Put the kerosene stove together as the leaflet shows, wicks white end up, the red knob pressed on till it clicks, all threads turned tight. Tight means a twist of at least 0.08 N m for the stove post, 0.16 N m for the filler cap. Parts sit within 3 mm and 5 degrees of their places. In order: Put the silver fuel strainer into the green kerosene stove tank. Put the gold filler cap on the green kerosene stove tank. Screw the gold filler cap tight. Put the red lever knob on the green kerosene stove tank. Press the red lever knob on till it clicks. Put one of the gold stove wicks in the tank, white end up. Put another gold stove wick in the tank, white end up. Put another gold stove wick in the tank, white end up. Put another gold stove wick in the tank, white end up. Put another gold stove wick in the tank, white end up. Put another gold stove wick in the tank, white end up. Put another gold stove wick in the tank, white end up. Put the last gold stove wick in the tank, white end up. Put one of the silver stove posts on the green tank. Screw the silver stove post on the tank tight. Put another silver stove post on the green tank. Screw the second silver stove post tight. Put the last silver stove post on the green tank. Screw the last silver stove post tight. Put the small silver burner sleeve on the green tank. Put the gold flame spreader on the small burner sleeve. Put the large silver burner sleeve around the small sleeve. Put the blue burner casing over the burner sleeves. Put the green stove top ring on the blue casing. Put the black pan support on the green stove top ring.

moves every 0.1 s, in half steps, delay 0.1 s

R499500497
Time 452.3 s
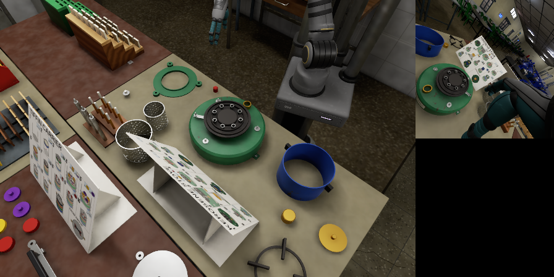C556 R503639452500600500461500408081t513490603i518589604m503590605e586609489

E510501
E535505
E566510
E591513
E595514
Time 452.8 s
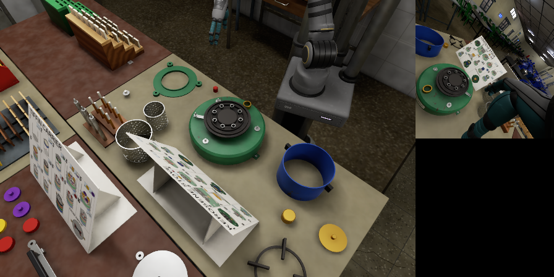C556 R503639452500600500461500408081t513490603i518589604m503590605e586609489

E576511
hold
hold
hold
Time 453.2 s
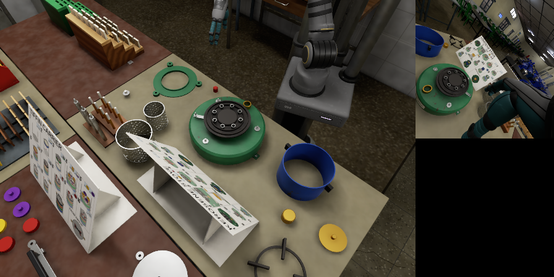C556 R503639452500600500461500408081t513490603i518589604m503590605e586609489

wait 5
Ri501500500
Rm501500500
Ri502500500m502500500
hold
hold
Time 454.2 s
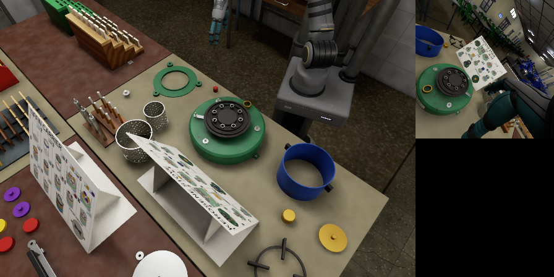C556 R503639452500600500461500408081t513490603i520589604m505590605e586609489

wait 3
R499488498t500505501i500492501m500494500
R499478498t500511501i500486501m500489500
R499470498t500512501i500487500m500488500
R499472498t500512500i500489500m500488500
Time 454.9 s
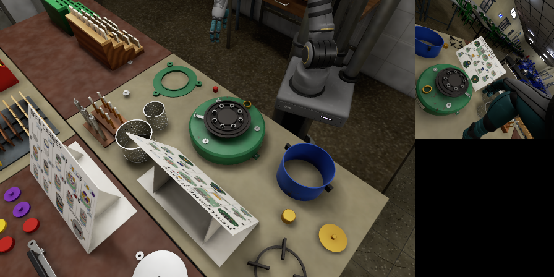C556 R503637452500600500461500408070t513497605i520578606m505582605e585609488

Rt500511500i500488500m500488500
R499490498t500512500i500488500m500488500
Rt500512500i500488500m500488500
Rt500511500i500495500m500489500
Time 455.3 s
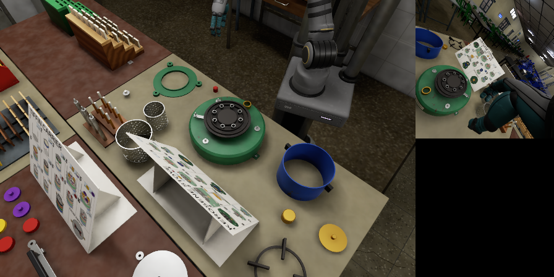C556 R503634452500600500461500408041t513511605i520563605m505567605e585608488

Rt500508500i500496500m500495500
Rt500503500m500496500
Rt500501499i500498499
Rt501508498i500495499m500494498
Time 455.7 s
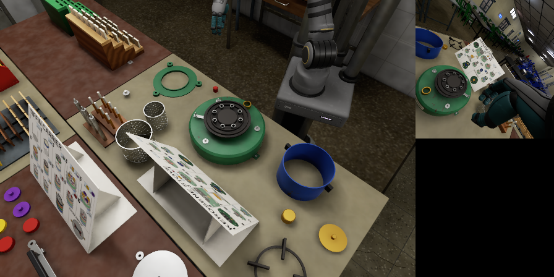C556 R503634452500600500461500408026t513520605i520558605m505558605e585608488

R499500496t500501500i500500501m500499500
Ri500501500m500501500
Ri500502500
R498500497
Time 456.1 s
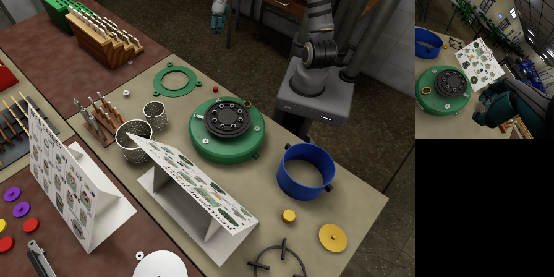C556 R503634452500600500461500408023t513522604i520557605m505557605e585608488

hold
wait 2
B500497497
B501487487
B503473473
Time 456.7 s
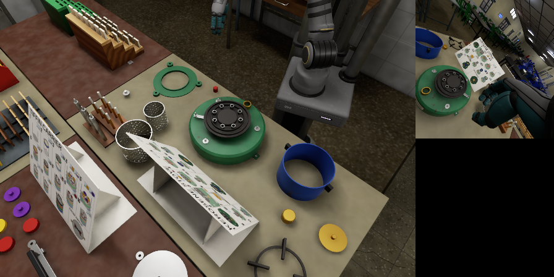C556 R502634452500600500461500408024t513521604i520558605m505557605e584608488

B504458458
B505447447
B505438439
B505434435
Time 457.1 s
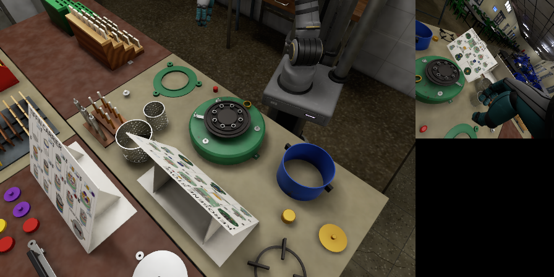C556 R488634466500600500452500412024t513521604i520558605m505557605e573608494

B504434434
B504438437
B504445444
B504455456
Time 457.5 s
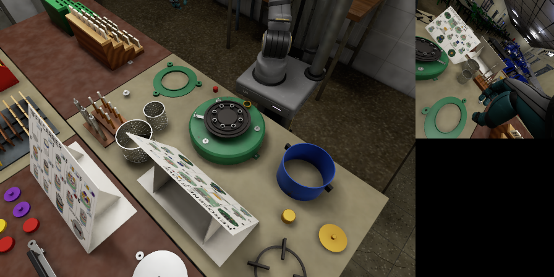C556 R465634496500600500437500422024t513521604i520558605m505557605e554608508

B503469469
B502484484
hold
hold
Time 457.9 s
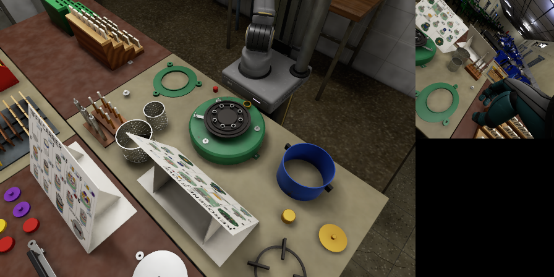C556 R455634514500600500430500429024t513521604i520558605m505557605e545608517

hold
hold
hold
hold
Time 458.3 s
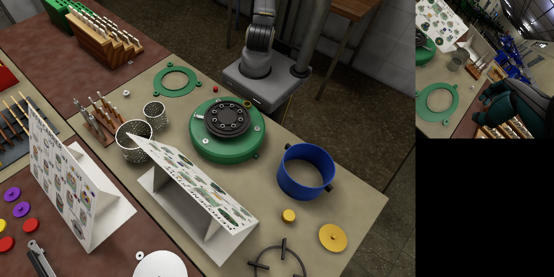C556 R455634513500600500430500429024t513521604i520558605m505557605e545608517

hold
R498500486500504500500
R495500469500510500500
R489502439500520500500
R483504410500528500500
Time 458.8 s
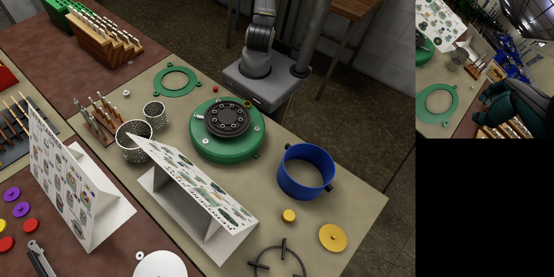C556 R455634511500600500428500431024t513521604i520558605m505557605e545608516

R472516387500536500500
R460532379500542500500
R445552388500546500500
R434572402500546500500
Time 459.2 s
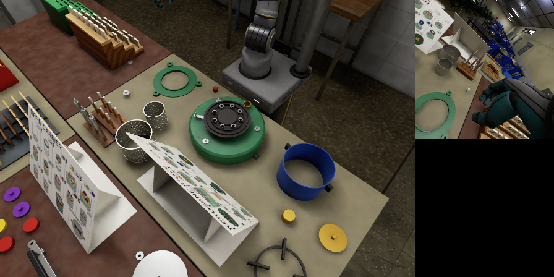C556 R451637493500600500415500447024t513521604i520558605m505557605e548603506

R425588423500546500500
R419598438500546500500
R415604450499546502500
R413606456500546503500
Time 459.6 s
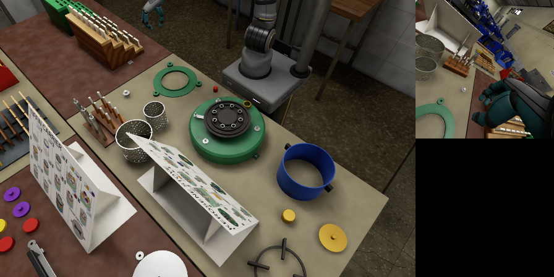C556 R439651481501600500404501470024t513521604i520558605m505558605e542599493

R411606459500546503500
R412606462500546503500
R412606462500546503500
R412606462500546503500
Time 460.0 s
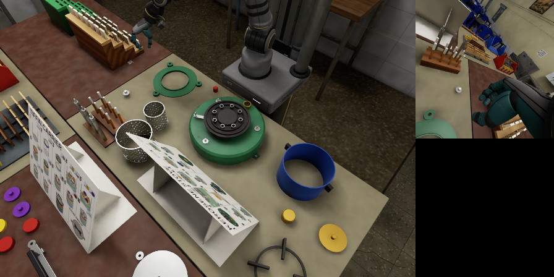C556 R425669474501600500400501496024t513521604i520558605m505558605e528600470

R413606461500546503500
R411606459500546503500
R414606459502546501500
R416604460502544501500
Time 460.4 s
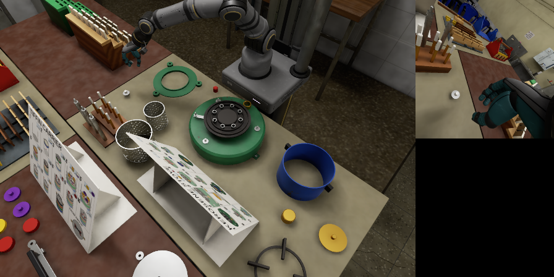C556 R411686468501600500403501522024t513521604i520558605m505558605e512613453

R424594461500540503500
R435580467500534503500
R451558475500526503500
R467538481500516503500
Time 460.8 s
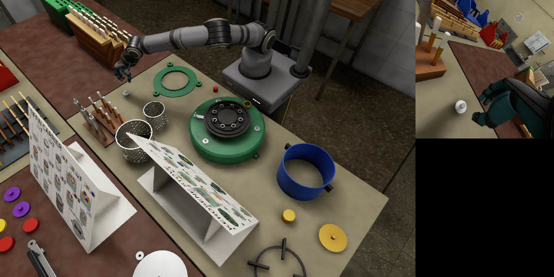C556 R399702462501600500410501544024t513521604i520558605m505558605e500633443

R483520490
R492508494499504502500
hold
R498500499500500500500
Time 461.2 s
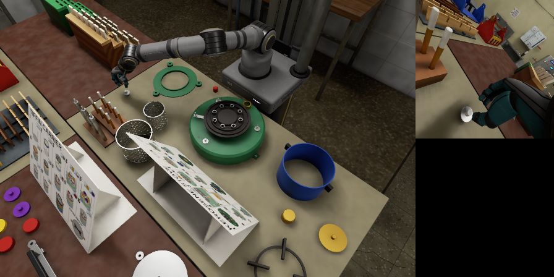C556 R396706460500600500413500549024t513521604i520558605m505558605e496640441

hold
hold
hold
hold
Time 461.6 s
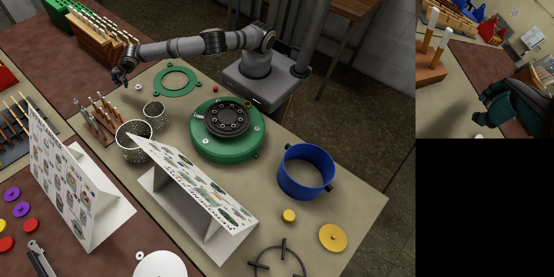C556 R396706460500600500413500549024t513521604i520558605m505558605e496641441

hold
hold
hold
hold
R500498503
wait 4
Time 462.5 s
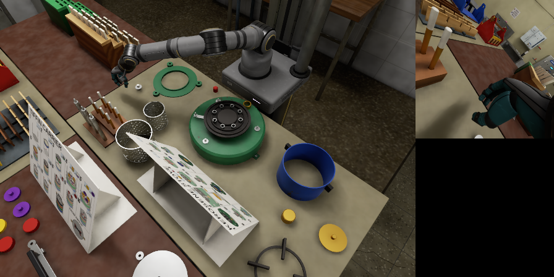C556 R396705460500600500413500549024t513521604i520558605m505558605e496640442

R508500506
R518500513
R536498525
R549498535
R557498540
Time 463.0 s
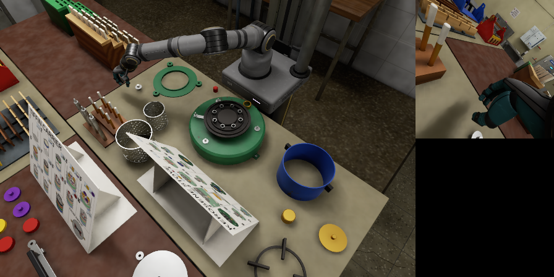C556 R398706462500600500413500549024t513521604i520558605m505558605e498638441

R556498539
R546498532e524470497
R531500522e517482497
R518500513
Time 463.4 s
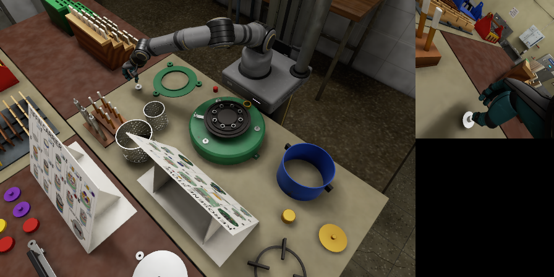C556 R407705468500600500413500548024t513521604i520558605m505558605e503630441

hold
hold
hold
hold
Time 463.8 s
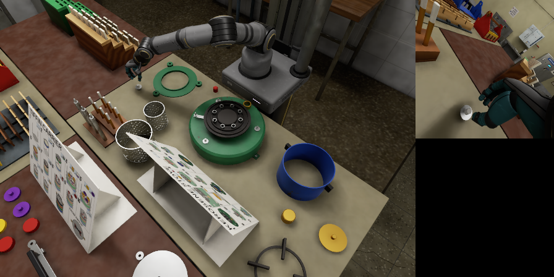C556 R410705470500600500413500549024t513521604i520558605m505558605e504629441

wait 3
R498510499500502500500
R497522498t500503500i500498500m500498500
R497540498t500506500i500496500m500495500
R498552499i500496500
R500550500498500499500t500505500i500496500m500495500
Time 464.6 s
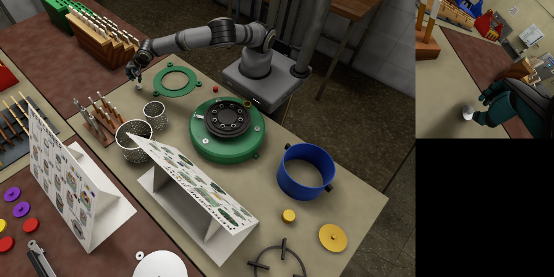C556 R409708469500600500413500549020t513523605i520556605m505556605e503631440

R500538500t500504500i500496500m500495500
R500520500t500504500i500496500m500495500
Rt500504500i500496500m500495500
Rt500505500i500495500m500495500
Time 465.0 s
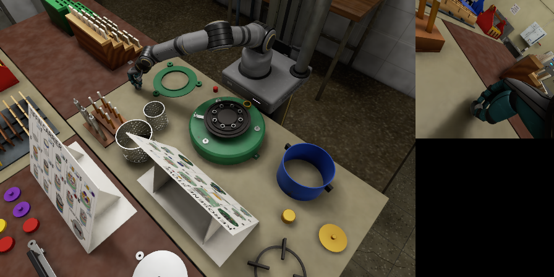C556 R409715470501600500413501549009t513529605i520551605m505549605e501634440

Rt500501500i500499500m500499500
Rt500505498i499499499m500499499
Rt501509496i499497498m500497497
Rt501511495i499495498m500496497
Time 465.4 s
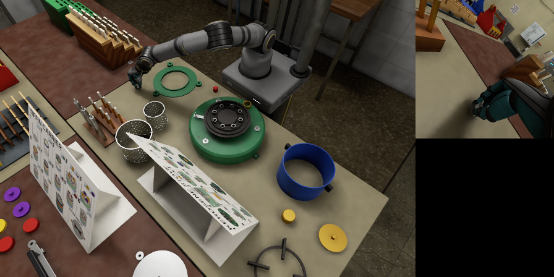C556 R409715469501600500413501549006t513530605i520549605m505547606e501634440

Rt501510497
R499494502
R499486502
R504466498500498500500t500509497
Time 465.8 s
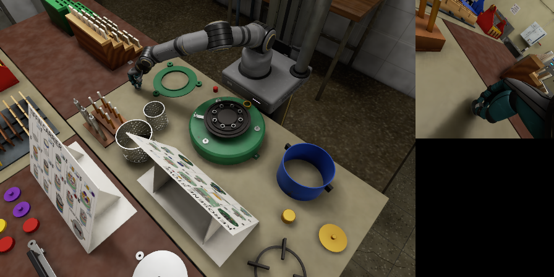C556 R409715469501600500413501549004t513532604i520550605m506547604e501634440

R510442493500492500500
R526420484500484500500
R542406476500478500500
R555402468500476500500
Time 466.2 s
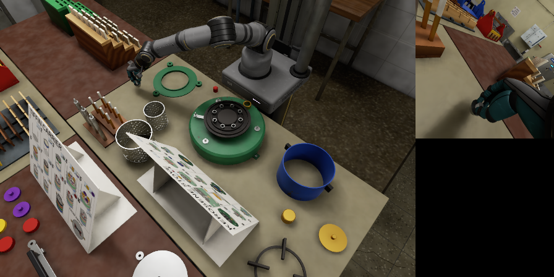C556 R411708468500600500411500546004t513532604i520550605m506547604e504629441

R563404463500476500500
R560412464500478500500
R554424469501480498500
R542442476501484498500
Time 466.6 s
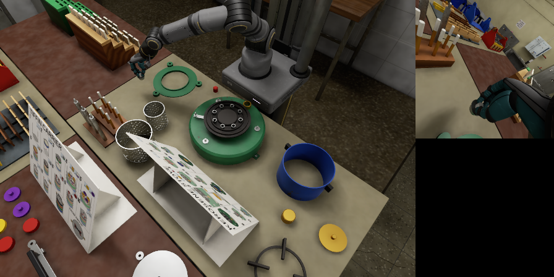C556 R420692463499600500406500534004t513532604i520550605m506547604e517616444

R529460484501488498500
R517476490
hold
hold
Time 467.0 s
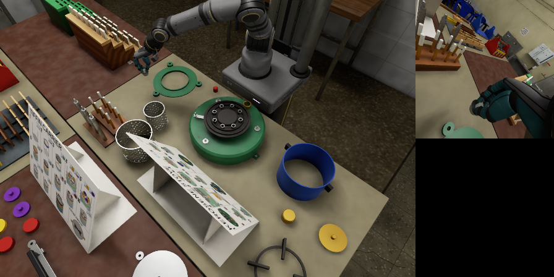C556 R426684460500600500404500526004t513532604i520550605m506547604e525610447

hold
hold
B499502500
B496507500
B492516500
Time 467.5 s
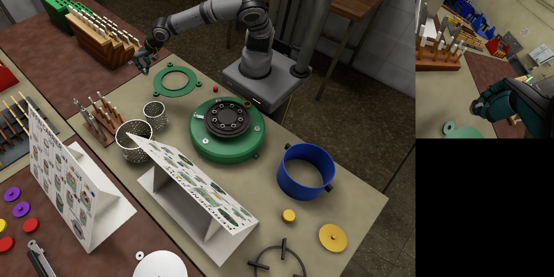C556 R426683459500600500403500526004t513532604i520550605m506547604e526610447

B488525500
B484534500
B480542500
B476549500
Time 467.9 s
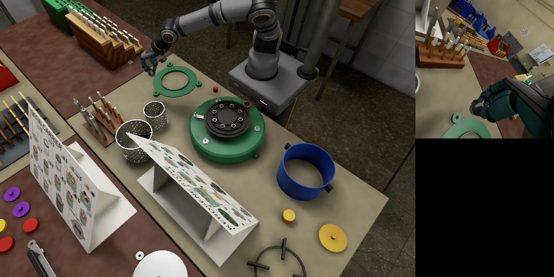C556 R435684456500600500403500526004t513532604i520550605m506547604e535610444

B473555500
B470560501
B468564501
B467567501
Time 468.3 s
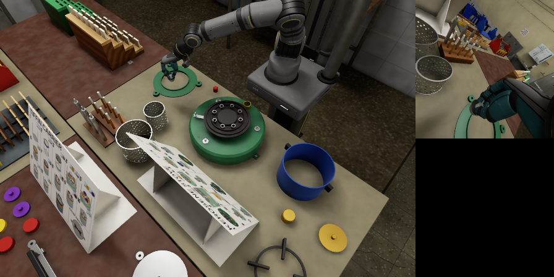C556 R458683449500600500403500526004t513532604i520550605m506547604e557610436

B467569500
B467569500
B467568500
B468565501
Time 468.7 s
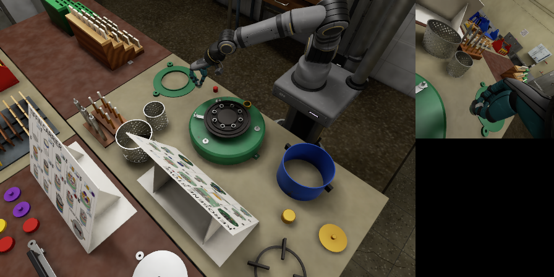C556 R486683439500600500403500526004t513532604i520550605m506547604e586610427

B470562501
Ri499494498m499496499 B472557500
B475551500
B478544500
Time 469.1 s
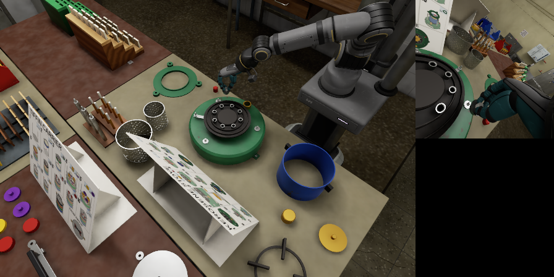C556 R513683430500600500403500526004t513532604i520550605m505547605e612610418

B482537501
Rt501509497i498493498 B486529500
B490520500
B495510500
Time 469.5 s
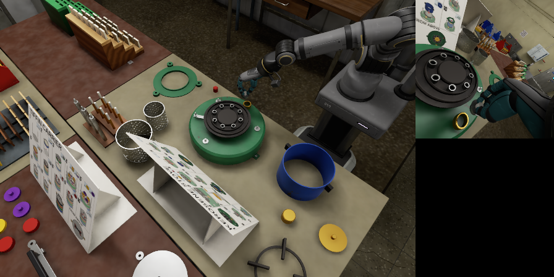C556 R529683425500600500403500526003t513533604i520550605m505546604e628610413

hold
hold
hold
hold
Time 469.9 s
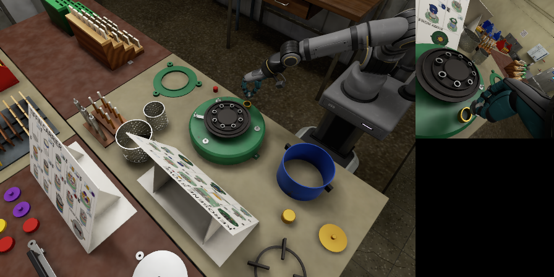C556 R531683424500600500403500526003t513533604i520550605m504546604e631610412

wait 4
Ri498492497
hold
hold
R499510504
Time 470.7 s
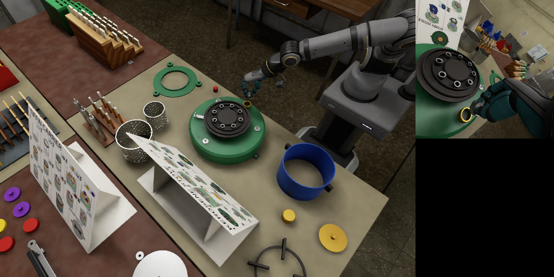C556 R532683424500600500403500526003t513532604i520550605m504545604e631610412

R500522507
R497530510500498500500m501499500
R499528509
R499518509
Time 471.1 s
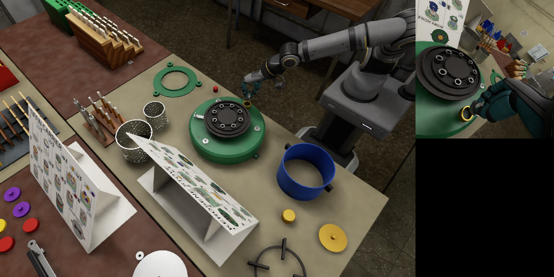C556 R532686425500600500403500526003t513532604i520550605m505545605e630610412

R499510504
hold
hold
hold
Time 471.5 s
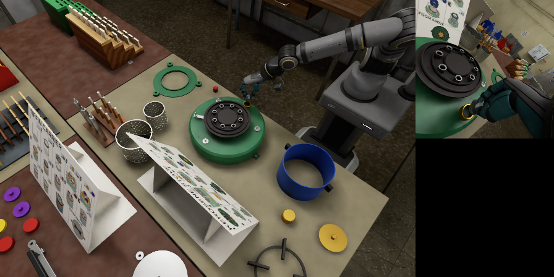C556 R531689426500600500403500525003t513532604i520550605m505546605e629610413

hold
hold
hold
R498500499
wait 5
R500508500499500502500
R502516501
R502526501499500504500
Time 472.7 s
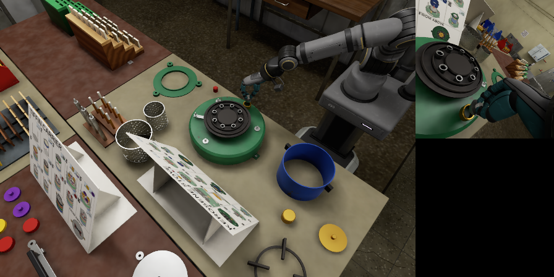C556 R531689425500600500403500525003t513532604i520550605m505546605e629610413

R500528503
R499528502
R499528502
R500526500
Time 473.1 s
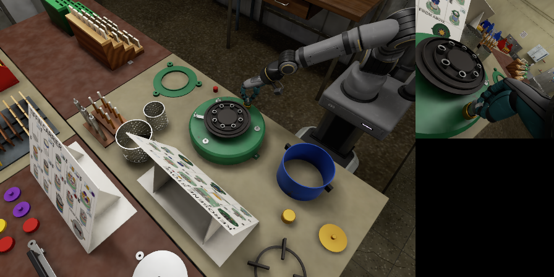C556 R531694426498600500403498525003t513532604i520550605m505546605e627611413

R500520500
R500514497
hold
Rt501508497i499492497
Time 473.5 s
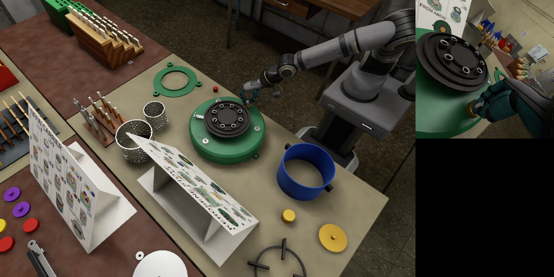C556 R532697426498600500403498525003t513532604i520550605m505546605e626611413

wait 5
Rt500504499i499496499m500499500
Rt500500501i500499500m500499500
Rt500499500i500501500m500501500
Rt500499500i500502500m500502500
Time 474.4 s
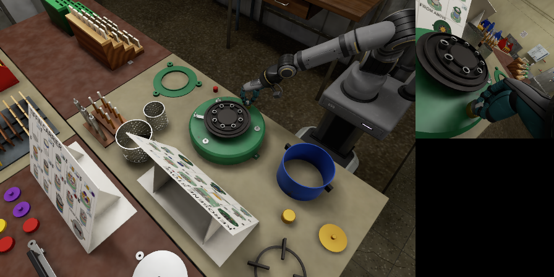C556 R531697426498600500403498525004t513531605i521550606m505546605e626612412

Rt500498499i500502500m500503500
Rt500497499i500503499m500504500
Rt500494500i500506499m500510500
Rt500494501i499505500m500510501
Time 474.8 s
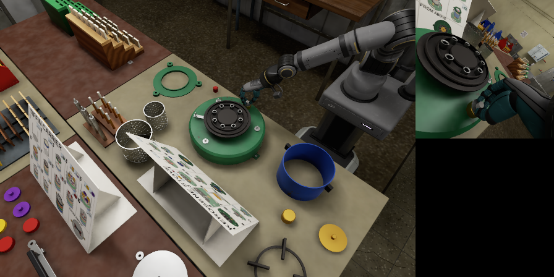C556 R532697426498600500403498525010t513529604i521553605m505549605e626612412

Ri499502501
Ri500499500m500501500
Ri500498500
Rt500499500
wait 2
R499486502
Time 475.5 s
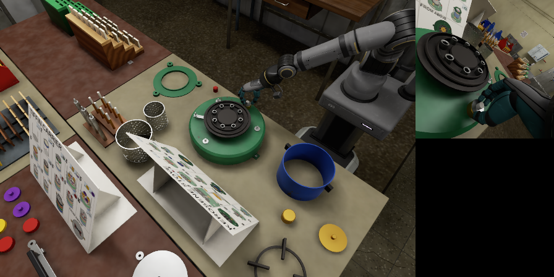C556 R532697425498600500403498525020t512523605i520555605m505556605e626612412

R500472497
R505450479500494500500
R512438452500488500500t500497500i500503500m500502500
R520438416500480500500t500492500i500508500m500508500
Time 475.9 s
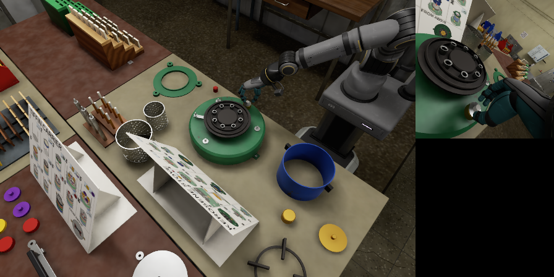C556 R532692424498600500403498523021t512523605i520555605m505556605e627611413

R527450389500476500500t500487500i500513500m500513500
R530462372500474500500t500485500i500515500m500515500
R530470364501474498500
R531474363501474498500
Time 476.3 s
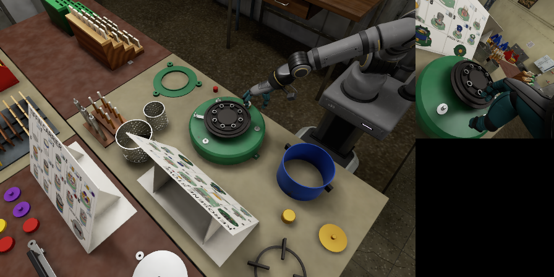C556 R536684406497600499401498510049t512509605i520570605m505571605e636609411

R531476363500474497500
R534480362498474499500e525516471
R534486362498474499500
R533494361500474500500
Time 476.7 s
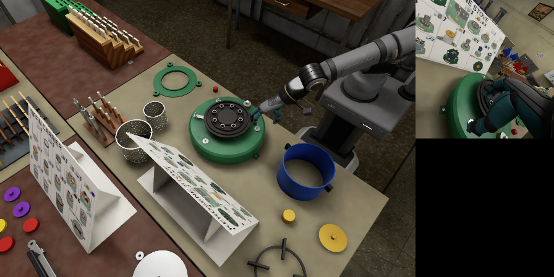C556 R542680384499600499400499496056t512505605i520573605m505574605e641611407

R533502361500474500500
R533512361500474500500
R533520364498474499500
R531526363498474499500
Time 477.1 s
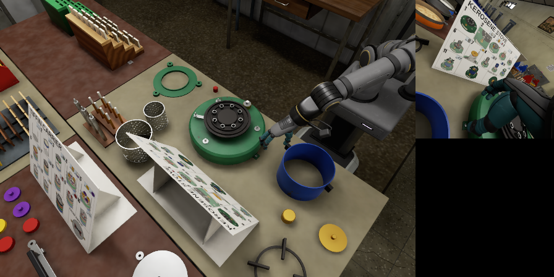C556 R548681361499600500402499481056t512505605i520573605m505574605e643615401

R532530366498474499500
R532534366498474499500
R531538367498472499500
R529548373498474499500
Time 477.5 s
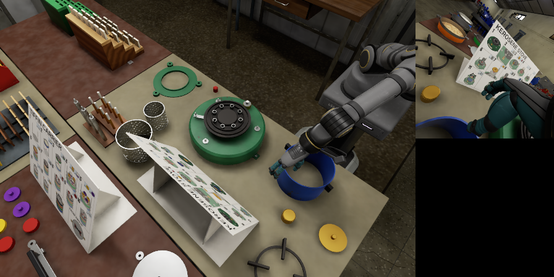C556 R553686339499600500406499467056t512505605i520573605m505574605e641623395

R526560384500474500500
R522572407500476500500
R515576434500480500500
R507566463498486499500
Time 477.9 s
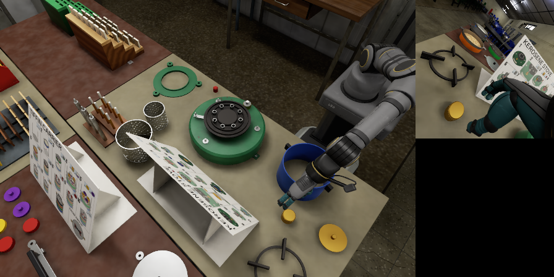C556 R558696320500600500411500454056t512505605i520573605m505574605e636633389

R502548484497490500500
R498526496
hold
hold
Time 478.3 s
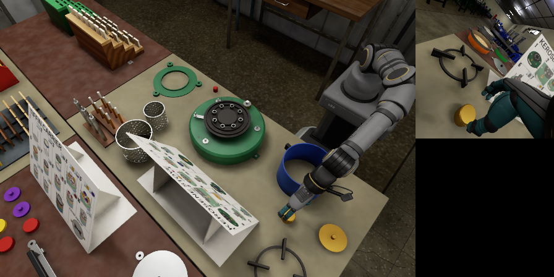C556 R558703317500600500414500449056t512505605i520573605m505574605e634639387

hold
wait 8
R500510503
R501524506501500498500t500501500i500497500m500497500
R501546506t500504500i500495500m500495500e501522491
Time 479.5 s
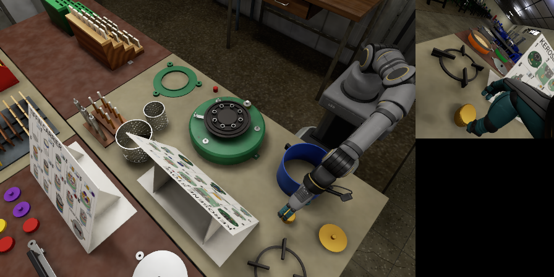C556 R558704317500600499414499449056t512505605i520573605m505574605e634638387

R501560506i500495500
R499558504i500495500m500495500
R500544503t500503500i500495500m500495500
R499524502t500503500i500495500m500495500
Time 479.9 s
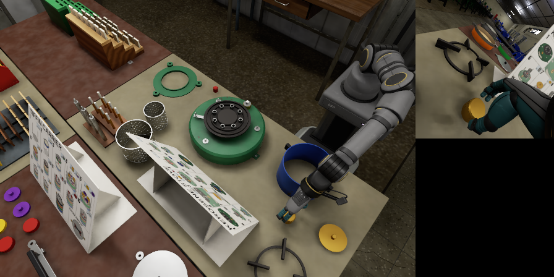C556 R559713318500600500414500449046t512509605i520567605m505568605e634642385

R499510502t500504500i500495500m500495500
Rt500504500i500495500m500495500
R499500502t500504500i500495500m500495500
Rt500501500i500499500m501500500
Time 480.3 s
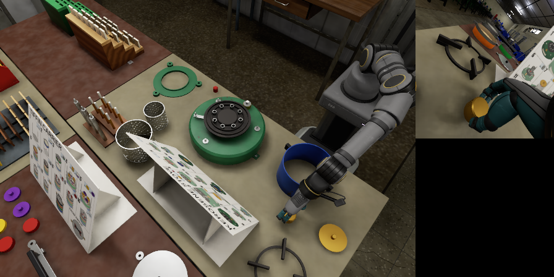C556 R559715318500600500414500449038t512511605i520562606m505562605e633644385

Rt501512498i499495499m500496499
Rt502524495i499490498m500491497
Rt503531491i498486496m499487495
R499492502i498485496
R499480502t502530491i498483496m500484495
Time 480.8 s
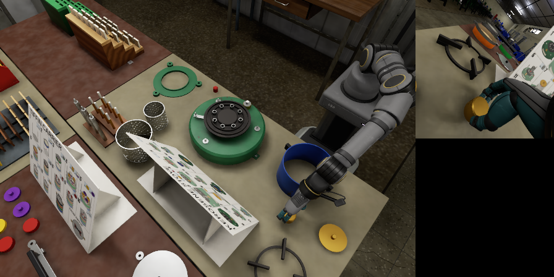C556 R559715318500600500414500449035t513514604i520561605m505561605e633644385

R490460510500494500500
R474440526500486500500
R452430550500476500500
R432432574500470500500
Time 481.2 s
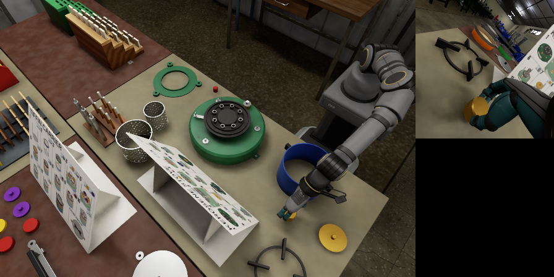C556 R558711319500600500415500447034t512514605i521561606m506561605e633640386

R425440594500468500500
R429446609500466500500
R442446619500466500500
R457446626501466498500e458430590
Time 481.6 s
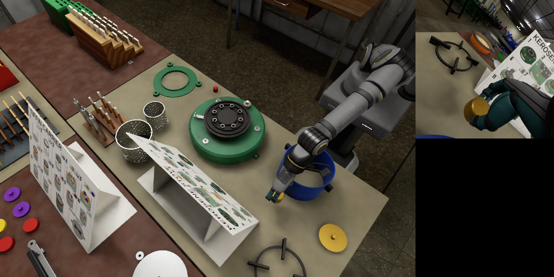C556 R547701332500600500426500433034t512514605i521561606m506561605e623628397

R469446630501466498500e471436590
R476448633501464498500e479444588
R481450634500464500500
R482450635500464500500
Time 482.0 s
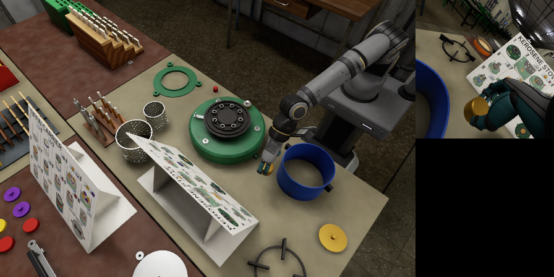C556 R540692353500600500440500420034t512514605i521561606m506561605e617617412

R484448633501466498500t504531490i497484495
R482448635501466498500
R484450633500466497500
R482450635500466497500
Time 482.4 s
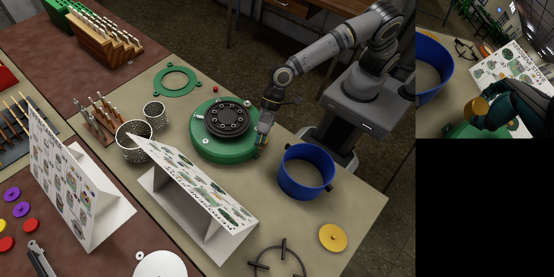C556 R537683374499600500457500410034t513514605i520561605m506561605e615611424

R482450635501466498500
R482450635501466498500
R484450633501464498500
R482450632501464498500
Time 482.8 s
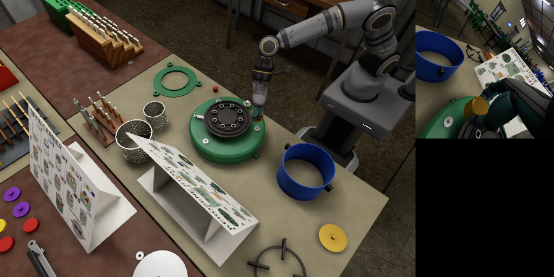C556 R534675396499600500475500403034t514514605i520561605m506561605e613609433

R483454623501468498500
R485460610501472498500
R489468588501478498500t502530490
R492478563501484498500
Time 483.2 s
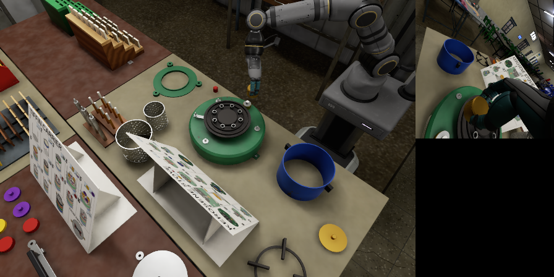C556 R532667417500600500494500400034t514514605i520561605m506561605e608612440

R495486538501490498500
hold
hold
hold
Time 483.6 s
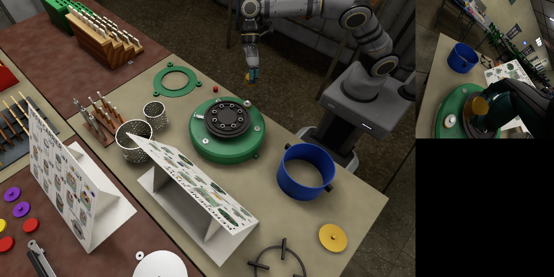C556 R531664425500600500501500400034t514514604i520561605m506560605e605615443

hold
Rt501530491
hold
hold
hold
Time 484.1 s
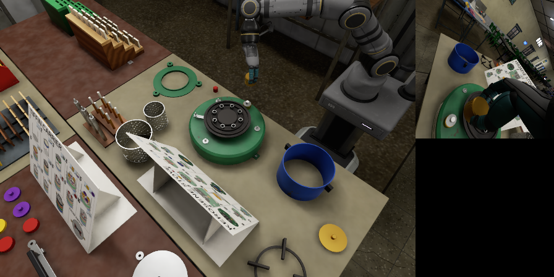C556 R531664425500600500502500400034t513514604i520561605m506561605e604615443

R500504497
R500518497e499518494
R500536497e499536494
R500554500e501552496
R500564500e500556500
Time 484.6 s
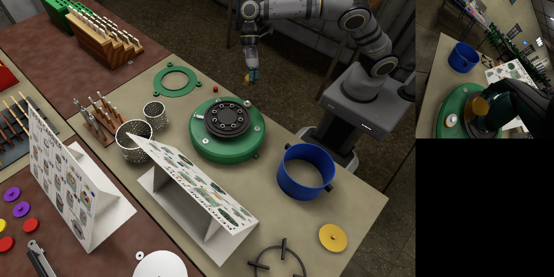C556 R531667425500600500501500400034t513514604i520561605m506561605e604617442

R500564500e500556500
R500558500e500556500
R500548500e500556500
R500532500e500546500
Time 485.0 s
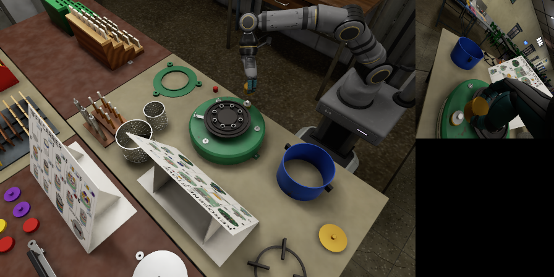C556 R531677425500600500501500400034t513514604i520561605m506561605e604626442

hold
hold
hold
hold
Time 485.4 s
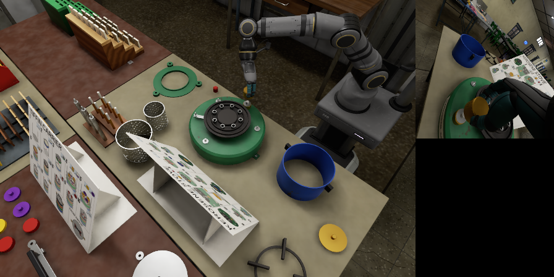C556 R531681425500600500502500400034t513514604i520561605m506561605e604632442

hold
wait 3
R500510500
R500520500
R500528500497500500500
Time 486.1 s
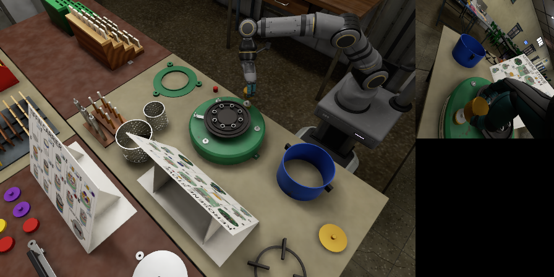C556 R531682425500600500501500400034t513514604i520561605m506561605e604632442

R500528500
R500520500
hold
hold
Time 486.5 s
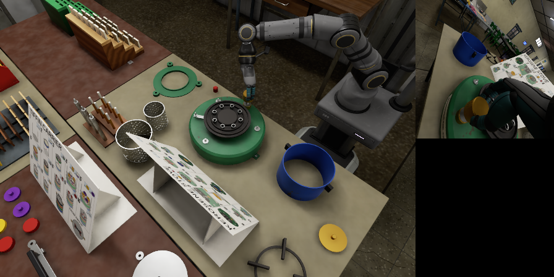C556 R531686425500600499501499400034t513514604i520561605m506561605e604632442

hold
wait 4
R500512500
R500524500
R500536500
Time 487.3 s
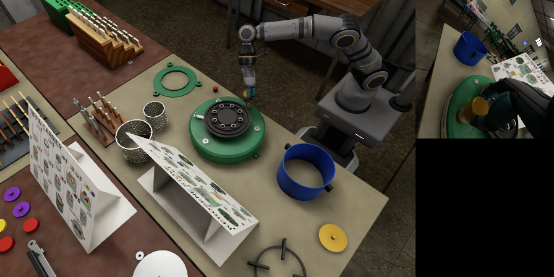C556 R531687425500600499502499400034t513514604i520561605m506561605e604632442

R500538500
R500534500
R500528500
hold
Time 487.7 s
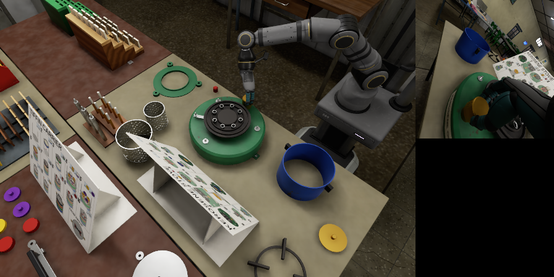C556 R531693425500600499502499400034t513514604i520561605m506561605e603633442

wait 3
Ri499484496m499484494
hold
hold
R498504499500546500500
R498504499500590500500
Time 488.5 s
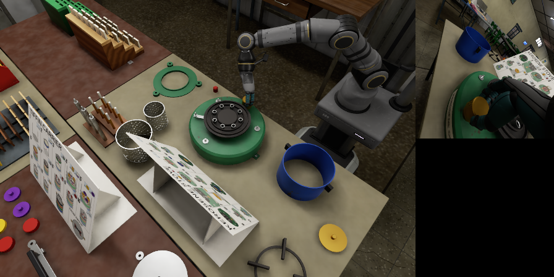C556 R531694425500600499501499400034t513514604i522560605m505560605e603633442

R498504499500630500500
R499504502500640500500
R499504502500642500500
R500506503501640498500
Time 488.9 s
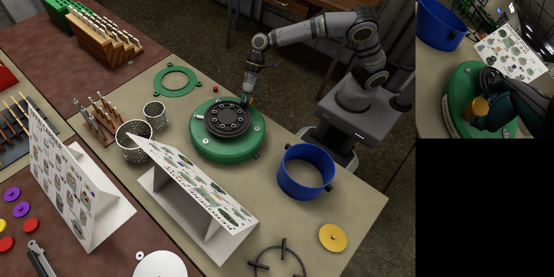C556 R530695425500600499447499415034t511514604i522560605m505560605e615624440

R500504503500632500500t505531491
R500504503500624500500
R500506503502618501500e533508416
R500506500502622501500
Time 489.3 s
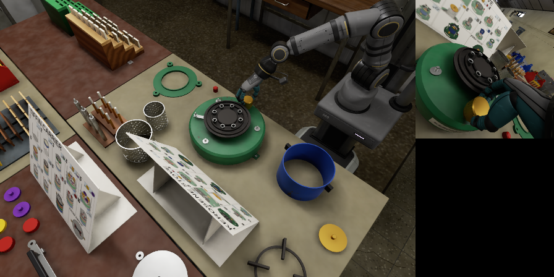C556 R530695426500600500403500475034t512514604i522560605m505561605e627619436

R500504500502630501500
R500502500503638502500
R500500500503644502500
R501502498503646502500
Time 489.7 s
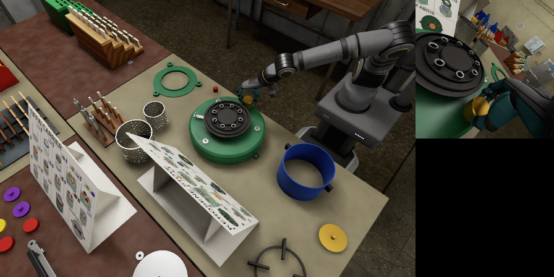C556 R530695426500600499410501544034t513514604i522560605m505560605e630625415

R501502498503632502500t502521496i497490498m500490497
R501504498503592500500t500505500i499498500m500497500
R501504498503550500500t500499500i500501500m500501500
Rt501499500i501501500
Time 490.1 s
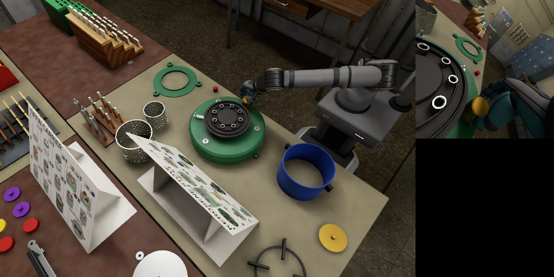C556 R530695426499600501463499593035t512513605i521561606m505561605e621642400

R501502498500506500500t501499500i501502500m500501500
Rt501498500i500502500m500502500
Rt500495500i499507500m500506500
Ri498509499m500510499
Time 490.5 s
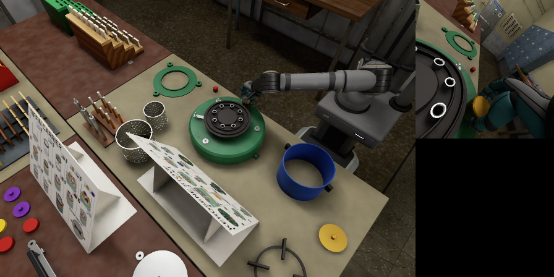C556 R531695426500600501471499596040t513511605i522564606m505564605e620644399

Ri498506500m500506500
Rt500499500i499502500
R500494500500488500500
R498484499498472499500t500501500
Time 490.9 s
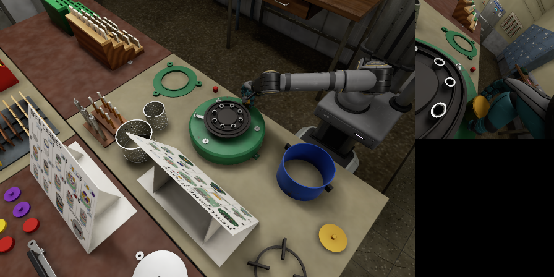C556 R531695426500600501471499596052t513507605i520571606m505571605e620644399

R498482499498442499500
R500486500498410499500
R500494500498386499500
R502500501500376500500
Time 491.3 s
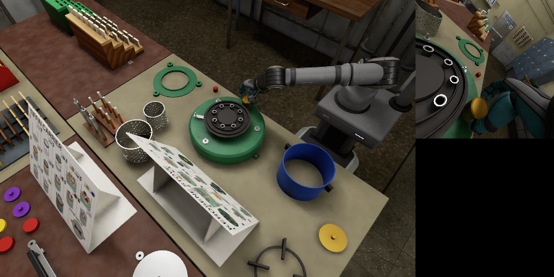C556 R530693426500600500447500585051t513508605i520571606m505571605e625638402

R500502500500374500500
R500504500498372499500
R500500500498374499500
R499494502499378502500
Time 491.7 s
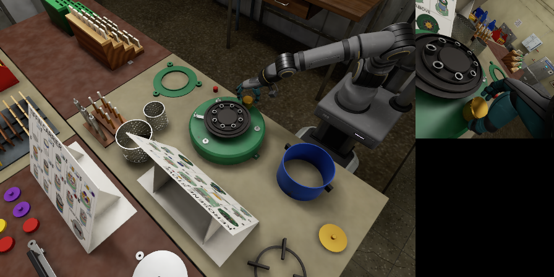C556 R531694425501600500405501530051t513508605i520571606m505571605e631623420

R499490502498380503500
R497492500498378503500
R497496498496372502500
R495498497496370502500i500501500
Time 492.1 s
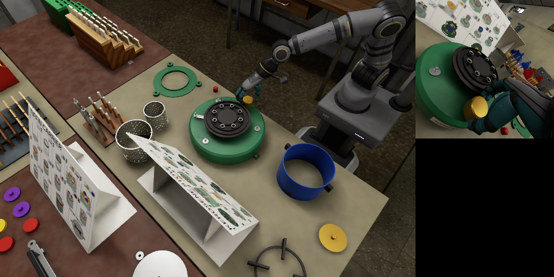C556 R531693426501600502407502462050t513508605i520570606m505571605e627619437

R497498498496370499500
R498498499496370499500e401558511
R500500500497370498500
R500504500497370498500
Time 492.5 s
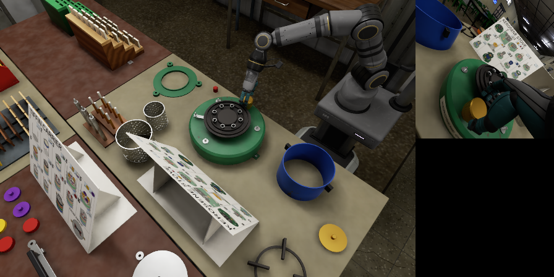C556 R531693425499600501456501410050t513508605i520571606m505571605e614624440

R500506500498384496500t500505500i500495500m501494500
R500508503500408497500t500510500i500490500m501490500
R502508501500438497500t500509499i500496499m500496499
R502506501498466499500t500499500i500499500m500499500
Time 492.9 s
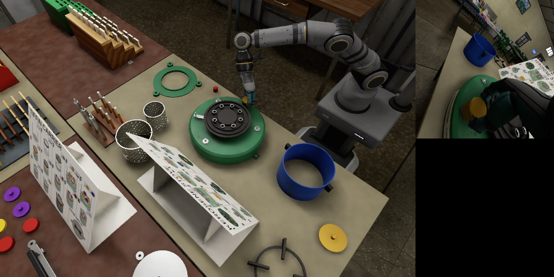C556 R530693425500600500521500402041t513512605i520566606m506566605e599637442

R500504500498484499500t500506499i500495499m500496499
Rt501521495i499487498m500489497
R500500500500520500500t503534489i498482496m499483494
R500500500500564500500t503535487i498482495m499483494
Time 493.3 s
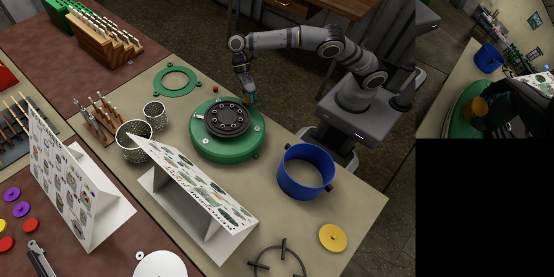C556 R531694426500600500537500407036t513515604i520563605m506563605e596642442

R501498498500606500500t503534488i498481495m499483494
R501498498500632500500t503531490i498483496m500484495
R501498498500640500500t503527492i497485497m500487496
R500500500500642500500t502522495i497489498m500490498
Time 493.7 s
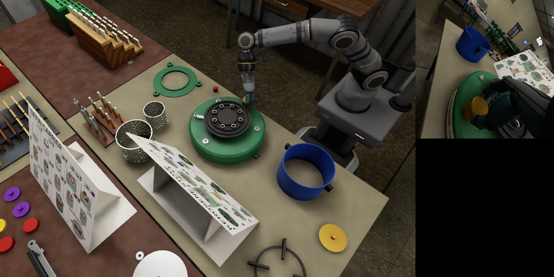C556 R531694426500600500491500400034t512515604i521561605m505561604e605631441

R500500500500640500500t502517496i498492498m500492498
R500500500500636500500t502512498i499493499m500494499
R502500501501630498500t502508499i499495499m500496499
R500502500500622500500t502509499m500495499e556484456
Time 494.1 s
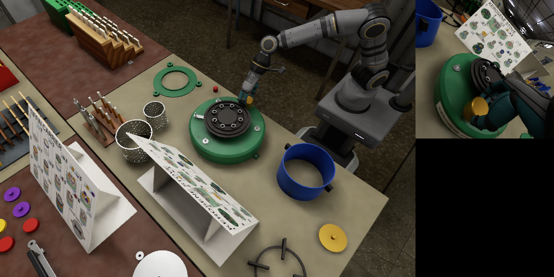C556 R531694426501600500423501437035t512515604i520562605m505562605e622621439

R500502500502618501500t502512498i499492499m500493498
R500504497502622501500t502518496i499488498m500489497
R498502499503630500500t502521495i498487498m500488497
R498498499504636501500t502522495i498487497m500488497
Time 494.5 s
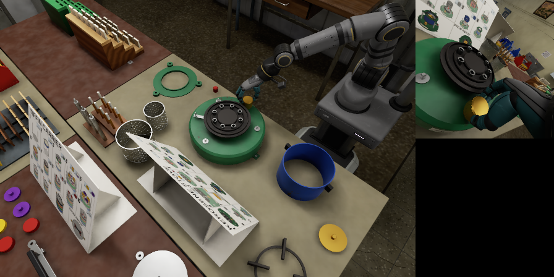C556 R531694426501600499400501500035t513516604i521563605m505563605e629619430

R500496497504640501500
R500496497504642501500t502521495m500489497
R500498497504640501500t502518496i498490498m500491498
R500500497504608501500t501508499i499496499m500496499
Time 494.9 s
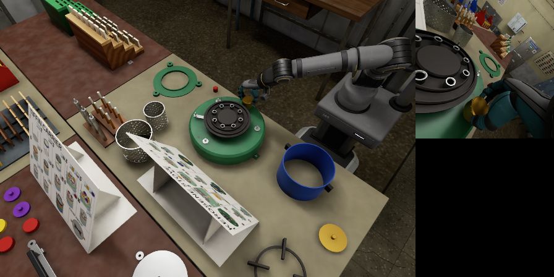C556 R531694426501600498429501570035t513515604i521562605m505562605e628632406

R500500497503566500500t501500500i500501500m500500499
Rt500499500i500501500m500501500
Rt501498500i500501500m500501500
Rt501498500i500502500m500501500
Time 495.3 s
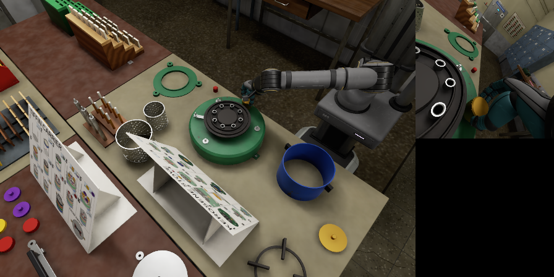C556 R531694426500600499469500595038t512514605i521564605m505564605e620643400

Rt501496500i500504500m500504500
Rt500495500i500507500m500507500
Ri499505500
Rm500502500
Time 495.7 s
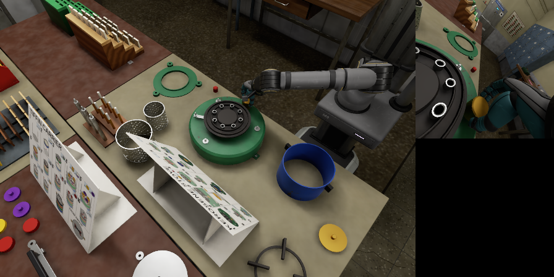C556 R531694425500600500470500595046t513510605i521569605m505569605e620643400

R500498500500494500500
R500492500500480500500
R500490500500454500500
R500490503500422500500
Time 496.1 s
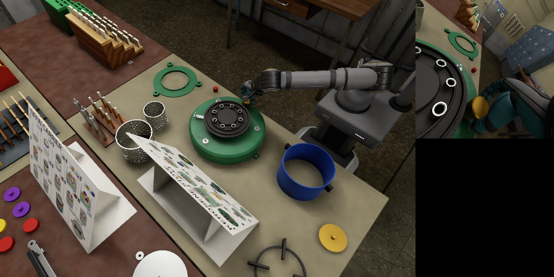C556 R531694425500600500467500594051t513508605i520571605m505571605e620643400

R500494503500396500500i500499500
R500498503500380500500
R500502500500374500500
R500504500500372500500
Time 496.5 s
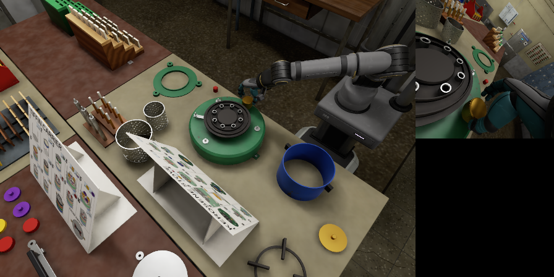C556 R531693426501600500425501567050t513508605i520571605m505571605e629631407

R500502500499374502500
R500498500499376502500
R499492502499380502500
R497492500499378502500
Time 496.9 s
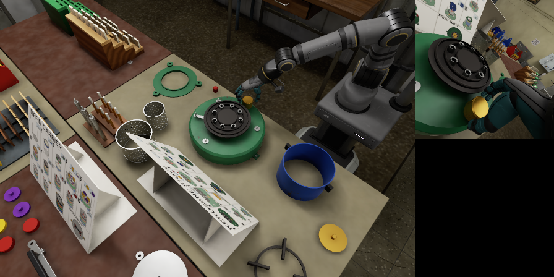C556 R531694425502600500400502501050t513508605i520570605m505571605e630619430

R497492500496376502500
R497496498496372502500i501501500
R497498498494370501500i501502500
R497498498496370499500
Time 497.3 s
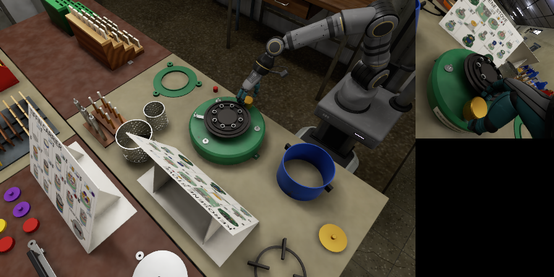C556 R531693426500600502422501437050t513508605i520570605m505571605e623620439

R498500499497370498500e397566510
R500502500497372498500
R500506500500376497500t500503500i500496500m500497500
R502510501500398497500t500509500i500495500m500495500
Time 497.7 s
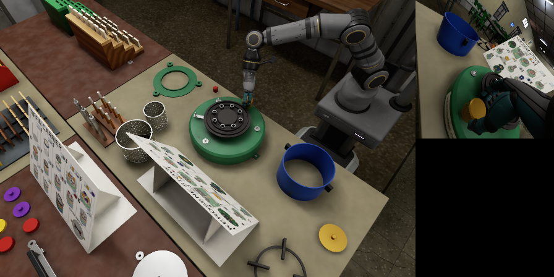C556 R531693425499600501484501401050t513508605i520571605m505571605e608629441

R502510501500426497500t500505500i500495500m500495500
R502508501498458499500t500504500i500495500m500495500
R500504500498478499500t500499500i500495500m500495500
Rt500503500i500499500m500498500
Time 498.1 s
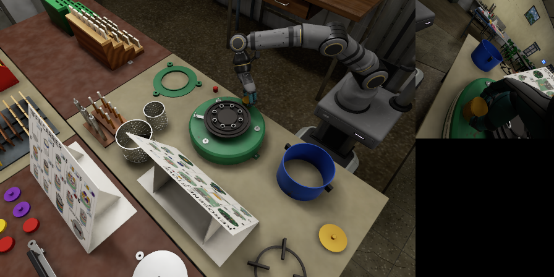C556 R531694426500600500533500405040t513513605i520565605m505565605e597640442

R500500500500506500500t501518497i499493499m500493498
R500500500500546500500t502532490i498486497m500487495
R498500499500590500500t503535487i498483496m500484494
R500500497500624500500t503531489i498484496m499486495
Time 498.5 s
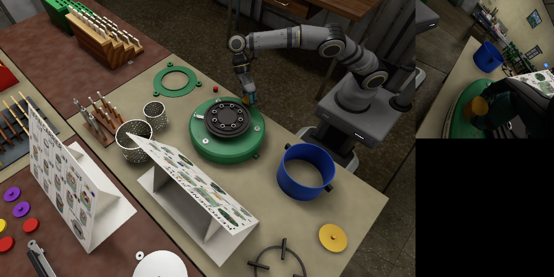C556 R531694426500600500531500405035t513516604i520563605m505563605e597640442

R501500498500638500500t503530490i498483496m499484495
R501500498500642500500t502526492i498485497m500486496
R501500498500642500500t502522494i498488498m500489497
R500500500500640500500t502518496i499491498m500492498
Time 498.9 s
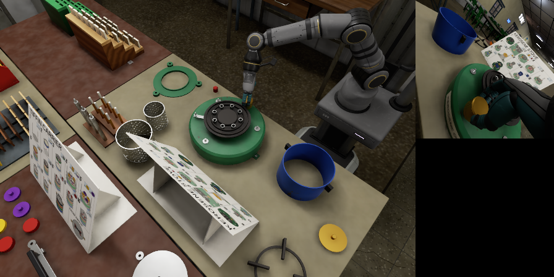C556 R531695426500600500460500408034t513515604i520562605m505562605e612626441

R500502500500636500500t502512498i499494499m500495499
R500502500500630500500t502509499i499495499m500496499e564480462
R501502498502622501500t502508499i499495499
R498504499502622501500t502511498i498494499m500493498
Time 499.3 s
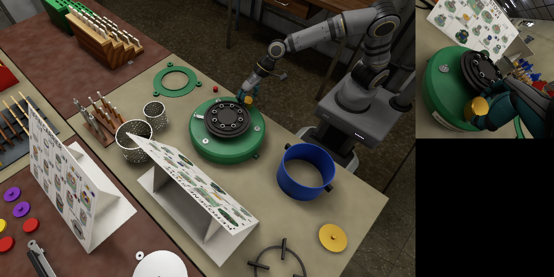C556 R531695426501600500407501462035t512515604i521563605m505564605e626619437

R498502499502628501500t503516497i498490499m500490498
R498498499502636501500t503521495i498487498m500488497e507566338
R498496499503640502500t503524494i498486497m500487497
R500496497504642501500t502524494m500488497
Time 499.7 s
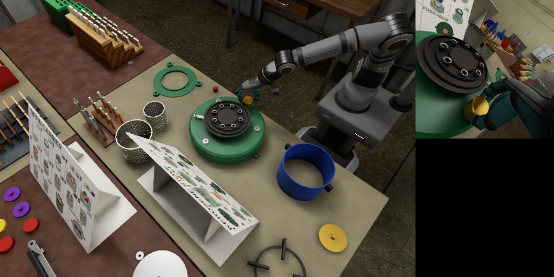C556 R531695426501600498405502531035t513516604i520563605m505563605e630622420

R500498497504642501500t501523494i499487497m500489497
R500500497504620501500t501512498i499494499m500495499
R500500497504578501500t501500500i500501500m500500499
R500498497503538500500t501499500m500501500
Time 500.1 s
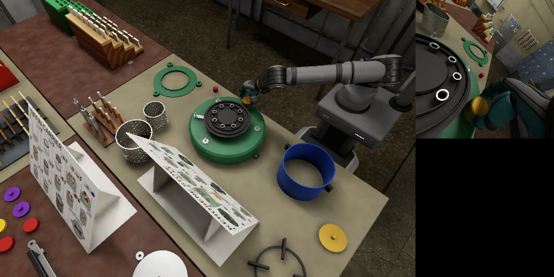C556 R531695426500600499455501589035t513515605i521563605m505563605e623640401

Rt501498500i500501500m500501500
Rt501498500i500502500m500501500
R500500500t501497500i500502500m500502500
Rt500494500i499506500m500506500
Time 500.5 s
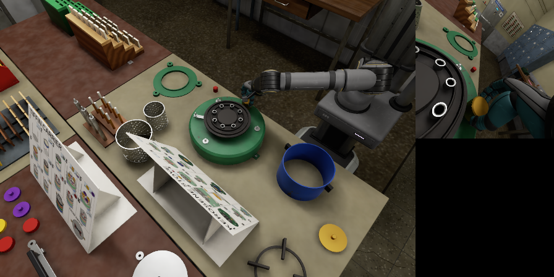C556 R531695425500600500470500595040t513513605i521566605m505565606e619644399

Rt499495500
Rt499497500i500503500
Rm500501500
hold
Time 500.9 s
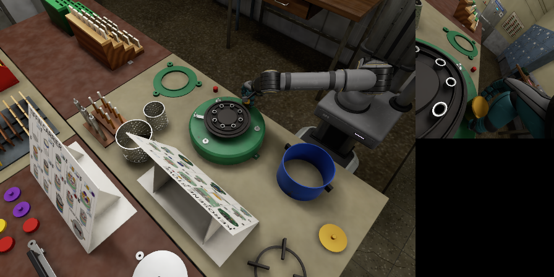C556 R531695425500600500470500595051t513508605i520571606m505571606e619644399

R499498502
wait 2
R499492502500484500500
R500488500500464500500
R502486501500430500500
R502492501500402500500
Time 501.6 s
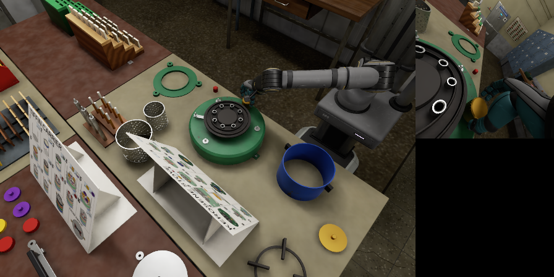C556 R531694426500600500460500592051t513508605i520571606m505571606e621642400

R500498503500382500500
R499500502500374500500
R500504500498372499500
R500502500498372499500
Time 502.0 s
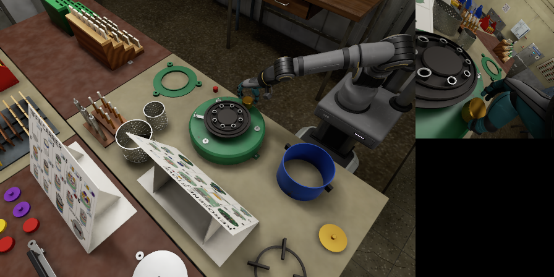C556 R531693426501600500413500549051t513508605i520571606m505571606e630628410

R500498500497376500500
R499492502499380502500
R499490502498380503500
R497492500498376503500
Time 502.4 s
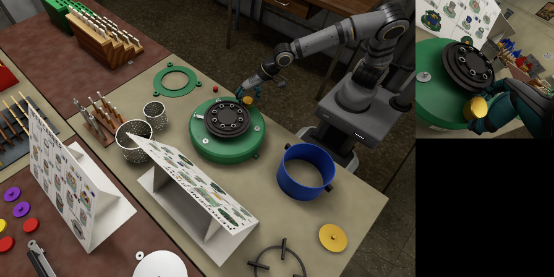C556 R531694426502600501402502481051t513508605i520570606m505571606e629619433

R497496498496372502500
R497498498497370500500
R497498498496370499500
R498500499497372498500e399562511
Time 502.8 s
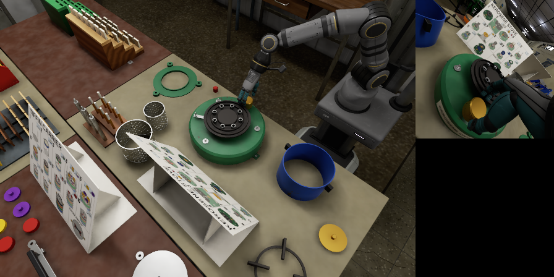C556 R531693426500600502438501422051t513508605i520571606m505571606e621621439

R498502499497372498500
R500506500497372498500t500501500i500499500m500498500
R502508501497390498500t500507500i500493500m500492500
R502512501498416496500t500510500i500490500m500495500
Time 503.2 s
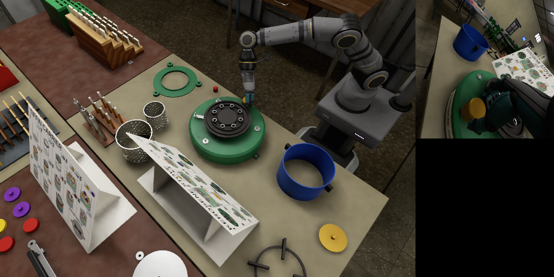C556 R530693425499600501506501400049t513508605i520570606m505570606e605631441

R502512501500448497500t500504500i500495500m500494500
Rt500504500i500496500m500495500
R500504500500488500500t500510498i499494499m500494498
R500502500500498500500t502525494i498487497m500489496
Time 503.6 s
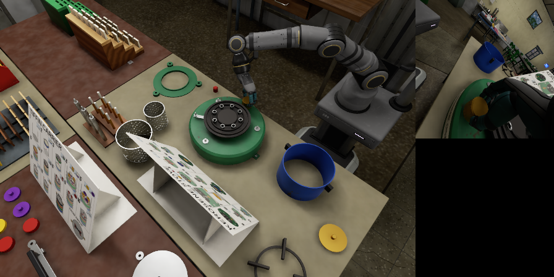C556 R531695426500600500536500407037t513514605i521563606m505563606e596641442

R500500500500532500500t503534488i498482495m500485494
R500500500500578500500t502528491i498485496m500488496
R500500500500618500500t502523494i498488497m500490497
R500500500500636500500t502520495i498489498m500491498
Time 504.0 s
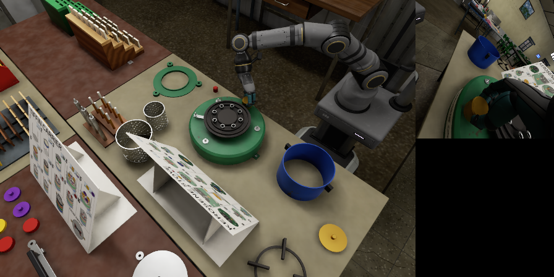C556 R531695426500600500514500401034t513516604i521562605m505562605e599638442

R500500500500642500500t502519495i498490498m500492498
R500500500500642500500t501517496i499491498m500493498
R500500500500640500500t501515497i499492498m500494498
R499502502503638500500t502513498i499493499m499495499
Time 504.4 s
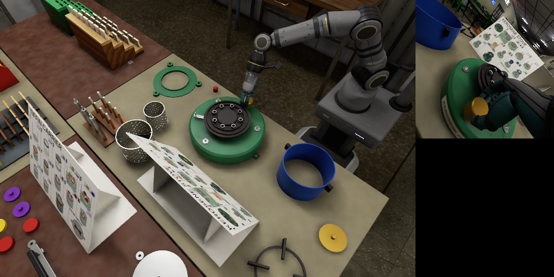C556 R531695426500600500439500421035t511515604i521562605m506563605e615624440

R499502502503632500500t503513498e568478463
R499502502502624501500t503515497i498491498m500492498
R497504500502620501500t503516496i498490498m500491497
R497504500502624501500i498489498
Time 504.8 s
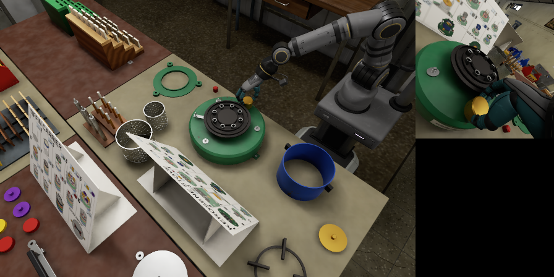C556 R531695426501600500402501483035t513516604i521564605m505564605e628619435

R497500500502632501500t502519496i498488498m500490498e511560343
R498498499504640501500t502523494i498486497m500489497
R498496499506642502500t501524493
R498498499504642501500
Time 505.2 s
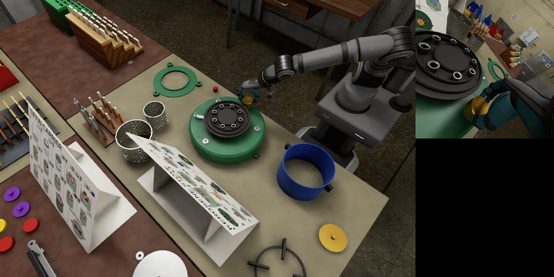C556 R531695426501600498416502554034t514516604i521563605m505562604e630626415

R498498499504630501500t501516497i499492499m500493499
R500500500503590500500t501504500i500498500m500498500
R500500500504550498500t501499500i500501500m500501500
Rt502499500i500502500
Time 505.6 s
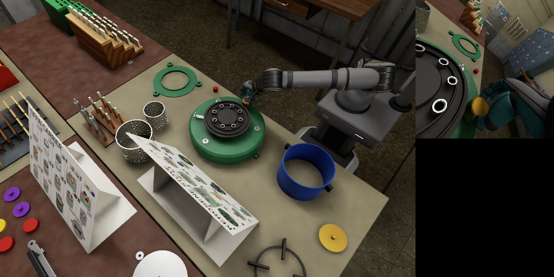C556 R530695426499600499467500594036t512514605i521563605m505564605e621643399

Rt502499500i499502500m500501500
Rt502498500i500502500m500502500
Rt501494500i500506500m500507500
Ri499505500
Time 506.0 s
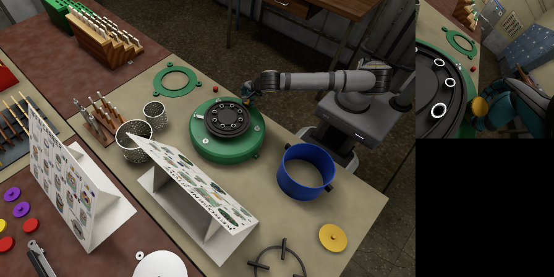C556 R531695426500600500471500596041t514512605i521566605m505566605e619645399

Rt499497500m500504500
R500500500500498500500
R500500500500476500500
R500500500500444500500
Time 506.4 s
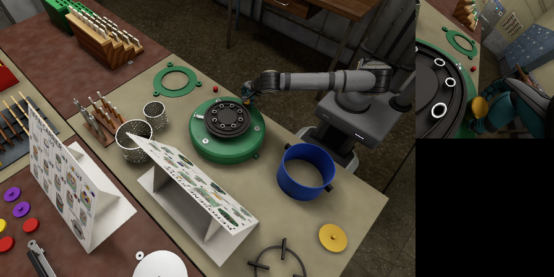C556 R531695426500600500471500596050t513508605i520570605m505571605e619645399

R500500500500416500500
R502500501500400500500
R502500501500396500500
R500500503500396500500
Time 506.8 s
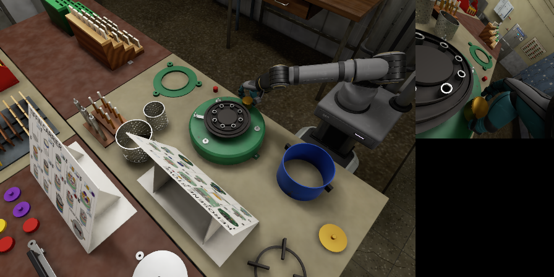C556 R531695426500600500432500573050t513508605i520570605m505571605e626636402

R499504502500408500500
R499508502499426502500
R498508499499452502500
R500504500
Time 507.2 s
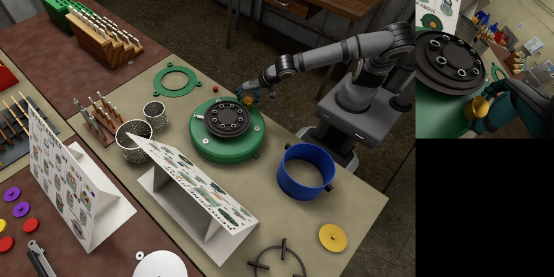C556 R531696426500600500405500531050t513508605i520570605m505571605e630624417

hold
R500500500500498500500t500502500i500499500m500499500
Rt500506500i500495500m500495500
hold
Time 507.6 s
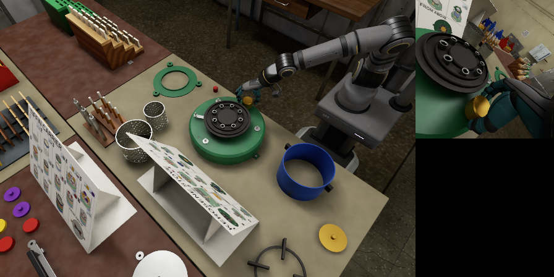C556 R531696426500600500403500524049t513509605i520570605m505570605e630622421

Rt500505500i500495500m500495500
Rt500504500i500495500m500495500
Rt500504500i500495500m500495500
Rt500501500i500499500m500499500
Rt501514497i499493498m500494498
Rt502526493i499487497m500489496
Rt502531489i498484496m500485495
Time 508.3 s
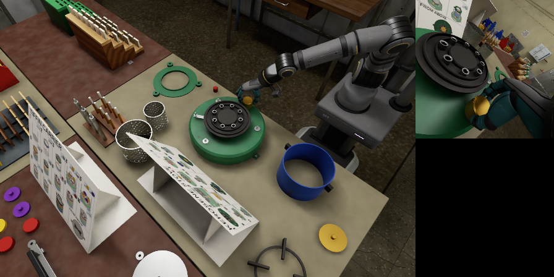C556 R531697426500600500403500524035t513516604i520563605m505564605e630622421

Rt502530490
R497498500500514500500t502531489i498482496m500484495
R497498500500532500500
R497498500500550500500
R500498500500558500500
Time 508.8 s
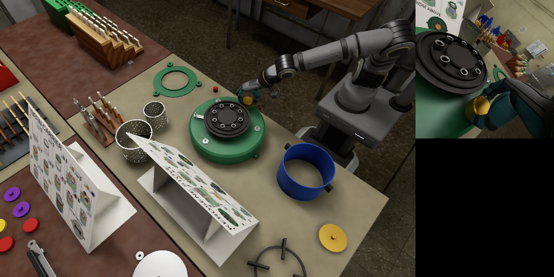C556 R531697425500600500406500533034t511516604i521562605m505563605e630623419

R499498502500562500500
R500498503500562500500t507532489i497484496
R500498503500550500500
Rt510532489
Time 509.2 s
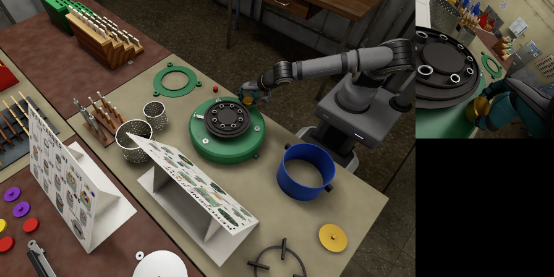C556 R531697425500600499422500563034t508516604i521562605m506563605e629630408

hold
Rt512532489
hold
hold
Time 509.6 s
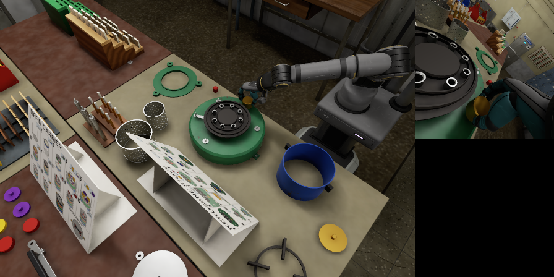C556 R531697425499600500428500569034t509516604i521562605m506563605e628633405

R500498503501512498500
R500498503501522498500t511532488
R500498503500532500500
R502498501500534500500
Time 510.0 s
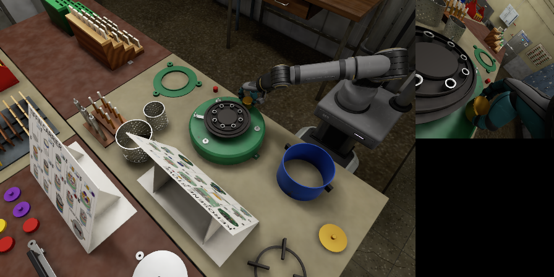C556 R531697425500600500432500573034t510516604i521562605m506563605e628634404

R500498503500526500500t512532488i496483495
hold
Rt515532488m498483494
hold
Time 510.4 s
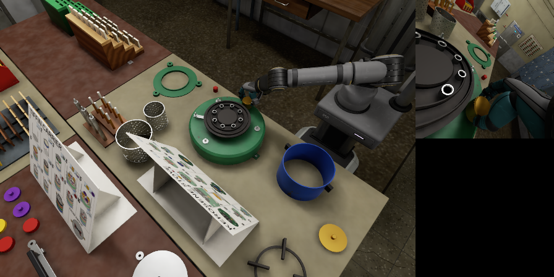C556 R530697425500600500441500581034t508516604i521562605m506564605e626638401

hold
Rt509517496i498492498m500491497
Rt499500500i500499500m501500500
Rt500499500i500501500m501501500
R502500501t500499500i500501500m500502500
Rt500499500i500502500m500502500
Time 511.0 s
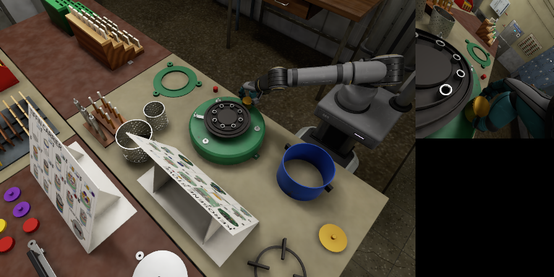C556 R531696426500600500442500582038t508514604i522563605m506565605e626638401

Rt500498500i500502500m500503500
Rt502491500i499508500m500508500
Rt503492500i499508500
Rt503495500i499505500m500504500
Rt502499500i499501500m499500500
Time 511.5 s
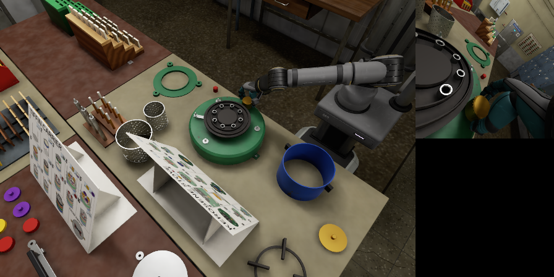C556 R531697426500600500443500582051t510507604i521570605m506572605e626638401

Rt502501500i499500500m500499500
Rm500499500
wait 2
R500488500
R498474503
R492450511500492500500
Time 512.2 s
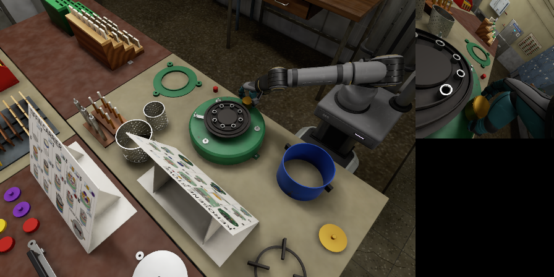C556 R531696426500600500443500582053t513507604i520572605m505572605e626638401

R480436525500482500500t500503500i500497500m500497500
R461452551500470500500t500505500i500495500m500495500
R441480576500460500500t500505500i500495500m500495500
R428516591500456500500t500505500i500495500m500495500
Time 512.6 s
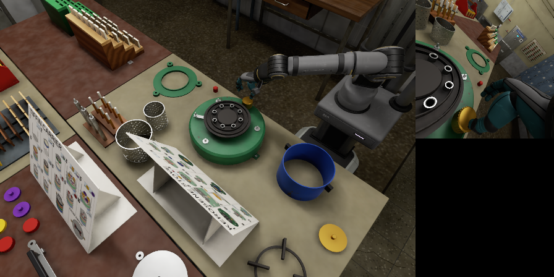C556 R527687430500600500434500575046t513510604i520568605m505568605e625634405

R423538598500454500500t500504500i500496500m500496500
R424552596499454502500t500507499i500496499m500496499
R425558594499452502500t500501500i500499500m500499500
R427560593499452502500t500505500i500497500m500497500
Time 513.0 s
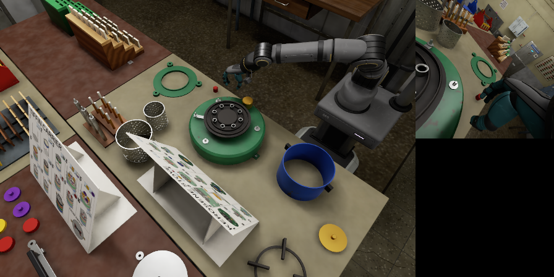C556 R515693446501600500417500556035t513516604i520563605m505563605e615632416

R429560589499454502500t500499500i500501500m500501500
R438554581499460502500t500499500i500501500m500501500
R447546568499466502500
R462534549499474502500
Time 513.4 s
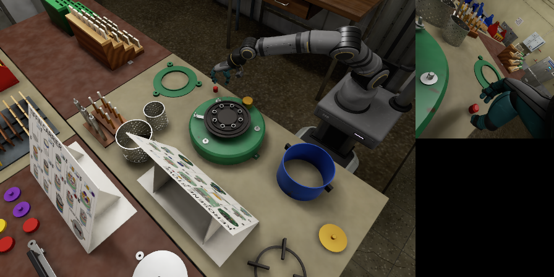C556 R504703460501600500406501534035t513516604i520563605m505564605e603635431

R474524533499482502500
R486514517
hold
hold
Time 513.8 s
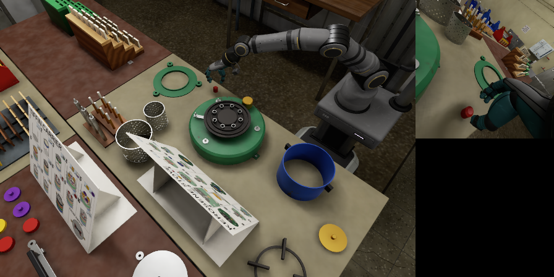C556 R499707465500600500403500524036t513515604i520564605m505564605e598639439

hold
hold
hold
hold
R501500498
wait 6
R500510500
R500522500t500502500i500497500m500498500
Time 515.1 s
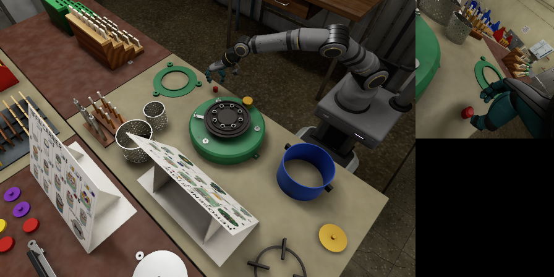C556 R499707465500600500403500524036t513515604i520564605m505564605e598639440

R500544500t500505500i500495500m500495500
R500556500
R500554500502500501500i500495500m500495500
R498542499t500503500i500495500m500495500
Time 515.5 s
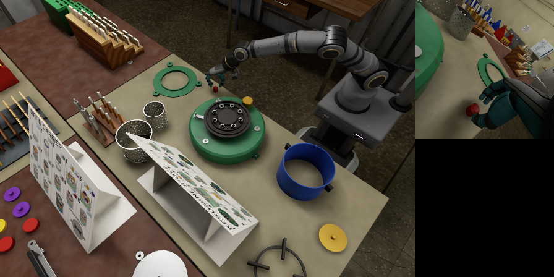C556 R499714465500600500403500524027t513520604i520559605m505559605e596641440

R500524500t500503500i500495500m500495500
Rt500503500i500495500m500495500
Rt500503500i500495500m500495500
Rt500504500i500495500m500495500
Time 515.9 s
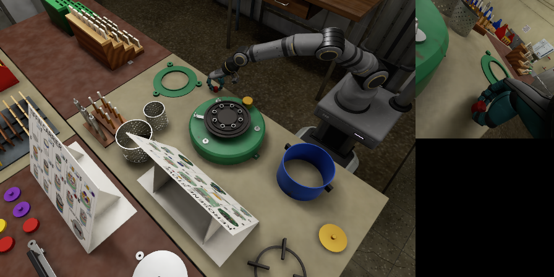C556 R499718465500600500403500524019t513522604i520553605m505553605e595643440

Rt500499500i500499500m500499500
Rt500504499i499498499m500499499
Rt501509497i499497498m500498498
Rt501512497i499496498m500496498
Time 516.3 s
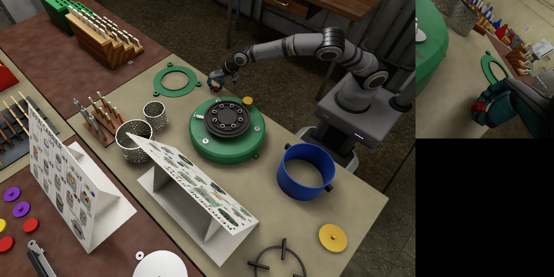C556 R499718465500600500403500524017t513522604i520552605m506552605e595642440

R501492498i499495499
R501480498m499495499
R511460491t501509498m499495498
R531440478500498500500i499494498
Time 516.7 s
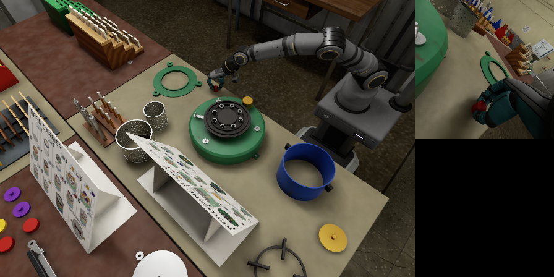C556 R499716465500600500403499524015t513524604i520552606m505552605e596642440

R558430460500496500500e561436470
R584432444500494500500
R602440433500494497500
R612446425500494497500
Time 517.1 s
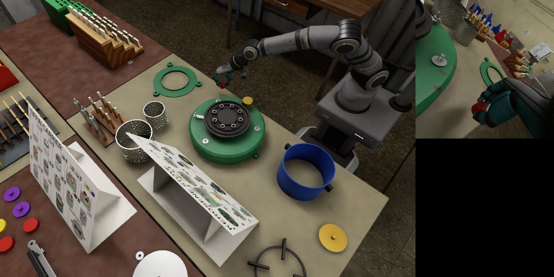C556 R509706459499600500402499522015t513524604i520551605m505551605e604633436

R615450425500494497500
R616452423501494498500
R610456429501494498500
R599460433500494497500
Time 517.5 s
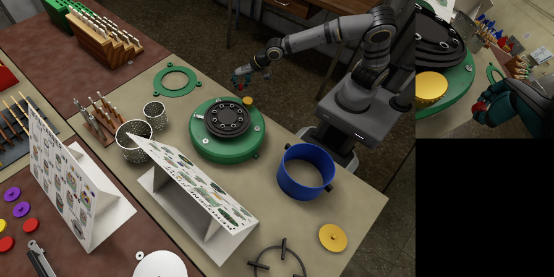C556 R527697447499600501402499519015t513524604i520551605m505551605e623621433

R592466440498494496500
R592470440498494496500e579478623
R594468437500494497500e570492646
R599462430501494498500e563506636
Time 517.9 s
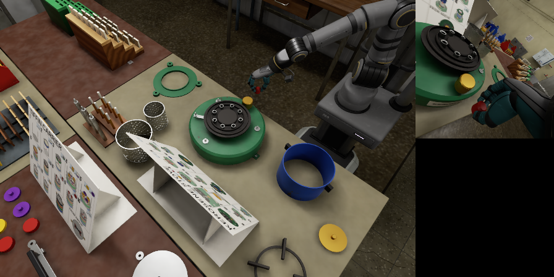C556 R543692436500600500401500515015t513524604i520551605m505551605e639615443

R602456423502494501500e557516607
R603458414e547516575
R600464404500494500500
R594474395500494500500
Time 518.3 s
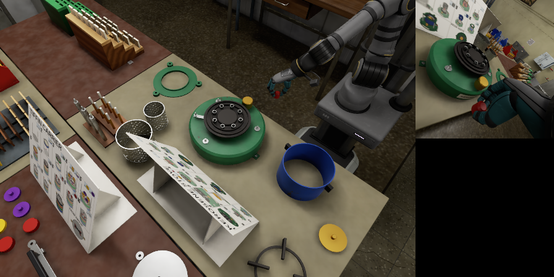C556 R560685424500600500401500512015t513524604i520551605m505551605e649617463

R587482388501494498500t500510497m500497499
R584490383501494498500
R580496378501494498500
R577500375498492499500
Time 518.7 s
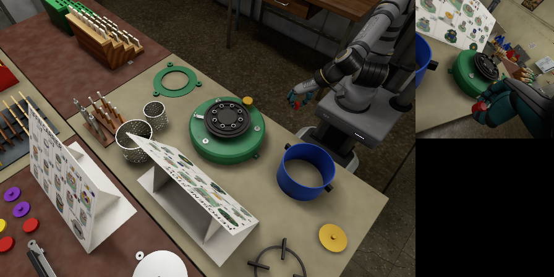C556 R575682406499600501400499508015t512524604i520551605m505552605e651617464

R573500373498492499500
R572500375
R572500375498494499500
R574500376498494499500
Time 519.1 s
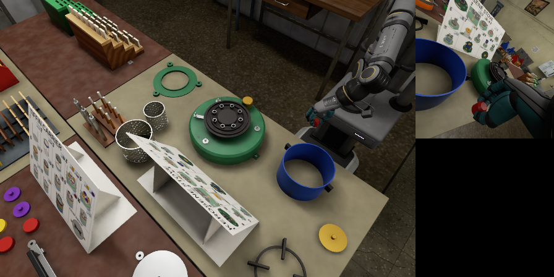C556 R587682385499600501400499505015t512524604i520551605m505552605e649615455

R573502377500492500500
R568500384500492500500
R559502397
R548500419498496499500
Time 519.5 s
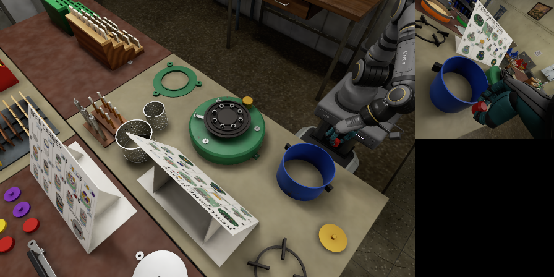C556 R599683366499600501400499501015t512524604i520551605m505552605e647614442

R533500443498496499500
R520500465
hold
R502500494
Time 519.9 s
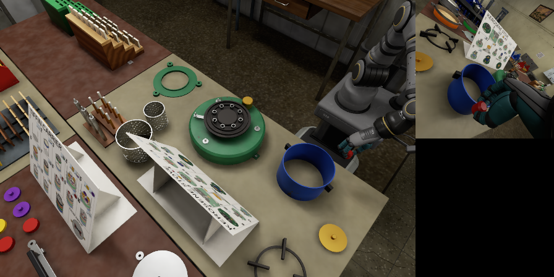C556 R605683356500600501400500499015t512524604i520551605m505552605e646615434

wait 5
R496498502
hold
hold
Rt502509498
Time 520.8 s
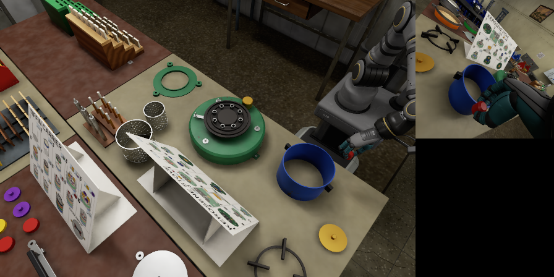C556 R605683356500600500400500499015t512524604i520551605m505552605e646616433

hold
hold
B501499500
B502494500
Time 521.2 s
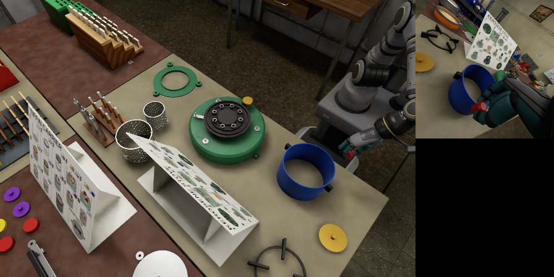C556 R605683356500600500400500499015t512524604i520551605m505552605e646616433

B505486500
B508477500
B512469500
B514462500
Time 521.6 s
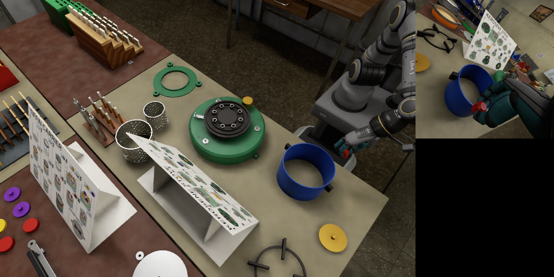C556 R600683358500600500400500499015t512524604i520551605m505552605e642616435

B517456500
B519449500
R497500500 B521443500
B523438501
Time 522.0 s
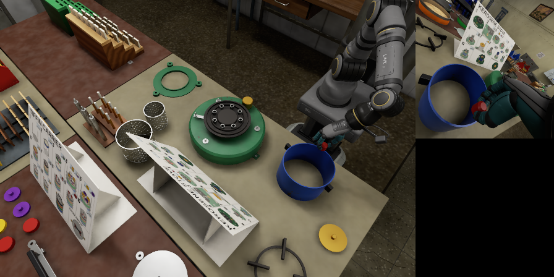C556 R584683365500600500400500499015t512524604i520551605m505552605e625616442

B524435501
B526431500
B526429500
B527427500
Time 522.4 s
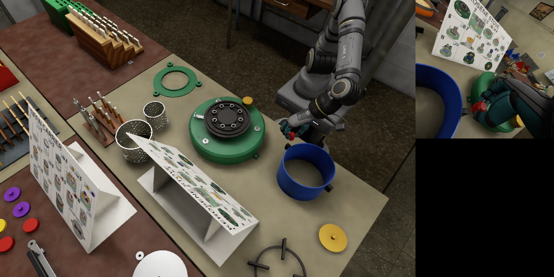C556 R559683376500600500400500499015t512524604i520551605m505552605e601616453

B527426500
B528426500
B527428501
B526430501
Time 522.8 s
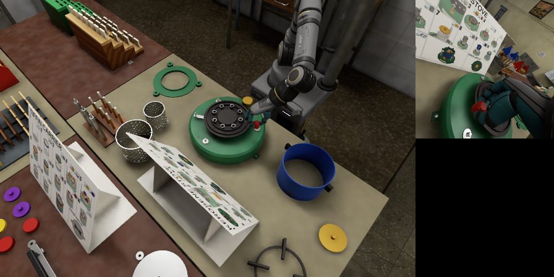C556 R531683389500600500400500499015t512524604i520551605m505552605e572616466

B525433500
B524436500
B522441500
B520446500
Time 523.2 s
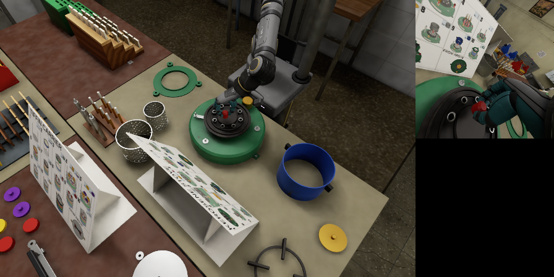C556 R504683400500600500400500499015t512524604i520551605m505552605e546616478

B517453500
B515459500
B513466500
B510474500
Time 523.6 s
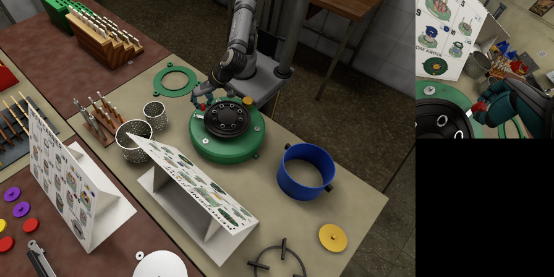C556 R485683409500600500400500498015t512524604i520551605m505552605e527616486

B507482500
B503490500
hold
hold
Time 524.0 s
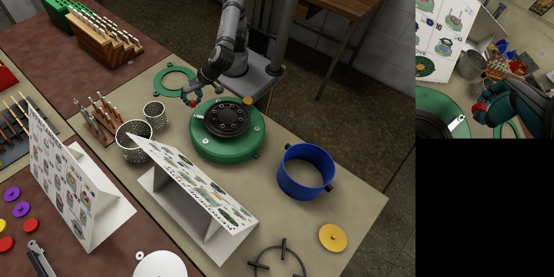C556 R477683412500600500400500498015t512524604i520551605m505552605e519616489

hold
hold
hold
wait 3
R502510501499500502500
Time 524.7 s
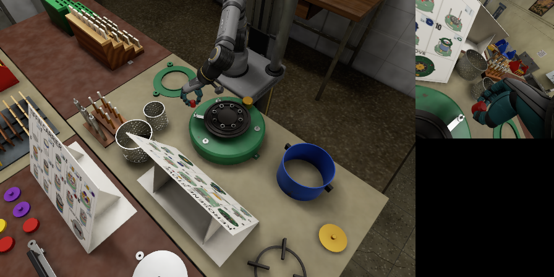C556 R477683412500600500400500498015t512524604i520551605m505552605e519616490

R507520500
R510528500496500502500
R508526499
R504518501
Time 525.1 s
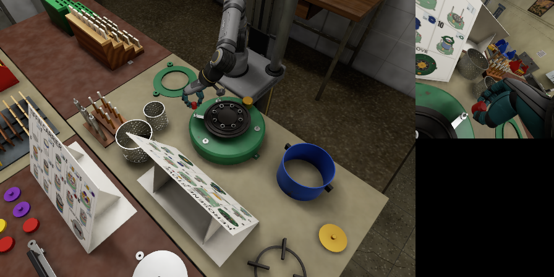C556 R479686412499600499400499498015t512524604i520551605m505552605e519616489

hold
hold
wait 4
R498508499
R498518499499500502500
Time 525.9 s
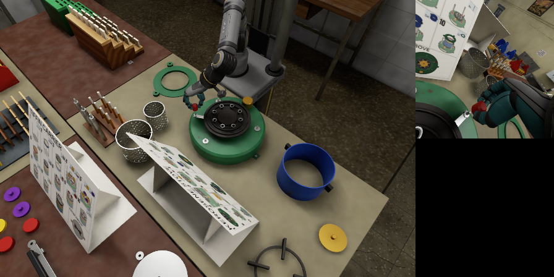C556 R479687412499600498400499499015t512524604i520551605m505552605e519616489

R498528499
R499530502
R499530502
R499528502
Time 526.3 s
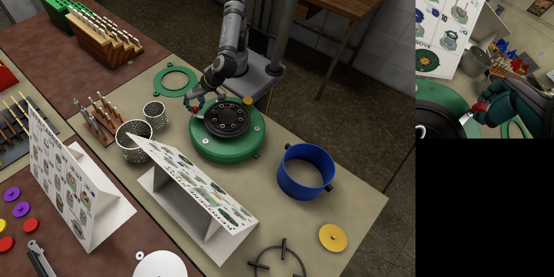C556 R479692412498600498400498499015t512524604i520551605m505552605e519616488

R497524500
R497520500
R497514500
hold
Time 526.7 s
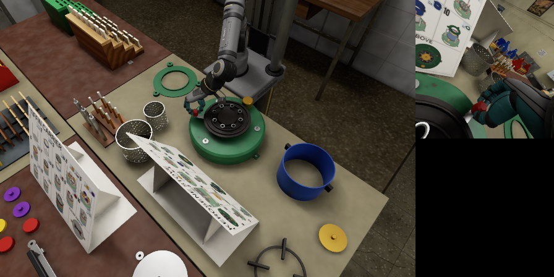C556 R479696412498600498400498499015t512524604i520551605m505552605e519616486

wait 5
Rt501505499i499497499m500498499
Rt501500500i500499500m500499500
Rt500499500i500501500m500501500
Rt500499500i500502500m500502500
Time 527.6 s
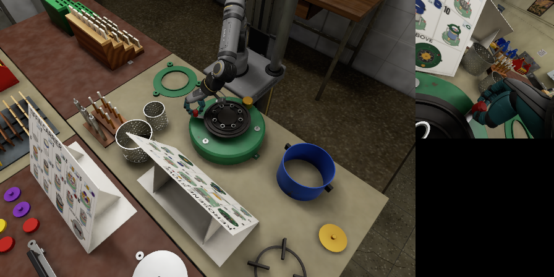C556 R479696412498600498400498499016t512523604i520552605m505552605e519616486

Rt500498500i500503500m500503500
Rt500497500i500503500m500503500
Rt500496500i500504500m500504500
Rt500498500i500505500m500505500
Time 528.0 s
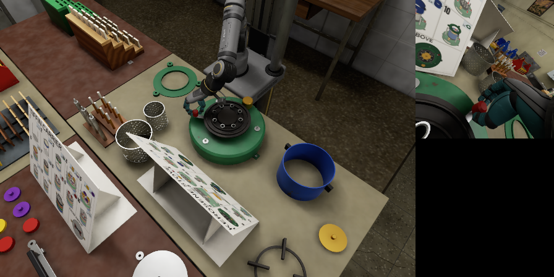C556 R479696412498600498400498499021t512521604i520555605m505555605e519616486

hold
hold
R500492500
R498480499501500498500
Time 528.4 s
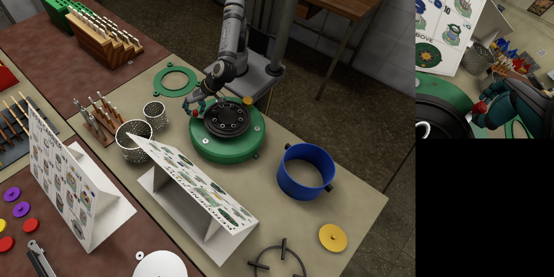C556 R479696412498600498400498499028t512519604i520559605m505559605e519616486

R500470500502500497500t500505500i500495500m501496500
R499466502503500495500
R500474503i500495500m500495500
Rt501503500m500499500
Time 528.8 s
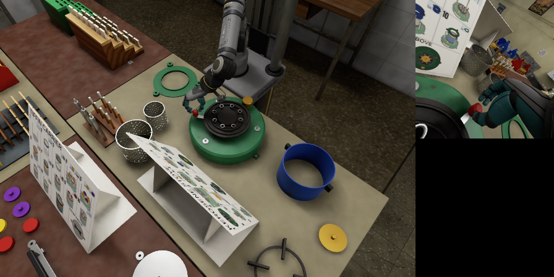C556 R479692412499600499400499498021t512523604i520555605m506556605e519616487

Rt501512497i499494498m499494498
Rt501500500i500499500m500499500
R498498499t501506498i500495499m500496499
Rt499497502i501501501m500500501
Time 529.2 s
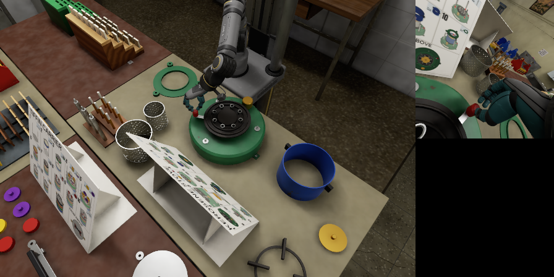C556 R480691412500600500400500499011t513528603i520552605m505552604e519616488

Rt499500501i500497500m500497501
Rt499501501i500497501m500497501
Rt500504500i500496500m500495500
Rt500504500i500495500m500495500
Rt500504500i500494500m500495500
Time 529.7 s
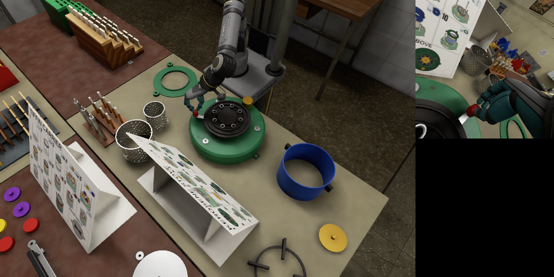C556 R480691412500600500400500498006t513529604i520548606m505549605e519616488

Rt500504500m500495500
R499502502t500504500
R499506502t500504500
R497512500t501513495i498492497m499493496
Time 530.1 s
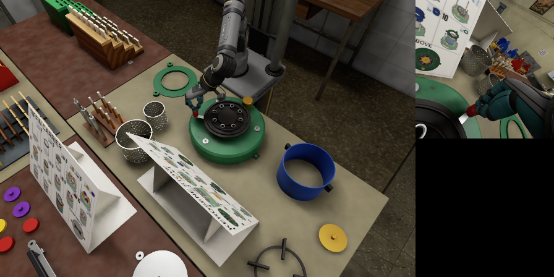C556 R480691412500600500400500499000t513534604i520543606m505543605e519616488

R497516500t503526486i496486493m499487492
R497518500t502518492i497490496m499491495
R496520502t502511495i498493497m500495498
R498520503t502510496m501495498
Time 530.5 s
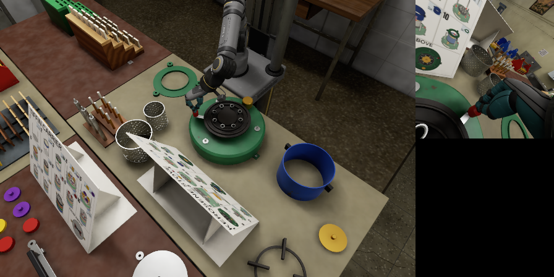C556 R479692412500600499400500498000t512539603i519541605m503540604e519616487

Rt502510496m501496498
R498514503t502512495i497493497m500495497
R497508500t502513494
R498496503i497492496m500494496
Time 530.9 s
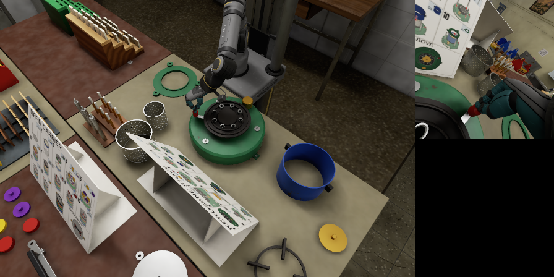C556 R480692412500600499400500498000t512540602i520540605m504539604e519616487

R498482503t503514493i498491496
R497472505t503515492m501494496
R499470502t504516492i498491496
R497478500t503516492m501493496
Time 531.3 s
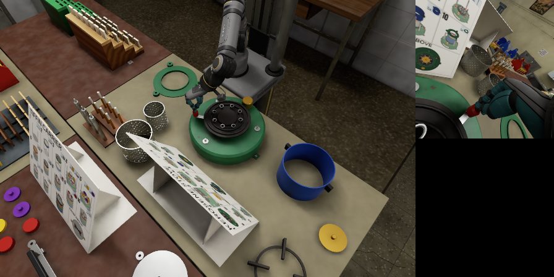C556 R480690412500600500400500498000t512541602i520539604m503538603e519616488

Ri495493496
Rt502514493i496493497
Ri496493496m500494496
Rt503519489i496488494m499491494
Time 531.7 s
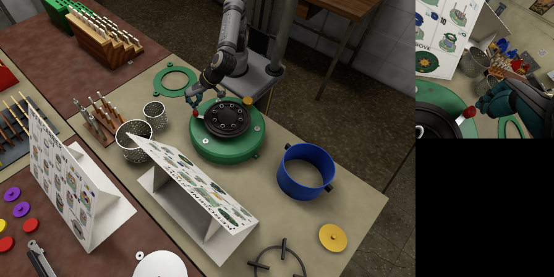C556 R479688412500600500400500499000t513542602i519540605m504538603e519616489

Rt502512494i497492496m500494497
Rt501504498i500497499m501498500
Rt498495501i500501501m500502502
Rt497493501i500502500m500505503
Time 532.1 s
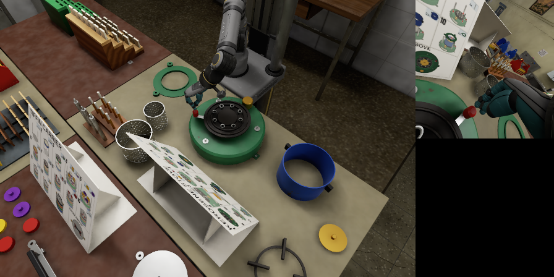C556 R479688412500600500400500499000t514543602i521540605m505536602e519616489

Rt497495501m500506503
Rt497496500m500506503
Ri501501500m500506504
hold
Rt496496501i501502501
hold
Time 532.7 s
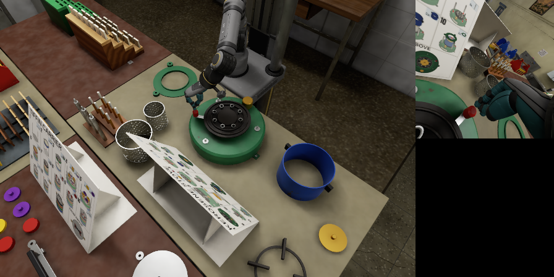C556 R479688412500600500400500499000t514541601i521540605m504534600e519616489

R500494500t496494500i502504501m499508505
R500484500t495488501i502508502m500514506
R500474500t495482502i502514503m500520506
R499470502t495481502i502516502m499516503
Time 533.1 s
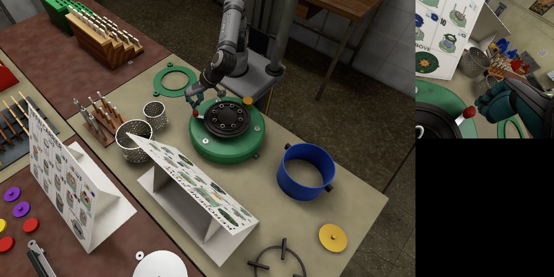C556 R480686412500600500400500498000t513536600i523544606m504540604e519616489

R497476500t498488501i500511501m500512501
R497484500t501495501i500508500m501506500
Rt502499501i500506500
Rt502501501i499505499
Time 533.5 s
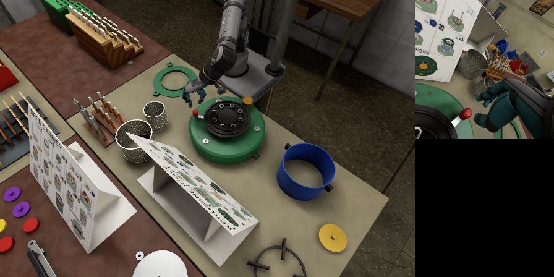C556 R480683412500600500400500498022t510521603i523555608m504555606e519615490

hold
hold
Rt501501501i499499498
R499492502e500492500
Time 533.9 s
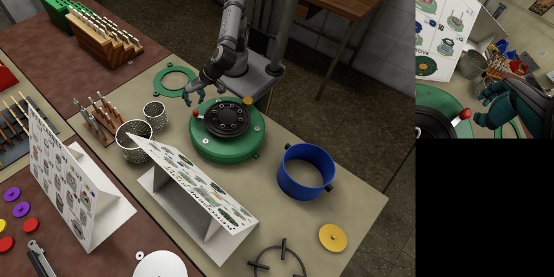C556 R479683412500600500400500498023t511522603i522559607m505556606e519615490

R499480502i499498499e500480500
R499462502t501501500i499499499e500462500
R498446499e500450500
R498434499e500444500
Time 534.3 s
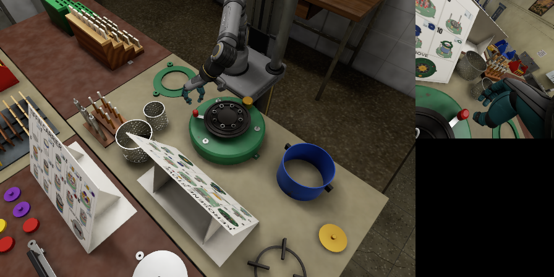C556 R480679412500600500400500499021t512523604i520556605m505556606e519613490

R498432499e500444500
R497438500e502444501
R497444500e500444500
R499444502e500444500
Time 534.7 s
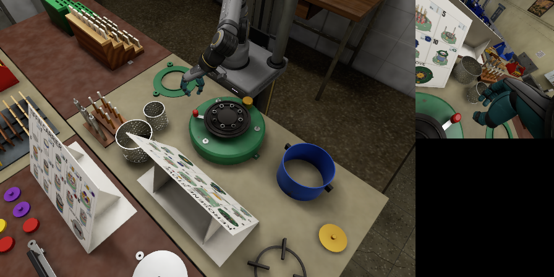C556 R479668412500600500400500499020t512523604i520556605m505556606e519604490

R499444502e500444500
R499444502e500444500
R497444500e500444500
R497448500e500444497
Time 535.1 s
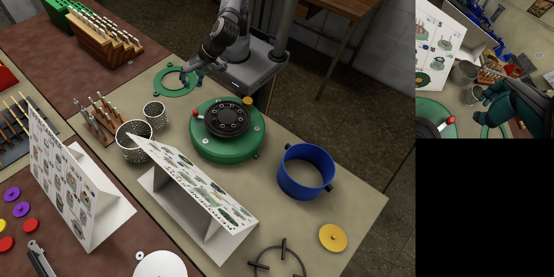C556 R480659412500600500400500499020t512523604i520556605m505556606e519595491

R497456500e499444494
R498472499e499458494
hold
hold
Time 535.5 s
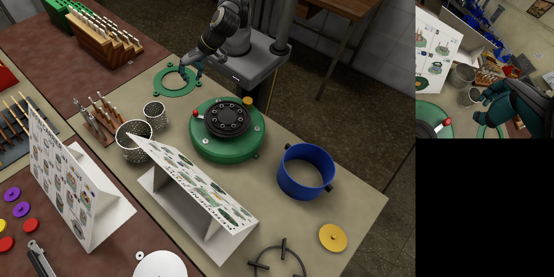C556 R480652412500600500400500498020t512523604i520556605m505556606e519586490

R499498502
hold
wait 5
R486502500
R470510501
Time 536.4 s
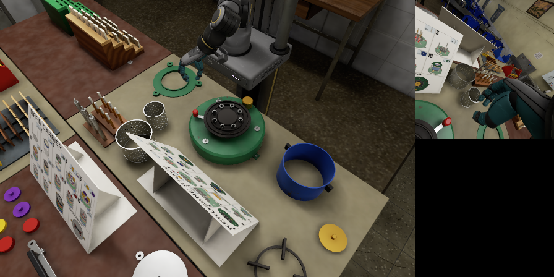C556 R480652412500600500400500498020t512523604i520556605m505556606e519585490

R440520501
R413532501
R390540502
R374546504
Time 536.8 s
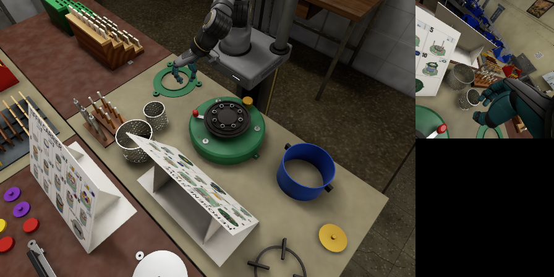C556 R472655412500600500400500499020t512523604i520556605m505556606e518585488

R367548503
R363550503
R363550503
R363550503
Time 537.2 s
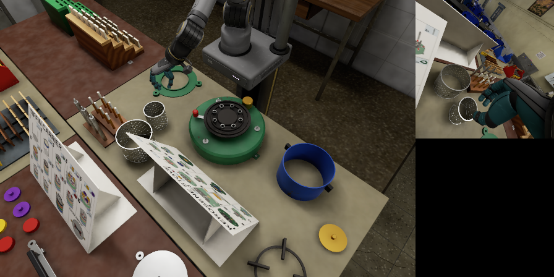C556 R452663412501600500400501499020t512523604i520556605m505556606e512588480

R363550503
R364550504
R364550504
R367550503
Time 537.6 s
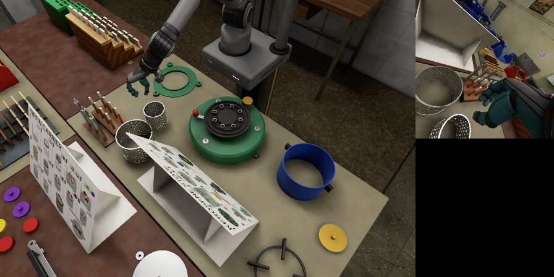C556 R430671412501600500400501499020t512523604i520556605m505556606e503595471

R380544503
R397538503
R423528501
R448520500
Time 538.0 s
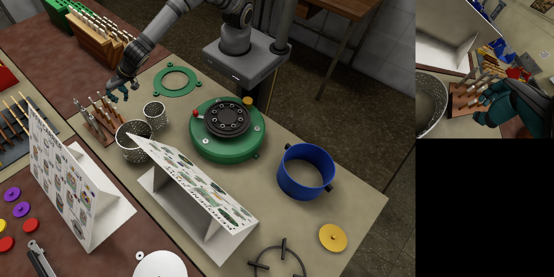C556 R410679413501600500400501499020t512523604i520556605m505556606e490605465

R471510499
hold
hold
R500498500500500500500
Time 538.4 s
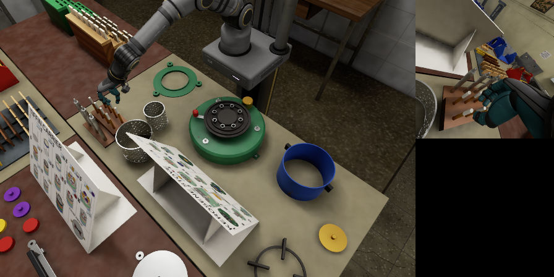C556 R403681412500600500400500499020t512523604i520556605m505556606e486609464

hold
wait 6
R500508500
R500518500t500501500i500498500m501496499
R503536500t500504500i500496500m501494499
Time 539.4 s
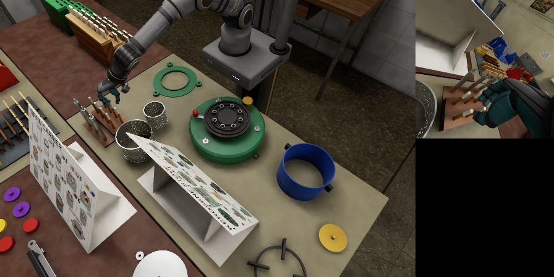C556 R403682412500600500400500499020t512523604i520556605m505556606e486609464

R503546500502500501500
R503544500t500503500i500496500m500495500
R500532500t500503500i500496500m500496500
R499518502t500503500i500496500m500496500
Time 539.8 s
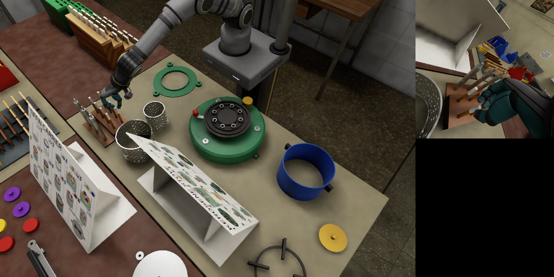C556 R403688412500600500400500499011t513527604i520551605m506549605e486611462

Rt500503500i500495500m500495500
Rt500503500i500495500m500495500
Rt500504500i500495500m500496500
Rt500501500i500498500m499500500
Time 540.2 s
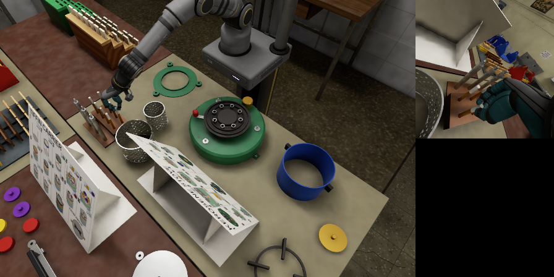C556 R403690412500600501400500499003t513529604i520546606m506544605e485612461

Rt501504499i499498499m499499499
Rt501506497i499498498m499498498
Rt501506498i499497499m500497499
R499494502t500504499
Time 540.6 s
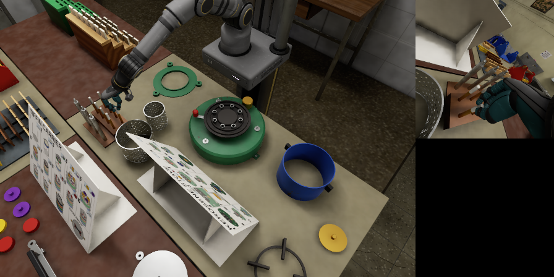C556 R403690412500600500400500499000t513531604i520546605m505543604e485612461

R499482502i499496499m500499500
R500458500
R502430501
R521412498500496500500
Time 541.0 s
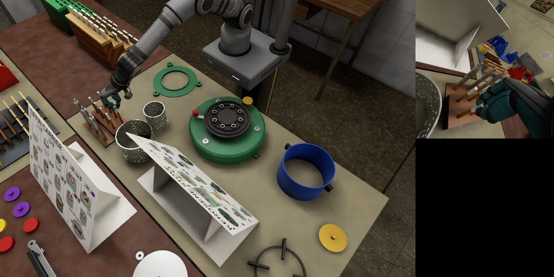C556 R403686412500600500400500499000t512531604i520545606m505542605e486611462

R552408496500490500500
R589420490500486500500
R614438488500484500500
R627452485500484500500t501505499i499496499
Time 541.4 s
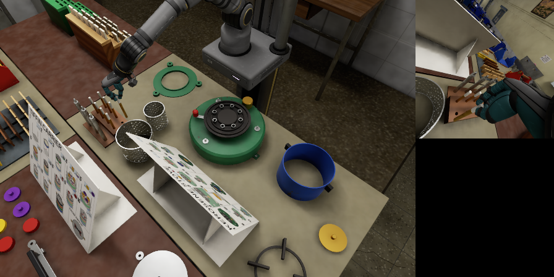C556 R412672411499600500400499493000t512531604i520545606m505542604e491603466

R631460486500484500500
R634462485500484500500t501506498i499495498m500499500
R634462485501484498500i499494498m500498500
R634464485501482498500
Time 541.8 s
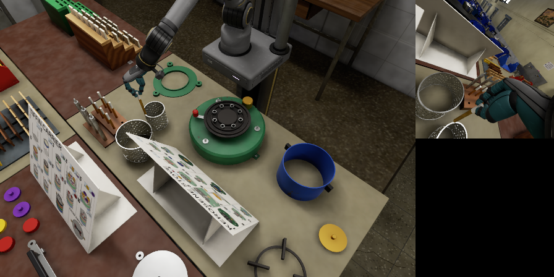C556 R434665409498600499401498484000t512532604i520545606m505542605e504593473

R634466485501482498500
R635470486500482500500
R635474486500484500500
R636480485500484500500
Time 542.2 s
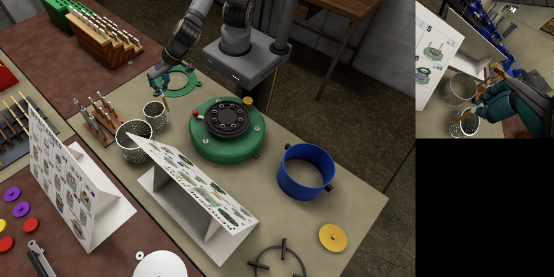C556 R456660406498600499403498474000t512532604i521545606m505541605e513587481

R636486485500484500500
R636490485500484500500
R636494485500484500500
R636496485501484498500t503505499m501500500
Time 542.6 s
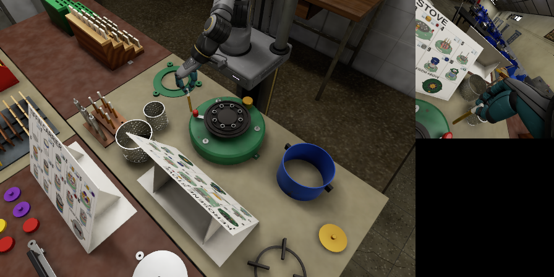C556 R478658404497600499406497466000t512532604i521545606m505541605e518585488

R636500485501482498500t503504499
R635500483500482500500m500501500
R634500485500482500500
R625500486500484500500t501504499i498495498
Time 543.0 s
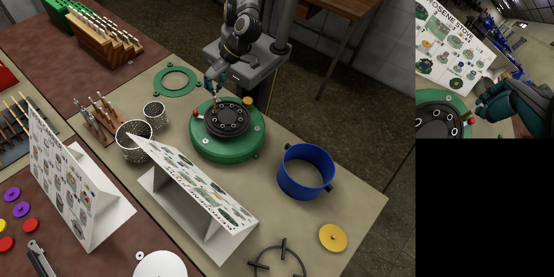C556 R501657401497600499410497457000t513532604i521545606m505541605e521585490

R610498488500486500500
R586500490500490500500
R561500494
R537500497501496498500
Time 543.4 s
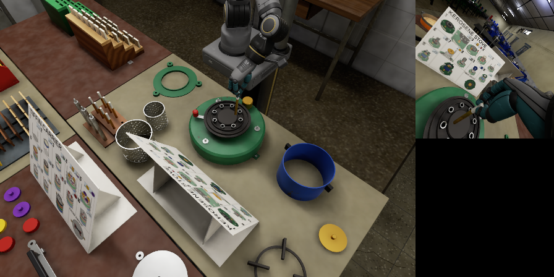C556 R519657400497600498413496450000t512532604i520545606m505541605e523585488

hold
hold
hold
hold
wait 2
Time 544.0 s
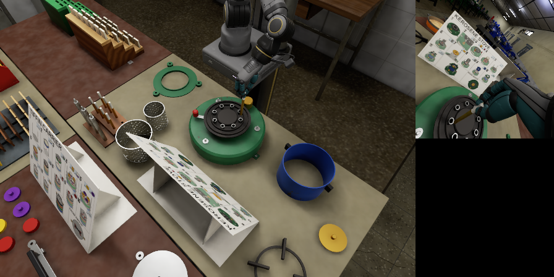C556 R522658399498600499414497449000t512532604i520545606m505541605e524585487

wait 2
R497500500496500499500
R496500502491500499500
R495506504487500498500
R494510508485500497500
R495516507
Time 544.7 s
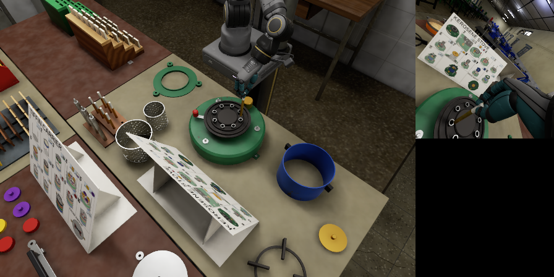C556 R522658399498600495414496449000t512532604i520545606m505541605e524585488

R497520505
R497524500
R497528500
R497528500
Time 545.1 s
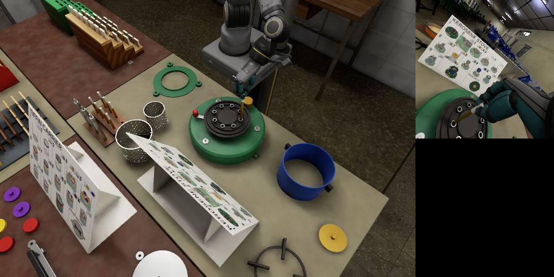C556 R522661400499600491414494449000t512532604i520545606m505541605e524585490

R497526500
R497518500
hold
hold
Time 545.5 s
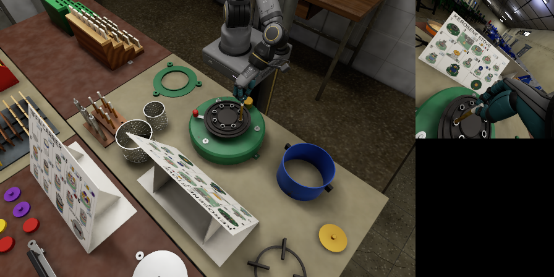C556 R522665400499600491414494449000t512532604i520545606m505541605e524585488

hold
R497512500
R497528500
R497556500
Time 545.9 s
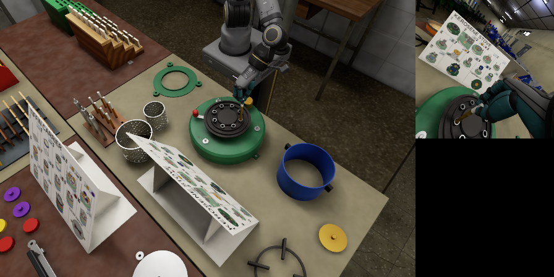C556 R522667400499600491414494449000t512532604i520545606m505541605e524585487

R498578499
R498588499
R499586502
R499568502
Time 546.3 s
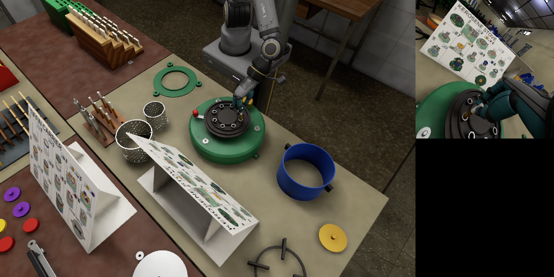C556 R522679400499600491414494449000t512532604i520545606m505541605e525587481

R499552502
R497536500t503504499
R497526500t502503499i499496498
R497516500t501501500i500499500
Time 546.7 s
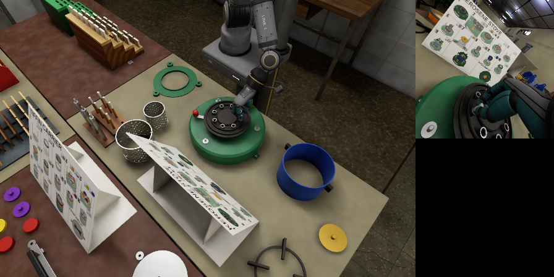C556 R522688400499600491414495449000t513531604i520545606m505541605e526589476

Rt500499500i500501500
Rt500499500i500501500m500502500
Rt500498500i500502500m500503500
Rt500497500i500503500m500504500
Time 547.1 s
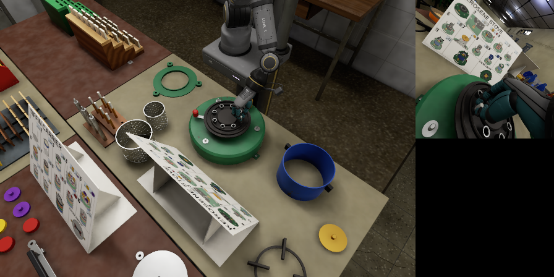C556 R522689400499600491414495449002t512530604i521547606m505541604e526590474

Rt500494500i500507500m500509501
Rt500494500i499507500m500511501
Rt500497500
hold
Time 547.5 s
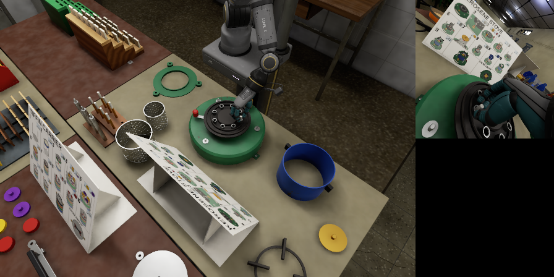C556 R522689400499600491414495449016t512524604i520554606m505552605e526590474

Ri500500499
hold
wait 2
R497486500
R493472503
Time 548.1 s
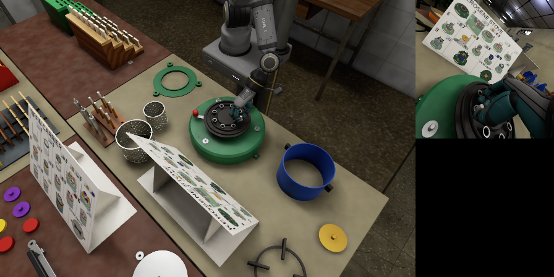C556 R522689400499600491414495449018t512524604i520554605m505554605e526590474

R469452505500504500500
R439446510501508498500t500499500i500502500m500501500
R401456515503514500500
R374474521503516500500
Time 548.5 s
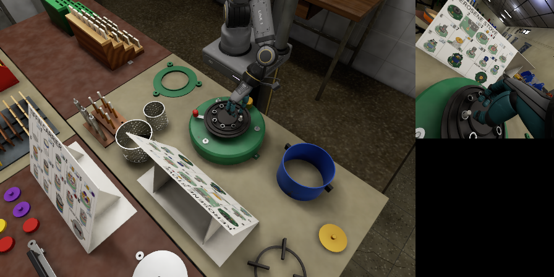C556 R516682401499600491413495451019t512524604i520555605m505555605e524588479

R358490523503518500500
R352496524503518500500
R352500524503518500500
R352500524503516500500
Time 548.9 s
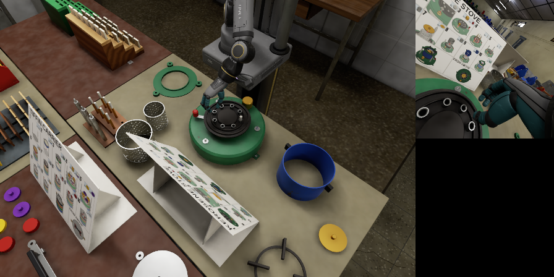C556 R494680404499600493408496460020t512523604i520556605m505555605e520586483

R352502524503516500500
R352500524503516500500
R352502524503518500500
R352502524503518500500
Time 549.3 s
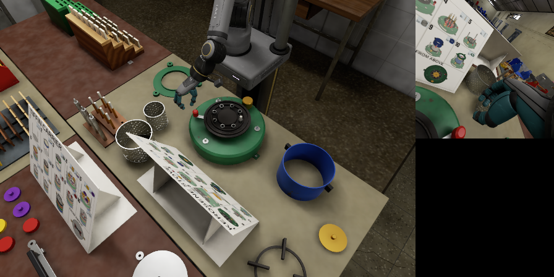C556 R470680408499600495405497468020t512523604i520556605m505555605e516587481

R352500524503518500500
R352500524503518500500
R353500523502516501500
R353502523502516501500
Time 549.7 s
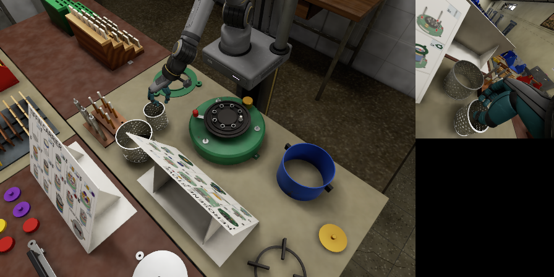C556 R446681411499600497402499478020t512523604i520556605m505555605e509590476

R352502524502516501500
R352500524503518500500
R352500524501518498500
R356500522501516498500
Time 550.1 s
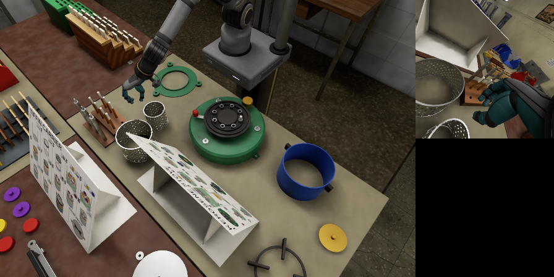C556 R422681415499600499401499488020t512523604i520556605m505555605e498596472

R369502522501514498500
R388502518502512501500
R416502514502510501500
R444500509
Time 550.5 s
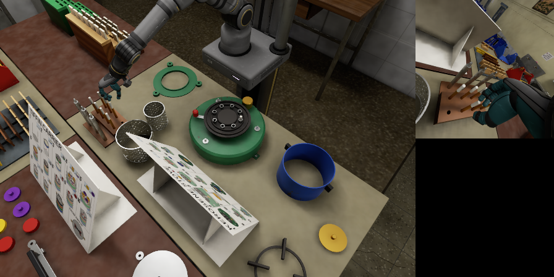C556 R401681418501600500400501496020t512523604i520556605m505555605e485605469

R469500505500504500500
hold
hold
hold
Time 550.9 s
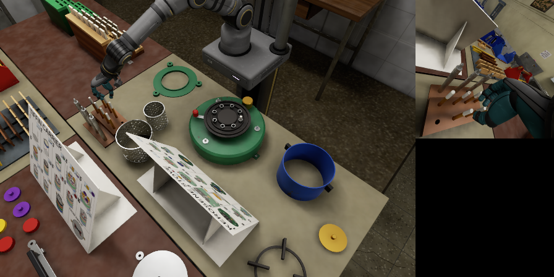C556 R396682419501600500400501499020t512523604i520556605m505555605e481610468

hold
R500498500
hold
R501498498
R501498498
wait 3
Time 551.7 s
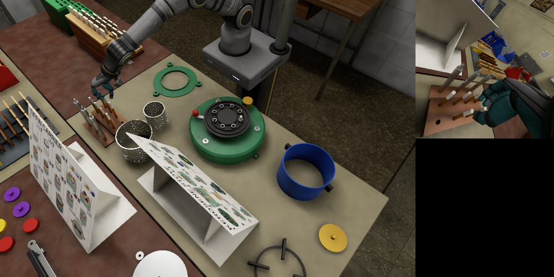C556 R396681419500600500400500498020t512523604i520556605m505555605e481610468

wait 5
R499500502
hold
hold
R502508501
R502518501t500503500i500499500m500497500
R502534501t500505500i500496500m500495500
R502544501m500495500
R500542500t500504500i500496500m500495500
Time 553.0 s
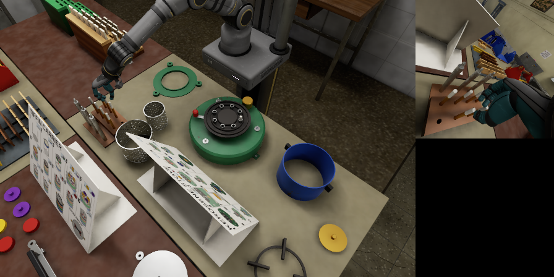C556 R396684419500600500400500498016t512526604i520555605m505553605e481611468

R499534502t500504500i500496500m500495500
R499520502499500502500t500504500i500496500m500495500
Rt500504500i500496500m500495500
Rt500504500i500496500m500495500
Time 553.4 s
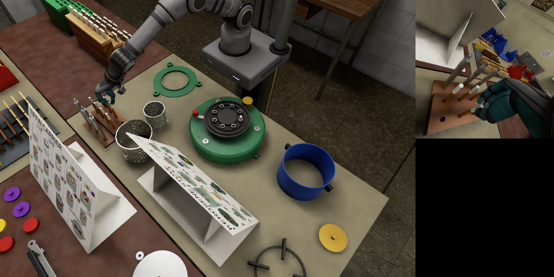C556 R396690419500600500400500498005t513530604i520550605m505547606e480613466

Rt500501500i500495500
Rt500503499i499499500m500499499
Rt501507497i499498499m500498498
Rm500499498
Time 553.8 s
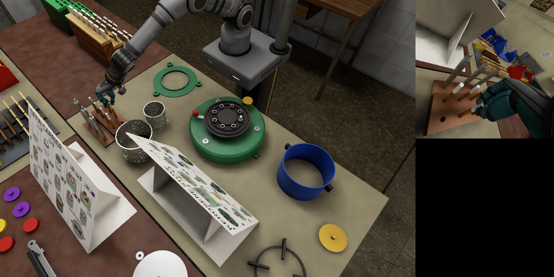C556 R396690419500600499400500498001t513531605i520547606m505543606e480613466

Rt501508498i499496499m500497499
R500492500t500506498i499494498
R500478500t500504499i499495498m500499500
R503454500
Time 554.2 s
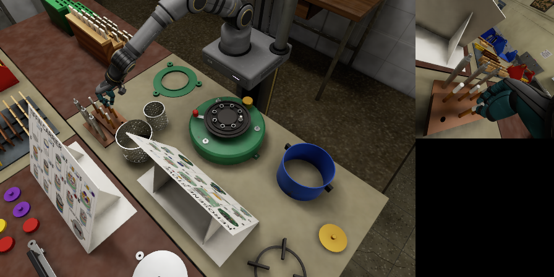C556 R396690419500600500400500498000t513534604i520548606m505542605e480613466

R504424501500498500500t501504499
R526410499500496500500e523454529
R561408497500490500500
R598424494500486500500
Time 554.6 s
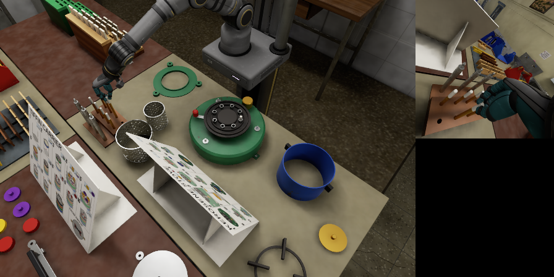C556 R397680419500600499400500498000t512533604i520547605m505542605e482608469

R625440491502484501500
R636452489502484501500t501506498
R639460489500484500500
R640462490500484500500t502507498i499495498
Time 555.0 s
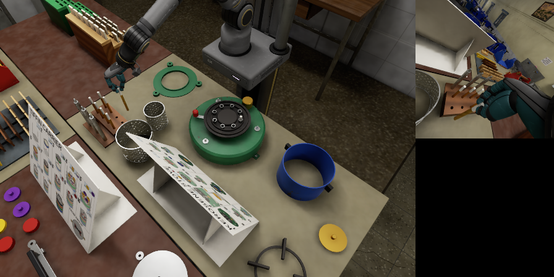C556 R415669418498600500401498489000t512533604i520548605m505542605e494596475

R640464490500484500500
R641464488501484498500
R641466488501484498500
R641470488501484498500
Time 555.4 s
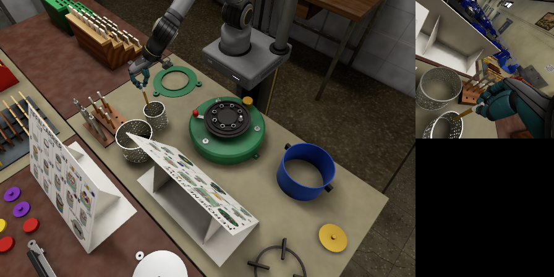C556 R438663416498600499402497480000t513534604i521548605m505542605e507588483

R643476489500482500500
R643482489500482500500
R644486488500482500500
R644490488500484500500
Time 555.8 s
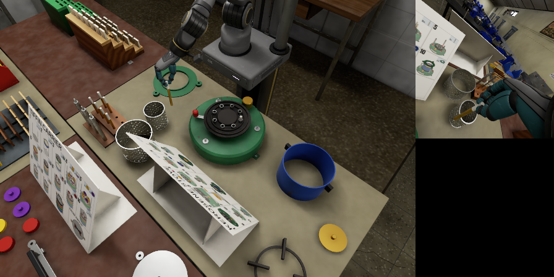C556 R461659414497600499404497471000t513534604i521548605m505542605e516585492

R644494488500484500500
R644498488500484500500
R644500488500484500500
R643502489501484498500
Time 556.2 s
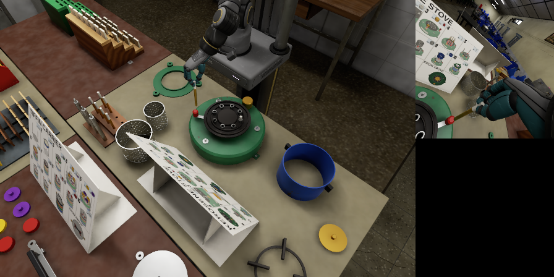C556 R485657412496600498408496462000t513534604i521548605m505542605e522584498

R641500488501484498500t502504498i498494498
R633500490500484500500t502504499m500500501
R617500491500486500500
R593500493500488500500t501504499i499495498
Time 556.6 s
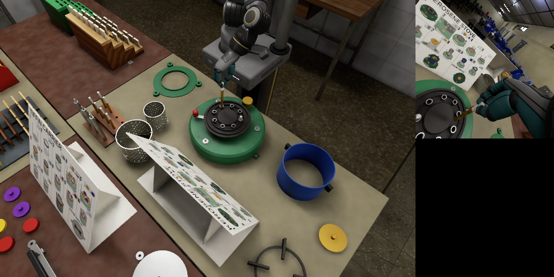C556 R508658411496600498411496454000t513534604i520548605m505542605e524584499

R565500495m500501500
R540500496
hold
hold
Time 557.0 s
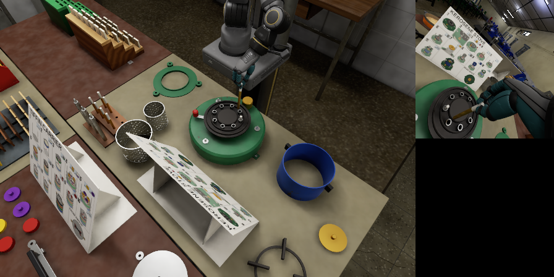C556 R522658410496600498414495449000t513534604i520548605m505542605e524584497

R499498502500498500500
hold
hold
R497500500
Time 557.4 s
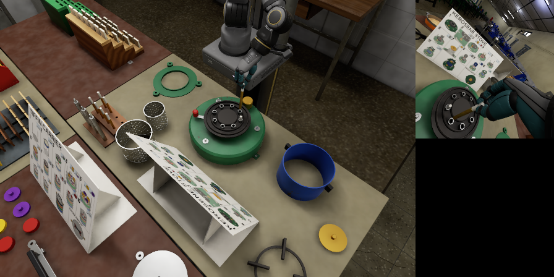C556 R523658410496600498414495449000t513534604i520548605m505542605e524584497

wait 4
R496498499
hold
hold
hold
R496504502501500496500
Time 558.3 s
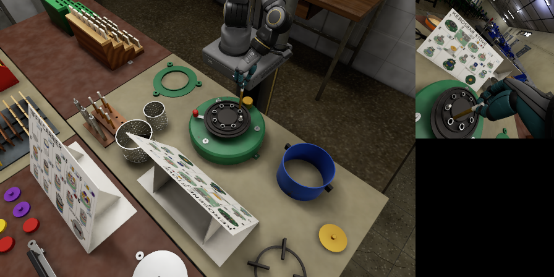C556 R522658410496600498414495449000t513534604i520548605m505542605e524584497

R496508502502500494500
R495516504502500494500
R496522502
R496528502
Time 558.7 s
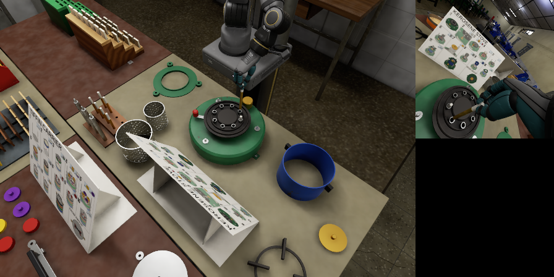C556 R522659410499600498414498449000t513534604i520548605m505542605e524584497

R497530500501500498500
R497528500
R498526499
hold
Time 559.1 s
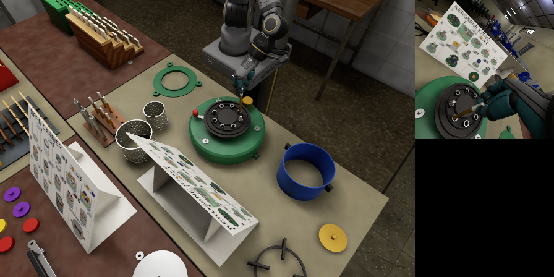C556 R522664410499600499414499449000t512534604i520548605m505542605e524584495

hold
R499502502
hold
hold
hold
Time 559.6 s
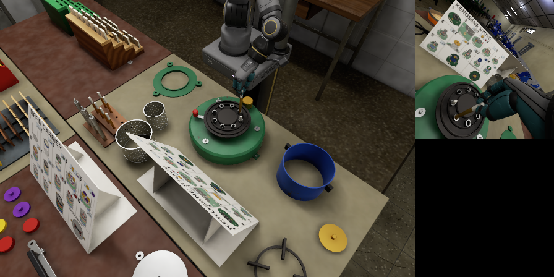C556 R522666410499600499414499449000t512534604i520548605m505542605e524584494

R497512500
R497526500
R497556500
R498578499
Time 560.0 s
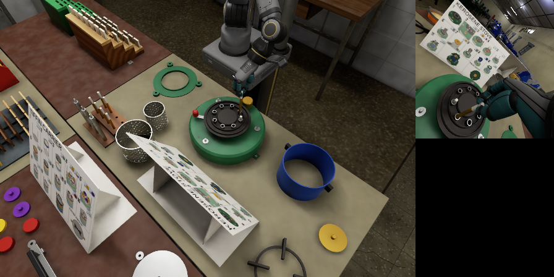C556 R522668410499600499414499449000t512534604i520548605m505542605e523584493

R498590499
R497586500
R497570500t503505498
R499552502
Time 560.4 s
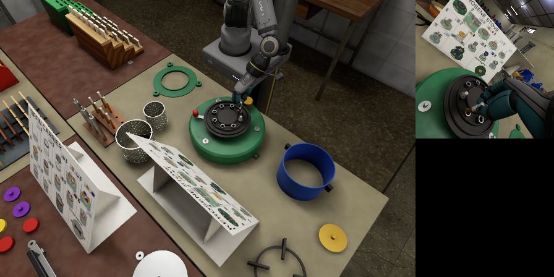C556 R522682410499600499414499449000t512534604i520548605m505542605e522586485

R499536502
R497526500t501503499i499497499
R497516500t500501500i500499500
Rt500499500i500501500
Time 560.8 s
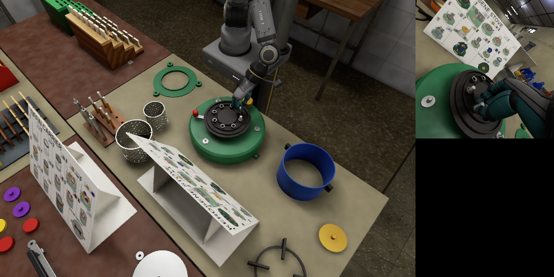C556 R522688410499600499414499449000t513533604i520548605m505542605e522588479

Rt500499500m500502500
R497500500t500498500i500502500m500503500
Rt500497500i500502500m500504500
Rt500494500i500506500m500508500
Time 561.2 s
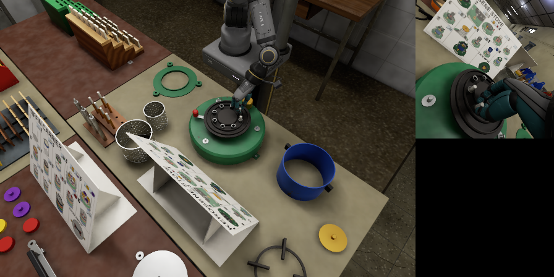C556 R522689410499600499414499449003t513531604i521550605m505544605e522588479

Rt500494500m500510500
Ri500503500
hold
Ri499499500
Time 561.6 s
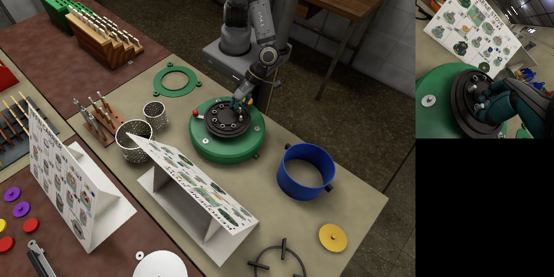C556 R522689410499600499414499449016t513525604i521555605m505554605e522588479

hold
hold
R497486500
R494472501
R472454505500504500500
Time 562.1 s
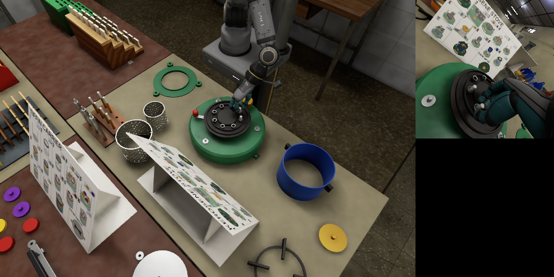C556 R522689410499600499414499449017t513525604i520554605m505555605e522588479

R445446508500508500500t500498500i500502500m500501500
R407456512500512500500
R379472514500514500500
R361490519500516500500
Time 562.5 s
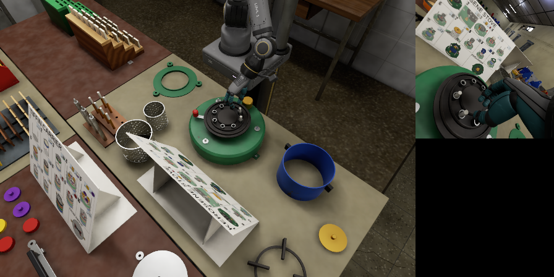C556 R515681411499600499413499451019t513524604i520555605m505555605e521586486

R356498520500516500500
R356500520500516500500
R356502520500516500500
R356502520500516500500
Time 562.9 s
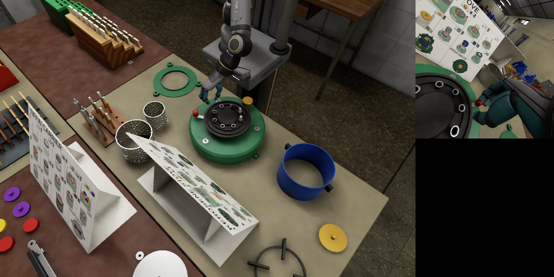C556 R493680414500600499409499459020t513523604i520556605m505555605e519585489

R356502520500516500500
R356500520500516500500
R357502521502516501500
R357502521502516501500
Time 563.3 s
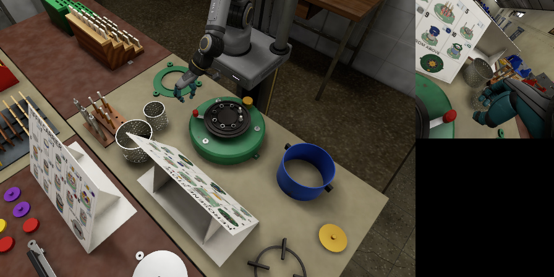C556 R469681416500600499405500468020t513523604i520556605m505555605e514586487

R356502520500516500500
R356502520500516500500
R356502520499516502500
R357502521499516502500
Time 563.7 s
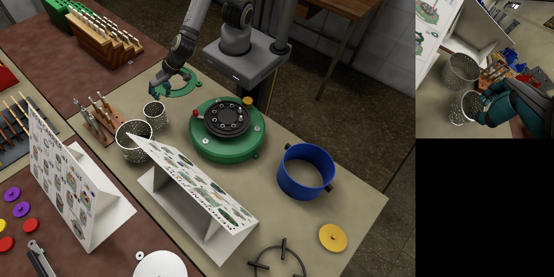C556 R446681419501600500403501477020t513523604i520556605m505555605e506589482

R357502521499516502500
R357500518500516500500
R357500518500516500500
R357502518500516500500
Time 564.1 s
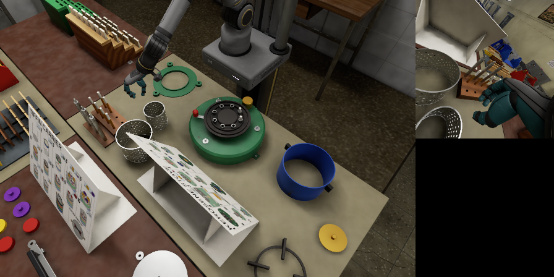C556 R422682422501600500401501486020t513523604i520556605m505555605e495594477

R361502519499516502500
R375502516499514502500
R393502515499512502500
R423500508
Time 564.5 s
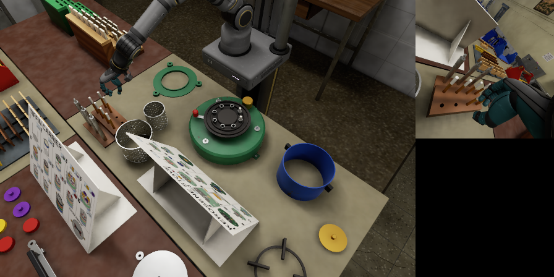C556 R400682425501600500400501495020t513523604i520556605m505555605e482604475

R447500506499506502500
hold
R489500502
hold
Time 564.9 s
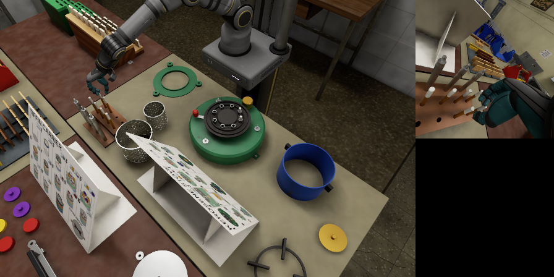C556 R389682427501600500400501499020t513523604i520556605m505555605e475612474

hold
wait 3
R501498498
hold
hold
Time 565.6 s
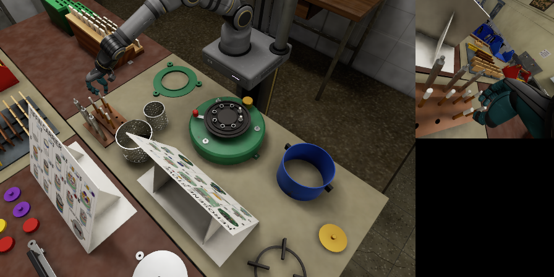C556 R389682427500600500400500499020t513523604i520556605m505555605e475612474

hold
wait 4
R500508500
R500516500t500503500i500497500m500498500e493506503
R501532498t500505500i500495500m500496500
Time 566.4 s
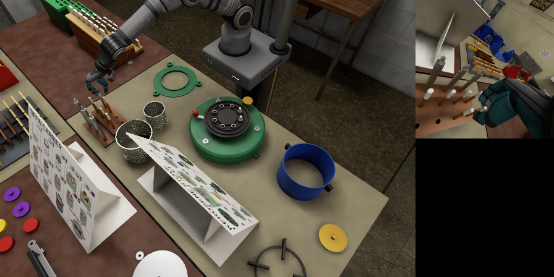C556 R389682426500600500400500499020t513523604i520556605m505555605e475612474

R501540498i500495500m500496500
R501540498t500504500i500495500m500496500
R500530500t500504500i500495500m500496500
R500518500t500504500i500495500m500496500
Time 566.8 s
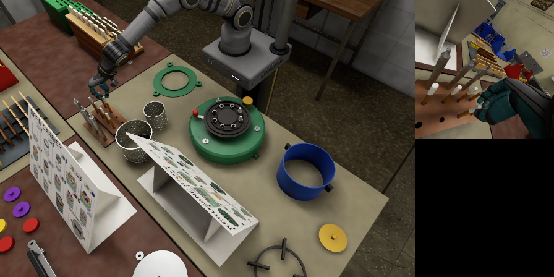C556 R389689426500600500400500499009t513528604i520550605m505551605e474614473

Rt500504500i500494500m500495500
Rt500504500i500494500m500495500
Rt500501500i500497500m501500500
Rt500505498i499498498m500499498
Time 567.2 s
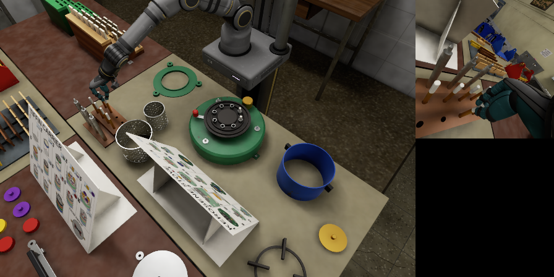C556 R389690426500600500400500499002t513531605i520545606m505546606e474615473

Rt501507497i499497498m500498498
Ri499498498
Rt501507498i499497499m500496499
R499492502i499496499m500495499
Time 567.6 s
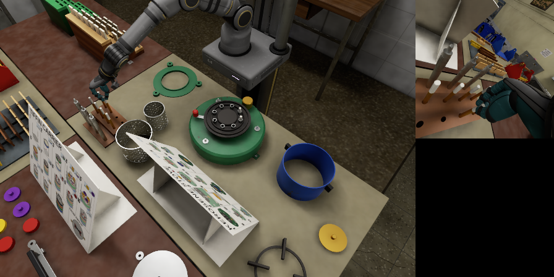C556 R389690426500600500400500499000t513533604i520544605m505547605e474615473

R499482502
R500458500500498500500
R502430501
R520410497500496500500
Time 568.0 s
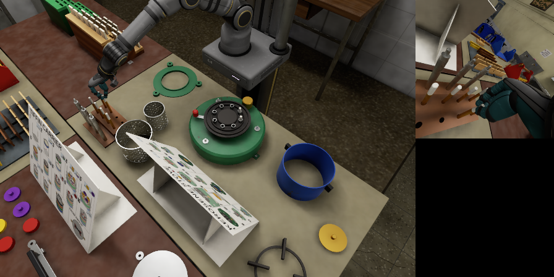C556 R389687426500600500400500498000t513532604i520544605m506546606e474614473

R550406492500492500500
R585418485500488500500
R610434478500486500500
R625452474500484500500
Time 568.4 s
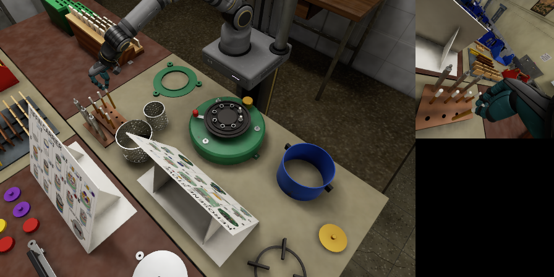C556 R397672424500600500400500494000t513532604i520544605m506546606e480605476

R630464470501484498500
R633474470503484500500
R633480465501486498500
R634484463500486500500
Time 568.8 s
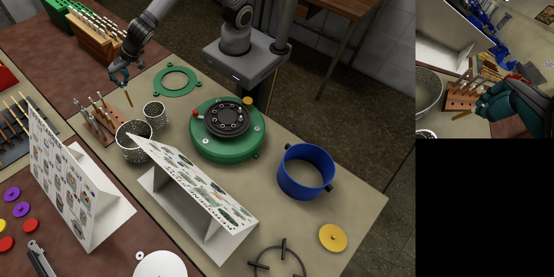C556 R418666420499600500401499485000t513532604i520544605m506546606e493594480

R633486462500484500500
R633488462500484500500
R633488462500484500500
R633488462501486498500
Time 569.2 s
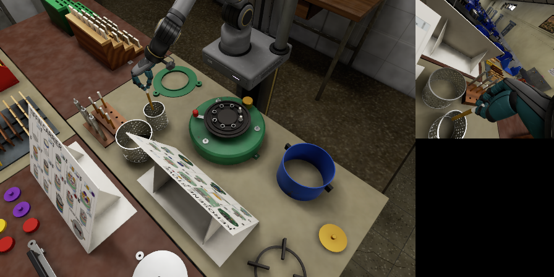C556 R440664414498600500403498476000t513532604i520544605m506546606e504589483

R631488461501484498500
R630488463501484498500
R631488461500484500500
R633486462500486500500
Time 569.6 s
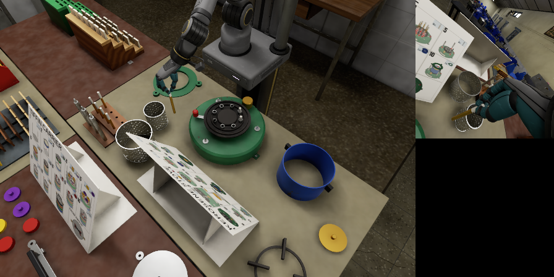C556 R462662408498600500405498468000t513532604i520544605m506546606e512586487

R631488461500486500500
R631488461500484500500
R631488461500484500500
R630488463500484500500
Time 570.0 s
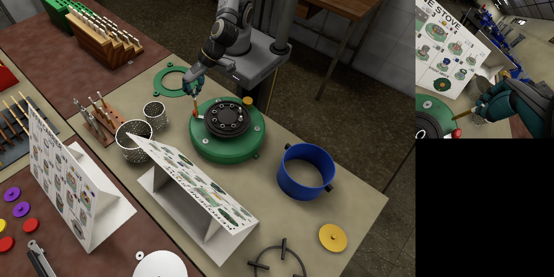C556 R484660401498600499408498460000t513532604i520544605m506546606e516585488

R630488463500486500500
R620488466498486499500i499498499m499495497
R605488470498488499500
R584492476498490499500i499496498m500497498
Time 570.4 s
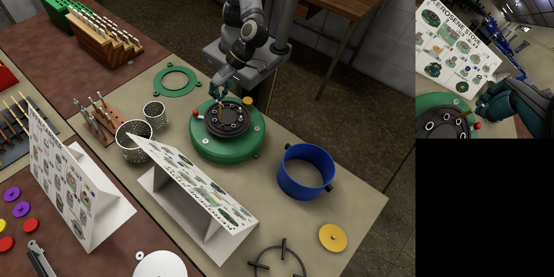C556 R505658395497600499412497452000t513532604i520544605m505546605e519586485

R559494483500492500500
R534498490
hold
hold
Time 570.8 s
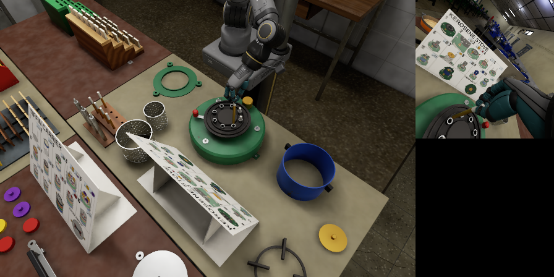C556 R515657393497600499414497449000t513533604i520544605m506546605e520587482

hold
R497498500
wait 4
R496500502
hold
hold
R497498500
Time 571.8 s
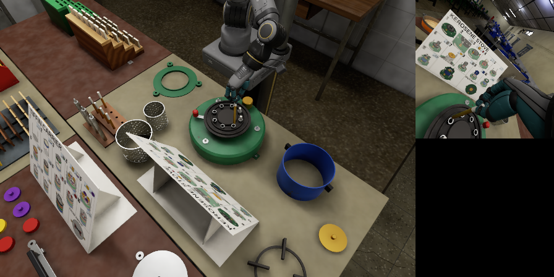C556 R515657393497600499414497449000t513533604i520543605m506546605e520587482

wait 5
R498502503503500500500
R498504503506500499500
R497510500
R498516499506500499500
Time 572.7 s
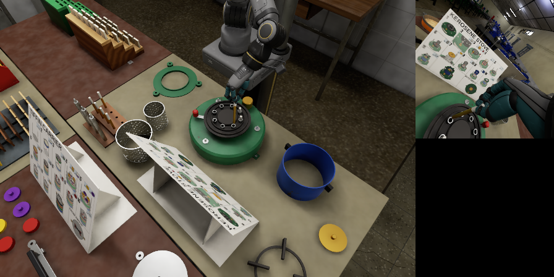C556 R515657393498600500414498449000t513533604i520543605m506546605e519587481

R498520499
R497522500
R497526500e491506489
R497526500
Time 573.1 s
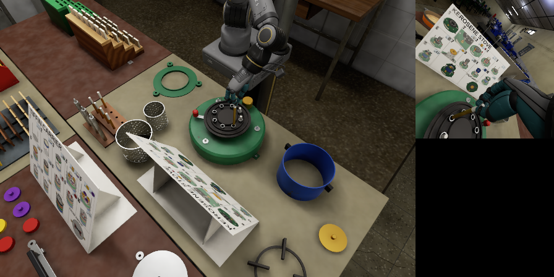C556 R515660393498600502414499449000t513533604i520543605m506546605e519588479

R497526500
R499522502
R499516502
hold
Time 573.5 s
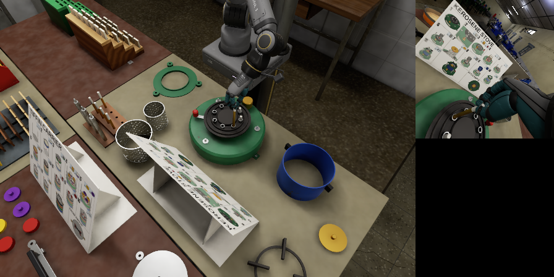C556 R515665393498600502414499449000t513533604i520543605m506546605e518589478

hold
hold
R497512500
R497526500
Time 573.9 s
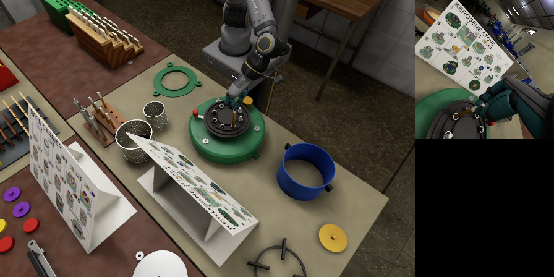C556 R515666393498600502414499449000t513533604i520543605m506546605e518589477

R497556500
R497578500
R499590502
R500586500
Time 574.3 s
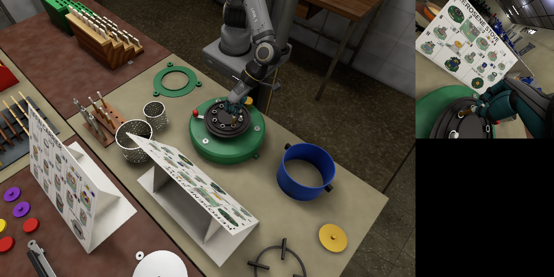C556 R515675393498600503414499449000t513533604i520543605m506546605e517590474

R499570502
R499552502
R499536502
R499526502i499497499
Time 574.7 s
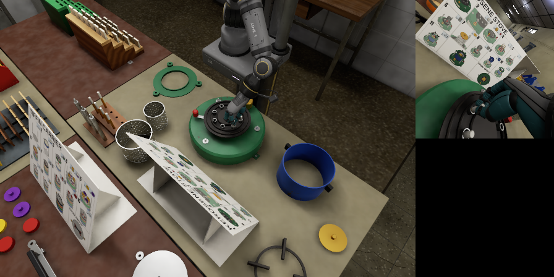C556 R515687393498600503414499449000t513533604i520543605m506546605e517593468

R497516500t500503499i499500500m500499500
Rt500497500i501506500m500504500
Rt500492500i500510500m500507500
Rt500492500i500510500m500507500
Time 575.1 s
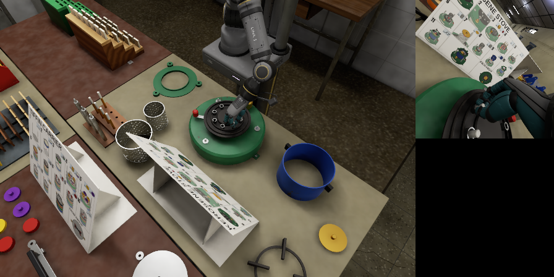C556 R515689393498600503414499449004t513531604i521547605m506548605e517595466

Ri499506500m500505500
Rt500498500
hold
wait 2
R499486502
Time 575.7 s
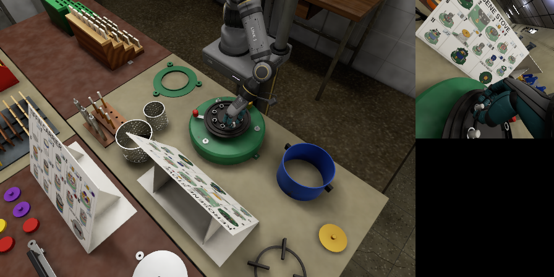C556 R515689393498600502414499449018t513524604i520555605m506555605e517595466

R493470503
R470452511500504500500
R440444519500508500500t500498500i500501500m500501500
R405456530500512500500
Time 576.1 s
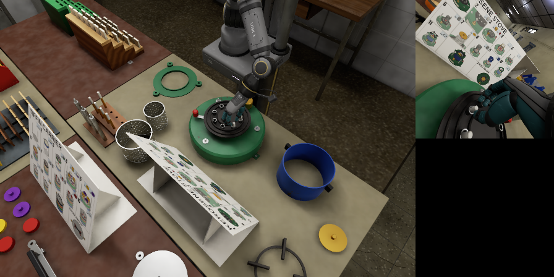C556 R513685393498600502414499449018t513524604i520555605m506555605e517593468

R377474537500514500500
R364490543501516498500
R357498545498516499500
R357500545498516499500
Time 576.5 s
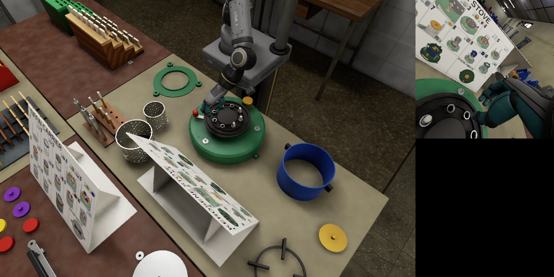C556 R494680399499600503410500456020t513523604i520555605m506556605e514590476

R357502545498516499500
R357500545500516500500
R357502545500516500500
R356502547500516500500
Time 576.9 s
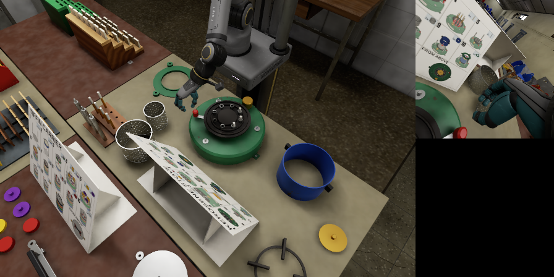C556 R471680406499600502406500465020t513523604i520555605m506556605e510589480

R357502545500516500500
R357502545500516500500
R358500543497514500500e447516499
R357500545497516500500
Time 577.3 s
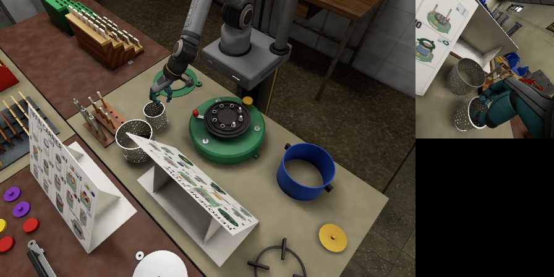C556 R448681413500600502404501473020t513523604i520555605m506556605e504590480

R357500545497516500500
R357502545499516502500
R357502545499516502500
R357502545499516502500
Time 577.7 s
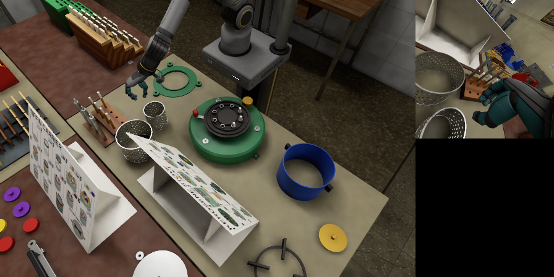C556 R424681420500600501402501482020t513523604i520555605m506556605e494594479

R357502545499516502500
R358502543498514499500
R361502543497514500500
R373502540497514500500
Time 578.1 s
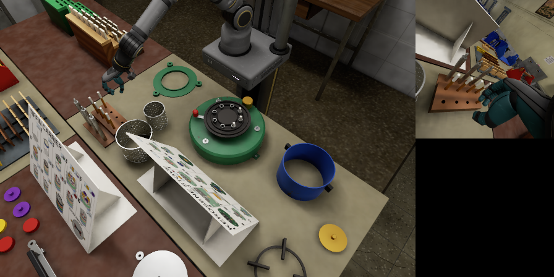C556 R401682427501600501400501491020t513523604i520555605m506556605e483601478

R391502535499512502500
R421500525499510502500
R447500516
R471500509
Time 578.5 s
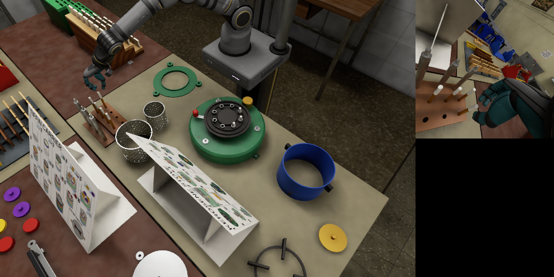C556 R384682432501600500400501498020t513523604i520555605m506556605e472612479

hold
hold
hold
hold
hold
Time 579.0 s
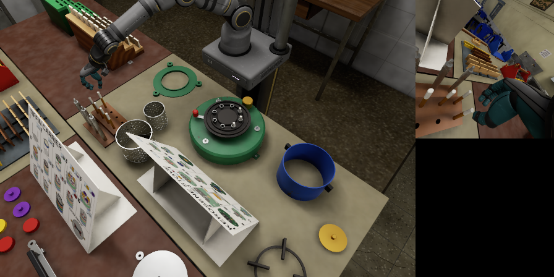C556 R381682433500600500400500498020t513523604i520555605m506556605e470615479

hold
R501498498
hold
hold
R502500501
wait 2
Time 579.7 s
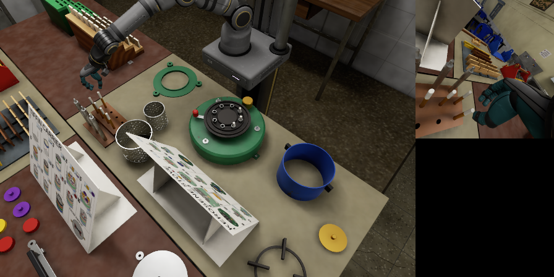C556 R381682433500600500400500498020t513523604i520555605m506556605e471615479

hold
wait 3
R498506499
R498516499t500502500i500498500m500498500
R500532497t500504500i500496500m500495500
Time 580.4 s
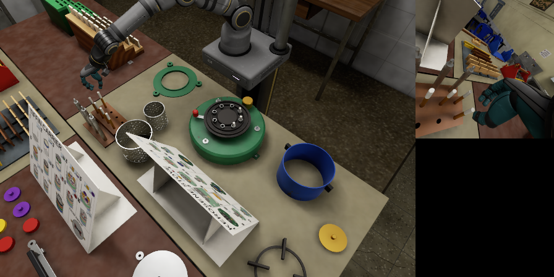C556 R382682433500600500400500498020t513523604i520555605m506556605e471614479

R501542498t500504500i500496500
R501540498t500504500i500496500m500495500
R500530500502502501500t500503500i500496500m500495500
Rt500503500i500496500m500495500
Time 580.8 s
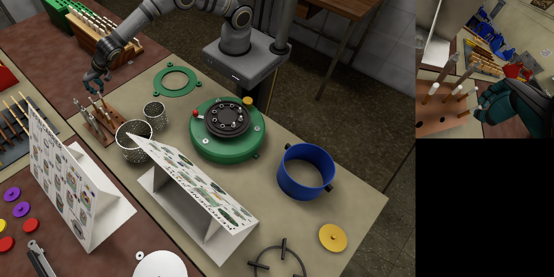C556 R382689433500600500400500498011t513527604i520551605m506550605e470617477

Rt500503500i500495500m500495500
R500500500500500500500t499504500i500495500m500495500
Ri500495500m500496500
Rt500501499i500499499m499499499
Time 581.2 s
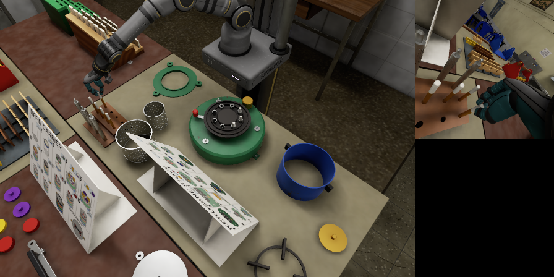C556 R382690433500600500400500499003t513530605i520546606m506544606e470617477

Rt501505498i499498498m499498498
Rt501507498
Ri499497499
R500492500t501503499i500497499m500499500
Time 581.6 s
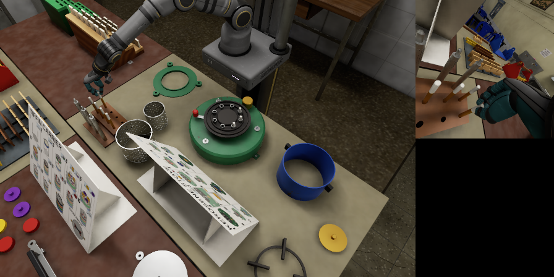C556 R382690433500600500400500499001t513531604i520546605m505543604e470617477

R500480500
R500456500i499497499e502486514
R502430501t500503499
R520410497500498500500
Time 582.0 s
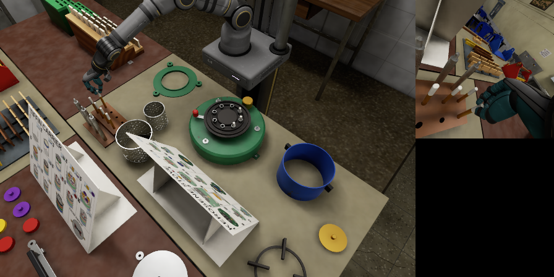C556 R382686433500600500400500499001t513531604i520546605m505543605e470617477

R553406488500496500500
R588418480500494500500
R615436474500492500500
R627452473500492500500t500504499
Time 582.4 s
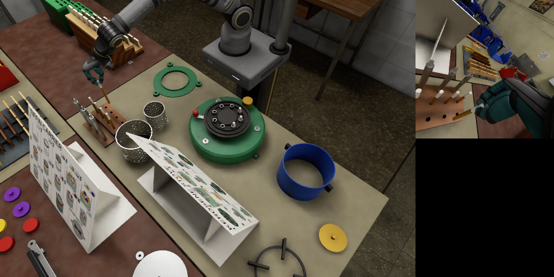C556 R390672431499600500400499496001t513531604i520546605m505543605e476607480

R635466473501492498500t500505499i499496499
R637474477501492498500
R639480481501492498500
R640484483500492500500t501506498i499495498
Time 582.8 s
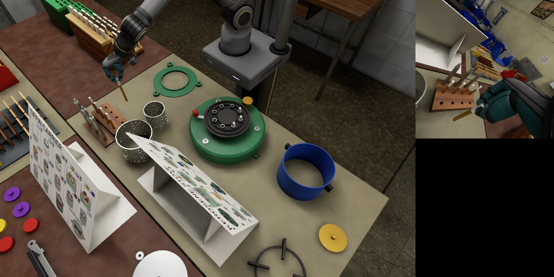C556 R412666426499600500400499492001t513531604i520546605m505543605e490595483

R642486484500492500500m500498499
R642488484
R641488485501494498500
R641488485501492498500
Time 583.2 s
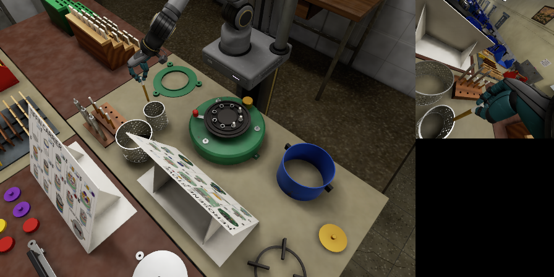C556 R435664424498600500401498488000t513531604i520546605m505543605e504588487

R641488485501492498500
R642490484501492498500
R639490484501492498500
R639490484501492498500
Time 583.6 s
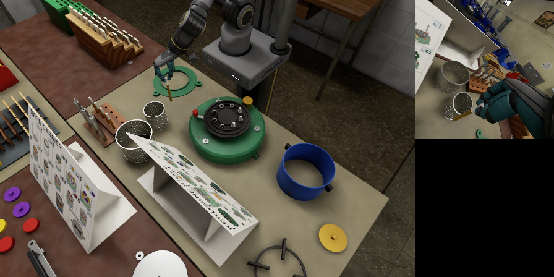C556 R458662422498600500401498483000t513531604i520546605m505543605e515584493

R639488484500492497500
R642488484498492499500
R642488484500492500500
R639488484500492500500
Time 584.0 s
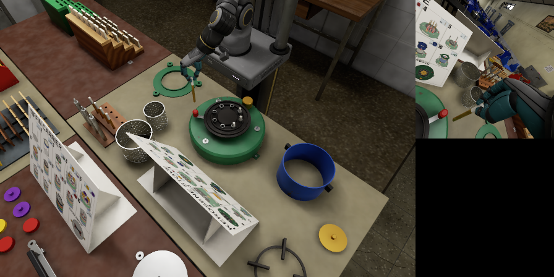C556 R481660419498600499402498479000t513531604i520546605m505543605e523584498

R638488483501492498500
R629488484
R615490487501494498500
R590492491
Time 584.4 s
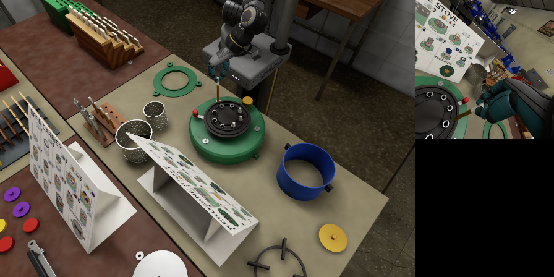C556 R504658417498600499403498475000t513531604i520546605m505543605e526584500

R563494494500496500500t501505499i499496499m500500501
R537496497t500504499
R517498497
Rm500499499
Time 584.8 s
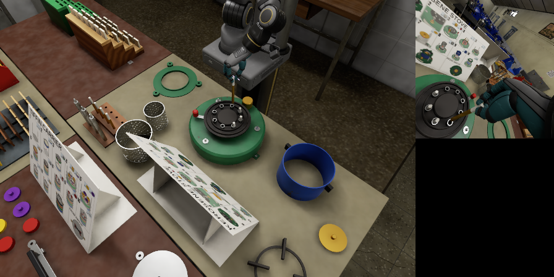C556 R515657416497600499404497473001t513531604i520546606m505543606e525584498

hold
hold
hold
hold
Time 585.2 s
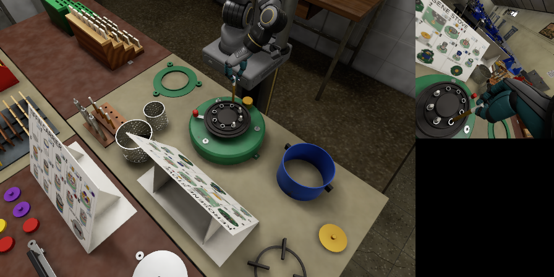C556 R515657416498600499404498473000t512531604i520546606m505543605e525584498

hold
R494500501
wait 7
R499506502
R499514504497500500500
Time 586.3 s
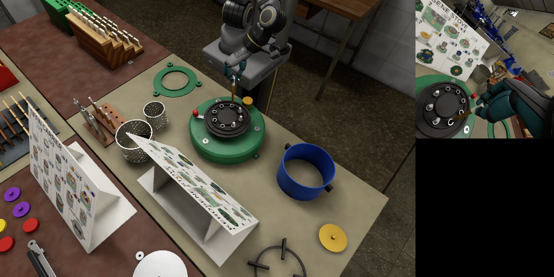C556 R515657416498600499404498473000t512531604i520546606m505543605e525584498

R500524507
R500526507496500502500
R499528504
R499528502
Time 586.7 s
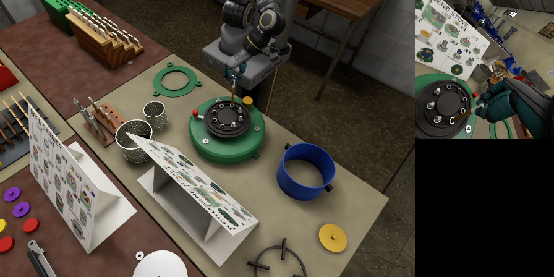C556 R515661417497600498404497473000t512531604i520546606m505543605e525584498

R500528500
R498524499
R498516499
R497508500
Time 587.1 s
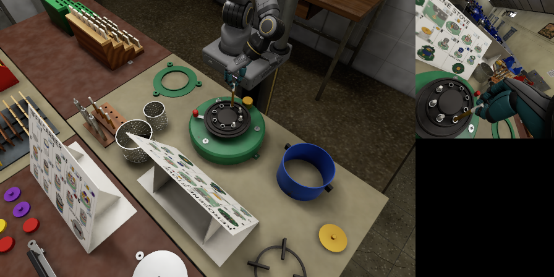C556 R515665417497600498404496473000t512531604i520546606m505543605e524584496

Rt501504499
hold
hold
R497510500
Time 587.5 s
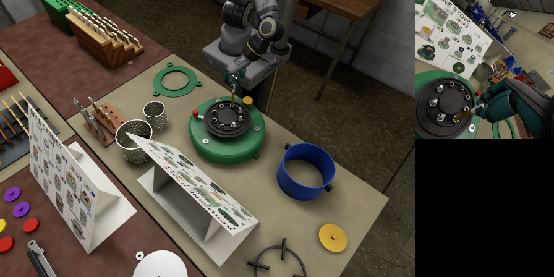C556 R515666417497600497404496473001t513531604i520546606m505543605e524584495

R497526500
R497556500
R499578502
R500590500
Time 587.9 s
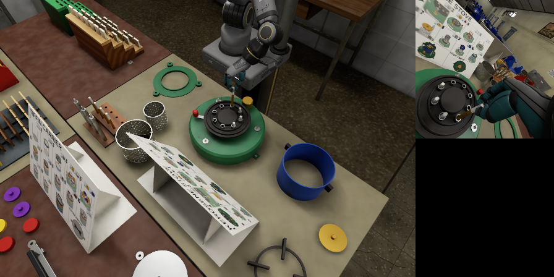C556 R515671417496600498404496473001t513531604i520546606m505543605e523584493

R500588500e463518432
R498570499
R497552500
R497536500
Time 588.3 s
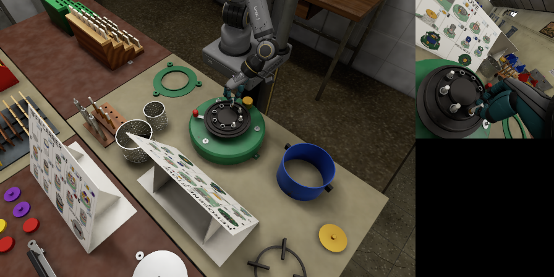C556 R515685417497600498404496473001t513531604i520546606m505543605e517587482

R499526502t501503499i500497499
R499516502t500501500i500499500
Rt500499500i500501500m500501500
Rt500499500i499501500m500502500
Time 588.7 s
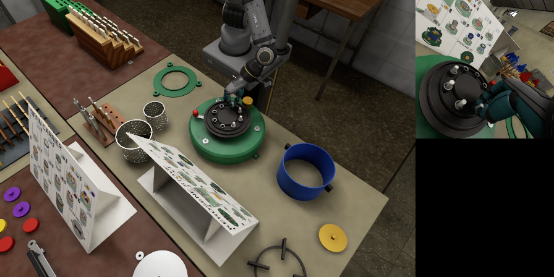C556 R515689417497600498404496473002t513530604i520546606m505543605e515588478

Rt500498500i500502500m500503500
Rt500497500i500503500m500503500
Rt500494500i500507500m500508500
Rt500496500m500508500
hold
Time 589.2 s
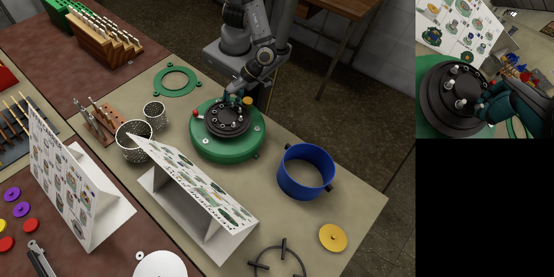C556 R515689417497600497404496473009t512527604i520550606m505548605e515589478

hold
hold
hold
R497488500
R493474500
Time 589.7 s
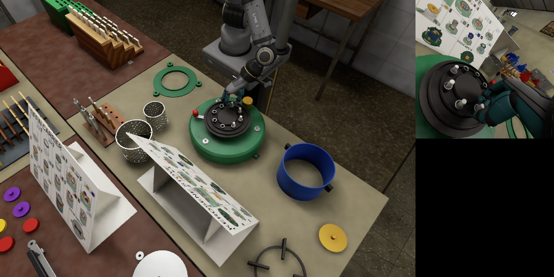C556 R515689417497600497404496473017t513525604i520554606m505554605e515588478

R474456499500502500500
R446446496500504500500t500498500i500501499m500502500
R411454493501506498500
R384472491501508498500i500501500
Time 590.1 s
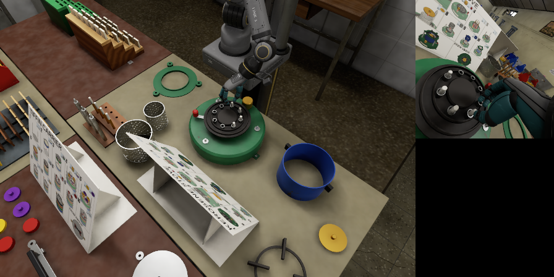C556 R512684416497600498404496474017t513524604i520554606m505554605e517587483

R366488488501508498500
R359498487501508498500
R359500487501508498500
R358502489500508500500
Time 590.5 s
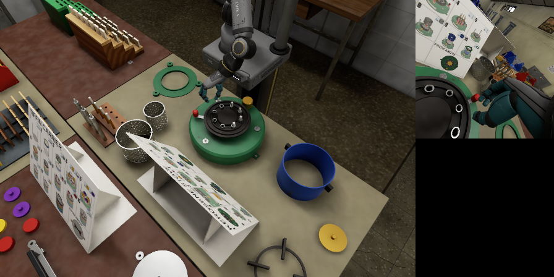C556 R492680414498600499402498478020t512523604i520555606m505556605e515586486

R358502489500510500500
R358502489500508500500
R358502489500508500500
R359502487500508500500
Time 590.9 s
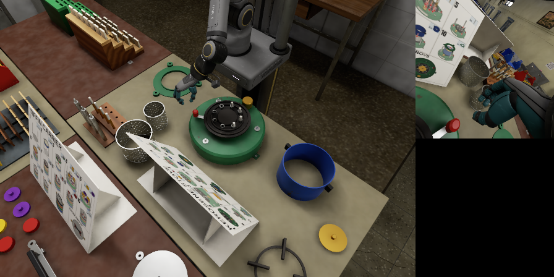C556 R470680412499600499401499483020t512523604i520555606m505556605e507588482

R359502487500508500500e432534478
R359502487500508500500
R359502487498510499500
R359502487498510499500
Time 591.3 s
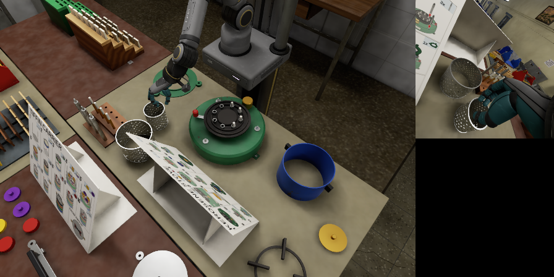C556 R447681410499600500401499487020t512523604i520555606m505556605e496593479

R361502489498510499500
R362502487500508500500
R361502489500508500500
R364502487500508500500
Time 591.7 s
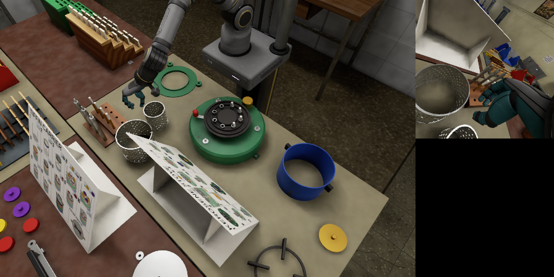C556 R424681408500600500400500493020t512523604i520555606m505556605e485602475

R379502487
R397502490499506502500
R425502491
R450502494
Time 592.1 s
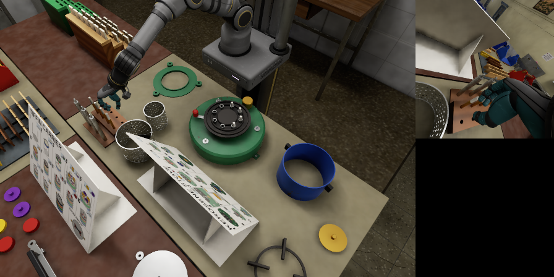C556 R403682406501600501400501497020t512523604i520555606m505556605e475616470

R474500496
hold
hold
hold
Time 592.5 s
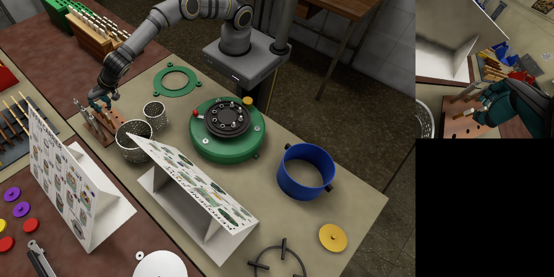C556 R396682405500600500400500498020t512523604i520555606m505556605e473622467

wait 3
R503498500
hold
hold
R502500501
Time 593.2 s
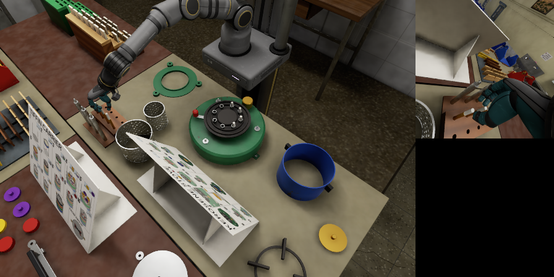C556 R396682405500600500400500498020t512523604i520555606m505556605e473622467

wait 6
R499506502500502500500
R499516502t500503500i500497500m500498500
R499532502t500505500i500494500m500496500
R500542500t500505500m500496500
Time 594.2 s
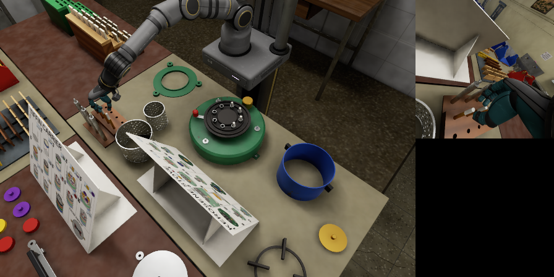C556 R397683405500600500400500499019t512523604i520555606m505555605e473622467

R500540500t500505500i500494500m500496500
R498530499t500504500i500494500m500496500
Rt500504500i500494500m500496500
R499508502t500504500i500494499m500495500
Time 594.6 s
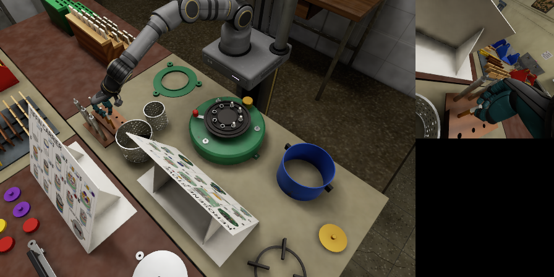C556 R397689405500600500400500499007t513529604i520547606m505550605e472624466

Rt500505500m500495500
Rt500502499i500498499m500500499
Rt501506497i499498499m500499498
Rt501507497m500498498
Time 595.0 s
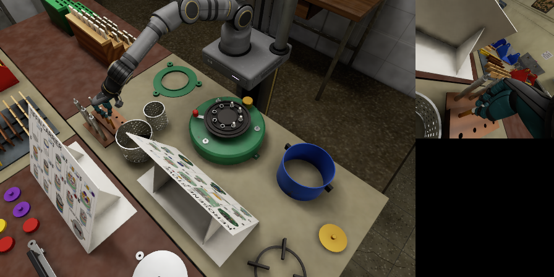C556 R396690405500600500400500499001t513531605i520542605m505547606e472624466

Ri499498500m500496499
hold
R500492500t500503500
R500480500t500503499i500498499
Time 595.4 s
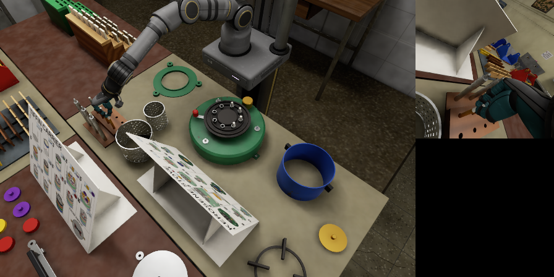C556 R396690405500600500400500499000t513533604i520542606m505548605e472625466

R500456500i500499499
R502426501m500498499e502478514
R518404498498496499500e510458520
R548394495498490499500e523432529
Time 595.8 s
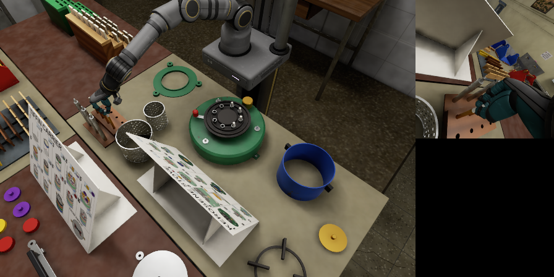C556 R397685405500600500400500499000t513532604i520542605m505547605e473623467

R579400493500484500500
R604408489500482500500
R618422486500482500500t499505499m500496498
R627436485501482498500
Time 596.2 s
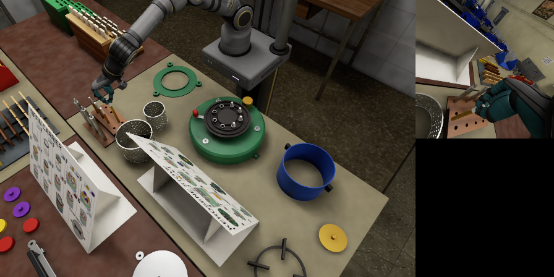C556 R407668404500600499400500492000t513532604i520542605m506548605e478610472

R632450484501482498500
R637464485501482498500t500506498m499496498
R639476484500482500500
R642486484500482500500
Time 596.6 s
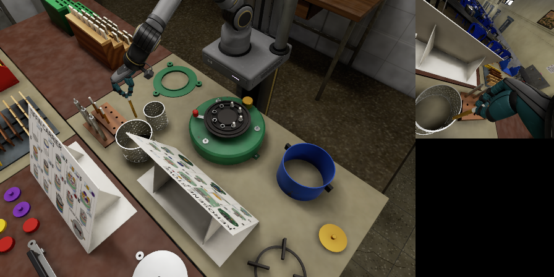C556 R428659401500600499402499482000t513532604i520542605m506548605e489598477

R642492484500482500500
R643496482500482500500
R640498483500482500500
R640498483500482500500
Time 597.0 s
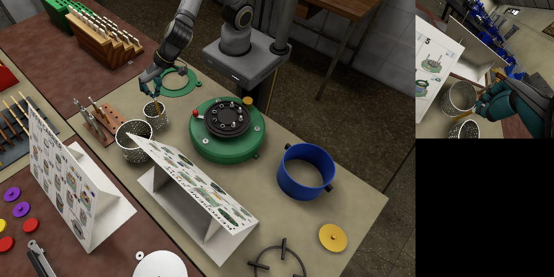C556 R451657398499600499404498472000t513533604i520542605m505547605e500591481

R640498483501482498500t499504499e538484512
R640498483501482498500t499502499i500499500
R639498484500482500500
R639498481500482500500t499503499
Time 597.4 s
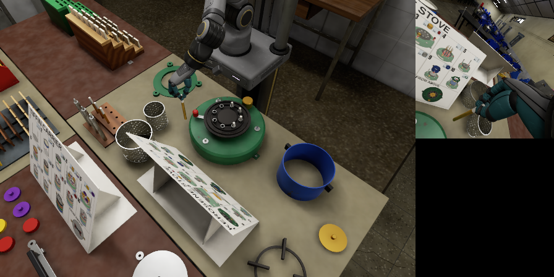C556 R475657396499600499408498462000t513533604i520542605m505547605e507588484

R629500484500482500500m500497499
R617500485500484500500
R591500489500488500500t499502499i499499499m500498499
R565498492500492500500
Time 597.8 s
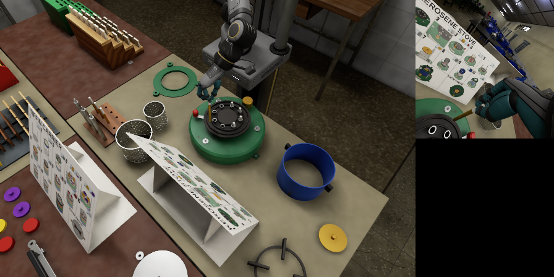C556 R496657393498600499412498453000t513533604i520542605m505547605e512587483

R538498495
R516498499500498497500t499503499i500499500
hold
Rm500497499
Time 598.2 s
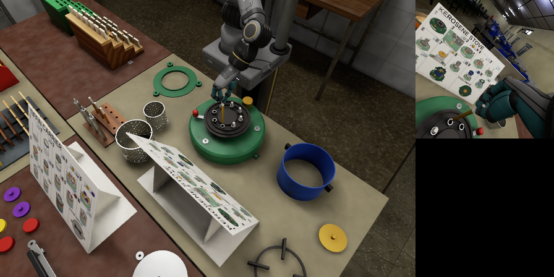C556 R506657392498600498414497450000t512532604i520542605m505547605e513587482

Rt499504499
hold
hold
hold
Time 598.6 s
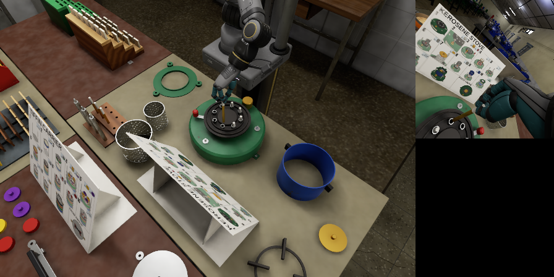C556 R506657392499600498414498449000t512533604i520541605m505547605e513587482

R497500500
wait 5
R496506502500500503500
R496516502499498504500
R498524503
R499528502499500504500
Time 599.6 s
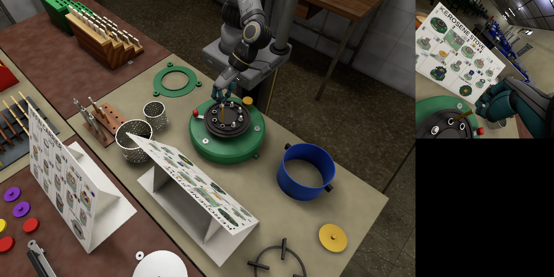C556 R505658392497600498414497449000t512533604i520541605m505547605e513587482

R499528502
R499530502
R497528500
R497526500
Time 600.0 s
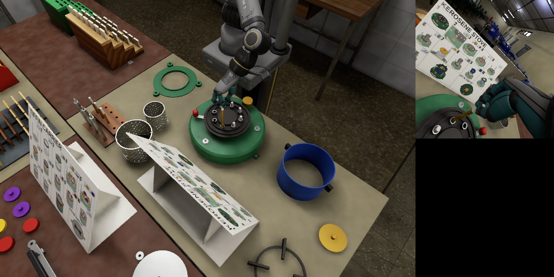C556 R505663392496600498414495449000t512533604i520541605m505547605e512588480

hold
R499508502
R499502502
hold
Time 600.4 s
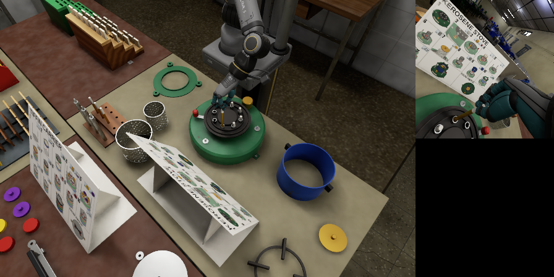C556 R505666392496600498414495449000t512533604i520541605m505547605e512589479

hold
R497510500
R497526500
R497556500
R497578500
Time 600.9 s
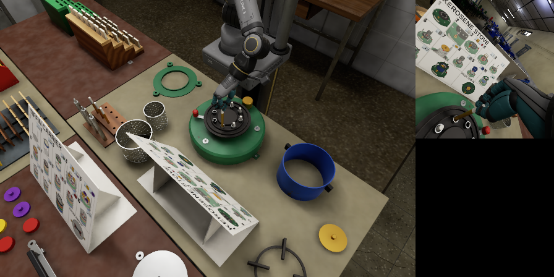C556 R505667392496600498414495449000t512533604i520541605m505547605e512589478

R499590502e477526456
R499586502
R499570502
R497552500t500503499i499498499m500497498
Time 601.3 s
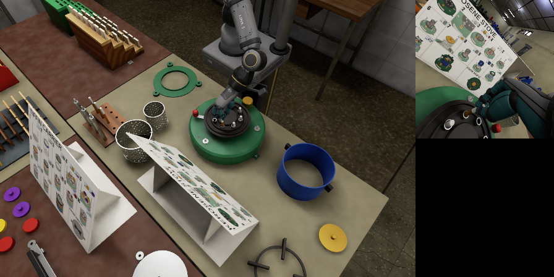C556 R505680392496600498414496449000t512533604i520541605m505547605e508592472

R496538502t500504499
R496528502t500503499
Rt500501500i501500500m500499500
R496508502t499500500i500501501m500501501
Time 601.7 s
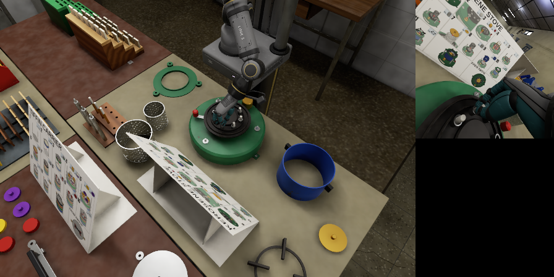C556 R505688392496600498414495449000t513532604i519540604m505546604e507595468

Rt500499500i500502501m500502501
Rt500498500i500503500m500503500
Rt500498500i501505501m500503500
Rt500494500i501510500m500506500
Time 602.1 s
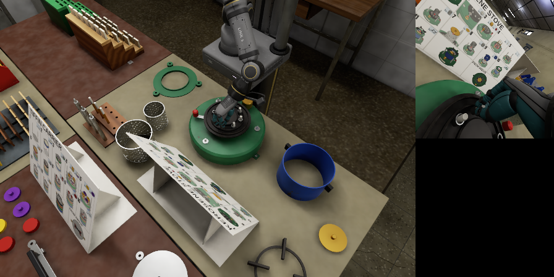C556 R505689392496600498414495449002t513530604i519541605m505548605e507596467

Rt500494500i501515499m500504500
Rt500496500
Ri500506500m500501500
hold
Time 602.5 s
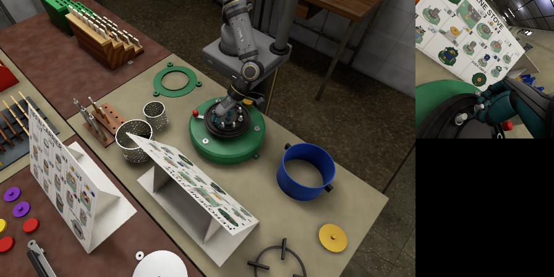C556 R505689392496600498414495449016t512525604i520553604m505553605e507596467

hold
Ri500499500
R498492499
R498482499
R486464502
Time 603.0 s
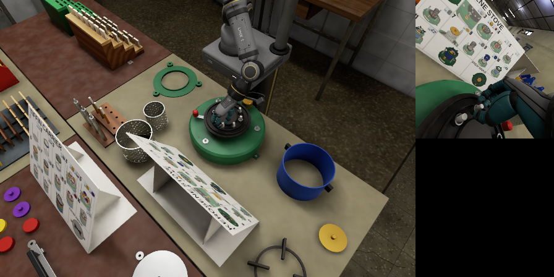C556 R505689392496600498414495449017t513524604i520554605m505554605e507595467

R465448507500502500500
R432448513499504502500t500499500i500501500m501502500
R400462519499506502500
R376480522499508502500
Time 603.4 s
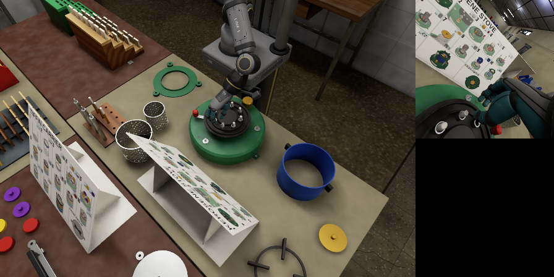C556 R499681393495600498413495450018t512524605i520555605m505555605e507593472

R364492525499510502500
R361498526498510503500
R361500526498508503500
R362500524498508503500
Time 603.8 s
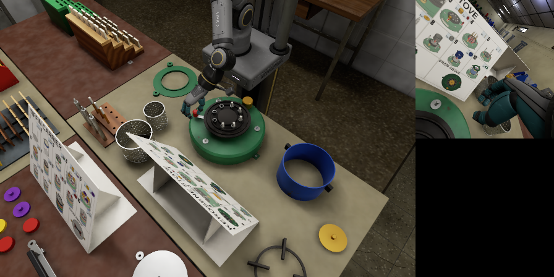C556 R477680397494600497411494455020t512523605i520555605m506556605e505591477

R362500524498508503500e460510508
R364502525499508504500e455514507
R361502526499508504500
R363502527499508504500
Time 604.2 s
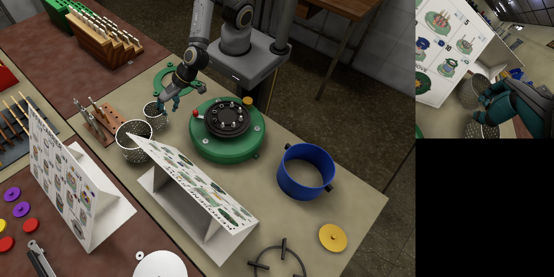C556 R455680401492600497409492459020t512523605i520555605m506556605e499592479

R362500524498508503500
R364500525498508503500
R362500524498510503500
R361502526498510503500
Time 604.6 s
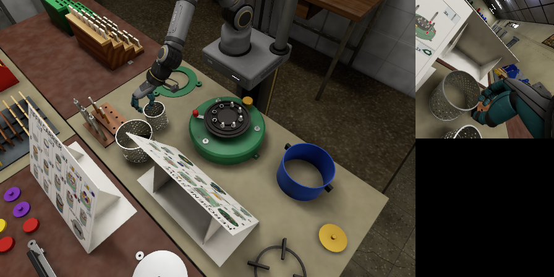C556 R432681404491600497408490463020t512523605i520555605m506556605e491596479

R361500526498510503500
R364500525499508504500
R365500524498508506500
R375500524
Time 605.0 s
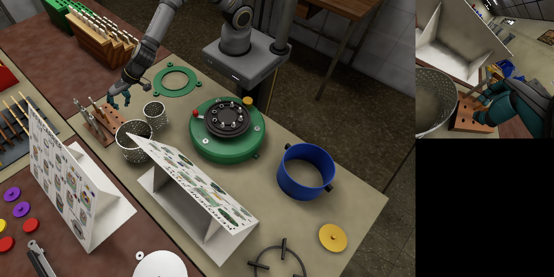C556 R410681408489599497406489468020t512523605i520555605m506556605e482603478

R389500521498506503500e446558503
R412500516498506503500e456550503
R437500512
R464500506
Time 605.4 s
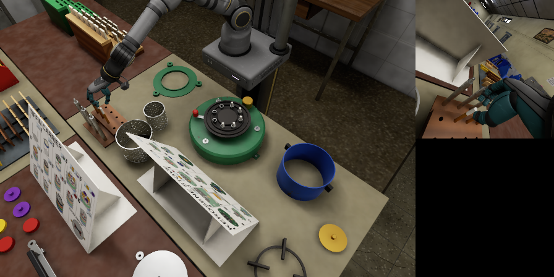C556 R392681411487599497405487472020t512523605i520555605m506556605e473612479

R482500504
hold
hold
hold
R500498500
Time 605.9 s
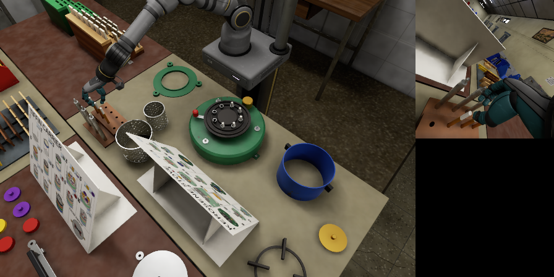C556 R389681412486599496405486472020t512523605i520555605m506556605e470615479

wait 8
R501500498
hold
hold
hold
R499498502
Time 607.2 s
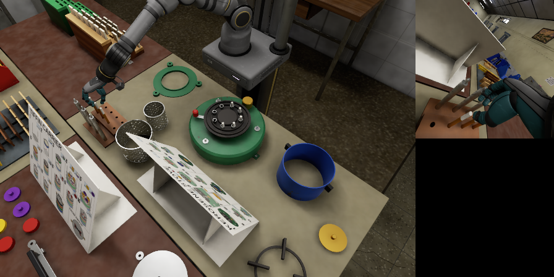C556 R389681412486599496405486472020t512523605i520555605m506556605e470615478

hold
R500504503
R502512501
R503526502t500505500i500495500m500495500
R503540502
R503546502501502498500t500505500i500495500m500495500
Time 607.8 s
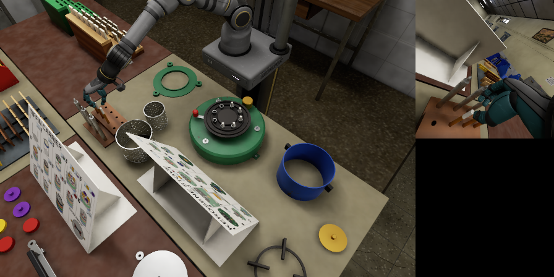C556 R389683412486599496405486472015t512525605i520553605m506553605e470615478

R502540501t500505500i500495500m500495500
R500528500t500505500i500495500m500495500
Rt500505500i500494500m500495500
Rt500505500i500494500m500495500
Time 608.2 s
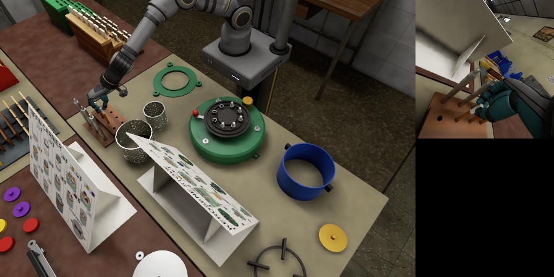C556 R389690412487599497405487473004t513531605i521547606m506547605e470617477

Rt500503499i499498499m499499499
Rt501507497i498498498m499497498
hold
R500500500t501509497i499496498m500494498
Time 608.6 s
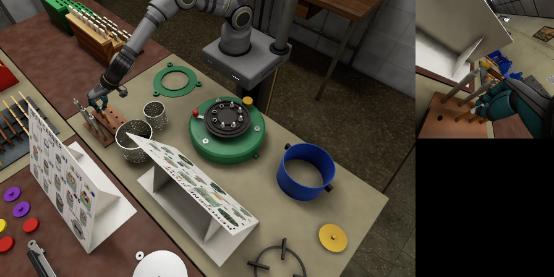C556 R389690412487599497405487473001t513532604i520545606m505546605e470618476

Rt501507499m500495499
R500496500
R500486500t500507498
R500470500
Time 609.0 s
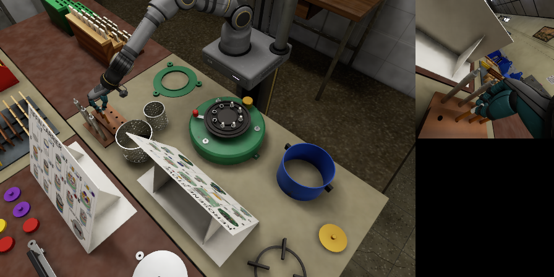C556 R389690412487599497405487473000t513533605i520545606m506546606e470618476

R502438501
R510412500500498500500t500508497
R542402496498496499500m500495497
R579410493498492499500
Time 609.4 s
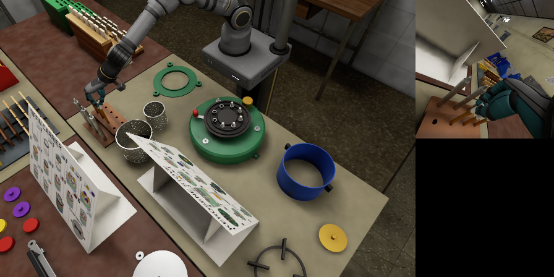C556 R390680412487599497405486473000t513533605i520545606m506546606e471614478

R613428490498492499500e564416531
R631446493501490498500
R641460495501492498500
R643470499501490498500
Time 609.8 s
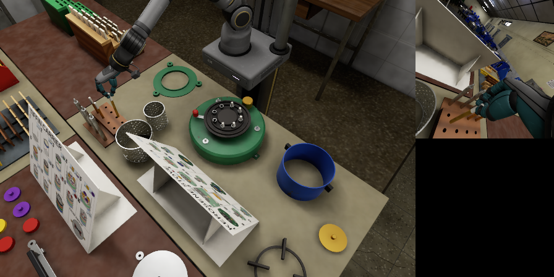C556 R408668411487599495406486468000t513533605i520545606m506546605e480602483

R645478503501492498500
R646482506501490498500
R647484507502492497500
R646486509502490497500
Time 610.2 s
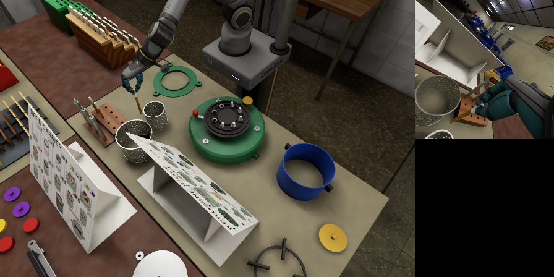C556 R431664411487599495408486463000t513533605i520545606m506546605e495591487

R646486509502492497500
R646488509501490498500
R646486509501492498500
R645486510501492498500
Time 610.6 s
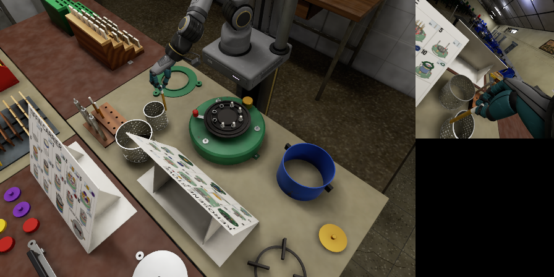C556 R455662413488599495410487459000t513533605i520545606m506546605e511585492

R645486510501492496500
R646486509501490496500
R646486509502490497500
R643486509501490498500e571510546
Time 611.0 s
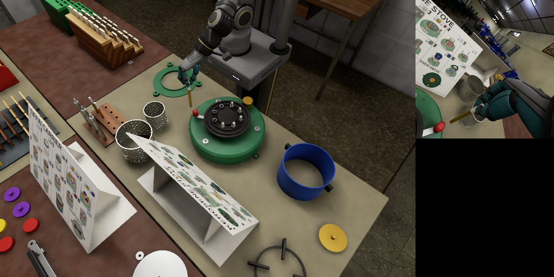C556 R479659414489599494412488454000t513533605i520545606m506546605e527584499

R629488509501492498500e556512542
R610490508501492498500
R583492505
R556494504
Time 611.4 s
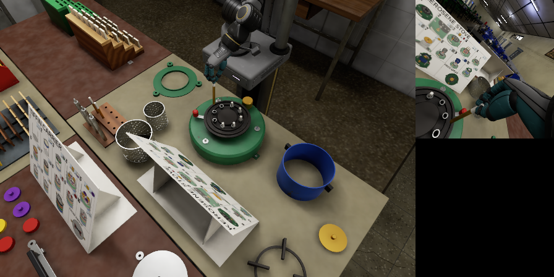C556 R500658416489599494414488450000t513533605i520545606m506546605e537586506

R529496501
hold
hold
R498500499500500497500
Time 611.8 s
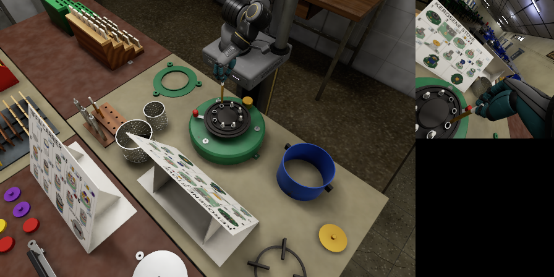C556 R505657416490599494415488449000t513533605i520545606m506546605e538586508

hold
hold
hold
hold
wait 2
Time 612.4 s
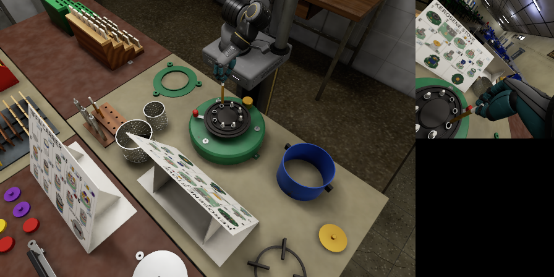C556 R506657416491599494414489449000t513533605i520545606m506546605e538586508

R494500501
hold
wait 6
R499504502503500502500
R499510502
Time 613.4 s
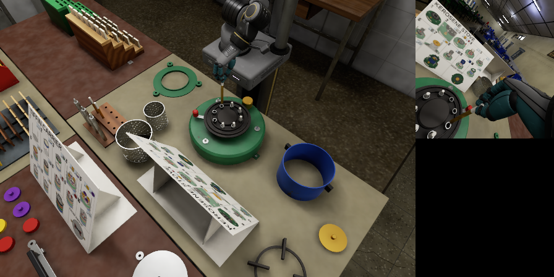C556 R505657416491599494414489449000t513533605i520545606m506546605e538586508

R499518502504500501500
R497524500
R497528500t499508498
R497530500
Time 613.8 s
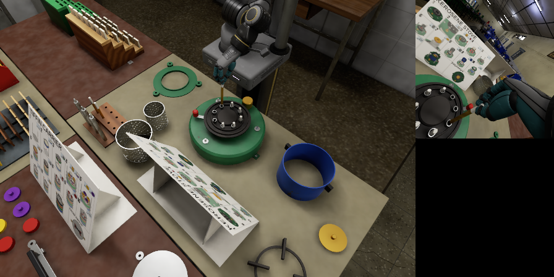C556 R505660417490599496415489449000t513533605i520545606m506546605e537586506

R497530500
R497528500
R497520500
hold
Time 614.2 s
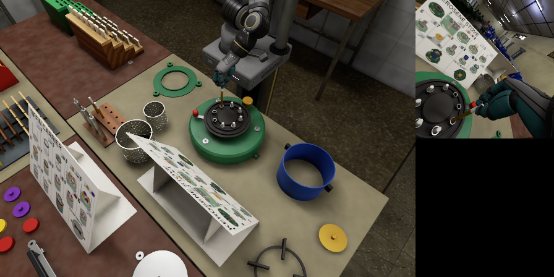C556 R505665417490599496415490449000t512532605i520544606m506546606e536585504

hold
hold
hold
R497512500
R497528500
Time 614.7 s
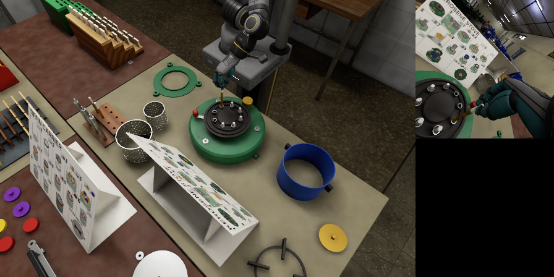C556 R505666417490599496415490449000t512532605i520544606m506546606e535585503

R497556500502500501500
R496580502
R497590500
R498584499
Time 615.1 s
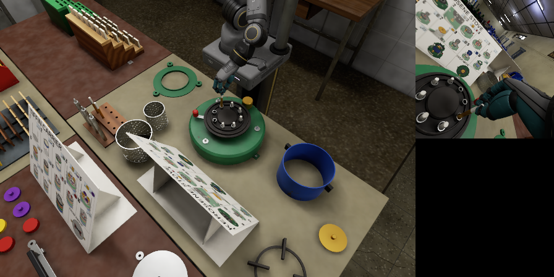C556 R505675417489599498414489449000t512532605i520544606m506546606e530584498

R500568497
R498552499
R500538500i500497499m499494497
R499528502t500506498i500498499m499496498
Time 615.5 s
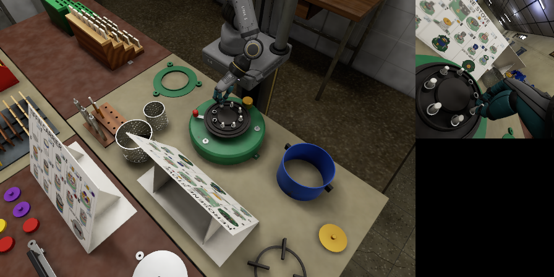C556 R505686417490599497415490449000t512533605i520544606m506546606e509587486

Rt500502500i500499500m500499500
R497508500t500499500i499501500m500501500
Rt500498500i499501500m501502500
Rt500498500i500502500m500502500
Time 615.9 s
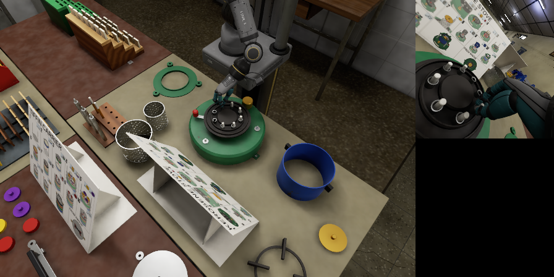C556 R505689417490599497415489449002t512532605i520545606m506547606e506589482

Rt500497500i500503500m500503500
Rt500495500i500507500m500506500
Rt501493499i499508499m500506499
Rt501495500i500506500m500504500
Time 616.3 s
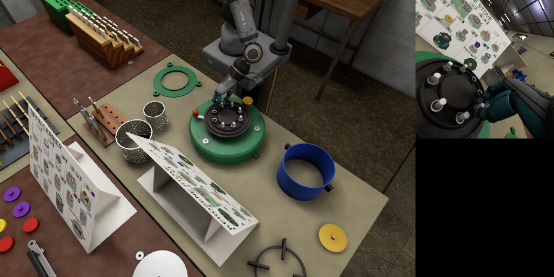C556 R505689417490599497415489449011t512527605i520550606m506552606e505589482

Rt500498499
hold
Rm499500500
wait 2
R499486502
R494472501
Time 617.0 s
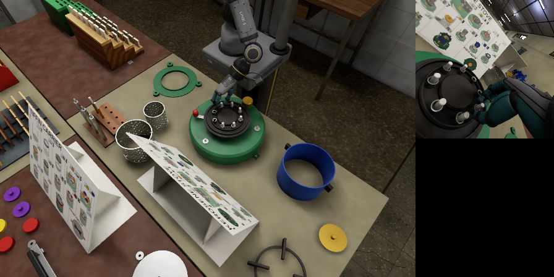C556 R505689417490599497415489449018t512524604i520555606m505554605e505589482

R472454502498502499500
R443446501500504497500t500499501i500501500m500502500
R406456501500506497500
R380472503502506497500t500499500m500501500
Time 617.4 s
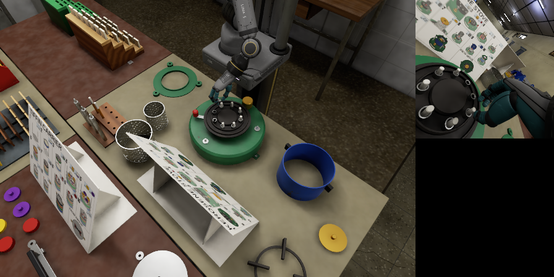C556 R502684417490599497414490450018t512524604i520555606m505555605e512586489

R362488504502508497500
R354496504502508497500e442506502
R352500504500510497500e421512500
R352500504500510497500e413518501
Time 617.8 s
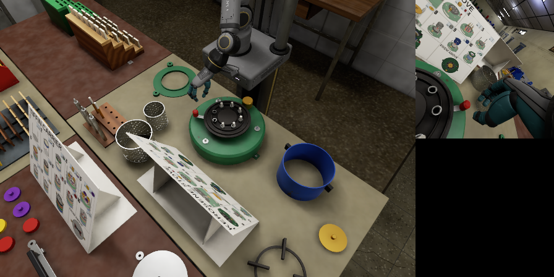C556 R481680417492600498412492453020t512523604i520556606m505556605e513585492

R352502504500508497500e414524503
R353502506501508498500e413528504
R353502506501508498500
R354500504501510498500
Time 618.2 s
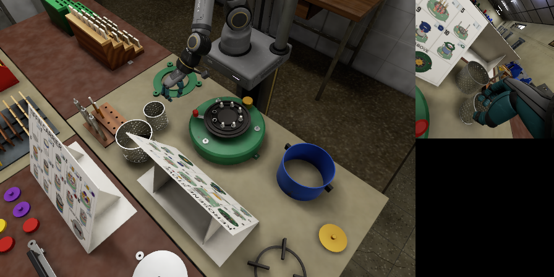C556 R457680417494600499410494458020t512523604i520556606m505556605e499588493

R354500504500508497500
R354502504500508497500
R354502504500508497500
R354502504500508497500e422564498
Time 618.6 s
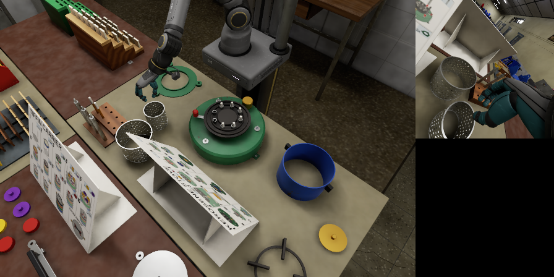C556 R434680418496600500408496462020t512523604i520556606m505556605e485595493

R356500502500508497500e425570495
R356500502498510499500e429578489
R357500501498510499500e436584479
R361500501500508500500e443588469
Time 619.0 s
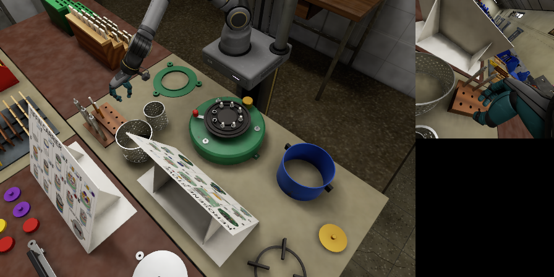C556 R410681418498600500406499466020t512523604i520556606m505556605e473606492

R374500501501506498500e452590463
R393500502501506498500
R420500502
R447500499497504500500
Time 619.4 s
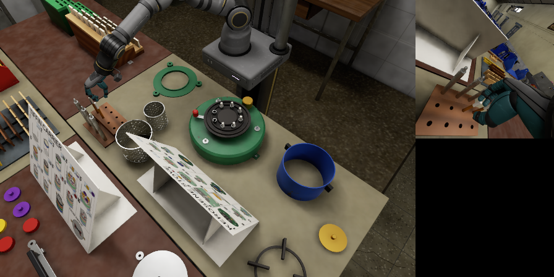C556 R388681419500600501404500471020t512523604i520556606m505556605e464621487

R472500497
hold
R497498498
R500498500500500500500
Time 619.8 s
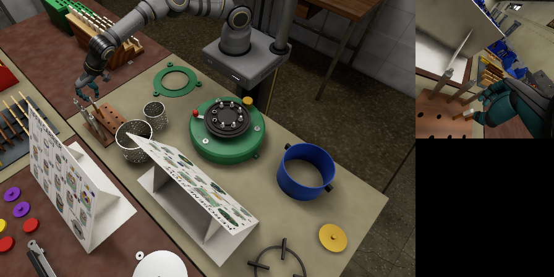C556 R381681419500600500404500472020t512523604i520556606m505556605e462627483

R500498500
hold
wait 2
Re507490490
Re513484482
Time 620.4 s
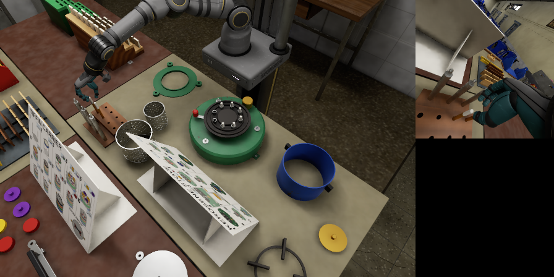C556 R381681419500600500404500472020t512523604i520556606m505556605e462627483

Re516478477
Re516480477
hold
hold
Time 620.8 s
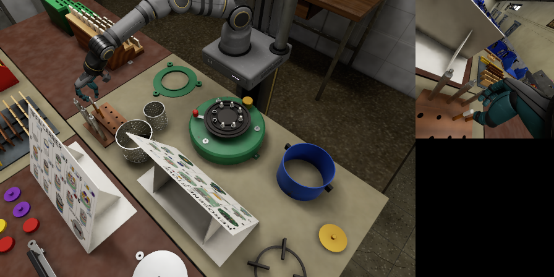C556 R381681419500600500404500472020t512523604i520556606m505556605e465625480

hold
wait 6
R502498501
hold
R502498501
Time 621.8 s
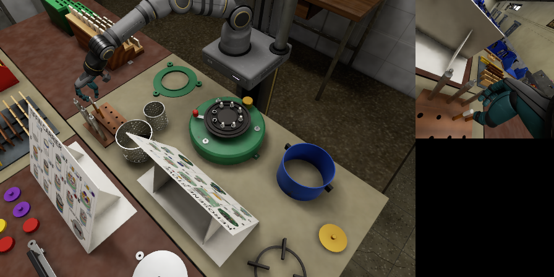C556 R382681419500600500404500472020t512523604i520556606m505556605e465624479

hold
hold
R502508501
R502520501t501503500i500496500m500497500
R502536501t501505500i500493500m500495500
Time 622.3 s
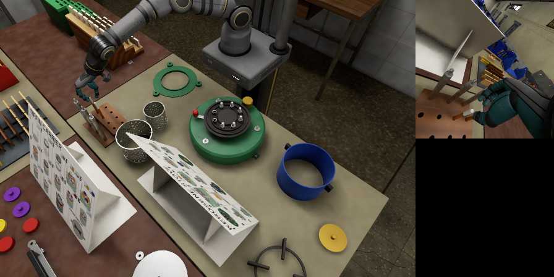C556 R382682419500600500404500472020t512523604i520555606m505556605e465623479

R502546501m500495500
R502544501t500504500i500493499m500494499
R502534501t500504500i500493500m500494500
R500518500t500504500i500494500m500495500
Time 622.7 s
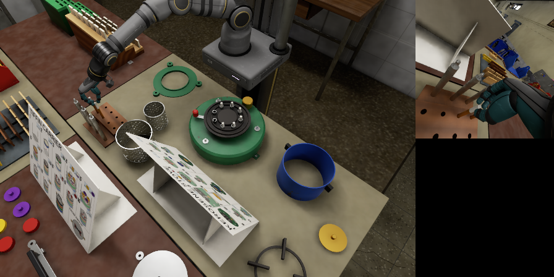C556 R382688419500600500404500472007t513528604i521547606m505549605e465625479

Rt500504500i499495499m500495500
Rt500502500m500497500
Rt500504499i499497499m500498499
Rt501508497i499496499m500498498
hold
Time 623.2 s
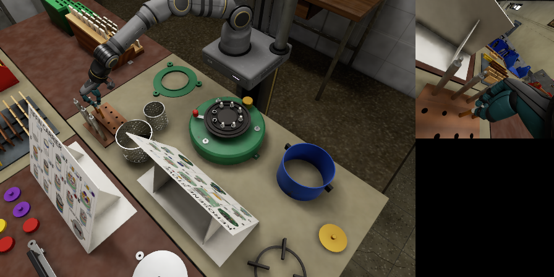C556 R382690419500600500404500472001t513530605i520543606m505545606e465626479

Ri499495498m500496498
Rt500507498
R500492500
R500478500t500505499m500497499
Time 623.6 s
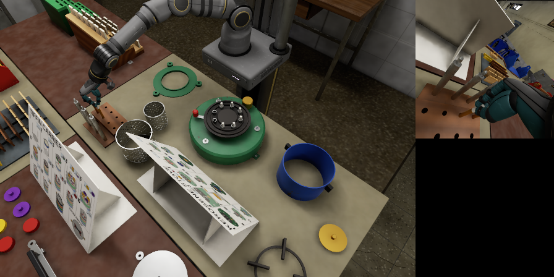C556 R382690419500600500404500472000t513533604i520540605m505545605e465626479

R502452501t500503499m500498499
R504422501
R526404494
R563404488
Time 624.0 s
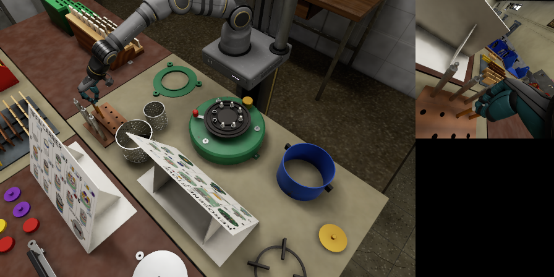C556 R382684419500600500404500472000t513534604i520540605m505545605e465623479

R599418482
R624438481500502500500
R637456480t500503499m500498499
R644468478500502500500t500504499m500497499
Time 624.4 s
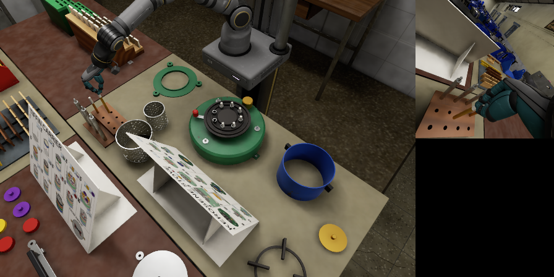C556 R395670416499600500404499472000t513534603i520539604m505544605e473609482

R645476476500500500500
R646480474
R646484474
R646484474500500500500
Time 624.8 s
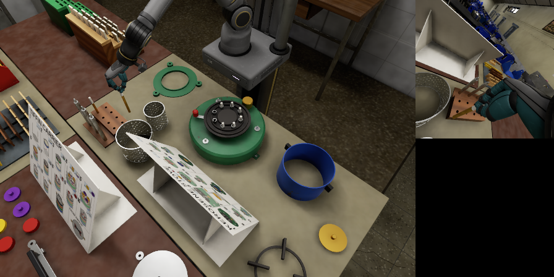C556 R418665413499600500404498473000t513535604i520539604m506543605e487596484

R646486474
R646486474
R646486474
R646486474
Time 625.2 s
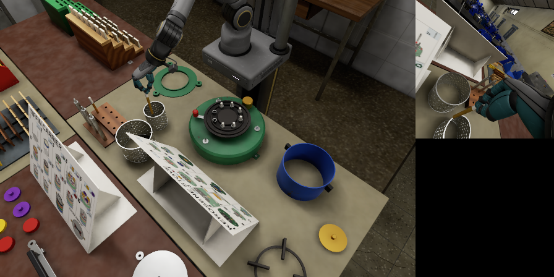C556 R442663409498600499404498473000t513535603i520539604m506543605e500589485

R643486475500500500500
R645486473
R643486475
R643486475
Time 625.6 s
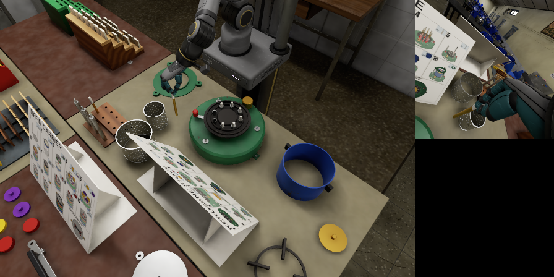C556 R466661405498600499404497473000t513535603i520539604m506543605e509587486

R635486476
R620486477502500501500t501502499m500499499
R596490483
R567492489t501501500
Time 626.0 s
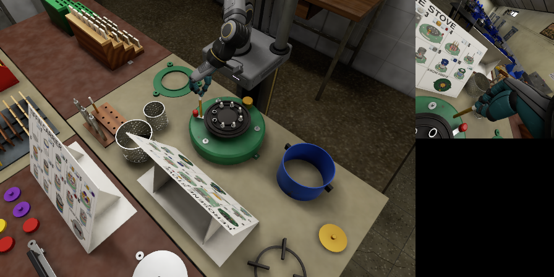C556 R489658401497600499404497473000t512535603i520540604m506543605e513586485

R539496494
hold
R506500499
R500498500t501502499
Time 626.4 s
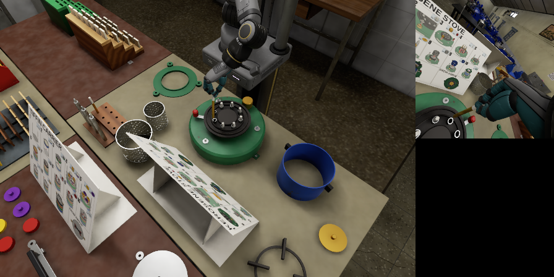C556 R498658399497600500404497473000t512535604i520539604m506543604e514587483

hold
hold
hold
hold
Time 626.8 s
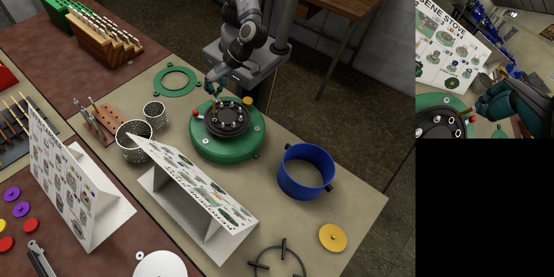C556 R499657399497600500404497473000t512535603i520539604m506543604e514587483

R496500499
Rt501503499
hold
hold
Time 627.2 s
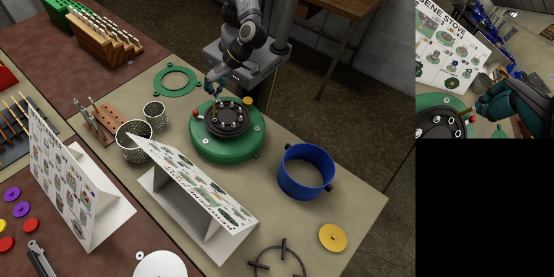C556 R499657399497600500404497473000t512535603i520540604m506543604e514587483

hold
hold
Rt501503499m499498499
hold
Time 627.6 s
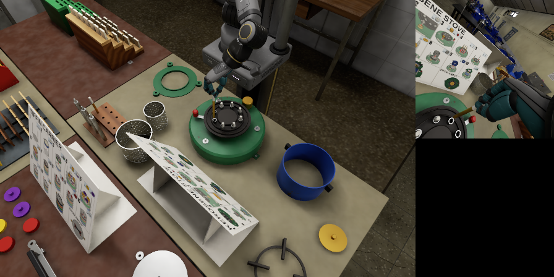C556 R498658399497600500404497473000t512535603i520540604m506543604e514587483

hold
R498502506500500497500
R497508510502500494500t501503499
R497516510
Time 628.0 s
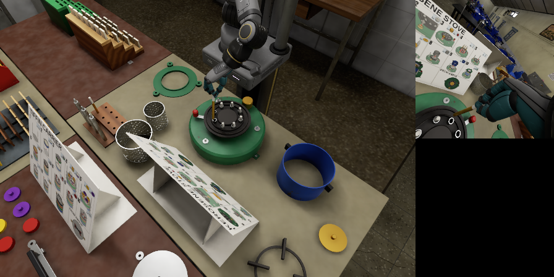C556 R499658399497600500404497473000t512535603i520540604m505542604e514587483

R498522506
R497526500
R498526499e485506490
R497528500
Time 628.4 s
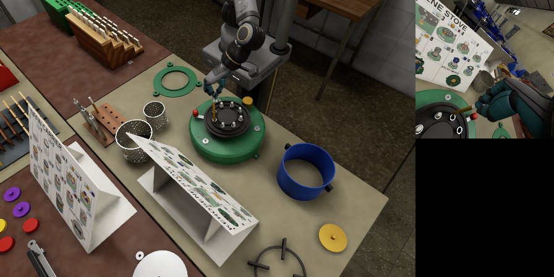C556 R498661400499600501404499473000t512535603i520540604m505543604e514587483

R499528502
R499522502
hold
Ri499499500
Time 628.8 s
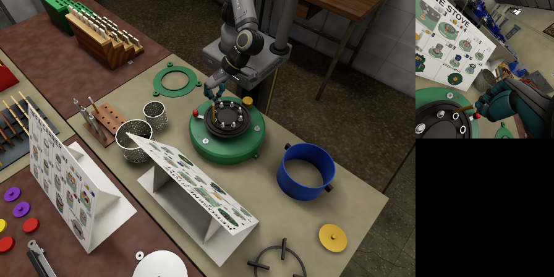C556 R499665400499600501404500473000t512535603i520540605m505542604e512588481

hold
Ri499498499
hold
R497494500
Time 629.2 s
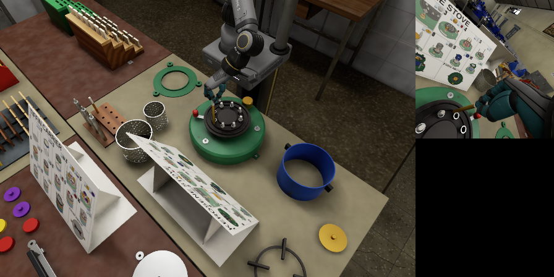C556 R499666400499600501404499473000t512535603i520541605m505542604e512588481

R497486500
R497478500t501500500i499499500m501500500
R497474500
R497476500
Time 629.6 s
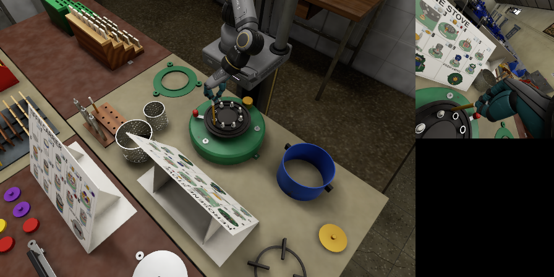C556 R498664400499600501404500473000t512535603i520541605m505543604e512588482

Rm500499500
hold
hold
hold
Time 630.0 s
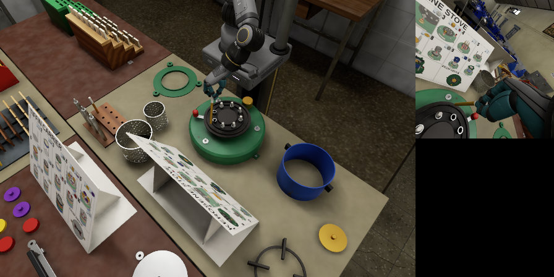C556 R498661400499600501404500473000t512535603i520541605m505544605e513587483

hold
hold
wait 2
R499498502504500498500
R499496502509500494500
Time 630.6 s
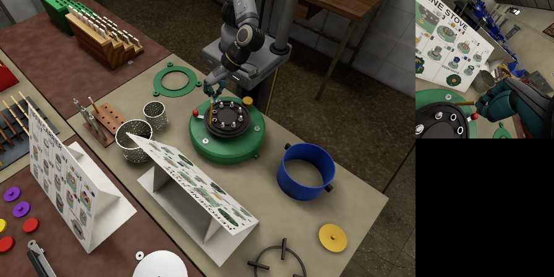C556 R498661400499600501404500473000t512535603i520541605m505544605e513587483

R500496503519500491500
R500496503528500488500
R500498500531500488500
R500500500530500489500
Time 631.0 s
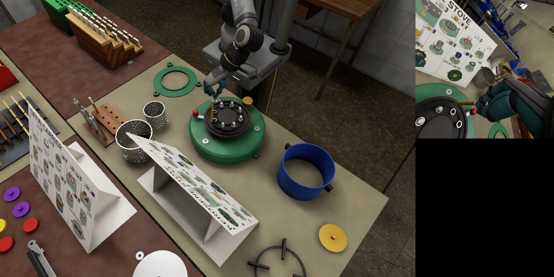C556 R499661401504599511404507473000t512535603i520541605m505544605e511588480

R498506499521500491500
R498512499515500493500
R497518498
R498522499
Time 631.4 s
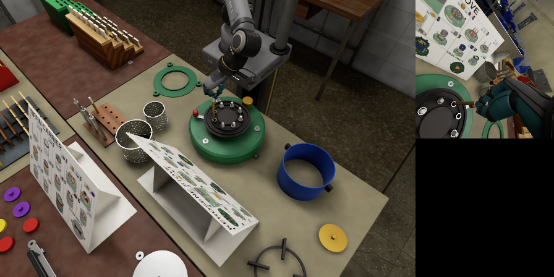C556 R499662401509597523404515475000t512535603i520541605m505544605e507591475

R498524499
R499526502
R499528502
R499526502
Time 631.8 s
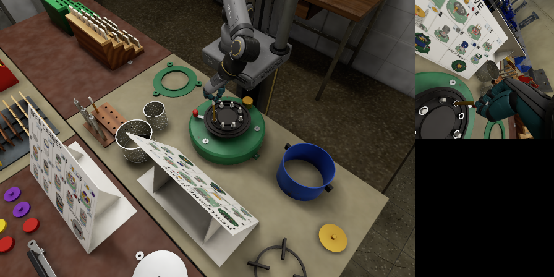C556 R499666401509597524404515475000t512535603i520541605m505544605e506592473

R499518502
hold
R497502500
R497500500
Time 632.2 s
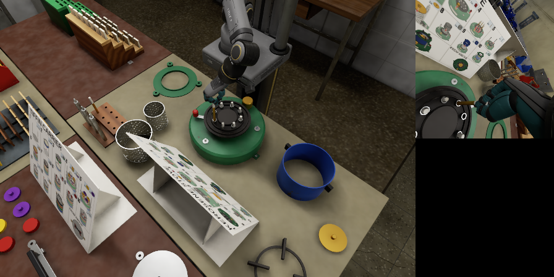C556 R499669401509597524404515475000t512535603i520541605m505544605e506593472

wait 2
R499510502
R499526502
R499554502
R497576500
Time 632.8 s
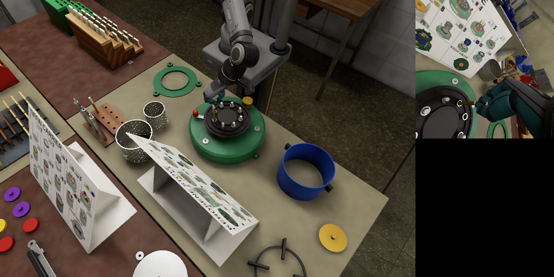C556 R499671401509597524404515475000t512535603i520541605m505544605e506593471

R497588500
R499586502e482528467
R498570503
R497550505
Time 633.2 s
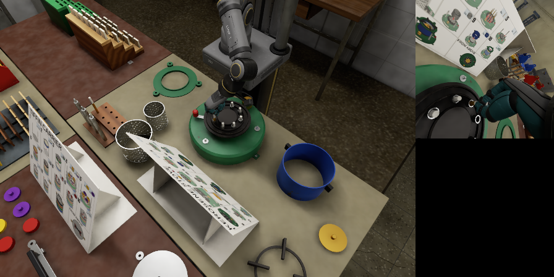C556 R500685400509597524405515474000t512534603i520540605m505543605e504597467

R495528504t501499500i500503500m500502500
Rt501494501i500506501m500507501
Rt501491501i501514501m500510501
R494500505t501492501m501510501
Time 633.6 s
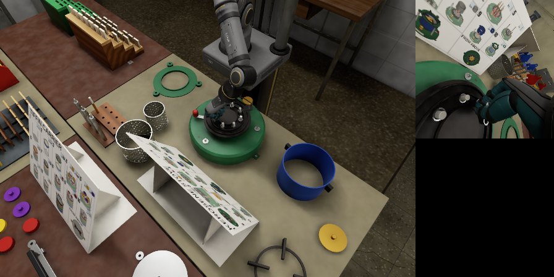C556 R500690400509597524405516474000t512531604i519540605m505547605e502599464

Ri501517499m501508500
Ri502517500m501506500
Ri501517501
Ri500516503
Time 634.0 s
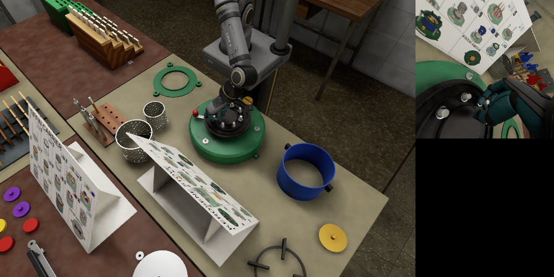C556 R501690400509597524405516474014t513525605i520548602m505555605e503599464

hold
Ri499513503
Ri498513503
Ri498514504m501501501
Ri498514504
Ri498515504m501500501
R485494507i498517504
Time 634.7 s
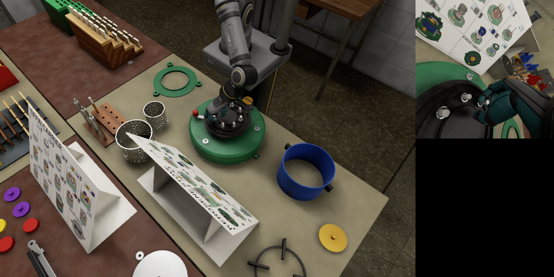C556 R501689400510597523405516474017t513524605i520552603m505556605e503599464

R485482507i497517504m501499500
R470464511500502503500i497518504
R443446518498504506500m501497499
R419446521494506505500t500499500i500499499m500499499
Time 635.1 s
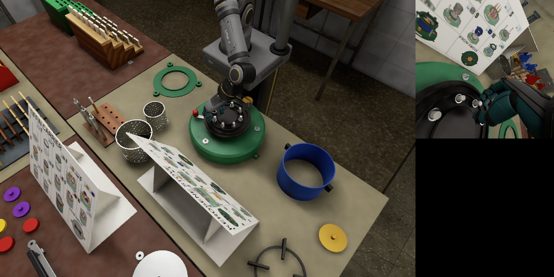C556 R498686401509597524405515474025t513524605i518567608m506556606e503598465

R392462524493508507500i501491499
R370482527493508507500i501489498
R357494531493508507500i501492498
R356500532491508509500i501496499
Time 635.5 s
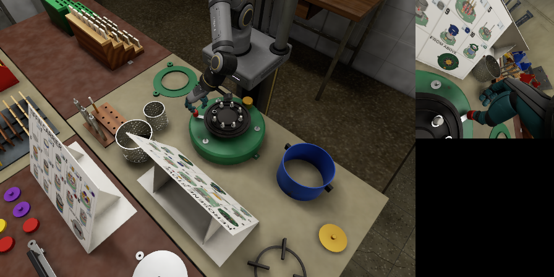C556 R481680404507598519403511478021t513524605i519558606m506555605e502594472

R355502534491508509500e468502524
R355502534491508509500e463506520
R353500533491508509500
R353500533491508509500
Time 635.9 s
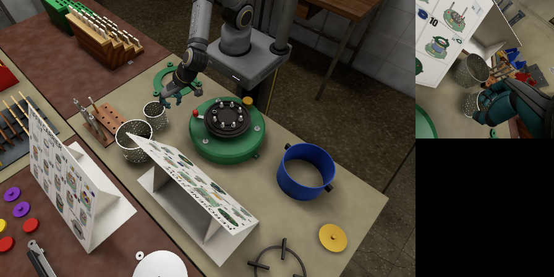C556 R457681409503599515402506482020t513523605i520556606m506555605e497594476

R356500532491508509500
R355502534491508509500
R356502532492508511500
R356502532492508511500
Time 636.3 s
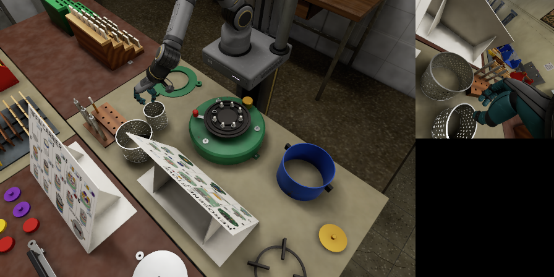C556 R433681414499600510401501486020t513523605i520556606m506555605e490597478

R357502531492508511500
R356500532491508509500
R356502532491508509500e439550506
R356502532491508509500
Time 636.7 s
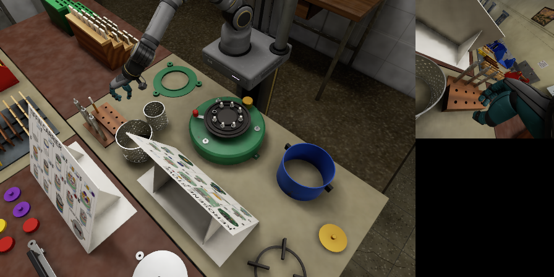C556 R410681419495600506401495491020t513523605i520556606m506555605e482602478

R356502532492508511500
R366500529492508511500
R379500524493506510500
R404500520494506508500
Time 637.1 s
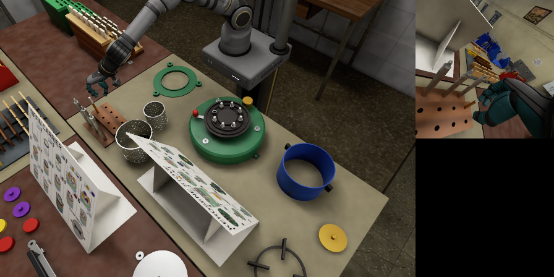C556 R386682424490599502401490496020t513523605i520556606m506555605e472612478

R431502514
R460500508
R480500503
R493498500499500502500
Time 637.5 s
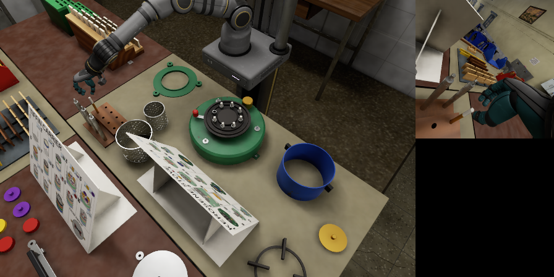C556 R375682426487599500401487498020t513523605i520556606m506555605e467622477

hold
hold
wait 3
R502500501
hold
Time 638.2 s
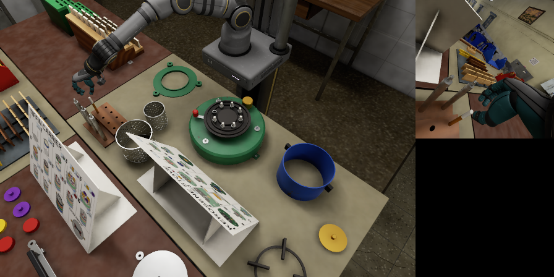C556 R375682426487599500401487498020t513523605i520556606m506555605e467622477

hold
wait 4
R500508500
R501516498499502502500t500503500i500497500m499498500
R501532498t500505500i500494500m499495500
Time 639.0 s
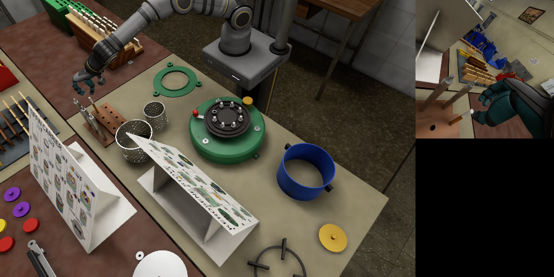C556 R375682426487599500401487498020t513523605i520556606m506555605e467622477

R501540498t500505500
R501540498t500505500i500494500m500495500
R500530500t500505500i500494500m500495500
R500518500t500505500i500494500m500495500
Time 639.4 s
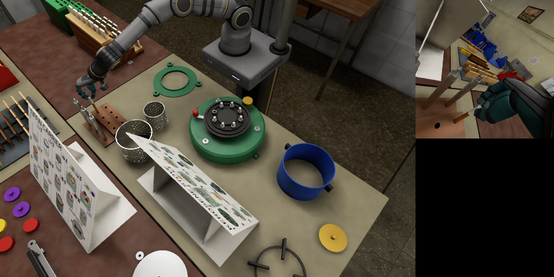C556 R375688426486599500401486499008t513529605i520549606m505549605e466624476

Rt500505500i500494500m500495500
Rt500501499i500498499m501500500
Rt500505498i499496498m500499499
Rt501507497i499496498m500498498
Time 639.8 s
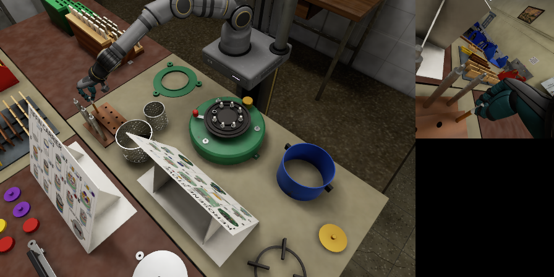C556 R375690425486599500401486499002t513531605i520545606m505546605e466625476

hold
Rm500497499
Rt501506498
R500492500
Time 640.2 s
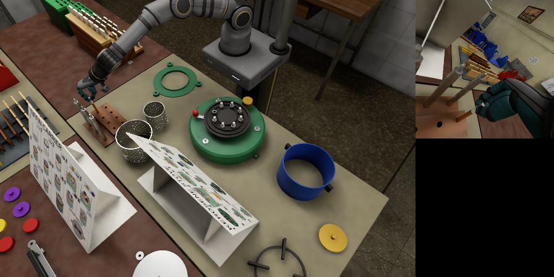C556 R375690425486599500401486499000t513533604i521545606m505546605e466625476

R500480500
R502456501
R502426501500498500500
R522408496500494500500e516450522
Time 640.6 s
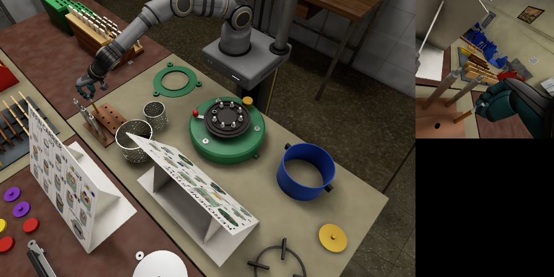C556 R375686426486599500401486499000t513533604i521545606m505546605e467624476

R555404488500490500500
R591418479500486500500
R618436476501484498500
R631454476501484498500
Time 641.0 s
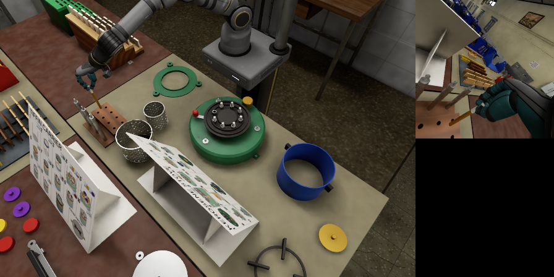C556 R384672423486599499401485493000t513533604i521545606m505546605e471613480

R637466477500484497500
R641474478500484497500
R643480479500484497500
R642484481502484497500
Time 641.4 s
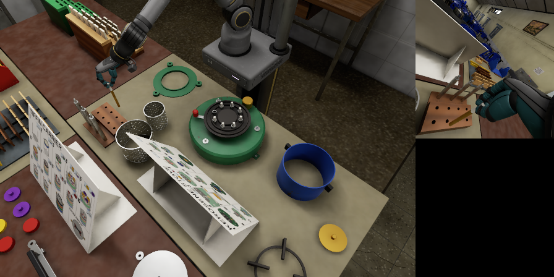C556 R406666420486599497402486484000t513533604i521545606m505546605e484598484

R640486483502484497500
R642488484502484497500
R642488484500484497500
R643488482500482497500
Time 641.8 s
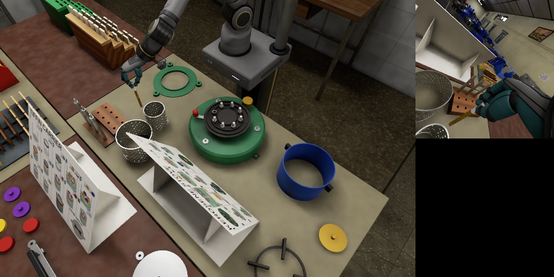C556 R430663417487599497404487475000t513533604i521545606m505546605e498590487

R643488482500482497500
R643488482501484498500
R642488484502484497500
R640488483502484497500
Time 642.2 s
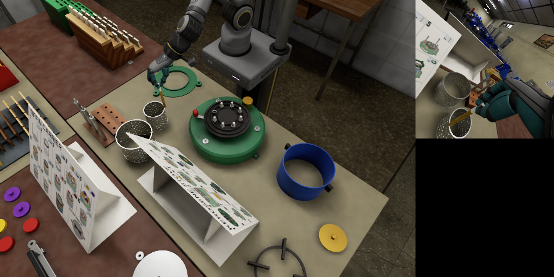C556 R453661414487599495407487466000t513533604i521545606m505546605e511585492

R640488483501484496500
R642488481500482497500
R642488481500482497500
R632488484501484498500
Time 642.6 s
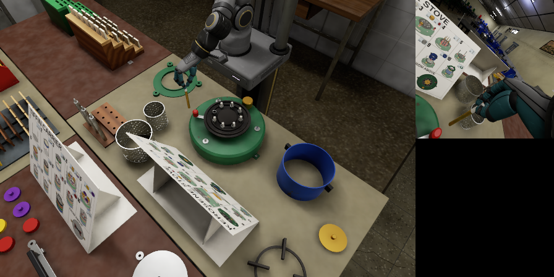C556 R476659412489599495410488457000t513533604i521545606m505546605e522584496

R617490485501486498500e534500517
R591492489501490498500
R563494491501492498500
R538496495
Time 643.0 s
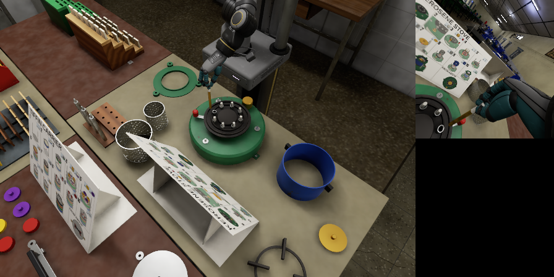C556 R495658409490599494414488451000t513533604i521545606m505546605e528584500

hold
hold
hold
hold
hold
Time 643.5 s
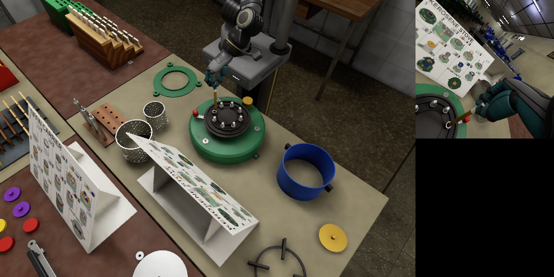C556 R499657409490599494415489449000t513533604i521545606m505546605e529584500

hold
R496500499
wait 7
R498502503498500503500
R497506505495500507500
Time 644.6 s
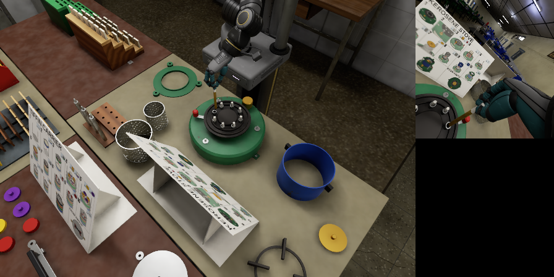C556 R498658409490599494415489449000t513533604i521545606m505546605e529584500

R498514506
R499520504497500505500
R499528502
R497530500
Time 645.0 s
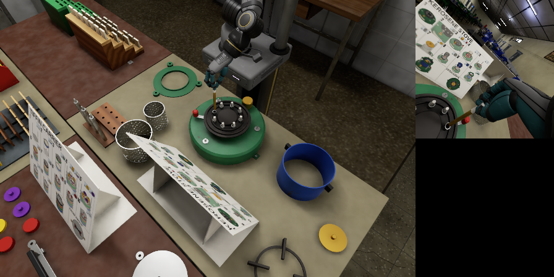C556 R498659410487599492415485449000t513533604i521545606m505546605e529584500

R497530500
R497528500
R500520500
hold
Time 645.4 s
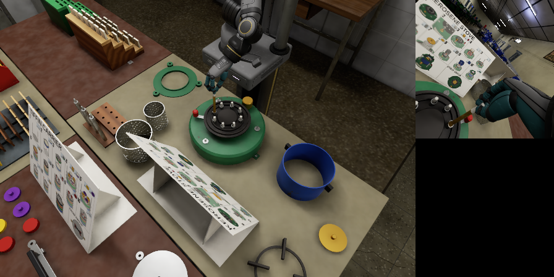C556 R498664410486599492415484450000t513533604i521545606m505546605e527584498

hold
R497500500
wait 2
R497512500
R497528500
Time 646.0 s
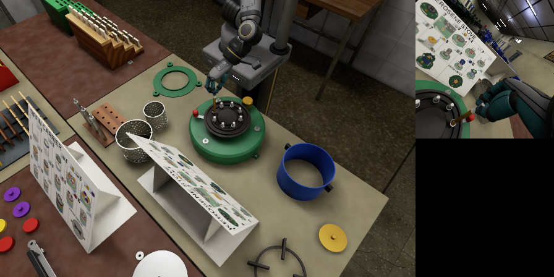C556 R498666410487599492415484450000t513533604i521545606m505546605e526584497

R497556500
R497578500
R497590500
R498588499
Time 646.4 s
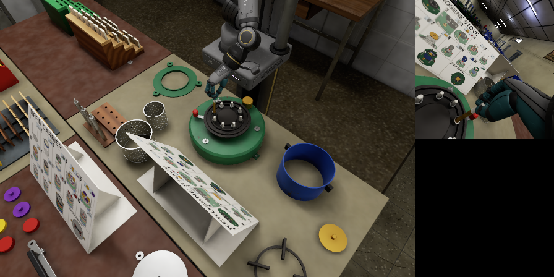C556 R498673410486599492415484450000t513533604i521545606m505546605e520584492

R500570500
R500552500
R499536502
R499528502m500498499
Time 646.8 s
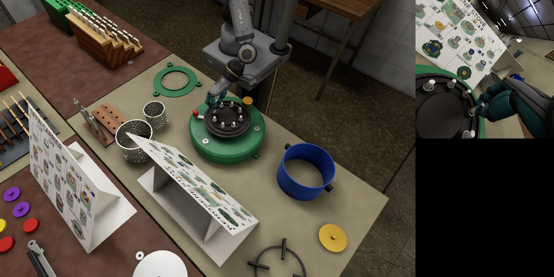C556 R498686409487599492415484449000t513533604i521545606m505546605e509588482

R499518502t500502499i499499499m500500499
Rt500496500i500505500m500505500
Rt499492500i500509500m500508500
Rt499492501i500508500m500508501
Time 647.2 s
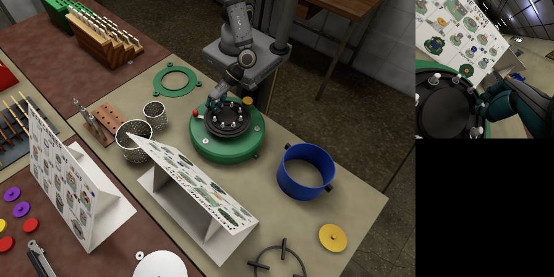C556 R498689410487599492415484450002t513532604i521546605m505547605e506590479

hold
Rm500501500
hold
hold
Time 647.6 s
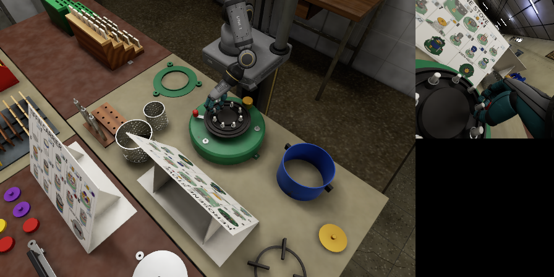C556 R498689410487599492415484450017t512525605i521554605m505555605e506590479

hold
R497486500
R493470500
R472452497
R443442494t500498500i499502500m500502500
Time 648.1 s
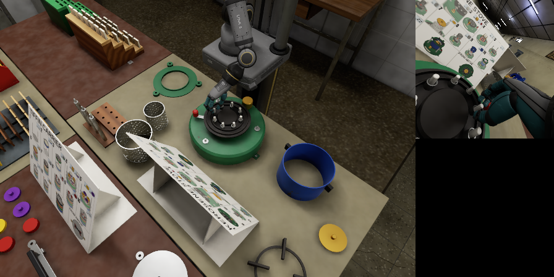C556 R498688410487599492415484450017t512524605i521554605m505554605e507589480

R407450490t500495500i499505500m500506500
R379464487i500505500
R360478486
R353486486m500501500
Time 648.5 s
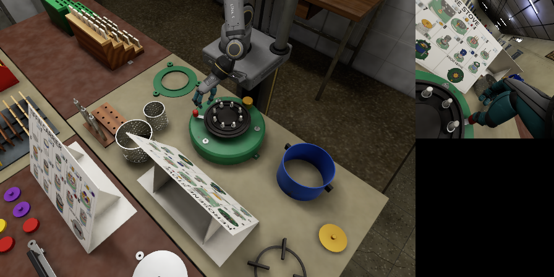C556 R486680408487599492415485450025t512521605i520558605m505559605e511586487

R353490486500500500500e439516496
R353492486
R353492486
R353492486500500500500
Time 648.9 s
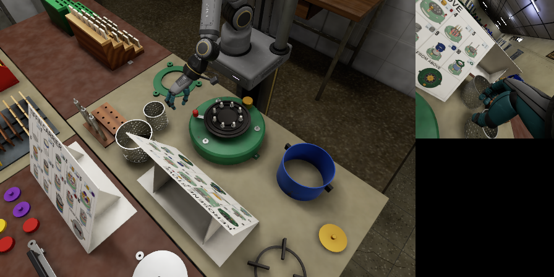C556 R463678405487599492415485449028t512520605i520560605m505560605e502589486

R354490487
R354490487
R354490487
R354492484500500500500e419560493
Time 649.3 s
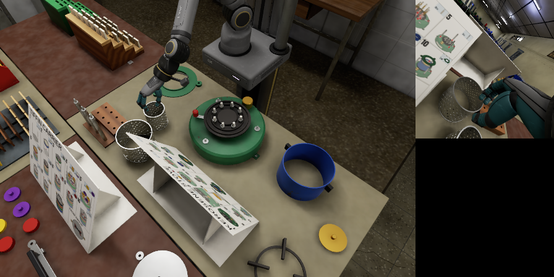C556 R439676403488599493415486449028t512520605i520560605m505560605e490594485

R354492484
R355492482
R356492485
R360492483
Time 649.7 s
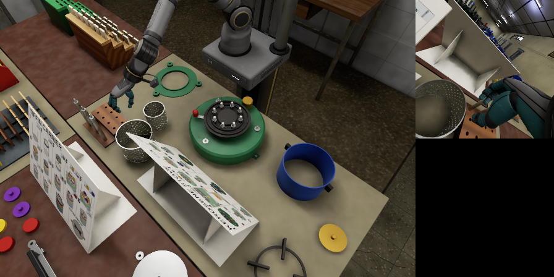C556 R415675400488599493415486449028t512520605i520560605m505560605e477605483

R373492485
R391494488
R421496490498500499500
R446498493
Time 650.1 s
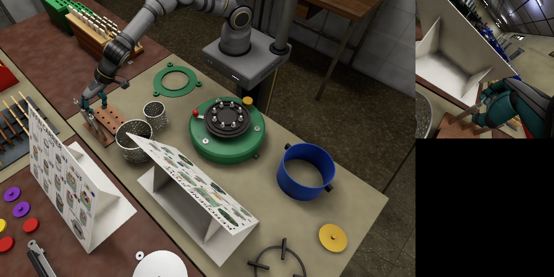C556 R393674398488599493415486449028t512520605i520560605m505560605e467620478

R472498495
hold
hold
hold
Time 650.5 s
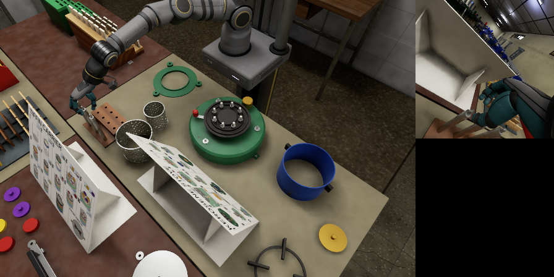C556 R386674397489599493415487449028t512520605i520560605m505560605e466629473

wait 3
R502498501
hold
R502498501
hold
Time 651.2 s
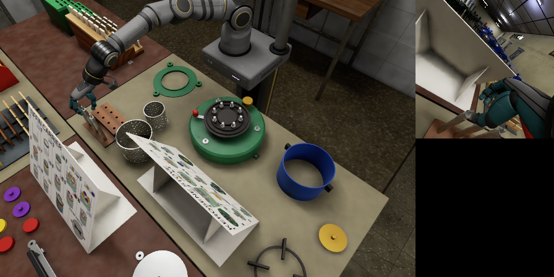C556 R386673397489599493415486449028t512520605i520560605m505560605e466628473

hold
hold
Re506492495
Re511486488
Re516482484
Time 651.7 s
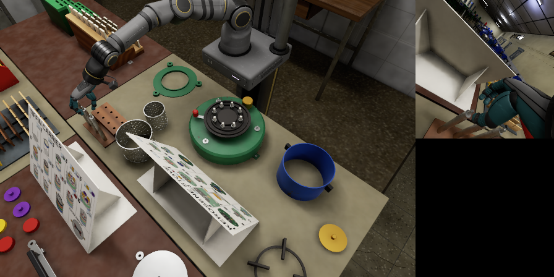C556 R387673397489599493415487449028t512520605i520560605m505560605e466628473

Re517484483
Re517488483
hold
hold
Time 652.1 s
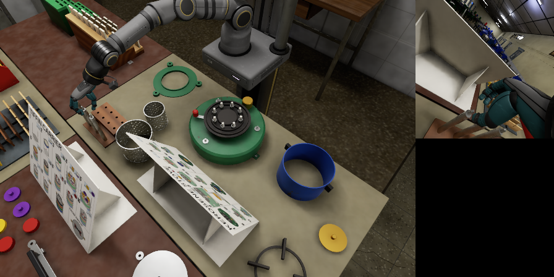C556 R387673397489599493415487449028t512520605i520560605m505560605e469625471

hold
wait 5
R500512500
R500526500t501504500i500497500m500497500
R499550502502498501500t501507500i500495500m500495500
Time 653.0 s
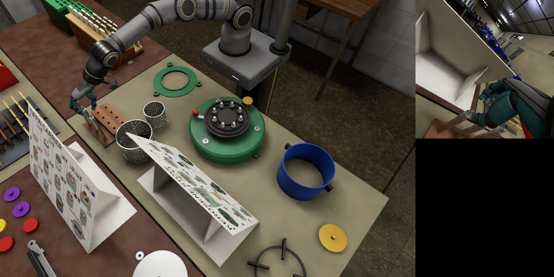C556 R387674397489599493415486449028t512520605i520560605m505560605e469625470

R499562502i500495500m500495500
R499560502t500506500i500495500m500495500
R500546500t500505500i500495500m500495500
R500526500t500505500i500494500m500495500
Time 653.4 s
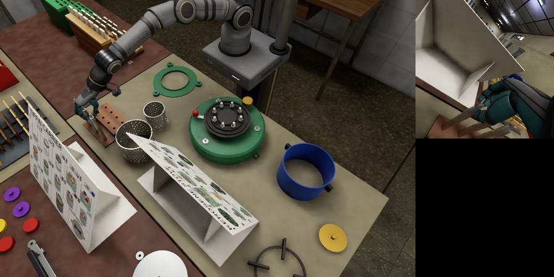C556 R386683397488599493415487449015t513526605i520554605m505554605e469627470

Ri500494500m500495500
Rt500505498i499498499m500499499
Rt501511496i499496498m500497498
Rt502517493i498494497m499494497
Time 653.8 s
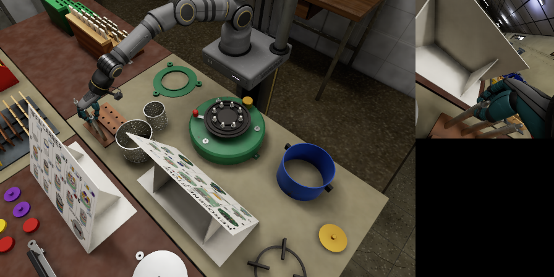C556 R387686397488599493415486449010t513528605i521550606m505551606e468628469

Ri498492497m499493497
Rt501515494i498491497m500492497
hold
R500492500
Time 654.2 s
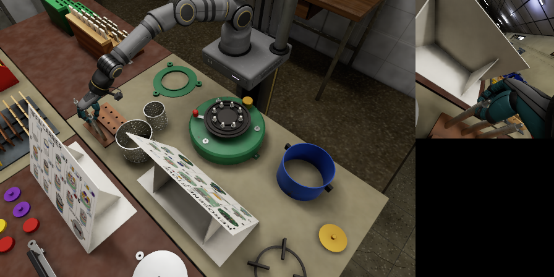C556 R387686397488599493415486449008t513531604i520551605m505551605e468628469

R500480500
R503452500500496500500
R507420500500486500500
R526398501500474500500
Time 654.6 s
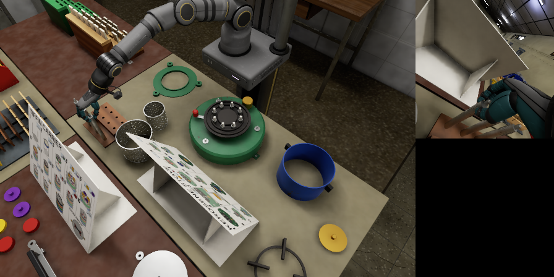C556 R387683396488599493415486448008t513530604i520551605m506551605e469627469

R552388503500462500500
R582396502501454498500
R605408501501450498500
R619424502502448497500
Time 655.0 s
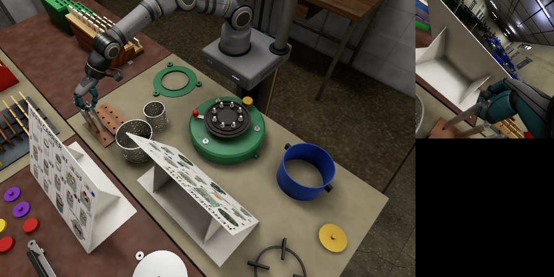C556 R393667397489599491426486434008t513530604i520551605m506551605e470617476

R629436502502448497500
R635444501502448497500
R638452500502448497500
R639462501502448497500
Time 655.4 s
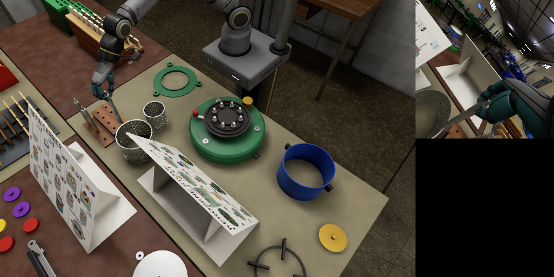C556 R413656397493599490448488416008t513530604i520551605m506551605e475605487

R641472503502448497500
R642482501502448497500
R645490500502448497500
R645496500502448497500
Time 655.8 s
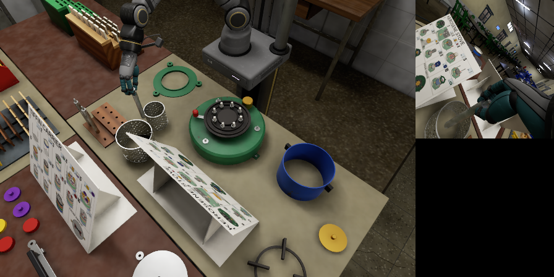C556 R436650397496599490474489404008t513530604i520551605m506551605e480598496

R645498500501448498500
R644500502501448498500
R644500502501448498500
R642500501502448497500
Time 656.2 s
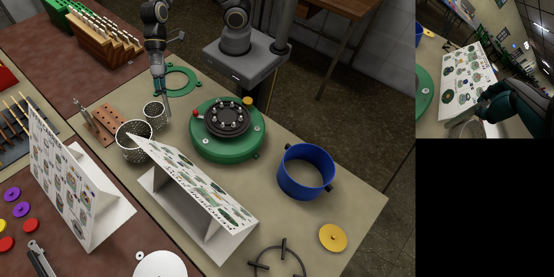C556 R460650397499599490502490401008t513530604i520551605m506551605e483596501

R643500499504448498500
R643500499504448498500
R645500500503448500500
R644498502501450498500
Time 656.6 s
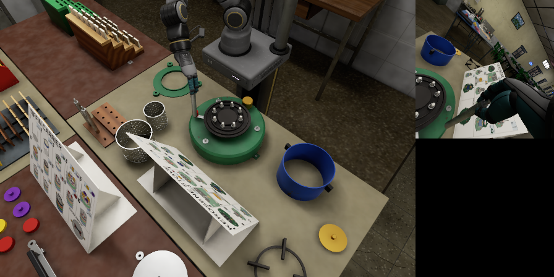C556 R483650397502600492531492405008t513530604i520551605m506551605e484595502

R644498502501450498500
R642498501501450498500
R642500501503448500500
R640506500502448501500
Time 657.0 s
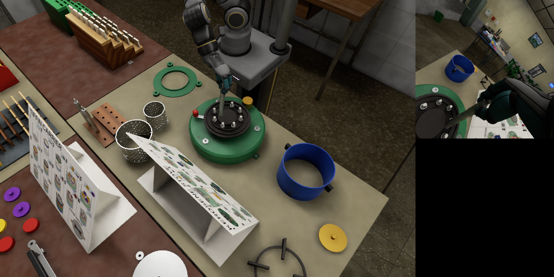C556 R507650398504600493556492418008t513530604i520551605m506551605e483596498

R638518500502450501500t502515495m499492496
R620536500500452500500
R593554500501458498500
R560560501501466498500
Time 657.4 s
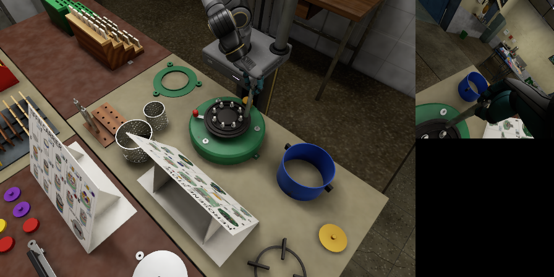C556 R530652398504600496578494437008t513530604i520551605m505550605e483597488

R532554501500476500500
R513536502500486500500
hold
R499506502
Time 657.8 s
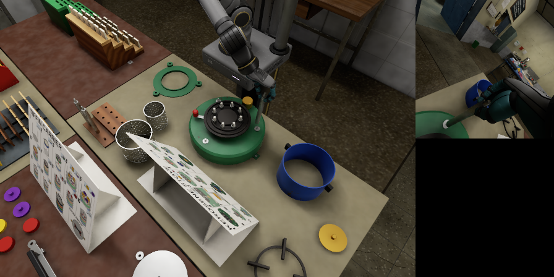C556 R538662398505600497587494451008t513530604i520551605m505550605e481602481

hold
hold
hold
hold
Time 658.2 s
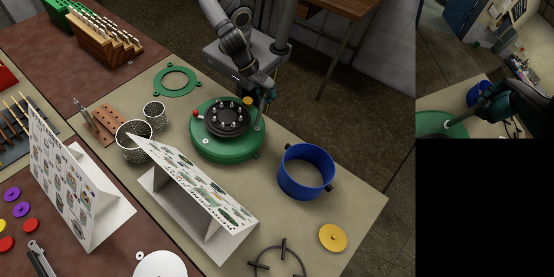C556 R538663398505600497587494451008t513530604i520551605m505550605e481602480

hold
R497498500
R496498499
hold
hold
hold
R499498502
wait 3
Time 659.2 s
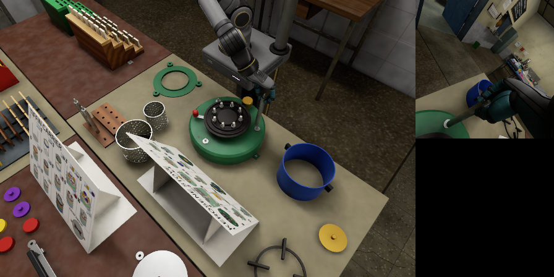C556 R538662398505600497587494451008t513530604i520551605m505550605e481602480

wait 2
R497502500500500497500
R497504498499500494500
R497508498497500493500
R497508498497500493500
hold
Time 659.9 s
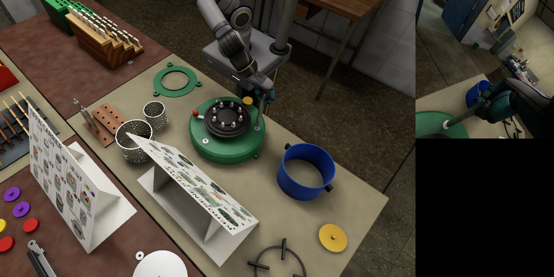C556 R538663398508600497587491451008t513530604i520551605m505550605e480603480

hold
hold
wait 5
R498504499
R500510500500500497500
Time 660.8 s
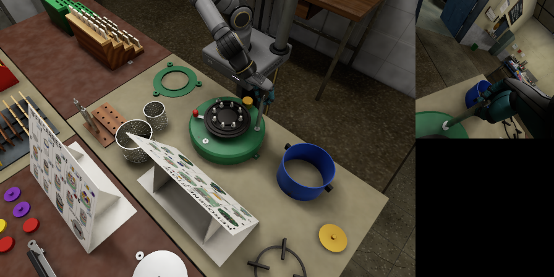C556 R538664397509600496587490451008t513530604i520551605m505550605e479604480

R500514500
R499514502
hold
R497504500
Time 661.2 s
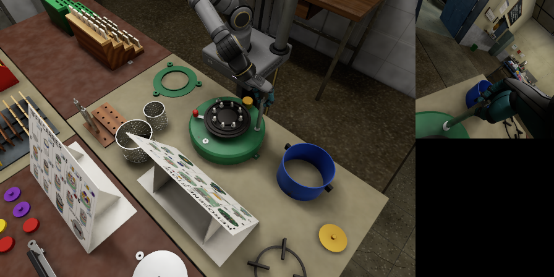C556 R538666397510599496587489452008t513530604i520551605m505550605e478605479

hold
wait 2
R499502502t501515495m500494498
R499506502
R499510502
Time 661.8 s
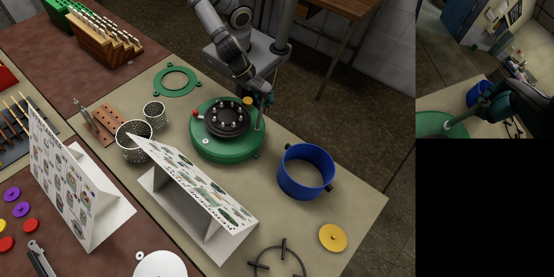C556 R538667397510599496587489452008t513530604i520551605m505550605e478606479

R499510502500506500500
R499506502500540500500
R500502503500580500500
R502502504500612500500
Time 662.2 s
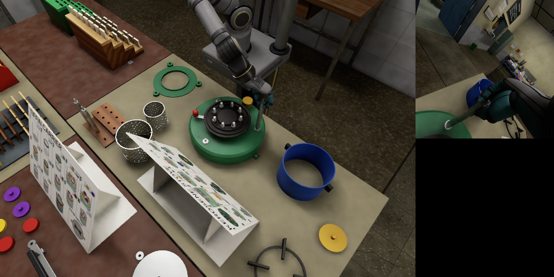C556 R538668397510599495584489448008t513530605i520551605m505551605e478605480

R502502504500620500500
R500502503500600500500
R499502502500574500500
R498500499500552500500
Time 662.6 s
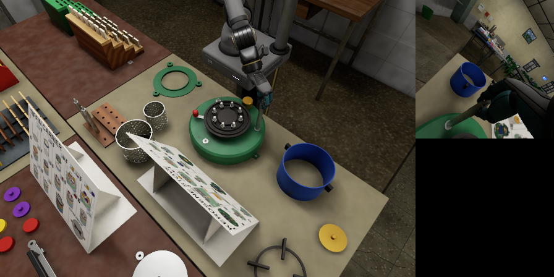C556 R538668398506599491538489408008t512530605i520550605m505551605e504587491

R499502502500542500500
R499504502502540501500
R499504502502540501500
R499504502502546501500m499493497
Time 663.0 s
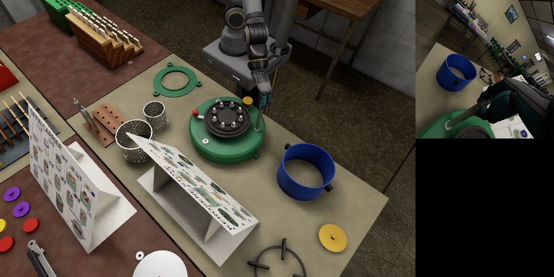C556 R538668398503599490512489401008t512530605i520550605m505551605e520584494

R500504500500560500500
R500502500499572502500
R501502498497588500500
R500500497499604502500e610520478
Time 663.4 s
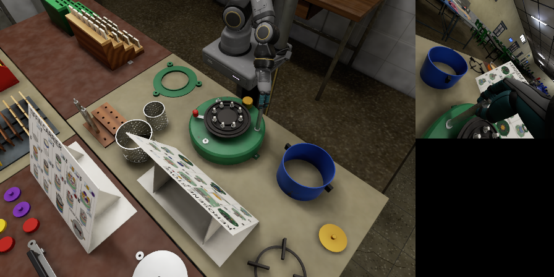C556 R539669398500600490481491402007t511531604i520550605m504551605e524584494

R500500497499618502500t504514495i498491497
R500498497499626502500
R501500498499612502500e620556453
R500502500500574500500
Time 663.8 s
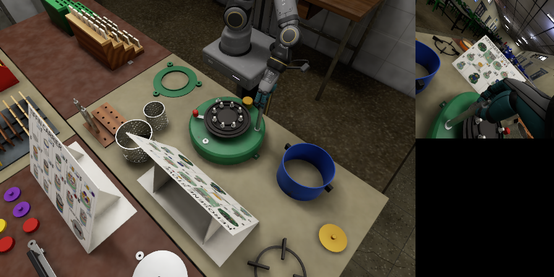C556 R539669398494599492428490431007t512530604i520550605m504550605e542589489

R500502500500538500500t502509497i499495498m500497498
R499502502500514500500t500501500i500499500m500499500
Rt500499500i500501500m500501500e500502493
R499500502t500498500i500502500m500501500
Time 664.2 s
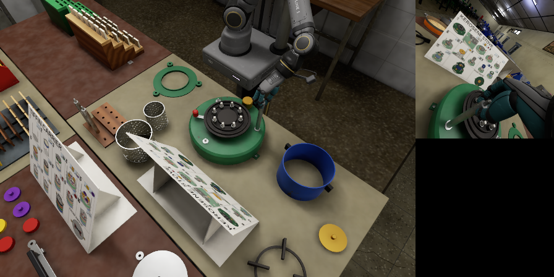C556 R539669397491599494410489459008t511530604i520550605m504550605e552594485

Rt500498500i500502500m500502500
Rt501497500i500502500m500503500
Rt501494500i499505500m500507500
Rt501495500m501505500
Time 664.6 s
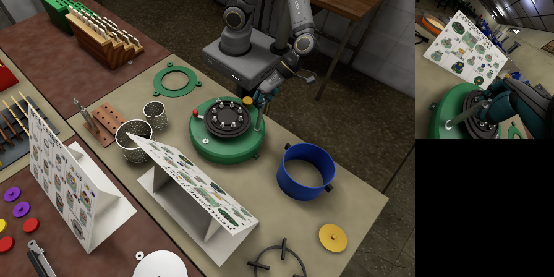C556 R539669398491599494409489459014t511527605i521553606m504553605e551594484

Ri500502500m501502500
R497498500501496498500
R496498499502462497500e478482524
R493496500505418496500t501500500
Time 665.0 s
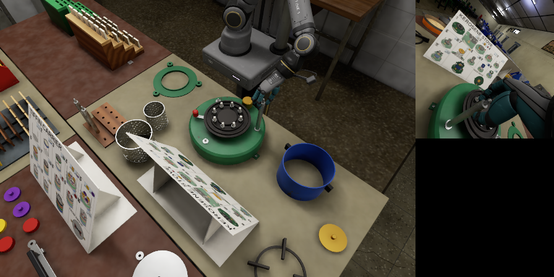C556 R539669398491599494409489459022t512522605i520557605m505557605e551594484

R492498501506382495500
R492498501509368494500
R494502501508384496500
R497500500507406497500
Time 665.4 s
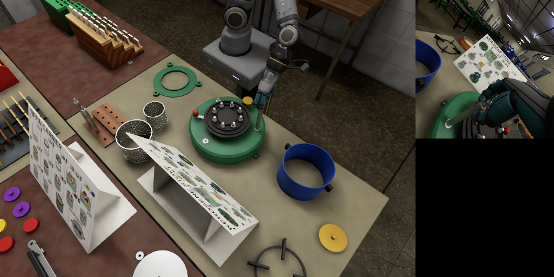C556 R539669398496600494443493418022t513522605i520556605m505557605e537587491

R497498500504424498500
R498498499504432498500
R497496498503436500500
R497496498503438500500
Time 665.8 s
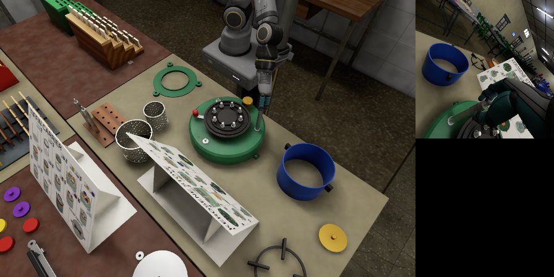C556 R539669398500600497489497401022t513522605i520556605m505557605e526584493

R497496498503438502500
R497496498504438501500
R498498499504432501500
R500498500503416500500
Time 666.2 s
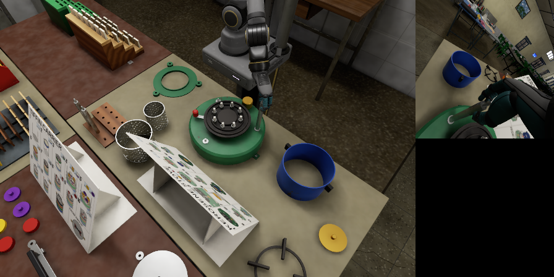C556 R538669397499600500523500403022t513522605i520556605m505557605e525585491

R501498498500398497500e536518442
R500496497498380496500e558534416
R500496497497372498500e571550398
R498496499497398498500
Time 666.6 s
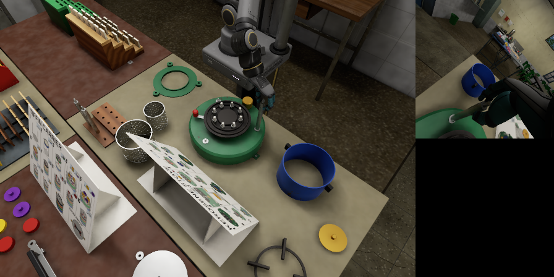C556 R539669397499600501568501427022t513522605i520556605m505557605e530587483

R500498500498438499500e509524450
Re478504482
Rt500501500i500499500e464492499
R498498503500472500500t500505500i500494500m500496500e468504482
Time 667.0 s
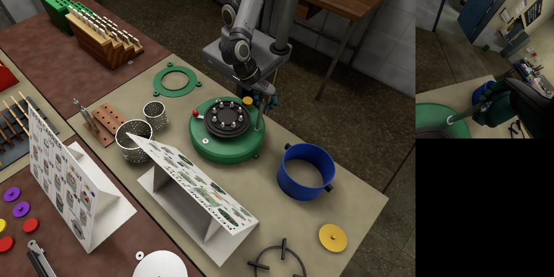C556 R539668397500600500593500464022t513522605i520556605m505557605e535592473

R499500502500430500500t500505500
R497500500500416500500t500505500m500496500
R497500500500436500500t500502499m500501500
Rt500508498i499497499m500498499
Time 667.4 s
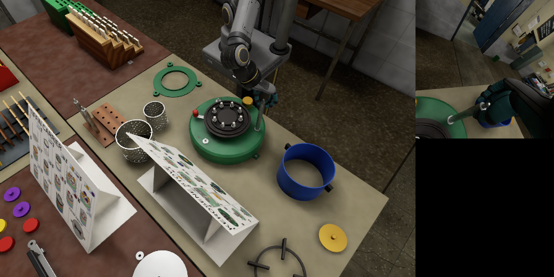C556 R539668397500600499600500491014t513526605i520551606m505553605e531595467

R499500502500490500500t501513496i499494498m500495498
R499498502500522500500t501518493i498492497m500493497
R500498500500564500500t502518493i498492497m500494498e492468546
R500498500500602500500i498491497
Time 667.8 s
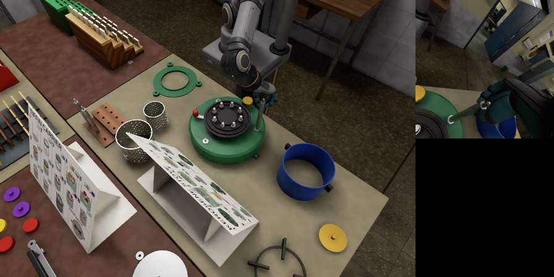C556 R538668397500600500600500503009t513528604i520550605m505550604e531596465

R500498500500624500500t502516494
R500498500501632498500
R499500502500634500500t502514495i499493497m499497498
R499500502498622499500t502513496i499494498m500498499
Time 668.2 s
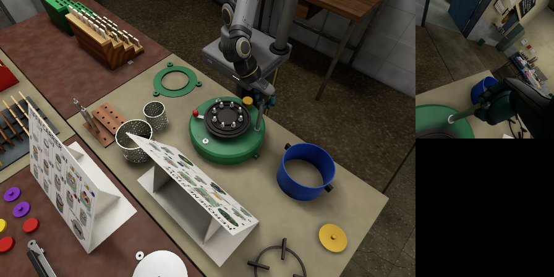C556 R538668397499600500584501445008t513528604i520549605m505549604e530589478

R499500502498604499500t502511496i499495498
R499500502498586499500t502510497
R498500499498576499500e486494527
R500498500498572499500t503511497i499493498
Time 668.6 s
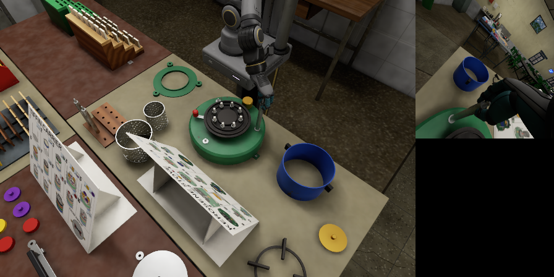C556 R538669398499600501536501407009t512529604i520550605m506550604e527585490

R500498500497572500500m499496499
R501500498497572500500t503511496
R500500497499578502500t503510497i499494498
R500500497499594502500t503509497m500497499
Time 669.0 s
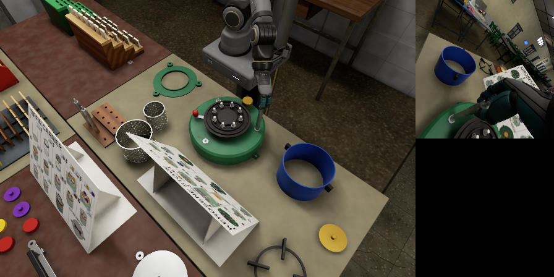C556 R539668398500600501496501400008t512529604i520550605m505550604e526585492

R498498499499612502500t503508497m500498499
R498498499497626500500t503508498i499495499
R500498500497620500500m500499500e614550468
R500500500497584500500
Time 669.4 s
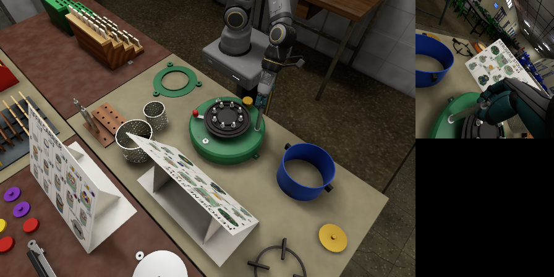C556 R539668397500600501443501418009t512528604i521549605m505550604e541588490

R500500500500544500500t503508498i498496499
Rt503506498i499497498m500499499
Rt503504499i499498499m501500500
R497500500t503503499
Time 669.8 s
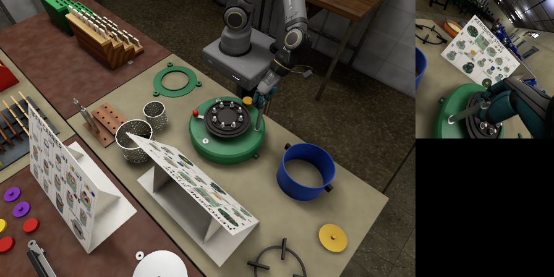C556 R539668397500600500417500444009t512528604i520550606m505550604e551593487

Rt503505499i499496499m500499500
Rt503507498m500498499
hold
hold
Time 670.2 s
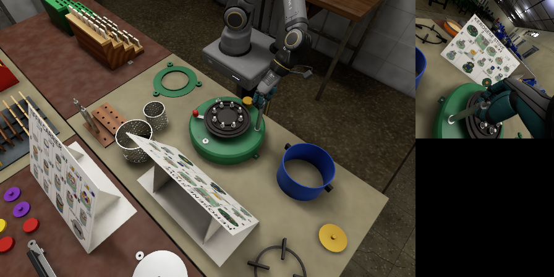C556 R539668397500600500417500444009t513528604i520550605m505551604e551593487

Rt502504499i499497499m500499500
Rt500501500i500499500m500499500
Rt500499500i500501500m500501500
Rt500498500i500502500m500502500
Rt500498500i500502500m500503500
Rt500497500i500503500m500503500
Rt500494500i500508500m500507500
Rt500494500
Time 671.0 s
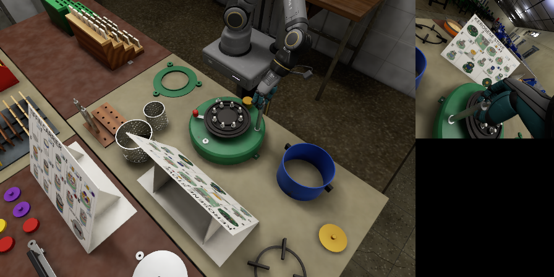C556 R539669397500600500417500444017t512525604i520553606m505554605e551593487

hold
Rm500501501
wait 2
R497496500500496500500
R497492500500482500500
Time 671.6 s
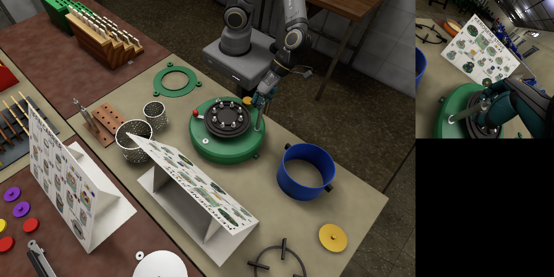C556 R539669397500600500417500444027t512520604i520560606m505559605e551593487

R497484500500468500500m500501500
R497480500500456500500
R497478500500452500500
R497478500500452500500
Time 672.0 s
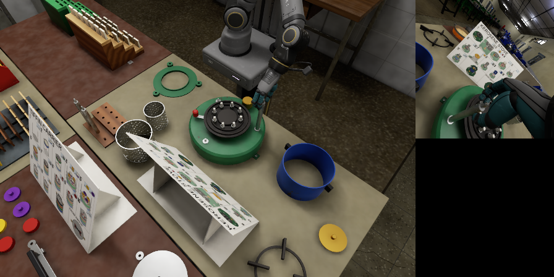C556 R539667397500600500425500433028t512520604i520560606m505560606e547590489

R497478500500452500500
R497478500500452500500
R497478500500452500500
R496478499501452498500
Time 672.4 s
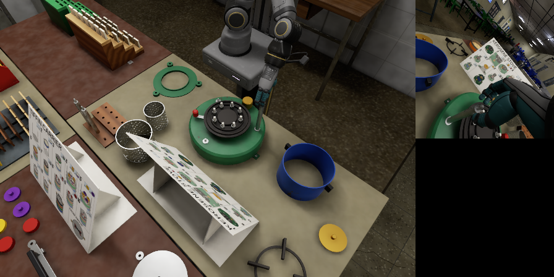C556 R539663397499600500447500415028t512520604i520560606m505560606e536586492

R497478500501454498500
R496478499500454497500
R497478500498454499500
R497478500498452499500e443498508
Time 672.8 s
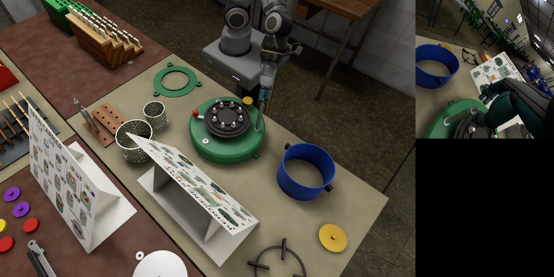C556 R539660397500600500471500404028t512520604i520560606m505560606e525584494

R497478500500452500500e451500507
R497478500500452500500
R497478500500452500500
R497478500500452500500
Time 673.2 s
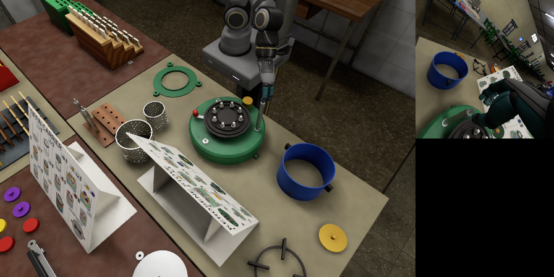C556 R539656397500600500498500400028t512520604i520560606m505560606e515584495

R497478500501452498500
R498478499501452498500
R497480500501456498500
R497488500500470500500
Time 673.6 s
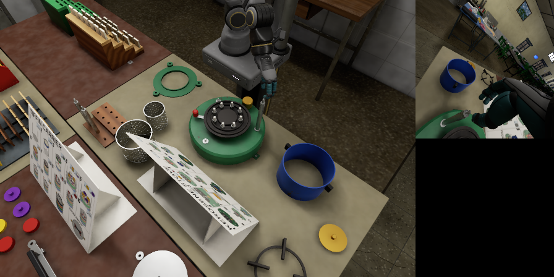C556 R539652397500600500525500403028t512520604i520560606m505560606e504587494

R497494500
hold
hold
hold
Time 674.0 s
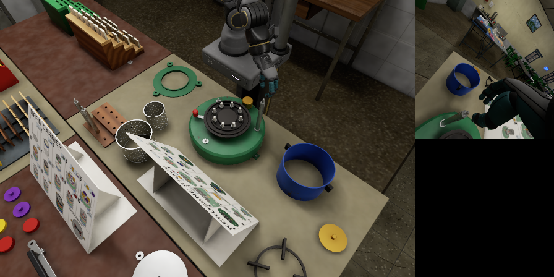C556 R539651397500600500538500407028t512520604i520560606m505560606e498589492

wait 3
R497510500
R499524502
R499544502
R498560503
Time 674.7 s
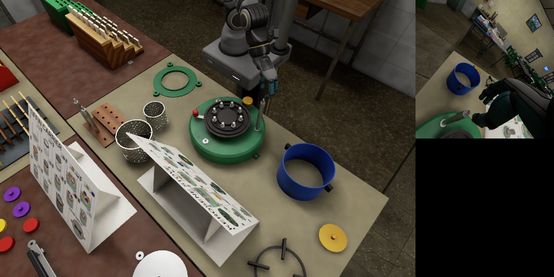C556 R539653397500600500537500407028t512520604i520560606m505560606e498589492

R496568502
R496570502
R497558500
R499542502
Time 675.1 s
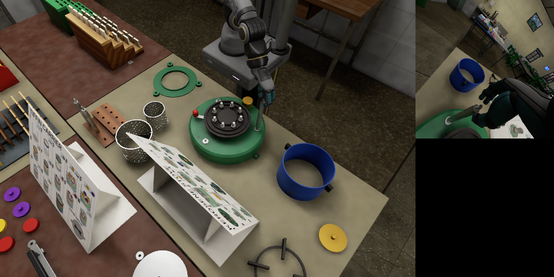C556 R538664397500600500537500407028t512520604i520560606m505560606e499589489

R499524502
hold
hold
Rt501503500i500496500m500497500
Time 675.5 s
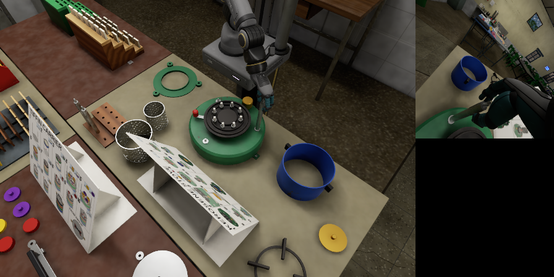C556 R539669397500600500537500407028t512520604i520560606m505560606e500589487

Rt501505500i500494500m500494500
Ri500494500
Rt500504500i500494500m500494500
Rt500504500i500494500m500494500
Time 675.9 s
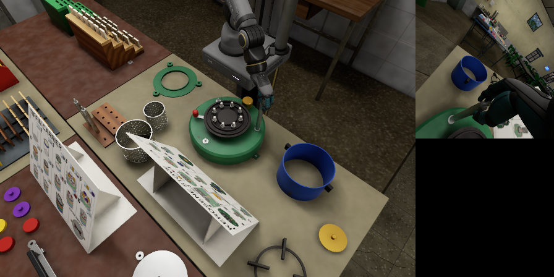C556 R539669397500600500537500407018t513524604i520554606m505555606e500589487

Rt500504500i500493500m500494500
Rt500504500i500493499m500494499
Rt500501500i499497499m500498499
Rt500506498i498496498m500496498
Rt501513496i498494498m499494497
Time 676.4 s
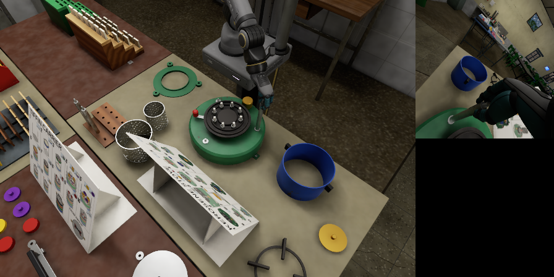C556 R539669397500600500537500407010t513527605i521549606m506550606e500589487

Rt501516494i498491497m499491496
Rt501510497i499494498m500494497
Rm500494497
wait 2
R497500500503534500500
R497502500503570500500
R499500502502596501500
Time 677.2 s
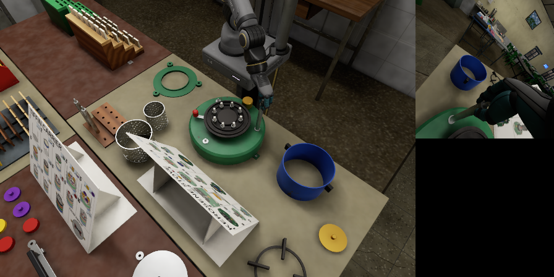C556 R539669397500600501530501405008t513528604i521548606m505550605e501589487

R498498503499604502500t501511496i498493497
R496496502497604500500t501514495i498492497m500492497
R494496501497612500500t502514495
R496498499496624502500t502513495m499490496
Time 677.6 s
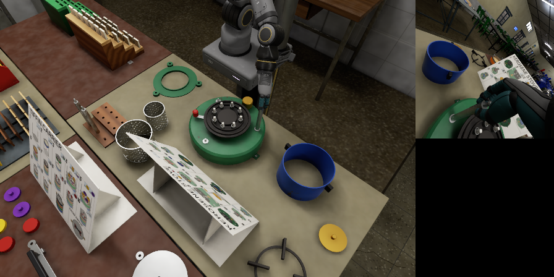C556 R539669398501600502474502404008t512529604i521548605m506551606e518585489

R496498499498632503500
R496498499498636503500
R496498502500636503500
R496498502500636503500
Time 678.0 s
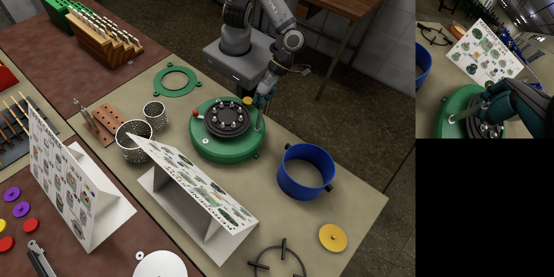C556 R539669397501600500416501446007t513528604i521548605m505549605e517590475

R498498503502638501500t502515495m500493497
R498498503500634503500
R498498503500602503500
R498498503500560503500t501513496i498494498m500494497
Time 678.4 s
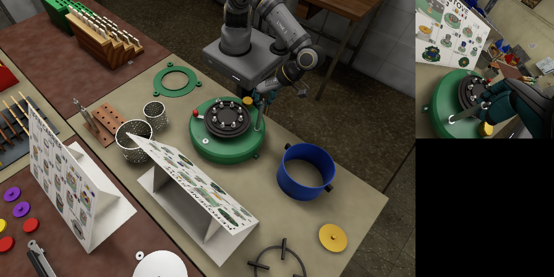C556 R539669397501600500402501520007t513528604i521547605m505549605e521600459

R498498503500526500500t500505499i499497499m500498499
Rt500499500i500501500m500501500
hold
R498498503500500500500t500499500i500502500m500502500
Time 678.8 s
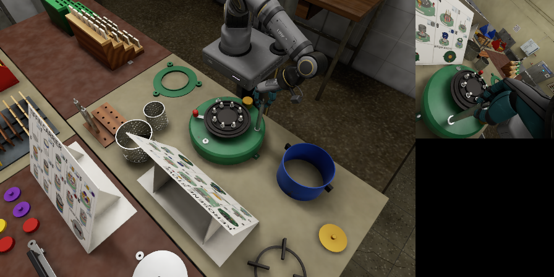C556 R538669397500600500408500538011t513526604i521549606m505550606e523604455

R499498502500500500500t500499500i500502500m500503500
Rt500496500i500505500m500505500
Rt500494500i500507500m500506500
Rt500496500
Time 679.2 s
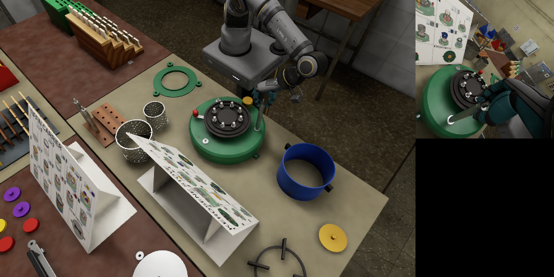C556 R539669397500600500408500538017t513523605i521553606m505554605e523604455

Rt500499500i499503500
R497500500500484500500t500501500
R497500500500444500500m501500500e484474526
R497498500500404500500
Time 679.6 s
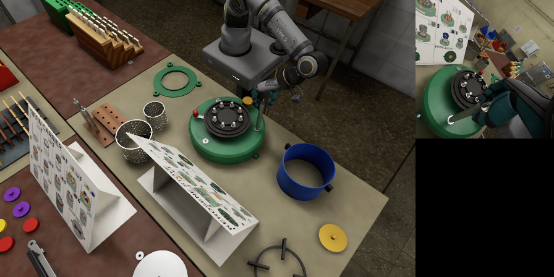C556 R539669397500600500406500535023t513521605i520557606m505557606e523604455

R497496500498376499500
R500496500498366499500
R500498500500364500500
R500498500500364500500
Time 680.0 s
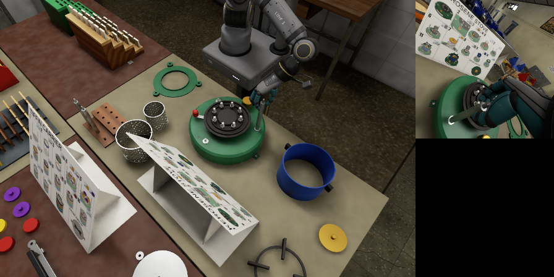C556 R539669397500600500405500469023t513522605i520557606m506557605e519595465

R499498502500364500500
R498498503500368500500
R498498503500376500500
R499500502500386497500e502486558
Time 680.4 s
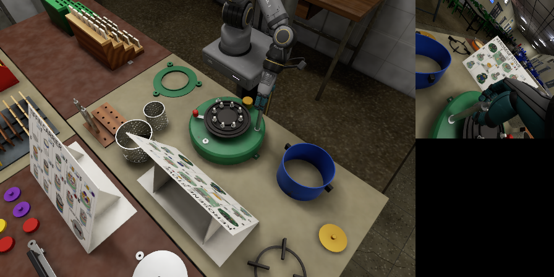C556 R539669397500600501453501412023t513522605i520557606m506557605e518587483

R498498499500394497500
R495498497500398497500e429506503
R495496494497398498500
R496494495498388496500
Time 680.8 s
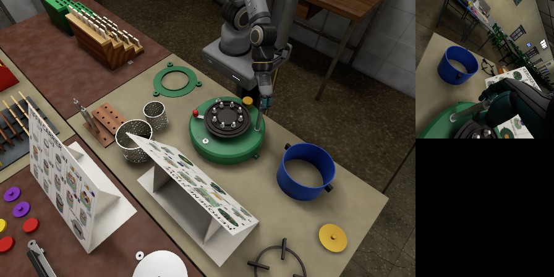C556 R539670398498600502513502401023t513522605i520557606m506557605e516585490

R498490496498378496500
R497492498501368496500
R495496497501366496500t500503500i500496500m500497500
R496500499502364497500t500505500i500494500m500494500
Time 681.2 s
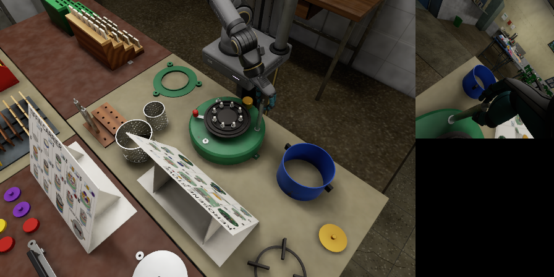C556 R539668397499600500573501431023t513522605i520557606m506557605e486598482

R497502500502370497500t500505500i500494500
R499502502501404498500t500503500i500498500m500498500
R499502502501444498500t500507498i500496498m499496498
Rt501513495i499493497m499494497
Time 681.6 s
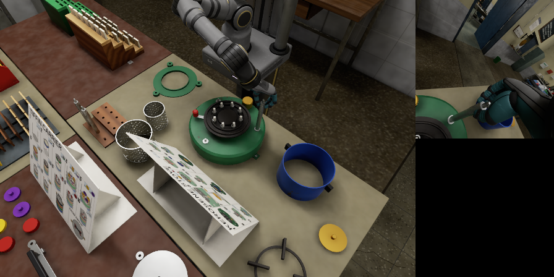C556 R539669397500600500600500491013t513526605i520551606m506552605e475620467

R499498502500500500500t501513496
R500498500500540500500t501515495i499493498m500494498
R500498500500582500500t502517493i499492497m500493497
R499498502500618500500m500494497
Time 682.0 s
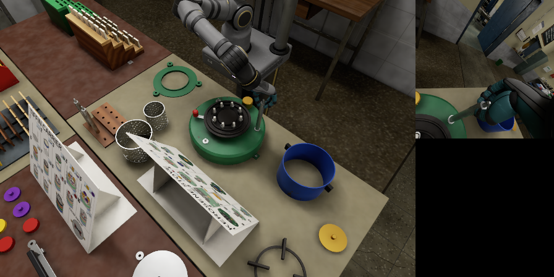C556 R539669397500600500599500486008t513528604i520549605m505549604e475621465

R499498502500632500500t502516494
R500498503500636500500t501515495i498493498m500495498
R502498501498634499500t501514495
R500500500498626499500t502513496i498494498m500495498
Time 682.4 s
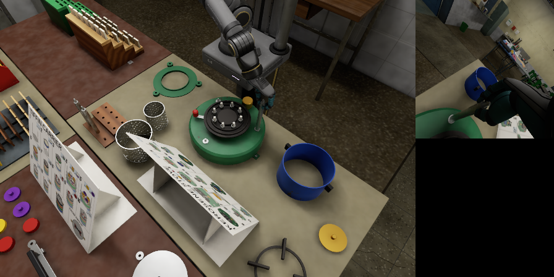C556 R539669397499600501565501424008t512528604i520549605m505549604e483601480

R499502502500616500500t503511497m500496499
R499500502500608500500t503509498i499496499m500497499
R499498502500604500500t503509498i499497499
R499496502497602500500t503508498m500497499
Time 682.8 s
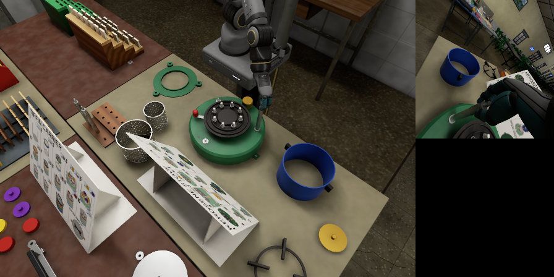C556 R539669397500600501504501400009t511528604i520549605m505549605e514585489

R498496499497610500500t504507498m500497499
R498498499498620503500t503505499i499496499m500497499
R500498497499630502500
R498498499499636504500
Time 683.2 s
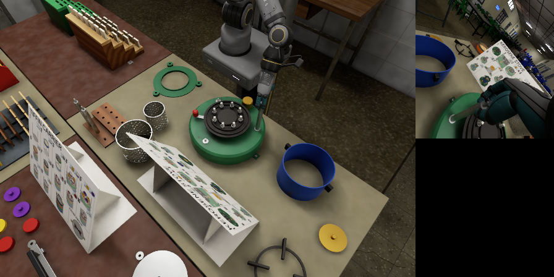C556 R539669397501600501445501417009t512528604i520550605m505550605e518586485

R498498499500638503500i500497499m500498499
R498500499500638503500t503505498
R500500500500636503500t503504499i500498499m500499499
R499500502503634502500
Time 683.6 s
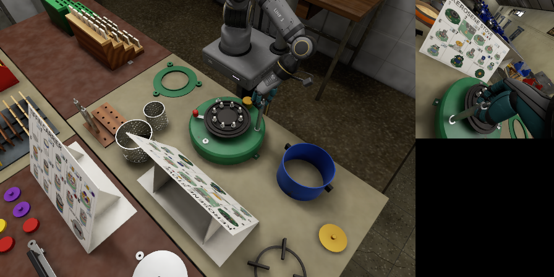C556 R539669397502600499402501479010t513528604i520549605m505550605e519594467

R498500503503606502500t502505499m500496499
R498500503503566502500t501507498i499497499m500495498
R498500503502530501500t500503499i499498500m500498499
Rt500499500i500501500m500501500
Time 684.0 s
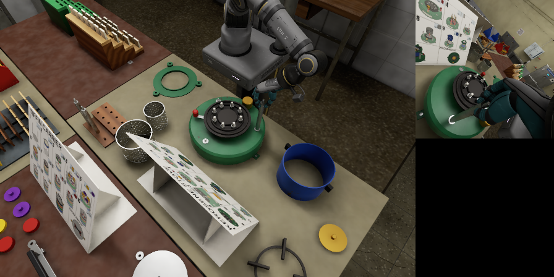C556 R539669397500600500406500534009t514528604i520549605m505550605e523603456

R499500502500504500500t500498500m500502500
Rt500498500i500502500m500502500
Rt500498500i500502500m500503500
Rt500496500i500504500m500504500
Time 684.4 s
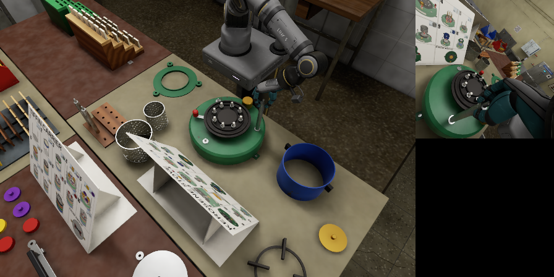C556 R539669397500600500407500537014t514526604i520551605m505553605e523604455

Rt500497500
Ri500503500
R497498500500488500500t499499500i500502500
R497498500500450500500i500502500e485476524
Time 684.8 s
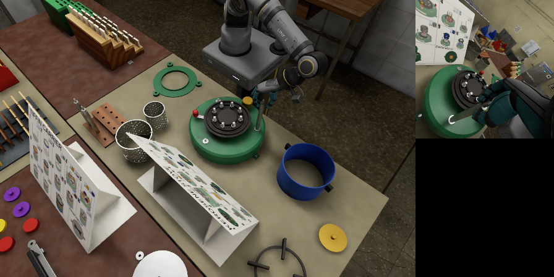C556 R539669397500600500407500537020t514523604i520555605m506556605e523604455

R497498500500408500500
R499498502500378500500
R499496502500366500500
R499496502500364500500
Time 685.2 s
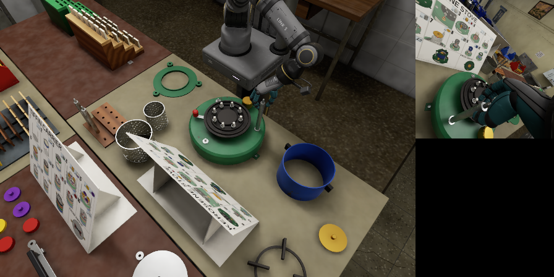C556 R539669397500600500401500488021t513522604i520556605m505556605e520598461

R499498502500364500500
R498498503500364500500
R498500503500368500500
R498498503500376500500
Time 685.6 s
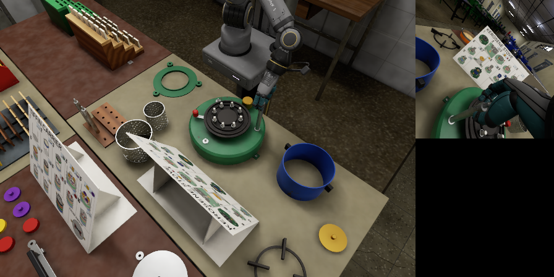C556 R539669397500600500437500422022t513522604i520557605m505556605e518588478

R499498502500386497500e504486560
R498498499500394497500
R495498497500400497500e442504505
R496496495497402498500
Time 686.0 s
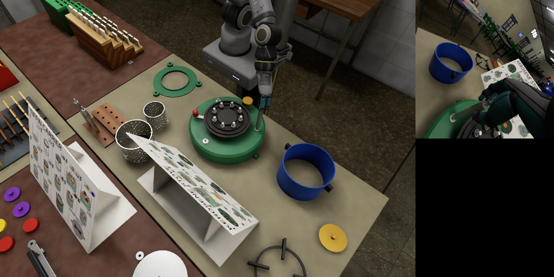C556 R539669398499600502498502400022t513522604i520557605m505556605e519585490

R496494495498394496500
R498492496498382496500
R495492497500372497500
R495496497500366497500t500501500i500499500m500498500
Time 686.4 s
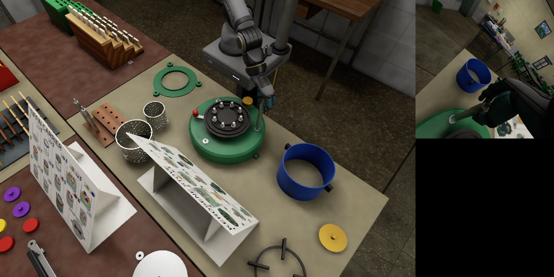C556 R539669398499600500556501417022t513522604i520557605m505556605e497590485

R497498498501364498500t500505500i500496500m500495500
R498502499502366497500
R497502500501396498500t500504500i500496500m500496500
R499502502501438498500i499499500m500499500
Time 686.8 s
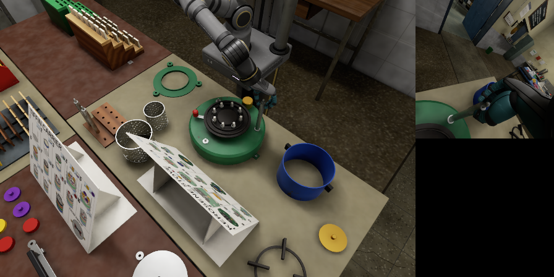C556 R539668397499600499597500478014t513526604i520553605m505552605e476613471

R500500503501474498500t501510497i499496499m500496498
Rt501518493i499493497m499493496
R499498502500530500500t501515494
R502498501502574501500t502516494i499494498m500494497
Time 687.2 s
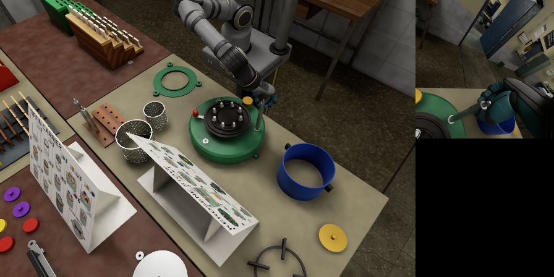C556 R538669397500600500600500496009t513529604i520550604m505549604e476620465

R502496501500614500500t502519492i498492497m500493497
R500496503500632500500
R500498503498636499500t502520492i498491497m500492497
R502498501500636500500t502519492m500493497
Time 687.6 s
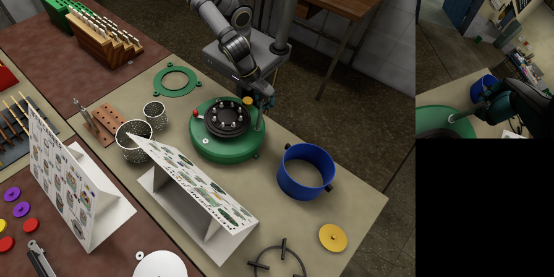C556 R538669397499600500581501441008t513529604i520550604m505549604e478607476

R502500501500626500500t502518493i499492497
R502502501500616500500t503516494i499493498m500494498
R502500501498606499500t503515495i499494498m500495498
R502498501498602499500t503514496i499495499
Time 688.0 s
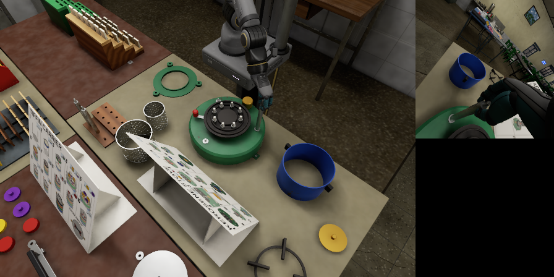C556 R538669397499600501524501403008t512529604i520550604m505549604e506587487

R502496501498600499500t503513496m500496499
R500496500497606500500t503511496i499496499
R500498497496616502500t503509497m500496499
R500498497496628502500t503507498i499496499m500497499
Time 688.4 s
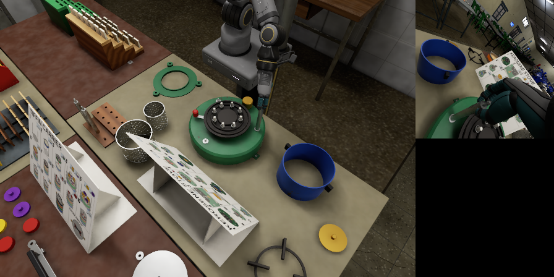C556 R539669398501600502467502406008t512529604i520551605m505550605e519585489

R500498497499634502500
R500498497499638502500
R500498497499638502500i499497499
R498498499500638503500t503507498m500498499
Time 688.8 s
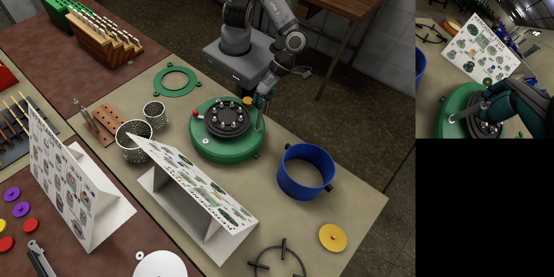C556 R539669397501600500412501453009t512528604i520550605m505549605e518590474

R498500499500636503500i499498499
R498500499500620503500t503506498
R498498499500582503500
R497498500500544500500t502504499i500498500m500499500
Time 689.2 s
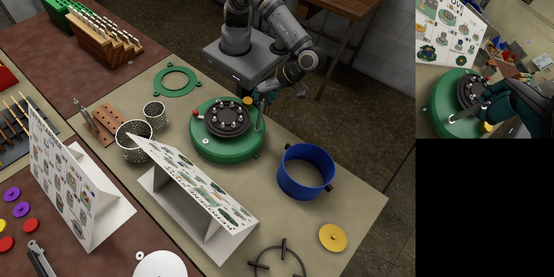C556 R539669397500600500403500524010t512528604i520551605m505550605e522601458

R497498500500518500500t500501500i500499500
R497498500500508500500t500499500i500501500m500501500
Rt500498500m500502500
Rt500498500i500502500m500503500
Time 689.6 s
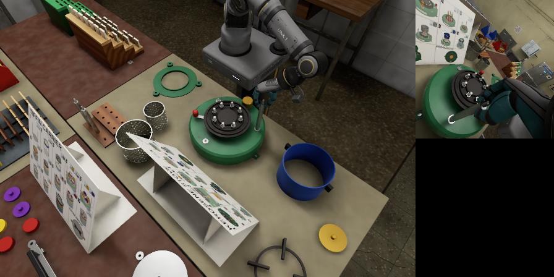C556 R539669397500600500407500536012t512527604i520552605m505550605e524604455

Rt500497500i500503500m500503500
Rt500497500i500503500m500504500
Rt500497500
R497500500500498500500t501498500
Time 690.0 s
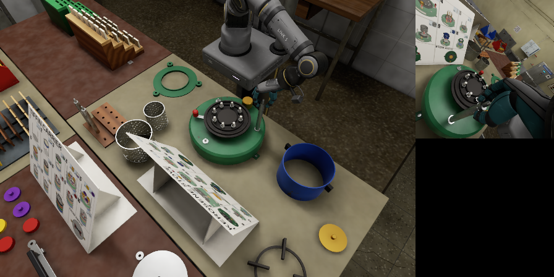C556 R539669397500600500407500537018t512524604i520555605m505555605e524604455

R497500500500466500500i500501500m500501500
R497500500500424500500m500501500e481462540
R497498500498386499500
R496496502498370499500
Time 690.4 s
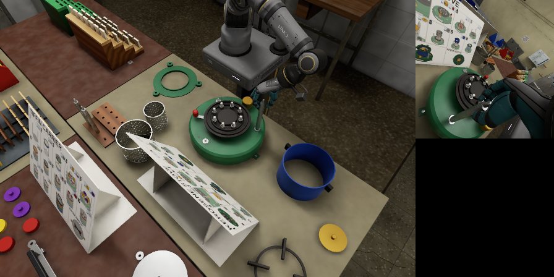C556 R539669397500600500401500514021t513523604i520556605m505556605e523602457

R499496502500366500500
R499498502500364500500
R499498502500364500500
R498500503500364500500
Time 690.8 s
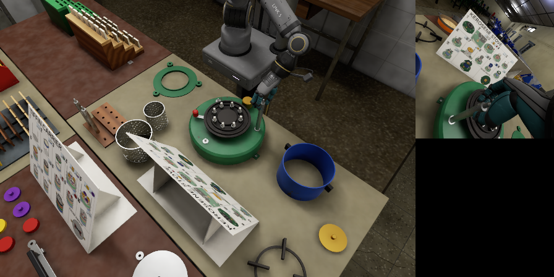C556 R539669397500600500419500442021t513523604i520556605m505556605e519591472

R498498503500374500500
R498500503500382500500
R497498500500392497500e488492541
R497498498500396497500
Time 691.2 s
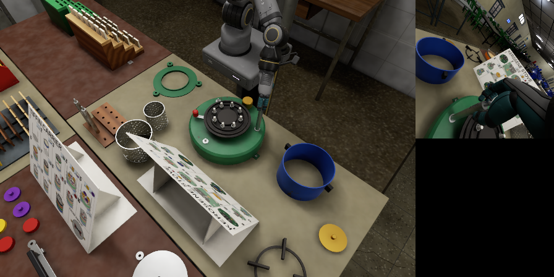C556 R539669398499600501477501403021t513523604i520556605m505557605e519585488

R496496495498400496500
R496494495498392496500
R496492495498382496500
R496490495498372496500
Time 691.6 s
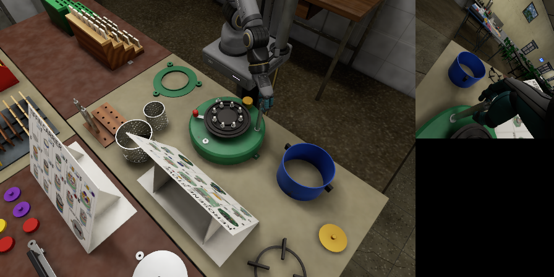C556 R539670398498600501535502406021t513523604i520556605m505557605e508587488

R495494497501368496500
R495498497501366496500t500504500i500495500m500495500
R497500500502364497500
R497502500501386498500t500504500i500495500m500495500
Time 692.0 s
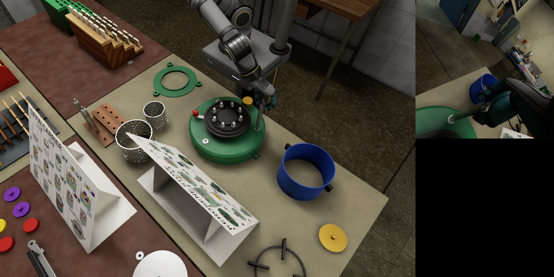C556 R539669397499600500589501455017t513524604i520554605m505554605e478607476

R499502502501424498500t499500500i500499500m500499500
Rt500507498i499497499m500497499
R499500502501486498500t502517494i499492497m500492496
R499498502500518500500t503523491i498489496m499490495
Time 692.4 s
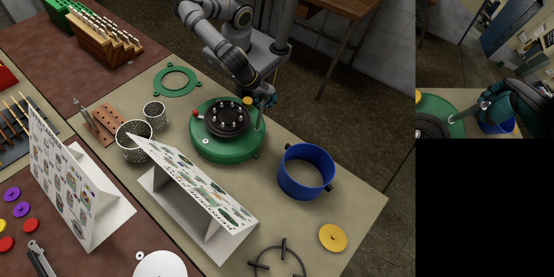C556 R539669397500600500600500496011t513527604i520551605m505550605e475621465

R500498500500562500500i498489496e493458547
R502496501500604500500t502520492
R502496501500626500500t502519492i498490496m500493497
R502498501500634500500t502517493i499491497m500494498
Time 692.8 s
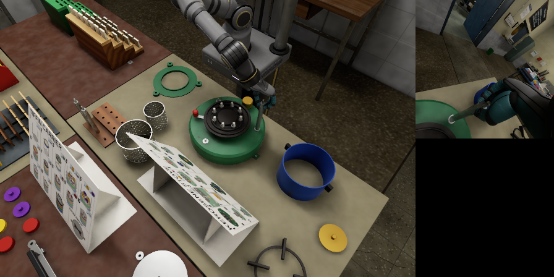C556 R538669397500600500592500462008t513529604i519549605m504548604e475615470

R500498500500636500500t502516494i499493497m500495498
R500498500498630499500t502514495i499494498m500496498
R499500502498620499500t502512496i499495498
R499500502500608500500t503510497i499496499m501497499
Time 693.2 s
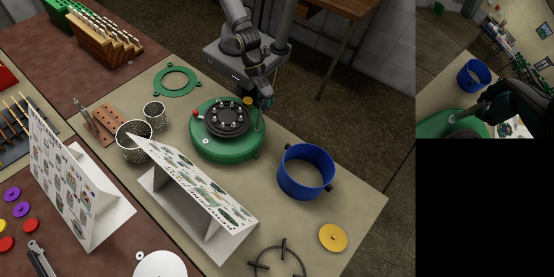C556 R539669397500600501542501409008t511529604i520549605m504549604e494592485

R500498500500604500500
R500496500500602500500
R498496499497604500500
R498496499496614502500
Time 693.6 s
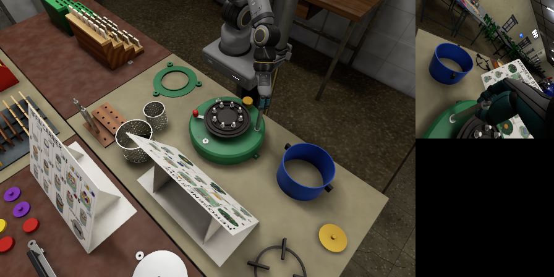C556 R539669398501600502484502401009t511529603i520550605m505550605e518585489

R500496497498624503500
R500498497498632503500
R498498499500636503500t503508497
R498498499500638503500
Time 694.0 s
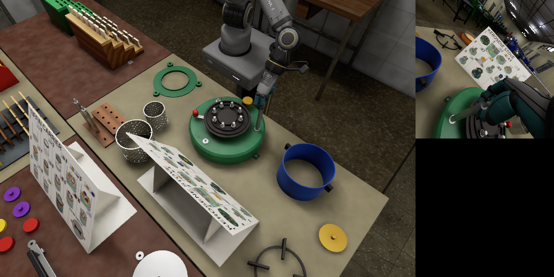C556 R539669397501600500425501434009t511528604i520549605m506550605e517588479

R498498499502638501500t504508498
R498498499502636504500t504509497
R499498502503626502500t504511497
R499498502503590502500
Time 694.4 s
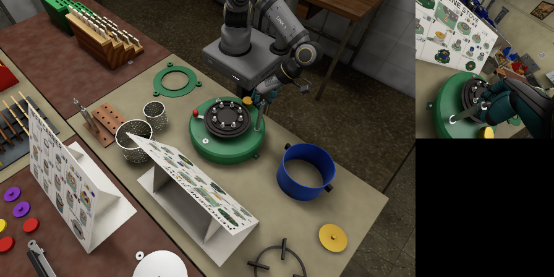C556 R539669397501600499400501505009t512528604i520549605m506550605e520597462

R499498502502550501500t503507498i499497499m500497499
R497498500502520501500t501501500i500499500m500499500
R497498500502508501500t500499500i500500499m500501500
Rt500498500i500501500
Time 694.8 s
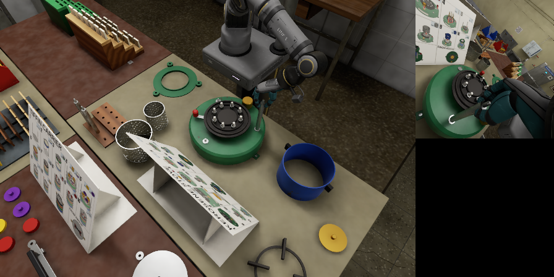C556 R539669397500600500407500536010t512528604i520550605m506551605e523604455

Rt500498500i500502500m500502500
Rt500497500i500503500m500502500
Rt500497500i500503500m500504500
Ri500504500
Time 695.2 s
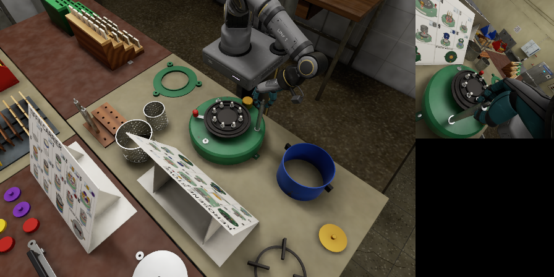C556 R539669397500600500407500537016t512525604i520553605m506553605e523604455

Rm500503500
R499500502500474500500t501499500
R499500502500432500500i500501500e484464536
R499498502498394499500
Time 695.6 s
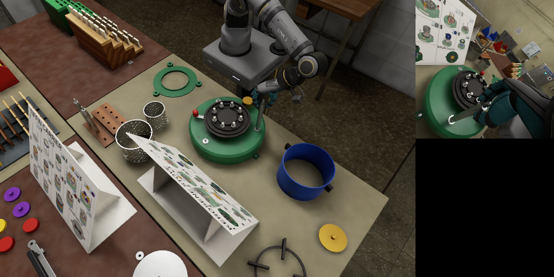C556 R539669397500600500405500531021t512523604i520556605m506556605e523604455

R496498502500372500500
R497496500500366500500
R499498502500364500500
R499498502500364500500
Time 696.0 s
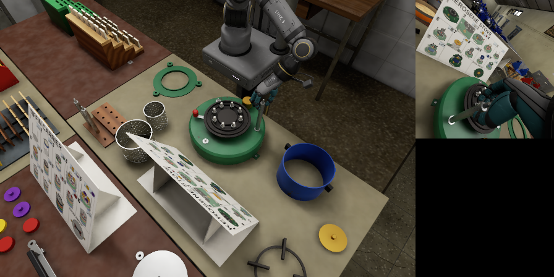C556 R539669397500600500407500462021t513523604i520556605m506557605e519594466

R498498503500364500500
R498498503500370500500
R498498503501378498500
R497498500500388497500e495490548
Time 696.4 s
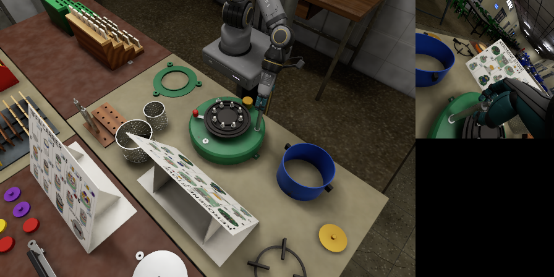C556 R539669398499600501459501409021t513523604i520556605m506557605e519586484

R497498498500396497500
R496498495497400498500
R496496495498398496500
R498494496498386496500
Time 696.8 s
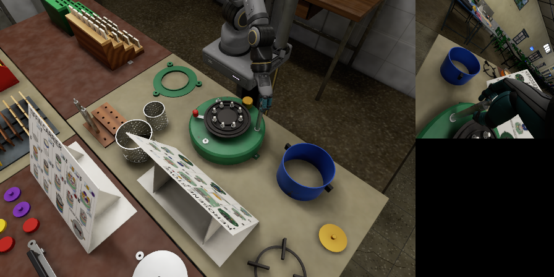C556 R539670398498600501518501402021t513523604i520556605m506557605e516585490

R498490496501376496500
R497492498501368496500
R497496498501366496500t500503500i500496500m500495500
R496500499500364497500t500504500
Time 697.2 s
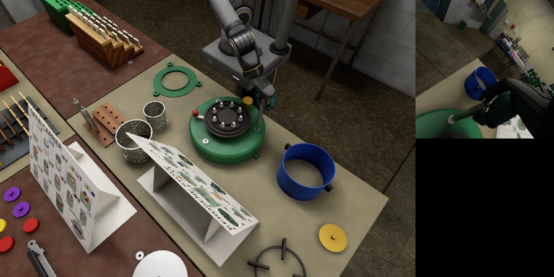C556 R539669397499600500577501436021t513523604i520556605m506556605e486598481

R497502500501380498500i500496500m500495500
R497502500501416498500t500503500i500497500
Rt500501500i500499500
R499500502501484498500t501509498i499496499m499495498
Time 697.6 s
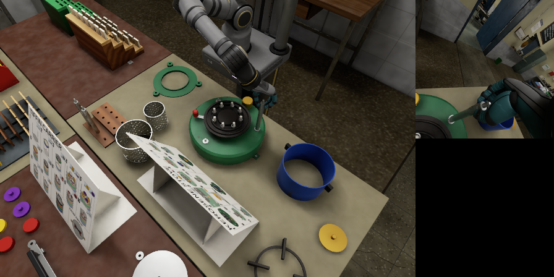C556 R539669397500600500600500493013t513526604i520551605m506551605e476617467

R499498502500510500500t502518494i498492497m499491496
R500498500500552500500t502521491i498490496m499490495
R500498500500594500500t502517493i499493497m500493496e508426572
R500498500500624500500t501511496i499494498m500495498
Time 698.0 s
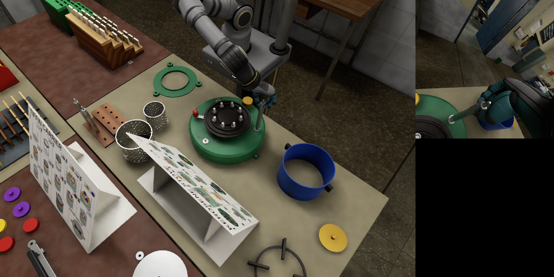C556 R538669397500600500598500482008t513529604i519550605m505549604e476617467

R500496500500634500500t500513496m500494498
R502498501500636500500t501514495
R499500502498630499500t501515495i499493498m500493497
R499500502498618499500t502514496i499494499
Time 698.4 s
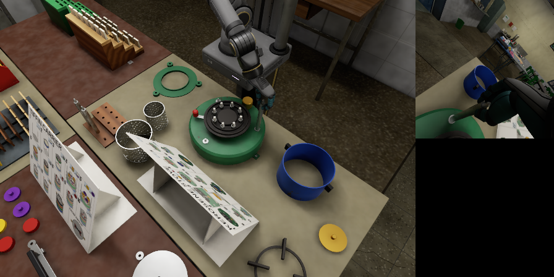C556 R539669397499600501560501420009t512528604i519549604m505549605e487598481

R499500502498606499500t502512497i500495499m500494498
R499498502500600500500t502510497i500496499m500495498
R499498502500598500500t502508498i500498499m500496499
R498498499500600500500t502505499i499499500m500497499
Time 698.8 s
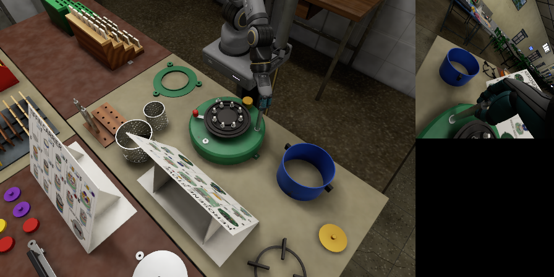C556 R539669397500600501503501400009t511528604i520549605m505549605e516585490

R498498499499608502500t502503499m500497499
R498498499498620503500t502502500i499499500m500497499
R498498499498630503500t502501499m500498499
R498498499498636503500i500499499
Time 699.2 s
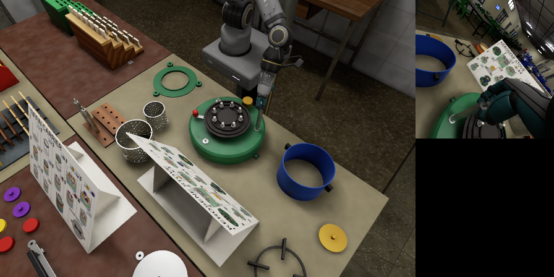C556 R539669397501600501445501417010t512527604i520550606m506550606e518586485

R498500499500638503500
R499502502502638501500t502505499m499496498
R499502502503636502500t501509498i500498499m499494498
R498502503503634502500t502514496i499495498m499492497
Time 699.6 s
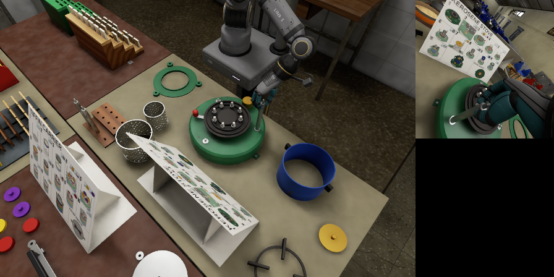C556 R539669397502600499402501479010t513527604i520549605m505551606e519594468

R498502503503606502500t502516495i499493498m500490496
R498502503503566502500t502513496i499495498m500491496
R499502504502530501500t502506498i499498499m500496498
Rt501500500i500501500m499500500
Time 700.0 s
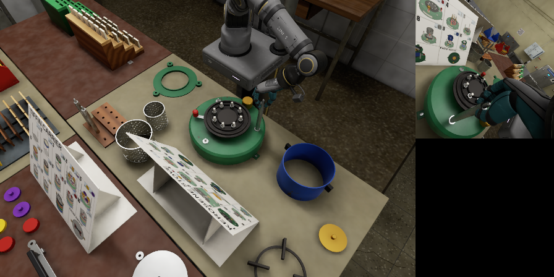C556 R539669397500600499406500534008t511528604i520548604m506550606e523603456

Rt502499500i500502500m499501500
Rt501498500i500502500m499502500
Rt501498500i500503500m500503500
Rt501496500i500504500m500504500
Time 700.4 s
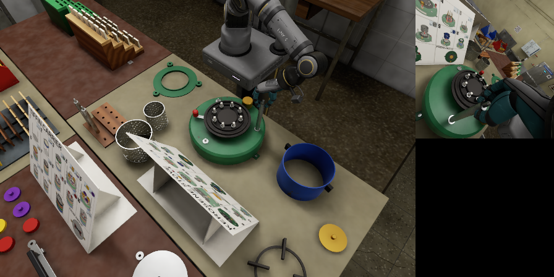C556 R539669397500600500407500536013t512526604i520551604m505552606e524604455

Rt500498500
R497498500500502500500t500499500m500504500
Rt500499501i500502501m500502500
hold
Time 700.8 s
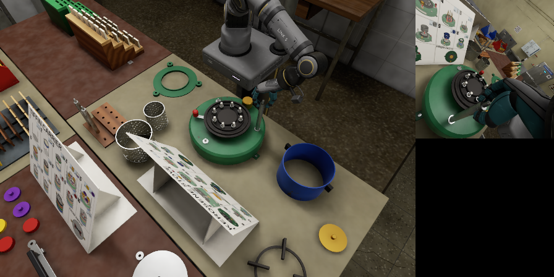C556 R539669397500600500407500537019t512524604i520554604m505557606e524604455

R497498500500488500500t501498500i500503500m500501499
R497498500500450500500i500502500
R497498500500412500500
R499498502500384500500t500499500e474440570
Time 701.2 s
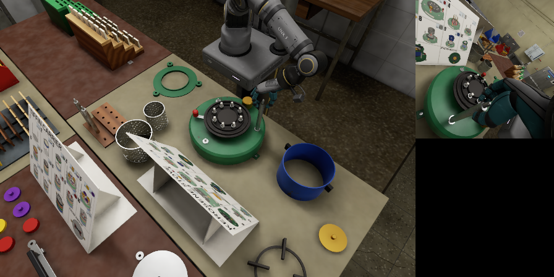C556 R539669397500600500403500524023t513522604i520557605m505558605e523603456

R499498502500374500500
R499498502500372500500
R499498502500372500500
R499498502500372500500
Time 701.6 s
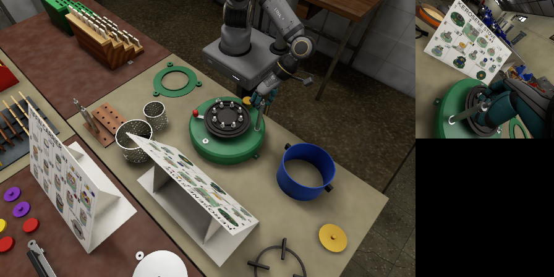C556 R539669397500600500410500456024t513521604i520557605m505558605e519593468

R499498502498376499500
R496500502499386494500
R496500502497398490500
R494498501497410488500
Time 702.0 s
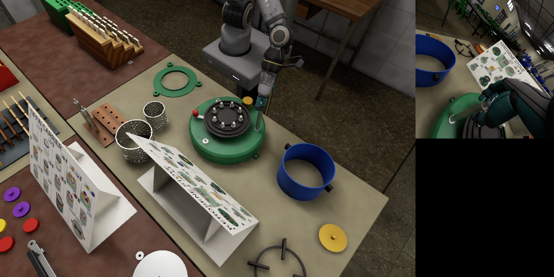C556 R539670398501600501459501409024t513521604i520557605m505558605e519586485

R497496498496418485500e488496523
R493496495498424486500
R495498494498426486500
R495496494500412486500e350538462
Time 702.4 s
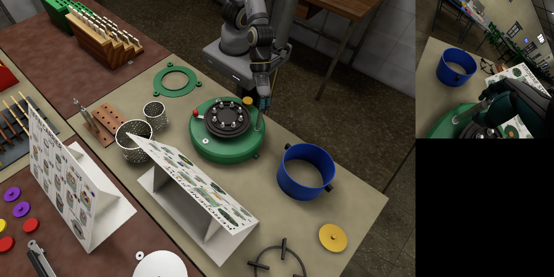C556 R539670398507600502505502400024t513521604i520557605m505558605e518585491

R497494493503398482500
R495494494510408475500
R491496491519434470500
R492500494529460467500
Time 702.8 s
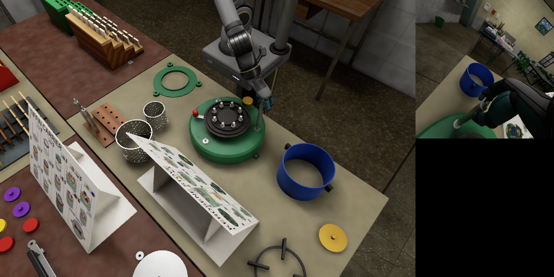C556 R539669397514599510554501416024t513521604i520557605m505558605e493593483

R495502494534474466500
R495504497536480467500
R496504495536480467500
R496504495535480468500
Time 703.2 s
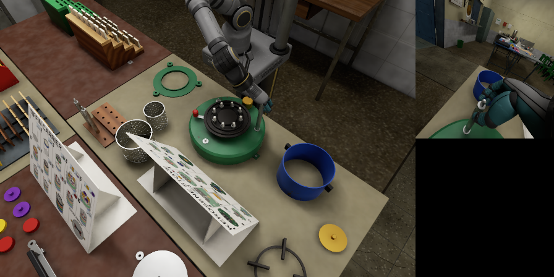C556 R538669397528591531567504426024t513521604i520557605m505558605e481607473

R496504495533480467500
R496504495533480467500
R495504497535480468500
R496504495535480468500
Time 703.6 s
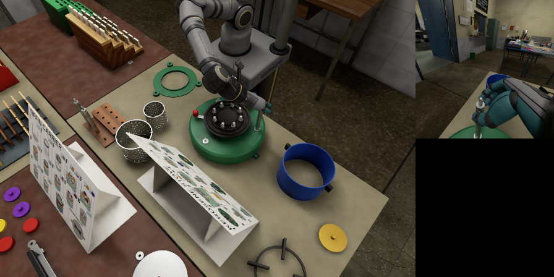C556 R538670396539577551576505435024t513521604i520557605m505558605e478618463

R498506496535480468500
R498506496535480468500
R500506497532480469500
R498504499525486476500
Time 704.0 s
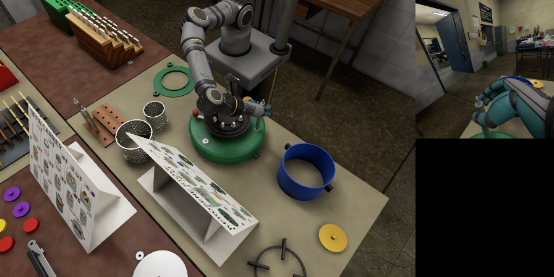C556 R538670396544557570584502445024t513521604i520557605m505558605e481631454

R497502500515492486500
hold
Rt500502500i500499500m500499500
Rt500505500i500495500m500496500
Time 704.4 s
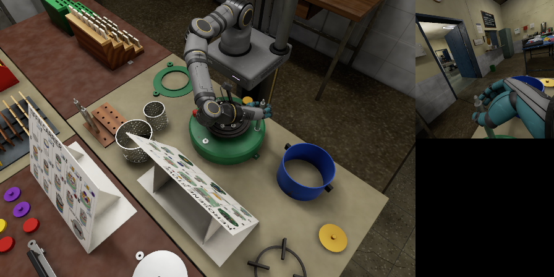C556 R538670396544547576586500450024t513521604i520557605m505558605e484638449

hold
Rt500504500i500495500m500496500
Rt500504500i500495500m500496500
Rt500504500i500495500m500496500
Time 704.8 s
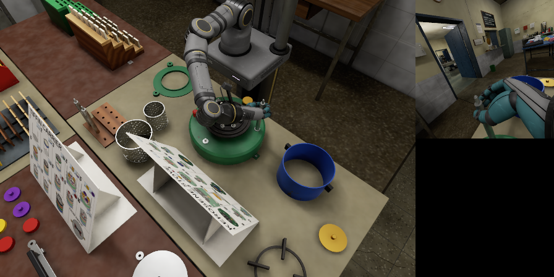C556 R538670396544547577586500450015t513526605i520552605m505553605e484638449

Rt500499500i499500500m500496500
Rt500504499i499497499m500499500
Rt502518494i498491497m500493497
R499500502t503530486i497484494m500488493
Rt504534482i497482492m499485491
R499498502500512500500m499485492
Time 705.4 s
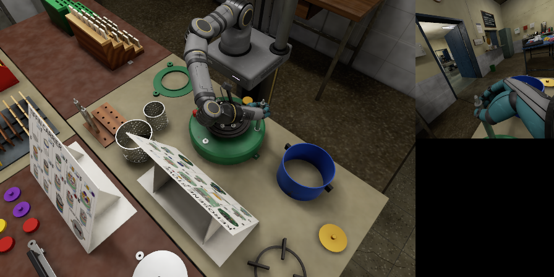C556 R538670396544547576586500450009t513528604i520550605m506550604e484638449

R496498502500528500500t504533482
R493498503500544500500
R492496504498550499500
R493496507498552499500
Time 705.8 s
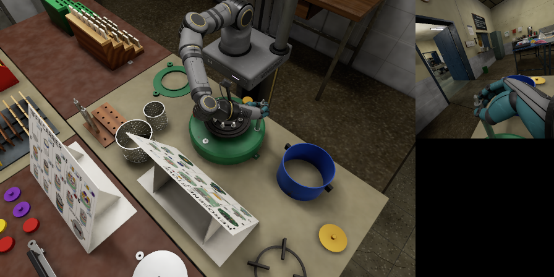C556 R538670396555547569578501437008t514528604i526548605m508550604e479635454

R494496505498552499500e445472576
R495496507500552497500
R495496507500552497500
R495496507500552497500t506533482i491483492m495484491
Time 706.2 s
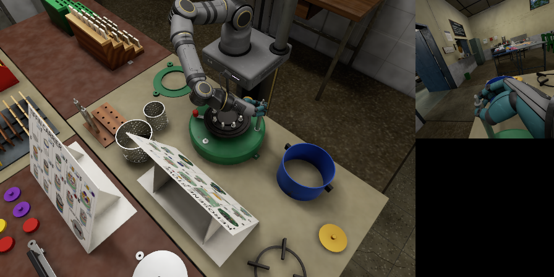C556 R538670397573547550556500417008t513529604i526548605m509551605e470630466

R495496507500552500500
R495498507500554500500
R495500507500554500500
R497500505498554499500t509531483m495482490
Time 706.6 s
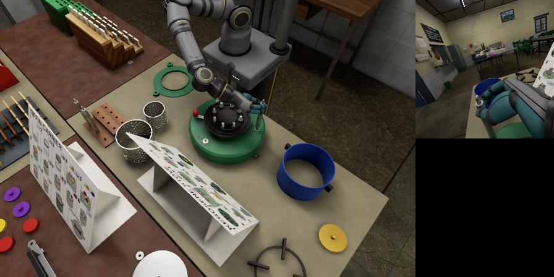C556 R538670397584547527530500405009t510530603i519550606m509552605e465625478

R498500506498552499500
R499502504500540500500
R499502502500526500500t511530484i498479490m495481489
R500502500500514500500
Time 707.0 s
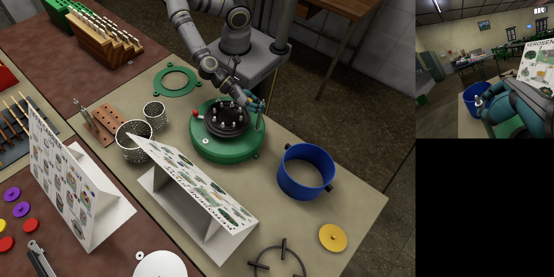C556 R537670398588547504504500400008t510531603i519551606m509552605e463622488

Rt510525488i498481492m495481490
R506500499500506497500t503512496i501491497m499494498
Rt499501499i501501500m501502501
R504500501t499500499i501503500m501503501
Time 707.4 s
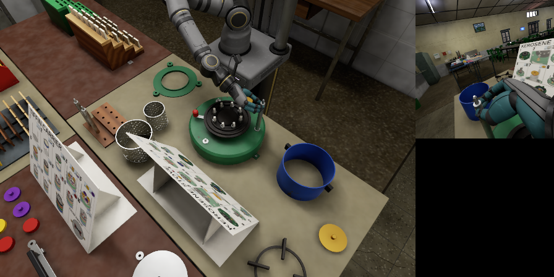C556 R537670397588547499499500400009t511529603i517551606m508550605e463622490

R504500501500502500500t499500499i501503500m501504500
Rt500499500i500503500m501503500
Rt500497500i500505500m501504500
Rt502491501i500507500m500506500
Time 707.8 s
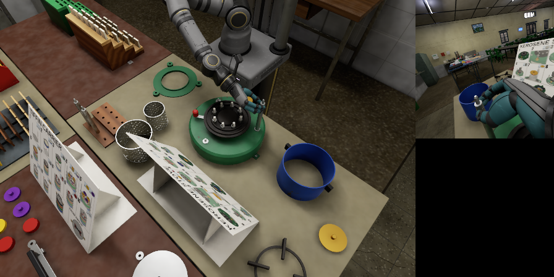C556 R537670397588547498497500400015t509527603i518554606m509555605e462623490

Rt503490502i501505500m499504500
R498500499t503493502m498502500
Rt502498501
Rm498500500
hold
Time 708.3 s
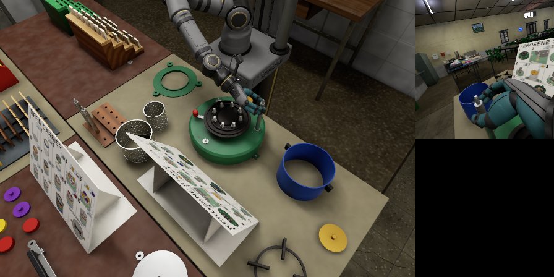C556 R537670397588547498498500400029t512518605i519560606m507560606e462623490

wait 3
R500500500
hold
hold
R499488502
R499472502
R492442501500502503500
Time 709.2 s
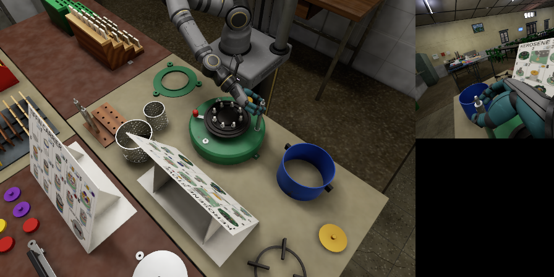C556 R537669397588547498498500400029t513519605i519560606m506560606e462623490

R478422504498506506500
R441430507498514513500
R404454510496520519500
R376482512497526525500
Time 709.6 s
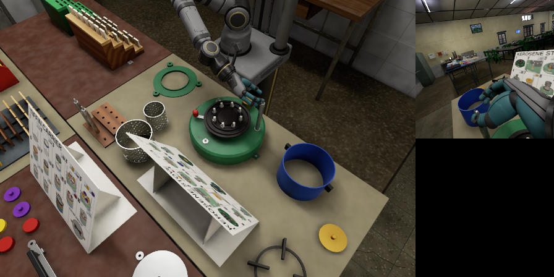C556 R532659397586551494493499400029t513519605i519560606m506560606e466614495

R364500511499528526500
R361508511500528527500
R361512511500528527500
R361512511500528527500
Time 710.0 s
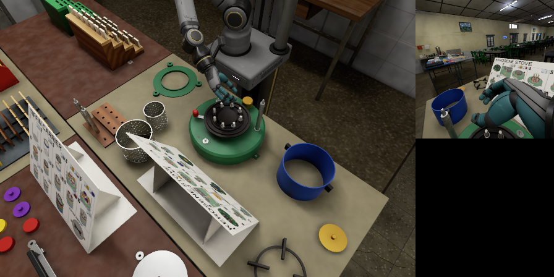C556 R510659399576563480478496403029t513519605i519560606m506560606e471607506

R363514513502528528500
R364512511502528528500
R364512511505528528500
R363512510505530528500
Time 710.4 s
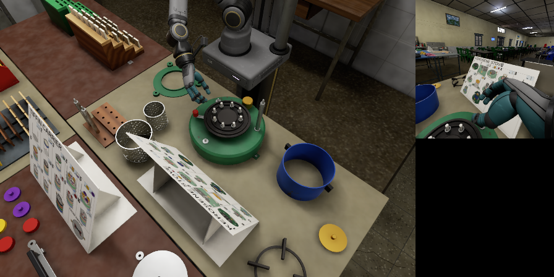C556 R488661400561573470464492407029t513519605i519560606m506560606e475603512

R363514510506530526500
R363512510506530526500
R363512510507528527500
R364512508510528527500
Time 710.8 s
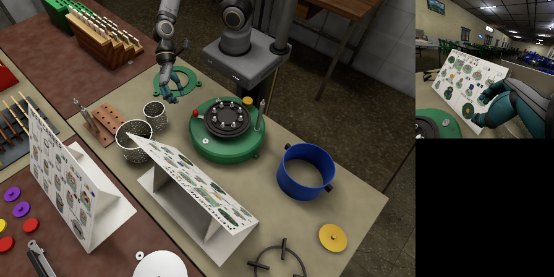C556 R464664401544582463450488414029t513519605i519560606m506560606e478601511

R364514508510528527500
R364514508510530527500
R364514508510530527500
R364512508511530525500
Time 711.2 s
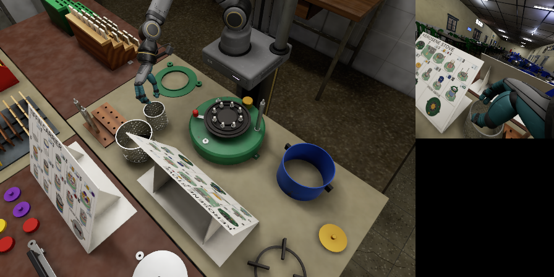C556 R441666403525589463439485422029t513519605i519560606m506560606e479599506

R365512507514530525500
R365512507514528525500
R363514505514528525500
R363514505515528523500
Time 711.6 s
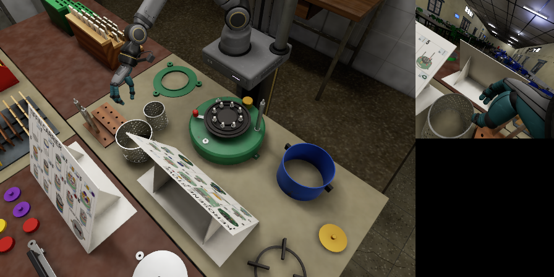C556 R419669404507594467430481431029t513519605i519560606m506560606e478600496

R363516505517530524500
R365514507518530523500
R368514506518530523500
R382512504516526519500
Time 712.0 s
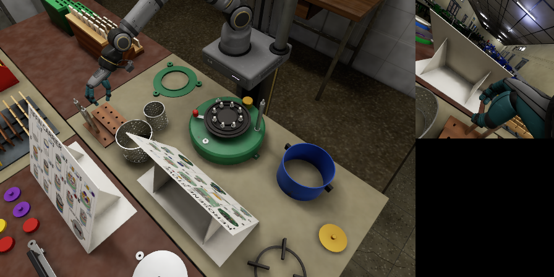C556 R395671405491597476422478441029t513519605i519560606m506560606e476606484

R398512501514522518500
R426510501511516513500
R451508499507512510500
R474504499
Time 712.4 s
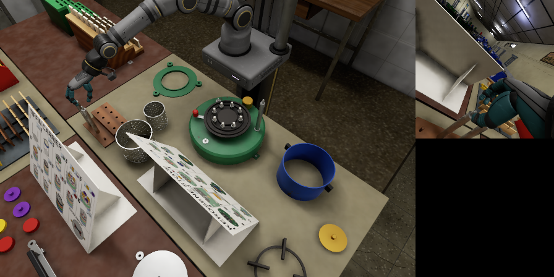C556 R379673406480597485418475449029t513519605i519560606m506560606e472617473

R488502499
hold
hold
hold
hold
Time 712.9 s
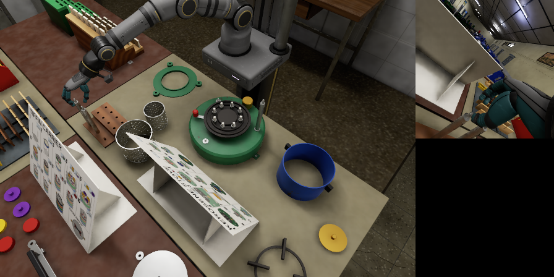C556 R377673406478597487417474450029t513519605i519560606m506560606e471621471

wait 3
R500512503
R500528503t500504500i501495500m500496500
R500550503t500506500i501493500m500494500
R500564503t500506500i500493500m500494500
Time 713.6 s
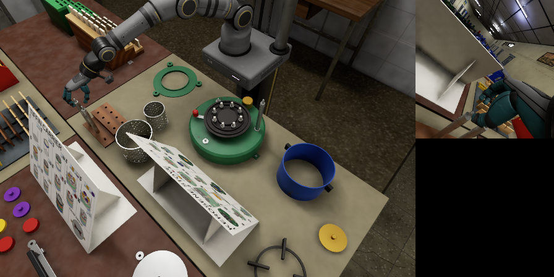C556 R377675406478597487417474450027t513520605i520559606m506559606e471621471

R500560503t500505500i500492500m500494500
R500548503t500505500i500493500m500494500
Rt500505499i500492499m500494499
R500512500t500501499i500496499
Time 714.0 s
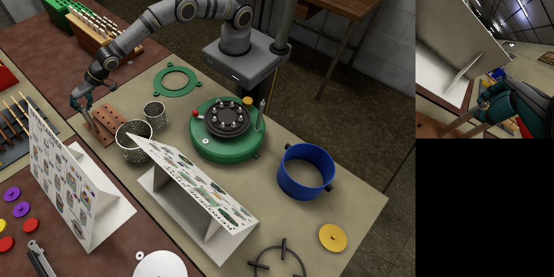C556 R377684406478597487417474450012t513526605i520550606m506552606e470624470

Rt500507498i499495498
Rt501514496i498493497m499495497
R500504500501500498500t502518494i498492497m499493496
Rm499492496
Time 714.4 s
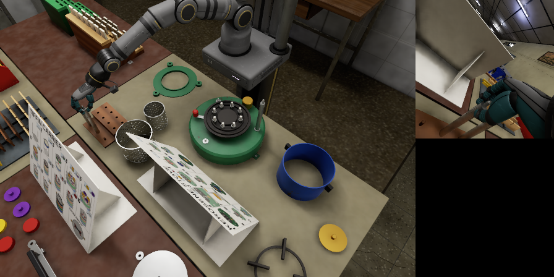C556 R377686406478597486417474450009t512527604i521547606m505550606e470624470

Ri498492497m500491496
hold
R499494502i497491497
R499482502
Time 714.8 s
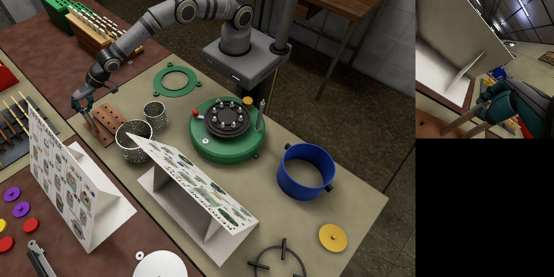C556 R377686406478597487417475450007t513529604i521547606m505550605e470625470

R504460501500496500500
R516432499500486500500
R536416498501476498500
R564414497502464497500
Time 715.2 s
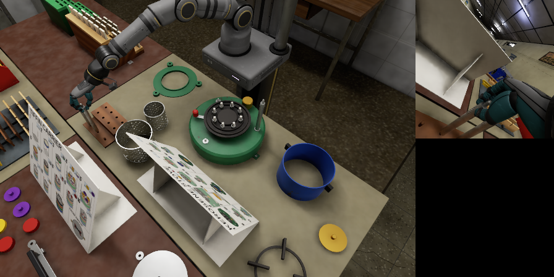C556 R377681406479597487418475449007t513529604i520547606m506550605e470622471

R589422492503456495500
R606430490503452495500
R611436489503450495500
R614440488503450495500
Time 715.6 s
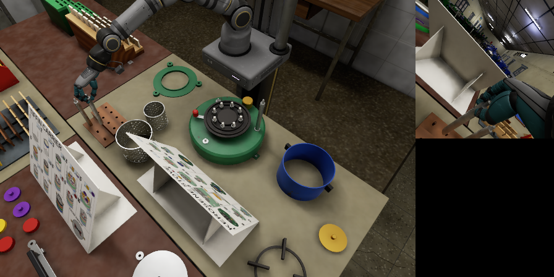C556 R390668405483597484431477432007t513529604i520547606m506550605e473610481

R616444489503450495500
R617446488505450496500
R620454487505450496500
R621460489505450496500
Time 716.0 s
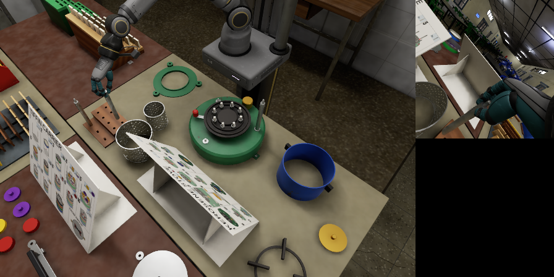C556 R408659403490598482451480415007t513529604i520547606m506550605e477602490

R623468487505450496500
R624474488505450496500
R625482486505450496500
R627490488505450496500
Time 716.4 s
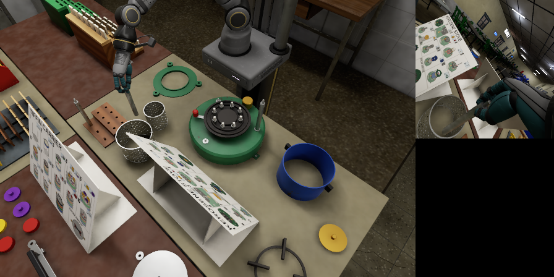C556 R429653401495598483477483404007t513529604i520547606m506550605e481597496

R627494488507450497500
R625498486506450499500e506494512
R617498488506452499500
R603500490504458498500
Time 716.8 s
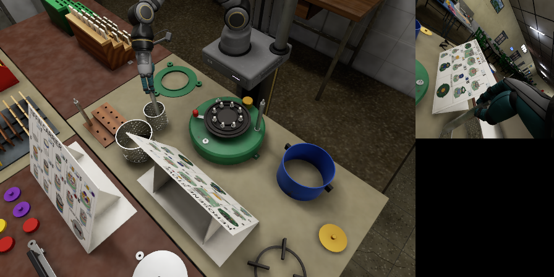C556 R449652400500599486504486401007t513529604i520547606m506550605e485595498

R582498492504468498500
R558498495503478500500
R537498497501486498500
hold
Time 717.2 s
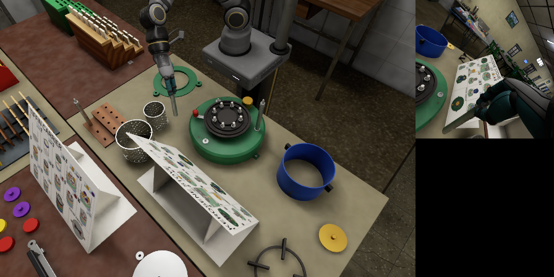C556 R465652398503599489524488404007t513529604i520547606m506550605e485595499

hold
hold
hold
B497500500
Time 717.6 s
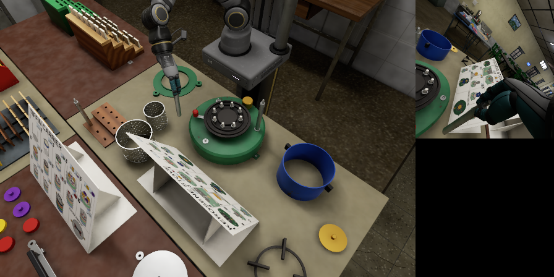C556 R467652398504599489527488404007t513529604i520547606m506550605e485595499

B487500500
B472500500
B457500500
B445501501
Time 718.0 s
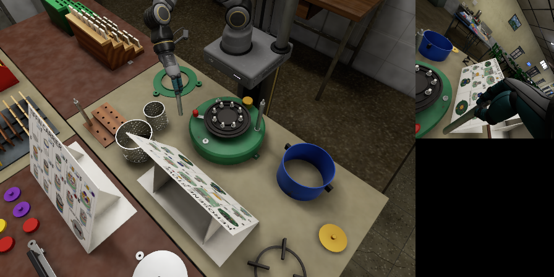C556 R470652401504599489527488404007t513529604i520547606m506550605e488595502

B438501501
B435501501
B437501500
B442501500
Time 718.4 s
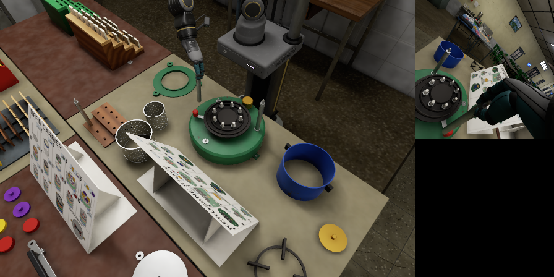C556 R487652418504599489527488404007t513529604i520547606m506550605e504595518

B452500500
B465500500
B481500500
hold
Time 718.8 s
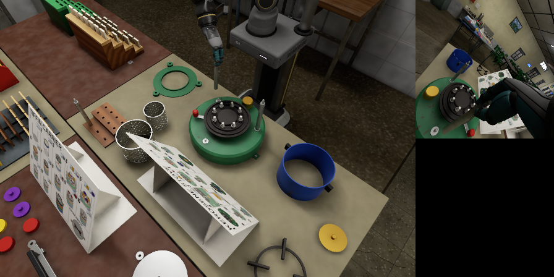C556 R501652432503599489527488404007t513529604i520547606m506550605e518595533

hold
hold
hold
hold
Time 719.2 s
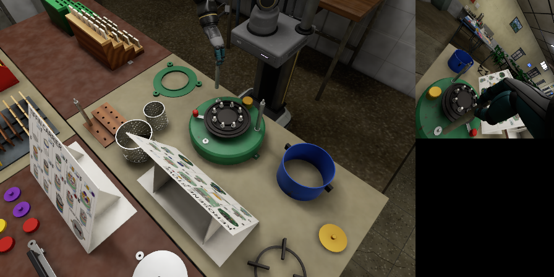C556 R502652433504599489527488404007t513529604i520547606m506550605e519595534

hold
hold
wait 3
R499508502498500499500
R499520502494500498500
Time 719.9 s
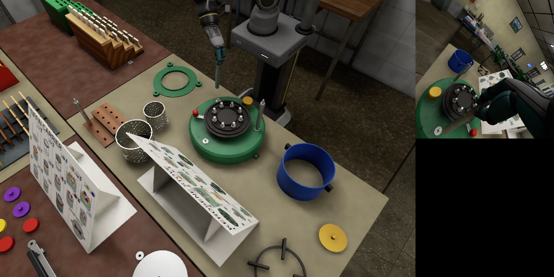C556 R502652433504599489527488404007t513529604i520547606m506550605e519595534

R500538503491500496500
R500550503486500495500
R502546501488500496500
R500536500490500497500
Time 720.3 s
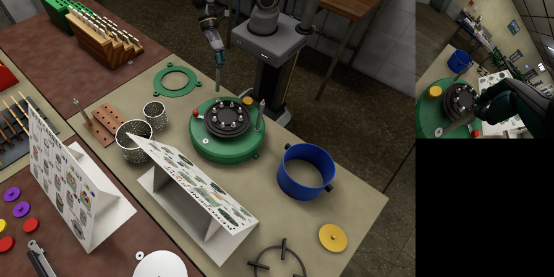C556 R502657433505599485527484405007t513529604i520547606m506550605e517597535

R500520500
hold
hold
hold
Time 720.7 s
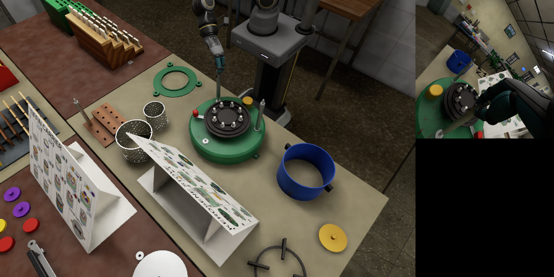C556 R502662433507598480527479406007t513529604i520547606m506550605e513599537

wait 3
R499504502
R499512502
R499518502501500498500
R500522500
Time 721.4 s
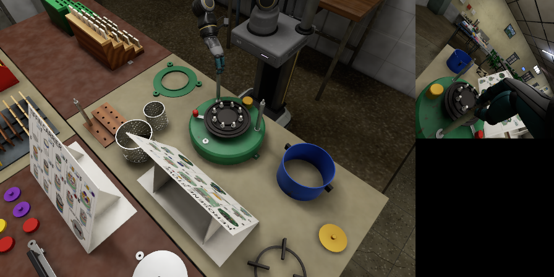C556 R502663433507598480527479406007t513529604i520547606m506550605e513599537

R500520500
R500516500
hold
R499504502
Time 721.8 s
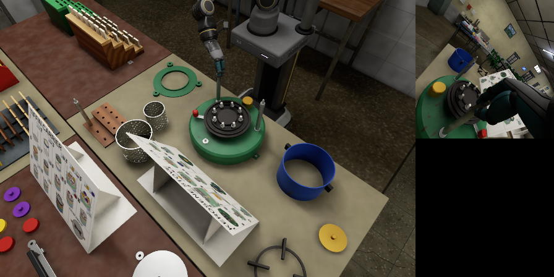C556 R502666433507598481527480406007t513529604i520547606m506550605e512601537

hold
hold
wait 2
Re486514509
Re473528517
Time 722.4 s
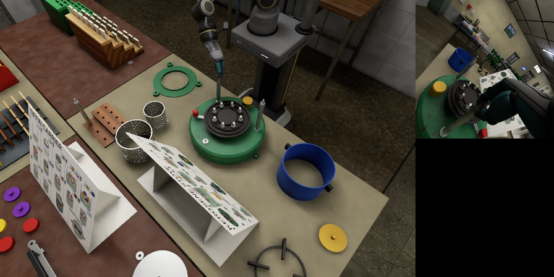C556 R502667433507598481527480406007t513529604i520547606m506550605e511601537

Re461540524
Re460546525
Re459550522
Re460554521
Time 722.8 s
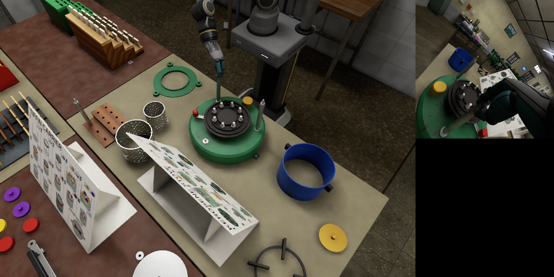C556 R502667433507598481527480406007t513529604i520547606m506550605e506606540

R498500499e467548515
R498506499
R498508499
R500510500
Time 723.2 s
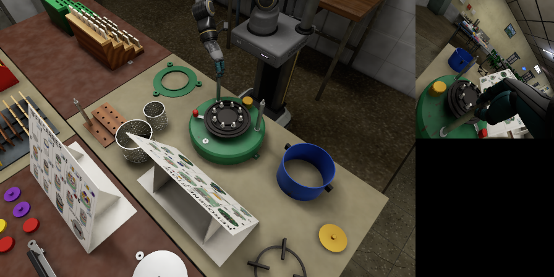C556 R502667433507598481527479406007t513529604i520547606m506550605e501614542

R502508501500522500500
R500504500500556500500e565416495
R502504501500580500500e612374477
R503504500500572500500
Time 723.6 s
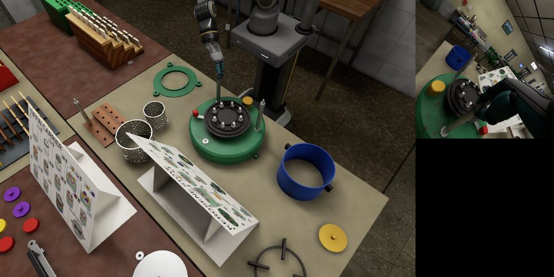C556 R502668433505598480517480404007t513529604i520547606m506550605e503610543

R502502501500552500500
R500502500500534500500e575448468
R499504502500528500500
R500504500500524500500
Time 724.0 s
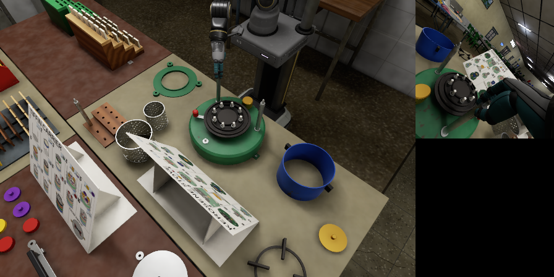C556 R502668433498598479483480404007t513529604i520547606m506550605e520594537

R500504500500524500500
R500504500500524500500t502514495i498491496
R499504502502524501500
R499504502502524501500
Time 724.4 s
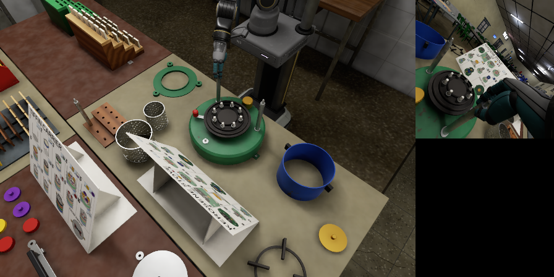C556 R502668433496598480470479407007t512528604i520546606m506550605e530589532

R499506502502524501500
R499504502500524500500
R499504502500524500500
R499504502501522498500
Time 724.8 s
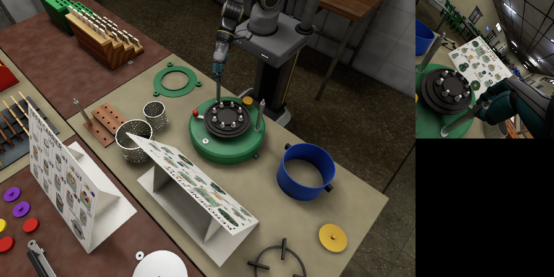C556 R503668433492598481458479412007t512528604i520546605m506550605e541586527

R499500502500520500500
R499502502500520500500
R499502502500520500500
R499502502500520500500
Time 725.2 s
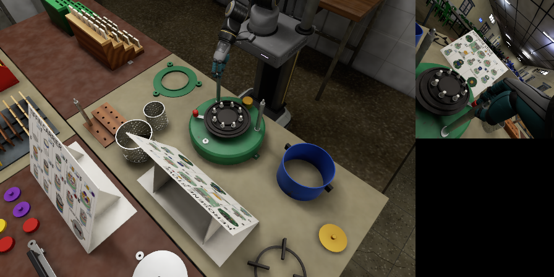C556 R503668433491598481448479417007t512529604i520546605m506550605e548586523

R499500502502520501500
R497500500502518501500
R497500500502518501500
R497502500500518500500t504515495
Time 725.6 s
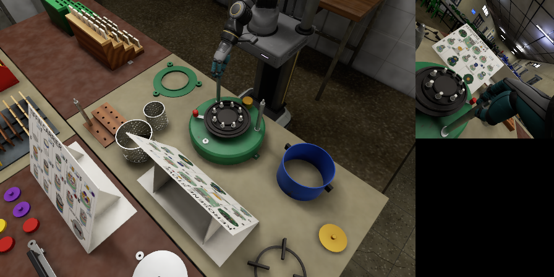C556 R503668433489598483440480423007t512529604i520546605m506550605e551586522

R499500502500520500500
R500500500499520502500
R500500500499520502500
R500500500500518500500
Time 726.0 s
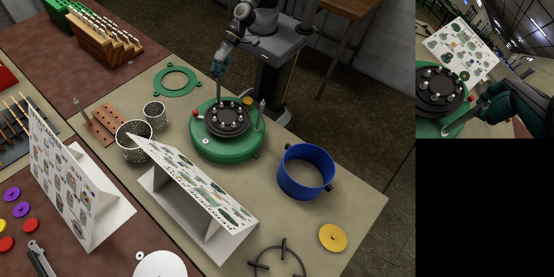C556 R503668433487598484432479430007t513529604i520547605m506550605e551586521

R500500500500522500500
R498500499500552500500
R498500496500588500500e520520435
R498500496500618500500
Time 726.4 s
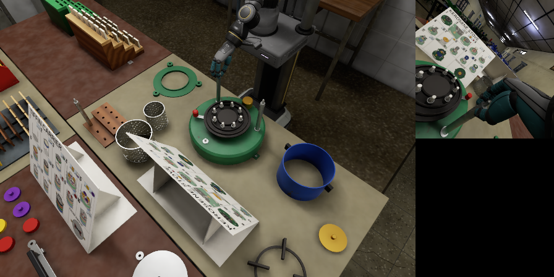C556 R503668433485598486423479440007t513529604i520547605m506550605e552586519

R499500494500632500500
R499500494500636500500
R499502494500636500500
R498502496500636500500
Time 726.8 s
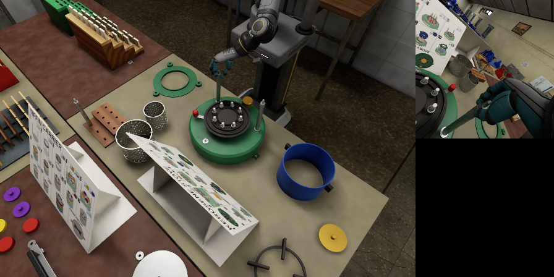C556 R502668432479598499402479504007t513528604i520546605m506549605e556593503

R498502496500632500500
R500502497501598498500
R498502499501558498500t502512496i498493497m499494497
Rt501504499i499497499m500497499
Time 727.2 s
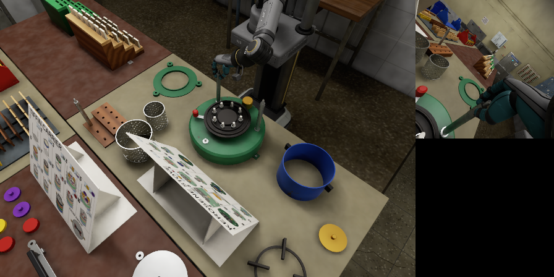C556 R502668432483598513430479568007t513528604i520547605m506550605e552612484

R500502500500508500500t500499500i500499500m500499500
Rt500498500i500501500m500501500
Rt500497500
Rt500497500i499501499m500502499
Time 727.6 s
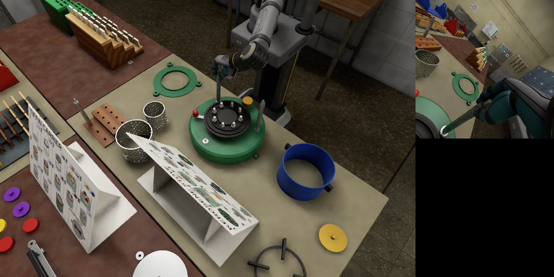C556 R502669432485598515438479575010t514527604i521549606m505552606e550616481

Rt500495500i500505499m500504499
Ri500508499m500506500
Ri499508499
R496496502497482498500t499499500i499504500m500501500
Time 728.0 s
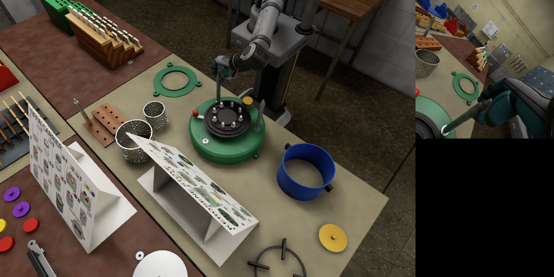C556 R502669432485598515437479575020t513523604i521554605m505556605e550616481

R495496504495442494500i499500500
R498496506494400488500m500499500
R499498509494372484500
R500498510496360482500
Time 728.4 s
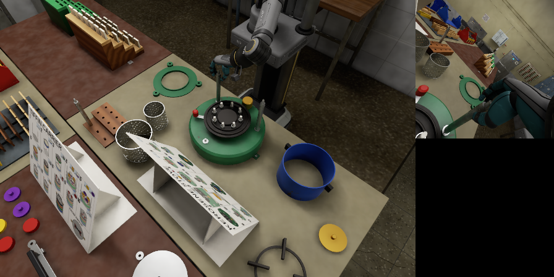C556 R502669432485598509421482558023t513522604i520557605m505557605e553607487

R498498506498358482500
R498498506501360481500
R498500503506364482500
R496500502507372483500
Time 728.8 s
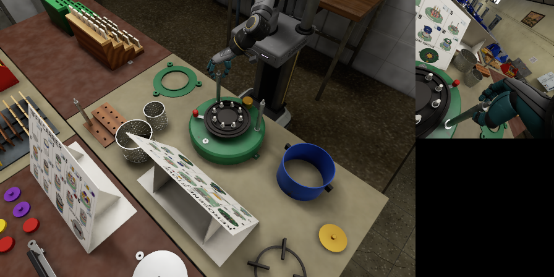C556 R502669432493600499402493484023t512522604i520557605m505557605e553591507

R494498501505384489500e456484557
R493496500501396496500
R493494500498404499500
R494496501498406499500e437504529
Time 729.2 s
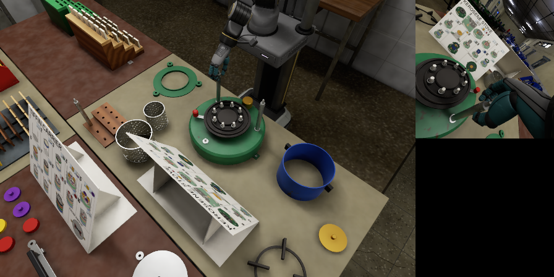C556 R503669433500600501434501425023t512522604i520557605m505557605e547587518

R496498499498404499500
R496498499497400498500
R495494496497386498500
R495494496498372496500e392552496
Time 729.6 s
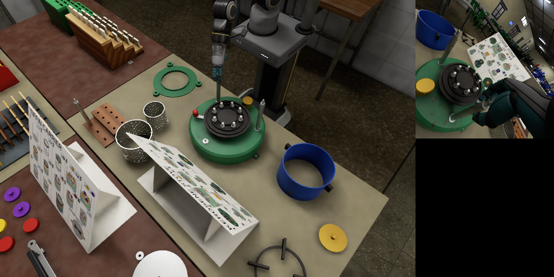C556 R502669433499600502482502402023t512522604i520557605m505557605e536588522

R497494498498362496500
R496496499498358496500t500502500i500499500m500497500
R497498500498358496500t500504500i500497500m500495500
R496500502501364496500t500504500m500495500
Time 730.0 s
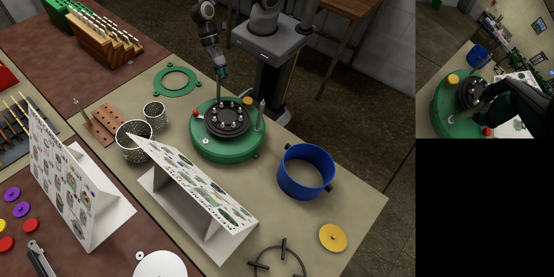C556 R502668432498600501552501415022t512522604i520557605m505556605e519597520

R496502502501400496500t500504500i500497500m500496500
R496502502501442498500t500499500i500497500
R499500502i500497500
R499498502500500500500t500504499i501500500m500498499
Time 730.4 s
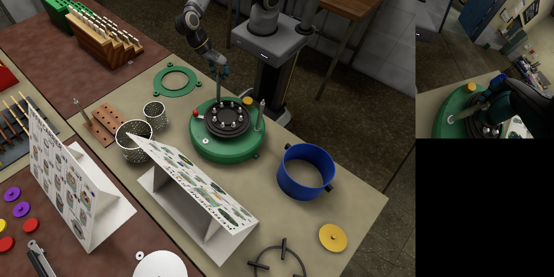C556 R502669432500600500592500462014t513525604i520553605m505551605e510611510

R499498502501542498500t501514496i500497498m500494497
R499498502501586498500t500501500i500499500m500500501
R500498503500622500500t501506498i499498500m500497499
R500498503500638500500t502516494i499493498m499492496
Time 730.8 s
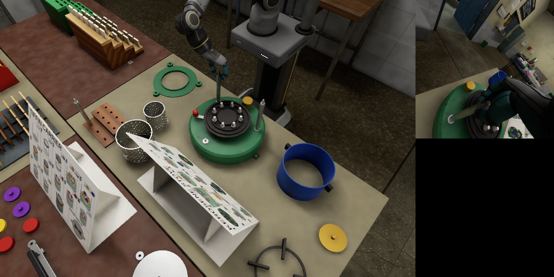C556 R502669432500600500585500448010t512527604i520551604m505549605e511608513

R500500503500644500500t504525489i498489496m499488494
R500500503498642499500t504523490m499491495
R500500503500630500500t505521492
R502500501500618500500t505520492i499491497m500491496
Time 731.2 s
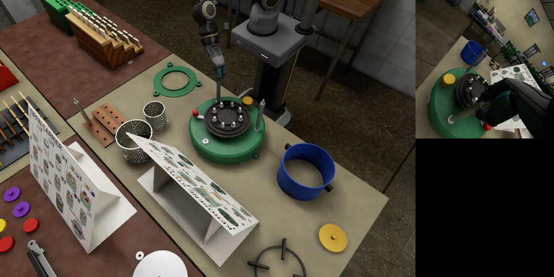C556 R502669433500600501524501403007t511529603i519550604m505548604e526593522

R502500501500606500500t505517494i499492498m500492497
R502498501499600502500t504515495i499493498m500493497
R503500500499594502500t504512496i499494498m500495498
R503500500499596502500t504509497i499495498m500496498
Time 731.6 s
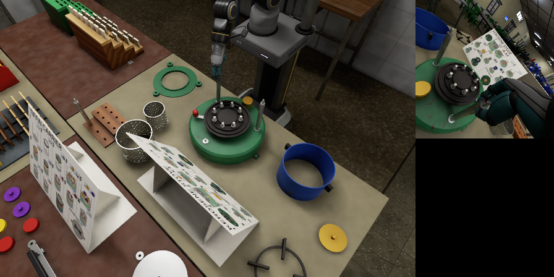C556 R502669433501600501461501408007t511529603i520551605m505548604e541588521

R501500498500606500500t503507498i499496498m500497498
R501498498499618502500t503506499
R500498497500630503500t503507498i498494498m500495498
R500498497499638504500t504511497i498492498m500494498
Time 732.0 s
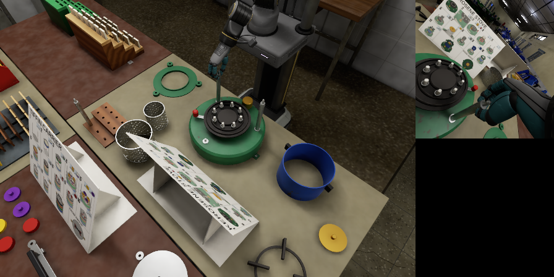C556 R502669433502600500417502444008t512529604i520551605m505548604e547588516

R500498497502642504500t503512496
R500498497502644504500
R500500497502642501500t503511496i499494498m500496498
R500500497502638501500t503510497i499495498m500497499
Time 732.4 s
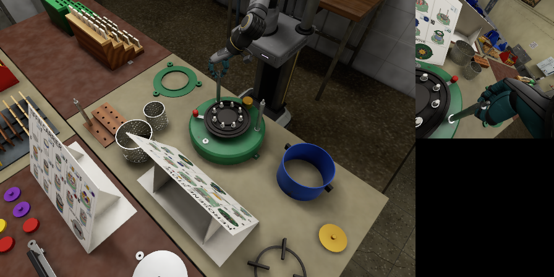C556 R502669433501600500402501518008t512528604i519550605m505547604e549594502

R500500497502604501500t503508498m500498499
R498500499502562501500t503507498i500496499
Rt501502499i500498499m500499499
R497498500500510500500t500499500i499500500m500500499
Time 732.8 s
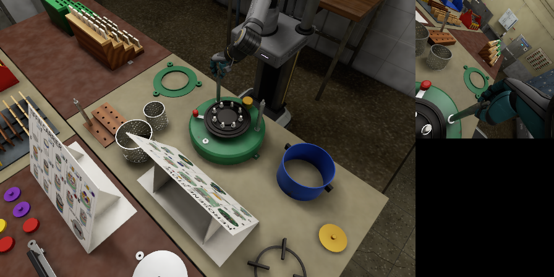C556 R502669433500600500432500573009t512528604i519551605m505548605e546606488

Rt500499500i500501500m500501500
Rt500498500i500502500m500502500
Rt501498500i500503500m500502500
R500500500t501496500i500504500m500504500
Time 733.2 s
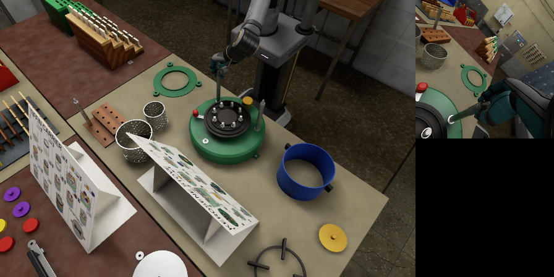C556 R502669433500600500435500576012t511526604i520552605m505550605e546607488

Rt500498500i500502500
Rm500503500
Rt501499500i500501500m500503500
R499498502500494500500
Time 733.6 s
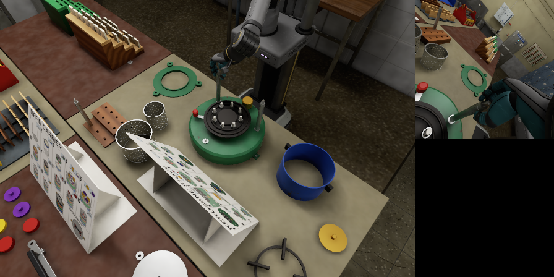C556 R502669432500600500435500576019t512523604i520555605m505554605e546608488

R498498503500460500500m501502500
R496498502500416500500m501501501
R498498503500380500500
R499498502500362500500
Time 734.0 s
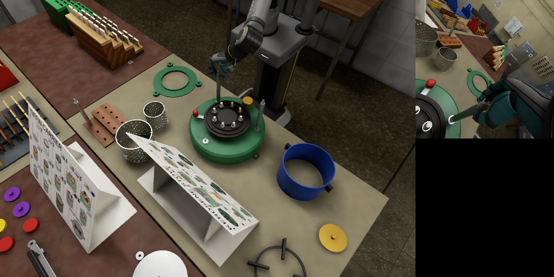C556 R502669432500600500418500557021t513523604i520556605m505556605e547604491

R500498503500358500500
R500500503500358500500
R500500503498360499500
R499500502498362499500
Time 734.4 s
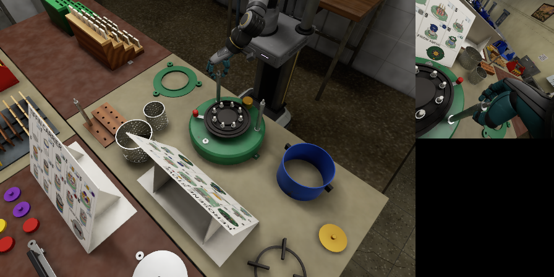C556 R502669433500600501402500481021t513523604i520556605m506556606e549591507

R499498502498374499500e470480565
R496498502498388499500
R494498501498400499500
R493498500498404499500
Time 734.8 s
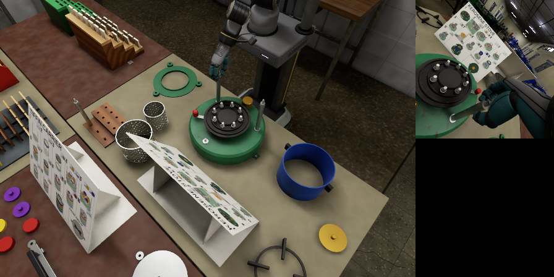C556 R503669433500600501438501421021t513523604i520556605m506556606e546587518

R494498498498402499500e422514526
R495496496497398498500
R497496498497386498500
R497494498496372495500
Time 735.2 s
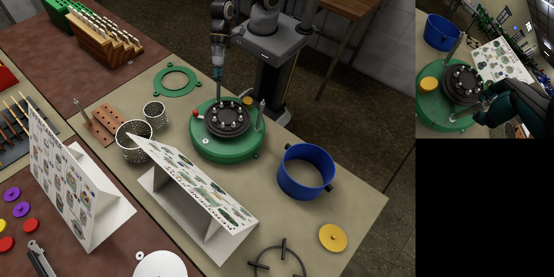C556 R502669433499600502489502401021t513523604i520556605m506556606e535589522

R497494498498362496500
R497494498498358496500t500502501i500499501m500496500
R496498499498358496500t500504501i500496501m500494500
R496500502501366496500t500504500
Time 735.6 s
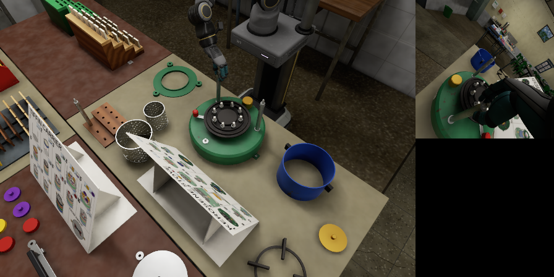C556 R502668432498600500561501421019t513523605i520556606m506554606e516599522

R496502502501402496500i500498499m500498499
R498502503501444498500t501511497i500495498m499496498
R500500503501478498500t502517493i499493497m499493496
R500498503501498498500t502520492i499492497m499492496
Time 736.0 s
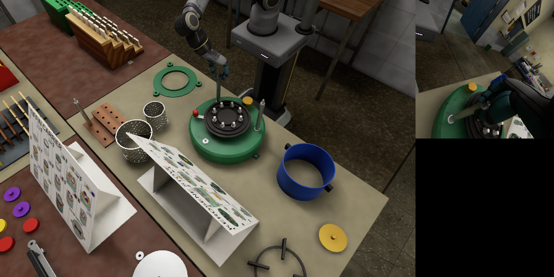C556 R502669432500600500593500463010t513528604i520551605m505550604e508613511

R502498501501540498500
R502496501500586500500t502520492i499490497m500491496
R502496501500624500500
R502498501500640500500t502519492i498492497m500492497
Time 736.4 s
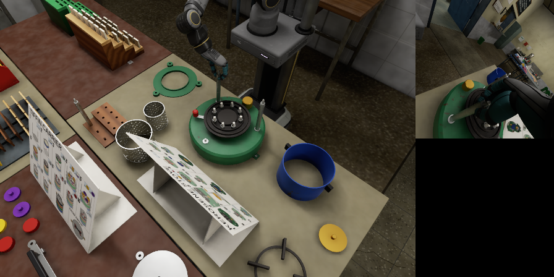C556 R502669432499600500581501441008t513529604i520550604m505548604e509610514

R502498501500644497500t502517493i498494497m500493497
R502500501498644499500t503515495i499496499m500495498
R500500503500634500500t503513496m500496498
R500500503500622500500t503512496i499497499
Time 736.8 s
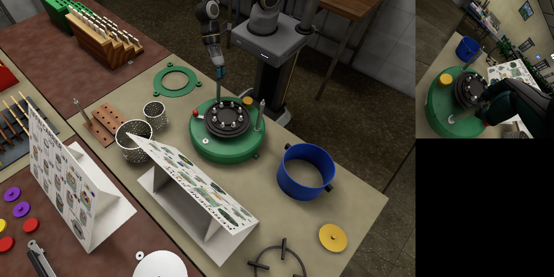C556 R502669433500600501515501401008t512528604i520550604m505549604e523594524

R500500500500610500500t503510497i499497499m500496499
R500498500498604499500t503508497m500496498
R501498498497600500500t503510497i499495499m500495498
R501498498497602500500t502511496i499495498
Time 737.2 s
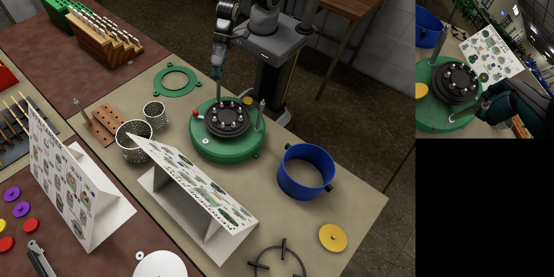C556 R502669433500600501454502411009t512529604i520551605m505550604e540588521

R501498498499614502500t503512496i499494498m500494497
R498498499499626502500
R498498499499638504500t503513496i499493498m500492497
R498498499499642504500
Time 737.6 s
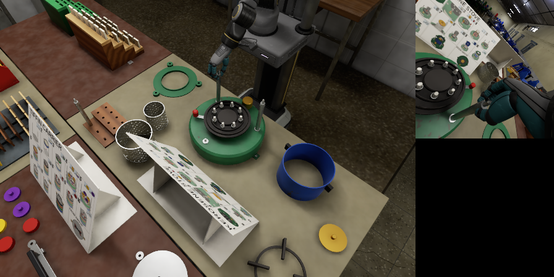C556 R502669433502600501411502455008t512529603i520551605m505550604e547588515

R498498499500644503500
R498498499500644503500t503512496i499494498m499494497
R498498499500644503500t503511496i499495498m499495497
R500498500500632503500t503509497i499496499m500496498
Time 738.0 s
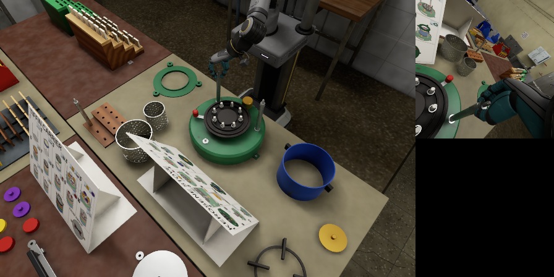C556 R502669433501600500406501533008t512529604i520550605m505549605e547595501

R500498500500592500500i499497499
R500498500500550500500t502506498i499498499m500498499
R499498502500520500500t500501500i500499500m500499500
R497498500500508500500t500499500i500500499m499500500
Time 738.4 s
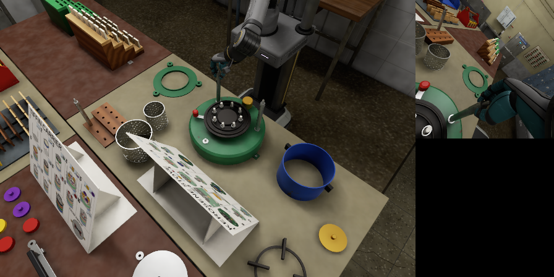C556 R502669433500600500433500574009t513529604i520551605m505550605e545606489

R499498502500504500500t500498500i500501500m500501500
Rt500498500i500502500m500502500
Rt500498500i500502500m500503500
Rt500497500i500503500m500503500
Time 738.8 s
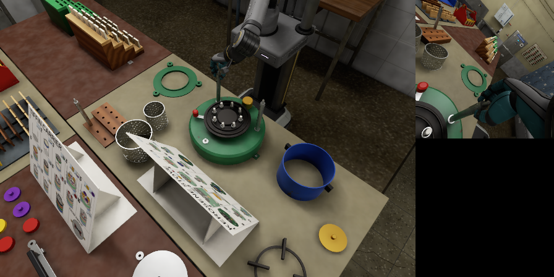C556 R502669433500600500435500576013t512526604i520553605m505552605e544607488

Rt500497500m500503500
Ri500502500m500503500
R497500500500468500500t500498500
R496500502500424500500i500501500
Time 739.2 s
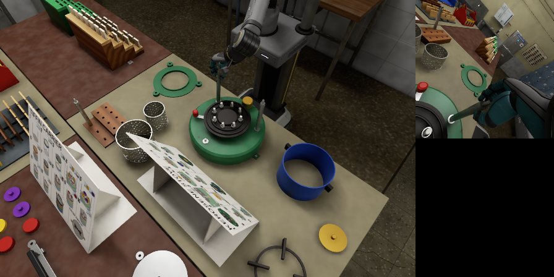C556 R502669433500600500435500576020t512523604i520555605m505555605e544607488

R498500503500384500500
R499498504500366500500m500501500
R500498503500360500500
R499498502500358500500
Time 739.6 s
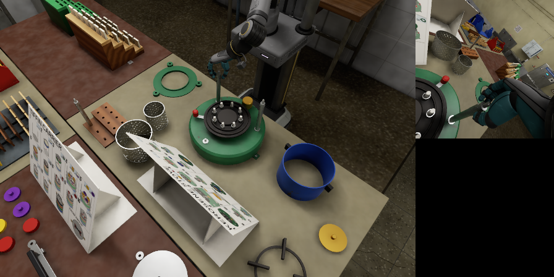C556 R502669433500600500403500525021t512522604i520556605m505556605e547597498

R499498502500358500500
R499500502500358497500
R499500502498370499500
R497498500498386499500
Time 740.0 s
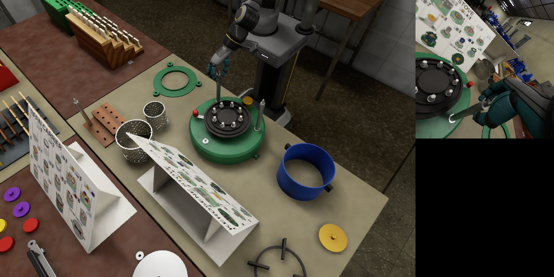C556 R502669433501600501415501447022t512522604i520556605m505557605e547589514

R496496499497400500500
R496498499498404499500
R494498498498404499500e426512528
R496498499497400498500
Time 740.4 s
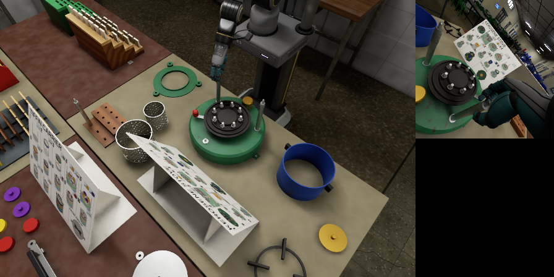C556 R502669433499600502459501409022t512522604i520556605m505557605e543587520

R495494496498390496500
R497494498498376496500
R498494496498364496500
R497496498496358495500t501501500m500499500
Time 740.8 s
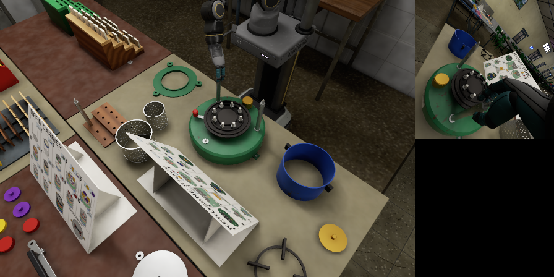C556 R502669433498600502521502402022t512522604i520556605m505557605e527592523

R497496500499356494500t501504500i500496500m500496500
R496498502501360496500
R498500503501394496500t500504500i500496500m500496500
R498502503502436497500t500501500i499500500m501500500
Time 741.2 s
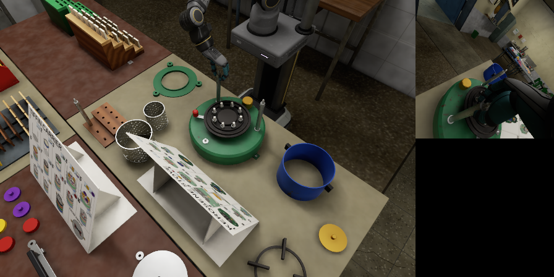C556 R502669432499600500585501447016t513525604i520553605m505553605e510607516

Rt501511497i499496499m500496498
R499500502t502522491i498491496m500491495
R500498500500532500500t504530485i498486494m499486493
R501498498500578500500t503526487i498488495m499489495
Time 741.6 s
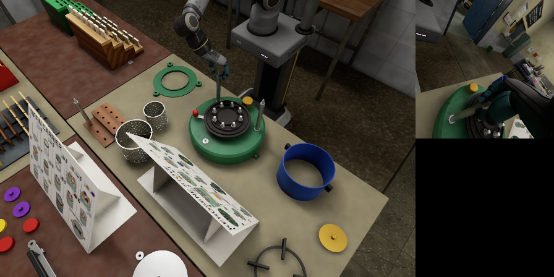C556 R502669433500600500593500464008t513529603i519550604m505550603e508613510

R503496500500618500500t504527486i498487495m499487494
R503498500498638499500t503526487m500488495
R503498500498642499500t503524489i499488496m500490496
R502498501498644499500t502522490i499490497m500492496
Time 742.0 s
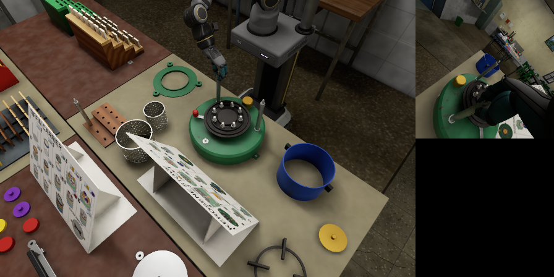C556 R502669433499600500555501417008t513529603i519549604m505549604e513602520

R502500501500634500500t502519492i499493498m500493497
R500500500500624500500t502515494i498495498m500495498
R500500500500612500500t502512496i499496498m500496498
R500500500498604499500t502509497i499497499m500496499
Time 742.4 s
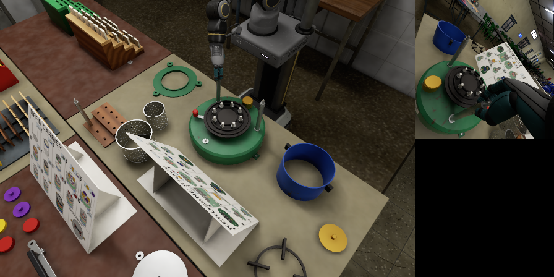C556 R502669433500600501484501401008t512529603i520550605m505550604e532590523

R500498500498600499500
R500498500498600499500t502512496i499495498m500495498
R498498499499610502500t503513495i498493498m500494497
R498498499500624503500t503514494i498492497m499492496
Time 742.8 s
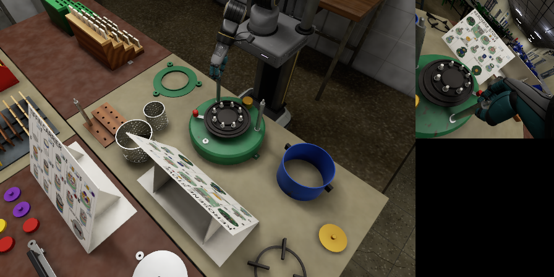C556 R502669433502600501434502425009t512530603i520551605m505551605e544587519

R497498498499636504500t503515494
R497498498499642504500t503516494i498491497m499491496
R497498500500644503500t503518493i498490496m500491496
R497498500500644503500
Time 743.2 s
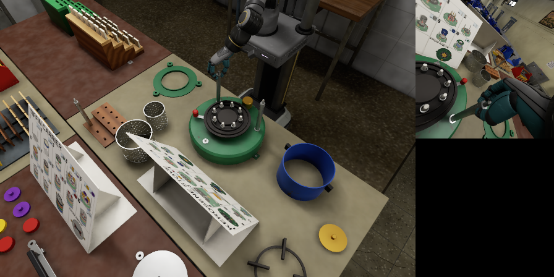C556 R502669433501600499401501490008t513530603i519550605m504550604e548590510

R497498500502644501500
R499498502502636501500i499491497m500492497
R499498502502600501500t503518493
R499498502502558501500t502513496i499494498m500494498
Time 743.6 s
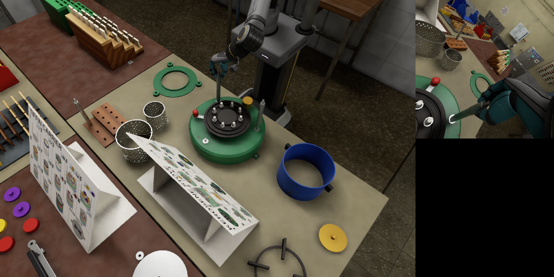C556 R502669432500600499422501563008t513529603i519550605m505550604e546601493

R499498502502524501500t501504499i499498499m500498499
R499498502500510500500t500499500i499500500m500501500
Rt500499500i500501500
Rt500498500i500502500m500502500
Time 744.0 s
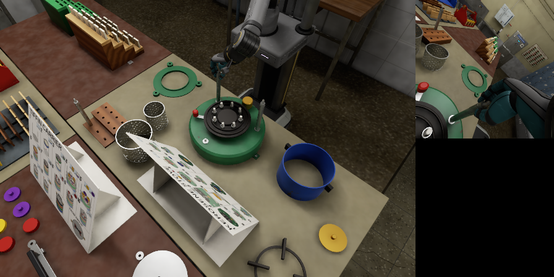C556 R502669432500600500435500576011t512528604i519551605m505551605e545607488

Rt500498500i500502500m500502500
Rt500498500i500503500m500503500
hold
Rt500498500m500502500
R499500502500476500500t500497500i500501500m500502500
R499500502500434500500i500501500
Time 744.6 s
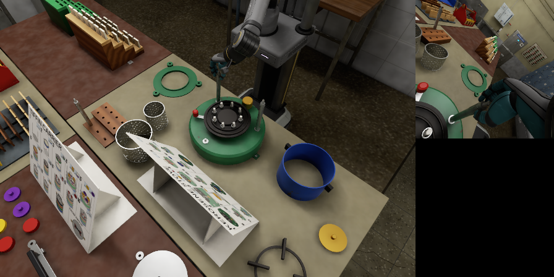C556 R502669432500600500435500576017t512525604i519555605m505554605e545607488

R499498502500392500500
R498498503500368500500i501501501m500501501
R498498503500360500500
R499498502500358500500i500501500
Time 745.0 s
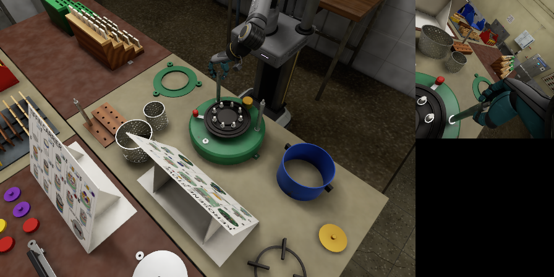C556 R502669432500600500408500538021t512523604i520556605m505556605e547598497

R499498502500358500500
R500498503500360500500
R500498503498370499500
R499498502498384499500
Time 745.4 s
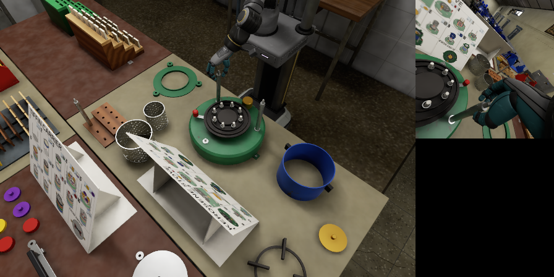C556 R502669433500600501409501460022t512522604i520557605m505557606e548589513

R496498499498398499500
R493498500498404499500e446502530
R493498500498404499500
R494498498498402499500
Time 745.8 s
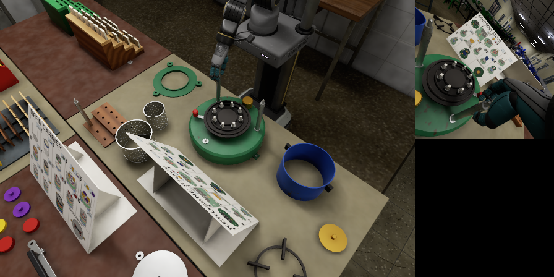C556 R503669433500600502450501414022t512522604i520557605m505557606e543587520

R497496498497394498500
R498496496498380496500
R498494496496368495500
R497494498496360495500
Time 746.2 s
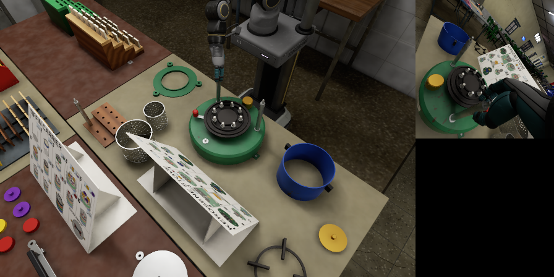C556 R502670433498600502506502400022t512522604i520557605m505557606e529591523

R496496499498358496500t501503501i500496500m500494500
R496498502500356497500
R496500502502380497500t500504500i500496500
R498502503502422497500t500501500i500499500
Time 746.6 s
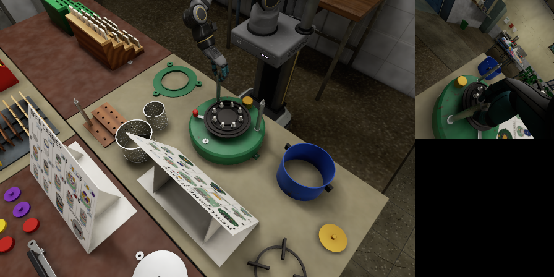C556 R502669432498600499576501435017t513524605i520554605m505552606e512605517

R499502502502464497500t501509498i500496499m500495498
R500500503501488498500t502517494i499492497m500492496
R500498503501520498500t502523491i499489497m500489495
R502498501500564500500t502517494i499493498m500493497
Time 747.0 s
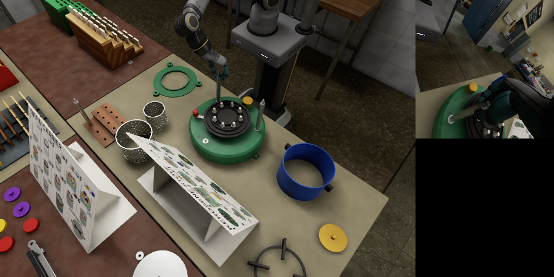C556 R502669432500600500593500464009t513528604i520551605m505548604e508613510

R502498501500606500500
R500498503500632500500t502515495i499495498
R502498501498642499500t502512496i499496499m499495498
R500498503498644499500t502510496i499498499m500496498
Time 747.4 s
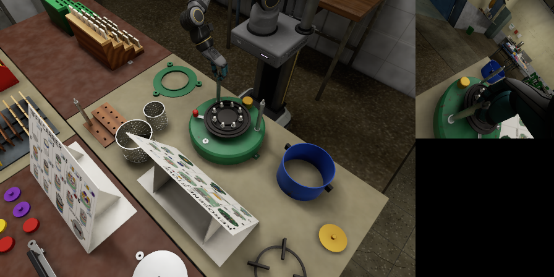C556 R502669432499600500568501427008t512528604i520550605m505548605e513603519

R500500503500638500500t502508497m500497498
R500500503500626500500t502507498i499499499m500498499
R502500501500616500500t502509497i499497499m500496498
R502498501498606499500t503514495i499494498m500494497
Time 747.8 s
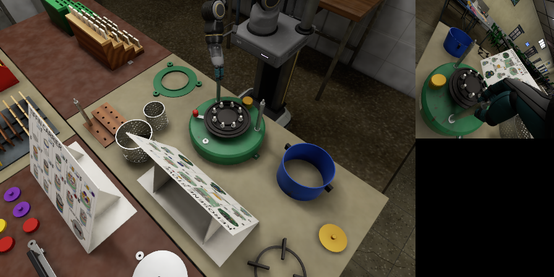C556 R502669433500600501497501400009t512528604i520551605m505549604e531590523

R503498500498602499500t503517494i499492498m500492497
R501498498497598500500t503518493i499491497m499491496
R501498498499606502500
R500498497499618502500t503515495i499493497
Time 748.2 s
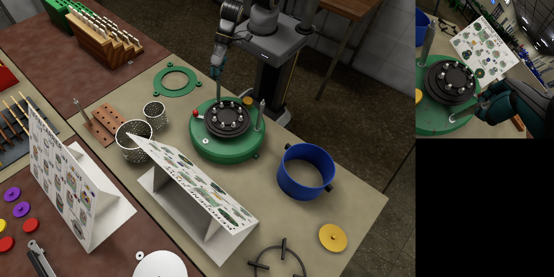C556 R502669433501600501442501418008t512529603i520551605m505549605e544587519

R500496497500632503500t503513496m500492497
R500496497499640504500t503512496i498494498m500493497
R500496497499644504500t503511496m500494497
R498496499500644503500t503511497i499495499m500495498
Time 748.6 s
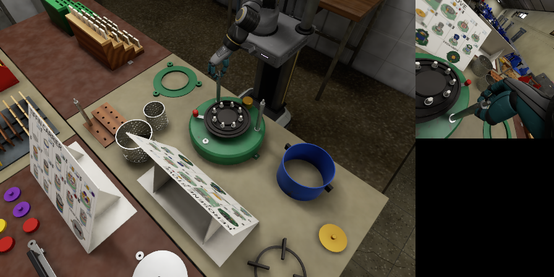C556 R502669433502600500404502474008t513529604i520551604m505548605e548590511

R498498499500644503500t502510497
R498498499502642501500m500496498
R498498499502612501500t502509497i499496498m500497498
R498498499500570500500t502507498i499497499m500497499
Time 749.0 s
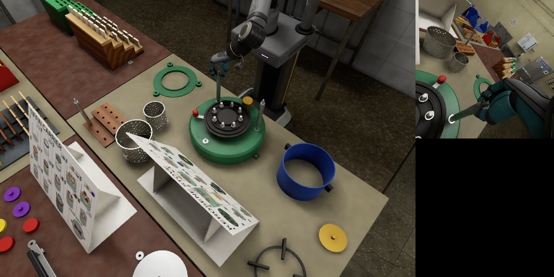C556 R502669433500600500414501552008t512528604i520551605m505548605e547600494

R499498502500532500500t501503499i500499499m500499499
R499498502500512500500t500499500i500499500m500499500
Rt500499500i500501500m500501500
R497498500500502500500t500498500
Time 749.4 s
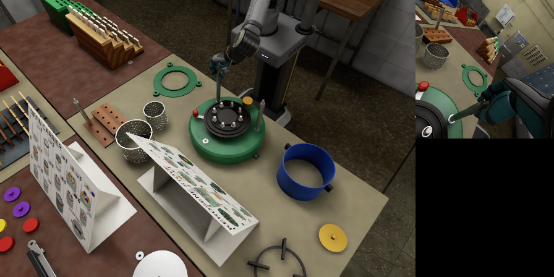C556 R502669433500600500434500575010t512528604i520552605m505549605e545607488

Rt500498500i500502500m500502500
Rt500496500i500504500m500504500
Rm500505500
Ri500501500
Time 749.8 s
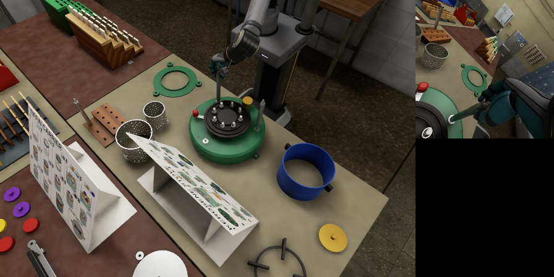C556 R502669433500600500435500576017t512524604i520555605m505552605e545607488

R499498502500488500500i500501500m500503500
R499498502500448500500t501499500
R499498502500404500500m501501500e515432568
R499498502500372500500
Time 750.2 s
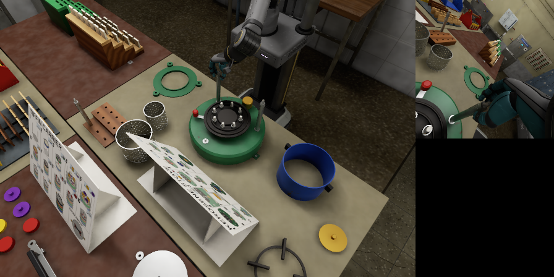C556 R502669432500600500425500566021t512523604i520556605m505556605e546606489

R499498502500360500500
R499498502500358500500
R500498503500360500500
R500498503500364500500
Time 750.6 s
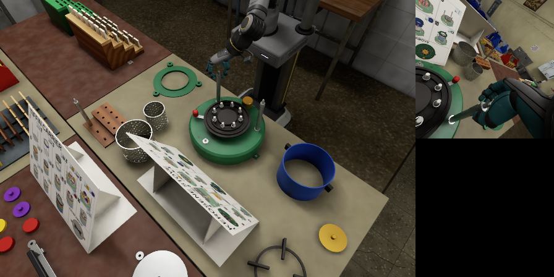C556 R502669432500600500400500494021t513522604i520556605m506556605e548593504

R500500503498368499500
R499500502498382499500
R496498499498394499500
R493498500498404499500
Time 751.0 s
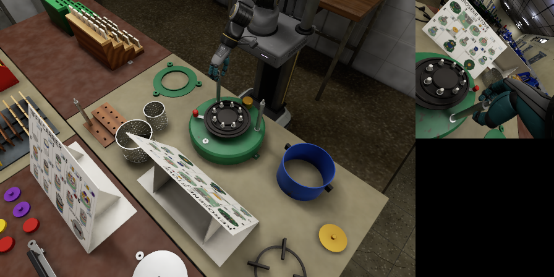C556 R503670433500600501429501429021t513522604i520556605m506556605e546588517

R493498500498406499500
R494498498497404498500e421514527
R497496498497398498500
R498496496498384496500
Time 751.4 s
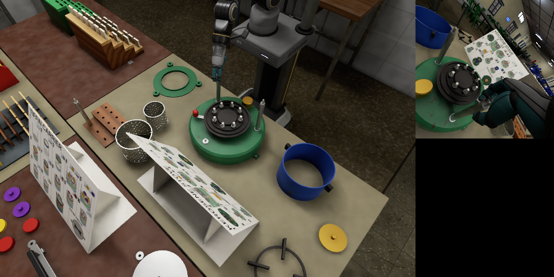C556 R502670433499600502476502403021t513522604i520556605m506556605e539588521

R497494498498372496500
R497494498498362496500
R496494499496358495500t500502500i500498500m500497500
R497498500499358494500t500504500i500496500m500495500
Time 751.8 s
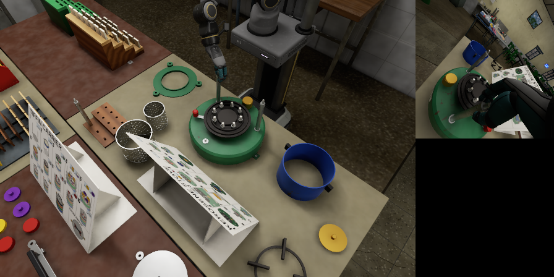C556 R502669432498600501546502411021t513522604i520556605m506556605e521596523

R497500500501368496500m500495500
R496502502502406497500t500504500i500496500
R499502502501448498500t500502499i500499500m500499499
R499500502501480498500t501513496i499495498m499494497
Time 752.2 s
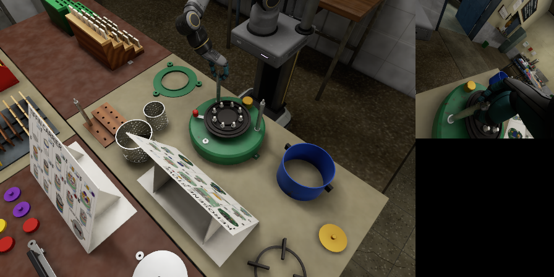C556 R502669432499600500592501460013t513526604i520552605m506551605e509611512

R500498503501502498500t502522491i498491496m499490495
R500498500501546498500t503525489i498489496m499489495
R502498501500590500500t503525489i498489496
R502498501500624500500t503525488i498488495m500490495
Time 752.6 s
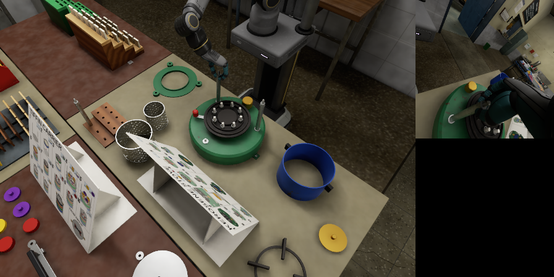C556 R502669432500600500588500453008t513529603i520550604m504548603e508612511

R502498501500638500500t503524489i498488496
R502498501498642499500t503522490i498490496m500492496
R503500502500642500500t502520492i499491497m500493497
R503500502500632500500t502517494i499493498m500494498
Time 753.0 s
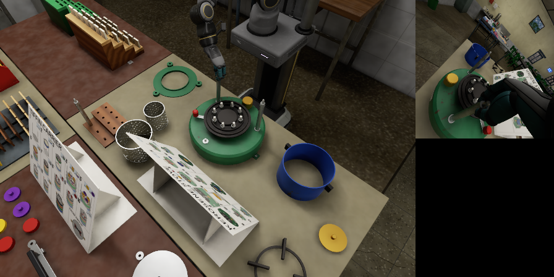C556 R502669433500600500532501405008t512529603i520550604m505548604e519597522

R502500501500620500500t502515495i499494498m500495498
R502500501498608499500t503512496i499495498m500496498
R503500500498602499500t503510497i499496499m500496499
R503500500498598499500t503509497
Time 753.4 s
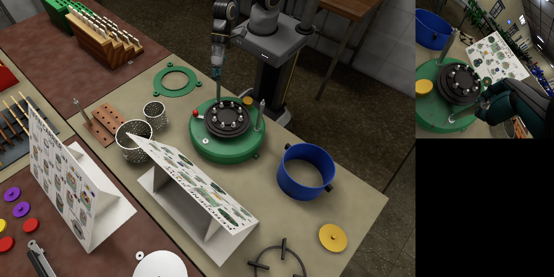C556 R502669433500600501465501406008t512529604i520550605m505549604e537588522

R501500498500602500500t503510497m500495498
R501500498499614502500
R500498497500626503500
R500498497499636504500
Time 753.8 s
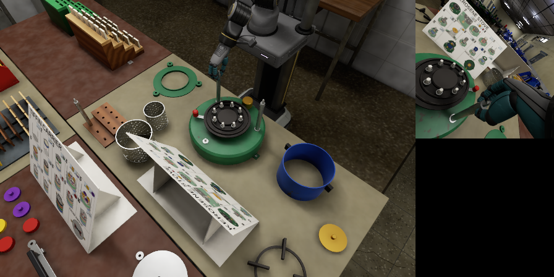C556 R502669433502600500419502441009t512529603i520551605m506550605e546587517

R497498498502642504500
R498498499502644504500
R498498499502644501500
R500498497502644501500t507509497
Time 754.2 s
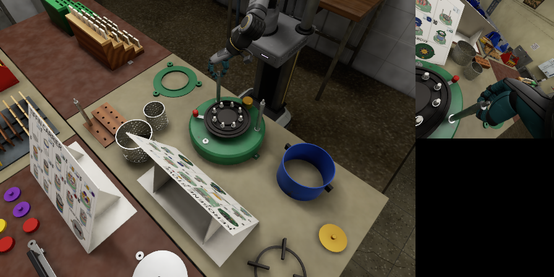C556 R502669433501600500401501516007t509529603i520550605m506548604e548593504

R501500496502628501500t509508498m499498499
R500500497502588501500
R500500497502546501500t506504499i499498499m500498499
Rt499501500i500499500m501499500
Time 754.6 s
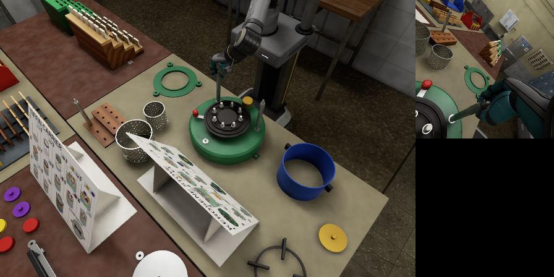C556 R502669433500600499431501573008t511529604i520550605m505549604e546605489

R499500502502508501500t497500500i500501500m501500500
Rt498499500i500501500m500501500
R497500500500502500500t499498500i500502500
Rt500497500i500502500m500502500
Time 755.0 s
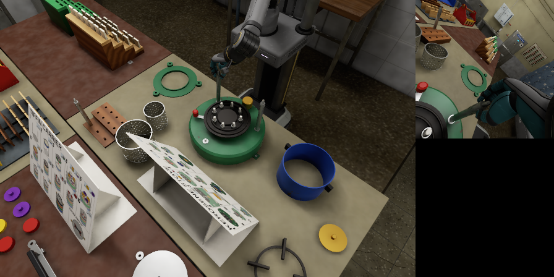C556 R502669433500600500435500576011t509527604i520552605m505550605e545608488

Rt500497500i500503500m500503500
Rm500504500
hold
R499500502500498500500t501499500
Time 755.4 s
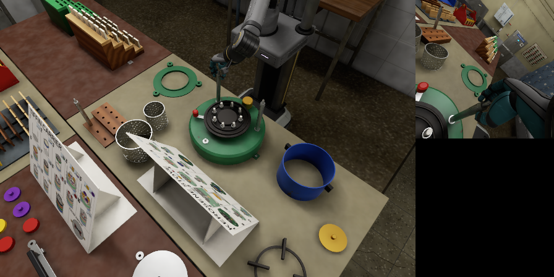C556 R502669432500600500435500576017t509525604i520555605m505554605e545608488

R499498502500466500500t503497500i500502500m500503500
R499498502500424500500
R499496502500386500500
R500498503500368500500t502499500
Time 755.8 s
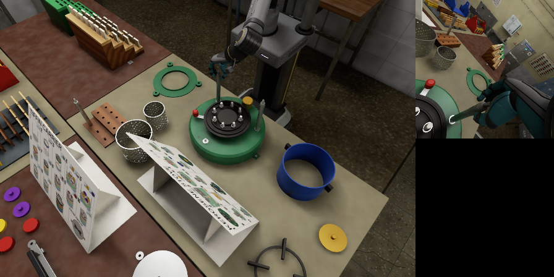C556 R502669432500600500419500559022t511522604i520557605m505557605e546604490

R500498503500364500500
R499500502500364500500
R498498503494364498500
R498500503489366495500
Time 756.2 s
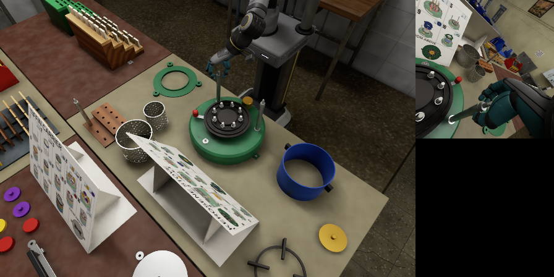C556 R502669433500600500401500487023t513522604i520557605m505557605e548592506

R498498503486378492500e475474576
R496498502487396491500
R493496500489410492500
R490498500491414491500
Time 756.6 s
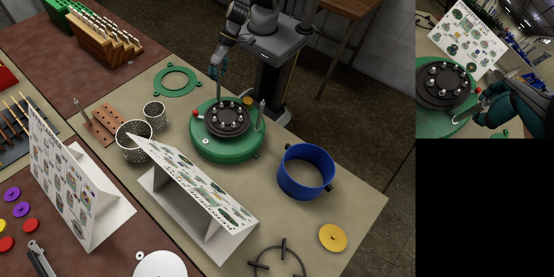C556 R503670433506600497432502427023t513522604i520557605m505557605e545587518

R491498499491412489500
R492498497492408484500e394532524
R494494495490422476500e390542519
R492494494493444465500
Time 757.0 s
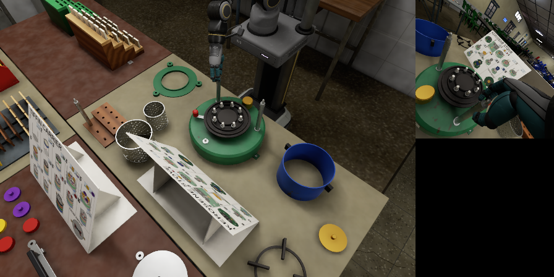C556 R502670433512599499475502403023t513522604i520557605m505557605e534589523

R491496496497466456500
R490500497502476452500
R490502497503480451500
R491502499503480451500
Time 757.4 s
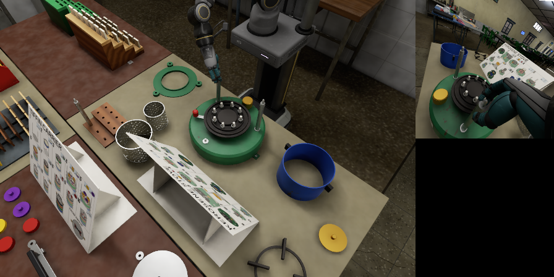C556 R502669433534594502497504400023t513522604i520557605m505557605e519597523

R491502499503480451500
R493504500505480452500
R494504498504480454500
R494506498504480454500
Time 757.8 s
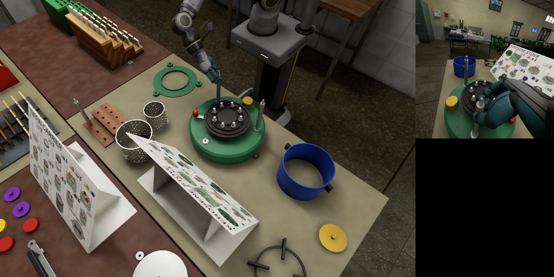C556 R501669432558581510510505401023t513522604i520557605m505557605e508608519

R495506496504480454500
R494506498505480452500
R495506496505480452500
R497506498504480454500
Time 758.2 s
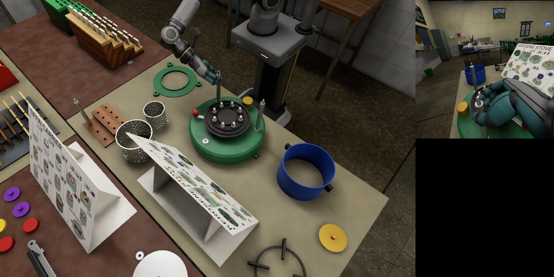C556 R501670432575563519522503403023t513521604i520557605m505557605e502622512

R498506499503484465500
R500504500502490480500
hold
Ri500499500
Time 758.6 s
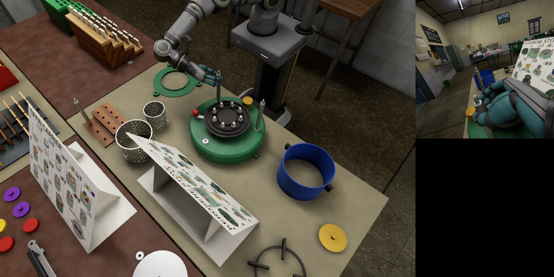C556 R501670432584548527531500405023t513521604i520557605m505557605e501636504

Rt500503500i500495500m500496500
hold
Rt500503501i499495500m500496501
Rt500503501i499495500m500496501
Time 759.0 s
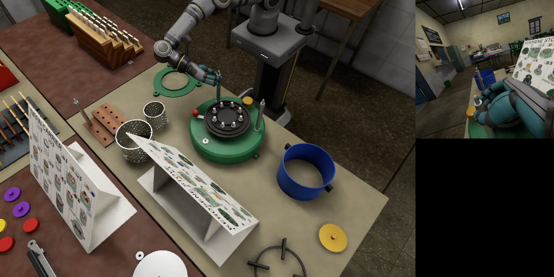C556 R501670432584547527531500405017t513524604i520553605m505554605e501637503

Rt500503500i500495500m500495500
Rt500505500i500500499m500494500
Rt500503499i500498499m500498499
Rt501517494i498491497m499493496
Rt503529487i497485494m499487492
R499498502t504534482i497482492m499483490
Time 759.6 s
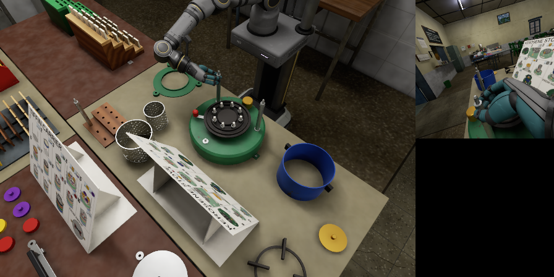C556 R501670432584547527531500405010t513527604i520550605m505550605e501637503

R498498503498512499500t505532483i497482492m499484491
R496498505498528499500t505532483
R497496508498542499500
R497496508500550500500
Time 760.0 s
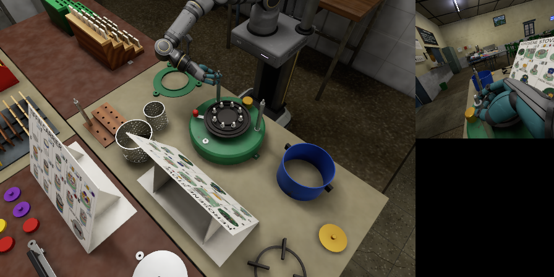C556 R501670432586547520523500403008t513528604i526548605m506549605e500634507

R499496509500552500500
R499496509500552500500i490482492
R499498509498552499500
R500498507498552499500t507532483i490481490
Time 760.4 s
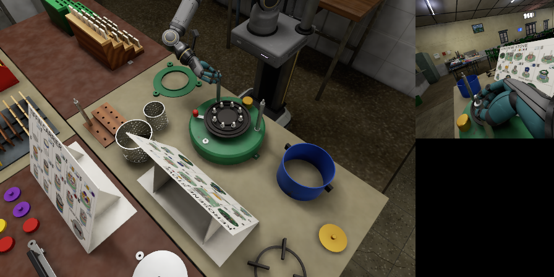C556 R501670433588547496495500400008t512529604i526548605m506550605e498622521

R500498507498554499500
R499498509498554499500
R499500509500554500500
R499500509500552500500
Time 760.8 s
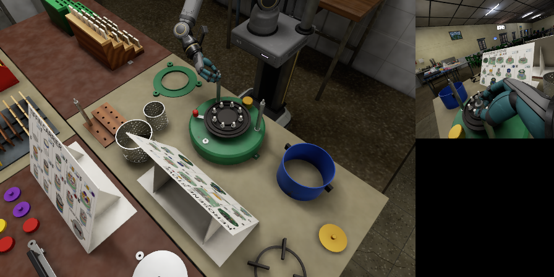C556 R501670433583547470466500406008t511529603i521549605m506551605e501614532

R500500507500552500500t510531484m498482490
R498500506500552500500
R496500505500542500500m498480489
R496500505500528500500
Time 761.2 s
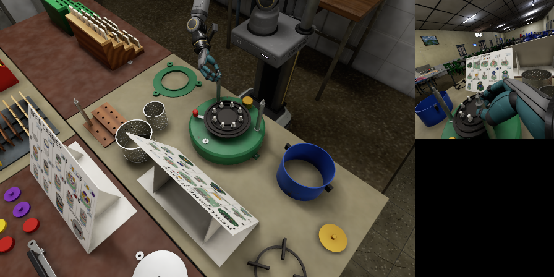C556 R502670433571547448441500419008t511530603i521549605m505552606e503610542

R493500507498516499500
Rt507527487i495483492m499482490
R491500506498506499500t504513495i497492497m499491496
R492500504500506497500t500499500i499500500m502500500
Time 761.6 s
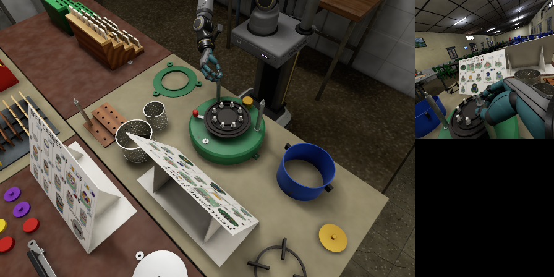C556 R502670433566547441434500425007t513530603i524548605m502551606e502613548

Ri498501500m504501500
R493498503t499499500i499501500m502502500
Rt499499499i499501499
R497498500499500502500t500497500i499502499m500504500
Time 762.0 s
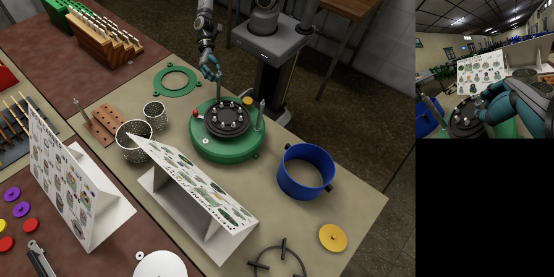C556 R501670434565547440432501427013t513527604i522552606m506554606e502614549

Rt500492500i500508499m500507499
Rt500492500i500509499m500505499
Rt500495500i499506500
Rt500498501
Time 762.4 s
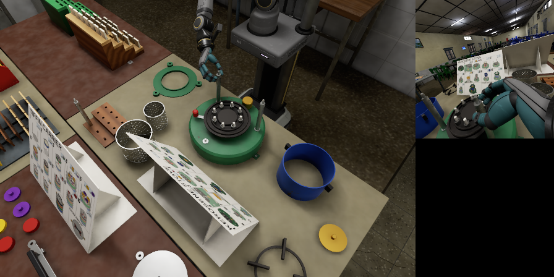C556 R501670434564547440432500427028t512520604i522559604m506560605e502614550

Rt500500501i499500501
hold
R501498498
hold
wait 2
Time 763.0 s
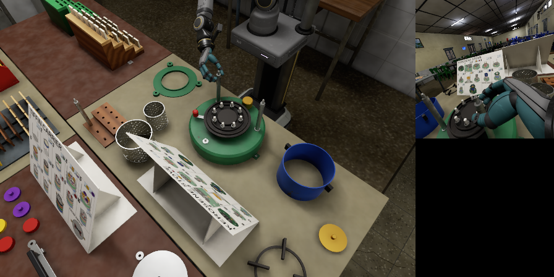C556 R501670434564547440432500427029t512519605i520560605m506560605e502614550

R498488499
R497472500
R492442501502502504500
R480424503506504509500
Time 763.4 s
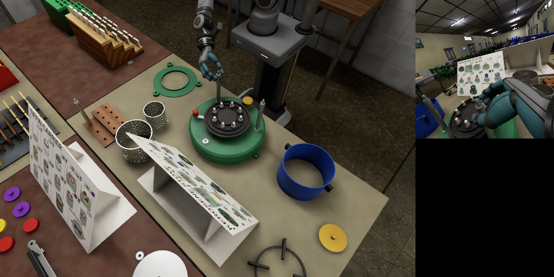C556 R501668433564547440432500427029t512519605i520560605m506560605e503612549

R446432510512508518500
R411454515517512524500
R382482521519514531500
R369498521523516534500
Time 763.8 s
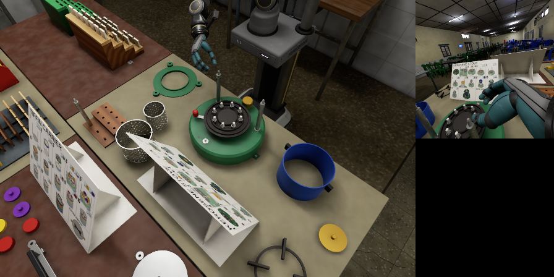C556 R492658435556557440428497430029t512519605i520560605m506560605e514600545

R365508523524516535500
R365510523526516536500
R368512523526516536500
R368512523526518536500
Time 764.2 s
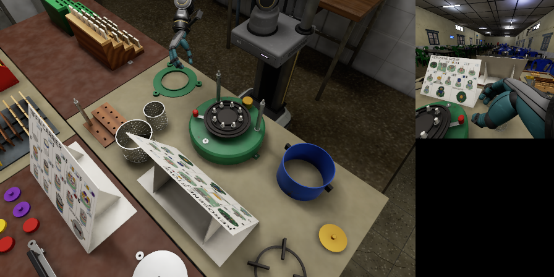C556 R469660439539574445424492436029t512519605i520560605m506560605e516597538

R368514523527518534500
R366514522527518534500
R367514520527516534500
R367516520528516533500
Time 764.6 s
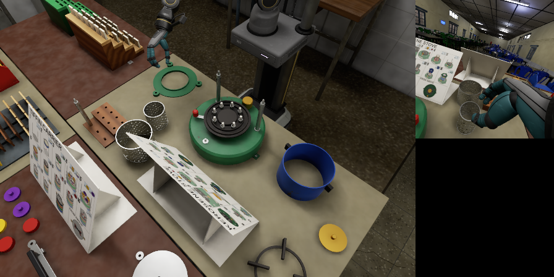C556 R447662443518587454420486441029t512519605i520560605m506560605e514599530

R367516520528516533500
R367518520528518533500
R367518520528518533500
R373518519529518531500
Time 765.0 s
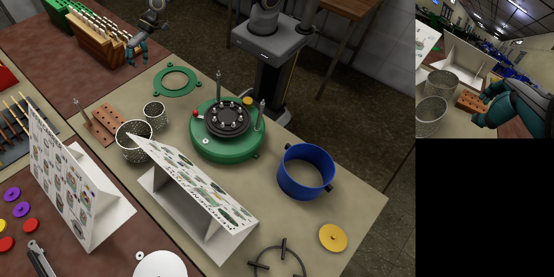C556 R424665446499595468418480446029t512519605i520560605m506560605e509606521

R385516516527514527500
R402514513522512524500
R427512509516508519500
R451510507511506513500
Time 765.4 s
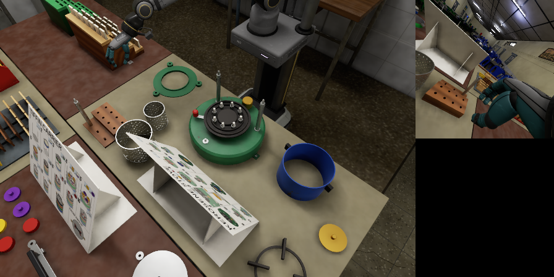C556 R405667450483597482417476449029t512519605i520560605m506560605e503620511

R475506504507504507500
R489504502
hold
hold
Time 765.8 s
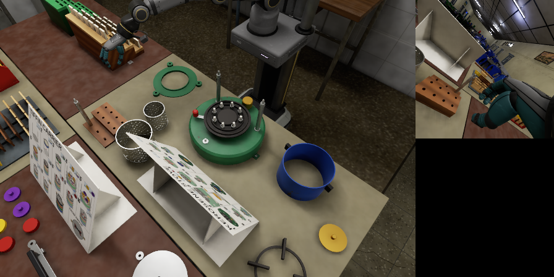C556 R400668450478597487417474450029t512519605i520560605m506560605e501629508

hold
hold
B503500500
B514500500
B529500500
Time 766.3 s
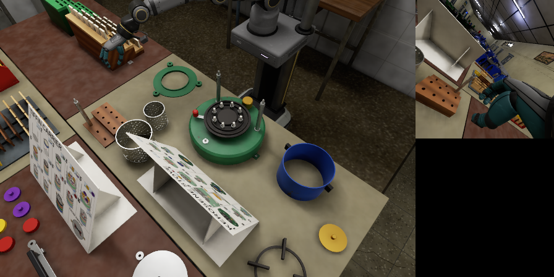C556 R400668450478597487417474450029t512519605i520560605m506560605e500629508

B544500500
B554501500
B562501500
B564501500
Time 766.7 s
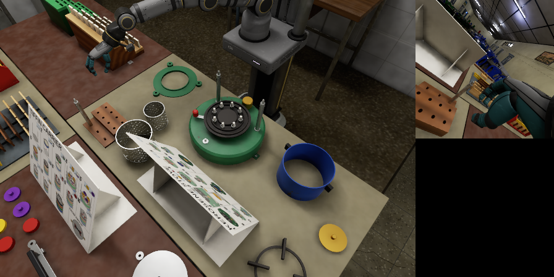C556 R388668437478597487417474450029t512519605i520560605m506560605e490629497

B562500500
B555500500
B545500500
B531500500
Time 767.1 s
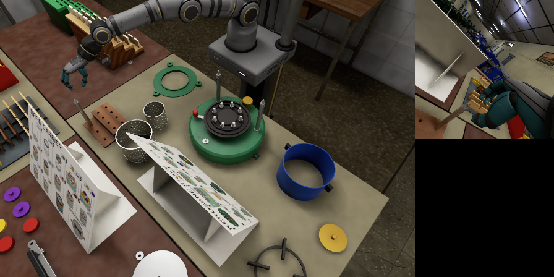C556 R371668420478597487417474450029t512519605i520560605m506560605e473629479

B515500500
hold
hold
hold
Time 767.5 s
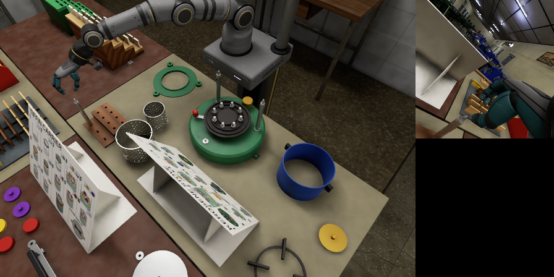C556 R368668416478597487417474450029t512519605i520560605m506560605e468629474

hold
hold
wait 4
R498510499
R496522499
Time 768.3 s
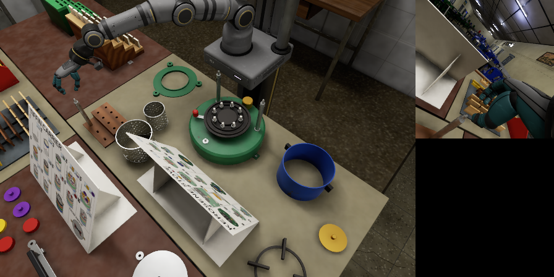C556 R368668416478597487417474450029t512519605i520560605m506560605e468629474

R496530499
R496528499
R497520500
hold
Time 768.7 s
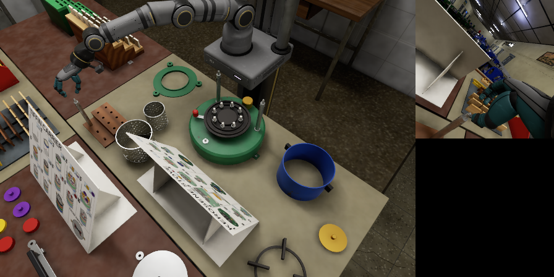C556 R367672416478597487417474450029t512519605i520560605m506560605e467631473

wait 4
R500498500
hold
hold
hold
R500512500
R500526500t500503500i500497500m500497500
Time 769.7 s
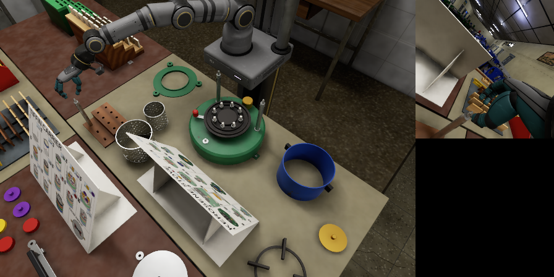C556 R367673416478597487417474450029t512519605i520560605m506560605e467632473

R500550500500502500500t500506500i500494500m500495500
R498562499m500495500
R500560500t500505500i500494500m500495500
R500546500t500505500i500494500m500495500
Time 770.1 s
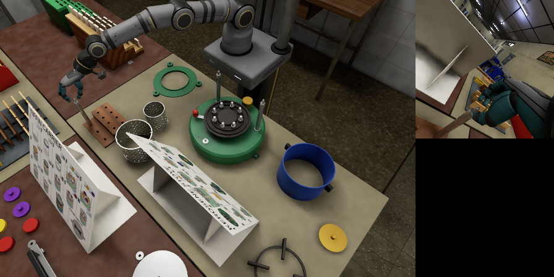C556 R367680416478597487417474451020t513523605i520555606m506556605e467633473

R500526500t500505500i500494500m500495500
R499512502t500505500i500494500m500495500
Rt500503499i499498499m500498499
Rt501509497i498495498m499496498
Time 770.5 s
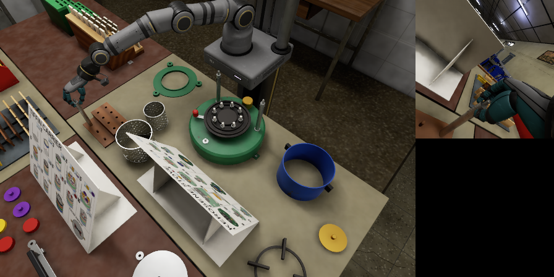C556 R367685415478597487417474451011t512527605i521550606m506551606e466636473

Rt502515495i498493497m499494497
Rt502516494i498492497m499493496
Rt502516494i498491496m500492496
Ri498491497
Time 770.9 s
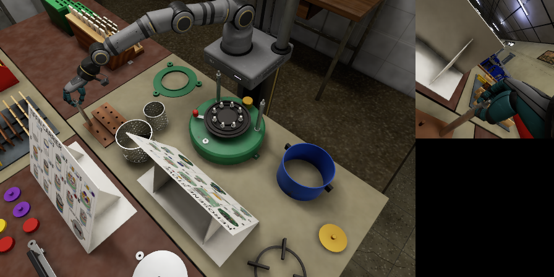C556 R367686416478597487417474451008t512529604i520550606m505551605e466636473

R500494500
R500482500
R504462501500494500500
R512438501500486500500
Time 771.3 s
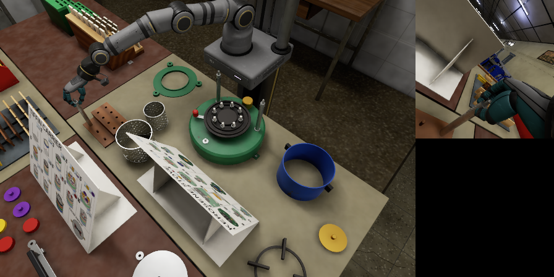C556 R367685416478597487417475451008t513529604i520550606m505551605e466635473

R529428508500476497500
R551434512501464496500
R571446514504456495500
R587460513504452495500
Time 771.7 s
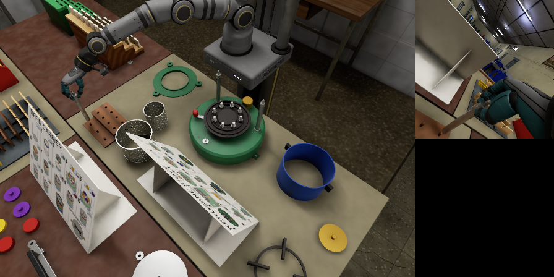C556 R370676416480597485422475442008t513529604i520549606m505550605e467627477

R592468512505450496500
R594472513504450495500
R594474513505450496500
R594474513504450495500
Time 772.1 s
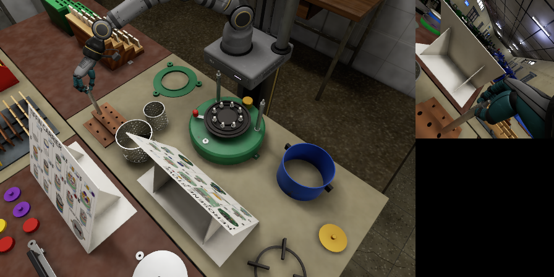C556 R385670418486598483441478423008t513529604i520549606m505550605e470613488

R594476513505450496500
R593476515505450496500
R593476515505450496500
R593476515505450496500
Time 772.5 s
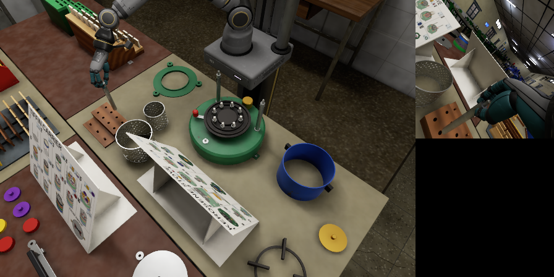C556 R400666421492598483464481409008t513529604i520549606m505550605e473607497

R593476515505450496500
R593476515505450496500
R591476514504450498500
R591476514504452498500
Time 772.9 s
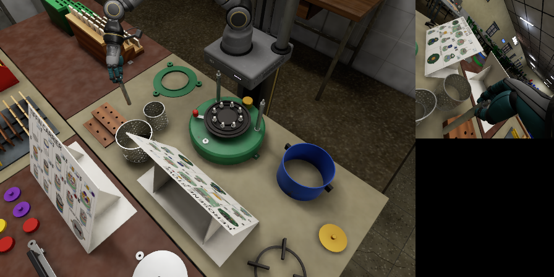C556 R415662423497599484490484402008t513529604i520549606m505550605e477602502

R587478513506454499500t501515494m499492497
R578480512506460499500
R562484510504466498500
R541488508504476498500
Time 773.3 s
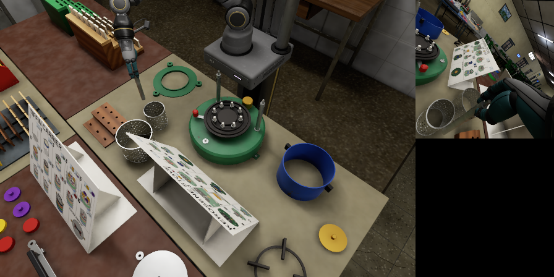C556 R430658425501599487516487402008t512529604i520549606m505550605e482598504

R526494504501484498500
hold
R504498501
hold
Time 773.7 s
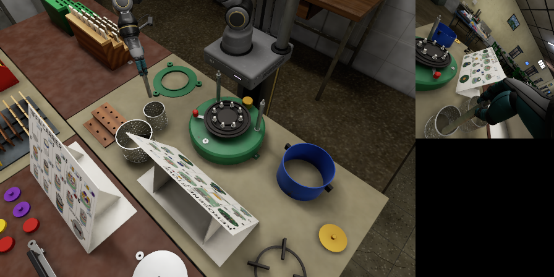C556 R436657426503599488527488404008t512529604i520549606m504550605e483597505

hold
hold
Rt500515495 B500503500
B499511500
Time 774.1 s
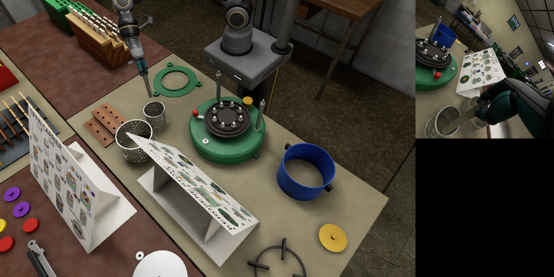C556 R436657426503599488527488405008t512529604i520549606m504550605e483597505

B498524500
B496538500
B495549500
B494558500
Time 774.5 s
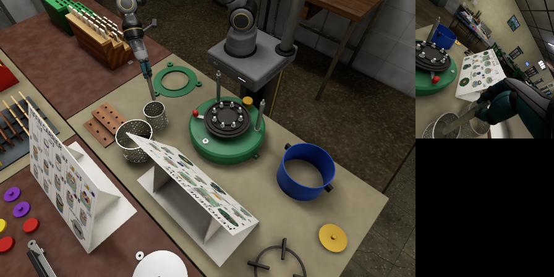C556 R442657422503599488527487405008t511529604i520549605m504550605e489597500

B494565500
B494569500
B494570500
B494568500
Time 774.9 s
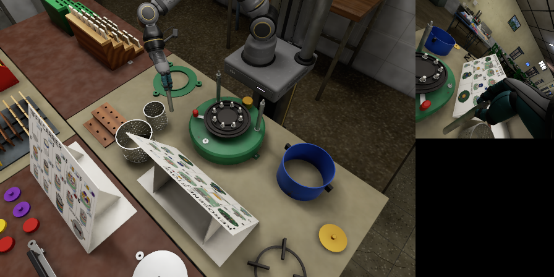C556 R462657406503599488527488405008t511529604i520549605m504550605e509597484

B494564500
B494557500
B495547500
B497535500
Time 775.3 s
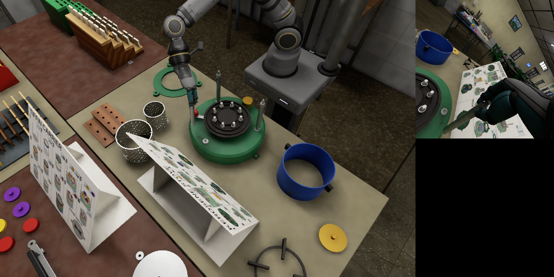C556 R482657389503599488527488405008t511529604i520549605m504550605e529597468

B498521500
hold
hold
hold
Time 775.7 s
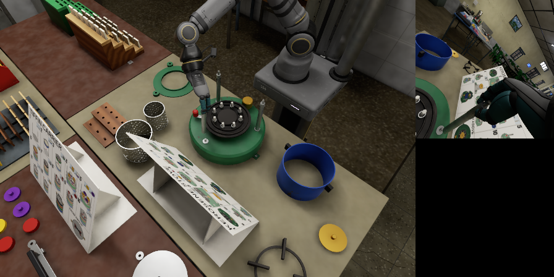C556 R490657383503599488527488405008t511529604i520549605m504550605e537597462

hold
hold
hold
hold
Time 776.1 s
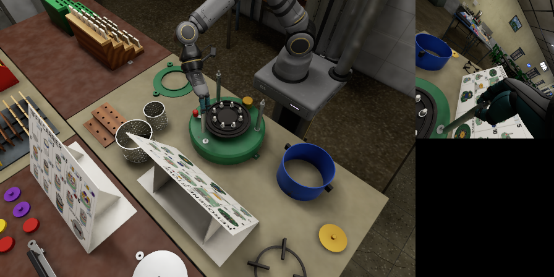C556 R489657384503599488527488405008t511529604i520549605m504550605e537597462

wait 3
R500504500498500499500
R500510500497500498500
R500518500491500496500
R500522500489500495500
R500522500489500495500
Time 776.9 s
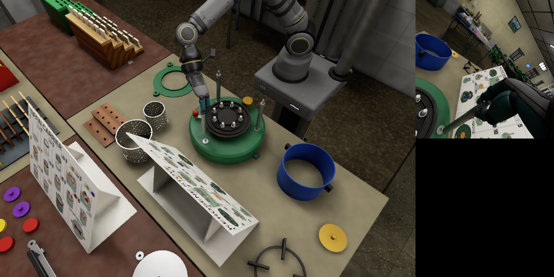C556 R489658384504599486527486405008t511529604i520549605m504550605e536598463

R500518500494500495500
hold
hold
hold
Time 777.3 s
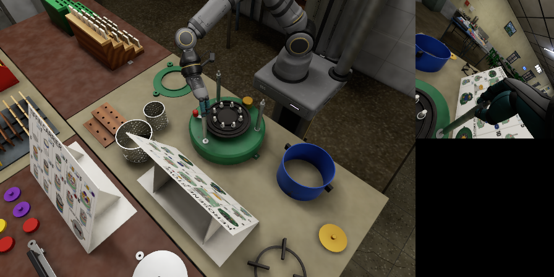C556 R490661383507598482527480406008t511529604i520549605m504550605e534599464

hold
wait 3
R500506500
R500512500498500499500
R500520500
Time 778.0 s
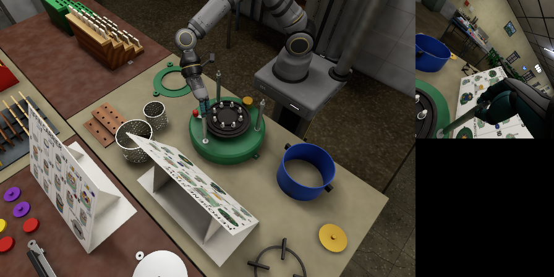C556 R490662383507598482527480406008t511529604i520549605m504550605e534599464

R499522502i499491497m500494498
R499520502
R500516500
R500510500t502515495m500492497
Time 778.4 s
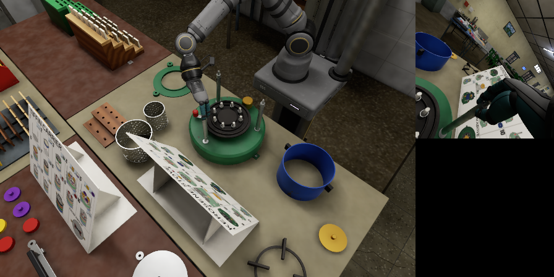C556 R490666384508598481527480406007t511529604i520547605m504550605e533601465

hold
hold
R498500499500500500500
R498494499
R498490499
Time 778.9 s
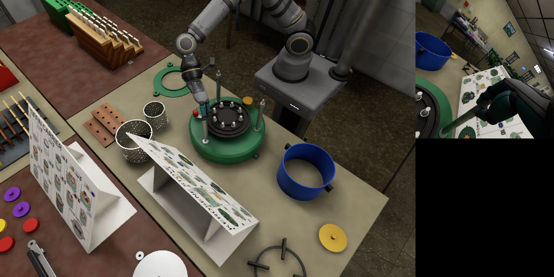C556 R490666384507598481527479406007t511529604i520547605m504551606e532601465

R498486499
R500488500
hold
hold
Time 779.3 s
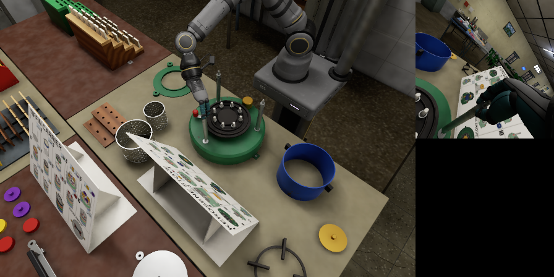C556 R490664384507598481527479406007t511529604i520547605m504550606e533600465

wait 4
R500502500498500503500
R499506502498500506500
R499512502
R500516500t503515495m500491496
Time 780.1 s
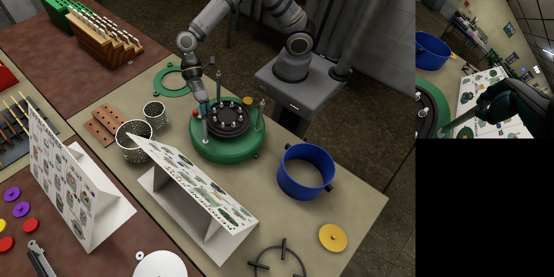C556 R489665384506598480527479406007t511529604i520547605m504550606e533600465

R500514500499500502500
hold
hold
hold
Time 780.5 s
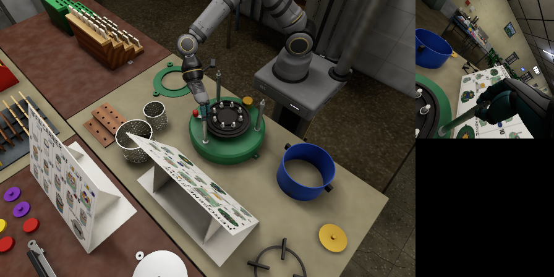C556 R489667384504598479527479406007t512529604i520547605m504550606e533601466

hold
Re489512519
Re478528538
Re467544555
R500498500e464554558
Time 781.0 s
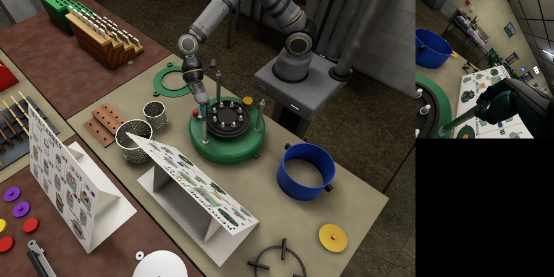C556 R490667384505598480527479406007t512529604i520547605m504550606e531602468

R500498500e463562555
Re464568550
Re464574546
Re465580539
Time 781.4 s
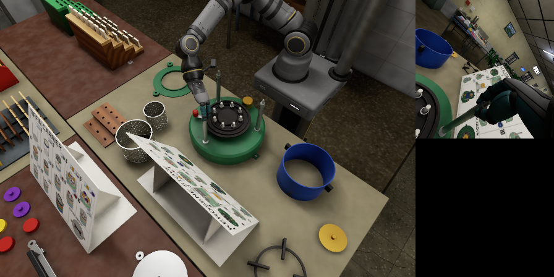C556 R490667384504598479527479406007t512529604i520547605m504550606e525611477

Re468580531
R497502500e478564524
R498506499
R500510500
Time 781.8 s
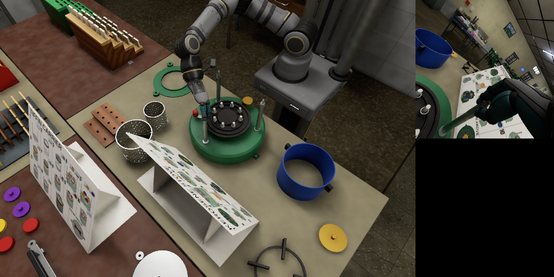C556 R489667384504598479527479406007t512529604i520547605m504550606e520624483

R501512498500508500500
R503508500500544500500
R503502500500586500500
R506502499502610501500e603350498
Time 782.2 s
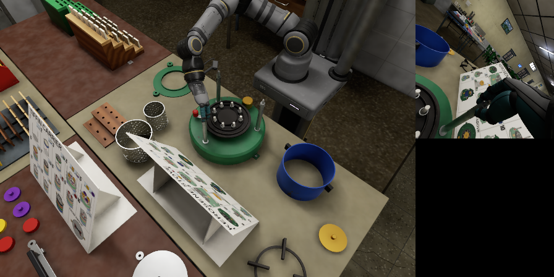C556 R490668384502598479516479404007t512529604i521547605m504550605e521625484

R506504499500612500500
R506504499500596500500e627348409
R503504500498570499500
R503502500498544499500
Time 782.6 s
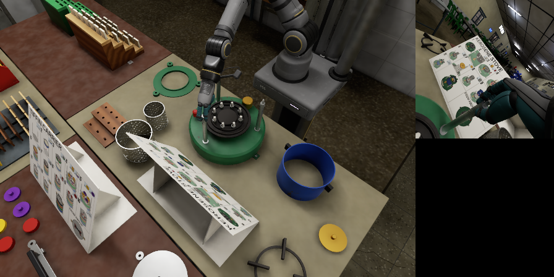C556 R490668383490598482459479411007t512529604i521547605m504550606e538599480

R500502500500526500500
R500504500500520500500
R500502500502518501500t503514495i497492496m500491495
R500504500501518498500
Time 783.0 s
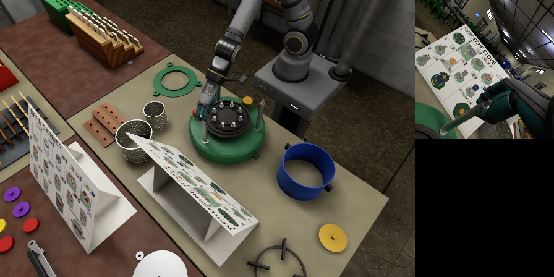C556 R490668383487598483444479420007t511530604i520547605m504551606e549590469

R500504500503516500500
R500504500501516498500
R500506500503516500500
R500504500500518500500
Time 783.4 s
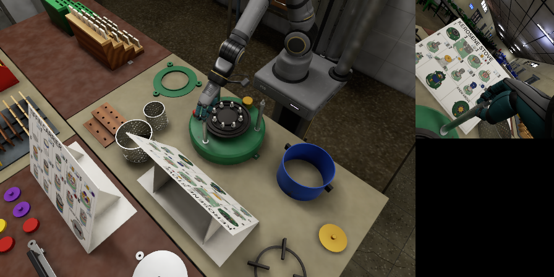C556 R490668383486598485437479425007t512530604i519548605m504551605e555587462

R502506501503518500500
R502506501503518500500
R500502500500518500500
R500502500500518500500
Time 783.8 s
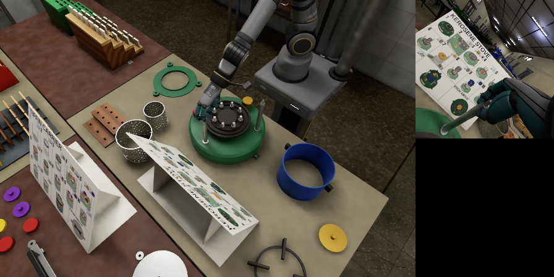C556 R490669383484598487430479432007t511530604i519548605m504551605e561586455

R499502502500518500500
R500502500503520500500
R500500500502530501500
R500500500502540501500
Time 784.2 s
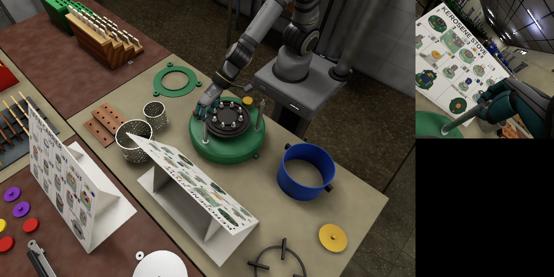C556 R490669383484598488423480439007t511530604i519548605m504551605e565585451

R498498499500548503500e513502475
R498500499500550503500
R498500499500550503500
R497500498502566501500
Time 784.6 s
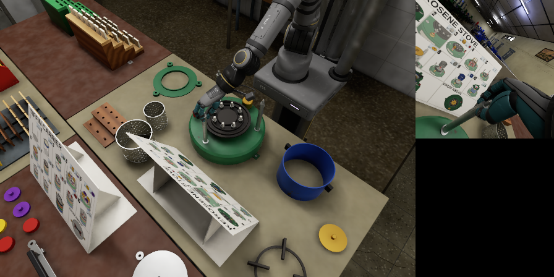C556 R490669383481598492410479461007t512530604i519549605m504551605e567585447

R496500495502594501500
R496500495503620500500
R496500495502634501500
R498500496501640498500
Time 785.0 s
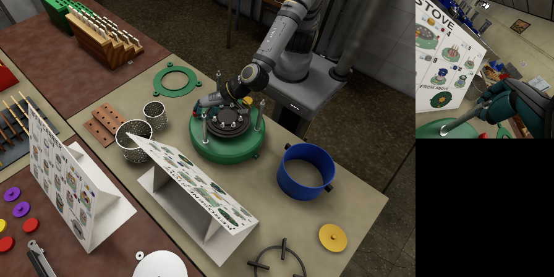C556 R490668383480598503403479511007t512529604i519548605m504550605e566588438

R498500496500640500500
R498500496501640498500
R498500496503636500500
R500502497501616498500
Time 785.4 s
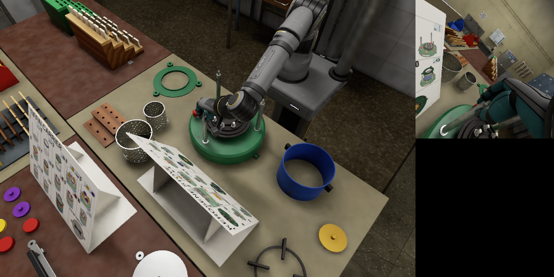C556 R489668382488598517440480578007t512529604i519548605m504550605e559602418

R501502498501574498500
R501502498501536498500t501508498i499495498m500495498
R503500500501512498500t500501500i500499500m500499500
R503500500500504500500t500499500i499500500m500501500
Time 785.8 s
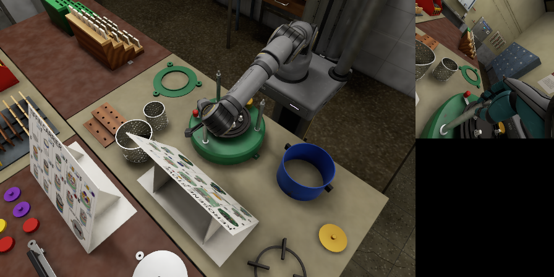C556 R489669382497598521478479595008t513530604i520549605m504551605e549619409

R503500500500502500500t499498500i499501500m500501500
Rt499497500m500501500
Rt499497500i500501499m500502500
R500500500t500495500i500504499m500505500
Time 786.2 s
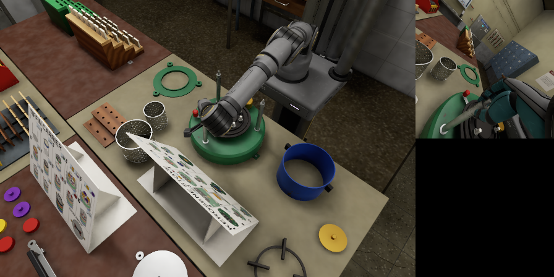C556 R489669382497598521480479596013t512527604i519553606m504553605e548620409

Ri500504499m501504500
Ri500504500m501502500
R499498502500496500500i500502500
R498498503496466499500i501500500
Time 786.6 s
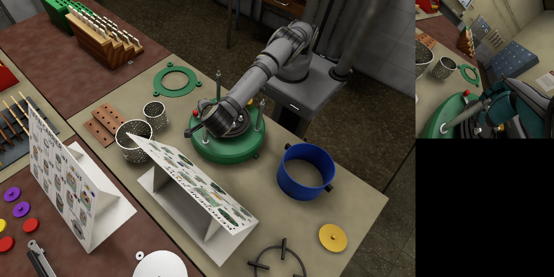C556 R490669382497598521480479596022t512523604i520557605m505557605e548621409

R501498506491432496500
R503496507487398493500i500499500
R504496508484380491500
R503498507485372489500
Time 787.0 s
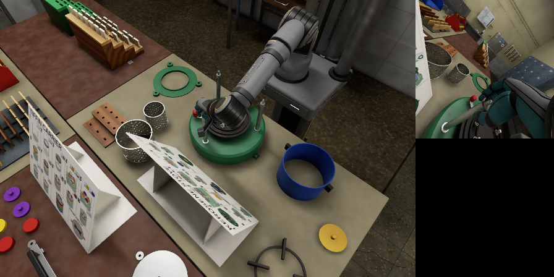C556 R489669382493599514446484582022t512523604i520557605m505557605e555609413

R501498506486368485500
R499500504490368483500
R498498503494368481500
R498498503496372485500
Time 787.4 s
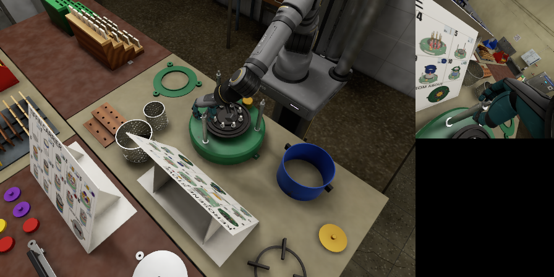C556 R490669383495600502403495524021t512523604i520556605m505557605e563592431

R498498503497378490500
R496498502498386496500e485486566
R496498502498398499500
R493496503499406502500
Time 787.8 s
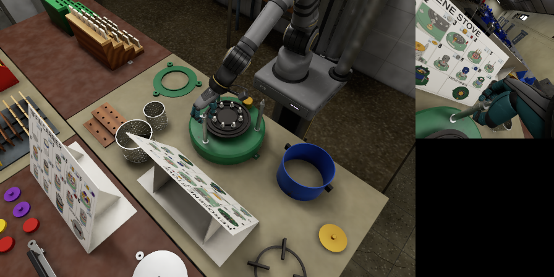C556 R490669383501600501410501457021t512523604i520556605m505557605e563587444

R494496501497408500500
R496498499498404499500e442512540
R494498498497396498500
R495496496497386498500
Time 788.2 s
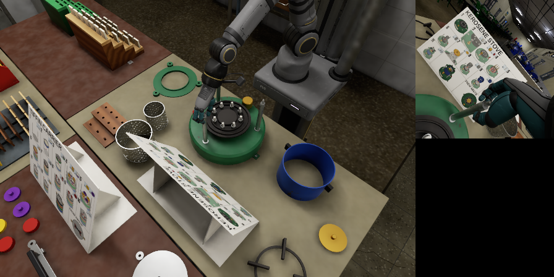C556 R490669383500600502444502417021t512523604i520556605m505557605e557587451

R495494496495376496500
R497494498495370496500
R496496499497368498500
R497498500497368498500
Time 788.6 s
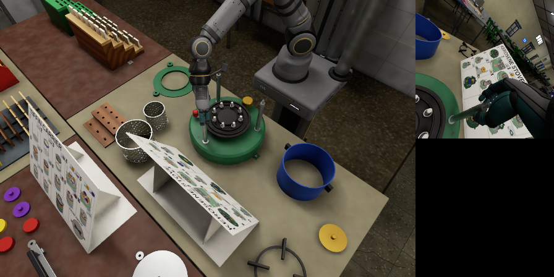C556 R490668383499600501510501400021t512523604i520556605m505557605e542593456

R497500500500368497500t500501500m500498500
R499502502500368497500t500504500i500496500m500495500
R499502502501370498500m500495500
R499502502501400498500t500504500i500496500m500496500
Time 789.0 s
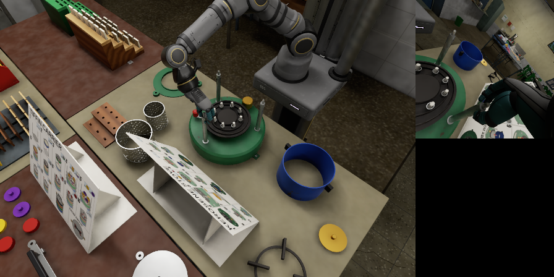C556 R490668383499600500575500434017t512524604i520555605m505554605e527607451

R500500500501440498500t500501500i500501500m500499500
Rt501510497i499497499m500496498
Rt502520492i499492497m500491495
R502500501501532498500t503525489i499489496m499489494
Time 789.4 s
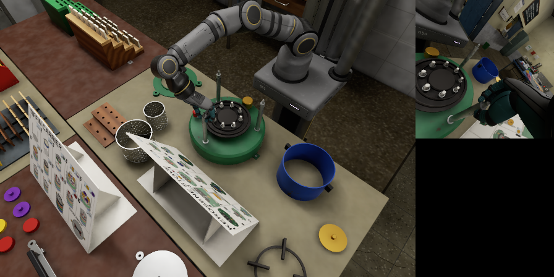C556 R489669383500600500593500464011t513527604i519552604m505549604e522618442

R503498500500576500500m499491496
R503498500500616500500t503524490i498490497m499490496
R504498501500636500500t503523490i498491497m500492497
R503498500500642497500t503521491i498492497m501494497
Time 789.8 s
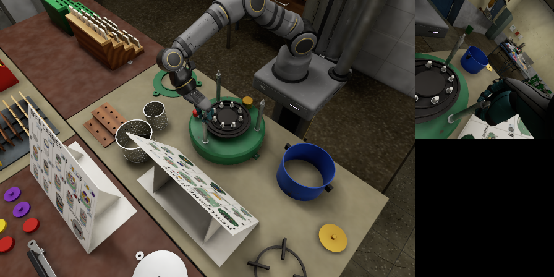C556 R489669383499600500572501431007t512529604i520550604m504547603e524611449

R503498500500642497500t503518493i499494498m501496498
R503498500498642499500t503514495i499495499m501497499
R504500501500642500500t503512496i499497499m500498499
R504500501500634500500t503510497i499497499m500499499
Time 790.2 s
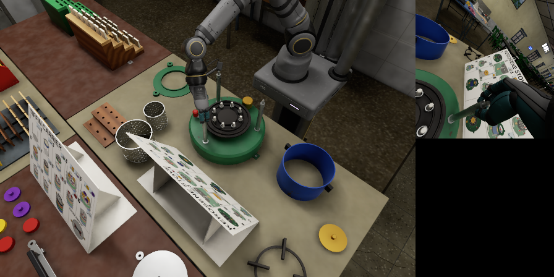C556 R489669383500600501502501400008t512529604i520550605m505547604e539595456

R504500501498620499500t503508497i499498499
R503500500498608499500t503508498
R504500498497600500500t503510497i499496499m500496499
R502500497497594500500t504514495i499493498m500494498
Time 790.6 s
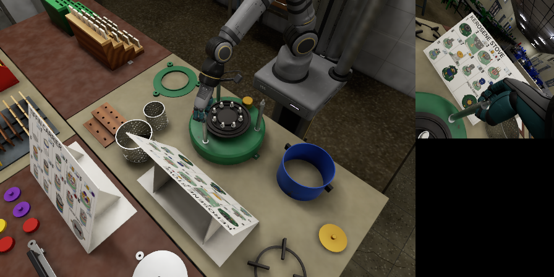C556 R489669383500600501439501421008t512529603i520551605m505549604e555588452

R502500497497592500500t504514495e542496459
R502500497498598499500
R501498496500608500500t504513495
R500498497500622503500
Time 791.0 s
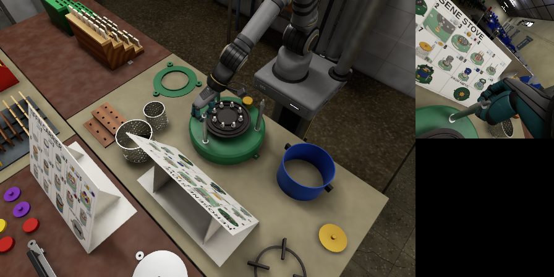C556 R490669383502600500407502462008t512530603i520551605m504549604e562587446

R498498496500632503500t503511496
R498498496499638504500
R498498496500640503500m500495498
R500498497500642503500t503510497i498494498m500496498
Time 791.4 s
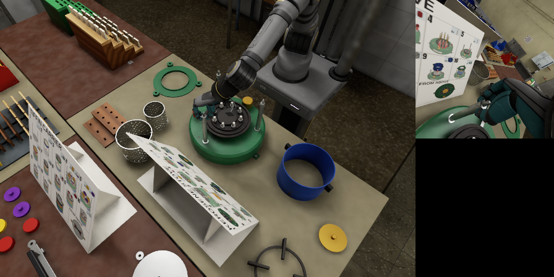C556 R490669383501600500406501533008t512529603i520551605m505548604e562590435

R500498497500642500500
R498498499500642500500t504510497m501497498
R498500499500642500500i499495498
R500500500502618501500t503509497
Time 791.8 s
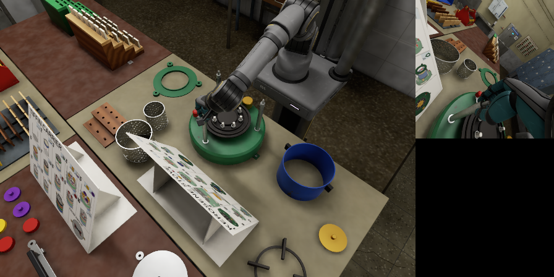C556 R490669383501600500457500590008t513529604i520551605m505549604e555602419

R500500500500578500500m500497499
R499498502500538500500t501504499i499497499m500498500
Rt499500500i500499500m499500500
R499498502500506500500t500499500i500501500m500501500
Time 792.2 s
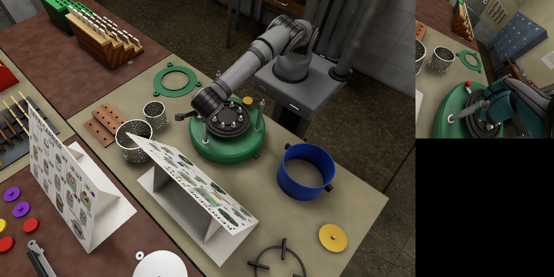C556 R490669383500600500500500600009t513529604i520552605m505549604e546615413

Rt500499500i500502500m500502500
Rt500498500i500502500m500503500
R499500502t500497500i500503500m500503500
Rm500503500
Rt500497500m500504500
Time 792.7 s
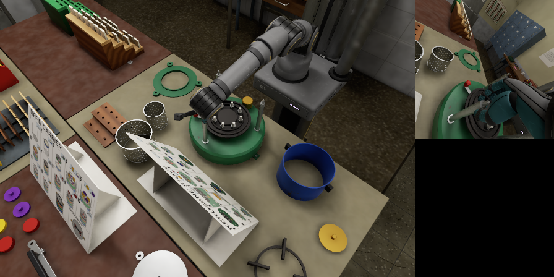C556 R490669383500600500501500600016t513525604i520555605m505552604e546615413

hold
Rt500498500
Rm500502500
Rm500501500
Rm500501501
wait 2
R498498503500456500500
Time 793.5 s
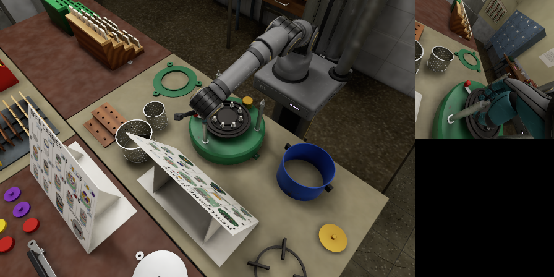C556 R490669383500600500501500600021t512523604i520556605m505557605e546615413

R498498503500412500500
R499498502500376500500
R500498503500364500500
R499498502500360500500
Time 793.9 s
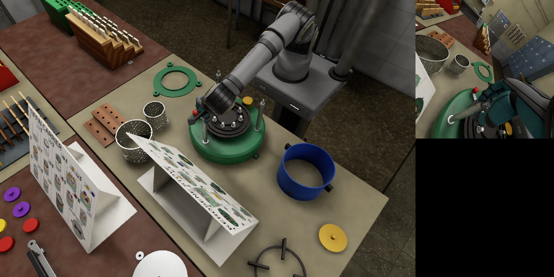C556 R489669383500600500457500590021t512523604i520556605m505557605e552607416

R499498502500358500500
R500498500500358500500
R503500500500358500500
R502500501498360499500
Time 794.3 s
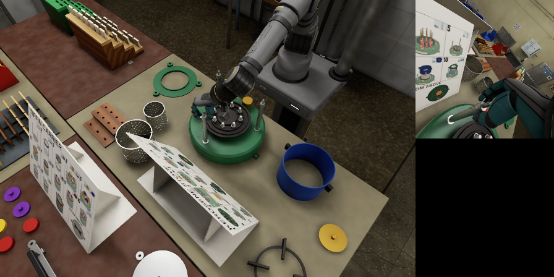C556 R489669383501600501406500533021t512523604i520556605m505557605e561593430

R502500501498362499500
R499498502497376500500e490482572
R497498500497392500500
R494496501497406500500
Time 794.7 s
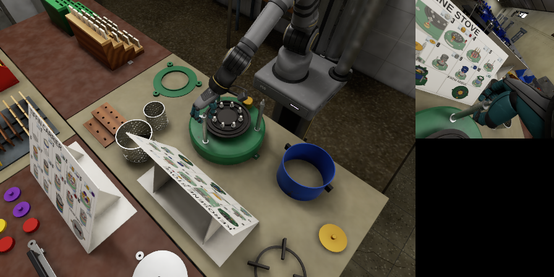C556 R490669383501600501409502459021t512523604i520556605m505557605e563587444

R494498501497410500500e458504541
R494498501497408500500
R496498499497404500500
R497496498496390499500
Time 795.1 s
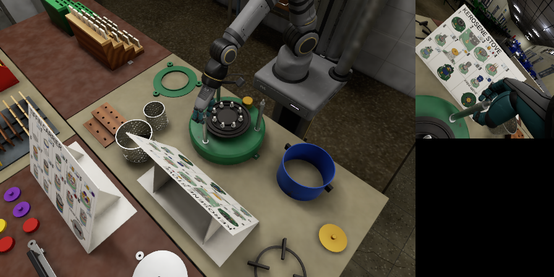C556 R490669384500600502441502419021t512523604i520556605m505557605e557587451

R498496496497376498500
R497496498497366498500
R496496499497362498500
R496498502497360498500
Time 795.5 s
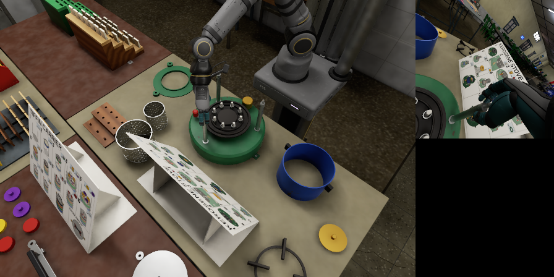C556 R490669383499600501506501400021t512523604i520556605m505557605e543593456

R496500502500360497500t500501501i500499501m500497500
R499500502500360497500t500504501i500496501m500495500
R499502502501366498500t500505500i500495500m500495500
R499502502501400498500i500497499m500498499
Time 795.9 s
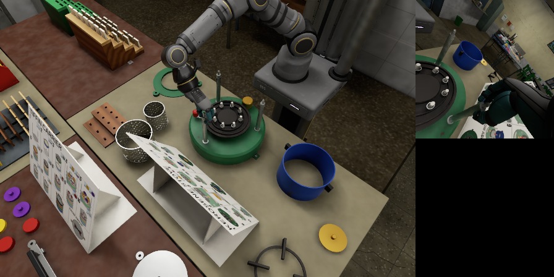C556 R489668383499600500575500434017t512524605i520554606m505553605e527607451

R499502502501440498500t501512496i499493498m500494498
Rt502519493i498491497m500491496
R502498501501496498500t502520492i498490497m500491496
R502498501500536500500m500493497
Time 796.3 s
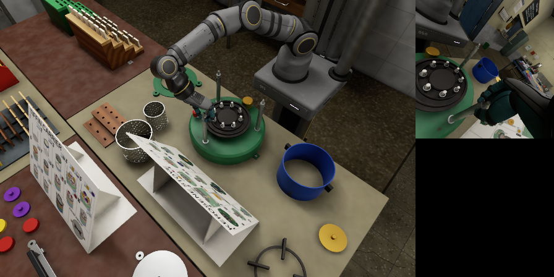C556 R489669383500600500593500464009t513529604i520550605m505549604e522618442

R502498501500580500500t501517493m500494497
R502498501500618500500t501514495i499493498m499495498
R502498501500634500500t501510497i500496498m499497499
R502498501500640500500
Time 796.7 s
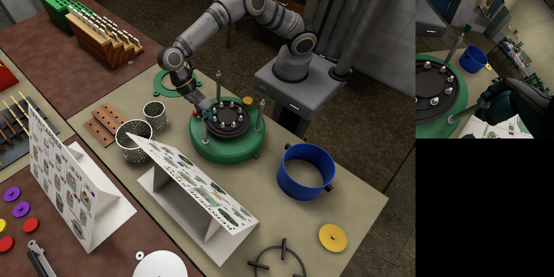C556 R489669383500600500570500429008t512528604i520549605m505549604e525610449

R500498500500640500500
R500500500498642499500t503510497i499497499
R500500500498640499500
R502500501500630500500
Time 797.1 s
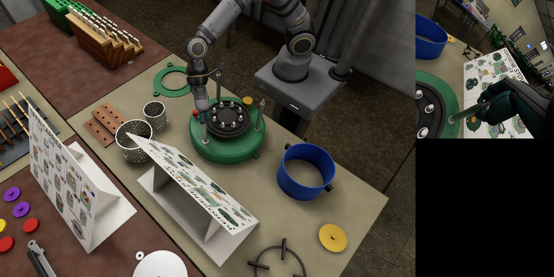C556 R489669383500600501499501400009t511528604i520549604m505549604e540595456

R502500501500616500500t503511497i499495499
R500500500500606500500t503512496m500496498
R500498500499596502500i499494498m500495498
R501498498499592502500t503510497
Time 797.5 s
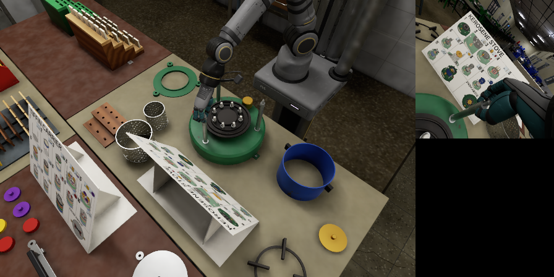C556 R490669383501600501437501422008t512530604i520550605m505550604e555588452

R500498497500590503500t503509497m500495498
R500498497502600501500e528504451
R498498499502612501500t503508498
R498498499500624503500
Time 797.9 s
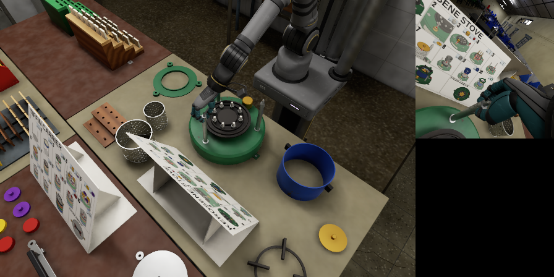C556 R490669383502600500406502465008t512530604i521550605m505550605e562587446

R498498499502634504500
R498498499502638504500
R498498499503640502500t503508498m500497499
R498498499503642502500t503507498i498495499
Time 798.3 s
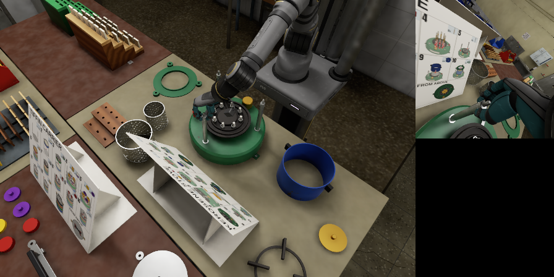C556 R490669383501600499407501537008t512529604i521550605m505549604e562591434

R498498499503642500500m500498499
R498498499503642500500t502506498i499497499m500499499
R500500500503638500500t502505499
R500500500503608500500m500499500
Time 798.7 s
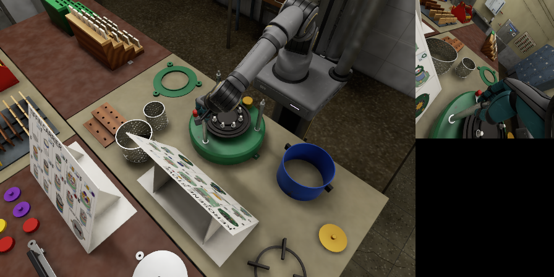C556 R489669383500600499462501593009t513528604i520550605m505550604e554603419

R500500500503566500500t502505499
R502498501501530498500t501502500i500499500m500499500
R502498501500512500500t500499500i499500500m500500499
Ri500501500m500501500
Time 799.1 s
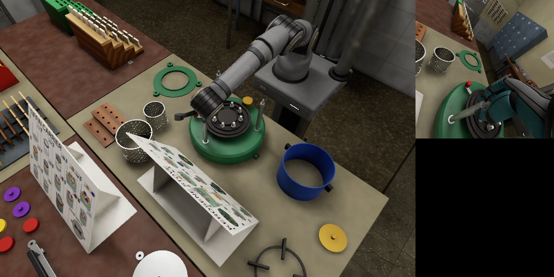C556 R490669383500600500500500600010t512528605i520551605m505550605e546615413

R499500502500502500500t500498500i500502500m500502500
Rt500498500i500502500m500503500
Rt500496500i500504500m500504500
hold
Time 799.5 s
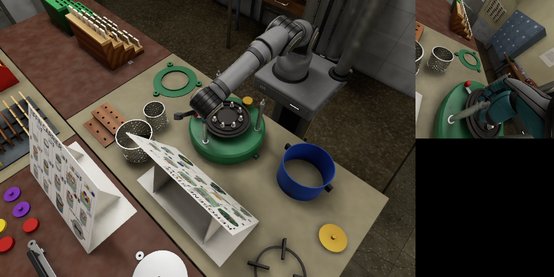C556 R490669383500600500502500600015t512525605i520553605m505552604e546615413

R500498500m500503501
R500498500500488500500
R500498500500448500500i500501500
R499498502500406500500m501501500
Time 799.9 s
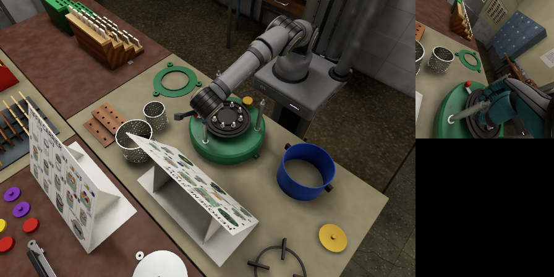C556 R490669383500600500499500600021t512523605i520556605m505556605e546615413

R500498503500374500500
R500498503500362500500
R500500503500360500500
R499500502500360500500
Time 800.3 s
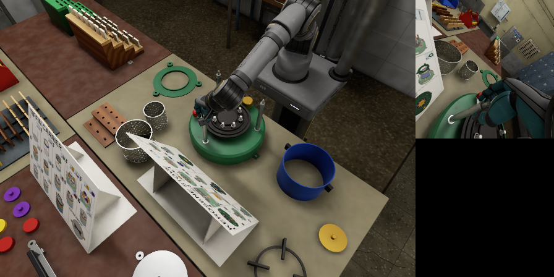C556 R489669383500600500437500578021t512523605i520557605m506556605e556602420

R500500500500360500500
R500498500500360500500
R502498501500360500500
R502500501498364499500
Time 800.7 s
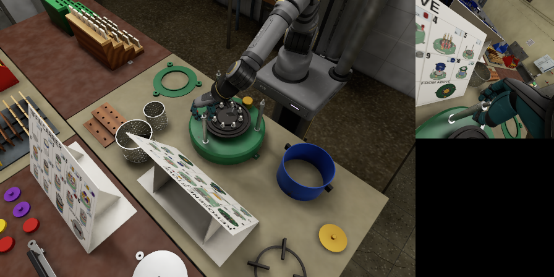C556 R490669383501600501400501510022t512523605i520557605m506556605e562590435

R499498502497380500500e487484569
R496498502497396500500
R493496503497408500500
R494496501497408500500
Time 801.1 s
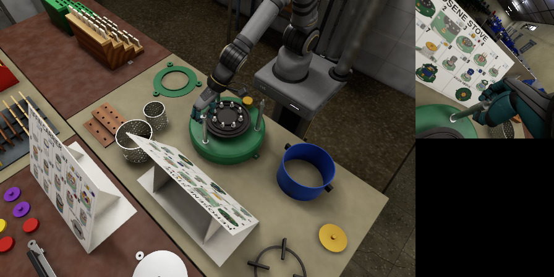C556 R490669383501600501416501445022t512523605i520557605m506556605e562587446

R494498501497408500500e444512541
R496496499497402500500
R497496498497388498500
R497496498497374498500
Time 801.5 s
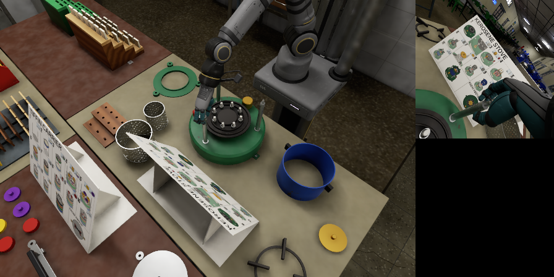C556 R490669384499600502456501410022t512523605i520557605m506556605e554588453

R497496498495364496500
R496496499497360498500
R497498500498360496500
R497500500500360497500t501504500i500496500m500497500
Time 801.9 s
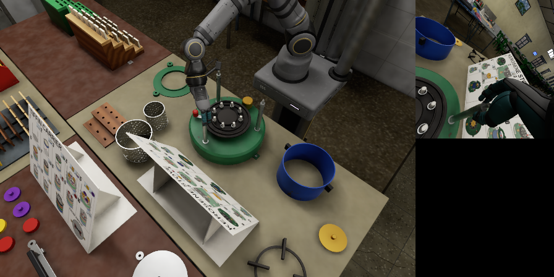C556 R490669383499600500529501404022t512523605i520557605m506556605e538597457

R499502502500360497500t501506500i500495500m500495500
R498502503501370498500t500505500i500494500m500495500
R499502502501408498500t500505498i500498499m500499499
R500500500501450498500t501512496i499496498m499497498
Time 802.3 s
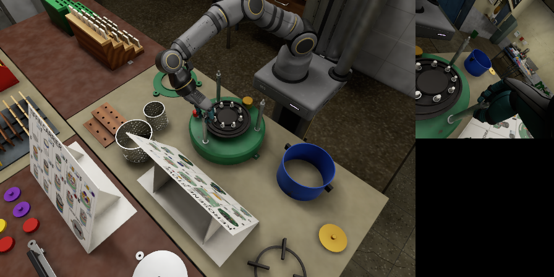C556 R489669383499600499588500452013t513526605i520551605m506552605e523613448

R502500501501480498500
R502498501501502498500t501514495i499495498m499495498
R502498501501544498500t502521490i498491496m500492496
R502498501501590498500t502522490i499490496
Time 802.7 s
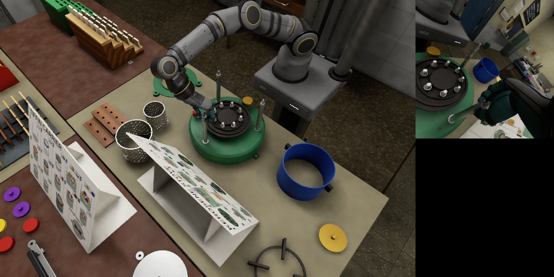C556 R489669383499600500593500463009t514529604i520551604m505550604e521618442

R503496500500624500500t502523490i499490497m500492497
R503496500498638499500t502524489i498489496m499491496
R503496500498642499500
R502498501498642499500t502521491i498492497m500493497
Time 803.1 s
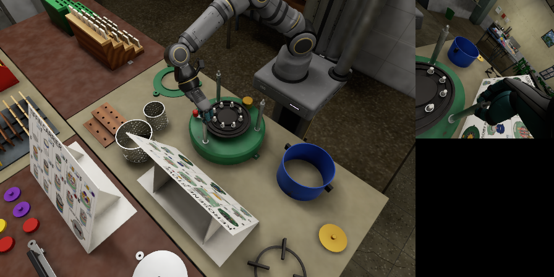C556 R489669383499600500552501415008t513529604i520549604m505549604e528606453

R500498500500642497500t502519493i499493498m500494498
R500498500498640499500t502517494i499494498m500495498
R500500500500630500500t503515494i499495498m500495498
R500500500500616500500t503513495m500496498
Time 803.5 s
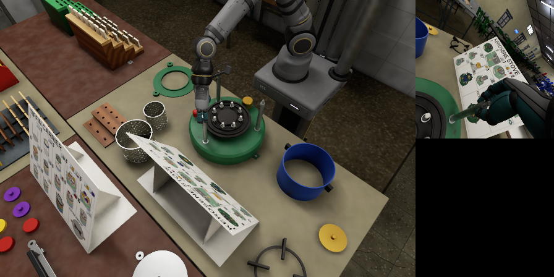C556 R489669383500600501476501403008t512529604i519550604m505550604e545592456

R500500500500604500500t502510497i500496499m500497499
R500498500497596500500t502512496i499495498m500495498
R500498500497592500500t502514495i499493498m500494497
R500498497497594500500
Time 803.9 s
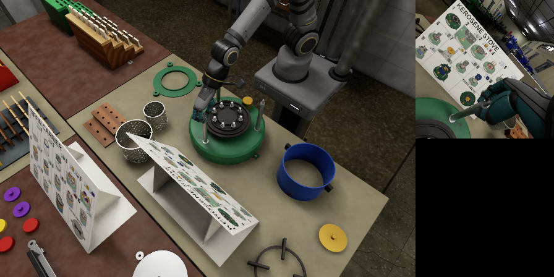C556 R490669383501600501426501432008t512530603i520551605m505551604e558587450

R498498499500604500500t503513495e526504450
R498498499502616501500t503514495m500493497
R497498500502628504500
R496498499502636504500
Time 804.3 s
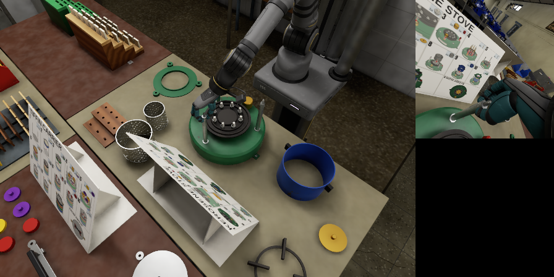C556 R490669383502600500401502483008t512530603i520551605m505551604e562587443

R497498500502642504500
R497498500500642503500
R497498500502642501500t503513495
R499498502502642501500
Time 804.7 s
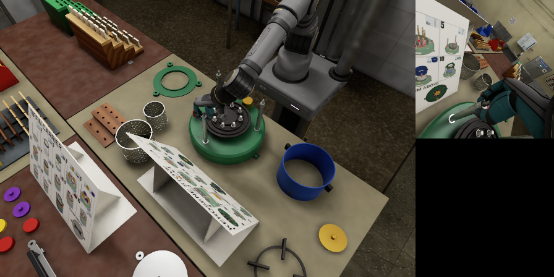C556 R490669383500600499418501558008t513530604i520550605m505550604e560594429

R499498502500642500500t503512496i499494498m500495498
R500498500500636500500
R499498502500602500500t502512496m500496498
R499498502501560498500t502510497i499496499m500497499
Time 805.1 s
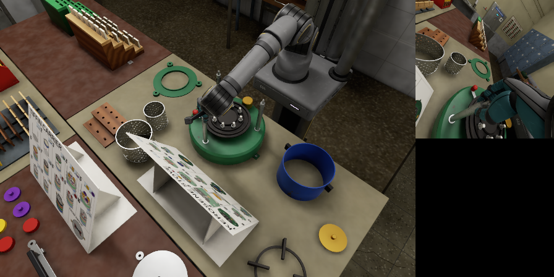C556 R490669383500600499483501599008t513529604i520550605m505550604e551608416

Rt501504499i499498499m500499499
R500498503500510500500t500499500i500501500m500501500
R500498503500504500500t500499500i500501500
Rt500499500i500502500m500502500
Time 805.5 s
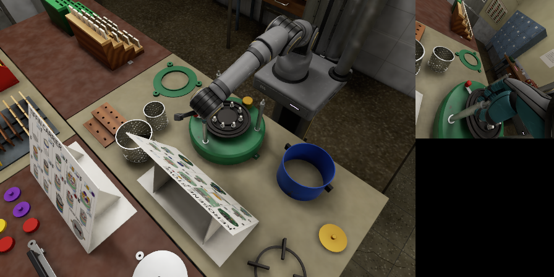C556 R490669383500600500501500600011t513527604i520551605m505551604e546615413

Rt500498500i500502500m500503500
Rt500497500i500503500m500503500
hold
Rt500498500i500502500
R500500500500480500500t500498500i500502500m500502501
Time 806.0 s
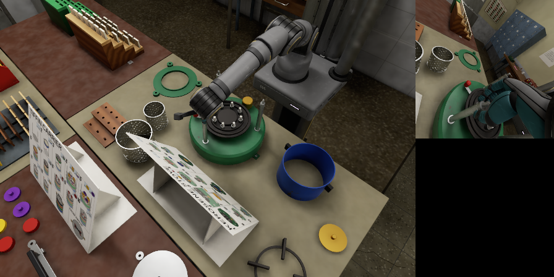C556 R490669383500600500502500600017t513524604i520554605m505554604e546615413

R499500502500440500500
R499498502500398500500m500502501
R499498502500372500500
R499498502500362500500
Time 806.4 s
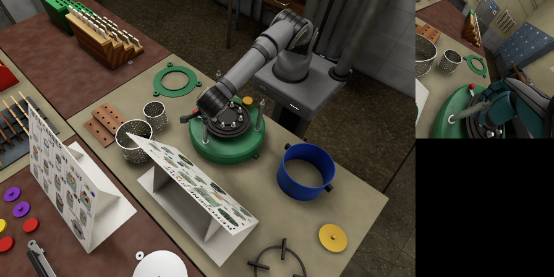C556 R489669383500600500477500597021t513523604i520556605m505556605e550609415

R499498502500360500500
R500498500500358500500
R502498501500358500500
R502498501500360500500
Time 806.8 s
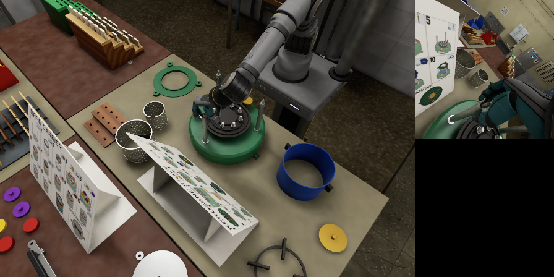C556 R489669383501600500415500553021t513523604i520556605m505556605e560594428

R502500501498360499500
R500500500498368499500
R497498500497382500500e485486566
R496496502496398502500
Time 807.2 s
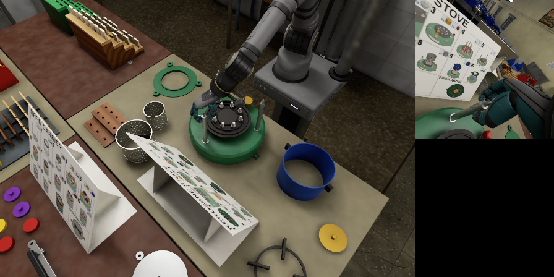C556 R490670383502600501403502476021t513523604i520556605m505556605e563588442

R493496503497408500500
R494496501497410500500e454506543
R496498499497408500500
R496496499497400500500
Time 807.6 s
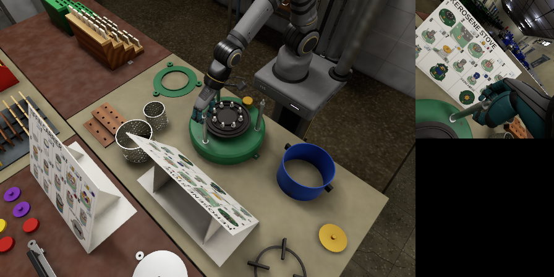C556 R490669383500600502430501428021t513523604i520556605m505556605e558587450

R497496498497386498500
R497496498497372498500
R497496498497362498500
R496496499497360498500
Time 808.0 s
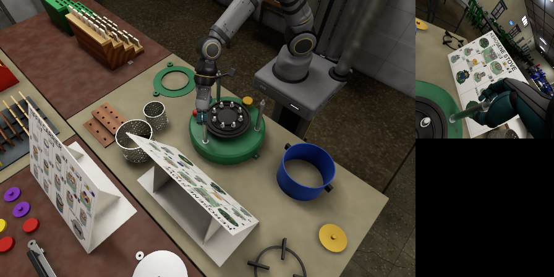C556 R490669383499600502484502401021t513523604i520556605m505556605e546591456

R497498500498360496500
R497500500500360497500t500504500i500497500m500495500
R498502503500360497500t500505500i500496500
R498502503501376498500m500495500
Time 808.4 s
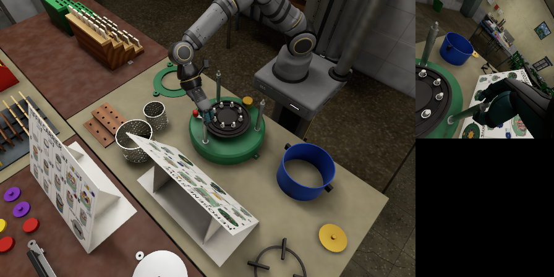C556 R490669383499600500559500419020t513523604i520556605m505555605e528605453

R499502502501416498500t500499500i500496500
R502500501501456498500t500505499i499499500m500498499
R502500501501484498500t501515495i498494498m500493497
R500498503501510498500t502523491i498491496m499490495
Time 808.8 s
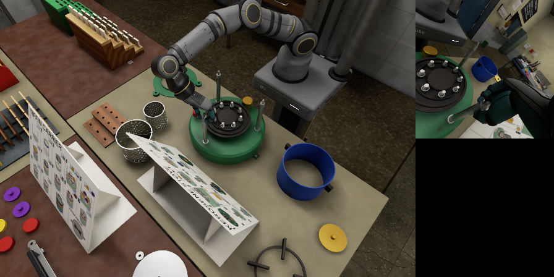C556 R489669383500600499593500463013t513526604i520551605m505550605e522618443

R500498500501554498500i499492497
R502498501500598500500t502519492
R502498501500628500500t503518493
R502498501500638500500m500493497
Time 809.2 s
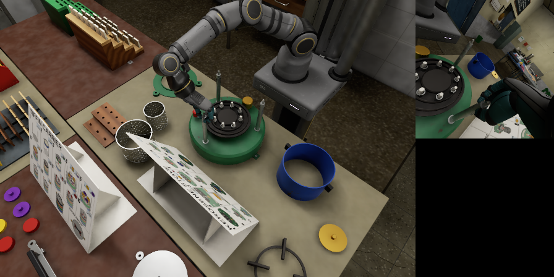C556 R489669383500600500583500445007t512529604i520550604m504548604e523613447

R502498501500640500500t503516494i499494498m501494497
R503498500500642500500t502515495m501495498
R503498500500642500500t502513496i499495499
R504500501498636499500t502512496i498496499m500496498
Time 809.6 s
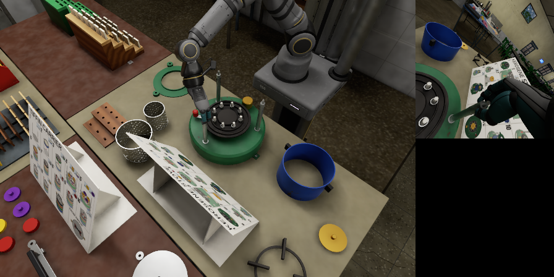C556 R489669383500600501520501402008t512529604i520550604m505548604e537597457

R502500501498624499500t503511496i499497499
R502500501500612500500t503509497i499498499m500497499
R503500500500602500500
R502500497500596500500t503510497i499495498m500495498
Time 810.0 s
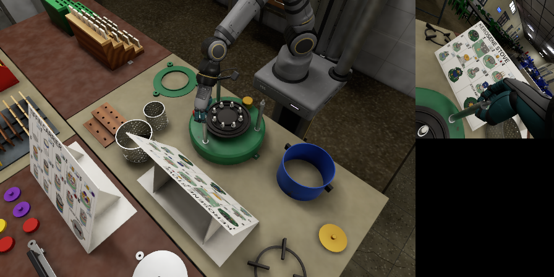C556 R489669384500600501450501413008t512529604i520551605m505549604e553588453

R502498497499592502500t503512496i498494498m499494497
R502500497499596502500i498493498m499493497
R500498497500608503500t503513496
R498498499500620503500t503513495i499492497m500492497
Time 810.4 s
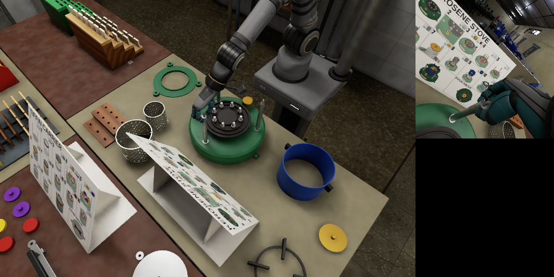C556 R490669383501600500413501451008t512530603i520551605m504550604e561587447

R497498498500630503500
R497498498502636504500m500493497
R498498499503640502500t503512496i498493498
R498498499502642501500i498494498m500494497
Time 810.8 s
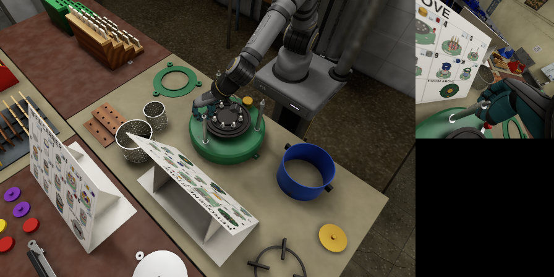C556 R490669383501600499402501518007t511530603i520550604m504549604e560590437

R500498500502642501500t506512496
R498498499502642501500t507511497i499495498m501498499
R500498497502640501500t509510497
R497498498503628500500t509509498m500501501
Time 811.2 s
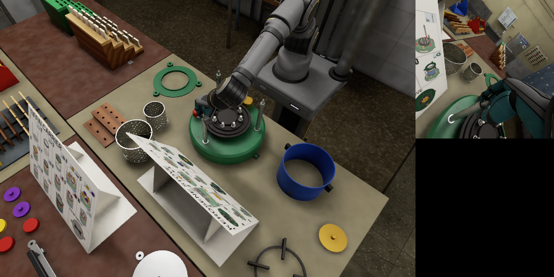C556 R490669383500600499444501583005t508530603i520550604m505546603e554601422

R497500498501588498500t509508498i499495499
R496500499501548498500t506504499i499497499
R496500499500520500500t502500500i500499500
Rt501498500i500500499m501500499
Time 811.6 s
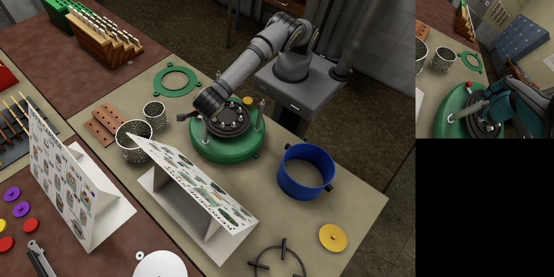C556 R490669383500600500498500600005t508532603i520551605m505547604e545614415

Rt501498500i500501499m501502499
Rt501498500i500502500m500502500
Rt501497500i500503500m500503500
Rt501496500i500504500m500504500
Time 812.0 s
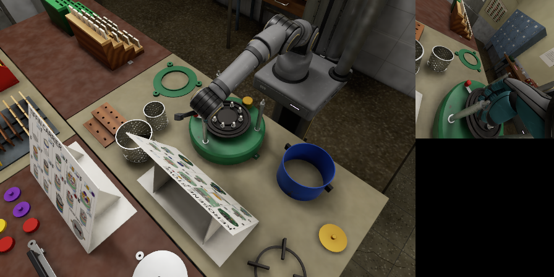C556 R490669383500600500502500600010t508529603i520553604m505549603e545615414

Ri500502500m500504500
R499498502t500499500i500499500m500502500
R499498502500470500500t502497501i500500501m500504501
R499498502500428500500t503496501i500501501m500504501
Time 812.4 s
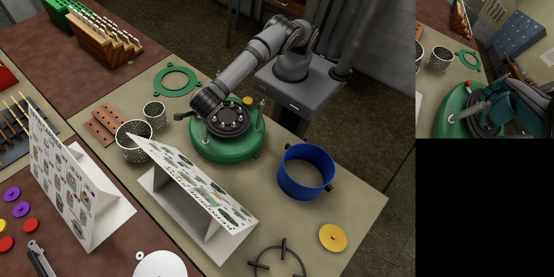C556 R490669383500600500502500600016t508525603i520555604m505553604e544615414

R499498502500388500500i500502501m500504501
R500498503500368500500t502498501
R500498503500362500500i500501500
R502498501500362500500
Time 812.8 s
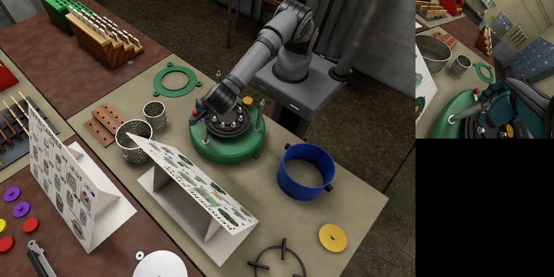C556 R489669383500600500454500589023t511522604i520557605m505557605e552604420

R503500500500362500500t501500500
R500500500499362502500
R499500502494366501500
R500500503490370500500
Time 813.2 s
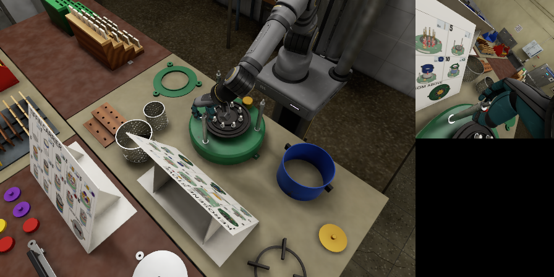C556 R489670383501600500405501531023t512521605i520557605m505557605e560591434

R499498504487382498500
R498498503485398497500e486488561
R493496503488414496500
R492496501488422496500
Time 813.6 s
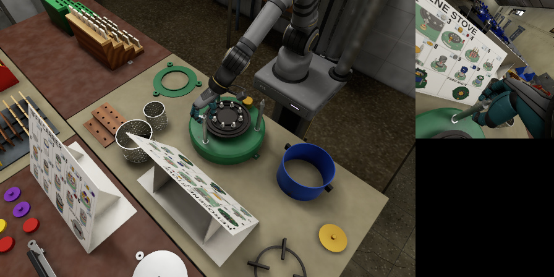C556 R490670383503600496407502462023t513521605i520557605m505557605e562587446

R492498501490418493500
R494498498488408489500e421524549
R492496497486408485500
R492494497482428474500
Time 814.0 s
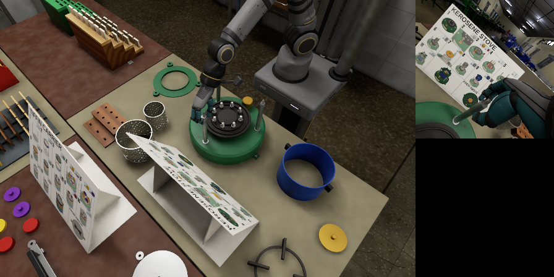C556 R490670384509600495434502425023t513521605i520557605m505557605e554588453

R491494499482454463500
R490498500486472455500
R490502500488478452500
R490504500489480453500
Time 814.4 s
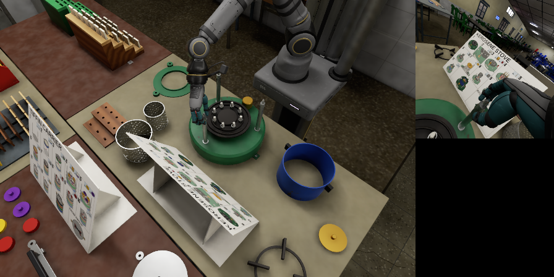C556 R489669383527596492463503407023t513521605i520557605m505557605e540595458

R493504500489480453500
R493504500488480455500
R493504500488480455500
R493506500488480455500
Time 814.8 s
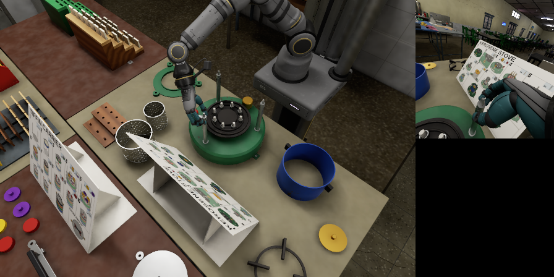C556 R489670383552585492476505403023t513521605i520557605m505557605e528605457

R493506500489480453500
R494506498489480453500
R494506498489480453500
R497506498491480454500
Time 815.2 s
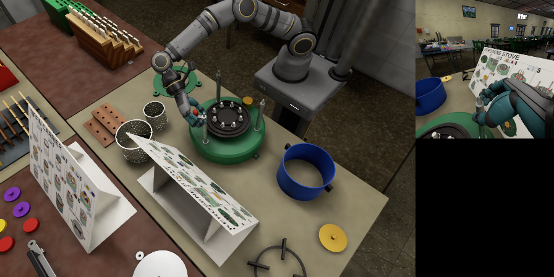C556 R488670383573568494488504401023t513521605i520557605m505557605e518619454

R498506499490482459500
R498504499494488471500
hold
hold
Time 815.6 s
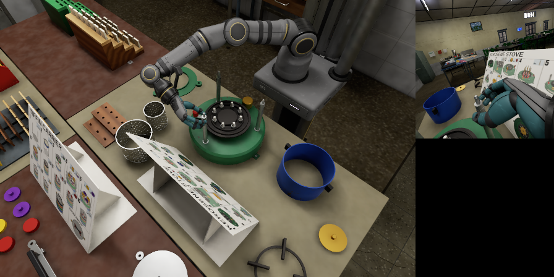C556 R488670383587549499499500400023t513521605i520557605m505557605e514636446

Rt500504500i500496500m500497501
Rt500505500i500495500m500496501
Rt500505500i500495500m500495500
Rt500505500i500495500m500494500
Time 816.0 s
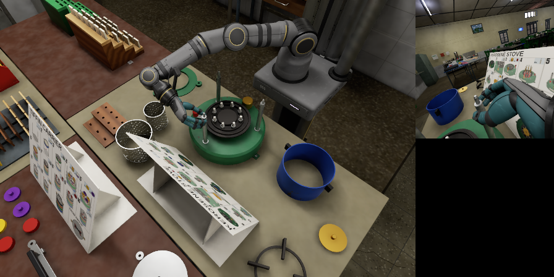C556 R488670383588547500500500400018t513524605i520554605m505555606e513638445

Rt500505500i500495500m500494500
Rt500502499i499498499m500499499
Rt502516494i498493497m500493496
R500500503t503528487i497487494m499487493
R500500503500504500500t504534482i497483493m499484492
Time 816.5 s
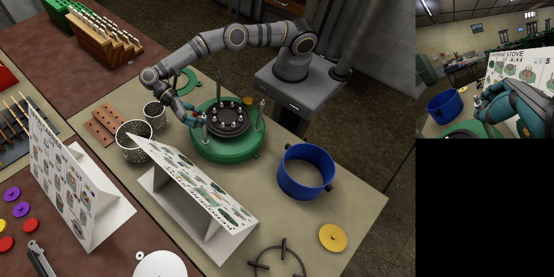C556 R488670383588547500500500400011t513527604i520551605m505551605e513638445

R499498504500520500500m499484492
R499498504500534500500i497483493m498484491
R500498507500546500500
R500498507499552502500m496483491
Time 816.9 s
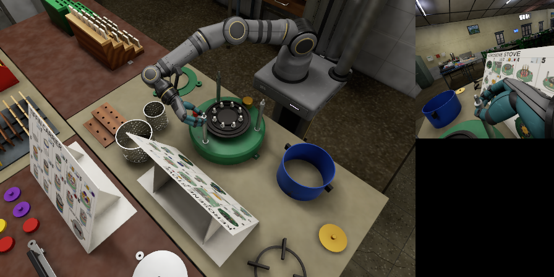C556 R488670383588547493492500400009t513529604i520550605m508551605e514633451

R501500508500554500500
R501500508500554500500
R503500507500552500500
R503500507500552500500t507530484i498481491m498482490
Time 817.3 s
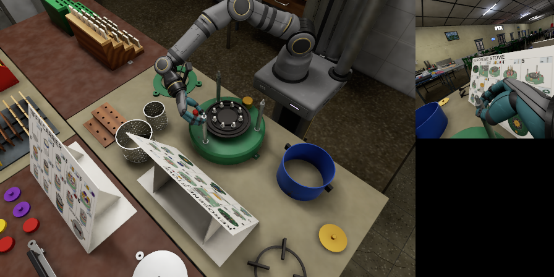C556 R488670384582547468464500407009t511530603i518551606m506551605e518620463

R503500507500552500500
R501502506500552500500
R501504506503552500500
R504502505501552498500i503479491m501483491
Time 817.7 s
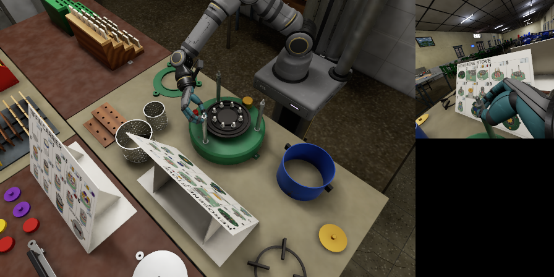C556 R489670384569547445438499421008t509530603i513552605m503551605e525611471

R508502503501552498500e541472546
R508500503500548500500
R508498499500534500500t505530484i498483492m495483490
hold
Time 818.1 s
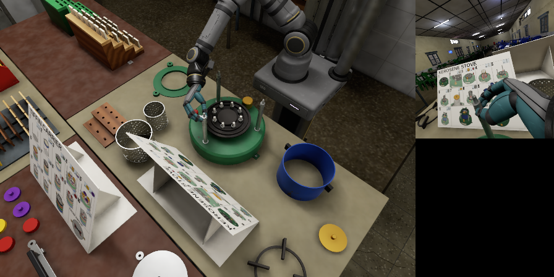C556 R488670385551547428418500443007t512531603i520551606m509550605e531605479

R504498495500508500500t506528486m495482489
R504498495499504502500t504519492i498487495m497488493
R502500494499504502500t501504499i499497499m500497499
R502500494499504502500t500499500i500501500m501501500
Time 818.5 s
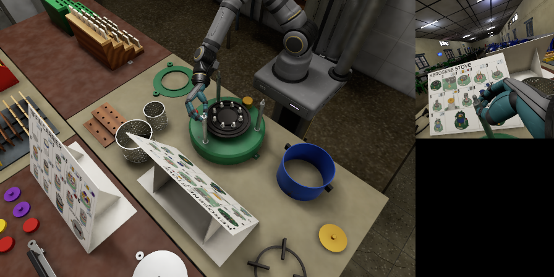C556 R488670385544547424413501450007t511532603i521552606m507551605e533604481

R502500494t500498500m501502500
Rt500498500i500501500m501502500
Rt500498500i500502500m501502500
Rt501493500i499506499m501507499
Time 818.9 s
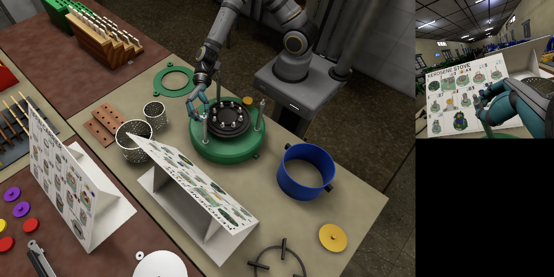C556 R489671385542548423412500452012t511529603i521554606m508553606e534605482

Rt502489501i499506499m499509499
Rt502491501m498506500
Rt501496501m498502500
R498498499m498499500
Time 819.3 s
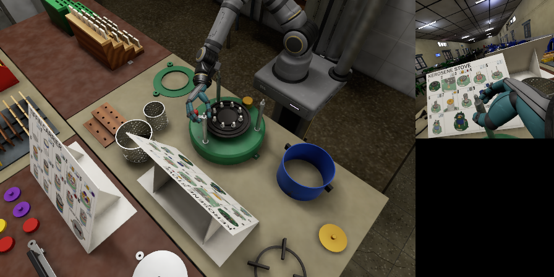C556 R489670384542547423412500452028t512520604i520560605m507561605e533605482

hold
Ri500499500
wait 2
R498488499
R498472499
R498450499
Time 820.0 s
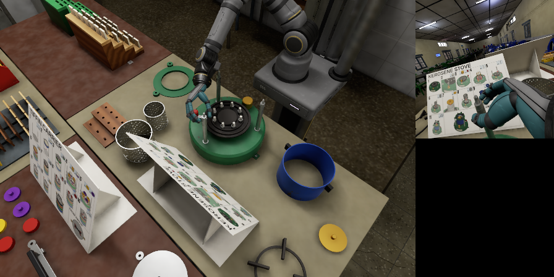C556 R489670384542547423412500452028t513519604i520559605m505560605e533605482

R500436500
R500440500
R501452498
R501472498
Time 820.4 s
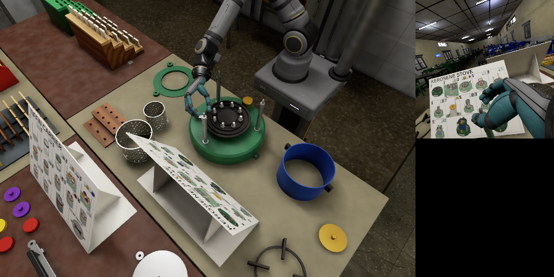C556 R489661384542548423412500452028t513519604i520559605m505560605e539599479

hold
hold
hold
hold
Rt500498500i500503500
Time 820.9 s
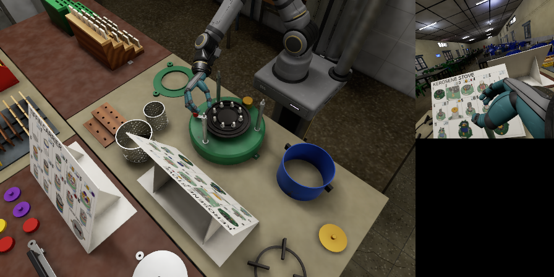C556 R489658384542547423412500452028t513519604i520559605m505560605e542597478

Rt500487502i501516500m500509501
Rt499470498i499530496m500521499
Rt500458489i498542487m499541491
Rt500464484m498538488
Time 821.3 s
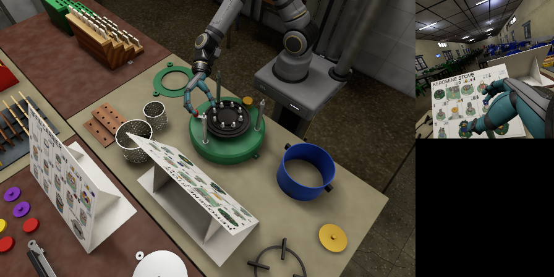C556 R489658384542547423412500452067t512499605i520582604m505575605e541597478

Rt499478486i499521488
Rt500491493i499509494m499513492
Rt501497496
hold
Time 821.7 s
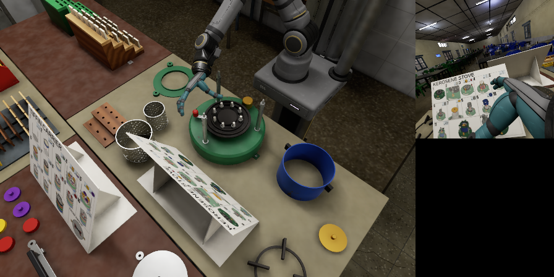C556 R489658384542547423412500452081t512470591i518609590m504608593e541597478

R494502501502500501500t500505504i500494505m500495504
R488506506505498504500t500510508i500489508m500489508
R474514516511498508500t500508507i500496502m500498501
R459522527518496516500t500498499i500498502m500499501
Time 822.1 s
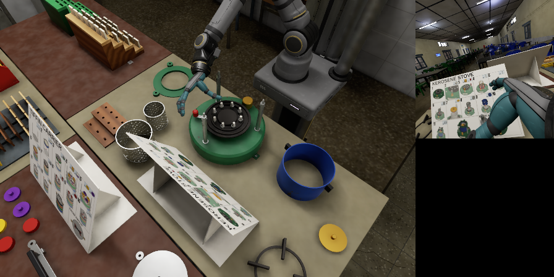C556 R488658385542549424412500452081t513476595i518603596m504603597e541597478

R444532536526494521500t500498499i500497503m500497503
R432540543532492528500t500499499i500496503m500496503
R426544548535492530500t500503502m500496503
R424546551535492533500t500504502
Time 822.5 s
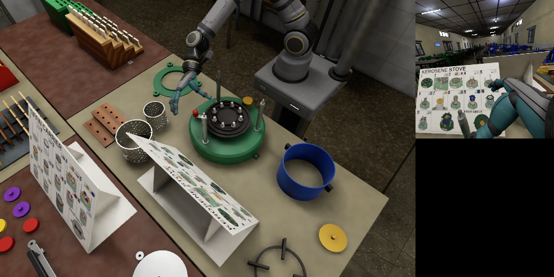C556 R479664391538564433415496448081t513475595i518600598m504601599e539598475

R424546551537492534500t500504502
R425546549536492536500t500507503i500494503m500496501
R425546549534494535500t500516507i500487505m500492502
R425548549533494536500t500500501i501500500m499500500
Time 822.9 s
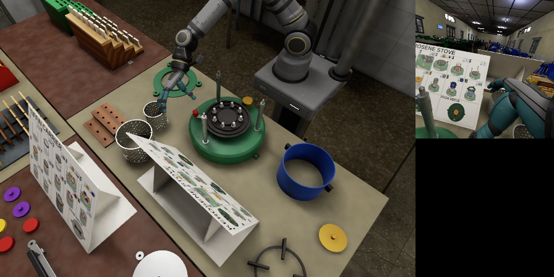C556 R466672400527582449418491443081t513482598i518596600m504598600e535600473

R424548551533494536500t500495498i500506497m500503499
R425548549532492538500i500508497
R428550549532492538500m500502499
R428550549531492539500
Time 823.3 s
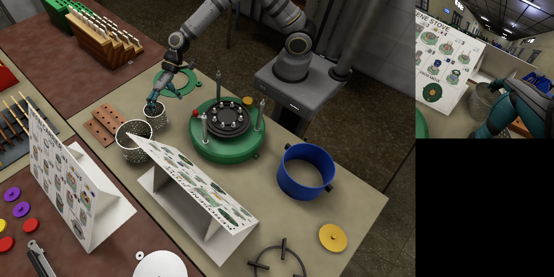C556 R453681408510593466424485437081t513480598i518599599m503599600e530604471

R433546545529492535500
R441540541524494532500
R451532534518496526500
R465524524513498519500
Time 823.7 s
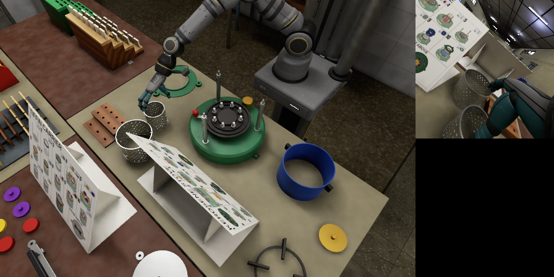C556 R442688416492598480430481431081t513480598i518599599m503599599e525610472

R479514515509498511500
hold
hold
hold
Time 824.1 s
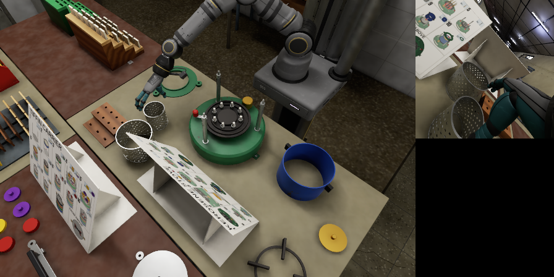C556 R438691419486598485432480430081t513480598i518599599m503599599e524612473

hold
hold
hold
hold
R501500498
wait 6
R499512502
R499528502
R499550502
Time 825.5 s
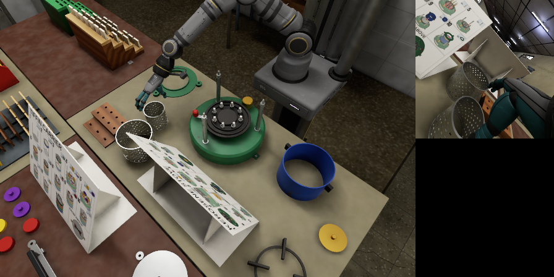C556 R438691419486598485432480430081t513480598i518599599m503599599e524613473

R498564499499500502500
R498560499
R498548499
R500526500
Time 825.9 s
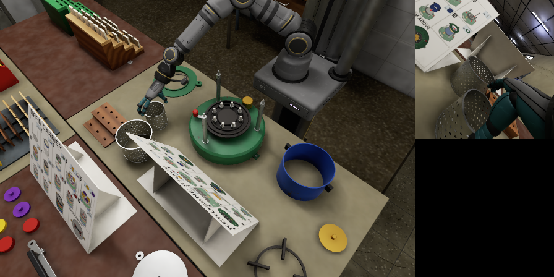C556 R438700419486598485432479430081t513480598i518599599m503599599e520619475

hold
hold
R500500500t500502502i500495503m500498502
Rt500504503i500493504m500496503
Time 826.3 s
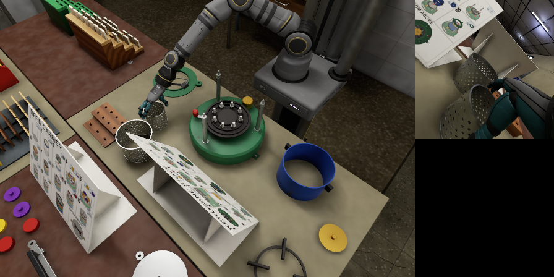C556 R438703419485598485432479430081t513480598i518599599m503599599e519621476

Rt500504502i500493504m500495503
Rt500503501i500493503m500494503
Ri500494503m500495503
Rt500501501i500498501m500495503
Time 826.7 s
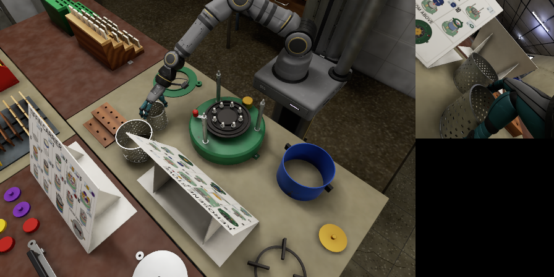C556 R438703419485598485432479430081t513484600i518592603m503594603e519621476

Rt500503502i500501500m500495502
Rt500505502m500494500
Rm500495500
Rt500501500m500495500
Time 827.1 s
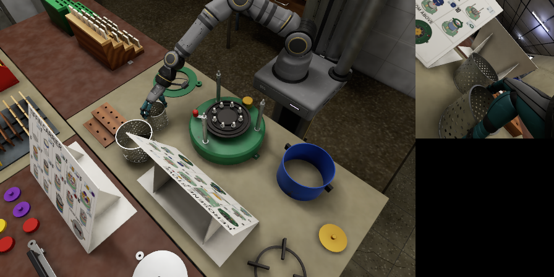C556 R438703419485598485432479430081t513486602i518591603m503588605e519621476

Ri500497501m500499500
Rt500507502i500493502m500498500
Rt500516503i500489503m500495500
Rt500521504i500488503m500493500
Rt500518503
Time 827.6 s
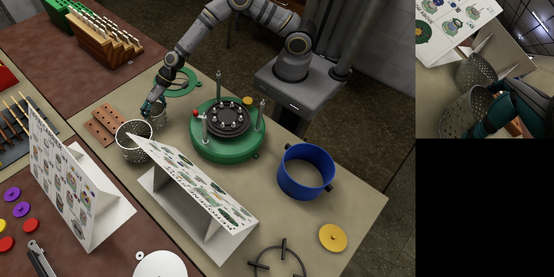C556 R438703419485598485432479430081t513491603i518588604m503585605e519621476

Rt500524504i499482503m500486500
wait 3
R500488500
R501470498500498500500
R511440495500488500500
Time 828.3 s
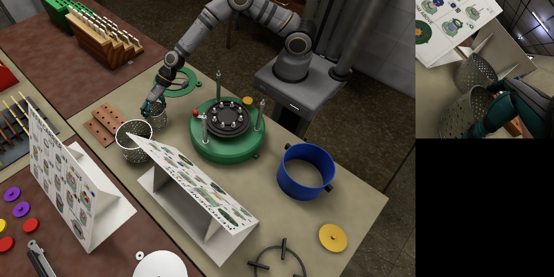C556 R438703419485598485432479430081t513490603i518587605m503584605e519621476

R525412489500476500500
R544392480501464498500
R561384473500458497500
R577386469500454497500
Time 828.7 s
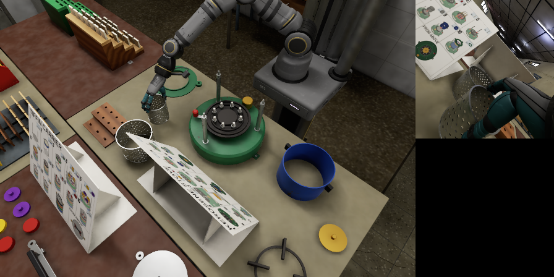C556 R442689417487598483442479421081t513490603i518587605m503584605e523614476

R588392467500452497500
R602406468500450497500
R614420469500450497500
R627442471500450497500
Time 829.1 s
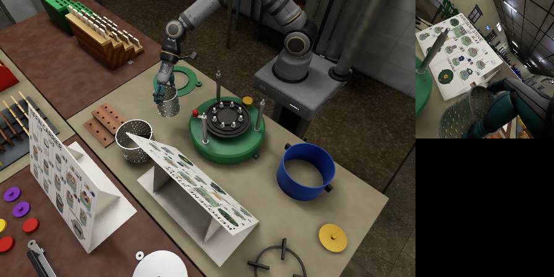C556 R457672412493598480465479409081t513490603i518587605m503584605e532604476

R634460475500450497500
R640478477500450497500
R641490478500452497500
R642496481500452497500
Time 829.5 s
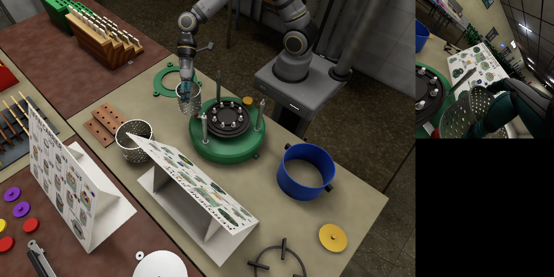C556 R479665408499598480491480403081t513490603i518587605m503584605e541596477

R639500482500452497500
R628500484500456497500i499484502m501486500
R611500486500462497500
R581500490501472496500
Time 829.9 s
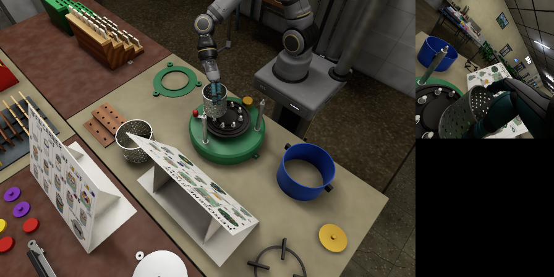C556 R501665405505598480515480403081t513490603i518587604m503584605e551591476

R555500493500480497500
R528500495
hold
hold
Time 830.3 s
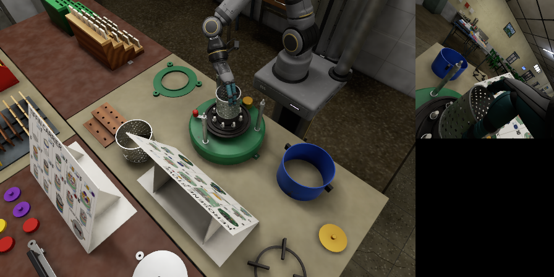C556 R510665404508598481526479406081t513491603i518586604m503584605e555589475

hold
R500500500501500498500
hold
hold
hold
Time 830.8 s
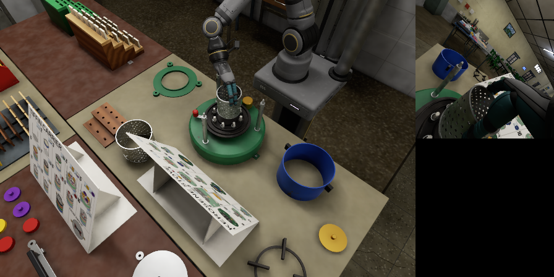C556 R511666404509598481526480406081t513491603i518586604m503584605e555589474

R497504500498500503500
R496510499498500506500
R497518500497500508500
R499522502
R499528502
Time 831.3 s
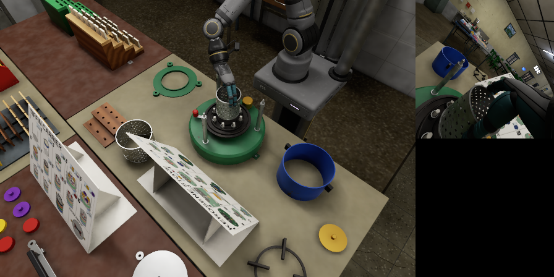C556 R510667404506598480527479406081t513491603i518586604m503584605e555589475

R500532500499500502500
R498536499
R500538500
R498532499
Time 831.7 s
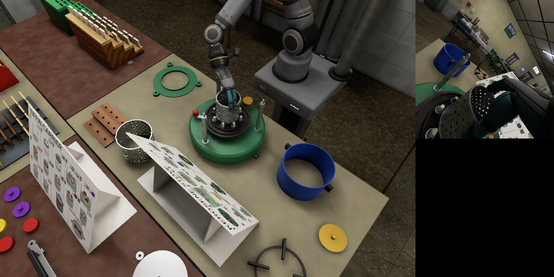C556 R510673404505598479527479406081t513491603i518586604m503584605e552591477

R498526499
hold
R500508500
hold
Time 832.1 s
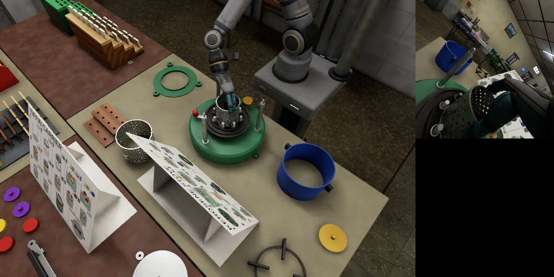C556 R510677404505598479527479406081t513491603i518586604m503584605e548593479

R500500500t500523504i498485503m501486500
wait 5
Rt500511503i499492502m501492501
Rt500499500i500499500m500499500
Ri500501500m500501500
Rt500500499i500501500m500501500
Rt500500499i500501500m500502500
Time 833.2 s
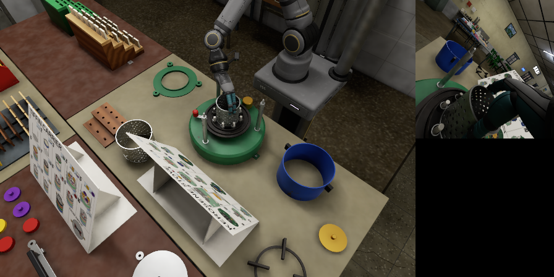C556 R510677404505598479527479406081t512487602i517590603m503587605e548593479

Rt500499499i500501500m500502500
Rt500493496i500508495m500509496
Rt500495498i500507496
Rt500498499i500503498
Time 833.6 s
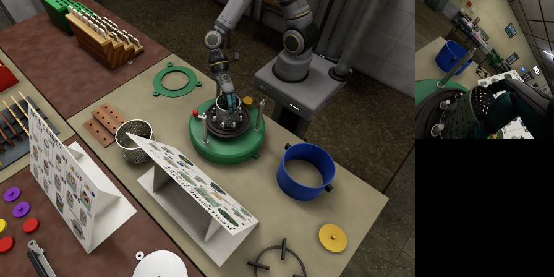C556 R510677404505598479527479406081t513485601i518594602m503590605e548593479

hold
Ri500501499
Ri500502498
Rt500499500m501500500
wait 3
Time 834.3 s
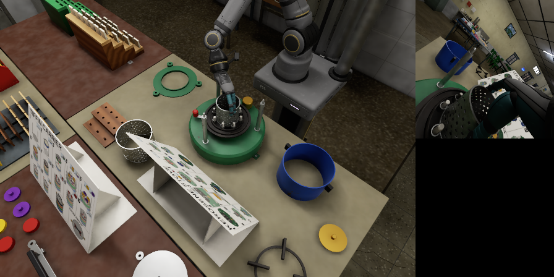C556 R510677404505598479527479406081t513483600i517593602m504596602e548593479

R498486499
R498470499
R498446499
R500430500
R500434500
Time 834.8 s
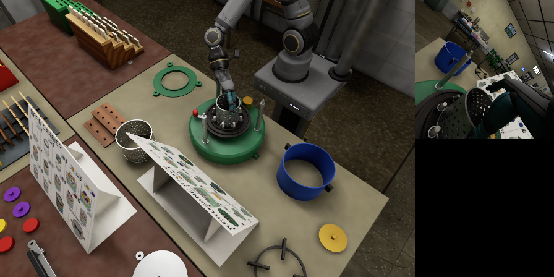C556 R510673404505598479527479406081t513482600i517593602m504596602e551591477

R500448500
R498470499
hold
hold
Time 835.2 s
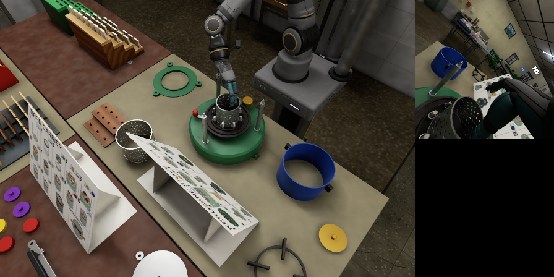C556 R510664404505598479527479406081t513482600i517593602m504596602e558588474

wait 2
Ri501502498
Rt500502501i501501500m500499501
Rt500504502i502499501m501497502
Rt500506503i502497501m501495503
R500500500i502496502m501494503
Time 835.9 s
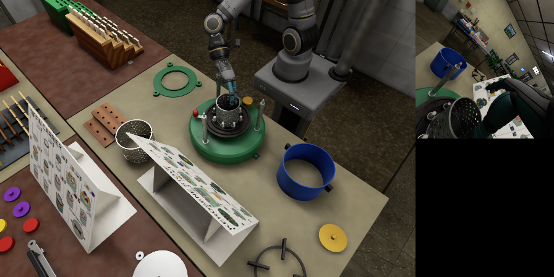C556 R510663404505598479527479406081t513484601i518593603m504595602e558588474

Rt500504502m501496502
hold
hold
hold
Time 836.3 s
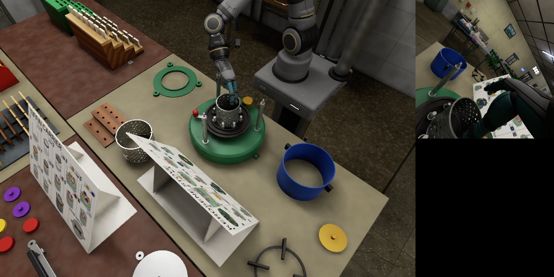C556 R510663404505598479527479406081t512490603i520589604m505590605e558588474

R507500490t500510501i500493501m500494500
R518500476502498501500t500515501i500487501m500489500
R536500450503496500500t500514501i500487501m500488500
R554498425504494501500t500512500i500489500m500488500e519488460
R572498404504494501500t500512500i500490500m500488500
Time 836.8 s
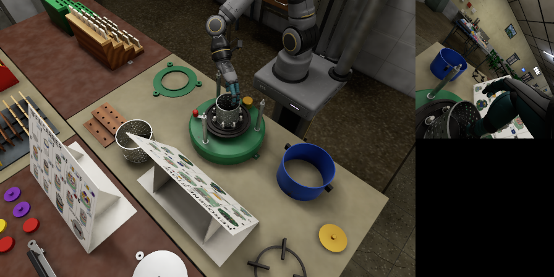C556 R513663401505598480528480406063t513503605i520577606m505580605e559587472

R583500392506494502500t500512500i500490500m500488500
R589500387506492502500t500511500i500489500m500488500
R587500385504492501500t500500499i500499500m500499500
R587500385504492501500t501507499i500496499m500496499
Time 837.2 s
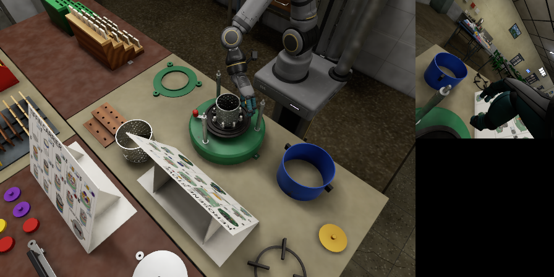C556 R525663385505599484531483406036t513516605i520564606m505565605e562585464

R589500384504492501500t500502500i500496500m500495500
R589506384503492502500t500503500i500495500m500495500
R587512383503494502500i500499500m500499500
R585524386503494502500t501509499i499495499m500497499
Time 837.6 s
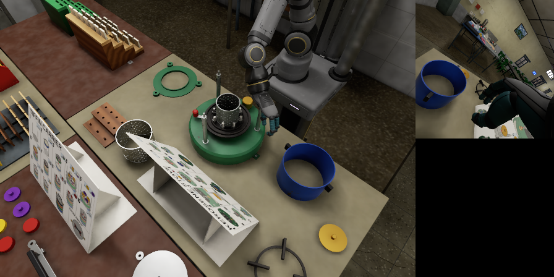C556 R540664367505599487536487408027t513520604i520559606m505560605e558586458

R583536388506494502500t500501500i500499500m500498500
R581550391506492502500t500503499i500497499m500497499
R579562394505492504500t499496500i500501500m500500501
R576572397505492504500
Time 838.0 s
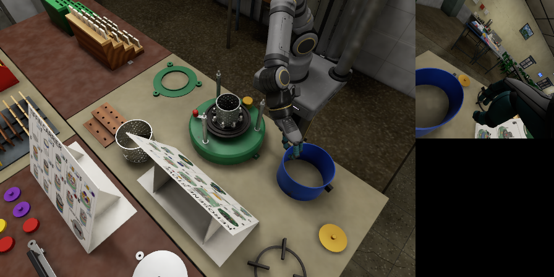C556 R554668348504599491540490409021t513523604i520557605m505558605e550591445

R576578402505492504500t500497501
R575582403505494504500
R573582402505494504500
R572582404504494505500
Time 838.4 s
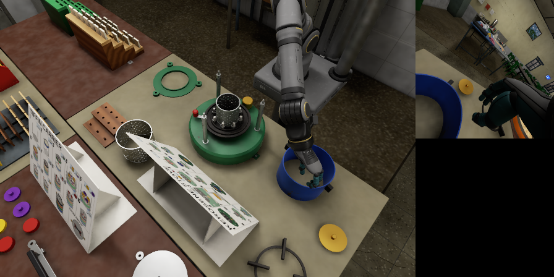C556 R567680332503600494544494410025t513520604i520558605m505558606e549600427

R572582404505492504500
R572582407503492502500
R569582407503492502500
R564574415502494504500
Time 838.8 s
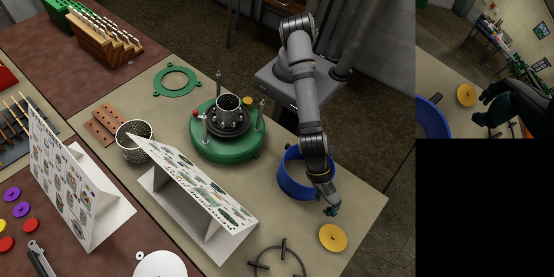C556 R580693316502600498548497412025t513520605i520558605m505558606e556613409

R553564427502494504500
R539548446502496504500
R525534466
R513520482
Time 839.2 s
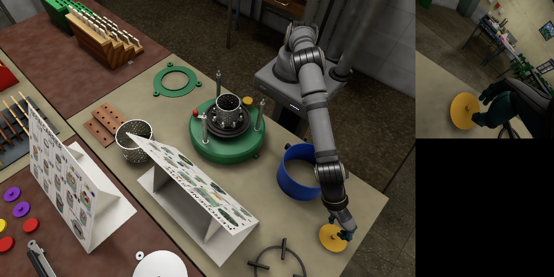C556 R590704303501600500551499414025t513520605i520558605m505558606e565631398

R505508494
hold
hold
hold
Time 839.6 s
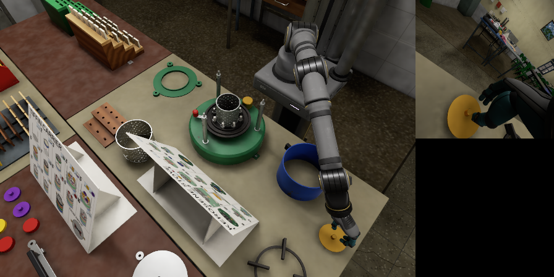C556 R591706301500600500551500414025t513520605i520558605m505558606e568636397

hold
hold
hold
R496498502
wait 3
R499498502
hold
hold
R499508502
R500520503t500504500i500498500m500496499
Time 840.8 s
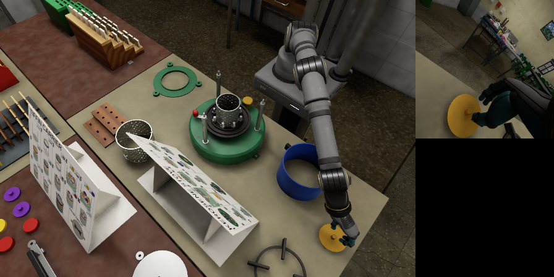C556 R591706301500600500551500414025t513520605i520558605m505558606e568635397

R502540501t500506500i500496500m500494499
R502550501i500496500m500494500
R500548500t500505500i500496500m500495500
R499538502t500505500i500496500m500495500
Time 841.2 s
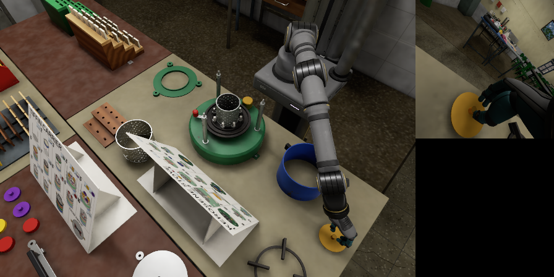C556 R591711301500600500551500414016t513525605i520554605m505553605e568638396

Rt500505500i500496500m500495500
R499508502t500505500i500495500m500495500
Rt500499500i500495500m500500499
Rt500505498i500499499m500498498
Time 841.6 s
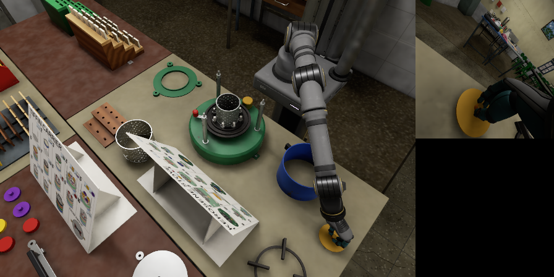C556 R591716301500600500551500414008t513529605i520550605m505549606e568642396

Rt501510497i499498499m500496498
Rt501511497
Ri499497499
hold
R500492500
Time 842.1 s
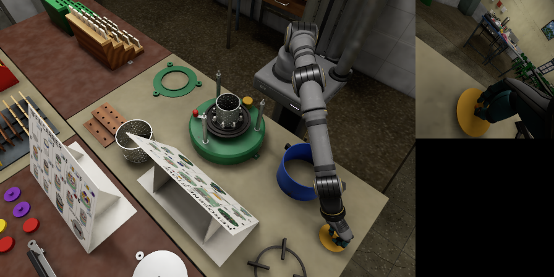C556 R591716301500600500551500414007t513530605i520550605m506548605e568642396

R499480502
R490456507500504500500
R473430520500508500500
R451412537500514500500
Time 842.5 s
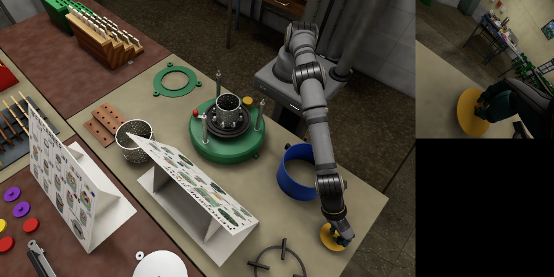C556 R591713302500600500551500414007t513530605i520550605m506549605e568640396

R429408555500518500500t500510496i499495498m499494497
R413410566500520500500t500511496i499494498
R403414573501522498500t501512496
R402416575503522500500
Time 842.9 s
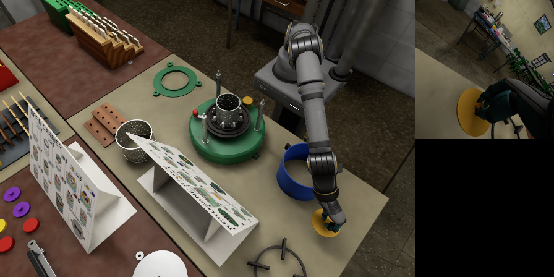C556 R580698310500600499542499409006t513531604i520550605m505548605e562622403

R401418576503522500500t501511496
R402418575502522501500
R401418576500522500500
R402416575500522500500
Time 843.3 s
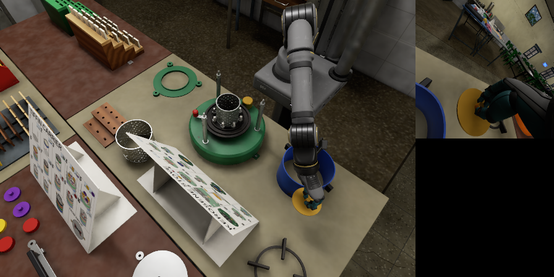C556 R564685322500600500530500405006t513531604i520550605m505548605e556606415

R401418576501522498500
R401420579503522500500
R404426586503522500500
R408436594502520501500
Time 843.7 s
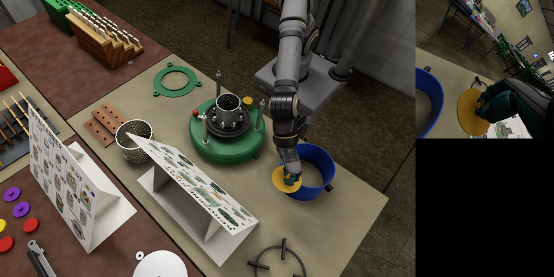C556 R548672334500600500518500402006t513531604i520550605m505548605e554596429

R412446605500520500500
R418460614500520500500
R426472624501522498500
R432484629501522498500
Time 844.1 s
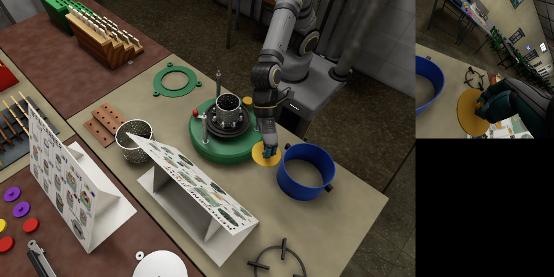C556 R534664351500600499506499400006t513531604i520551605m505548605e558589442

R437492632501522498500
R440496634502522501500i499493497m500495498
R442498636502522501500
R442498636502522501500
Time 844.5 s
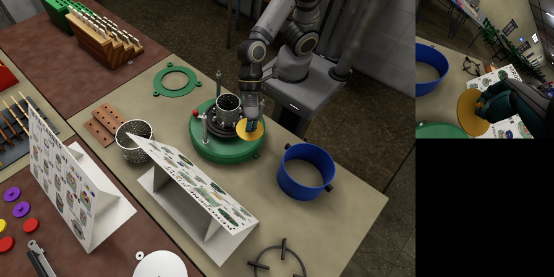C556 R524663372500600500493500400005t513531604i520550605m505548605e568585452

R440498634501520498500
R444498625501518498500
R451498613501518498500
R460500590501514498500
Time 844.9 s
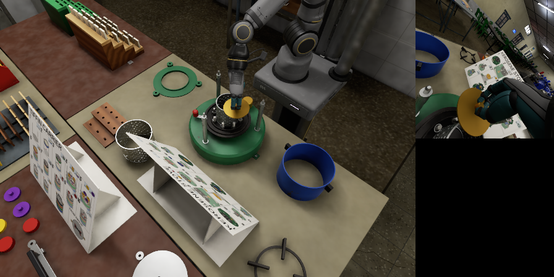C556 R515663394500600500482500402005t513531604i520550605m505547605e577584457

R470498565500510500500
R482500539500506500500
hold
R495500506
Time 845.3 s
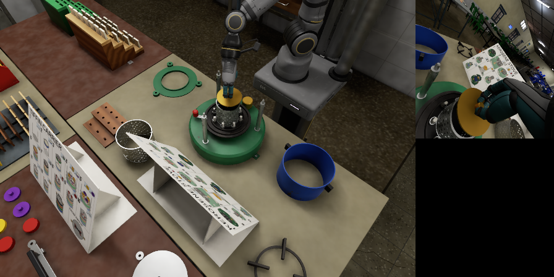C556 R510663404500600499476499403005t513531604i520550605m505547605e579584458

hold
hold
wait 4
R500500497t500510497i498493498m501496499
hold
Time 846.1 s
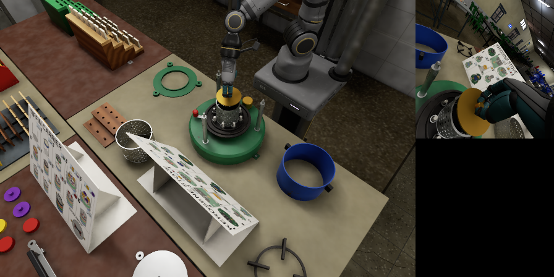C556 R510663405500600500476500403005t513531604i520550605m505547605e579584458

hold
hold
hold
hold
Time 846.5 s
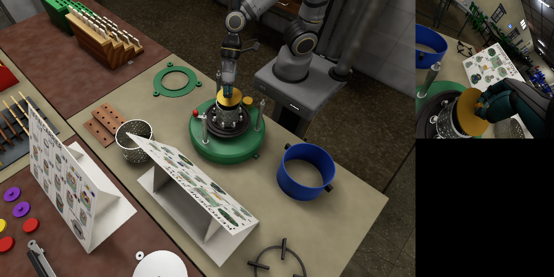C556 R510663404500600500476500403006t513530604i520550605m506548605e579584458

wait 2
R496508502502500501500
R494518501502500504500
R494526501501500506500
R497530500
R499528502
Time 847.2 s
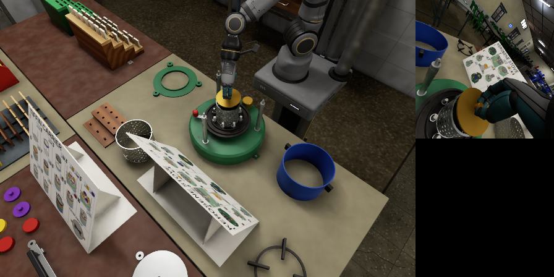C556 R509665405498600500476500403006t513530604i520550605m506548605e578584458

R499524502
hold
R498506499
R498502499
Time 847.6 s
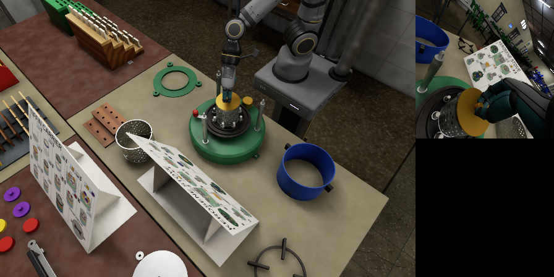C556 R509669405497600500476500403006t513530604i520550605m506548605e576584458

hold
hold
hold
hold
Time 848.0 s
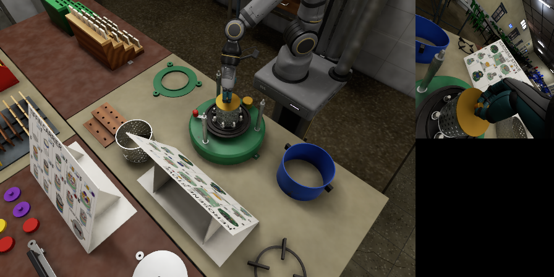C556 R509669405497600500476499403006t513530605i520550605m506547605e576584458

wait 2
Rt500506498i500497499m500498499
Rt501500500i500499500m500499500
Rt500499500i500501500m500501500
Rt500499500i499502500m500502500
Rt500498500i499502500m500503500
Rt500497500i500503500m500504500
Rt500494500i500506500m500509500
Rm500507500
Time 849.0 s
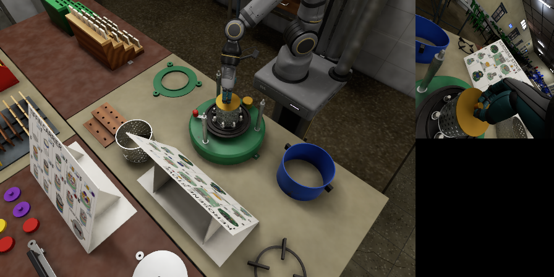C556 R509669405497600500476499403013t513527605i519553605m506550605e576584458

Ri500502500m500504500
hold
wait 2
R498488499
R494476501499500502500
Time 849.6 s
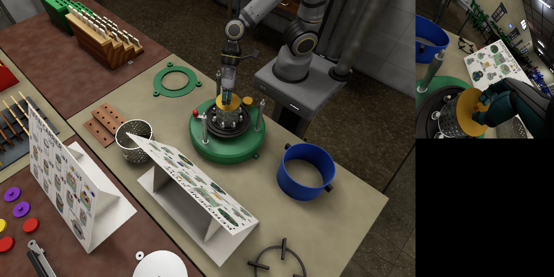C556 R509669405497600500476499403023t513522605i519557605m506557605e576584458

R474464501493502503500
R447464501488506503500t500498500i501502500m500502500
R414484500482508504500
R390510499479510505500
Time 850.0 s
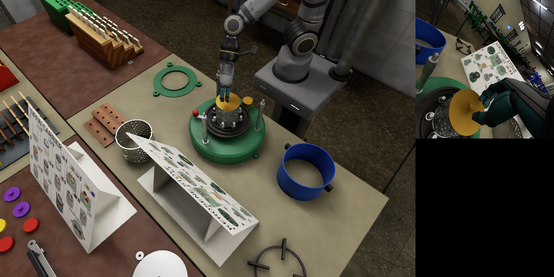C556 R506665405496600497475496403023t513522605i520557605m506557605e576584458

R377534500476512505500
R371546501475512507500
R370550503474514509500
R370550503473514510500
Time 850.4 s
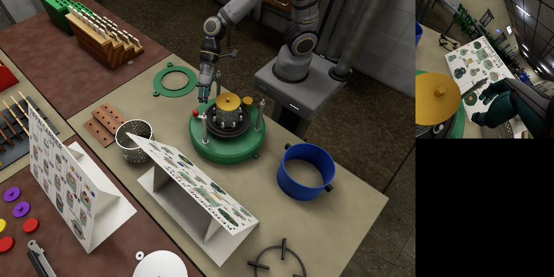C556 R488668404493599485469484406026t513520605i520559605m506559605e560586457

R371550501473514510500
R371548501475512511500
R371550501475512511500
R372550499475512511500
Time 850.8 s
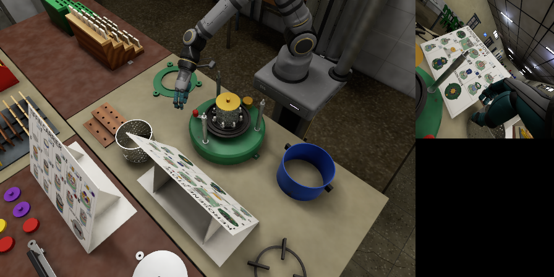C556 R467676404488595472464469412026t513520605i520559605m506559605e541594457

R374550500475514511500
R377548500476514512500
R390542499479512512500
R407536499481510509500
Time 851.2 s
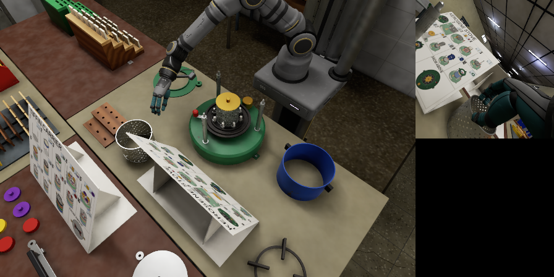C556 R446684403480590460460456420026t513520605i520559605m506559605e525609459

R432526498487508508500
R454518499491506506500
hold
R488502499
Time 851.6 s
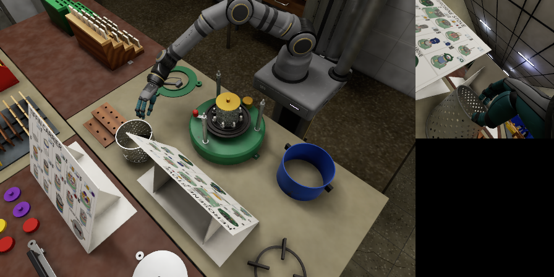C556 R433689403475585454459447426026t513520605i520559605m506559605e517621459

hold
hold
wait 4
R501512498
R502526497
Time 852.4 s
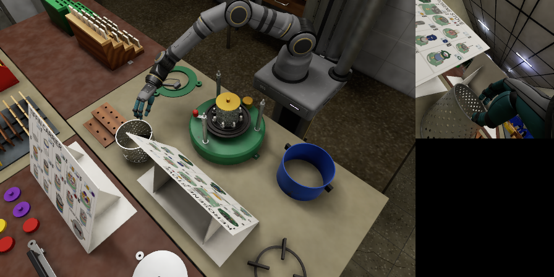C556 R431689403473584453459446426026t513520605i520559605m506559605e517622459

R502550497498500499500
R501564498
R500562500
R500546500499500502500
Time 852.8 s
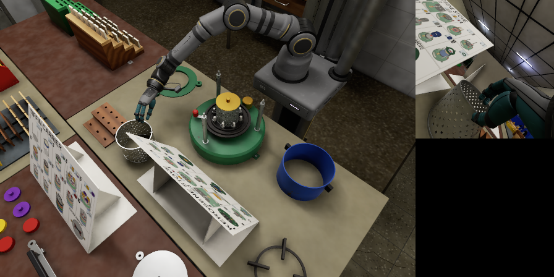C556 R432695402474584453459446427026t513520605i520559605m506559605e515626460

R501526498
hold
hold
Rt500504500i500497500m500497500
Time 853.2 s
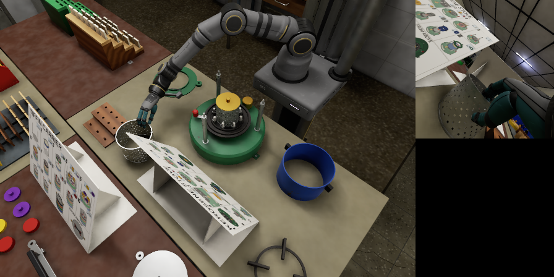C556 R432702402473584452459445427026t513520605i520559605m506559605e514631460

Rt500507500i500495500m500494500
Ri500495500
Rt500506500i500495500m500494500
Rt500505500i500495500m500494500
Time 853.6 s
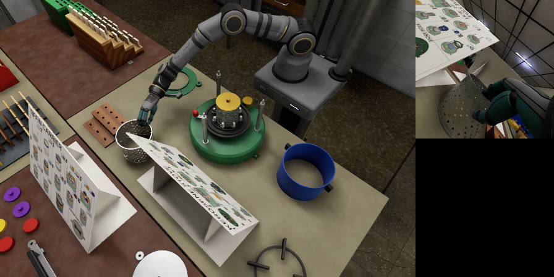C556 R432702402473584452459445427016t513525605i520555605m506554606e514631460

Rt500505500i500495500m500494500
Rt500505500i500494500m500494500
Rt500506500i499494500m500494500
Rt500503499i499498499
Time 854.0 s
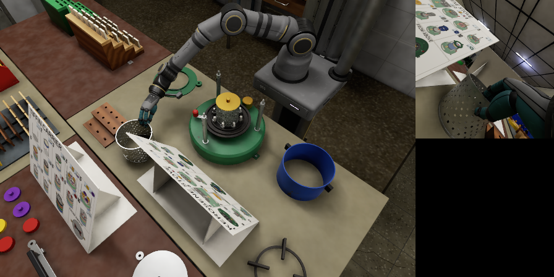C556 R432702402473584452459445427005t513531605i521549606m506547606e514631460

Rt500506497i499497498m499498498
Rt501510496i499495498m499497497
Rt501511496m499496497
hold
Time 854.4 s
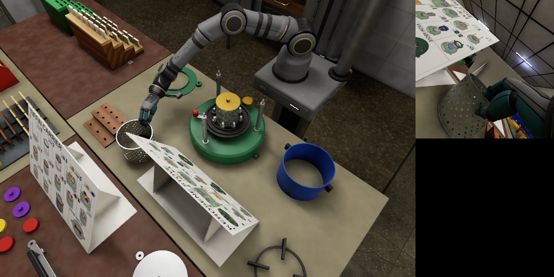C556 R432702402473584452459446427001t513533604i520547605m505546605e514631460

Rt501509497
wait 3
R500498500
hold
hold
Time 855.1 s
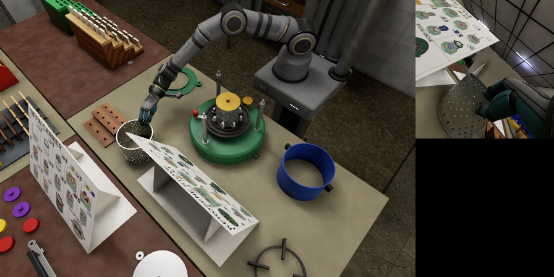C556 R432702402474584452459446427001t513533604i520547605m505545605e514631460

R502484501
R503468502
R509436511500502500500
R520412524500504500500
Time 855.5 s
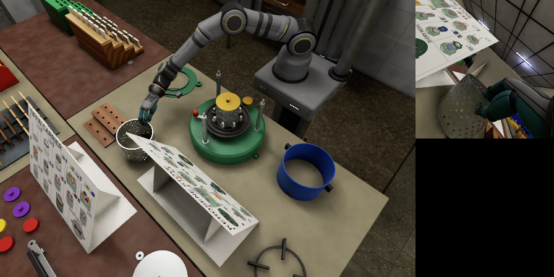C556 R432700402473584453459446427001t512533604i520547605m505546605e514629460

R537396544500508500500
R553392563500510500500
R566396577500512500500
R571398583501512498500
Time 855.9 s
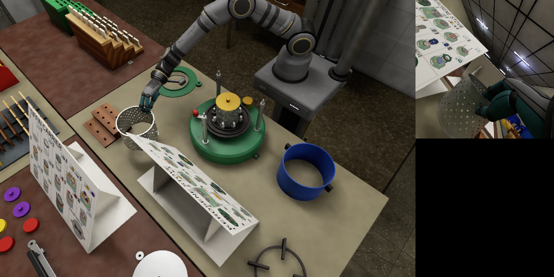C556 R436685408472584454456446428001t512533604i520547605m505546605e521615463

R572402584501512498500
R572402584501510498500
R572402584498510499500
R572402584498510499500
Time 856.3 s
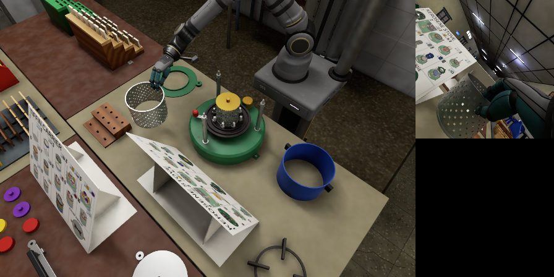C556 R448669422468584457451446431001t512533604i520547605m505546605e536598467

R572402584498512499500
R572402584501512498500
R572402584501512498500
R571404583501510498500
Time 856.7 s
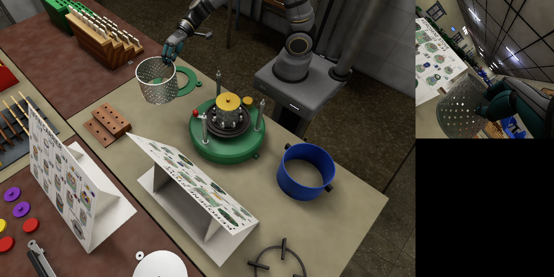C556 R459653436466584459447446435001t512533604i520547605m505546605e554588466

R564412576500510497500
R555424564498508499500
R539444548498506499500
R528462533
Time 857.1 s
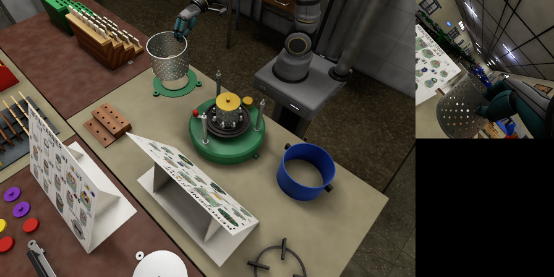C556 R470638449464585461442447438001t512533604i520547605m505546605e569584463

R514478518
hold
R499496502500500500500
hold
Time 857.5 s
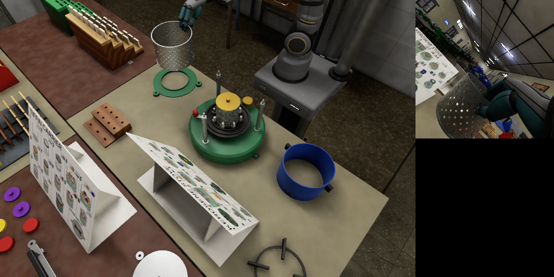C556 R474633453463585462441447439001t512533604i520547605m505546605e573584461

hold
hold
hold
hold
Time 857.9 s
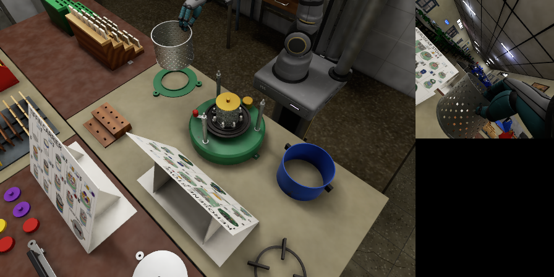C556 R474633453463585462441447439001t512533604i520547605m505546605e573584461

R498500499
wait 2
B500503500
B499512500
B497526500
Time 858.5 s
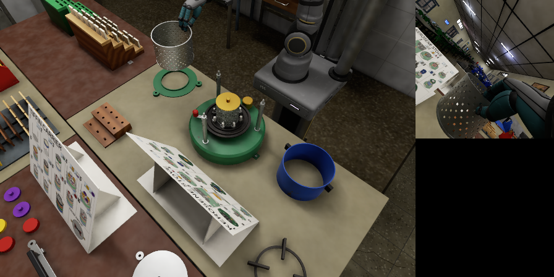C556 R474634453463585462441447439001t512533604i520547605m505546605e573584461

B495540500
B494551501
B493559501
B492565501
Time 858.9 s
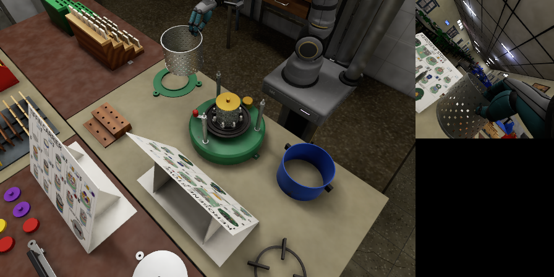C556 R485634444463585462441447439001t512533604i520547605m505546605e584584453

B492568500
B492568500
B492563500
B493555501
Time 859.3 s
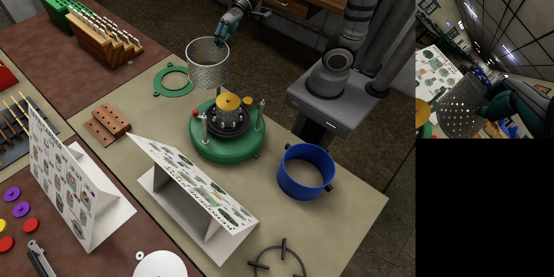C556 R506633428463585462441447439001t512533604i520547605m505546605e605584437

Rt503509497 B495545501
B496533500
B498519500
hold
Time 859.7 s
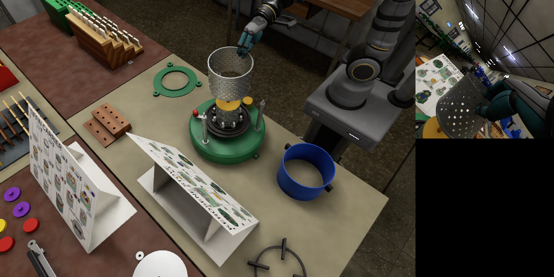C556 R522633416463585462442447439001t513533604i520547605m505546605e620584425

hold
hold
hold
hold
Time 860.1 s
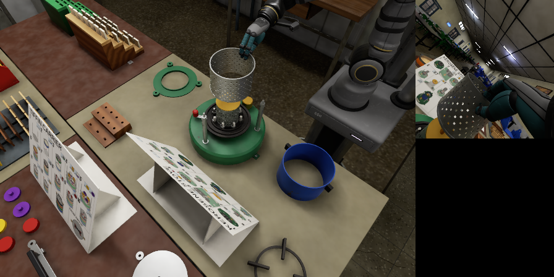C556 R522634416464585462441447439001t513533604i520547605m505546605e622584424

hold
hold
hold
hold
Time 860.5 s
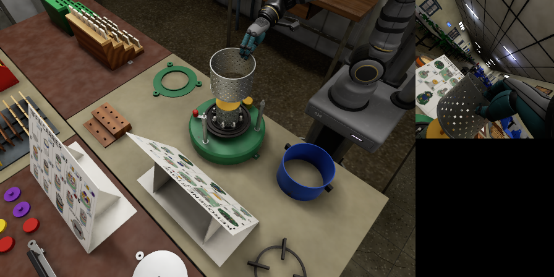C556 R522633416464585462441447439001t513533604i520547605m505546605e622584424

hold
R497508500
R496520502497500500500
R494540505
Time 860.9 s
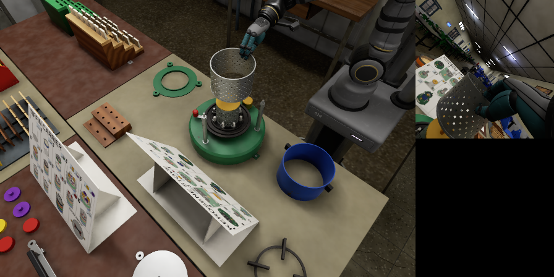C556 R522634416463585462441447439001t513533604i520547605m505546605e622584424

R493552507494502501500
R493550507494502501500
R494538505
R495522504
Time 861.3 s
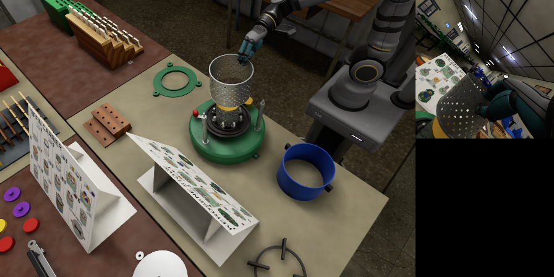C556 R521641416463584460441445440001t513533604i520547605m505546605e618584426

hold
hold
hold
hold
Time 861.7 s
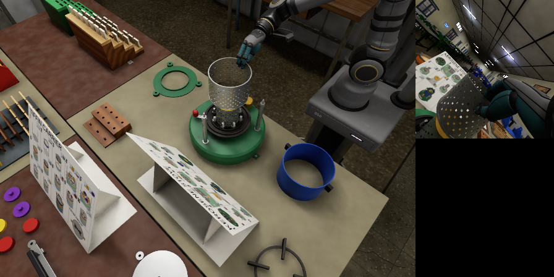C556 R521644417463583459441445441001t513533604i520547605m505546605e616584427

hold
hold
hold
R498508499
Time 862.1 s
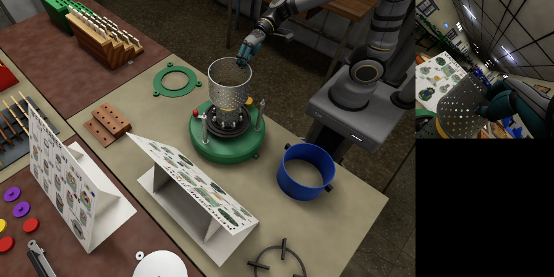C556 R521644417463583459441445441001t513533604i520547605m505546605e616584427

R498520499
R498532499
R498538499499500502500
R498536499
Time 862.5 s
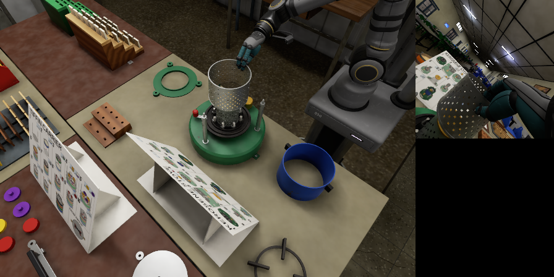C556 R521646417463583459441445441001t513533604i520547605m505546605e615585428

R500536500
R500540500t501509497i499496498m500495497
R500550500
R498562499
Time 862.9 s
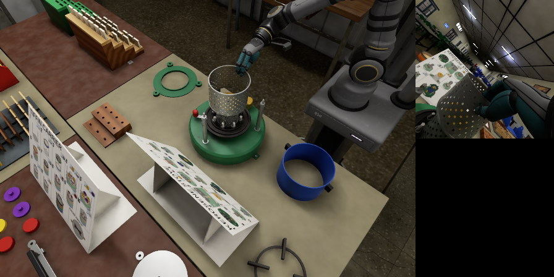C556 R521652417462583459441444441001t513533604i520546605m506545605e612585429

R498566499
R498556499
R500540500
R501522498
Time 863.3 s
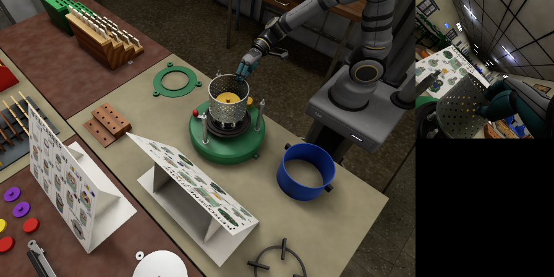C556 R521663417463583459441444441001t513533604i520546605m506545605e606587431

hold
hold
R498500499
hold
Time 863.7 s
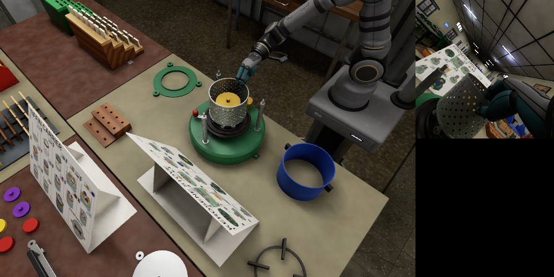C556 R521666417463583459441444441001t513533604i520546605m506545605e604588432

hold
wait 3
R500508500
R500518500
R500530500
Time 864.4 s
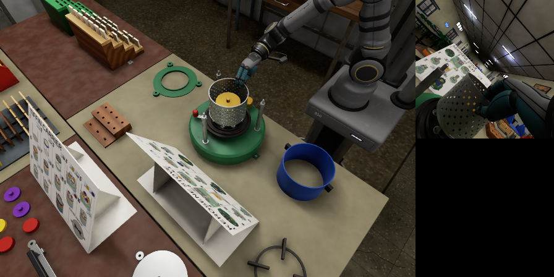C556 R521666417463583459441444441000t513533604i520546605m506545605e604588432

R500538500
R500538500
R500534500
R500526500
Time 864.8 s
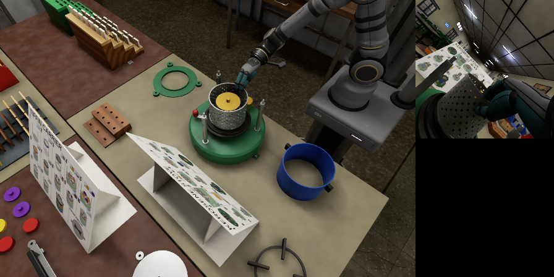C556 R521672417463583459441444441001t513533604i520546605m506545605e600590434

R498518499
R500512497t502509497i499497499m499495497
hold
hold
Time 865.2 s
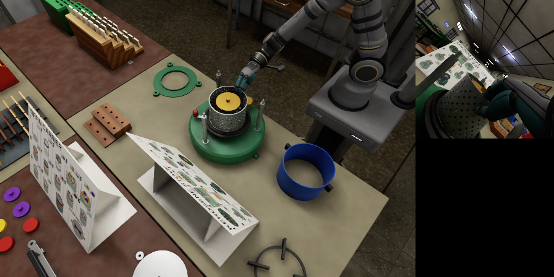C556 R521676417463583459441444441001t513533604i520546605m506545605e598591435

R500500500
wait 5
R500500500t501504499i500499500m500497499
R502500501t500499500i500499500m500499500
Ri500501500m500501500
Rt500498500i500501500m500502500
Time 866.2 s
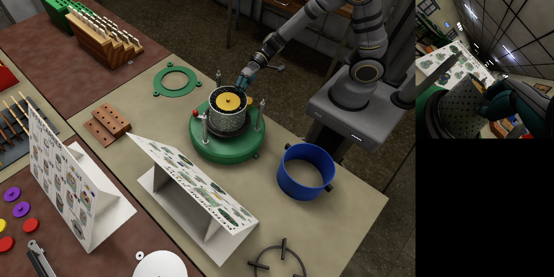C556 R521676417462583459441444441002t513532604i520548605m506546606e598591435

Rt500498500i500502500m500502500
Rt500497500i500503500m500503500
Rt500495500i500505500m500505500
Ri500505500
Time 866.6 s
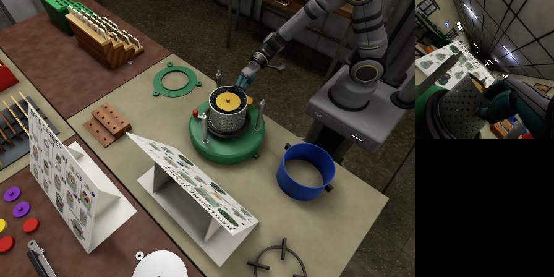C556 R521676417462583459441444441008t512529604i520551605m506549606e598591435

Ri500502500
Rm499501500
R498492499i500499500
R498480499
R502458497500498500500
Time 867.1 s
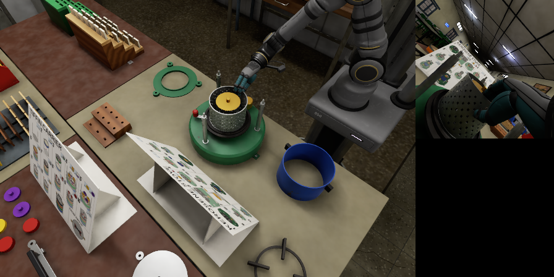C556 R521676417462583459441444441015t512526604i520553605m505553606e598591435

R506432495500492500500
R521424481499480502500
R543436462496468502500
R564460443495458504500t500494500i500506500m500506499
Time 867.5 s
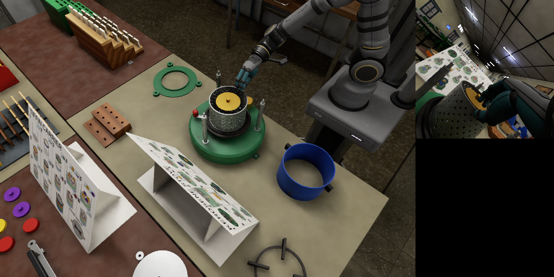C556 R522667416464583457444444439014t512526604i520553605m505553606e603588433

R575482431495452504500t500488500i500511500m500511499
R581492426495450504500t500488500i500511500m500512500
R582500424493450503500
R582500424493450503500
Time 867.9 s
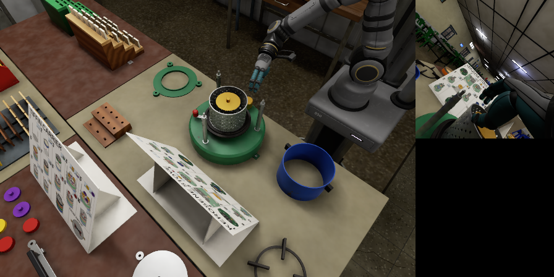C556 R534661406474581448462441429033t512517604i520562605m505562605e608587430

R581502426493450503500
R581502426493450503500
R581502423492450501500
R580500424492450501500
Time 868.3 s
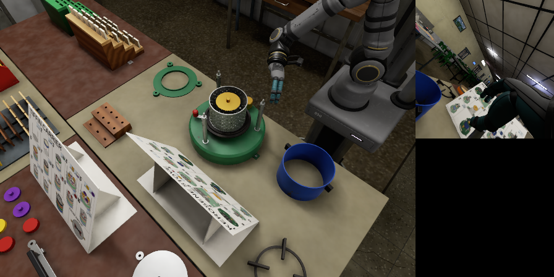C556 R548661394488579440483438423040t512513604i520565605m505566605e609586428

R580500424493450500500
R573500430493452500500
R566500437494458498500
R554500450496466499500
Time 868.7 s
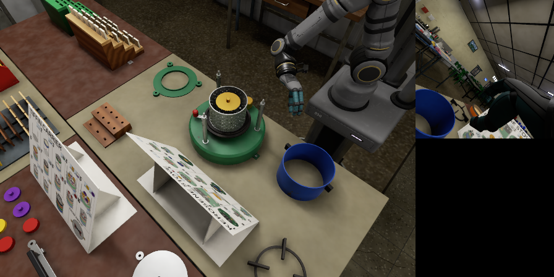C556 R562661382505576435505435424040t512513604i520565605m505566605e608586426

R539500464497476500500
R522500479497486500500
R510500490
hold
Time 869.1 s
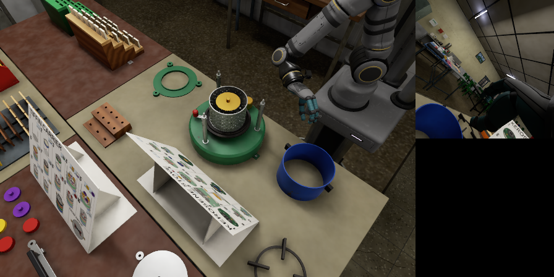C556 R570661375515575435517434427040t512513604i520565605m505566605e607586425

hold
R498500499
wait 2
R498508499e499510504
R498524499e499526504
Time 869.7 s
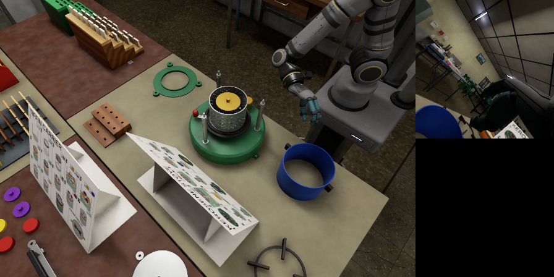C556 R570662374516574435518433428040t512513604i520565605m505566605e607586425

R498544499e496542505
R498560499e492554504
R500566500e490558503
R499564502e493558503
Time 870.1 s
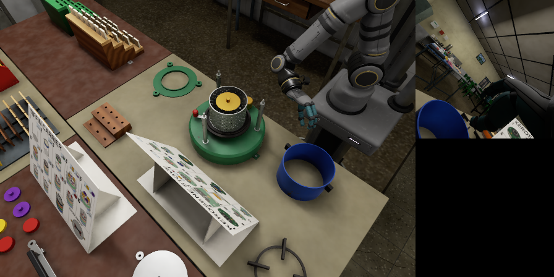C556 R570669374516574435518433428040t512513604i520565605m505566605e606592426

R499556502e500556500
R498554499e501556498
R498548499e507554497
R498536499e512546497
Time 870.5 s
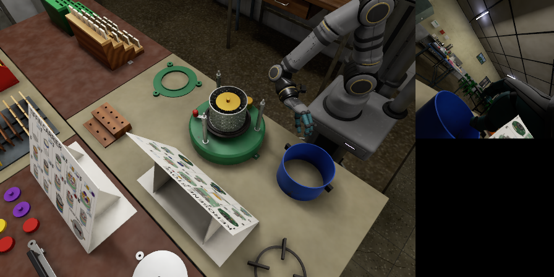C556 R570679374516574435518433428040t512513604i520565605m505566605e606601426

hold
hold
hold
hold
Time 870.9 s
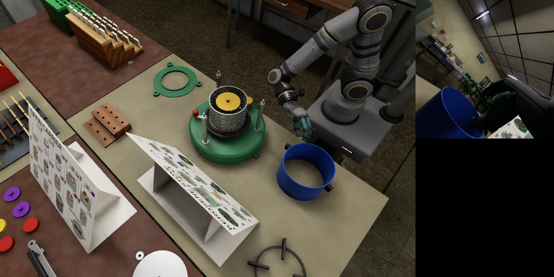C556 R570682374516574435518433428040t512513604i520565605m505566605e607607425

hold
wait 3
R500512500
R500522500
R500530500
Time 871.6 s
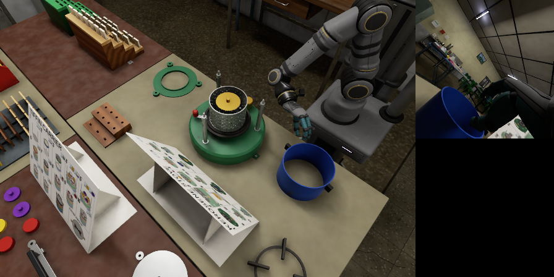C556 R570682374516574435518433428040t512513604i520565605m505566605e607607425

R500530500
R500520500
hold
hold
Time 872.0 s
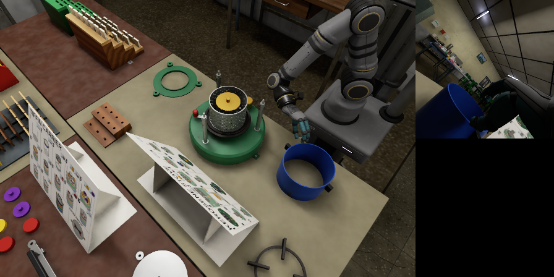C556 R571687374516574435518433428040t512513604i520565605m505566605e603608426

hold
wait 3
R497512500t500506500i500495500m500495500
R497528500500498500500
R497550500i500495500m500495500
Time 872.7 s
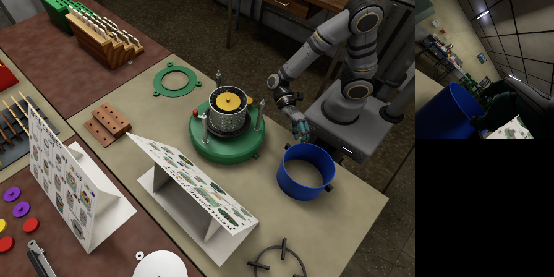C556 R571688374516574435518433428035t512516604i520563605m505564605e603608427

R497564500t500501500i500499500m500499500
R497560500t501506499i500497500m500497499
R500546500503500500500t501500500i500499500m500499500
R500526500t500505499i500497499m500497499
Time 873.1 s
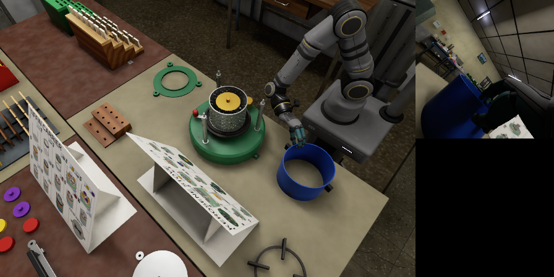C556 R570697375517574435518433428026t513521604i520559605m505560605e594612428

Rt500499500i500500501m500499500
Rt500503500i500499500m500499500
Rt500499501m500499501
Rt500503501i500494500m500496501
Rt500503500i500496500m500496500
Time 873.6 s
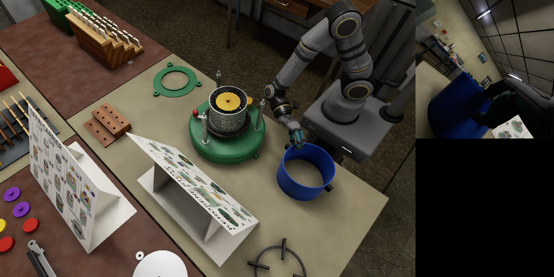C556 R570700375517575436518434427023t513522604i520557605m505558605e592614429

Rt500505500i500495500m500495500
Rt500505500i500494500m500495500
Ri500499500m500495500
Rt500504500m500495500
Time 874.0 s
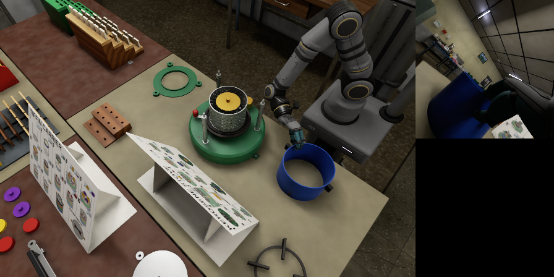C556 R570700375517575436518434427014t513526605i520553606m505553606e592614429

Rt500505500m500495500
Ri500501500m500495500
Rt499505500m500494500
Rt500503499i500497499m500498499
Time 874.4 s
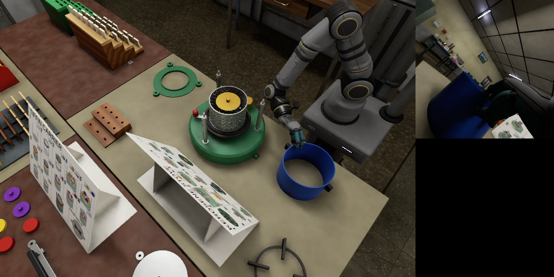C556 R570700375517575436518434427007t513531605i520553606m505547606e592614429

Rt501508497i499495499m500496497
Rt501512495i499493498m500494496
Rt501513495m500493496
Ri499494498m499493496
hold
Rm499493496
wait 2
R498488499
R498474499
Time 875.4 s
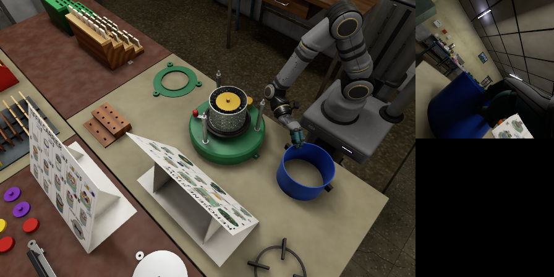C556 R570700375517575436518434427002t513534604i520550605m505546605e592614429

R498444499497498500500
R498418499
R494392498496494499500
R488376499494492498500
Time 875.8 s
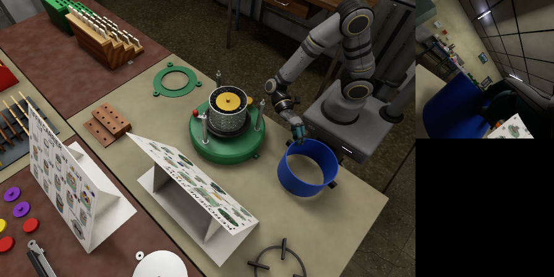C556 R570691374517575436519434427003t512533604i520551605m505546605e598610427

R478370496494488498500
R467370494492488497500
R455372490492486497500
R445376490492488497500
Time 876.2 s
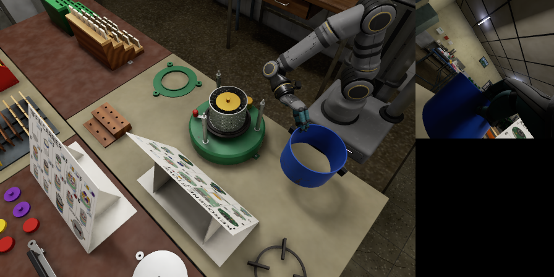C556 R567670374521574436523432430003t512533604i520551605m505546605e609606425

R437380489492488497500
R433384486492488497500
R433386486492488497500t503512496m499492496
R433390486492488497500
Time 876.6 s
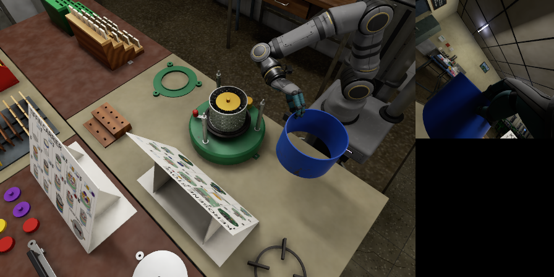C556 R557650372527572436527430434003t512533604i520551605m505546605e607607424

R441402489492490497500
R450416491494492498500
R463438493
R476458495496498499500
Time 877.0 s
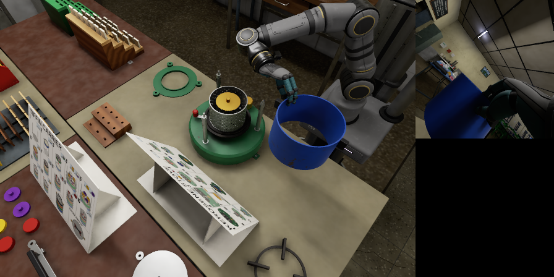C556 R547634370532570436530429437003t512533604i520551605m505546605e599610425

R488478496
R494490498
hold
hold
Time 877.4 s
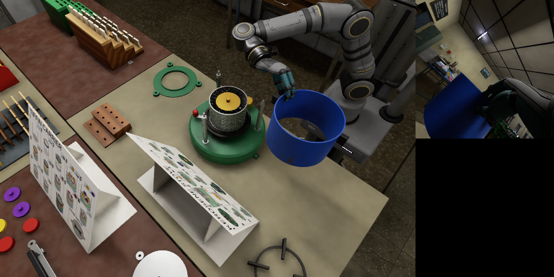C556 R545631369532569436531428438003t512533604i520551605m505546606e596611425

hold
B500497500
B499489500
B497476500
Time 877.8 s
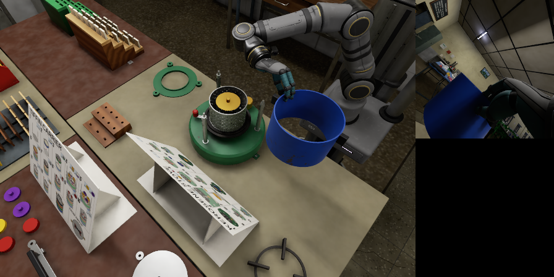C556 R545631370532569435531428438003t512533604i520551605m505546606e596611425

B495463500
B494451500
Rt504513495i500496499 B494442500
B493435500
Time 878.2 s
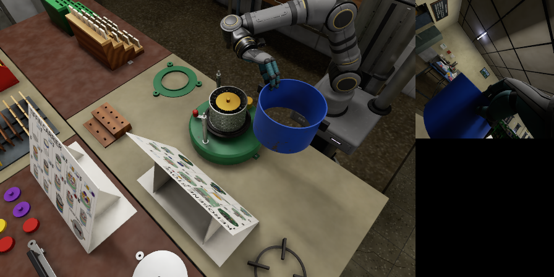C556 R535631382532569435531428438003t512533604i520551605m505546606e588611435

R497498500497498498500 B492431500
R499498502 B492430500
B492431500
B493435500
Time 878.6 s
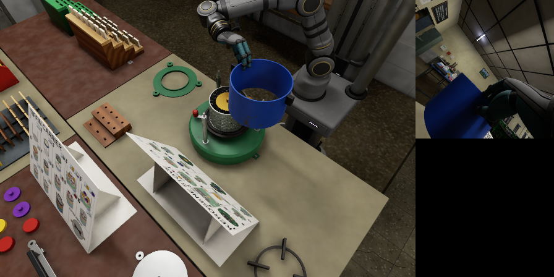C556 R517631403533569435531427439003t513533604i520551605m505546606e571611456

B494442500
B495452501
B496463501
B497476500
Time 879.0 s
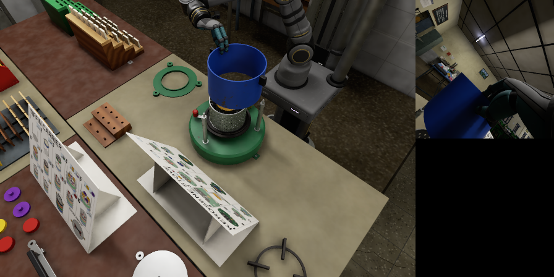C556 R503631420533568435531427439003t513533604i520551605m505546606e555611474

B499489500
hold
hold
hold
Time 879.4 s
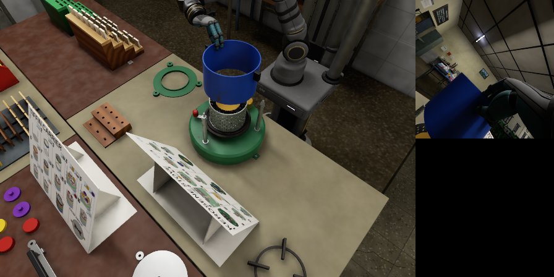C556 R501631423533569435531427439003t513533604i520551605m505546606e551611478

hold
hold
hold
hold
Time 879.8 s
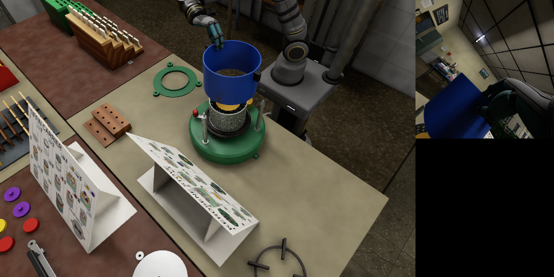C556 R501631423533569435531427439003t513533604i520551605m505546606e551611478

hold
hold
R499508502500502500500
R499516504501504498500
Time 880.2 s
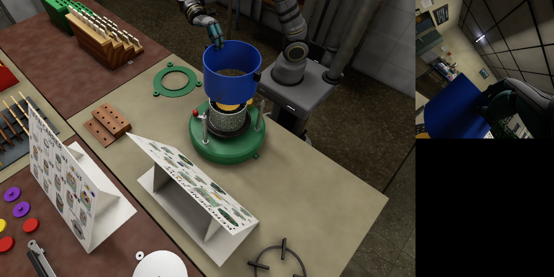C556 R501631423533569435531427439003t513533604i520551605m505546606e551611478

R498524506502506497500
R498522506i499495499m500491495
R498516503
hold
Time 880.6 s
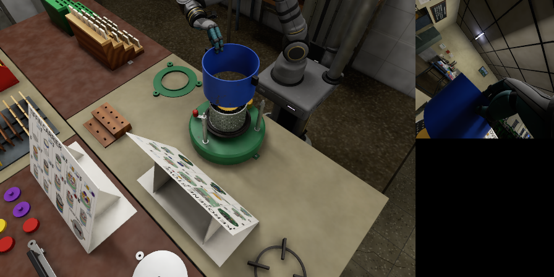C556 R500634424532569436528428437003t513533604i520552605m506546606e552611479

R499500502500500500500
hold
hold
R500498500
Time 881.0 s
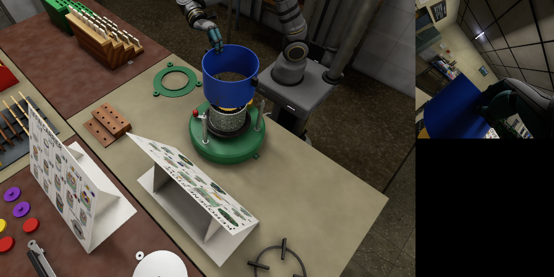C556 R500635424532570436529429436003t514533604i520552605m506545606e552611479

hold
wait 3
R500510500
R498526499
R498548499
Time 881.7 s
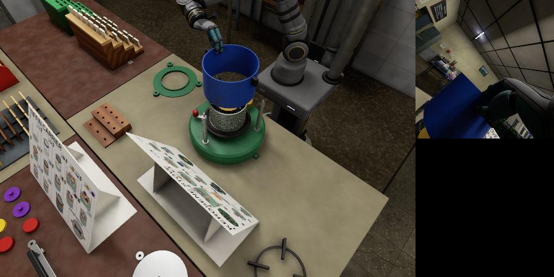C556 R500635424532570436529429436003t514533604i520552605m506545606e552611479

R497562500
R497562500
R500552500
R500542500
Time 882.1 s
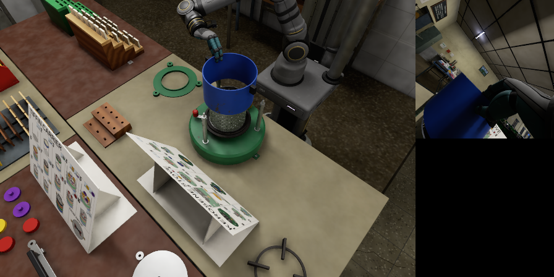C556 R500644424532570436528428436003t514533604i520552605m506545606e550612479

R500540500
R499554502
R499572502
R500586500
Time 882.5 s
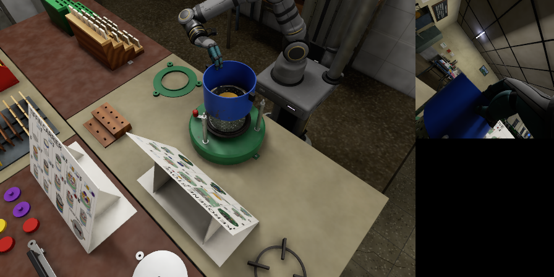C556 R500652424532570436529428436003t514533604i520552605m506545606e548613479

R500588500
R500570500
R500548500
R500526500
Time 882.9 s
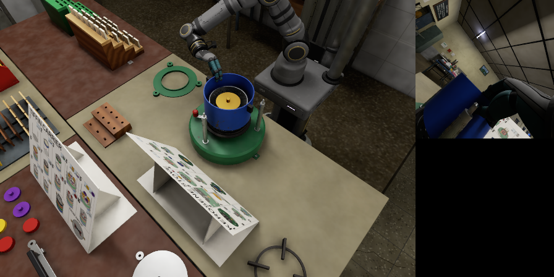C556 R500666424532570436529428436003t514533604i520552605m506545606e543616479

hold
hold
hold
hold
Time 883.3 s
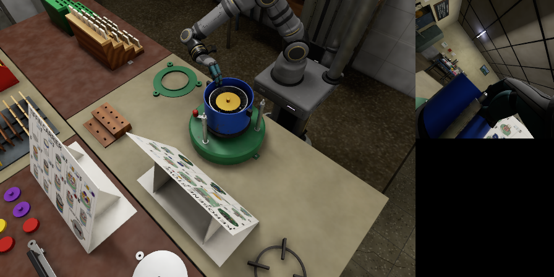C556 R500669423532570436529429436003t514533604i520552605m506545605e542617479

hold
hold
R499496502
hold
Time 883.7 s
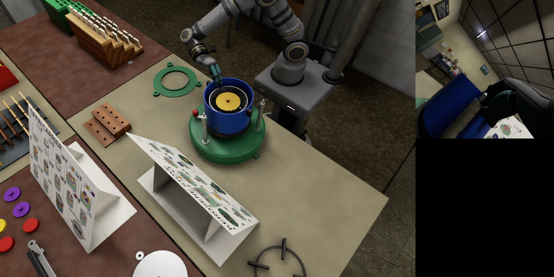C556 R500669423532570436529429436003t514533604i520552605m506545605e542617479

hold
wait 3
R500502500498498499500
R500508500498496499500
R500514500
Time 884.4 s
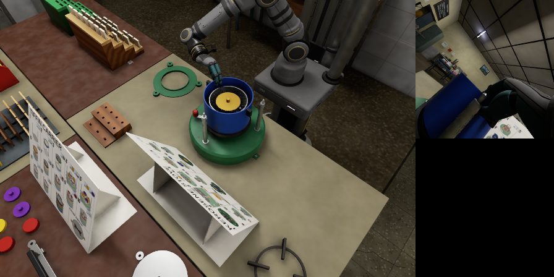C556 R500669424532570436529429436003t514533604i520552605m506545605e542617479

R500518500
R500518500
R500516500
hold
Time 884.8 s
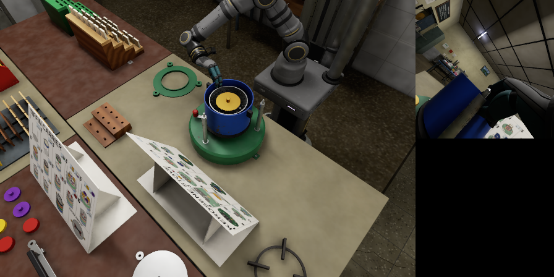C556 R500672424533570436530428437003t514533604i520552605m506545605e540618479

hold
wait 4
R499500502500500500500t502506498i500497499m499495497
R498500503t500499500i500499500m500499500
Ri500501500m500501500
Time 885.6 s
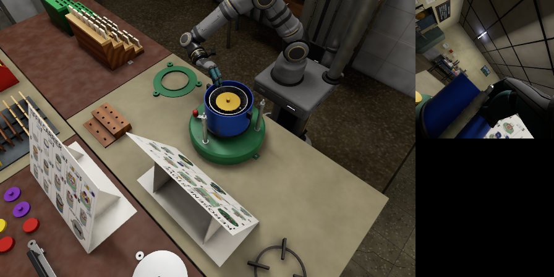C556 R500673424533570437530429437004t514533604i521552605m506546606e540618479

Rt500499500i500502500m500502500
Rt500498500i500502500m500502499
Rt500497500i500502500m500502499
Rt500494500i499504499m500507499
Rm499507499
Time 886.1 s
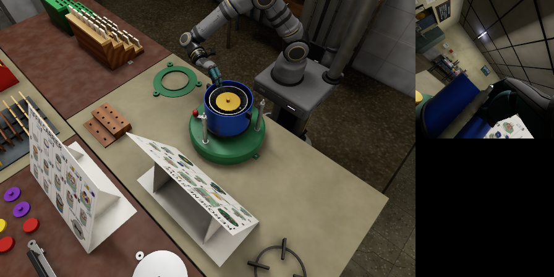C556 R500673424533570437530429437010t513530604i521555606m506549605e540619479

Rt499497500i500502500m499504500
hold
hold
Rm500499500
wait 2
R500488500
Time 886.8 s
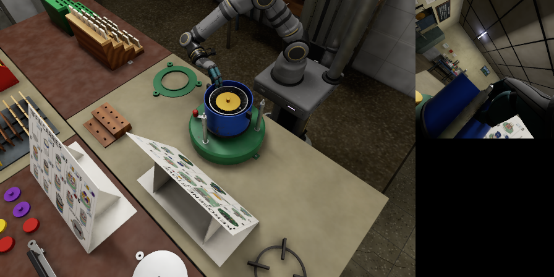C556 R500673424533570437530429437018t513525604i520558605m505554605e540619480

R498472499i499500500
R492450504503506502500
R481440513508514503500i500499500
R458462527515524506500i500498500
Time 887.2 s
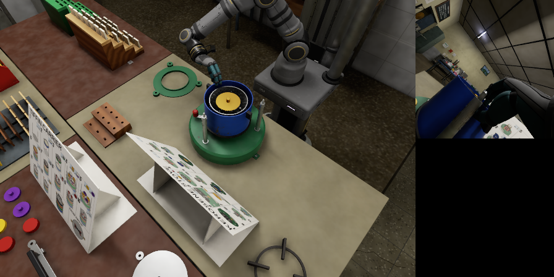C556 R499669424532571437529429436018t513525604i520558605m505554605e541617479

R440496538520532507500t500495500i500502500m500504500
R428530544524538508500t500490500i500508500m500510500
R424548546525540506500t500485500i500513500m500515500
R424554546527542507500t500483500i500516500m500517500
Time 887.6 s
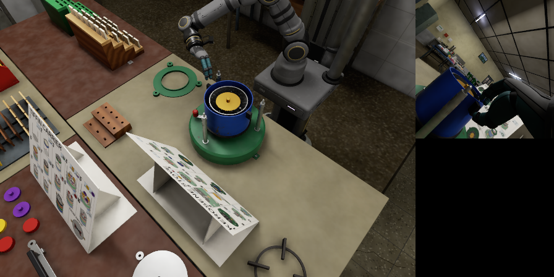C556 R490668430518578441519438424030t512519604i520562605m505560605e544615480

R424554546528540506500t500482500i500517500m500517500
R424554546528542503500t500483500i500518500m500517500
R425554545528540503500t500486499i500510500m500513500
R424556543527542500500i500505499
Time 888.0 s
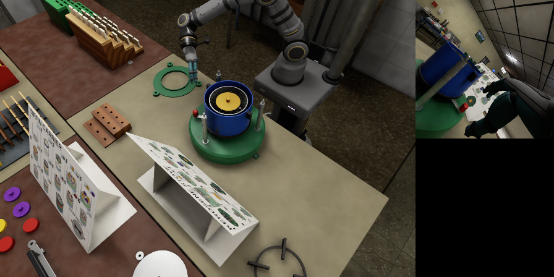C556 R477677438504587451502451413073t512497605i520584605m505582605e543617481

R424554543527540500500i500501500
R424556543527542497500
R424554543528542496500i500501500
R424556543529542494500
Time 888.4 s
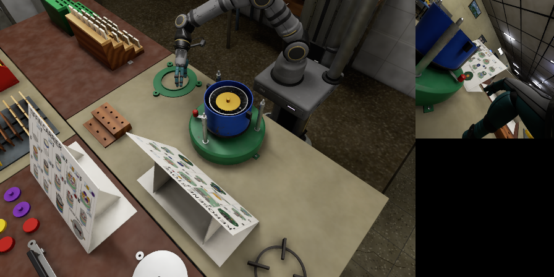C556 R464687446495593465481464409081t512492604i520587605m505587605e539619482

R422554542528540493500
R422556542526540492500
R421556544524540490500
R422556542525542489500
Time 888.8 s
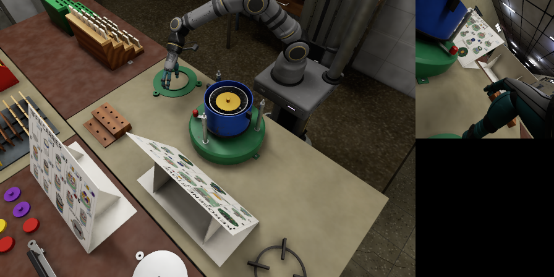C556 R451696454493598481459480411081t512492604i520587605m505587605e534623480

R423554541524540488500
R430548535521536488500
R440542531517532490500
R455532524513524492500
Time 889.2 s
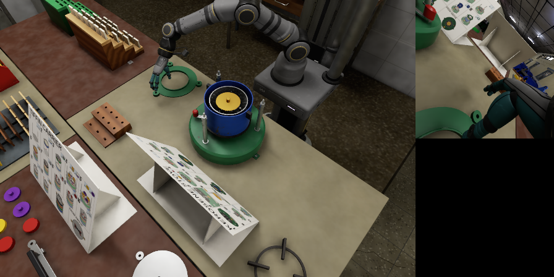C556 R439705461498600495439494421081t512492604i520587605m505587605e527631477

R469522515509516494500
hold
R493504502503504500500
hold
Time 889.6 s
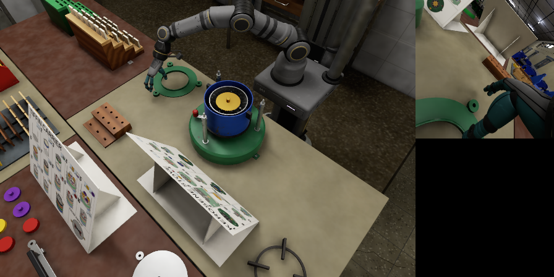C556 R434709464501600500432500426081t512492604i520587605m505587605e523638476

hold
hold
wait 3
R500510500
R499522502
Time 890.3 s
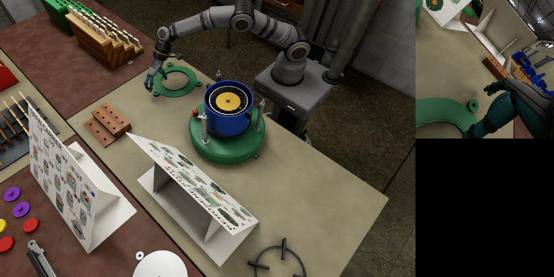C556 R434709464500600500432500427081t512492604i520587605m505587605e523637476

R499544502
R498556499
R500554500
R500540500
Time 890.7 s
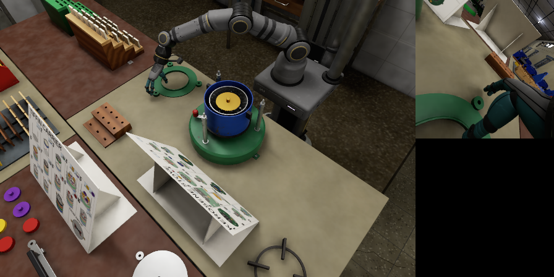C556 R434716464500600500432500427081t512492604i520587605m505587605e522640476

R500522500
hold
hold
Rt500506501i500498500m500497500
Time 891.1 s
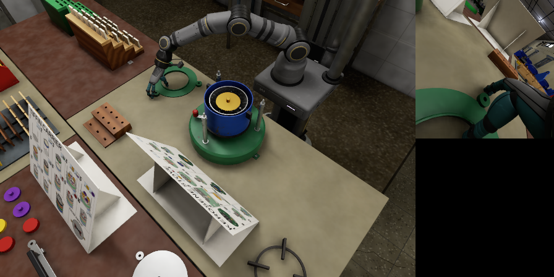C556 R434720464500600500432500427081t512492604i520587605m505587605e521642477

Rt500508501i500495500m500495500
Rm500495500
Rt500505500i500495500m500495500
Rt500504500i500495500m500495500
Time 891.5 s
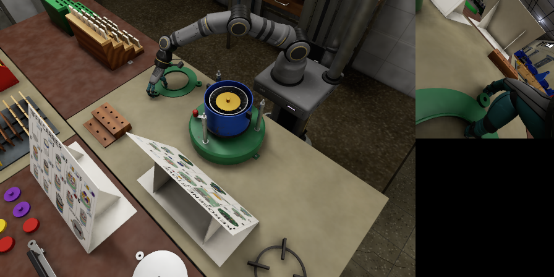C556 R434720464500600500432500427070t513499605i520582605m505582605e521642476

Rt500504500i500494500m500495500
Rt500505500i500495500m500495500
Rt501500500i500495500m500495500
Rt500501500i500499500m500499500
Rt500514500i500493500m500494499
Rt501529497i499487500m500489498
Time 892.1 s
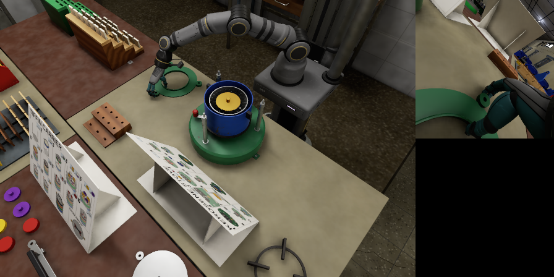C556 R434720464500600500432500427060t513503604i520575605m505575605e521642476

Rt502538493i499482499m500484497
Rt502536494m500484498
Rt503536492i498480498m500482497
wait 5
R500486500
R500470500
R501438498
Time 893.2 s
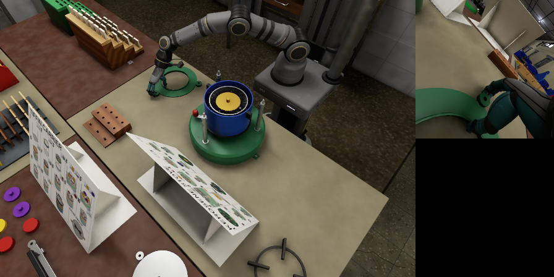C556 R434719464500600500432500427058t513505604i521575605m505575605e521642477

R504410495
R511386485
R518372476
R530368462
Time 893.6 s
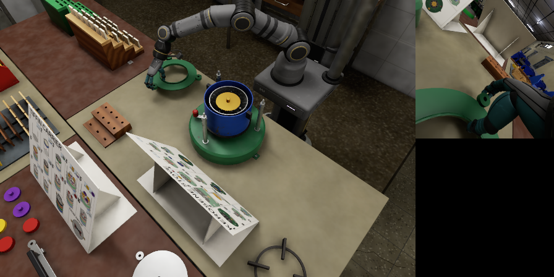C556 R435705463500600499432499427058t513505604i521575605m505575605e524637476

R539372449
R548380438502502497500
R553388430
R557392422
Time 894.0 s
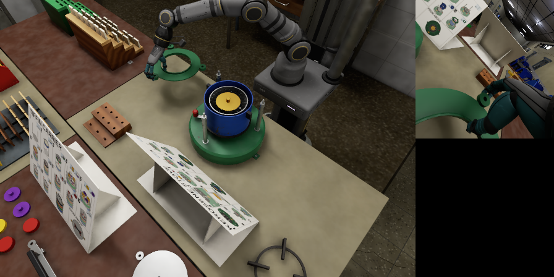C556 R441684455500600500432500427058t513505604i521575605m505575605e532626472

R559394422
R559396422
R559396422
R559400419502500497500
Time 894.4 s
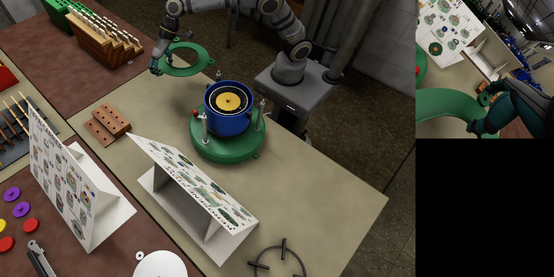C556 R450667442500600500431500427058t513505604i521575605m505575605e543617468

R561404416
R568418411
R573434403
R579456395
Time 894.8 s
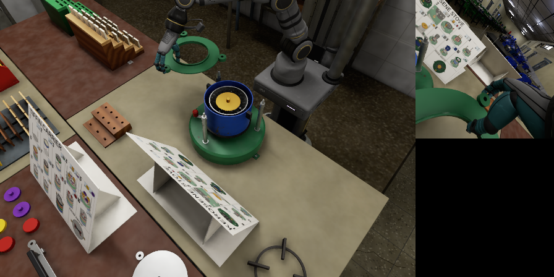C556 R461652428501600501431501428058t513505604i521575605m505575605e552612465

R582476391501500498500
R583498390
R583512390502500497500
R583522390
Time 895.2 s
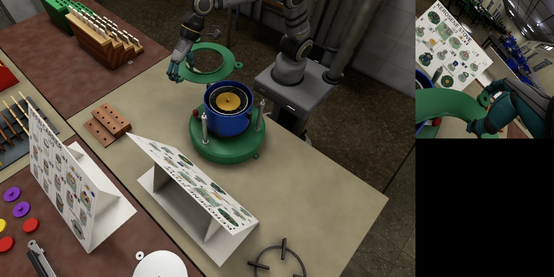C556 R474649411501600501431501428058t513505604i521575605m505575605e560609464

R581524393
R573524403
R563520417501500498500
R545514439
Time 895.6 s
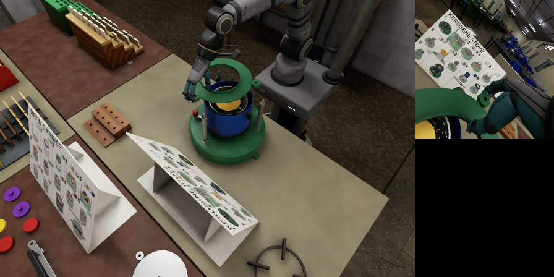C556 R487653393502600502431502428058t513505604i521575605m505575605e564608462

R529508460
R515504479
R506500492501500498500
hold
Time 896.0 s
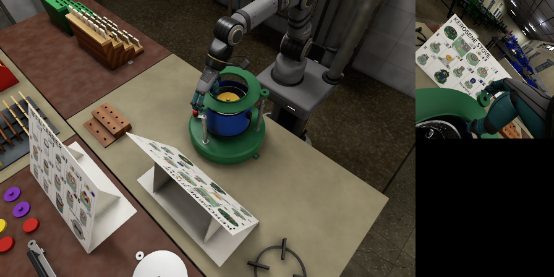C556 R492655387502600502431502428058t513505604i521575605m505575605e566608460

R500498500
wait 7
R499500502
hold
hold
hold
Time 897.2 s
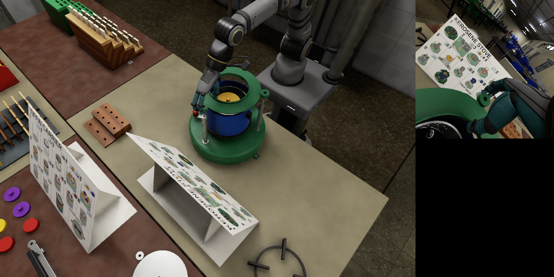C556 R493655386502600502431503428058t513505604i521575605m505575605e566608459

R500508503
R500518503
R502528504
R500532503
R500532503
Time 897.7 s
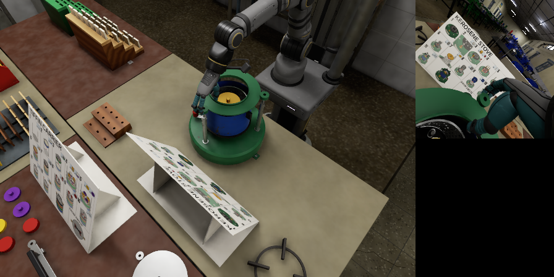C556 R493658387502600502431503428058t513505604i521575605m505575605e566608460

R499530502
R499526502
R499522502
hold
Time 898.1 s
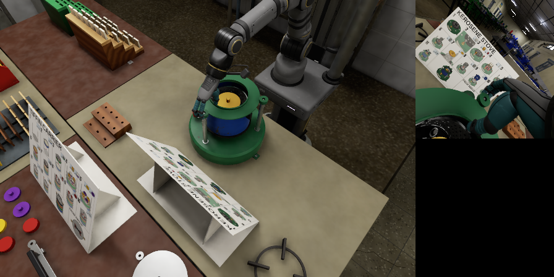C556 R493663387502600502431503428058t513505604i521575605m505575605e566608460

R500506500
Ri497480498m501482497
hold
hold
hold
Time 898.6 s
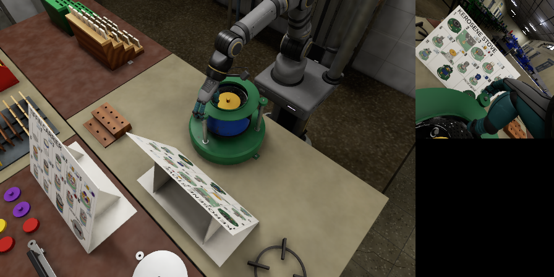C556 R493665387502600502431502428058t513504604i520575605m505575605e566608459

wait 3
R499500502500500500500t500519499i498490500m501491499
Rt500499500i500499500m500499500
Ri500501500m500501500
Rt500499500i500502500m500502500
Rt500499500i500502500m500502500
Rt500498500i500502500m500502500
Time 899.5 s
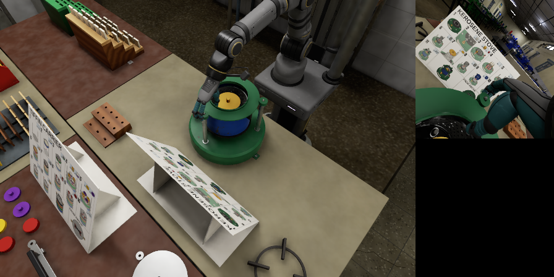C556 R493665387502600501431502428064t513501604i520578605m505578605e566608460

Rt500492499i500507500m500508500
Rt500491499i499508500m500511500
Rt500494500i499504500m500507500
Ri500501500m500501500
Rm500497500
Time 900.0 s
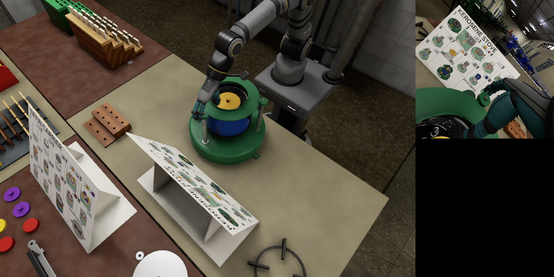C556 R493665387502600502431502428081t513493604i520585605m505587605e566608460

Rt500501500
Rm500499500
Rt500501500
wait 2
R500492500
R500484500
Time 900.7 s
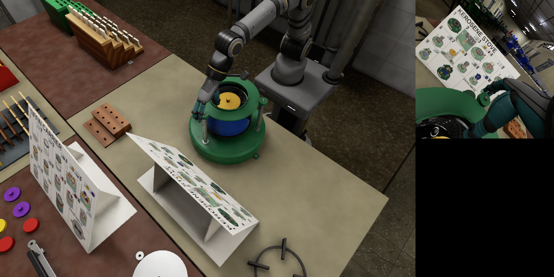C556 R493665387502600502431502428079t513494604i520585605m505585605e566608460

R500470500
R498460499
R497460500
R497470500
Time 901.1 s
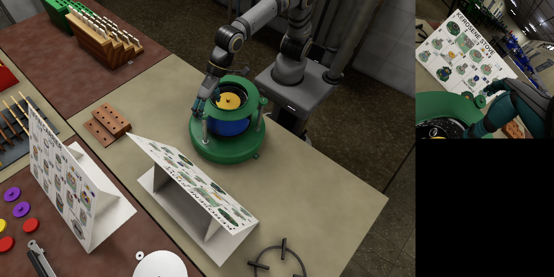C556 R493660387502600502431502428079t513494604i520585605m505585605e566608460

R499482502
hold
hold
hold
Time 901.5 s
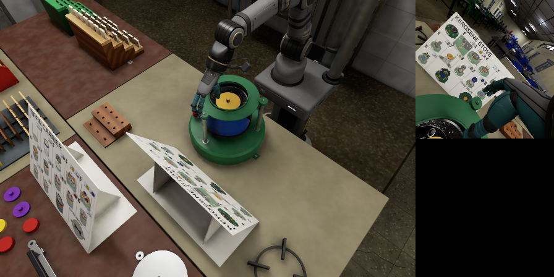C556 R493657387502600502431502428079t513494604i520585605m505585605e566608460

hold
Ri499500500m500499500
Rt500499500i498501500m499488499
Rt500497500i495502500m499463486
Rt500496499i494503499m499458470
Ri495502499m500468461
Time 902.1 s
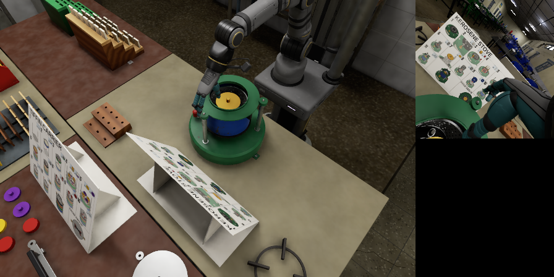C556 R493657387502600502431502428069t513491604i517587605m505558598e566608460

Ri498501499
Ri499501500
Rm501499496
hold
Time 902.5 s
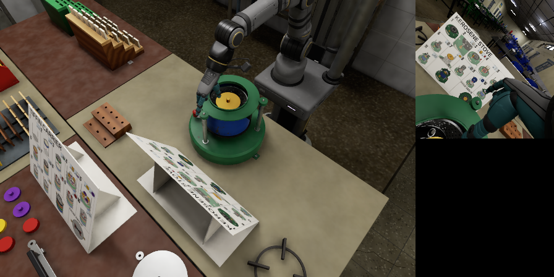C556 R493657387502600502431502428060t513490603i513589604m505536563e566608460

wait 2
R498490499t500503501i500496501
R498480499
R497472500
R499472502
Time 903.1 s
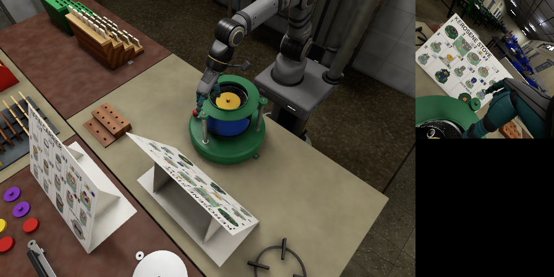C556 R493655387502600502431502428056t513492604i513585605m505536563e566608460

R499480502
hold
hold
hold
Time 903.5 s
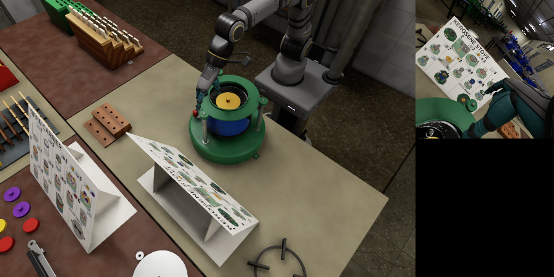C556 R493652387502600502431502428055t513493604i513585605m505536563e566608460

hold
B501507500
B503521500
B506537500
B508549500
B509558500
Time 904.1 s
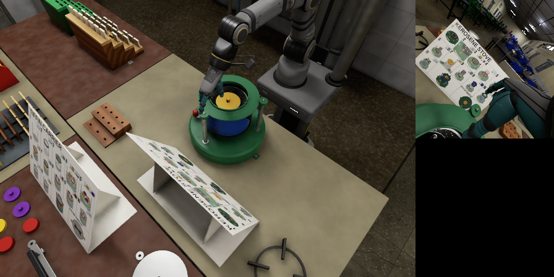C556 R497652382502600501431502428055t513493604i513585605m505536563e570608454

B510564500
B510565500
B510561500
B508553500
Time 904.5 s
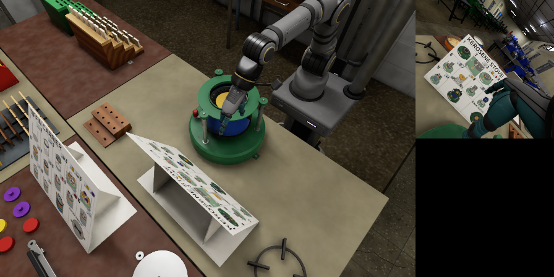C556 R512652362502600502431502428055t513493604i513585605m505536563e585608435

B506541500
B504527499
R496498505
hold
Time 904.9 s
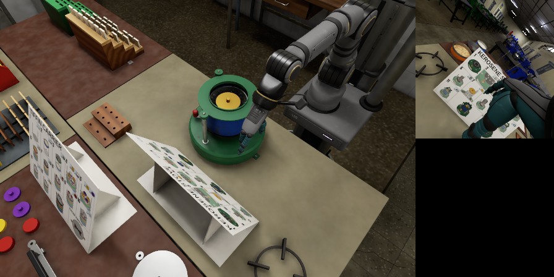C556 R523652348502600502431502428055t513493604i513585605m505536563e596608421

hold
hold
hold
hold
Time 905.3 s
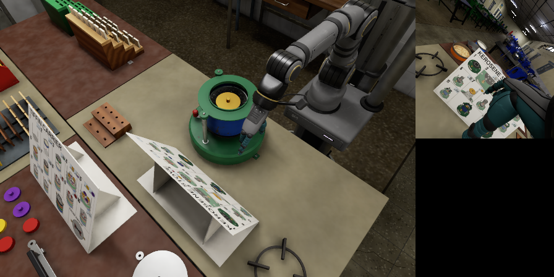C556 R523652348502600502431502428055t513493604i513585605m505536563e596608421

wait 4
R503508492500498500500
R510520480500494500500
R521540458500490500500
R530560438500484500500
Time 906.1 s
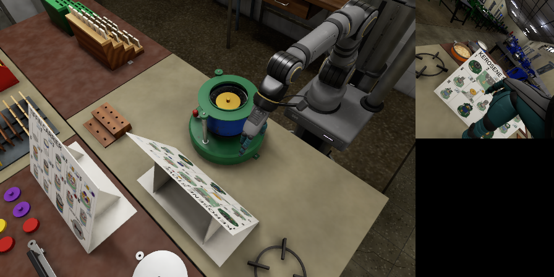C556 R523653347502600502431502427055t513493604i513585605m505536563e596608420

R538576421499480502500
R543588410499476502500
R545594404499476502500
R546594402497474500500
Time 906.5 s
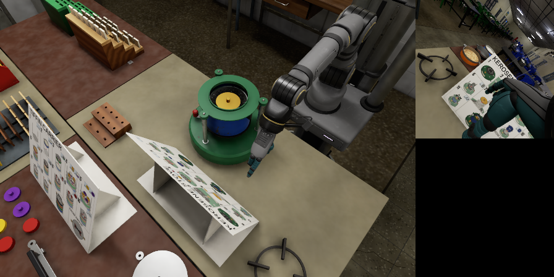C556 R529664335501600502439502421055t513493604i513585605m505536563e594610415

R546594402497474500500
R548594404497474500500
R548594404497476500500
R548594404497476500500
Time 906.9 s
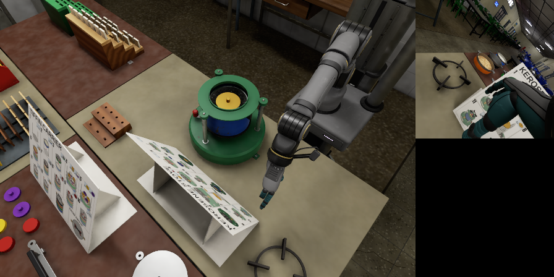C556 R537680319501600501451501413055t513493604i513585605m505536563e591616406

R548594404497476500500
R547592405497476500500
R542584415499478502500
R536570427497480500500
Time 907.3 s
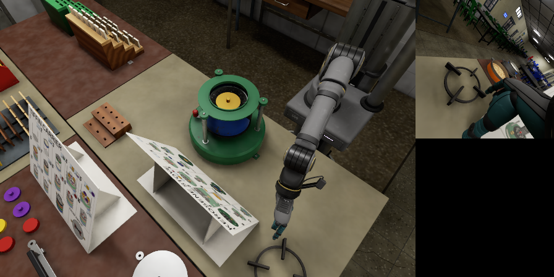C556 R545695303500600501464501407055t513493604i513585605m505536563e587626395

R524552446497486500500
R516534465498490499500
R509518481
hold
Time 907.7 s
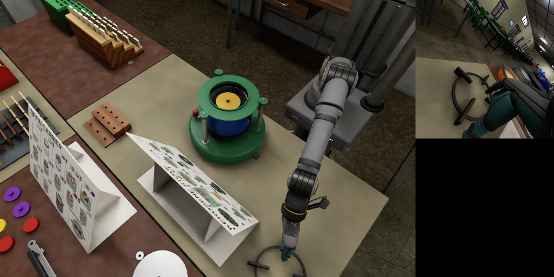C556 R550706293500600500472500404055t513493604i513585605m505536563e585636387

hold
hold
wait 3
R498498499
hold
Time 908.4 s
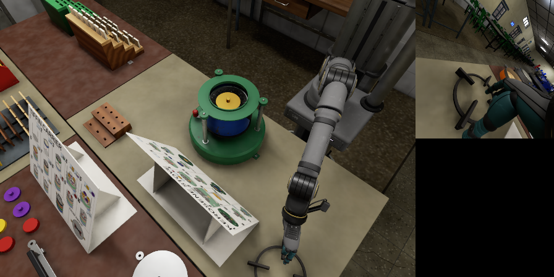C556 R551707292500600500473500404055t513493604i513585605m505536563e585637386

hold
R499498502
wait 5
R499508502
R499520504
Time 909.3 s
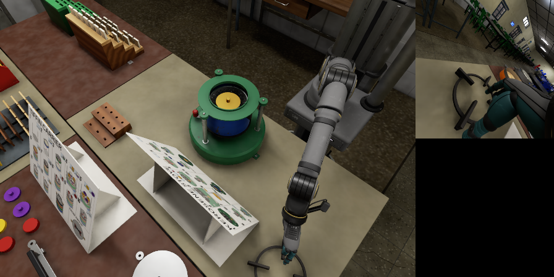C556 R551706292500600500473500404055t513493604i513585605m505536563e585637386

R499540504499498502500
R499552504
R500550503
R500538503500500500500
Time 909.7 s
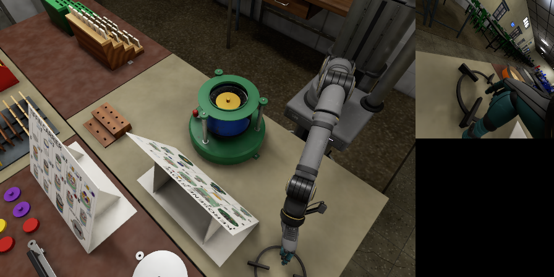C556 R551713292500600500474500403055t513493604i513585605m505536563e584638386

R502520501
hold
hold
Rt500504500i499495500
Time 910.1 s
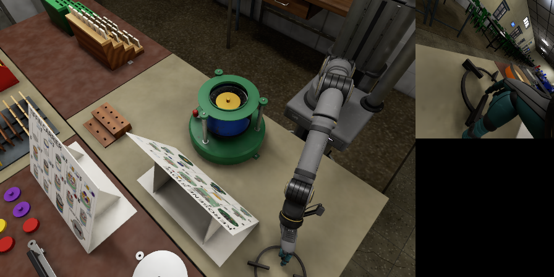C556 R551717292500600500474500403055t513493604i513585605m505536563e584640385

Rt500507500i499493500
Rt500506500i500493500
Rt500506500i500494500
Rt500506500i500493500
R499500502t500506500i500498500
Rt500502500i500497500
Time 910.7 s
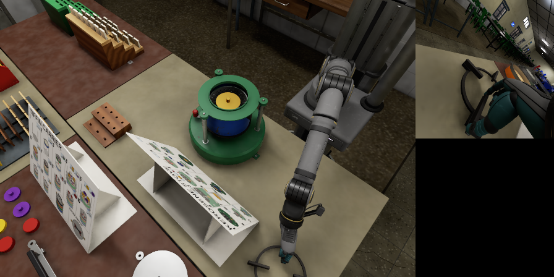C556 R551717292500600500474500403041t513502604i513576605m505536563e584640385

Rt500511500i501487500m500500498
Rt501522499i502476499m500500497
Rt501530497i502469496
R499498502m500500497
Rm500500497
Rt502529496i503470495
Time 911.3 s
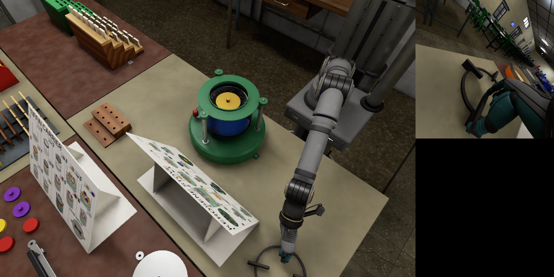C556 R551717292500600500474500403039t513504605i512574605m505536560e584640385

Rm500500497
hold
hold
R499486502m500500498
R499470502
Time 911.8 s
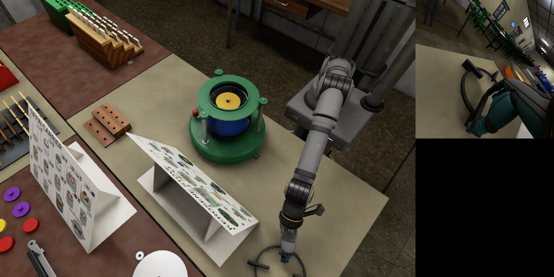C556 R551717292500600500474500403039t513504605i512574605m506536556e584640385

R499438504
R502410511500498500500m500501498
R504386528500496500500
R507374545497494500500
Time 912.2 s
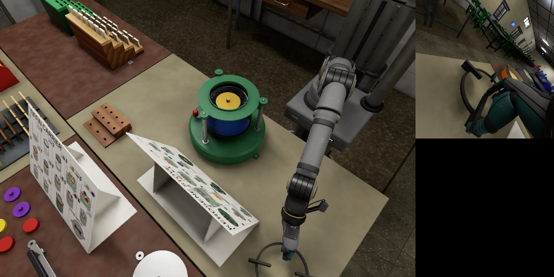C556 R551707293500600501475501403039t513504605i513574605m506537553e585637387

R509370559497494500500
R511370567497494500500
R512372573498494499500
R512374575500494500500
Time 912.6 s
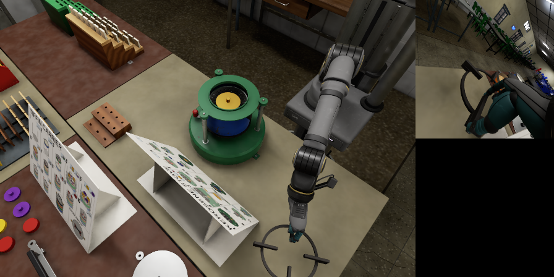C556 R552687302499600500478499403039t513504605i513574605m506537553e587624396

R512376575498494499500
R512376575500494500500
R512376575498492499500
R511376577
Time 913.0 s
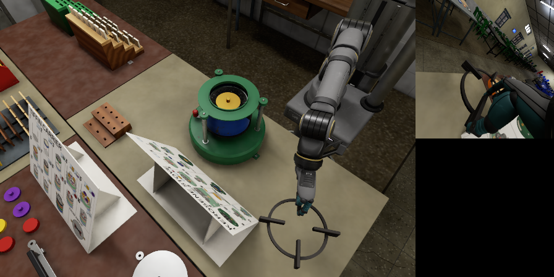C556 R555667314500600499481499402039t513504605i513574605m506537553e592614409

R503384584497492500500
R493394594
R480414606497492500500
R466436619
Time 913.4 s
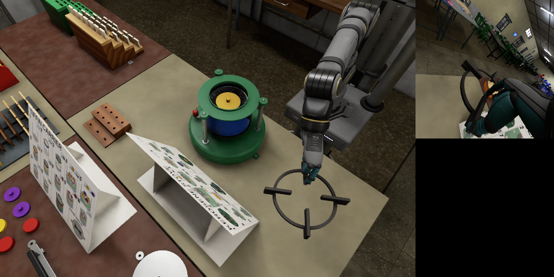C556 R555649328499600498485498401039t513504605i513574605m506537553e597608420

R454462625498494499500
R443482629500494500500
R437498627498492499500
R434508628498492499500
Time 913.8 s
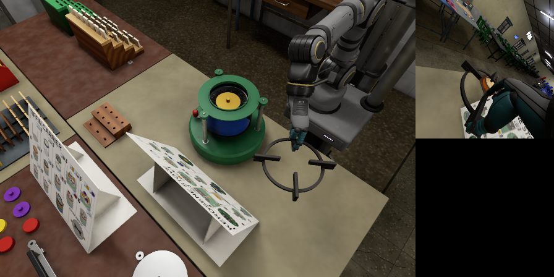C556 R548643348499600498488498401039t513504605i513574605m506537553e603605429

R433512627498494499500
R433512627500494500500
R433510627499494502500
R433510627497494500500
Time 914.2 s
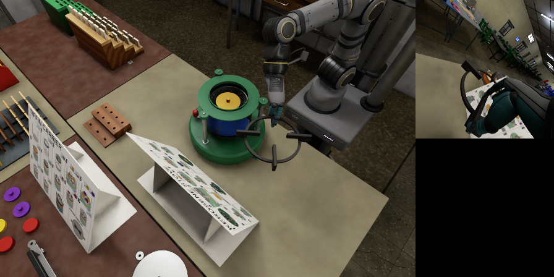C556 R537645368500600498492498400039t513504605i513574605m506537553e604605434

R433512627497494500500
R434512625498494499500
R434512625500494500500
R436512626500494500500
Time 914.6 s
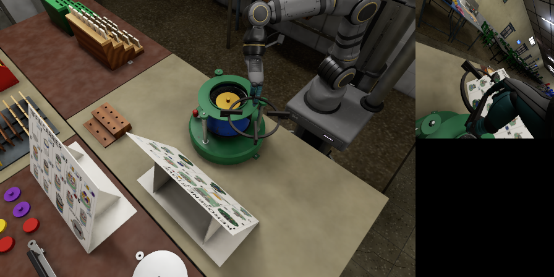C556 R526647389500600497496497400039t513504605i513574605m506537553e601605435

R436512626500494500500
R436510622498494499500
R443510609498494499500
R452508594497494500500
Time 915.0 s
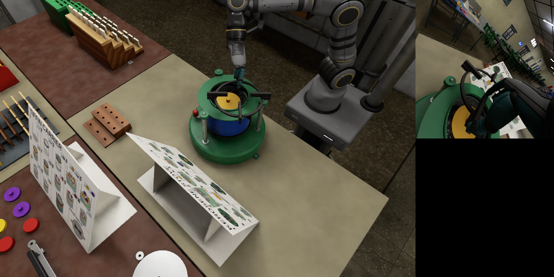C556 R516649409500600497499497400039t513504605i513574605m506537553e592607434

R465506569
R477502545
R488500523
R495500511
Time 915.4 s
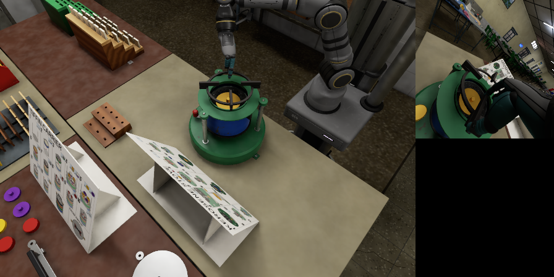C556 R510650420500600496502496400039t513504605i513574605m506537553e584610436

R498498503
hold
hold
hold
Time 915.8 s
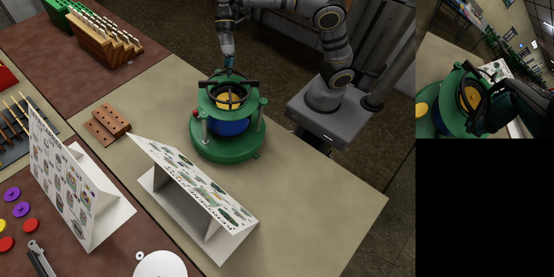C556 R509650421500600496502496400039t513504605i513574605m506537553e583611436

hold
R500498497
R501498496
hold
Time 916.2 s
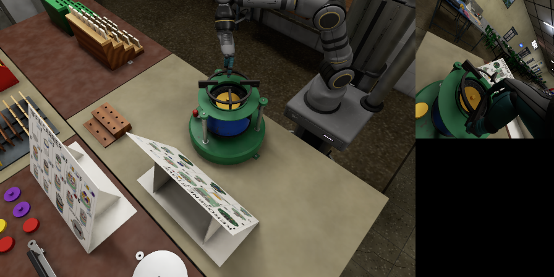C556 R509650421500600496502496400039t513504605i513574605m506537553e583611436

R501498498
hold
hold
hold
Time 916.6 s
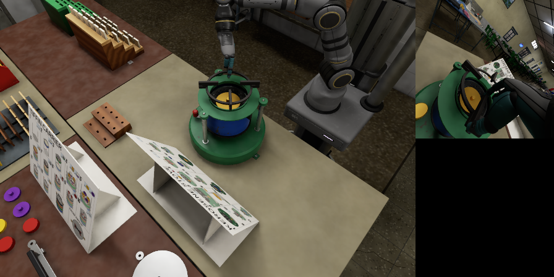C556 R510650421500600496502496400039t513504605i513574605m506537553e583610436

hold
hold
R500506500
R500518500498500499500
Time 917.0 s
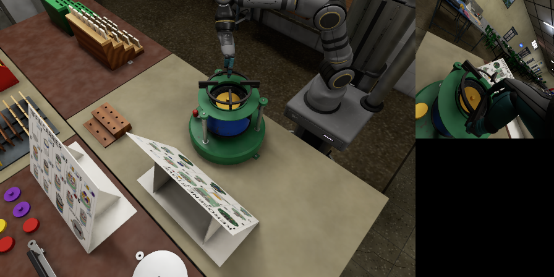C556 R510650421500600496502496400039t513504605i513574605m506537553e583610436

R500532500500498497500
R500540500
R498540499500498497500
R498534499
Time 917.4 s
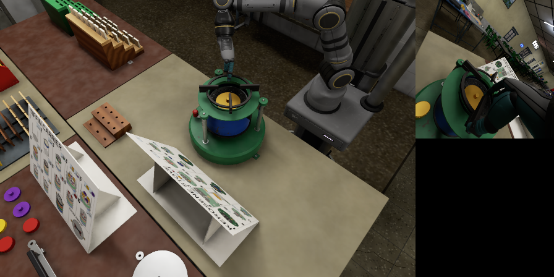C556 R510656421501600496502496400039t513504605i513574605m506537553e582611436

R498526499
R500520500
hold
R500504500
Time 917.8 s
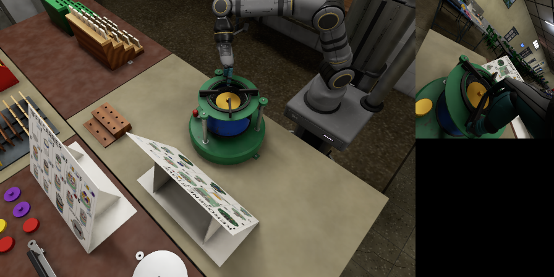C556 R509661421502600497503497400039t513504605i513574605m506537553e582611436

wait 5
R500502500t500515499i501485499
Rt500499500i500499500
Ri500501500
Rt500499500i500501500
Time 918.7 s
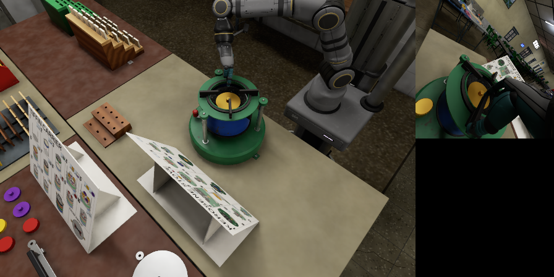C556 R510661421501600497503497400042t513502604i512575605m506537553e582611436

R500500500500500500500t500499500i500502500
Rt500498500i500502500
Rt500493500i500508500m500499504
Rt500494500i500507500m500499506
Rm500500507
Rm500500505
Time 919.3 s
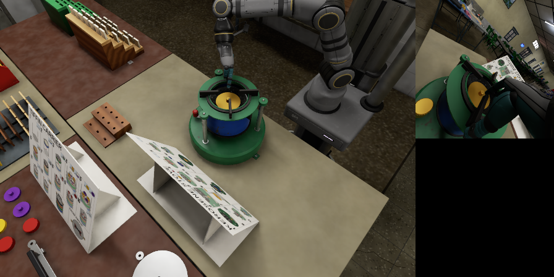C556 R510661421501600496503496400052t513495604i512584605m506536556e582611436

Ri500499500m500500504
hold
hold
R498486499
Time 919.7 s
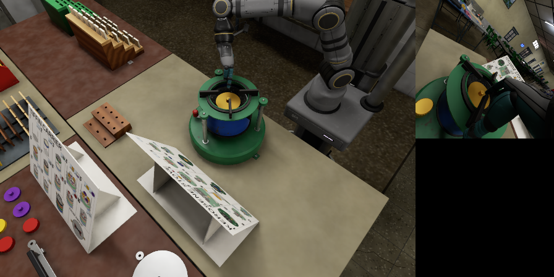C556 R510661421501600496503496400053t513494604i512583605m506536562e582611436

R500470500
R509440511
R522418524t500498500i500502500
R541402542t500495499i500506499
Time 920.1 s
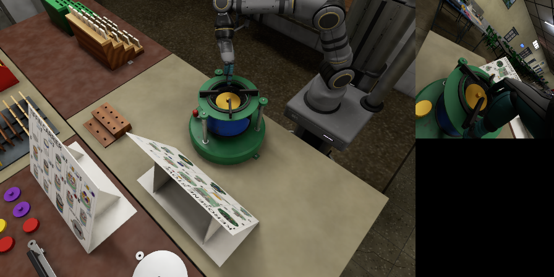C556 R510655422501600496503496400053t513494604i512584605m506536562e582611436

R556400556
R560410561
R553424556
R541446542
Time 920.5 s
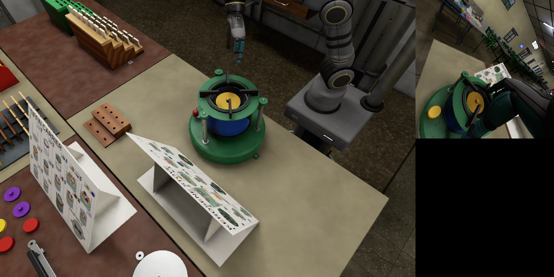C556 R519640431501600496502496400060t513490603i512588604m506536562e588608438

R527464527
R514480515
hold
hold
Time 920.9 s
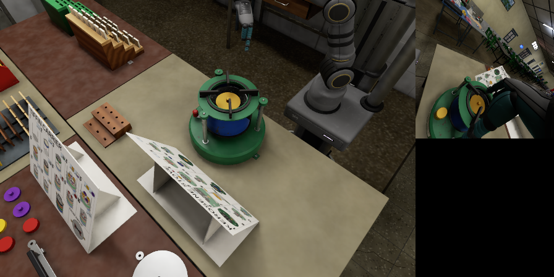C556 R523634435501600496502496400060t512490603i512588604m506536562e591607440

hold
hold
hold
hold
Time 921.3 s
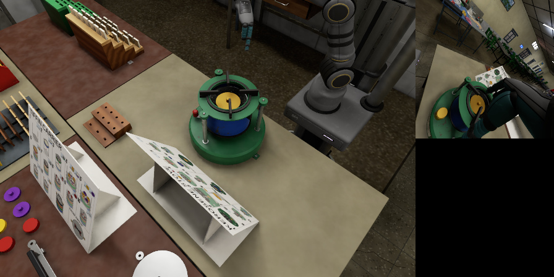C556 R523633436501600496503496400060t512490603i512588604m506536562e590608440

hold
hold
hold
hold
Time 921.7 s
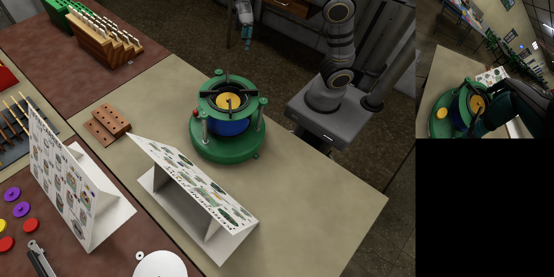C556 R523633436501600496503496400060t512490603i512588604m506536562e590608440

done
